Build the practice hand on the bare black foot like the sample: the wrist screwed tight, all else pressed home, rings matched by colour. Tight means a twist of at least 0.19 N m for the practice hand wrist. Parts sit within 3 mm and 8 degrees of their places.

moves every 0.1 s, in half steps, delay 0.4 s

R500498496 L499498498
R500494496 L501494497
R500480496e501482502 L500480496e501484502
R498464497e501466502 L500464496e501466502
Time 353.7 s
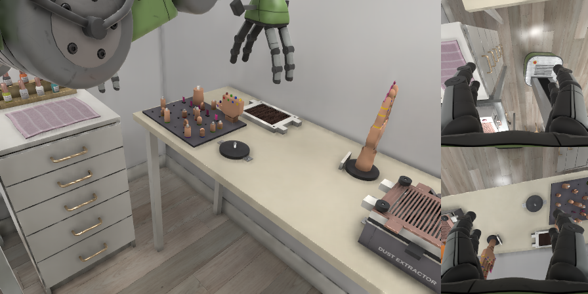C532 R528551419500600500442500582126t518426647i518574647m482574647r482426647e488504354 L425575449500600500558500418126t518574647i518426647m482426647r482574647e398540382

R498448497e501452502 L498448497e501452502
R497444495e501448502 L498444497e502446503
R500446496e503448501 L498446497e501450502
R500454496e503452501 L501452497e501454502
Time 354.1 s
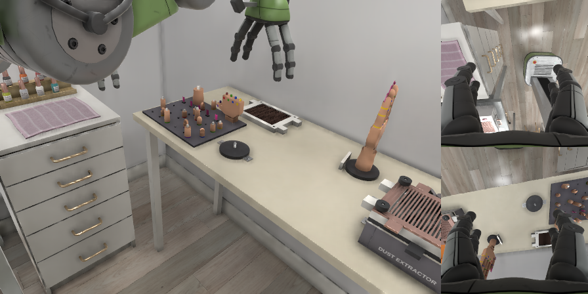C532 R528549419500600500442500582126t518426647i518574647m482574647r482426647e489502354 L425572449500600500558500418126t518574647i518426647m482426647r482574647e398539382

R500454496e501454502 L501452497e502456503
R498454497e501456502 L501454497e501456502
R498460497e501460502 L499462498e501462502
R498476497e500472500 L498478497e500476500
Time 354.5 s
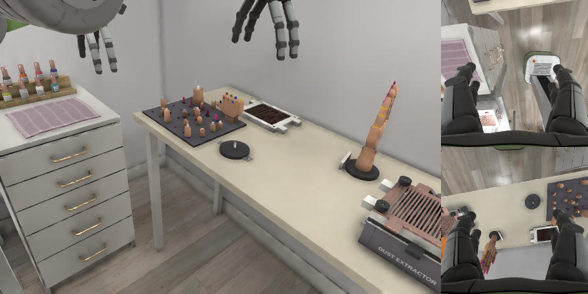C532 R528538419500600500442500582126t518426647i518574647m482574647r482426647e488492354 L425562449500600500558500418126t518574647i518426647m482426647r482574647e398528382

Le501492502
hold
Re500500500 Le501500502
L501496497
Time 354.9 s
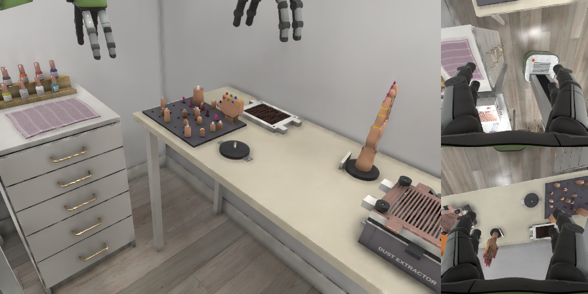C532 R527530419500600500442500582126t518426647i518574647m482574647r482426647e488483354 L425554449500600500558500418126t518574647i518426647m482426647r482574647e398519382

R500498496
R501500493
R512504484
R528510468
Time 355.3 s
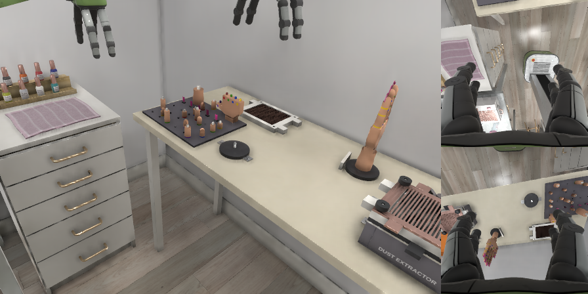C532 R527530419500600500442500582126t518426647i518574647m482574647r482426647e488482354 L425553449500600500558500418126t518574647i518426647m482426647r482574647e398518382

R547520448
R564530427
R579538405
R586542383
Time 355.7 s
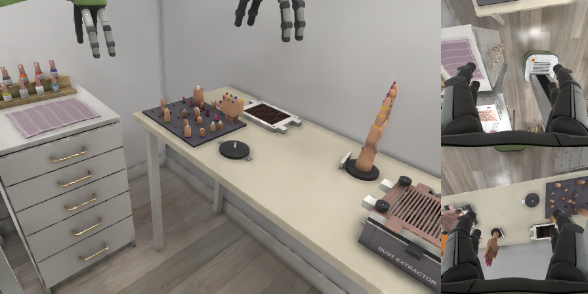C532 R528530418500600500442500582126t518426647i518574647m482574647r482426647e489482353 L425553449500600500558500418126t518574647i518426647m482426647r482574647e398518382

R585544362
R580546345
R572546331
R561544319
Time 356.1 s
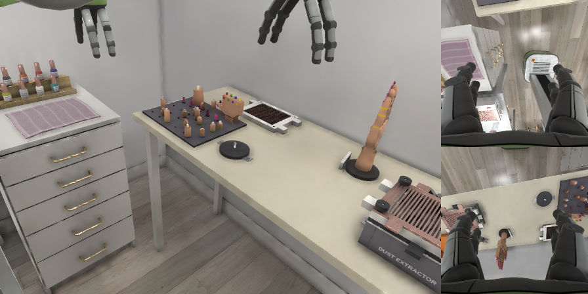C532 R543537402500600500442500582126t518426647i518574647m482574647r482426647e494488345 L425553449500600500558500418126t518574647i518426647m482426647r482574647e398518382

R544540314
R527534312
R510528318
R496522330
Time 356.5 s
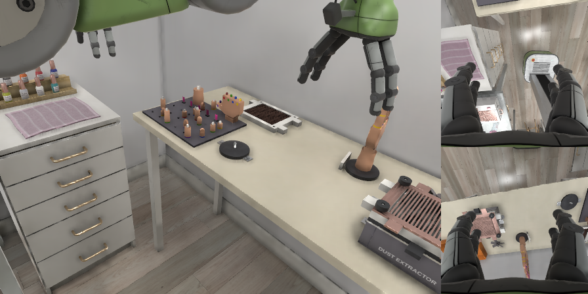C532 R559547370500600501442499582126t518426647i518574647m482574647r482426647e498499327 L425553449500600500558500418126t518574647i518426647m482426647r482574647e398518382

R484516346
R476510364
R473506382
R471504404
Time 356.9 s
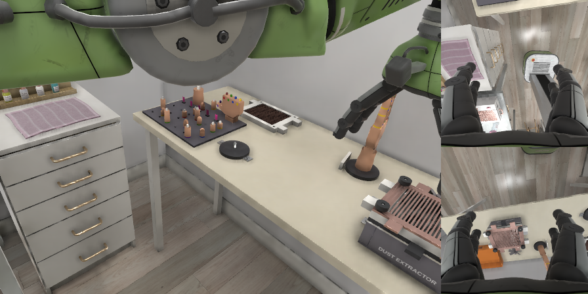C532 R565553332500600501442499582126t518426647i518574647m482574647r482426647e495507307 L425553448500600500558500418126t518574647i518426647m482426647r482574647e398518382

R475502427
R480500449
R488498470
R493498488
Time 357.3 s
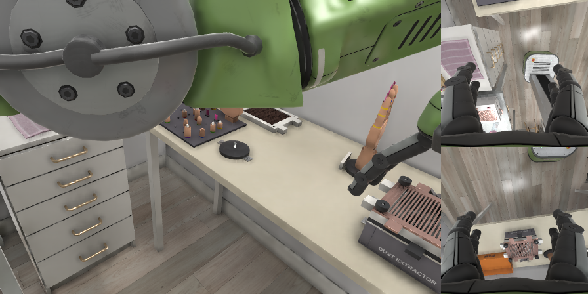C532 R560556306500600501442499582126t518426647i518574647m482574647r482426647e486510295 L425553448500600500558500418126t518574647i518426647m482426647r482574647e398518382

hold
hold
hold
hold
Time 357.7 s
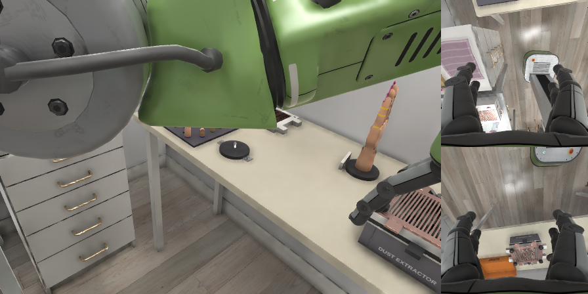C532 R557556296500600500442500582126t518426647i518574647m482574647r482426647e482511291 L425553448500600500558500418126t518574647i518426647m482426647r482574647e398518382

R496498497
hold
hold
R497498499
hold
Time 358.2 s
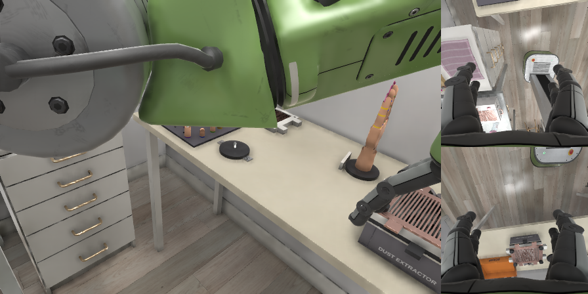C532 R557556296500600500442500582126t518426647i518574647m482574647r482426647e482511291 L425553448500600500558500418126t518574647i518426647m482426647r482574647e398518382

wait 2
L497500499501502502500
L495504498502506503500
L493508499501512506500
L490510499502518508500
L490514499501522511500
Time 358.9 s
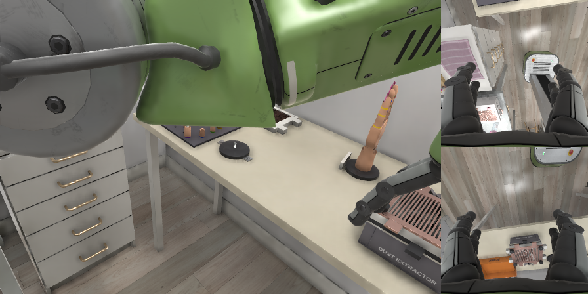C532 R556556296500600500442500582126t518426647i518574647m482574647r482426647e482510291 L425553448500600500558500418126t518574647i518426647m482426647r482574647e398518382

L487516498502528512500
L485520497503534517500
L481520499502540520500
L479522500499544523500
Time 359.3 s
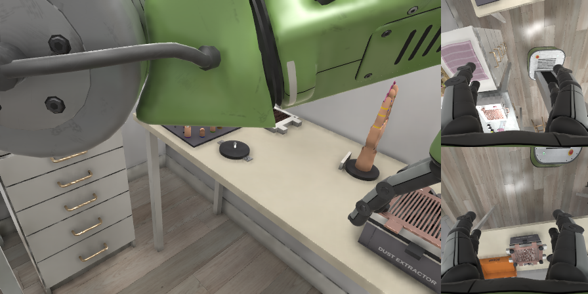C532 R556556296500600500442500582126t518426647i518574647m482574647r482426647e482510291 L424555449495600502549504413126t518574647i518426647m482426647r482574647e398518381

L479522500499550526500
L477522499498554529500
L475520500498558533500
L476516502496564537500
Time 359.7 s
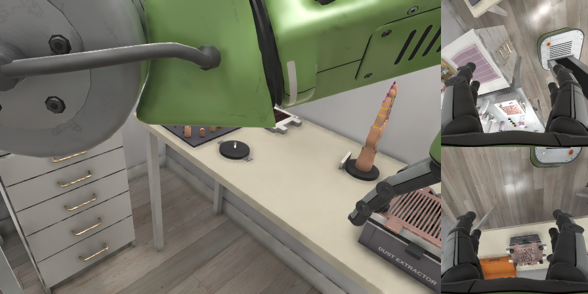C532 R556556296500600500442500582126t518426647i518574647m482574647r482426647e482510291 L421558448485599505529509405126t518574647i518426647m482426647r482574647e398519379

L474514503491568542500
L475510505489570545500
L497500499500502500500
hold
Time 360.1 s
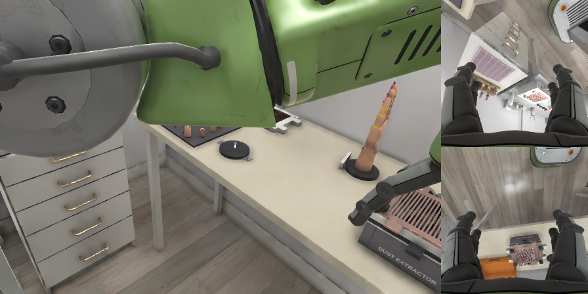C532 R557556296500600500442500582126t518426647i518574647m482574647r482426647e482510291 L416563449469594512490509401126t518574647i518426647m482426647r482574647e397520377

hold
hold
hold
L496502497
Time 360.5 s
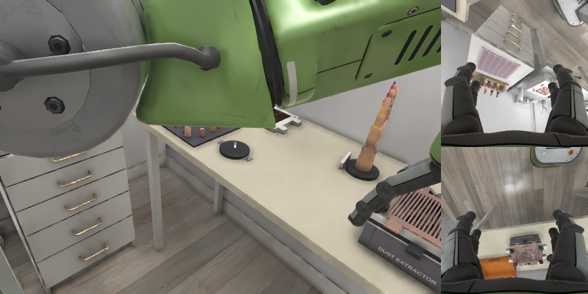C532 R556556296500600500442500582126t518426647i518574647m482574647r482426647e482510291 L415564449463591517473507404126t518574647i518426647m482426647r482574647e397520376

Le503512505
Le506524506
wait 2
Le504516507
Le504516507
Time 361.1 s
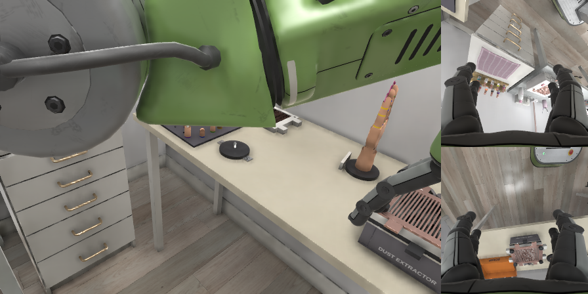C532 R556555296500600500442500582126t518426647i518574647m482574647r482426647e482510291 L415564449462591517473506404126t518574647i518426647m482426647r482574647e397521376

Le504516507
Le504516507
Le504516507
Le504516507 B502501500
Le504516507 B507504502
Le504516507 B515508504
B523512506
B531517508
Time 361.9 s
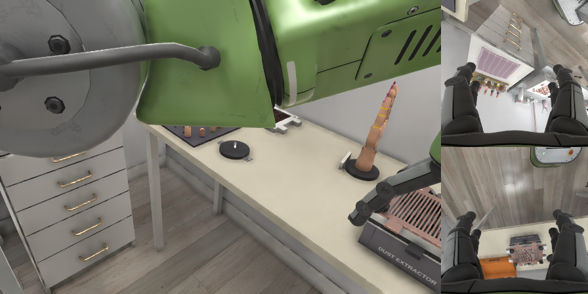C532 R556556296500600500442500582126t518426647i518574647m482574647r482426647e482510291 L415564449462591516473506404126t518574647i518426647m482426647r482574647e397522376

B538521510
B544524511
Le505516504 B548526512
B551528513
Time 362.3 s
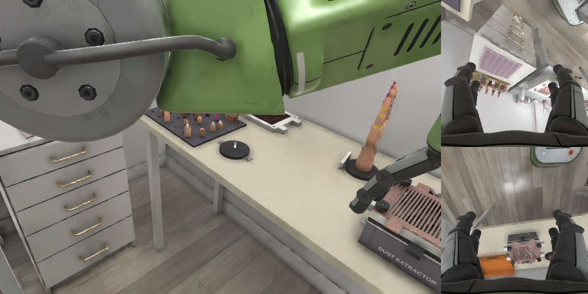C532 R558555301500600501442500581126t518426647i518574647m482574647r482426647e485510298 L415563453463591517474507404126t518574647i518426647m482426647r482574647e399522382

B552529514
B553529514
B553529514
B551528513
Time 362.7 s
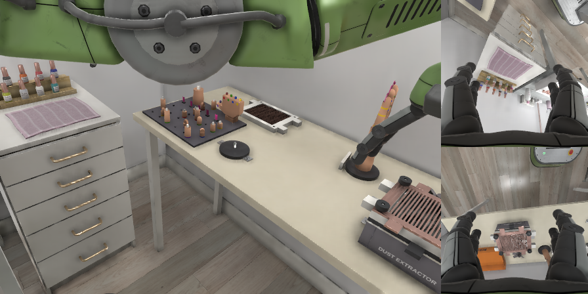C532 R568556325500600500439500579126t518426647i518574647m482574647r482426647e495510321 L420564473462591515477506403126t518574647i518426647m482426647r482574647e407522402

Le503516507 B548526512
Le503516507 B544523511
B539521510
B532518509
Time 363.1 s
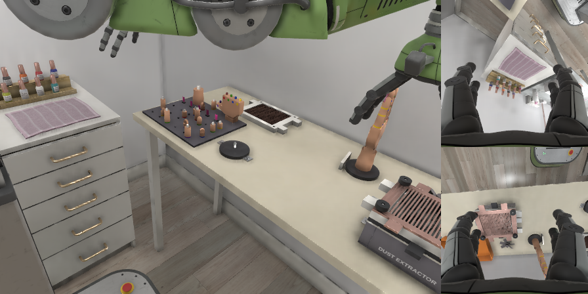C532 R581556361500600500435500576126t518426647i518574647m482574647r482426647e507510349 L426564501461591513482506402126t518574647i518426647m482426647r482574647e415522426

Le506518508 B525513507
B517509504
B509505502
Le504518511
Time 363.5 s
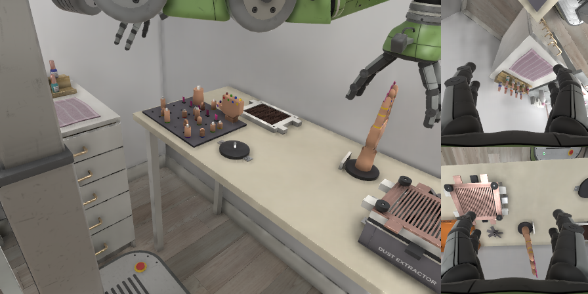C532 R589556388500600500433500574126t518426647i518574647m482574647r482426647e515510373 L430564523461591511485506401126t518574647i518426647m482426647r482574647e421522447

Le504518511
Le504518511
hold
hold
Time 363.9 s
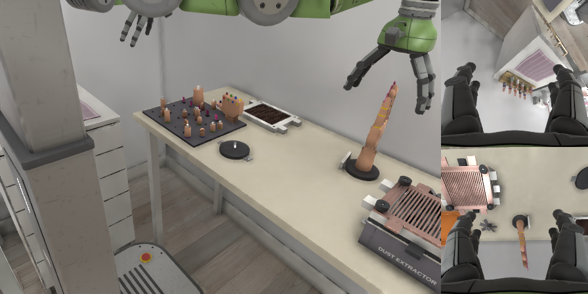C532 R592556399500600499432500573126t518426647i518574647m482574647r482426647e518510383 L431564531461591511487506401126t518574647i518426647m482426647r482574647e423522455

Le505516507
hold
hold
hold
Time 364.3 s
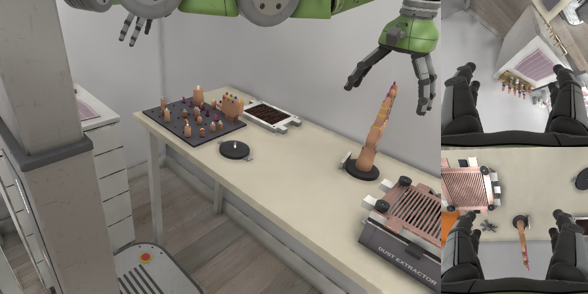C532 R592555398500600500432500573126t518426647i518574647m482574647r482426647e519510383 L430563530461591511487506401126t518574647i518426647m482426647r482574647e423522455

Le503516507
hold
hold
hold
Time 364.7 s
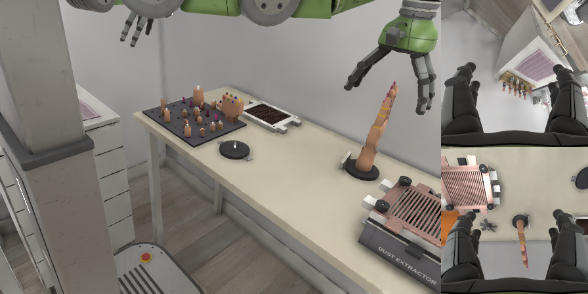C532 R592556399500600500432500573126t518426647i518574647m482574647r482426647e519510383 L431564531460591511487506401126t518574647i518426647m482426647r482574647e423522456

hold
hold
hold
hold
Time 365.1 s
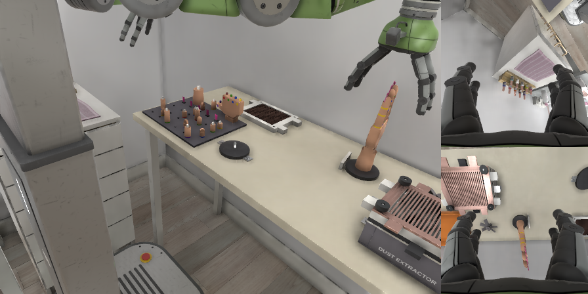C532 R592556399500600500432500573126t518426647i518574647m482574647r482426647e519510383 L430564531461591511487506401126t518574647i518426647m482426647r482574647e423522456

L518498502500506500500
L538498504500512500500
L562496504500518500500
L576494502500524500500
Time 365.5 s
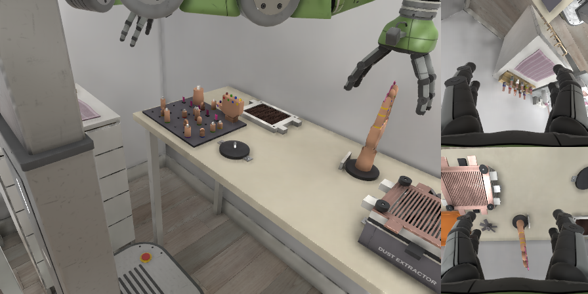C532 R592556399500600500432500573126t518426647i518574647m482574647r482426647e519510383 L431564531460591511487506401126t518574647i518426647m482426647r482574647e423522455

L592492498500528500500
L600492493499530498500
L598494477499530498500
L589494463501530497500
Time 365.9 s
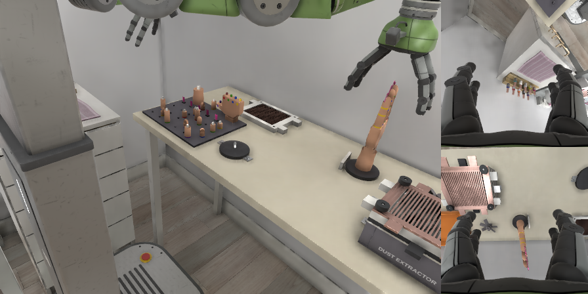C532 R592556399500600500432500573126t518426647i518574647m482574647r482426647e519510383 L438563532461591514479506402126t518574647i518426647m482426647r482574647e425522457

L577494455501530497500
L566492455499528498500e509492490
L552494462499522498500
L536498471499516498500
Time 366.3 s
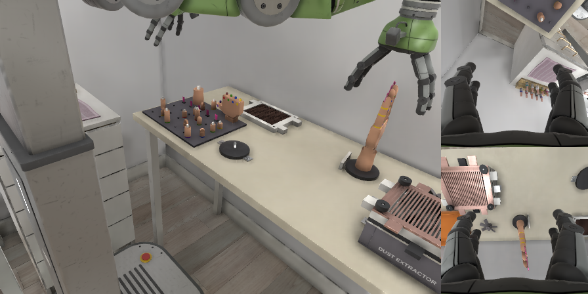C532 R592556399500600500432500573126t518426647i518574647m482574647r482426647e519510383 L458562530464591521460506409126t518574647i518426647m482426647r482574647e430522460

L519498484
hold
hold
hold
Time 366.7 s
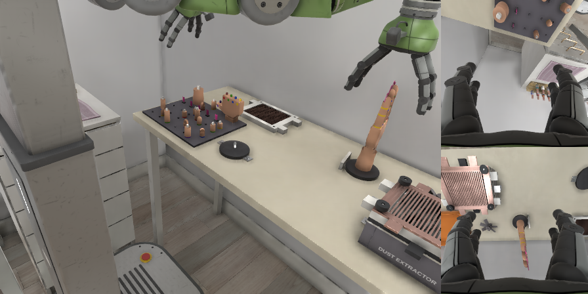C532 R592556399500600500432500573126t518426647i518574647m482574647r482426647e519510383 L472561522469591528443506418126t518574647i518426647m482426647r482574647e432521458

hold
hold
hold
L496498500
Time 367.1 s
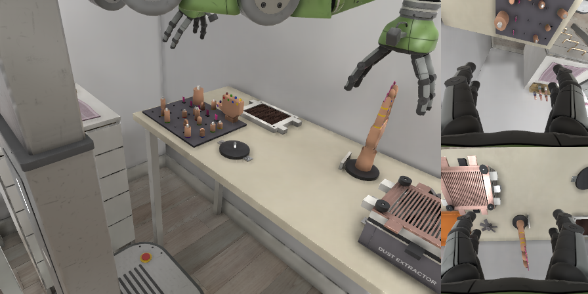C532 R592556399500600500432500573126t518426647i518574647m482574647r482426647e519510383 L475561520471591529440506420126t518574647i518426647m482426647r482574647e432521458

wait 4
L497500499501504502500
L497502499501508504500
L497506499504512505500
L496508501505518507500
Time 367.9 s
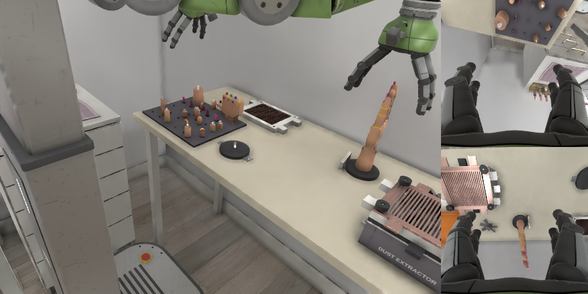C532 R592556399500600500432500573126t518426647i518574647m482574647r482426647e519510383 L475561520471591529441506420126t518574647i518426647m482426647r482574647e432521458

L496510501506522509500
L499510503507528512500
L500512504510534513500
L501512508512538515500
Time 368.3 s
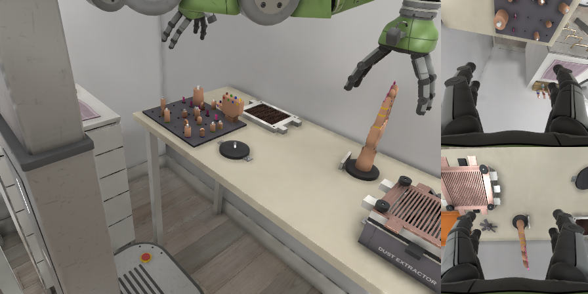C532 R592556399500600500432500573126t518426647i518574647m482574647r482426647e519510383 L475561520470590531437506423126t518574647i518426647m482426647r482574647e432521457

L503508512515540516500
L506506515515544518500
L508502520518548519500
L513498523521550520500
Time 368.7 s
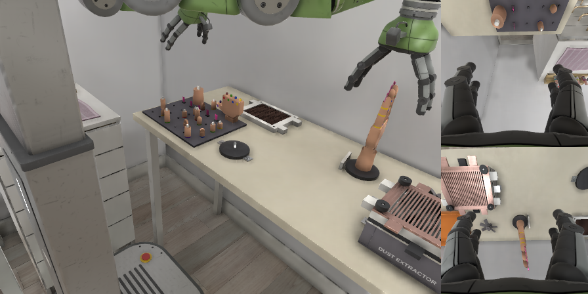C532 R592556399500600500432500573126t518426647i518574647m482574647r482426647e519510383 L475564521471585543420503440126t518574647i518426647m482426647r482574647e429524455

L518494523526554522500
L523492521527556524500
L532488515528560523500
L540484508530562522500
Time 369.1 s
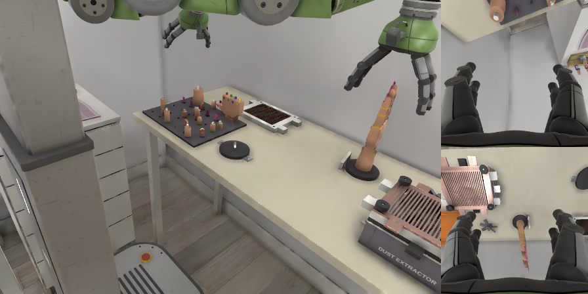C532 R592556399500600500432500573126t518426647i518574647m482574647r482426647e519510383 L477565525476577559407498464126t518574647i518426647m482426647r482574647e425528451

L546482497533566524500
L552480484535568525500
L559478470538570526500
L561476459540572525500
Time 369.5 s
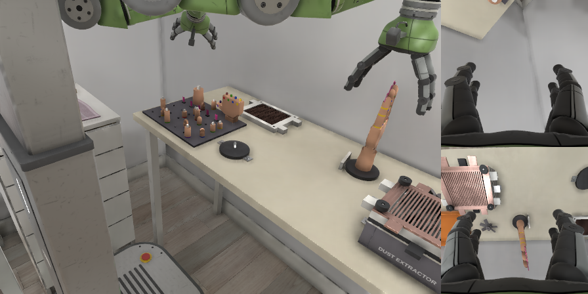C532 R592556399500600500432500573126t518426647i518574647m482574647r482426647e519510383 L484562530495560580402483506126t518574647i518426647m482426647r482574647e418531448

L561470453545572527500
L555466455553570531500
L550464463562566538500
L545466472573560544500
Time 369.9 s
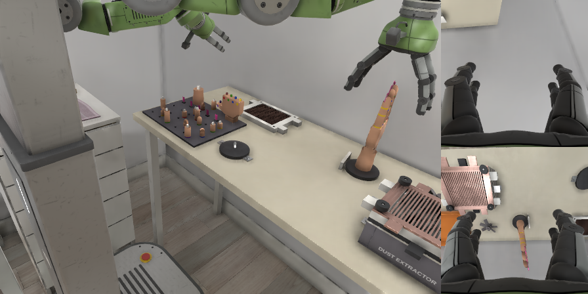C532 R592556399500600500432500573126t518426647i518574647m482574647r482426647e519510383 L496557526526540588419459543126t518574647i518426647m482426647r482574647e409532444

L542476477582556551500
L537490475587554556500
L534506467590552559500
L534518455590554559500
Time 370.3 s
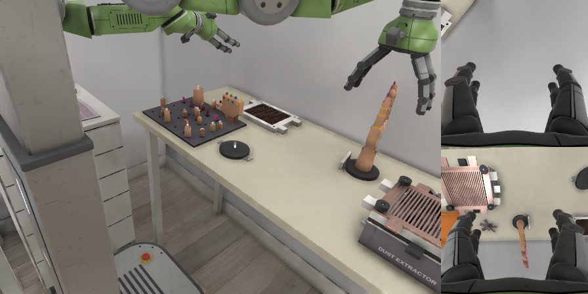C532 R592556399500600500432500573126t518426647i518574647m482574647r482426647e519510383 L509550518559519578458424550126t518574647i518426647m482426647r482574647e400532441

L534524439592556559500e510514487
L534520427592560554500e510510492
L531512415596566548500e511508496
L524512409598568543500e514506499
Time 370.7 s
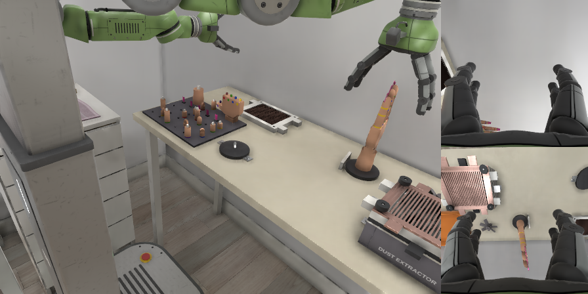C532 R592556399500600500432500573126t518426647i518574647m482574647r482426647e519510383 L518549511581505558506400501126t518574647i518426647m482426647r482574647e400532438

L512516409599570539500
L499524415597572535500
L487530423597572533500
L477530432597574529500
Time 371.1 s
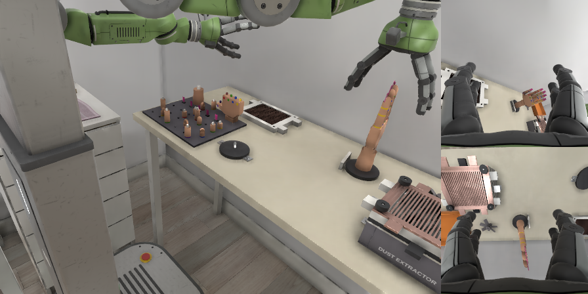C532 R592556399500600500432500573126t518426647i518574647m482574647r482426647e519510383 L525553497595510529526423441126t518574647i518426647m482426647r482574647e401534436

L470526441593574524500
L460526453590576521500
L455524466587576520500e516506513
L448524484583574521500
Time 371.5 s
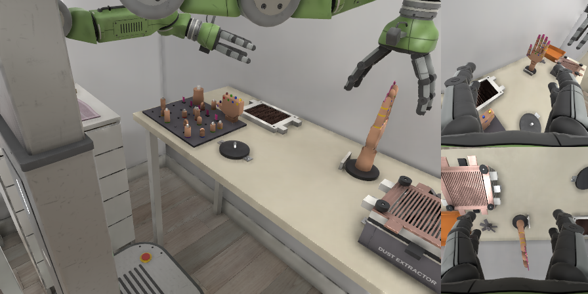C532 R592556399500600500432500573126t518426647i518574647m482574647r482426647e519510383 L525558478596528493497485401126t518574647i518426647m482426647r482574647e403536436

L444520498579570521500
L440518511573568521500
L437516520566564521500
L439510530562562521500
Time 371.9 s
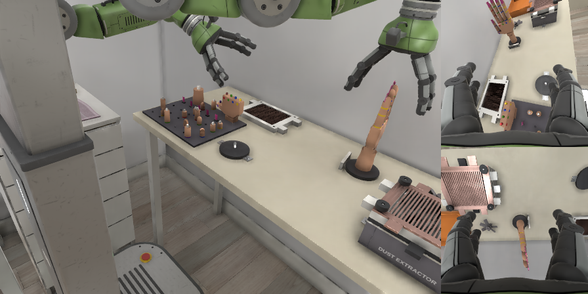C532 R592556399500600500432500573126t518426647i518574647m482574647r482426647e519511383 L518565467580554473447540425126t518574647i518426647m482426647r482574647e406536438

L439506537556558523500
L443500542550552523500
L446496543546548523500
L448492544541544523500
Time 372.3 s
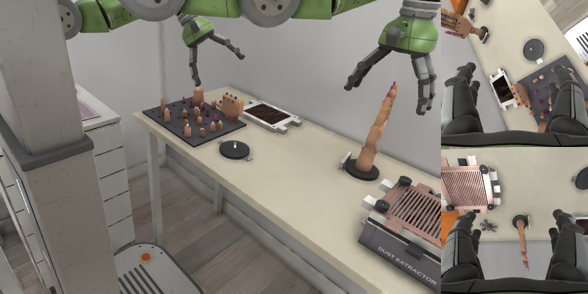C532 R592556399500600500432500573126t518426647i518574647m482574647r482426647e519511383 L505570468557578475418555485126t518574647i518426647m482426647r482574647e408536440

L452488542537538522500
L457486538531534520500
L462486534526530518500
L467486530522524517500
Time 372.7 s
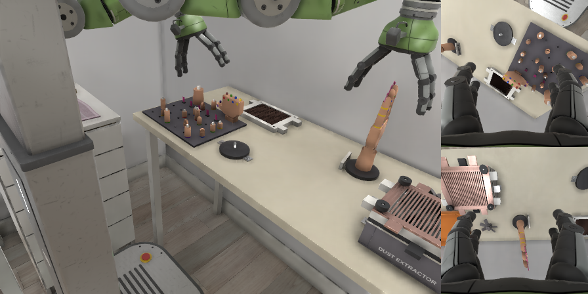C532 R592556399500600500432500573126t518426647i518574647m482574647r482426647e519511383 L491571477534594490415535541126t518574647i518426647m482426647r482574647e409535441

L473488525518520514500
L478490520513516512500
L484492513510510509500
L488494509507506506500
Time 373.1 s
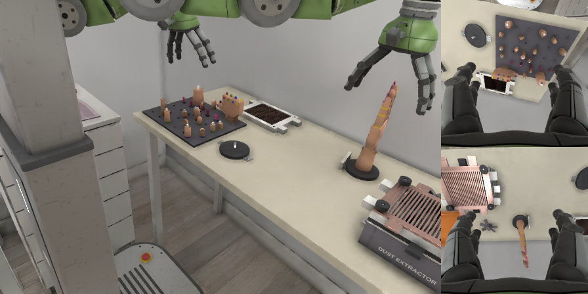C532 R592556399500600500432500573126t518426647i518574647m482574647r482426647e519511383 L484569484521598503424515563126t518574647i518426647m482426647r482574647e410534442

hold
hold
hold
hold
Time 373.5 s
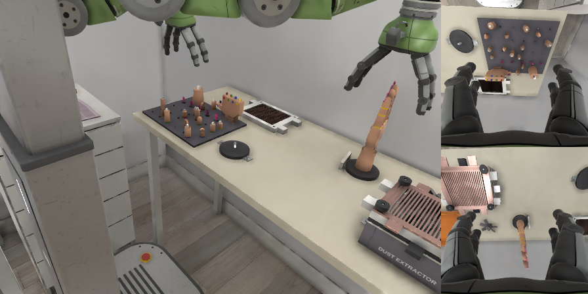C532 R592556399500600500432500573126t518426647i518574647m482574647r482426647e519511383 L479567489513599511431501573126t518574647i518426647m482426647r482574647e411534443

L491516493e486496492
L484538487
L477560481
L474568478
L477558481
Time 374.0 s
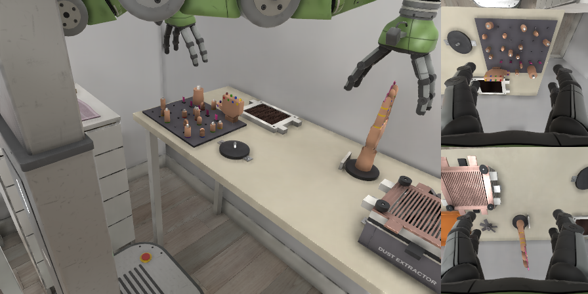C532 R592556399500600500432500573126t518426647i518574647m482574647r482426647e519511383 L479567490513599512432500573126t518574647i518426647m482426647r482574647e411534443

L484540487
L493520492
hold
hold
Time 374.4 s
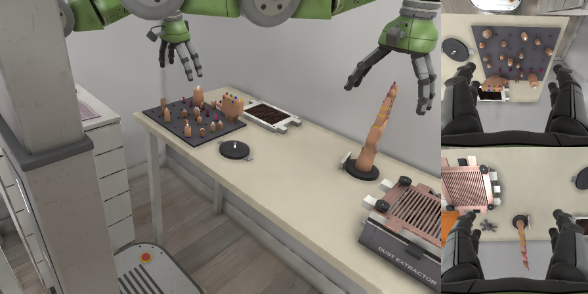C532 R592556399500600500432500573126t518426647i518574647m482574647r482426647e519511383 L475577486512599512432500573126t518574647i518426647m482426647r482574647e404536439

hold
L506506526500488500500t500494500i500506500m500506500r500494500
L514514552498472501500t500489500i500511500m500511500r500489500
L523520568496444501500t500489500i500512500m500512500r500488500
L526520571495420504500t500491500i500511500m500511500r500489500
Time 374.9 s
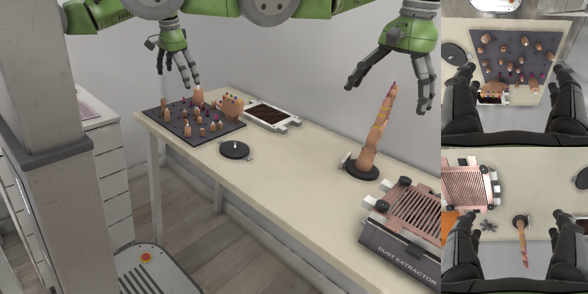C532 R592556399500600500432500573126t518426647i518574647m482574647r482426647e519511383 L473583484513599512432500573126t518574647i518426647m482426647r482574647e401537437

L524518572493404503500t500493500i500511500m500511500r500489500
L523516568492400501500t500494500i500511500m500511500r500489500
L519516565492400501500t500495500i500511500m500511500r500489500
L519516564493400498500t500494500i500511500m500511500r500489500
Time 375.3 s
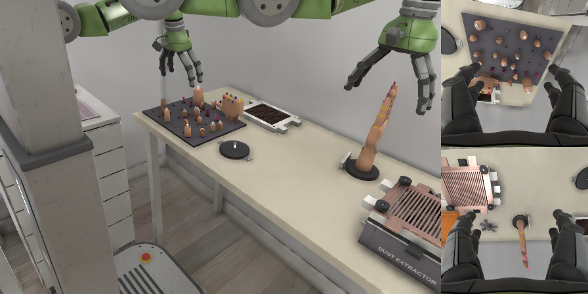C532 R592556399500600500432500573126t518426647i518574647m482574647r482426647e519511383 L476586493509599512419501558112t518564647i518436647m482436647r482564647e409538441

L519516564492400497500t500493500i500511500m500511500r500489500
L519518565494400496500t500492500i500511500m500511500r500489500
L521522571496402495500t500491500i500511500m500511500r500489500
L522528573495408493500t500491500i500505500m500505500r500495500
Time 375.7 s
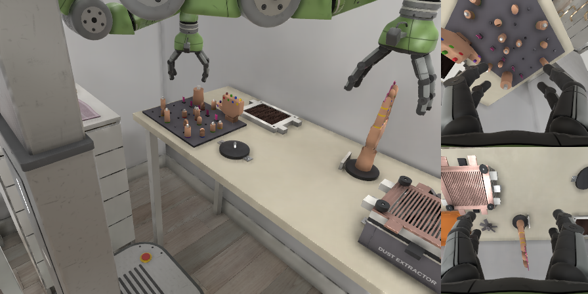C532 R592556399500600500432500573126t518426647i518574647m482574647r482426647e519511383 L481590507499600509400500493091t518556647i518449647m482449647r482551647e423537452

L516534556498436494500t500491500i500505500m500505500r500495500
L508538531500464496500t500490500
L502528510t500496499i500510498m500510498r500490498
Lt500481495i500530491m500530491r500470491e501510502
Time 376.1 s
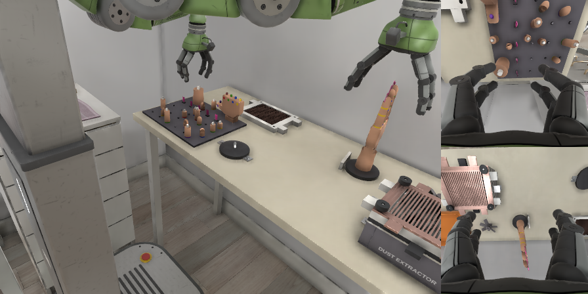C532 R592556399500600500432500573126t518426647i518574647m482574647r482426647e519511383 L485593519497600503423499436072t518548647i518460647m482460647r482540647e434533464

L497498499502500499500t500498500i500502500m500502500r500498500
Li500492502m500492502r500508502
Lt500507502
Li500491501m500491501r500509501
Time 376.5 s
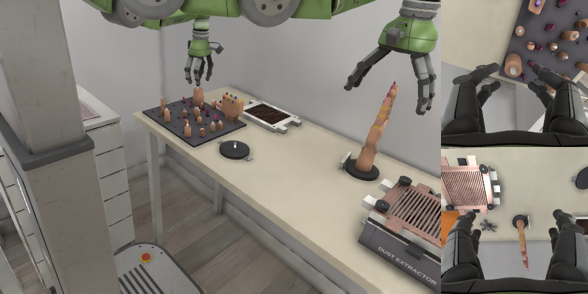C532 R592556399500600500432500573126t518426647i518574647m482574647r482426647e519511383 L488601529499600500455499411052t518535647i518468647m482468647r482532647e438533470

hold
hold
hold
L496514500e502490506
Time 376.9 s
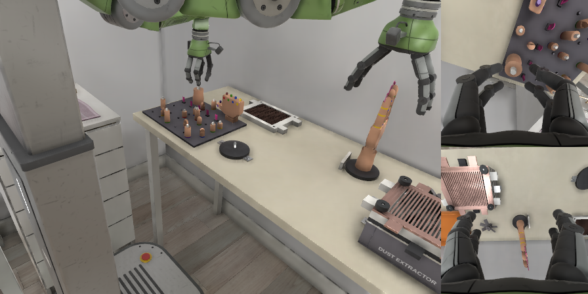C532 R592556399500600500432500573126t518426647i518574647m482574647r482426647e519511383 L488601529500600500455500411046t518533647i518470646m482470646r482530646e438534470

L497530503
L497548503499500498500
L497550503
L496542500
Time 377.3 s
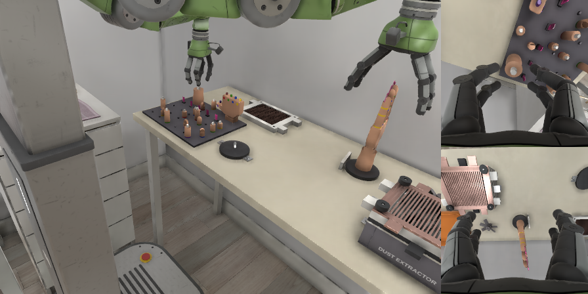C532 R592556399500600500432500573126t518426647i518574647m482574647r482426647e519511383 L488601529500600500455500411050t518533646i518467647m482467647r482533647e438534470

L497528499
L499514498
L499504498
hold
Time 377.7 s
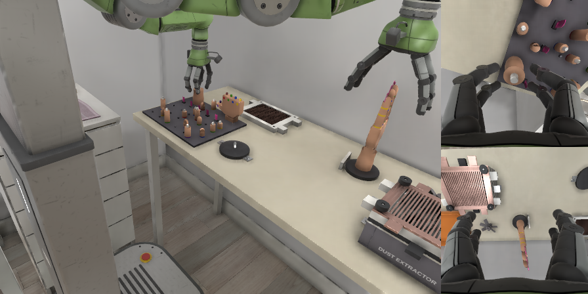C532 R592556399500600500432500573126t518426647i518574647m482574647r482426647e519510383 L488610530500600500455500411050t518533646i518467647m482467647r482533647e439534471

hold
hold
hold
Lt500495500i500505500m500505500r500495500
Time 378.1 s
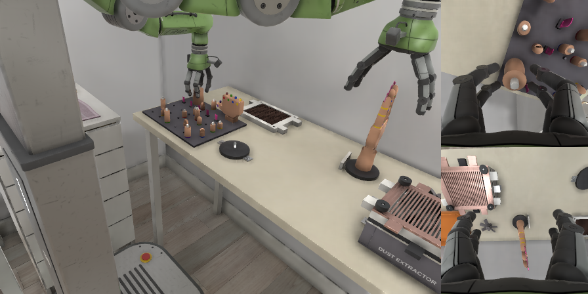C532 R592556399500600500432500573126t518426647i518574647m482574647r482426647e519510383 L488613530500600500455500411050t518533646i518467647m482467647r482533647e439535472

Lt500489500i500511500m500511500r500489500
Lt500488500i500512500m500512500r500488500
Lt500488500i500512500m500512500r500488500
Lt500495500i500505500m500505500r500495500
Lt500495498i500508497m500508497r500492497
Lt500489495i500517493m500517493r500484493
Lt500483492i500525489m500525489r500476489
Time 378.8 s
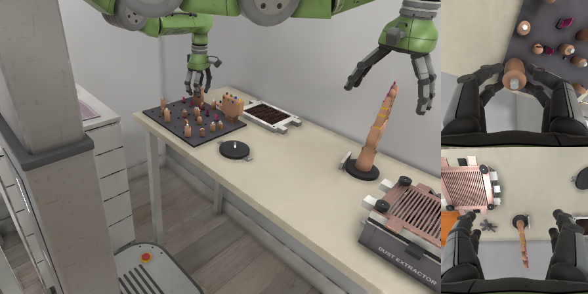C532 R592556399500600500432500573126t518426647i518574647m482574647r482426647e519510383 L488613530500600500455500411033t518524647i518475647m482475647r482525647e439535472

Li500523490m500523490
L497494499t500488496i500517494m500517494r500483494
L497490499
L497484499
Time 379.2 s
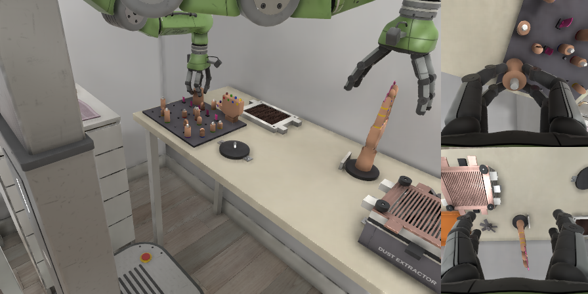C532 R592556399500600500432500573126t518426647i518574647m482574647r482426647e519510383 L488613530500600500455500411023t518519646i518480646m482480646r482519646e439535472

L499470498i500517493
L500450496
L508440476500496500500t499487495i500519493m500518493r500482493
L518444437500486500500t499485494i500522491m500521491r500479491
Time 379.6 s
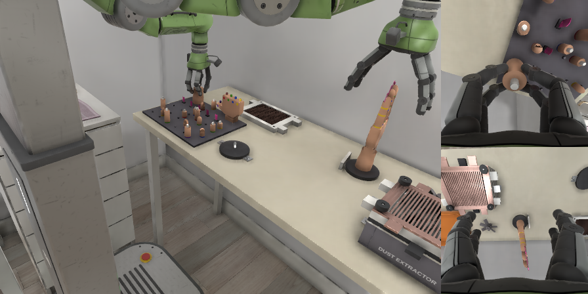C532 R592556399500600500432500573126t518426647i518574647m482574647r482426647e519510383 L488612530500600500455500411020t519518646i518482646m482482645r482518645e439535471

L529464405498474501500t499483492i500524489m500524489r500476489
L533482388498464501500t499482492i500525488m500525488r500475488
L536498385498458501500
L536506385500452500500r500476489
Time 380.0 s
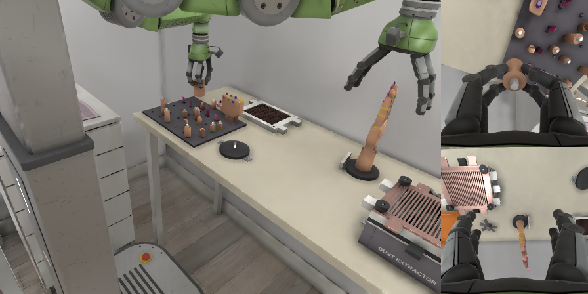C532 R592556399500600500432500573126t518426647i518574647m482574647r482426647e519510383 L489602527501600500457501410020t519518646i518482646m482482646r482518645e438533470

L536508385500448500500
L536508385497448499500
L536508383497448499500
L536506385497446499500
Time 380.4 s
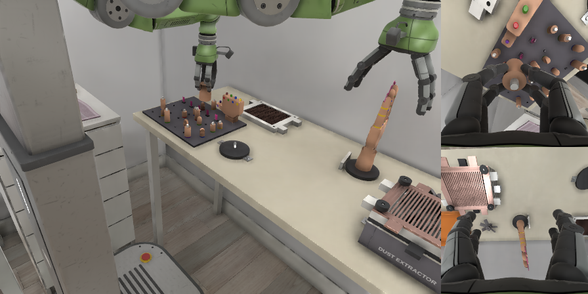C532 R592556398500600500432500573126t518426647i518574647m482574647r482426647e519510383 L496599504500600500481500402019t519517645i518482645m482482645r482517645e434531460

L536506383499446498500
L536506385499448498500
L535508385498456501500
L537506387497466499500
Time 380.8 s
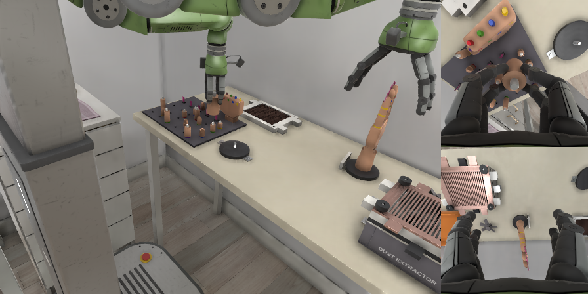C532 R592556399500600500432500573126t518426647i518574647m482574647r482426647e519510383 L504601481500600501518501402019t519517645i518482645m482482645r482517645e432530454

L532506401497478499500
L523504427497488499500
L512502454
hold
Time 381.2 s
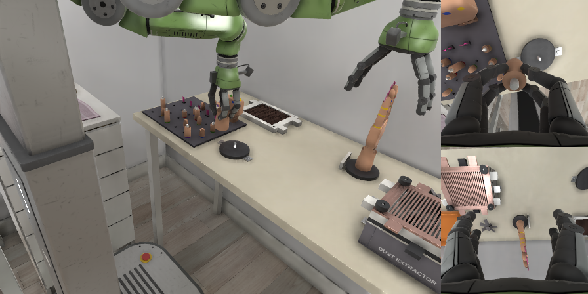C532 R592556399500600500432500573126t518426647i518574647m482574647r482426647e519510383 L512602458500600501549501413019t519517645i518482645m482482645r482517645e435528450

hold
L498498501
hold
hold
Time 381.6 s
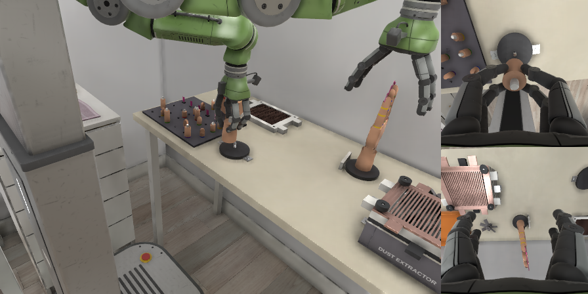C532 R593556398500600500432500573126t518426647i518574647m482574647r482426647e519510383 L516603444500600500556500417019t519517645i518482645m482482645r482517645e440527448

hold
hold
L498498501
L501500504
L505500507
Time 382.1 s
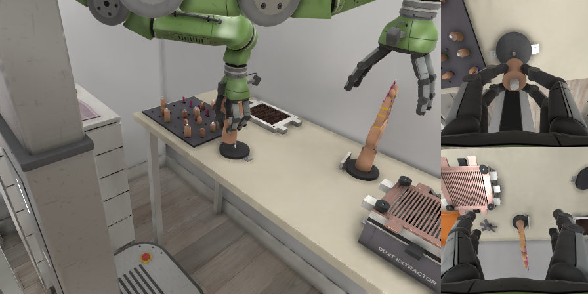C532 R592556399500600500432500573126t518426647i518574647m482574647r482426647e519510383 L516603444500600500556500417019t519517645i518482645m482482645r482517645e440527448

L506502509
L506502509
L507502506
L507502506
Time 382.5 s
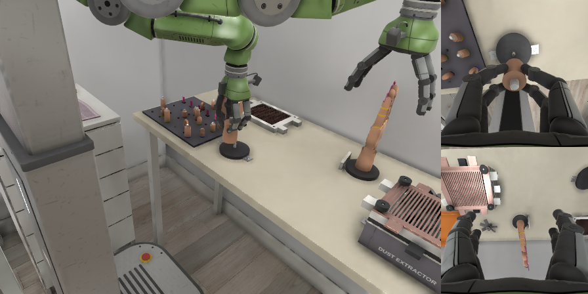C532 R592556399500600500432500573126t518426647i518574647m482574647r482426647e519510383 L517603444500600500556500417019t519517645i518482645m482482645r482517645e440527448

L504504505501500497500
L504506505
L504506505
L505506507
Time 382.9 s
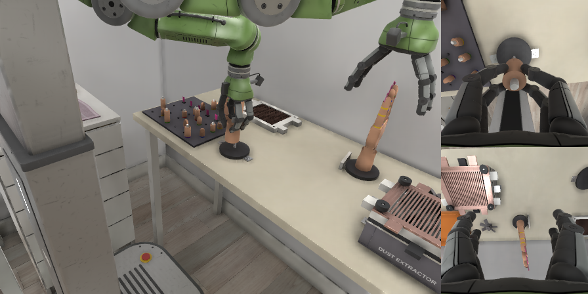C532 R592556399500600500432500573126t518426647i518574647m482574647r482426647e519510383 L519604446500600500556500417019t519517645i518482645m482482645r482517645e442527448

L505506507
L504508505
L501508504
L499508503
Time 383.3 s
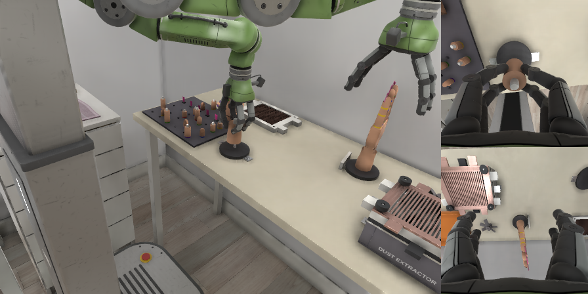C532 R592556399500600500432500573126t518426647i518574647m482574647r482426647e519510383 L520605447501600500556500417019t519517645i518482645m482482645r482517645e443528448

L498510501
L497510499
L497510499
L498508501
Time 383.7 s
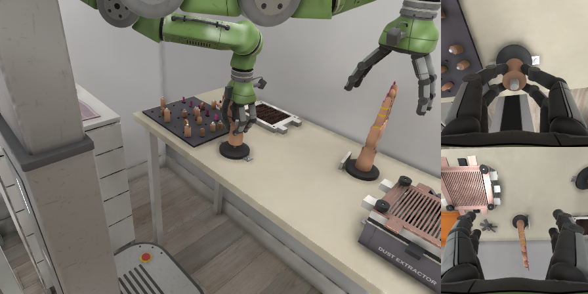C532 R592556399500600500432500573126t518426647i518574647m482574647r482426647e519510383 L521607448501600500556500417019t519517645i518482645m482482645r482517645e445528448

L498508501
L498510501
L496510500
L498498501
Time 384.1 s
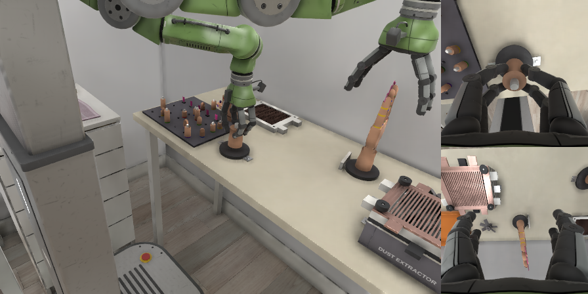C532 R592556399500600500432500573126t518426647i518574647m482574647r482426647e519510383 L521610448501600500556500417019t519517645i518482645m482482645r482517645e445529448

hold
hold
hold
hold
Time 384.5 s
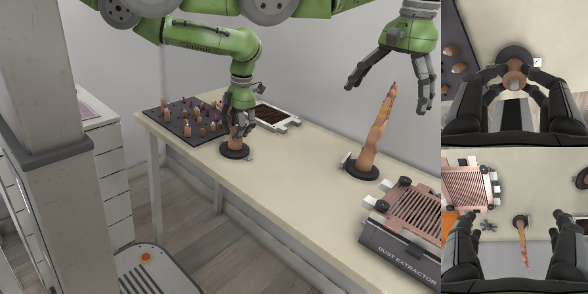C532 R592556399500600500432500573126t518426647i518574647m482574647r482426647e519510383 L521611448501600500556500417019t519517645i518482645m482482645r482517645e446529448

hold
L498498501500524500500
L498498501500550500500
L498498501500580500500
L498498501500602500500
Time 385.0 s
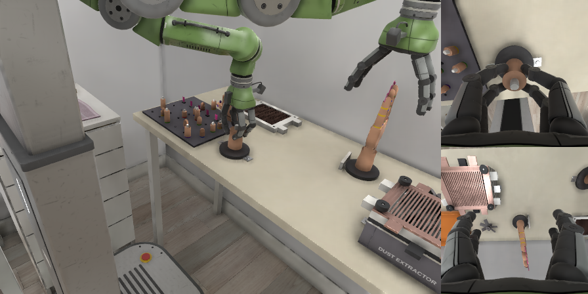C532 R592556399500600500432500573126t518426647i518574647m482574647r482426647e519510383 L521611448501600500556500417019t519517645i518482645m482482645r482517645e446529448

L496498501500616500500
L496498501500618500500
L496500501500618500500
L496500501500618500500
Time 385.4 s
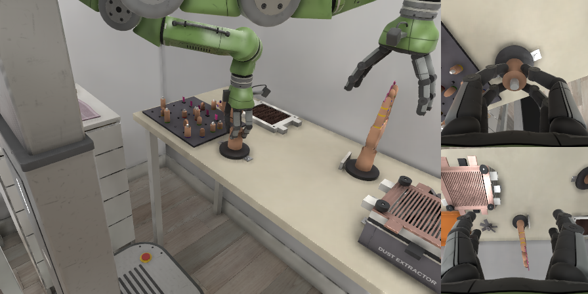C532 R592556399500600500432500573126t518426647i518574647m482574647r482426647e519510383 L521611448501600500518500402019t519517645i518482645m482482645r482518645e446530449

L496498501500618500500
L496500501500618500500
L496500501500618500500
L496500501500618500500
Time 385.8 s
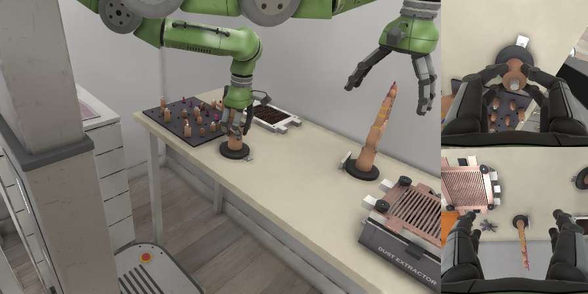C532 R592556399500600500432500573126t518426647i518574647m482574647r482426647e519510383 L521611448500600500448500414019t519517645i518482645m482482645r482518645e445531449

L497500503500618500500
L497500503501618502500
L497500503501616502500
L499500503500618500500i501525489m501525489r501476490
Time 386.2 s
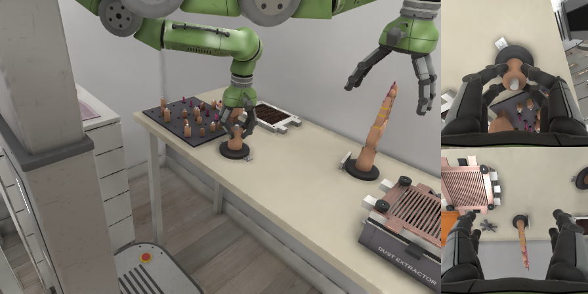C532 R592556398500600500432500573126t518426647i518574647m482574647r482426647e519510383 L521611448500600499402500480019t519517645i518482645m482482645r482517645e445533449

L499500503500618500500
L499500503500618500500
L499500503500618500500i501525489m501525489r501477490
L498500501500618500500i501526488m501525488r501477490
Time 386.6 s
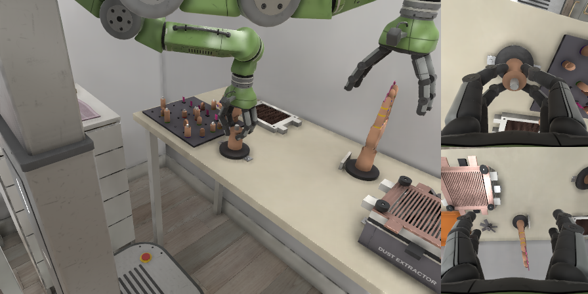C532 R592556398500600500432500573126t518426647i518574647m482574647r482426647e519510383 L521611448499600500426500567019t519517645i518482645m482482645r482517645e445535449

L498500501502618499500
L498500501502618499500
L498500501500618500500
L498500501500618500500
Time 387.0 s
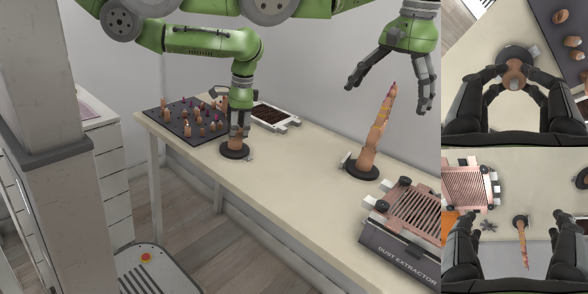C532 R592556398500600500432500573126t518426647i518574647m482574647r482426647e519510383 L521611448499600500500500600019t519517645i518482645m482482645r482517645e445536449

L498500501500616500500
L498500501502612499500i501526488m501525488r501477490
L498500501502590499500i501526488m501525488r501477490
L498500501500562500500i501526488m501525488r501477490
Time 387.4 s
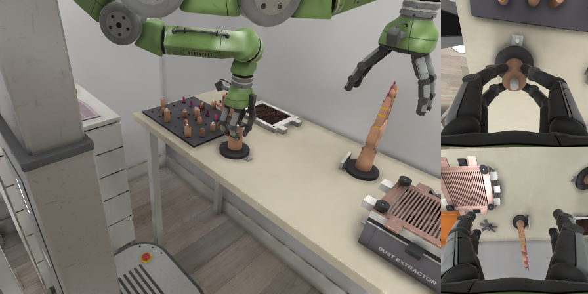C532 R592556399500600500432500573126t518426647i518574647m482574647r482426647e519510383 L521611448500600500574500568019t519517645i518482645m482482645r482517645e445538448

L498500501500542500500i501525488m501525488r501477490
L498500501500530500500i501525488m501525488r501477490
Li501526488m501525488r501477490
L498500501500506500500i501525488m501525488r501477490
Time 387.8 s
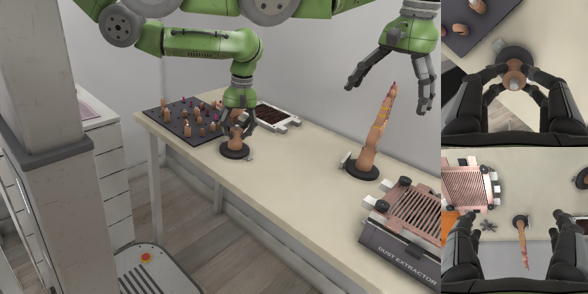C532 R592556399500600500432500573126t518426647i518574647m482574647r482426647e519510383 L521611448500600501600500504019t519517645i518482645m482482645r482517645e444540448

Li501526488m501525488r501477490
Li501526488m501525488r501477490
Lt499487494i501520492m501519492r501482493
Lt500495498i500507498m500507498r500494498
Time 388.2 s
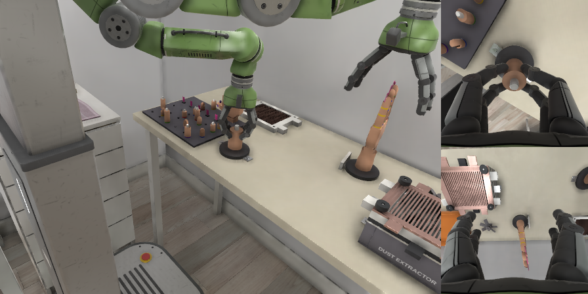C532 R592556399500600500432500573126t518426647i518574647m482574647r482426647e519510383 L521611448500600501599500486019t519517645i518482645m482482645r482517645e444540448

Lt500501500i500499500m500499500r500501500
Lt500501500i500499500m500499500r500501500
Lt500502500i500499500m500499500r500501500
Lt500502500i500498500m500498500r500502500
Lt500506500i500495500m500495500r500506500
Lt500507500i500493500m500493500r500508500
Lt500505501m500493501r500507501
Li500497501m500497501r500503501
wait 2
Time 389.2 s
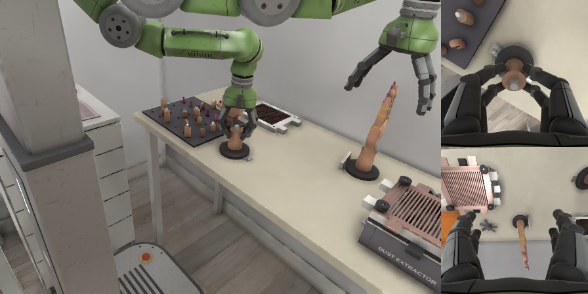C532 R592556399500600500432500573126t518426647i518574647m482574647r482426647e519510383 L521611448500600501599500486028t519521646i518478646m482478646r482521646e444540448

L497498499499496498500
L498498501499476498500
L498498501500450500500
L498498501500420500500e504504499
L498498501502398499500t500501500
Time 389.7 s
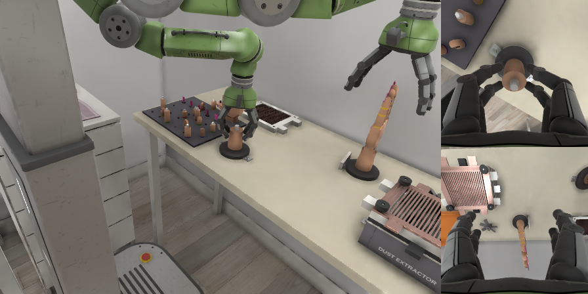C532 R592556399500600500432500573126t518426647i518574647m482574647r482426647e519510383 L521611448500600501599500486038t519526647i518472647m482473647r482527647e444540448

L496498500500386500500
L496498500500384500500
L496500500500382500500
L498500501500382500500
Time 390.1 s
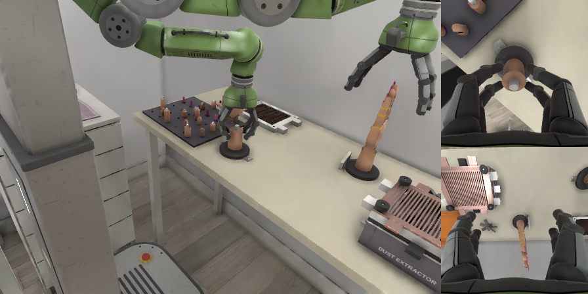C532 R592556399500600500432500573126t518426647i518574647m482574647r482426647e519511383 L522611448500600501598500518038t519526647i518473647m482473647r482527647e444540448

L498500501500382500500
L498498501500382500500
L497498499500382500500
L497498499500384500500
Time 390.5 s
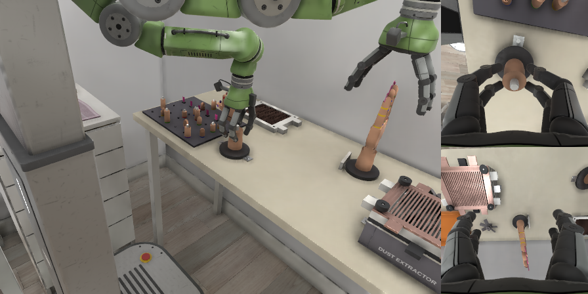C532 R592556399500600500432500573126t518426647i518574647m482574647r482426647e519511383 L521611448500600501555499584039t519527647i518473647m482473647r482527647e445539448

L496500500500384500500
L496500501500382500500
L498498501500382500500
L498498501500382500500
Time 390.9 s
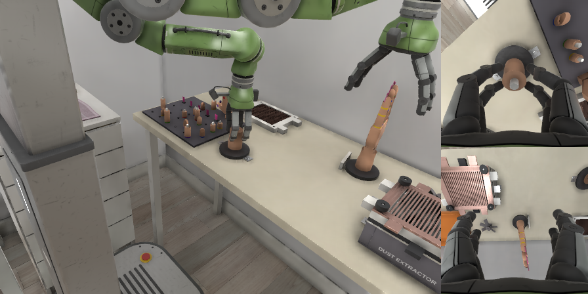C532 R592556399500600500432500573126t518426647i518574647m482574647r482426647e519511383 L521611448499600500485500599039t519527647i518473647m482473647r482527647e445537448

L496500500500382500500
L497500499502382499500
L499498498502382499500
L497498499499382498500
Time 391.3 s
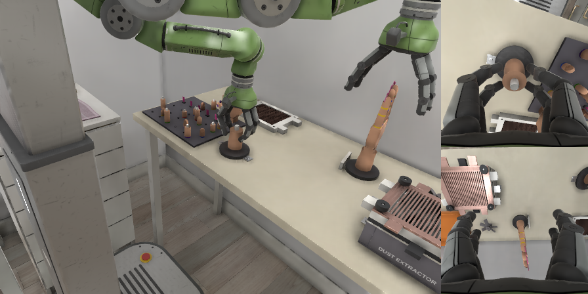C532 R592556399500600500432500573126t518426647i518574647m482574647r482426647e519511383 L521611448499600499417499555039t519527647i518473647m482473647r482527647e446534449

L496498501499384498500
L498498501500384500500
L498498501500382500500
L497500499500382500500
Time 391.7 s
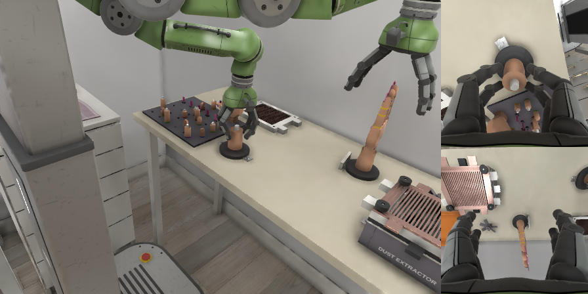C532 R592556399500600500432500573126t518426647i518574647m482574647r482426647e519511383 L521611448499600499403499476039t519527647i518473647m482473647r482527647e446532449

L497500499500382500500
L497498499502388499500
L496498501502408499500
L498498501500432500500
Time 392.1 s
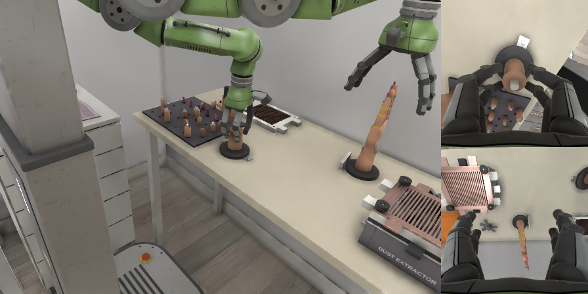C532 R592556399500600500432500573126t518426647i518574647m482574647r482426647e519511383 L521611448500600499462499408039t519527647i518473647m482473647r482527647e446530449

L498498501500452500500
L498498501500464500500
L497500499500480500500
hold
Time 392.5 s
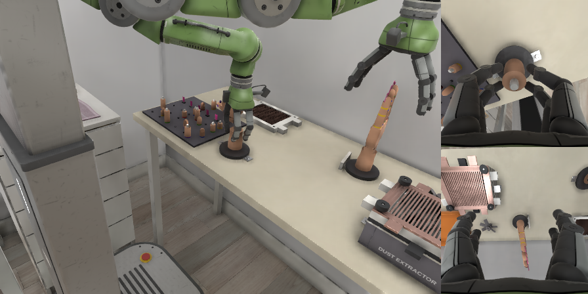C532 R592556399500600500432500573126t518426647i518574647m482574647r482426647e519511383 L521611448501600500536500407039t519527647i518473647m482473647r482527647e446527448

hold
L498498501
hold
hold
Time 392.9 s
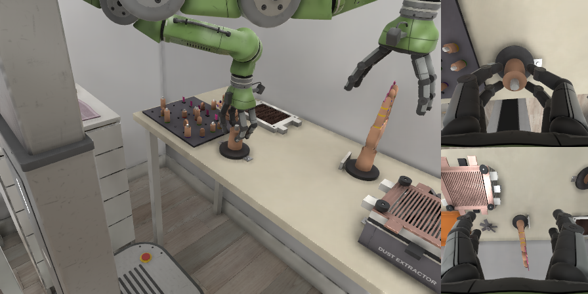C532 R592556399500600500432500573126t518426647i518574647m482574647r482426647e519511383 L521611448501600500559500420039t519527647i518473647m482473647r482527647e447526448

Lt500494500i500506500m500506500r500494500
Lt500489500i500512500m500511500r500489500
Lt499488500i500512500m500512500r500488500
Lt499495499i500508498m500508498r500492498
Lt500490495i500517493m500517493r500483493
Lt500483491i500527486m500527486r500473486
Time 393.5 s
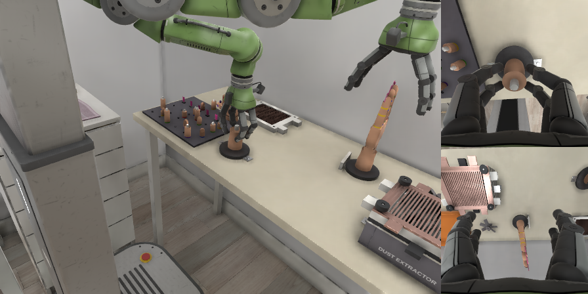C532 R592556399500600500432500573126t518426647i518574647m482574647r482426647e519511383 L521611448500600500560500420033t519524647i518475647m482475647r482524647e447526448

L497498499499512498500t500481491i500528486m500528486r500472486
L497496499499534498500
L497496499500564500500
L497496499500592500500t499484493
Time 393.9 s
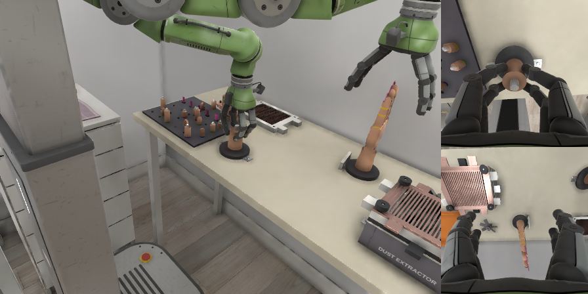C532 R592556399500600500432500573126t518426647i518574647m482574647r482426647e519511383 L521611448500600500560500420022t518519647i518481647m482480647r482519647e447526448

L497496499500610500500i500526488
L498496501499618498500
L498496501500618500500
L497496499500618500500
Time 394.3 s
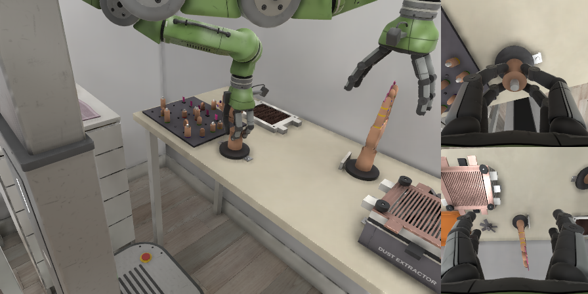C532 R592556399500600500432500573126t518426647i518574647m482574647r482426647e519511383 L521612448500600500532500405019t519517645i518482646m482482646r482518646e446527448

L497496499500618500500
L498496501498618501500
L498496501498618501500
L498496501500618500500
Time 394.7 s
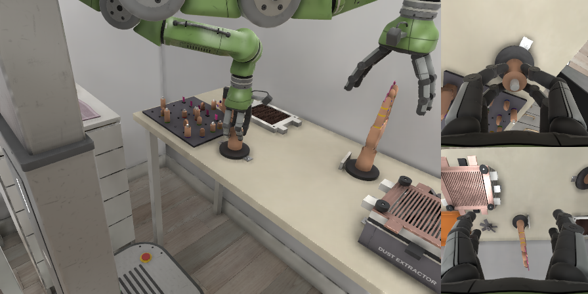C532 R592556399500600500432500573126t518426647i518574647m482574647r482426647e519511383 L521612448500600500453500412019t519517645i518482646m482482646r482518646e446529449

L497496499499618498500
L498496501500618500500
L498496501500618500500
L498496501500618500500
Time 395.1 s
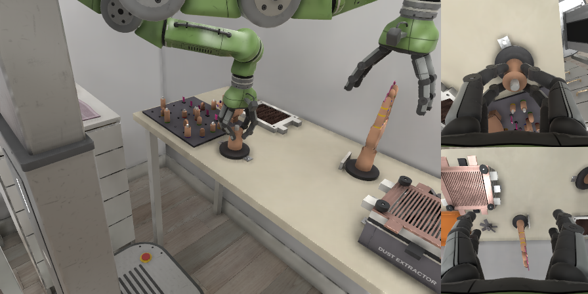C532 R592556399500600500432500573126t518426647i518574647m482574647r482426647e519511383 L521612448499600499403499475019t519517645i518482646m482482646r482518646e446531449

L498496501500618500500
L498496501500618500500
L498496501500618500500
L498496501500618500500
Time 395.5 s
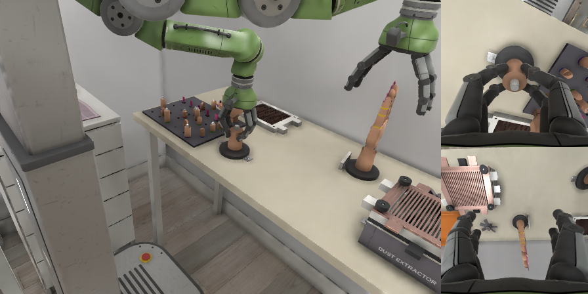C532 R592556399500600500432500573126t518426647i518574647m482574647r482426647e519511383 L521612448499600500417499555019t519517645i518482646m482482646r482518646e446533449

L498496501500618500500
L498496501500618500500
L498496501500618500500
L497496499500616500500
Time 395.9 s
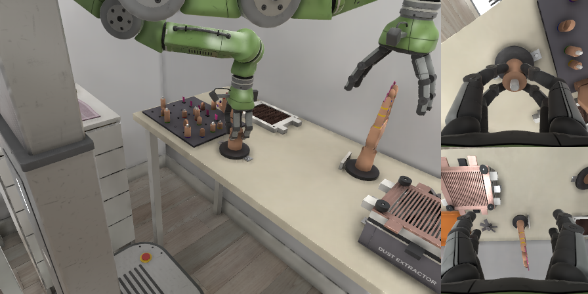C532 R592556399500600500432500573126t518426647i518574647m482574647r482426647e519511383 L521612448499600500484500599019t519517645i518482646m482482646r482518646e446535448

L497496499500618500500
L498496501500618500500
L498496501500604500500
L497496499500580500500
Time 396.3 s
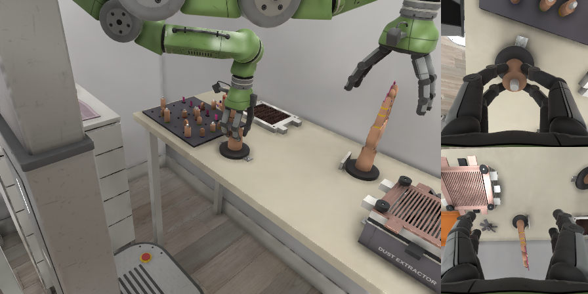C532 R592556399500600500432500573126t518426647i518574647m482574647r482426647e519511383 L521612448499600501554500584019t519517645i518482646m482482646r482518646e445536448

L497496499500558500500
L497496499500542500500
L497496499499528498500
hold
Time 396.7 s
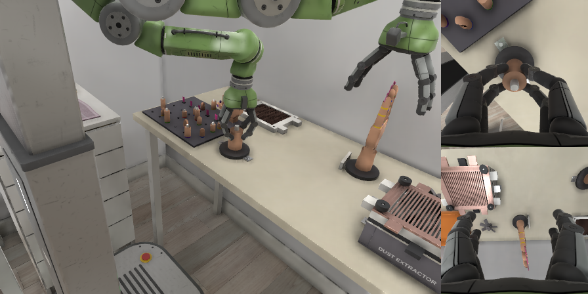C532 R592556399500600500432500573126t518426647i518574647m482574647r482426647e519511383 L521612448500600501599500513019t519517645i518482646m482482646r482518646e445538448

Le503508501
hold
hold
hold
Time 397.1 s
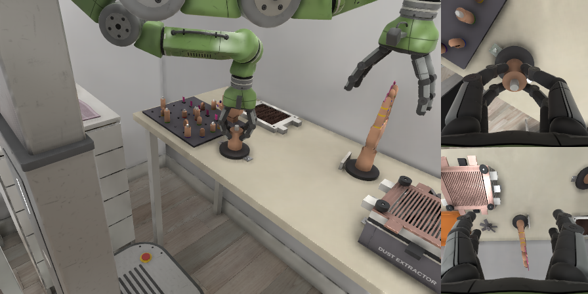C532 R592556399500600500432500573126t518426647i518574647m482574647r482426647e519511383 L521612448501600501599500486019t519517645i518482646m482482646r482518646e444539448

Lt499492497i500514495m500514495r500485495
Lt500501500i500501500m500501500r500499500
Li500499500m500499500r500501500
Lt500501500i500499500m500499500r500501500
Lt500501499i500499499m500499499r500501499
Lt500502499i500498499m500498499r500502499
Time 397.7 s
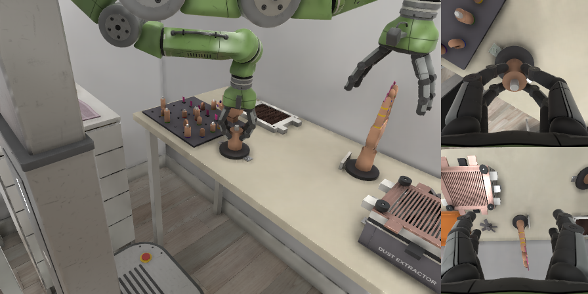C532 R592556399500600500432500573126t518426647i518574647m482574647r482426647e519511383 L521612448501600500599500486020t519517646i518482646m482481646r482519646e444539448

Lt499507501i500494500m500494500r500506500
Lt499507501i500493500m500493500
L496500501m500495501
Li500498500
hold
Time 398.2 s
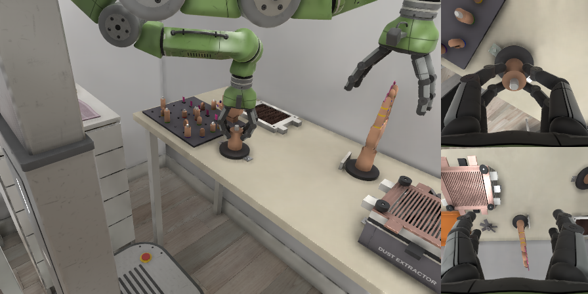C532 R592556399500600500432500573126t518426647i518574647m482574647r482426647e519511383 L521611448501600500599499486027t520521645i518478646m482478646r482521646e444539448

Lm500501500
L498498501500488500500m500501500
L497498499500466500500
L497498499500436500500
L497500499500408500500
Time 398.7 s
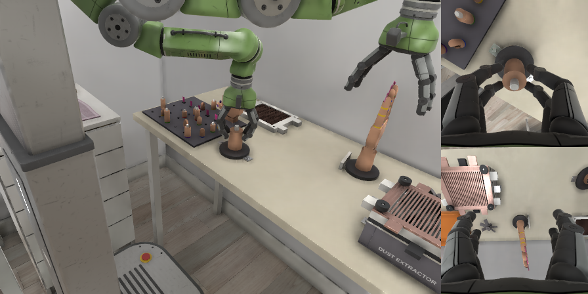C532 R592556399500600500432500573126t518426647i518574647m482574647r482426647e519511383 L521612448501600500599499486039t519527646i518472646m482472647r482526646e444539448

L498500501500390500500
L498498501500382500500
L496498501500382500500
L496498501500382500500
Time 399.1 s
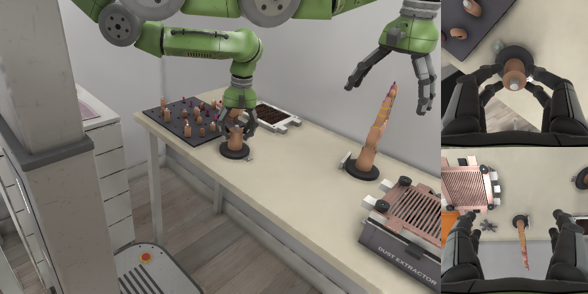C532 R592556399500600500432500573126t518426647i518574647m482574647r482426647e519511383 L521611448500600501600500509039t519527646i518473646m482473647r482526646e444539448

L496500501500382500500e504496500
L498498501500382500500
L499498498500384500500
L499498498500384500500
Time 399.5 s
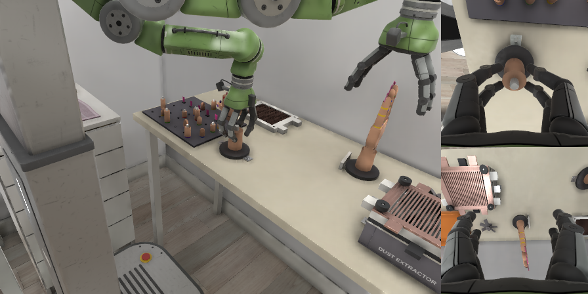C532 R592556399500600500432500573126t518426647i518574647m482574647r482426647e519511383 L521611448500600501563500578039t519527646i518473646m482473647r482526646e445537448

L497500499500382500500
L496500501500382500500
L496498501500382500500
L496498501500382500500
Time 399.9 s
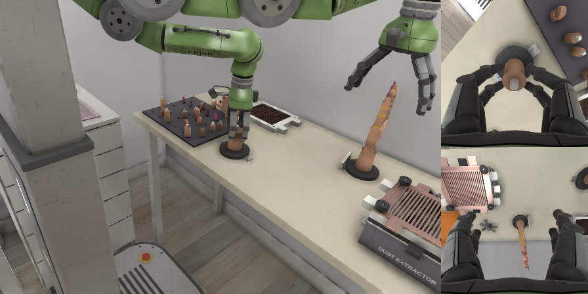C532 R592556399500600500432500573126t518426647i518574647m482574647r482426647e519511383 L521611448499600500485500599039t519527646i518473646m482473647r482526646e445535448

L498498501500382500500
L497500499500384500500
L497500499500384500500
L497500499500382500500e498494501
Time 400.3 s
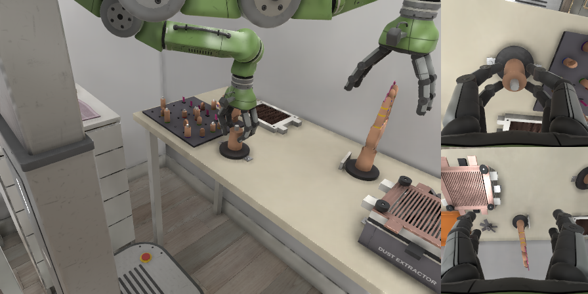C532 R592556399500600500432500573126t518426647i518574647m482574647r482426647e519511383 L521612448499600499417500555039t519527646i518473646m482473647r482526646e446533449

L498498501502382499500
L496498501502382499500
L498498501499384498500
L497498499499382498500
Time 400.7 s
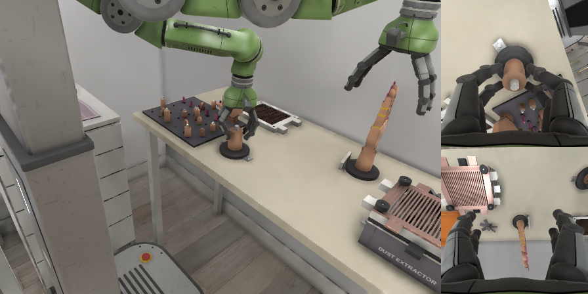C532 R592556399500600500432500573126t518426647i518574647m482574647r482426647e519511383 L521612448499600499401499486039t519527646i518473646m482473647r482526646e446531449

L497498499500382500500
L497498499500384500500
L498498501500400500500
L498498501500426500500
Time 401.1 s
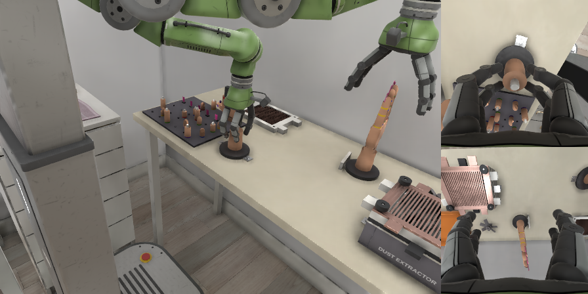C532 R592556399500600500432500573126t518426647i518574647m482574647r482426647e519511383 L521612448500600499444500417039t519527646i518473646m482473647r482526646e446529449

L497500499500450500500
L497500499502464499500
L498498501502476499500
L496498501
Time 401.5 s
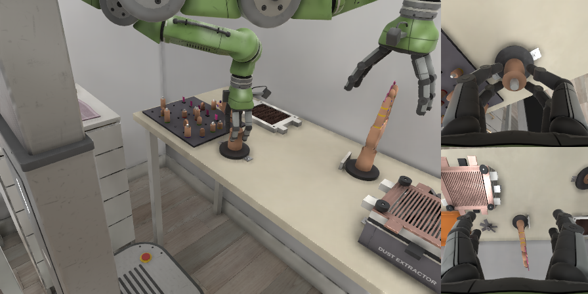C532 R592556399500600500432500573126t518426647i518574647m482574647r482426647e519511383 L521611448501600500529499404039t519527646i518473646m482473647r482526646e446527449

hold
hold
hold
Lt500495500i500505500m500506500r500495500
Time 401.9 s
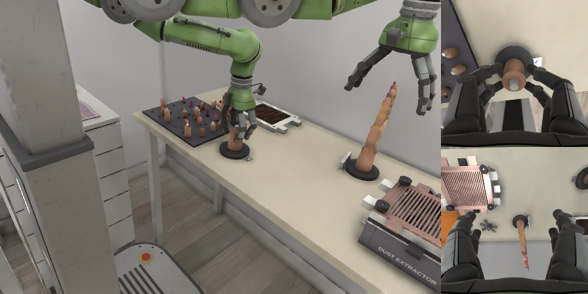C532 R592556399500600500432500573126t518426647i518574647m482574647r482426647e519511383 L521611448501600500555500417039t519527646i518473646m482473647r482526646e447526448

Lt500490500i500511500m500511500r500489500
Lt500489500i500511500m500512500r500489500
Lt500499500i500502500m500503499r500498500
Lt500495497i500509496m500511495r500490495
Lt500488494i500519492m500521490r500480491
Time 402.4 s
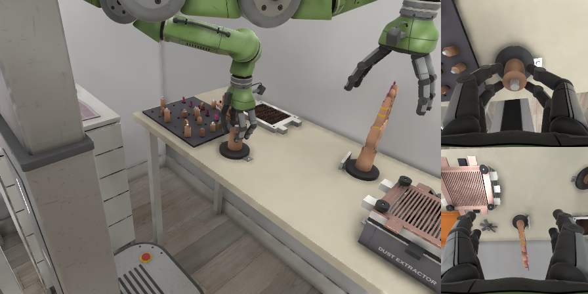C532 R592556399500600500432500573126t518426647i518574647m482574647r482426647e519511383 L521611448501600501556500417038t519527646i518473646m482473647r482526646e447526448

Lt500483492i500524489m500526488r500475488
hold
L497496499500512500500t499485494r500475489
L497496499500534500500
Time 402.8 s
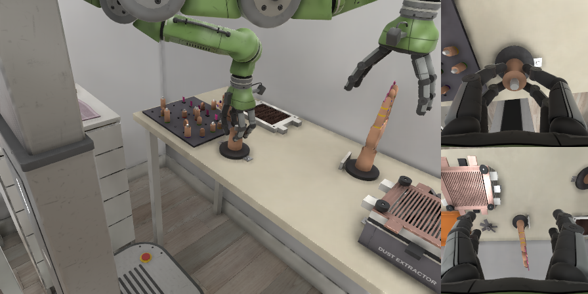C532 R592556399500600500432500573126t518426647i518574647m482574647r482426647e519511383 L521611448501600501556500417024t519520646i518480646m482480647r482520647e447526448

L498496501500564500500
L498496501498594501500t499487495i500520492m500521491r500478491
L497496499498610501500t499490496i500515494m500517493r500482493
L497498499499616498500t499488496i500518493m500520492r500479492
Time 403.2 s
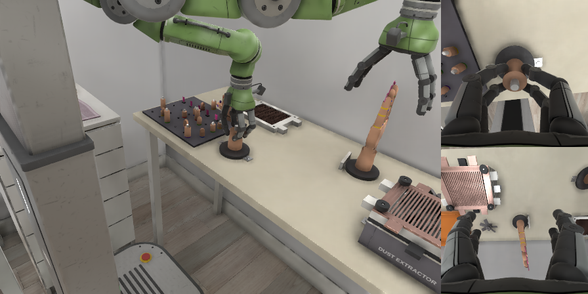C532 R592556399500600500432500573126t518426647i518574647m482574647r482426647e519511383 L521612448501600501555500417020t519518645i518482645m482483645r482518645e447526448

L497498499499618498500t500486494i500521491m500523490r500476490
L497498499500618500500t500483493i500524489m500525488r500474488
L497498499500618500500
L497498499500618500500t499484493
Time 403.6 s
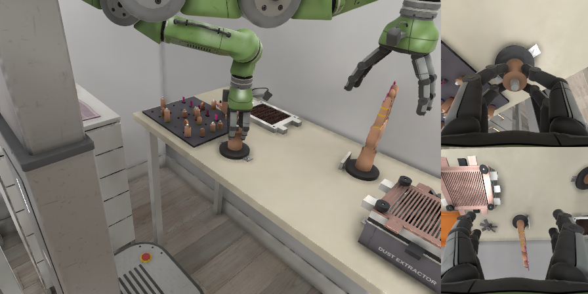C532 R592556399500600500432500573126t518426647i518574647m482574647r482426647e519511383 L521612448500600500507500400020t519518645i518482645m482483645r482518645e447527449

L497498499498618501500m500526488
L497498499500618500500
L497498499500618500500
L497498499500618500500
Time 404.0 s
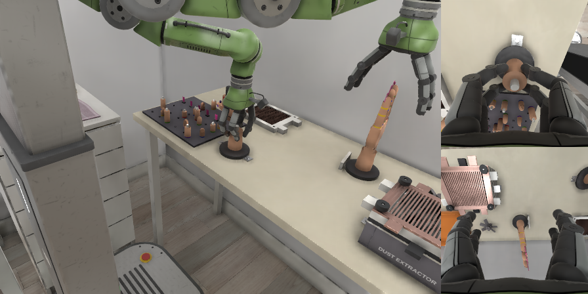C532 R592556399500600500432500573126t518426647i518574647m482574647r482426647e519511383 L521612448500600499425500434019t519517645i518482645m482482645r482518645e446529449

L497498499500618500500
L497498499500618500500
L497498499501618502500
L497498499501616502500
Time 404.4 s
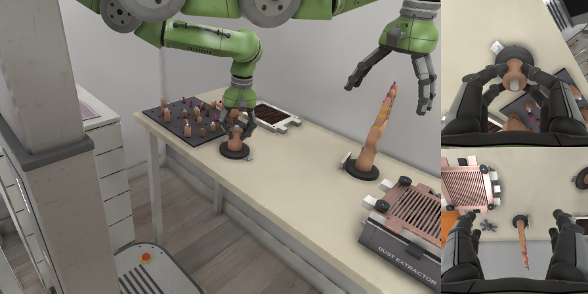C532 R592556399500600500432500573126t518426647i518574647m482574647r482426647e519511383 L521612448500600499400500501019t519517645i518482645m482482645r482518645e446531449

L498498501500618500500
L496498501500618500500
L498498501500618500500
L498498501500618500500
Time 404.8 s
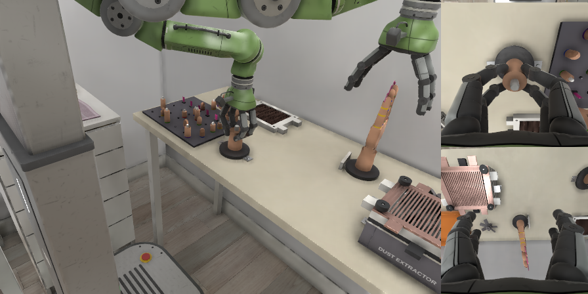C532 R592556399500600500432500573126t518426647i518574647m482574647r482426647e519511383 L521612448499600500434500575019t519517645i518482645m482482645r482518645e446533448

L498498501500618500500
L498498501500616500500
L498498501500618500500
L498498501500618500500
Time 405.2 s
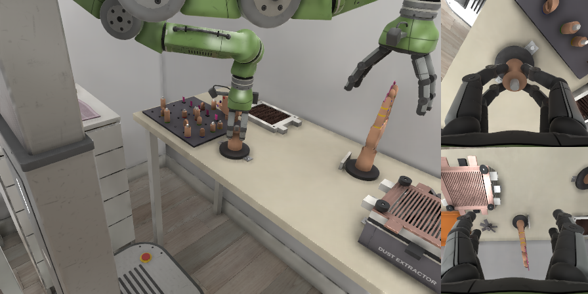C532 R592556398500600500432500573126t518426647i518574647m482574647r482426647e519511383 L521612448499600501521500598020t519517645i518482645m482482645r482518645e446535448

L498498501502602499500
L498498501501574497500
L498498501499550498500
L498498501500534500500
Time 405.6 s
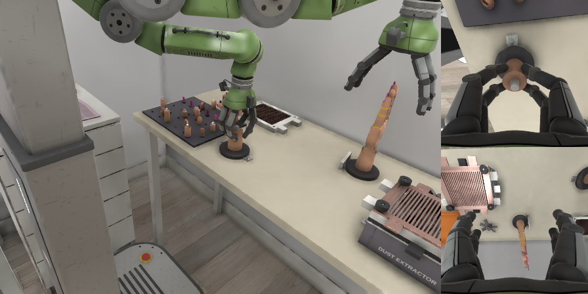C532 R592556399500600500432500573126t518426647i518574647m482574647r482426647e519511383 L521612448499600501586500551019t519517645i518482645m482482645r482518645e445537448

L498498501500522500500
L498498501500512500500
hold
hold
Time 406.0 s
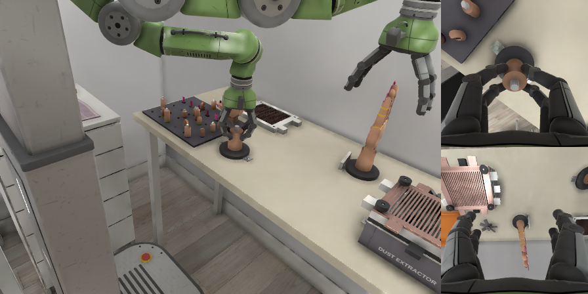C532 R592556399500600500432500573126t518426647i518574647m482574647r482426647e519511383 L521612448501600501600499496019t519517645i518482645m482482645r482518645e444538448

Lt499488496i501519493m501520492r501480492
Lt500496499i500507498m500507498r500493498
Lt500501500i500499500m500499500r500501500
Lt500501500i500499500m500499500r500501500
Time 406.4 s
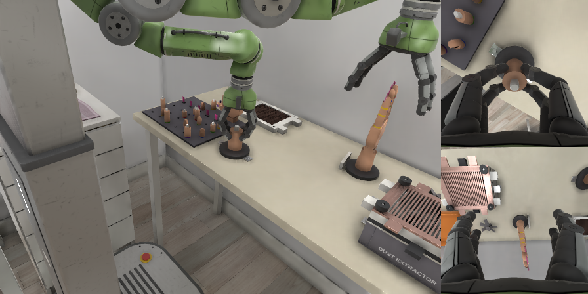C532 R592556399500600500432500573126t518426647i518574647m482574647r482426647e519511383 L521612448500600501599500485020t519518645i518482645m482482646r482518645e444538448

Lt500502500i500499500m500499500r500502500
Lt500502500i500498500m500499500r500502500
Lt500505500i500495500m500495500r500505500
Lt499506500i500494500m500493500r500506500
Lt499505501m500493500
Li500497501m500496501
L497498499m500499501
Lm500501500
L497498499500496500500r500500501
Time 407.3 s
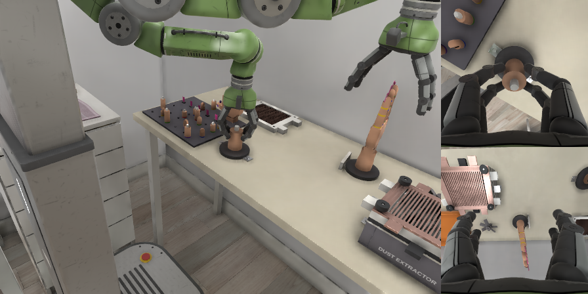C532 R592556399500600500432500573126t518426647i518574647m482574647r482426647e519511383 L521612448500600501599500486030t519523646i518477646m482477646r482523646e444538448

L496498500500476500500
L498498501500452500500
L498500501500420500500
L498500501502396499500
L496500500502386499500
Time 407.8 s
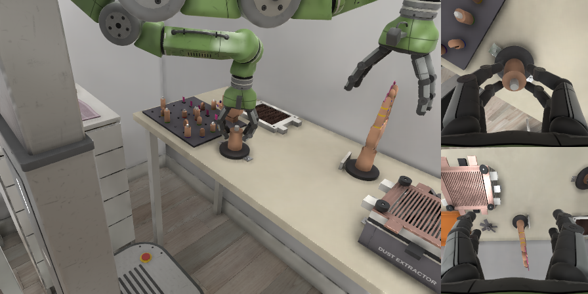C532 R592556399500600500432500573126t518426647i518574647m482574647r482426647e519511383 L521612448500600501599500486038t518527647i518473647m482473647r482527646e444538448

L497498499500384500500
L497498499499382498500
L498498501500382500500
L498500501500382500500
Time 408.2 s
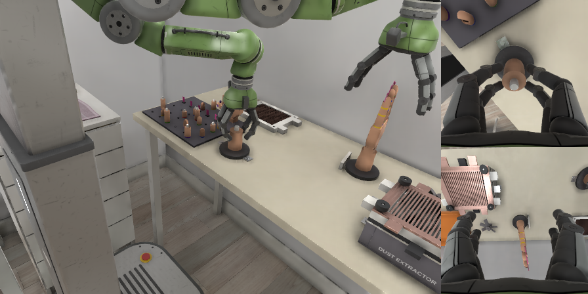C532 R592556399500600500432500573126t518426647i518574647m482574647r482426647e519511383 L521612448500600501596500527038t518527647i518473647m482473646r482527647e445537448

L498498501500382500500
L498498501500382500500
L498498501500384500500
L498498501500382500500
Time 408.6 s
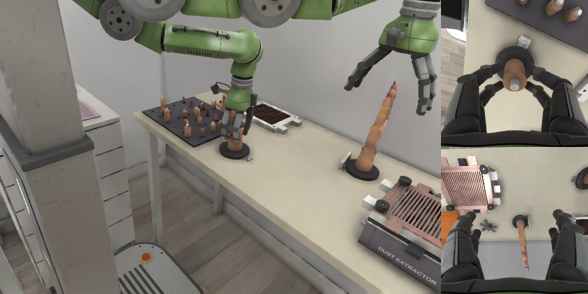C532 R592556399500600500432500573126t518426647i518574647m482574647r482426647e519511383 L521612448499600501545499589038t518527647i518473647m482473646r482527647e445535448

L497498499502382499500
L496500500502382499500
L496500500500384500500
L498500501499384498500
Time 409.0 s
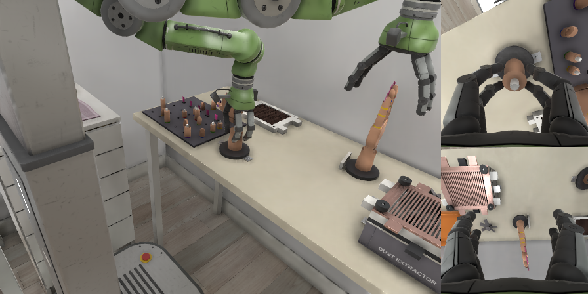C532 R592556399500600500432500573126t518426647i518574647m482574647r482426647e519511383 L521612448499600500456500590038t518527647i518473647m482473646r482527647e446533449

L498498501499390498500
L498498501500414500500
L497498499500442500500
L497498499500460500500
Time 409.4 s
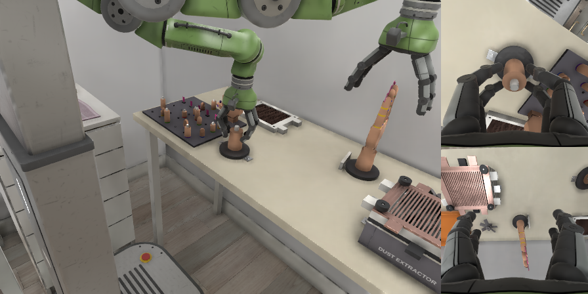C532 R592556399500600500432500573126t518426647i518574647m482574647r482426647e519511383 L521612448499600500404499528038t518527647i518473647m482473646r482527647e447530449

L496500500500472500500
L498500501500484500500
L498498501
Le491524499
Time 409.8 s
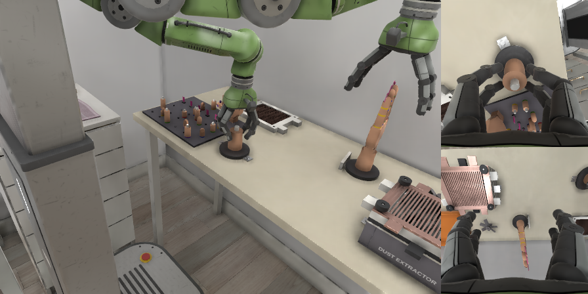C532 R592556399500600500432500573126t518426647i518574647m482574647r482426647e519511383 L521612448500600499406499466038t518527647i518473647m482473646r482527647e447528449

hold
hold
hold
Lt500497500i500503500m500502500r500496500
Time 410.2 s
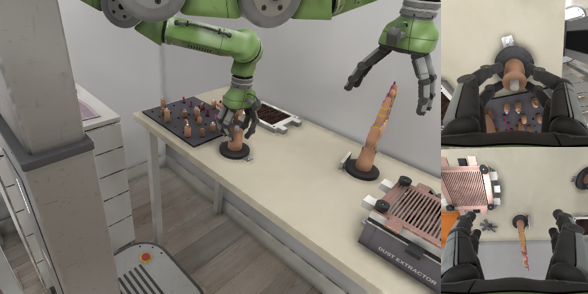C532 R592556399500600500432500573126t518426647i518574647m482574647r482426647e519511383 L521612448500600499411499454038t518527647i518473647m482473646r482527647e447528449

Lt500492500i500509500m500508500r500491500
Lt500488500i500512500m500512500r500488500
Lt500498500i500503499m500503500r500496499
Lt500493497i500511496m500511496r500487495
Lt500485493i500522490m500522490r500477489
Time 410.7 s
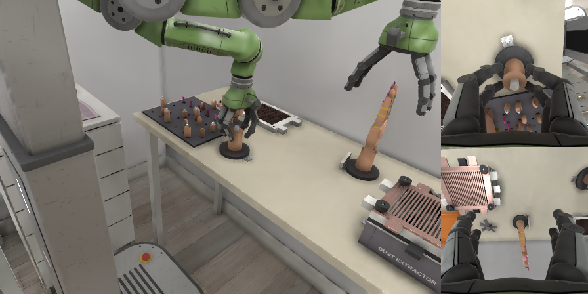C532 R592556399500600500432500573126t518426647i518574647m482574647r482426647e519511383 L521612448500600499411499454035t518525647i518474647m482474646r482525647e446530449

L498498501500504500500t500480491i500528487m500528487r500471486
L498498501500524500500t500482492
L498496501499548498500
L497496499499578498500
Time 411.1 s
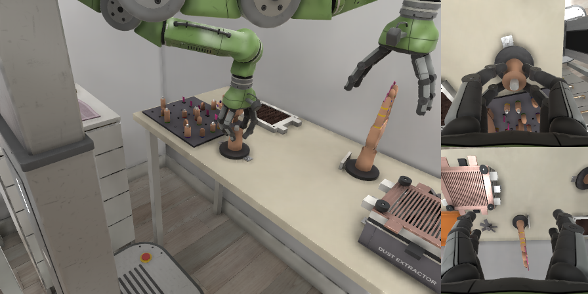C532 R592556399500600500432500573126t518426647i518574647m482574647r482426647e519511383 L521612448500600499411499454024t518520647i518480646m482479647r482519647e446530449

L497496499500602500500
L498496501500616500500
L498496501500618500500
L497496499500618500500
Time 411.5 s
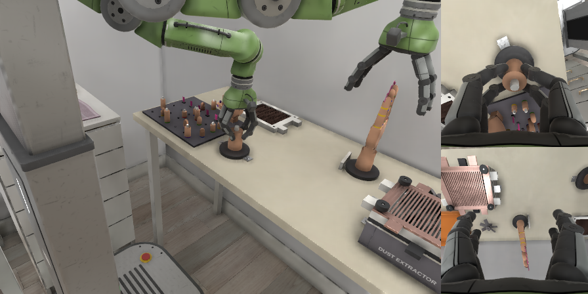C532 R592556399500600500432500573126t518426647i518574647m482574647r482426647e519511383 L521612448500600499405499469019t519517645i518482646m482482645r482518646e446530449

L497496499500616500500
L497498499500610500500
L497498499500600500500
L497496499500576500500
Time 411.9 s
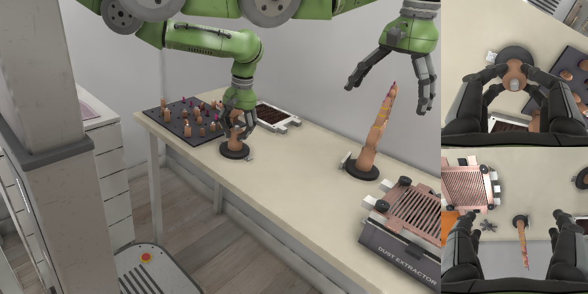C532 R592556399500600500432500573126t518426647i518574647m482574647r482426647e519511383 L521612448499600499415499552019t519517645i518482646m482482645r482518646e446532449

L498496501500552500500
L498496501500536500500
L497496499500528500500
L497496499500524500500
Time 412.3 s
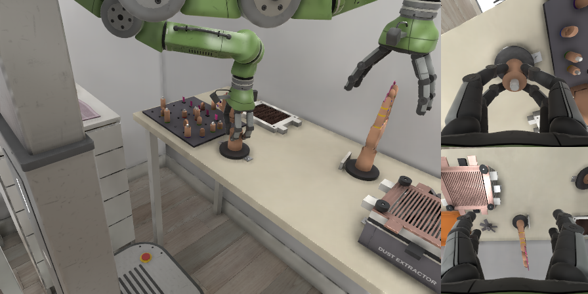C532 R592556399500600500432500573126t518426647i518574647m482574647r482426647e519511383 L521612448499600500465499594019t519517645i518482646m482482645r482518646e446534448

L498496501500524500500
L498496501500524500500
L497496499500524500500
L497496499500526500500
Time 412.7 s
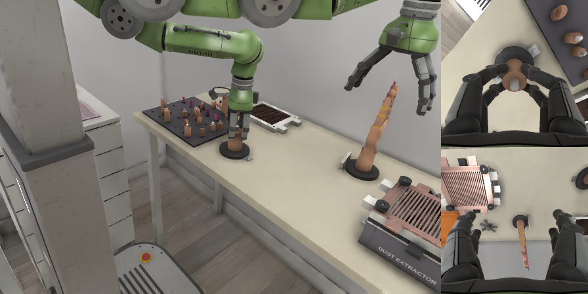C532 R592556399500600500432500573126t518426647i518574647m482574647r482426647e519511383 L521612448499600501497499600019t519517645i518482646m482482645r482518646e446534448

L498496501500526500500
L498496501500526500500
L497496499500526500500
L497496499500526500500
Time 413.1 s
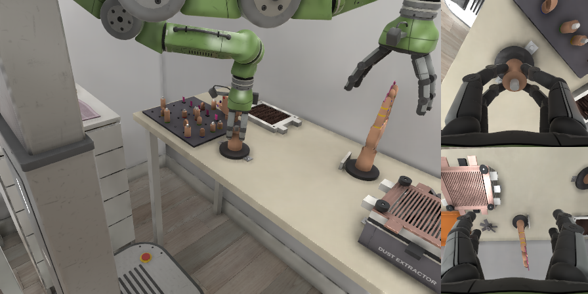C532 R592556399500600500432500573126t518426647i518574647m482574647r482426647e519511383 L521612448499600501514499599019t519517645i518482646m482482645r482518646e446535448

L496496501500524500500
L496496501500518500500
L496496501500514500500t498484493i501526488m501524489r501473487
L496496501500512500500i501526488m501524489r501473487
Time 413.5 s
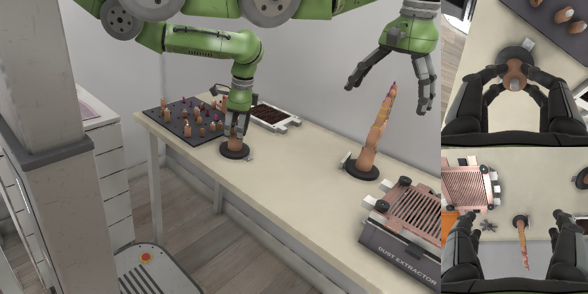C532 R592556399500600500432500573126t518426647i518574647m482574647r482426647e519511383 L521612448499600501531499595019t520517645i518482646m482483645r482518646e446535448

L496496501500510500500i501526488m501524489r501473487
L496496501500510500500i501526488m501524489r501473487
L496496501500510500500i502526488m502524489r502473487
L496496501500516500500i502526488m502524489r502473487
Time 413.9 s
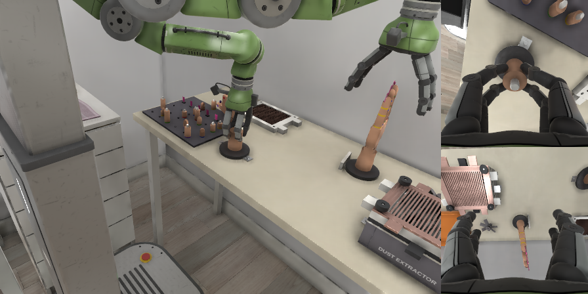C532 R592556398500600500432500573126t518426647i518574647m482574647r482426647e519511383 L521612448499600501542499591019t520517645i518482646m482483645r482518646e445536448

L496496501500522500500i502526488m502524489r502473487
L498496501500526500500i502526488m502524488r502473487
L498496501500526500500t497485493i502526488m502524488r502472487
L496496501500522500500
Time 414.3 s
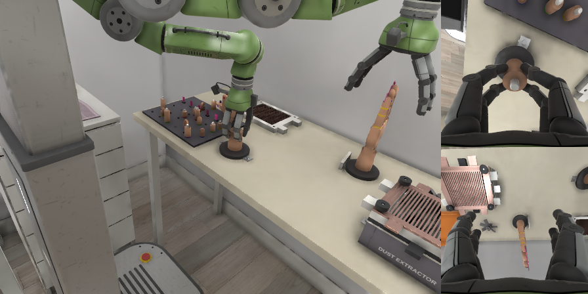C532 R592556399500600500432500573126t518426647i518574647m482574647r482426647e519511383 L521612448499600501546499589019t520516645i518482646m482483645r482518646e445536448

L496498501500492500500
hold
hold
Lt498485493r500475488
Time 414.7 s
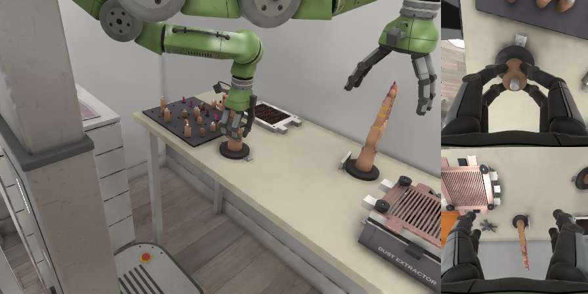C532 R592556399500600500432500573126t518426647i518574647m482574647r482426647e519511383 L521612448500600501560500580018t521516645i518482646m482484645r482517646e445536448

hold
Lt499492497i500514495m500512495r500486495
Lt499500500i500501500m500500501r500499500
Lt499501500i500499500m500499500r500501500
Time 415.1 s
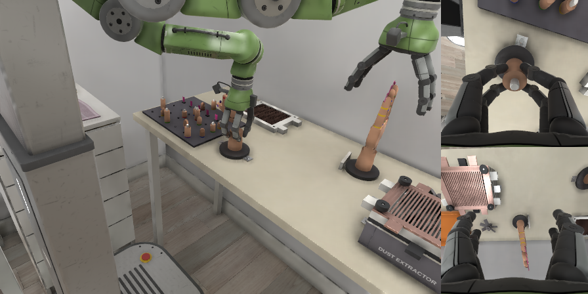C532 R592556399500600500432500573126t518426647i518574647m482574647r482426647e519511383 L521612448500600501555500583018t521516645i518482646m482483645r482517646e445536448

Lt499502500i500499500m500498500r500502500
Lt499502500i500498500r500502500
Lt500503500i500498500m500498500r500502500
L497500499t499510500i500491500m500491500r500510500
Lt498512501i500490500m500489500r500511500
Lt498508501i500493500r500510500
Lt499502500i500498500m500497500r500503500
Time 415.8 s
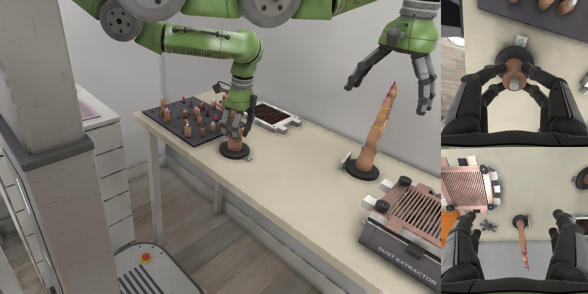C532 R592556399500600500432500573126t518426647i518574647m482574647r482426647e519511383 L521612448500600501556500583023t521518645i518479646m482481646r482519646e445536448

Lt499499500
hold
L498496501
L498490501
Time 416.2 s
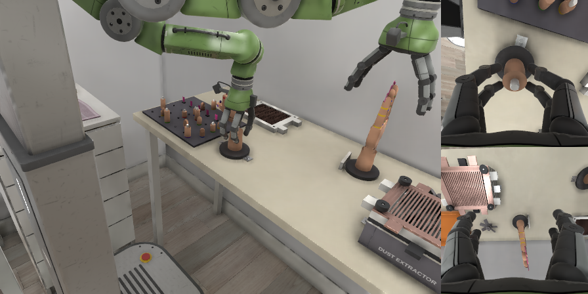C532 R592556399500600500432500573126t518426647i518574647m482574647r482426647e519511383 L521612448500600501556500583043t519529646i518470646m482471646r482529646e445536448

L498480501
L496466500t500501500
L497452503
L498442512
L497446542500506500500
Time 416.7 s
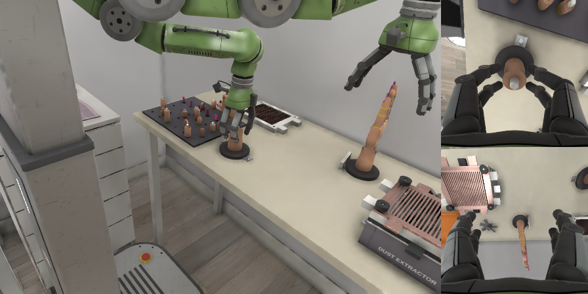C532 R592556399500600500432500573126t518426647i518574647m482574647r482426647e519511383 L521611448500600501556500583042t518528646i518470646m482471646r482529646e445536448

L496458588500514500500
L494472623500522500500
L496484637500528500500
L495490640500528500500
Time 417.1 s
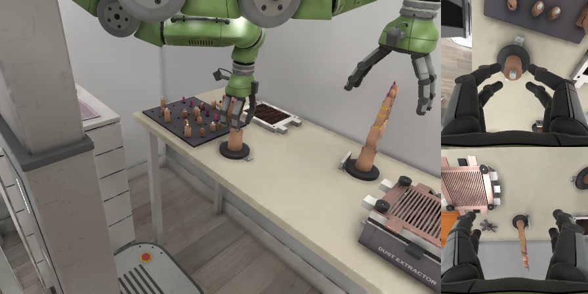C532 R592556399500600500432500573126t518426647i518574647m482574647r482426647e519511383 L521603449500600501556499583043t518529646i518470646m482471646r482529646e444534449

L496492637500526500500
L494494616503520501500
L495496586503512501500
L496498549
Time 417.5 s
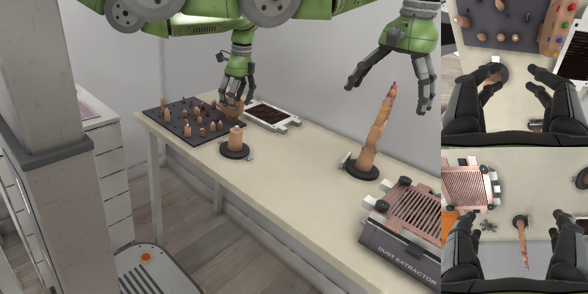C532 R592556399500600500432500573126t518426647i518574647m482574647r482426647e519511383 L521596474500600500569500573043t518529646i518471646m482471646r482529646e445532454

L497498520
L497498503
hold
hold
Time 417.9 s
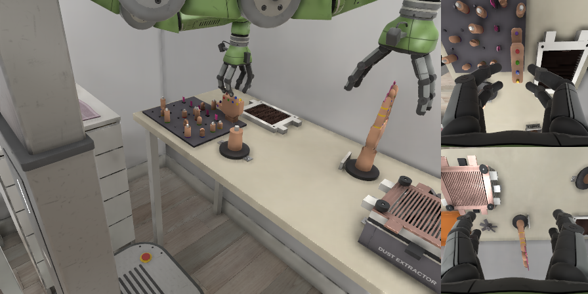C532 R592556399500600500432500573126t518426647i518574647m482574647r482426647e519511383 L520595496499600499577501564043t518529646i518471646m482471646r482529646e450531462

hold
L499516498499498498500e503492501
L501532497499496498500
L499548498499494498500
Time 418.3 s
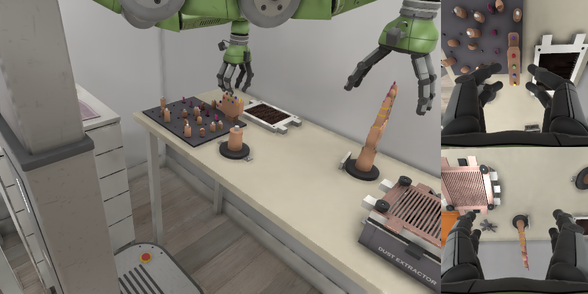C532 R592556399500600500432500573126t518426647i518574647m482574647r482426647e519511383 L520595497500600500577500564043t518529646i518471646m482471646r482529646e451531463

L497548499
L496542500
L498530501
L498514501
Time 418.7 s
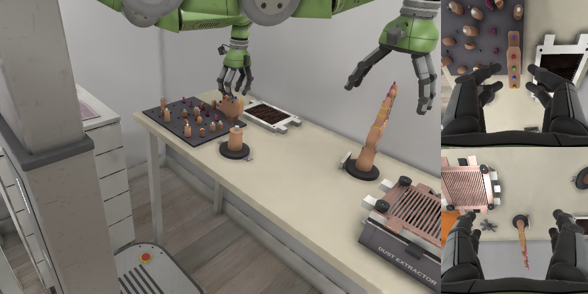C532 R592556399500600500432500573126t518426647i518574647m482574647r482426647e519510383 L521600497500600500576500566043t518529646i518471646m482471646r482529646e451530463

hold
hold
hold
Lt500498500i500502500m500502500r500498500
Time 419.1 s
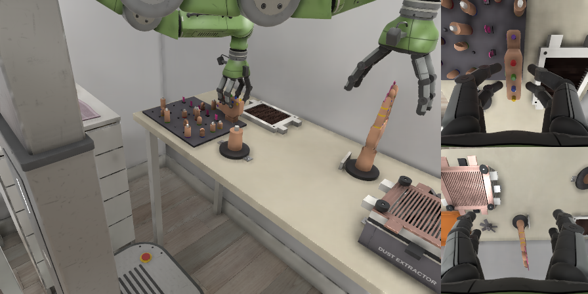C532 R592556399500600500432500573126t518426647i518574647m482574647r482426647e519510383 L521607497500600500575500566043t518529646i518471646m482471646r482529646e451533464

Lt500492500i500508500m500507500r500492500
Lt500489500i500511500m500511500r500489500
Lt500489500i500511500m500511500r500489500
Lt500498500i500501500m500501500r500499500
Lt500492497i500513495m500512496r500487496
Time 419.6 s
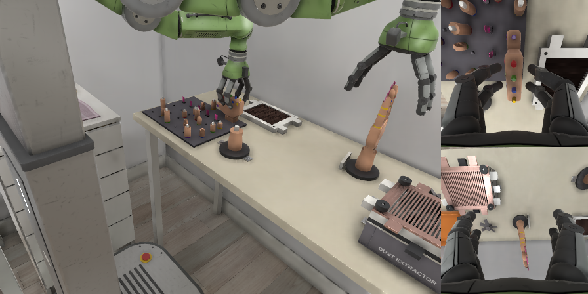C532 R592556399500600500432500573126t518426647i518574647m482574647r482426647e519510383 L521608497501600500575500566042t518529646i518471646m482471646r482529646e451533464

Lt500480491i500530485m500529486r500471486
Lt500470483i500543473m500542474r500458473
Lr500459474
L498496501i500541475
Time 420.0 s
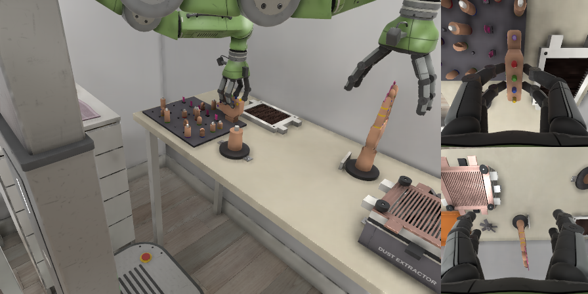C532 R592556399500600500432500573126t518426647i518574647m482574647r482426647e519510383 L521608497501600500575500566025t518519646i518479647m482480646r482520646e451533464

L497492499
L497486499
L500480496
L504474477
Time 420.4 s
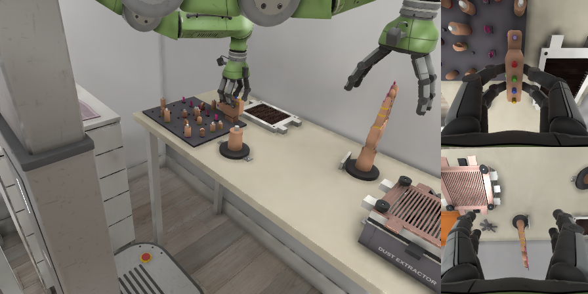C532 R592556399500600500432500573126t518426647i518574647m482574647r482426647e519510383 L521608497501600500575500566019t518517645i518482645m482482645r482517645e451533464

L508468454
L512460427
L517452407500498500500
L519448396
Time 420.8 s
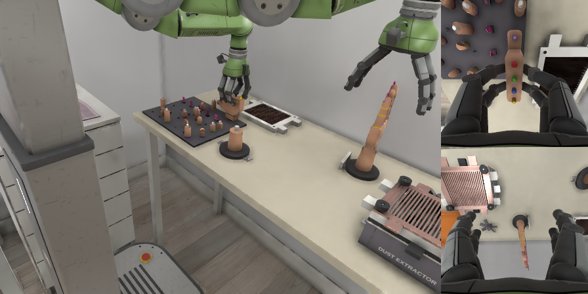C532 R592556399500600500432500573126t518426647i518574647m482574647r482426647e519510383 L521605496501600500575500567019t518517645i518482645m482482645r482517645e451532463

L519446396
L520446398498498501500
L520450402
L514460421
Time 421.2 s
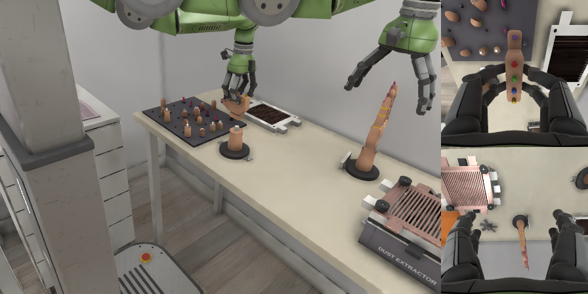C532 R592556399500600500432500573126t518426647i518574647m482574647r482426647e519510383 L524597480501600500574499567019t518517645i518482645m482482645r482517645e449531458

L509472447
L502484473
hold
hold
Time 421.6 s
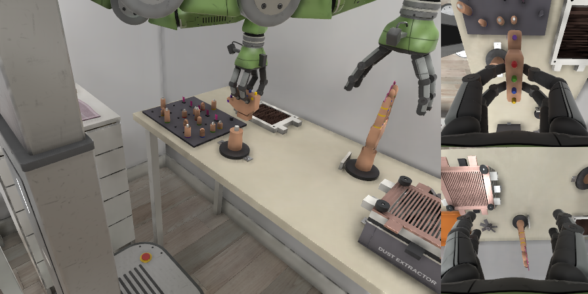C532 R592556399500600500432500573126t518426647i518574647m482574647r482426647e519510383 L528587460501600500574499568019t518517645i518482645m482482645r482517645e451527452

hold
hold
hold
L488500492
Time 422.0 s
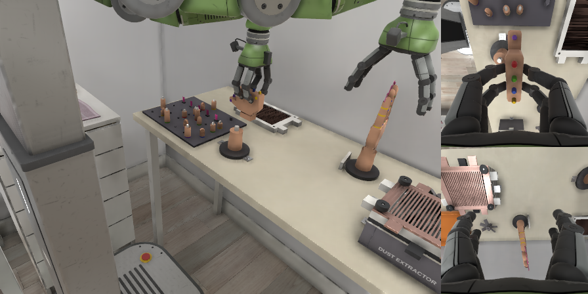C532 R592556399500600500432500573126t518426647i518574647m482574647r482426647e519510383 L529584455500600500574500568019t518517645i518482645m482482645r482517645e452525450

L481502484
L472506477
L466508473
L468512474
L475514480
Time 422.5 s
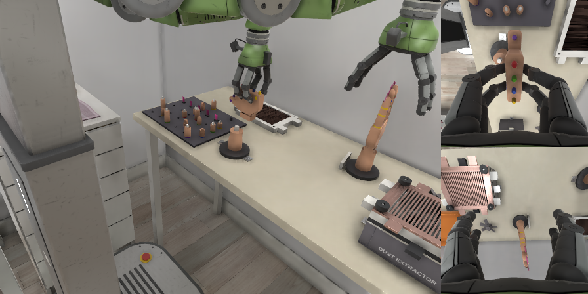C532 R592556399500600500432500573126t518426647i518574647m482574647r482426647e519510383 L529584454500600500574500568019t518517645i518482645m482482645r482517645e451525450

L487512488
L494512496
L497510499
L496508500
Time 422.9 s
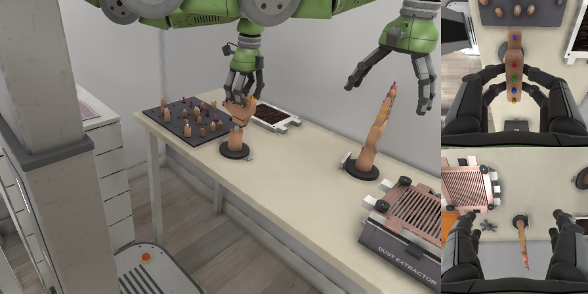C532 R592556399500600500432500573126t518426647i518574647m482574647r482426647e519510383 L523586449500600500574500568019t518517645i518482645m482482645r482517645e445527449

hold
L498500501500500500500
L498498501
hold
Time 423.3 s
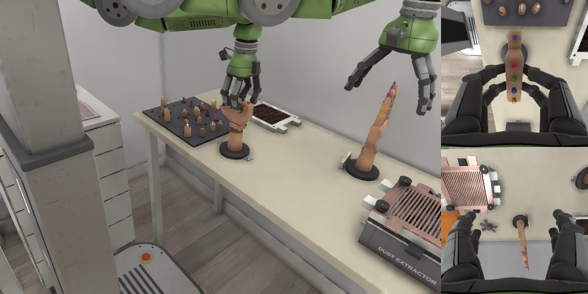C532 R592556399500600500432500573126t518426647i518574647m482574647r482426647e519510383 L522589448500600500574500568019t518517645i518482645m482482645r482517645e444528448

Lt500471484i500542473m500541474r500459474
L497504499
L497508499t500470483i500543472m500542473r500458473
L496510500
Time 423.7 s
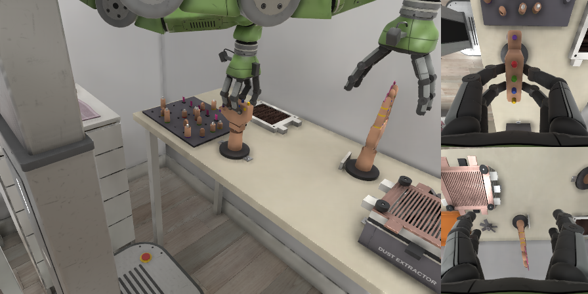C532 R592556399500600500432500573126t518426647i518574647m482574647r482426647e519510383 L522590448500600500574500568019t518517645i518482645m482482645r482517645e444528448

L496510501
L496512501
L496516501
L496522500
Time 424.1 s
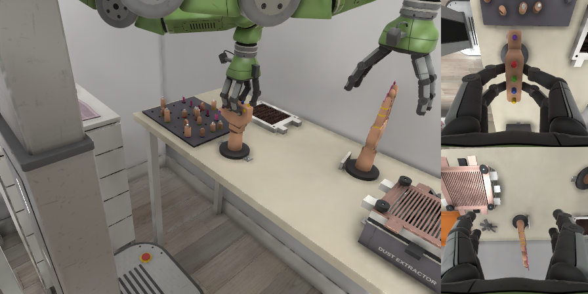C532 R592556399500600500432500573126t518426647i518574647m482574647r482426647e519510383 L522591448500600500574500568019t518517645i518482645m482482645r482517645e444528448

L494526500
L494532500
L494534500
L494534500
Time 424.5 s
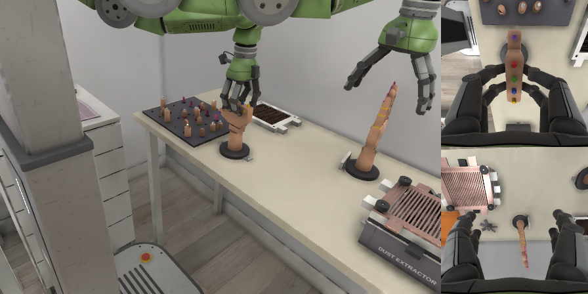C532 R592555398500600500432500573126t518426647i518574647m482574647r482426647e519510383 L522591448501600500574499568019t518516645i518482645m482482645r482517645e444529448

L494532500
L494526500
L496518500
L496510500
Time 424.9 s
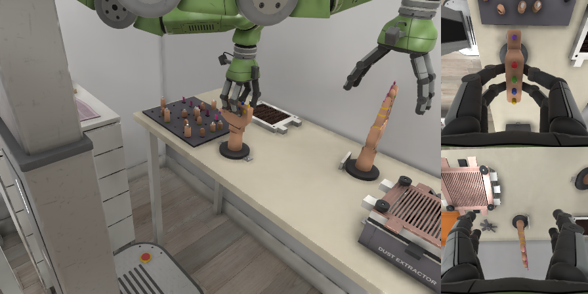C532 R592555398500600500432500573126t518426647i518574647m482574647r482426647e519510383 L522592448501600500574499568019t518516645i518482644m482482644r482517645e444529449

L496504500
L497504499
L497504499
hold
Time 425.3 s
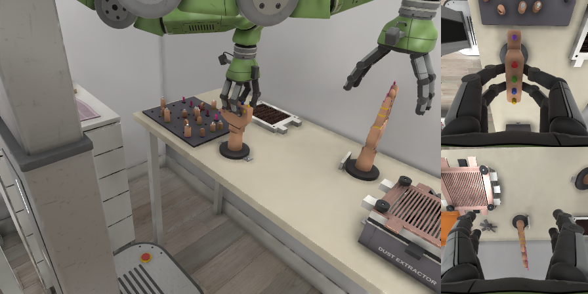C532 R592556398500600500432500573126t518426647i518574647m482574647r482426647e519511383 L522592448501600500574499568019t518516645i518482644m482482645r482517645e444529449

hold
L498498501500500500500
hold
hold
hold
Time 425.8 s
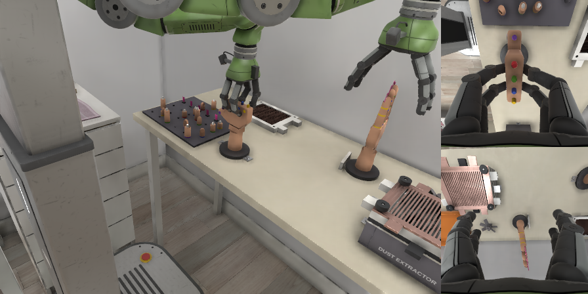C532 R592556399500600500432500573126t518426647i518574647m482574647r482426647e519510383 L522592448500600500574500568019t518517645i518482645m482482645r482517645e444529448

hold
hold
hold
hold
Lt500472485i500542475m500540475r500460475
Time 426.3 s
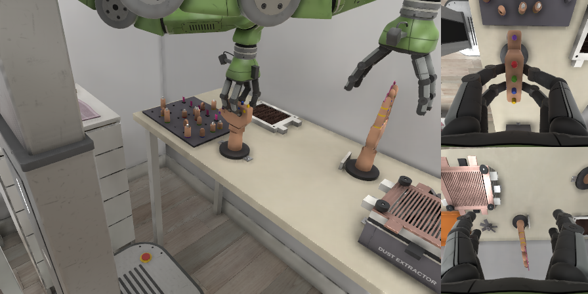C532 R592556399500600500432500573126t518426647i518574647m482574647r482426647e519510383 L522592448500600500574500568019t518517645i518482645m482482645r482517645e444529448

Lt500486494i500522491m500522491r500479491
Lt500501500i500501500m500501500r500499500
Li500499500m500499500r500501500
Lt500501500i500499500m500499500r500501500
Lt500501500i500499500m500499500r500501500
L496500500t500502500i500499500m500499500r500502500
Lt500502500
hold
Lt500501500m500499500r500502500
Lt500502500i500498500m500498500r500503500
Lt500503501i500497501m500497501r500503501
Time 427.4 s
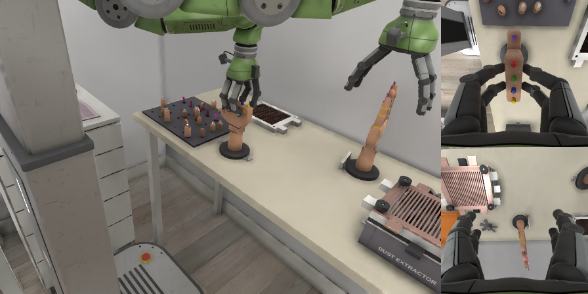C532 R592556399500600500432500573126t518426647i518574647m482574647r482426647e519510383 L522591448500600500574500568025t518519645i518478646m482479646r482520645e444528448

Lt500503501m500497501r500503501
Lt500503501
hold
Li500499500
L497498499
L497490499
L498478501
L498462501
L496448501
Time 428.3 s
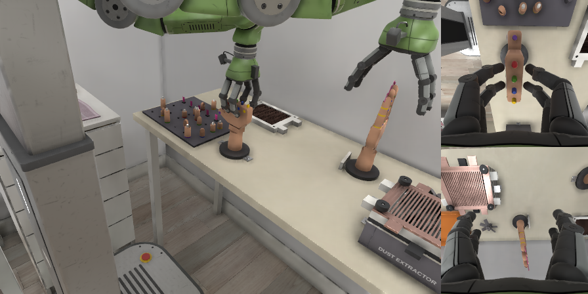C532 R592556399500600500432500573126t518426647i518574647m482574647r482426647e519510383 L521591448500600500574500568034t518525646i518475647m482475646r482525646e444529448

L480450508497480497500
L455466522493450492500
L436490529490426487500
L431508531488414481500
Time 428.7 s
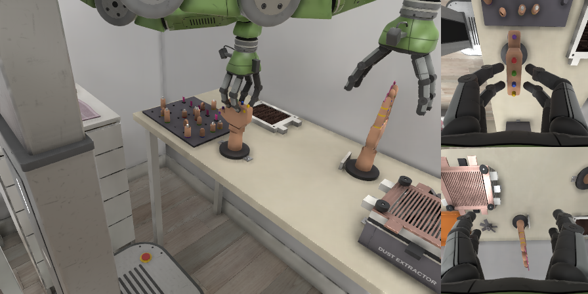C532 R592556399500600500432500573126t518426647i518574647m482574647r482426647e519510383 L522586448501600500574500568035t518525646i518475647m482475646r482525646e444527448

L429522532492410480500
L429528532496410478500
L428534530500410478500
L428538530505410479500
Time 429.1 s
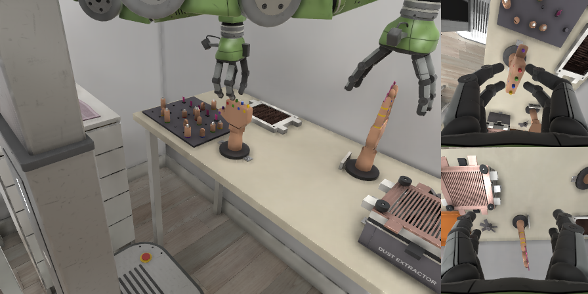C532 R593556399500600500432500573126t518426647i518574647m482574647r482426647e519510383 L513581452509600496544499590035t518525646i518475647m482475646r482525646e434525449

L434540528507412480500
L439542526512412480500
L448546520512414482500
L455556518515418483500
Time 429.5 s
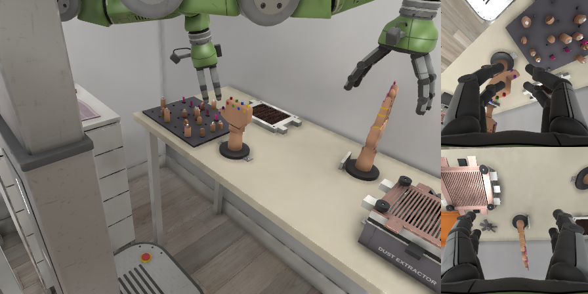C532 R592556399500600500432500573126t518426647i518574647m482574647r482426647e519510383 L499587459524597505481500598035t518525646i518475647m482475646r482525646e410527448

L470558512511438489500
L485552506507468495500
L496534500
L497518499
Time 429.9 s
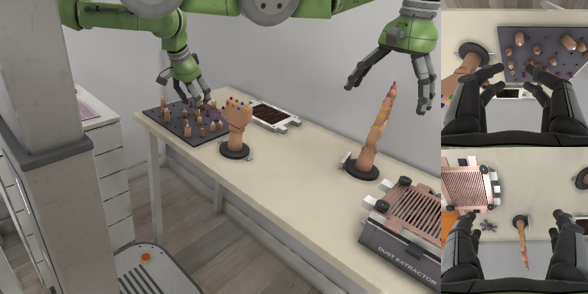C532 R592556399500600500432500573126t518426647i518574647m482574647r482426647e519510383 L488596465527592528428500569035t518525646i518475647m482475646r482525646e395526449

hold
hold
L497500499
L499512496t500498499i500504499m500504499r500497499
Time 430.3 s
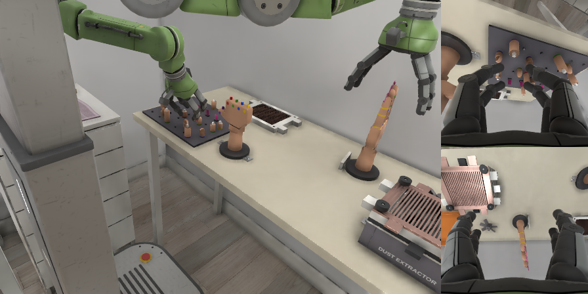C532 R592556399500600500432500573126t518426647i518574647m482574647r482426647e519510383 L485605466523590538415500552035t518525646i518475647m482475646r482525646e397529452

L499526496499502498500t500491497i500513496m500513496r500487496
L499540496t500498500i500504499m500504499r500496499
L499544498t500492498i500512496m500512496r500488496
L499538498t500504502i500494502m500493502r500507502
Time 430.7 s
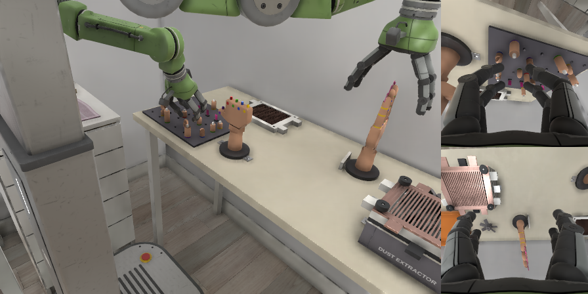C532 R592556399500600500432500573126t518426647i518574647m482574647r482426647e519510383 L485606466523590537415500552035t518525646i518475647m482475646r482525646e397529451

L497526499
L497514499t500506502i500491503r500509503
hold
hold
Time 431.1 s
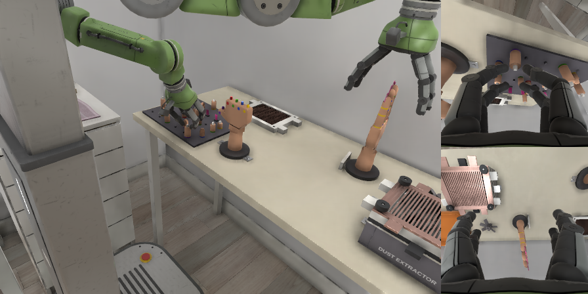C532 R592556399500600500432500573126t518426647i518574647m482574647r482426647e519510383 L485614465524590537415500553018t518519645i518485644m482485644r482515643e398531451

Le498514501
Lt500499500
hold
Lt500497500i500503500m500502500r500498500
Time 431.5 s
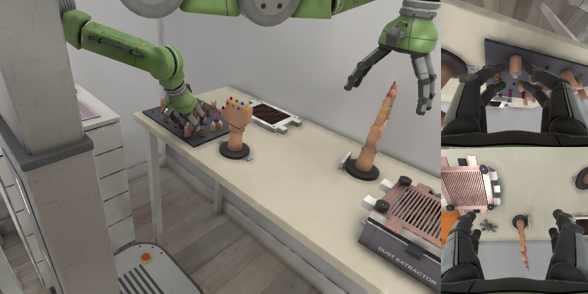C532 R592556399500600500432500573126t518426647i518574647m482574647r482426647e519510383 L485616465524590537415501553032t518524647i518476647m482477646r482524646e399532451

Lt500492500i500508500m500507500r500492500
Lt500488500i500512500m500511500r500488500
Lt500492500i500511500m500511500r500489500
Lt500494497i500510496m500509497r500491496
Lt500484492i500524488m500520490r500480490
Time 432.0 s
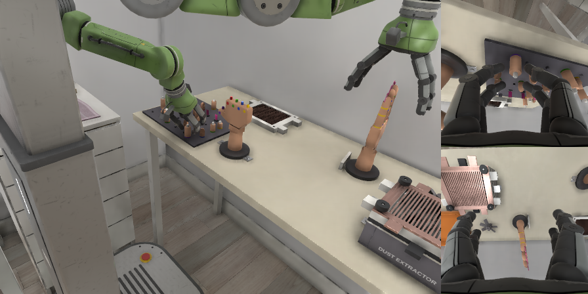C532 R592556399500600500432500573126t518426647i518574647m482574647r482426647e519510383 L485616465524590537415501553031t518523647i518476647m482477646r482524646e399533451

Lt500474485i500535478m500529481r500470481
Lt500473485i500536478m500526483r500474483
L498498501t500472485i500537478m500526484r500475484
L498496501
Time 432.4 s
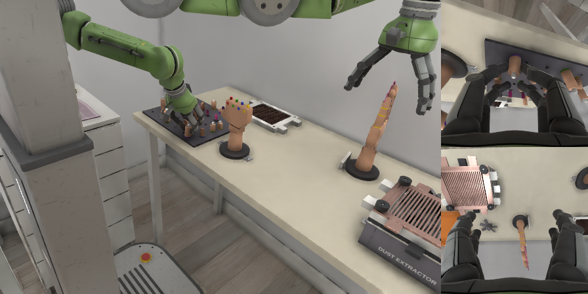C532 R592556399500600500432500573126t518426647i518574647m482574647r482426647e519510383 L485616465524590537415501553017t518516647i518484648m482488646r482512646e399533451

L497494499
L497488499
L497480499
L502464499
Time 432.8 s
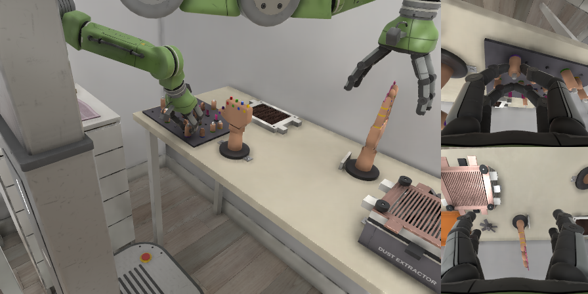C532 R592556399500600500432500573126t518426647i518574647m482574647r482426647e519510383 L485616466524590537415501553014t518515646i518485646m482495642r482505641e399533451

L506446498500494500500
L522428496500466500500
L540418493501438502500
L554418490501418502500
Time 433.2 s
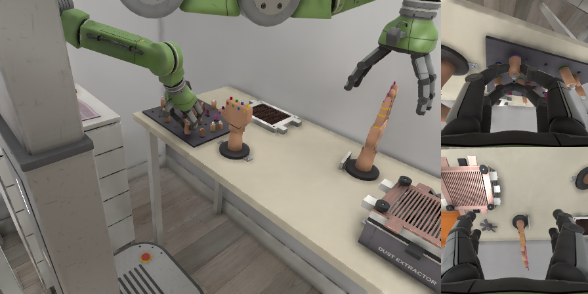C532 R592556399500600500432500573126t518426647i518574647m482574647r482426647e519510383 L485613465524590537415501553013t518515646i518485646m482495642r482505642e398532451

L560424489500410500500
L560430489500408500500e638484478
L557436491501408502500
L555436491501410502500
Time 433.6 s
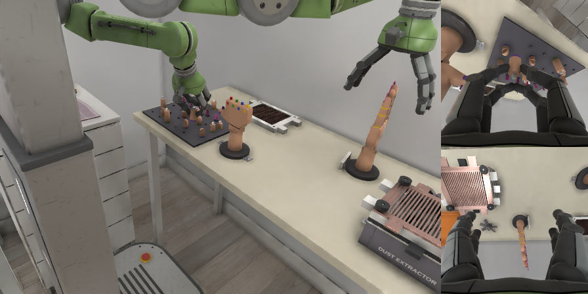C532 R592555399500600500432500573126t518426647i518574647m482574647r482426647e519510383 L489601465515590541406501534013t518515646i518485646m482495642r482505642e405530451

L551442493502416499500
L535470497502440499500
L517502500500466500500
L502514499500486500500
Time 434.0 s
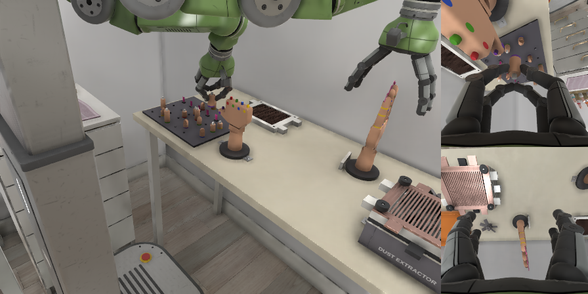C532 R593556399500600500432500573126t518426647i518574647m482574647r482426647e519511383 L500587463488590542404500471013t518515646i518485646m482495642r482505642e431527447

L497506499
L496500500499500498500
hold
hold
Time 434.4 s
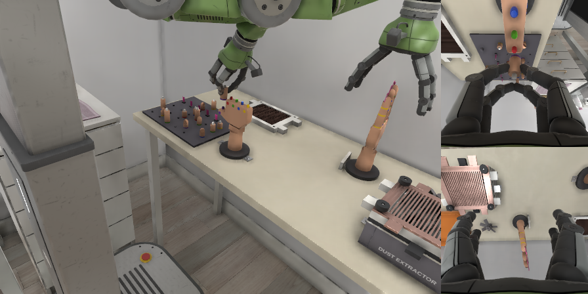C532 R593556399500600500432500573126t518426647i518574647m482574647r482426647e519511383 L508581462470590533425500433013t518515646i518485646m482495642r482505642e450517446

hold
hold
L499502498502500495500
L500506496506500489500
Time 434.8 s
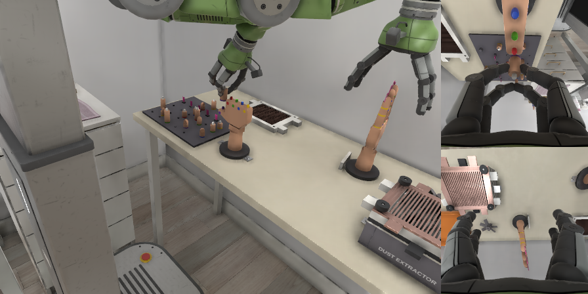C532 R592556399500600500432500573126t518426647i518574647m482574647r482426647e519511383 L508581462470590532427500432013t518515646i518485646m482495642r482505642e450518447

L498510494508500486500
L498512494506500487500
L497516497503500492500
L498518501
L500516500
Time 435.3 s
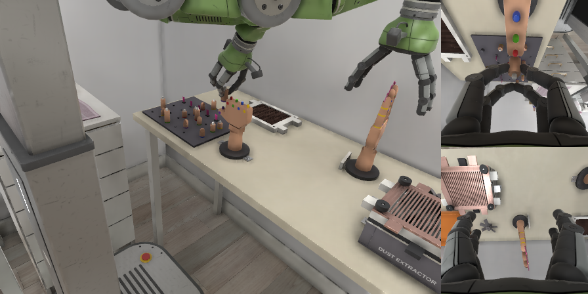C532 R593556399500600500432500573126t518426647i518574647m482574647r482426647e519511383 L509582461473590534427504432013t518515646i518485646m482495642r482505642e449519446

L500512500
L497510499
L496510500
hold
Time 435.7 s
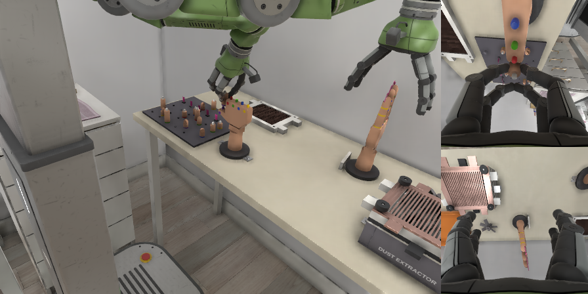C532 R592556399500600500432500573126t518426647i518574647m482574647r482426647e519511383 L509585461478590537427510432013t518515646i518485646m482495642r482505642e446521446

hold
L494508502500500500500
hold
L494506502
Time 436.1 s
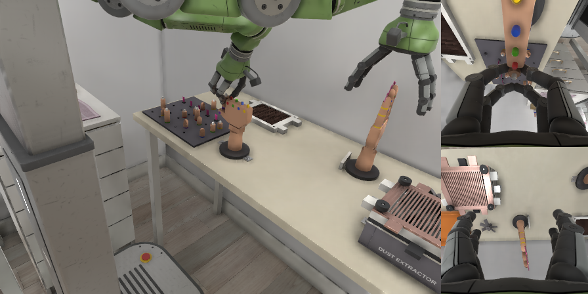C532 R592556398500600500432500573126t518426647i518574647m482574647r482426647e519511383 L510587460479591537427510432013t518514646i518485646m482495642r482505642e446522446

L493500503
L493492503
L494490502
L498488501
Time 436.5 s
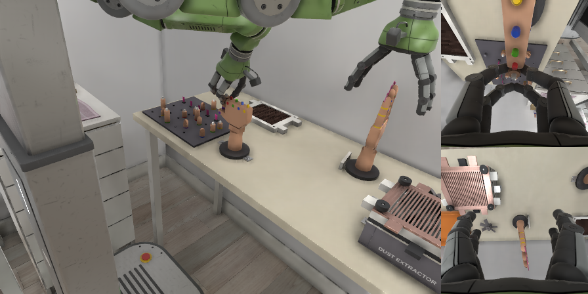C532 R592556399500600500432500573126t518426647i518574647m482574647r482426647e519511383 L510587460479591536427511432013t518514646i518485646m482495642r482505642e446522446

L497492499
hold
hold
hold
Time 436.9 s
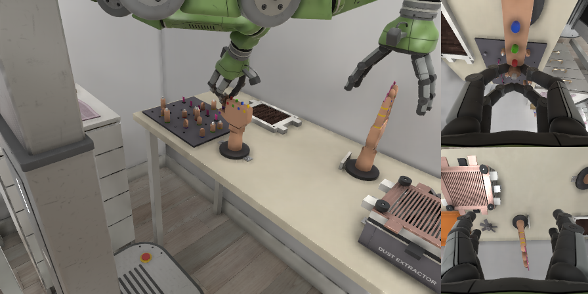C532 R592556399500600500432500573126t518426647i518574647m482574647r482426647e519511383 L509586461479591536427510432013t518514646i518485646m482495642r482505642e446522446

hold
L496502501
L494506502498500501500
L494508502
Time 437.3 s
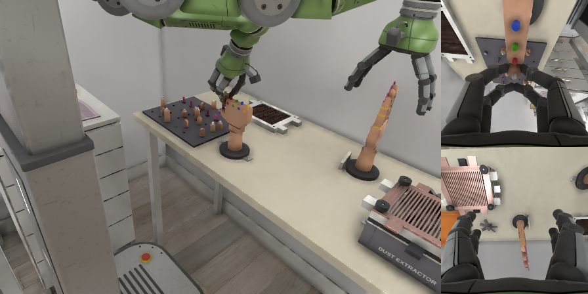C532 R592556399500600500432500573126t518426647i518574647m482574647r482426647e519511383 L509585461479591537427510432013t518514646i518485646m482495642r482505642e446521446

L496508500
L497508499
L497508499
hold
hold
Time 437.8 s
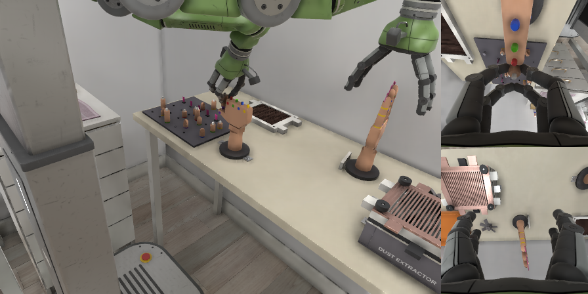C532 R592556399500600500432500573126t518426647i518574647m482574647r482426647e519511383 L509587461478591536427509432013t518514646i518485646m482495642r482505642e446522446

hold
L494500502
L494492502
L496488501
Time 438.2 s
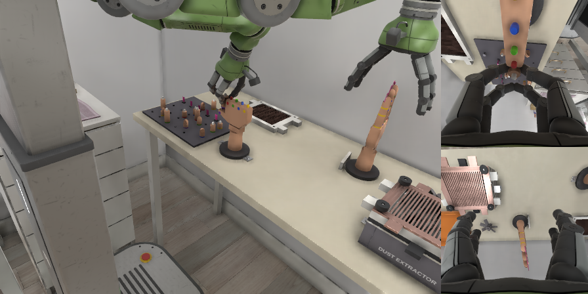C532 R592556398500600500432500573126t518426647i518574647m482574647r482426647e519511383 L509587461479591536427510432013t518514646i518485646m482495642r482505642e446522446

L498488501
hold
L496496500
hold
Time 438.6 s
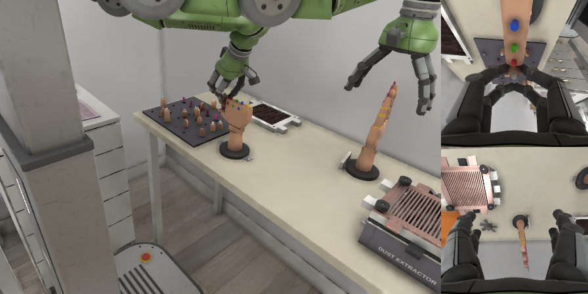C532 R592556399500600500432500573126t518426647i518574647m482574647r482426647e519511383 L509586461478591536427509432013t518514646i518485646m482495642r482505642e446522446

hold
hold
L499502498501500502500
L500506496
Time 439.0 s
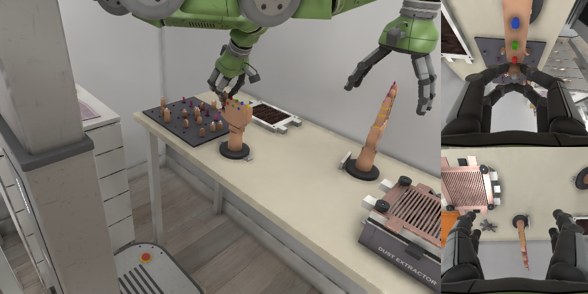C532 R592556399500600500432500573126t518426647i518574647m482574647r482426647e519511383 L509585461478591536427509432013t518514646i518485646m482495642r482505642e446521446

L501508497501500502500
L497508499
L497508499
L497508499
hold
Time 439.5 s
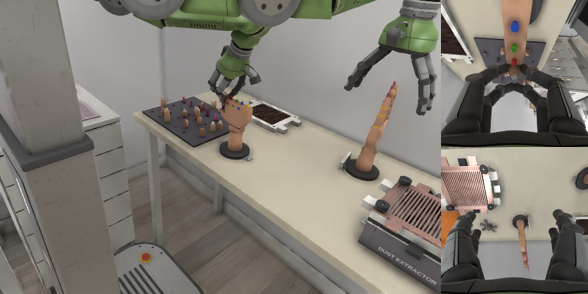C532 R592556399500600500432500573126t518426647i518574647m482574647r482426647e519511383 L509586460478591536427509432013t518514646i518485646m482495642r482505642e447521446

hold
hold
L496498501
L494492502
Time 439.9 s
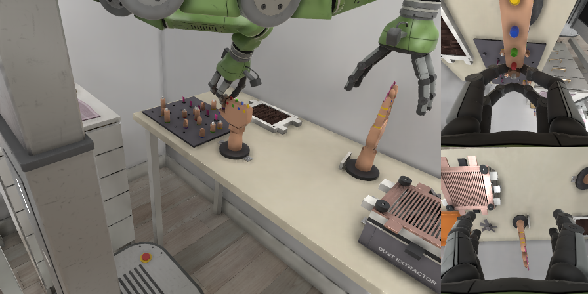C532 R592556398500600500432500573126t518426647i518574647m482574647r482426647e519511383 L509587460477590536427509432013t518514646i518485646m482495642r482505642e447521446

L496488501
L497488499
L496492500
L496496500
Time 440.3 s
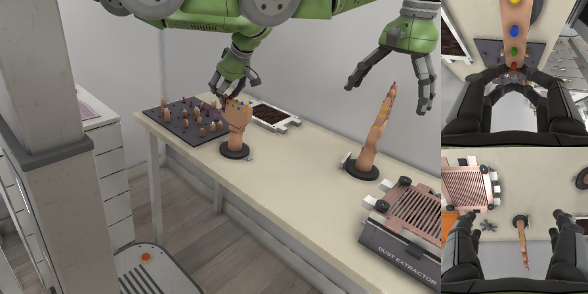C532 R592556399500600500432500573126t518426647i518574647m482574647r482426647e519511383 L509587460477590536427509432013t518514646i518485646m482495642r482505642e447521446

hold
hold
hold
L497502503499500503500
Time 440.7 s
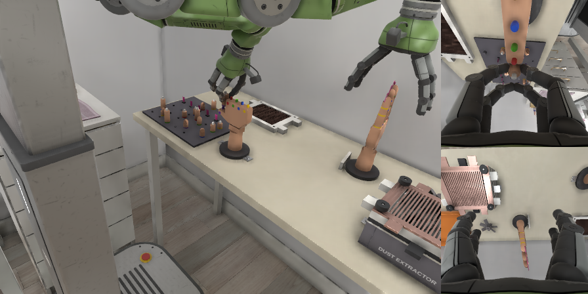C532 R592556399500600500432500573126t518426647i518574647m482574647r482426647e519511383 L509585460477590536427509432013t518514646i518485646m482495642r482505642e447520446

L494506507497500503500
L493508505
L494508502
L497508499
L498508501
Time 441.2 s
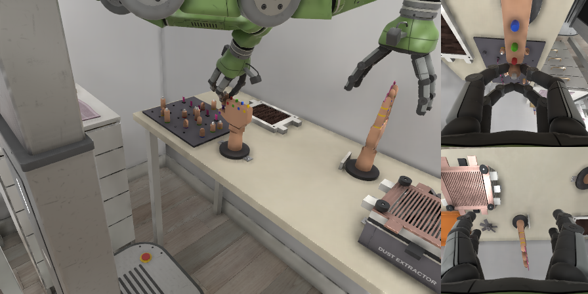C532 R592556399500600500432500573126t518426647i518574647m482574647r482426647e519511383 L509585461476590536427508432013t518514646i518485646m482495642r482505642e447520446

hold
L496506501t501473486i499537478
Li499537478
Li499537478
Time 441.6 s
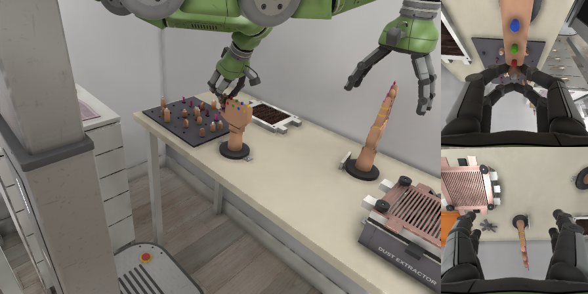C532 R592556399500600500432500573126t518426647i518574647m482574647r482426647e519511383 L509587461476590535427507432013t518514646i518485646m482495642r482505642e447521446

L494504502i499537478
L494498502i499537478
L496492501i499537478
L496488501i499537478
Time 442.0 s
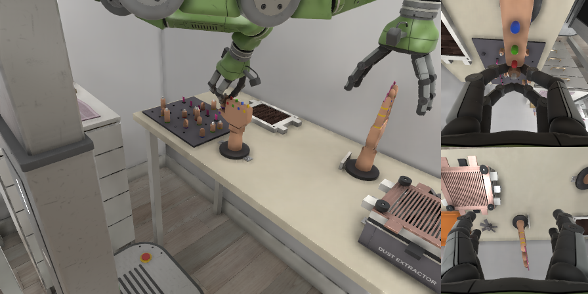C532 R592556398500600500432500573126t518426647i518574647m482574647r482426647e519511383 L509587461476591535427507432013t518514646i518485646m482495642r482505642e448521446

L497488499i499537478
hold
L497496499
hold
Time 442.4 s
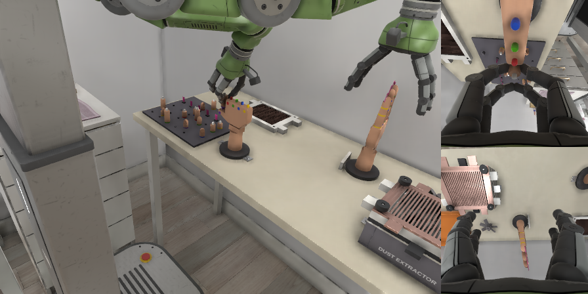C532 R592556399500600500432500573126t518426647i518574647m482574647r482426647e519511383 L509586461476591535427507432013t519514646i518485646m482495642r482505642e447521446

hold
hold
L498502501
L500506500
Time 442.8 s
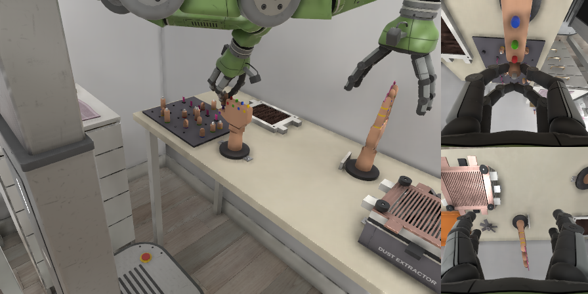C532 R592556399500600500432500573126t518426647i518574647m482574647r482426647e519511383 L509585461476590535427507432013t519514646i518485646m482495642r482505642e447520446

L500508500
L499508498
L497508499
L496508500
Le502510499
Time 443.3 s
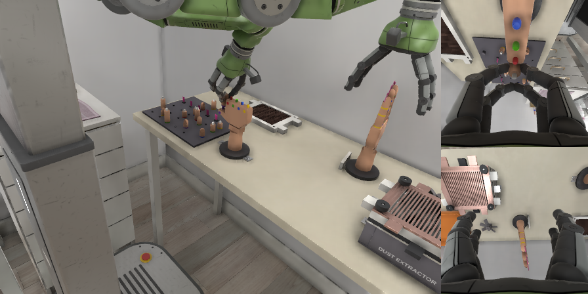C532 R592556399500600500432500573126t518426647i518574647m482574647r482426647e519511383 L509586461476590535427507432013t519514646i518485646m482495642r482505642e448520446

hold
hold
L494498502
L494492502
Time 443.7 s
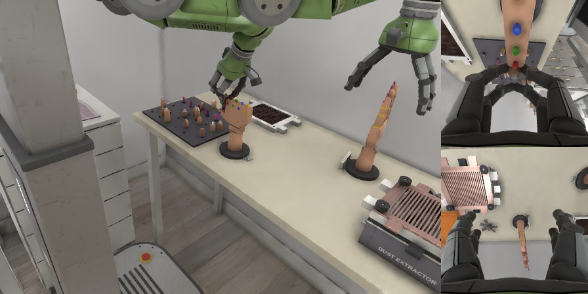C532 R592556398500600500432500573126t518426647i518574647m482574647r482426647e519511383 L509587461476591535427507432013t519514646i518485646m482495642r482505642e448521446

L496488501
L497488499
L497492499
hold
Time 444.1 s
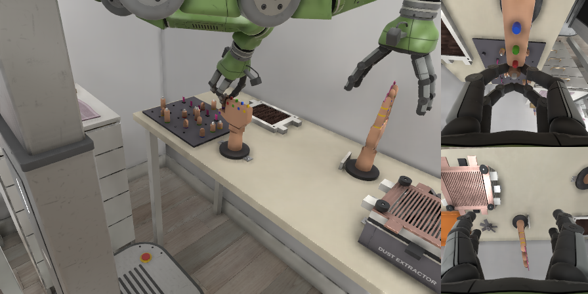C532 R592556399500600500432500573126t518426647i518574647m482574647r482426647e519511383 L509587461476591535427507432013t519514646i518485646m482495642r482505642e448521446

hold
hold
hold
L495502498499500503500
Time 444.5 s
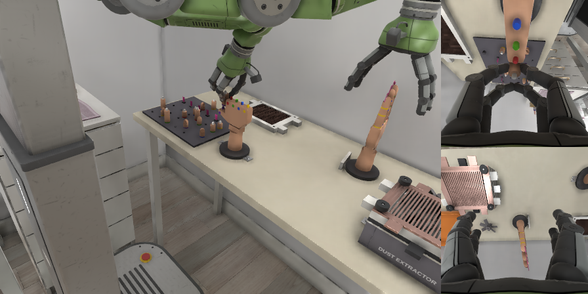C532 R592556399500600500432500573126t518426647i518574647m482574647r482426647e519511383 L509585461476590535427507432013t519514646i518485646m482495642r482505642e448520446

L492506497
L493508498
L496508500
L497508499
L497508499
hold
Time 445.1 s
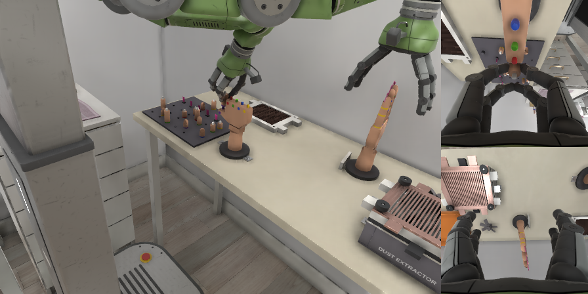C532 R592556399500600500432500573126t518426647i518574647m482574647r482426647e519511383 L509586461475590535427505432013t519514646i518485646m482495642r482505642e448520446

hold
hold
L496498501
L496492501
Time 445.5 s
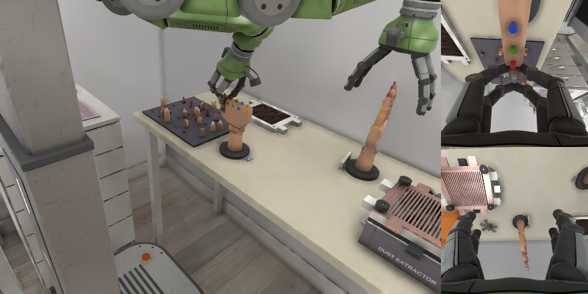C532 R592556399500600500432500573126t518426647i518574647m482574647r482426647e519511383 L509587461475590535427506432013t519514646i518485646m482495642r482505642e448521446

L496488501
L497488499
L496492500
hold
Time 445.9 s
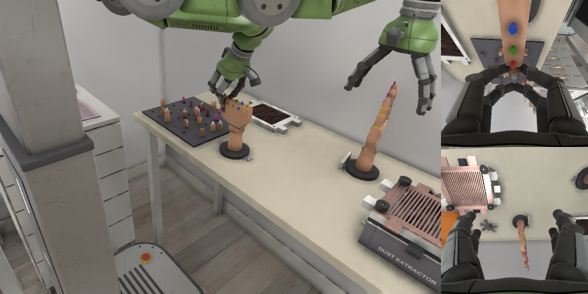C532 R592556398500600500432500573126t518426647i518574647m482574647r482426647e519511383 L509587460475590535427506432013t519514646i518485646m482495642r482505642e448521446

hold
hold
hold
L502502499501500502500
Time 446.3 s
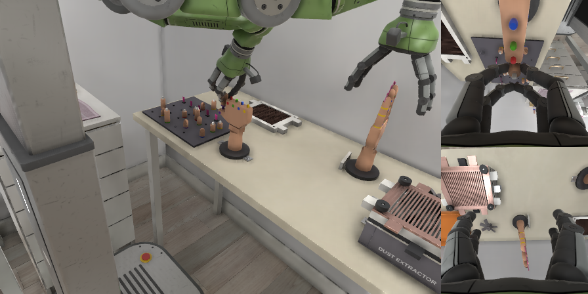C532 R592556399500600500432500573126t518426647i518574647m482574647r482426647e519511383 L509585461475590535427505432013t519514646i518485646m482495642r482505642e448520446

L504504500
L503506501
L501508502t499472485i501537478
L498510501i501537478
L496508500i501537478
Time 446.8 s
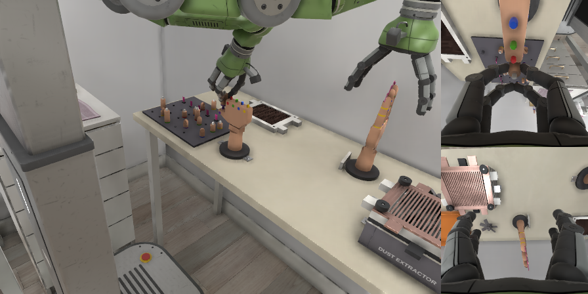C532 R592556399500600500432500573126t518426647i518574647m482574647r482426647e519511383 L509585461474590535427505432013t519514646i518485646m482495642r482505642e448520446

L496506500i501537478
Li501537478
Li501537478
Li501537478
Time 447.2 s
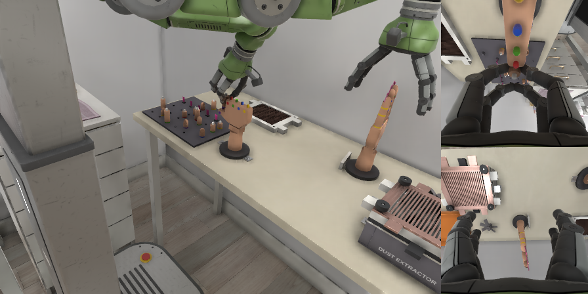C532 R592556399500600500432500573126t518426647i518574647m482574647r482426647e519511383 L510587461474590535427505432013t518514646i518485646m482495642r482505642e450520446

L496504500i501537478
L496496500
L494490500
L496488501
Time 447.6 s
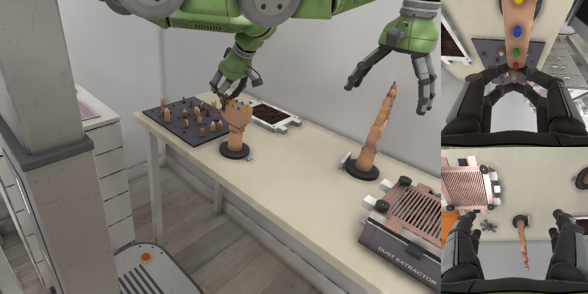C532 R592556398500600500432500573126t518426647i518574647m482574647r482426647e519511383 L510587461474590535427505432013t518514646i518485646m482495642r482505642e450520446

L498488501
L497492499
hold
hold
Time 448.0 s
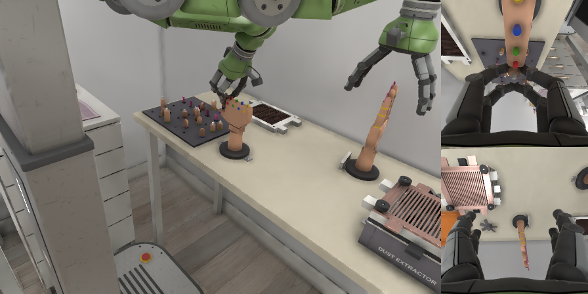C532 R592556399500600500432500573126t518426647i518574647m482574647r482426647e519511383 L510586461474590535427505432013t518514646i518485646m482495642r482505642e449520446

hold
hold
L494502500
L489504500501500502500
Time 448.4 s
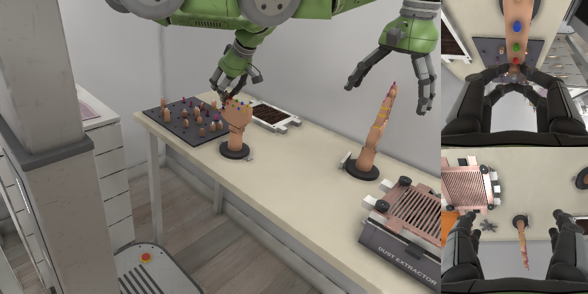C532 R592556399500600500432500573126t518426647i518574647m482574647r482426647e519511383 L510585461474590535427505432013t518514646i518485646m482495642r482505642e449519446

L489508500
L494508500
L496510501
L498508501
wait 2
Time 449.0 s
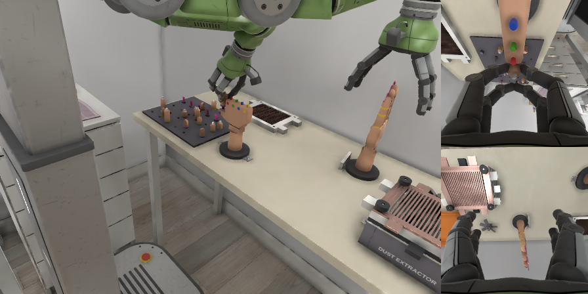C532 R592556399500600500432500573126t518426647i518574647m482574647r482426647e519511383 L508586461473590535427505432013t518514646i518485646m482495642r482505642e449520446

hold
L496498501
L496490501
L496488501
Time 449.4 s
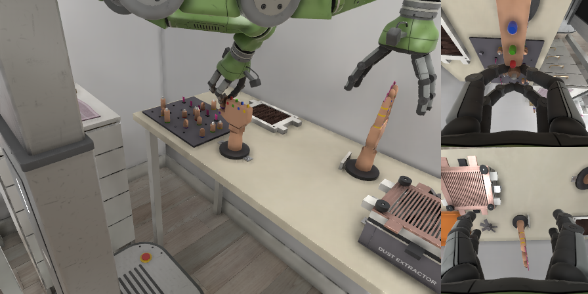C532 R592556398500600500432500573126t518426647i518574647m482574647r482426647e519511383 L508587461473590535427505432013t518514646i518485646m482495642r482505642e449520446

L497488499
L496492500
hold
hold
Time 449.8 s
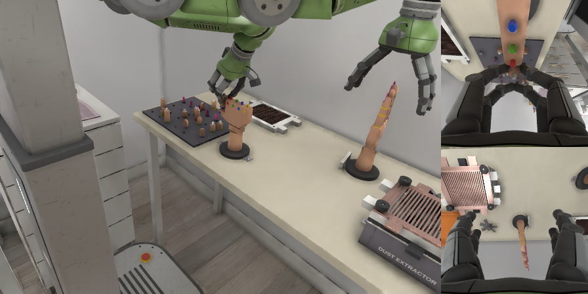C532 R592556399500600500432500573126t518426647i518574647m482574647r482426647e519511383 L508587461473590535427504432013t518514646i518485646m482495642r482505642e449520446

hold
hold
L501502497
L502506495
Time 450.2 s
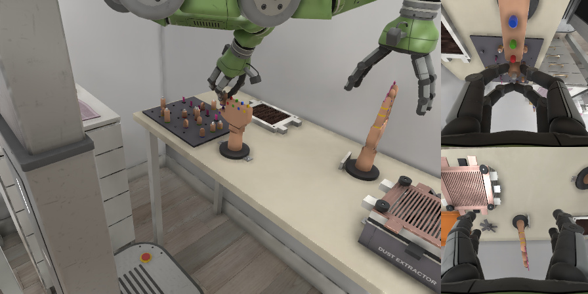C532 R592556399500600500432500573126t518426647i518574647m482574647r482426647e519511383 L508585461473590535427505432013t518514646i518485646m482495642r482505642e449519446

L500508496
L497510499
L497510499
L498508501
L496506501
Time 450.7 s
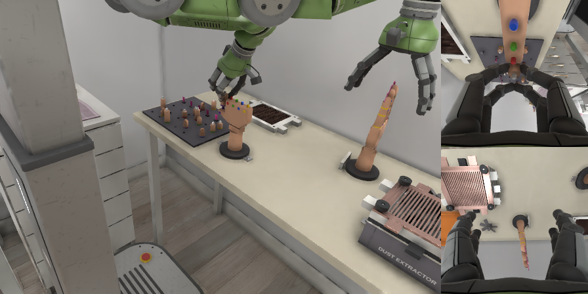C532 R592556399500600500432500573126t518426647i518574647m482574647r482426647e519511383 L509585460473590535427504432013t518514646i518485646m482495642r482505642e449519446

hold
hold
L496498501
L496492501
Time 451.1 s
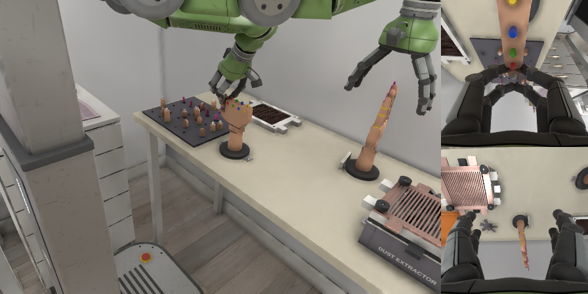C532 R592556399500600500432500573126t518426647i518574647m482574647r482426647e519511383 L509587460473590535427505432013t518514646i518485646m482495642r482505642e450520446

L496488501
L496486500
hold
hold
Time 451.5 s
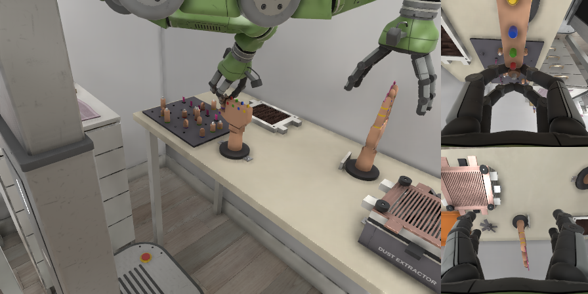C532 R592556398500600500432500573126t518426647i518574647m482574647r482426647e519511383 L509587460473590535427505432013t518514646i518485646m482495642r482505642e450520446

hold
hold
hold
L498502505
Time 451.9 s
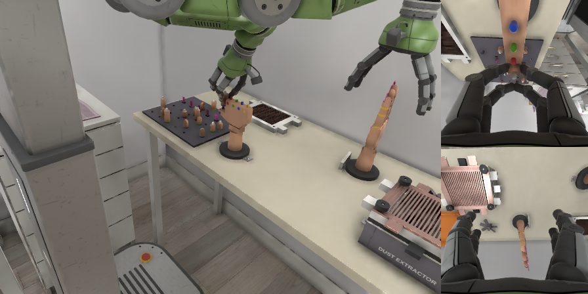C532 R592556399500600500432500573126t518426647i518574647m482574647r482426647e519511383 L509585460473590535427504432013t518514646i518485646m482495642r482505642e449519446

L498504507498500501500
L498508505
L497510503
L496510501
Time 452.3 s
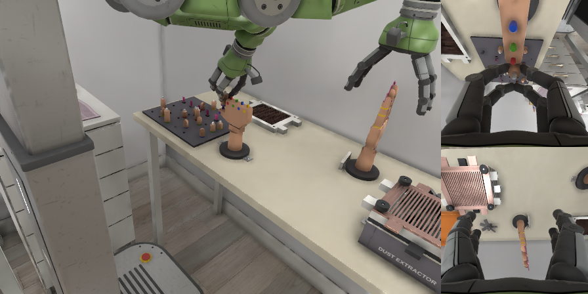C532 R592556399500600500432500573126t518426647i518574647m482574647r482426647e519511383 L509585460473590535427504432013t518514646i518485646m482495642r482505642e449519446

L498506501
L497506499
hold
hold
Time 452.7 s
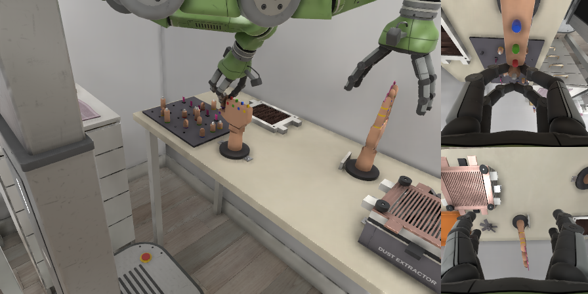C532 R592556399500600500432500573126t518426647i518574647m482574647r482426647e519511383 L509587461472590534427504432013t518514646i518485646m482495642r482505642e450520446

hold
L496500501
L498496501
L497494499t501473485i499537478
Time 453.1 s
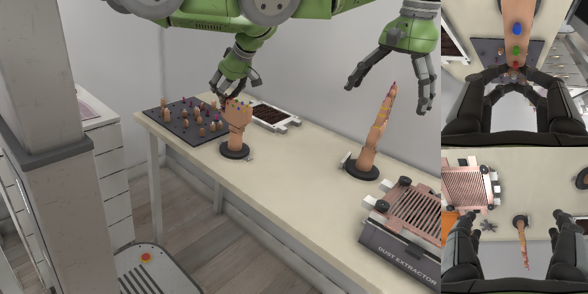C532 R592556398500600500432500573126t518426647i518574647m482574647r482426647e519511383 L509587461473590535427504432013t517514646i518485646m482495642r482505642e450520446

L495492498i499537478
Li499537478
L494496500i499537478
Li499537478
L496498500i499537478
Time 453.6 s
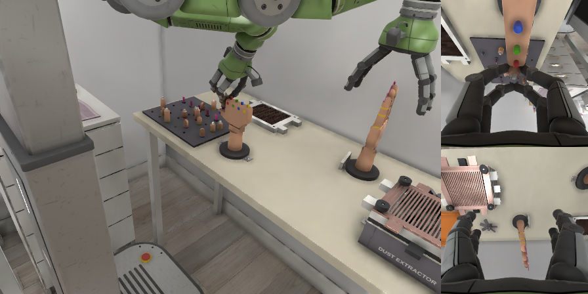C532 R592556399500600500432500573126t518426647i518574647m482574647r482426647e519511383 L509587461472590534427503432013t518514646i518485646m482495642r482505642e450520446

Li499537478
Li499537478
Li499537478
Li499537478
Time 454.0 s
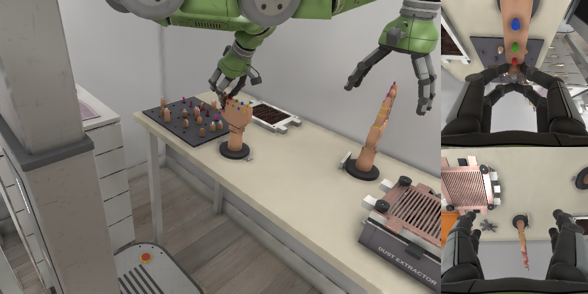C532 R592556399500600500432500573126t518426647i518574647m482574647r482426647e519511383 L509586461472590534427504432013t518514646i518485646m482495642r482505642e449519446

Li499537478
L498504501i499537478
L498508501i499537478
L496510501i499537478
L497508499i499537478
L496508500i499537478
Li499537478
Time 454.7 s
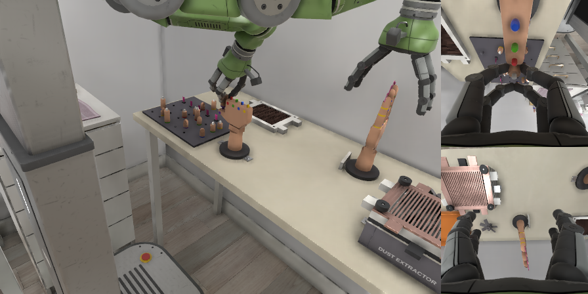C532 R592556399500600500432500573126t518426647i518574647m482574647r482426647e519511383 L509586461472590534427504432013t518514646i518485646m482495642r482505642e450519446

Li499537478
Li499537478
Li499537478
L496500501i499537478
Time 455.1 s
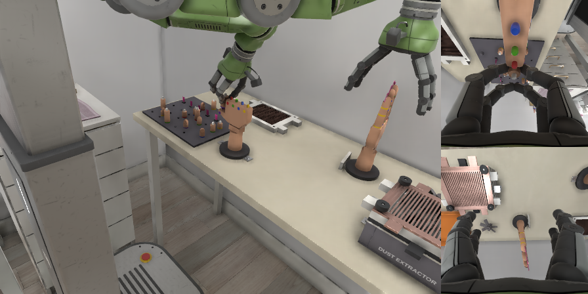C532 R592556398500600500432500573126t518426647i518574647m482574647r482426647e519511383 L509587461473590535427504432013t518514646i518485646m482495642r482505642e450520446

L498496501i499537478
L498494501i499537478
L496492500i499537478
L494492500i499537478
L492496501i499537478
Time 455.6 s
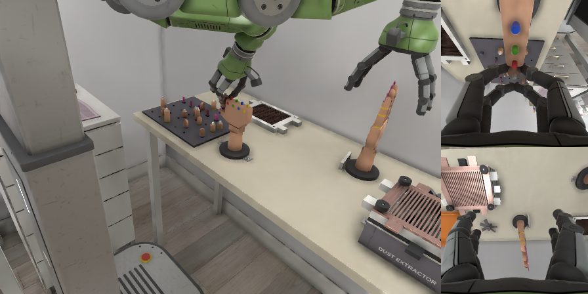C532 R592556398500600500432500573126t518426647i518574647m482574647r482426647e519511383 L509587461473590534427504432013t518514646i518485646m482495642r482505642e450520446

Li499537478
Li499537478
Li499537478
Li499537478
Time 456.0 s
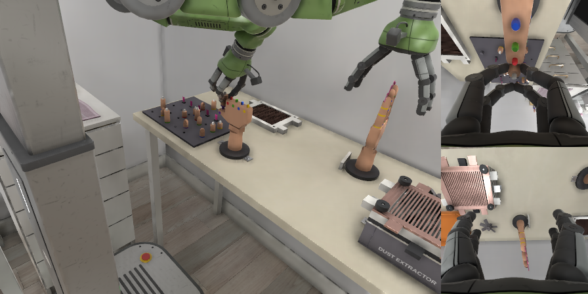C532 R592556399500600500432500573126t518426647i518574647m482574647r482426647e519511383 L509586461472590534427504432013t518514646i518485646m482495642r482505642e449519446

Li499537478
Li499537478
Li499537478
L498502501i499537478
L498508501i499537478
L498510501i499537478
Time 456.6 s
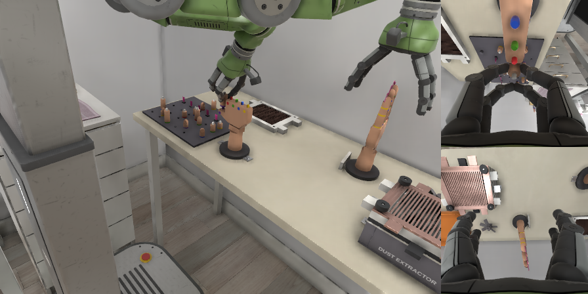C532 R592556399500600500432500573126t518426647i518574647m482574647r482426647e519511383 L508586461472590534427504432013t518514646i518485646m482495642r482505642e449519446

L496510500i499537478
L497506499i499537478
Li499537478
Li499537478
Li499537478
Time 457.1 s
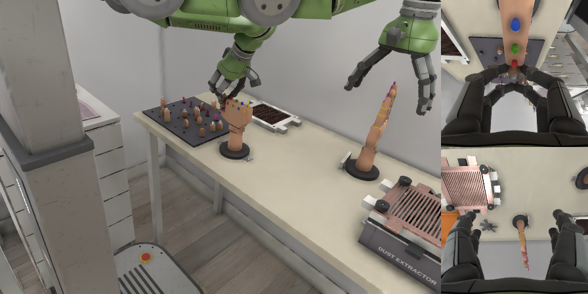C532 R592556399500600500432500573126t518426647i518574647m482574647r482426647e519511383 L508587461472590535427504432013t518514646i518485646m482495642r482505642e450520446

Lt500469482i499543472m500530479r500470479
L496504500t500461474i499551459m500539467r500461467
L496508500t500460472i499552456m500540465r500460465
L496510500i499552456
L494514500i499552456m500540465
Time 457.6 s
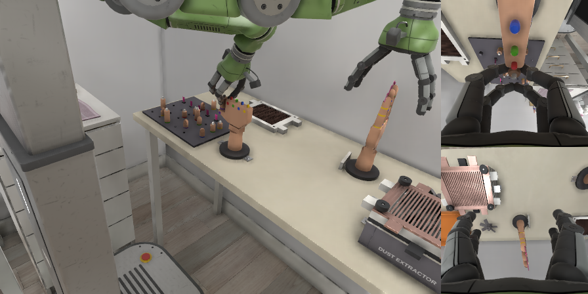C532 R592556399500600500432500573126t518426647i518574647m482574647r482426647e519511383 L508588461472590535427504432013t518514646i518485646m482495642r482505642e450520446

L494518500t501461472i499552456
L492522501i499553456
L492524501
L491528499
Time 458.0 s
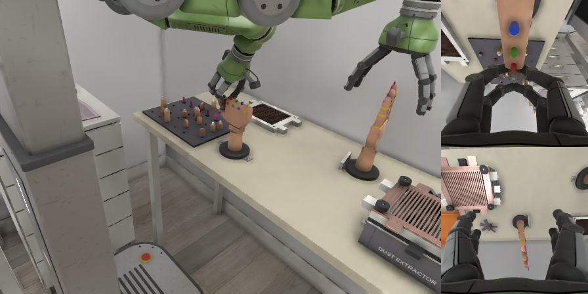C532 R592556399500600500432500573126t518426647i518574647m482574647r482426647e519511383 L508589461473590535427504432013t518513645i518485645m482495641r482504641e449520446

hold
hold
L494520500
L496512500
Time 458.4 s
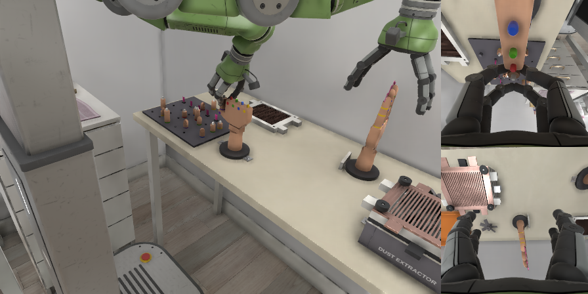C532 R592555398500600500432500573126t518426647i518574647m482574647r482426647e519511383 L508589461474590535427505432012t518513645i518485645m482495641r482504641e449521446

L498506501
L498500501
L497500499
hold
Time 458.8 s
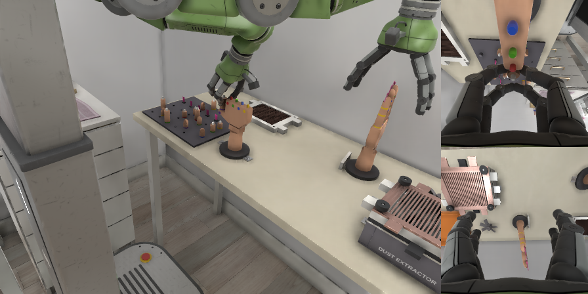C532 R592555398500600500432500573126t518426647i518574647m482574647r482426647e519511383 L508589461474590535427505432012t518513644i518485645m482495641r482504641e449521446

hold
L497498499
hold
hold
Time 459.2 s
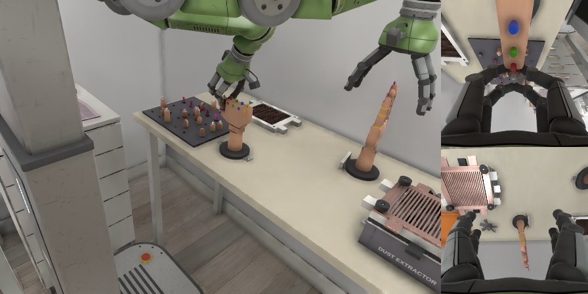C532 R592556399500600500432500573126t518426647i518574647m482574647r482426647e519511383 L508589461473590534427504432012t518513645i518485645m482495641r482504641e449521446

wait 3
Lm500539465r500461465
Lm500538465r500462465
Lt499463474i500551458m500537467r500464467
Lt500480490i500530485m500519487r500481487
Lt501500500i500501500m500497500r500503500
Lt501501500i500499500m500495500r500505500
Lt500501500i500499500m500495501r500505501
Lt500501500i500499500m500495501r500504501
Lt500502500i500498500r500504501
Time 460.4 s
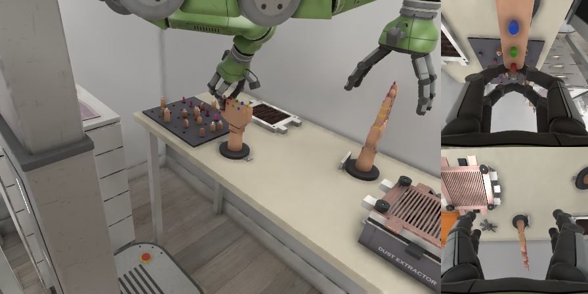C532 R592556399500600500432500573126t518426647i518574647m482574647r482426647e519511383 L508589461472590535427504432013t518513645i518485646m482495641r482504641e449520446

L496500501t500507500i500495500m500490503r500510503
Li500495500m500489503r500512503
Lt500504500i500497500m500490503r500511503
Lt500501501m500494502r500507502
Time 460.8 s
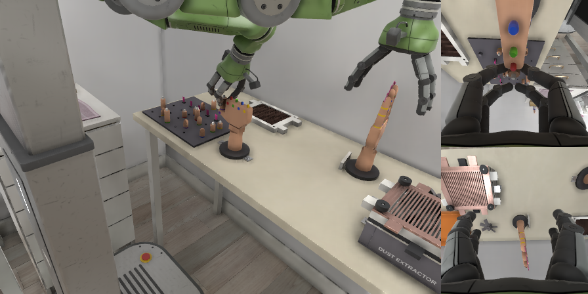C532 R592556399500600500432500573126t518426647i518574647m482574647r482426647e519511383 L508589461472590535427504432018t519516646i518482646m482490642r482509641e449520446

hold
Lr500501501
hold
hold
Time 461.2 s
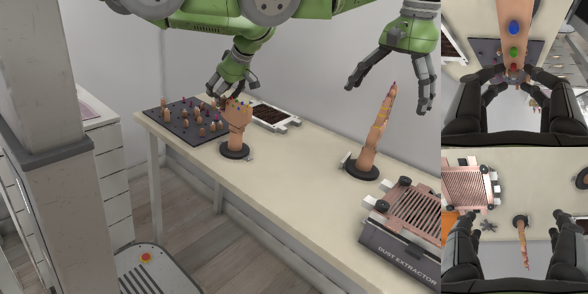C532 R592556399500600500432500573126t518426647i518574647m482574647r482426647e519511383 L508589461472590534427504432029t519522646i518477646m482479645r482520645e449520446

L497498499
L497496499
L498486501
L498476501
L491472504500498500500
L478476511497496499500
L458500525497490497500
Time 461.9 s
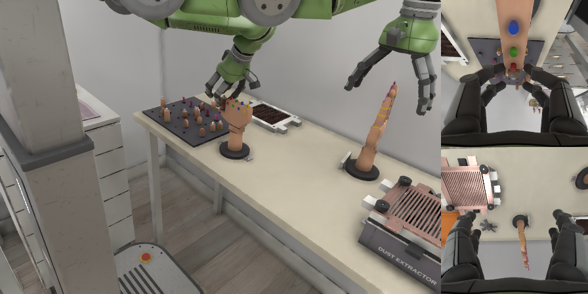C532 R592556399500600500432500573126t518426647i518574647m482574647r482426647e519511383 L508589461472590534427504432029t519522647i518477646m482477646r482523646e449520446

L434538539491480495500
L416568548489470494500
L412576554487466490500
L415576551489468489500
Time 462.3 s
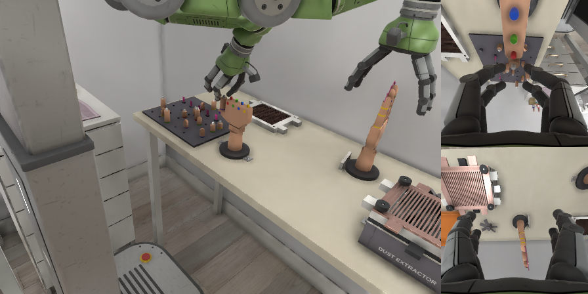C532 R592556399500600500432500573126t518426647i518574647m482574647r482426647e519511383 L507584462472590534427504431029t519522647i518477646m482477646r482523646e447518447

L418572547492470490500
L431560538495478493500
L451542528
L472524515501498497500
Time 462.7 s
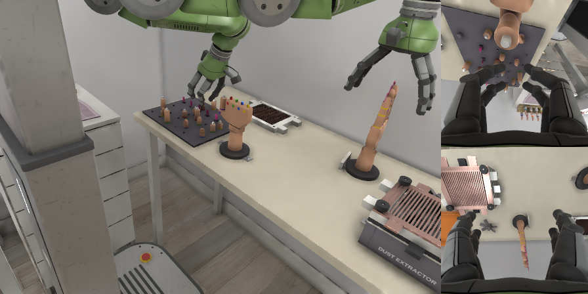C532 R592556399500600500432500573126t518426647i518574647m482574647r482426647e519511383 L492595471472593522442501419029t519522647i518477646m482477646r482523646e434522450

hold
hold
L500498500500500500500
hold
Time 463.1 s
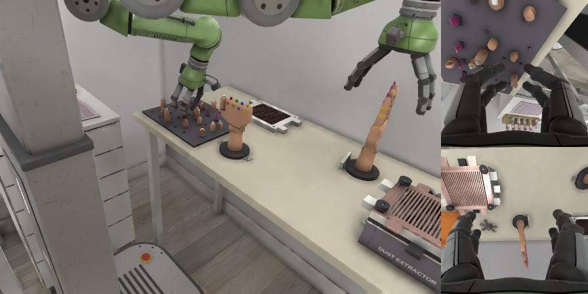C532 R592556399500600500432500573126t518426647i518574647m482574647r482426647e519511383 L478608479474596513455500411029t519522647i518477646m482477646r482523646e424526450

L497502499t500499500i500502500m500502500r500498500
L497514499t500496499i500506499m500505499r500494499
L498528501t500487496i500518494m500518494r500482494
L498542501t500498499i500503499m500503499r500497499
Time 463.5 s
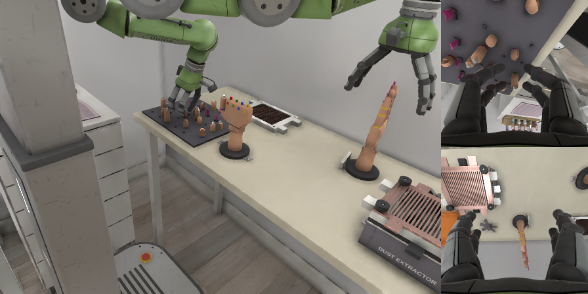C532 R592556399500600500432500573126t518426647i518574647m482574647r482426647e519511383 L477609480474596514455500411029t519522647i518477646m482477646r482523646e422527449

L498546501t500503501i500495502m500496502r500504502
L497538499
L497524499m500495502
L497512499
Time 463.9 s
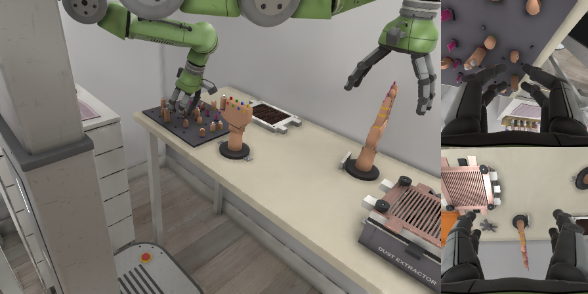C532 R592556399500600500432500573126t518426647i518574647m482574647r482426647e519511383 L477612480474596513455500411018t519518645i518484645m482483645r482517645e423528450

hold
hold
Li500501500r500499500
L498498501498500501500t500496500i500506500m500505500r500495500
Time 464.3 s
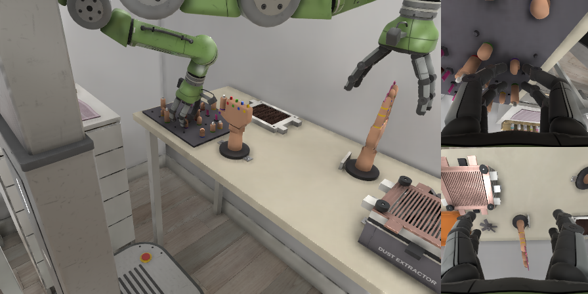C532 R592556399500600500432500573126t518426647i518574647m482574647r482426647e519511383 L477619480474596513455500411025t519520646i518479647m482479646r482520647e425531450

hold
L497498499500500500500t500496500i500506500m500505500r500494500
L497500499t500496500i500506500m500505500r500494500
Lt500496500i500506500m500505500r500494500
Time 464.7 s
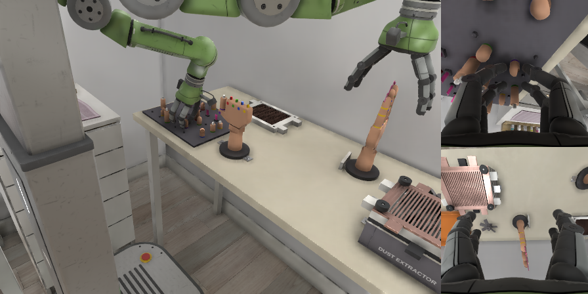C532 R592556399500600500432500573126t518426647i518574647m482574647r482426647e519511383 L477620480474596513455500411025t519520646i518479647m482479646r482520647e425531450

Lt499500500i500501499m500505500r500494499
Lm500505500r500494500
Lt500501500m500505500r500495500
Lm500505500r500495500
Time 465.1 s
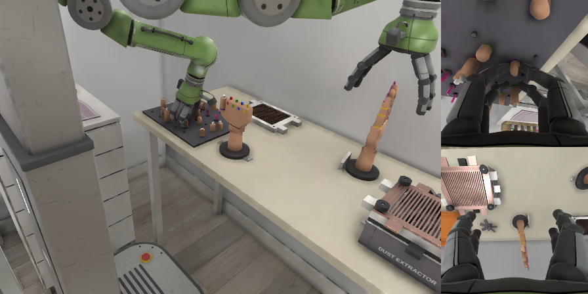C532 R592556399500600500432500573126t518426647i518574647m482574647r482426647e519511383 L477620480474596513455500411014t519516647i518486647m482485647r482513647e425531450

Lm500505500
Lt500493498i500509497m500508496r500491496
Lt500482492i500523489m500522487r500477486
Lt500474486i500535479m500533476r500466475
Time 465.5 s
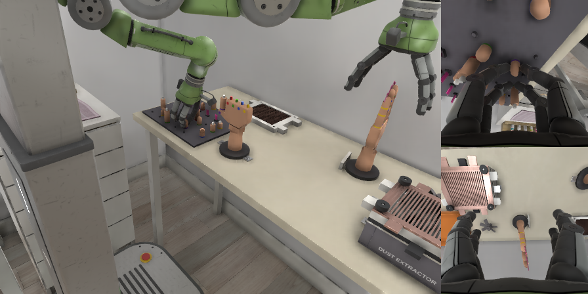C532 R592556399500600500432500573126t518426647i518574647m482574647r482426647e519511383 L477620480474596513455500411015t518517647i518485647m482491647r482507647e425531450

Lt500474485i500537477m500535475r500465474
L500498500t500474486i500537477r500465475
L500494500
L497490499t500475487
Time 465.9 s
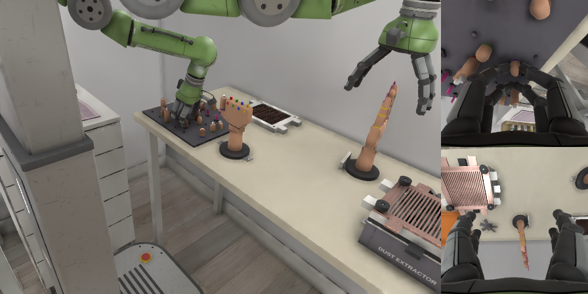C532 R592556399500600500432500573126t518426647i518574647m482574647r482426647e519511383 L477620480474596513455500411012t519515646i518487646m482494646r482505646e425531450

L497484499
L497472499
L500454500e490492497
L510434492500502500500
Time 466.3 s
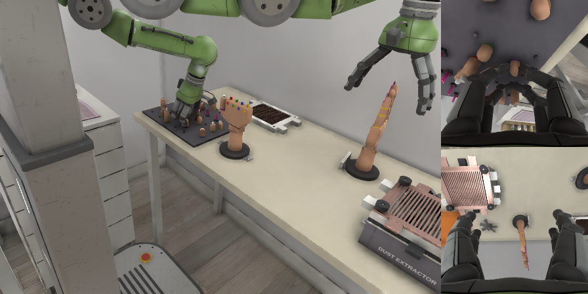C532 R592556399500600500432500573126t518426647i518574647m482574647r482426647e519511383 L477619480474596513455500411010t519513645i518488646m482495645r482504645e425531450

L529416482500506500500
L548410470500508500500
L561416463498510501500e538476504
L569422458499512503500e551482504
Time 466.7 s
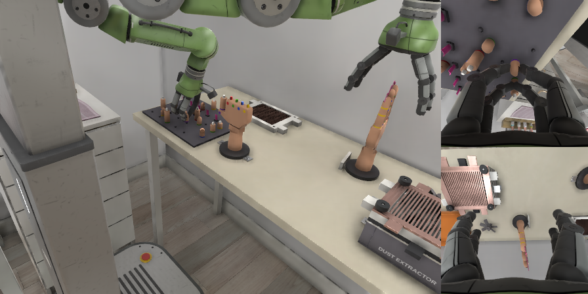C532 R592556399500600500432500573126t518426647i518574647m482574647r482426647e519511383 L477612480474596513455500411010t519513645i518488646m482495645r482504645e423529450

L572426454501514502500e558482501
L572428454500514500500e561482497
L569432456498512501500e563480497
L559442464498508501500
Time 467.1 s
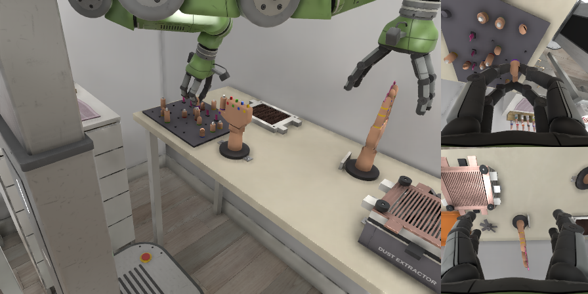C532 R592556399500600500432500573126t518426647i518574647m482574647r482426647e519511383 L488595473475596514449500414010t519513645i518488646m482495645r482504645e427524450

L541458473
L522476485
L507490495499500498500
hold
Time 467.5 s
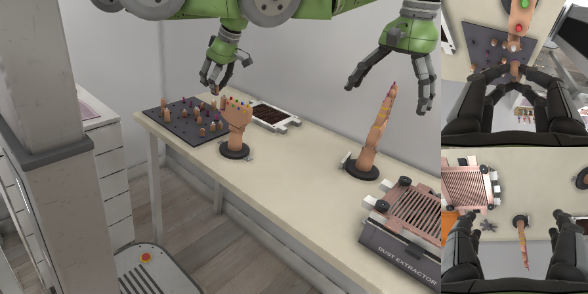C532 R592556399500600500432500573126t518426647i518574647m482574647r482426647e519511383 L503581464476596517441500419010t519513645i518488646m482495645r482504645e439520450

hold
hold
L497498499
hold
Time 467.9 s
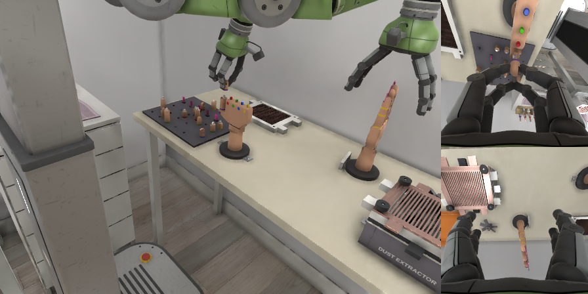C532 R592556399500600500432500573126t518426647i518574647m482574647r482426647e519511383 L508576462476596517441500419010t519513645i518488646m482495645r482504645e445517449

hold
L498500501500502500500
L496504501501506502500
L497510503501508502500
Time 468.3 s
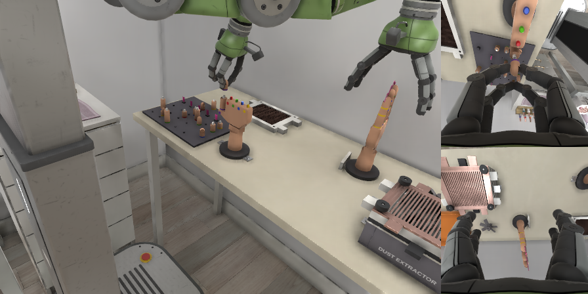C532 R592556399500600500432500573126t518426647i518574647m482574647r482426647e519511383 L507576462476596517441500419010t519513645i518488646m482495645r482504645e445517449

L497516503501506502500
L499520503500504500500
L498520501
L497514499t500476487i500537476
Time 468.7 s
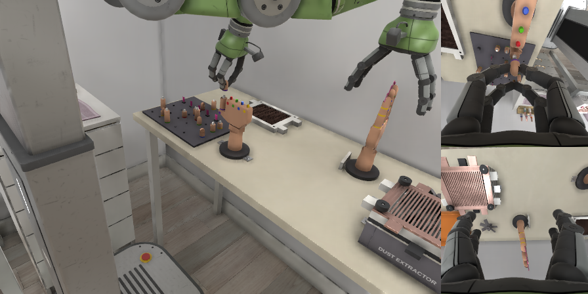C532 R592556399500600500432500573126t518426647i518574647m482574647r482426647e519511383 L507577462476595518439499421010t519513645i518488646m482495645r482504645e445517449

L497510499
L496508500
hold
hold
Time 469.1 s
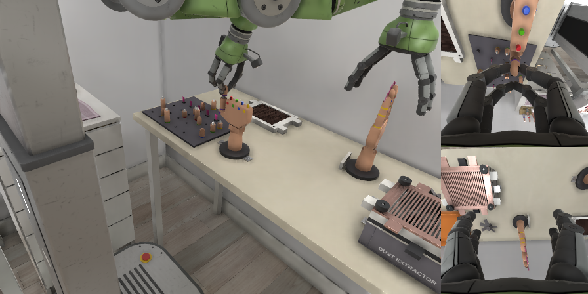C532 R592556399500600500432500573126t518426647i518574647m482574647r482426647e519511383 L507581462476595518437499423010t519513645i518488646m482495645r482504645e445519449

L498500501
hold
Lt500471483i500542469m500539469r500460468
L497504499t500464475i500550456m500547456r500453454
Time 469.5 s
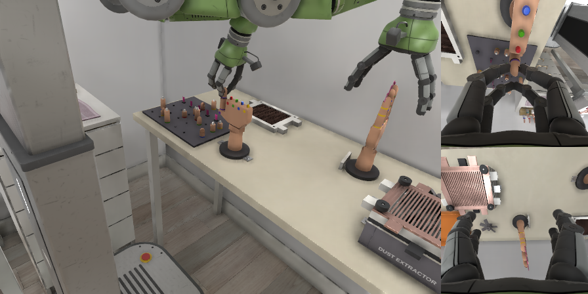C532 R592556399500600500432500573126t518426647i518574647m482574647r482426647e519511383 L507583462476595518437499423010t519513645i518488646m482495645r482504645e445520449

L496508500t500463474i500551454m500548454r500452452
L496512500t500463474i500551454m500548453
L495516498r500452452
L493520498
L493526498
L493528498t500463473i500551456
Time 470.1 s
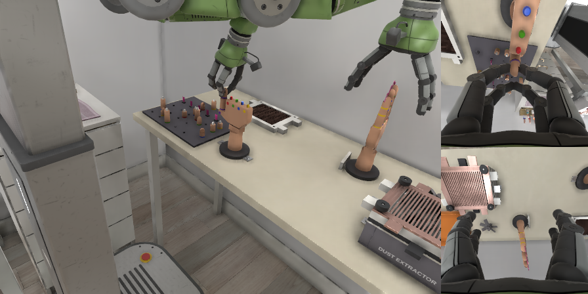C532 R592556399500600500432500573126t518426647i518574647m482574647r482426647e519511383 L507583462476595519437499423009t519513645i518488645m482495645r482504645e445520449

L491532499
hold
hold
L494520500
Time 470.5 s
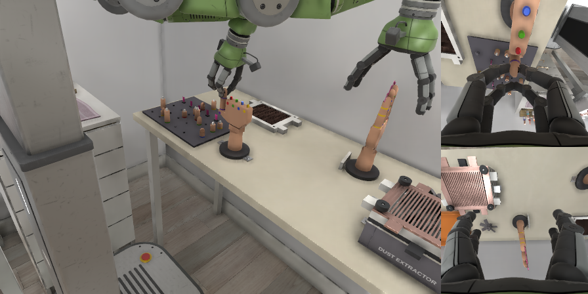C532 R592555399500600500432500573126t518426647i518574647m482574647r482426647e519511383 L507584462477596518437500423009t518512644i518488645m482495645r482504645e445521449

L496512501
L498504501
L498500501
L497500499
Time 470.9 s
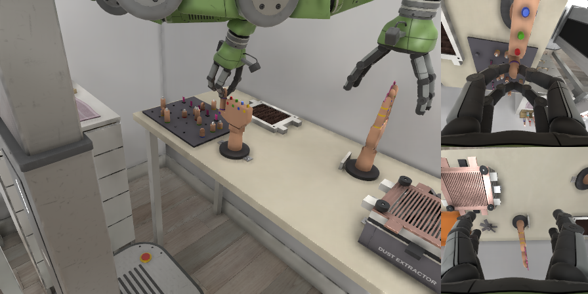C532 R592555398500600500432500573126t518426647i518574647m482574647r482426647e519511383 L507584462478596518437500423009t517511643i518487645m482495645r482504645e444521449

L497500499
L497500499501500502500
hold
hold
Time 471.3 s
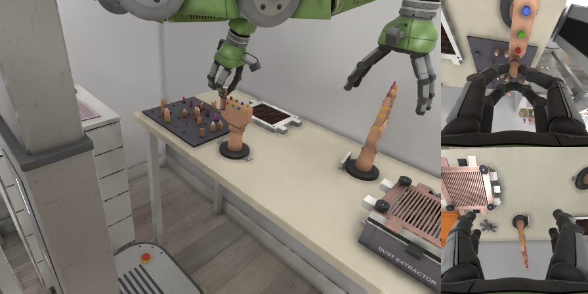C532 R592556399500600500432500573126t518426647i518574647m482574647r482426647e519511383 L507584462477596518437499423009t517512644i518487645m482495645r482504645e445521449

Lt501471483i500543470m500540468r500460467
Lt500489496i500517493m500516492r500484492
Lt500501500i500500501m500500501r500500501
Li500499500m500499500r500501500
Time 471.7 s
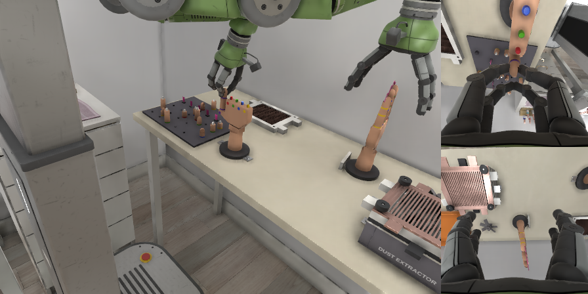C532 R592556399500600500432500573126t518426647i518574647m482574647r482426647e519511383 L507583462476595519437499423009t518512644i518487645m482495645r482504645e445520449

Lt500501499i500499499m500499499r500501499
Lt500501499i500499499m500499499r500501499
Lt500506500i500495500m500494500r500506500
L498500501t500511502i500491501m500487501r500514501
Lm500487501r500515501
Lt501505502i500496501
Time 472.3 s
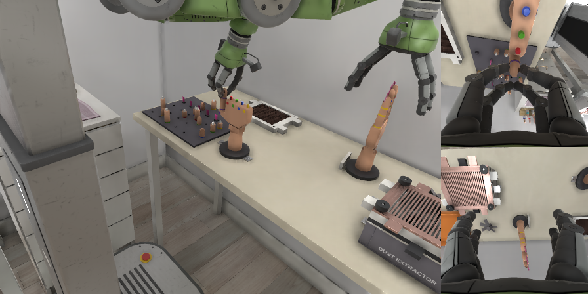C532 R592556399500600500432500573126t518426647i518574647m482574647r482426647e519511383 L507583462476595518437499423014t518515645i518485646m482492646r482506646e445520449

Lt501499500m500495500
Lt501497500
Lt500498500r500501500
hold
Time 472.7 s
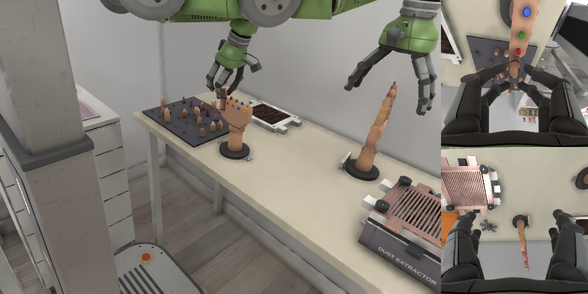C532 R592556399500600500432500573126t518426647i518574647m482574647r482426647e519511383 L507584462476595518437499423031t518524646i518478646m482482646r482517647e445520449

hold
L497496499
L497490499
L496480500
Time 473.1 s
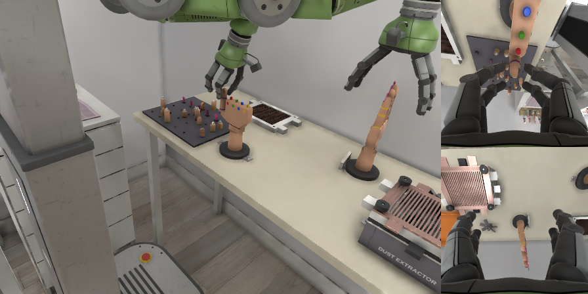C532 R592556399500600500432500573126t518426647i518574647m482574647r482426647e519511383 L507584462476595518437499423030t518523646i518477647m482477646r482523647e445520449

L494474502
L491474514500506500500
L482486531501516502500
L468522555506542504500
L455558576509570507500
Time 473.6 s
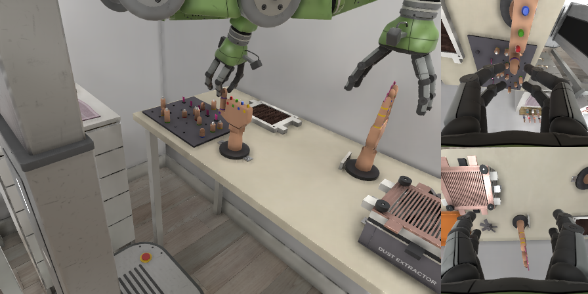C532 R592556399500600500432500573126t518426647i518574647m482574647r482426647e519511383 L507581462476595518437499423031t518523646i518477647m482477646r482523647e445519449

L448578587511588506500
L447580590514594503500
L446578588515590500500
L449574582513580499500
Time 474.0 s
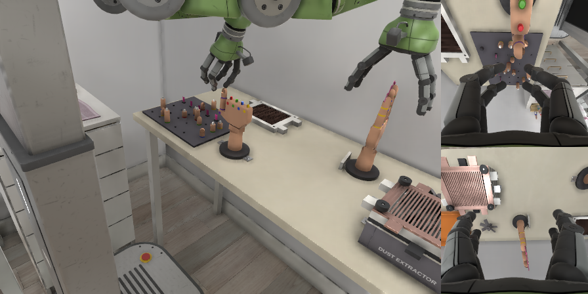C532 R592556399500600500432500573126t518426647i518574647m482574647r482426647e519511383 L503582470479594525422499437030t518523646i518477647m482477646r482523647e441521450

L460558567511554500500
L473540547508526499500
L488520524504508499500
hold
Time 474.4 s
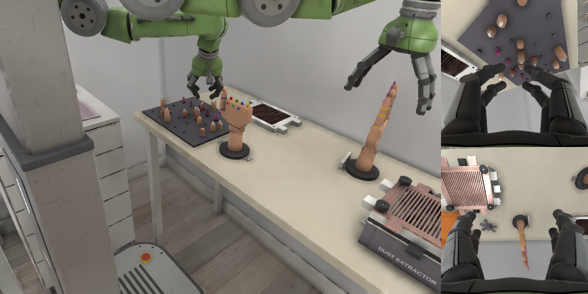C532 R592556399500600500432500573126t518426647i518574647m482574647r482426647e519511383 L494598489497591541400500494030t518523646i518477647m482477646r482523647e422535449

hold
hold
hold
L497520499
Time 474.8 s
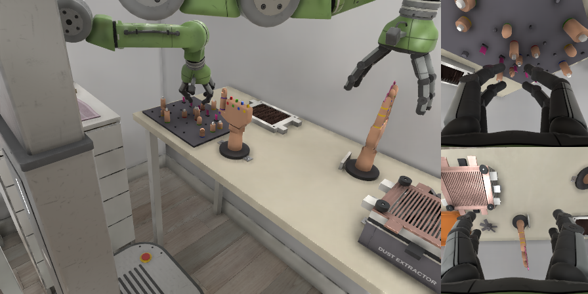C532 R592556399500600500432500573126t518426647i518574647m482574647r482426647e519511383 L489605497505590543401499512030t518523646i518477647m482477646r482523647e413538447

L499540498499500498500
L499546498
L497538499
L497522499
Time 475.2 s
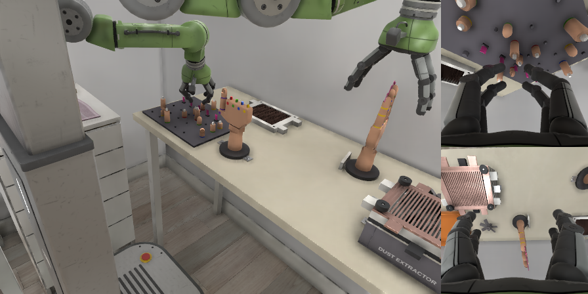C532 R592556399500600500432500573126t518426647i518574647m482574647r482426647e519511383 L489605497505590544401500512030t518523646i518477647m482477646r482523647e413538447

hold
hold
hold
Lt500496500i500505500m500504500r500495500
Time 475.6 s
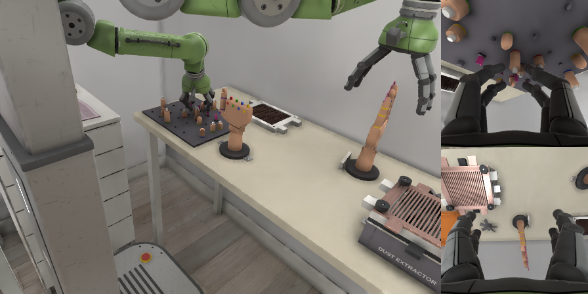C532 R592556399500600500432500573126t518426647i518574647m482574647r482426647e519511383 L490614497505590543401500512030t518523646i518477647m482477646r482523647e414540447

hold
Lt500496500i500505500m500504500r500495500
Lt500496500i500505500m500504500r500494500
Lt500496500i500505500m500504500r500495500
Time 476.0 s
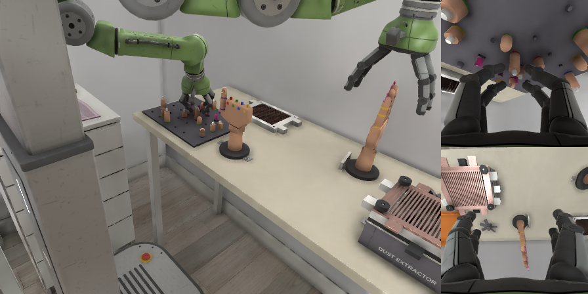C532 R592556399500600500432500573126t518426647i518574647m482574647r482426647e519511383 L489614497506590543401500512030t518523646i518477647m482477646r482523647e414540447

Lt500496500i500505500m500504500r500494500
Lt500501500i500501500m500504500r500495500
Lt500501500m500504500
Lm500504500
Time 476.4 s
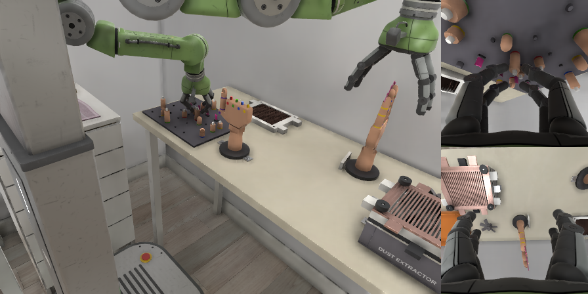C532 R592556399500600500432500573126t518426647i518574647m482574647r482426647e519511383 L490614497506590543401500512019t518517646i518483647m482482646r482516647e414540447

Lt500494498i500510497m500507498r500492497
Lt500483493i500524489m500520490r500478488
Lt500474487i500536479m500531480r500467478
Lt500472485i500538476m500530479r500469478
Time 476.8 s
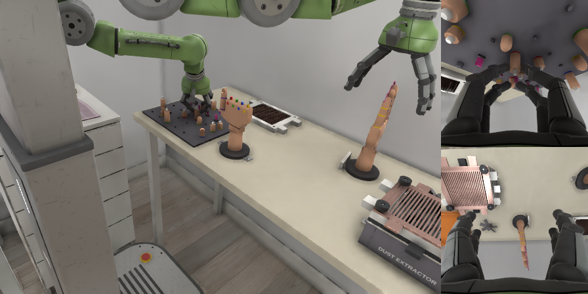C532 R592556399500600500432500573126t518426647i518574647m482574647r482426647e519511383 L489614497506590543401500512018t518518647i518484647m482487646r482511647e414540447

L498496501
L498490501m500529481r500471480
L497484499t500474486i500538476
L499470498
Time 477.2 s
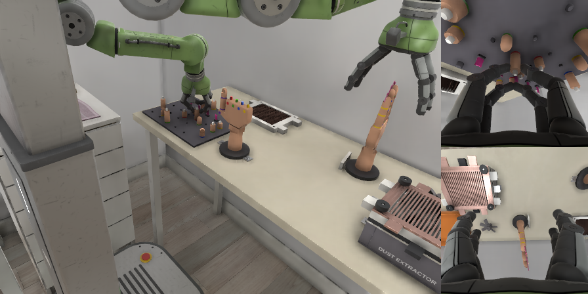C532 R592556399500600500432500573126t518426647i518574647m482574647r482426647e519511383 L490614497506590543401500512013t518515646i518487646m482493644r482504643e414540447

L499452498
L508430486500512500500
L517414466500532500500e477486496
L528408446500558500500e466486496
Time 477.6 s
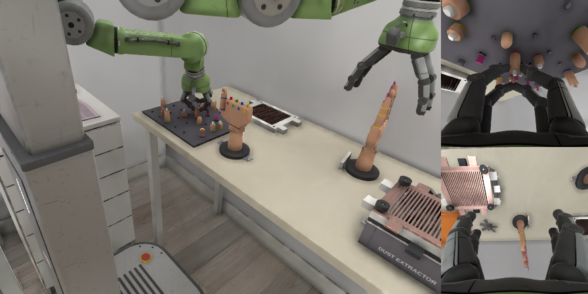C532 R592556399500600500432500573126t518426647i518574647m482574647r482426647e519511383 L489612497506590543401500512012t518515646i518487646m482494643r482503643e414540447

L536414432500580500500e464486497
L538426432500592500500e468488495
L535438437500598500500
L535444441500598500500
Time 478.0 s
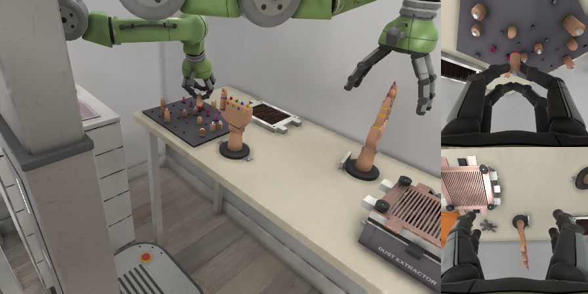C532 R592556399500600500432500573126t518426647i518574647m482574647r482426647e519511383 L492597492512590542404501527012t518515646i518487646m482494643r482503643e411537446

L536446443498598501500
L535446446498598501500
L536446445499598498500
L538446442499598498500
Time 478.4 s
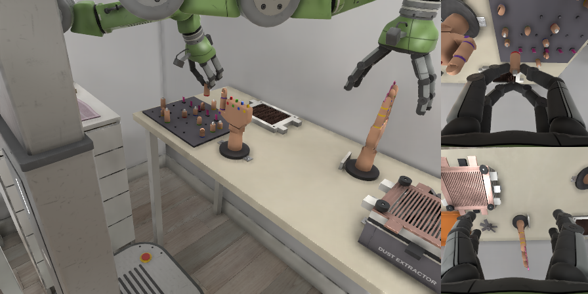C532 R592556399500600500432500573126t518426647i518574647m482574647r482426647e519511383 L501582479535590527439500579012t518515646i518487646m482494643r482503643e404535445

L540444437498598501500
L542452436498598501500
L541474439498596501500
L531504453498576501500
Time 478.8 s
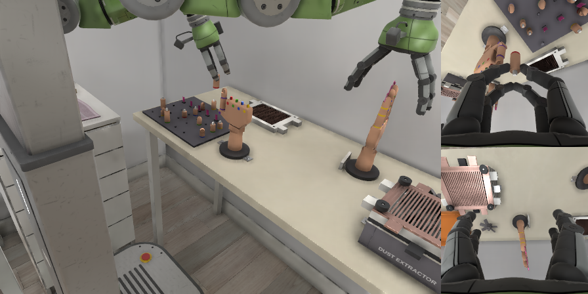C532 R592556399500600500432500573126t518426647i518574647m482574647r482426647e519511383 L508572466544590499503500600012t518515646i518487646m482494643r482503643e408533445

L515528477500540500500
L500534494500512500500
L496520500
L496504500
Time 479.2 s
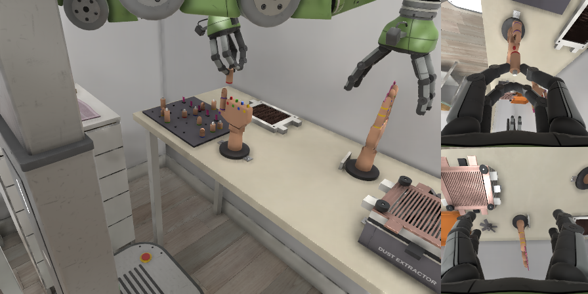C532 R592556399500600500432500573126t518426647i518574647m482574647r482426647e519511383 L517564453533590471565500576012t518515646i518487646m482494643r482503643e423531450

hold
hold
hold
hold
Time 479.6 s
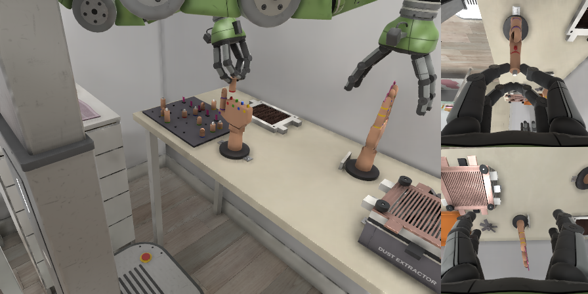C532 R592556399500600500432500573126t518426647i518574647m482574647r482426647e519511383 L518569451530590468573500569012t518515646i518487646m482494643r482503643e427532451

L498504501
L496510501498500501500
L496518501
L496522501
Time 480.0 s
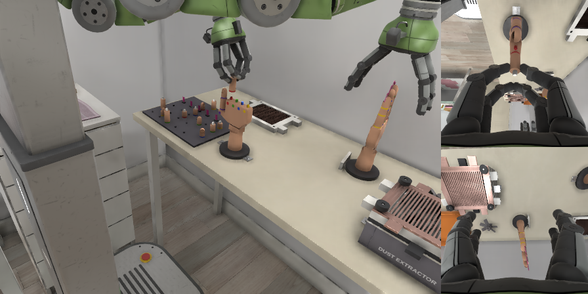C532 R592556399500600500432500573126t518426647i518574647m482574647r482426647e519511383 L518569451530590468573501569012t518515646i518487646m482494643r482503643e427532451

L497518499
L497512499
L497508499
L498508501
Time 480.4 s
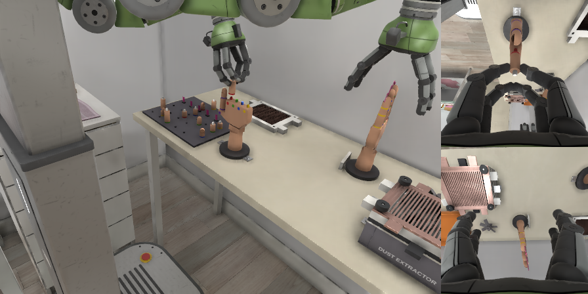C532 R592556399500600500432500573126t518426647i518574647m482574647r482426647e519511383 L518572452529590467573502569012t518515646i518487646m482494643r482503643e427533451

hold
hold
hold
L497504499t500464477i500549460m500541466r500460465
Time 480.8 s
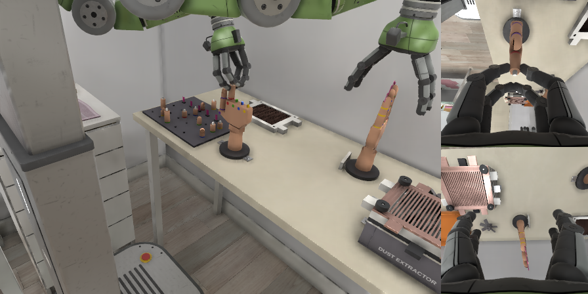C532 R592556399500600500432500573126t518426647i518574647m482574647r482426647e519511383 L518575452529590467573502569012t518515646i518487646m482494643r482503643e427534451

L497508499t500461473i500552454m500544461r500457459
L497512499i500552453m500544460
L496516500501500502500r500457459
L496520500i500553453
L496524500i500552454
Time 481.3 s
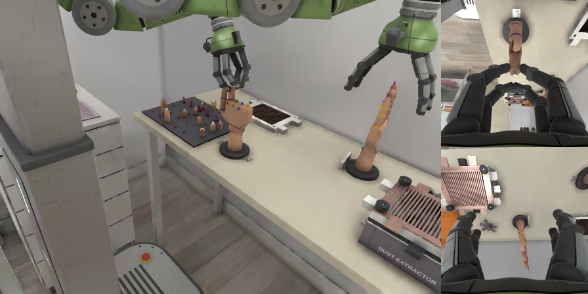C532 R592556399500600500432500573126t518426647i518574647m482574647r482426647e519511383 L518576452529590467573501569011t518514645i518487646m482494643r482503643e427534451

L497528497
L497530497
L495530498
hold
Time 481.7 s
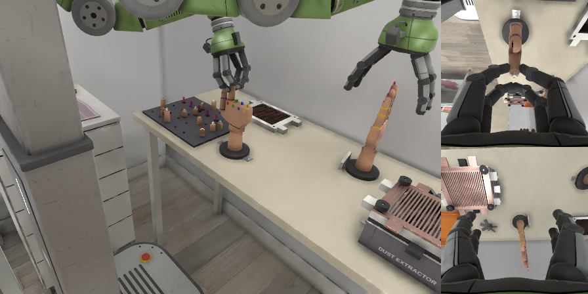C532 R592555399500600500432500573126t518426647i518574647m482574647r482426647e519511383 L518576452529590468573501569011t518513645i518486646m482494643r482503643e427534451

L497522497
L497514497
L497508497
L496502500
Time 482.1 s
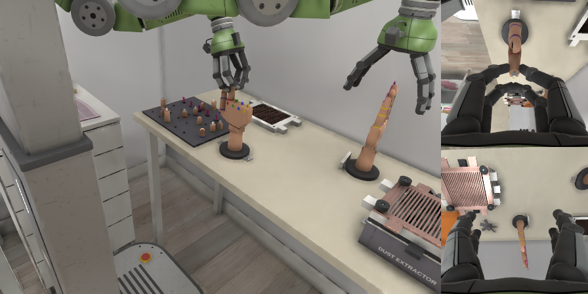C532 R592555398500600500432500573126t518426647i518574647m482574647r482426647e519511383 L518576452530590468572500569011t518513644i518486645m482494643r482503643e427534451

L496502500
L497502497
hold
hold
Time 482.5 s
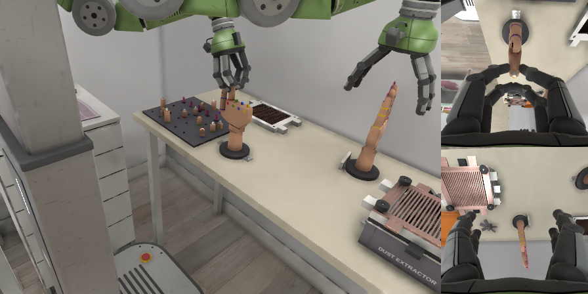C532 R592556399500600500432500573126t518426647i518574647m482574647r482426647e519511383 L518576452529590468573501569011t518513645i518486645m482494643r482503643e427534451

L497498499500500500500
hold
hold
hold
Lt500466479i500548464m500540468r500461467
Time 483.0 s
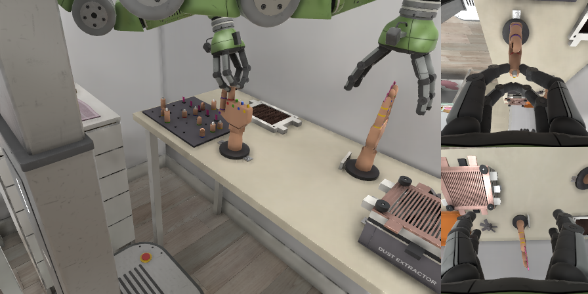C532 R592556399500600500432500573126t518426647i518574647m482574647r482426647e519511383 L518576452529590468573501569011t518513645i518487645m482494643r482503643e427534451

Lt500485493i500524489m500519489r500481489
Lt500501500i500501500m500499500r500501500
Li500499500m500498500r500502500
Lt500501500i500499500m500497500r500503500
Lt500501499i500499499r500503499
Lt500503499i500496499m500495500r500505500
Lt500508501i500493500m500489502r500514502
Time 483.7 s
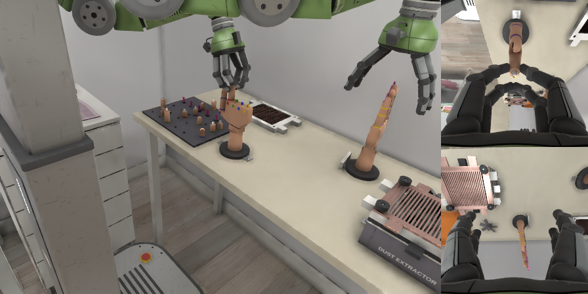C532 R592556399500600500432500573126t518426647i518574647m482574647r482426647e519511383 L518576452529590468573501569013t518515645i518486646m482493644r482503643e427534451

L498500501t500508501i500493500m500489502r500515503
Lt500504501i500496501m500491502
Lt500500501r500507502
Lm500497501
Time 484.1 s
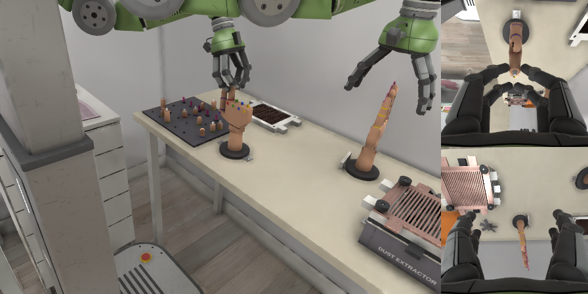C532 R592556399500600500432500573126t518426647i518574647m482574647r482426647e519511383 L518576452529590468573501569018t518518645i518483646m482489644r482507643e427534451

Lm500499501r500501501
hold
hold
L496498500
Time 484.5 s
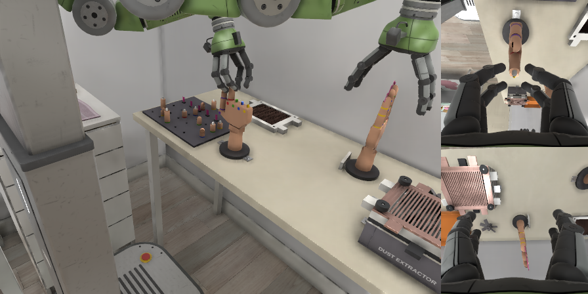C532 R592556399500600500432500573126t518426647i518574647m482574647r482426647e519511383 L518576452529590468573501569031t518524646i518477646m482479646r482521646e427534451

L496494500
L497484499
L497474499
L488472507499498498500
L472476517499492498500
L447504534500472500500
L421538550500446500500
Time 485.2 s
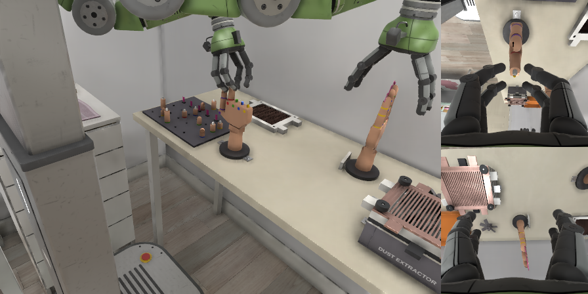C532 R592556399500600500432500573126t518426647i518574647m482574647r482426647e519511383 L518575452528590468573501569030t518523647i518477647m482477647r482523647e427534451

L405562559500424500500
L405564559500410500500
L409562557502404499500
L412562556502402499500
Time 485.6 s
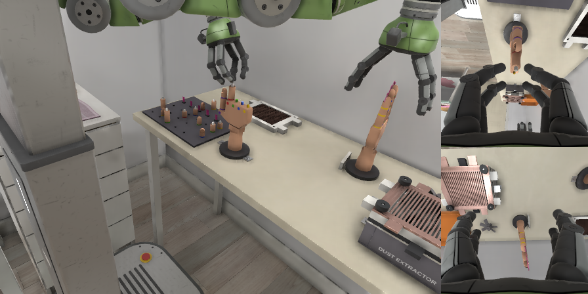C532 R593556399500600500432500573126t518426647i518574647m482574647r482426647e519511383 L515570454531590469570501572030t518523647i518477647m482477647r482523647e422533449

L414564555504402499500
L415564557504402499500
L413564558504412500500
L414562560503426501500
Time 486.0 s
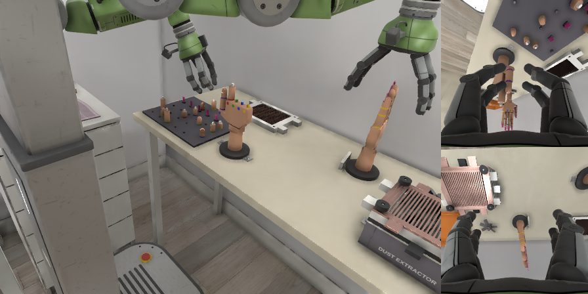C532 R592555399500600500432500573126t518426647i518574647m482574647r482426647e519511383 L497582466542590489522502598030t518523647i518477647m482477647r482523647e399533438

L427552550502452499500
L447538536502476499500
L471522518
L488508507
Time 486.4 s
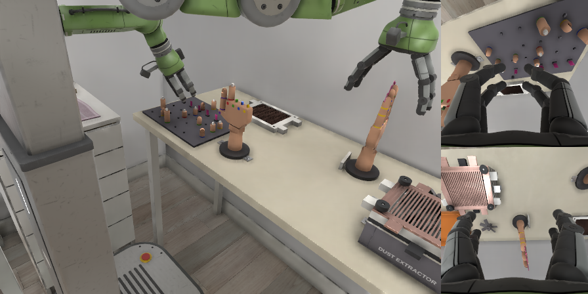C532 R592556399500600500432500573126t518426647i518574647m482574647r482426647e519511383 L480595479540590519456501590030t518523647i518477647m482477647r482523647e386530430

L496502501500498500500
Le491536499
Le494536500
hold
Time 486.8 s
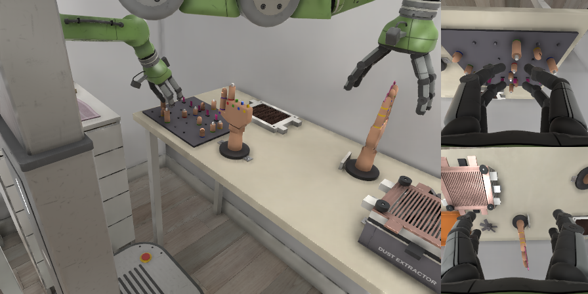C532 R592556399500600500432500573126t518426647i518574647m482574647r482426647e519511383 L466605488533590530432500573030t518523647i518477647m482477647r482523647e387530422

Le493536498
Le493536498
L500500500
Le494536500
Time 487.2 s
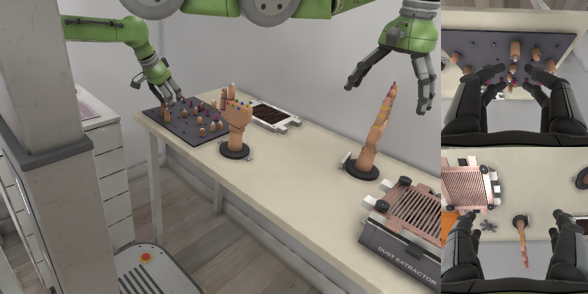C532 R592556399500600500432500573126t518426647i518574647m482574647r482426647e519511383 L466605488533590530431500573030t518523647i518477647m482477647r482523647e387530422

L500500500
hold
Le493538498
Le493536498
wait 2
L498524501501500502500
L498546501
L498554501
L497546499
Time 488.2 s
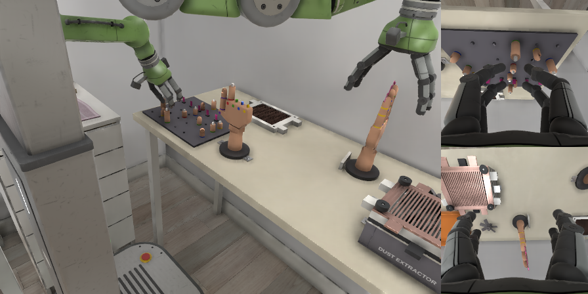C532 R592556399500600500432500573126t518426647i518574647m482574647r482426647e519511383 L466605488532590530431500573030t518523647i518477647m482477647r482523647e388530422

L497526499
L497510499
Le497518493
Le497518493
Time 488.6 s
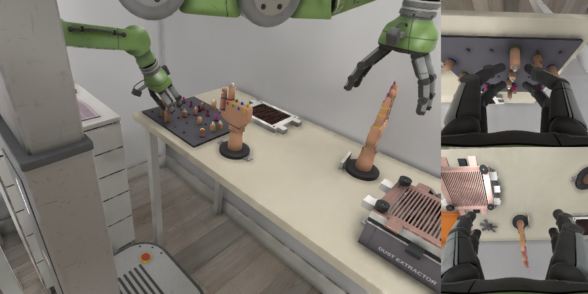C532 R592556399500600500432500573126t518426647i518574647m482574647r482426647e519511383 L466612489532590530431500573030t518523647i518477647m482477647r482523647e389532424

Le498514494
hold
Lt500497500i500503500m500503500r500497500
Lt500495500i500505500m500506500r500494500
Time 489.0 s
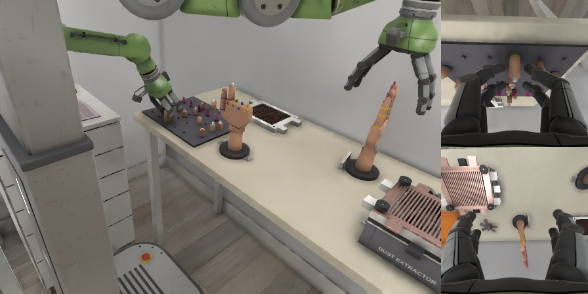C532 R592556399500600500432500573126t518426647i518574647m482574647r482426647e519511383 L466616488532590530431500573030t518523647i518477647m482477647r482523647e389534424

Lt500495500i500505500
Lt500495500i500505500m500506500r500494500
Lt500495500i500505500m500506500r500494500
Lt500495500i500505500m500506500r500494500
Lt500499499i500501499m500502499r500498499
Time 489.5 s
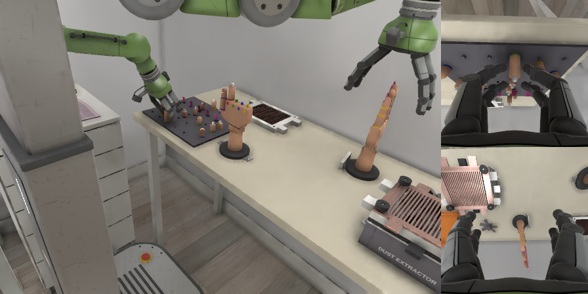C532 R592556399500600500432500573126t518426647i518574647m482574647r482426647e519511383 L466616489532590530431500573026t518521647i518479647m482480647r482520647e389535424

Lt500489495i500516493m500514493r500486493
Lt500479489i500530484m500527484r500473484
Lt500473485i500538477m500534478r500466478
Lm500528482r500472482
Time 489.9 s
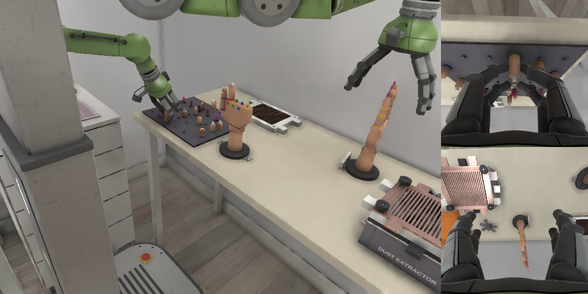C532 R592556399500600500432500573126t518426647i518574647m482574647r482426647e519511383 L466616488532590530431500573016t518516647i518483647m482487647r482513647e389535424

L498496501t500474486
L498492501t500480490i500530484m500521488r500479488
L500488500t500486494i500521490m500512494r500488494
L501482497t500489496i500518493m500509496r500491496
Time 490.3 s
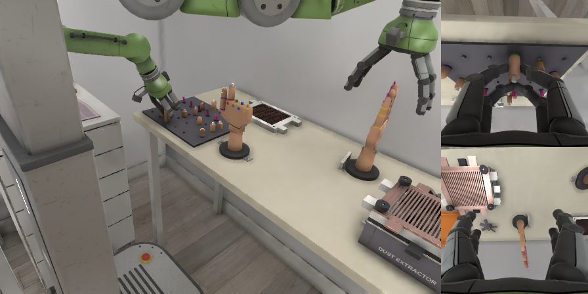C532 R592556399500600500432500573126t518426647i518574647m482574647r482426647e519511383 L466616488532590530431500573013t518514646i518485646m482495642r482505643e389535424

L515472488500502500500
L529460476500506500500
L548446464500518500500
L562434454500530500500
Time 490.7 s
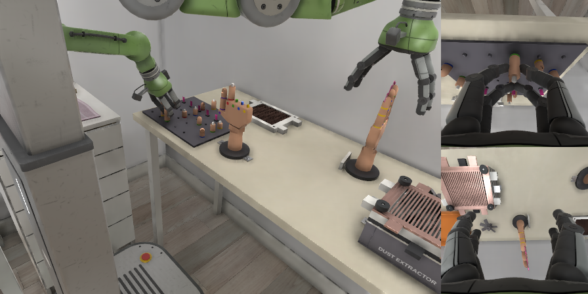C532 R592556399500600500432500573126t518426647i518574647m482574647r482426647e519511383 L466615489532590530431500573013t518514646i518485646m482495643r482505643e389534424

L568426450500548500500t500486494i500520491m500512494r500488494
L570424449497560499500t500483492i500523489m500515492r500484492
L571424451497568499500t500480491i500527487m500519490r500481490
L573424450498572501500t500478489i500531483m500522487r500478487
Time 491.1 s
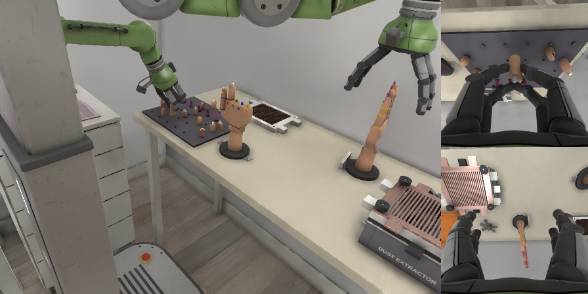C532 R592556399500600500432500573126t518426647i518574647m482574647r482426647e519511383 L473605483534590528438499578014t518515646i518485646m482494643r482506643e385533429

L573424450500574500500t500476487i500534480m500525484r500475484
L573424450499574498500t500474485i500537477m500528481r500472481
L573424450497574499500t500474486
L573422450498572501500
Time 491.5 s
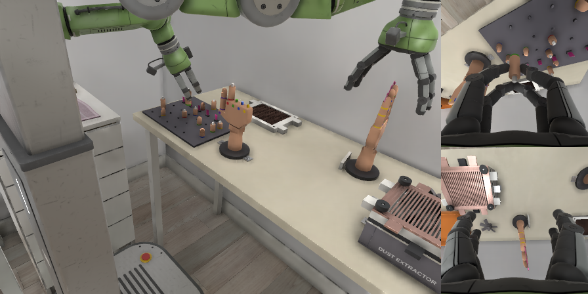C532 R592556399500600500432500573126t518426647i518574647m482574647r482426647e519511383 L488590472542590512475499597013t518514646i518485646m482495643r482505643e388533436

L573422450498570501500m500528482
L573428450499566498500
L573446450499562498500
L567472452498556501500
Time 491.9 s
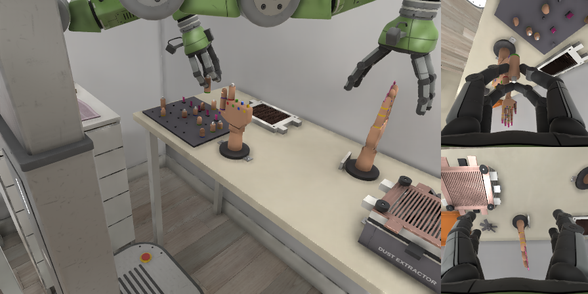C532 R592556399500600500432500573126t518426647i518574647m482574647r482426647e519511383 L503575461542590490525499597012t518513646i518485646m482495643r482505643e402535443

L543504468498536501500
L516528487
L497526499
Lt500480491i500530484m500521488r500479488
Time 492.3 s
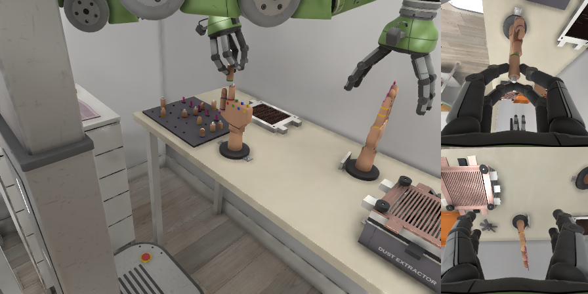C532 R592556399500600500432500573126t518426647i518574647m482574647r482426647e519511383 L516563452535590474561499579012t518513646i518485646m482495643r482505643e423532450

Lt500487494i500522490m500512494r500487494
L497500499t500489496i500518492m500509496r500491496
hold
hold
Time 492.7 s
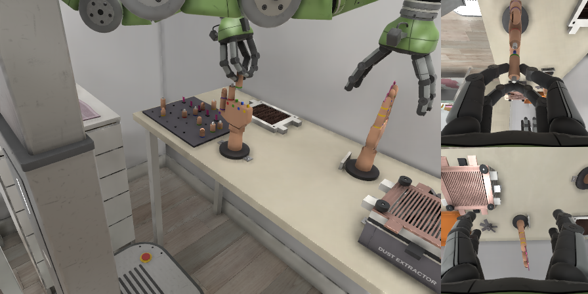C532 R592556399500600500432500573126t518426647i518574647m482574647r482426647e519511383 L522566447530590468573500568012t518513646i518485646m482495643r482505643e431532451

hold
hold
hold
hold
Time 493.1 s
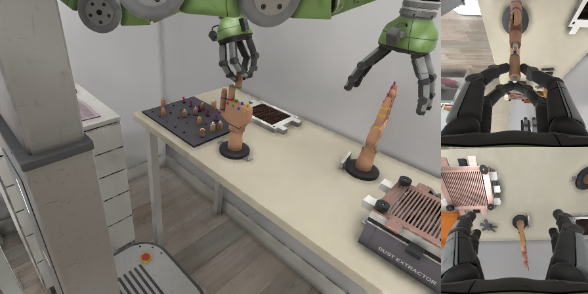C532 R592556399500600500432500573126t518426647i518574647m482574647r482426647e519511383 L522566447530590468573500568014t518515646i518485646m482494643r482505644e431532451

L496498501
L496498500
L496498500
hold
hold
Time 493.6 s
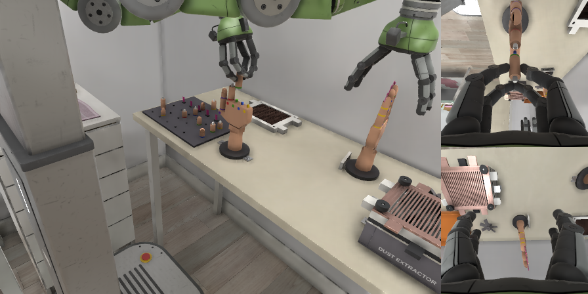C532 R592556399500600500432500573126t518426647i518574647m482574647r482426647e519511383 L522566447530590468573500568014t518515646i518486646m482494643r482505644e431532451

L496504501
L496512501502500499500
L496522501504500499500
L496530500
L496534500
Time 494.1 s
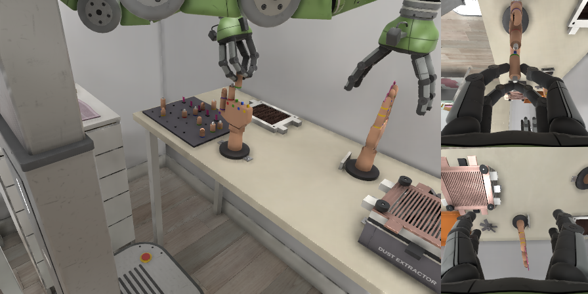C532 R592556399500600500432500573126t518426647i518574647m482574647r482426647e519511383 L522566447530590468573500568014t518515646i518486646m482494643r482505644e431532451

L496532500501500497500
L498524501
L498514501
L497510499
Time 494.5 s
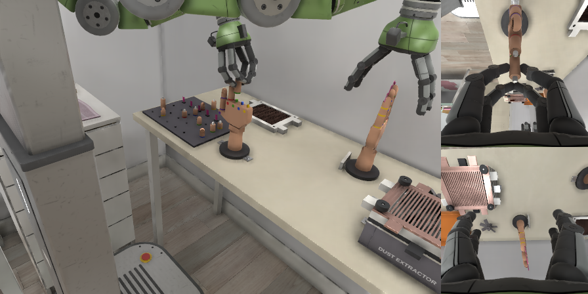C532 R592556399500600500432500573126t518426647i518574647m482574647r482426647e519511383 L521571448530590470573499568014t518515646i518486646m482494643r482506644e429534451

L497508499
hold
L496500501
hold
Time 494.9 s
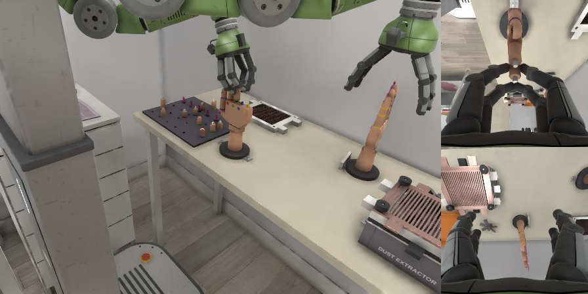C532 R592556399500600500432500573126t518426647i518574647m482574647r482426647e519511383 L521576448531590470573498568014t518515646i518486646m482494643r482506644e428536450

hold
L497504499t500484493i500521491m500513493r500487493
L497508499t500480490i500527487m500519489r500481489
L496512500t500479490i500528486m500520488r500480488
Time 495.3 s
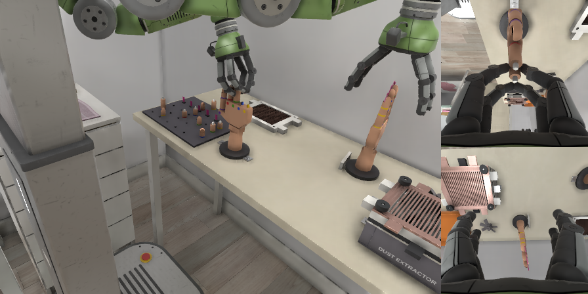C532 R592556399500600500432500573126t518426647i518574647m482574647r482426647e519511383 L521577448531590470573498568014t518515646i518486646m482494643r482506644e428536450

L496516500t500476487i500534481m500525484r500475484
L496520500t500472484i500539476m500530479r500470479
L496524500t500469481i500543470m500534474r500466474
L496526500t501466478i500547465m500538469r500462469
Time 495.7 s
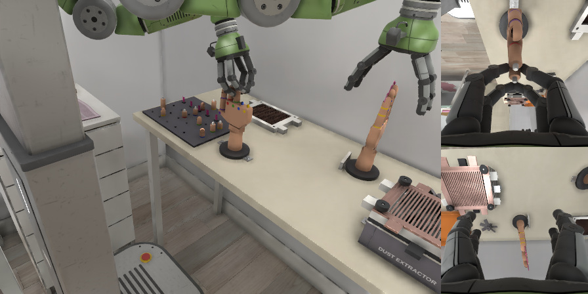C532 R592556399500600500432500573126t518426647i518574647m482574647r482426647e519511383 L521577448531590470573497568013t518514646i518486646m482495643r482505643e428536450

L496528500t501463474i500550459m500541463r500459463
L495528498t501462472i500551457m500542461r500458460
Lt500462473r500458461
L493520498i500551458
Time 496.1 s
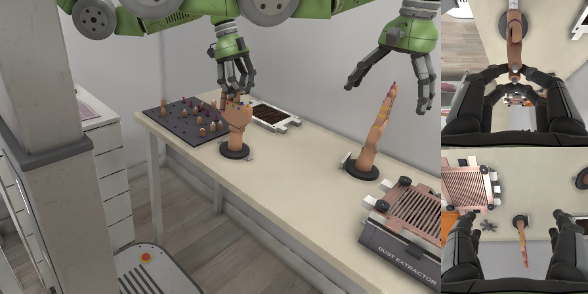C532 R592555398500600500432500573126t518426647i518574647m482574647r482426647e519511383 L522578448532590470573497568012t518513645i518486645m482495643r482505643e428537450

L494512500
L496506500
L495500498
L495498498
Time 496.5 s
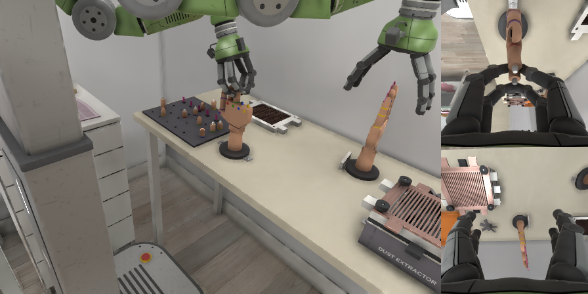C532 R592555398500600500432500573126t518426647i518574647m482574647r482426647e519511383 L522578448532590471573496568011t518513645i518486644m482496642r482504642e428537450

hold
hold
L496500500500500500500
Lt500469481i500542471m500535473r500465473
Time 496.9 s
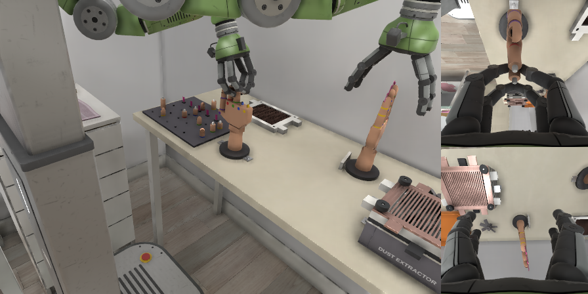C532 R593556399500600500432500573126t518426647i518574647m482574647r482426647e519511383 L522578448531590470573497568011t518513645i518486645m482496642r482504642e428537450

Lt500489495i500517493m500514493r500486493
Lt500501500i500500501m500500501r500500501
Lt500501500i500499500m500499500r500501500
Lt500501500i500498500m500499499r500501499
Lt500501500i500498500m500499499r500501499
Lt500505500i500494500m500493500r500507500
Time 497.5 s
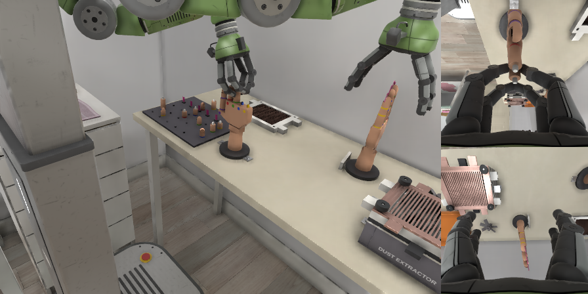C532 R592556399500600500432500573126t518426647i518574647m482574647r482426647e519511383 L521578448531590470573497568013t518515645i518486645m482495643r482505643e428536450

Lt500507500i500493500m500488502r500512502
Li500495501m500488503r500513503
Lt500502501m500491503
Lm500494502r500506502
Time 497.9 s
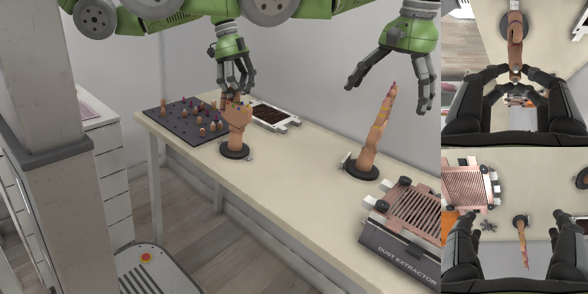C532 R592556399500600500432500573126t518426647i518574647m482574647r482426647e519511383 L521578448531590470573498568018t518517646i518483645m482492643r482508643e428536450

hold
hold
Lr500501500
hold
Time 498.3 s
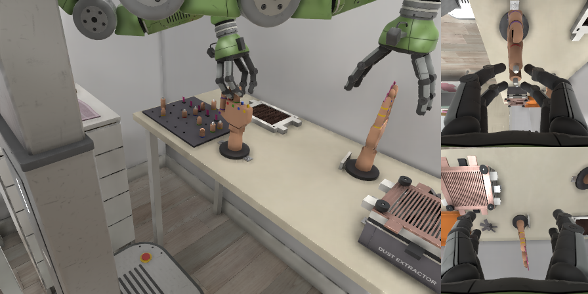C532 R592556399500600500432500573126t518426647i518574647m482574647r482426647e519511383 L521578448531590470573498568030t518523646i518477646m482480646r482520646e428536450

L497494499
L497490499
L497480499
L494472502
L487468511500498500500
L473474524500492500500
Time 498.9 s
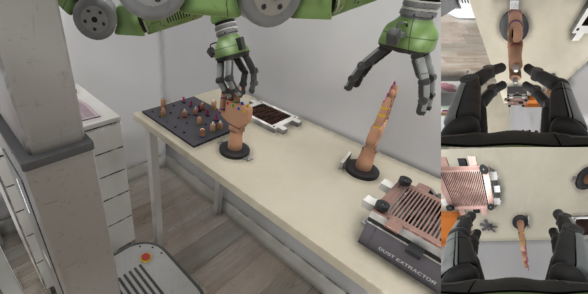C532 R592556399500600500432500573126t518426647i518574647m482574647r482426647e519511383 L521578448531590470573498568030t518523647i518477646m482478647r482523647e428536450

L448498548497474499500
L424524570497452499500
L415540579497430497500
L417540573498414494500
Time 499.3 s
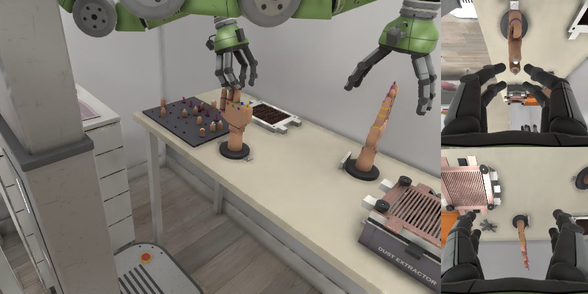C532 R592556399500600500432500573126t518426647i518574647m482574647r482426647e519511383 L521573448531590470573498569030t518523647i518477646m482478647r482523647e428535450

L424540569498406494500
L427538565500404496500
L431538566502404495500
L431538566502402495500
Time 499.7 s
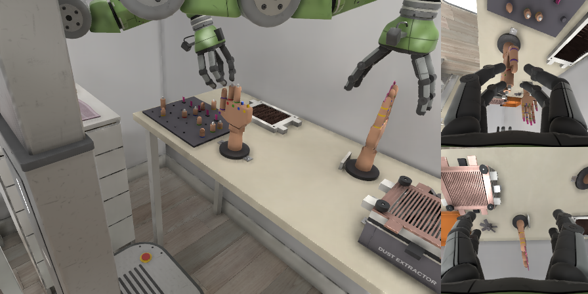C532 R592556399500600500432500573126t518426647i518574647m482574647r482426647e519511383 L506577463542589482542499591030t518523647i518477646m482478647r482523647e413536446

L431536566504402494500
L431536566504402494500
L434536567506404493500
L434538567507404495500
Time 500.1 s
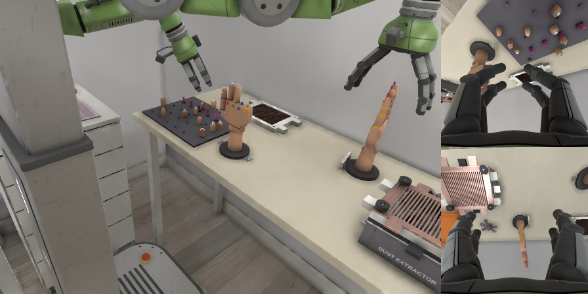C532 R592556399500600500432500573126t518426647i518574647m482574647r482426647e519511383 L494584476547588508484499599030t518523647i518477646m482478647r482523647e395534436

L433540569507404497500
L430540573507406497500
L426542579506420500500
L426540579504440500500
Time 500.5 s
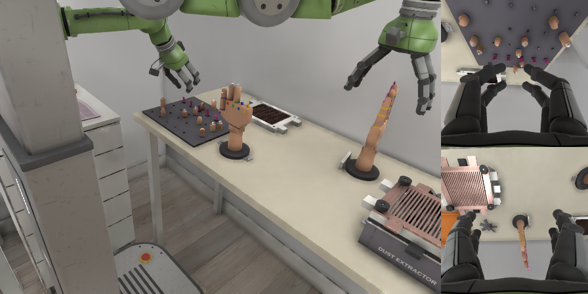C532 R592556399500600500432500573126t518426647i518574647m482574647r482426647e519511383 L478592492531585541421500561030t518523647i518477646m482478647r482523647e388532434

L441532562504466500500
L458522540503484501500
L476512520
hold
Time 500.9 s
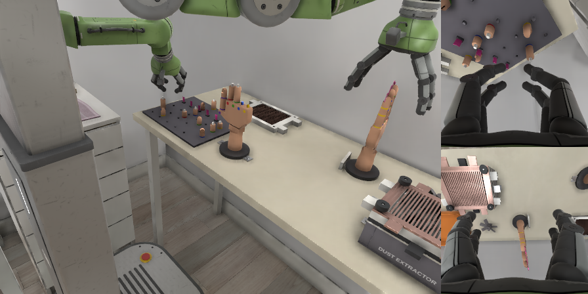C532 R592556399500600500432500573126t518426647i518574647m482574647r482426647e519511383 L463600507503584555400500506030t518523647i518477646m482478647r482523647e394536435

hold
hold
hold
hold
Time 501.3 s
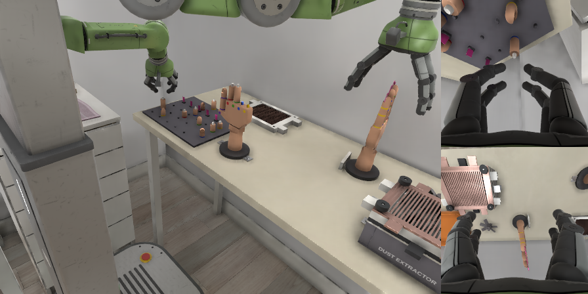C532 R592556399500600500432500573126t518426647i518574647m482574647r482426647e519511383 L455605515496583556400499495030t518523647i518477646m482478647r482523647e399538431

L500500500
hold
L500500500
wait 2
L499524498499500498500
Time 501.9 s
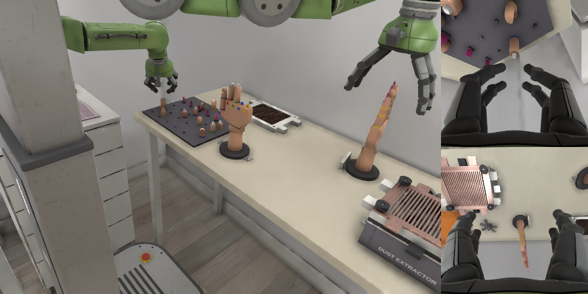C532 R592556399500600500432500573126t518426647i518574647m482574647r482426647e519511383 L455605515496583556400499495030t518523647i518477646m482478647r482523647e399538432

L499546498
L497554499
L497544499501500497500
L497526499
L497510499
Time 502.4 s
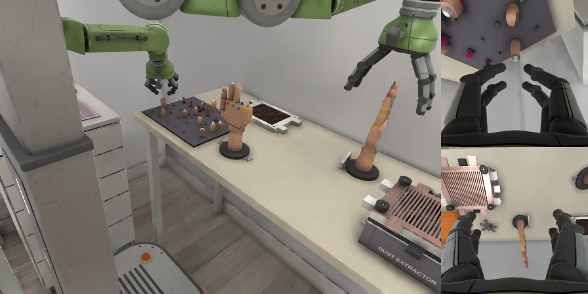C532 R592556399500600500432500573126t518426647i518574647m482574647r482426647e519511383 L456608515497583556400500495030t518523647i518477646m482478647r482523647e400538432

L500500500500500500500
hold
L497498499
Lt501497500i500502500m500503500r500497500
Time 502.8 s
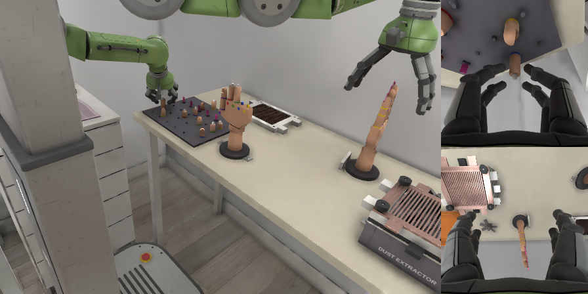C532 R592556399500600500432500573126t518426647i518574647m482574647r482426647e519511383 L456616515498583556400501495030t518523647i518477646m482478647r482523647e401540433

Lt501495500i500505500m500505500r500495500
Lt500495500m500505500r500495500
Lt500495500i500505500m500505500r500495500
Lt500495500i500505500m500505500r500495500
Lt500495500i500505500m500505500r500495500
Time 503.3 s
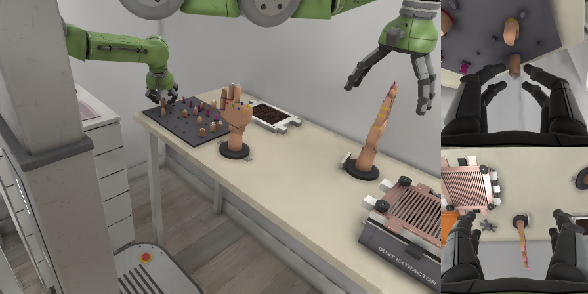C532 R592556399500600500432500573126t518426647i518574647m482574647r482426647e519511383 L456616515497583556400501495027t518521647i518478646m482479647r482522647e401540433

Lt500499500i500500499m500505500r500495500
Lt500498499i500502499m500501499r500499499
Lt500488495i500517493m500514493r500486493
Lt500478490i500531485m500527485r500473485
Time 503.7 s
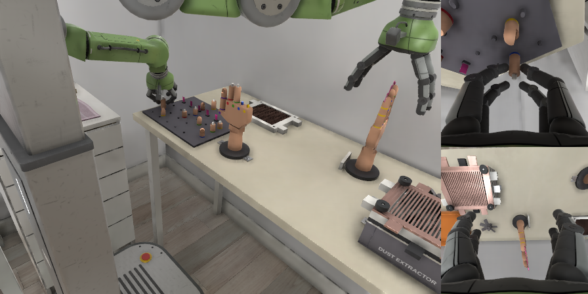C532 R592556399500600500432500573126t518426647i518574647m482574647r482426647e519511383 L456616515497583556400501495017t518516647i518483647m482484647r482516647e401540433

Lt500472484i500539476m500534478r500466478
L500498500i500538477m500528482r500472482
L500494500t500472484m500528482r500472482
L499488498t500473485i500538477
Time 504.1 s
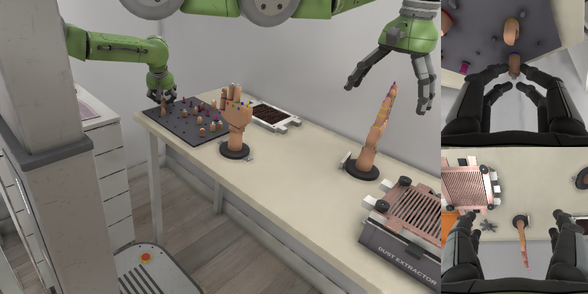C532 R592556399500600500432500573126t518426647i518574647m482574647r482426647e519511383 L456616515497583556400500495014t518514647i518484646m482493643r482507643e401540433

L500480496
L513474484500502500500
L528468468500506500500
L549456449500518500500
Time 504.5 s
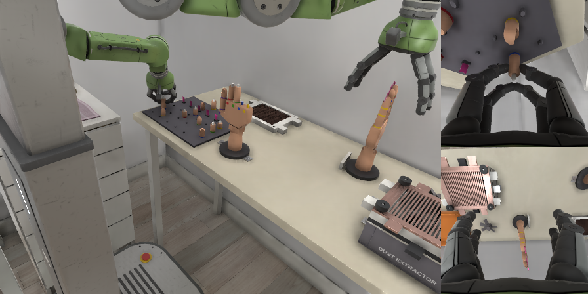C532 R592556399500600500432500573126t518426647i518574647m482574647r482426647e519511383 L456615515497583556400500495012t518513646i518485646m482495643r482505642e401540433

L561444435500530500500
L564440428500548500500
L564440428498566501500e454488514
L564440428497580499500
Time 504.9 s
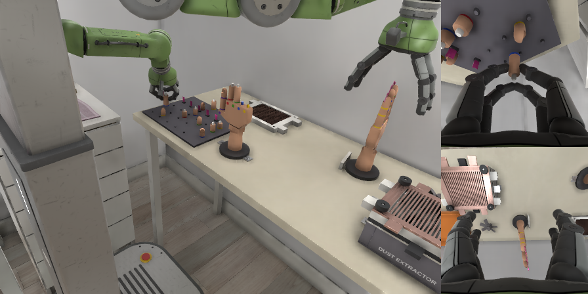C532 R592556399500600500432500573126t518426647i518574647m482574647r482426647e519511383 L460609510499583556400500498012t518513646i518485646m482495643r482505642e399539434

L565436430499586498500
L567438429500590500500
L567438431500592500500
L569438430499594498500
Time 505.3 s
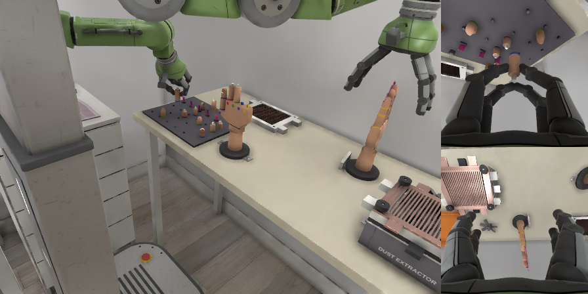C532 R592556399500600500432500573126t518426647i518574647m482574647r482426647e519511383 L474597496519583552406500534012t518513646i518485646m482495643r482505642e391536438

L570438432499592498500
L570438432497592499500
L570438432497592499500
L573438433499594498500
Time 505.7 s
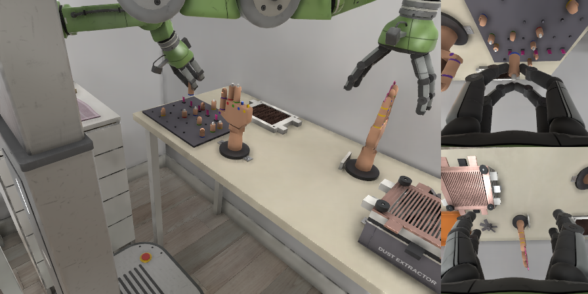C532 R592556399500600500432500573126t518426647i518574647m482574647r482426647e519511383 L487586483543583535437500578012t518513646i518485646m482495643r482505642e386533438

L573438433499592498500
L573436433500584500500
L573440433498576501500
L572460431498566501500
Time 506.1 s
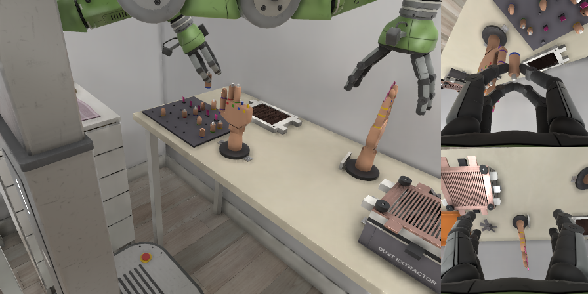C532 R592556399500600500432500573126t518426647i518574647m482574647r482426647e519511383 L503573466556583497504500600012t518513646i518485646m482495643r482505642e395534439

L567484435497556499500
L542514458499534498500
L515532483499514498500
L499528498
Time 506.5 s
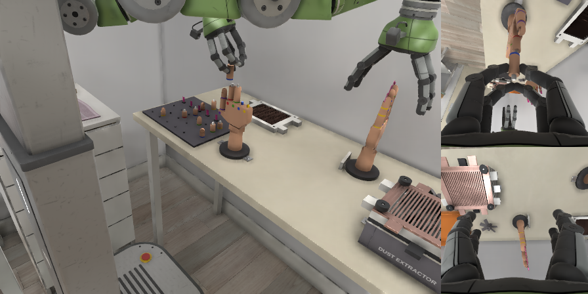C532 R592556399500600500432500573126t518426647i518574647m482574647r482426647e519511383 L516562453547583471552500585012t518513646i518485646m482495643r482505642e417534448

hold
hold
hold
hold
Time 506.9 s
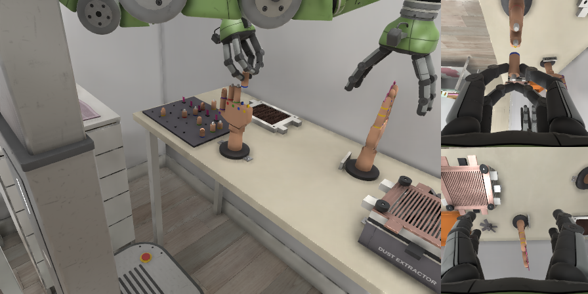C532 R593556399500600500432500573126t518426647i518574647m482574647r482426647e519511383 L525563444538583459573501569012t518513646i518485646m482495643r482505642e430533451

L498504501e500488500
L499510503e498490501
L496524501501500502500
L496530501
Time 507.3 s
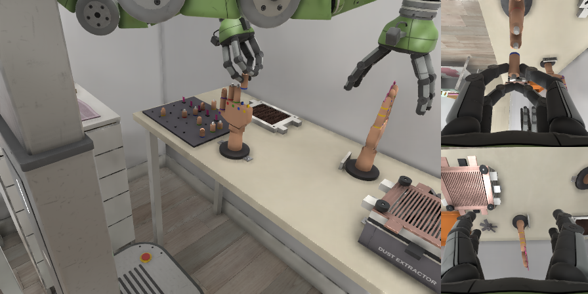C532 R592556399500600500432500573126t518426647i518574647m482574647r482426647e519511383 L525565444538583459573501569012t518513646i518485646m482495643r482505642e429534451

L496536501
L496538501
L497530499
L497518499
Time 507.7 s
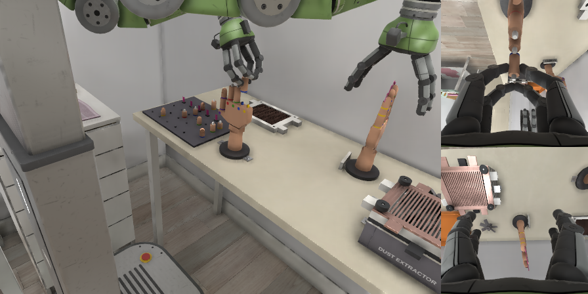C532 R592556399500600500432500573126t518426647i518574647m482574647r482426647e519511383 L525568444537583459573501569012t518513646i518485646m482495643r482505642e429533451

L497512499
L496510501
hold
hold
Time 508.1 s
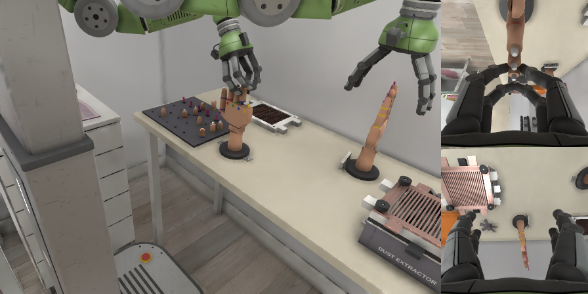C532 R592556399500600500432500573126t518426647i518574647m482574647r482426647e519511383 L525575444537583459573501569012t518513646i518485646m482495643r482505642e428535451

L497498499
hold
hold
hold
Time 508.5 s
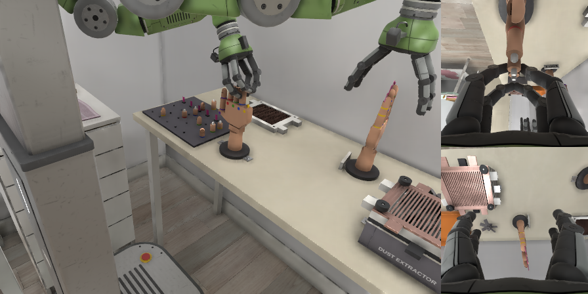C532 R592556399500600500432500573126t518426647i518574647m482574647r482426647e519511383 L525577444537583459573501569012t518513646i518485646m482495643r482505642e428536451

hold
L496498500
hold
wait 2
L496504501t500464475i500550461m500539467r500461468
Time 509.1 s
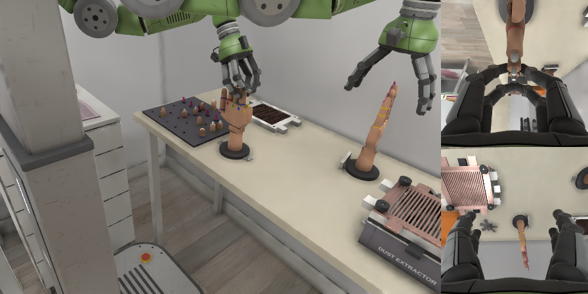C532 R592556399500600500432500573126t518426647i518574647m482574647r482426647e519511383 L525577444537583459573501569012t518513646i518485646m482495643r482505642e428536451

L496510500t500461472i500552456m500542462r500458463
L496514500t500461471i500553454m500542461r500458461
L496520500t500461472r500458462
L496526500
L496530500499500503500t501462473i500553455
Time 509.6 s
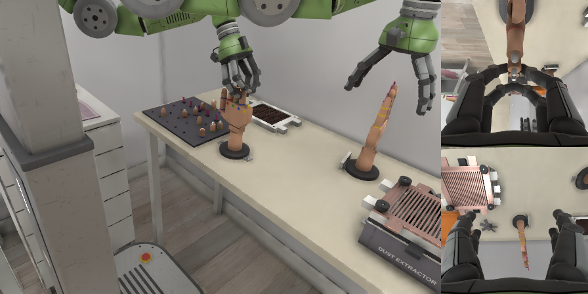C532 R592556399500600500432500573126t518426647i518574647m482574647r482426647e519511383 L525577444537583459573501569012t518512646i518485646m482496642r482505642e428536451

hold
L494526500
L494520500
L494514500
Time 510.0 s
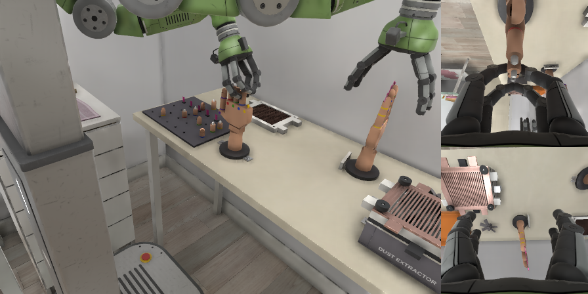C532 R592555398500600500432500573126t518426647i518574647m482574647r482426647e519510383 L526578444538583459573500569011t518512645i518485645m482496642r482504642e428536451

L494506500
L494502500
L494502500t500461472
L494502500
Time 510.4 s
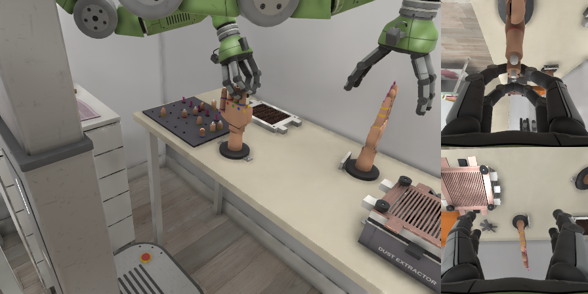C532 R592556398500600500432500573126t518426647i518574647m482574647r482426647e519511383 L526577444538583459573501569011t518512645i518485645m482496642r482504642e428536451

hold
hold
L496498500
hold
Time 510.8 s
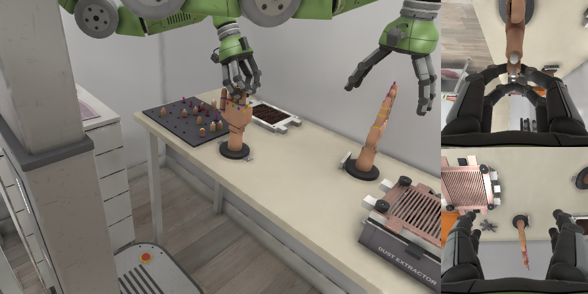C532 R593556399500600500432500573126t518426647i518574647m482574647r482426647e519511383 L526577444537583459573502569011t518512645i518485645m482496642r482504642e428536451

hold
hold
hold
hold
Lm500541461r500459462
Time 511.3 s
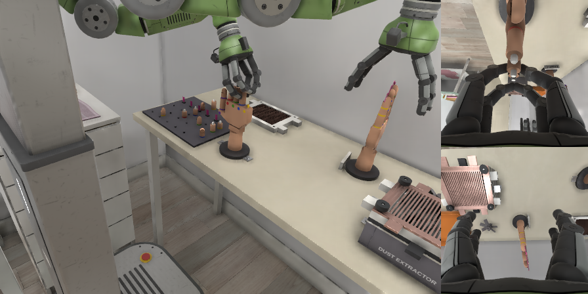C532 R593556399500600500432500573126t518426647i518574647m482574647r482426647e519511383 L525577444537583459573502569011t518512645i518485645m482496642r482504642e428536451

hold
Lt500462474i500551459m500539464r500461465
Lt500480490i500530485m500520486r500480486
Lt500501500i500501500m500497500r500503500
Li500499500m500495500r500505500
Lt500501500i500499500m500495501r500505501
Lt500500499i500499499m500495500r500504500
Lt500502499i500498499r500504500
Lt500507500i500493500m500489502r500511502
Lt501509501i500492501m500488504r500512504
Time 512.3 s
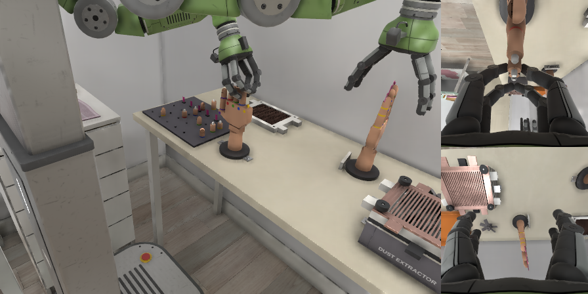C532 R592556399500600500432500573126t518426647i518574647m482574647r482426647e519510383 L525577444537583459573502569016t518515646i518484646m482493642r482507642e428536451

Lt501505501i500495501r500510503
Li500499501m500494502r500506502
Lt500499500
hold
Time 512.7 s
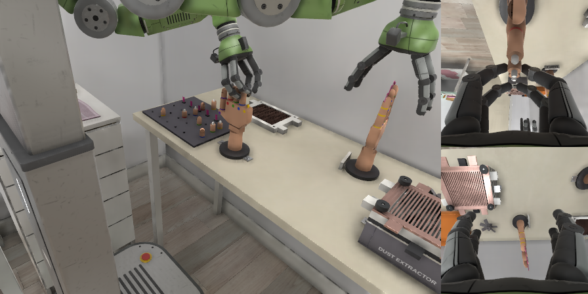C532 R592556399500600500432500573126t518426647i518574647m482574647r482426647e519511383 L525577444537583459573502569021t518518645i518481645m482487643r482513643e428536451

hold
hold
Lm500501500r500499500
L496496501
L496486501
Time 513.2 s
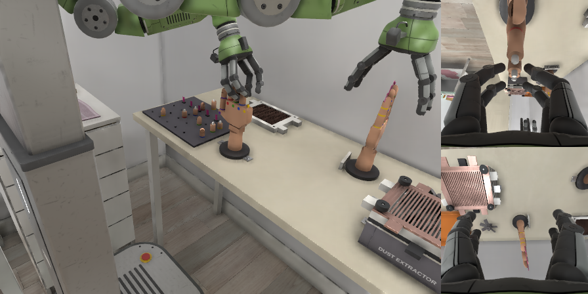C532 R592556399500600500432500573126t518426647i518574647m482574647r482426647e519511383 L525577444537583459573502569030t519523646i518477647m482477646r482523646e428536451

L497476499
L497462499
L496448501
L490450530
L481464572
L473490605
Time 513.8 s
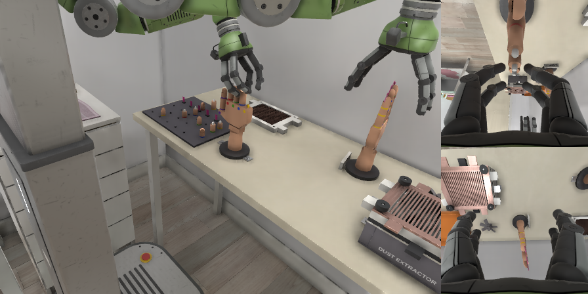C532 R592556399500600500432500573126t518426647i518574647m482574647r482426647e519510383 L525574444537583459573502569030t519523646i518477647m482477646r482523646e428535451

L469516619
L468534622500498500500
L466538623503492501500
L467538618505476502500
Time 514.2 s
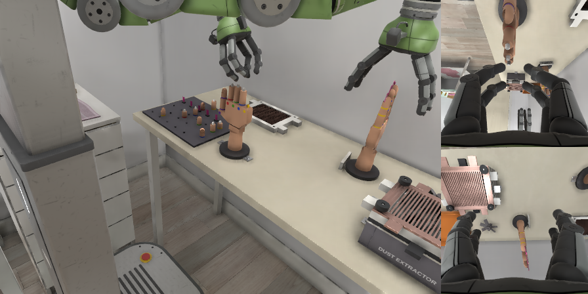C532 R592556398500600500432500573126t518426647i518574647m482574647r482426647e519511383 L523565453537583459573502569030t519523646i518477647m482477646r482523646e429532452

L466538616507456506500
L465540615507442508500
L466540616507436508500
L470550610508432510500
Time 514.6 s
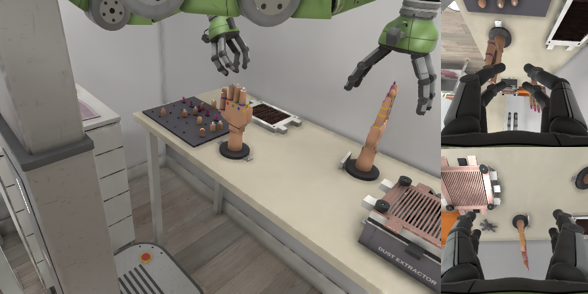C532 R592556399500600500432500573126t518426647i518574647m482574647r482426647e519511383 L517572479538583460570502571030t519523646i518477647m482477646r482523646e432532457

L472562603507428512500
L478580582506436510500
L486598553505450507500
L493594526504470505500
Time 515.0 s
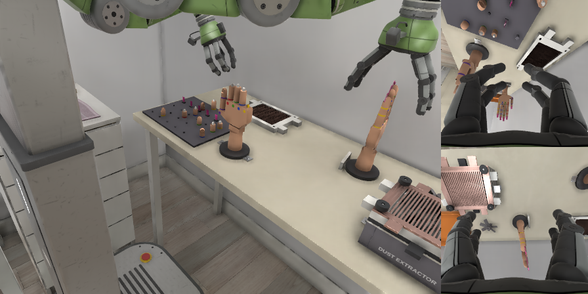C532 R592556399500600500432500573126t518426647i518574647m482574647r482426647e519511383 L511579500545586477542502591030t519523646i518477647m482477646r482523646e430535459

L495572509503486503500
L498540501
hold
L499502498
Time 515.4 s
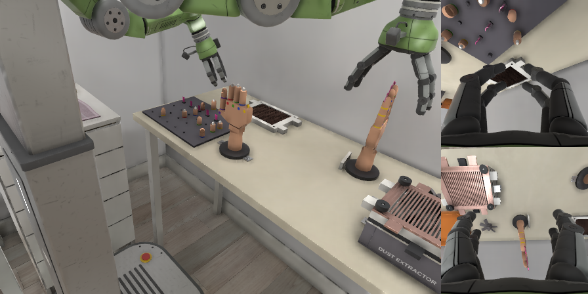C532 R592556399500600500432500573126t518426647i518574647m482574647r482426647e519511383 L507595517544590498501501600030t519523646i518477647m482478646r482523646e429539460

hold
hold
hold
hold
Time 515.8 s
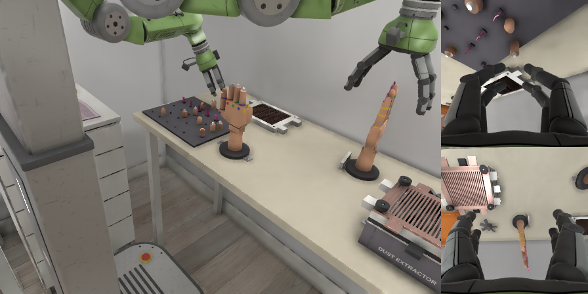C532 R592556399500600500432500573126t518426647i518574647m482574647r482426647e519511383 L507605519543590502495500600030t519523646i518477647m482478646r482523646e429541459

L499522498499500498500
L499546498501498497500
L497556499
L498544501
L498526501
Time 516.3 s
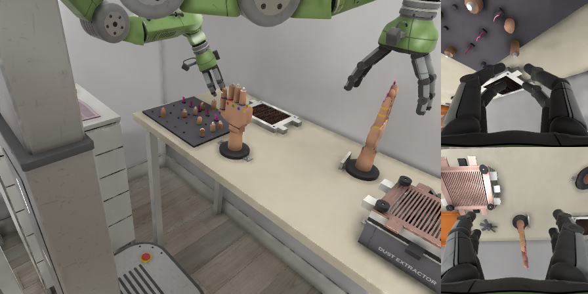C532 R592556399500600500432500573126t518426647i518574647m482574647r482426647e519511383 L507605519543590502495500600030t519523646i518477647m482478646r482523646e429541459

hold
hold
hold
Lt500496501i500505500m500504501r500496501
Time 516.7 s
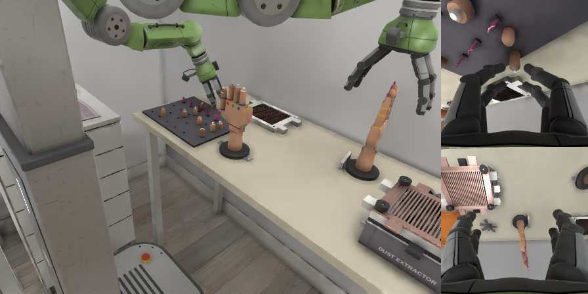C532 R592556399500600500432500573126t518426647i518574647m482574647r482426647e519511383 L507616519544590503494500600030t519523646i518477647m482478646r482523646e430543460

L499498498t500496501
Lt500495500i500506500m500504500r500496500
Lt500494500i500506500m500506500r500494500
Lt500494500i500506500m500506500r500494500
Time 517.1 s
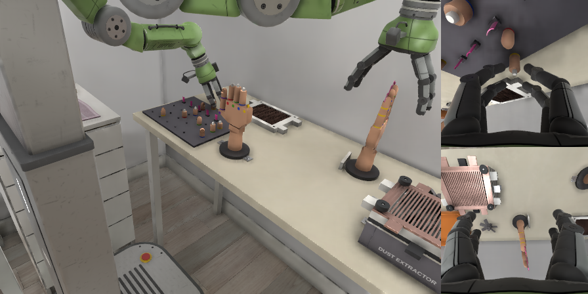C532 R592556399500600500432500573126t518426647i518574647m482574647r482426647e519511383 L507616519544590503494500600030t519523646i518477647m482478646r482522646e430543460

Lt500494500i500506500m500505500r500495500
Lt500500499i500501499m500506499r500494499
Lt500492497i500511496m500508497r500492497
Lt500482491i500526487m500522489r500478489
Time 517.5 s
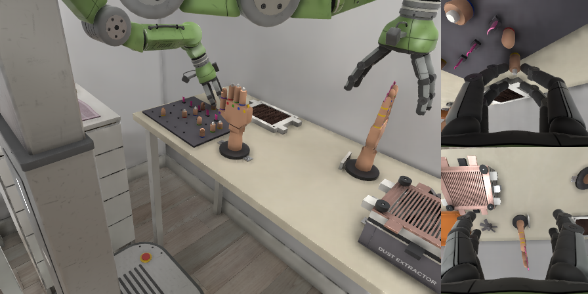C532 R592556399500600500432500573126t518426647i518574647m482574647r482426647e519511383 L507616519544590503494500600017t519516647i518483647m482483647r482517647e430543460

Lt500472485i500537478m500532480r500469480
Lt500471484i500540475m500529480r500471480
L497496499r500472481
L497490499
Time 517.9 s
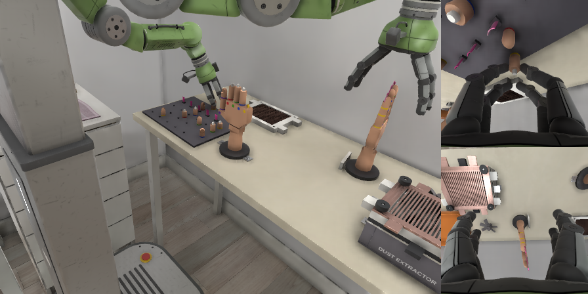C532 R592556399500600500432500573126t518426647i518574647m482574647r482426647e519511383 L507616519544590503494500600016t519516647i518484647m482489646r482511646e430543460

L498484501
L503476490500502500500
L508468471500504500500
L511458446500512500500
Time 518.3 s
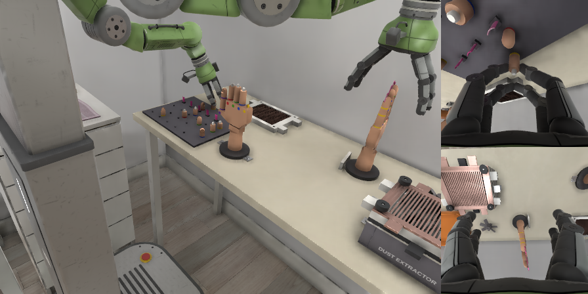C532 R592556399500600500432500573126t518426647i518574647m482574647r482426647e519511383 L507616519544590503494500600012t519513646i518485647m482495643r482505643e430543460

L519444428499524498500
L523436416497538499500
L525432411498548501500
L523432411500554500500
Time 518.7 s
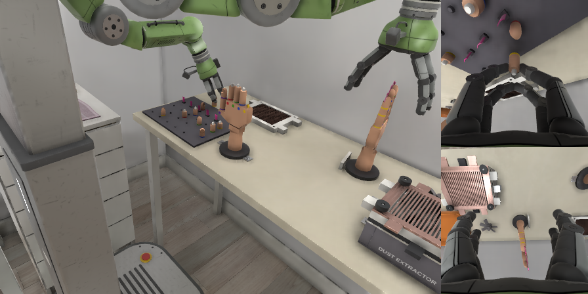C532 R592556399500600500432500573126t518426647i518574647m482574647r482426647e519511383 L508610515544590502496499600012t519513646i518485647m482495643r482505643e429542458

L526432413500556500500
L525434411497556499500
L525432411497556499500
L525432411498552501500
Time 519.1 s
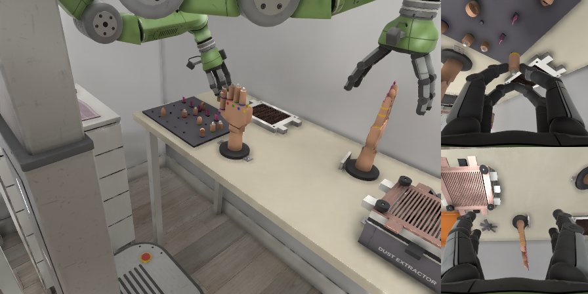C532 R592556399500600500432500573126t518426647i518574647m482574647r482426647e519510383 L513597498543590491523499597012t519513646i518485647m482495643r482505643e426540454

L525430411498546501500
L524430409498534501500
L524432409498518501500
L524432407
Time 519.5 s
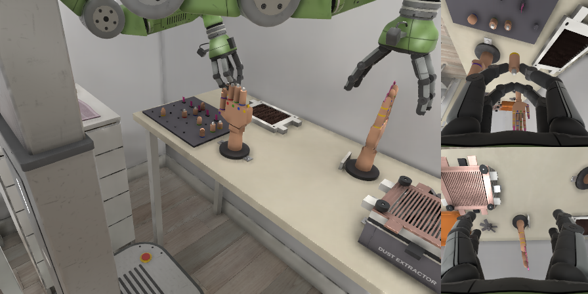C532 R592556399500600500432500573126t518426647i518574647m482574647r482426647e519511383 L518584479536590475558499582012t519513646i518485647m482495643r482505643e429537454

L524432407497502499500
L524446409
L524470409
L517498429
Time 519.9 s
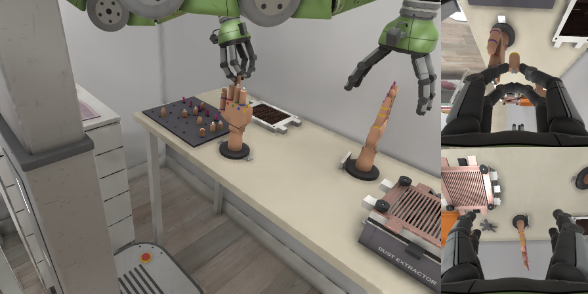C532 R592556399500600500432500573126t518426647i518574647m482574647r482426647e519511383 L523570461530590469572499569012t519513646i518485647m482495643r482505643e433532454

L508524465
L499530492
L496518501
hold
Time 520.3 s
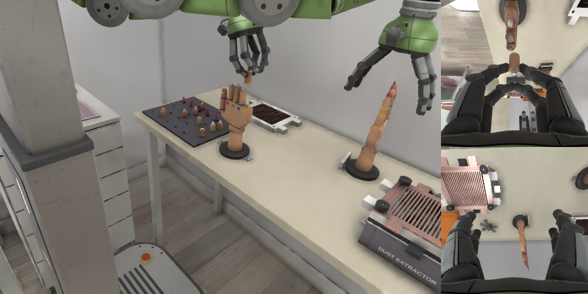C532 R592556399500600500432500573126t518426647i518574647m482574647r482426647e519511383 L528562444530590469573500569012t519513646i518485647m482495643r482505643e436529451

hold
hold
hold
L498504501
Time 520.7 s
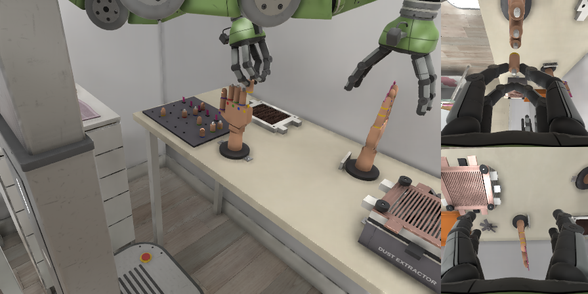C532 R592556399500600500432500573126t518426647i518574647m482574647r482426647e519511383 L529566439530590468573500569012t519513646i518485647m482495643r482505643e436530451

L499510503
L497520503
L496528501
L496534500
L497534499500500500500
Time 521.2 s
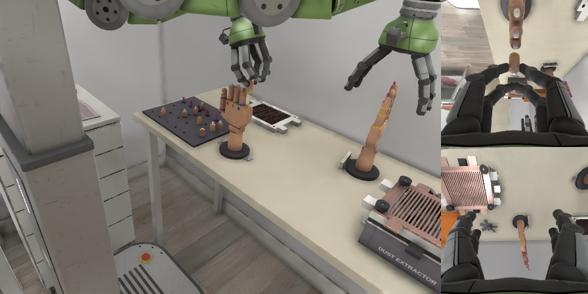C532 R592556399500600500432500573126t518426647i518574647m482574647r482426647e519511383 L529566439530590468573500569012t519513646i518485647m482495643r482505643e436531451

L498524501
L496516501
L496510501
L496510500
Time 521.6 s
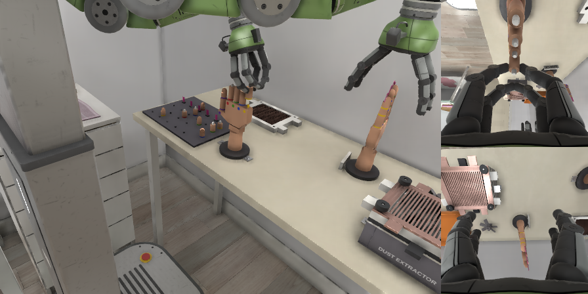C532 R592556399500600500432500573126t518426647i518574647m482574647r482426647e519511383 L529572440530590468573500569012t519513646i518485647m482495643r482505643e435532451

hold
hold
hold
L498502501t500466478i500549462m500537471r500463471
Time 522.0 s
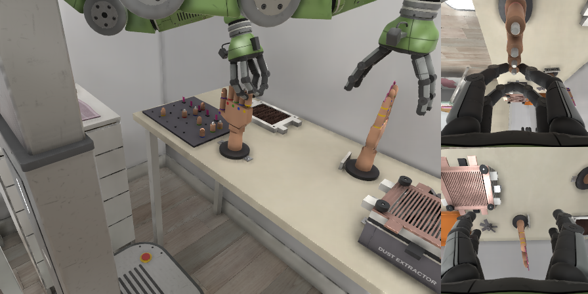C532 R592556399500600500432500573126t518426647i518574647m482574647r482426647e519511383 L529576440530590468573500569012t519513646i518485647m482495643r482505643e435534451

L498508501t500464476i500551459m500538468r500461468
L496512500m500539468
L494516500t500464476i500551458m500539467r500461467
L494520502t500463475i500552456m500540465r500460465
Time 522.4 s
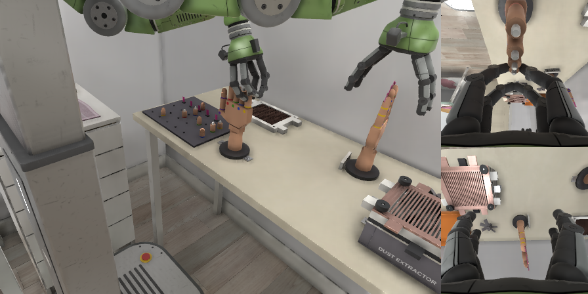C532 R592556399500600500432500573126t518426647i518574647m482574647r482426647e519511383 L529577440530590468573500569012t519513646i518485647m482495643r482505643e435534450

L494524502t500462474i500553455m500541463r500459464
L494528500t500462473r500459463
L494530500t500461471m500542461r500458462
L493530503
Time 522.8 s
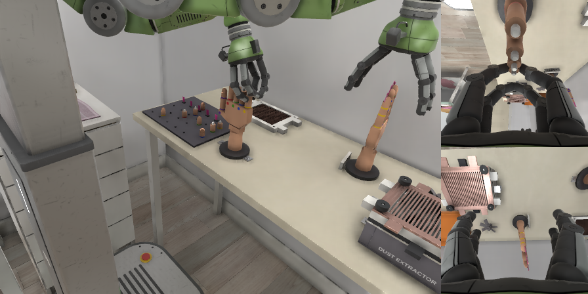C532 R592556398500600500432500573126t518426647i518574647m482574647r482426647e519510383 L530577440531590468573500569011t519512646i518485646m482495643r482504642e435534450

L493528503
L493522503i500554455
L492514501
L492506501
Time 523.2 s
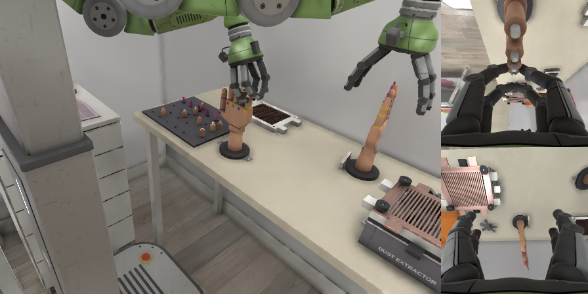C532 R592555398500600500432500573126t518426647i518574647m482574647r482426647e519511383 L530578439531590468572499569011t518512645i518485645m482495643r482504642e435534450

L493500503t501461472
hold
hold
hold
hold
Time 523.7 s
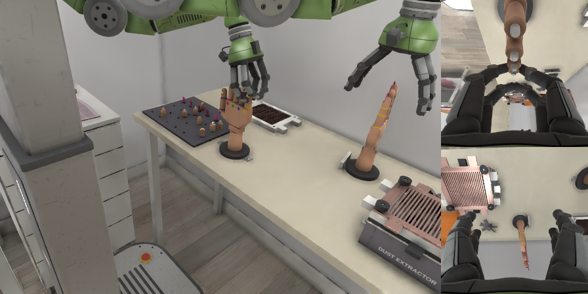C532 R592556398500600500432500573126t518426647i518574647m482574647r482426647e519511383 L530578440530590468572500569011t518512645i518485646m482495643r482504642e435534450

L496498501
hold
hold
hold
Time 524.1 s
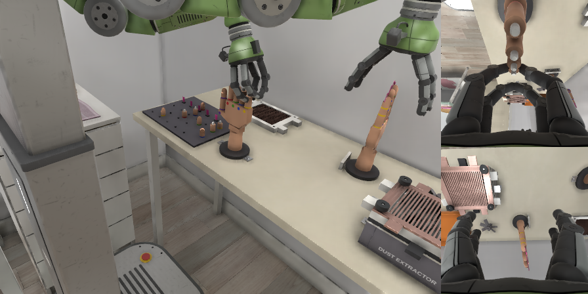C532 R592556398500600500432500573126t518426647i518574647m482574647r482426647e519511383 L530578440530590468573500569011t518512645i518485646m482495643r482504642e435534450

L496498500
hold
Lm500541461r500459462
hold
Lt500462473i500552457m500539463r500461464
Lt500480490i500530485m500520486r500480486
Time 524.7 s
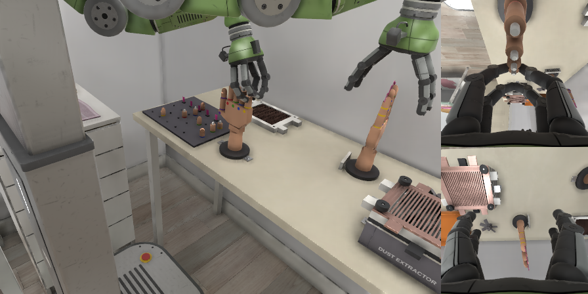C532 R592556399500600500432500573126t518426647i518574647m482574647r482426647e519510383 L530578439530590468573500569011t519512645i518485646m482495642r482504642e435534450

Lt500501500i500501500m500497500r500503500
Li500500501m500495501r500505501
Lt500501500i500499500m500495501r500505501
L498500501t500500499i500499499m500495500r500504500
Lt500502499i500497499m500496500r500504500
Lt500507500i500494500m500490502r500510502
Lt500508501i500493500m500490503r500511503
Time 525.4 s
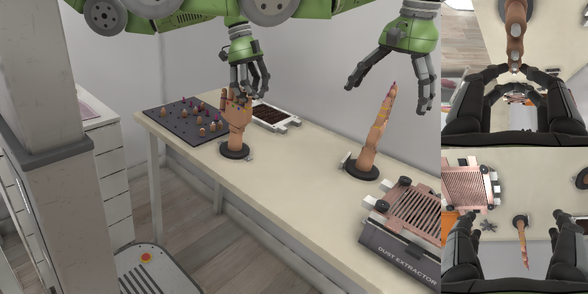C532 R592556399500600500432500573126t518426647i518574647m482574647r482426647e519510383 L530578439530590468573500569016t519515646i518483647m482492643r482508643e435534450

Lt500504501i500497500m500491503r500510503
hold
Li500501500m500497501
hold
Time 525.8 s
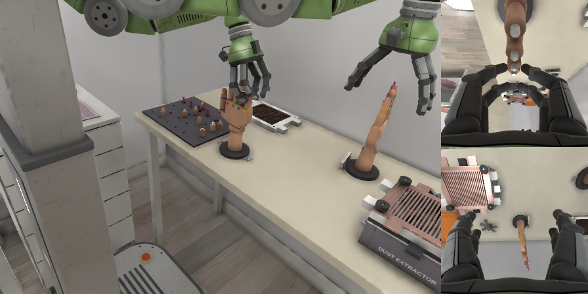C532 R592556399500600500432500573126t518426647i518574647m482574647r482426647e519510383 L530578440530590468573500569021t519518645i518480646m482487643r482513643e435534450

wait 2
L496498501m500501500
L494494502
L494486502
L496476500
L497462499
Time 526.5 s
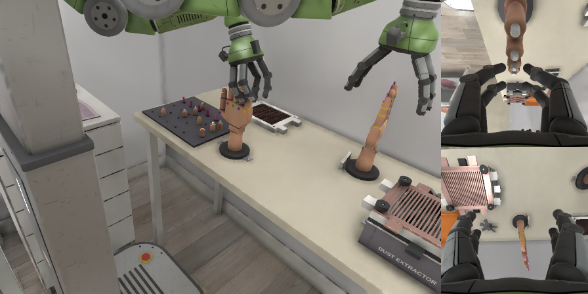C532 R592556399500600500432500573126t518426647i518574647m482574647r482426647e519511383 L530578440530590468573500569028t519522646i518478646m482478646r482522646e435534450

L496446500
L481440518500488500500
L456444547497468499500
L435472569497442497500
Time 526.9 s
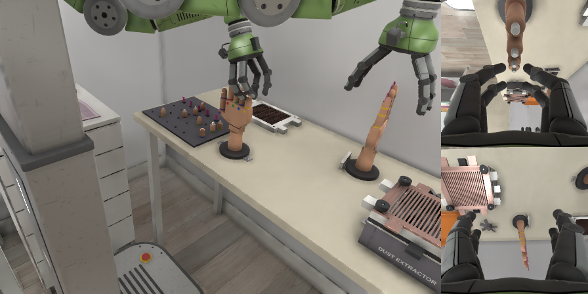C532 R592556399500600500432500573126t518426647i518574647m482574647r482426647e519510383 L529576440530590468573500569028t519522646i518478646m482478646r482522646e435533450

L423510577499420496500
L421540578499408496500
L428548573499402496500
L435548569500402496500
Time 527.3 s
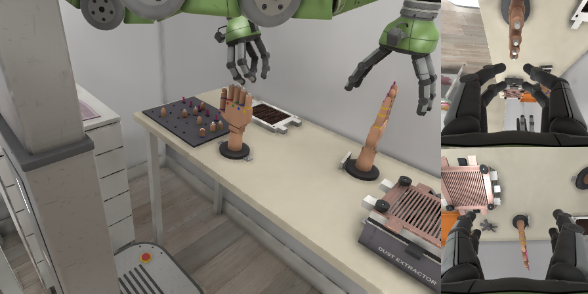C532 R593556399500600500432500573126t518426647i518574647m482574647r482426647e519510383 L527566442532590470569500573028t519522646i518478646m482478646r482522646e431530451

L436548568502402495500
L438548567504402494500
L439548569505402496500
L439548569507402495500
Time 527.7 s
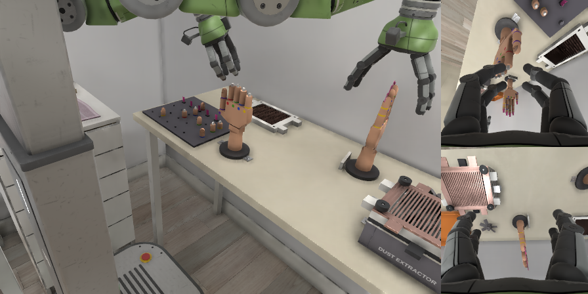C532 R592555399500600500432500573126t518426647i518574647m482574647r482426647e519510383 L512569460547588494511501599028t519522646i518478646m482478646r482522646e409532446

L439546569507402495500
L436550572507404497500
L434556578506406498500
L437568574506414500500
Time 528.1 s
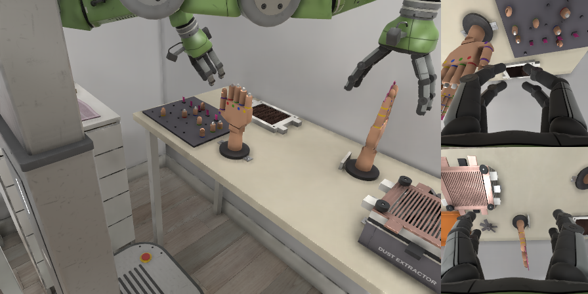C532 R592556399500600500432500573126t518426647i518574647m482574647r482426647e519510383 L499579475542587527445501584028t519522646i518478646m482479646r482522646e397532445

L443580568506428500500
L458580547504450500500
L478566521
L493542505
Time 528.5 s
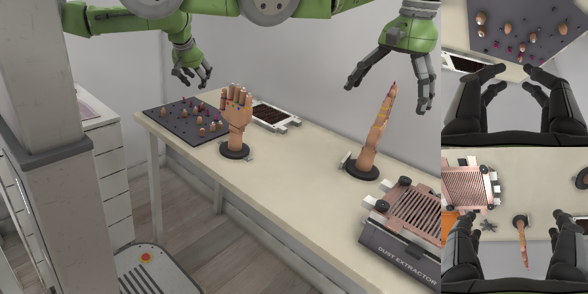C532 R592556399500600500432500573126t518426647i518574647m482574647r482426647e519511383 L488587488521585549408500539028t519522646i518478646m482479646r482522646e399533445

hold
L497504499500500500500
hold
hold
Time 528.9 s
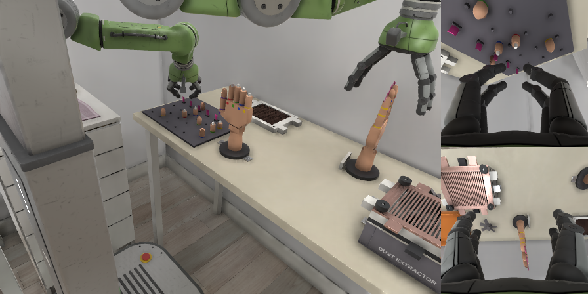C532 R592556399500600500432500573126t518426647i518574647m482574647r482426647e519511383 L477604501497583556400500495028t519522646i518478646m482479646r482522646e406537445

hold
hold
L498514501500498500500
L497530499
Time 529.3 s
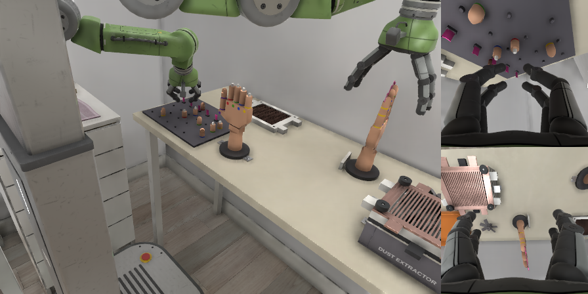C532 R592556399500600500432500573126t518426647i518574647m482574647r482426647e519511383 L477606501497583556400500495028t519522646i518478646m482479646r482522646e406538445

L497544499
L499546498
L500540500
L497528499
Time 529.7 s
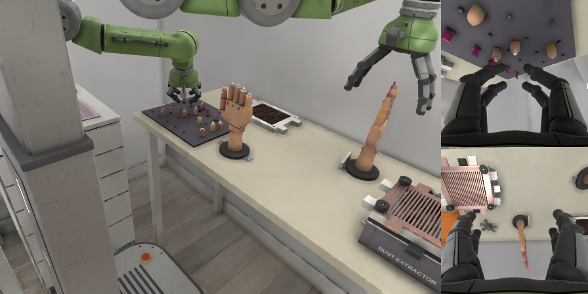C532 R592556399500600500432500573126t518426647i518574647m482574647r482426647e519511383 L477607501497583556400500495028t519522646i518478646m482479646r482522646e407538445

L497514499
hold
hold
hold
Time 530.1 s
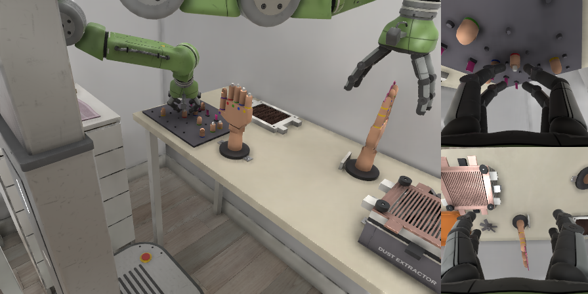C532 R592556399500600500432500573126t518426647i518574647m482574647r482426647e519511383 L477617501496583556400500494028t519522646i518478646m482479646r482522646e409540446

Lt500495500i500504500m500504500r500496500
hold
Lt500495500i500504500m500504500
Lt500495500i500504500m500504500r500496500
Lt500495500i500504500m500504500r500496500
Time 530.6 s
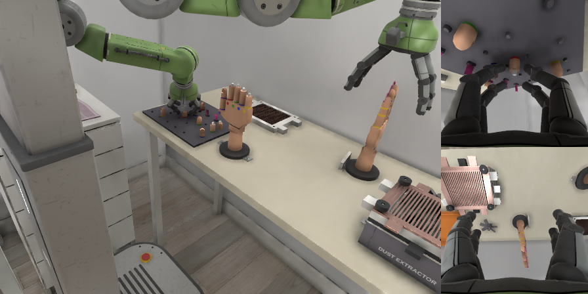C532 R592556399500600500432500573126t518426647i518574647m482574647r482426647e519511383 L477618501496583556400500494028t519522646i518478646m482479646r482522646e409540446

Lt500495500i500504500m500504500
Lt500501500i500499500m500504500r500496500
Lt500501500m500504501r500496501
Lm500504501
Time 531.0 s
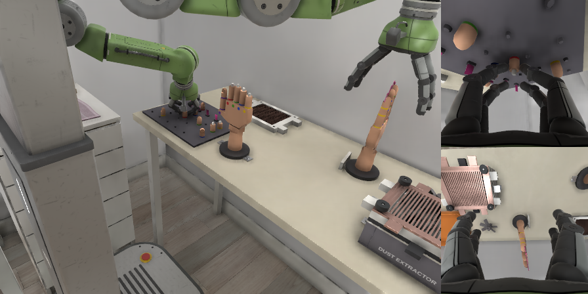C532 R592556399500600500432500573126t518426647i518574647m482574647r482426647e519511383 L477618501496583556400500494018t519516646i518482646m482483646r482518646e409540446

Lm500505500r500496500
Lm500506500r500494500
Lm500506500r500494500
Lr500495500
Lt500494498i500507498m500507497r500493497
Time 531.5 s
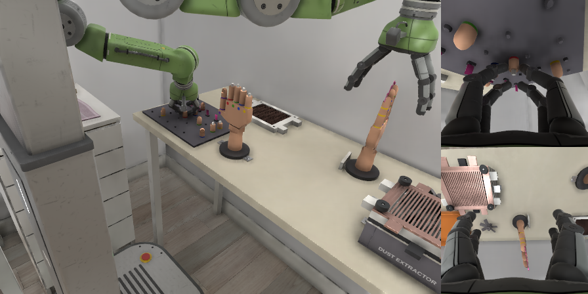C532 R592556399500600500432500573126t518426647i518574647m482574647r482426647e519511383 L477618501496583556400500494017t519515647i518482646m482488647r482513647e409540446

Lt500483493i500522491m500522487r500479488
Lt500499500i500501500m500504499r500497499
Lt500490495i500515494m500518491r500483492
Lt500480490i500529486m500530481r500470482
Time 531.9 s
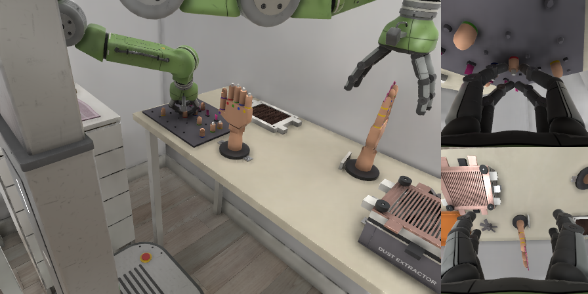C532 R592556399500600500432500573126t518426647i518574647m482574647r482426647e519511383 L477618501496583556400500494017t519515647i518482646m482494648r482508647e409540446

Lt500474485i500537478m500538472r500462473
hold
Lt500474485
L498496501
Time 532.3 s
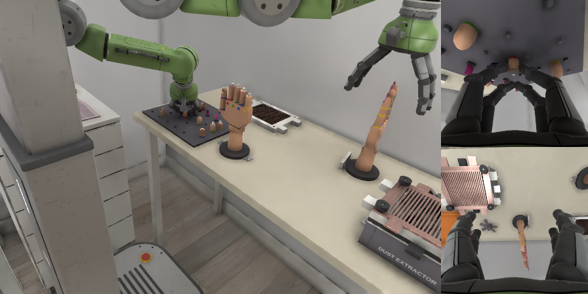C532 R592556399500600500432500573126t518426647i518574647m482574647r482426647e519511383 L477618501496583556400500494013t519513646i518483646m482495647r482507647e409540446

L498490501t500475486
L497484499
L505476490502502499500
L518466474500508500500
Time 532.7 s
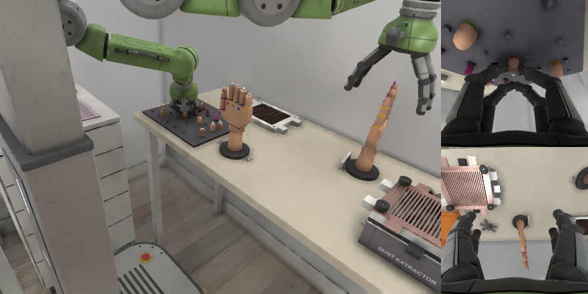C532 R592556399500600500432500573126t518426647i518574647m482574647r482426647e519511383 L477618501496583556400500494011t519511646i518484646m482496646r482505646e409540446

L534450456500528500500
L544436442500556500500
L544432438500580500500
L539438442500594500500
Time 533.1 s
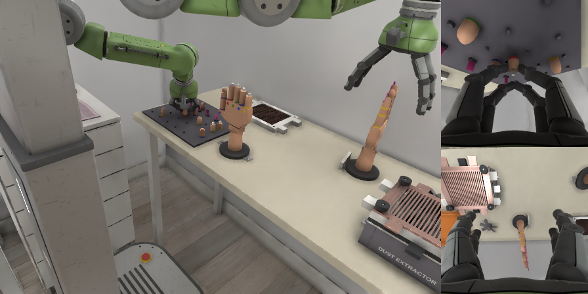C532 R592556399500600500432500573126t518426647i518574647m482574647r482426647e519511383 L477615500497583556400500495011t519511646i518484646m482496646r482505646e408540445

L538442449500600500500
L537444453499602498500
L539442452497602499500
L540442454499602498500
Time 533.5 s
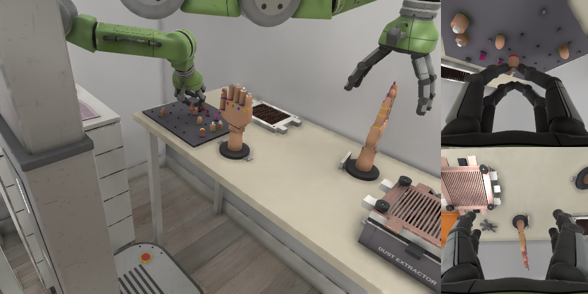C532 R592556399500600500432500573126t518426647i518574647m482574647r482426647e519510383 L486603489516583554404500529011t519511646i518484646m482496646r482505646e401536446

L542442453499602498500
L544444453499602498500
L546440454499602498500
L546440454497604499500
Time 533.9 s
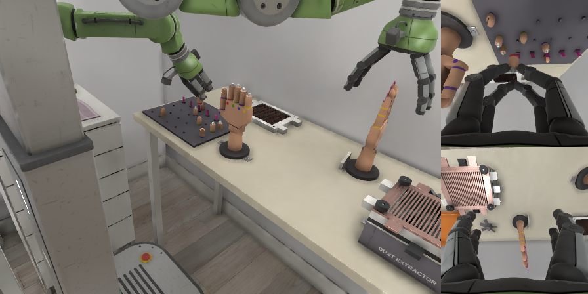C532 R592555399500600500432500573126t518426647i518574647m482574647r482426647e519510383 L495592478546583530446500584011t519511646i518484646m482496646r482505646e391532442

L548438451497598499500
L553430445497588499500
L551434444500566500500
L540446454500538500500
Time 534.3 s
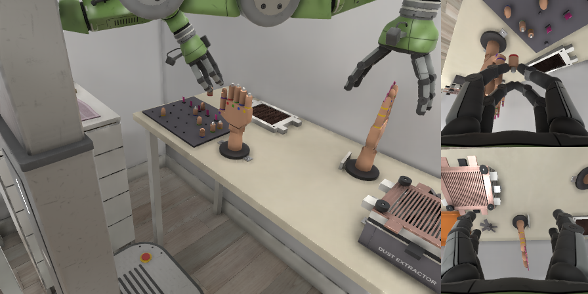C532 R592556399500600500432500573126t518426647i518574647m482574647r482426647e519511383 L504580467555583493514500599011t519511646i518484646m482496646r482505646e400532439

L522466470498516501500
hold
L499494496
hold
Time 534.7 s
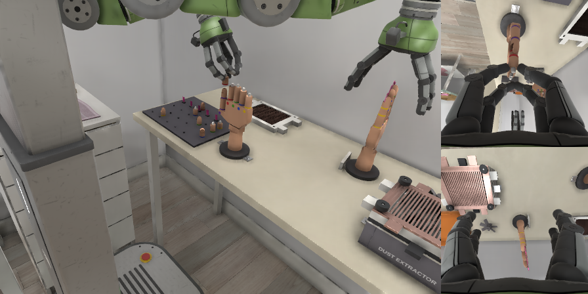C532 R592556399500600500432500573126t518426647i518574647m482574647r482426647e519511383 L513569457543583464564500577011t519511646i518484646m482496646r482505646e419531448

hold
hold
hold
hold
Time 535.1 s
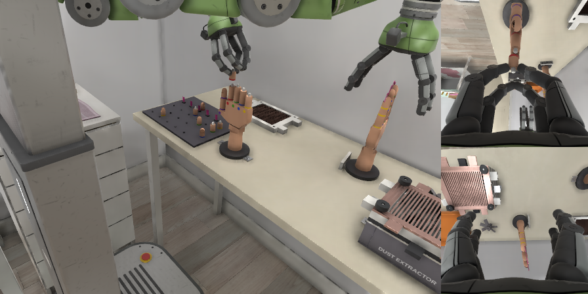C532 R592556398500600500432500573126t518426647i518574647m482574647r482426647e519511383 L518563452538583459572500569011t519511646i518484646m482496646r482505646e423529450

hold
L498504501501500497500
L499508503500500496500
L499512503
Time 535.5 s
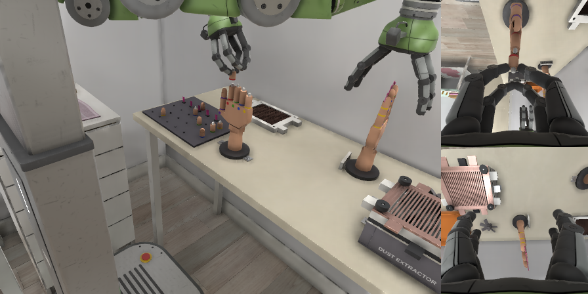C532 R592556399500600500432500573126t518426647i518574647m482574647r482426647e519511383 L518563452538583459572501569011t519511646i518484646m482496646r482505646e424529450

L499514503
L498514501
L497510499
L497508499
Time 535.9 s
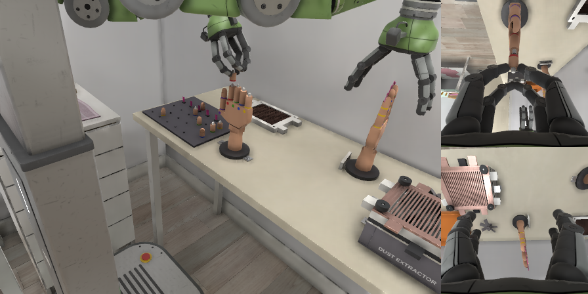C532 R592556399500600500432500573126t518426647i518574647m482574647r482426647e519511383 L518564452540582459572499569011t519511646i518484646m482496646r482505646e423530450

L497508499
hold
hold
hold
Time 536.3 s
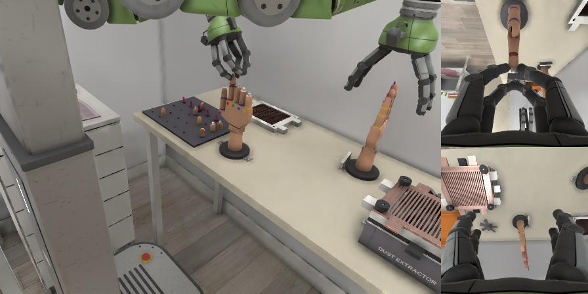C532 R592556399500600500432500573126t518426647i518574647m482574647r482426647e519511383 L518567452540582459572499569011t519511646i518484646m482496646r482505646e423531450

L497506499t500466477i500548463m500548455r500453457
L497512499t500463473i500551457m500550449r500450451
L497516499i500551457m500550448r500450450
L496520500i500551457
L496526500
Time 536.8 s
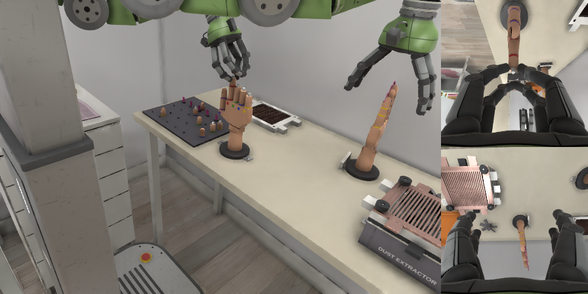C532 R592556399500600500432500573126t518426647i518574647m482574647r482426647e519511383 L518568452540582459572499569011t519511646i518484646m482496646r482505646e423531450

L497530499t500463472i500551458
L497530499
L495528498
L495520498
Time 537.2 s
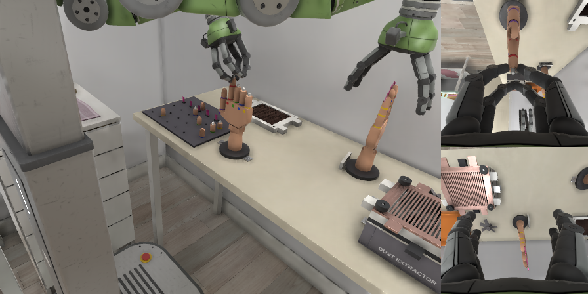C532 R592555398500600500432500573126t518426647i518574647m482574647r482426647e519510383 L518568452541582459572498569010t519510645i518484645m482497646r482505646e423531450

L497514499
L497508499
L496502500
hold
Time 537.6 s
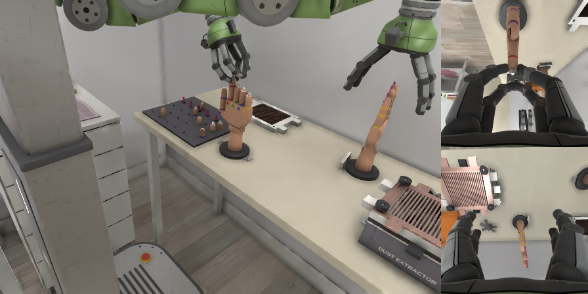C532 R592555398500600500432500573126t518426647i518574647m482574647r482426647e519511383 L518569452541582460572498569010t518509644i518484644m482497646r482505646e423532450

L496502500
hold
hold
Lt500471481i500543472m500543464r500457465
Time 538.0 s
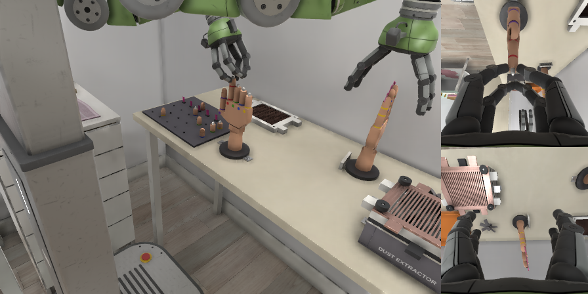C532 R592556399500600500432500573126t518426647i518574647m482574647r482426647e519511383 L518569452540582459572499569010t518510644i518484645m482497646r482505646e423531450

Lt500489495i500517494m500517491r500483491
Lt500501500i500500501m500500501r500500501
Lt500501500i500499500m500499500r500501500
L497504499t500501500i500499500m500499500r500501500
Lt500501500i500499500m500499499r500501499
Lt500505500i500495500m500494499r500506499
Lt500511500i500490500m500486499r500513499
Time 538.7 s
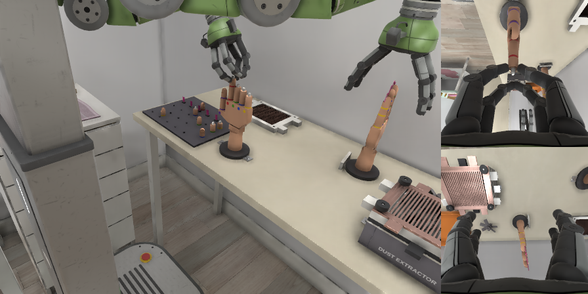C532 R592556399500600500432500573126t518426647i518574647m482574647r482426647e519510383 L518568452540582459572499569012t518512645i518483645m482495647r482506647e423531450

Lt500510501i500491501m500485500r500513500
Lt500505501i500496501m500489500
Lt500500501i500501500
Li500503500
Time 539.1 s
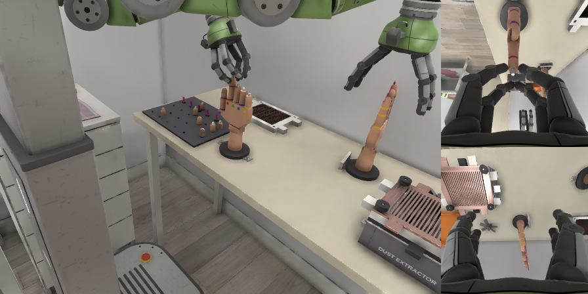C532 R592556399500600500432500573126t518426647i518574647m482574647r482426647e519510383 L518569452540582459572499569018t518514645i518481646m482493647r482509646e422531450

Li500504500
Li500504500
L497498499
L497494499
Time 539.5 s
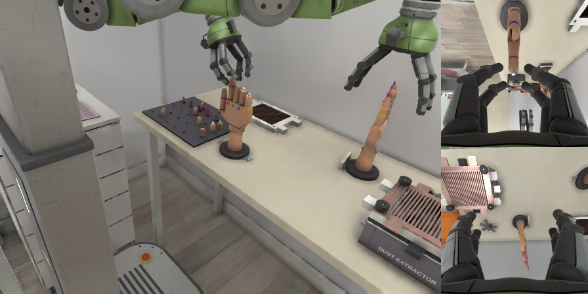C532 R592556399500600500432500573126t518426647i518574647m482574647r482426647e519510383 L518569452540582459572499569034t518523646i518473646m482479647r482521646e422531450

L497490499
L498480501
L496472501
L495460510500496500500
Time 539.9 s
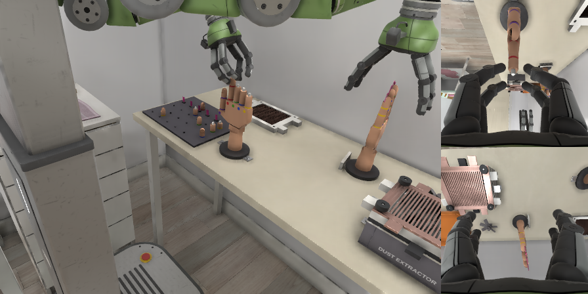C532 R592556399500600500432500573126t518426647i518574647m482574647r482426647e519510383 L518569452540582459572499569029t518522646i518478646m482478646r482522646e422531450

L492462523501486502500
L487498550504456505500
L481542578506424509500
L479572588504406509500
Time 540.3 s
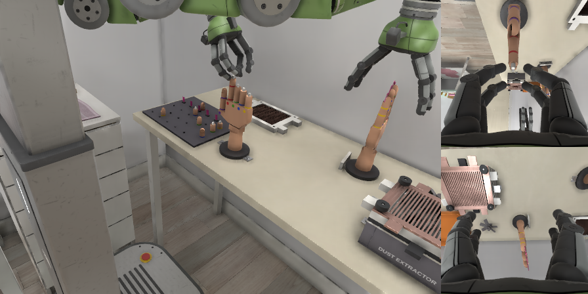C532 R592556399500600500432500573126t518426647i518574647m482574647r482426647e519510383 L518565452540582459572499569028t518522646i518478646m482478646r482522646e423530450

L480580585504400511500
L484586573503400512500
L488588558503402512500
L493600542501414508500
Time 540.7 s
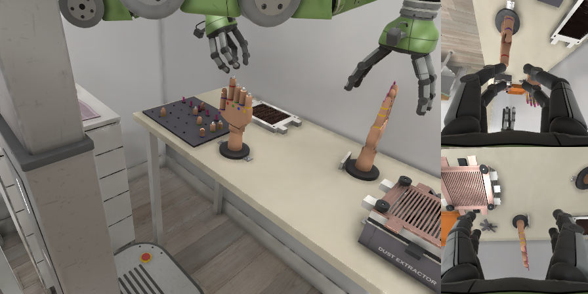C532 R592556399500600500432500573126t518426647i518574647m482574647r482426647e519511383 L516565462547584473550500587028t518522646i518478646m482478646r482522646e419530448

L496604527500432506500
L494590513500460504500
L495564504
L496534500
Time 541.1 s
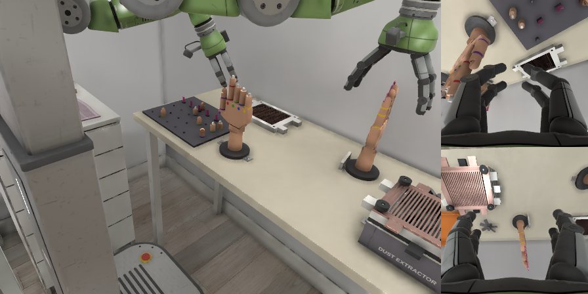C532 R592556399500600500432500573126t518426647i518574647m482574647r482426647e519511383 L513582478546589507483501599028t518522646i518478646m482478646r482522646e413533446

L497512499
hold
hold
hold
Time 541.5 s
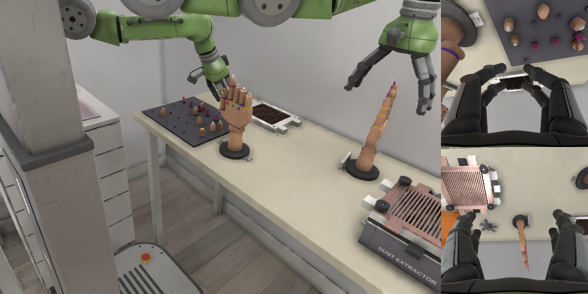C532 R592556399500600500432500573126t518426647i518574647m482574647r482426647e519511383 L513600483538590520453500588028t518522646i518478646m482478646r482522646e415537447

hold
L497522499
L497546499501500497500
L497564499
L498566501
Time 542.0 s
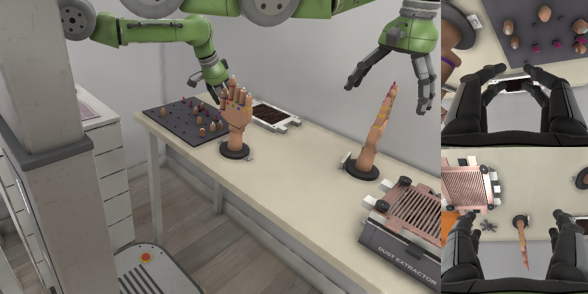C532 R592556399500600500432500573126t518426647i518574647m482574647r482426647e519511383 L513602483538590521453500588028t518522646i518478646m482478646r482522646e415537447

L498560501
L497546499
L497524499
hold
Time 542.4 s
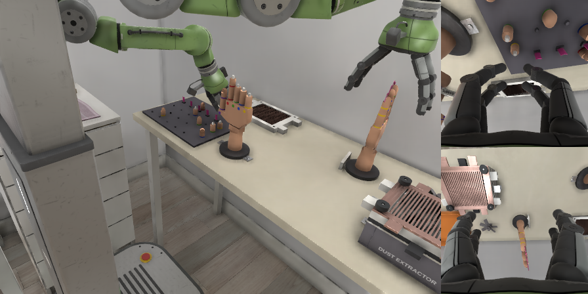C532 R592556399500600500432500573126t518426647i518574647m482574647r482426647e519511383 L513609482539590521453500588028t518522646i518478646m482478646r482522646e416539447

hold
hold
Lt500498500i500502500m500502500r500497500
Lt500496500i500504500m500505500r500495500
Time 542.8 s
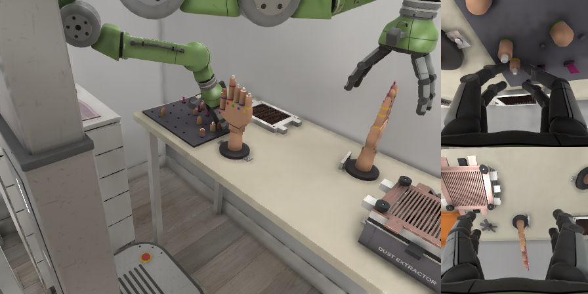C532 R592556399500600500432500573126t518426647i518574647m482574647r482426647e519511383 L513619483539590521453500588028t518522646i518478646m482478646r482522646e417541448

Lt500496500
Lt500496500i500504500m500505500r500495500
Lt500496500i500504500m500505500r500495500
Lt500496500i500504500m500505500r500495500
Lt500496500i500504500m500505500r500495500
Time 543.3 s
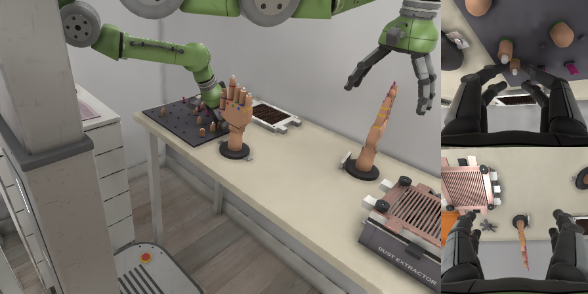C532 R592556399500600500432500573126t518426647i518574647m482574647r482426647e519511383 L513619482539590521453500588025t518520646i518480646m482480646r482520646e417541448

Lt500501500i500499500m500505500r500495500
Li500499500m500505500r500495500
Lm500505500r500495500
Lm500505500r500495500
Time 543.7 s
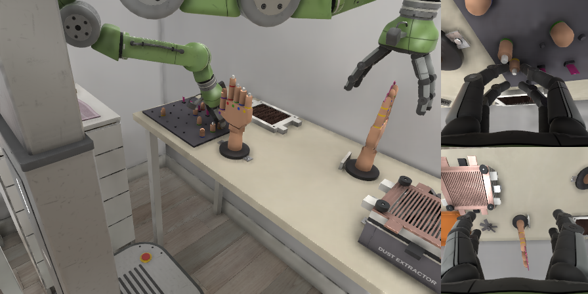C532 R592556399500600500432500573126t518426647i518574647m482574647r482426647e519511383 L513619483539590521453500588017t518516646i518484646m482485647r482515647e417541448

Li500501500m500501500r500499500
Lt500489496i500516494m500514493r500486493
Lt500498500i500502500m500503500r500497500
Lt500498499i500503499m500504498r500496498
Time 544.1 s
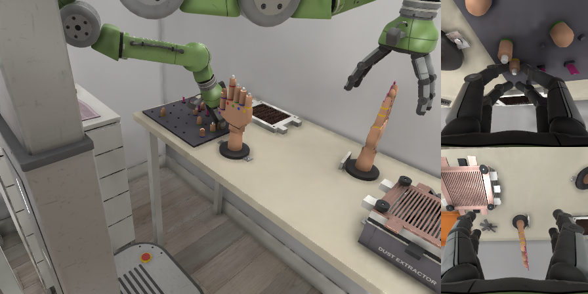C532 R592556399500600500432500573126t518426647i518574647m482574647r482426647e519511383 L513619482539590521453500588017t518516646i518483647m482491647r482509647e417541448

Lt500488495i500518492m500519490r500481490
Lt500478489i500532482m500532479r500468479
Lt500474486i500537477m500536474r500464474
Li500535478
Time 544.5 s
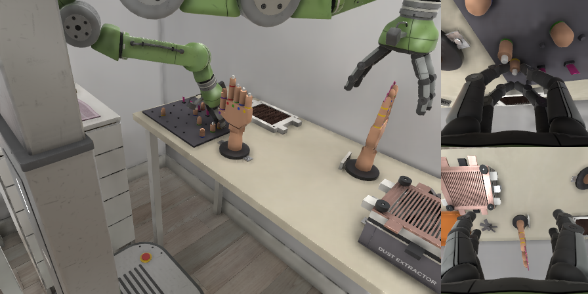C532 R592556399500600500432500573126t518426647i518574647m482574647r482426647e519511383 L513619482539590521453500588013t518515646i518486646m482494646r482506646e417541448

L498496501i500535478
L498494501
L497488499
L497480499
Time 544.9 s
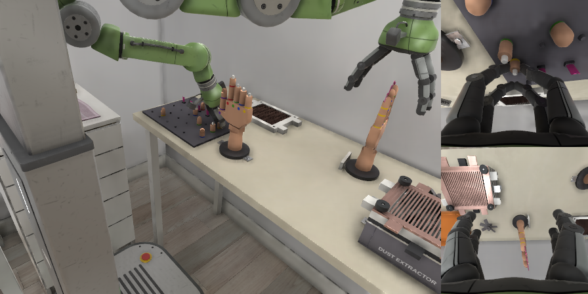C532 R592556399500600500432500573126t518426647i518574647m482574647r482426647e519511383 L513619482539590521453500588011t518514646i518487645m482495646r482505646e417541448

L500462500
L498442501
L497418499
L497398499
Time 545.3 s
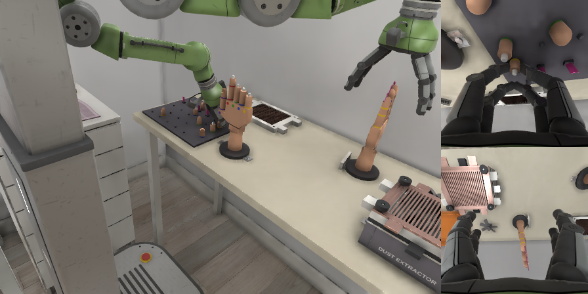C532 R592556399500600500432500573126t518426647i518574647m482574647r482426647e519511383 L513618483539590521453500588011t518513645i518487645m482495646r482505646e417541448

L501388497
L502386495
L506388483500510500500
L510390470500524500500
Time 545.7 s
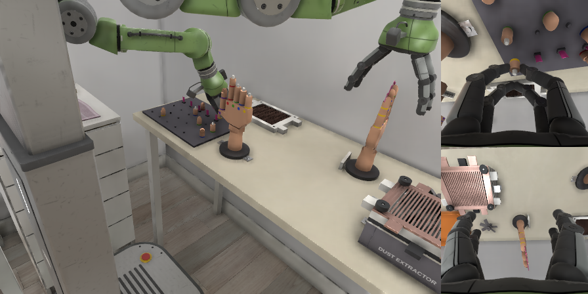C532 R592556399500600500432500573126t518426647i518574647m482574647r482426647e519511383 L513607482539590521453500588011t518513645i518487645m482495646r482505646e415538447

L517400455500544500500
L522410440498562501500
L527422425499572503500
L532428417500574500500
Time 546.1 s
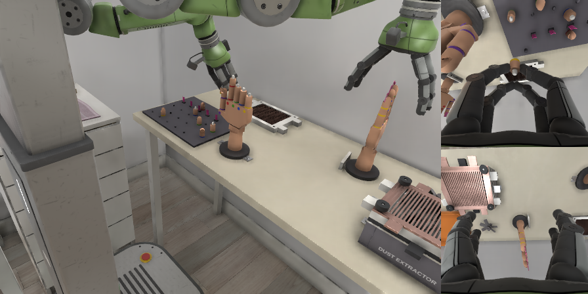C532 R592556399500600500432500573126t518426647i518574647m482574647r482426647e519510383 L513587482539590521454500589011t518513645i518487645m482495646r482505646e414533447

L534436411500574500500
L536442411498574501500
L535454409498578501500
L535472413498580501500
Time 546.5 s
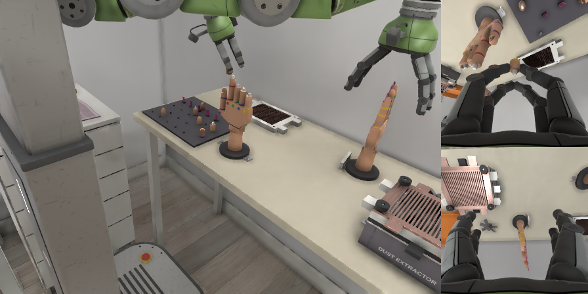C532 R592556399500600500432500573126t518426647i518574647m482574647r482426647e519510383 L518566469544590504492500600011t518513645i518487645m482495646r482505646e418529448

L527518431498568501500
L517560455497550499500
L506570476497528499500
L499552492
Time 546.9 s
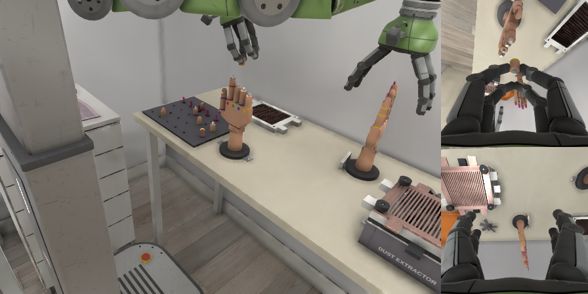C532 R592556399500600500432500573126t518426647i518574647m482574647r482426647e519511383 L524555453541590485536499593011t518513645i518487645m482495646r482505646e429525450

L496528500
hold
hold
L498500501
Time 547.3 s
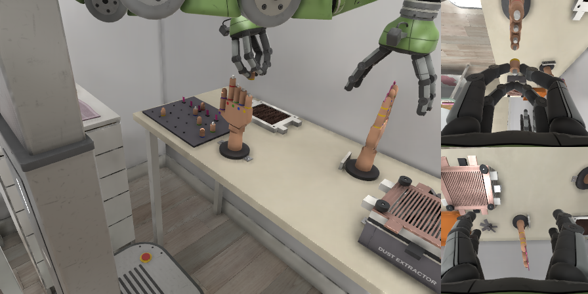C532 R593556399500600500432500573126t518426647i518574647m482574647r482426647e519511383 L529561440530590468572500570011t518513645i518487645m482495646r482505646e436526451

hold
hold
hold
hold
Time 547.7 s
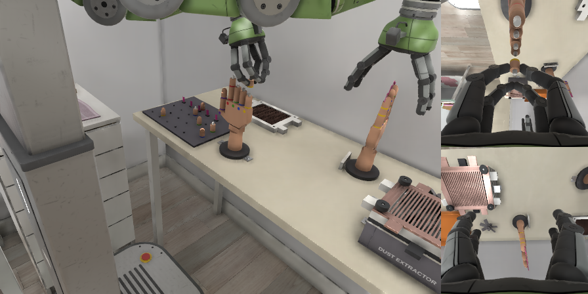C532 R592556399500600500432500573126t518426647i518574647m482574647r482426647e519511383 L529566439530590468573500568011t518513645i518487645m482495646r482505646e436528451

L496510500
L496520501501500497500
L496524501
L498518501
L497516499
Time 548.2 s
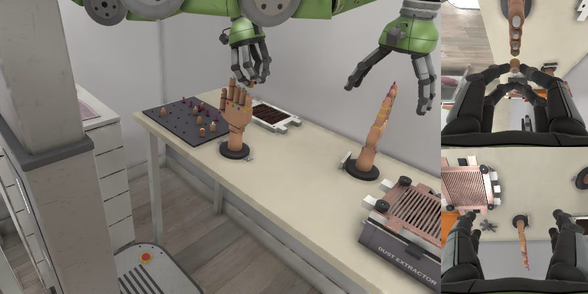C532 R592556399500600500432500573126t518426647i518574647m482574647r482426647e519511383 L529566440530590468573500568011t518513645i518487645m482495646r482505646e436528451

L497512499
hold
hold
hold
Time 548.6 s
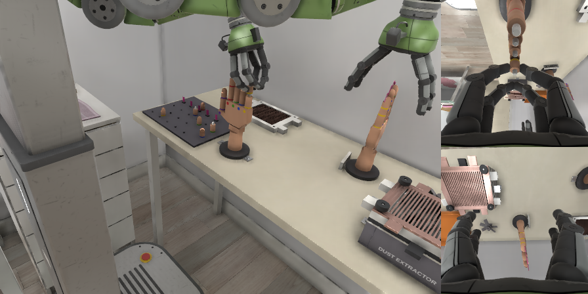C532 R592556399500600500432500573126t518426647i518574647m482574647r482426647e519511383 L529570440531590468573499568011t518513645i518487645m482495646r482505646e434530450

L496504501t500465477i500547463m500546458r500454458
L496508501t500462473i500550458m500548452r500452452
L496512501i500550457m500549451r500451451
L496514500
L496518500i500551456
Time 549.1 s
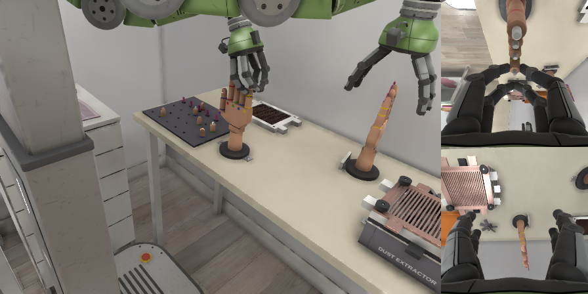C532 R592556399500600500432500573126t518426647i518574647m482574647r482426647e519511383 L529572439531589468573499568011t518513645i518487645m482495646r482505646e434530450

L496522500
L494526502
L494530500
L494530500
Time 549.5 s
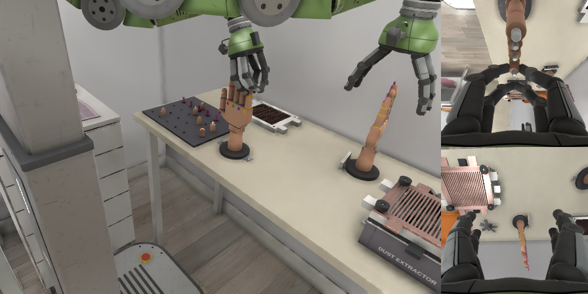C532 R592556398500600500432500573126t518426647i518574647m482574647r482426647e519510383 L529573440532589468573499569010t518512644i518486645m482496645r482504645e434531450

hold
L494520502
L494512502
L494506500
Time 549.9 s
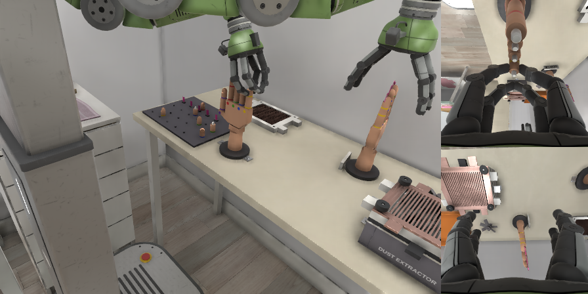C532 R592555398500600500432500573126t518426647i518574647m482574647r482426647e519511383 L530573439532589468573498569010t518512644i518486645m482496645r482504645e434531450

L494500500
hold
hold
hold
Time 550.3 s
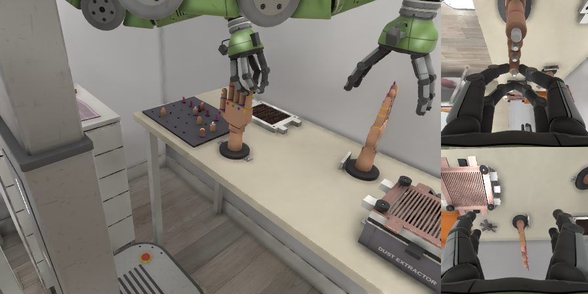C532 R592556398500600500432500573126t518426647i518574647m482574647r482426647e519511383 L530573440531590468573499569010t518512644i518486645m482496645r482504645e435531450

hold
Lt500471482i500542471m500541466r500459466
Lt500489495i500517493m500517491r500483491
Lt500501500i500500501m500500501r500500501
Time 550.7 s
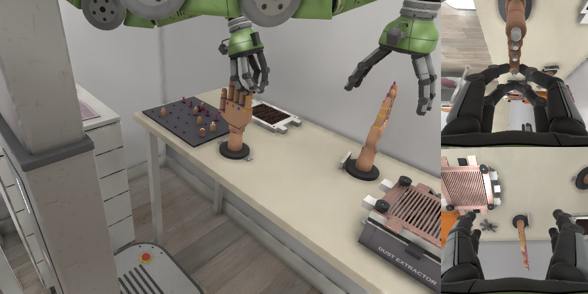C532 R592556399500600500432500573126t518426647i518574647m482574647r482426647e519511383 L529573439531590468573499568010t518512644i518487645m482496645r482504645e434531450

Lt500501500i500499500m500499500r500501500
L496502501t500501500i500499500m500499500r500501500
Lt500501500i500498500m500499499r500501499
Lt500505500i500495500m500494499r500506499
Lt500508501i500493500m500487500r500512500
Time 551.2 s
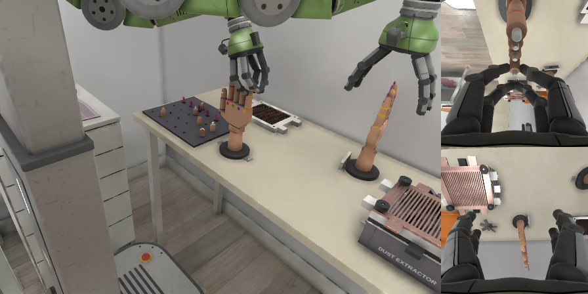C532 R592556399500600500432500573126t518426647i518574647m482574647r482426647e519510383 L529573439531589468573499568014t518515645i518485646m482494647r482506647e434531450

L497498499t500508501r500512500
Lt500503501i500498501m500491501r500509501
Lt500499501i500501501
Lt500497500
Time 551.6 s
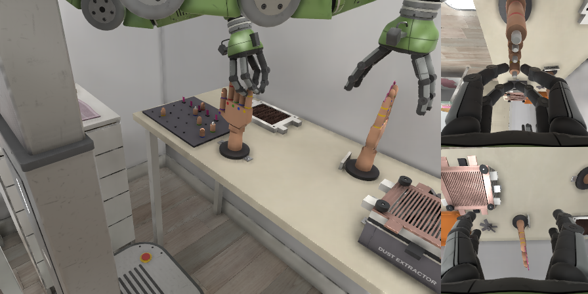C532 R592556399500600500432500573126t518426647i518574647m482574647r482426647e519511383 L529573440531590468573499568021t518518645i518482646m482490646r482510646e434531450

Lt500498500i500501500
hold
hold
L497494499
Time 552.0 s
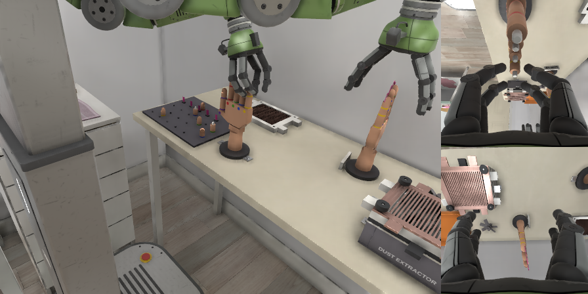C532 R592556399500600500432500573126t518426647i518574647m482574647r482426647e519510383 L529573440531590468573499568028t518523646i518478647m482480647r482520647e434531450

L497490499
L496480501
L496470501
L496454501
L496440506500498500500
L482438535498484501500
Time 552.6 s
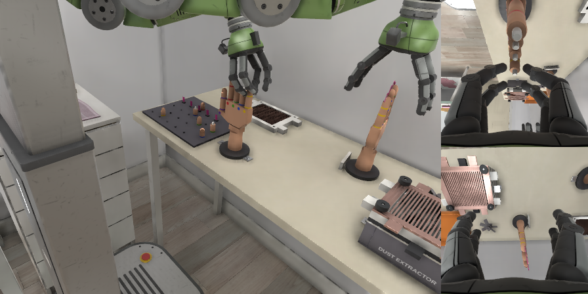C532 R592556399500600500432500573126t518426647i518574647m482574647r482426647e519510383 L529572439531589468573499568026t518521646i518479647m482480647r482520647e434530450

L463448570497466499500
L449486595499444496500
L443522606499426496500
L443546606499414496500
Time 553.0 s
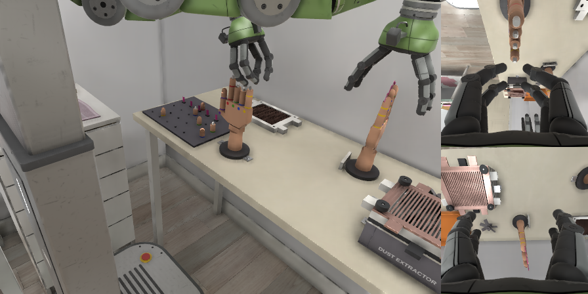C532 R592556399500600500432500573126t518426647i518574647m482574647r482426647e519510383 L529565440531589468573499569026t518521646i518479647m482480647r482520647e435527451

L445550605499406496500
L448552604500400496500
L450550603502398495500
L450550603504400494500
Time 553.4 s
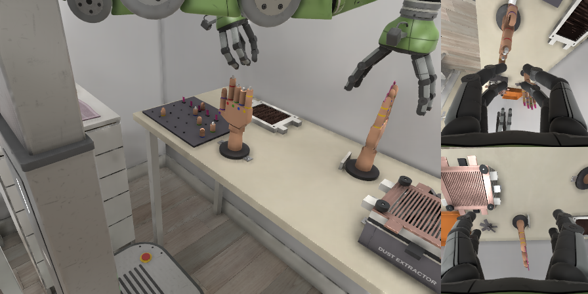C532 R592556399500600500432500573126t518426647i518574647m482574647r482426647e519510383 L521560458542588480544500590026t518521646i518479647m482480647r482520647e423527450

L450550603506400493500
L448552604507400495500
L451554605507402495500
L454564602507404497500
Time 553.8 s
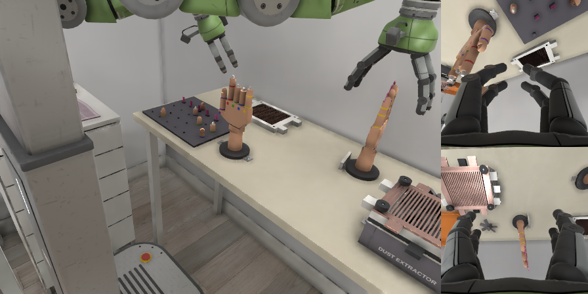C532 R592556399500600500432500573126t518426647i518574647m482574647r482426647e519510383 L511570480548587510478501597026t518521646i518479647m482480647r482520647e410530445

L458578596506410498500
L468596573506430500500
L479608545504452500500
L488592520504476500500
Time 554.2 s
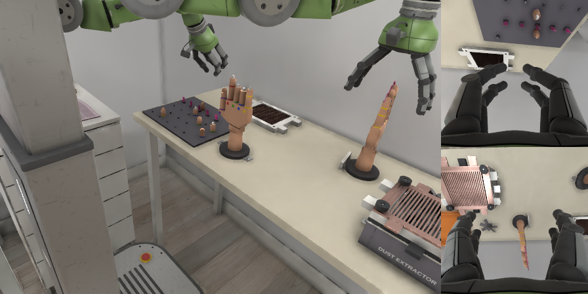C532 R592556399500600500432500573126t518426647i518574647m482574647r482426647e519511383 L501580502532585542421500561026t518521646i518479647m482479647r482520647e410532444

L494566507502492499500
L496534500
hold
hold
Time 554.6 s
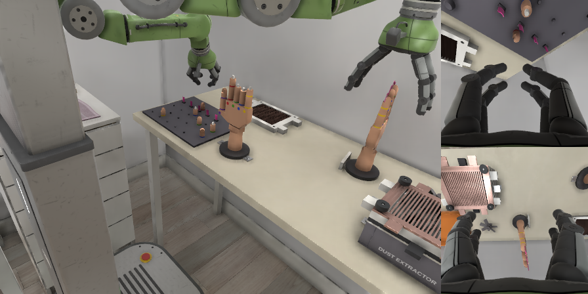C532 R592556399500600500432500573126t518426647i518574647m482574647r482426647e519511383 L494596517510584554402500518026t518521646i518479647m482479647r482520647e420537449

hold
hold
hold
hold
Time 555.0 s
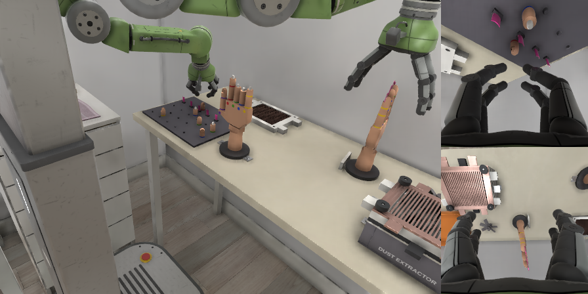C532 R592556399500600500432500573126t518426647i518574647m482574647r482426647e519511383 L493607519506583555401500511026t518521646i518479647m482479647r482520647e422539450

L499500498
hold
hold
hold
L500514500
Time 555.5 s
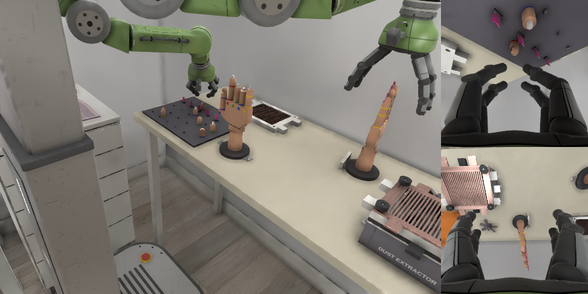C532 R592556399500600500432500573126t518426647i518574647m482574647r482426647e519511383 L493607519506583555401500512026t518521646i518479647m482479647r482520647e422539450

L500528500
L500542500
L497546499
L497538499
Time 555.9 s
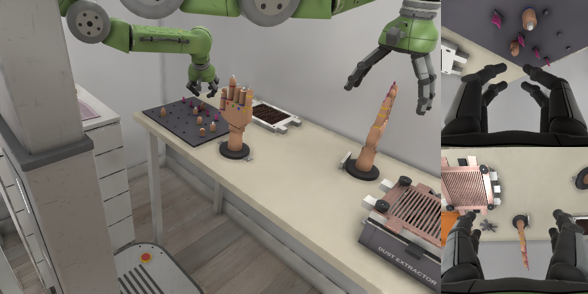C532 R592556399500600500432500573126t518426647i518574647m482574647r482426647e519511383 L493608518506583555401500512026t518521646i518479647m482479647r482520647e422539450

L497526499
L497514499
hold
hold
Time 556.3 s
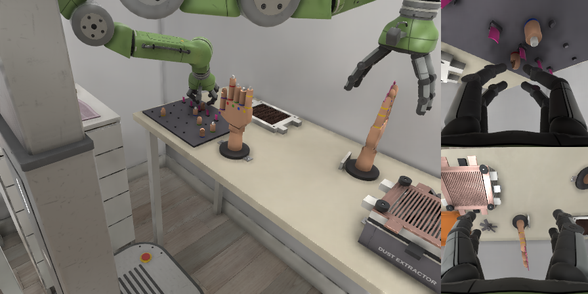C532 R592556399500600500432500573126t518426647i518574647m482574647r482426647e519511383 L493616518506583555401499512026t518521646i518479647m482479647r482520647e424541451

hold
Lt500496500i500505500m500505500r500495500
hold
Lt500496500i500505500m500505500r500495500
Lt500496500i500505500m500505500r500495500
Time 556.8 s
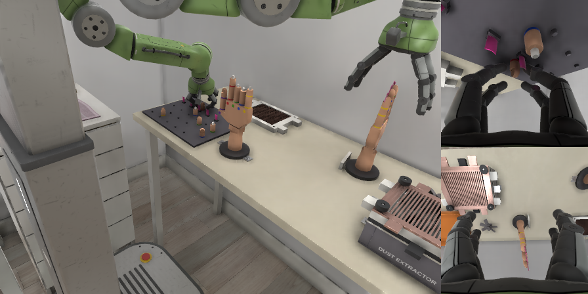C532 R592556399500600500432500573126t518426647i518574647m482574647r482426647e519511383 L493619518506583555401500512026t518521646i518479647m482479647r482520647e424541451

Lt500496500i500505500m500505500r500495500
Lt500496500i500505500m500505500r500495500
Lt500501500i500500499m500505500r500494500
Li500500499m500505500r500494500
Lm500505500r500494500
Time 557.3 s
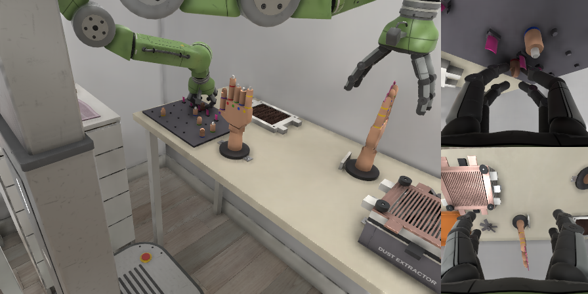C532 R592556399500600500432500573126t518426647i518574647m482574647r482426647e519511383 L493619518506583555401500512016t518516646i518484647m482485647r482515647e424541451

Lt500499500i500501500r500497500
Lt500489496i500516494m500514493r500486493
Lt500479490i500529485m500527483r500473482
Lt500473485i500538476m500535474r500465473
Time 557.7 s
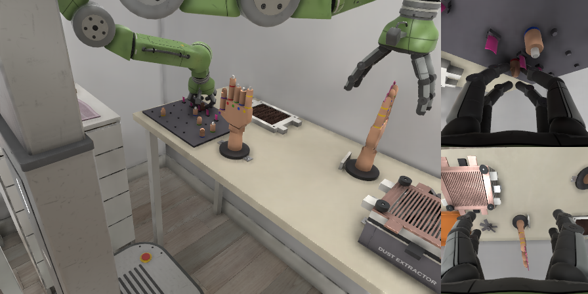C532 R592556399500600500432500573126t518426647i518574647m482574647r482426647e519511383 L493619518506583555401500512015t518516647i518485647m482490647r482510647e424541451

Lr500466475
L498498501
L498496501
L500490500
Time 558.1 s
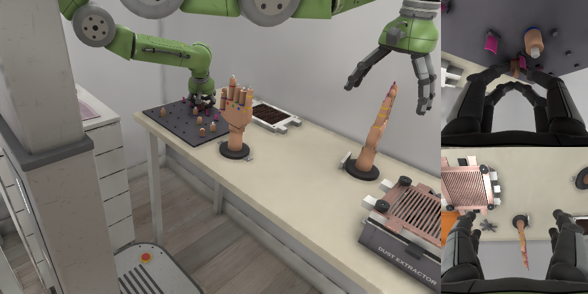C532 R592556399500600500432500573126t518426647i518574647m482574647r482426647e519511383 L493619518506583555401500512012t518514646i518487646m482494646r482505646e424541451

L499484498t500480491i500530484m500527483r500473483
L499472498t500487495i500521490m500519490r500481490
L498456494t500489496i500518492m500515492r500485492
L505438481500508500500r500484492
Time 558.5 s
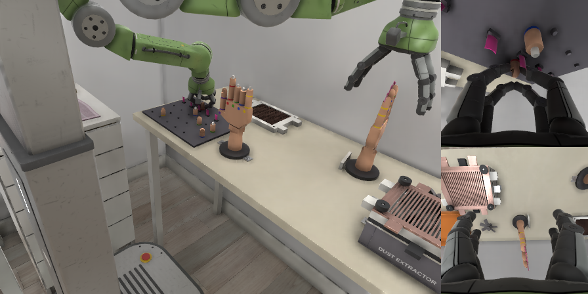C532 R592556399500600500432500573126t518426647i518574647m482574647r482426647e519511383 L493619518506583555401500512010t518513645i518488646m482495645r482504645e424541451

L514426454500522500500t500486494i500519491m500518490r500482490
L521422432500540500500t500483493i500523489m500522488r500478488
L524426420500556500500t500481491i500527486m500525485r500475485
L527430416500572500500t500478489i500530483m500528482r500472481
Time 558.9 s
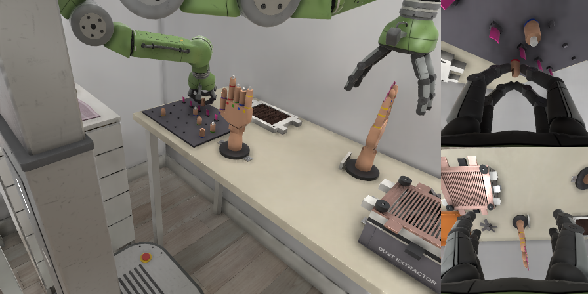C532 R592556399500600500432500573126t518426647i518574647m482574647r482426647e519511383 L494615518506583555401500512011t518514646i518487646m482495645r482505646e423540450

L529434416499584498500t500476488i500534480m500531479r500469479
L529434416499592498500t500474486i500537477m500534476r500466475
L529434416500594500500e464486484
L530434417500594500500
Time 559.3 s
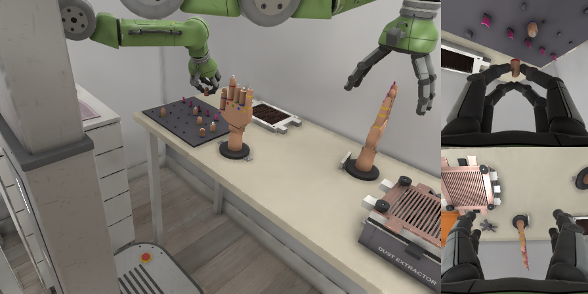C532 R592556399500600500432500573126t518426647i518574647m482574647r482426647e519510383 L498598506520583552407500536011t518514646i518487646m482494645r482505646e414536446

L532432417499594498500
L532432417497592499500
L534432416497592499500
L534432416500580500500
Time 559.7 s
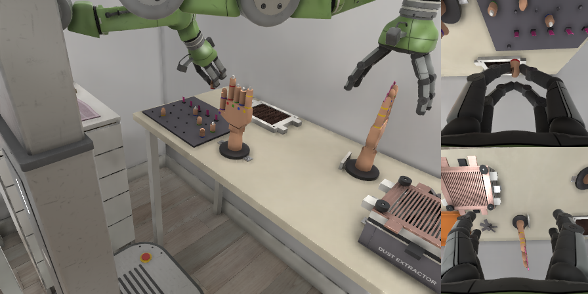C532 R592556399500600500432500573126t518426647i518574647m482574647r482426647e519511383 L504586490544583535438500578010t518513646i518487646m482495645r482504645e403532443

L534434416500562500500
L527444427498540501500
L519458445497522499500
L510474466
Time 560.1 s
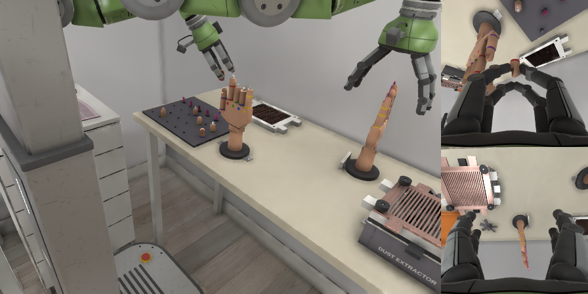C532 R592556399500600500432500573126t518426647i518574647m482574647r482426647e519511383 L511573472556583502497500600010t518513646i518487646m482495645r482504645e406530443

L502488484t500480490i500530483m500527483r500473483
Lt500487494i500521490m500519490r500481490
Lt500489495i500518492m500516492r500485492e509516501
Le510516503
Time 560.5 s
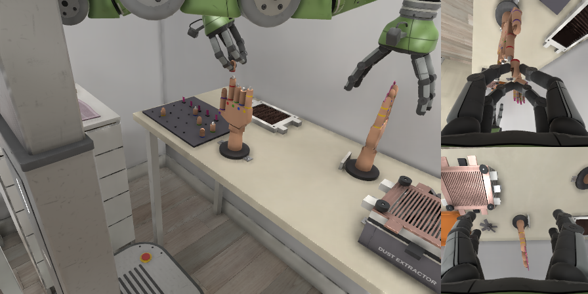C532 R592556399500600500432500573126t518426647i518574647m482574647r482426647e519511383 L518560455552583480536500593010t518513646i518488646m482495645r482504645e413528447

hold
hold
hold
hold
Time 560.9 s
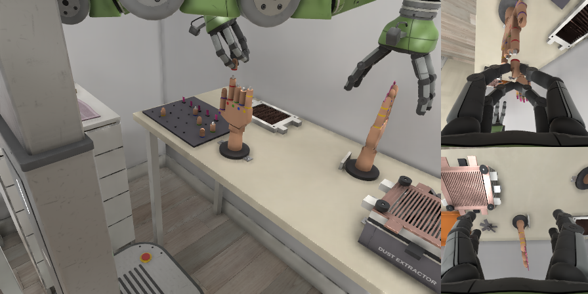C532 R592556399500600500432500573126t518426647i518574647m482574647r482426647e519511383 L518558453552583479537500593011t518514646i518487646m482494645r482505646e414528447

hold
L497500499501508502500
L497504499499516503500
L497506499499522503500
L497510499499522503500
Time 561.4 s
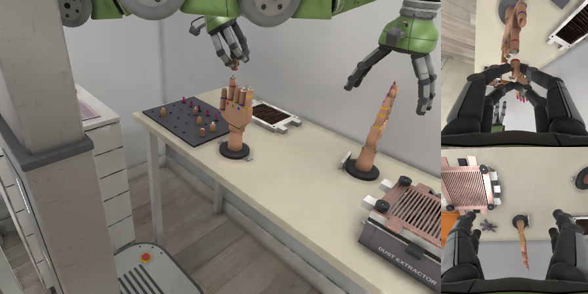C532 R592556399500600500432500573126t518426647i518574647m482574647r482426647e519511383 L518558453552583479537500593011t518514646i518487646m482494645r482505646e414529447

L497512499501516502500
L496516500
L495516498
L497512499
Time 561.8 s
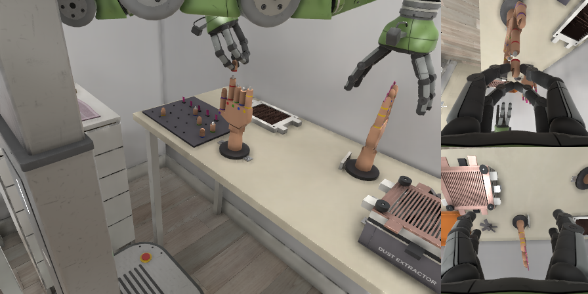C532 R592556399500600500432500573126t518426647i518574647m482574647r482426647e519511383 L518559453549583474545501589011t518514646i518487646m482494645r482505646e417529448

L497510499
L498508501
hold
hold
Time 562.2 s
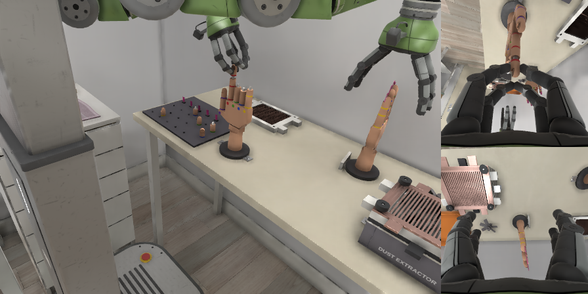C532 R592556399500600500432500573126t518426647i518574647m482574647r482426647e519511383 L518562453546584471552501586011t518514646i518487646m482494645r482505646e418530448

L497500499
hold
Lt500486494i500521490m500519490r500480489
L497506499t501481491i500527485m500525485r500475484
L498512501i500528485m500526484r500474484
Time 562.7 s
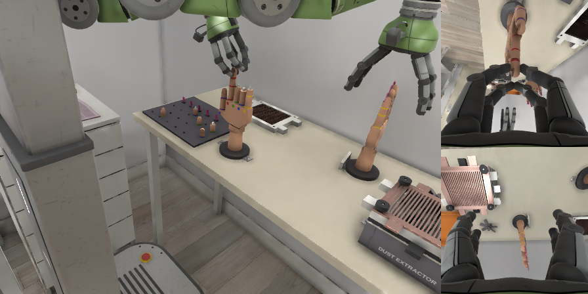C532 R592556399500600500432500573126t518426647i518574647m482574647r482426647e519511383 L518564453546584471552501586011t518514646i518487646m482494645r482505646e418530448

L496516500t500478489i500531482m500529481r500471481
L496522500t500474486i500536478m500534476r500466476
L497526499t500471483i500541472m500538470r500462470
L497530499t501468480i500545467m500542465r500458465
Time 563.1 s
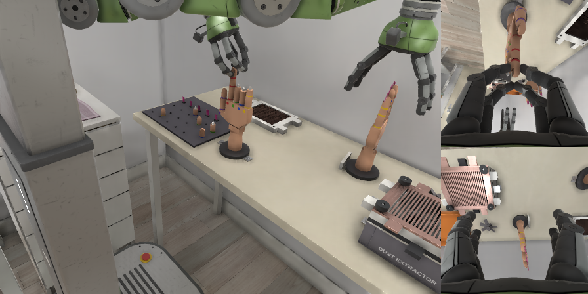C532 R592556399500600500432500573126t518426647i518574647m482574647r482426647e519511383 L518564452546584471551501586011t518514646i518488646m482495645r482505645e418531448

Lt501465476i500548461m500545459r500455458
Lt501462473i500551455m500548453r500452452
L496518500
L496510500
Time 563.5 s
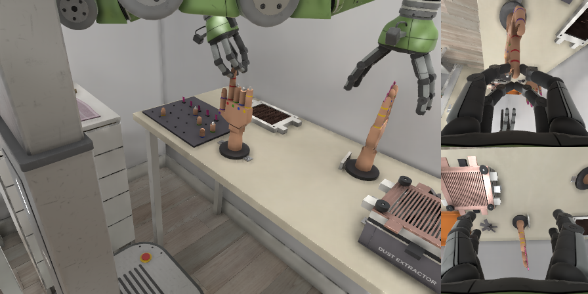C532 R592555398500600500432500573126t518426647i518574647m482574647r482426647e519511383 L518565453547584472551500586010t518513645i518487645m482495645r482504645e418531448

L496504500
L497500497
L496502500
L496502500
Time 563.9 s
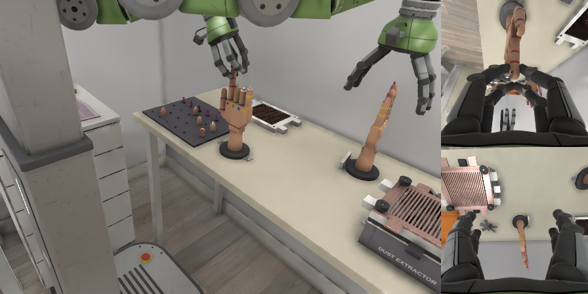C532 R592556398500600500432500573126t518426647i518574647m482574647r482426647e519511383 L518566453547584472551500586009t518512645i518487645m482495645r482504645e418531448

hold
hold
Lt499479489i500531483m500529481r500471481
Lt500499500i500501500m500501500r500499500
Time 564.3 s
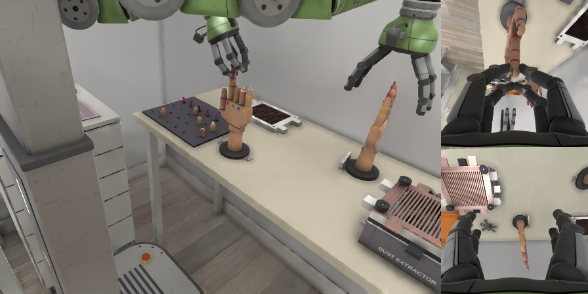C532 R592556399500600500432500573126t518426647i518574647m482574647r482426647e519511383 L518565452546584471551501586009t519512645i518488645m482495645r482504645e418531448

Lt500501500i500499500m500499500r500501500
Lt500501500i500499500m500499500r500501500
L497502499t500501499i500499499m500499499r500501499
Lt500502499i500499499m500499499r500501499
Lt500508500i500493500m500489500r500511500
Lt500511501i500492501m500487501r500514501
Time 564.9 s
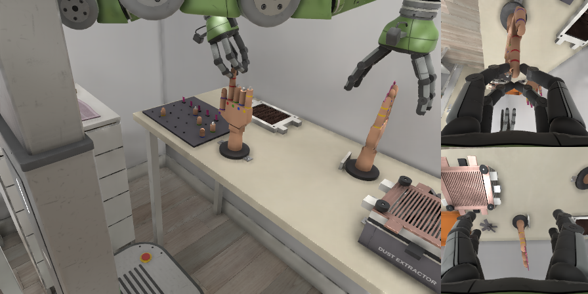C532 R592556399500600500432500573126t518426647i518574647m482574647r482426647e519511383 L518565453546584471551501586014t519515645i518485646m482493646r482506646e418531448

Lt500508501i500495501
Lt500501501m500493501r500507501
Lt500497501
Lr500502500
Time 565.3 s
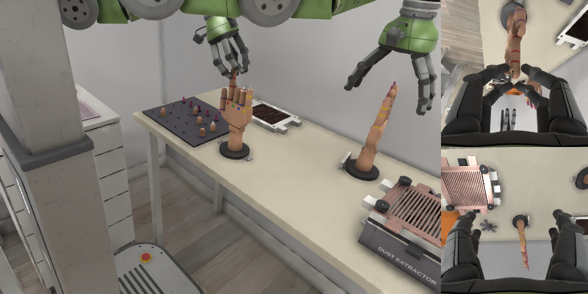C532 R592556399500600500432500573126t518426647i518574647m482574647r482426647e519511383 L518565452546584471552501586023t519520645i518482646m482488645r482512645e418531448

hold
hold
L497498499
L497494499
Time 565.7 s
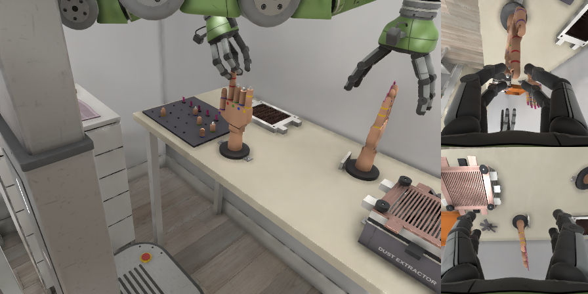C532 R592556399500600500432500573126t518426647i518574647m482574647r482426647e519511383 L518565452546584471551501586029t519523646i518478646m482479646r482521646e418531448

L497486499
L498476501
L493468509500502500500
L483466522501504502500
L468486545507516508500
L449520574514536518500
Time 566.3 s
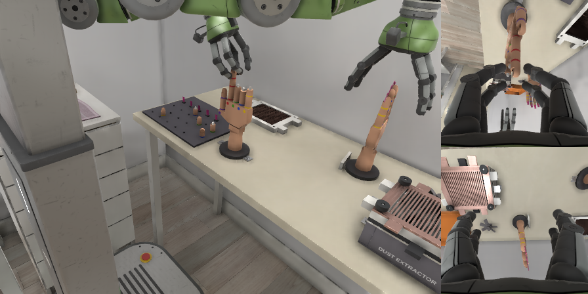C532 R592556399500600500432500573126t518426647i518574647m482574647r482426647e519511383 L518564452546584471551501586028t519522647i518478646m482478646r482522646e418531448

L447562579520550522500
L460598563524556523500
L474624538523546519500
L487630516516528513500
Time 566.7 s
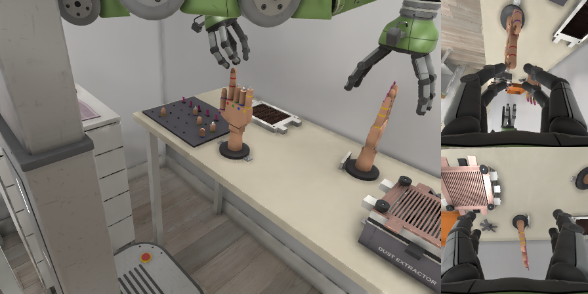C532 R592556399500600500432500573126t518426647i518574647m482574647r482426647e519511383 L515559457543585471555501583028t519522647i518478646m482478646r482522646e419528448

L493614503510514505500
L495584498
L497550499
L497522499
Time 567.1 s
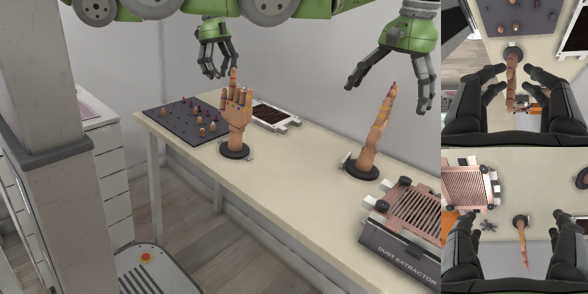C532 R592556399500600500432500573126t518426647i518574647m482574647r482426647e519511383 L506577470519594472580501559028t519522647i518478646m482478646r482522646e426531452

hold
hold
hold
hold
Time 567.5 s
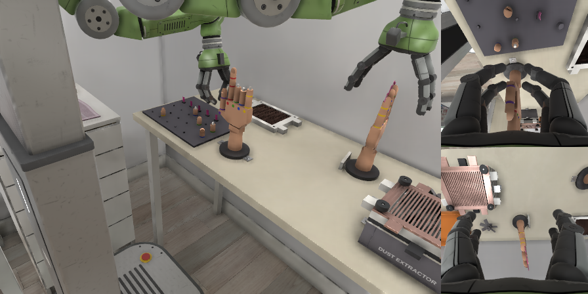C532 R592556399500600500432500573126t518426647i518574647m482574647r482426647e519511383 L506595471516596475584500554028t519522647i518478646m482478646r482522646e427537452

L500516500
L500538500
L497556499
L497562499500498500500
L498564501
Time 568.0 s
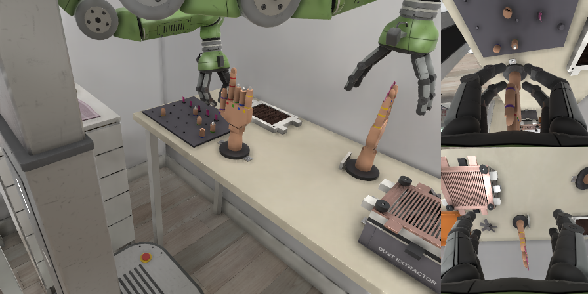C532 R592556399500600500432500573126t518426647i518574647m482574647r482426647e519511383 L506596471516596476584500554028t519522647i518478646m482478646r482522646e426537452

L498562501
L496550500
L496536500
L497520499
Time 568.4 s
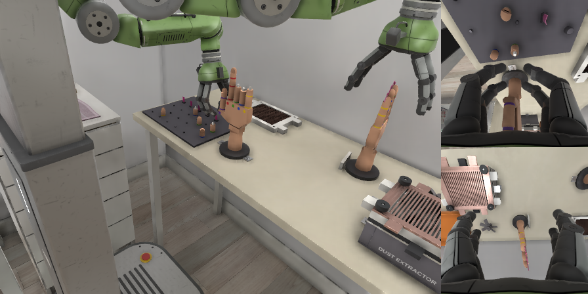C532 R592556399500600500432500573126t518426647i518574647m482574647r482426647e519511383 L506605470516596475584500554028t519522647i518478646m482478646r482522646e427540452

hold
hold
hold
Lt500495500i500504500m500505500r500496500
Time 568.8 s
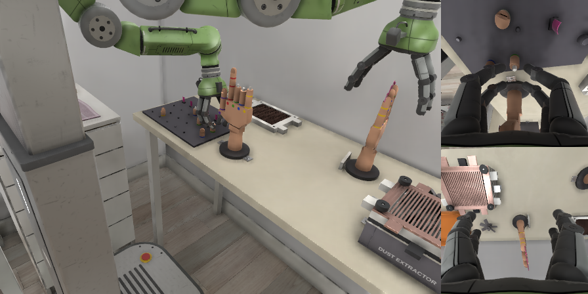C532 R592556399500600500432500573126t518426647i518574647m482574647r482426647e519511383 L506617471516596475584500555028t519522647i518478646m482478646r482522646e428542452

hold
Lt500495500i500505500r500496500
Lt500495500i500505500m500505500r500496500
Lt500495500i500504500m500505500r500496500
Lt500495500i500505500r500496500
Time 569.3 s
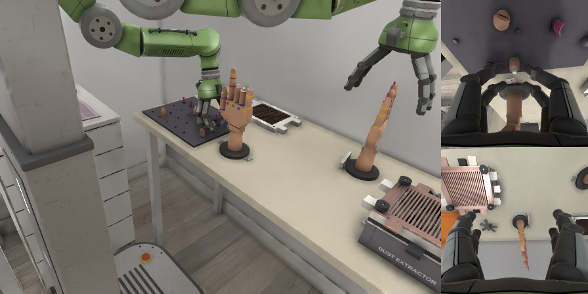C532 R592556399500600500432500573126t518426647i518574647m482574647r482426647e519511383 L506618471516596476583500555028t519522647i518478646m482478646r482522646e428542453

Lt499500500i500499500m500505500r500496500
Li500500499m500505500r500496500
Li500500499m500505500r500495500
Lm500505500r500495500
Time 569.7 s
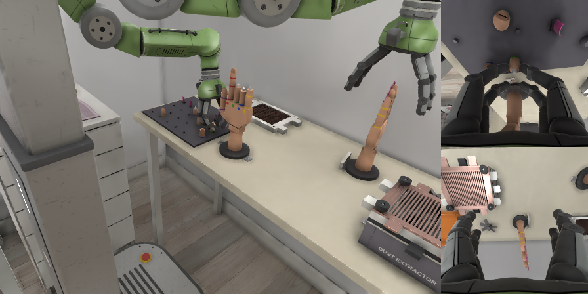C532 R592556399500600500432500573126t518426647i518574647m482574647r482426647e519511383 L506618471516596476583500555015t519515647i518484647m482485647r482517646e428542453

Lm500505500r500495500
Lm500504500r500495500
Lr500495500
Lt501493497i500508497m500508496r500492496
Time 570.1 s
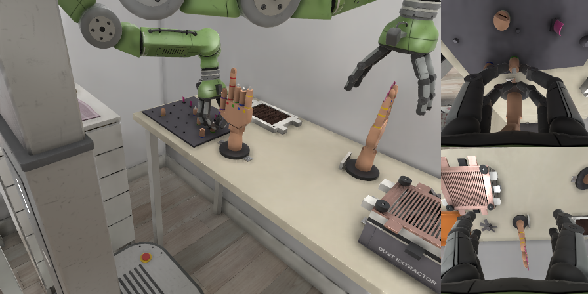C532 R592556399500600500432500573126t518426647i518574647m482574647r482426647e519511383 L506618471516596476583500555016t518515647i518483646m482491647r482512646e428542453

Lt501483492i500523490m500523487r500478487
Lt500474486i500535480m500535475r500467476
L497498499t500474485i500537478m500536473r500465475
L497496499t500474486
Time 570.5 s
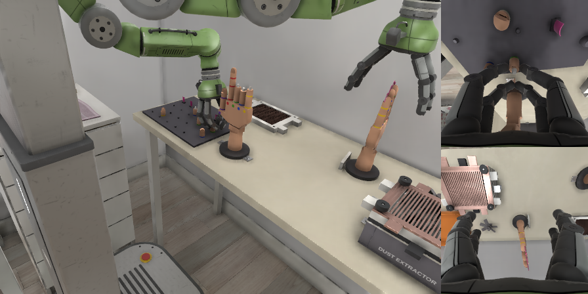C532 R592556399500600500432500573126t518426647i518574647m482574647r482426647e519511383 L506618471516596476583500555016t518515647i518483646m482494647r482508647e428542453

L498490501t500475486m500535474r500466476
L498484501
L498470501
L497454499
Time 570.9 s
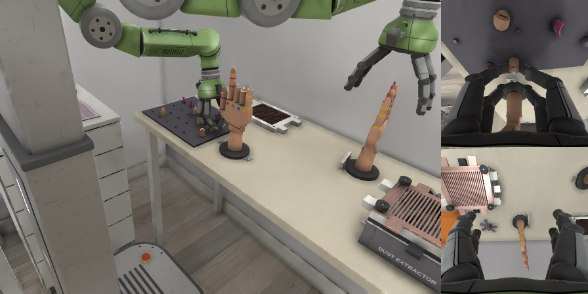C532 R592556399500600500432500573126t518426647i518574647m482574647r482426647e519511383 L506618471516596476583500555011t518512645i518485645m482496646r482505645e428542452

L497430499
L500406500
L500388500
L501384497
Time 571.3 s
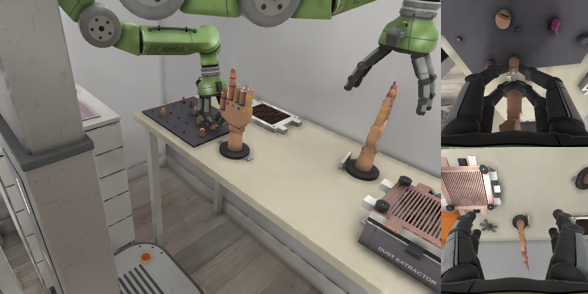C532 R592556399500600500432500573126t518426647i518574647m482574647r482426647e519511383 L506615471516596476583500555011t518512645i518485645m482496646r482505645e427542452

L503384492
L509384484498498501500
L516386474498496501500
L521392466498492501500
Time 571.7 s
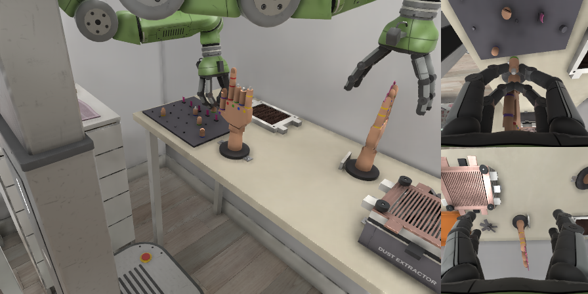C532 R592556399500600500432500573126t518426647i518574647m482574647r482426647e519511383 L506600471517596476583499555011t518512645i518485645m482496646r482505645e426537452

L528396457498490501500
L533402448498490501500
L539406440498490501500e539464502
L541414435498488501500e548474501
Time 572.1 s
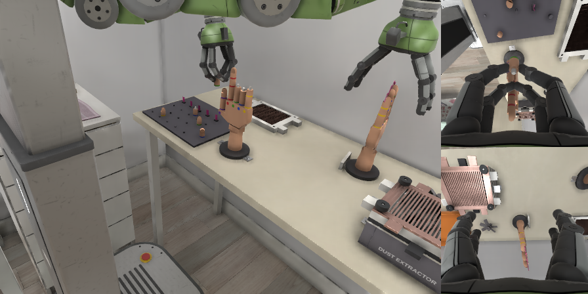C532 R592556399500600500432500573126t518426647i518574647m482574647r482426647e519511383 L507576468517596476583499556011t518512645i518485645m482496646r482505645e428529452

L539448440500488500500
L530510452500490500500
L518552469498492501500
L508558486
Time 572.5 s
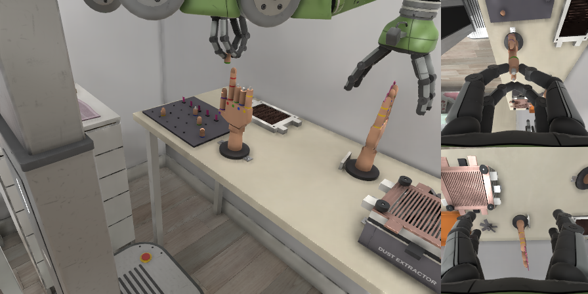C532 R592556399500600500432500573126t518426647i518574647m482574647r482426647e519511383 L515554458518596477578500562011t518512645i518485645m482496646r482505645e434521452

L499540498499498498500
Lt500476487i501537478
hold
L496500500i501537478
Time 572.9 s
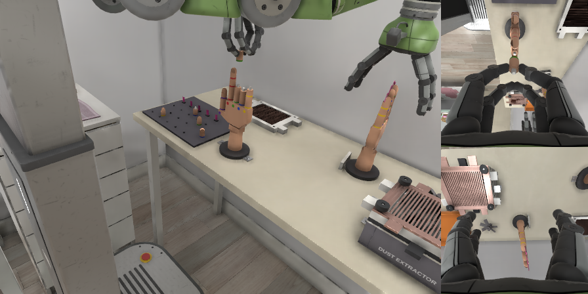C532 R593556398500600500432500573126t518426647i518574647m482574647r482426647e519511383 L522552447519596479573501568011t518512645i518485645m482496646r482505645e439522451

Li501537478
Li501537478
Li501537478
Li501537478
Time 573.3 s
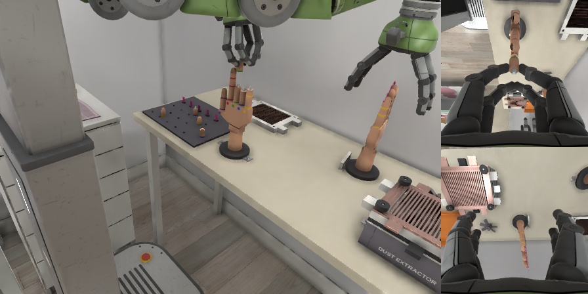C532 R592556399500600500432500573126t518426647i518574647m482574647r482426647e519511383 L522557447520596479573500569011t518512645i518485645m482496646r482505645e438525451

Li501537478
Li502537478
Li502537478
L496498500i502537478
Li502537477
Li502537477
Li502537477
Li502537477
Li502537477
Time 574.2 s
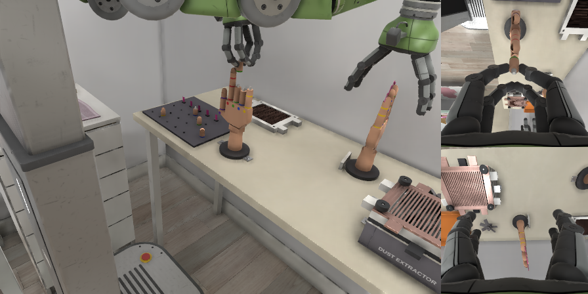C532 R592556399500600500432500573126t518426647i518574647m482574647r482426647e519511383 L522557447520596479573500569011t518512645i518485645m482496646r482505645e438525451

L498504501i502537477
L499510503i502537477
L499518503i502537477
L498524501i502537477
L498532501i502537477
L496534501i502537477
L496526500i502537477
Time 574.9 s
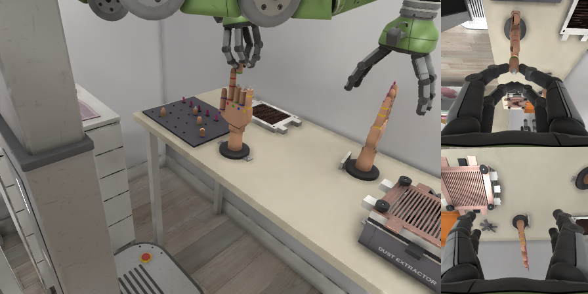C532 R592556399500600500432500573126t518426647i518574647m482574647r482426647e519511383 L522558447520596479573500569011t518512645i518485645m482496646r482505645e438525451

L496516500i502537477
L497510499i502537477
L497508499i502537477
L498504501i502537477
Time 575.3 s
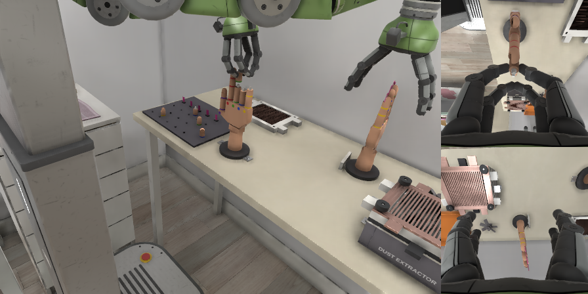C532 R592556399500600500432500573126t518426647i518574647m482574647r482426647e519511383 L522565448520596478573500569011t518512645i518485645m482496646r482505645e437528451

Li502537477
L496500501i502537477
Li502537477
Lt500471484i502542471m500540468r500461470
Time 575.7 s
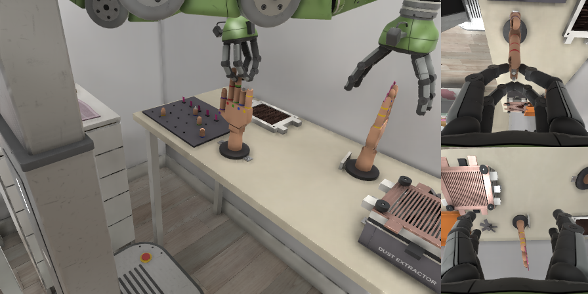C532 R592556399500600500432500573126t518426647i518574647m482574647r482426647e519511383 L522568447520596478573500569011t518512645i518485645m482496646r482505645e436529451

L497504499t500464475i502550458m500547454r500454456
L497508499t500463473i502551455m500548451r500453453
L496512501i502551455m500548451
L496516501498500501500i502551456r500453454
L496520500t500464474i502551456
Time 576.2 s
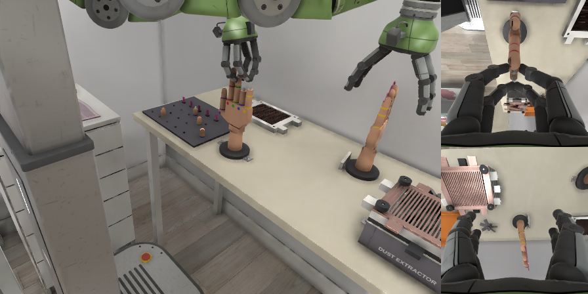C532 R592556399500600500432500573126t518426647i518574647m482574647r482426647e519511383 L522568447520596479573500569011t518512645i518485645m482496646r482505645e436530451

L494524500t500464475i502551456
L494528500t500463473i500551458
L494532500
hold
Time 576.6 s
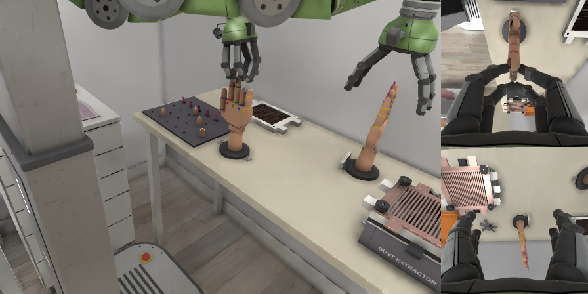C532 R592556398500600500432500573126t518426647i518574647m482574647r482426647e519511383 L523568448520596478573500569010t518511645i518485645m482496645r482505645e436530451

hold
L494522500
L494514500
L496506500
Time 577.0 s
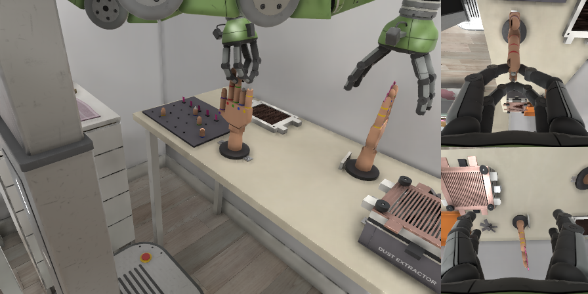C532 R592555398500600500432500573126t518426647i518574647m482574647r482426647e519511383 L523569448521595479573500569010t518510644i518485644m482496645r482505645e436530451

L496500500
hold
L494500500
hold
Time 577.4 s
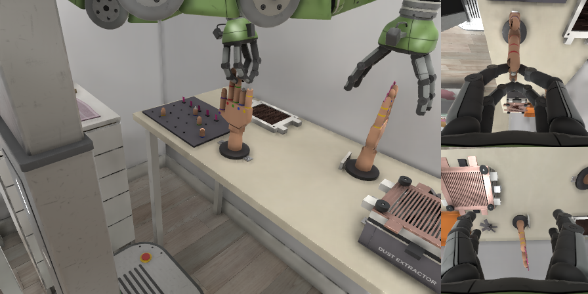C532 R592556398500600500432500573126t518426647i518574647m482574647r482426647e519511383 L523569448520596479573500569010t518511644i518485644m482496645r482505645e437530451

L496500500
Lt500470481i500543471m500541466r500460468
Lt500489495i500517493m500517491r500484492
Lt500501500i500500501m500500501r500500501
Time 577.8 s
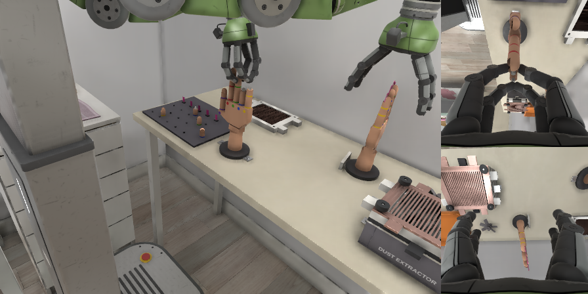C532 R592556399500600500432500573126t518426647i518574647m482574647r482426647e519511383 L522569447520596478573501569010t518511644i518485645m482496645r482505645e436530451

Lt500501500i500499500m500499500r500501500
Lt500501499i500499500m500499499r500501499
Lt500501500i500499500m500499499r500501499
Lt500505500i500495500m500494500r500506500
Lt500510501i500491500m500486500r500512500
Li500492501m500486501r500512501
Lt501504501i500496501r500509501
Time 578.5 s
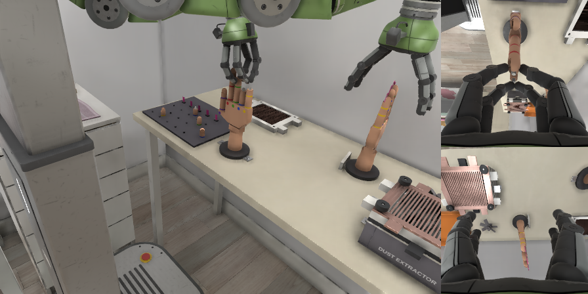C532 R592556399500600500432500573126t518426647i518574647m482574647r482426647e519511383 L522569447520596478573501569015t518514645i518483646m482494646r482508646e436530451

Lt501499501i500501501r500505501
Li500503500m500498500
Li500503500
hold
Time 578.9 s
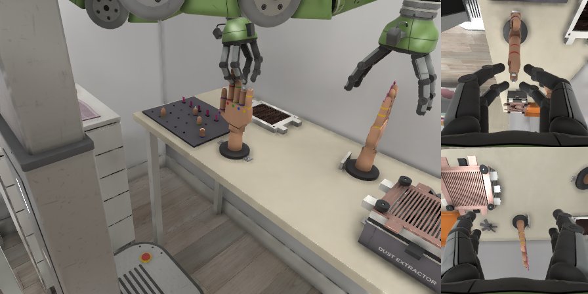C532 R592556399500600500432500573126t518426647i518574647m482574647r482426647e519511383 L522569447520596478573501569032t518523646i518475646m482481646r482518646e436530451

hold
L497496499
L497490499
L496480500
L496470501
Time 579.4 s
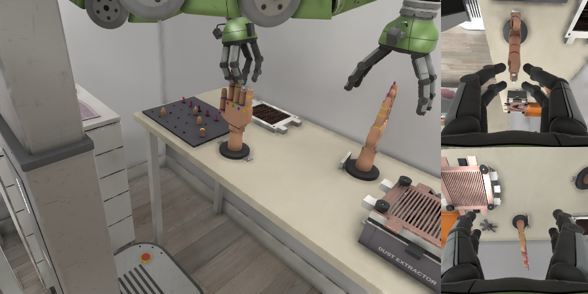C532 R592556399500600500432500573126t518426647i518574647m482574647r482426647e519511383 L522569447520596478573501569028t519522647i518478647m482478647r482521646e436530451

L498454501
L496444506500496500500
L478448532499480496500
L458466562496458495500
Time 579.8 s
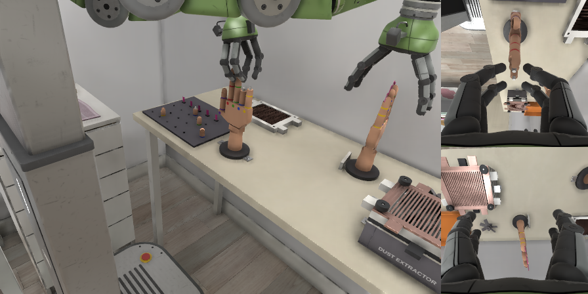C532 R592556399500600500432500573126t518426647i518574647m482574647r482426647e519511383 L522566447520596478573501569028t519522647i518478647m482478647r482521646e436529451

L444506582494434491500
L441544585494418490500
L441568585496408489500
L444570582499404487500
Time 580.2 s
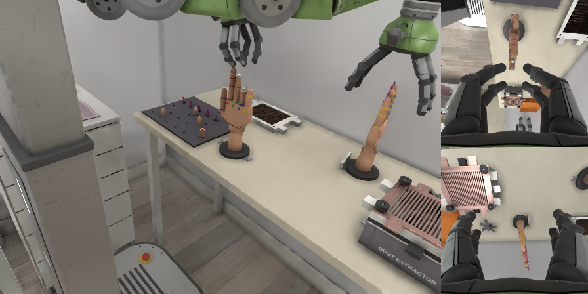C532 R593556399500600500432500573126t518426647i518574647m482574647r482426647e519511383 L520556452523595479566500575028t519522647i518478647m482478647r482521646e436525451

L447570579503404486500
L449570578505406485500
L449570578508406486500
L450570580508404488500
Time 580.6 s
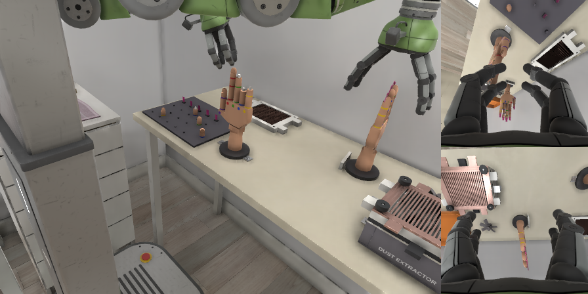C532 R592555399500600500432500573126t518426647i518574647m482574647r482426647e519511383 L511563467537593491522501598028t519522647i518478647m482478647r482522646e419530448

L450572580511408489500
L450580582512416491500
L458588573510430494500
L465594559509444496500
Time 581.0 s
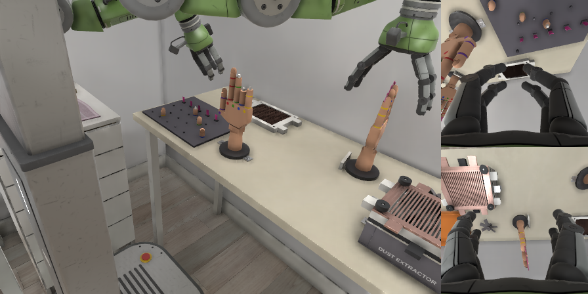C532 R592556399500600500432500573126t518426647i518574647m482574647r482426647e519511383 L499579486541588523449501586028t519522647i518478647m482478647r482522646e404534442

L479580534507466497500
L492558512504486499500
L498532501
hold
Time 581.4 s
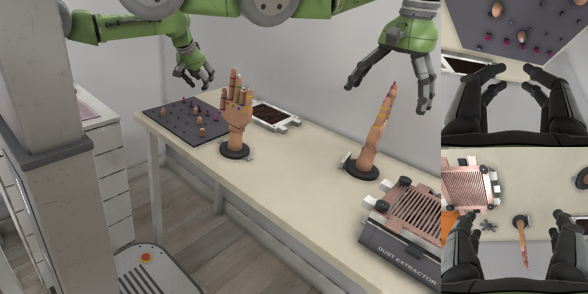C532 R592556399500600500432500573126t518426647i518574647m482574647r482426647e519511383 L491593501528585546414500551028t519522647i518478647m482478647r482522646e403537441

hold
hold
hold
hold
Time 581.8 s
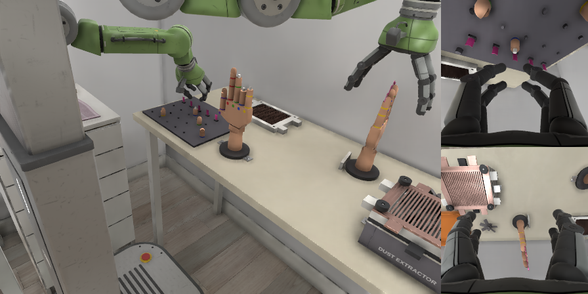C532 R592556399500600500432500573126t518426647i518574647m482574647r482426647e519511383 L488606506521583552407500537028t519522647i518478647m482478647r482522646e405540442

hold
L499500498
hold
hold
hold
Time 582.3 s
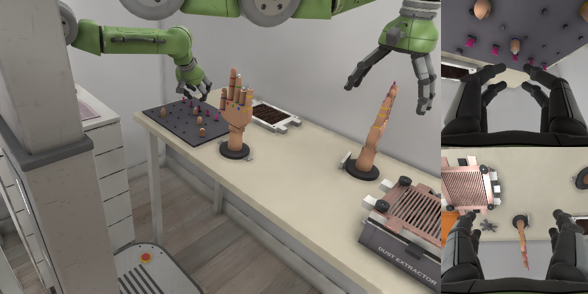C532 R592556399500600500432500573126t518426647i518574647m482574647r482426647e519511383 L488606506521583552407500538028t519522647i518478647m482478647r482522646e405540442

L498512501
L498528501500498500500
L497542499
L497546499
L497538499
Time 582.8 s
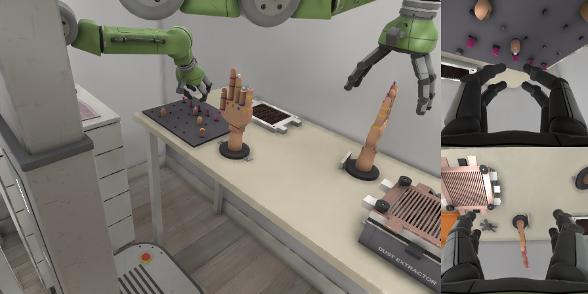C532 R592556399500600500432500573126t518426647i518574647m482574647r482426647e519511383 L488606506521583552407500538028t519522647i518478647m482478647r482522646e405540442

L497526499
L497514499
hold
hold
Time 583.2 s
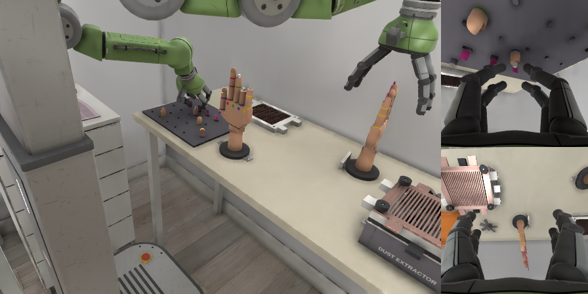C532 R592556399500600500432500573126t518426647i518574647m482574647r482426647e519511383 L488615506520583552407500537028t519522647i518478647m482478647r482522646e407542443

hold
Lt500495500i500505500m500505500r500495500
hold
Lt500495500i500505500m500505500r500495500
Lt500495500i500505500m500505500r500495500
Lt500495500i500505500m500505500r500495500
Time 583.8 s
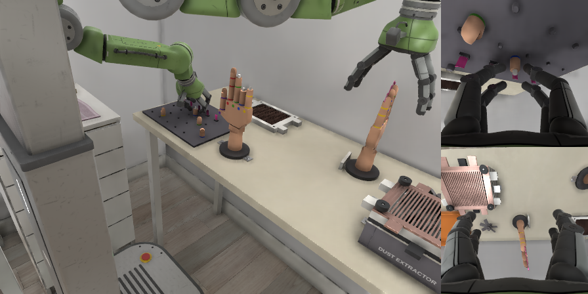C532 R592556399500600500432500573126t518426647i518574647m482574647r482426647e519511383 L488617506521583552407500537028t519522647i518478647m482478647r482522646e408543443

Lt500495500i500505500m500505500r500495500
Lt500501500i500500499m500505500r500495500
Li500500499m500505500r500495500
Lm500505500r500495500
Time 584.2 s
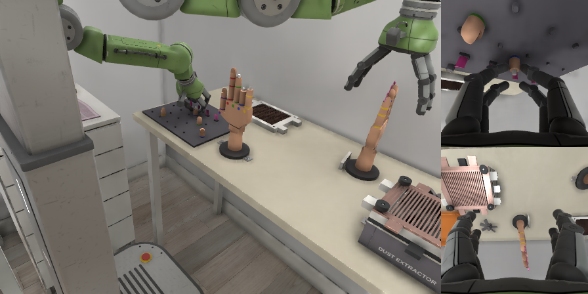C532 R592556399500600500432500573126t518426647i518574647m482574647r482426647e519511383 L488617506520583552407500537018t519516647i518483647m482483647r482517647e408543443

Lm500505500r500495500
Lt500498500m500503500r500497500
Lt500488495i500515494m500514493r500486493
Lt500478490i500529486m500527483r500473483
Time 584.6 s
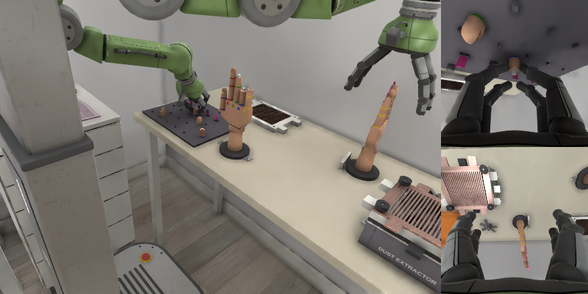C532 R592556399500600500432500573126t518426647i518574647m482574647r482426647e519511383 L488617506520583552407500537016t519515647i518483647m482489647r482510647e408543443

Lt500473484i500538477m500535474r500465474
L499498498
L499496498r500466476
L498490501t499475486i500538477m500534476
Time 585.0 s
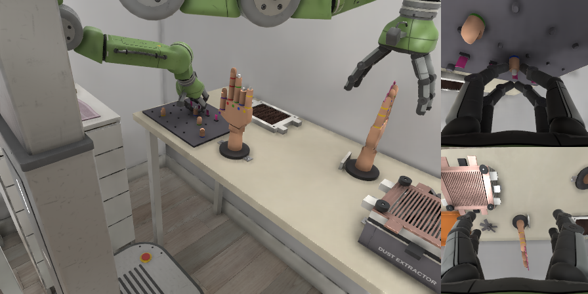C532 R592556399500600500432500573126t518426647i518574647m482574647r482426647e519511383 L488617506520583552407500537016t519515647i518483647m482493647r482507647e408543443

L498484501
L499470498
L502450493
L509430479500506500500
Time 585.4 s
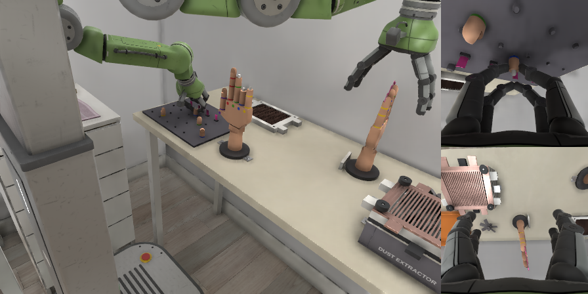C532 R592556399500600500432500573126t518426647i518574647m482574647r482426647e519511383 L488617506521583552407500537011t519512645i518485646m482495645r482505645e408543443

L524414458500516500500
L536408439500532500500
L541410428500546500500
L541414424500562500500
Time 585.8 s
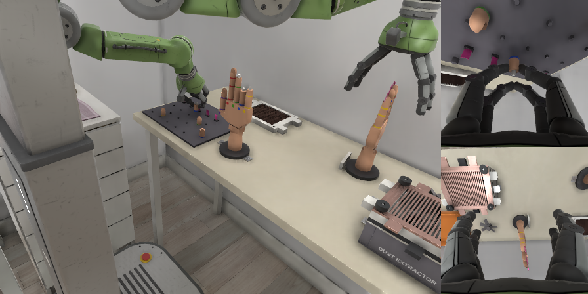C532 R592556399500600500432500573126t518426647i518574647m482574647r482426647e519511383 L488611505521583552407500537011t518512645i518485646m482495645r482505645e406541443

L543416423500574500500
L544416425500582500500e490488495
L544414425500586500500e507492497
L546414426498586501500e523496499
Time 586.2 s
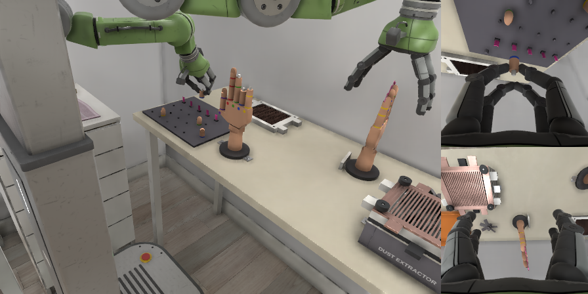C532 R592556399500600500432500573126t518426647i518574647m482574647r482426647e519511383 L495593494531583547416500555011t518512645i518485646m482495645r482505645e402537443

L546416426497586499500
L548414425497586499500
L548414425500586500500
L549414423500588500500
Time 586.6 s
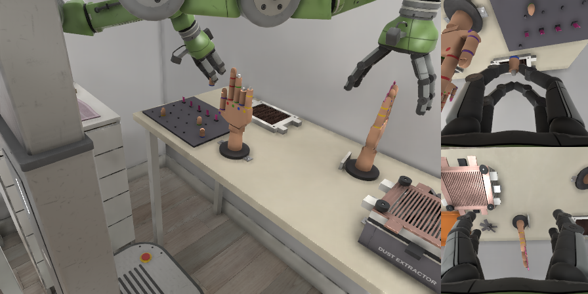C532 R592556399500600500432500573126t518426647i518574647m482574647r482426647e519511383 L505576478550583525457499590011t518512645i518485646m482495645r482505645e399534443

L551420422497588499500
L547454428497582499500
L539510440498570501500
L524550458498548501500
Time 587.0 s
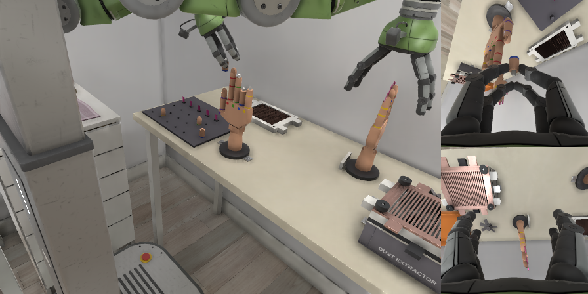C532 R592556399500600500432500573126t518426647i518574647m482574647r482426647e519511383 L513561464556583496507500600011t518512645i518485646m482495645r482505645e410533446

L509558479499524498500
L500544494t501475487i499538477
L496520500i499538477
L496504501i499538476
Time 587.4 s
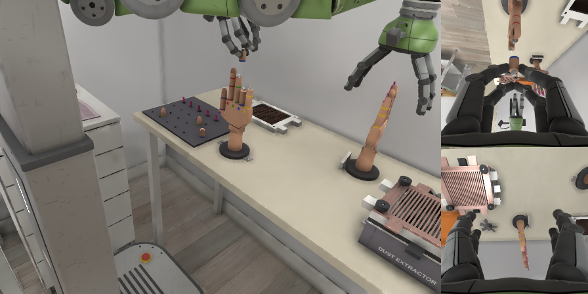C532 R592556399500600500432500573126t518426647i518574647m482574647r482426647e519511383 L523549448544583466561500579011t518512645i518485646m482495645r482505645e429529451

Li499538476
Li499538476
Li499538476
Li499538476
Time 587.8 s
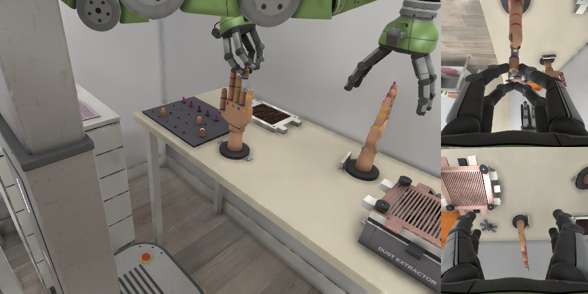C532 R592556399500600500432500573126t518426647i518574647m482574647r482426647e519511383 L525560444538583459573500568011t519512646i518485646m482495645r482505645e430532451

Li499538476
Li499538476
Li499538476
hold
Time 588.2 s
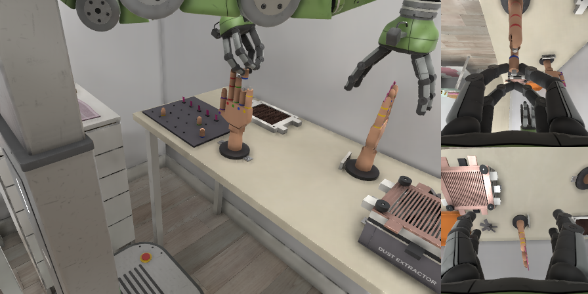C532 R592556399500600500432500573126t518426647i518574647m482574647r482426647e519511383 L525560444539583459573500569011t519512646i518485646m482495645r482505645e430532451

L496498500
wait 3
L498506501
L499514503
L498524501
L498532501
L498528501500500500500
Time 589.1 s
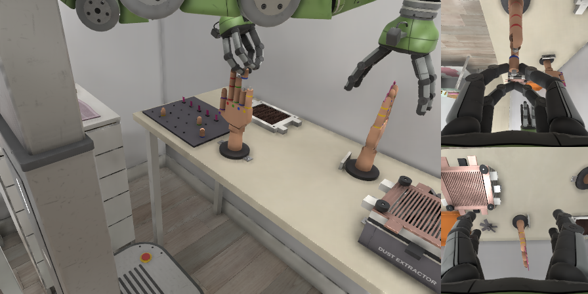C532 R592556399500600500432500573126t518426647i518574647m482574647r482426647e519511383 L525560444539583459573500569011t519512646i518485646m482495645r482505645e430532451

L498520501
L497512499
L496510500
hold
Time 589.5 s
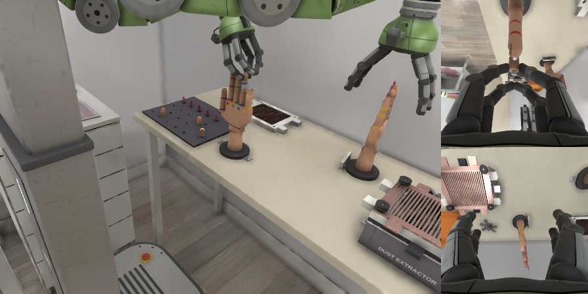C532 R592556399500600500432500573126t518426647i518574647m482574647r482426647e519511383 L525563444539583459573500569011t519512646i518485646m482495645r482505645e429533451

hold
L497500499
hold
Lt499471483i499543470m500539470r500461470
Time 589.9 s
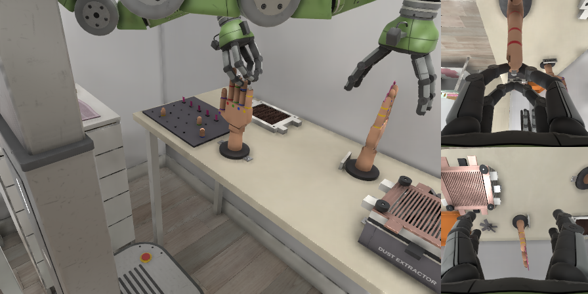C532 R592556399500600500432500573126t518426647i518574647m482574647r482426647e519511383 L525568444538583459573500569011t519512646i518485646m482495645r482505645e428534451

L496504501t499463474i500551457m500546456r500454456
L496510501t499462472i500552454m500547453r500453453
L497514499
L497520499t501463473
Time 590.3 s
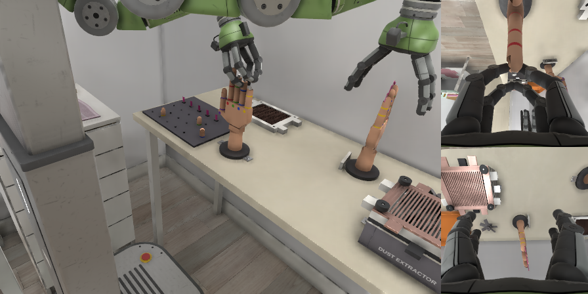C532 R592556399500600500432500573126t518426647i518574647m482574647r482426647e519511383 L525568444538583459573500569011t519512646i518486646m482495645r482505645e428534451

L496524500t501463474
L496528500i499552455
L496528500t500462472i500552457
hold
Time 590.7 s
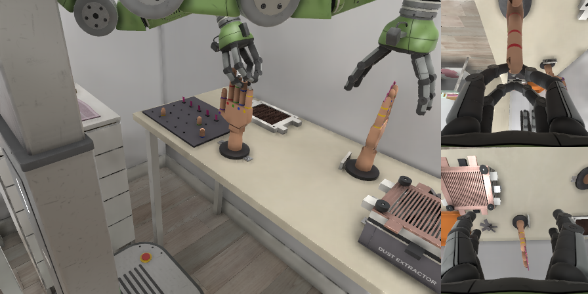C532 R592556398500600500432500573126t518426647i518574647m482574647r482426647e519510383 L526569444539583459573499569010t518511645i518485645m482495645r482504645e428534451

L494520500
L494514500
L496506500
L496502500
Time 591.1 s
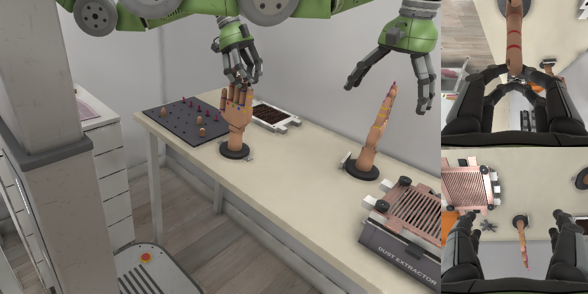C532 R592555398500600500432500573126t518426647i518574647m482574647r482426647e519510383 L526569444539583460573499569010t518511645i518485645m482495645r482504644e428535451

L496500500
hold
hold
L496502500t500479489i500532483m500529481r500471481
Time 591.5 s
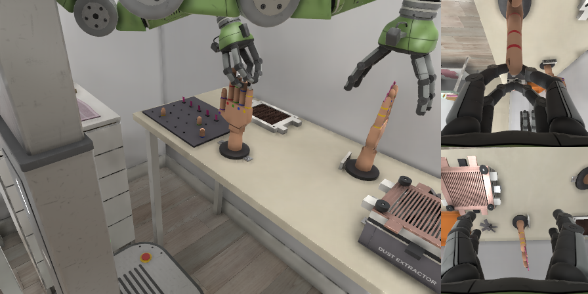C532 R592556398500600500432500573126t518426647i518574647m482574647r482426647e519511383 L526569444539583460573499569010t518511645i518485645m482495645r482504644e429535451

Lt500499500i500501500m500501500r500499500
Lt500501500i500499500m500499500r500501500
Lt500501500i500499500m500499500r500501500
Lt500501499i500499500m500499499r500501499
Lt500502499i500499500m500499499r500501499
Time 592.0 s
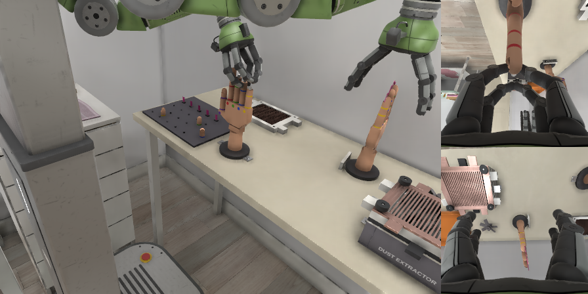C532 R592556399500600500432500573126t518426647i518574647m482574647r482426647e519511383 L526569444538583459573500569010t518511645i518485645m482495645r482504645e428534451

Lt500507500i500493500m500489500r500511500
Lt500509501i500493500m500488501r500512501
Lt500506501i500495500m500489501r500511501
Lt500501501i500500501m500494501r500506501
Li500502501r500503501
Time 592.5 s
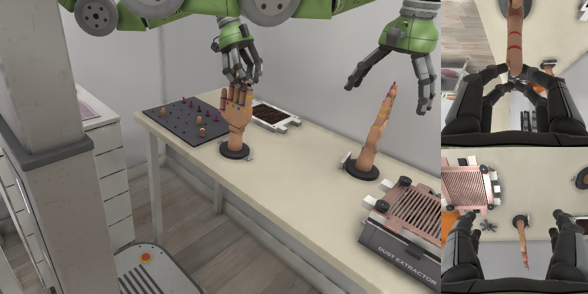C532 R592556399500600500432500573126t518426647i518574647m482574647r482426647e519511383 L525569444538583459573500569017t518515645i518483646m482492645r482507645e428535451

hold
hold
Lr500501500
L497496499
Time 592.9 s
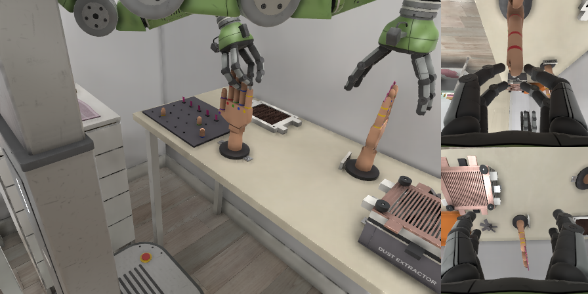C532 R592556399500600500432500573126t518426647i518574647m482574647r482426647e519510383 L525569444538583459573500569030t518523646i518477646m482481646r482518646e428535451

L497492499
L497486499
L496476501
L496462501
L498448501
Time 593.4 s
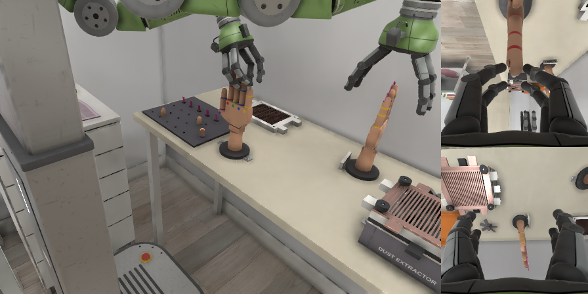C532 R592556399500600500432500573126t518426647i518574647m482574647r482426647e519510383 L525569444538583459573500569027t518521647i518479647m482480646r482521647e428535451

L483444511
L455450533
L426480553
L411522563
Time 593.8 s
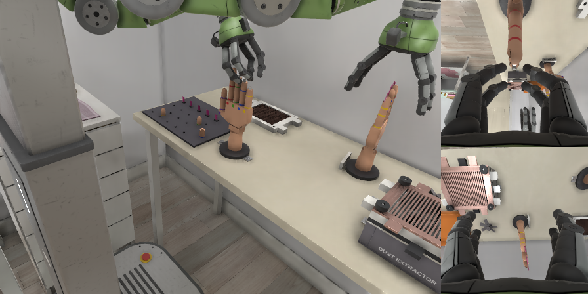C532 R592556399500600500432500573126t518426647i518574647m482574647r482426647e519510383 L525565444539583459573500569027t518521647i518479647m482480646r482521647e429533451

L406556567498496501500
L406570567500488500500
L416566559501466502500
L431554544501436502500
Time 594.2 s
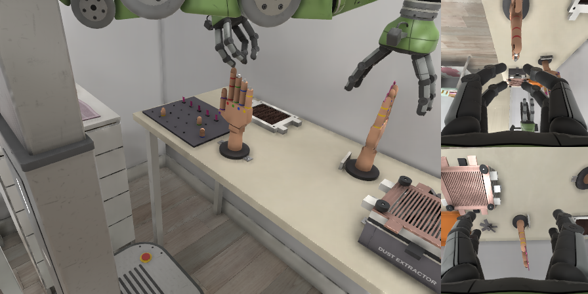C532 R593556399500600500432500573126t518426647i518574647m482574647r482426647e519510383 L518556450539583460573499569027t518521647i518479647m482480646r482521647e425530450

L445542530501414502500
L456532519501404502500
L465526516503402501500
L471522514503402501500
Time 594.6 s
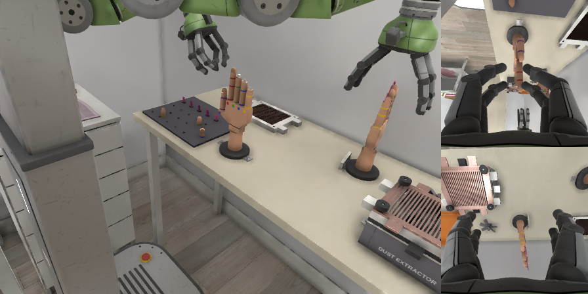C532 R592556399500600500432500573126t518426647i518574647m482574647r482426647e519510383 L500568463543583463565500576027t518521647i518479647m482480646r482521647e412533443

L474518515502404499500
L475518514502406499500
L480518514502406499500
L482518514504406499500
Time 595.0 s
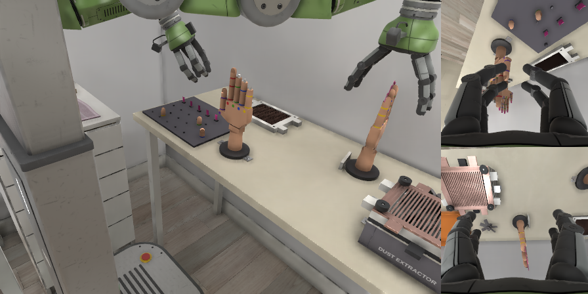C532 R592556398500600500432500573126t518426647i518574647m482574647r482426647e519510383 L492575469555583495507501600027t518521647i518479647m482480646r482521647e392531431

L482516515503404497500
L482516514501402497500
L482516514500402500500
L482516514501404502500
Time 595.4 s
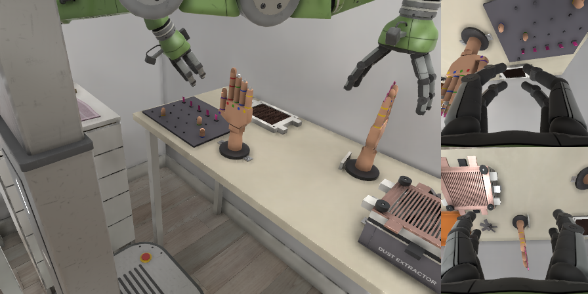C532 R592555399500600500432500573126t518426647i518574647m482574647r482426647e519510383 L486579473545584530444500583027t518521647i518479647m482480646r482521647e382528443

L481518516501404502500
L481518516500404500500
L481518518500402500500
L479518519500404500500
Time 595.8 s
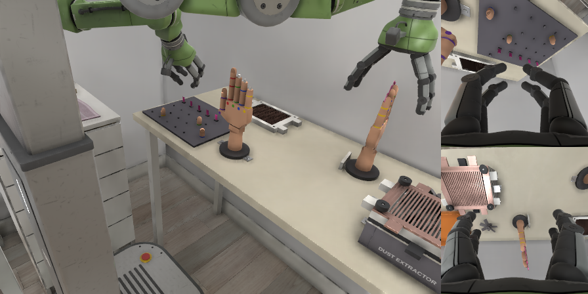C532 R592556399500600500432500573126t518426647i518574647m482574647r482426647e519511383 L482582477517583553405501530027t518521647i518479647m482480646r482521647e394531451

L480518521500404500500
L478518521499404498500e573482510
L476516522502404499500
L476518522502404499500
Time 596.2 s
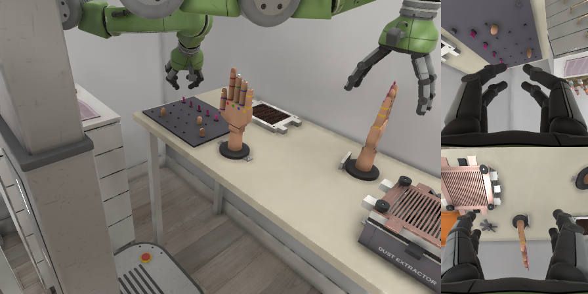C532 R592556399500600500432500573126t518426647i518574647m482574647r482426647e519511383 L477586480480583552407500464027t518521647i518479647m482480646r482521647e413531449

L476518520502404499500
L474518521500406500500
L472518522500406500500
L472518522502406499500
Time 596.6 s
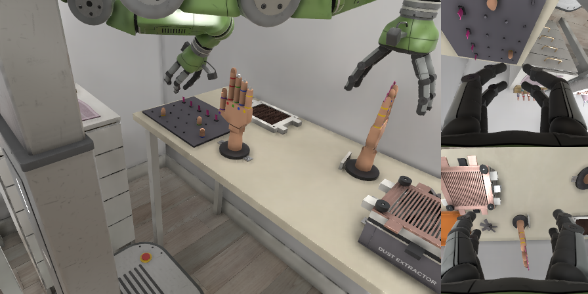C532 R592556399500600500432500573126t518426647i518574647m482574647r482426647e519510383 L473590484451583528450500413027t518521647i518479647m482480646r482521647e428527450

L470520522502406499500
L469520525501406497500
L462526528501406497500e480502531
L454536531500410500500e472514526
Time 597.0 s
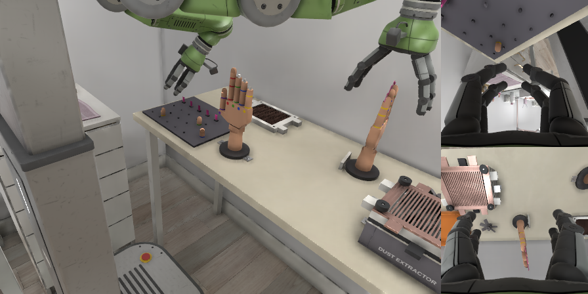C532 R592556399500600500432500573126t518426647i518574647m482574647r482426647e519510383 L469593487444583496507500400027t518521647i518479647m482480646r482521647e437520458

L455544528501426502500
L471544520503454501500
L487536510502478499500
L494518502
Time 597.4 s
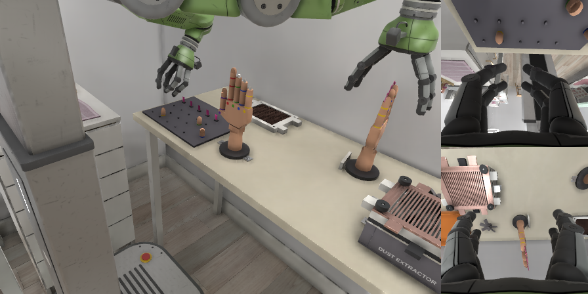C532 R592556399500600500432500573126t518426647i518574647m482574647r482426647e519511383 L462598492463583458575500433027t518521647i518479647m482480646r482521647e436518466

hold
hold
hold
hold
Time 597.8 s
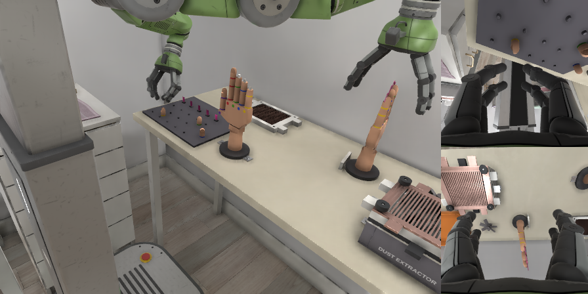C532 R592556399500600500432500573126t518426647i518574647m482574647r482426647e519511383 L457607496481583447594500466027t518521647i518479647m482480646r482521647e432522469

L499514498500498500500
L501528497
L499542498500498500500
L500546500
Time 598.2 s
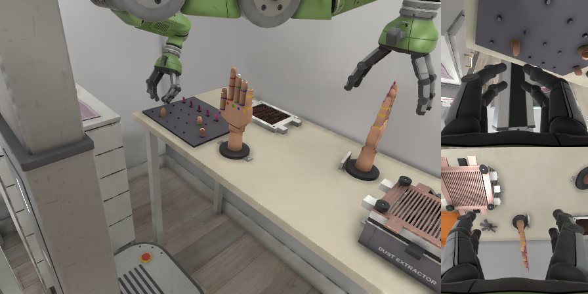C532 R592556399500600500432500573126t518426647i518574647m482574647r482426647e519511383 L457608496481583447594500466027t518521647i518479647m482480646r482521647e432523469

L499540498
L499526498
L497512499
hold
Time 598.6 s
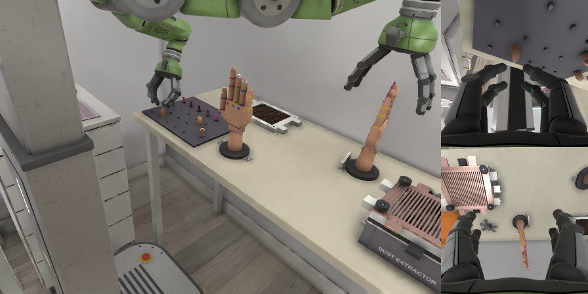C532 R592556399500600500432500573126t518426647i518574647m482574647r482426647e519511383 L457613496481583447595500467027t518521647i518479647m482480646r482521647e433525470

hold
hold
hold
hold
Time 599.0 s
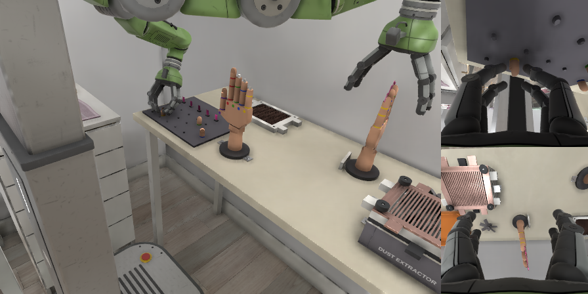C532 R592556399500600500432500573126t518426647i518574647m482574647r482426647e519511383 L457619496481583447595500467027t518521647i518479647m482480646r482521647e434528472

L500500500
hold
hold
L499500498
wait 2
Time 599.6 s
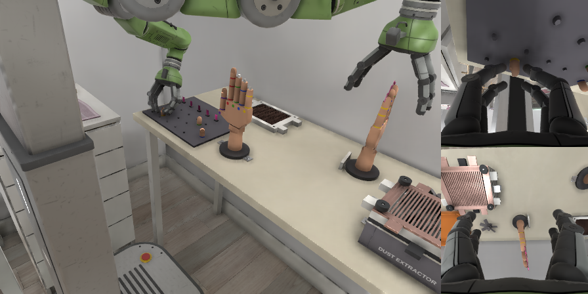C532 R592556399500600500432500573126t518426647i518574647m482574647r482426647e519511383 L457619496482583447595500467027t518521647i518479647m482480646r482521647e434528472

Lt500495500i500506500m500505500r500495500
hold
Lt500495500i500506500r500495500
Lt500495500i500506500m500505500r500495500
Lt500495500i500506500m500505500r500495500
Lt501500500i500501499r500495500
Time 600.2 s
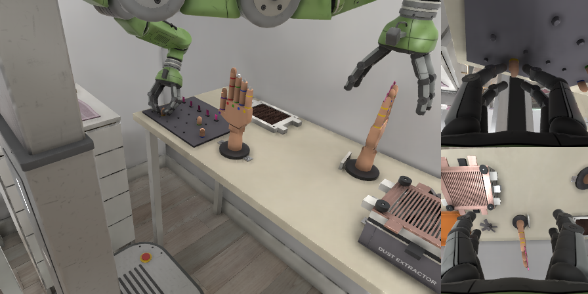C532 R592556399500600500432500573126t518426647i518574647m482574647r482426647e519511383 L457619496482583447595500467022t518519647i518481647m482481647r482519647e434528472

Li500501499m500505500r500495500
Lm500505500r500495500
Lm500505500r500495500
Lm500505500r500495500
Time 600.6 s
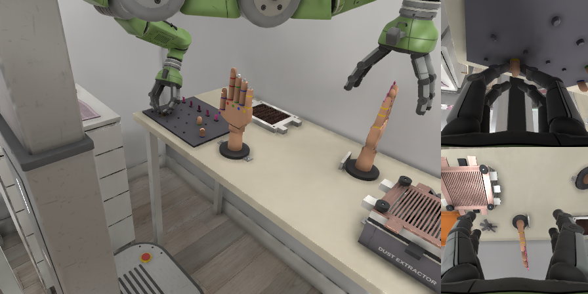C532 R592556399500600500432500573126t518426647i518574647m482574647r482426647e519511383 L457619496482583447595500467014t518515647i518485648m482486647r482514647e434528472

Lt500494498i500508497m500506497r500493497
Lt500485493i500522490m500519489r500481489
Lt500483493i500524489m500521488r500479488
Li500523489r500480488
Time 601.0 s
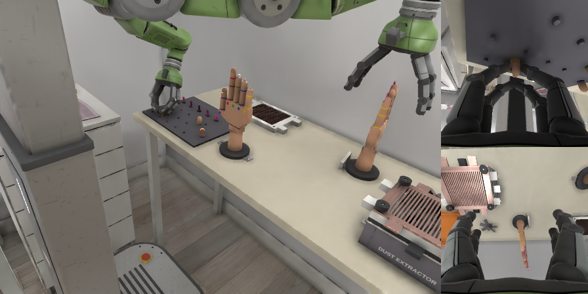C532 R592556399500600500432500573126t518426647i518574647m482574647r482426647e519511383 L457619496482583447595500467015t519516647i518485647m482492647r482508647e434528472

Lt500484493i500524488m500521488r500479488
L497496499t500483493
L497490499t500483492i500525487m500522487r500478487
L498484501i500526487m500523487r500477487
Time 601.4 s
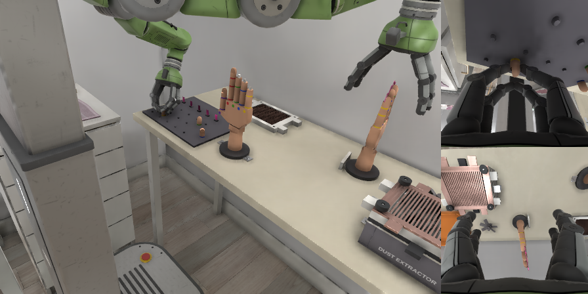C532 R592556399500600500432500573126t518426647i518574647m482574647r482426647e519511383 L457619496482583447595500467011t519514646i518487646m482495645r482505645e434528472

L503472497500502500500t499482491i500527486m500523486r500477486
L510456492500508500500m500524486r500476486
L524444478500528500500t500481491i500528485m500525485r500475485
L542438464500558500500t500479489i500531482m500528482r500472482
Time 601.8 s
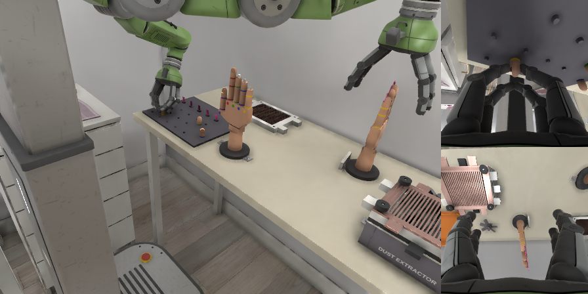C532 R592556399500600500432500573126t518426647i518574647m482574647r482426647e519511383 L457618496482583447595500467010t519513646i518487646m482495645r482505645e434528471

L550444459498580501500t500476487i500535479m500531479r500469479
L544456464498592501500t500474485i500537476m500534476r500466476
L535466469498596501500e524500467
L530472473498596501500
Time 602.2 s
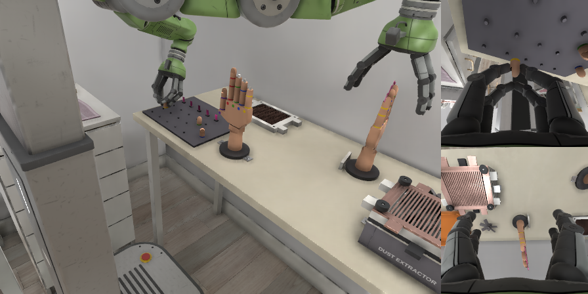C532 R592556399500600500432500573126t518426647i518574647m482574647r482426647e519511383 L461609493475583451589500455010t518513646i518487646m482495645r482505645e434524469

L525474475498594501500t500475486
L522476474498594501500
L519476473498594501500
L520476475499594498500
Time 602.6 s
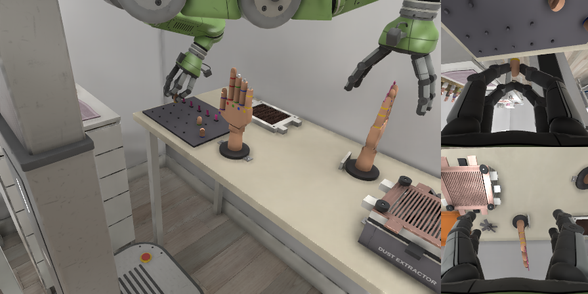C532 R592556399500600500432500573126t518426647i518574647m482574647r482426647e519511383 L468601487452583472551501414009t518513646i518487646m482495645r482505645e440520463

L519476477499594498500
L518476476500594500500
L517476476498594501500
L517476478498594501500
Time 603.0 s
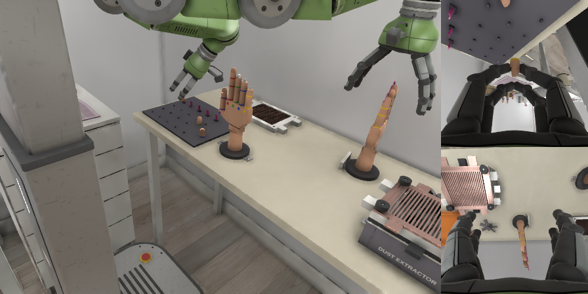C532 R592556399500600500432500573126t518426647i518574647m482574647r482426647e519511383 L474595483445583513477500403009t518513646i518487646m482495645r482505645e438522454

L515476479500596500500
L516476481500596500500
L516476481501596502500
L516476481501596502500
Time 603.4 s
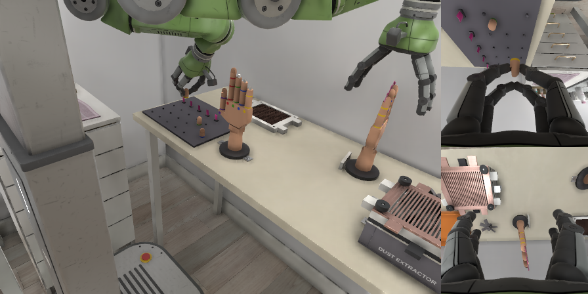C532 R592556399500600500432500573126t518426647i518574647m482574647r482426647e519511383 L479590478466583544421501438009t518513646i518487646m482495645r482505645e426526449

L516476481500596500500
L517476483500596500500
L518476485500596500500
L518476485500596500500
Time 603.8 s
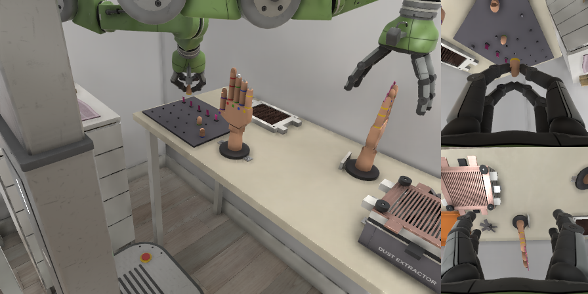C532 R592556399500600500432500573126t518426647i518574647m482574647r482426647e519511383 L484585475501583556400500501009t518513646i518487646m482495645r482505645e409528450

L519474484500598500500
L521474483500598500500
L522474485500596500500
L524474484499596498500
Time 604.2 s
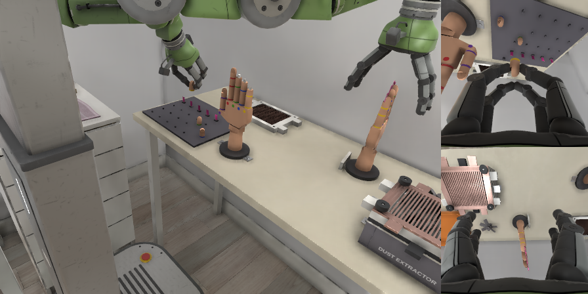C532 R592556399500600500432500573126t518426647i518574647m482574647r482426647e519511383 L488581471531583546418500557009t518513646i518487646m482495645r482505645e392527452

L526472485499598498500
L528474485499600498500
L530470484500600500500
L533468481500600500500i499538476
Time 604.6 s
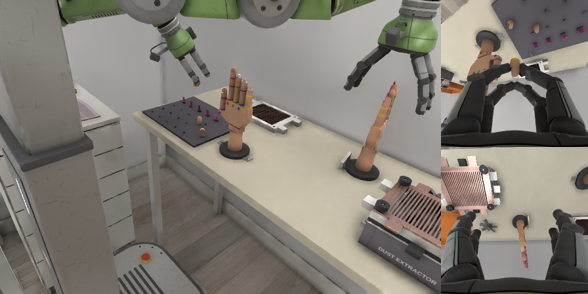C532 R592555399500600500432500573126t518426647i518574647m482574647r482426647e519511383 L493576467554584511479500598009t518513646i518487646m482495645r482505645e385528441

L541458473500592500500
L554446462500582500500i499538476
L565434451501562502500i499538476
L570428443501532502500i499538476
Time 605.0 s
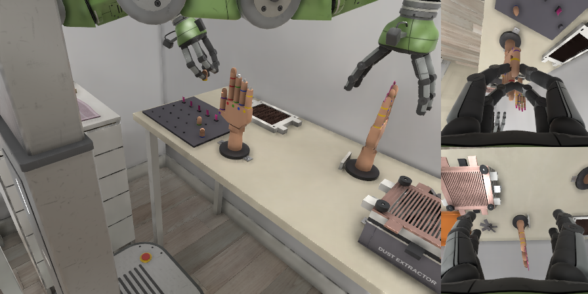C532 R592556398500600500432500573126t518426647i518574647m482574647r482426647e519511383 L499570462550583474546500589009t518513646i518487646m482495645r482505645e401531437

L572430437i499538476
L574436437i499538476
L568472443i499538476
L553526455i498538476
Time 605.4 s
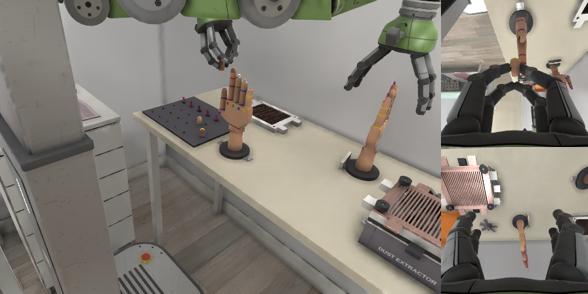C532 R592556399500600500432500573126t518426647i518574647m482574647r482426647e519511383 L509560455532583454582500558009t518513646i518487646m482495645r482505645e422529450

L532562472i498538476
L512564491i498538476
L498544501i498538476
L494522502i498538476
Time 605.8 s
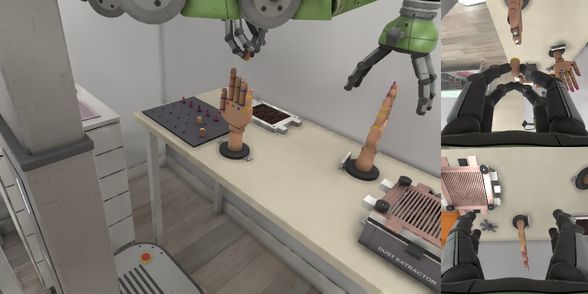C532 R592556398500600500432500573126t518426647i518574647m482574647r482426647e519511383 L524549443529583453584501554009t518513646i518487646m482495645r482505645e436524453

Li498538476
Li498538476
Li498538476
Li498538476
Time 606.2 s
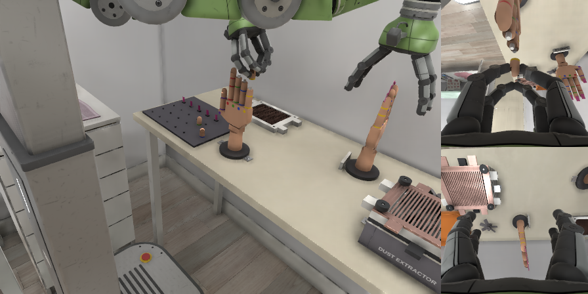C532 R592556399500600500432500573126t518426647i518574647m482574647r482426647e519511383 L529561439530583453584501554009t518513646i518487646m482495645r482505645e438528453

Li498538476
Li498538476
L496498500i498538476
Li498538476
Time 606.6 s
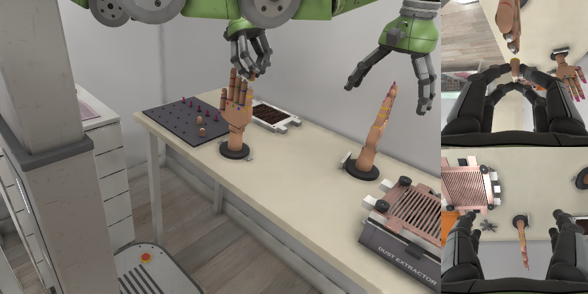C532 R592556399500600500432500573126t518426647i518574647m482574647r482426647e519511383 L529561439530583453584501555009t518513646i518487646m482495645r482505645e437529453

Li498538476
L496498500i498538476
Li498538476
Li498538476
Li498538476
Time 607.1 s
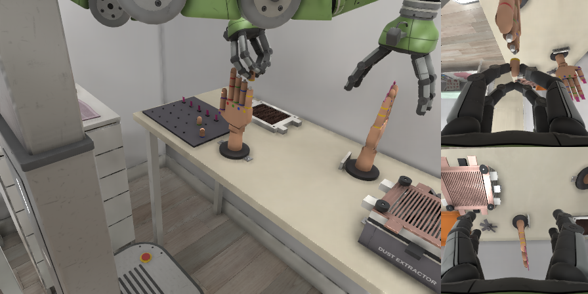C532 R592556399500600500432500573126t518426647i518574647m482574647r482426647e519511383 L529561439530583453584501555009t518513646i518487646m482495645r482505645e437529452

Li498538476
L496500500t501475487i498538476e497488499
L496510501498504501500i498538476e501492502
L496522501498508501500i498538476
L496522501i498538476
L498520501i498538476
L497516499i498538476
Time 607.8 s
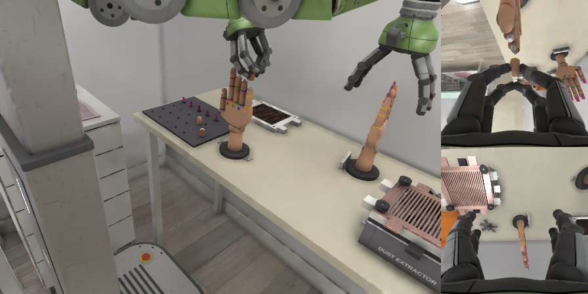C532 R592556399500600500432500573126t518426647i518574647m482574647r482426647e519511383 L529560439530583453584501555009t519513646i518487646m482495645r482505645e437528452

L497510499i498538476
L496510500i498537476
Li498537476
L496508500498500501500i498537476
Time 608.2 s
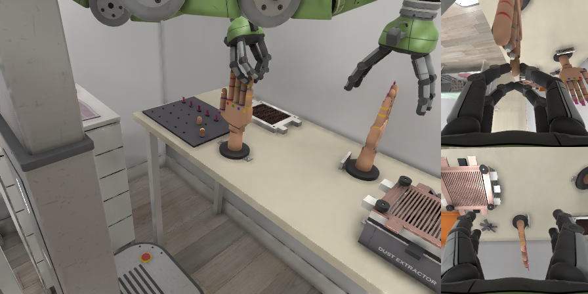C532 R592556399500600500432500573126t518426647i518574647m482574647r482426647e519511383 L528565440528583451586502552009t520513646i518488646m482495645r482505645e437529453

L497508499t499475486i498537476
Li498537476
Li498537477e497492499
L495500498i498537477
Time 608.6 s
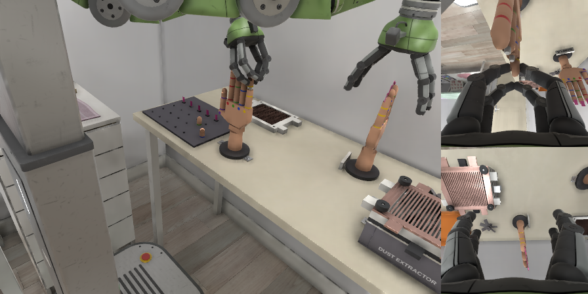C532 R592556399500600500432500573126t518426647i518574647m482574647r482426647e519511383 L528565440528583451586501552009t519513646i518488646m482495645r482505645e437529453

L497494497i498537477
L497490499i498537476
L497488499i498537476
Li498537476
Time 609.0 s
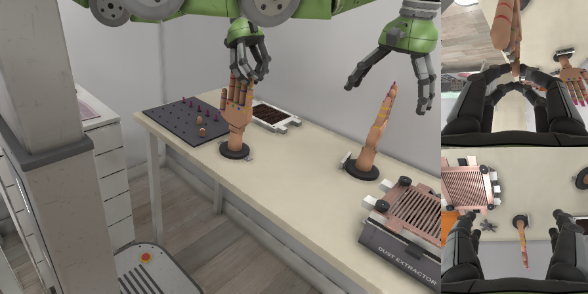C532 R592556399500600500432500573126t518426647i518574647m482574647r482426647e519510383 L529565440528582451586502552009t518513646i518488646m482495645r482505645e437528453

Li498537476
Li498537476
L498498501t501475486i498537476
Li498537476
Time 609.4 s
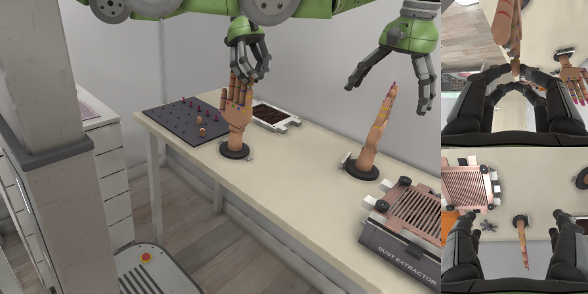C532 R592556399500600500432500573126t518426647i518574647m482574647r482426647e519510383 L529564440528582451586502552009t518513646i518488646m482495645r482505645e437527453

Li498537476
Li498537476
Li498537476
Li498537476
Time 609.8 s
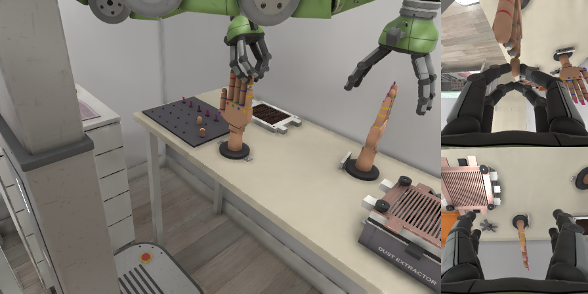C532 R592556399500600500432500573126t518426647i518574647m482574647r482426647e519510383 L528564439528582451586502552009t519513646i518488646m482495645r482505645e437527453

L496502500500498500500i498537476
L497506499503494501500i498537476
L497510499i498537476
L497508499i498537476
L498508501i498537476
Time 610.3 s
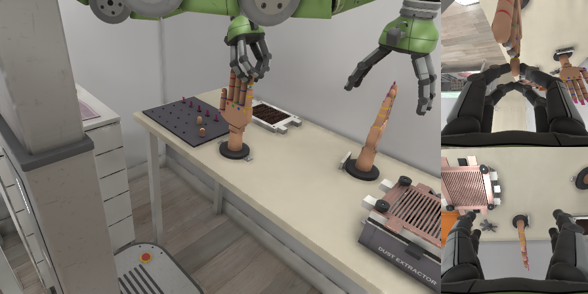C532 R592556399500600500432500573126t518426647i518574647m482574647r482426647e519510383 L529564439528582451586502552009t519513646i518488646m482495645r482505645e437527453

L498510501i498537477
Li498537477
Li498537477
Li498537477
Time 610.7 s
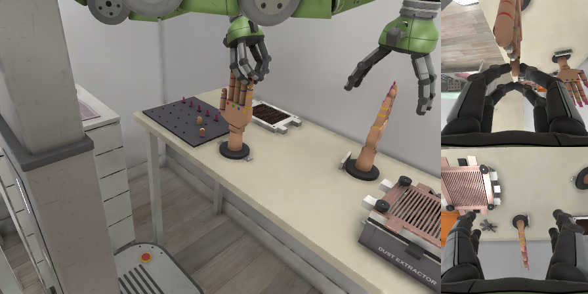C532 R592556399500600500432500573126t518426647i518574647m482574647r482426647e519510383 L529565439529583452584502554009t519513646i518488646m482495645r482505645e436528452

Li498537477
Lt499476487i498537476
L496502500i498537476
L496494500i498537477
L497486499i498537477
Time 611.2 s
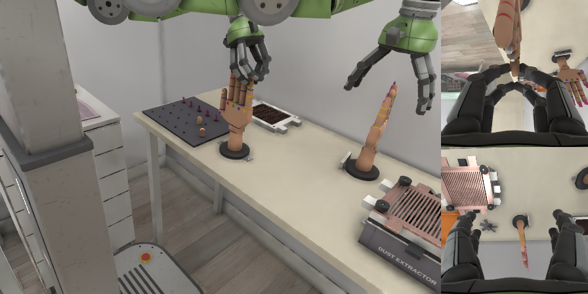C532 R592556399500600500432500573126t518426647i518574647m482574647r482426647e519510383 L529566440529583453584501554009t519512645i518487646m482495645r482505645e437528452

L497486499i498537477
Li498537477
Li498537477
Li498537476
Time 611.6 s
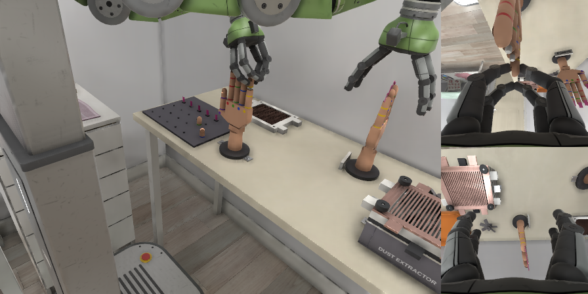C532 R593556399500600500432500573126t518426647i518574647m482574647r482426647e519510383 L529565440529583452584502554009t518513646i518488646m482495645r482505645e437528452

Li498537476
Li498537477
Li498537477
Li498537477
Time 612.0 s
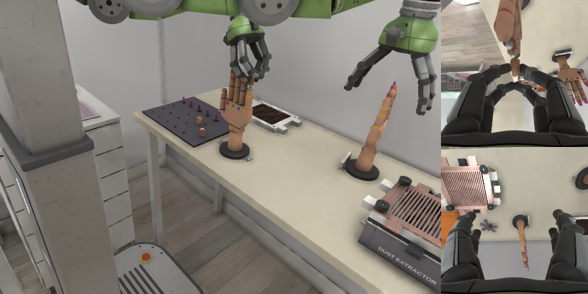C532 R592556399500600500432500573126t518426647i518574647m482574647r482426647e519510383 L529564439529583452584502554009t518513646i518488646m482495645r482505645e437527452

L496498500i498537476
Li498537476
L494502502503500501500i498537476
L494506502i498537477
L496508501t501475487i498537477
L496508501i498537476
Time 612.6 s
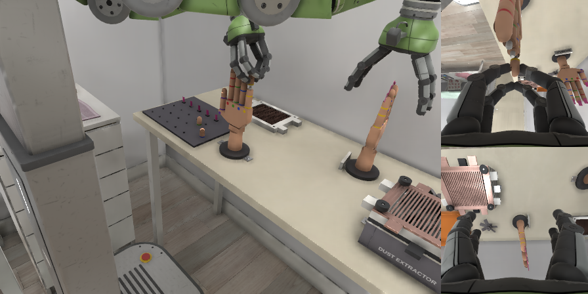C532 R592556399500600500432500573126t518426647i518574647m482574647r482426647e519510383 L529564439529583452584502554009t518513646i518488646m482495645r482505645e437527452

L498508501i498537476
L496508500i498537476
L496510500i498537477
Li498537477
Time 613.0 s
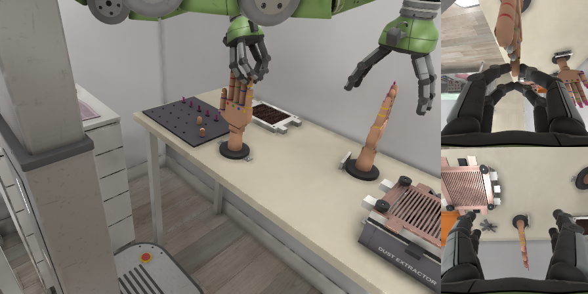C532 R592556399500600500432500573126t518426647i518574647m482574647r482426647e519510383 L528565440528584453584502554009t519513646i518488646m482495645r482505645e436527452

Li498537477
Li498537477
L497508499i498537477
L497502499i498537477
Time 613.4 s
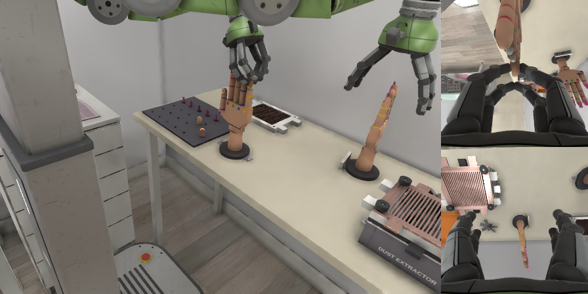C532 R592556398500600500432500573126t518426647i518574647m482574647r482426647e519510383 L528566440529584453584501554009t519513646i518488646m482495645r482505645e436528452

L497494497i498537477
L497490499i498537476
L497488499t499475486i498537476
Li498537476
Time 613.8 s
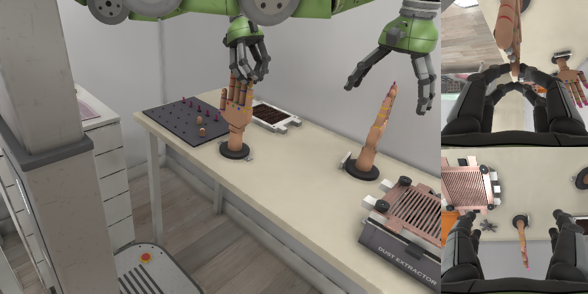C532 R592556399500600500432500573126t518426647i518574647m482574647r482426647e519510383 L528566440529584454584501554009t519513646i518488646m482495645r482505645e437528452

Li498537476
Li498537476
Li498537476
Li498537476
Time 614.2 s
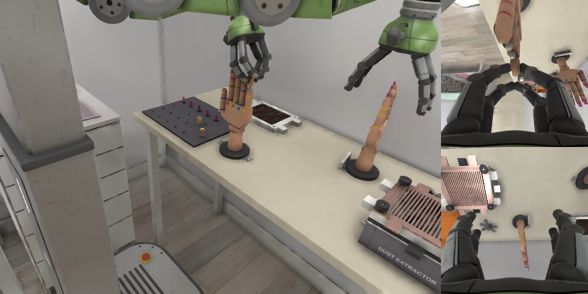C532 R593556399500600500432500573126t518426647i518574647m482574647r482426647e519510383 L529564440528584453584502554009t519513646i518488646m482495645r482505645e437527452

Li498537476
Li498537476
Li498537476
L496498500502502499500i498537476
L497502497504502500500i498537476
L500504496504504500500i498537476
L500508496i498537476
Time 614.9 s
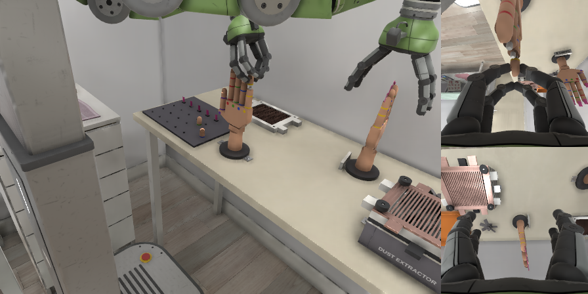C532 R592556399500600500432500573126t518426647i518574647m482574647r482426647e519510383 L528564440528584453584502554009t518513646i518488646m482495645r482505645e437527452

L499510498i498537476
L497510499i498537476
L497508499i498537476
Li498537476
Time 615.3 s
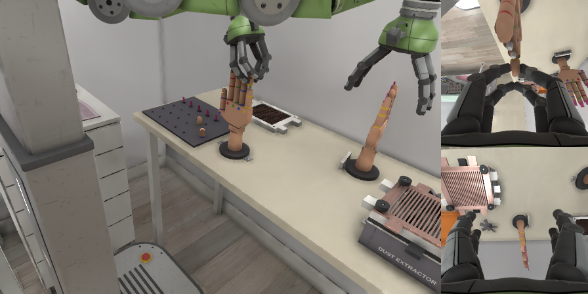C532 R592556399500600500432500573126t518426647i518574647m482574647r482426647e519510383 L528564439527585455585501553009t518513646i518488646m482495645r482505645e437527452

Li498537476
Li498537476
Li497537476
L496500501t500470482i498542470m500538470r500461469
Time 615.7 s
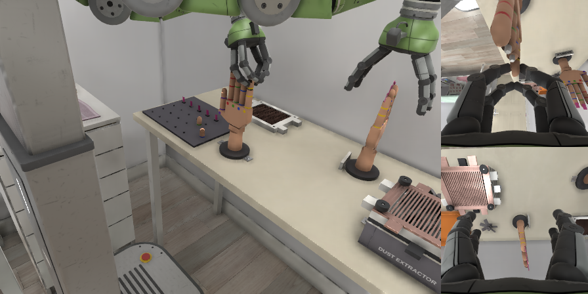C532 R592556399500600500432500573126t518426647i518574647m482574647r482426647e519510383 L529567439527585455585501552009t518513646i518488646m482495645r482505645e437528452

L496506501t500463474i498550457m500546456r500454456
L496512500t500462472i498551454m500547454r500453453
L497516499i498551454
L496520500t501463473i498552454
L496526500t501463474i498552454
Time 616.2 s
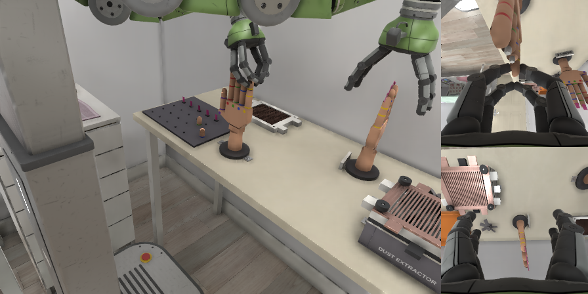C532 R592556399500600500432500573126t518426647i518574647m482574647r482426647e519510383 L529567439527585455585501552009t518513646i518488646m482495645r482505645e437528452

L494528500i498552455
L494530500501500502500t499463473
L494528500
L494522500
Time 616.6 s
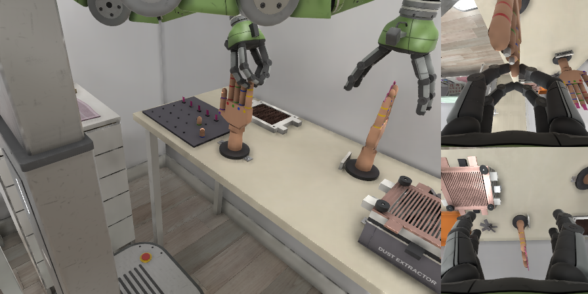C532 R592556398500600500432500573126t518426647i518574647m482574647r482426647e519510383 L529568439528585455585500552008t518512645i518487645m482496645r482504645e437528452

L494514502
L494508502
L494502502
hold
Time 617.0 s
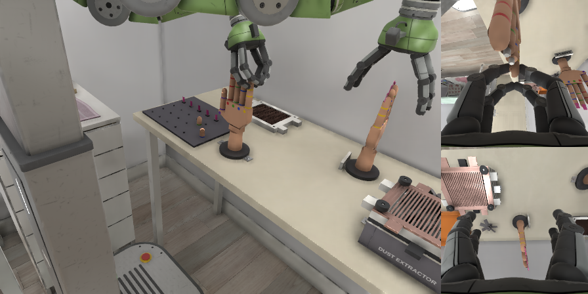C532 R592555398500600500432500573126t518426647i518574647m482574647r482426647e519510383 L529568439528585455585499552008t518511644i518487645m482496645r482504645e437528452

L496502500
hold
hold
Lt501470481i500543469m500539468r500460467
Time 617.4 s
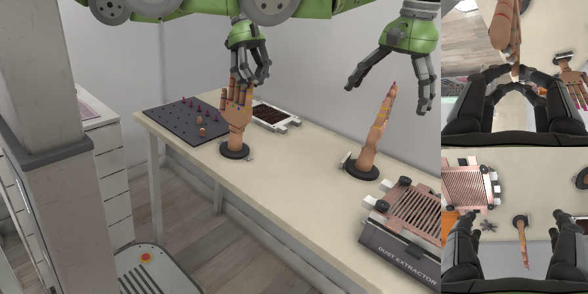C532 R592556399500600500432500573126t518426647i518574647m482574647r482426647e519510383 L529568439527585455585501552008t518512645i518487645m482496645r482504645e437528452

Lt500489495i500517493m500516492r500484492
Lt500501500i500500501m500500501r500500501
Li500499500m500499500r500501500
Lt500501499i500499500m500499499r500501499
Lt500501500i500499500m500499499r500501499
Lt500505500i500495500m500494500r500506500
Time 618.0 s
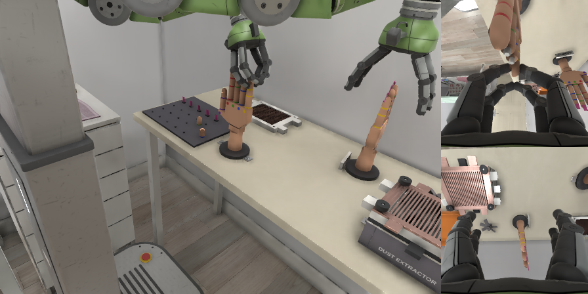C532 R592556399500600500432500573126t518426647i518574647m482574647r482426647e519510383 L529568439527585455585500552009t518512645i518487646m482495645r482505645e437528452

Lt500508501i500493500m500488501r500512501
Lt500508501m500488501r500512501
Lt500503501i500497500m500491501
Lt500499500
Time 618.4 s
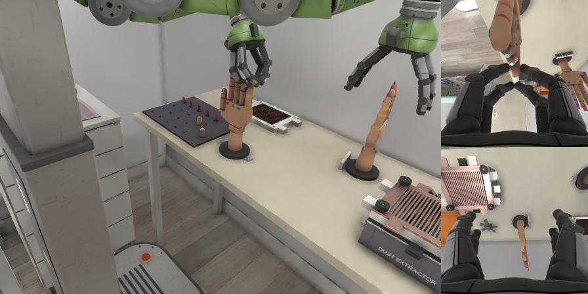C532 R592556399500600500432500573126t518426647i518574647m482574647r482426647e519510383 L529568439527585455585500552015t518515645i518485646m482493645r482508645e437528452

Lt500497500r500502500
hold
Lm500499500
hold
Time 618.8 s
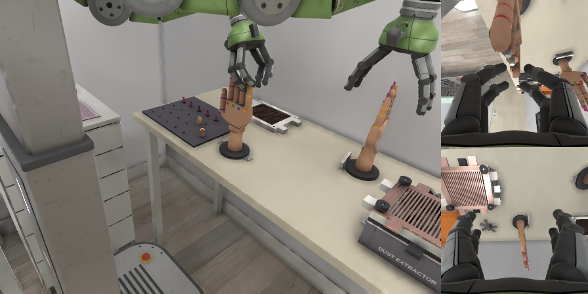C532 R592556399500600500432500573126t518426647i518574647m482574647r482426647e519510383 L529568439527585455585500552029t518523646i518479646m482481646r482519646e437528452

L496494501
L496490501
L497480499
L497470499
L497456499
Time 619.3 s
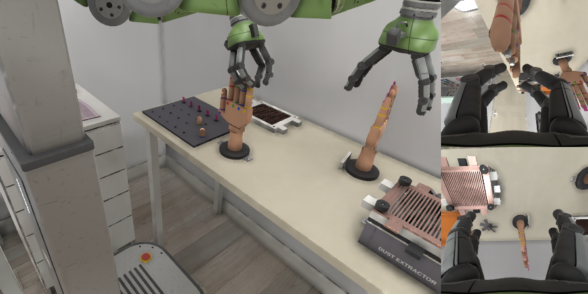C532 R592556399500600500432500573126t518426647i518574647m482574647r482426647e519510383 L529568439527585455585500552026t518520646i518479646m482479646r482521646e437528452

L493444505500496500500
L479438519500478500500
L462444534501454502500
L450470543501430502500
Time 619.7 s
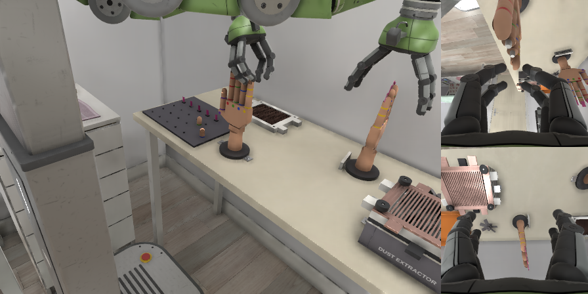C532 R592556399500600500432500573126t518426647i518574647m482574647r482426647e519510383 L529564439527585455585500552026t518520646i518479646m482479646r482521646e437527452

L448498544501416502500
L452518542501408502500
L458524540503406501500
L463524536503406501500
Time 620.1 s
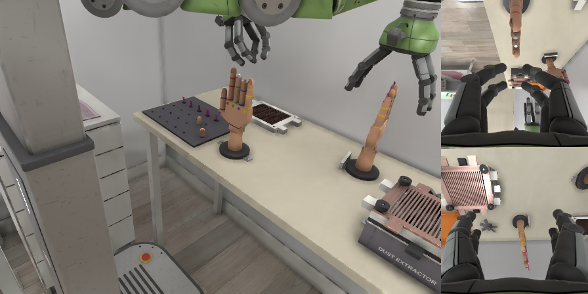C532 R593556399500600500432500573126t518426647i518574647m482574647r482426647e519510383 L525552444536585462572500569026t518520646i518479646m482479646r482521646e432524451

L466524533501406502500
L467524532499406503500
L466524533499406503500
L467522532501406502500
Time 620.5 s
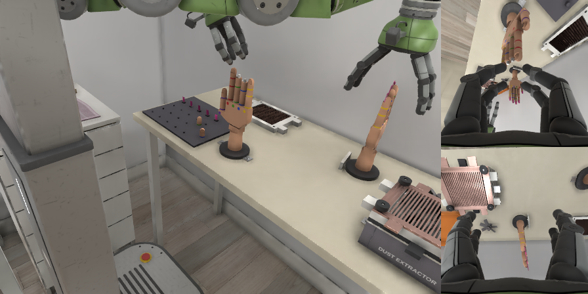C532 R592555399500600500432500573126t518426647i518574647m482574647r482426647e519510383 L517555452549586488523500597026t518520646i518479646m482479646r482521646e414526448

L468522534501404502500
L468522534499404503500
L468522534498406501500
L470522533498406501500
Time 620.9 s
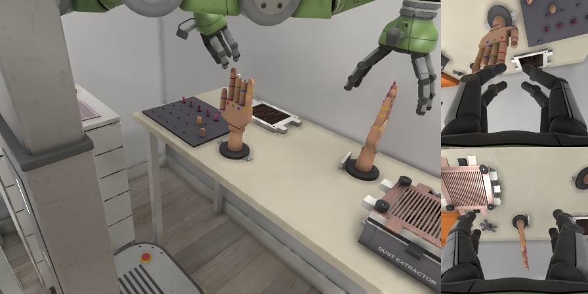C532 R592556399500600500432500573126t518426647i518574647m482574647r482426647e519510383 L510560460545587520459501591026t518520646i518479646m482479646r482521646e407525449

L471522535498406501500
L471524535498404501500
L472524532497404499500
L474526532499404498500
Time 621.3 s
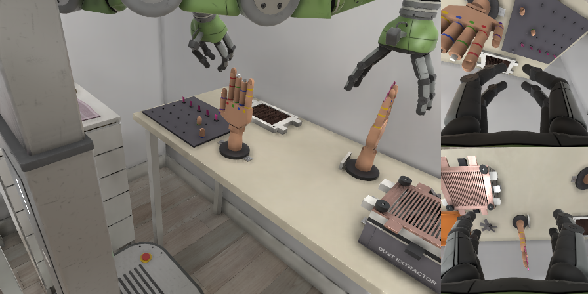C532 R592556399500600500432500573126t518426647i518574647m482574647r482426647e519510383 L502565469519588544408500539026t518520646i518479646m482479646r482521646e414522449

L477530528499406498500
L479532528499406498500
L480534525499406496500
L480540525499406496500
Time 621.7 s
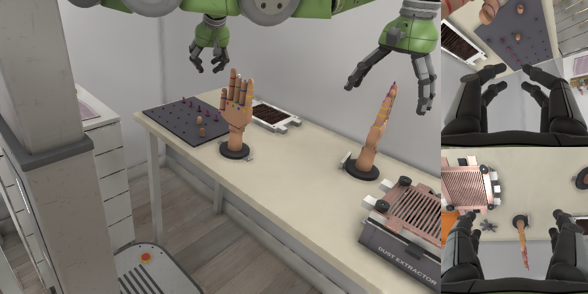C532 R592556399500600500432500573126t518426647i518574647m482574647r482426647e519510383 L496570476487589545404500473026t518520646i518479646m482479646r482521646e425519448

L481546523499406496500
L481562523499406498500
L482580520499412498500
L486598514501438497500
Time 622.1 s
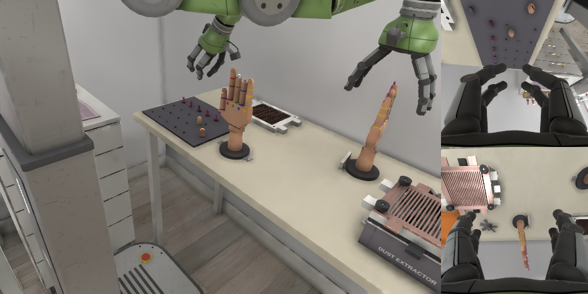C532 R592556399500600500432500573126t518426647i518574647m482574647r482426647e519510383 L492577481463589527441500419026t518520646i518479646m482479646r482521646e437514451

L492604507501466497500
L496588501501488497500
L497560499
L497530499
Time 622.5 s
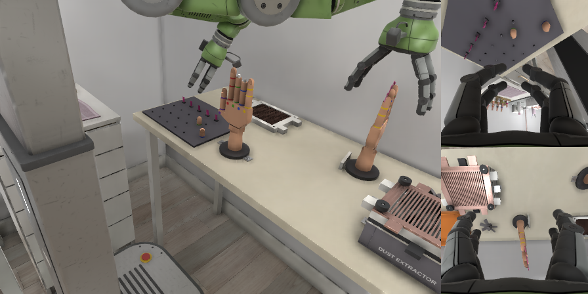C532 R592556399500600500432500573126t518426647i518574647m482574647r482426647e519510383 L489589484455589502495499400026t518520646i518479646m482479646r482521646e446513458

Le484534493
hold
hold
hold
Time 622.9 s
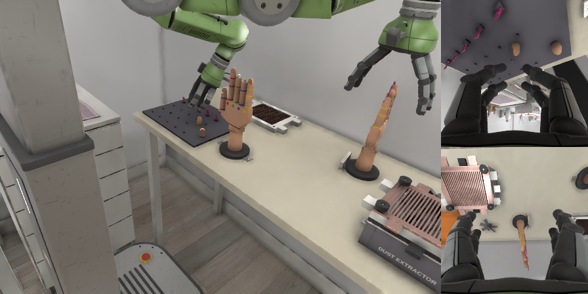C532 R592556399500600500432500573126t518426647i518574647m482574647r482426647e519510383 L488608485456589495511500401026t518520646i518479646m482479646r482521646e450520461

hold
hold
hold
L499500498
Le495514498
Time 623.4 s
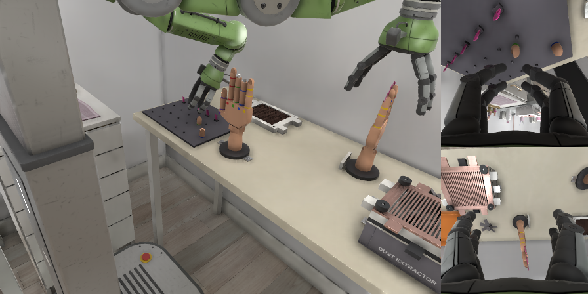C532 R592556399500600500432500573126t518426647i518574647m482574647r482426647e519510383 L488608485456590495510500401026t518520646i518479646m482479646r482521646e449523461

hold
hold
hold
L498512501
L498528501500502500500
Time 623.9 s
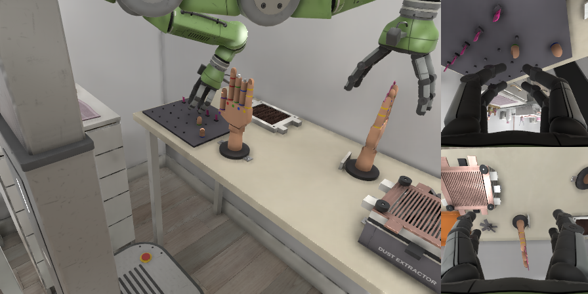C532 R592556399500600500432500573126t518426647i518574647m482574647r482426647e519510383 L488608485456590496510500401026t518520646i518479646m482479646r482521646e449523460

L498542501
L498544501
L497538499
L496526500
L496512500
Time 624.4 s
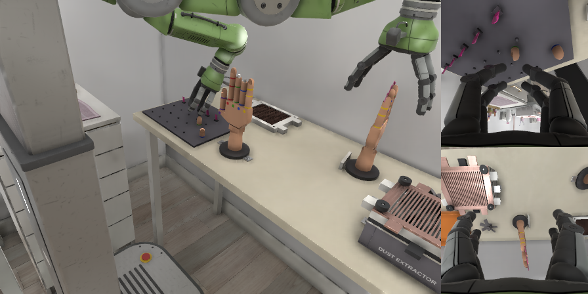C532 R592556399500600500432500573126t518426647i518574647m482574647r482426647e519510383 L488611485456590496510500400026t518520646i518479646m482479646r482521646e450525461

L498504501
Le495508498
hold
hold
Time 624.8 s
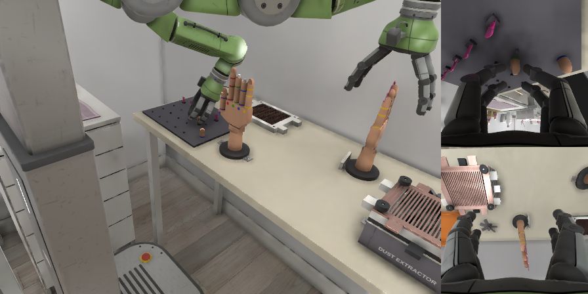C532 R592556399500600500432500573126t518426647i518574647m482574647r482426647e519510383 L488618485456590496510500400026t518520646i518479646m482479646r482521646e452527461

Lt500499500i500502500m500502500r500497500
Lt500496500i500504500m500505500r500495500
hold
Lt500496500i500504500m500505500r500495500
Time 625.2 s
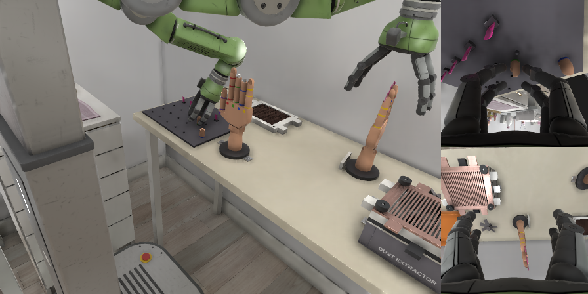C532 R592556399500600500432500573126t518426647i518574647m482574647r482426647e519510383 L488619485456590496509500400026t518520646i518479646m482479646r482521646e451528461

Lt500496500i500504500m500505500r500495500
Li500504500m500505500r500495500
Lt500496500i500504500m500505500r500495500
Lt500501500i500499500m500505500r500495500
Lm500505500r500495500
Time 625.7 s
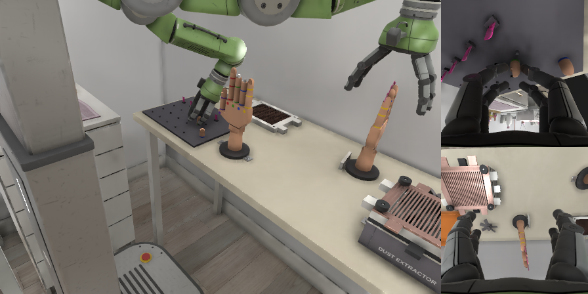C532 R592556399500600500432500573126t518426647i518574647m482574647r482426647e519510383 L488619485456590496509500400018t518516646i518482646m482484646r482516647e451528461

Lm500505500r500495500
Lm500505500r500495500
Lt500494498i500509497m500507496r500492496
Lt500483493i500524489m500522487r500478487
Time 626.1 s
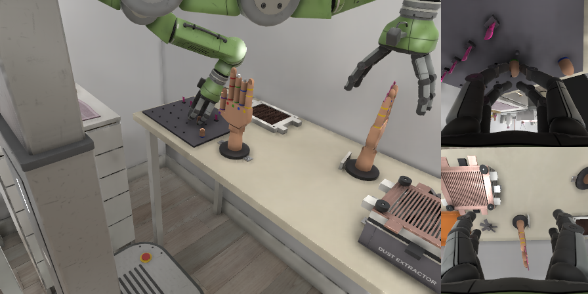C532 R592556399500600500432500573126t518426647i518574647m482574647r482426647e519510383 L488619485456590496509500400014t518514647i518484647m482489647r482511647e451528461

Lt501500500i500501500m500502499r500498499
Lt500491496i500514494m500516492r500484492
Lt500481490i500527486m500529482r500471482
L497498499t500474485i500536478m500537473r500463473
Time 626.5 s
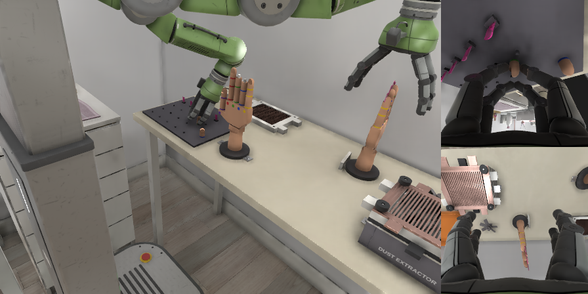C532 R592556399500600500432500573126t518426647i518574647m482574647r482426647e519510383 L488619485456590496509500400017t518515646i518483646m482493647r482507647e451528461

L497496499t500475486i500535479m500537474
L497494499r500464474
L498488501t500476487
L498480501
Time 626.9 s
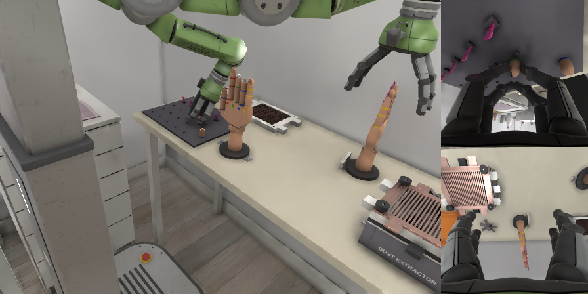C532 R592556399500600500432500573126t518426647i518574647m482574647r482426647e519510383 L488619485456590496509500400011t518513645i518486645m482495646r482505646e451528461

L498460501
L497440499
L497412499e480472493
L497392499
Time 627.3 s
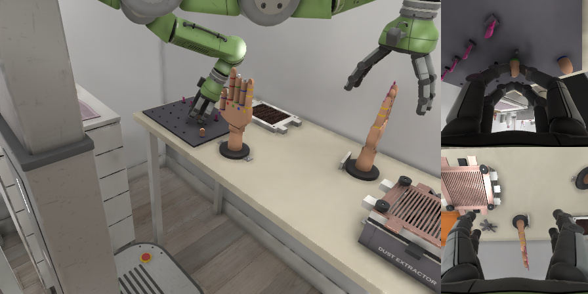C532 R592556399500600500432500573126t518426647i518574647m482574647r482426647e519510383 L488618485456590496509500400010t518512645i518487645m482495645r482505646e451528461

L499382498500502500500
L503382492498508501500
L511396483499538503500e493464483
L517416476499570503500e487490473
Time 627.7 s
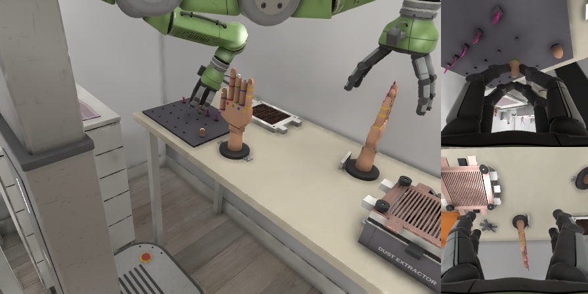C532 R592556399500600500432500573126t518426647i518574647m482574647r482426647e519510383 L488606485457590496509500400010t518512645i518487645m482495645r482505646e448523460

L516438474501592502500
L514454475499598503500
L512468476499598503500
L512474476501598502500
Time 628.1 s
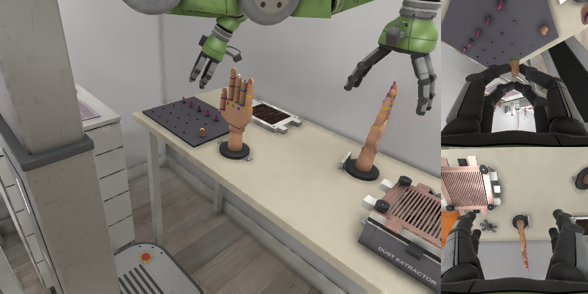C532 R592556399500600500432500573126t518426647i518574647m482574647r482426647e519510383 L490583483457591501499500400010t518512645i518487645m482495645r482505646e444514457

L510476477500596500500
L512476476501598502500
L514478475499598503500
L516480474500598500500
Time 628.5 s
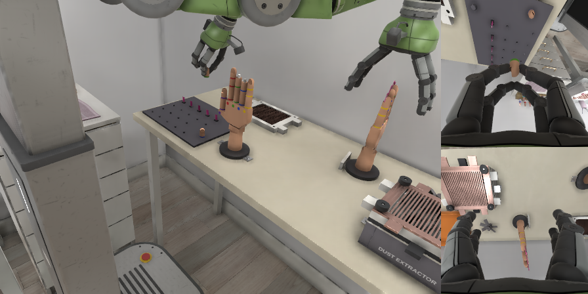C532 R592556398500600500432500573126t518426647i518574647m482574647r482426647e519510383 L494573479467590527437500422010t518512645i518487645m482495645r482505646e438517451

L518480474500596500500
L518480474500598500500
L518480474500598500500
L519482473500598500500
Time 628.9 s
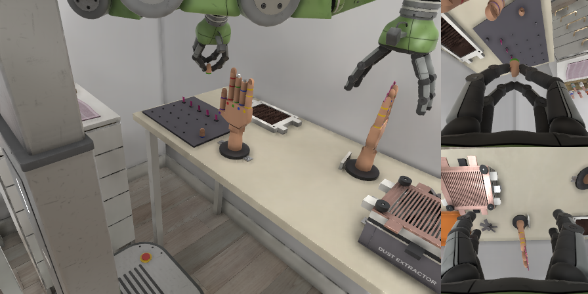C532 R592556399500600500432500573126t518426647i518574647m482574647r482426647e519510383 L497568474491590543402500480010t518512645i518487645m482495645r482505646e427525449

L519482473500598500500
L520482475501598502500
L522480474500598500500
L524482473500598500500
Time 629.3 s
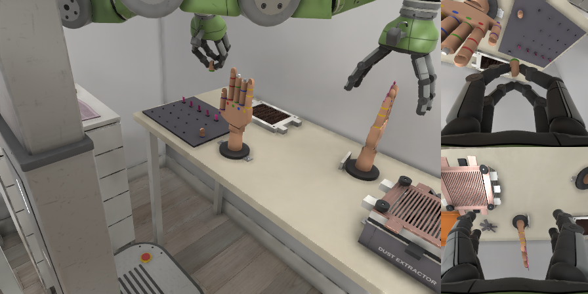C532 R592556399500600500432500573126t518426647i518574647m482574647r482426647e519510383 L502564469521590538412500547010t518512645i518487645m482495645r482505646e416531449

L522482474500598500500
L523482476500600500500
L525480475500600500500
L530478471500598500500
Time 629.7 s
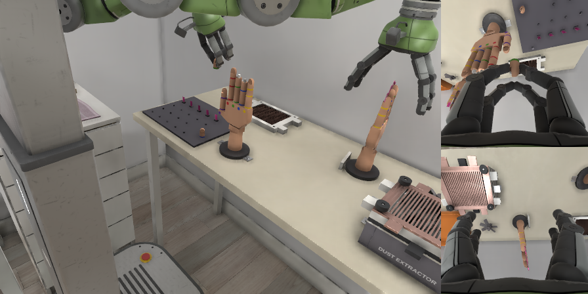C532 R592556399500600500432500573126t518426647i518574647m482574647r482426647e519510383 L507561464538590520454500589010t518512645i518487645m482495645r482505646e411533448

L537476462500596500500
L541478456499590498500
L531496464499566498500
L517516476500538500500
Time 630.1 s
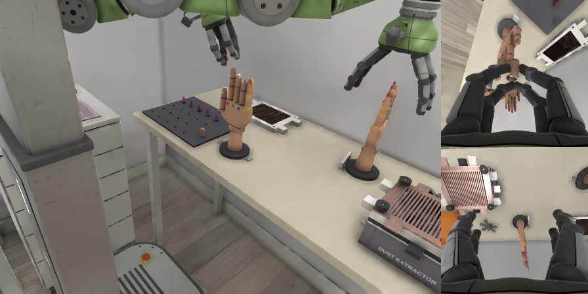C532 R592556399500600500432500573126t518426647i518574647m482574647r482426647e519510383 L512558458542590491522500598010t518512645i518487645m482495645r482505646e419533448

L505516490500516500500
L499506496
hold
hold
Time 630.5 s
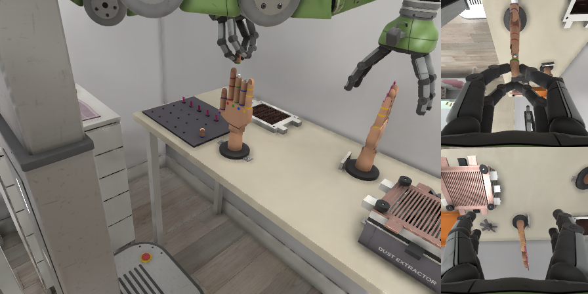C532 R592556399500600500432500573126t518426647i518574647m482574647r482426647e519510383 L520554449528590467577500564010t518512645i518487645m482495645r482505646e435528452

hold
hold
L498504501496498501500
L498508501494494502500
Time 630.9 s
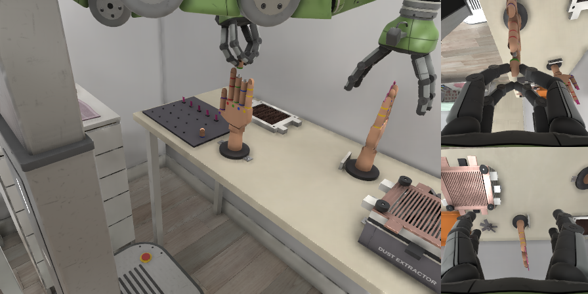C532 R592556399500600500432500573126t518426647i518574647m482574647r482426647e519510383 L521556447524590464584500555010t518512645i518487645m482495645r482505646e437529453

L498516501494494502500
L498522501
L497520499
L497512499
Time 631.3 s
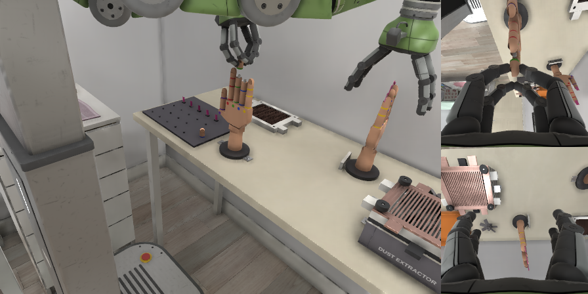C532 R592556399500600500432500573126t518426647i518574647m482574647r482426647e519510383 L521557447524590463583501556010t518512645i518487645m482495645r482505646e437529453

L497508499
L496508501
L496506500
hold
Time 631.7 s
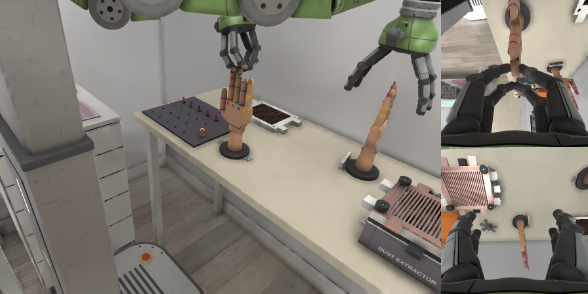C532 R592556399500600500432500573126t518426647i518574647m482574647r482426647e519510383 L522561447524589462582503558010t518512645i518487645m482495645r482505646e436530453

hold
hold
L498504501t500467478i501546464m500546458r500454457
L498508501t500464474i501549458m500549452r500451451
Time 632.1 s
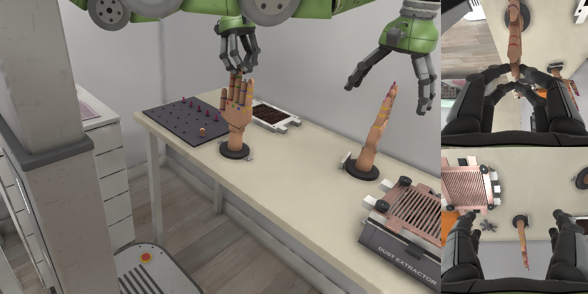C532 R592556399500600500432500573126t518426647i518574647m482574647r482426647e519510383 L522562447524589462582503558010t518512645i518487645m482495645r482505646e436531453

L496512500t500464474m500549451
L496516500i501550458
L496520500i501550458r500451450
L496524500
L496528500
L496530500
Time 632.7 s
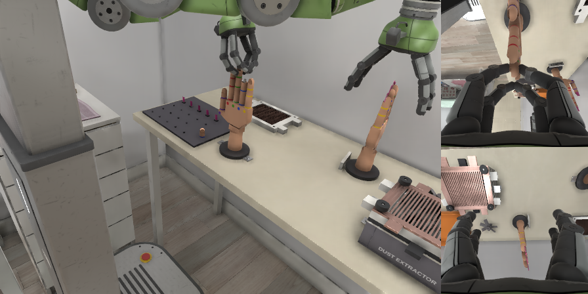C532 R592556398500600500432500573126t518426647i518574647m482574647r482426647e519510383 L522563447524589462582502558009t518511644i518487645m482496645r482504645e436532453

L496530500
hold
L496522500
L496514500
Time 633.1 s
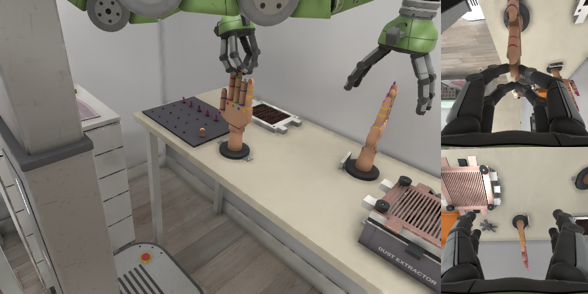C532 R592555398500600500432500573126t518426647i518574647m482574647r482426647e519510383 L522563447525589462582502558009t517511643i518486644m482496645r482504645e436532453

L496508500
L496502500
L496500500
hold
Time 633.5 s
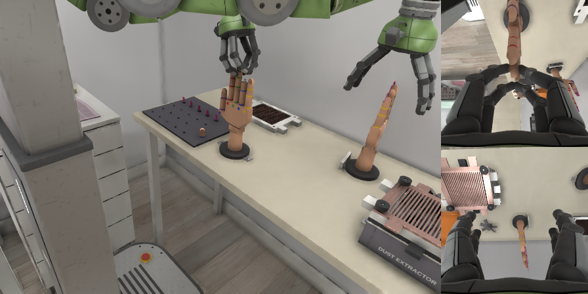C532 R592555398500600500432500573126t518426647i518574647m482574647r482426647e519510383 L522563447525589463582502558009t517511643i518486644m482496645r482504645e436532453

L496502500
hold
Lt501472483i500542472m500541467r500458466
Lt500490495i500517493m500517491r500483491
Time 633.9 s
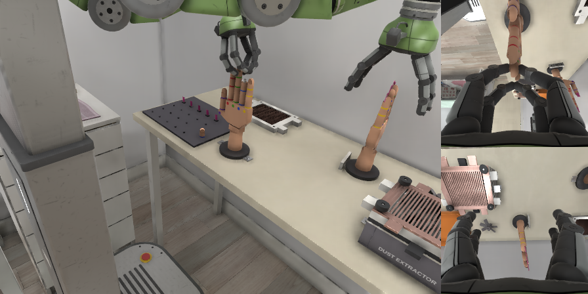C532 R593556399500600500432500573126t518426647i518574647m482574647r482426647e519510383 L522563447524589462582503558009t518511644i518486644m482496645r482504645e436531453

Lt500501500i500500501m500500501r500500501
Lt500501500i500499500m500499500r500501500
Lt500501500i500499500m500499500r500501500
Lt500501500i500498500m500499499r500501499
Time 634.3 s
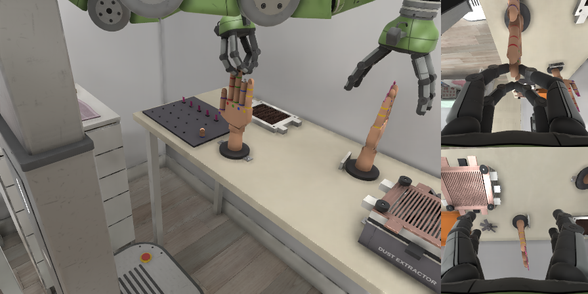C532 R592556399500600500432500573126t518426647i518574647m482574647r482426647e519510383 L522563447524589462582503558009t518511644i518486645m482496645r482504645e436532453

Lt500505500i500495500m500494499r500506499
Lt500509501i500493501m500488500r500512500
Lt501509502m500488501r500512501
Lt501504502i500498501m500491501r500509501
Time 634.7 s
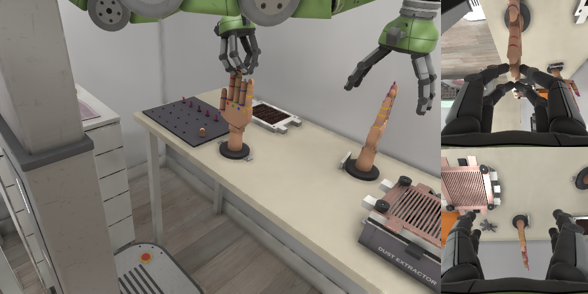C532 R592556399500600500432500573126t518426647i518574647m482574647r482426647e519510383 L522563447524589462582503558014t518514644i518484645m482493647r482507647e436532453

Lt500500501i500501500
Lt500497500
Lt500498500i500501500m500499500
hold
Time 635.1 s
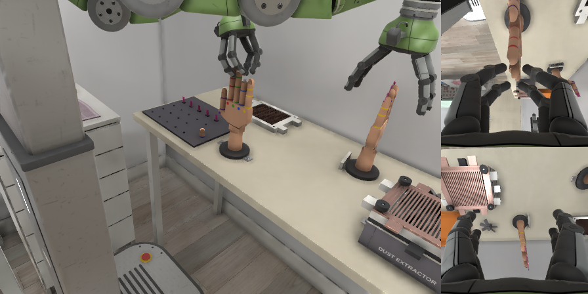C532 R592556399500600500432500573126t518426647i518574647m482574647r482426647e519510383 L522564447524589462582503558028t518522645i518478646m482484646r482516646e435532453

hold
L498494501
L498490501
L496480501
L496470500
L496456500
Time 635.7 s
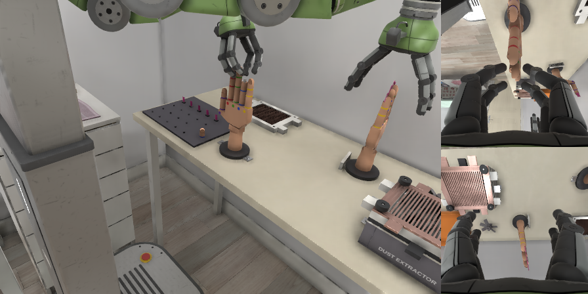C532 R592556399500600500432500573126t518426647i518574647m482574647r482426647e519510383 L522564447524589462582503558026t518521646i518479646m482479647r482521647e435532453

L491450504500494500500
L465478520502466499500
L437518537502438499500
L421558546502424499500
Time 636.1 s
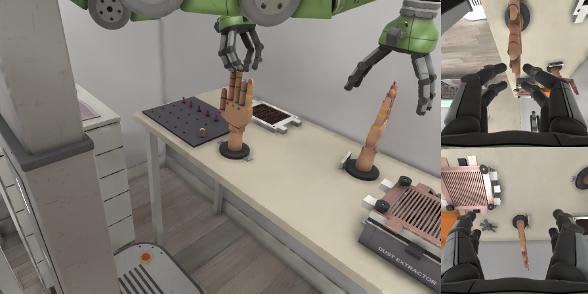C532 R592556399500600500432500573126t518426647i518574647m482574647r482426647e519510383 L522560448524589462582503558026t518521646i518479646m482479647r482521647e436530453

L422582548502424499500
L431600542503438501500
L444610537503454501500
L459620527503474501500
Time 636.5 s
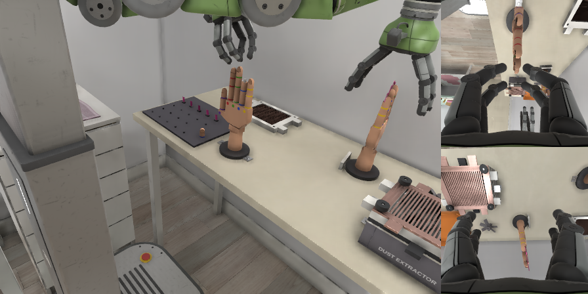C532 R593556399499600500432500573126t518426647i518574647m482574647r482426647e519510383 L516556451532590469567502574026t518521646i518479646m482479647r482521647e427530451

L471624518502490499500
L485622510
L491616504
L496588500
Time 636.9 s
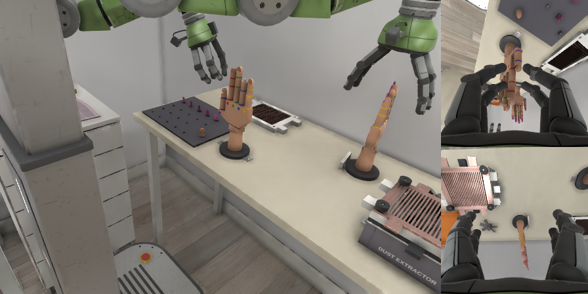C532 R592555399500600500432500573126t518426647i518574647m482574647r482426647e519510383 L503572460541590485532501595026t518521646i518479646m482479647r482521647e406536443

L497560499
L499528498
hold
L499500498
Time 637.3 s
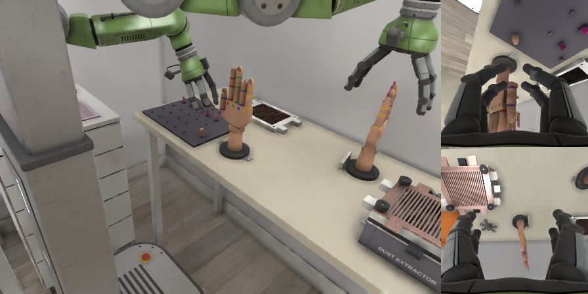C532 R592556399500600500432500573126t518426647i518574647m482574647r482426647e519510383 L499600464542590489524501597026t518521646i518479646m482479647r482521647e401540441

hold
hold
hold
L498512501
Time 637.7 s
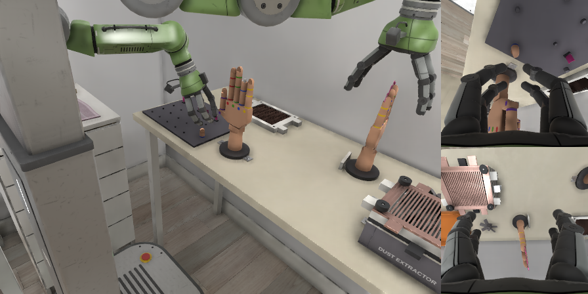C532 R592556399500600500432500573126t518426647i518574647m482574647r482426647e519510383 L499608464543590489524500597026t518521646i518479646m482479647r482521647e401542441

L498528501502498499500
L497542499
L497546499
L497540499
L498526501500500500500
hold
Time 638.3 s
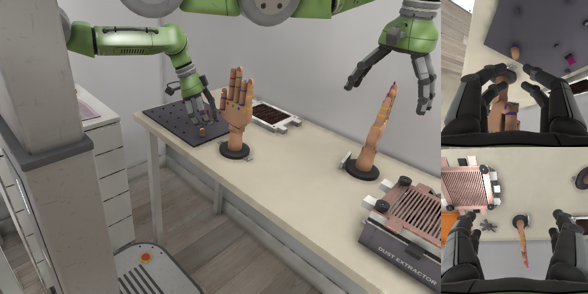C532 R592556399500600500432500573126t518426647i518574647m482574647r482426647e519510383 L499610464543590489524500597026t518521646i518479646m482479647r482521647e401542441

L497502499
L497500499
hold
Lt500498500i500502500m500503500r500496500
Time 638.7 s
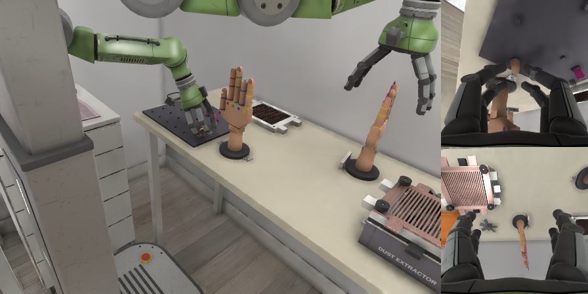C532 R592556399500600500432500573126t518426647i518574647m482574647r482426647e519510383 L499619464543590490523500597026t518521646i518479646m482479647r482521647e402544442

Lt500496500i500504500m500505500r500494500
Lt500496500i500504500m500505500
Lt500496500i500504500m500505500r500494500
Lt500496500i500504500m500505500r500494500
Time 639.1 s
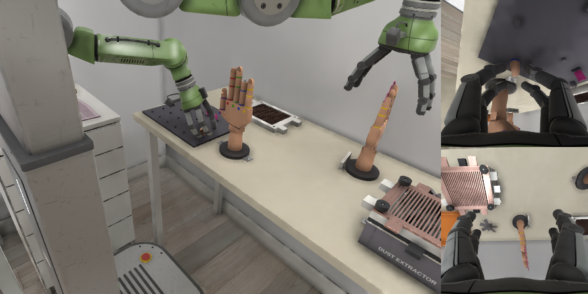C532 R592556399500600500432500573126t518426647i518574647m482574647r482426647e519510383 L499619464543590490523500597026t518521646i518479646m482479647r482521647e403544442

Lt500496500i500504500m500505500r500494500
Lt500495500i500504500m500505500r500494500
Lt500501500i500499500m500505500r500494500
Lm500505500r500494500
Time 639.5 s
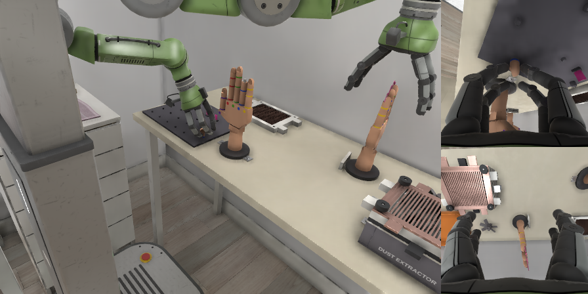C532 R592556399500600500432500573126t518426647i518574647m482574647r482426647e519510383 L499619464543590490523500597017t518516646i518483646m482485647r482514647e403544442

Lm500505500
Lt500494498i500508497m500507497r500493496
Lt500483493i500523490m500521488r500478487
Lt500474487i500535480m500533477r500467476
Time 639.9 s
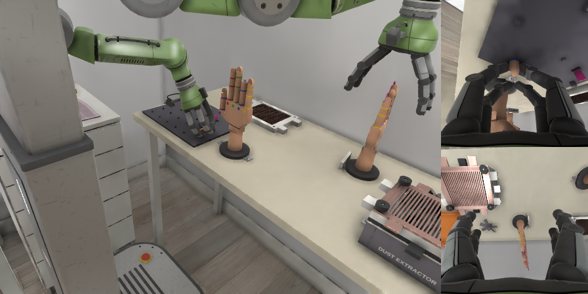C532 R592556399500600500432500573126t518426647i518574647m482574647r482426647e519510383 L499619464543590490523500597015t518515647i518484647m482491647r482507647e403544442

Lt500473485i500537477m500535474r500464473
Lt500476487i500534481m500532479r500467477
L497496499t500483491i500525487m500523486r500475485
L497494499t500489495i500517493m500516492r500483491
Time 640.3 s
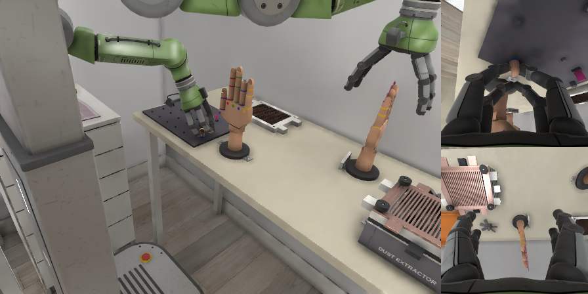C532 R592556399500600500432500573126t518426647i518574647m482574647r482426647e519510383 L499619464543590490523500597011t518513646i518486646m482494646r482504646e403544442

L498488501
L500480500t500488495
L500462500
L497442499
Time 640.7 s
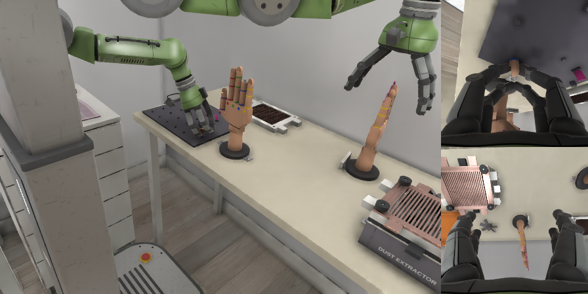C532 R592556399500600500432500573126t518426647i518574647m482574647r482426647e519510383 L499619464543590490523500597010t518512646i518486646m482494645r482504646e403544442

L497416499
L499396498t500486494i500519492m500518491r500481490
L501386497t500483492i500523489m500522488r500477487
L503384497t500480491i500527487m500526485r500474484
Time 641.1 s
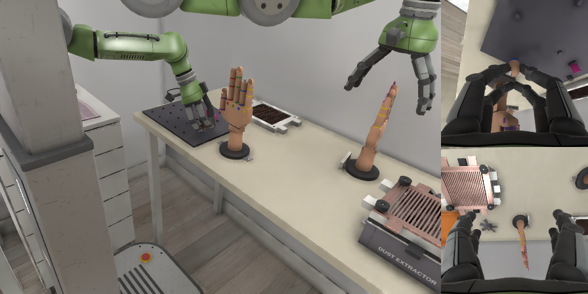C532 R592556399500600500432500573126t518426647i518574647m482574647r482426647e519510383 L499614464543590490523500597011t518513646i518486646m482494646r482504646e402543441

L510384492t500478489i500530484m500529482r500471481
L518386485t500476487i500534481m500532479r500468478
L529390476t500474485i500537477m500535475r500465474
L537396468500504500500i500537478
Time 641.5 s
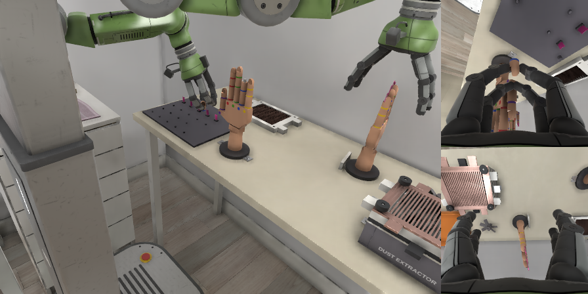C532 R592556399500600500432500573126t518426647i518574647m482574647r482426647e519510383 L499595463543590490523500597011t518513646i518486646m482494646r482504646e400539441

L547402462500514500500
L552408458498528501500m500534476
L560410455498550501500t500480490i500530485m500528483r500472482
L560416455500570500500t500486494i500521491m500519490r500480489
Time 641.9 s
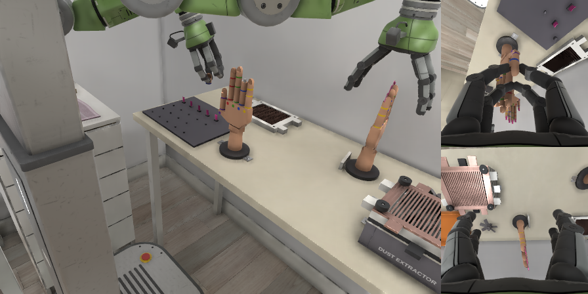C532 R592556399500600500432500573126t518426647i518574647m482574647r482426647e519510383 L503570460543590490523499597010t518512646i518486646m482494645r482504646e404535444

L557434458500584500500t500487495i500519492m500518491r500481490
L550462463500588500500t500487494i500520491
L535510473497578499500
L521550483497560499500t500483492i500524489m500522488r500477487
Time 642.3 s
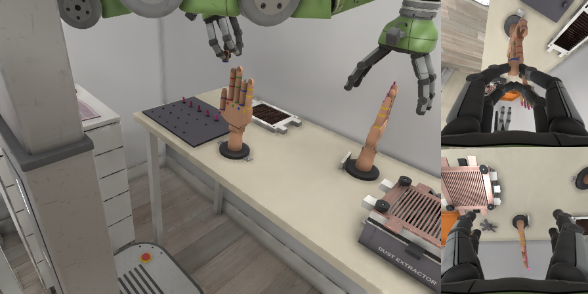C532 R592556399500600500432500573126t518426647i518574647m482574647r482426647e519510383 L515551451538590480547500588010t518512646i518486646m482494645r482504646e420530449

L506564493500534500500t500481490i500527486m500526484r500474483
L497550497t500478488i500531483m500529481r500470480
L494528500t500476486i500534480m500532478r500467477
L496510500t500482491i500527486m500525485r500475484
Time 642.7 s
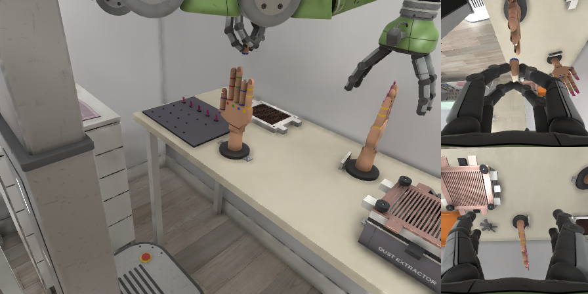C532 R593556399500600500432500573126t518426647i518574647m482574647r482426647e519510383 L524546444523590463585500553011t518513646i518486646m482494646r482504646e440522453

Lt500489495i500518493m500516492r500483491
hold
hold
L498504501497498499500i500518492
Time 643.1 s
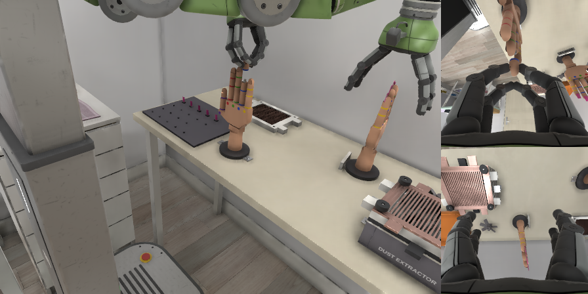C532 R592556399500600500432500573126t518426647i518574647m482574647r482426647e519510383 L524556443517590460592500539010t518512646i518486646m482494645r482504646e443526453

L497512499497496499500
L497520499497496499500
L497526499
L498524501498498501500
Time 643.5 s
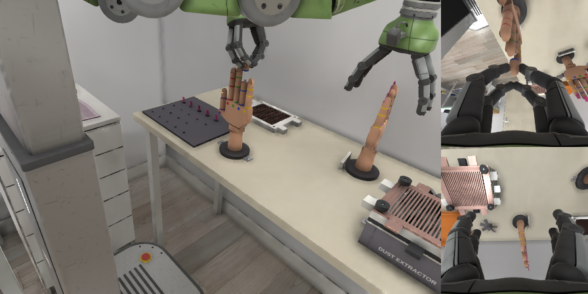C532 R592556399500600500432500573126t518426647i518574647m482574647r482426647e519510383 L525556443517590460592500540011t518512646i518486646m482494646r482504646e443526453

L498518501
L498512501
L496508500
L496504500
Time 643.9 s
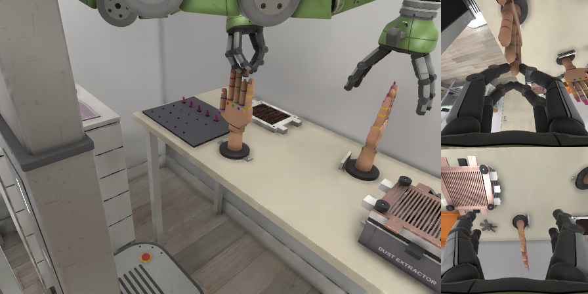C532 R592556399500600500432500573126t518426647i518574647m482574647r482426647e519510383 L525561443518589459591500541011t518512646i518486646m482494646r482504646e441529453

hold
Le503508501
hold
hold
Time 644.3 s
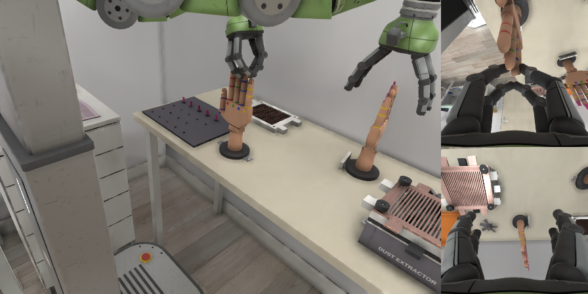C532 R592556399500600500432500573126t518426647i518574647m482574647r482426647e519510383 L525563443518589459591501542011t518512646i518486646m482494646r482504646e441530453

L498504501t500486493i500521490m500520489r500480488
L498510501t500481491i500528486m500526485r500474484
L496512500t500480490i500528485m500527484r500473483
L496516500t500477487i500534480m500532478r500468477
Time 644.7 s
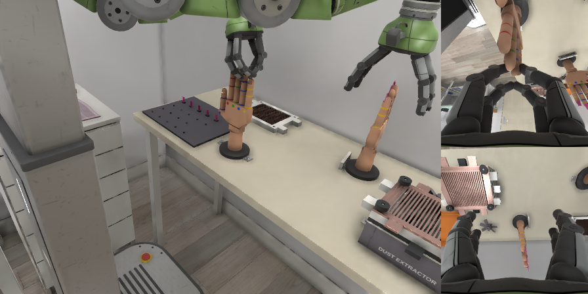C532 R592556399500600500432500573126t518426647i518574647m482574647r482426647e519511383 L525564443518589459591501542011t518513646i518486646m482494646r482504646e441531453

L496520500t500473484i500539475m500537473r500463471
L496522500t500469481i500543471m500541468r500459466
L494526500t501466478i500547465m500544462r500456460
L496528500t501463474i500550459m500547456r500453454
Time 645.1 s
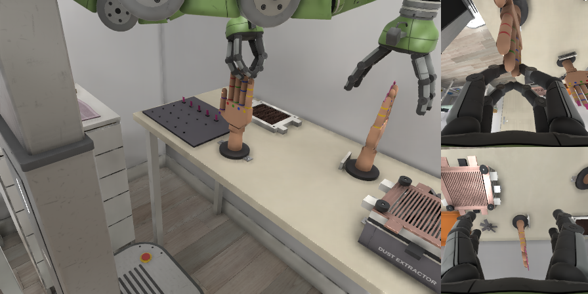C532 R592556398500600500432500573126t518426647i518574647m482574647r482426647e519511383 L525564443519589459591500542010t518512646i518486646m482494646r482504646e441531453

L494530500t501462472i500551456m500548453r500452451
L494528500
L494520500i500551457
L494514500
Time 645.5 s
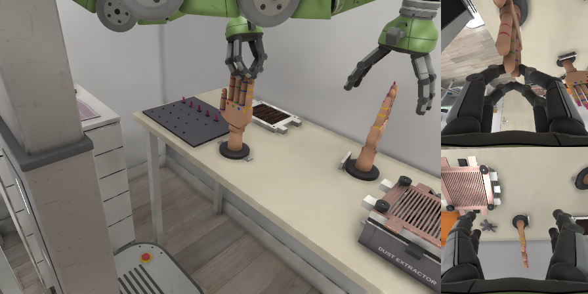C532 R592555398500600500432500573126t518426647i518574647m482574647r482426647e519511383 L525565443519589459591500542009t518511645i518486645m482494645r482503645e441532453

L494506502
L494500502
hold
hold
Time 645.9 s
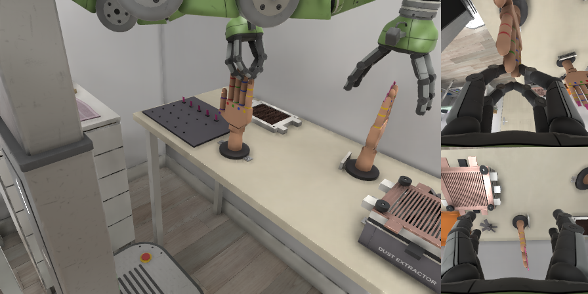C532 R592556398500600500432500573126t518426647i518574647m482574647r482426647e519511383 L525565443519589460591500542008t518511645i518487645m482495645r482503645e441532453

hold
hold
Lt500467478i500547464m500544461r500455459
Lt500476487i500537479m500534477r500465475
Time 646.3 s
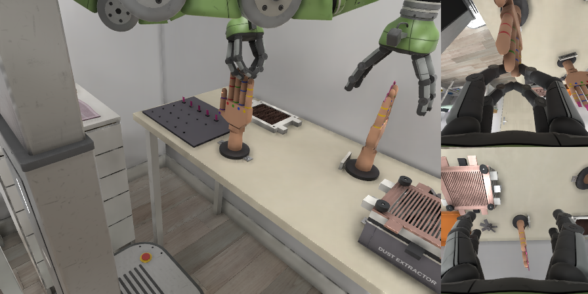C532 R593556399500600500432500573126t518426647i518574647m482574647r482426647e519511383 L525564443518589459591501542008t519511645i518487645m482495645r482503645e441531453

Lt500500503i500511500m500506499r500494499
Lt500537508i500468508m500464508r500536507
Lt500557502i500445502m500442504r500561504
Lt500551499i500445499
Lt500528494i500463493m500462495r500538496
L497498499t500512496m500478494r500522494
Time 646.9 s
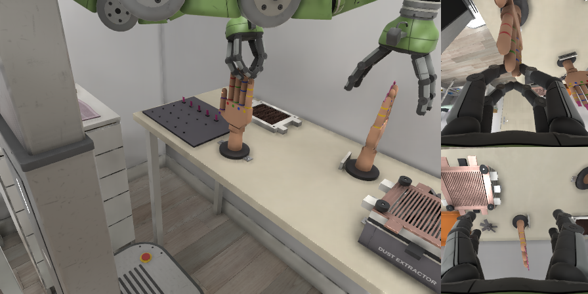C532 R592556399500600500432500573126t518426647i518574647m482574647r482426647e519511383 L525564443519589459591500542012t518514647i518486647m482493647r482505647e441531453

Lt500507498
Lt500504499i500497499
Lt500502499i500499500
L498498501t500494500i500504501m500502500r500498500
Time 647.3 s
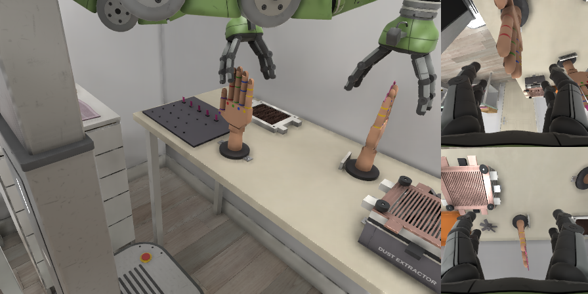C532 R592556399500600500432500573126t518426647i518574647m482574647r482426647e519511383 L525565443518589459591501542119t518568649i518433649m482439651r482561651e441531453

L498492501t500488500i500510501m500508500r500492500
L498480501t500487500i500512500m500512500r500489500
L496462501t500490499i500510499m500511499r500490499
L494450511t500494499i500510499m500511499r500490499
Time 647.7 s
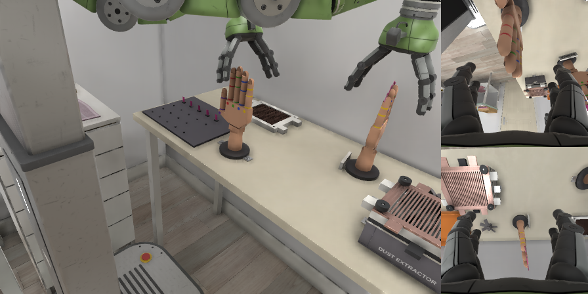C532 R592556399500600500432500573126t518426647i518574647m482574647r482426647e519511383 L525565443518589459591501542126t518574647i518426646m482426647r482574647e441531453

L481468546t500495500i500511500m500511500r500490499
L469500585t500495500i500512500m500512500r500489500
L461536608t500495500i500512499m500513499r500488500
L461556610502498499500t500493500i500512495m500512495r500488496
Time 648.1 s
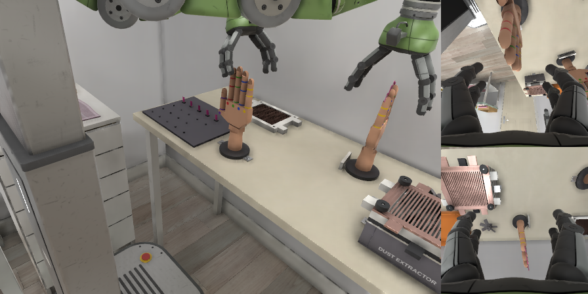C532 R592556399500600500432500573126t518426647i518574647m482574647r482426647e519511383 L525559443518589459591501542104t518560646i518440647m482439647r482561647e442530453

L462568607505492502500t500492500i500512489m500513489r500488492
L463570603511484506500t500492500i500513485m500513485r500487486
L464580594516476509500t500491496i500511489m500511489r500488488
L469592581521470509500t500491492i500511494m500510494r500489492
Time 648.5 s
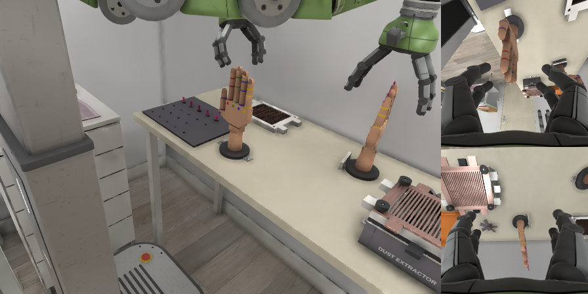C532 R592556398500600500432500573126t518426647i518574647m482574647r482426647e519511383 L520560458519589459591501542086t518554646i518452646m482452646r482550647e440528457

L475608561521468511500t500491489i500510498m500510498r500490496
L483616543520470512500t500488488i500512500m500512500r500491499
L490622523514480509500t500490492i500505500m500507500r500489500
L497618510509488505500t500492495i500505500m500505500r500495500
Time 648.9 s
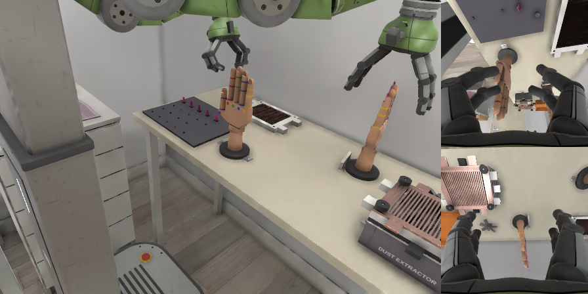C532 R592556399500600500432500573126t518426647i518574647m482574647r482426647e519511383 L513574479519592465586501551060t518544646i518468632m482469632r482533634e437533460

L499594503t500494499i500504500m500504500r500495500
L498564501t500495500m500503500r500497500
L499530498t500493500
Lt500493500
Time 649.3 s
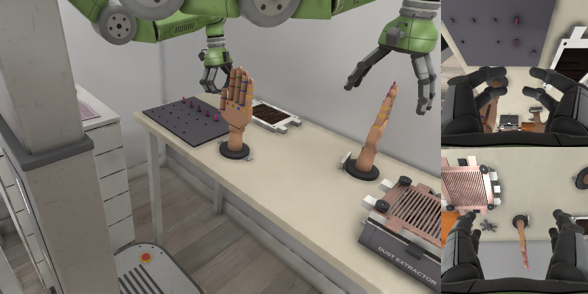C532 R592556399500600500432500573126t518426647i518574647m482574647r482426647e519511383 L509601489517597480574501567033t518529631i518480631m482481631r482520631e435541459

L497500499t500494500
Lt500499499i500503499m500502499r500497499
Lt500495497i500509495m500509495r500491495
Lt500499499i500502499m500502499r500498499
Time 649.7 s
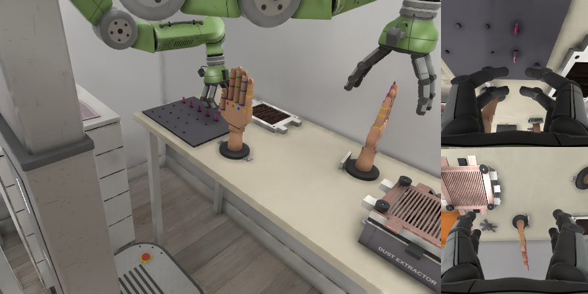C532 R592556399500600500432500573126t518426647i518574647m482574647r482426647e519511383 L510612489517597481573501568022t518522631i518484631m482484631r482517631e435544459

Lt500499501i500497501m500498501r500503501
hold
Lt500500501
hold
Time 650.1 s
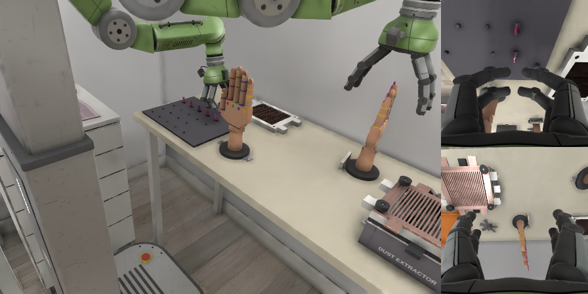C532 R592556399500600500432500573126t518426647i518574647m482574647r482426647e519511383 L509612489517597482573500568012t518516629i518489628m482488628r482512628e435544458

hold
hold
hold
L500518500502500499500e505490502
L500536500e506492504
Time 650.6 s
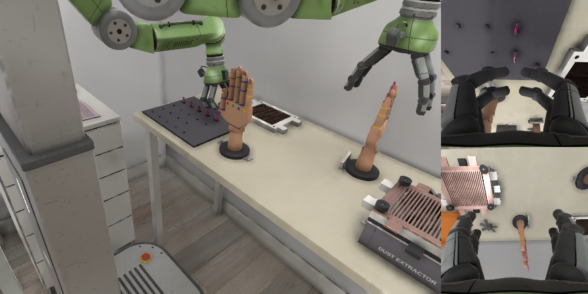C532 R592556399500600500432500573126t518426647i518574647m482574647r482426647e519511383 L509612489517597482573500568016t518516631i518484630m482485630r482516630e435544458

L497546499503502501500e508502503
L497534499
L497518499
hold
hold
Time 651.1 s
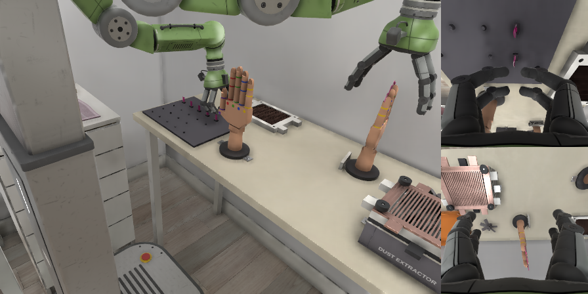C532 R592556399500600500432500573126t518426647i518574647m482574647r482426647e519510383 L510617489517597482573500568016t518516631i518484631m482485630r482516630e435543459

hold
Lt500494500i500505500m500505500r500495500
hold
Lt500495500i500505500r500495500
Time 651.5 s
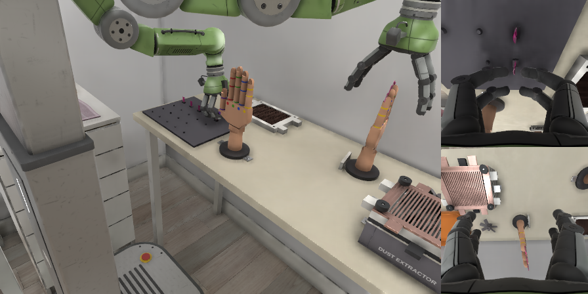C532 R592556399500600500432500573126t518426647i518574647m482574647r482426647e519510383 L510621489516597483574500568016t518516631i518484631m482485630r482516630e436544459

Lt500496500i500505500m500505500r500495500
Li500505500m500505500r500495500
Lt500497500i500505500m500505500r500495500
Lt500496500i500505500m500505500r500495500
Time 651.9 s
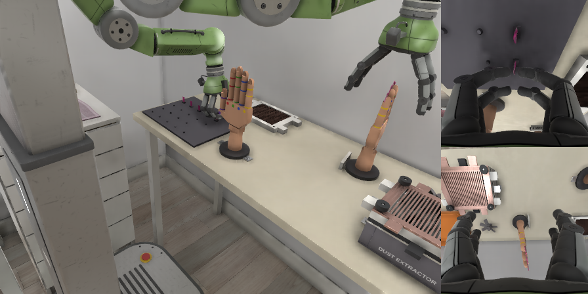C532 R592556399500600500432500573126t518426647i518574647m482574647r482426647e519510383 L509621489516597483574500568008t518511631i518488631m482488630r482512631e436544459

Lt500499498i500503498m500503498r500497498
Lt500495495i500509493m500508494r500492494
Lt500492493i500514489m500512490r500487490
Lm500513491r500487491
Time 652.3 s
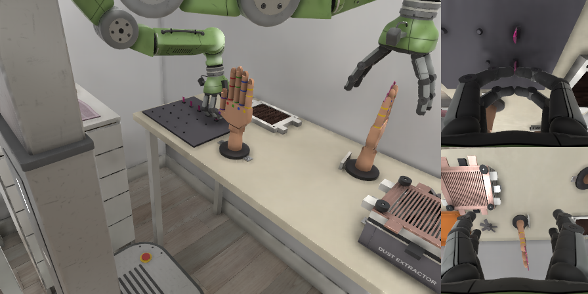C532 R592556399500600500432500573126t518426647i518574647m482574647r482426647e519510383 L509621489516597483574500568001t518508631i518492631m482493630r482508631e436544459

L500496500t500491495i500514492m500513492r500487492
L498490501
L498484501
L497468499i500514491r500487492
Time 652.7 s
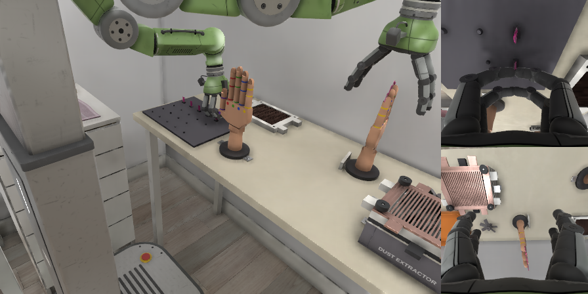C532 R592556399500600500432500573126t518426647i518574647m482574647r482426647e519510383 L509621489516597483574500568000t518507629i518493629m482495629r482506629e436544459

L499448498
L499422498
L499398496
L502382488
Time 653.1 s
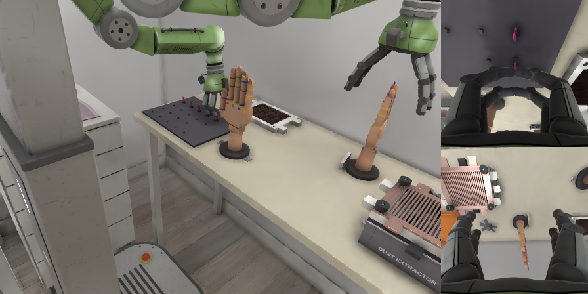C532 R592556399500600500432500573126t518426647i518574647m482574647r482426647e519510383 L509618489516597483574500568000t518507630i518493630m482495629r482506629e435544459

L505378474498500501500
L511384457
L515392440498500501500
L520402425
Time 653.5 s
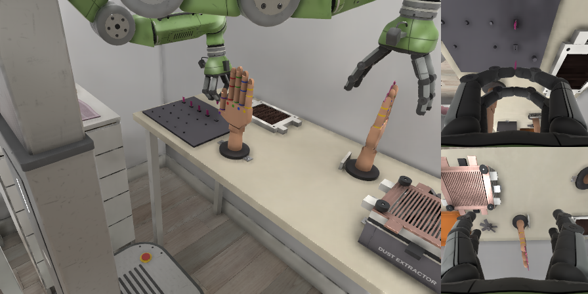C532 R592556399500600500432500573126t518426647i518574647m482574647r482426647e519510383 L510601489517597483574499568000t518507630i518493630m482495629r482506629e434541458

L521412412e513470489
L524418407498500501500e518474486
L525422404
L527424404
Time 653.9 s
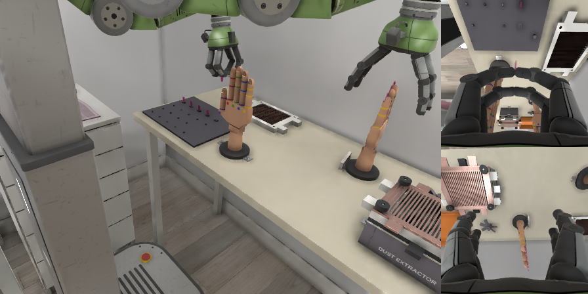C532 R592556399500600500432500573126t518426647i518574647m482574647r482426647e519510383 L512578479517597483573499568000t518507630i518493630m482495629r482506629e434535456

L525426404
L520446419
L513482445
L505506470
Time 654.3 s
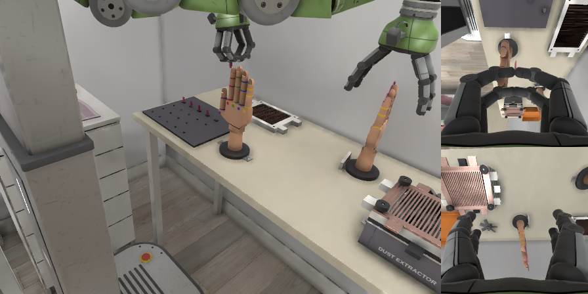C532 R592556399500600500432500573126t518426647i518574647m482574647r482426647e519510383 L517563463517597483573499568000t518507630i518493630m482495629r482506629e437529453

hold
L497502499
hold
hold
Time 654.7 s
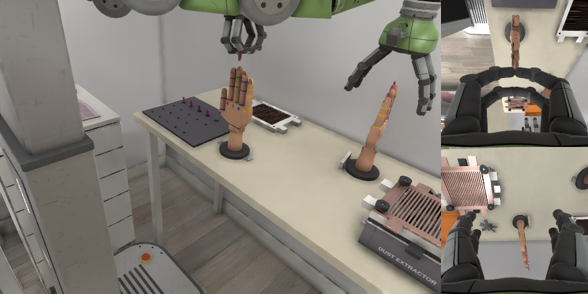C532 R592556398500600500432500573126t518426647i518574647m482574647r482426647e519510383 L522554446516597483573499568000t518507630i518493630m482495629r482506629e441523451

hold
L496504500498502501500
L494510502497504503500
L494514502497504503500
L496516501
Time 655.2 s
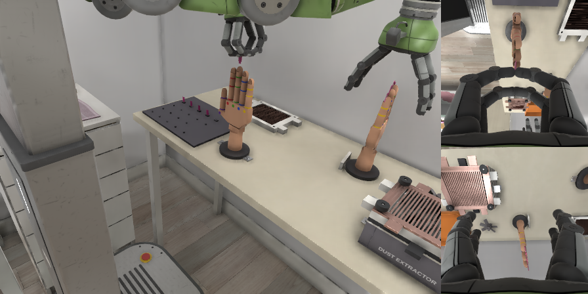C532 R592556399500600500432500573126t518426647i518574647m482574647r482426647e519510383 L522555446516597483573500568000t518507630i518493630m482495629r482506629e441524450

L497514499
L497512499
L496510500
L496510500
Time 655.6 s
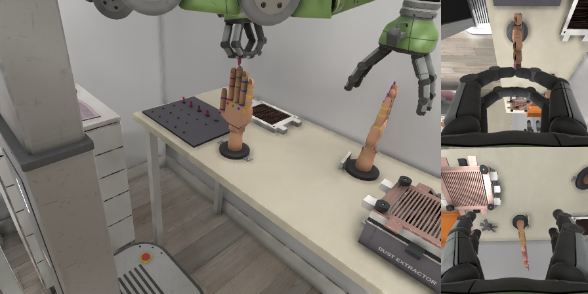C532 R592556399500600500432500573126t518426647i518574647m482574647r482426647e519510383 L522556446514597481575502567000t518507630i518493630m482495629r482506629e441524451

L498508501
L498508501
hold
hold
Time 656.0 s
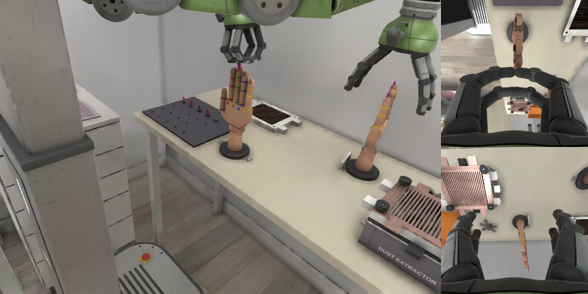C532 R592556399500600500432500573126t518426647i518574647m482574647r482426647e519510383 L522559446514597481575502566000t518507630i518493630m482495629r482506629e441526451

hold
Lt500494496i500511493m500510494r500490494
Lt500498499i500504498m500504498r500496498
Lt500501500i500499500m500499500r500501500
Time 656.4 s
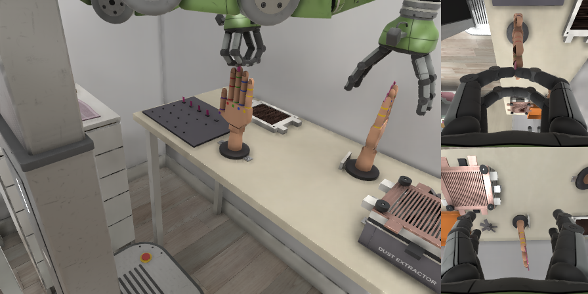C532 R592556399500600500432500573126t518426647i518574647m482574647r482426647e519510383 L522561446514597481575502566000t518507630i518493630m482495629r482506629e440527451

Lt500501500
Lt500502500i500498500m500498500r500502500
Lt500502500i500498500m500498500r500502500
Lt500506500i500494500m500494500r500506500
Lt500507500i500493500m500492500r500507500
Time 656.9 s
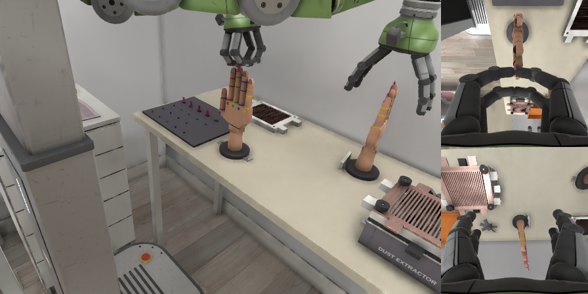C532 R592556399500600500432500573126t518426647i518574647m482574647r482426647e519510383 L522561446514597481575502566000t518508630i518492630m482494629r482507630e440527451

Lt500505500m500493501
Lr500504501
hold
hold
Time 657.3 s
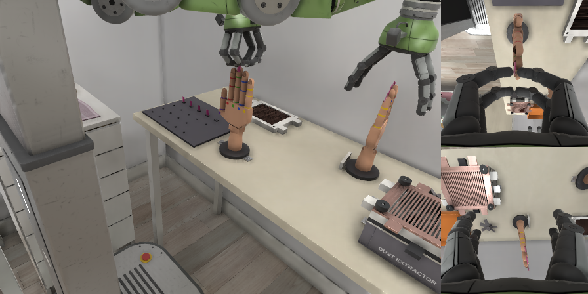C532 R592556399500600500432500573126t518426647i518574647m482574647r482426647e519510383 L522561446514597481575502566008t518512630i518488630m482490629r482511630e440527451

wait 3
L497494499501500497500
L497488499503498497500
L497484499503498497500
L499484503
L509488512
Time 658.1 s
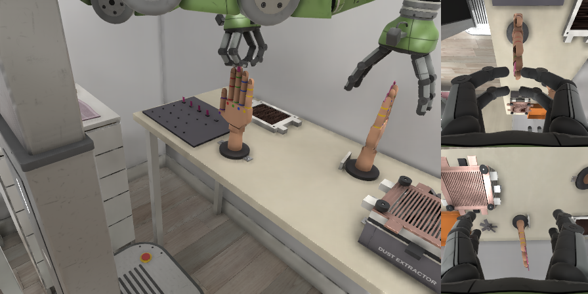C532 R592556399500600500432500573126t518426647i518574647m482574647r482426647e519510383 L522561446514597481575502566016t518516630i518484630m482485630r482516631e440527451

L519494521
L525500527
L525504527
L519506521
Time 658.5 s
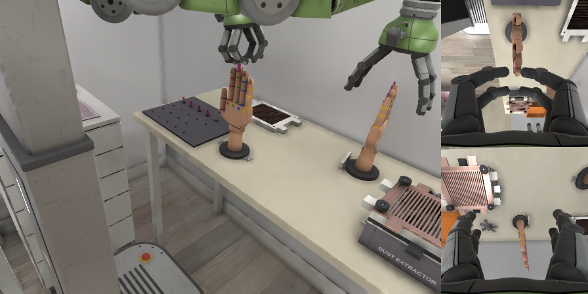C532 R592556399500600500432500573126t518426647i518574647m482574647r482426647e519510383 L522558446516597482574500567016t518516630i518484630m482485630r482516631e440526450

L511506513
L504506505
L498506501
L496508500
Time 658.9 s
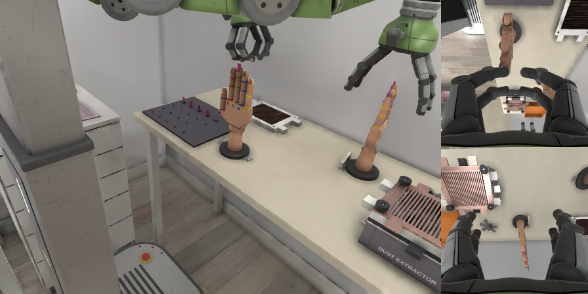C532 R592556399500600500432500573126t518426647i518574647m482574647r482426647e519510383 L527558450516597482574500567016t518516630i518484630m482485630r482516631e445525452

L496510500
L496510501
L496512500
L496514500
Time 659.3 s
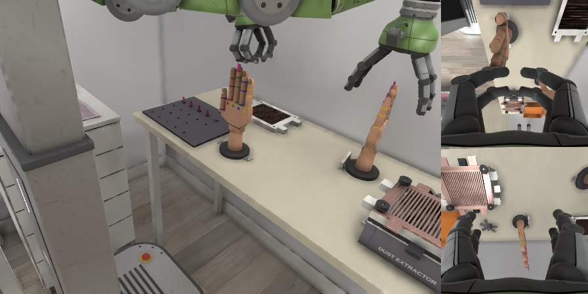C532 R592556399500600500432500573126t518426647i518574647m482574647r482426647e519510383 L529560452516597482574500567016t518516630i518484630m482485630r482516631e447525453

L496516500
L496516500i500499502
hold
Li500499503
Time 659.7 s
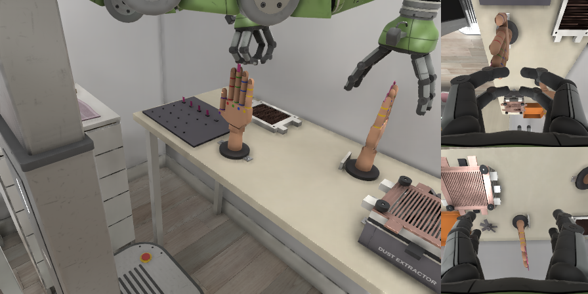C532 R592556398500600500432500573126t518426647i518574647m482574647r482426647e519510383 L529561452516597482574500567016t518516630i518484630m482485630r482516631e447526453

hold
Li500499504
hold
hold
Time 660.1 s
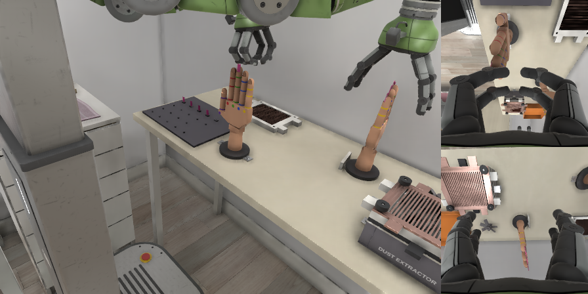C532 R592556398500600500432500573126t518426647i518574647m482574647r482426647e519510383 L529561452515597482574501567016t518516630i518485629m482485630r482516631e447526453

L496510500i500500503
L496504500i500500503
L496496500
L496490500
L496486500
L496478500i500500498
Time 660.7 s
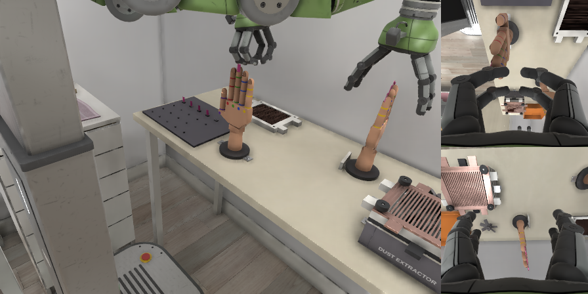C532 R592556399500600500432500573126t518426647i518574647m482574647r482426647e519510383 L529561452515597482574501567016t518516630i518484631m482485630r482516631e447525453

L496462500
L492452507i500500498
L476482537i500500499
L457530571503500503500
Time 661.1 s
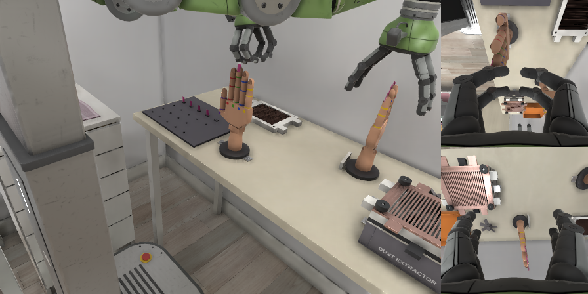C532 R593556399500600500432500573126t518426647i518574647m482574647r482426647e519510383 L529559452516597482574500567016t518516630i518484633m482485630r482516631e447525453

L447570583504500505500
L447586583506500504500
L450594580507498506500
L451594577507498506500
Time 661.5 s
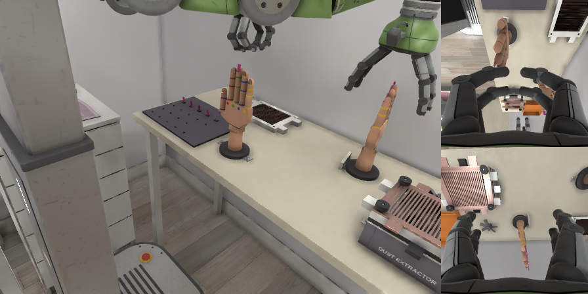C532 R592556398500600500432500573126t518426647i518574647m482574647r482426647e519510383 L526554457516597482574500567016t518516630i518484631m482485630r482516631e446522453

L451594577507498506500
L451596577509500505500
L453596577508500503500
L454598574506500504500
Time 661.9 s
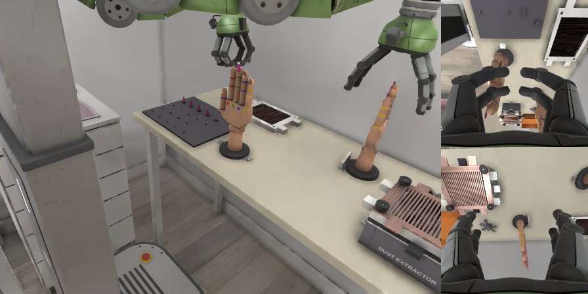C532 R592556399500600500432500573126t518426647i518574647m482574647r482426647e519510383 L516572474512598486574500568016t518516630i518484631m482485630r482516631e439530456

L460600563505498502500
L468600549505498502500
L481584529
L493558509
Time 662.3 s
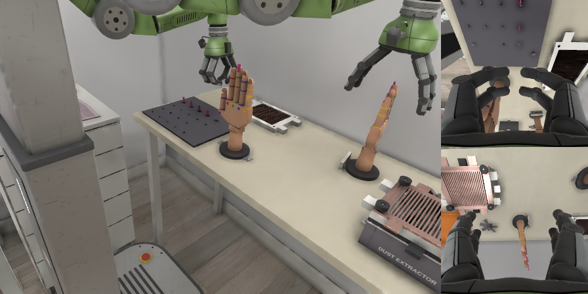C532 R592556399500600500432500573126t518426647i518574647m482574647r482426647e519510383 L506592490509599489574501568016t518516630i518484631m482485630r482516631e435537457

L498528501
L499510498
hold
hold
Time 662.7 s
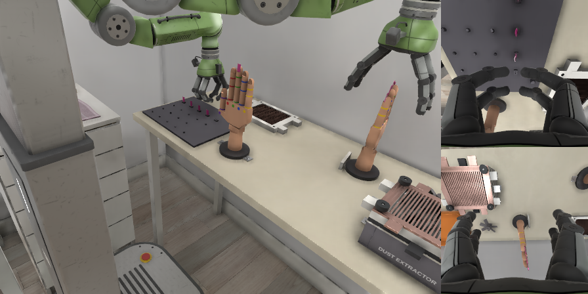C532 R592556399500600500432500573126t518426647i518574647m482574647r482426647e519510383 L501610499507599491573501568016t518516630i518484631m482485630r482516631e434542459

hold
L500518500502500499500
L500536500
L497542499
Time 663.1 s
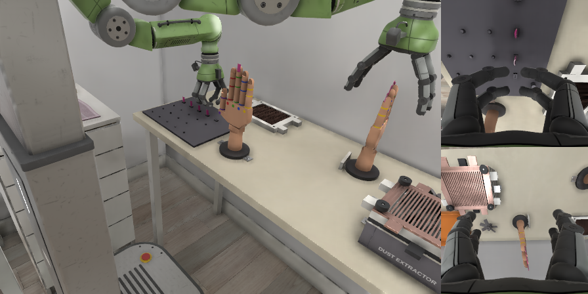C532 R592556399500600500432500573126t518426647i518574647m482574647r482426647e519510383 L501613498507599492573500568016t518516630i518484631m482485630r482516631e434543459

L499534498
L497520499
L497508499
hold
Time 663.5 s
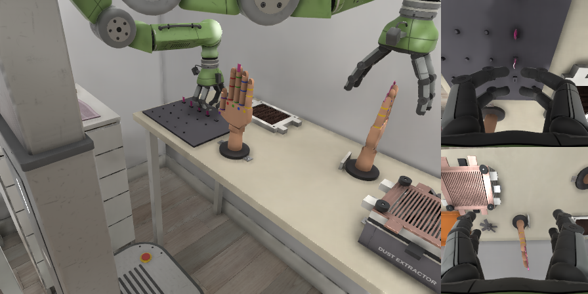C532 R592556399500600500432500573126t518426647i518574647m482574647r482426647e519510383 L501618498507599493573500568016t518516630i518484631m482485630r482516631e434543459

hold
Lt500495500i500505500m500505500r500495500
hold
Li500505500r500495500
Lt500497500i500505500m500505500r500495500
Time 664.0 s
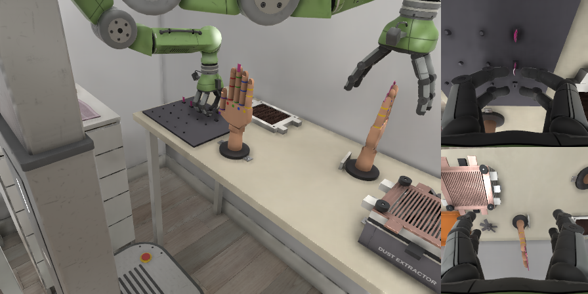C532 R592556399500600500432500573126t518426647i518574647m482574647r482426647e519510383 L501621498507599493573500568016t518516630i518484631m482485630r482516631e434544459

Lt500497500i500505500m500505500r500495500
Lt500497500i500505500m500505500r500495500
Lt500496500i500505500m500505500r500495500
Lt500499499i500503498m500502499r500497498
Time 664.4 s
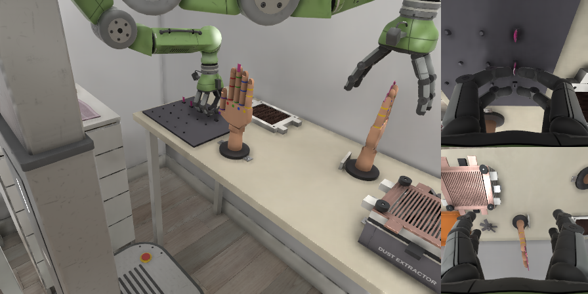C532 R592556399500600500432500573126t518426647i518574647m482574647r482426647e519510383 L501621498507599493573499568007t518511630i518489631m482489630r482512631e434544459

Lt500496497i500508494m500507495r500492495
Lt500493494i500514490m500512491r500487491
L497498499t500491494i500514490m500514490r500486490
L498494501i500515491m500514491r500486491
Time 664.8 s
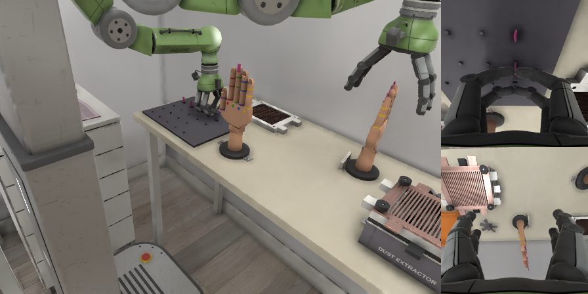C532 R592556399500600500432500573126t518426647i518574647m482574647r482426647e519510383 L501621498507599493573499568000t518508631i518493632m482494631r482507631e434544459

L498490501t500491495r500486491
L498484501
L500470500
L497452499
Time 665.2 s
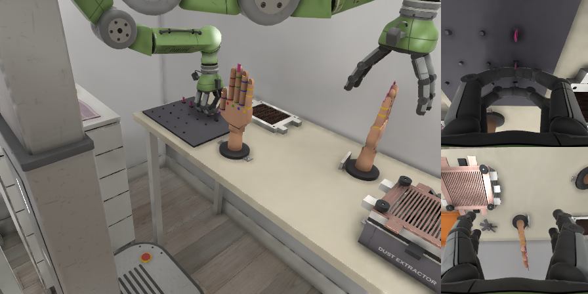C532 R592556399500600500432500573126t518426647i518574647m482574647r482426647e519510383 L501621498507599493573500568000t518508630i518494630m482495629r482505630e434544459

L497424499
L497398499
L501382497
L502378493e511478506
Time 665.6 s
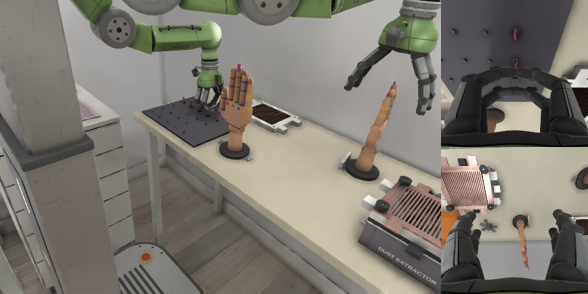C532 R592556399500600500432500573126t518426647i518574647m482574647r482426647e519510383 L501618498508599493573499568000t518508630i518494630m482495629r482505630e434543459

L505380481
L514384464
L524396446
L531410426
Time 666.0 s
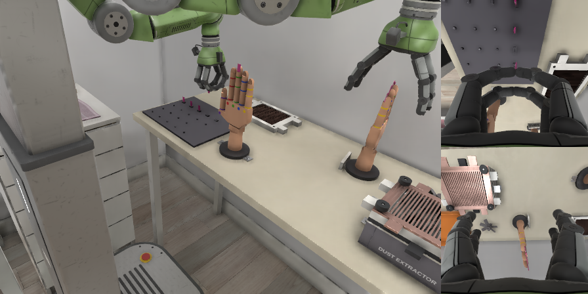C532 R592556399500600500432500573126t518426647i518574647m482574647r482426647e519510383 L501599498508599493573499568000t518508630i518494631m482495629r482505630e433540458

L536424411
L539436403
L540442400
L542444398
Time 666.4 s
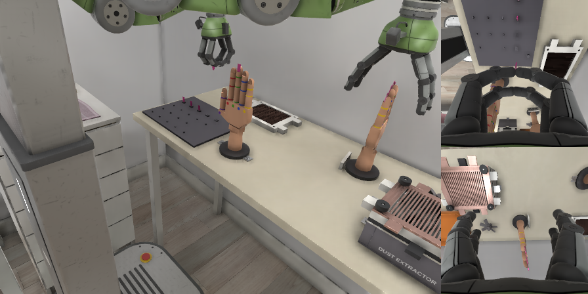C532 R592556399500600500432500573126t518426647i518574647m482574647r482426647e519510383 L505574490508599494573498568000t518508630i518494631m482495629r482505630e435534458

L542444398
L542444398
L540456399
L540478400
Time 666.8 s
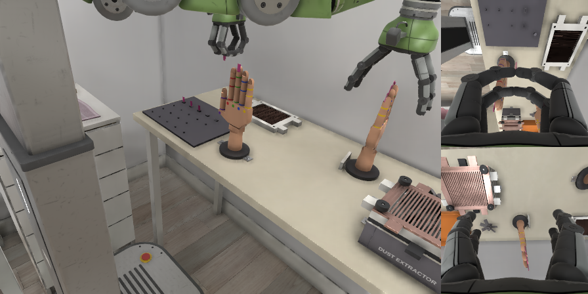C532 R592556399500600500432500573126t518426647i518574647m482574647r482426647e519510383 L513560470507600494573499568000t518508630i518494631m482495629r482505630e438526455

L530506422
L514530458
L501534491
L496520501
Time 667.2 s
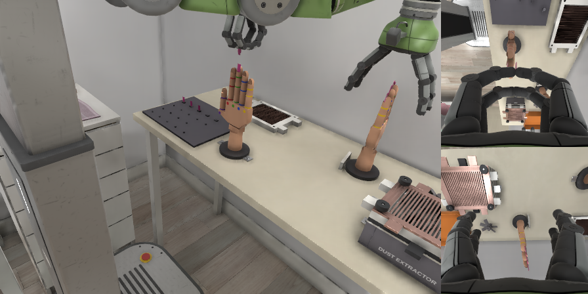C532 R592556399500600500432500573126t518426647i518574647m482574647r482426647e519510383 L521551452507600493573499568000t518508630i518494631m482495629r482505630e445517451

hold
hold
hold
hold
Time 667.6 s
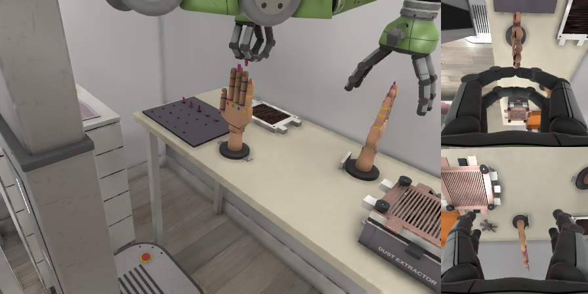C532 R593556398500600500432500573126t518426647i518574647m482574647r482426647e519510383 L526556441507600493573500568000t518508630i518494631m482495629r482505630e448519448

L496506500499502503500
L496512501495502504500
L496518501
L496518501
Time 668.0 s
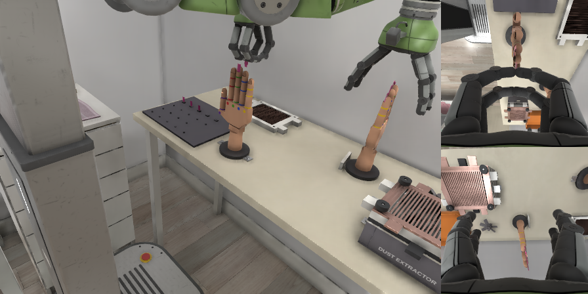C532 R592556399500600500432500573126t518426647i518574647m482574647r482426647e519510383 L526556442507599493573500568000t518508630i518494631m482495629r482505630e448519448

L496516500
L496512500
L497510499
L498510501
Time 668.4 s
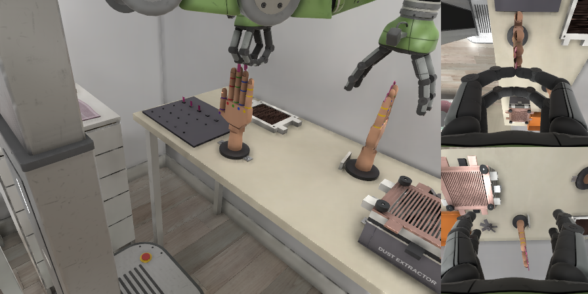C532 R592556399500600500432500573126t518426647i518574647m482574647r482426647e519510383 L525559441505599490574503568000t518508630i518494631m482495629r482505630e448520448

L498510501
L496508501
hold
hold
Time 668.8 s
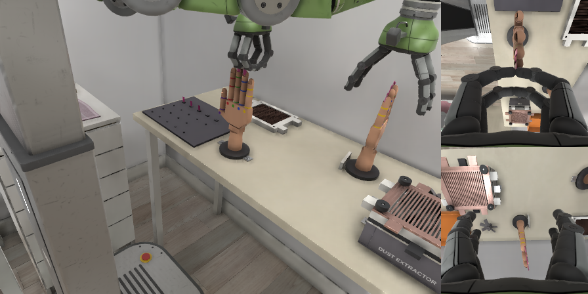C532 R592556399500600500432500573126t518426647i518574647m482574647r482426647e519510383 L525562441505599491574503568000t518508630i518494631m482495629r482505630e448522448

hold
Lt500495497i500508495m500507496r500493496
Lt501500500i500501500m500501500r500499500
Lt500501500i500499500m500499500r500501500
Lt500502500i500498500m500499500r500501500
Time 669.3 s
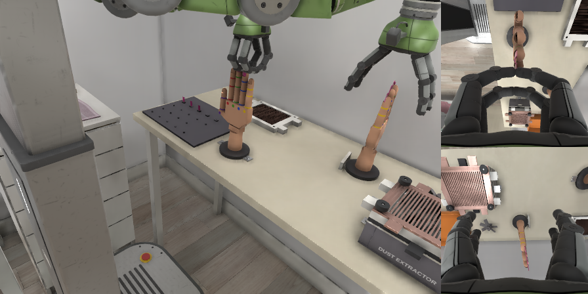C532 R592556399500600500432500573126t518426647i518574647m482574647r482426647e519510383 L525563442505599491574502568000t518508630i518494631m482495629r482505630e447523448

Lt500502499m500498499r500502499
Lt500503500i500497500m500498500r500502500
Lt500507500i500491500m500493500r500508500
Lt500505501i500492500m500493501
Lm500494501
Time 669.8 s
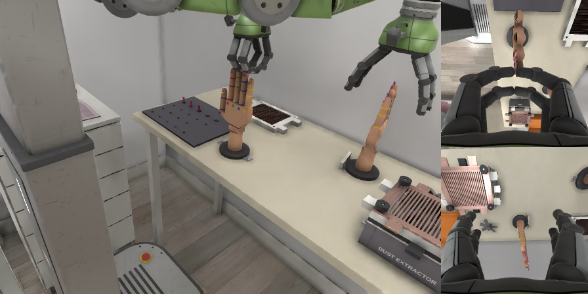C532 R592556399500600500432500573126t518426647i518574647m482574647r482426647e519510383 L525563442505599491574502568000t519509630i518493631m482493630r482507630e447522448

hold
Lr500502500
Lm500499500
hold
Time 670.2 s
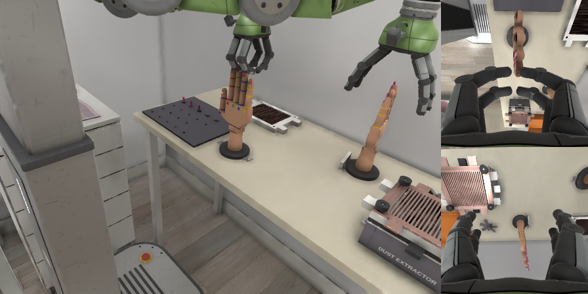C532 R592556399500600500432500573126t518426647i518574647m482574647r482426647e519510383 L525563442505599491574502568013t519515630i518486631m482488630r482513630e447523448

hold
L497496499502502499500
L497490499503502497500
L498484501
L498484501501500497500
L505486507
L515492516
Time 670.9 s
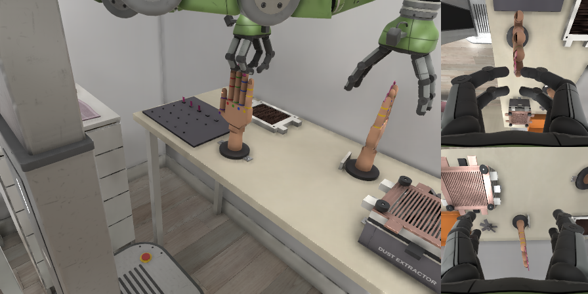C532 R592556399500600500432500573126t518426647i518574647m482574647r482426647e519510383 L525563442505599491574502567016t519516631i518484631m482484631r482516630e447523448

L522498524
L525502527
L522504524
L517504517
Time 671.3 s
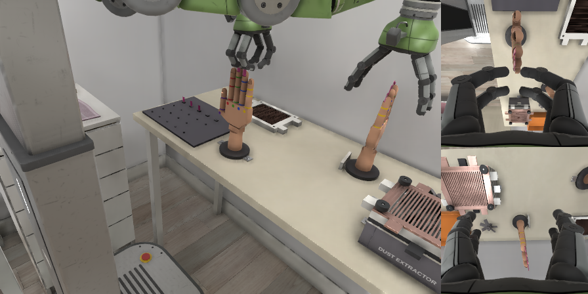C532 R592556399500600500432500573126t518426647i518574647m482574647r482426647e519510383 L526561442507599492574500567016t519516631i518484631m482484631r482516630e448522448

L508506510
L500506504
L496508501
L496508500
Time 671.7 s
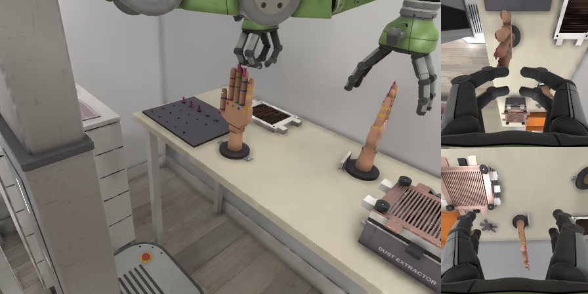C532 R593556399500600500432500573126t518426647i518574647m482574647r482426647e519510383 L531561447507599492574500567016t519516631i518484631m482484631r482516630e453521450

L497508499
L497512499
L496514500
L496516500
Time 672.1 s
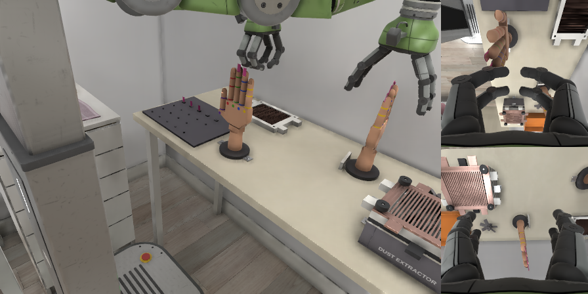C532 R592556399500600500432500573126t518426647i518574647m482574647r482426647e519510383 L533562448507599492574500567016t519516631i518484631m482484631r482516630e454521450

L494516500
L494516500
Li500500502
hold
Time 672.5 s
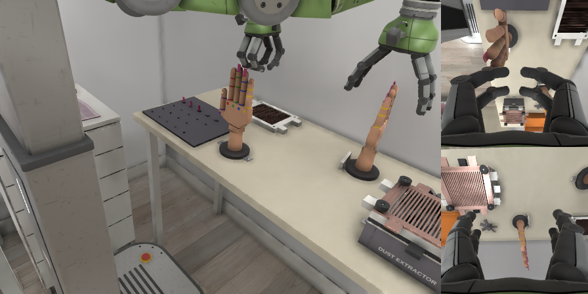C532 R592556398500600500432500573126t518426647i518574647m482574647r482426647e519510383 L533563448507599492574500567016t519516631i518484630m482484631r482516630e454522450

Li500500503
hold
Li500500503
L494512500i500500503
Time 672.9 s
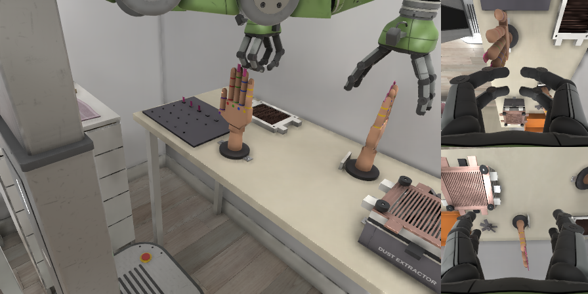C532 R592556398500600500432500573126t518426647i518574647m482574647r482426647e519510383 L533563448506599492574501567016t519516631i518484629m482484631r482516630e455522450

L494506500
L496500500
L496494500
L495488498
L495482498
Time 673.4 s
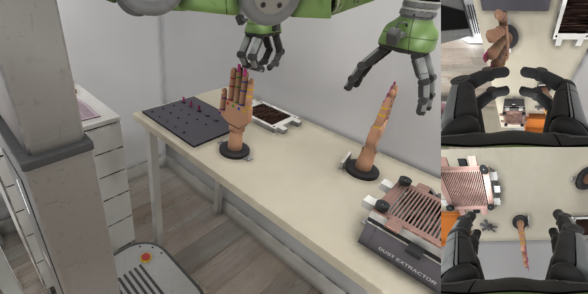C532 R592556398500600500432500573126t518426647i518574647m482574647r482426647e519510383 L533563448506599492574501567016t519516631i518484630m482484631r482516630e455521450

L496468500i500500498
L496450500
L486446518
L465464548503500501500
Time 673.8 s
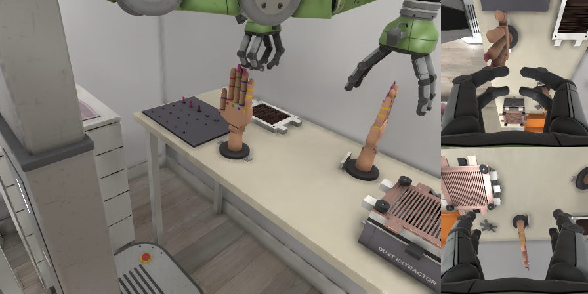C532 R593556399500600500432500573126t518426647i518574647m482574647r482426647e519510383 L533562448506599492574501567016t519516631i518484633m482484631r482516630e454521450

L446502577503500503500
L437546587504498505500e453520518
L436576589504498505500
L438588589504500505500
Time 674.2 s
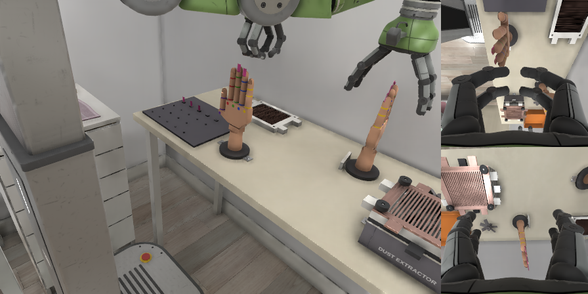C532 R592556399500600500432500573126t518426647i518574647m482574647r482426647e519510383 L532555448507599492574500567016t519516631i518484631m482484631r482516630e454517450

L440588588506500504500
L439588586507498506500
L439586586509498505500
L439586586509500505500
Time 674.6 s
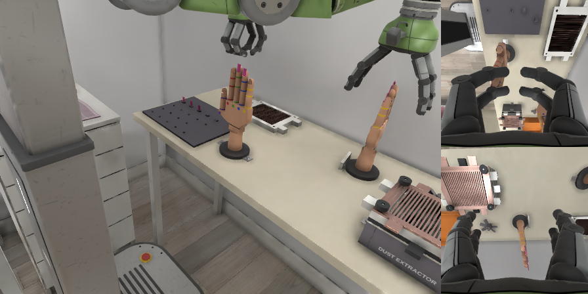C532 R592556399500600500432500573126t518426647i518574647m482574647r482426647e519510383 L520560466505600494574500568016t519516631i518484631m482484631r482516630e445520454

L439588586506500504500
L439590586506500504500
L445594578
L455600567505500502500
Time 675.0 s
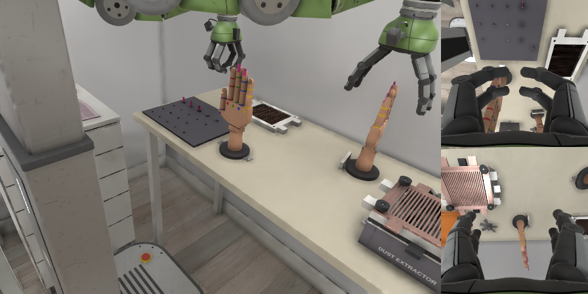C532 R592556399500600500432500573126t518426647i518574647m482574647r482426647e519510383 L510576482502600497573501568016t519516631i518484631m482484631r482516630e437530456

L469594547
L483574522
L493546505
L499518498504500499500
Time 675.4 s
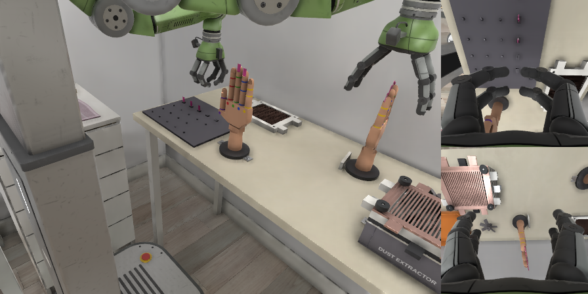C532 R592556399500600500432500573126t518426647i518574647m482574647r482426647e519510383 L497597501498600500573501568016t519516631i518484631m482484631r482516630e433537458

hold
L500498500
hold
hold
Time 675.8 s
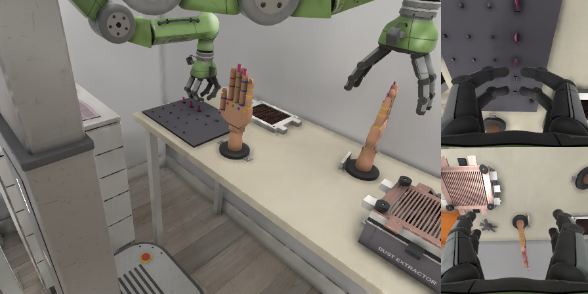C532 R592556399500600500432500573126t518426647i518574647m482574647r482426647e519510383 L492613507497600501573501568016t519516631i518484631m482484631r482516630e433541459

hold
L497518499
L497536499
L497544499
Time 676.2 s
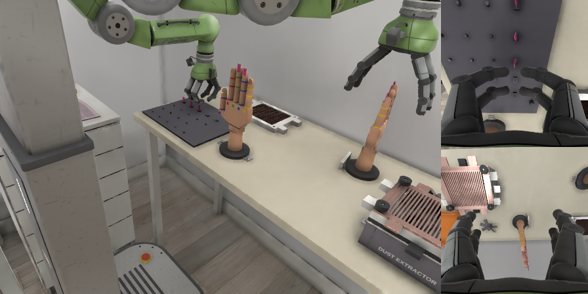C532 R592556399500600500432500573126t518426647i518574647m482574647r482426647e519510383 L493613507498600503573500568016t519516631i518484631m482484631r482516630e433541459

L498534501
L498520501
hold
hold
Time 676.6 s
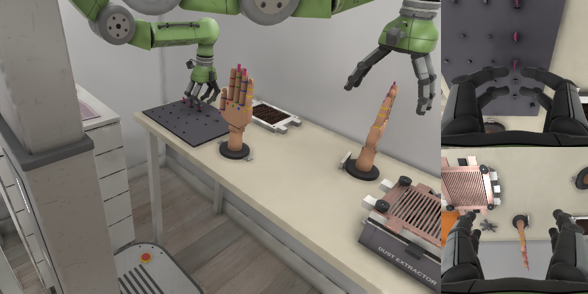C532 R592556399500600500432500573126t518426647i518574647m482574647r482426647e519510383 L492617507498600502573500568016t519516631i518484631m482484631r482516630e433542459

hold
Lt500495500i500505500m500505500r500495500
hold
Lt500495500i500505500m500505500
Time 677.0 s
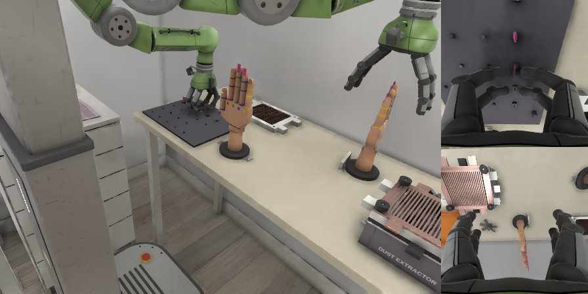C532 R592556399500600500432500573126t518426647i518574647m482574647r482426647e519510383 L493622508498600503573500568016t519516631i518484631m482484631r482516630e434542460

Lt500496500i500505500m500505500r500495500
Lt500497500i500505500m500505500r500495500
Lt500496500i500505500m500505500r500495500
Lt500496500i500505500m500505500r500495500
Lt500499498i500503497m500503498r500498498
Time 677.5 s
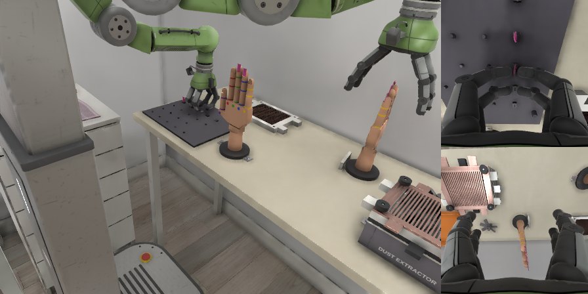C532 R592556399500600500432500573126t518426647i518574647m482574647r482426647e519510383 L493622507498600503573500568007t519511631i518488631m482489631r482512630e434542460

Lt500496495i500509493m500508494r500493494
Lt500492493i500514489m500513490r500488491
L499498498i500514491r500487491
L499496498t500491495m500513492
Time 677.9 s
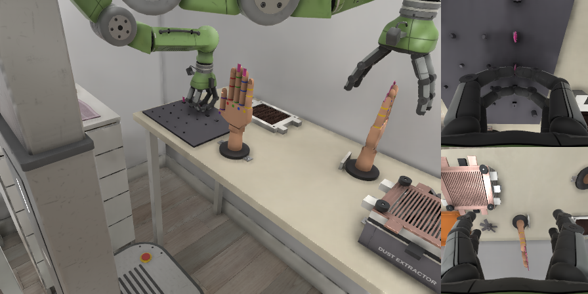C532 R592556399500600500432500573126t518426647i518574647m482574647r482426647e519510383 L493622508498600503573500568000t519508631i518492632m482493631r482507631e434542460

L497490499r500487493
L498484501
L498470501
L498450501
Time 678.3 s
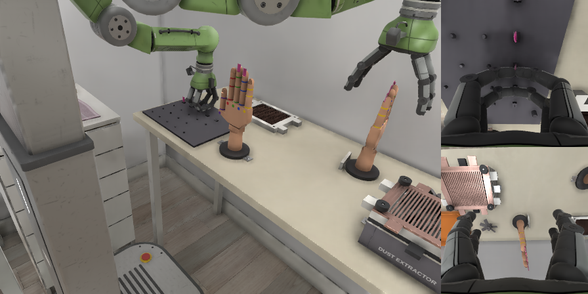C532 R592556399500600500432500573126t518426647i518574647m482574647r482426647e519510383 L493622507498600503573500568000t519508629i518494629m482495629r482506628e434542460

L497422499
L497398499
L501382497
L503376492
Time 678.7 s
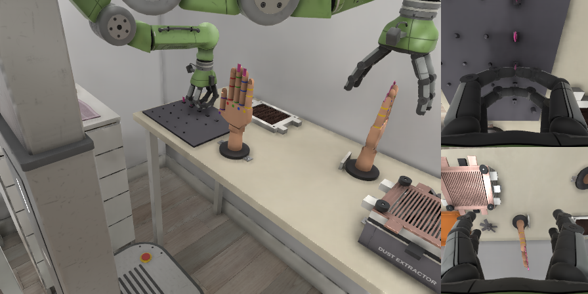C532 R592556399500600500432500573126t518426647i518574647m482574647r482426647e519510383 L493619507498600503573500568000t519507630i518494630m482495629r482506629e434542459

L509378479
L519386460
L532400438
L541420419
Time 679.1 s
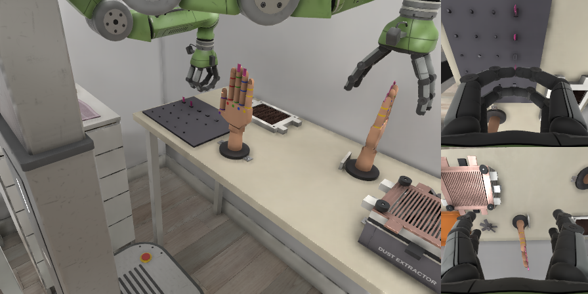C532 R592556399500600500432500573126t518426647i518574647m482574647r482426647e519510383 L493600507498600503573499568000t519507630i518494630m482495629r482506629e432538458

L547436406
L550448399498498501500
L553454395
L553456393
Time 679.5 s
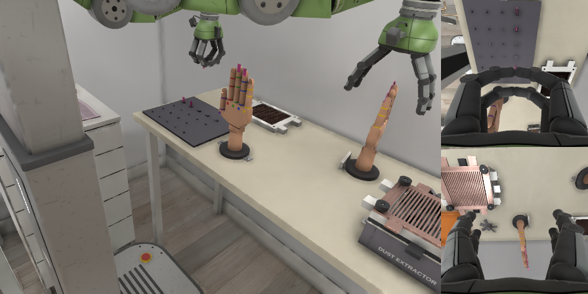C532 R592556399500600500432500573126t518426647i518574647m482574647r482426647e519510383 L497576500498600504573499568000t519507630i518494630m482495629r482506629e434530457

L553454395
L552454396
L552456396
L553456393
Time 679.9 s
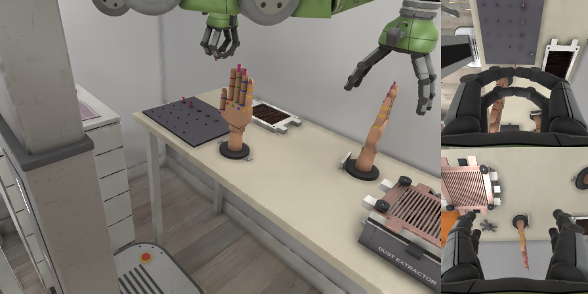C532 R592556399500600500432500573126t518426647i518574647m482574647r482426647e519510383 L507565480498600504573499569000t519507630i518494630m482495629r482506629e437522454

L552468396
L549488399e553484471
L537514423
L518534459
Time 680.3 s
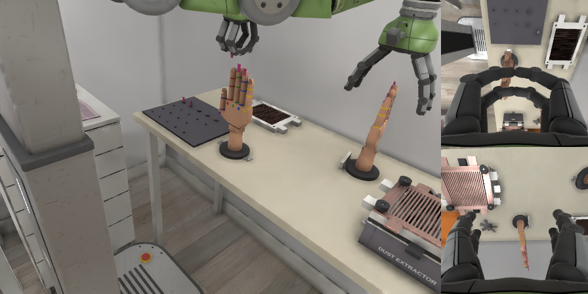C532 R592556399500600500432500573126t518426647i518574647m482574647r482426647e519510383 L517557462498600503573499569000t519507630i518494630m482495629r482506629e445514451

L502538489
hold
hold
hold
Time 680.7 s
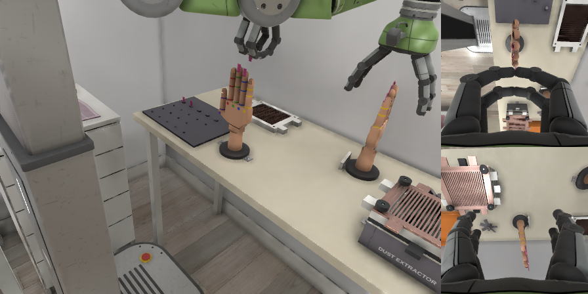C532 R592556398500600500432500573126t518426647i518574647m482574647r482426647e519510383 L528553439497600503573500568000t519507630i518494630m482495629r482506629e455510445

L498500501
hold
hold
hold
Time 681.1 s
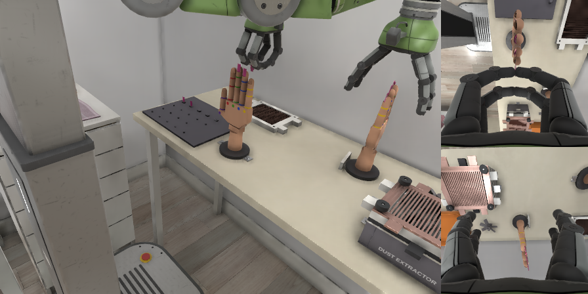C532 R592556399500600500432500573126t518426647i518574647m482574647r482426647e519510383 L529558438498600503573500569000t519507630i518494630m482495629r482506629e455513445

hold
hold
hold
hold
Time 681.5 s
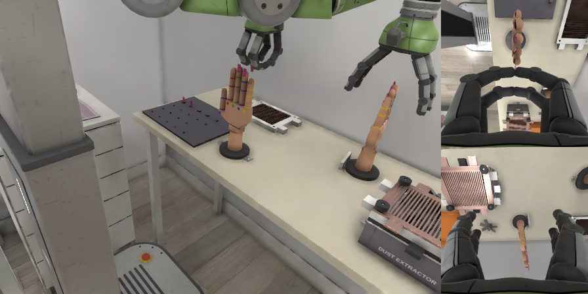C532 R593556398500600500432500573126t518426647i518574647m482574647r482426647e519510383 L529558438498600503573500569000t519507630i518494630m482495629r482506629e455513445

hold
L496506500499502503500
L494514500495502504500
L496524500497502503500
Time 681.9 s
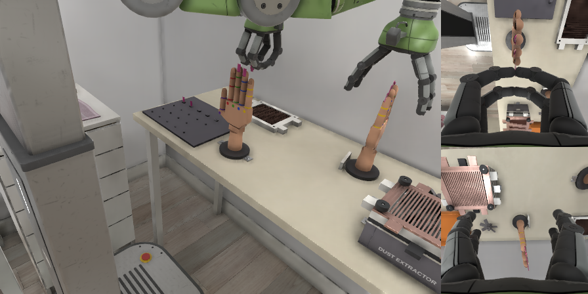C532 R592556399500600500432500573126t518426647i518574647m482574647r482426647e519510383 L529558438498600503573500569000t519507630i518494630m482495629r482506629e455513445

L496530501
L496524501
L496516500
L497510499
L497512499
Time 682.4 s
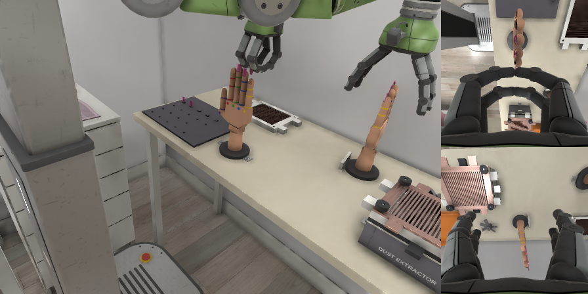C532 R592556399500600500432500573126t518426647i518574647m482574647r482426647e519510383 L529560438496600501573503568000t519507630i518494630m482495629r482506629e456514445

L496510501
L496510501
hold
hold
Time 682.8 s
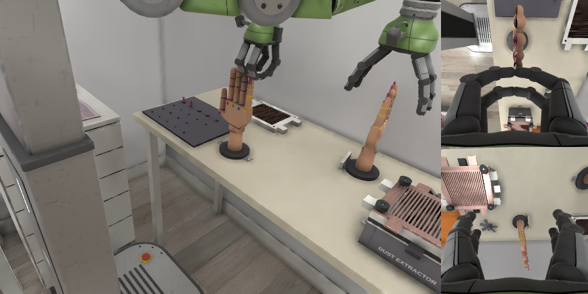C532 R592556399500600500432500573126t518426647i518574647m482574647r482426647e519510383 L529565438495600501574503568000t519507630i518494630m482495629r482506629e456516445

hold
Lt500496497i500508496m500507496r500493496
Lt499500500i500501500m500501500r500499500
Lt500501500i500499500m500499500r500501500
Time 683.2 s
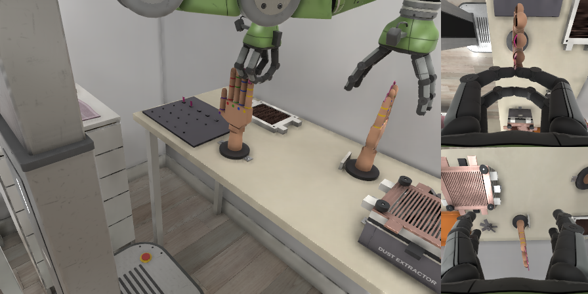C532 R592556399500600500432500573126t518426647i518574647m482574647r482426647e519510383 L529567438496600501574503568000t519507630i518493630m482495629r482506629e455517445

Lt500502500i500498500m500499500r500501500
Lt500502499i500498499m500498499r500502499
Lt500503499i500497499m500498499r500502499
Lt500507500i500493500m500492500r500507500
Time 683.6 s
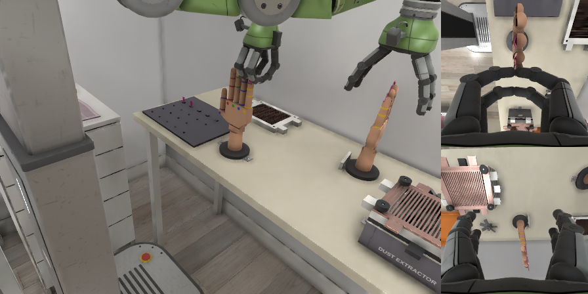C532 R592556399500600500432500573126t518426647i518574647m482574647r482426647e519510383 L529567438496600501574503568000t519508630i518493630m482494630r482506629e455517445

Lt500505501r500507501
Li500495501
Lm500497501r500503501
hold
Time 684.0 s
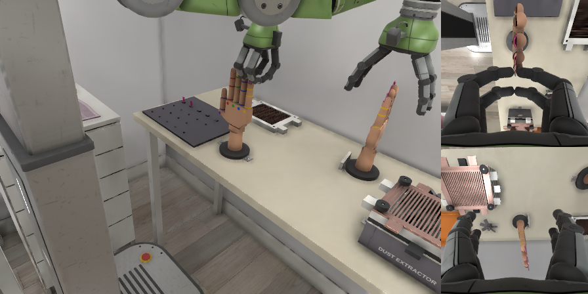C532 R592556399500600500432500573126t518426647i518574647m482574647r482426647e519510383 L529567438496600501574503568003t519510630i518491630m482493630r482508629e455517445

hold
Lm500499500
hold
L497496499
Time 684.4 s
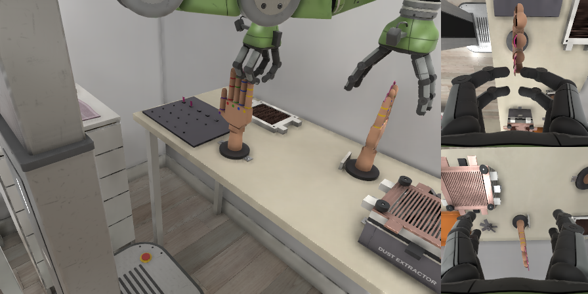C532 R592556399500600500432500573126t518426647i518574647m482574647r482426647e519510383 L529567438496600501574503568015t519516630i518484630m482484631r482515630e455517445

L497490499501500497500
L497484499502500495500
L498482501
L505484507
L515492516
L522498524
L525502527
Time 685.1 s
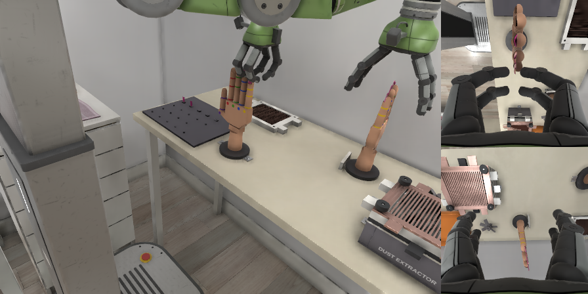C532 R592556399500600500432500573126t518426647i518574647m482574647r482426647e519510383 L529565438498600502574500568015t519516630i518484630m482484631r482515630e455517445

L524504523
L517504517r500501500
L506506509
L499508503
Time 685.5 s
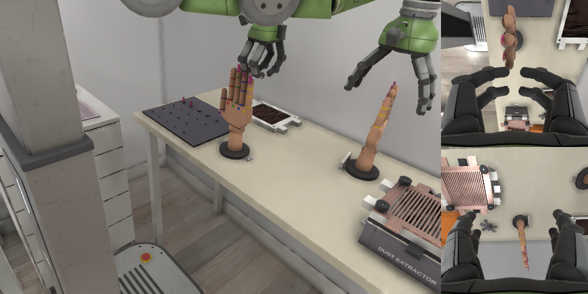C532 R592556399500600500432500573126t518426647i518574647m482574647r482426647e519510383 L532564441497600502574501568015t519516630i518484630m482484631r482515630e457516446

L496508501
L496508500
L496510500
L497510499
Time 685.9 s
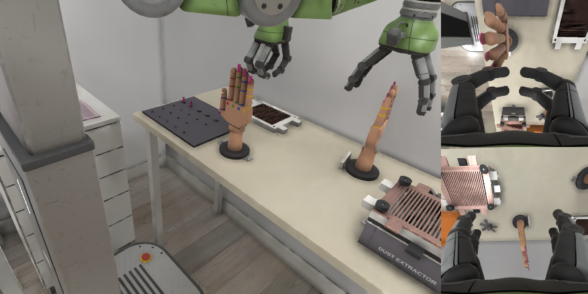C532 R593556399500600500432500573126t518426647i518574647m482574647r482426647e519510383 L536566444497600502574501568015t519516630i518484630m482484631r482516630e461516447

L496512500
L496514500i500499501
L496516500
Li500499502
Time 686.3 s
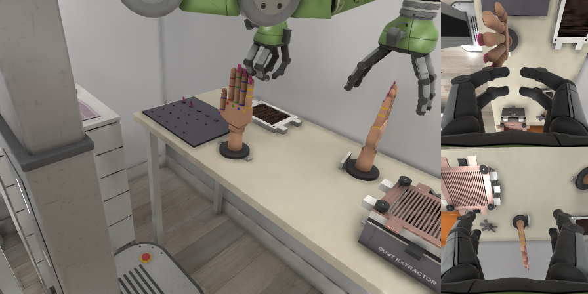C532 R592556399500600500432500573126t518426647i518574647m482574647r482426647e519510383 L536567444498600502574500568015t519516630i518485630m482484631r482516630e461516447

hold
hold
L494508500i500499503
L494500500
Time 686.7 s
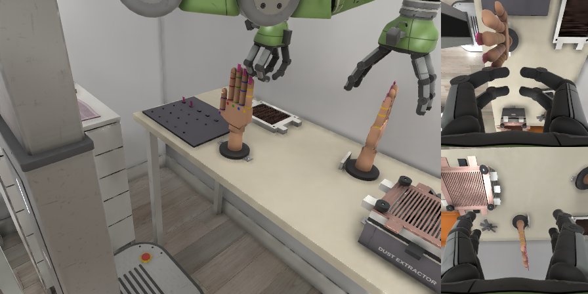C532 R592556398500600500432500573126t518426647i518574647m482574647r482426647e519510383 L536567444497600502574501568015t519516630i518484629m482484631r482516630e462516447

L496494500
L496488500i500500502
L496484500
L496478500i500500499
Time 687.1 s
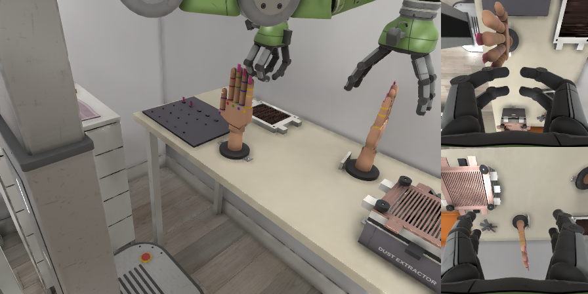C532 R592556399500600500432500573126t518426647i518574647m482574647r482426647e519510383 L536567444496600502574502567016t519516630i518484630m482484631r482516630e462516447

L496462500
L493446505500498500500
L477440528500486500500i500500499
L454450559500470500500
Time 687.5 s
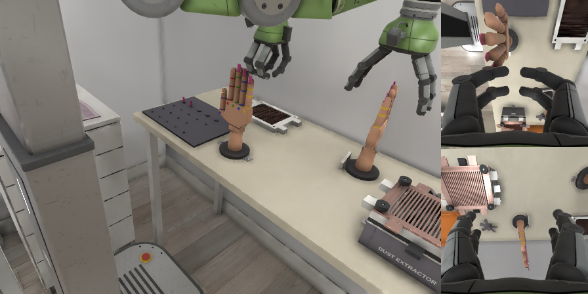C532 R592556399500600500432500573126t518426647i518574647m482574647r482426647e519510383 L536565444497600502574501568016t519516630i518484632m482484631r482516630e461516447

L435488581499450498500
L426526591499432498500
L427548589497418499500
L434548584499408496500
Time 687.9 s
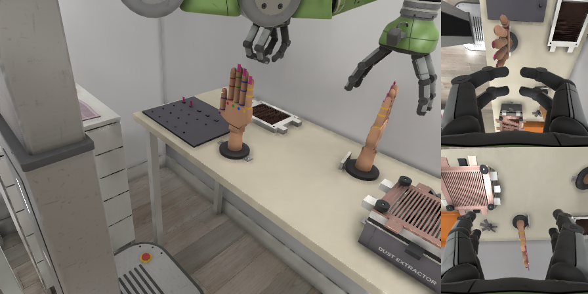C532 R592556398500600500432500573126t518426647i518574647m482574647r482426647e519510383 L534556446498600502571500570016t519516630i518484631m482484631r482516630e460511447

L440548577500406496500
L441548575501406497500
L441548575501406497500
L441546575503406497500
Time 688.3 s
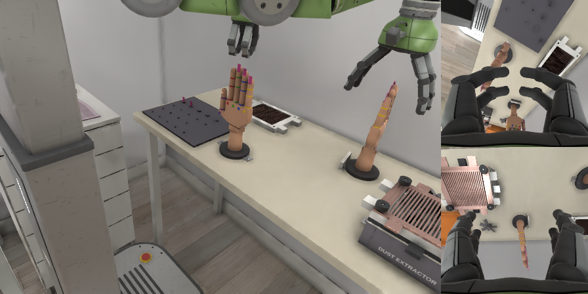C532 R592555399500600500432500573126t518426647i518574647m482574647r482426647e519510383 L520560466499600499526501596016t519516630i518484631m482484631r482516630e447512453

L439546573503406497500
L439546573503406497500
L440548573506406498500
L441548575506406500500
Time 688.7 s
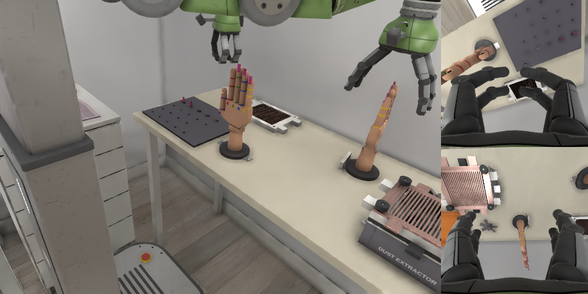C532 R592556399500600500432500573126t518426647i518574647m482574647r482426647e519510383 L508570481502600500460501592016t519516630i518484631m482484631r482516630e436516454

L443546574506406500500
L443546574506406500500
L443546574506408500500
L439548575506408500500
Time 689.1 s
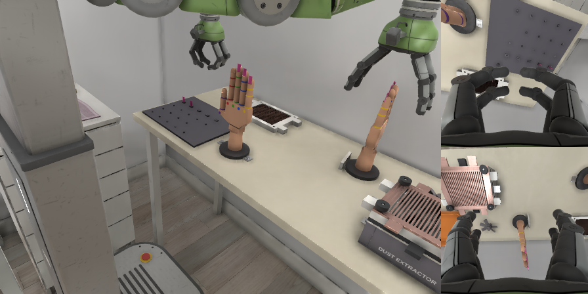C532 R592556399500600500432500573126t518426647i518574647m482574647r482426647e519510383 L496580497503600504412501547016t519516630i518484631m482484631r482516630e429518454

L435554581504416500500
L434562584505426502500
L442572576505442502500
L454580563503456501500
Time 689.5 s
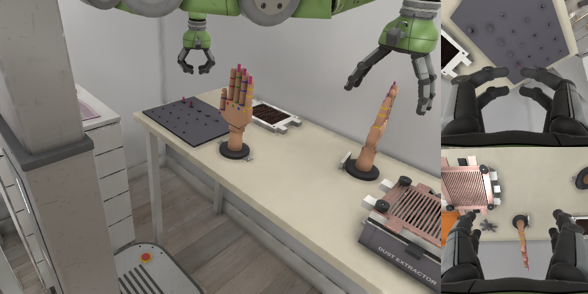C532 R592556399500600500432500573126t518426647i518574647m482574647r482426647e519510383 L485589512499600507402500482016t519516630i518484631m482484631r482516630e428520456

L472572537503476501500
L488554513503490501500
L497528499
L501508497
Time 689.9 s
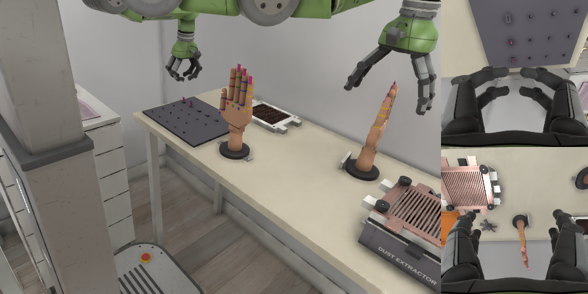C532 R592556399500600500432500573126t518426647i518574647m482574647r482426647e519510383 L473601527494600508420500440016t519516630i518484631m482484631r482516630e430524462

Le494528491
hold
hold
hold
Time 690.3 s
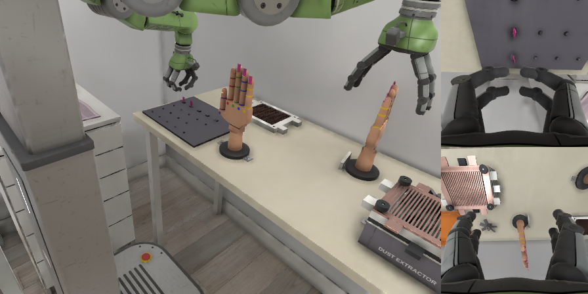C532 R592556399500600500432500573126t518426647i518574647m482574647r482426647e519510383 L469613532492599507427500431016t519516630i518484631m482484631r482516630e432527466

Le496512495
hold
hold
L497518499500502500500
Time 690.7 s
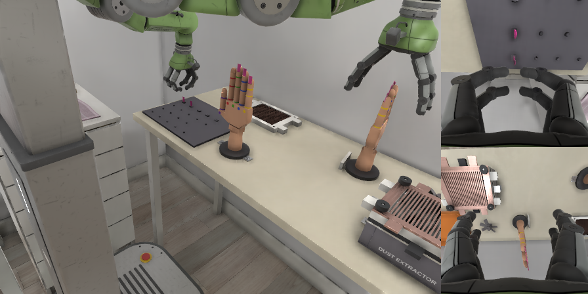C532 R592556399500600500432500573126t518426647i518574647m482574647r482426647e519510383 L470613531493599508427500432016t519516630i518484631m482484631r482516630e432529466

L497538499
L498544501
L498534501
L498520501
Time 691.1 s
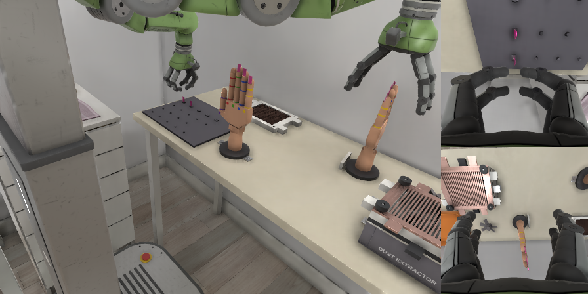C532 R592556399500600500432500573126t518426647i518574647m482574647r482426647e519510383 L470613532493599508427500432016t519516630i518484631m482484631r482516630e432530465

hold
hold
hold
hold
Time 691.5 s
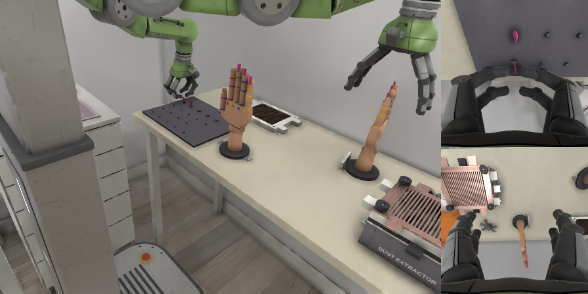C532 R592556399500600500432500573126t518426647i518574647m482574647r482426647e519510383 L470621532492599508426500432016t519516630i518484631m482484631r482516630e433532467

hold
L501500497
hold
hold
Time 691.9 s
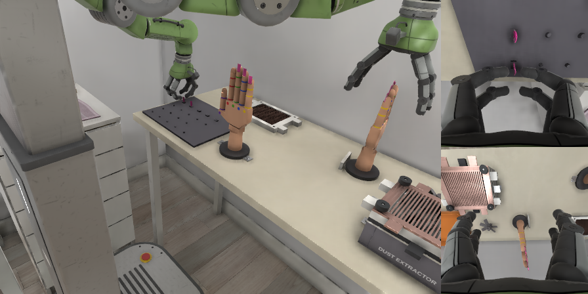C532 R592556399500600500432500573126t518426647i518574647m482574647r482426647e519510383 L470621532493599508426500432016t519516630i518484631m482484631r482516630e433532467

hold
Lt500495500i500505500m500505500r500495500
hold
Li500505500m500505500
Lt500497500i500505500m500505500r500495500
Lt500497500i500505500m500505500r500495500
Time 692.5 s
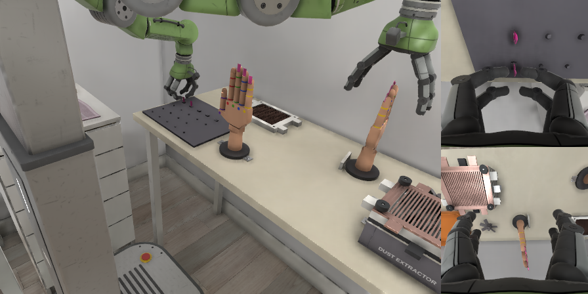C532 R592556399500600500432500573126t518426647i518574647m482574647r482426647e519510383 L470621531493599508426500432016t519516630i518484631m482484631r482516630e433532467

Lt500497500i500505500m500505500r500495500
Lt500496500i500505500m500505500r500495500
Lt500500499i500503498m500502499r500498499
Lt500496496i500508494m500507495r500493495
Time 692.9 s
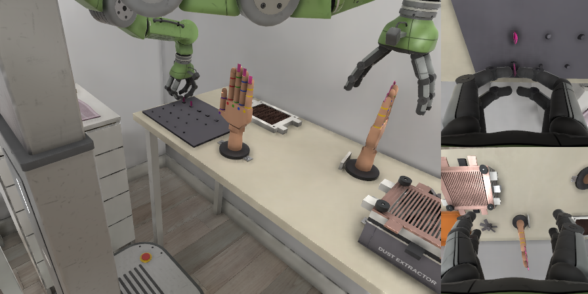C532 R592556399500600500432500573126t518426647i518574647m482574647r482426647e519510383 L470621531493599508426500432006t519511630i518489631m482489631r482512630e433532467

Lt500493494i500513490m500512491r500488491
L498498501t500491494i500514491m500513491r500487491
L497496499t500491495m500514491r500486492
L497490499
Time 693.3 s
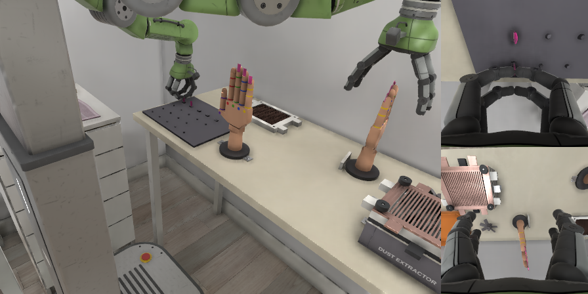C532 R592556399500600500432500573126t518426647i518574647m482574647r482426647e519510383 L470621531493599508426500432000t519508631i518493631m482493631r482507631e433532467

L497484499i500515491r500487492
L499472496
L502454493
L510440477e489488478
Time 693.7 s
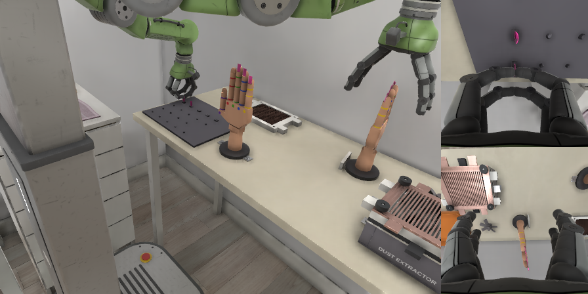C532 R592556399500600500432500573126t518426647i518574647m482574647r482426647e519510383 L470621532493599508427500432000t519507629i518493630m482495629r482505629e433532467

L525434447e486490465
L534438422
L541444409
L544450403
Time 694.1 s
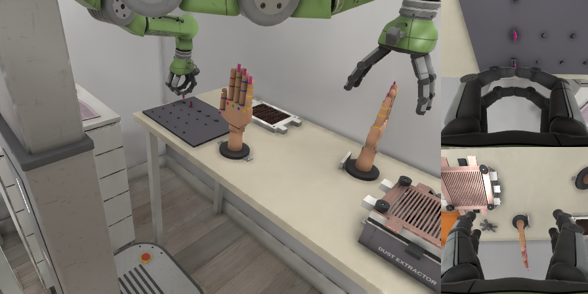C532 R592556399500600500432500573126t518426647i518574647m482574647r482426647e519510383 L470617531493599508427500432000t519507630i518494630m482495629r482505629e432531466

L544454403
L544454403
L544454403
L546454403e495486487
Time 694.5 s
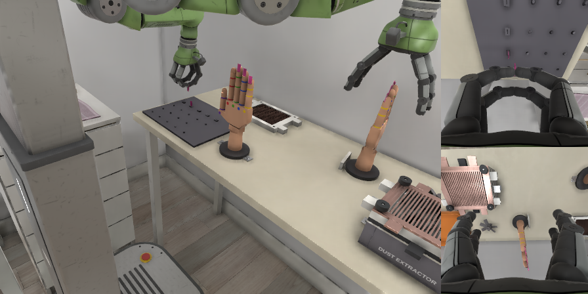C532 R592556399500600500432500573126t518426647i518574647m482574647r482426647e519510383 L477603517493599509426501432000t519507630i518494630m482495629r482505629e428528457

L546454403e501496491
L546452403497498499500e507500495
L546452403
L544452403
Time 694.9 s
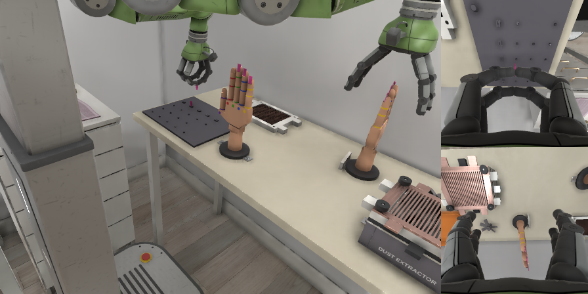C532 R592556399500600500432500573126t518426647i518574647m482574647r482426647e519510383 L486593498493599509426501432000t519507630i518494630m482495629r482505629e425523452

L542454404
L536460417
L527470438
L515482462
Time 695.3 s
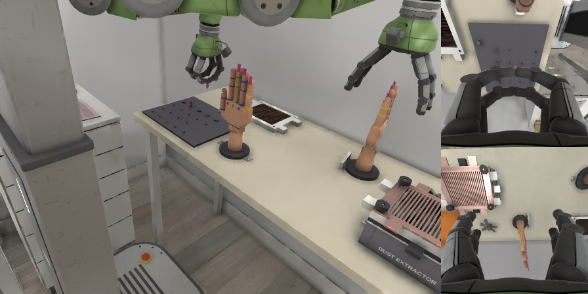C532 R592556399500600500432500573126t518426647i518574647m482574647r482426647e519510383 L496584478493599509427501432000t519507630i518494630m482495629r482505629e426522450

hold
hold
Le507538502
hold
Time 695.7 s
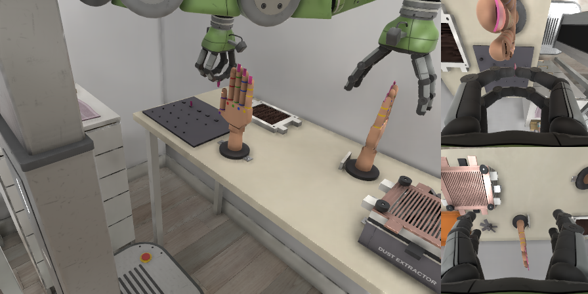C532 R592556399500600500432500573126t518426647i518574647m482574647r482426647e519510383 L503576462493599508427501432000t519507630i518494630m482495629r482505629e431517450

hold
L505504507502502499500
L510510513503504497500
L510514513503504497500
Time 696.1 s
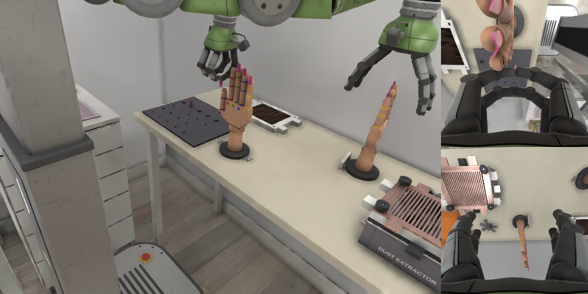C532 R592556399500600500432500573126t518426647i518574647m482574647r482426647e519510383 L504575460493599508427500432000t519507630i518494630m482495629r482505629e431517449

L506516509
L501514504
L499510503
L496508501
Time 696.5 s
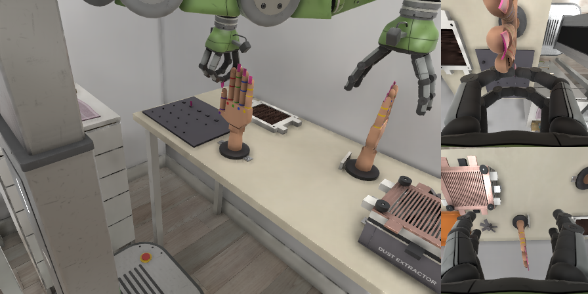C532 R592556399500600500432500573126t518426647i518574647m482574647r482426647e519510383 L506576461494599509426502433000t519507630i518494630m482495629r482505629e432517450

L496510501
L496510500
L497508499
L497506499
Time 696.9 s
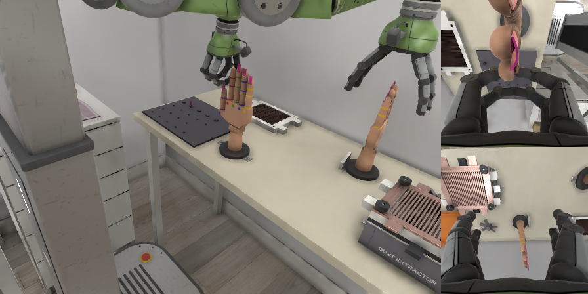C532 R592556399500600500432500573126t518426647i518574647m482574647r482426647e519510383 L507579462494599509425502433000t519507630i518494630m482495629r482505629e433519450

L498504501
hold
hold
Lt500494496i500512492m500510494r500490494
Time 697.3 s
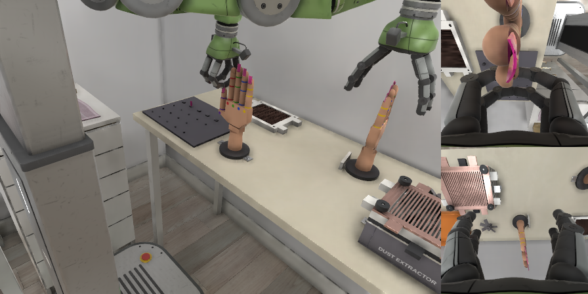C532 R592556399500600500432500573126t518426647i518574647m482574647r482426647e519510383 L506581462495599509426502433000t519507630i518494630m482495629r482505629e433520450

Lt500498499i500504498m500504498r500496498
Lt500501500i500499500m500499500r500501500
Lt500501500
Lt500502500i500498500m500498500r500502500
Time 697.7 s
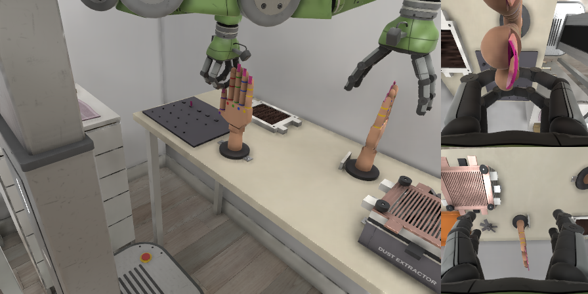C532 R592556399500600500432500573126t518426647i518574647m482574647r482426647e519510383 L507581462495599509425502433000t519507630i518494630m482495629r482505629e433520450

Lt500502500i500498500m500498500r500502500
Lt500506500i500493500m500494500r500506500
Lt500507500i500492500m500493500r500507500
Lt500505501i500494500r500507501
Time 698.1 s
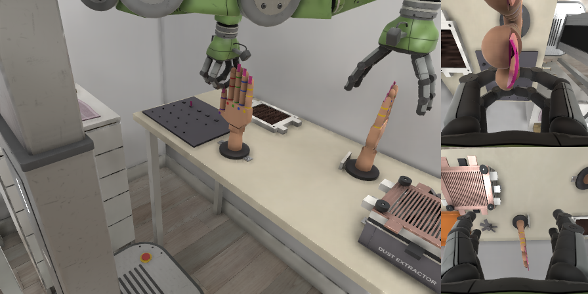C532 R592556399500600500432500573126t518426647i518574647m482574647r482426647e519510383 L507581462495599510425502433000t519509630i518492631m482493630r482507630e433520450

Lm500496501
hold
hold
Lm500499500
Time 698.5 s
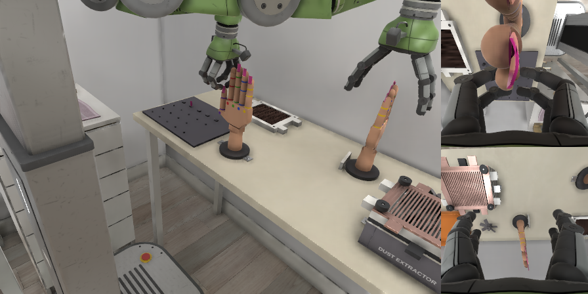C532 R592556399500600500432500573126t518426647i518574647m482574647r482426647e519510383 L507581462495599510426502433011t519514630i518487631m482488630r482511630e433520450

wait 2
L496492500498500501500
L496486500497500503500
L497482499
L501484502
L510490509
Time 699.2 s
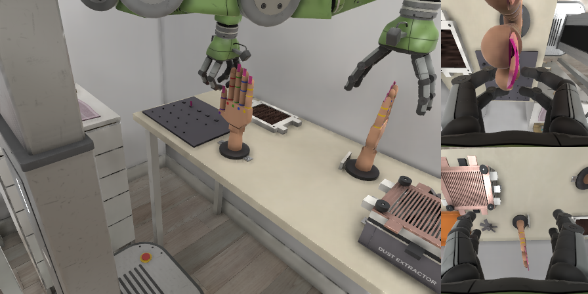C532 R592556399500600500432500573126t518426647i518574647m482574647r482426647e519510383 L507581462495599509425502433016t519516631i518484631m482484631r482516631e433520450

L518494519
L525500525
L527504526
L521506522
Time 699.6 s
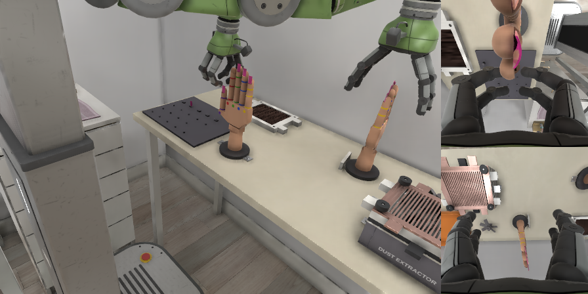C532 R592556399500600500432500573126t518426647i518574647m482574647r482426647e519510383 L507578463493599508425500433016t519516631i518484631m482484631r482516631e434518450

L512506515
L502506506
L498508501
L496508500
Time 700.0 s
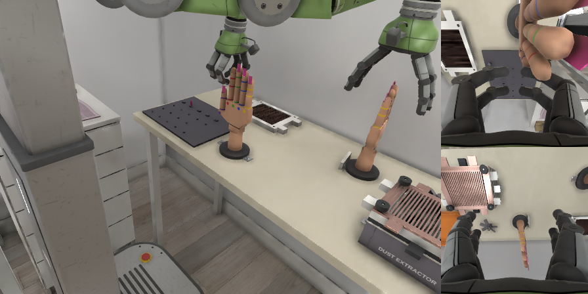C532 R592556399500600500432500573126t518426647i518574647m482574647r482426647e519510383 L512579467493599508426500433016t519516631i518484631m482484631r482516631e439518451

L496508500
L496510500
L496514500t499500500
L496516501
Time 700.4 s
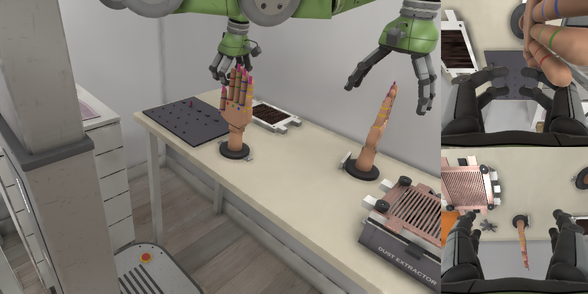C532 R592556399500600500432500573126t518426647i518574647m482574647r482426647e519510383 L514580469493599508425500433016t519516631i518484631m482484631r482516631e441519452

L494516500
L494516500
hold
hold
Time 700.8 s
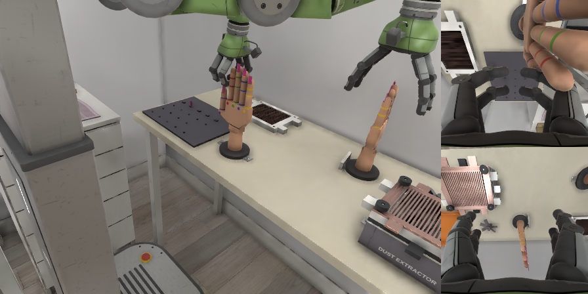C532 R592556398500600500432500573126t518426647i518574647m482574647r482426647e519510383 L514581468493599507425500433016t518516630i518484631m482484631r482516631e442519452

hold
L492508501t500501502
L492502501
L494496500t501501502
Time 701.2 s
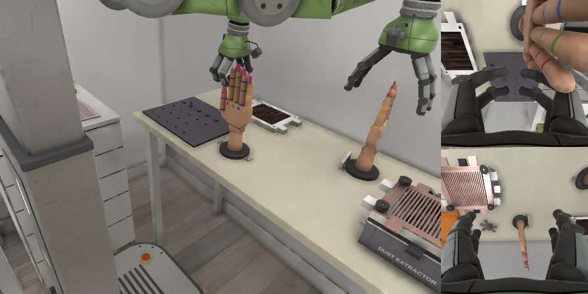C532 R592556398500600500432500573126t518426647i518574647m482574647r482426647e519510383 L514581468493600507426499433016t518516629i518484631m482484631r482516631e442519452

L494490500
L496484500t501500501
L496480501t500499500
L490478513t500499499
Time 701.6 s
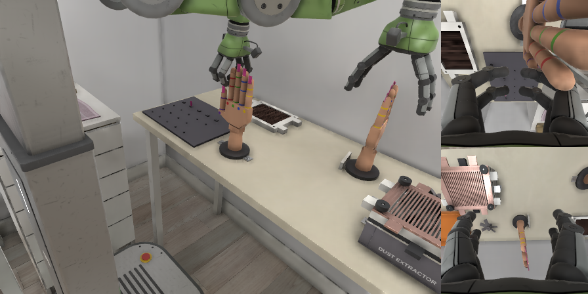C532 R592556399500600500432500573126t518426647i518574647m482574647r482426647e519510383 L514581468493600507426499433016t518516631i518484631m482484631r482516631e442519452

L479482528497500499500
L462512556494500496500
L445548579493500494500
L436568594490498491500
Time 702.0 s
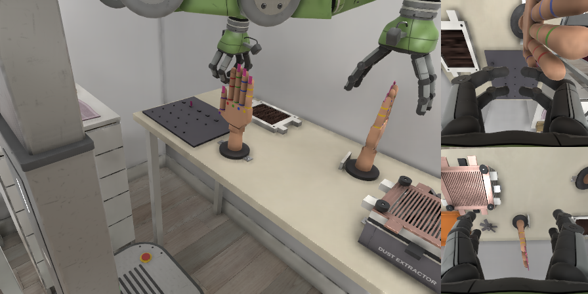C532 R592556399500600500432500573126t518426647i518574647m482574647r482426647e519510383 L513578469493599508425500433016t519516632i518484631m482484631r482516631e441518452

L436570594489498489500
L434570595489500487500
L436570594489500487500
L436570594489498487500
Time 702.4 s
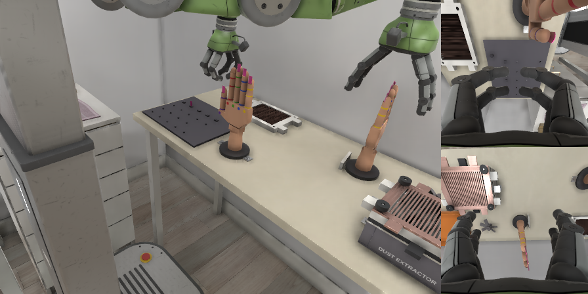C532 R592556399500600500432500573126t518426647i518574647m482574647r482426647e519510383 L505583481496600504426500433016t519516631i518484631m482484631r482516631e436520453

L438570593489498487500
L440570592491500488500
L444564587494500491500
L455550567
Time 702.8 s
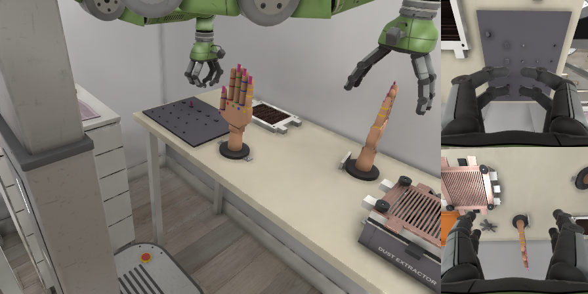C532 R592556399500600500432500573126t518426647i518574647m482574647r482426647e519510383 L493597500505600494426499433016t519516631i518484631m482484631r482516631e430527456

L470532544499500498500
L485516521
L494504507
L497498499503500501500
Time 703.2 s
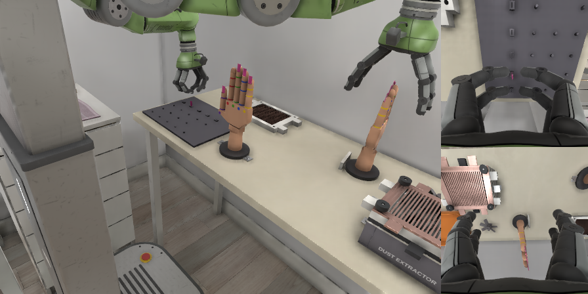C532 R592556399500600500432500573126t518426647i518574647m482574647r482426647e519510383 L481611518512598487427500432016t519516631i518484631m482484631r482516631e431531463

L499498498
hold
hold
L498518501
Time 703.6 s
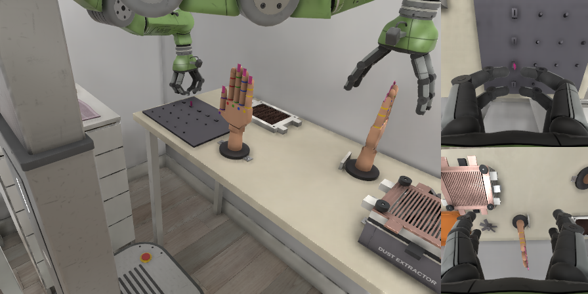C532 R592556399500600500432500573126t518426647i518574647m482574647r482426647e519510383 L479614523512598487426500432016t519516631i518484631m482484631r482516631e431532467

L498538501
L497544499
L499534498
L499518498
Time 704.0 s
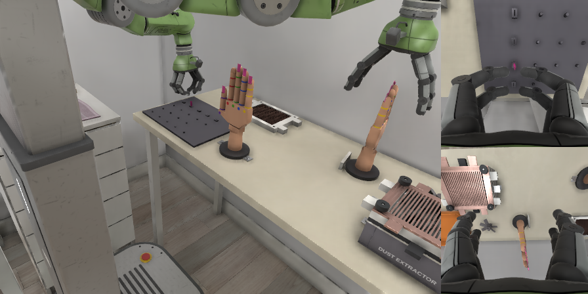C532 R592556399500600500432500573126t518426647i518574647m482574647r482426647e519510383 L479614522512599487426500432016t519516631i518484631m482484631r482516631e431532467

L497506499
hold
hold
Lt500497500i500503500m500503500r500497500
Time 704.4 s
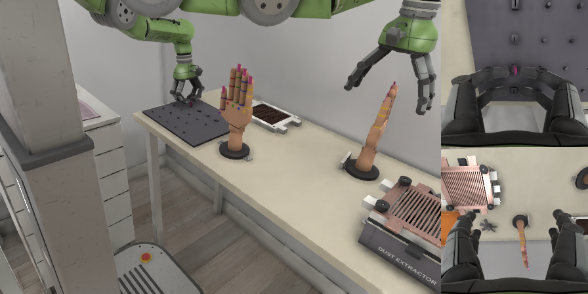C532 R592556399500600500432500573126t518426647i518574647m482574647r482426647e519510383 L479622523512598487426500432016t519516631i518484631m482484631r482516631e432534469

Lt500495500i500505500m500505500r500495500
Li500505500m500505500
Lt500496500i500505500m500505500r500495500
Lt500497500i500505500m500505500r500495500
Lt500497500i500505500m500505500r500495500
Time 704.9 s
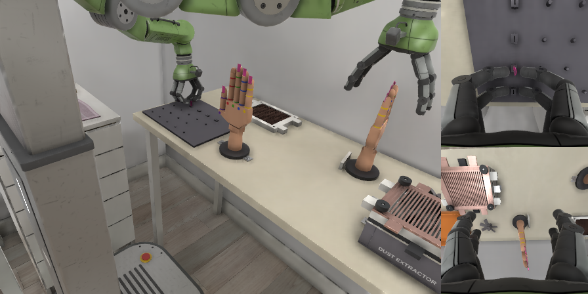C532 R592556399500600500432500573126t518426647i518574647m482574647r482426647e519510383 L479623523512599488426500432013t519514631i518485631m482485631r482515631e433535469

Lt500496500i500505500m500505500r500495500
Lt500500499i500501499m500501499r500499499
Lt500497497i500506496m500505496r500495496
Lt499494494i500512491m500511492r500489492
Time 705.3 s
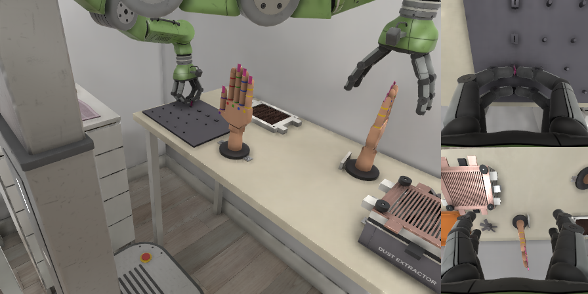C532 R592556399500600500432500573126t518426647i518574647m482574647r482426647e519510383 L479623523512599487426500432003t519510631i518491631m482490631r482509631e432535469

Lt499491494i500515490m500514491r500486491
L497498499i500514491
L497494499
L497488499m500514491
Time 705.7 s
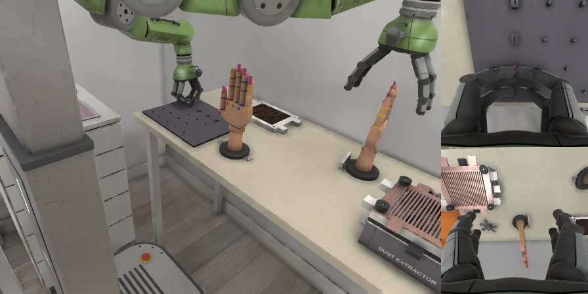C532 R592556399500600500432500573126t518426647i518574647m482574647r482426647e519510383 L479623523512599487426500432000t519508630i518493630m482494630r482506630e432535469

L497480497t501492495
L499462496
L503444497
L519428482
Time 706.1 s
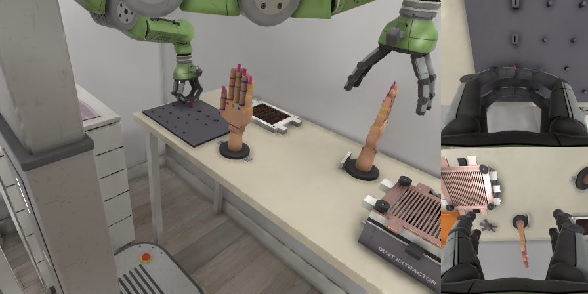C532 R592556399500600500432500573126t518426647i518574647m482574647r482426647e519510383 L479622523512599488427500432000t518507629i518494630m482494630r482506629e432535469

L536418466
L552418452
L561424442
L565432436
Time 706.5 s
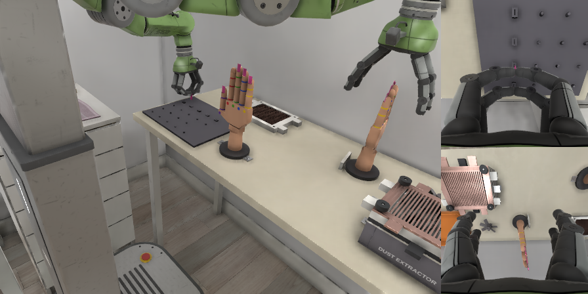C532 R592556399500600500432500573126t518426647i518574647m482574647r482426647e519510383 L479615522512599488427500432000t519508629i518494630m482494630r482506629e431533467

L566436433
L565438430
L559436425497498499500
L550436420
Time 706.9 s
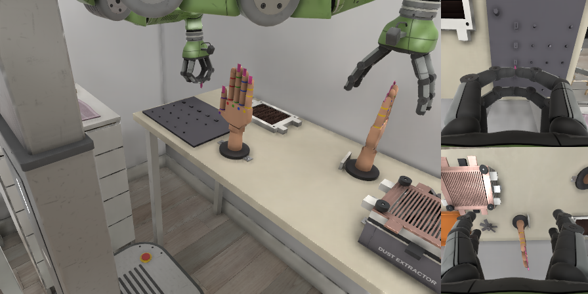C532 R592556399500600500432500573126t518426647i518574647m482574647r482426647e519510383 L488599514512599488427501432000t519508629i518494630m482494630r482506629e431528462

L540436416
L530436411
L522438408
L515440406
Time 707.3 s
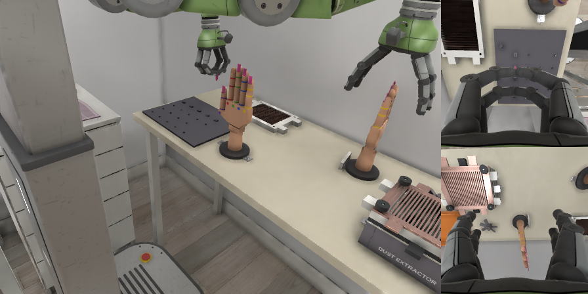C532 R592556399500600500432500573126t518426647i518574647m482574647r482426647e519510383 L503585497512599488427500432000t519508629i518494630m482494630r482506629e433522459

L510440406
L508440406
L508444411
L506456429
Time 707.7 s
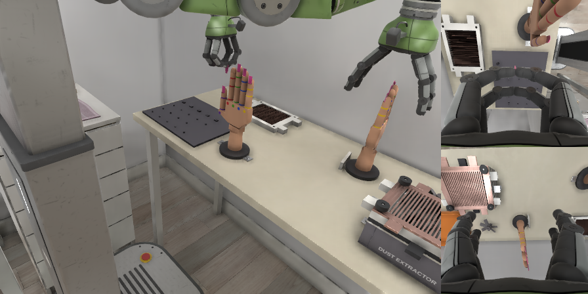C532 R592556399500600500432500573126t518426647i518574647m482574647r482426647e519510383 L509573482512599488427501432000t519508629i518494630m482494630r482506629e432517455

L503470452
L501484476
hold
hold
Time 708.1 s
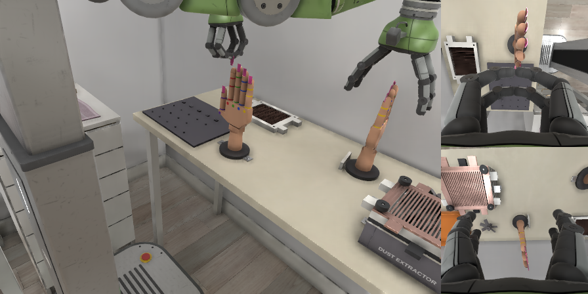C532 R592556399500600500432500573126t518426647i518574647m482574647r482426647e519510383 L511560461512599488427501432000t519508629i518494630m482494630r482506629e430516451

hold
hold
hold
hold
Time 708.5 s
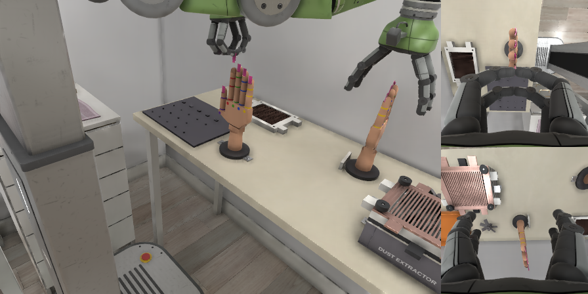C532 R592556399500600500432500573126t518426647i518574647m482574647r482426647e519510383 L512557456512598487427500432000t519508629i518494630m482494630r482506629e431516451

L496500500
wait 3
L496504501504498499500
L496510501505496496500
L496518501
L496524501
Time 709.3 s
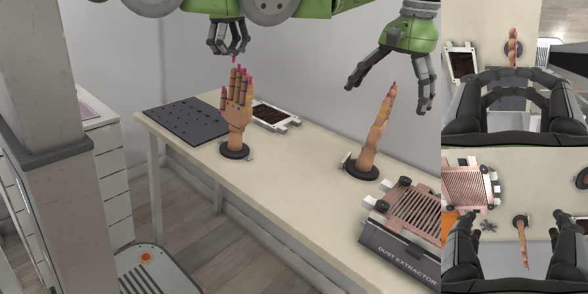C532 R592556399500600500432500573126t518426647i518574647m482574647r482426647e519510383 L512557456512598487427500432000t519508629i518494630m482494630r482506629e431516451

L498520501
L497514499
L497510499
L497512499
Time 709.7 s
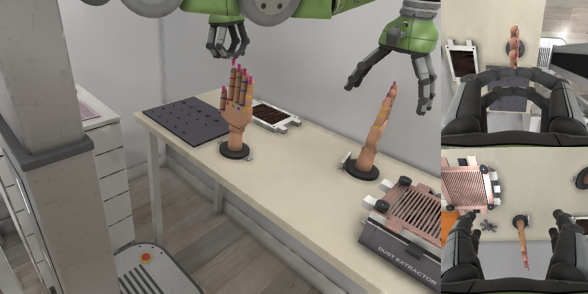C532 R592556399500600500432500573126t518426647i518574647m482574647r482426647e519510383 L512560457514598490428503430000t519508629i518494630m482494630r482506629e430517450

L497510499
L498508501
L496504501i500515490
L496502501
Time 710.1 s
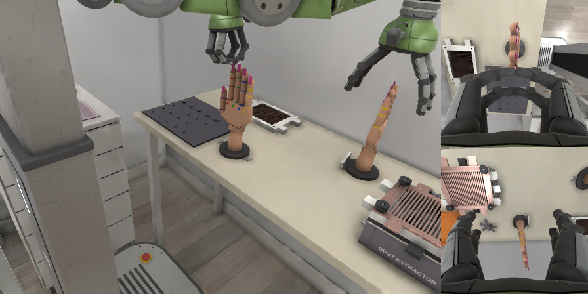C532 R592556399500600500432500573126t518426647i518574647m482574647r482426647e519510383 L512563457514599490428502430000t519508629i518494630m482494630r482506629e429519450

hold
hold
Lt500494497i500511493m500511494r500489494
Lt500498499i500504498m500504498r500496498
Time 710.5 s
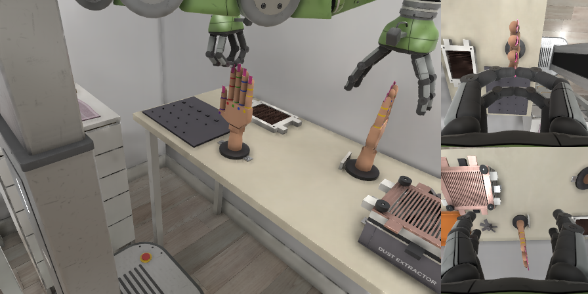C532 R592556399500600500432500573126t518426647i518574647m482574647r482426647e519510383 L512565457514598489428503430000t519508629i518494630m482494630r482506629e429520450

Lt500501500i500499500m500499500r500501500
Lt500501500
Lt500502500i500498500m500498500r500502500
Lt500502500i500498500m500498500r500502500
Lt500506500i500493500m500494500r500507500
Lt500506500i500493500m500493500r500508500
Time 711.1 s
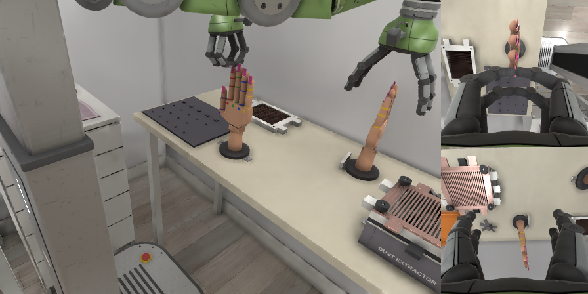C532 R592556399500600500432500573126t518426647i518574647m482574647r482426647e519510383 L512565457514598489428503430000t519508630i518494630m482494630r482506630e429520450

Lm500494500
hold
hold
Li500499500
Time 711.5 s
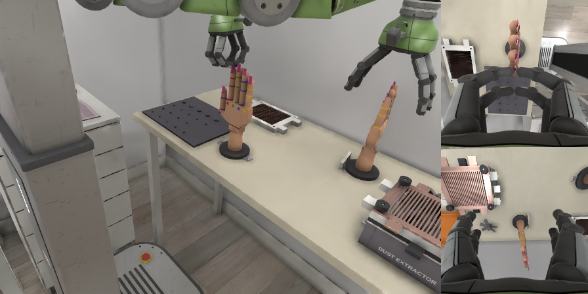C532 R592556399500600500432500573126t518426647i518574647m482574647r482426647e519510383 L512565457514598489428503430006t519512630i518490630m482491630r482509630e429520450

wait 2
L497498499
L497494497498500501500
L497488497497500503500
L497484499
L501482502
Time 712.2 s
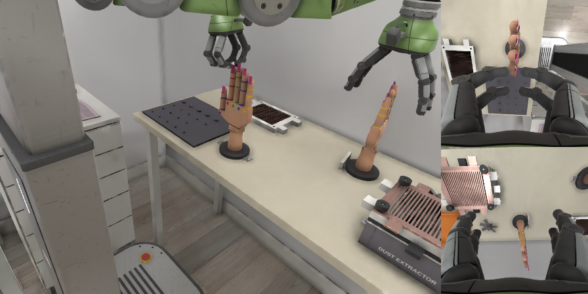C532 R592556399500600500432500573126t518426647i518574647m482574647r482426647e519510383 L512565457514598489428503430016t519516630i518484630m482485630r482516630e429520450

L508490510
L516494519
L524500527
L526502528
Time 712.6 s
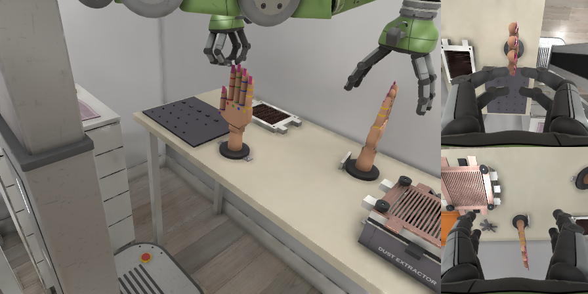C532 R592556399500600500432500573126t518426647i518574647m482574647r482426647e519510383 L512563456512599488428501430016t519516630i518484630m482485630r482516630e430518450

L520506522
L511508513
L504508505
L498508501
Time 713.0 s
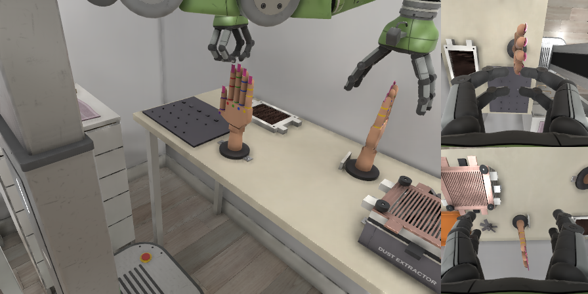C532 R592556399500600500432500573126t518426647i518574647m482574647r482426647e519510383 L515562460512599488428500430016t519516630i518484630m482485630r482516630e434518452

L496508500
L496508500
L496508500t500500501r500500501
L496512500
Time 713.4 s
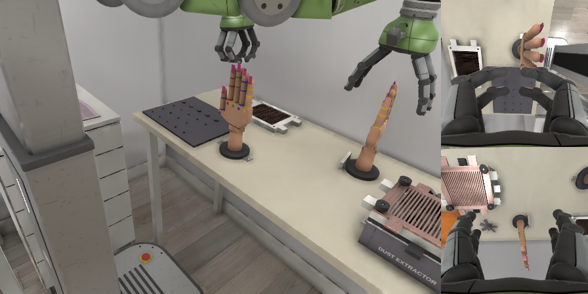C532 R593556399500600500432500573126t518426647i518574647m482574647r482426647e519510383 L519564463512599488428500430016t519516630i518484630m482485630r482516630e438518453

L496516500
L496516500t499500501
L494516500
Lt499500502
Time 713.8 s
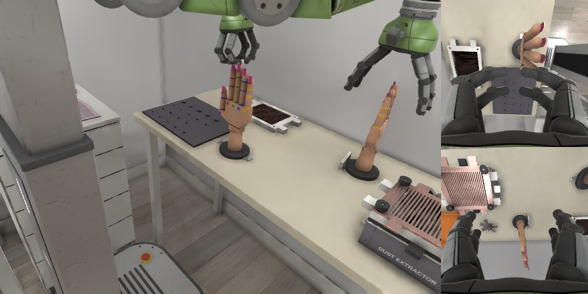C532 R592556398500600500432500573126t518426647i518574647m482574647r482426647e519510383 L519565463513598488428501430016t519516630i518484630m482485630r482516630e437519453

hold
Le504538500
L494516502503500501500t500501502
hold
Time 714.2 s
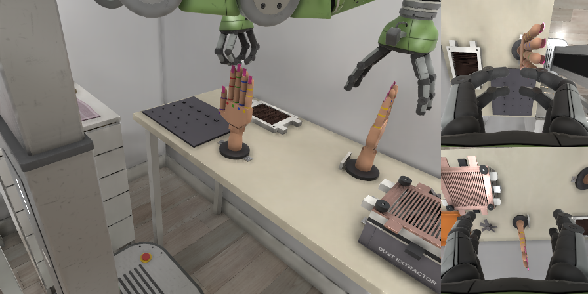C532 R592556398500600500432500573126t518426647i518574647m482574647r482426647e519510383 L519565463513598487428500430016t519516630i518484630m482485630r482516631e437519453

Lt500501502
Lt500503502i500498500m500497500r500503499
L494510500t500510502i500492500m500491500r500508499
L494504500t500518503i500487500m500486501r500513500
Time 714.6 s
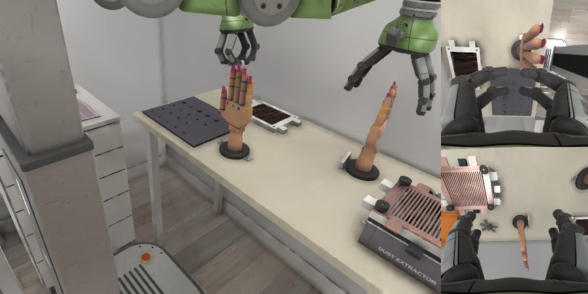C532 R592556398500600500432500573126t518426647i518574647m482574647r482426647e519510383 L519565462512598486428499430016t518515630i518484630m482485630r482516631e438519453

L496496500t500524504i500483504m500483504r500517504
L496488500t500527510i500482511m500482511r500518511
L492484497t500525510
L491482493503502501500t501519507
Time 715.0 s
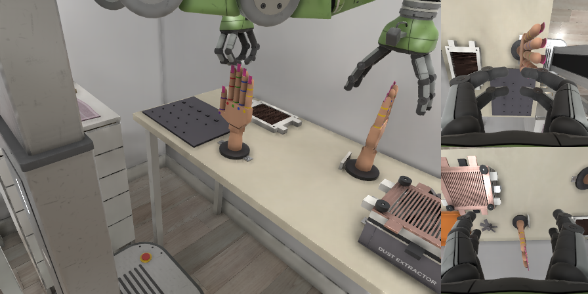C532 R592556399500600500432500573126t518426647i518574647m482574647r482426647e519510383 L519565463512598486428499430021t518519631i518482630m482482630r482518630e438519453

L483480474509518505500t501513503m500499502
L479472457514538509500t500508499
L475472447525564514500t500503497
L479470452532582515500t500492499
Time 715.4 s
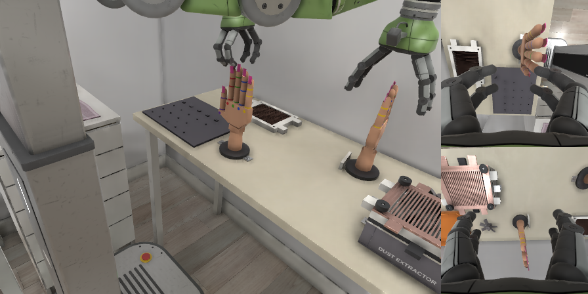C532 R593556399500600500432500573126t518426647i518574647m482574647r482426647e519510383 L519563463512598487429500430059t518539637i518463638m482463638r482537638e438518453

L482472455537592513500t500490501
L483472457540594508500
L479474457541594501500
L474474456541592495500
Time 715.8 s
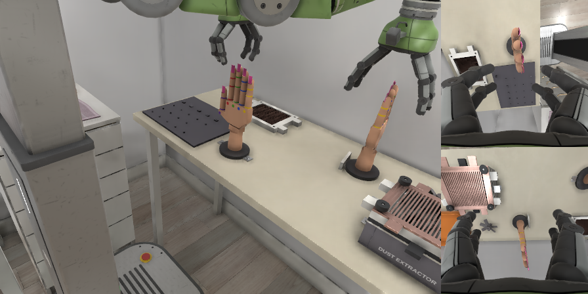C532 R592556399500600500432500573126t518426647i518574647m482574647r482426647e519510383 L516558457504600495414501450075t519550640i518460641m482460641r482540641e439515451

L470476456538592487500
L471484460534588482500
L479502469526566483500
L489518483515542488500
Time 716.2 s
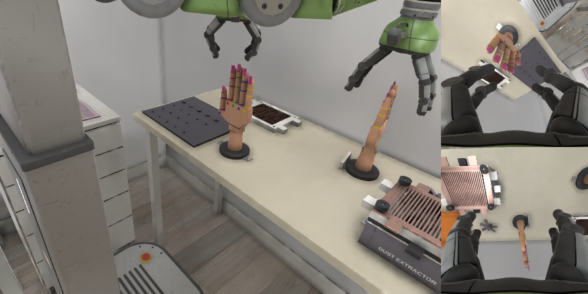C532 R593556399500600500432500573126t518426647i518574647m482574647r482426647e519510383 L513552448504598522401501514065t519541641i518460641m482460641r482540641e437516446

L497516493507520495500
hold
hold
hold
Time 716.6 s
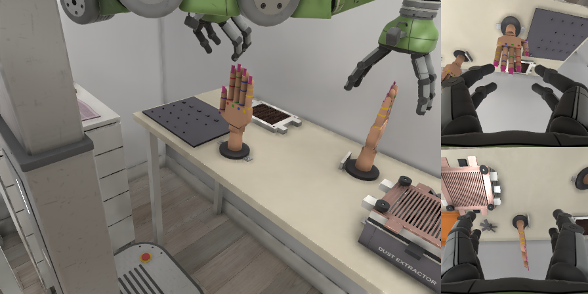C532 R592555398500600500432500573126t518426647i518574647m482574647r482426647e519510383 L508549440532588535426500567065t519540641i518460641m482460641r482540641e425529446

hold
hold
L496500501
hold
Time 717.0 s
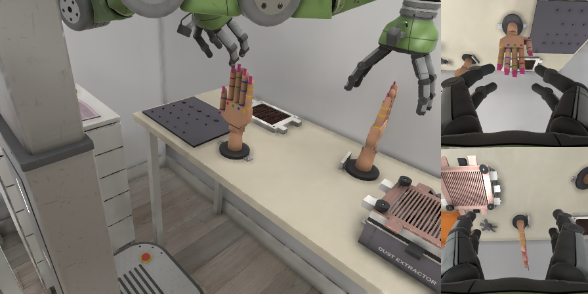C532 R593556399500600500432500573126t518426647i518574647m482574647r482426647e519510383 L509551440537586534432500573065t519540641i518460641m482460641r482540641e423531447

hold
hold
hold
hold
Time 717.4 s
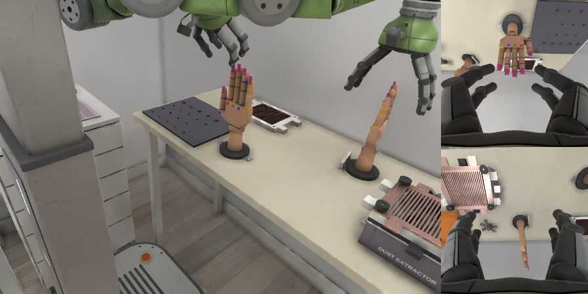C532 R592556399500600500432500573126t518426647i518574647m482574647r482426647e519510383 L508551440536587534432500573065t519540641i518460641m482460641r482540641e423531447

hold
hold
hold
hold
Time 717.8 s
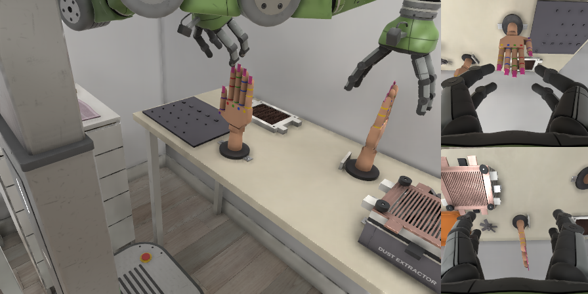C532 R592556399500600500432500573126t518426647i518574647m482574647r482426647e519510383 L509551440536587534432500573065t519540641i518460641m482460641r482540641e423531447

hold
hold
hold
hold
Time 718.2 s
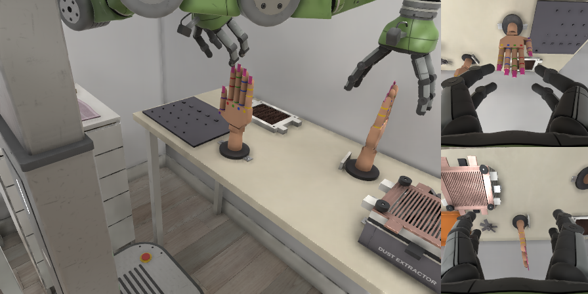C532 R592556399500600500432500573126t518426647i518574647m482574647r482426647e519510383 L508551440536587534432500573065t519540641i518460641m482460641r482540641e423531447

done
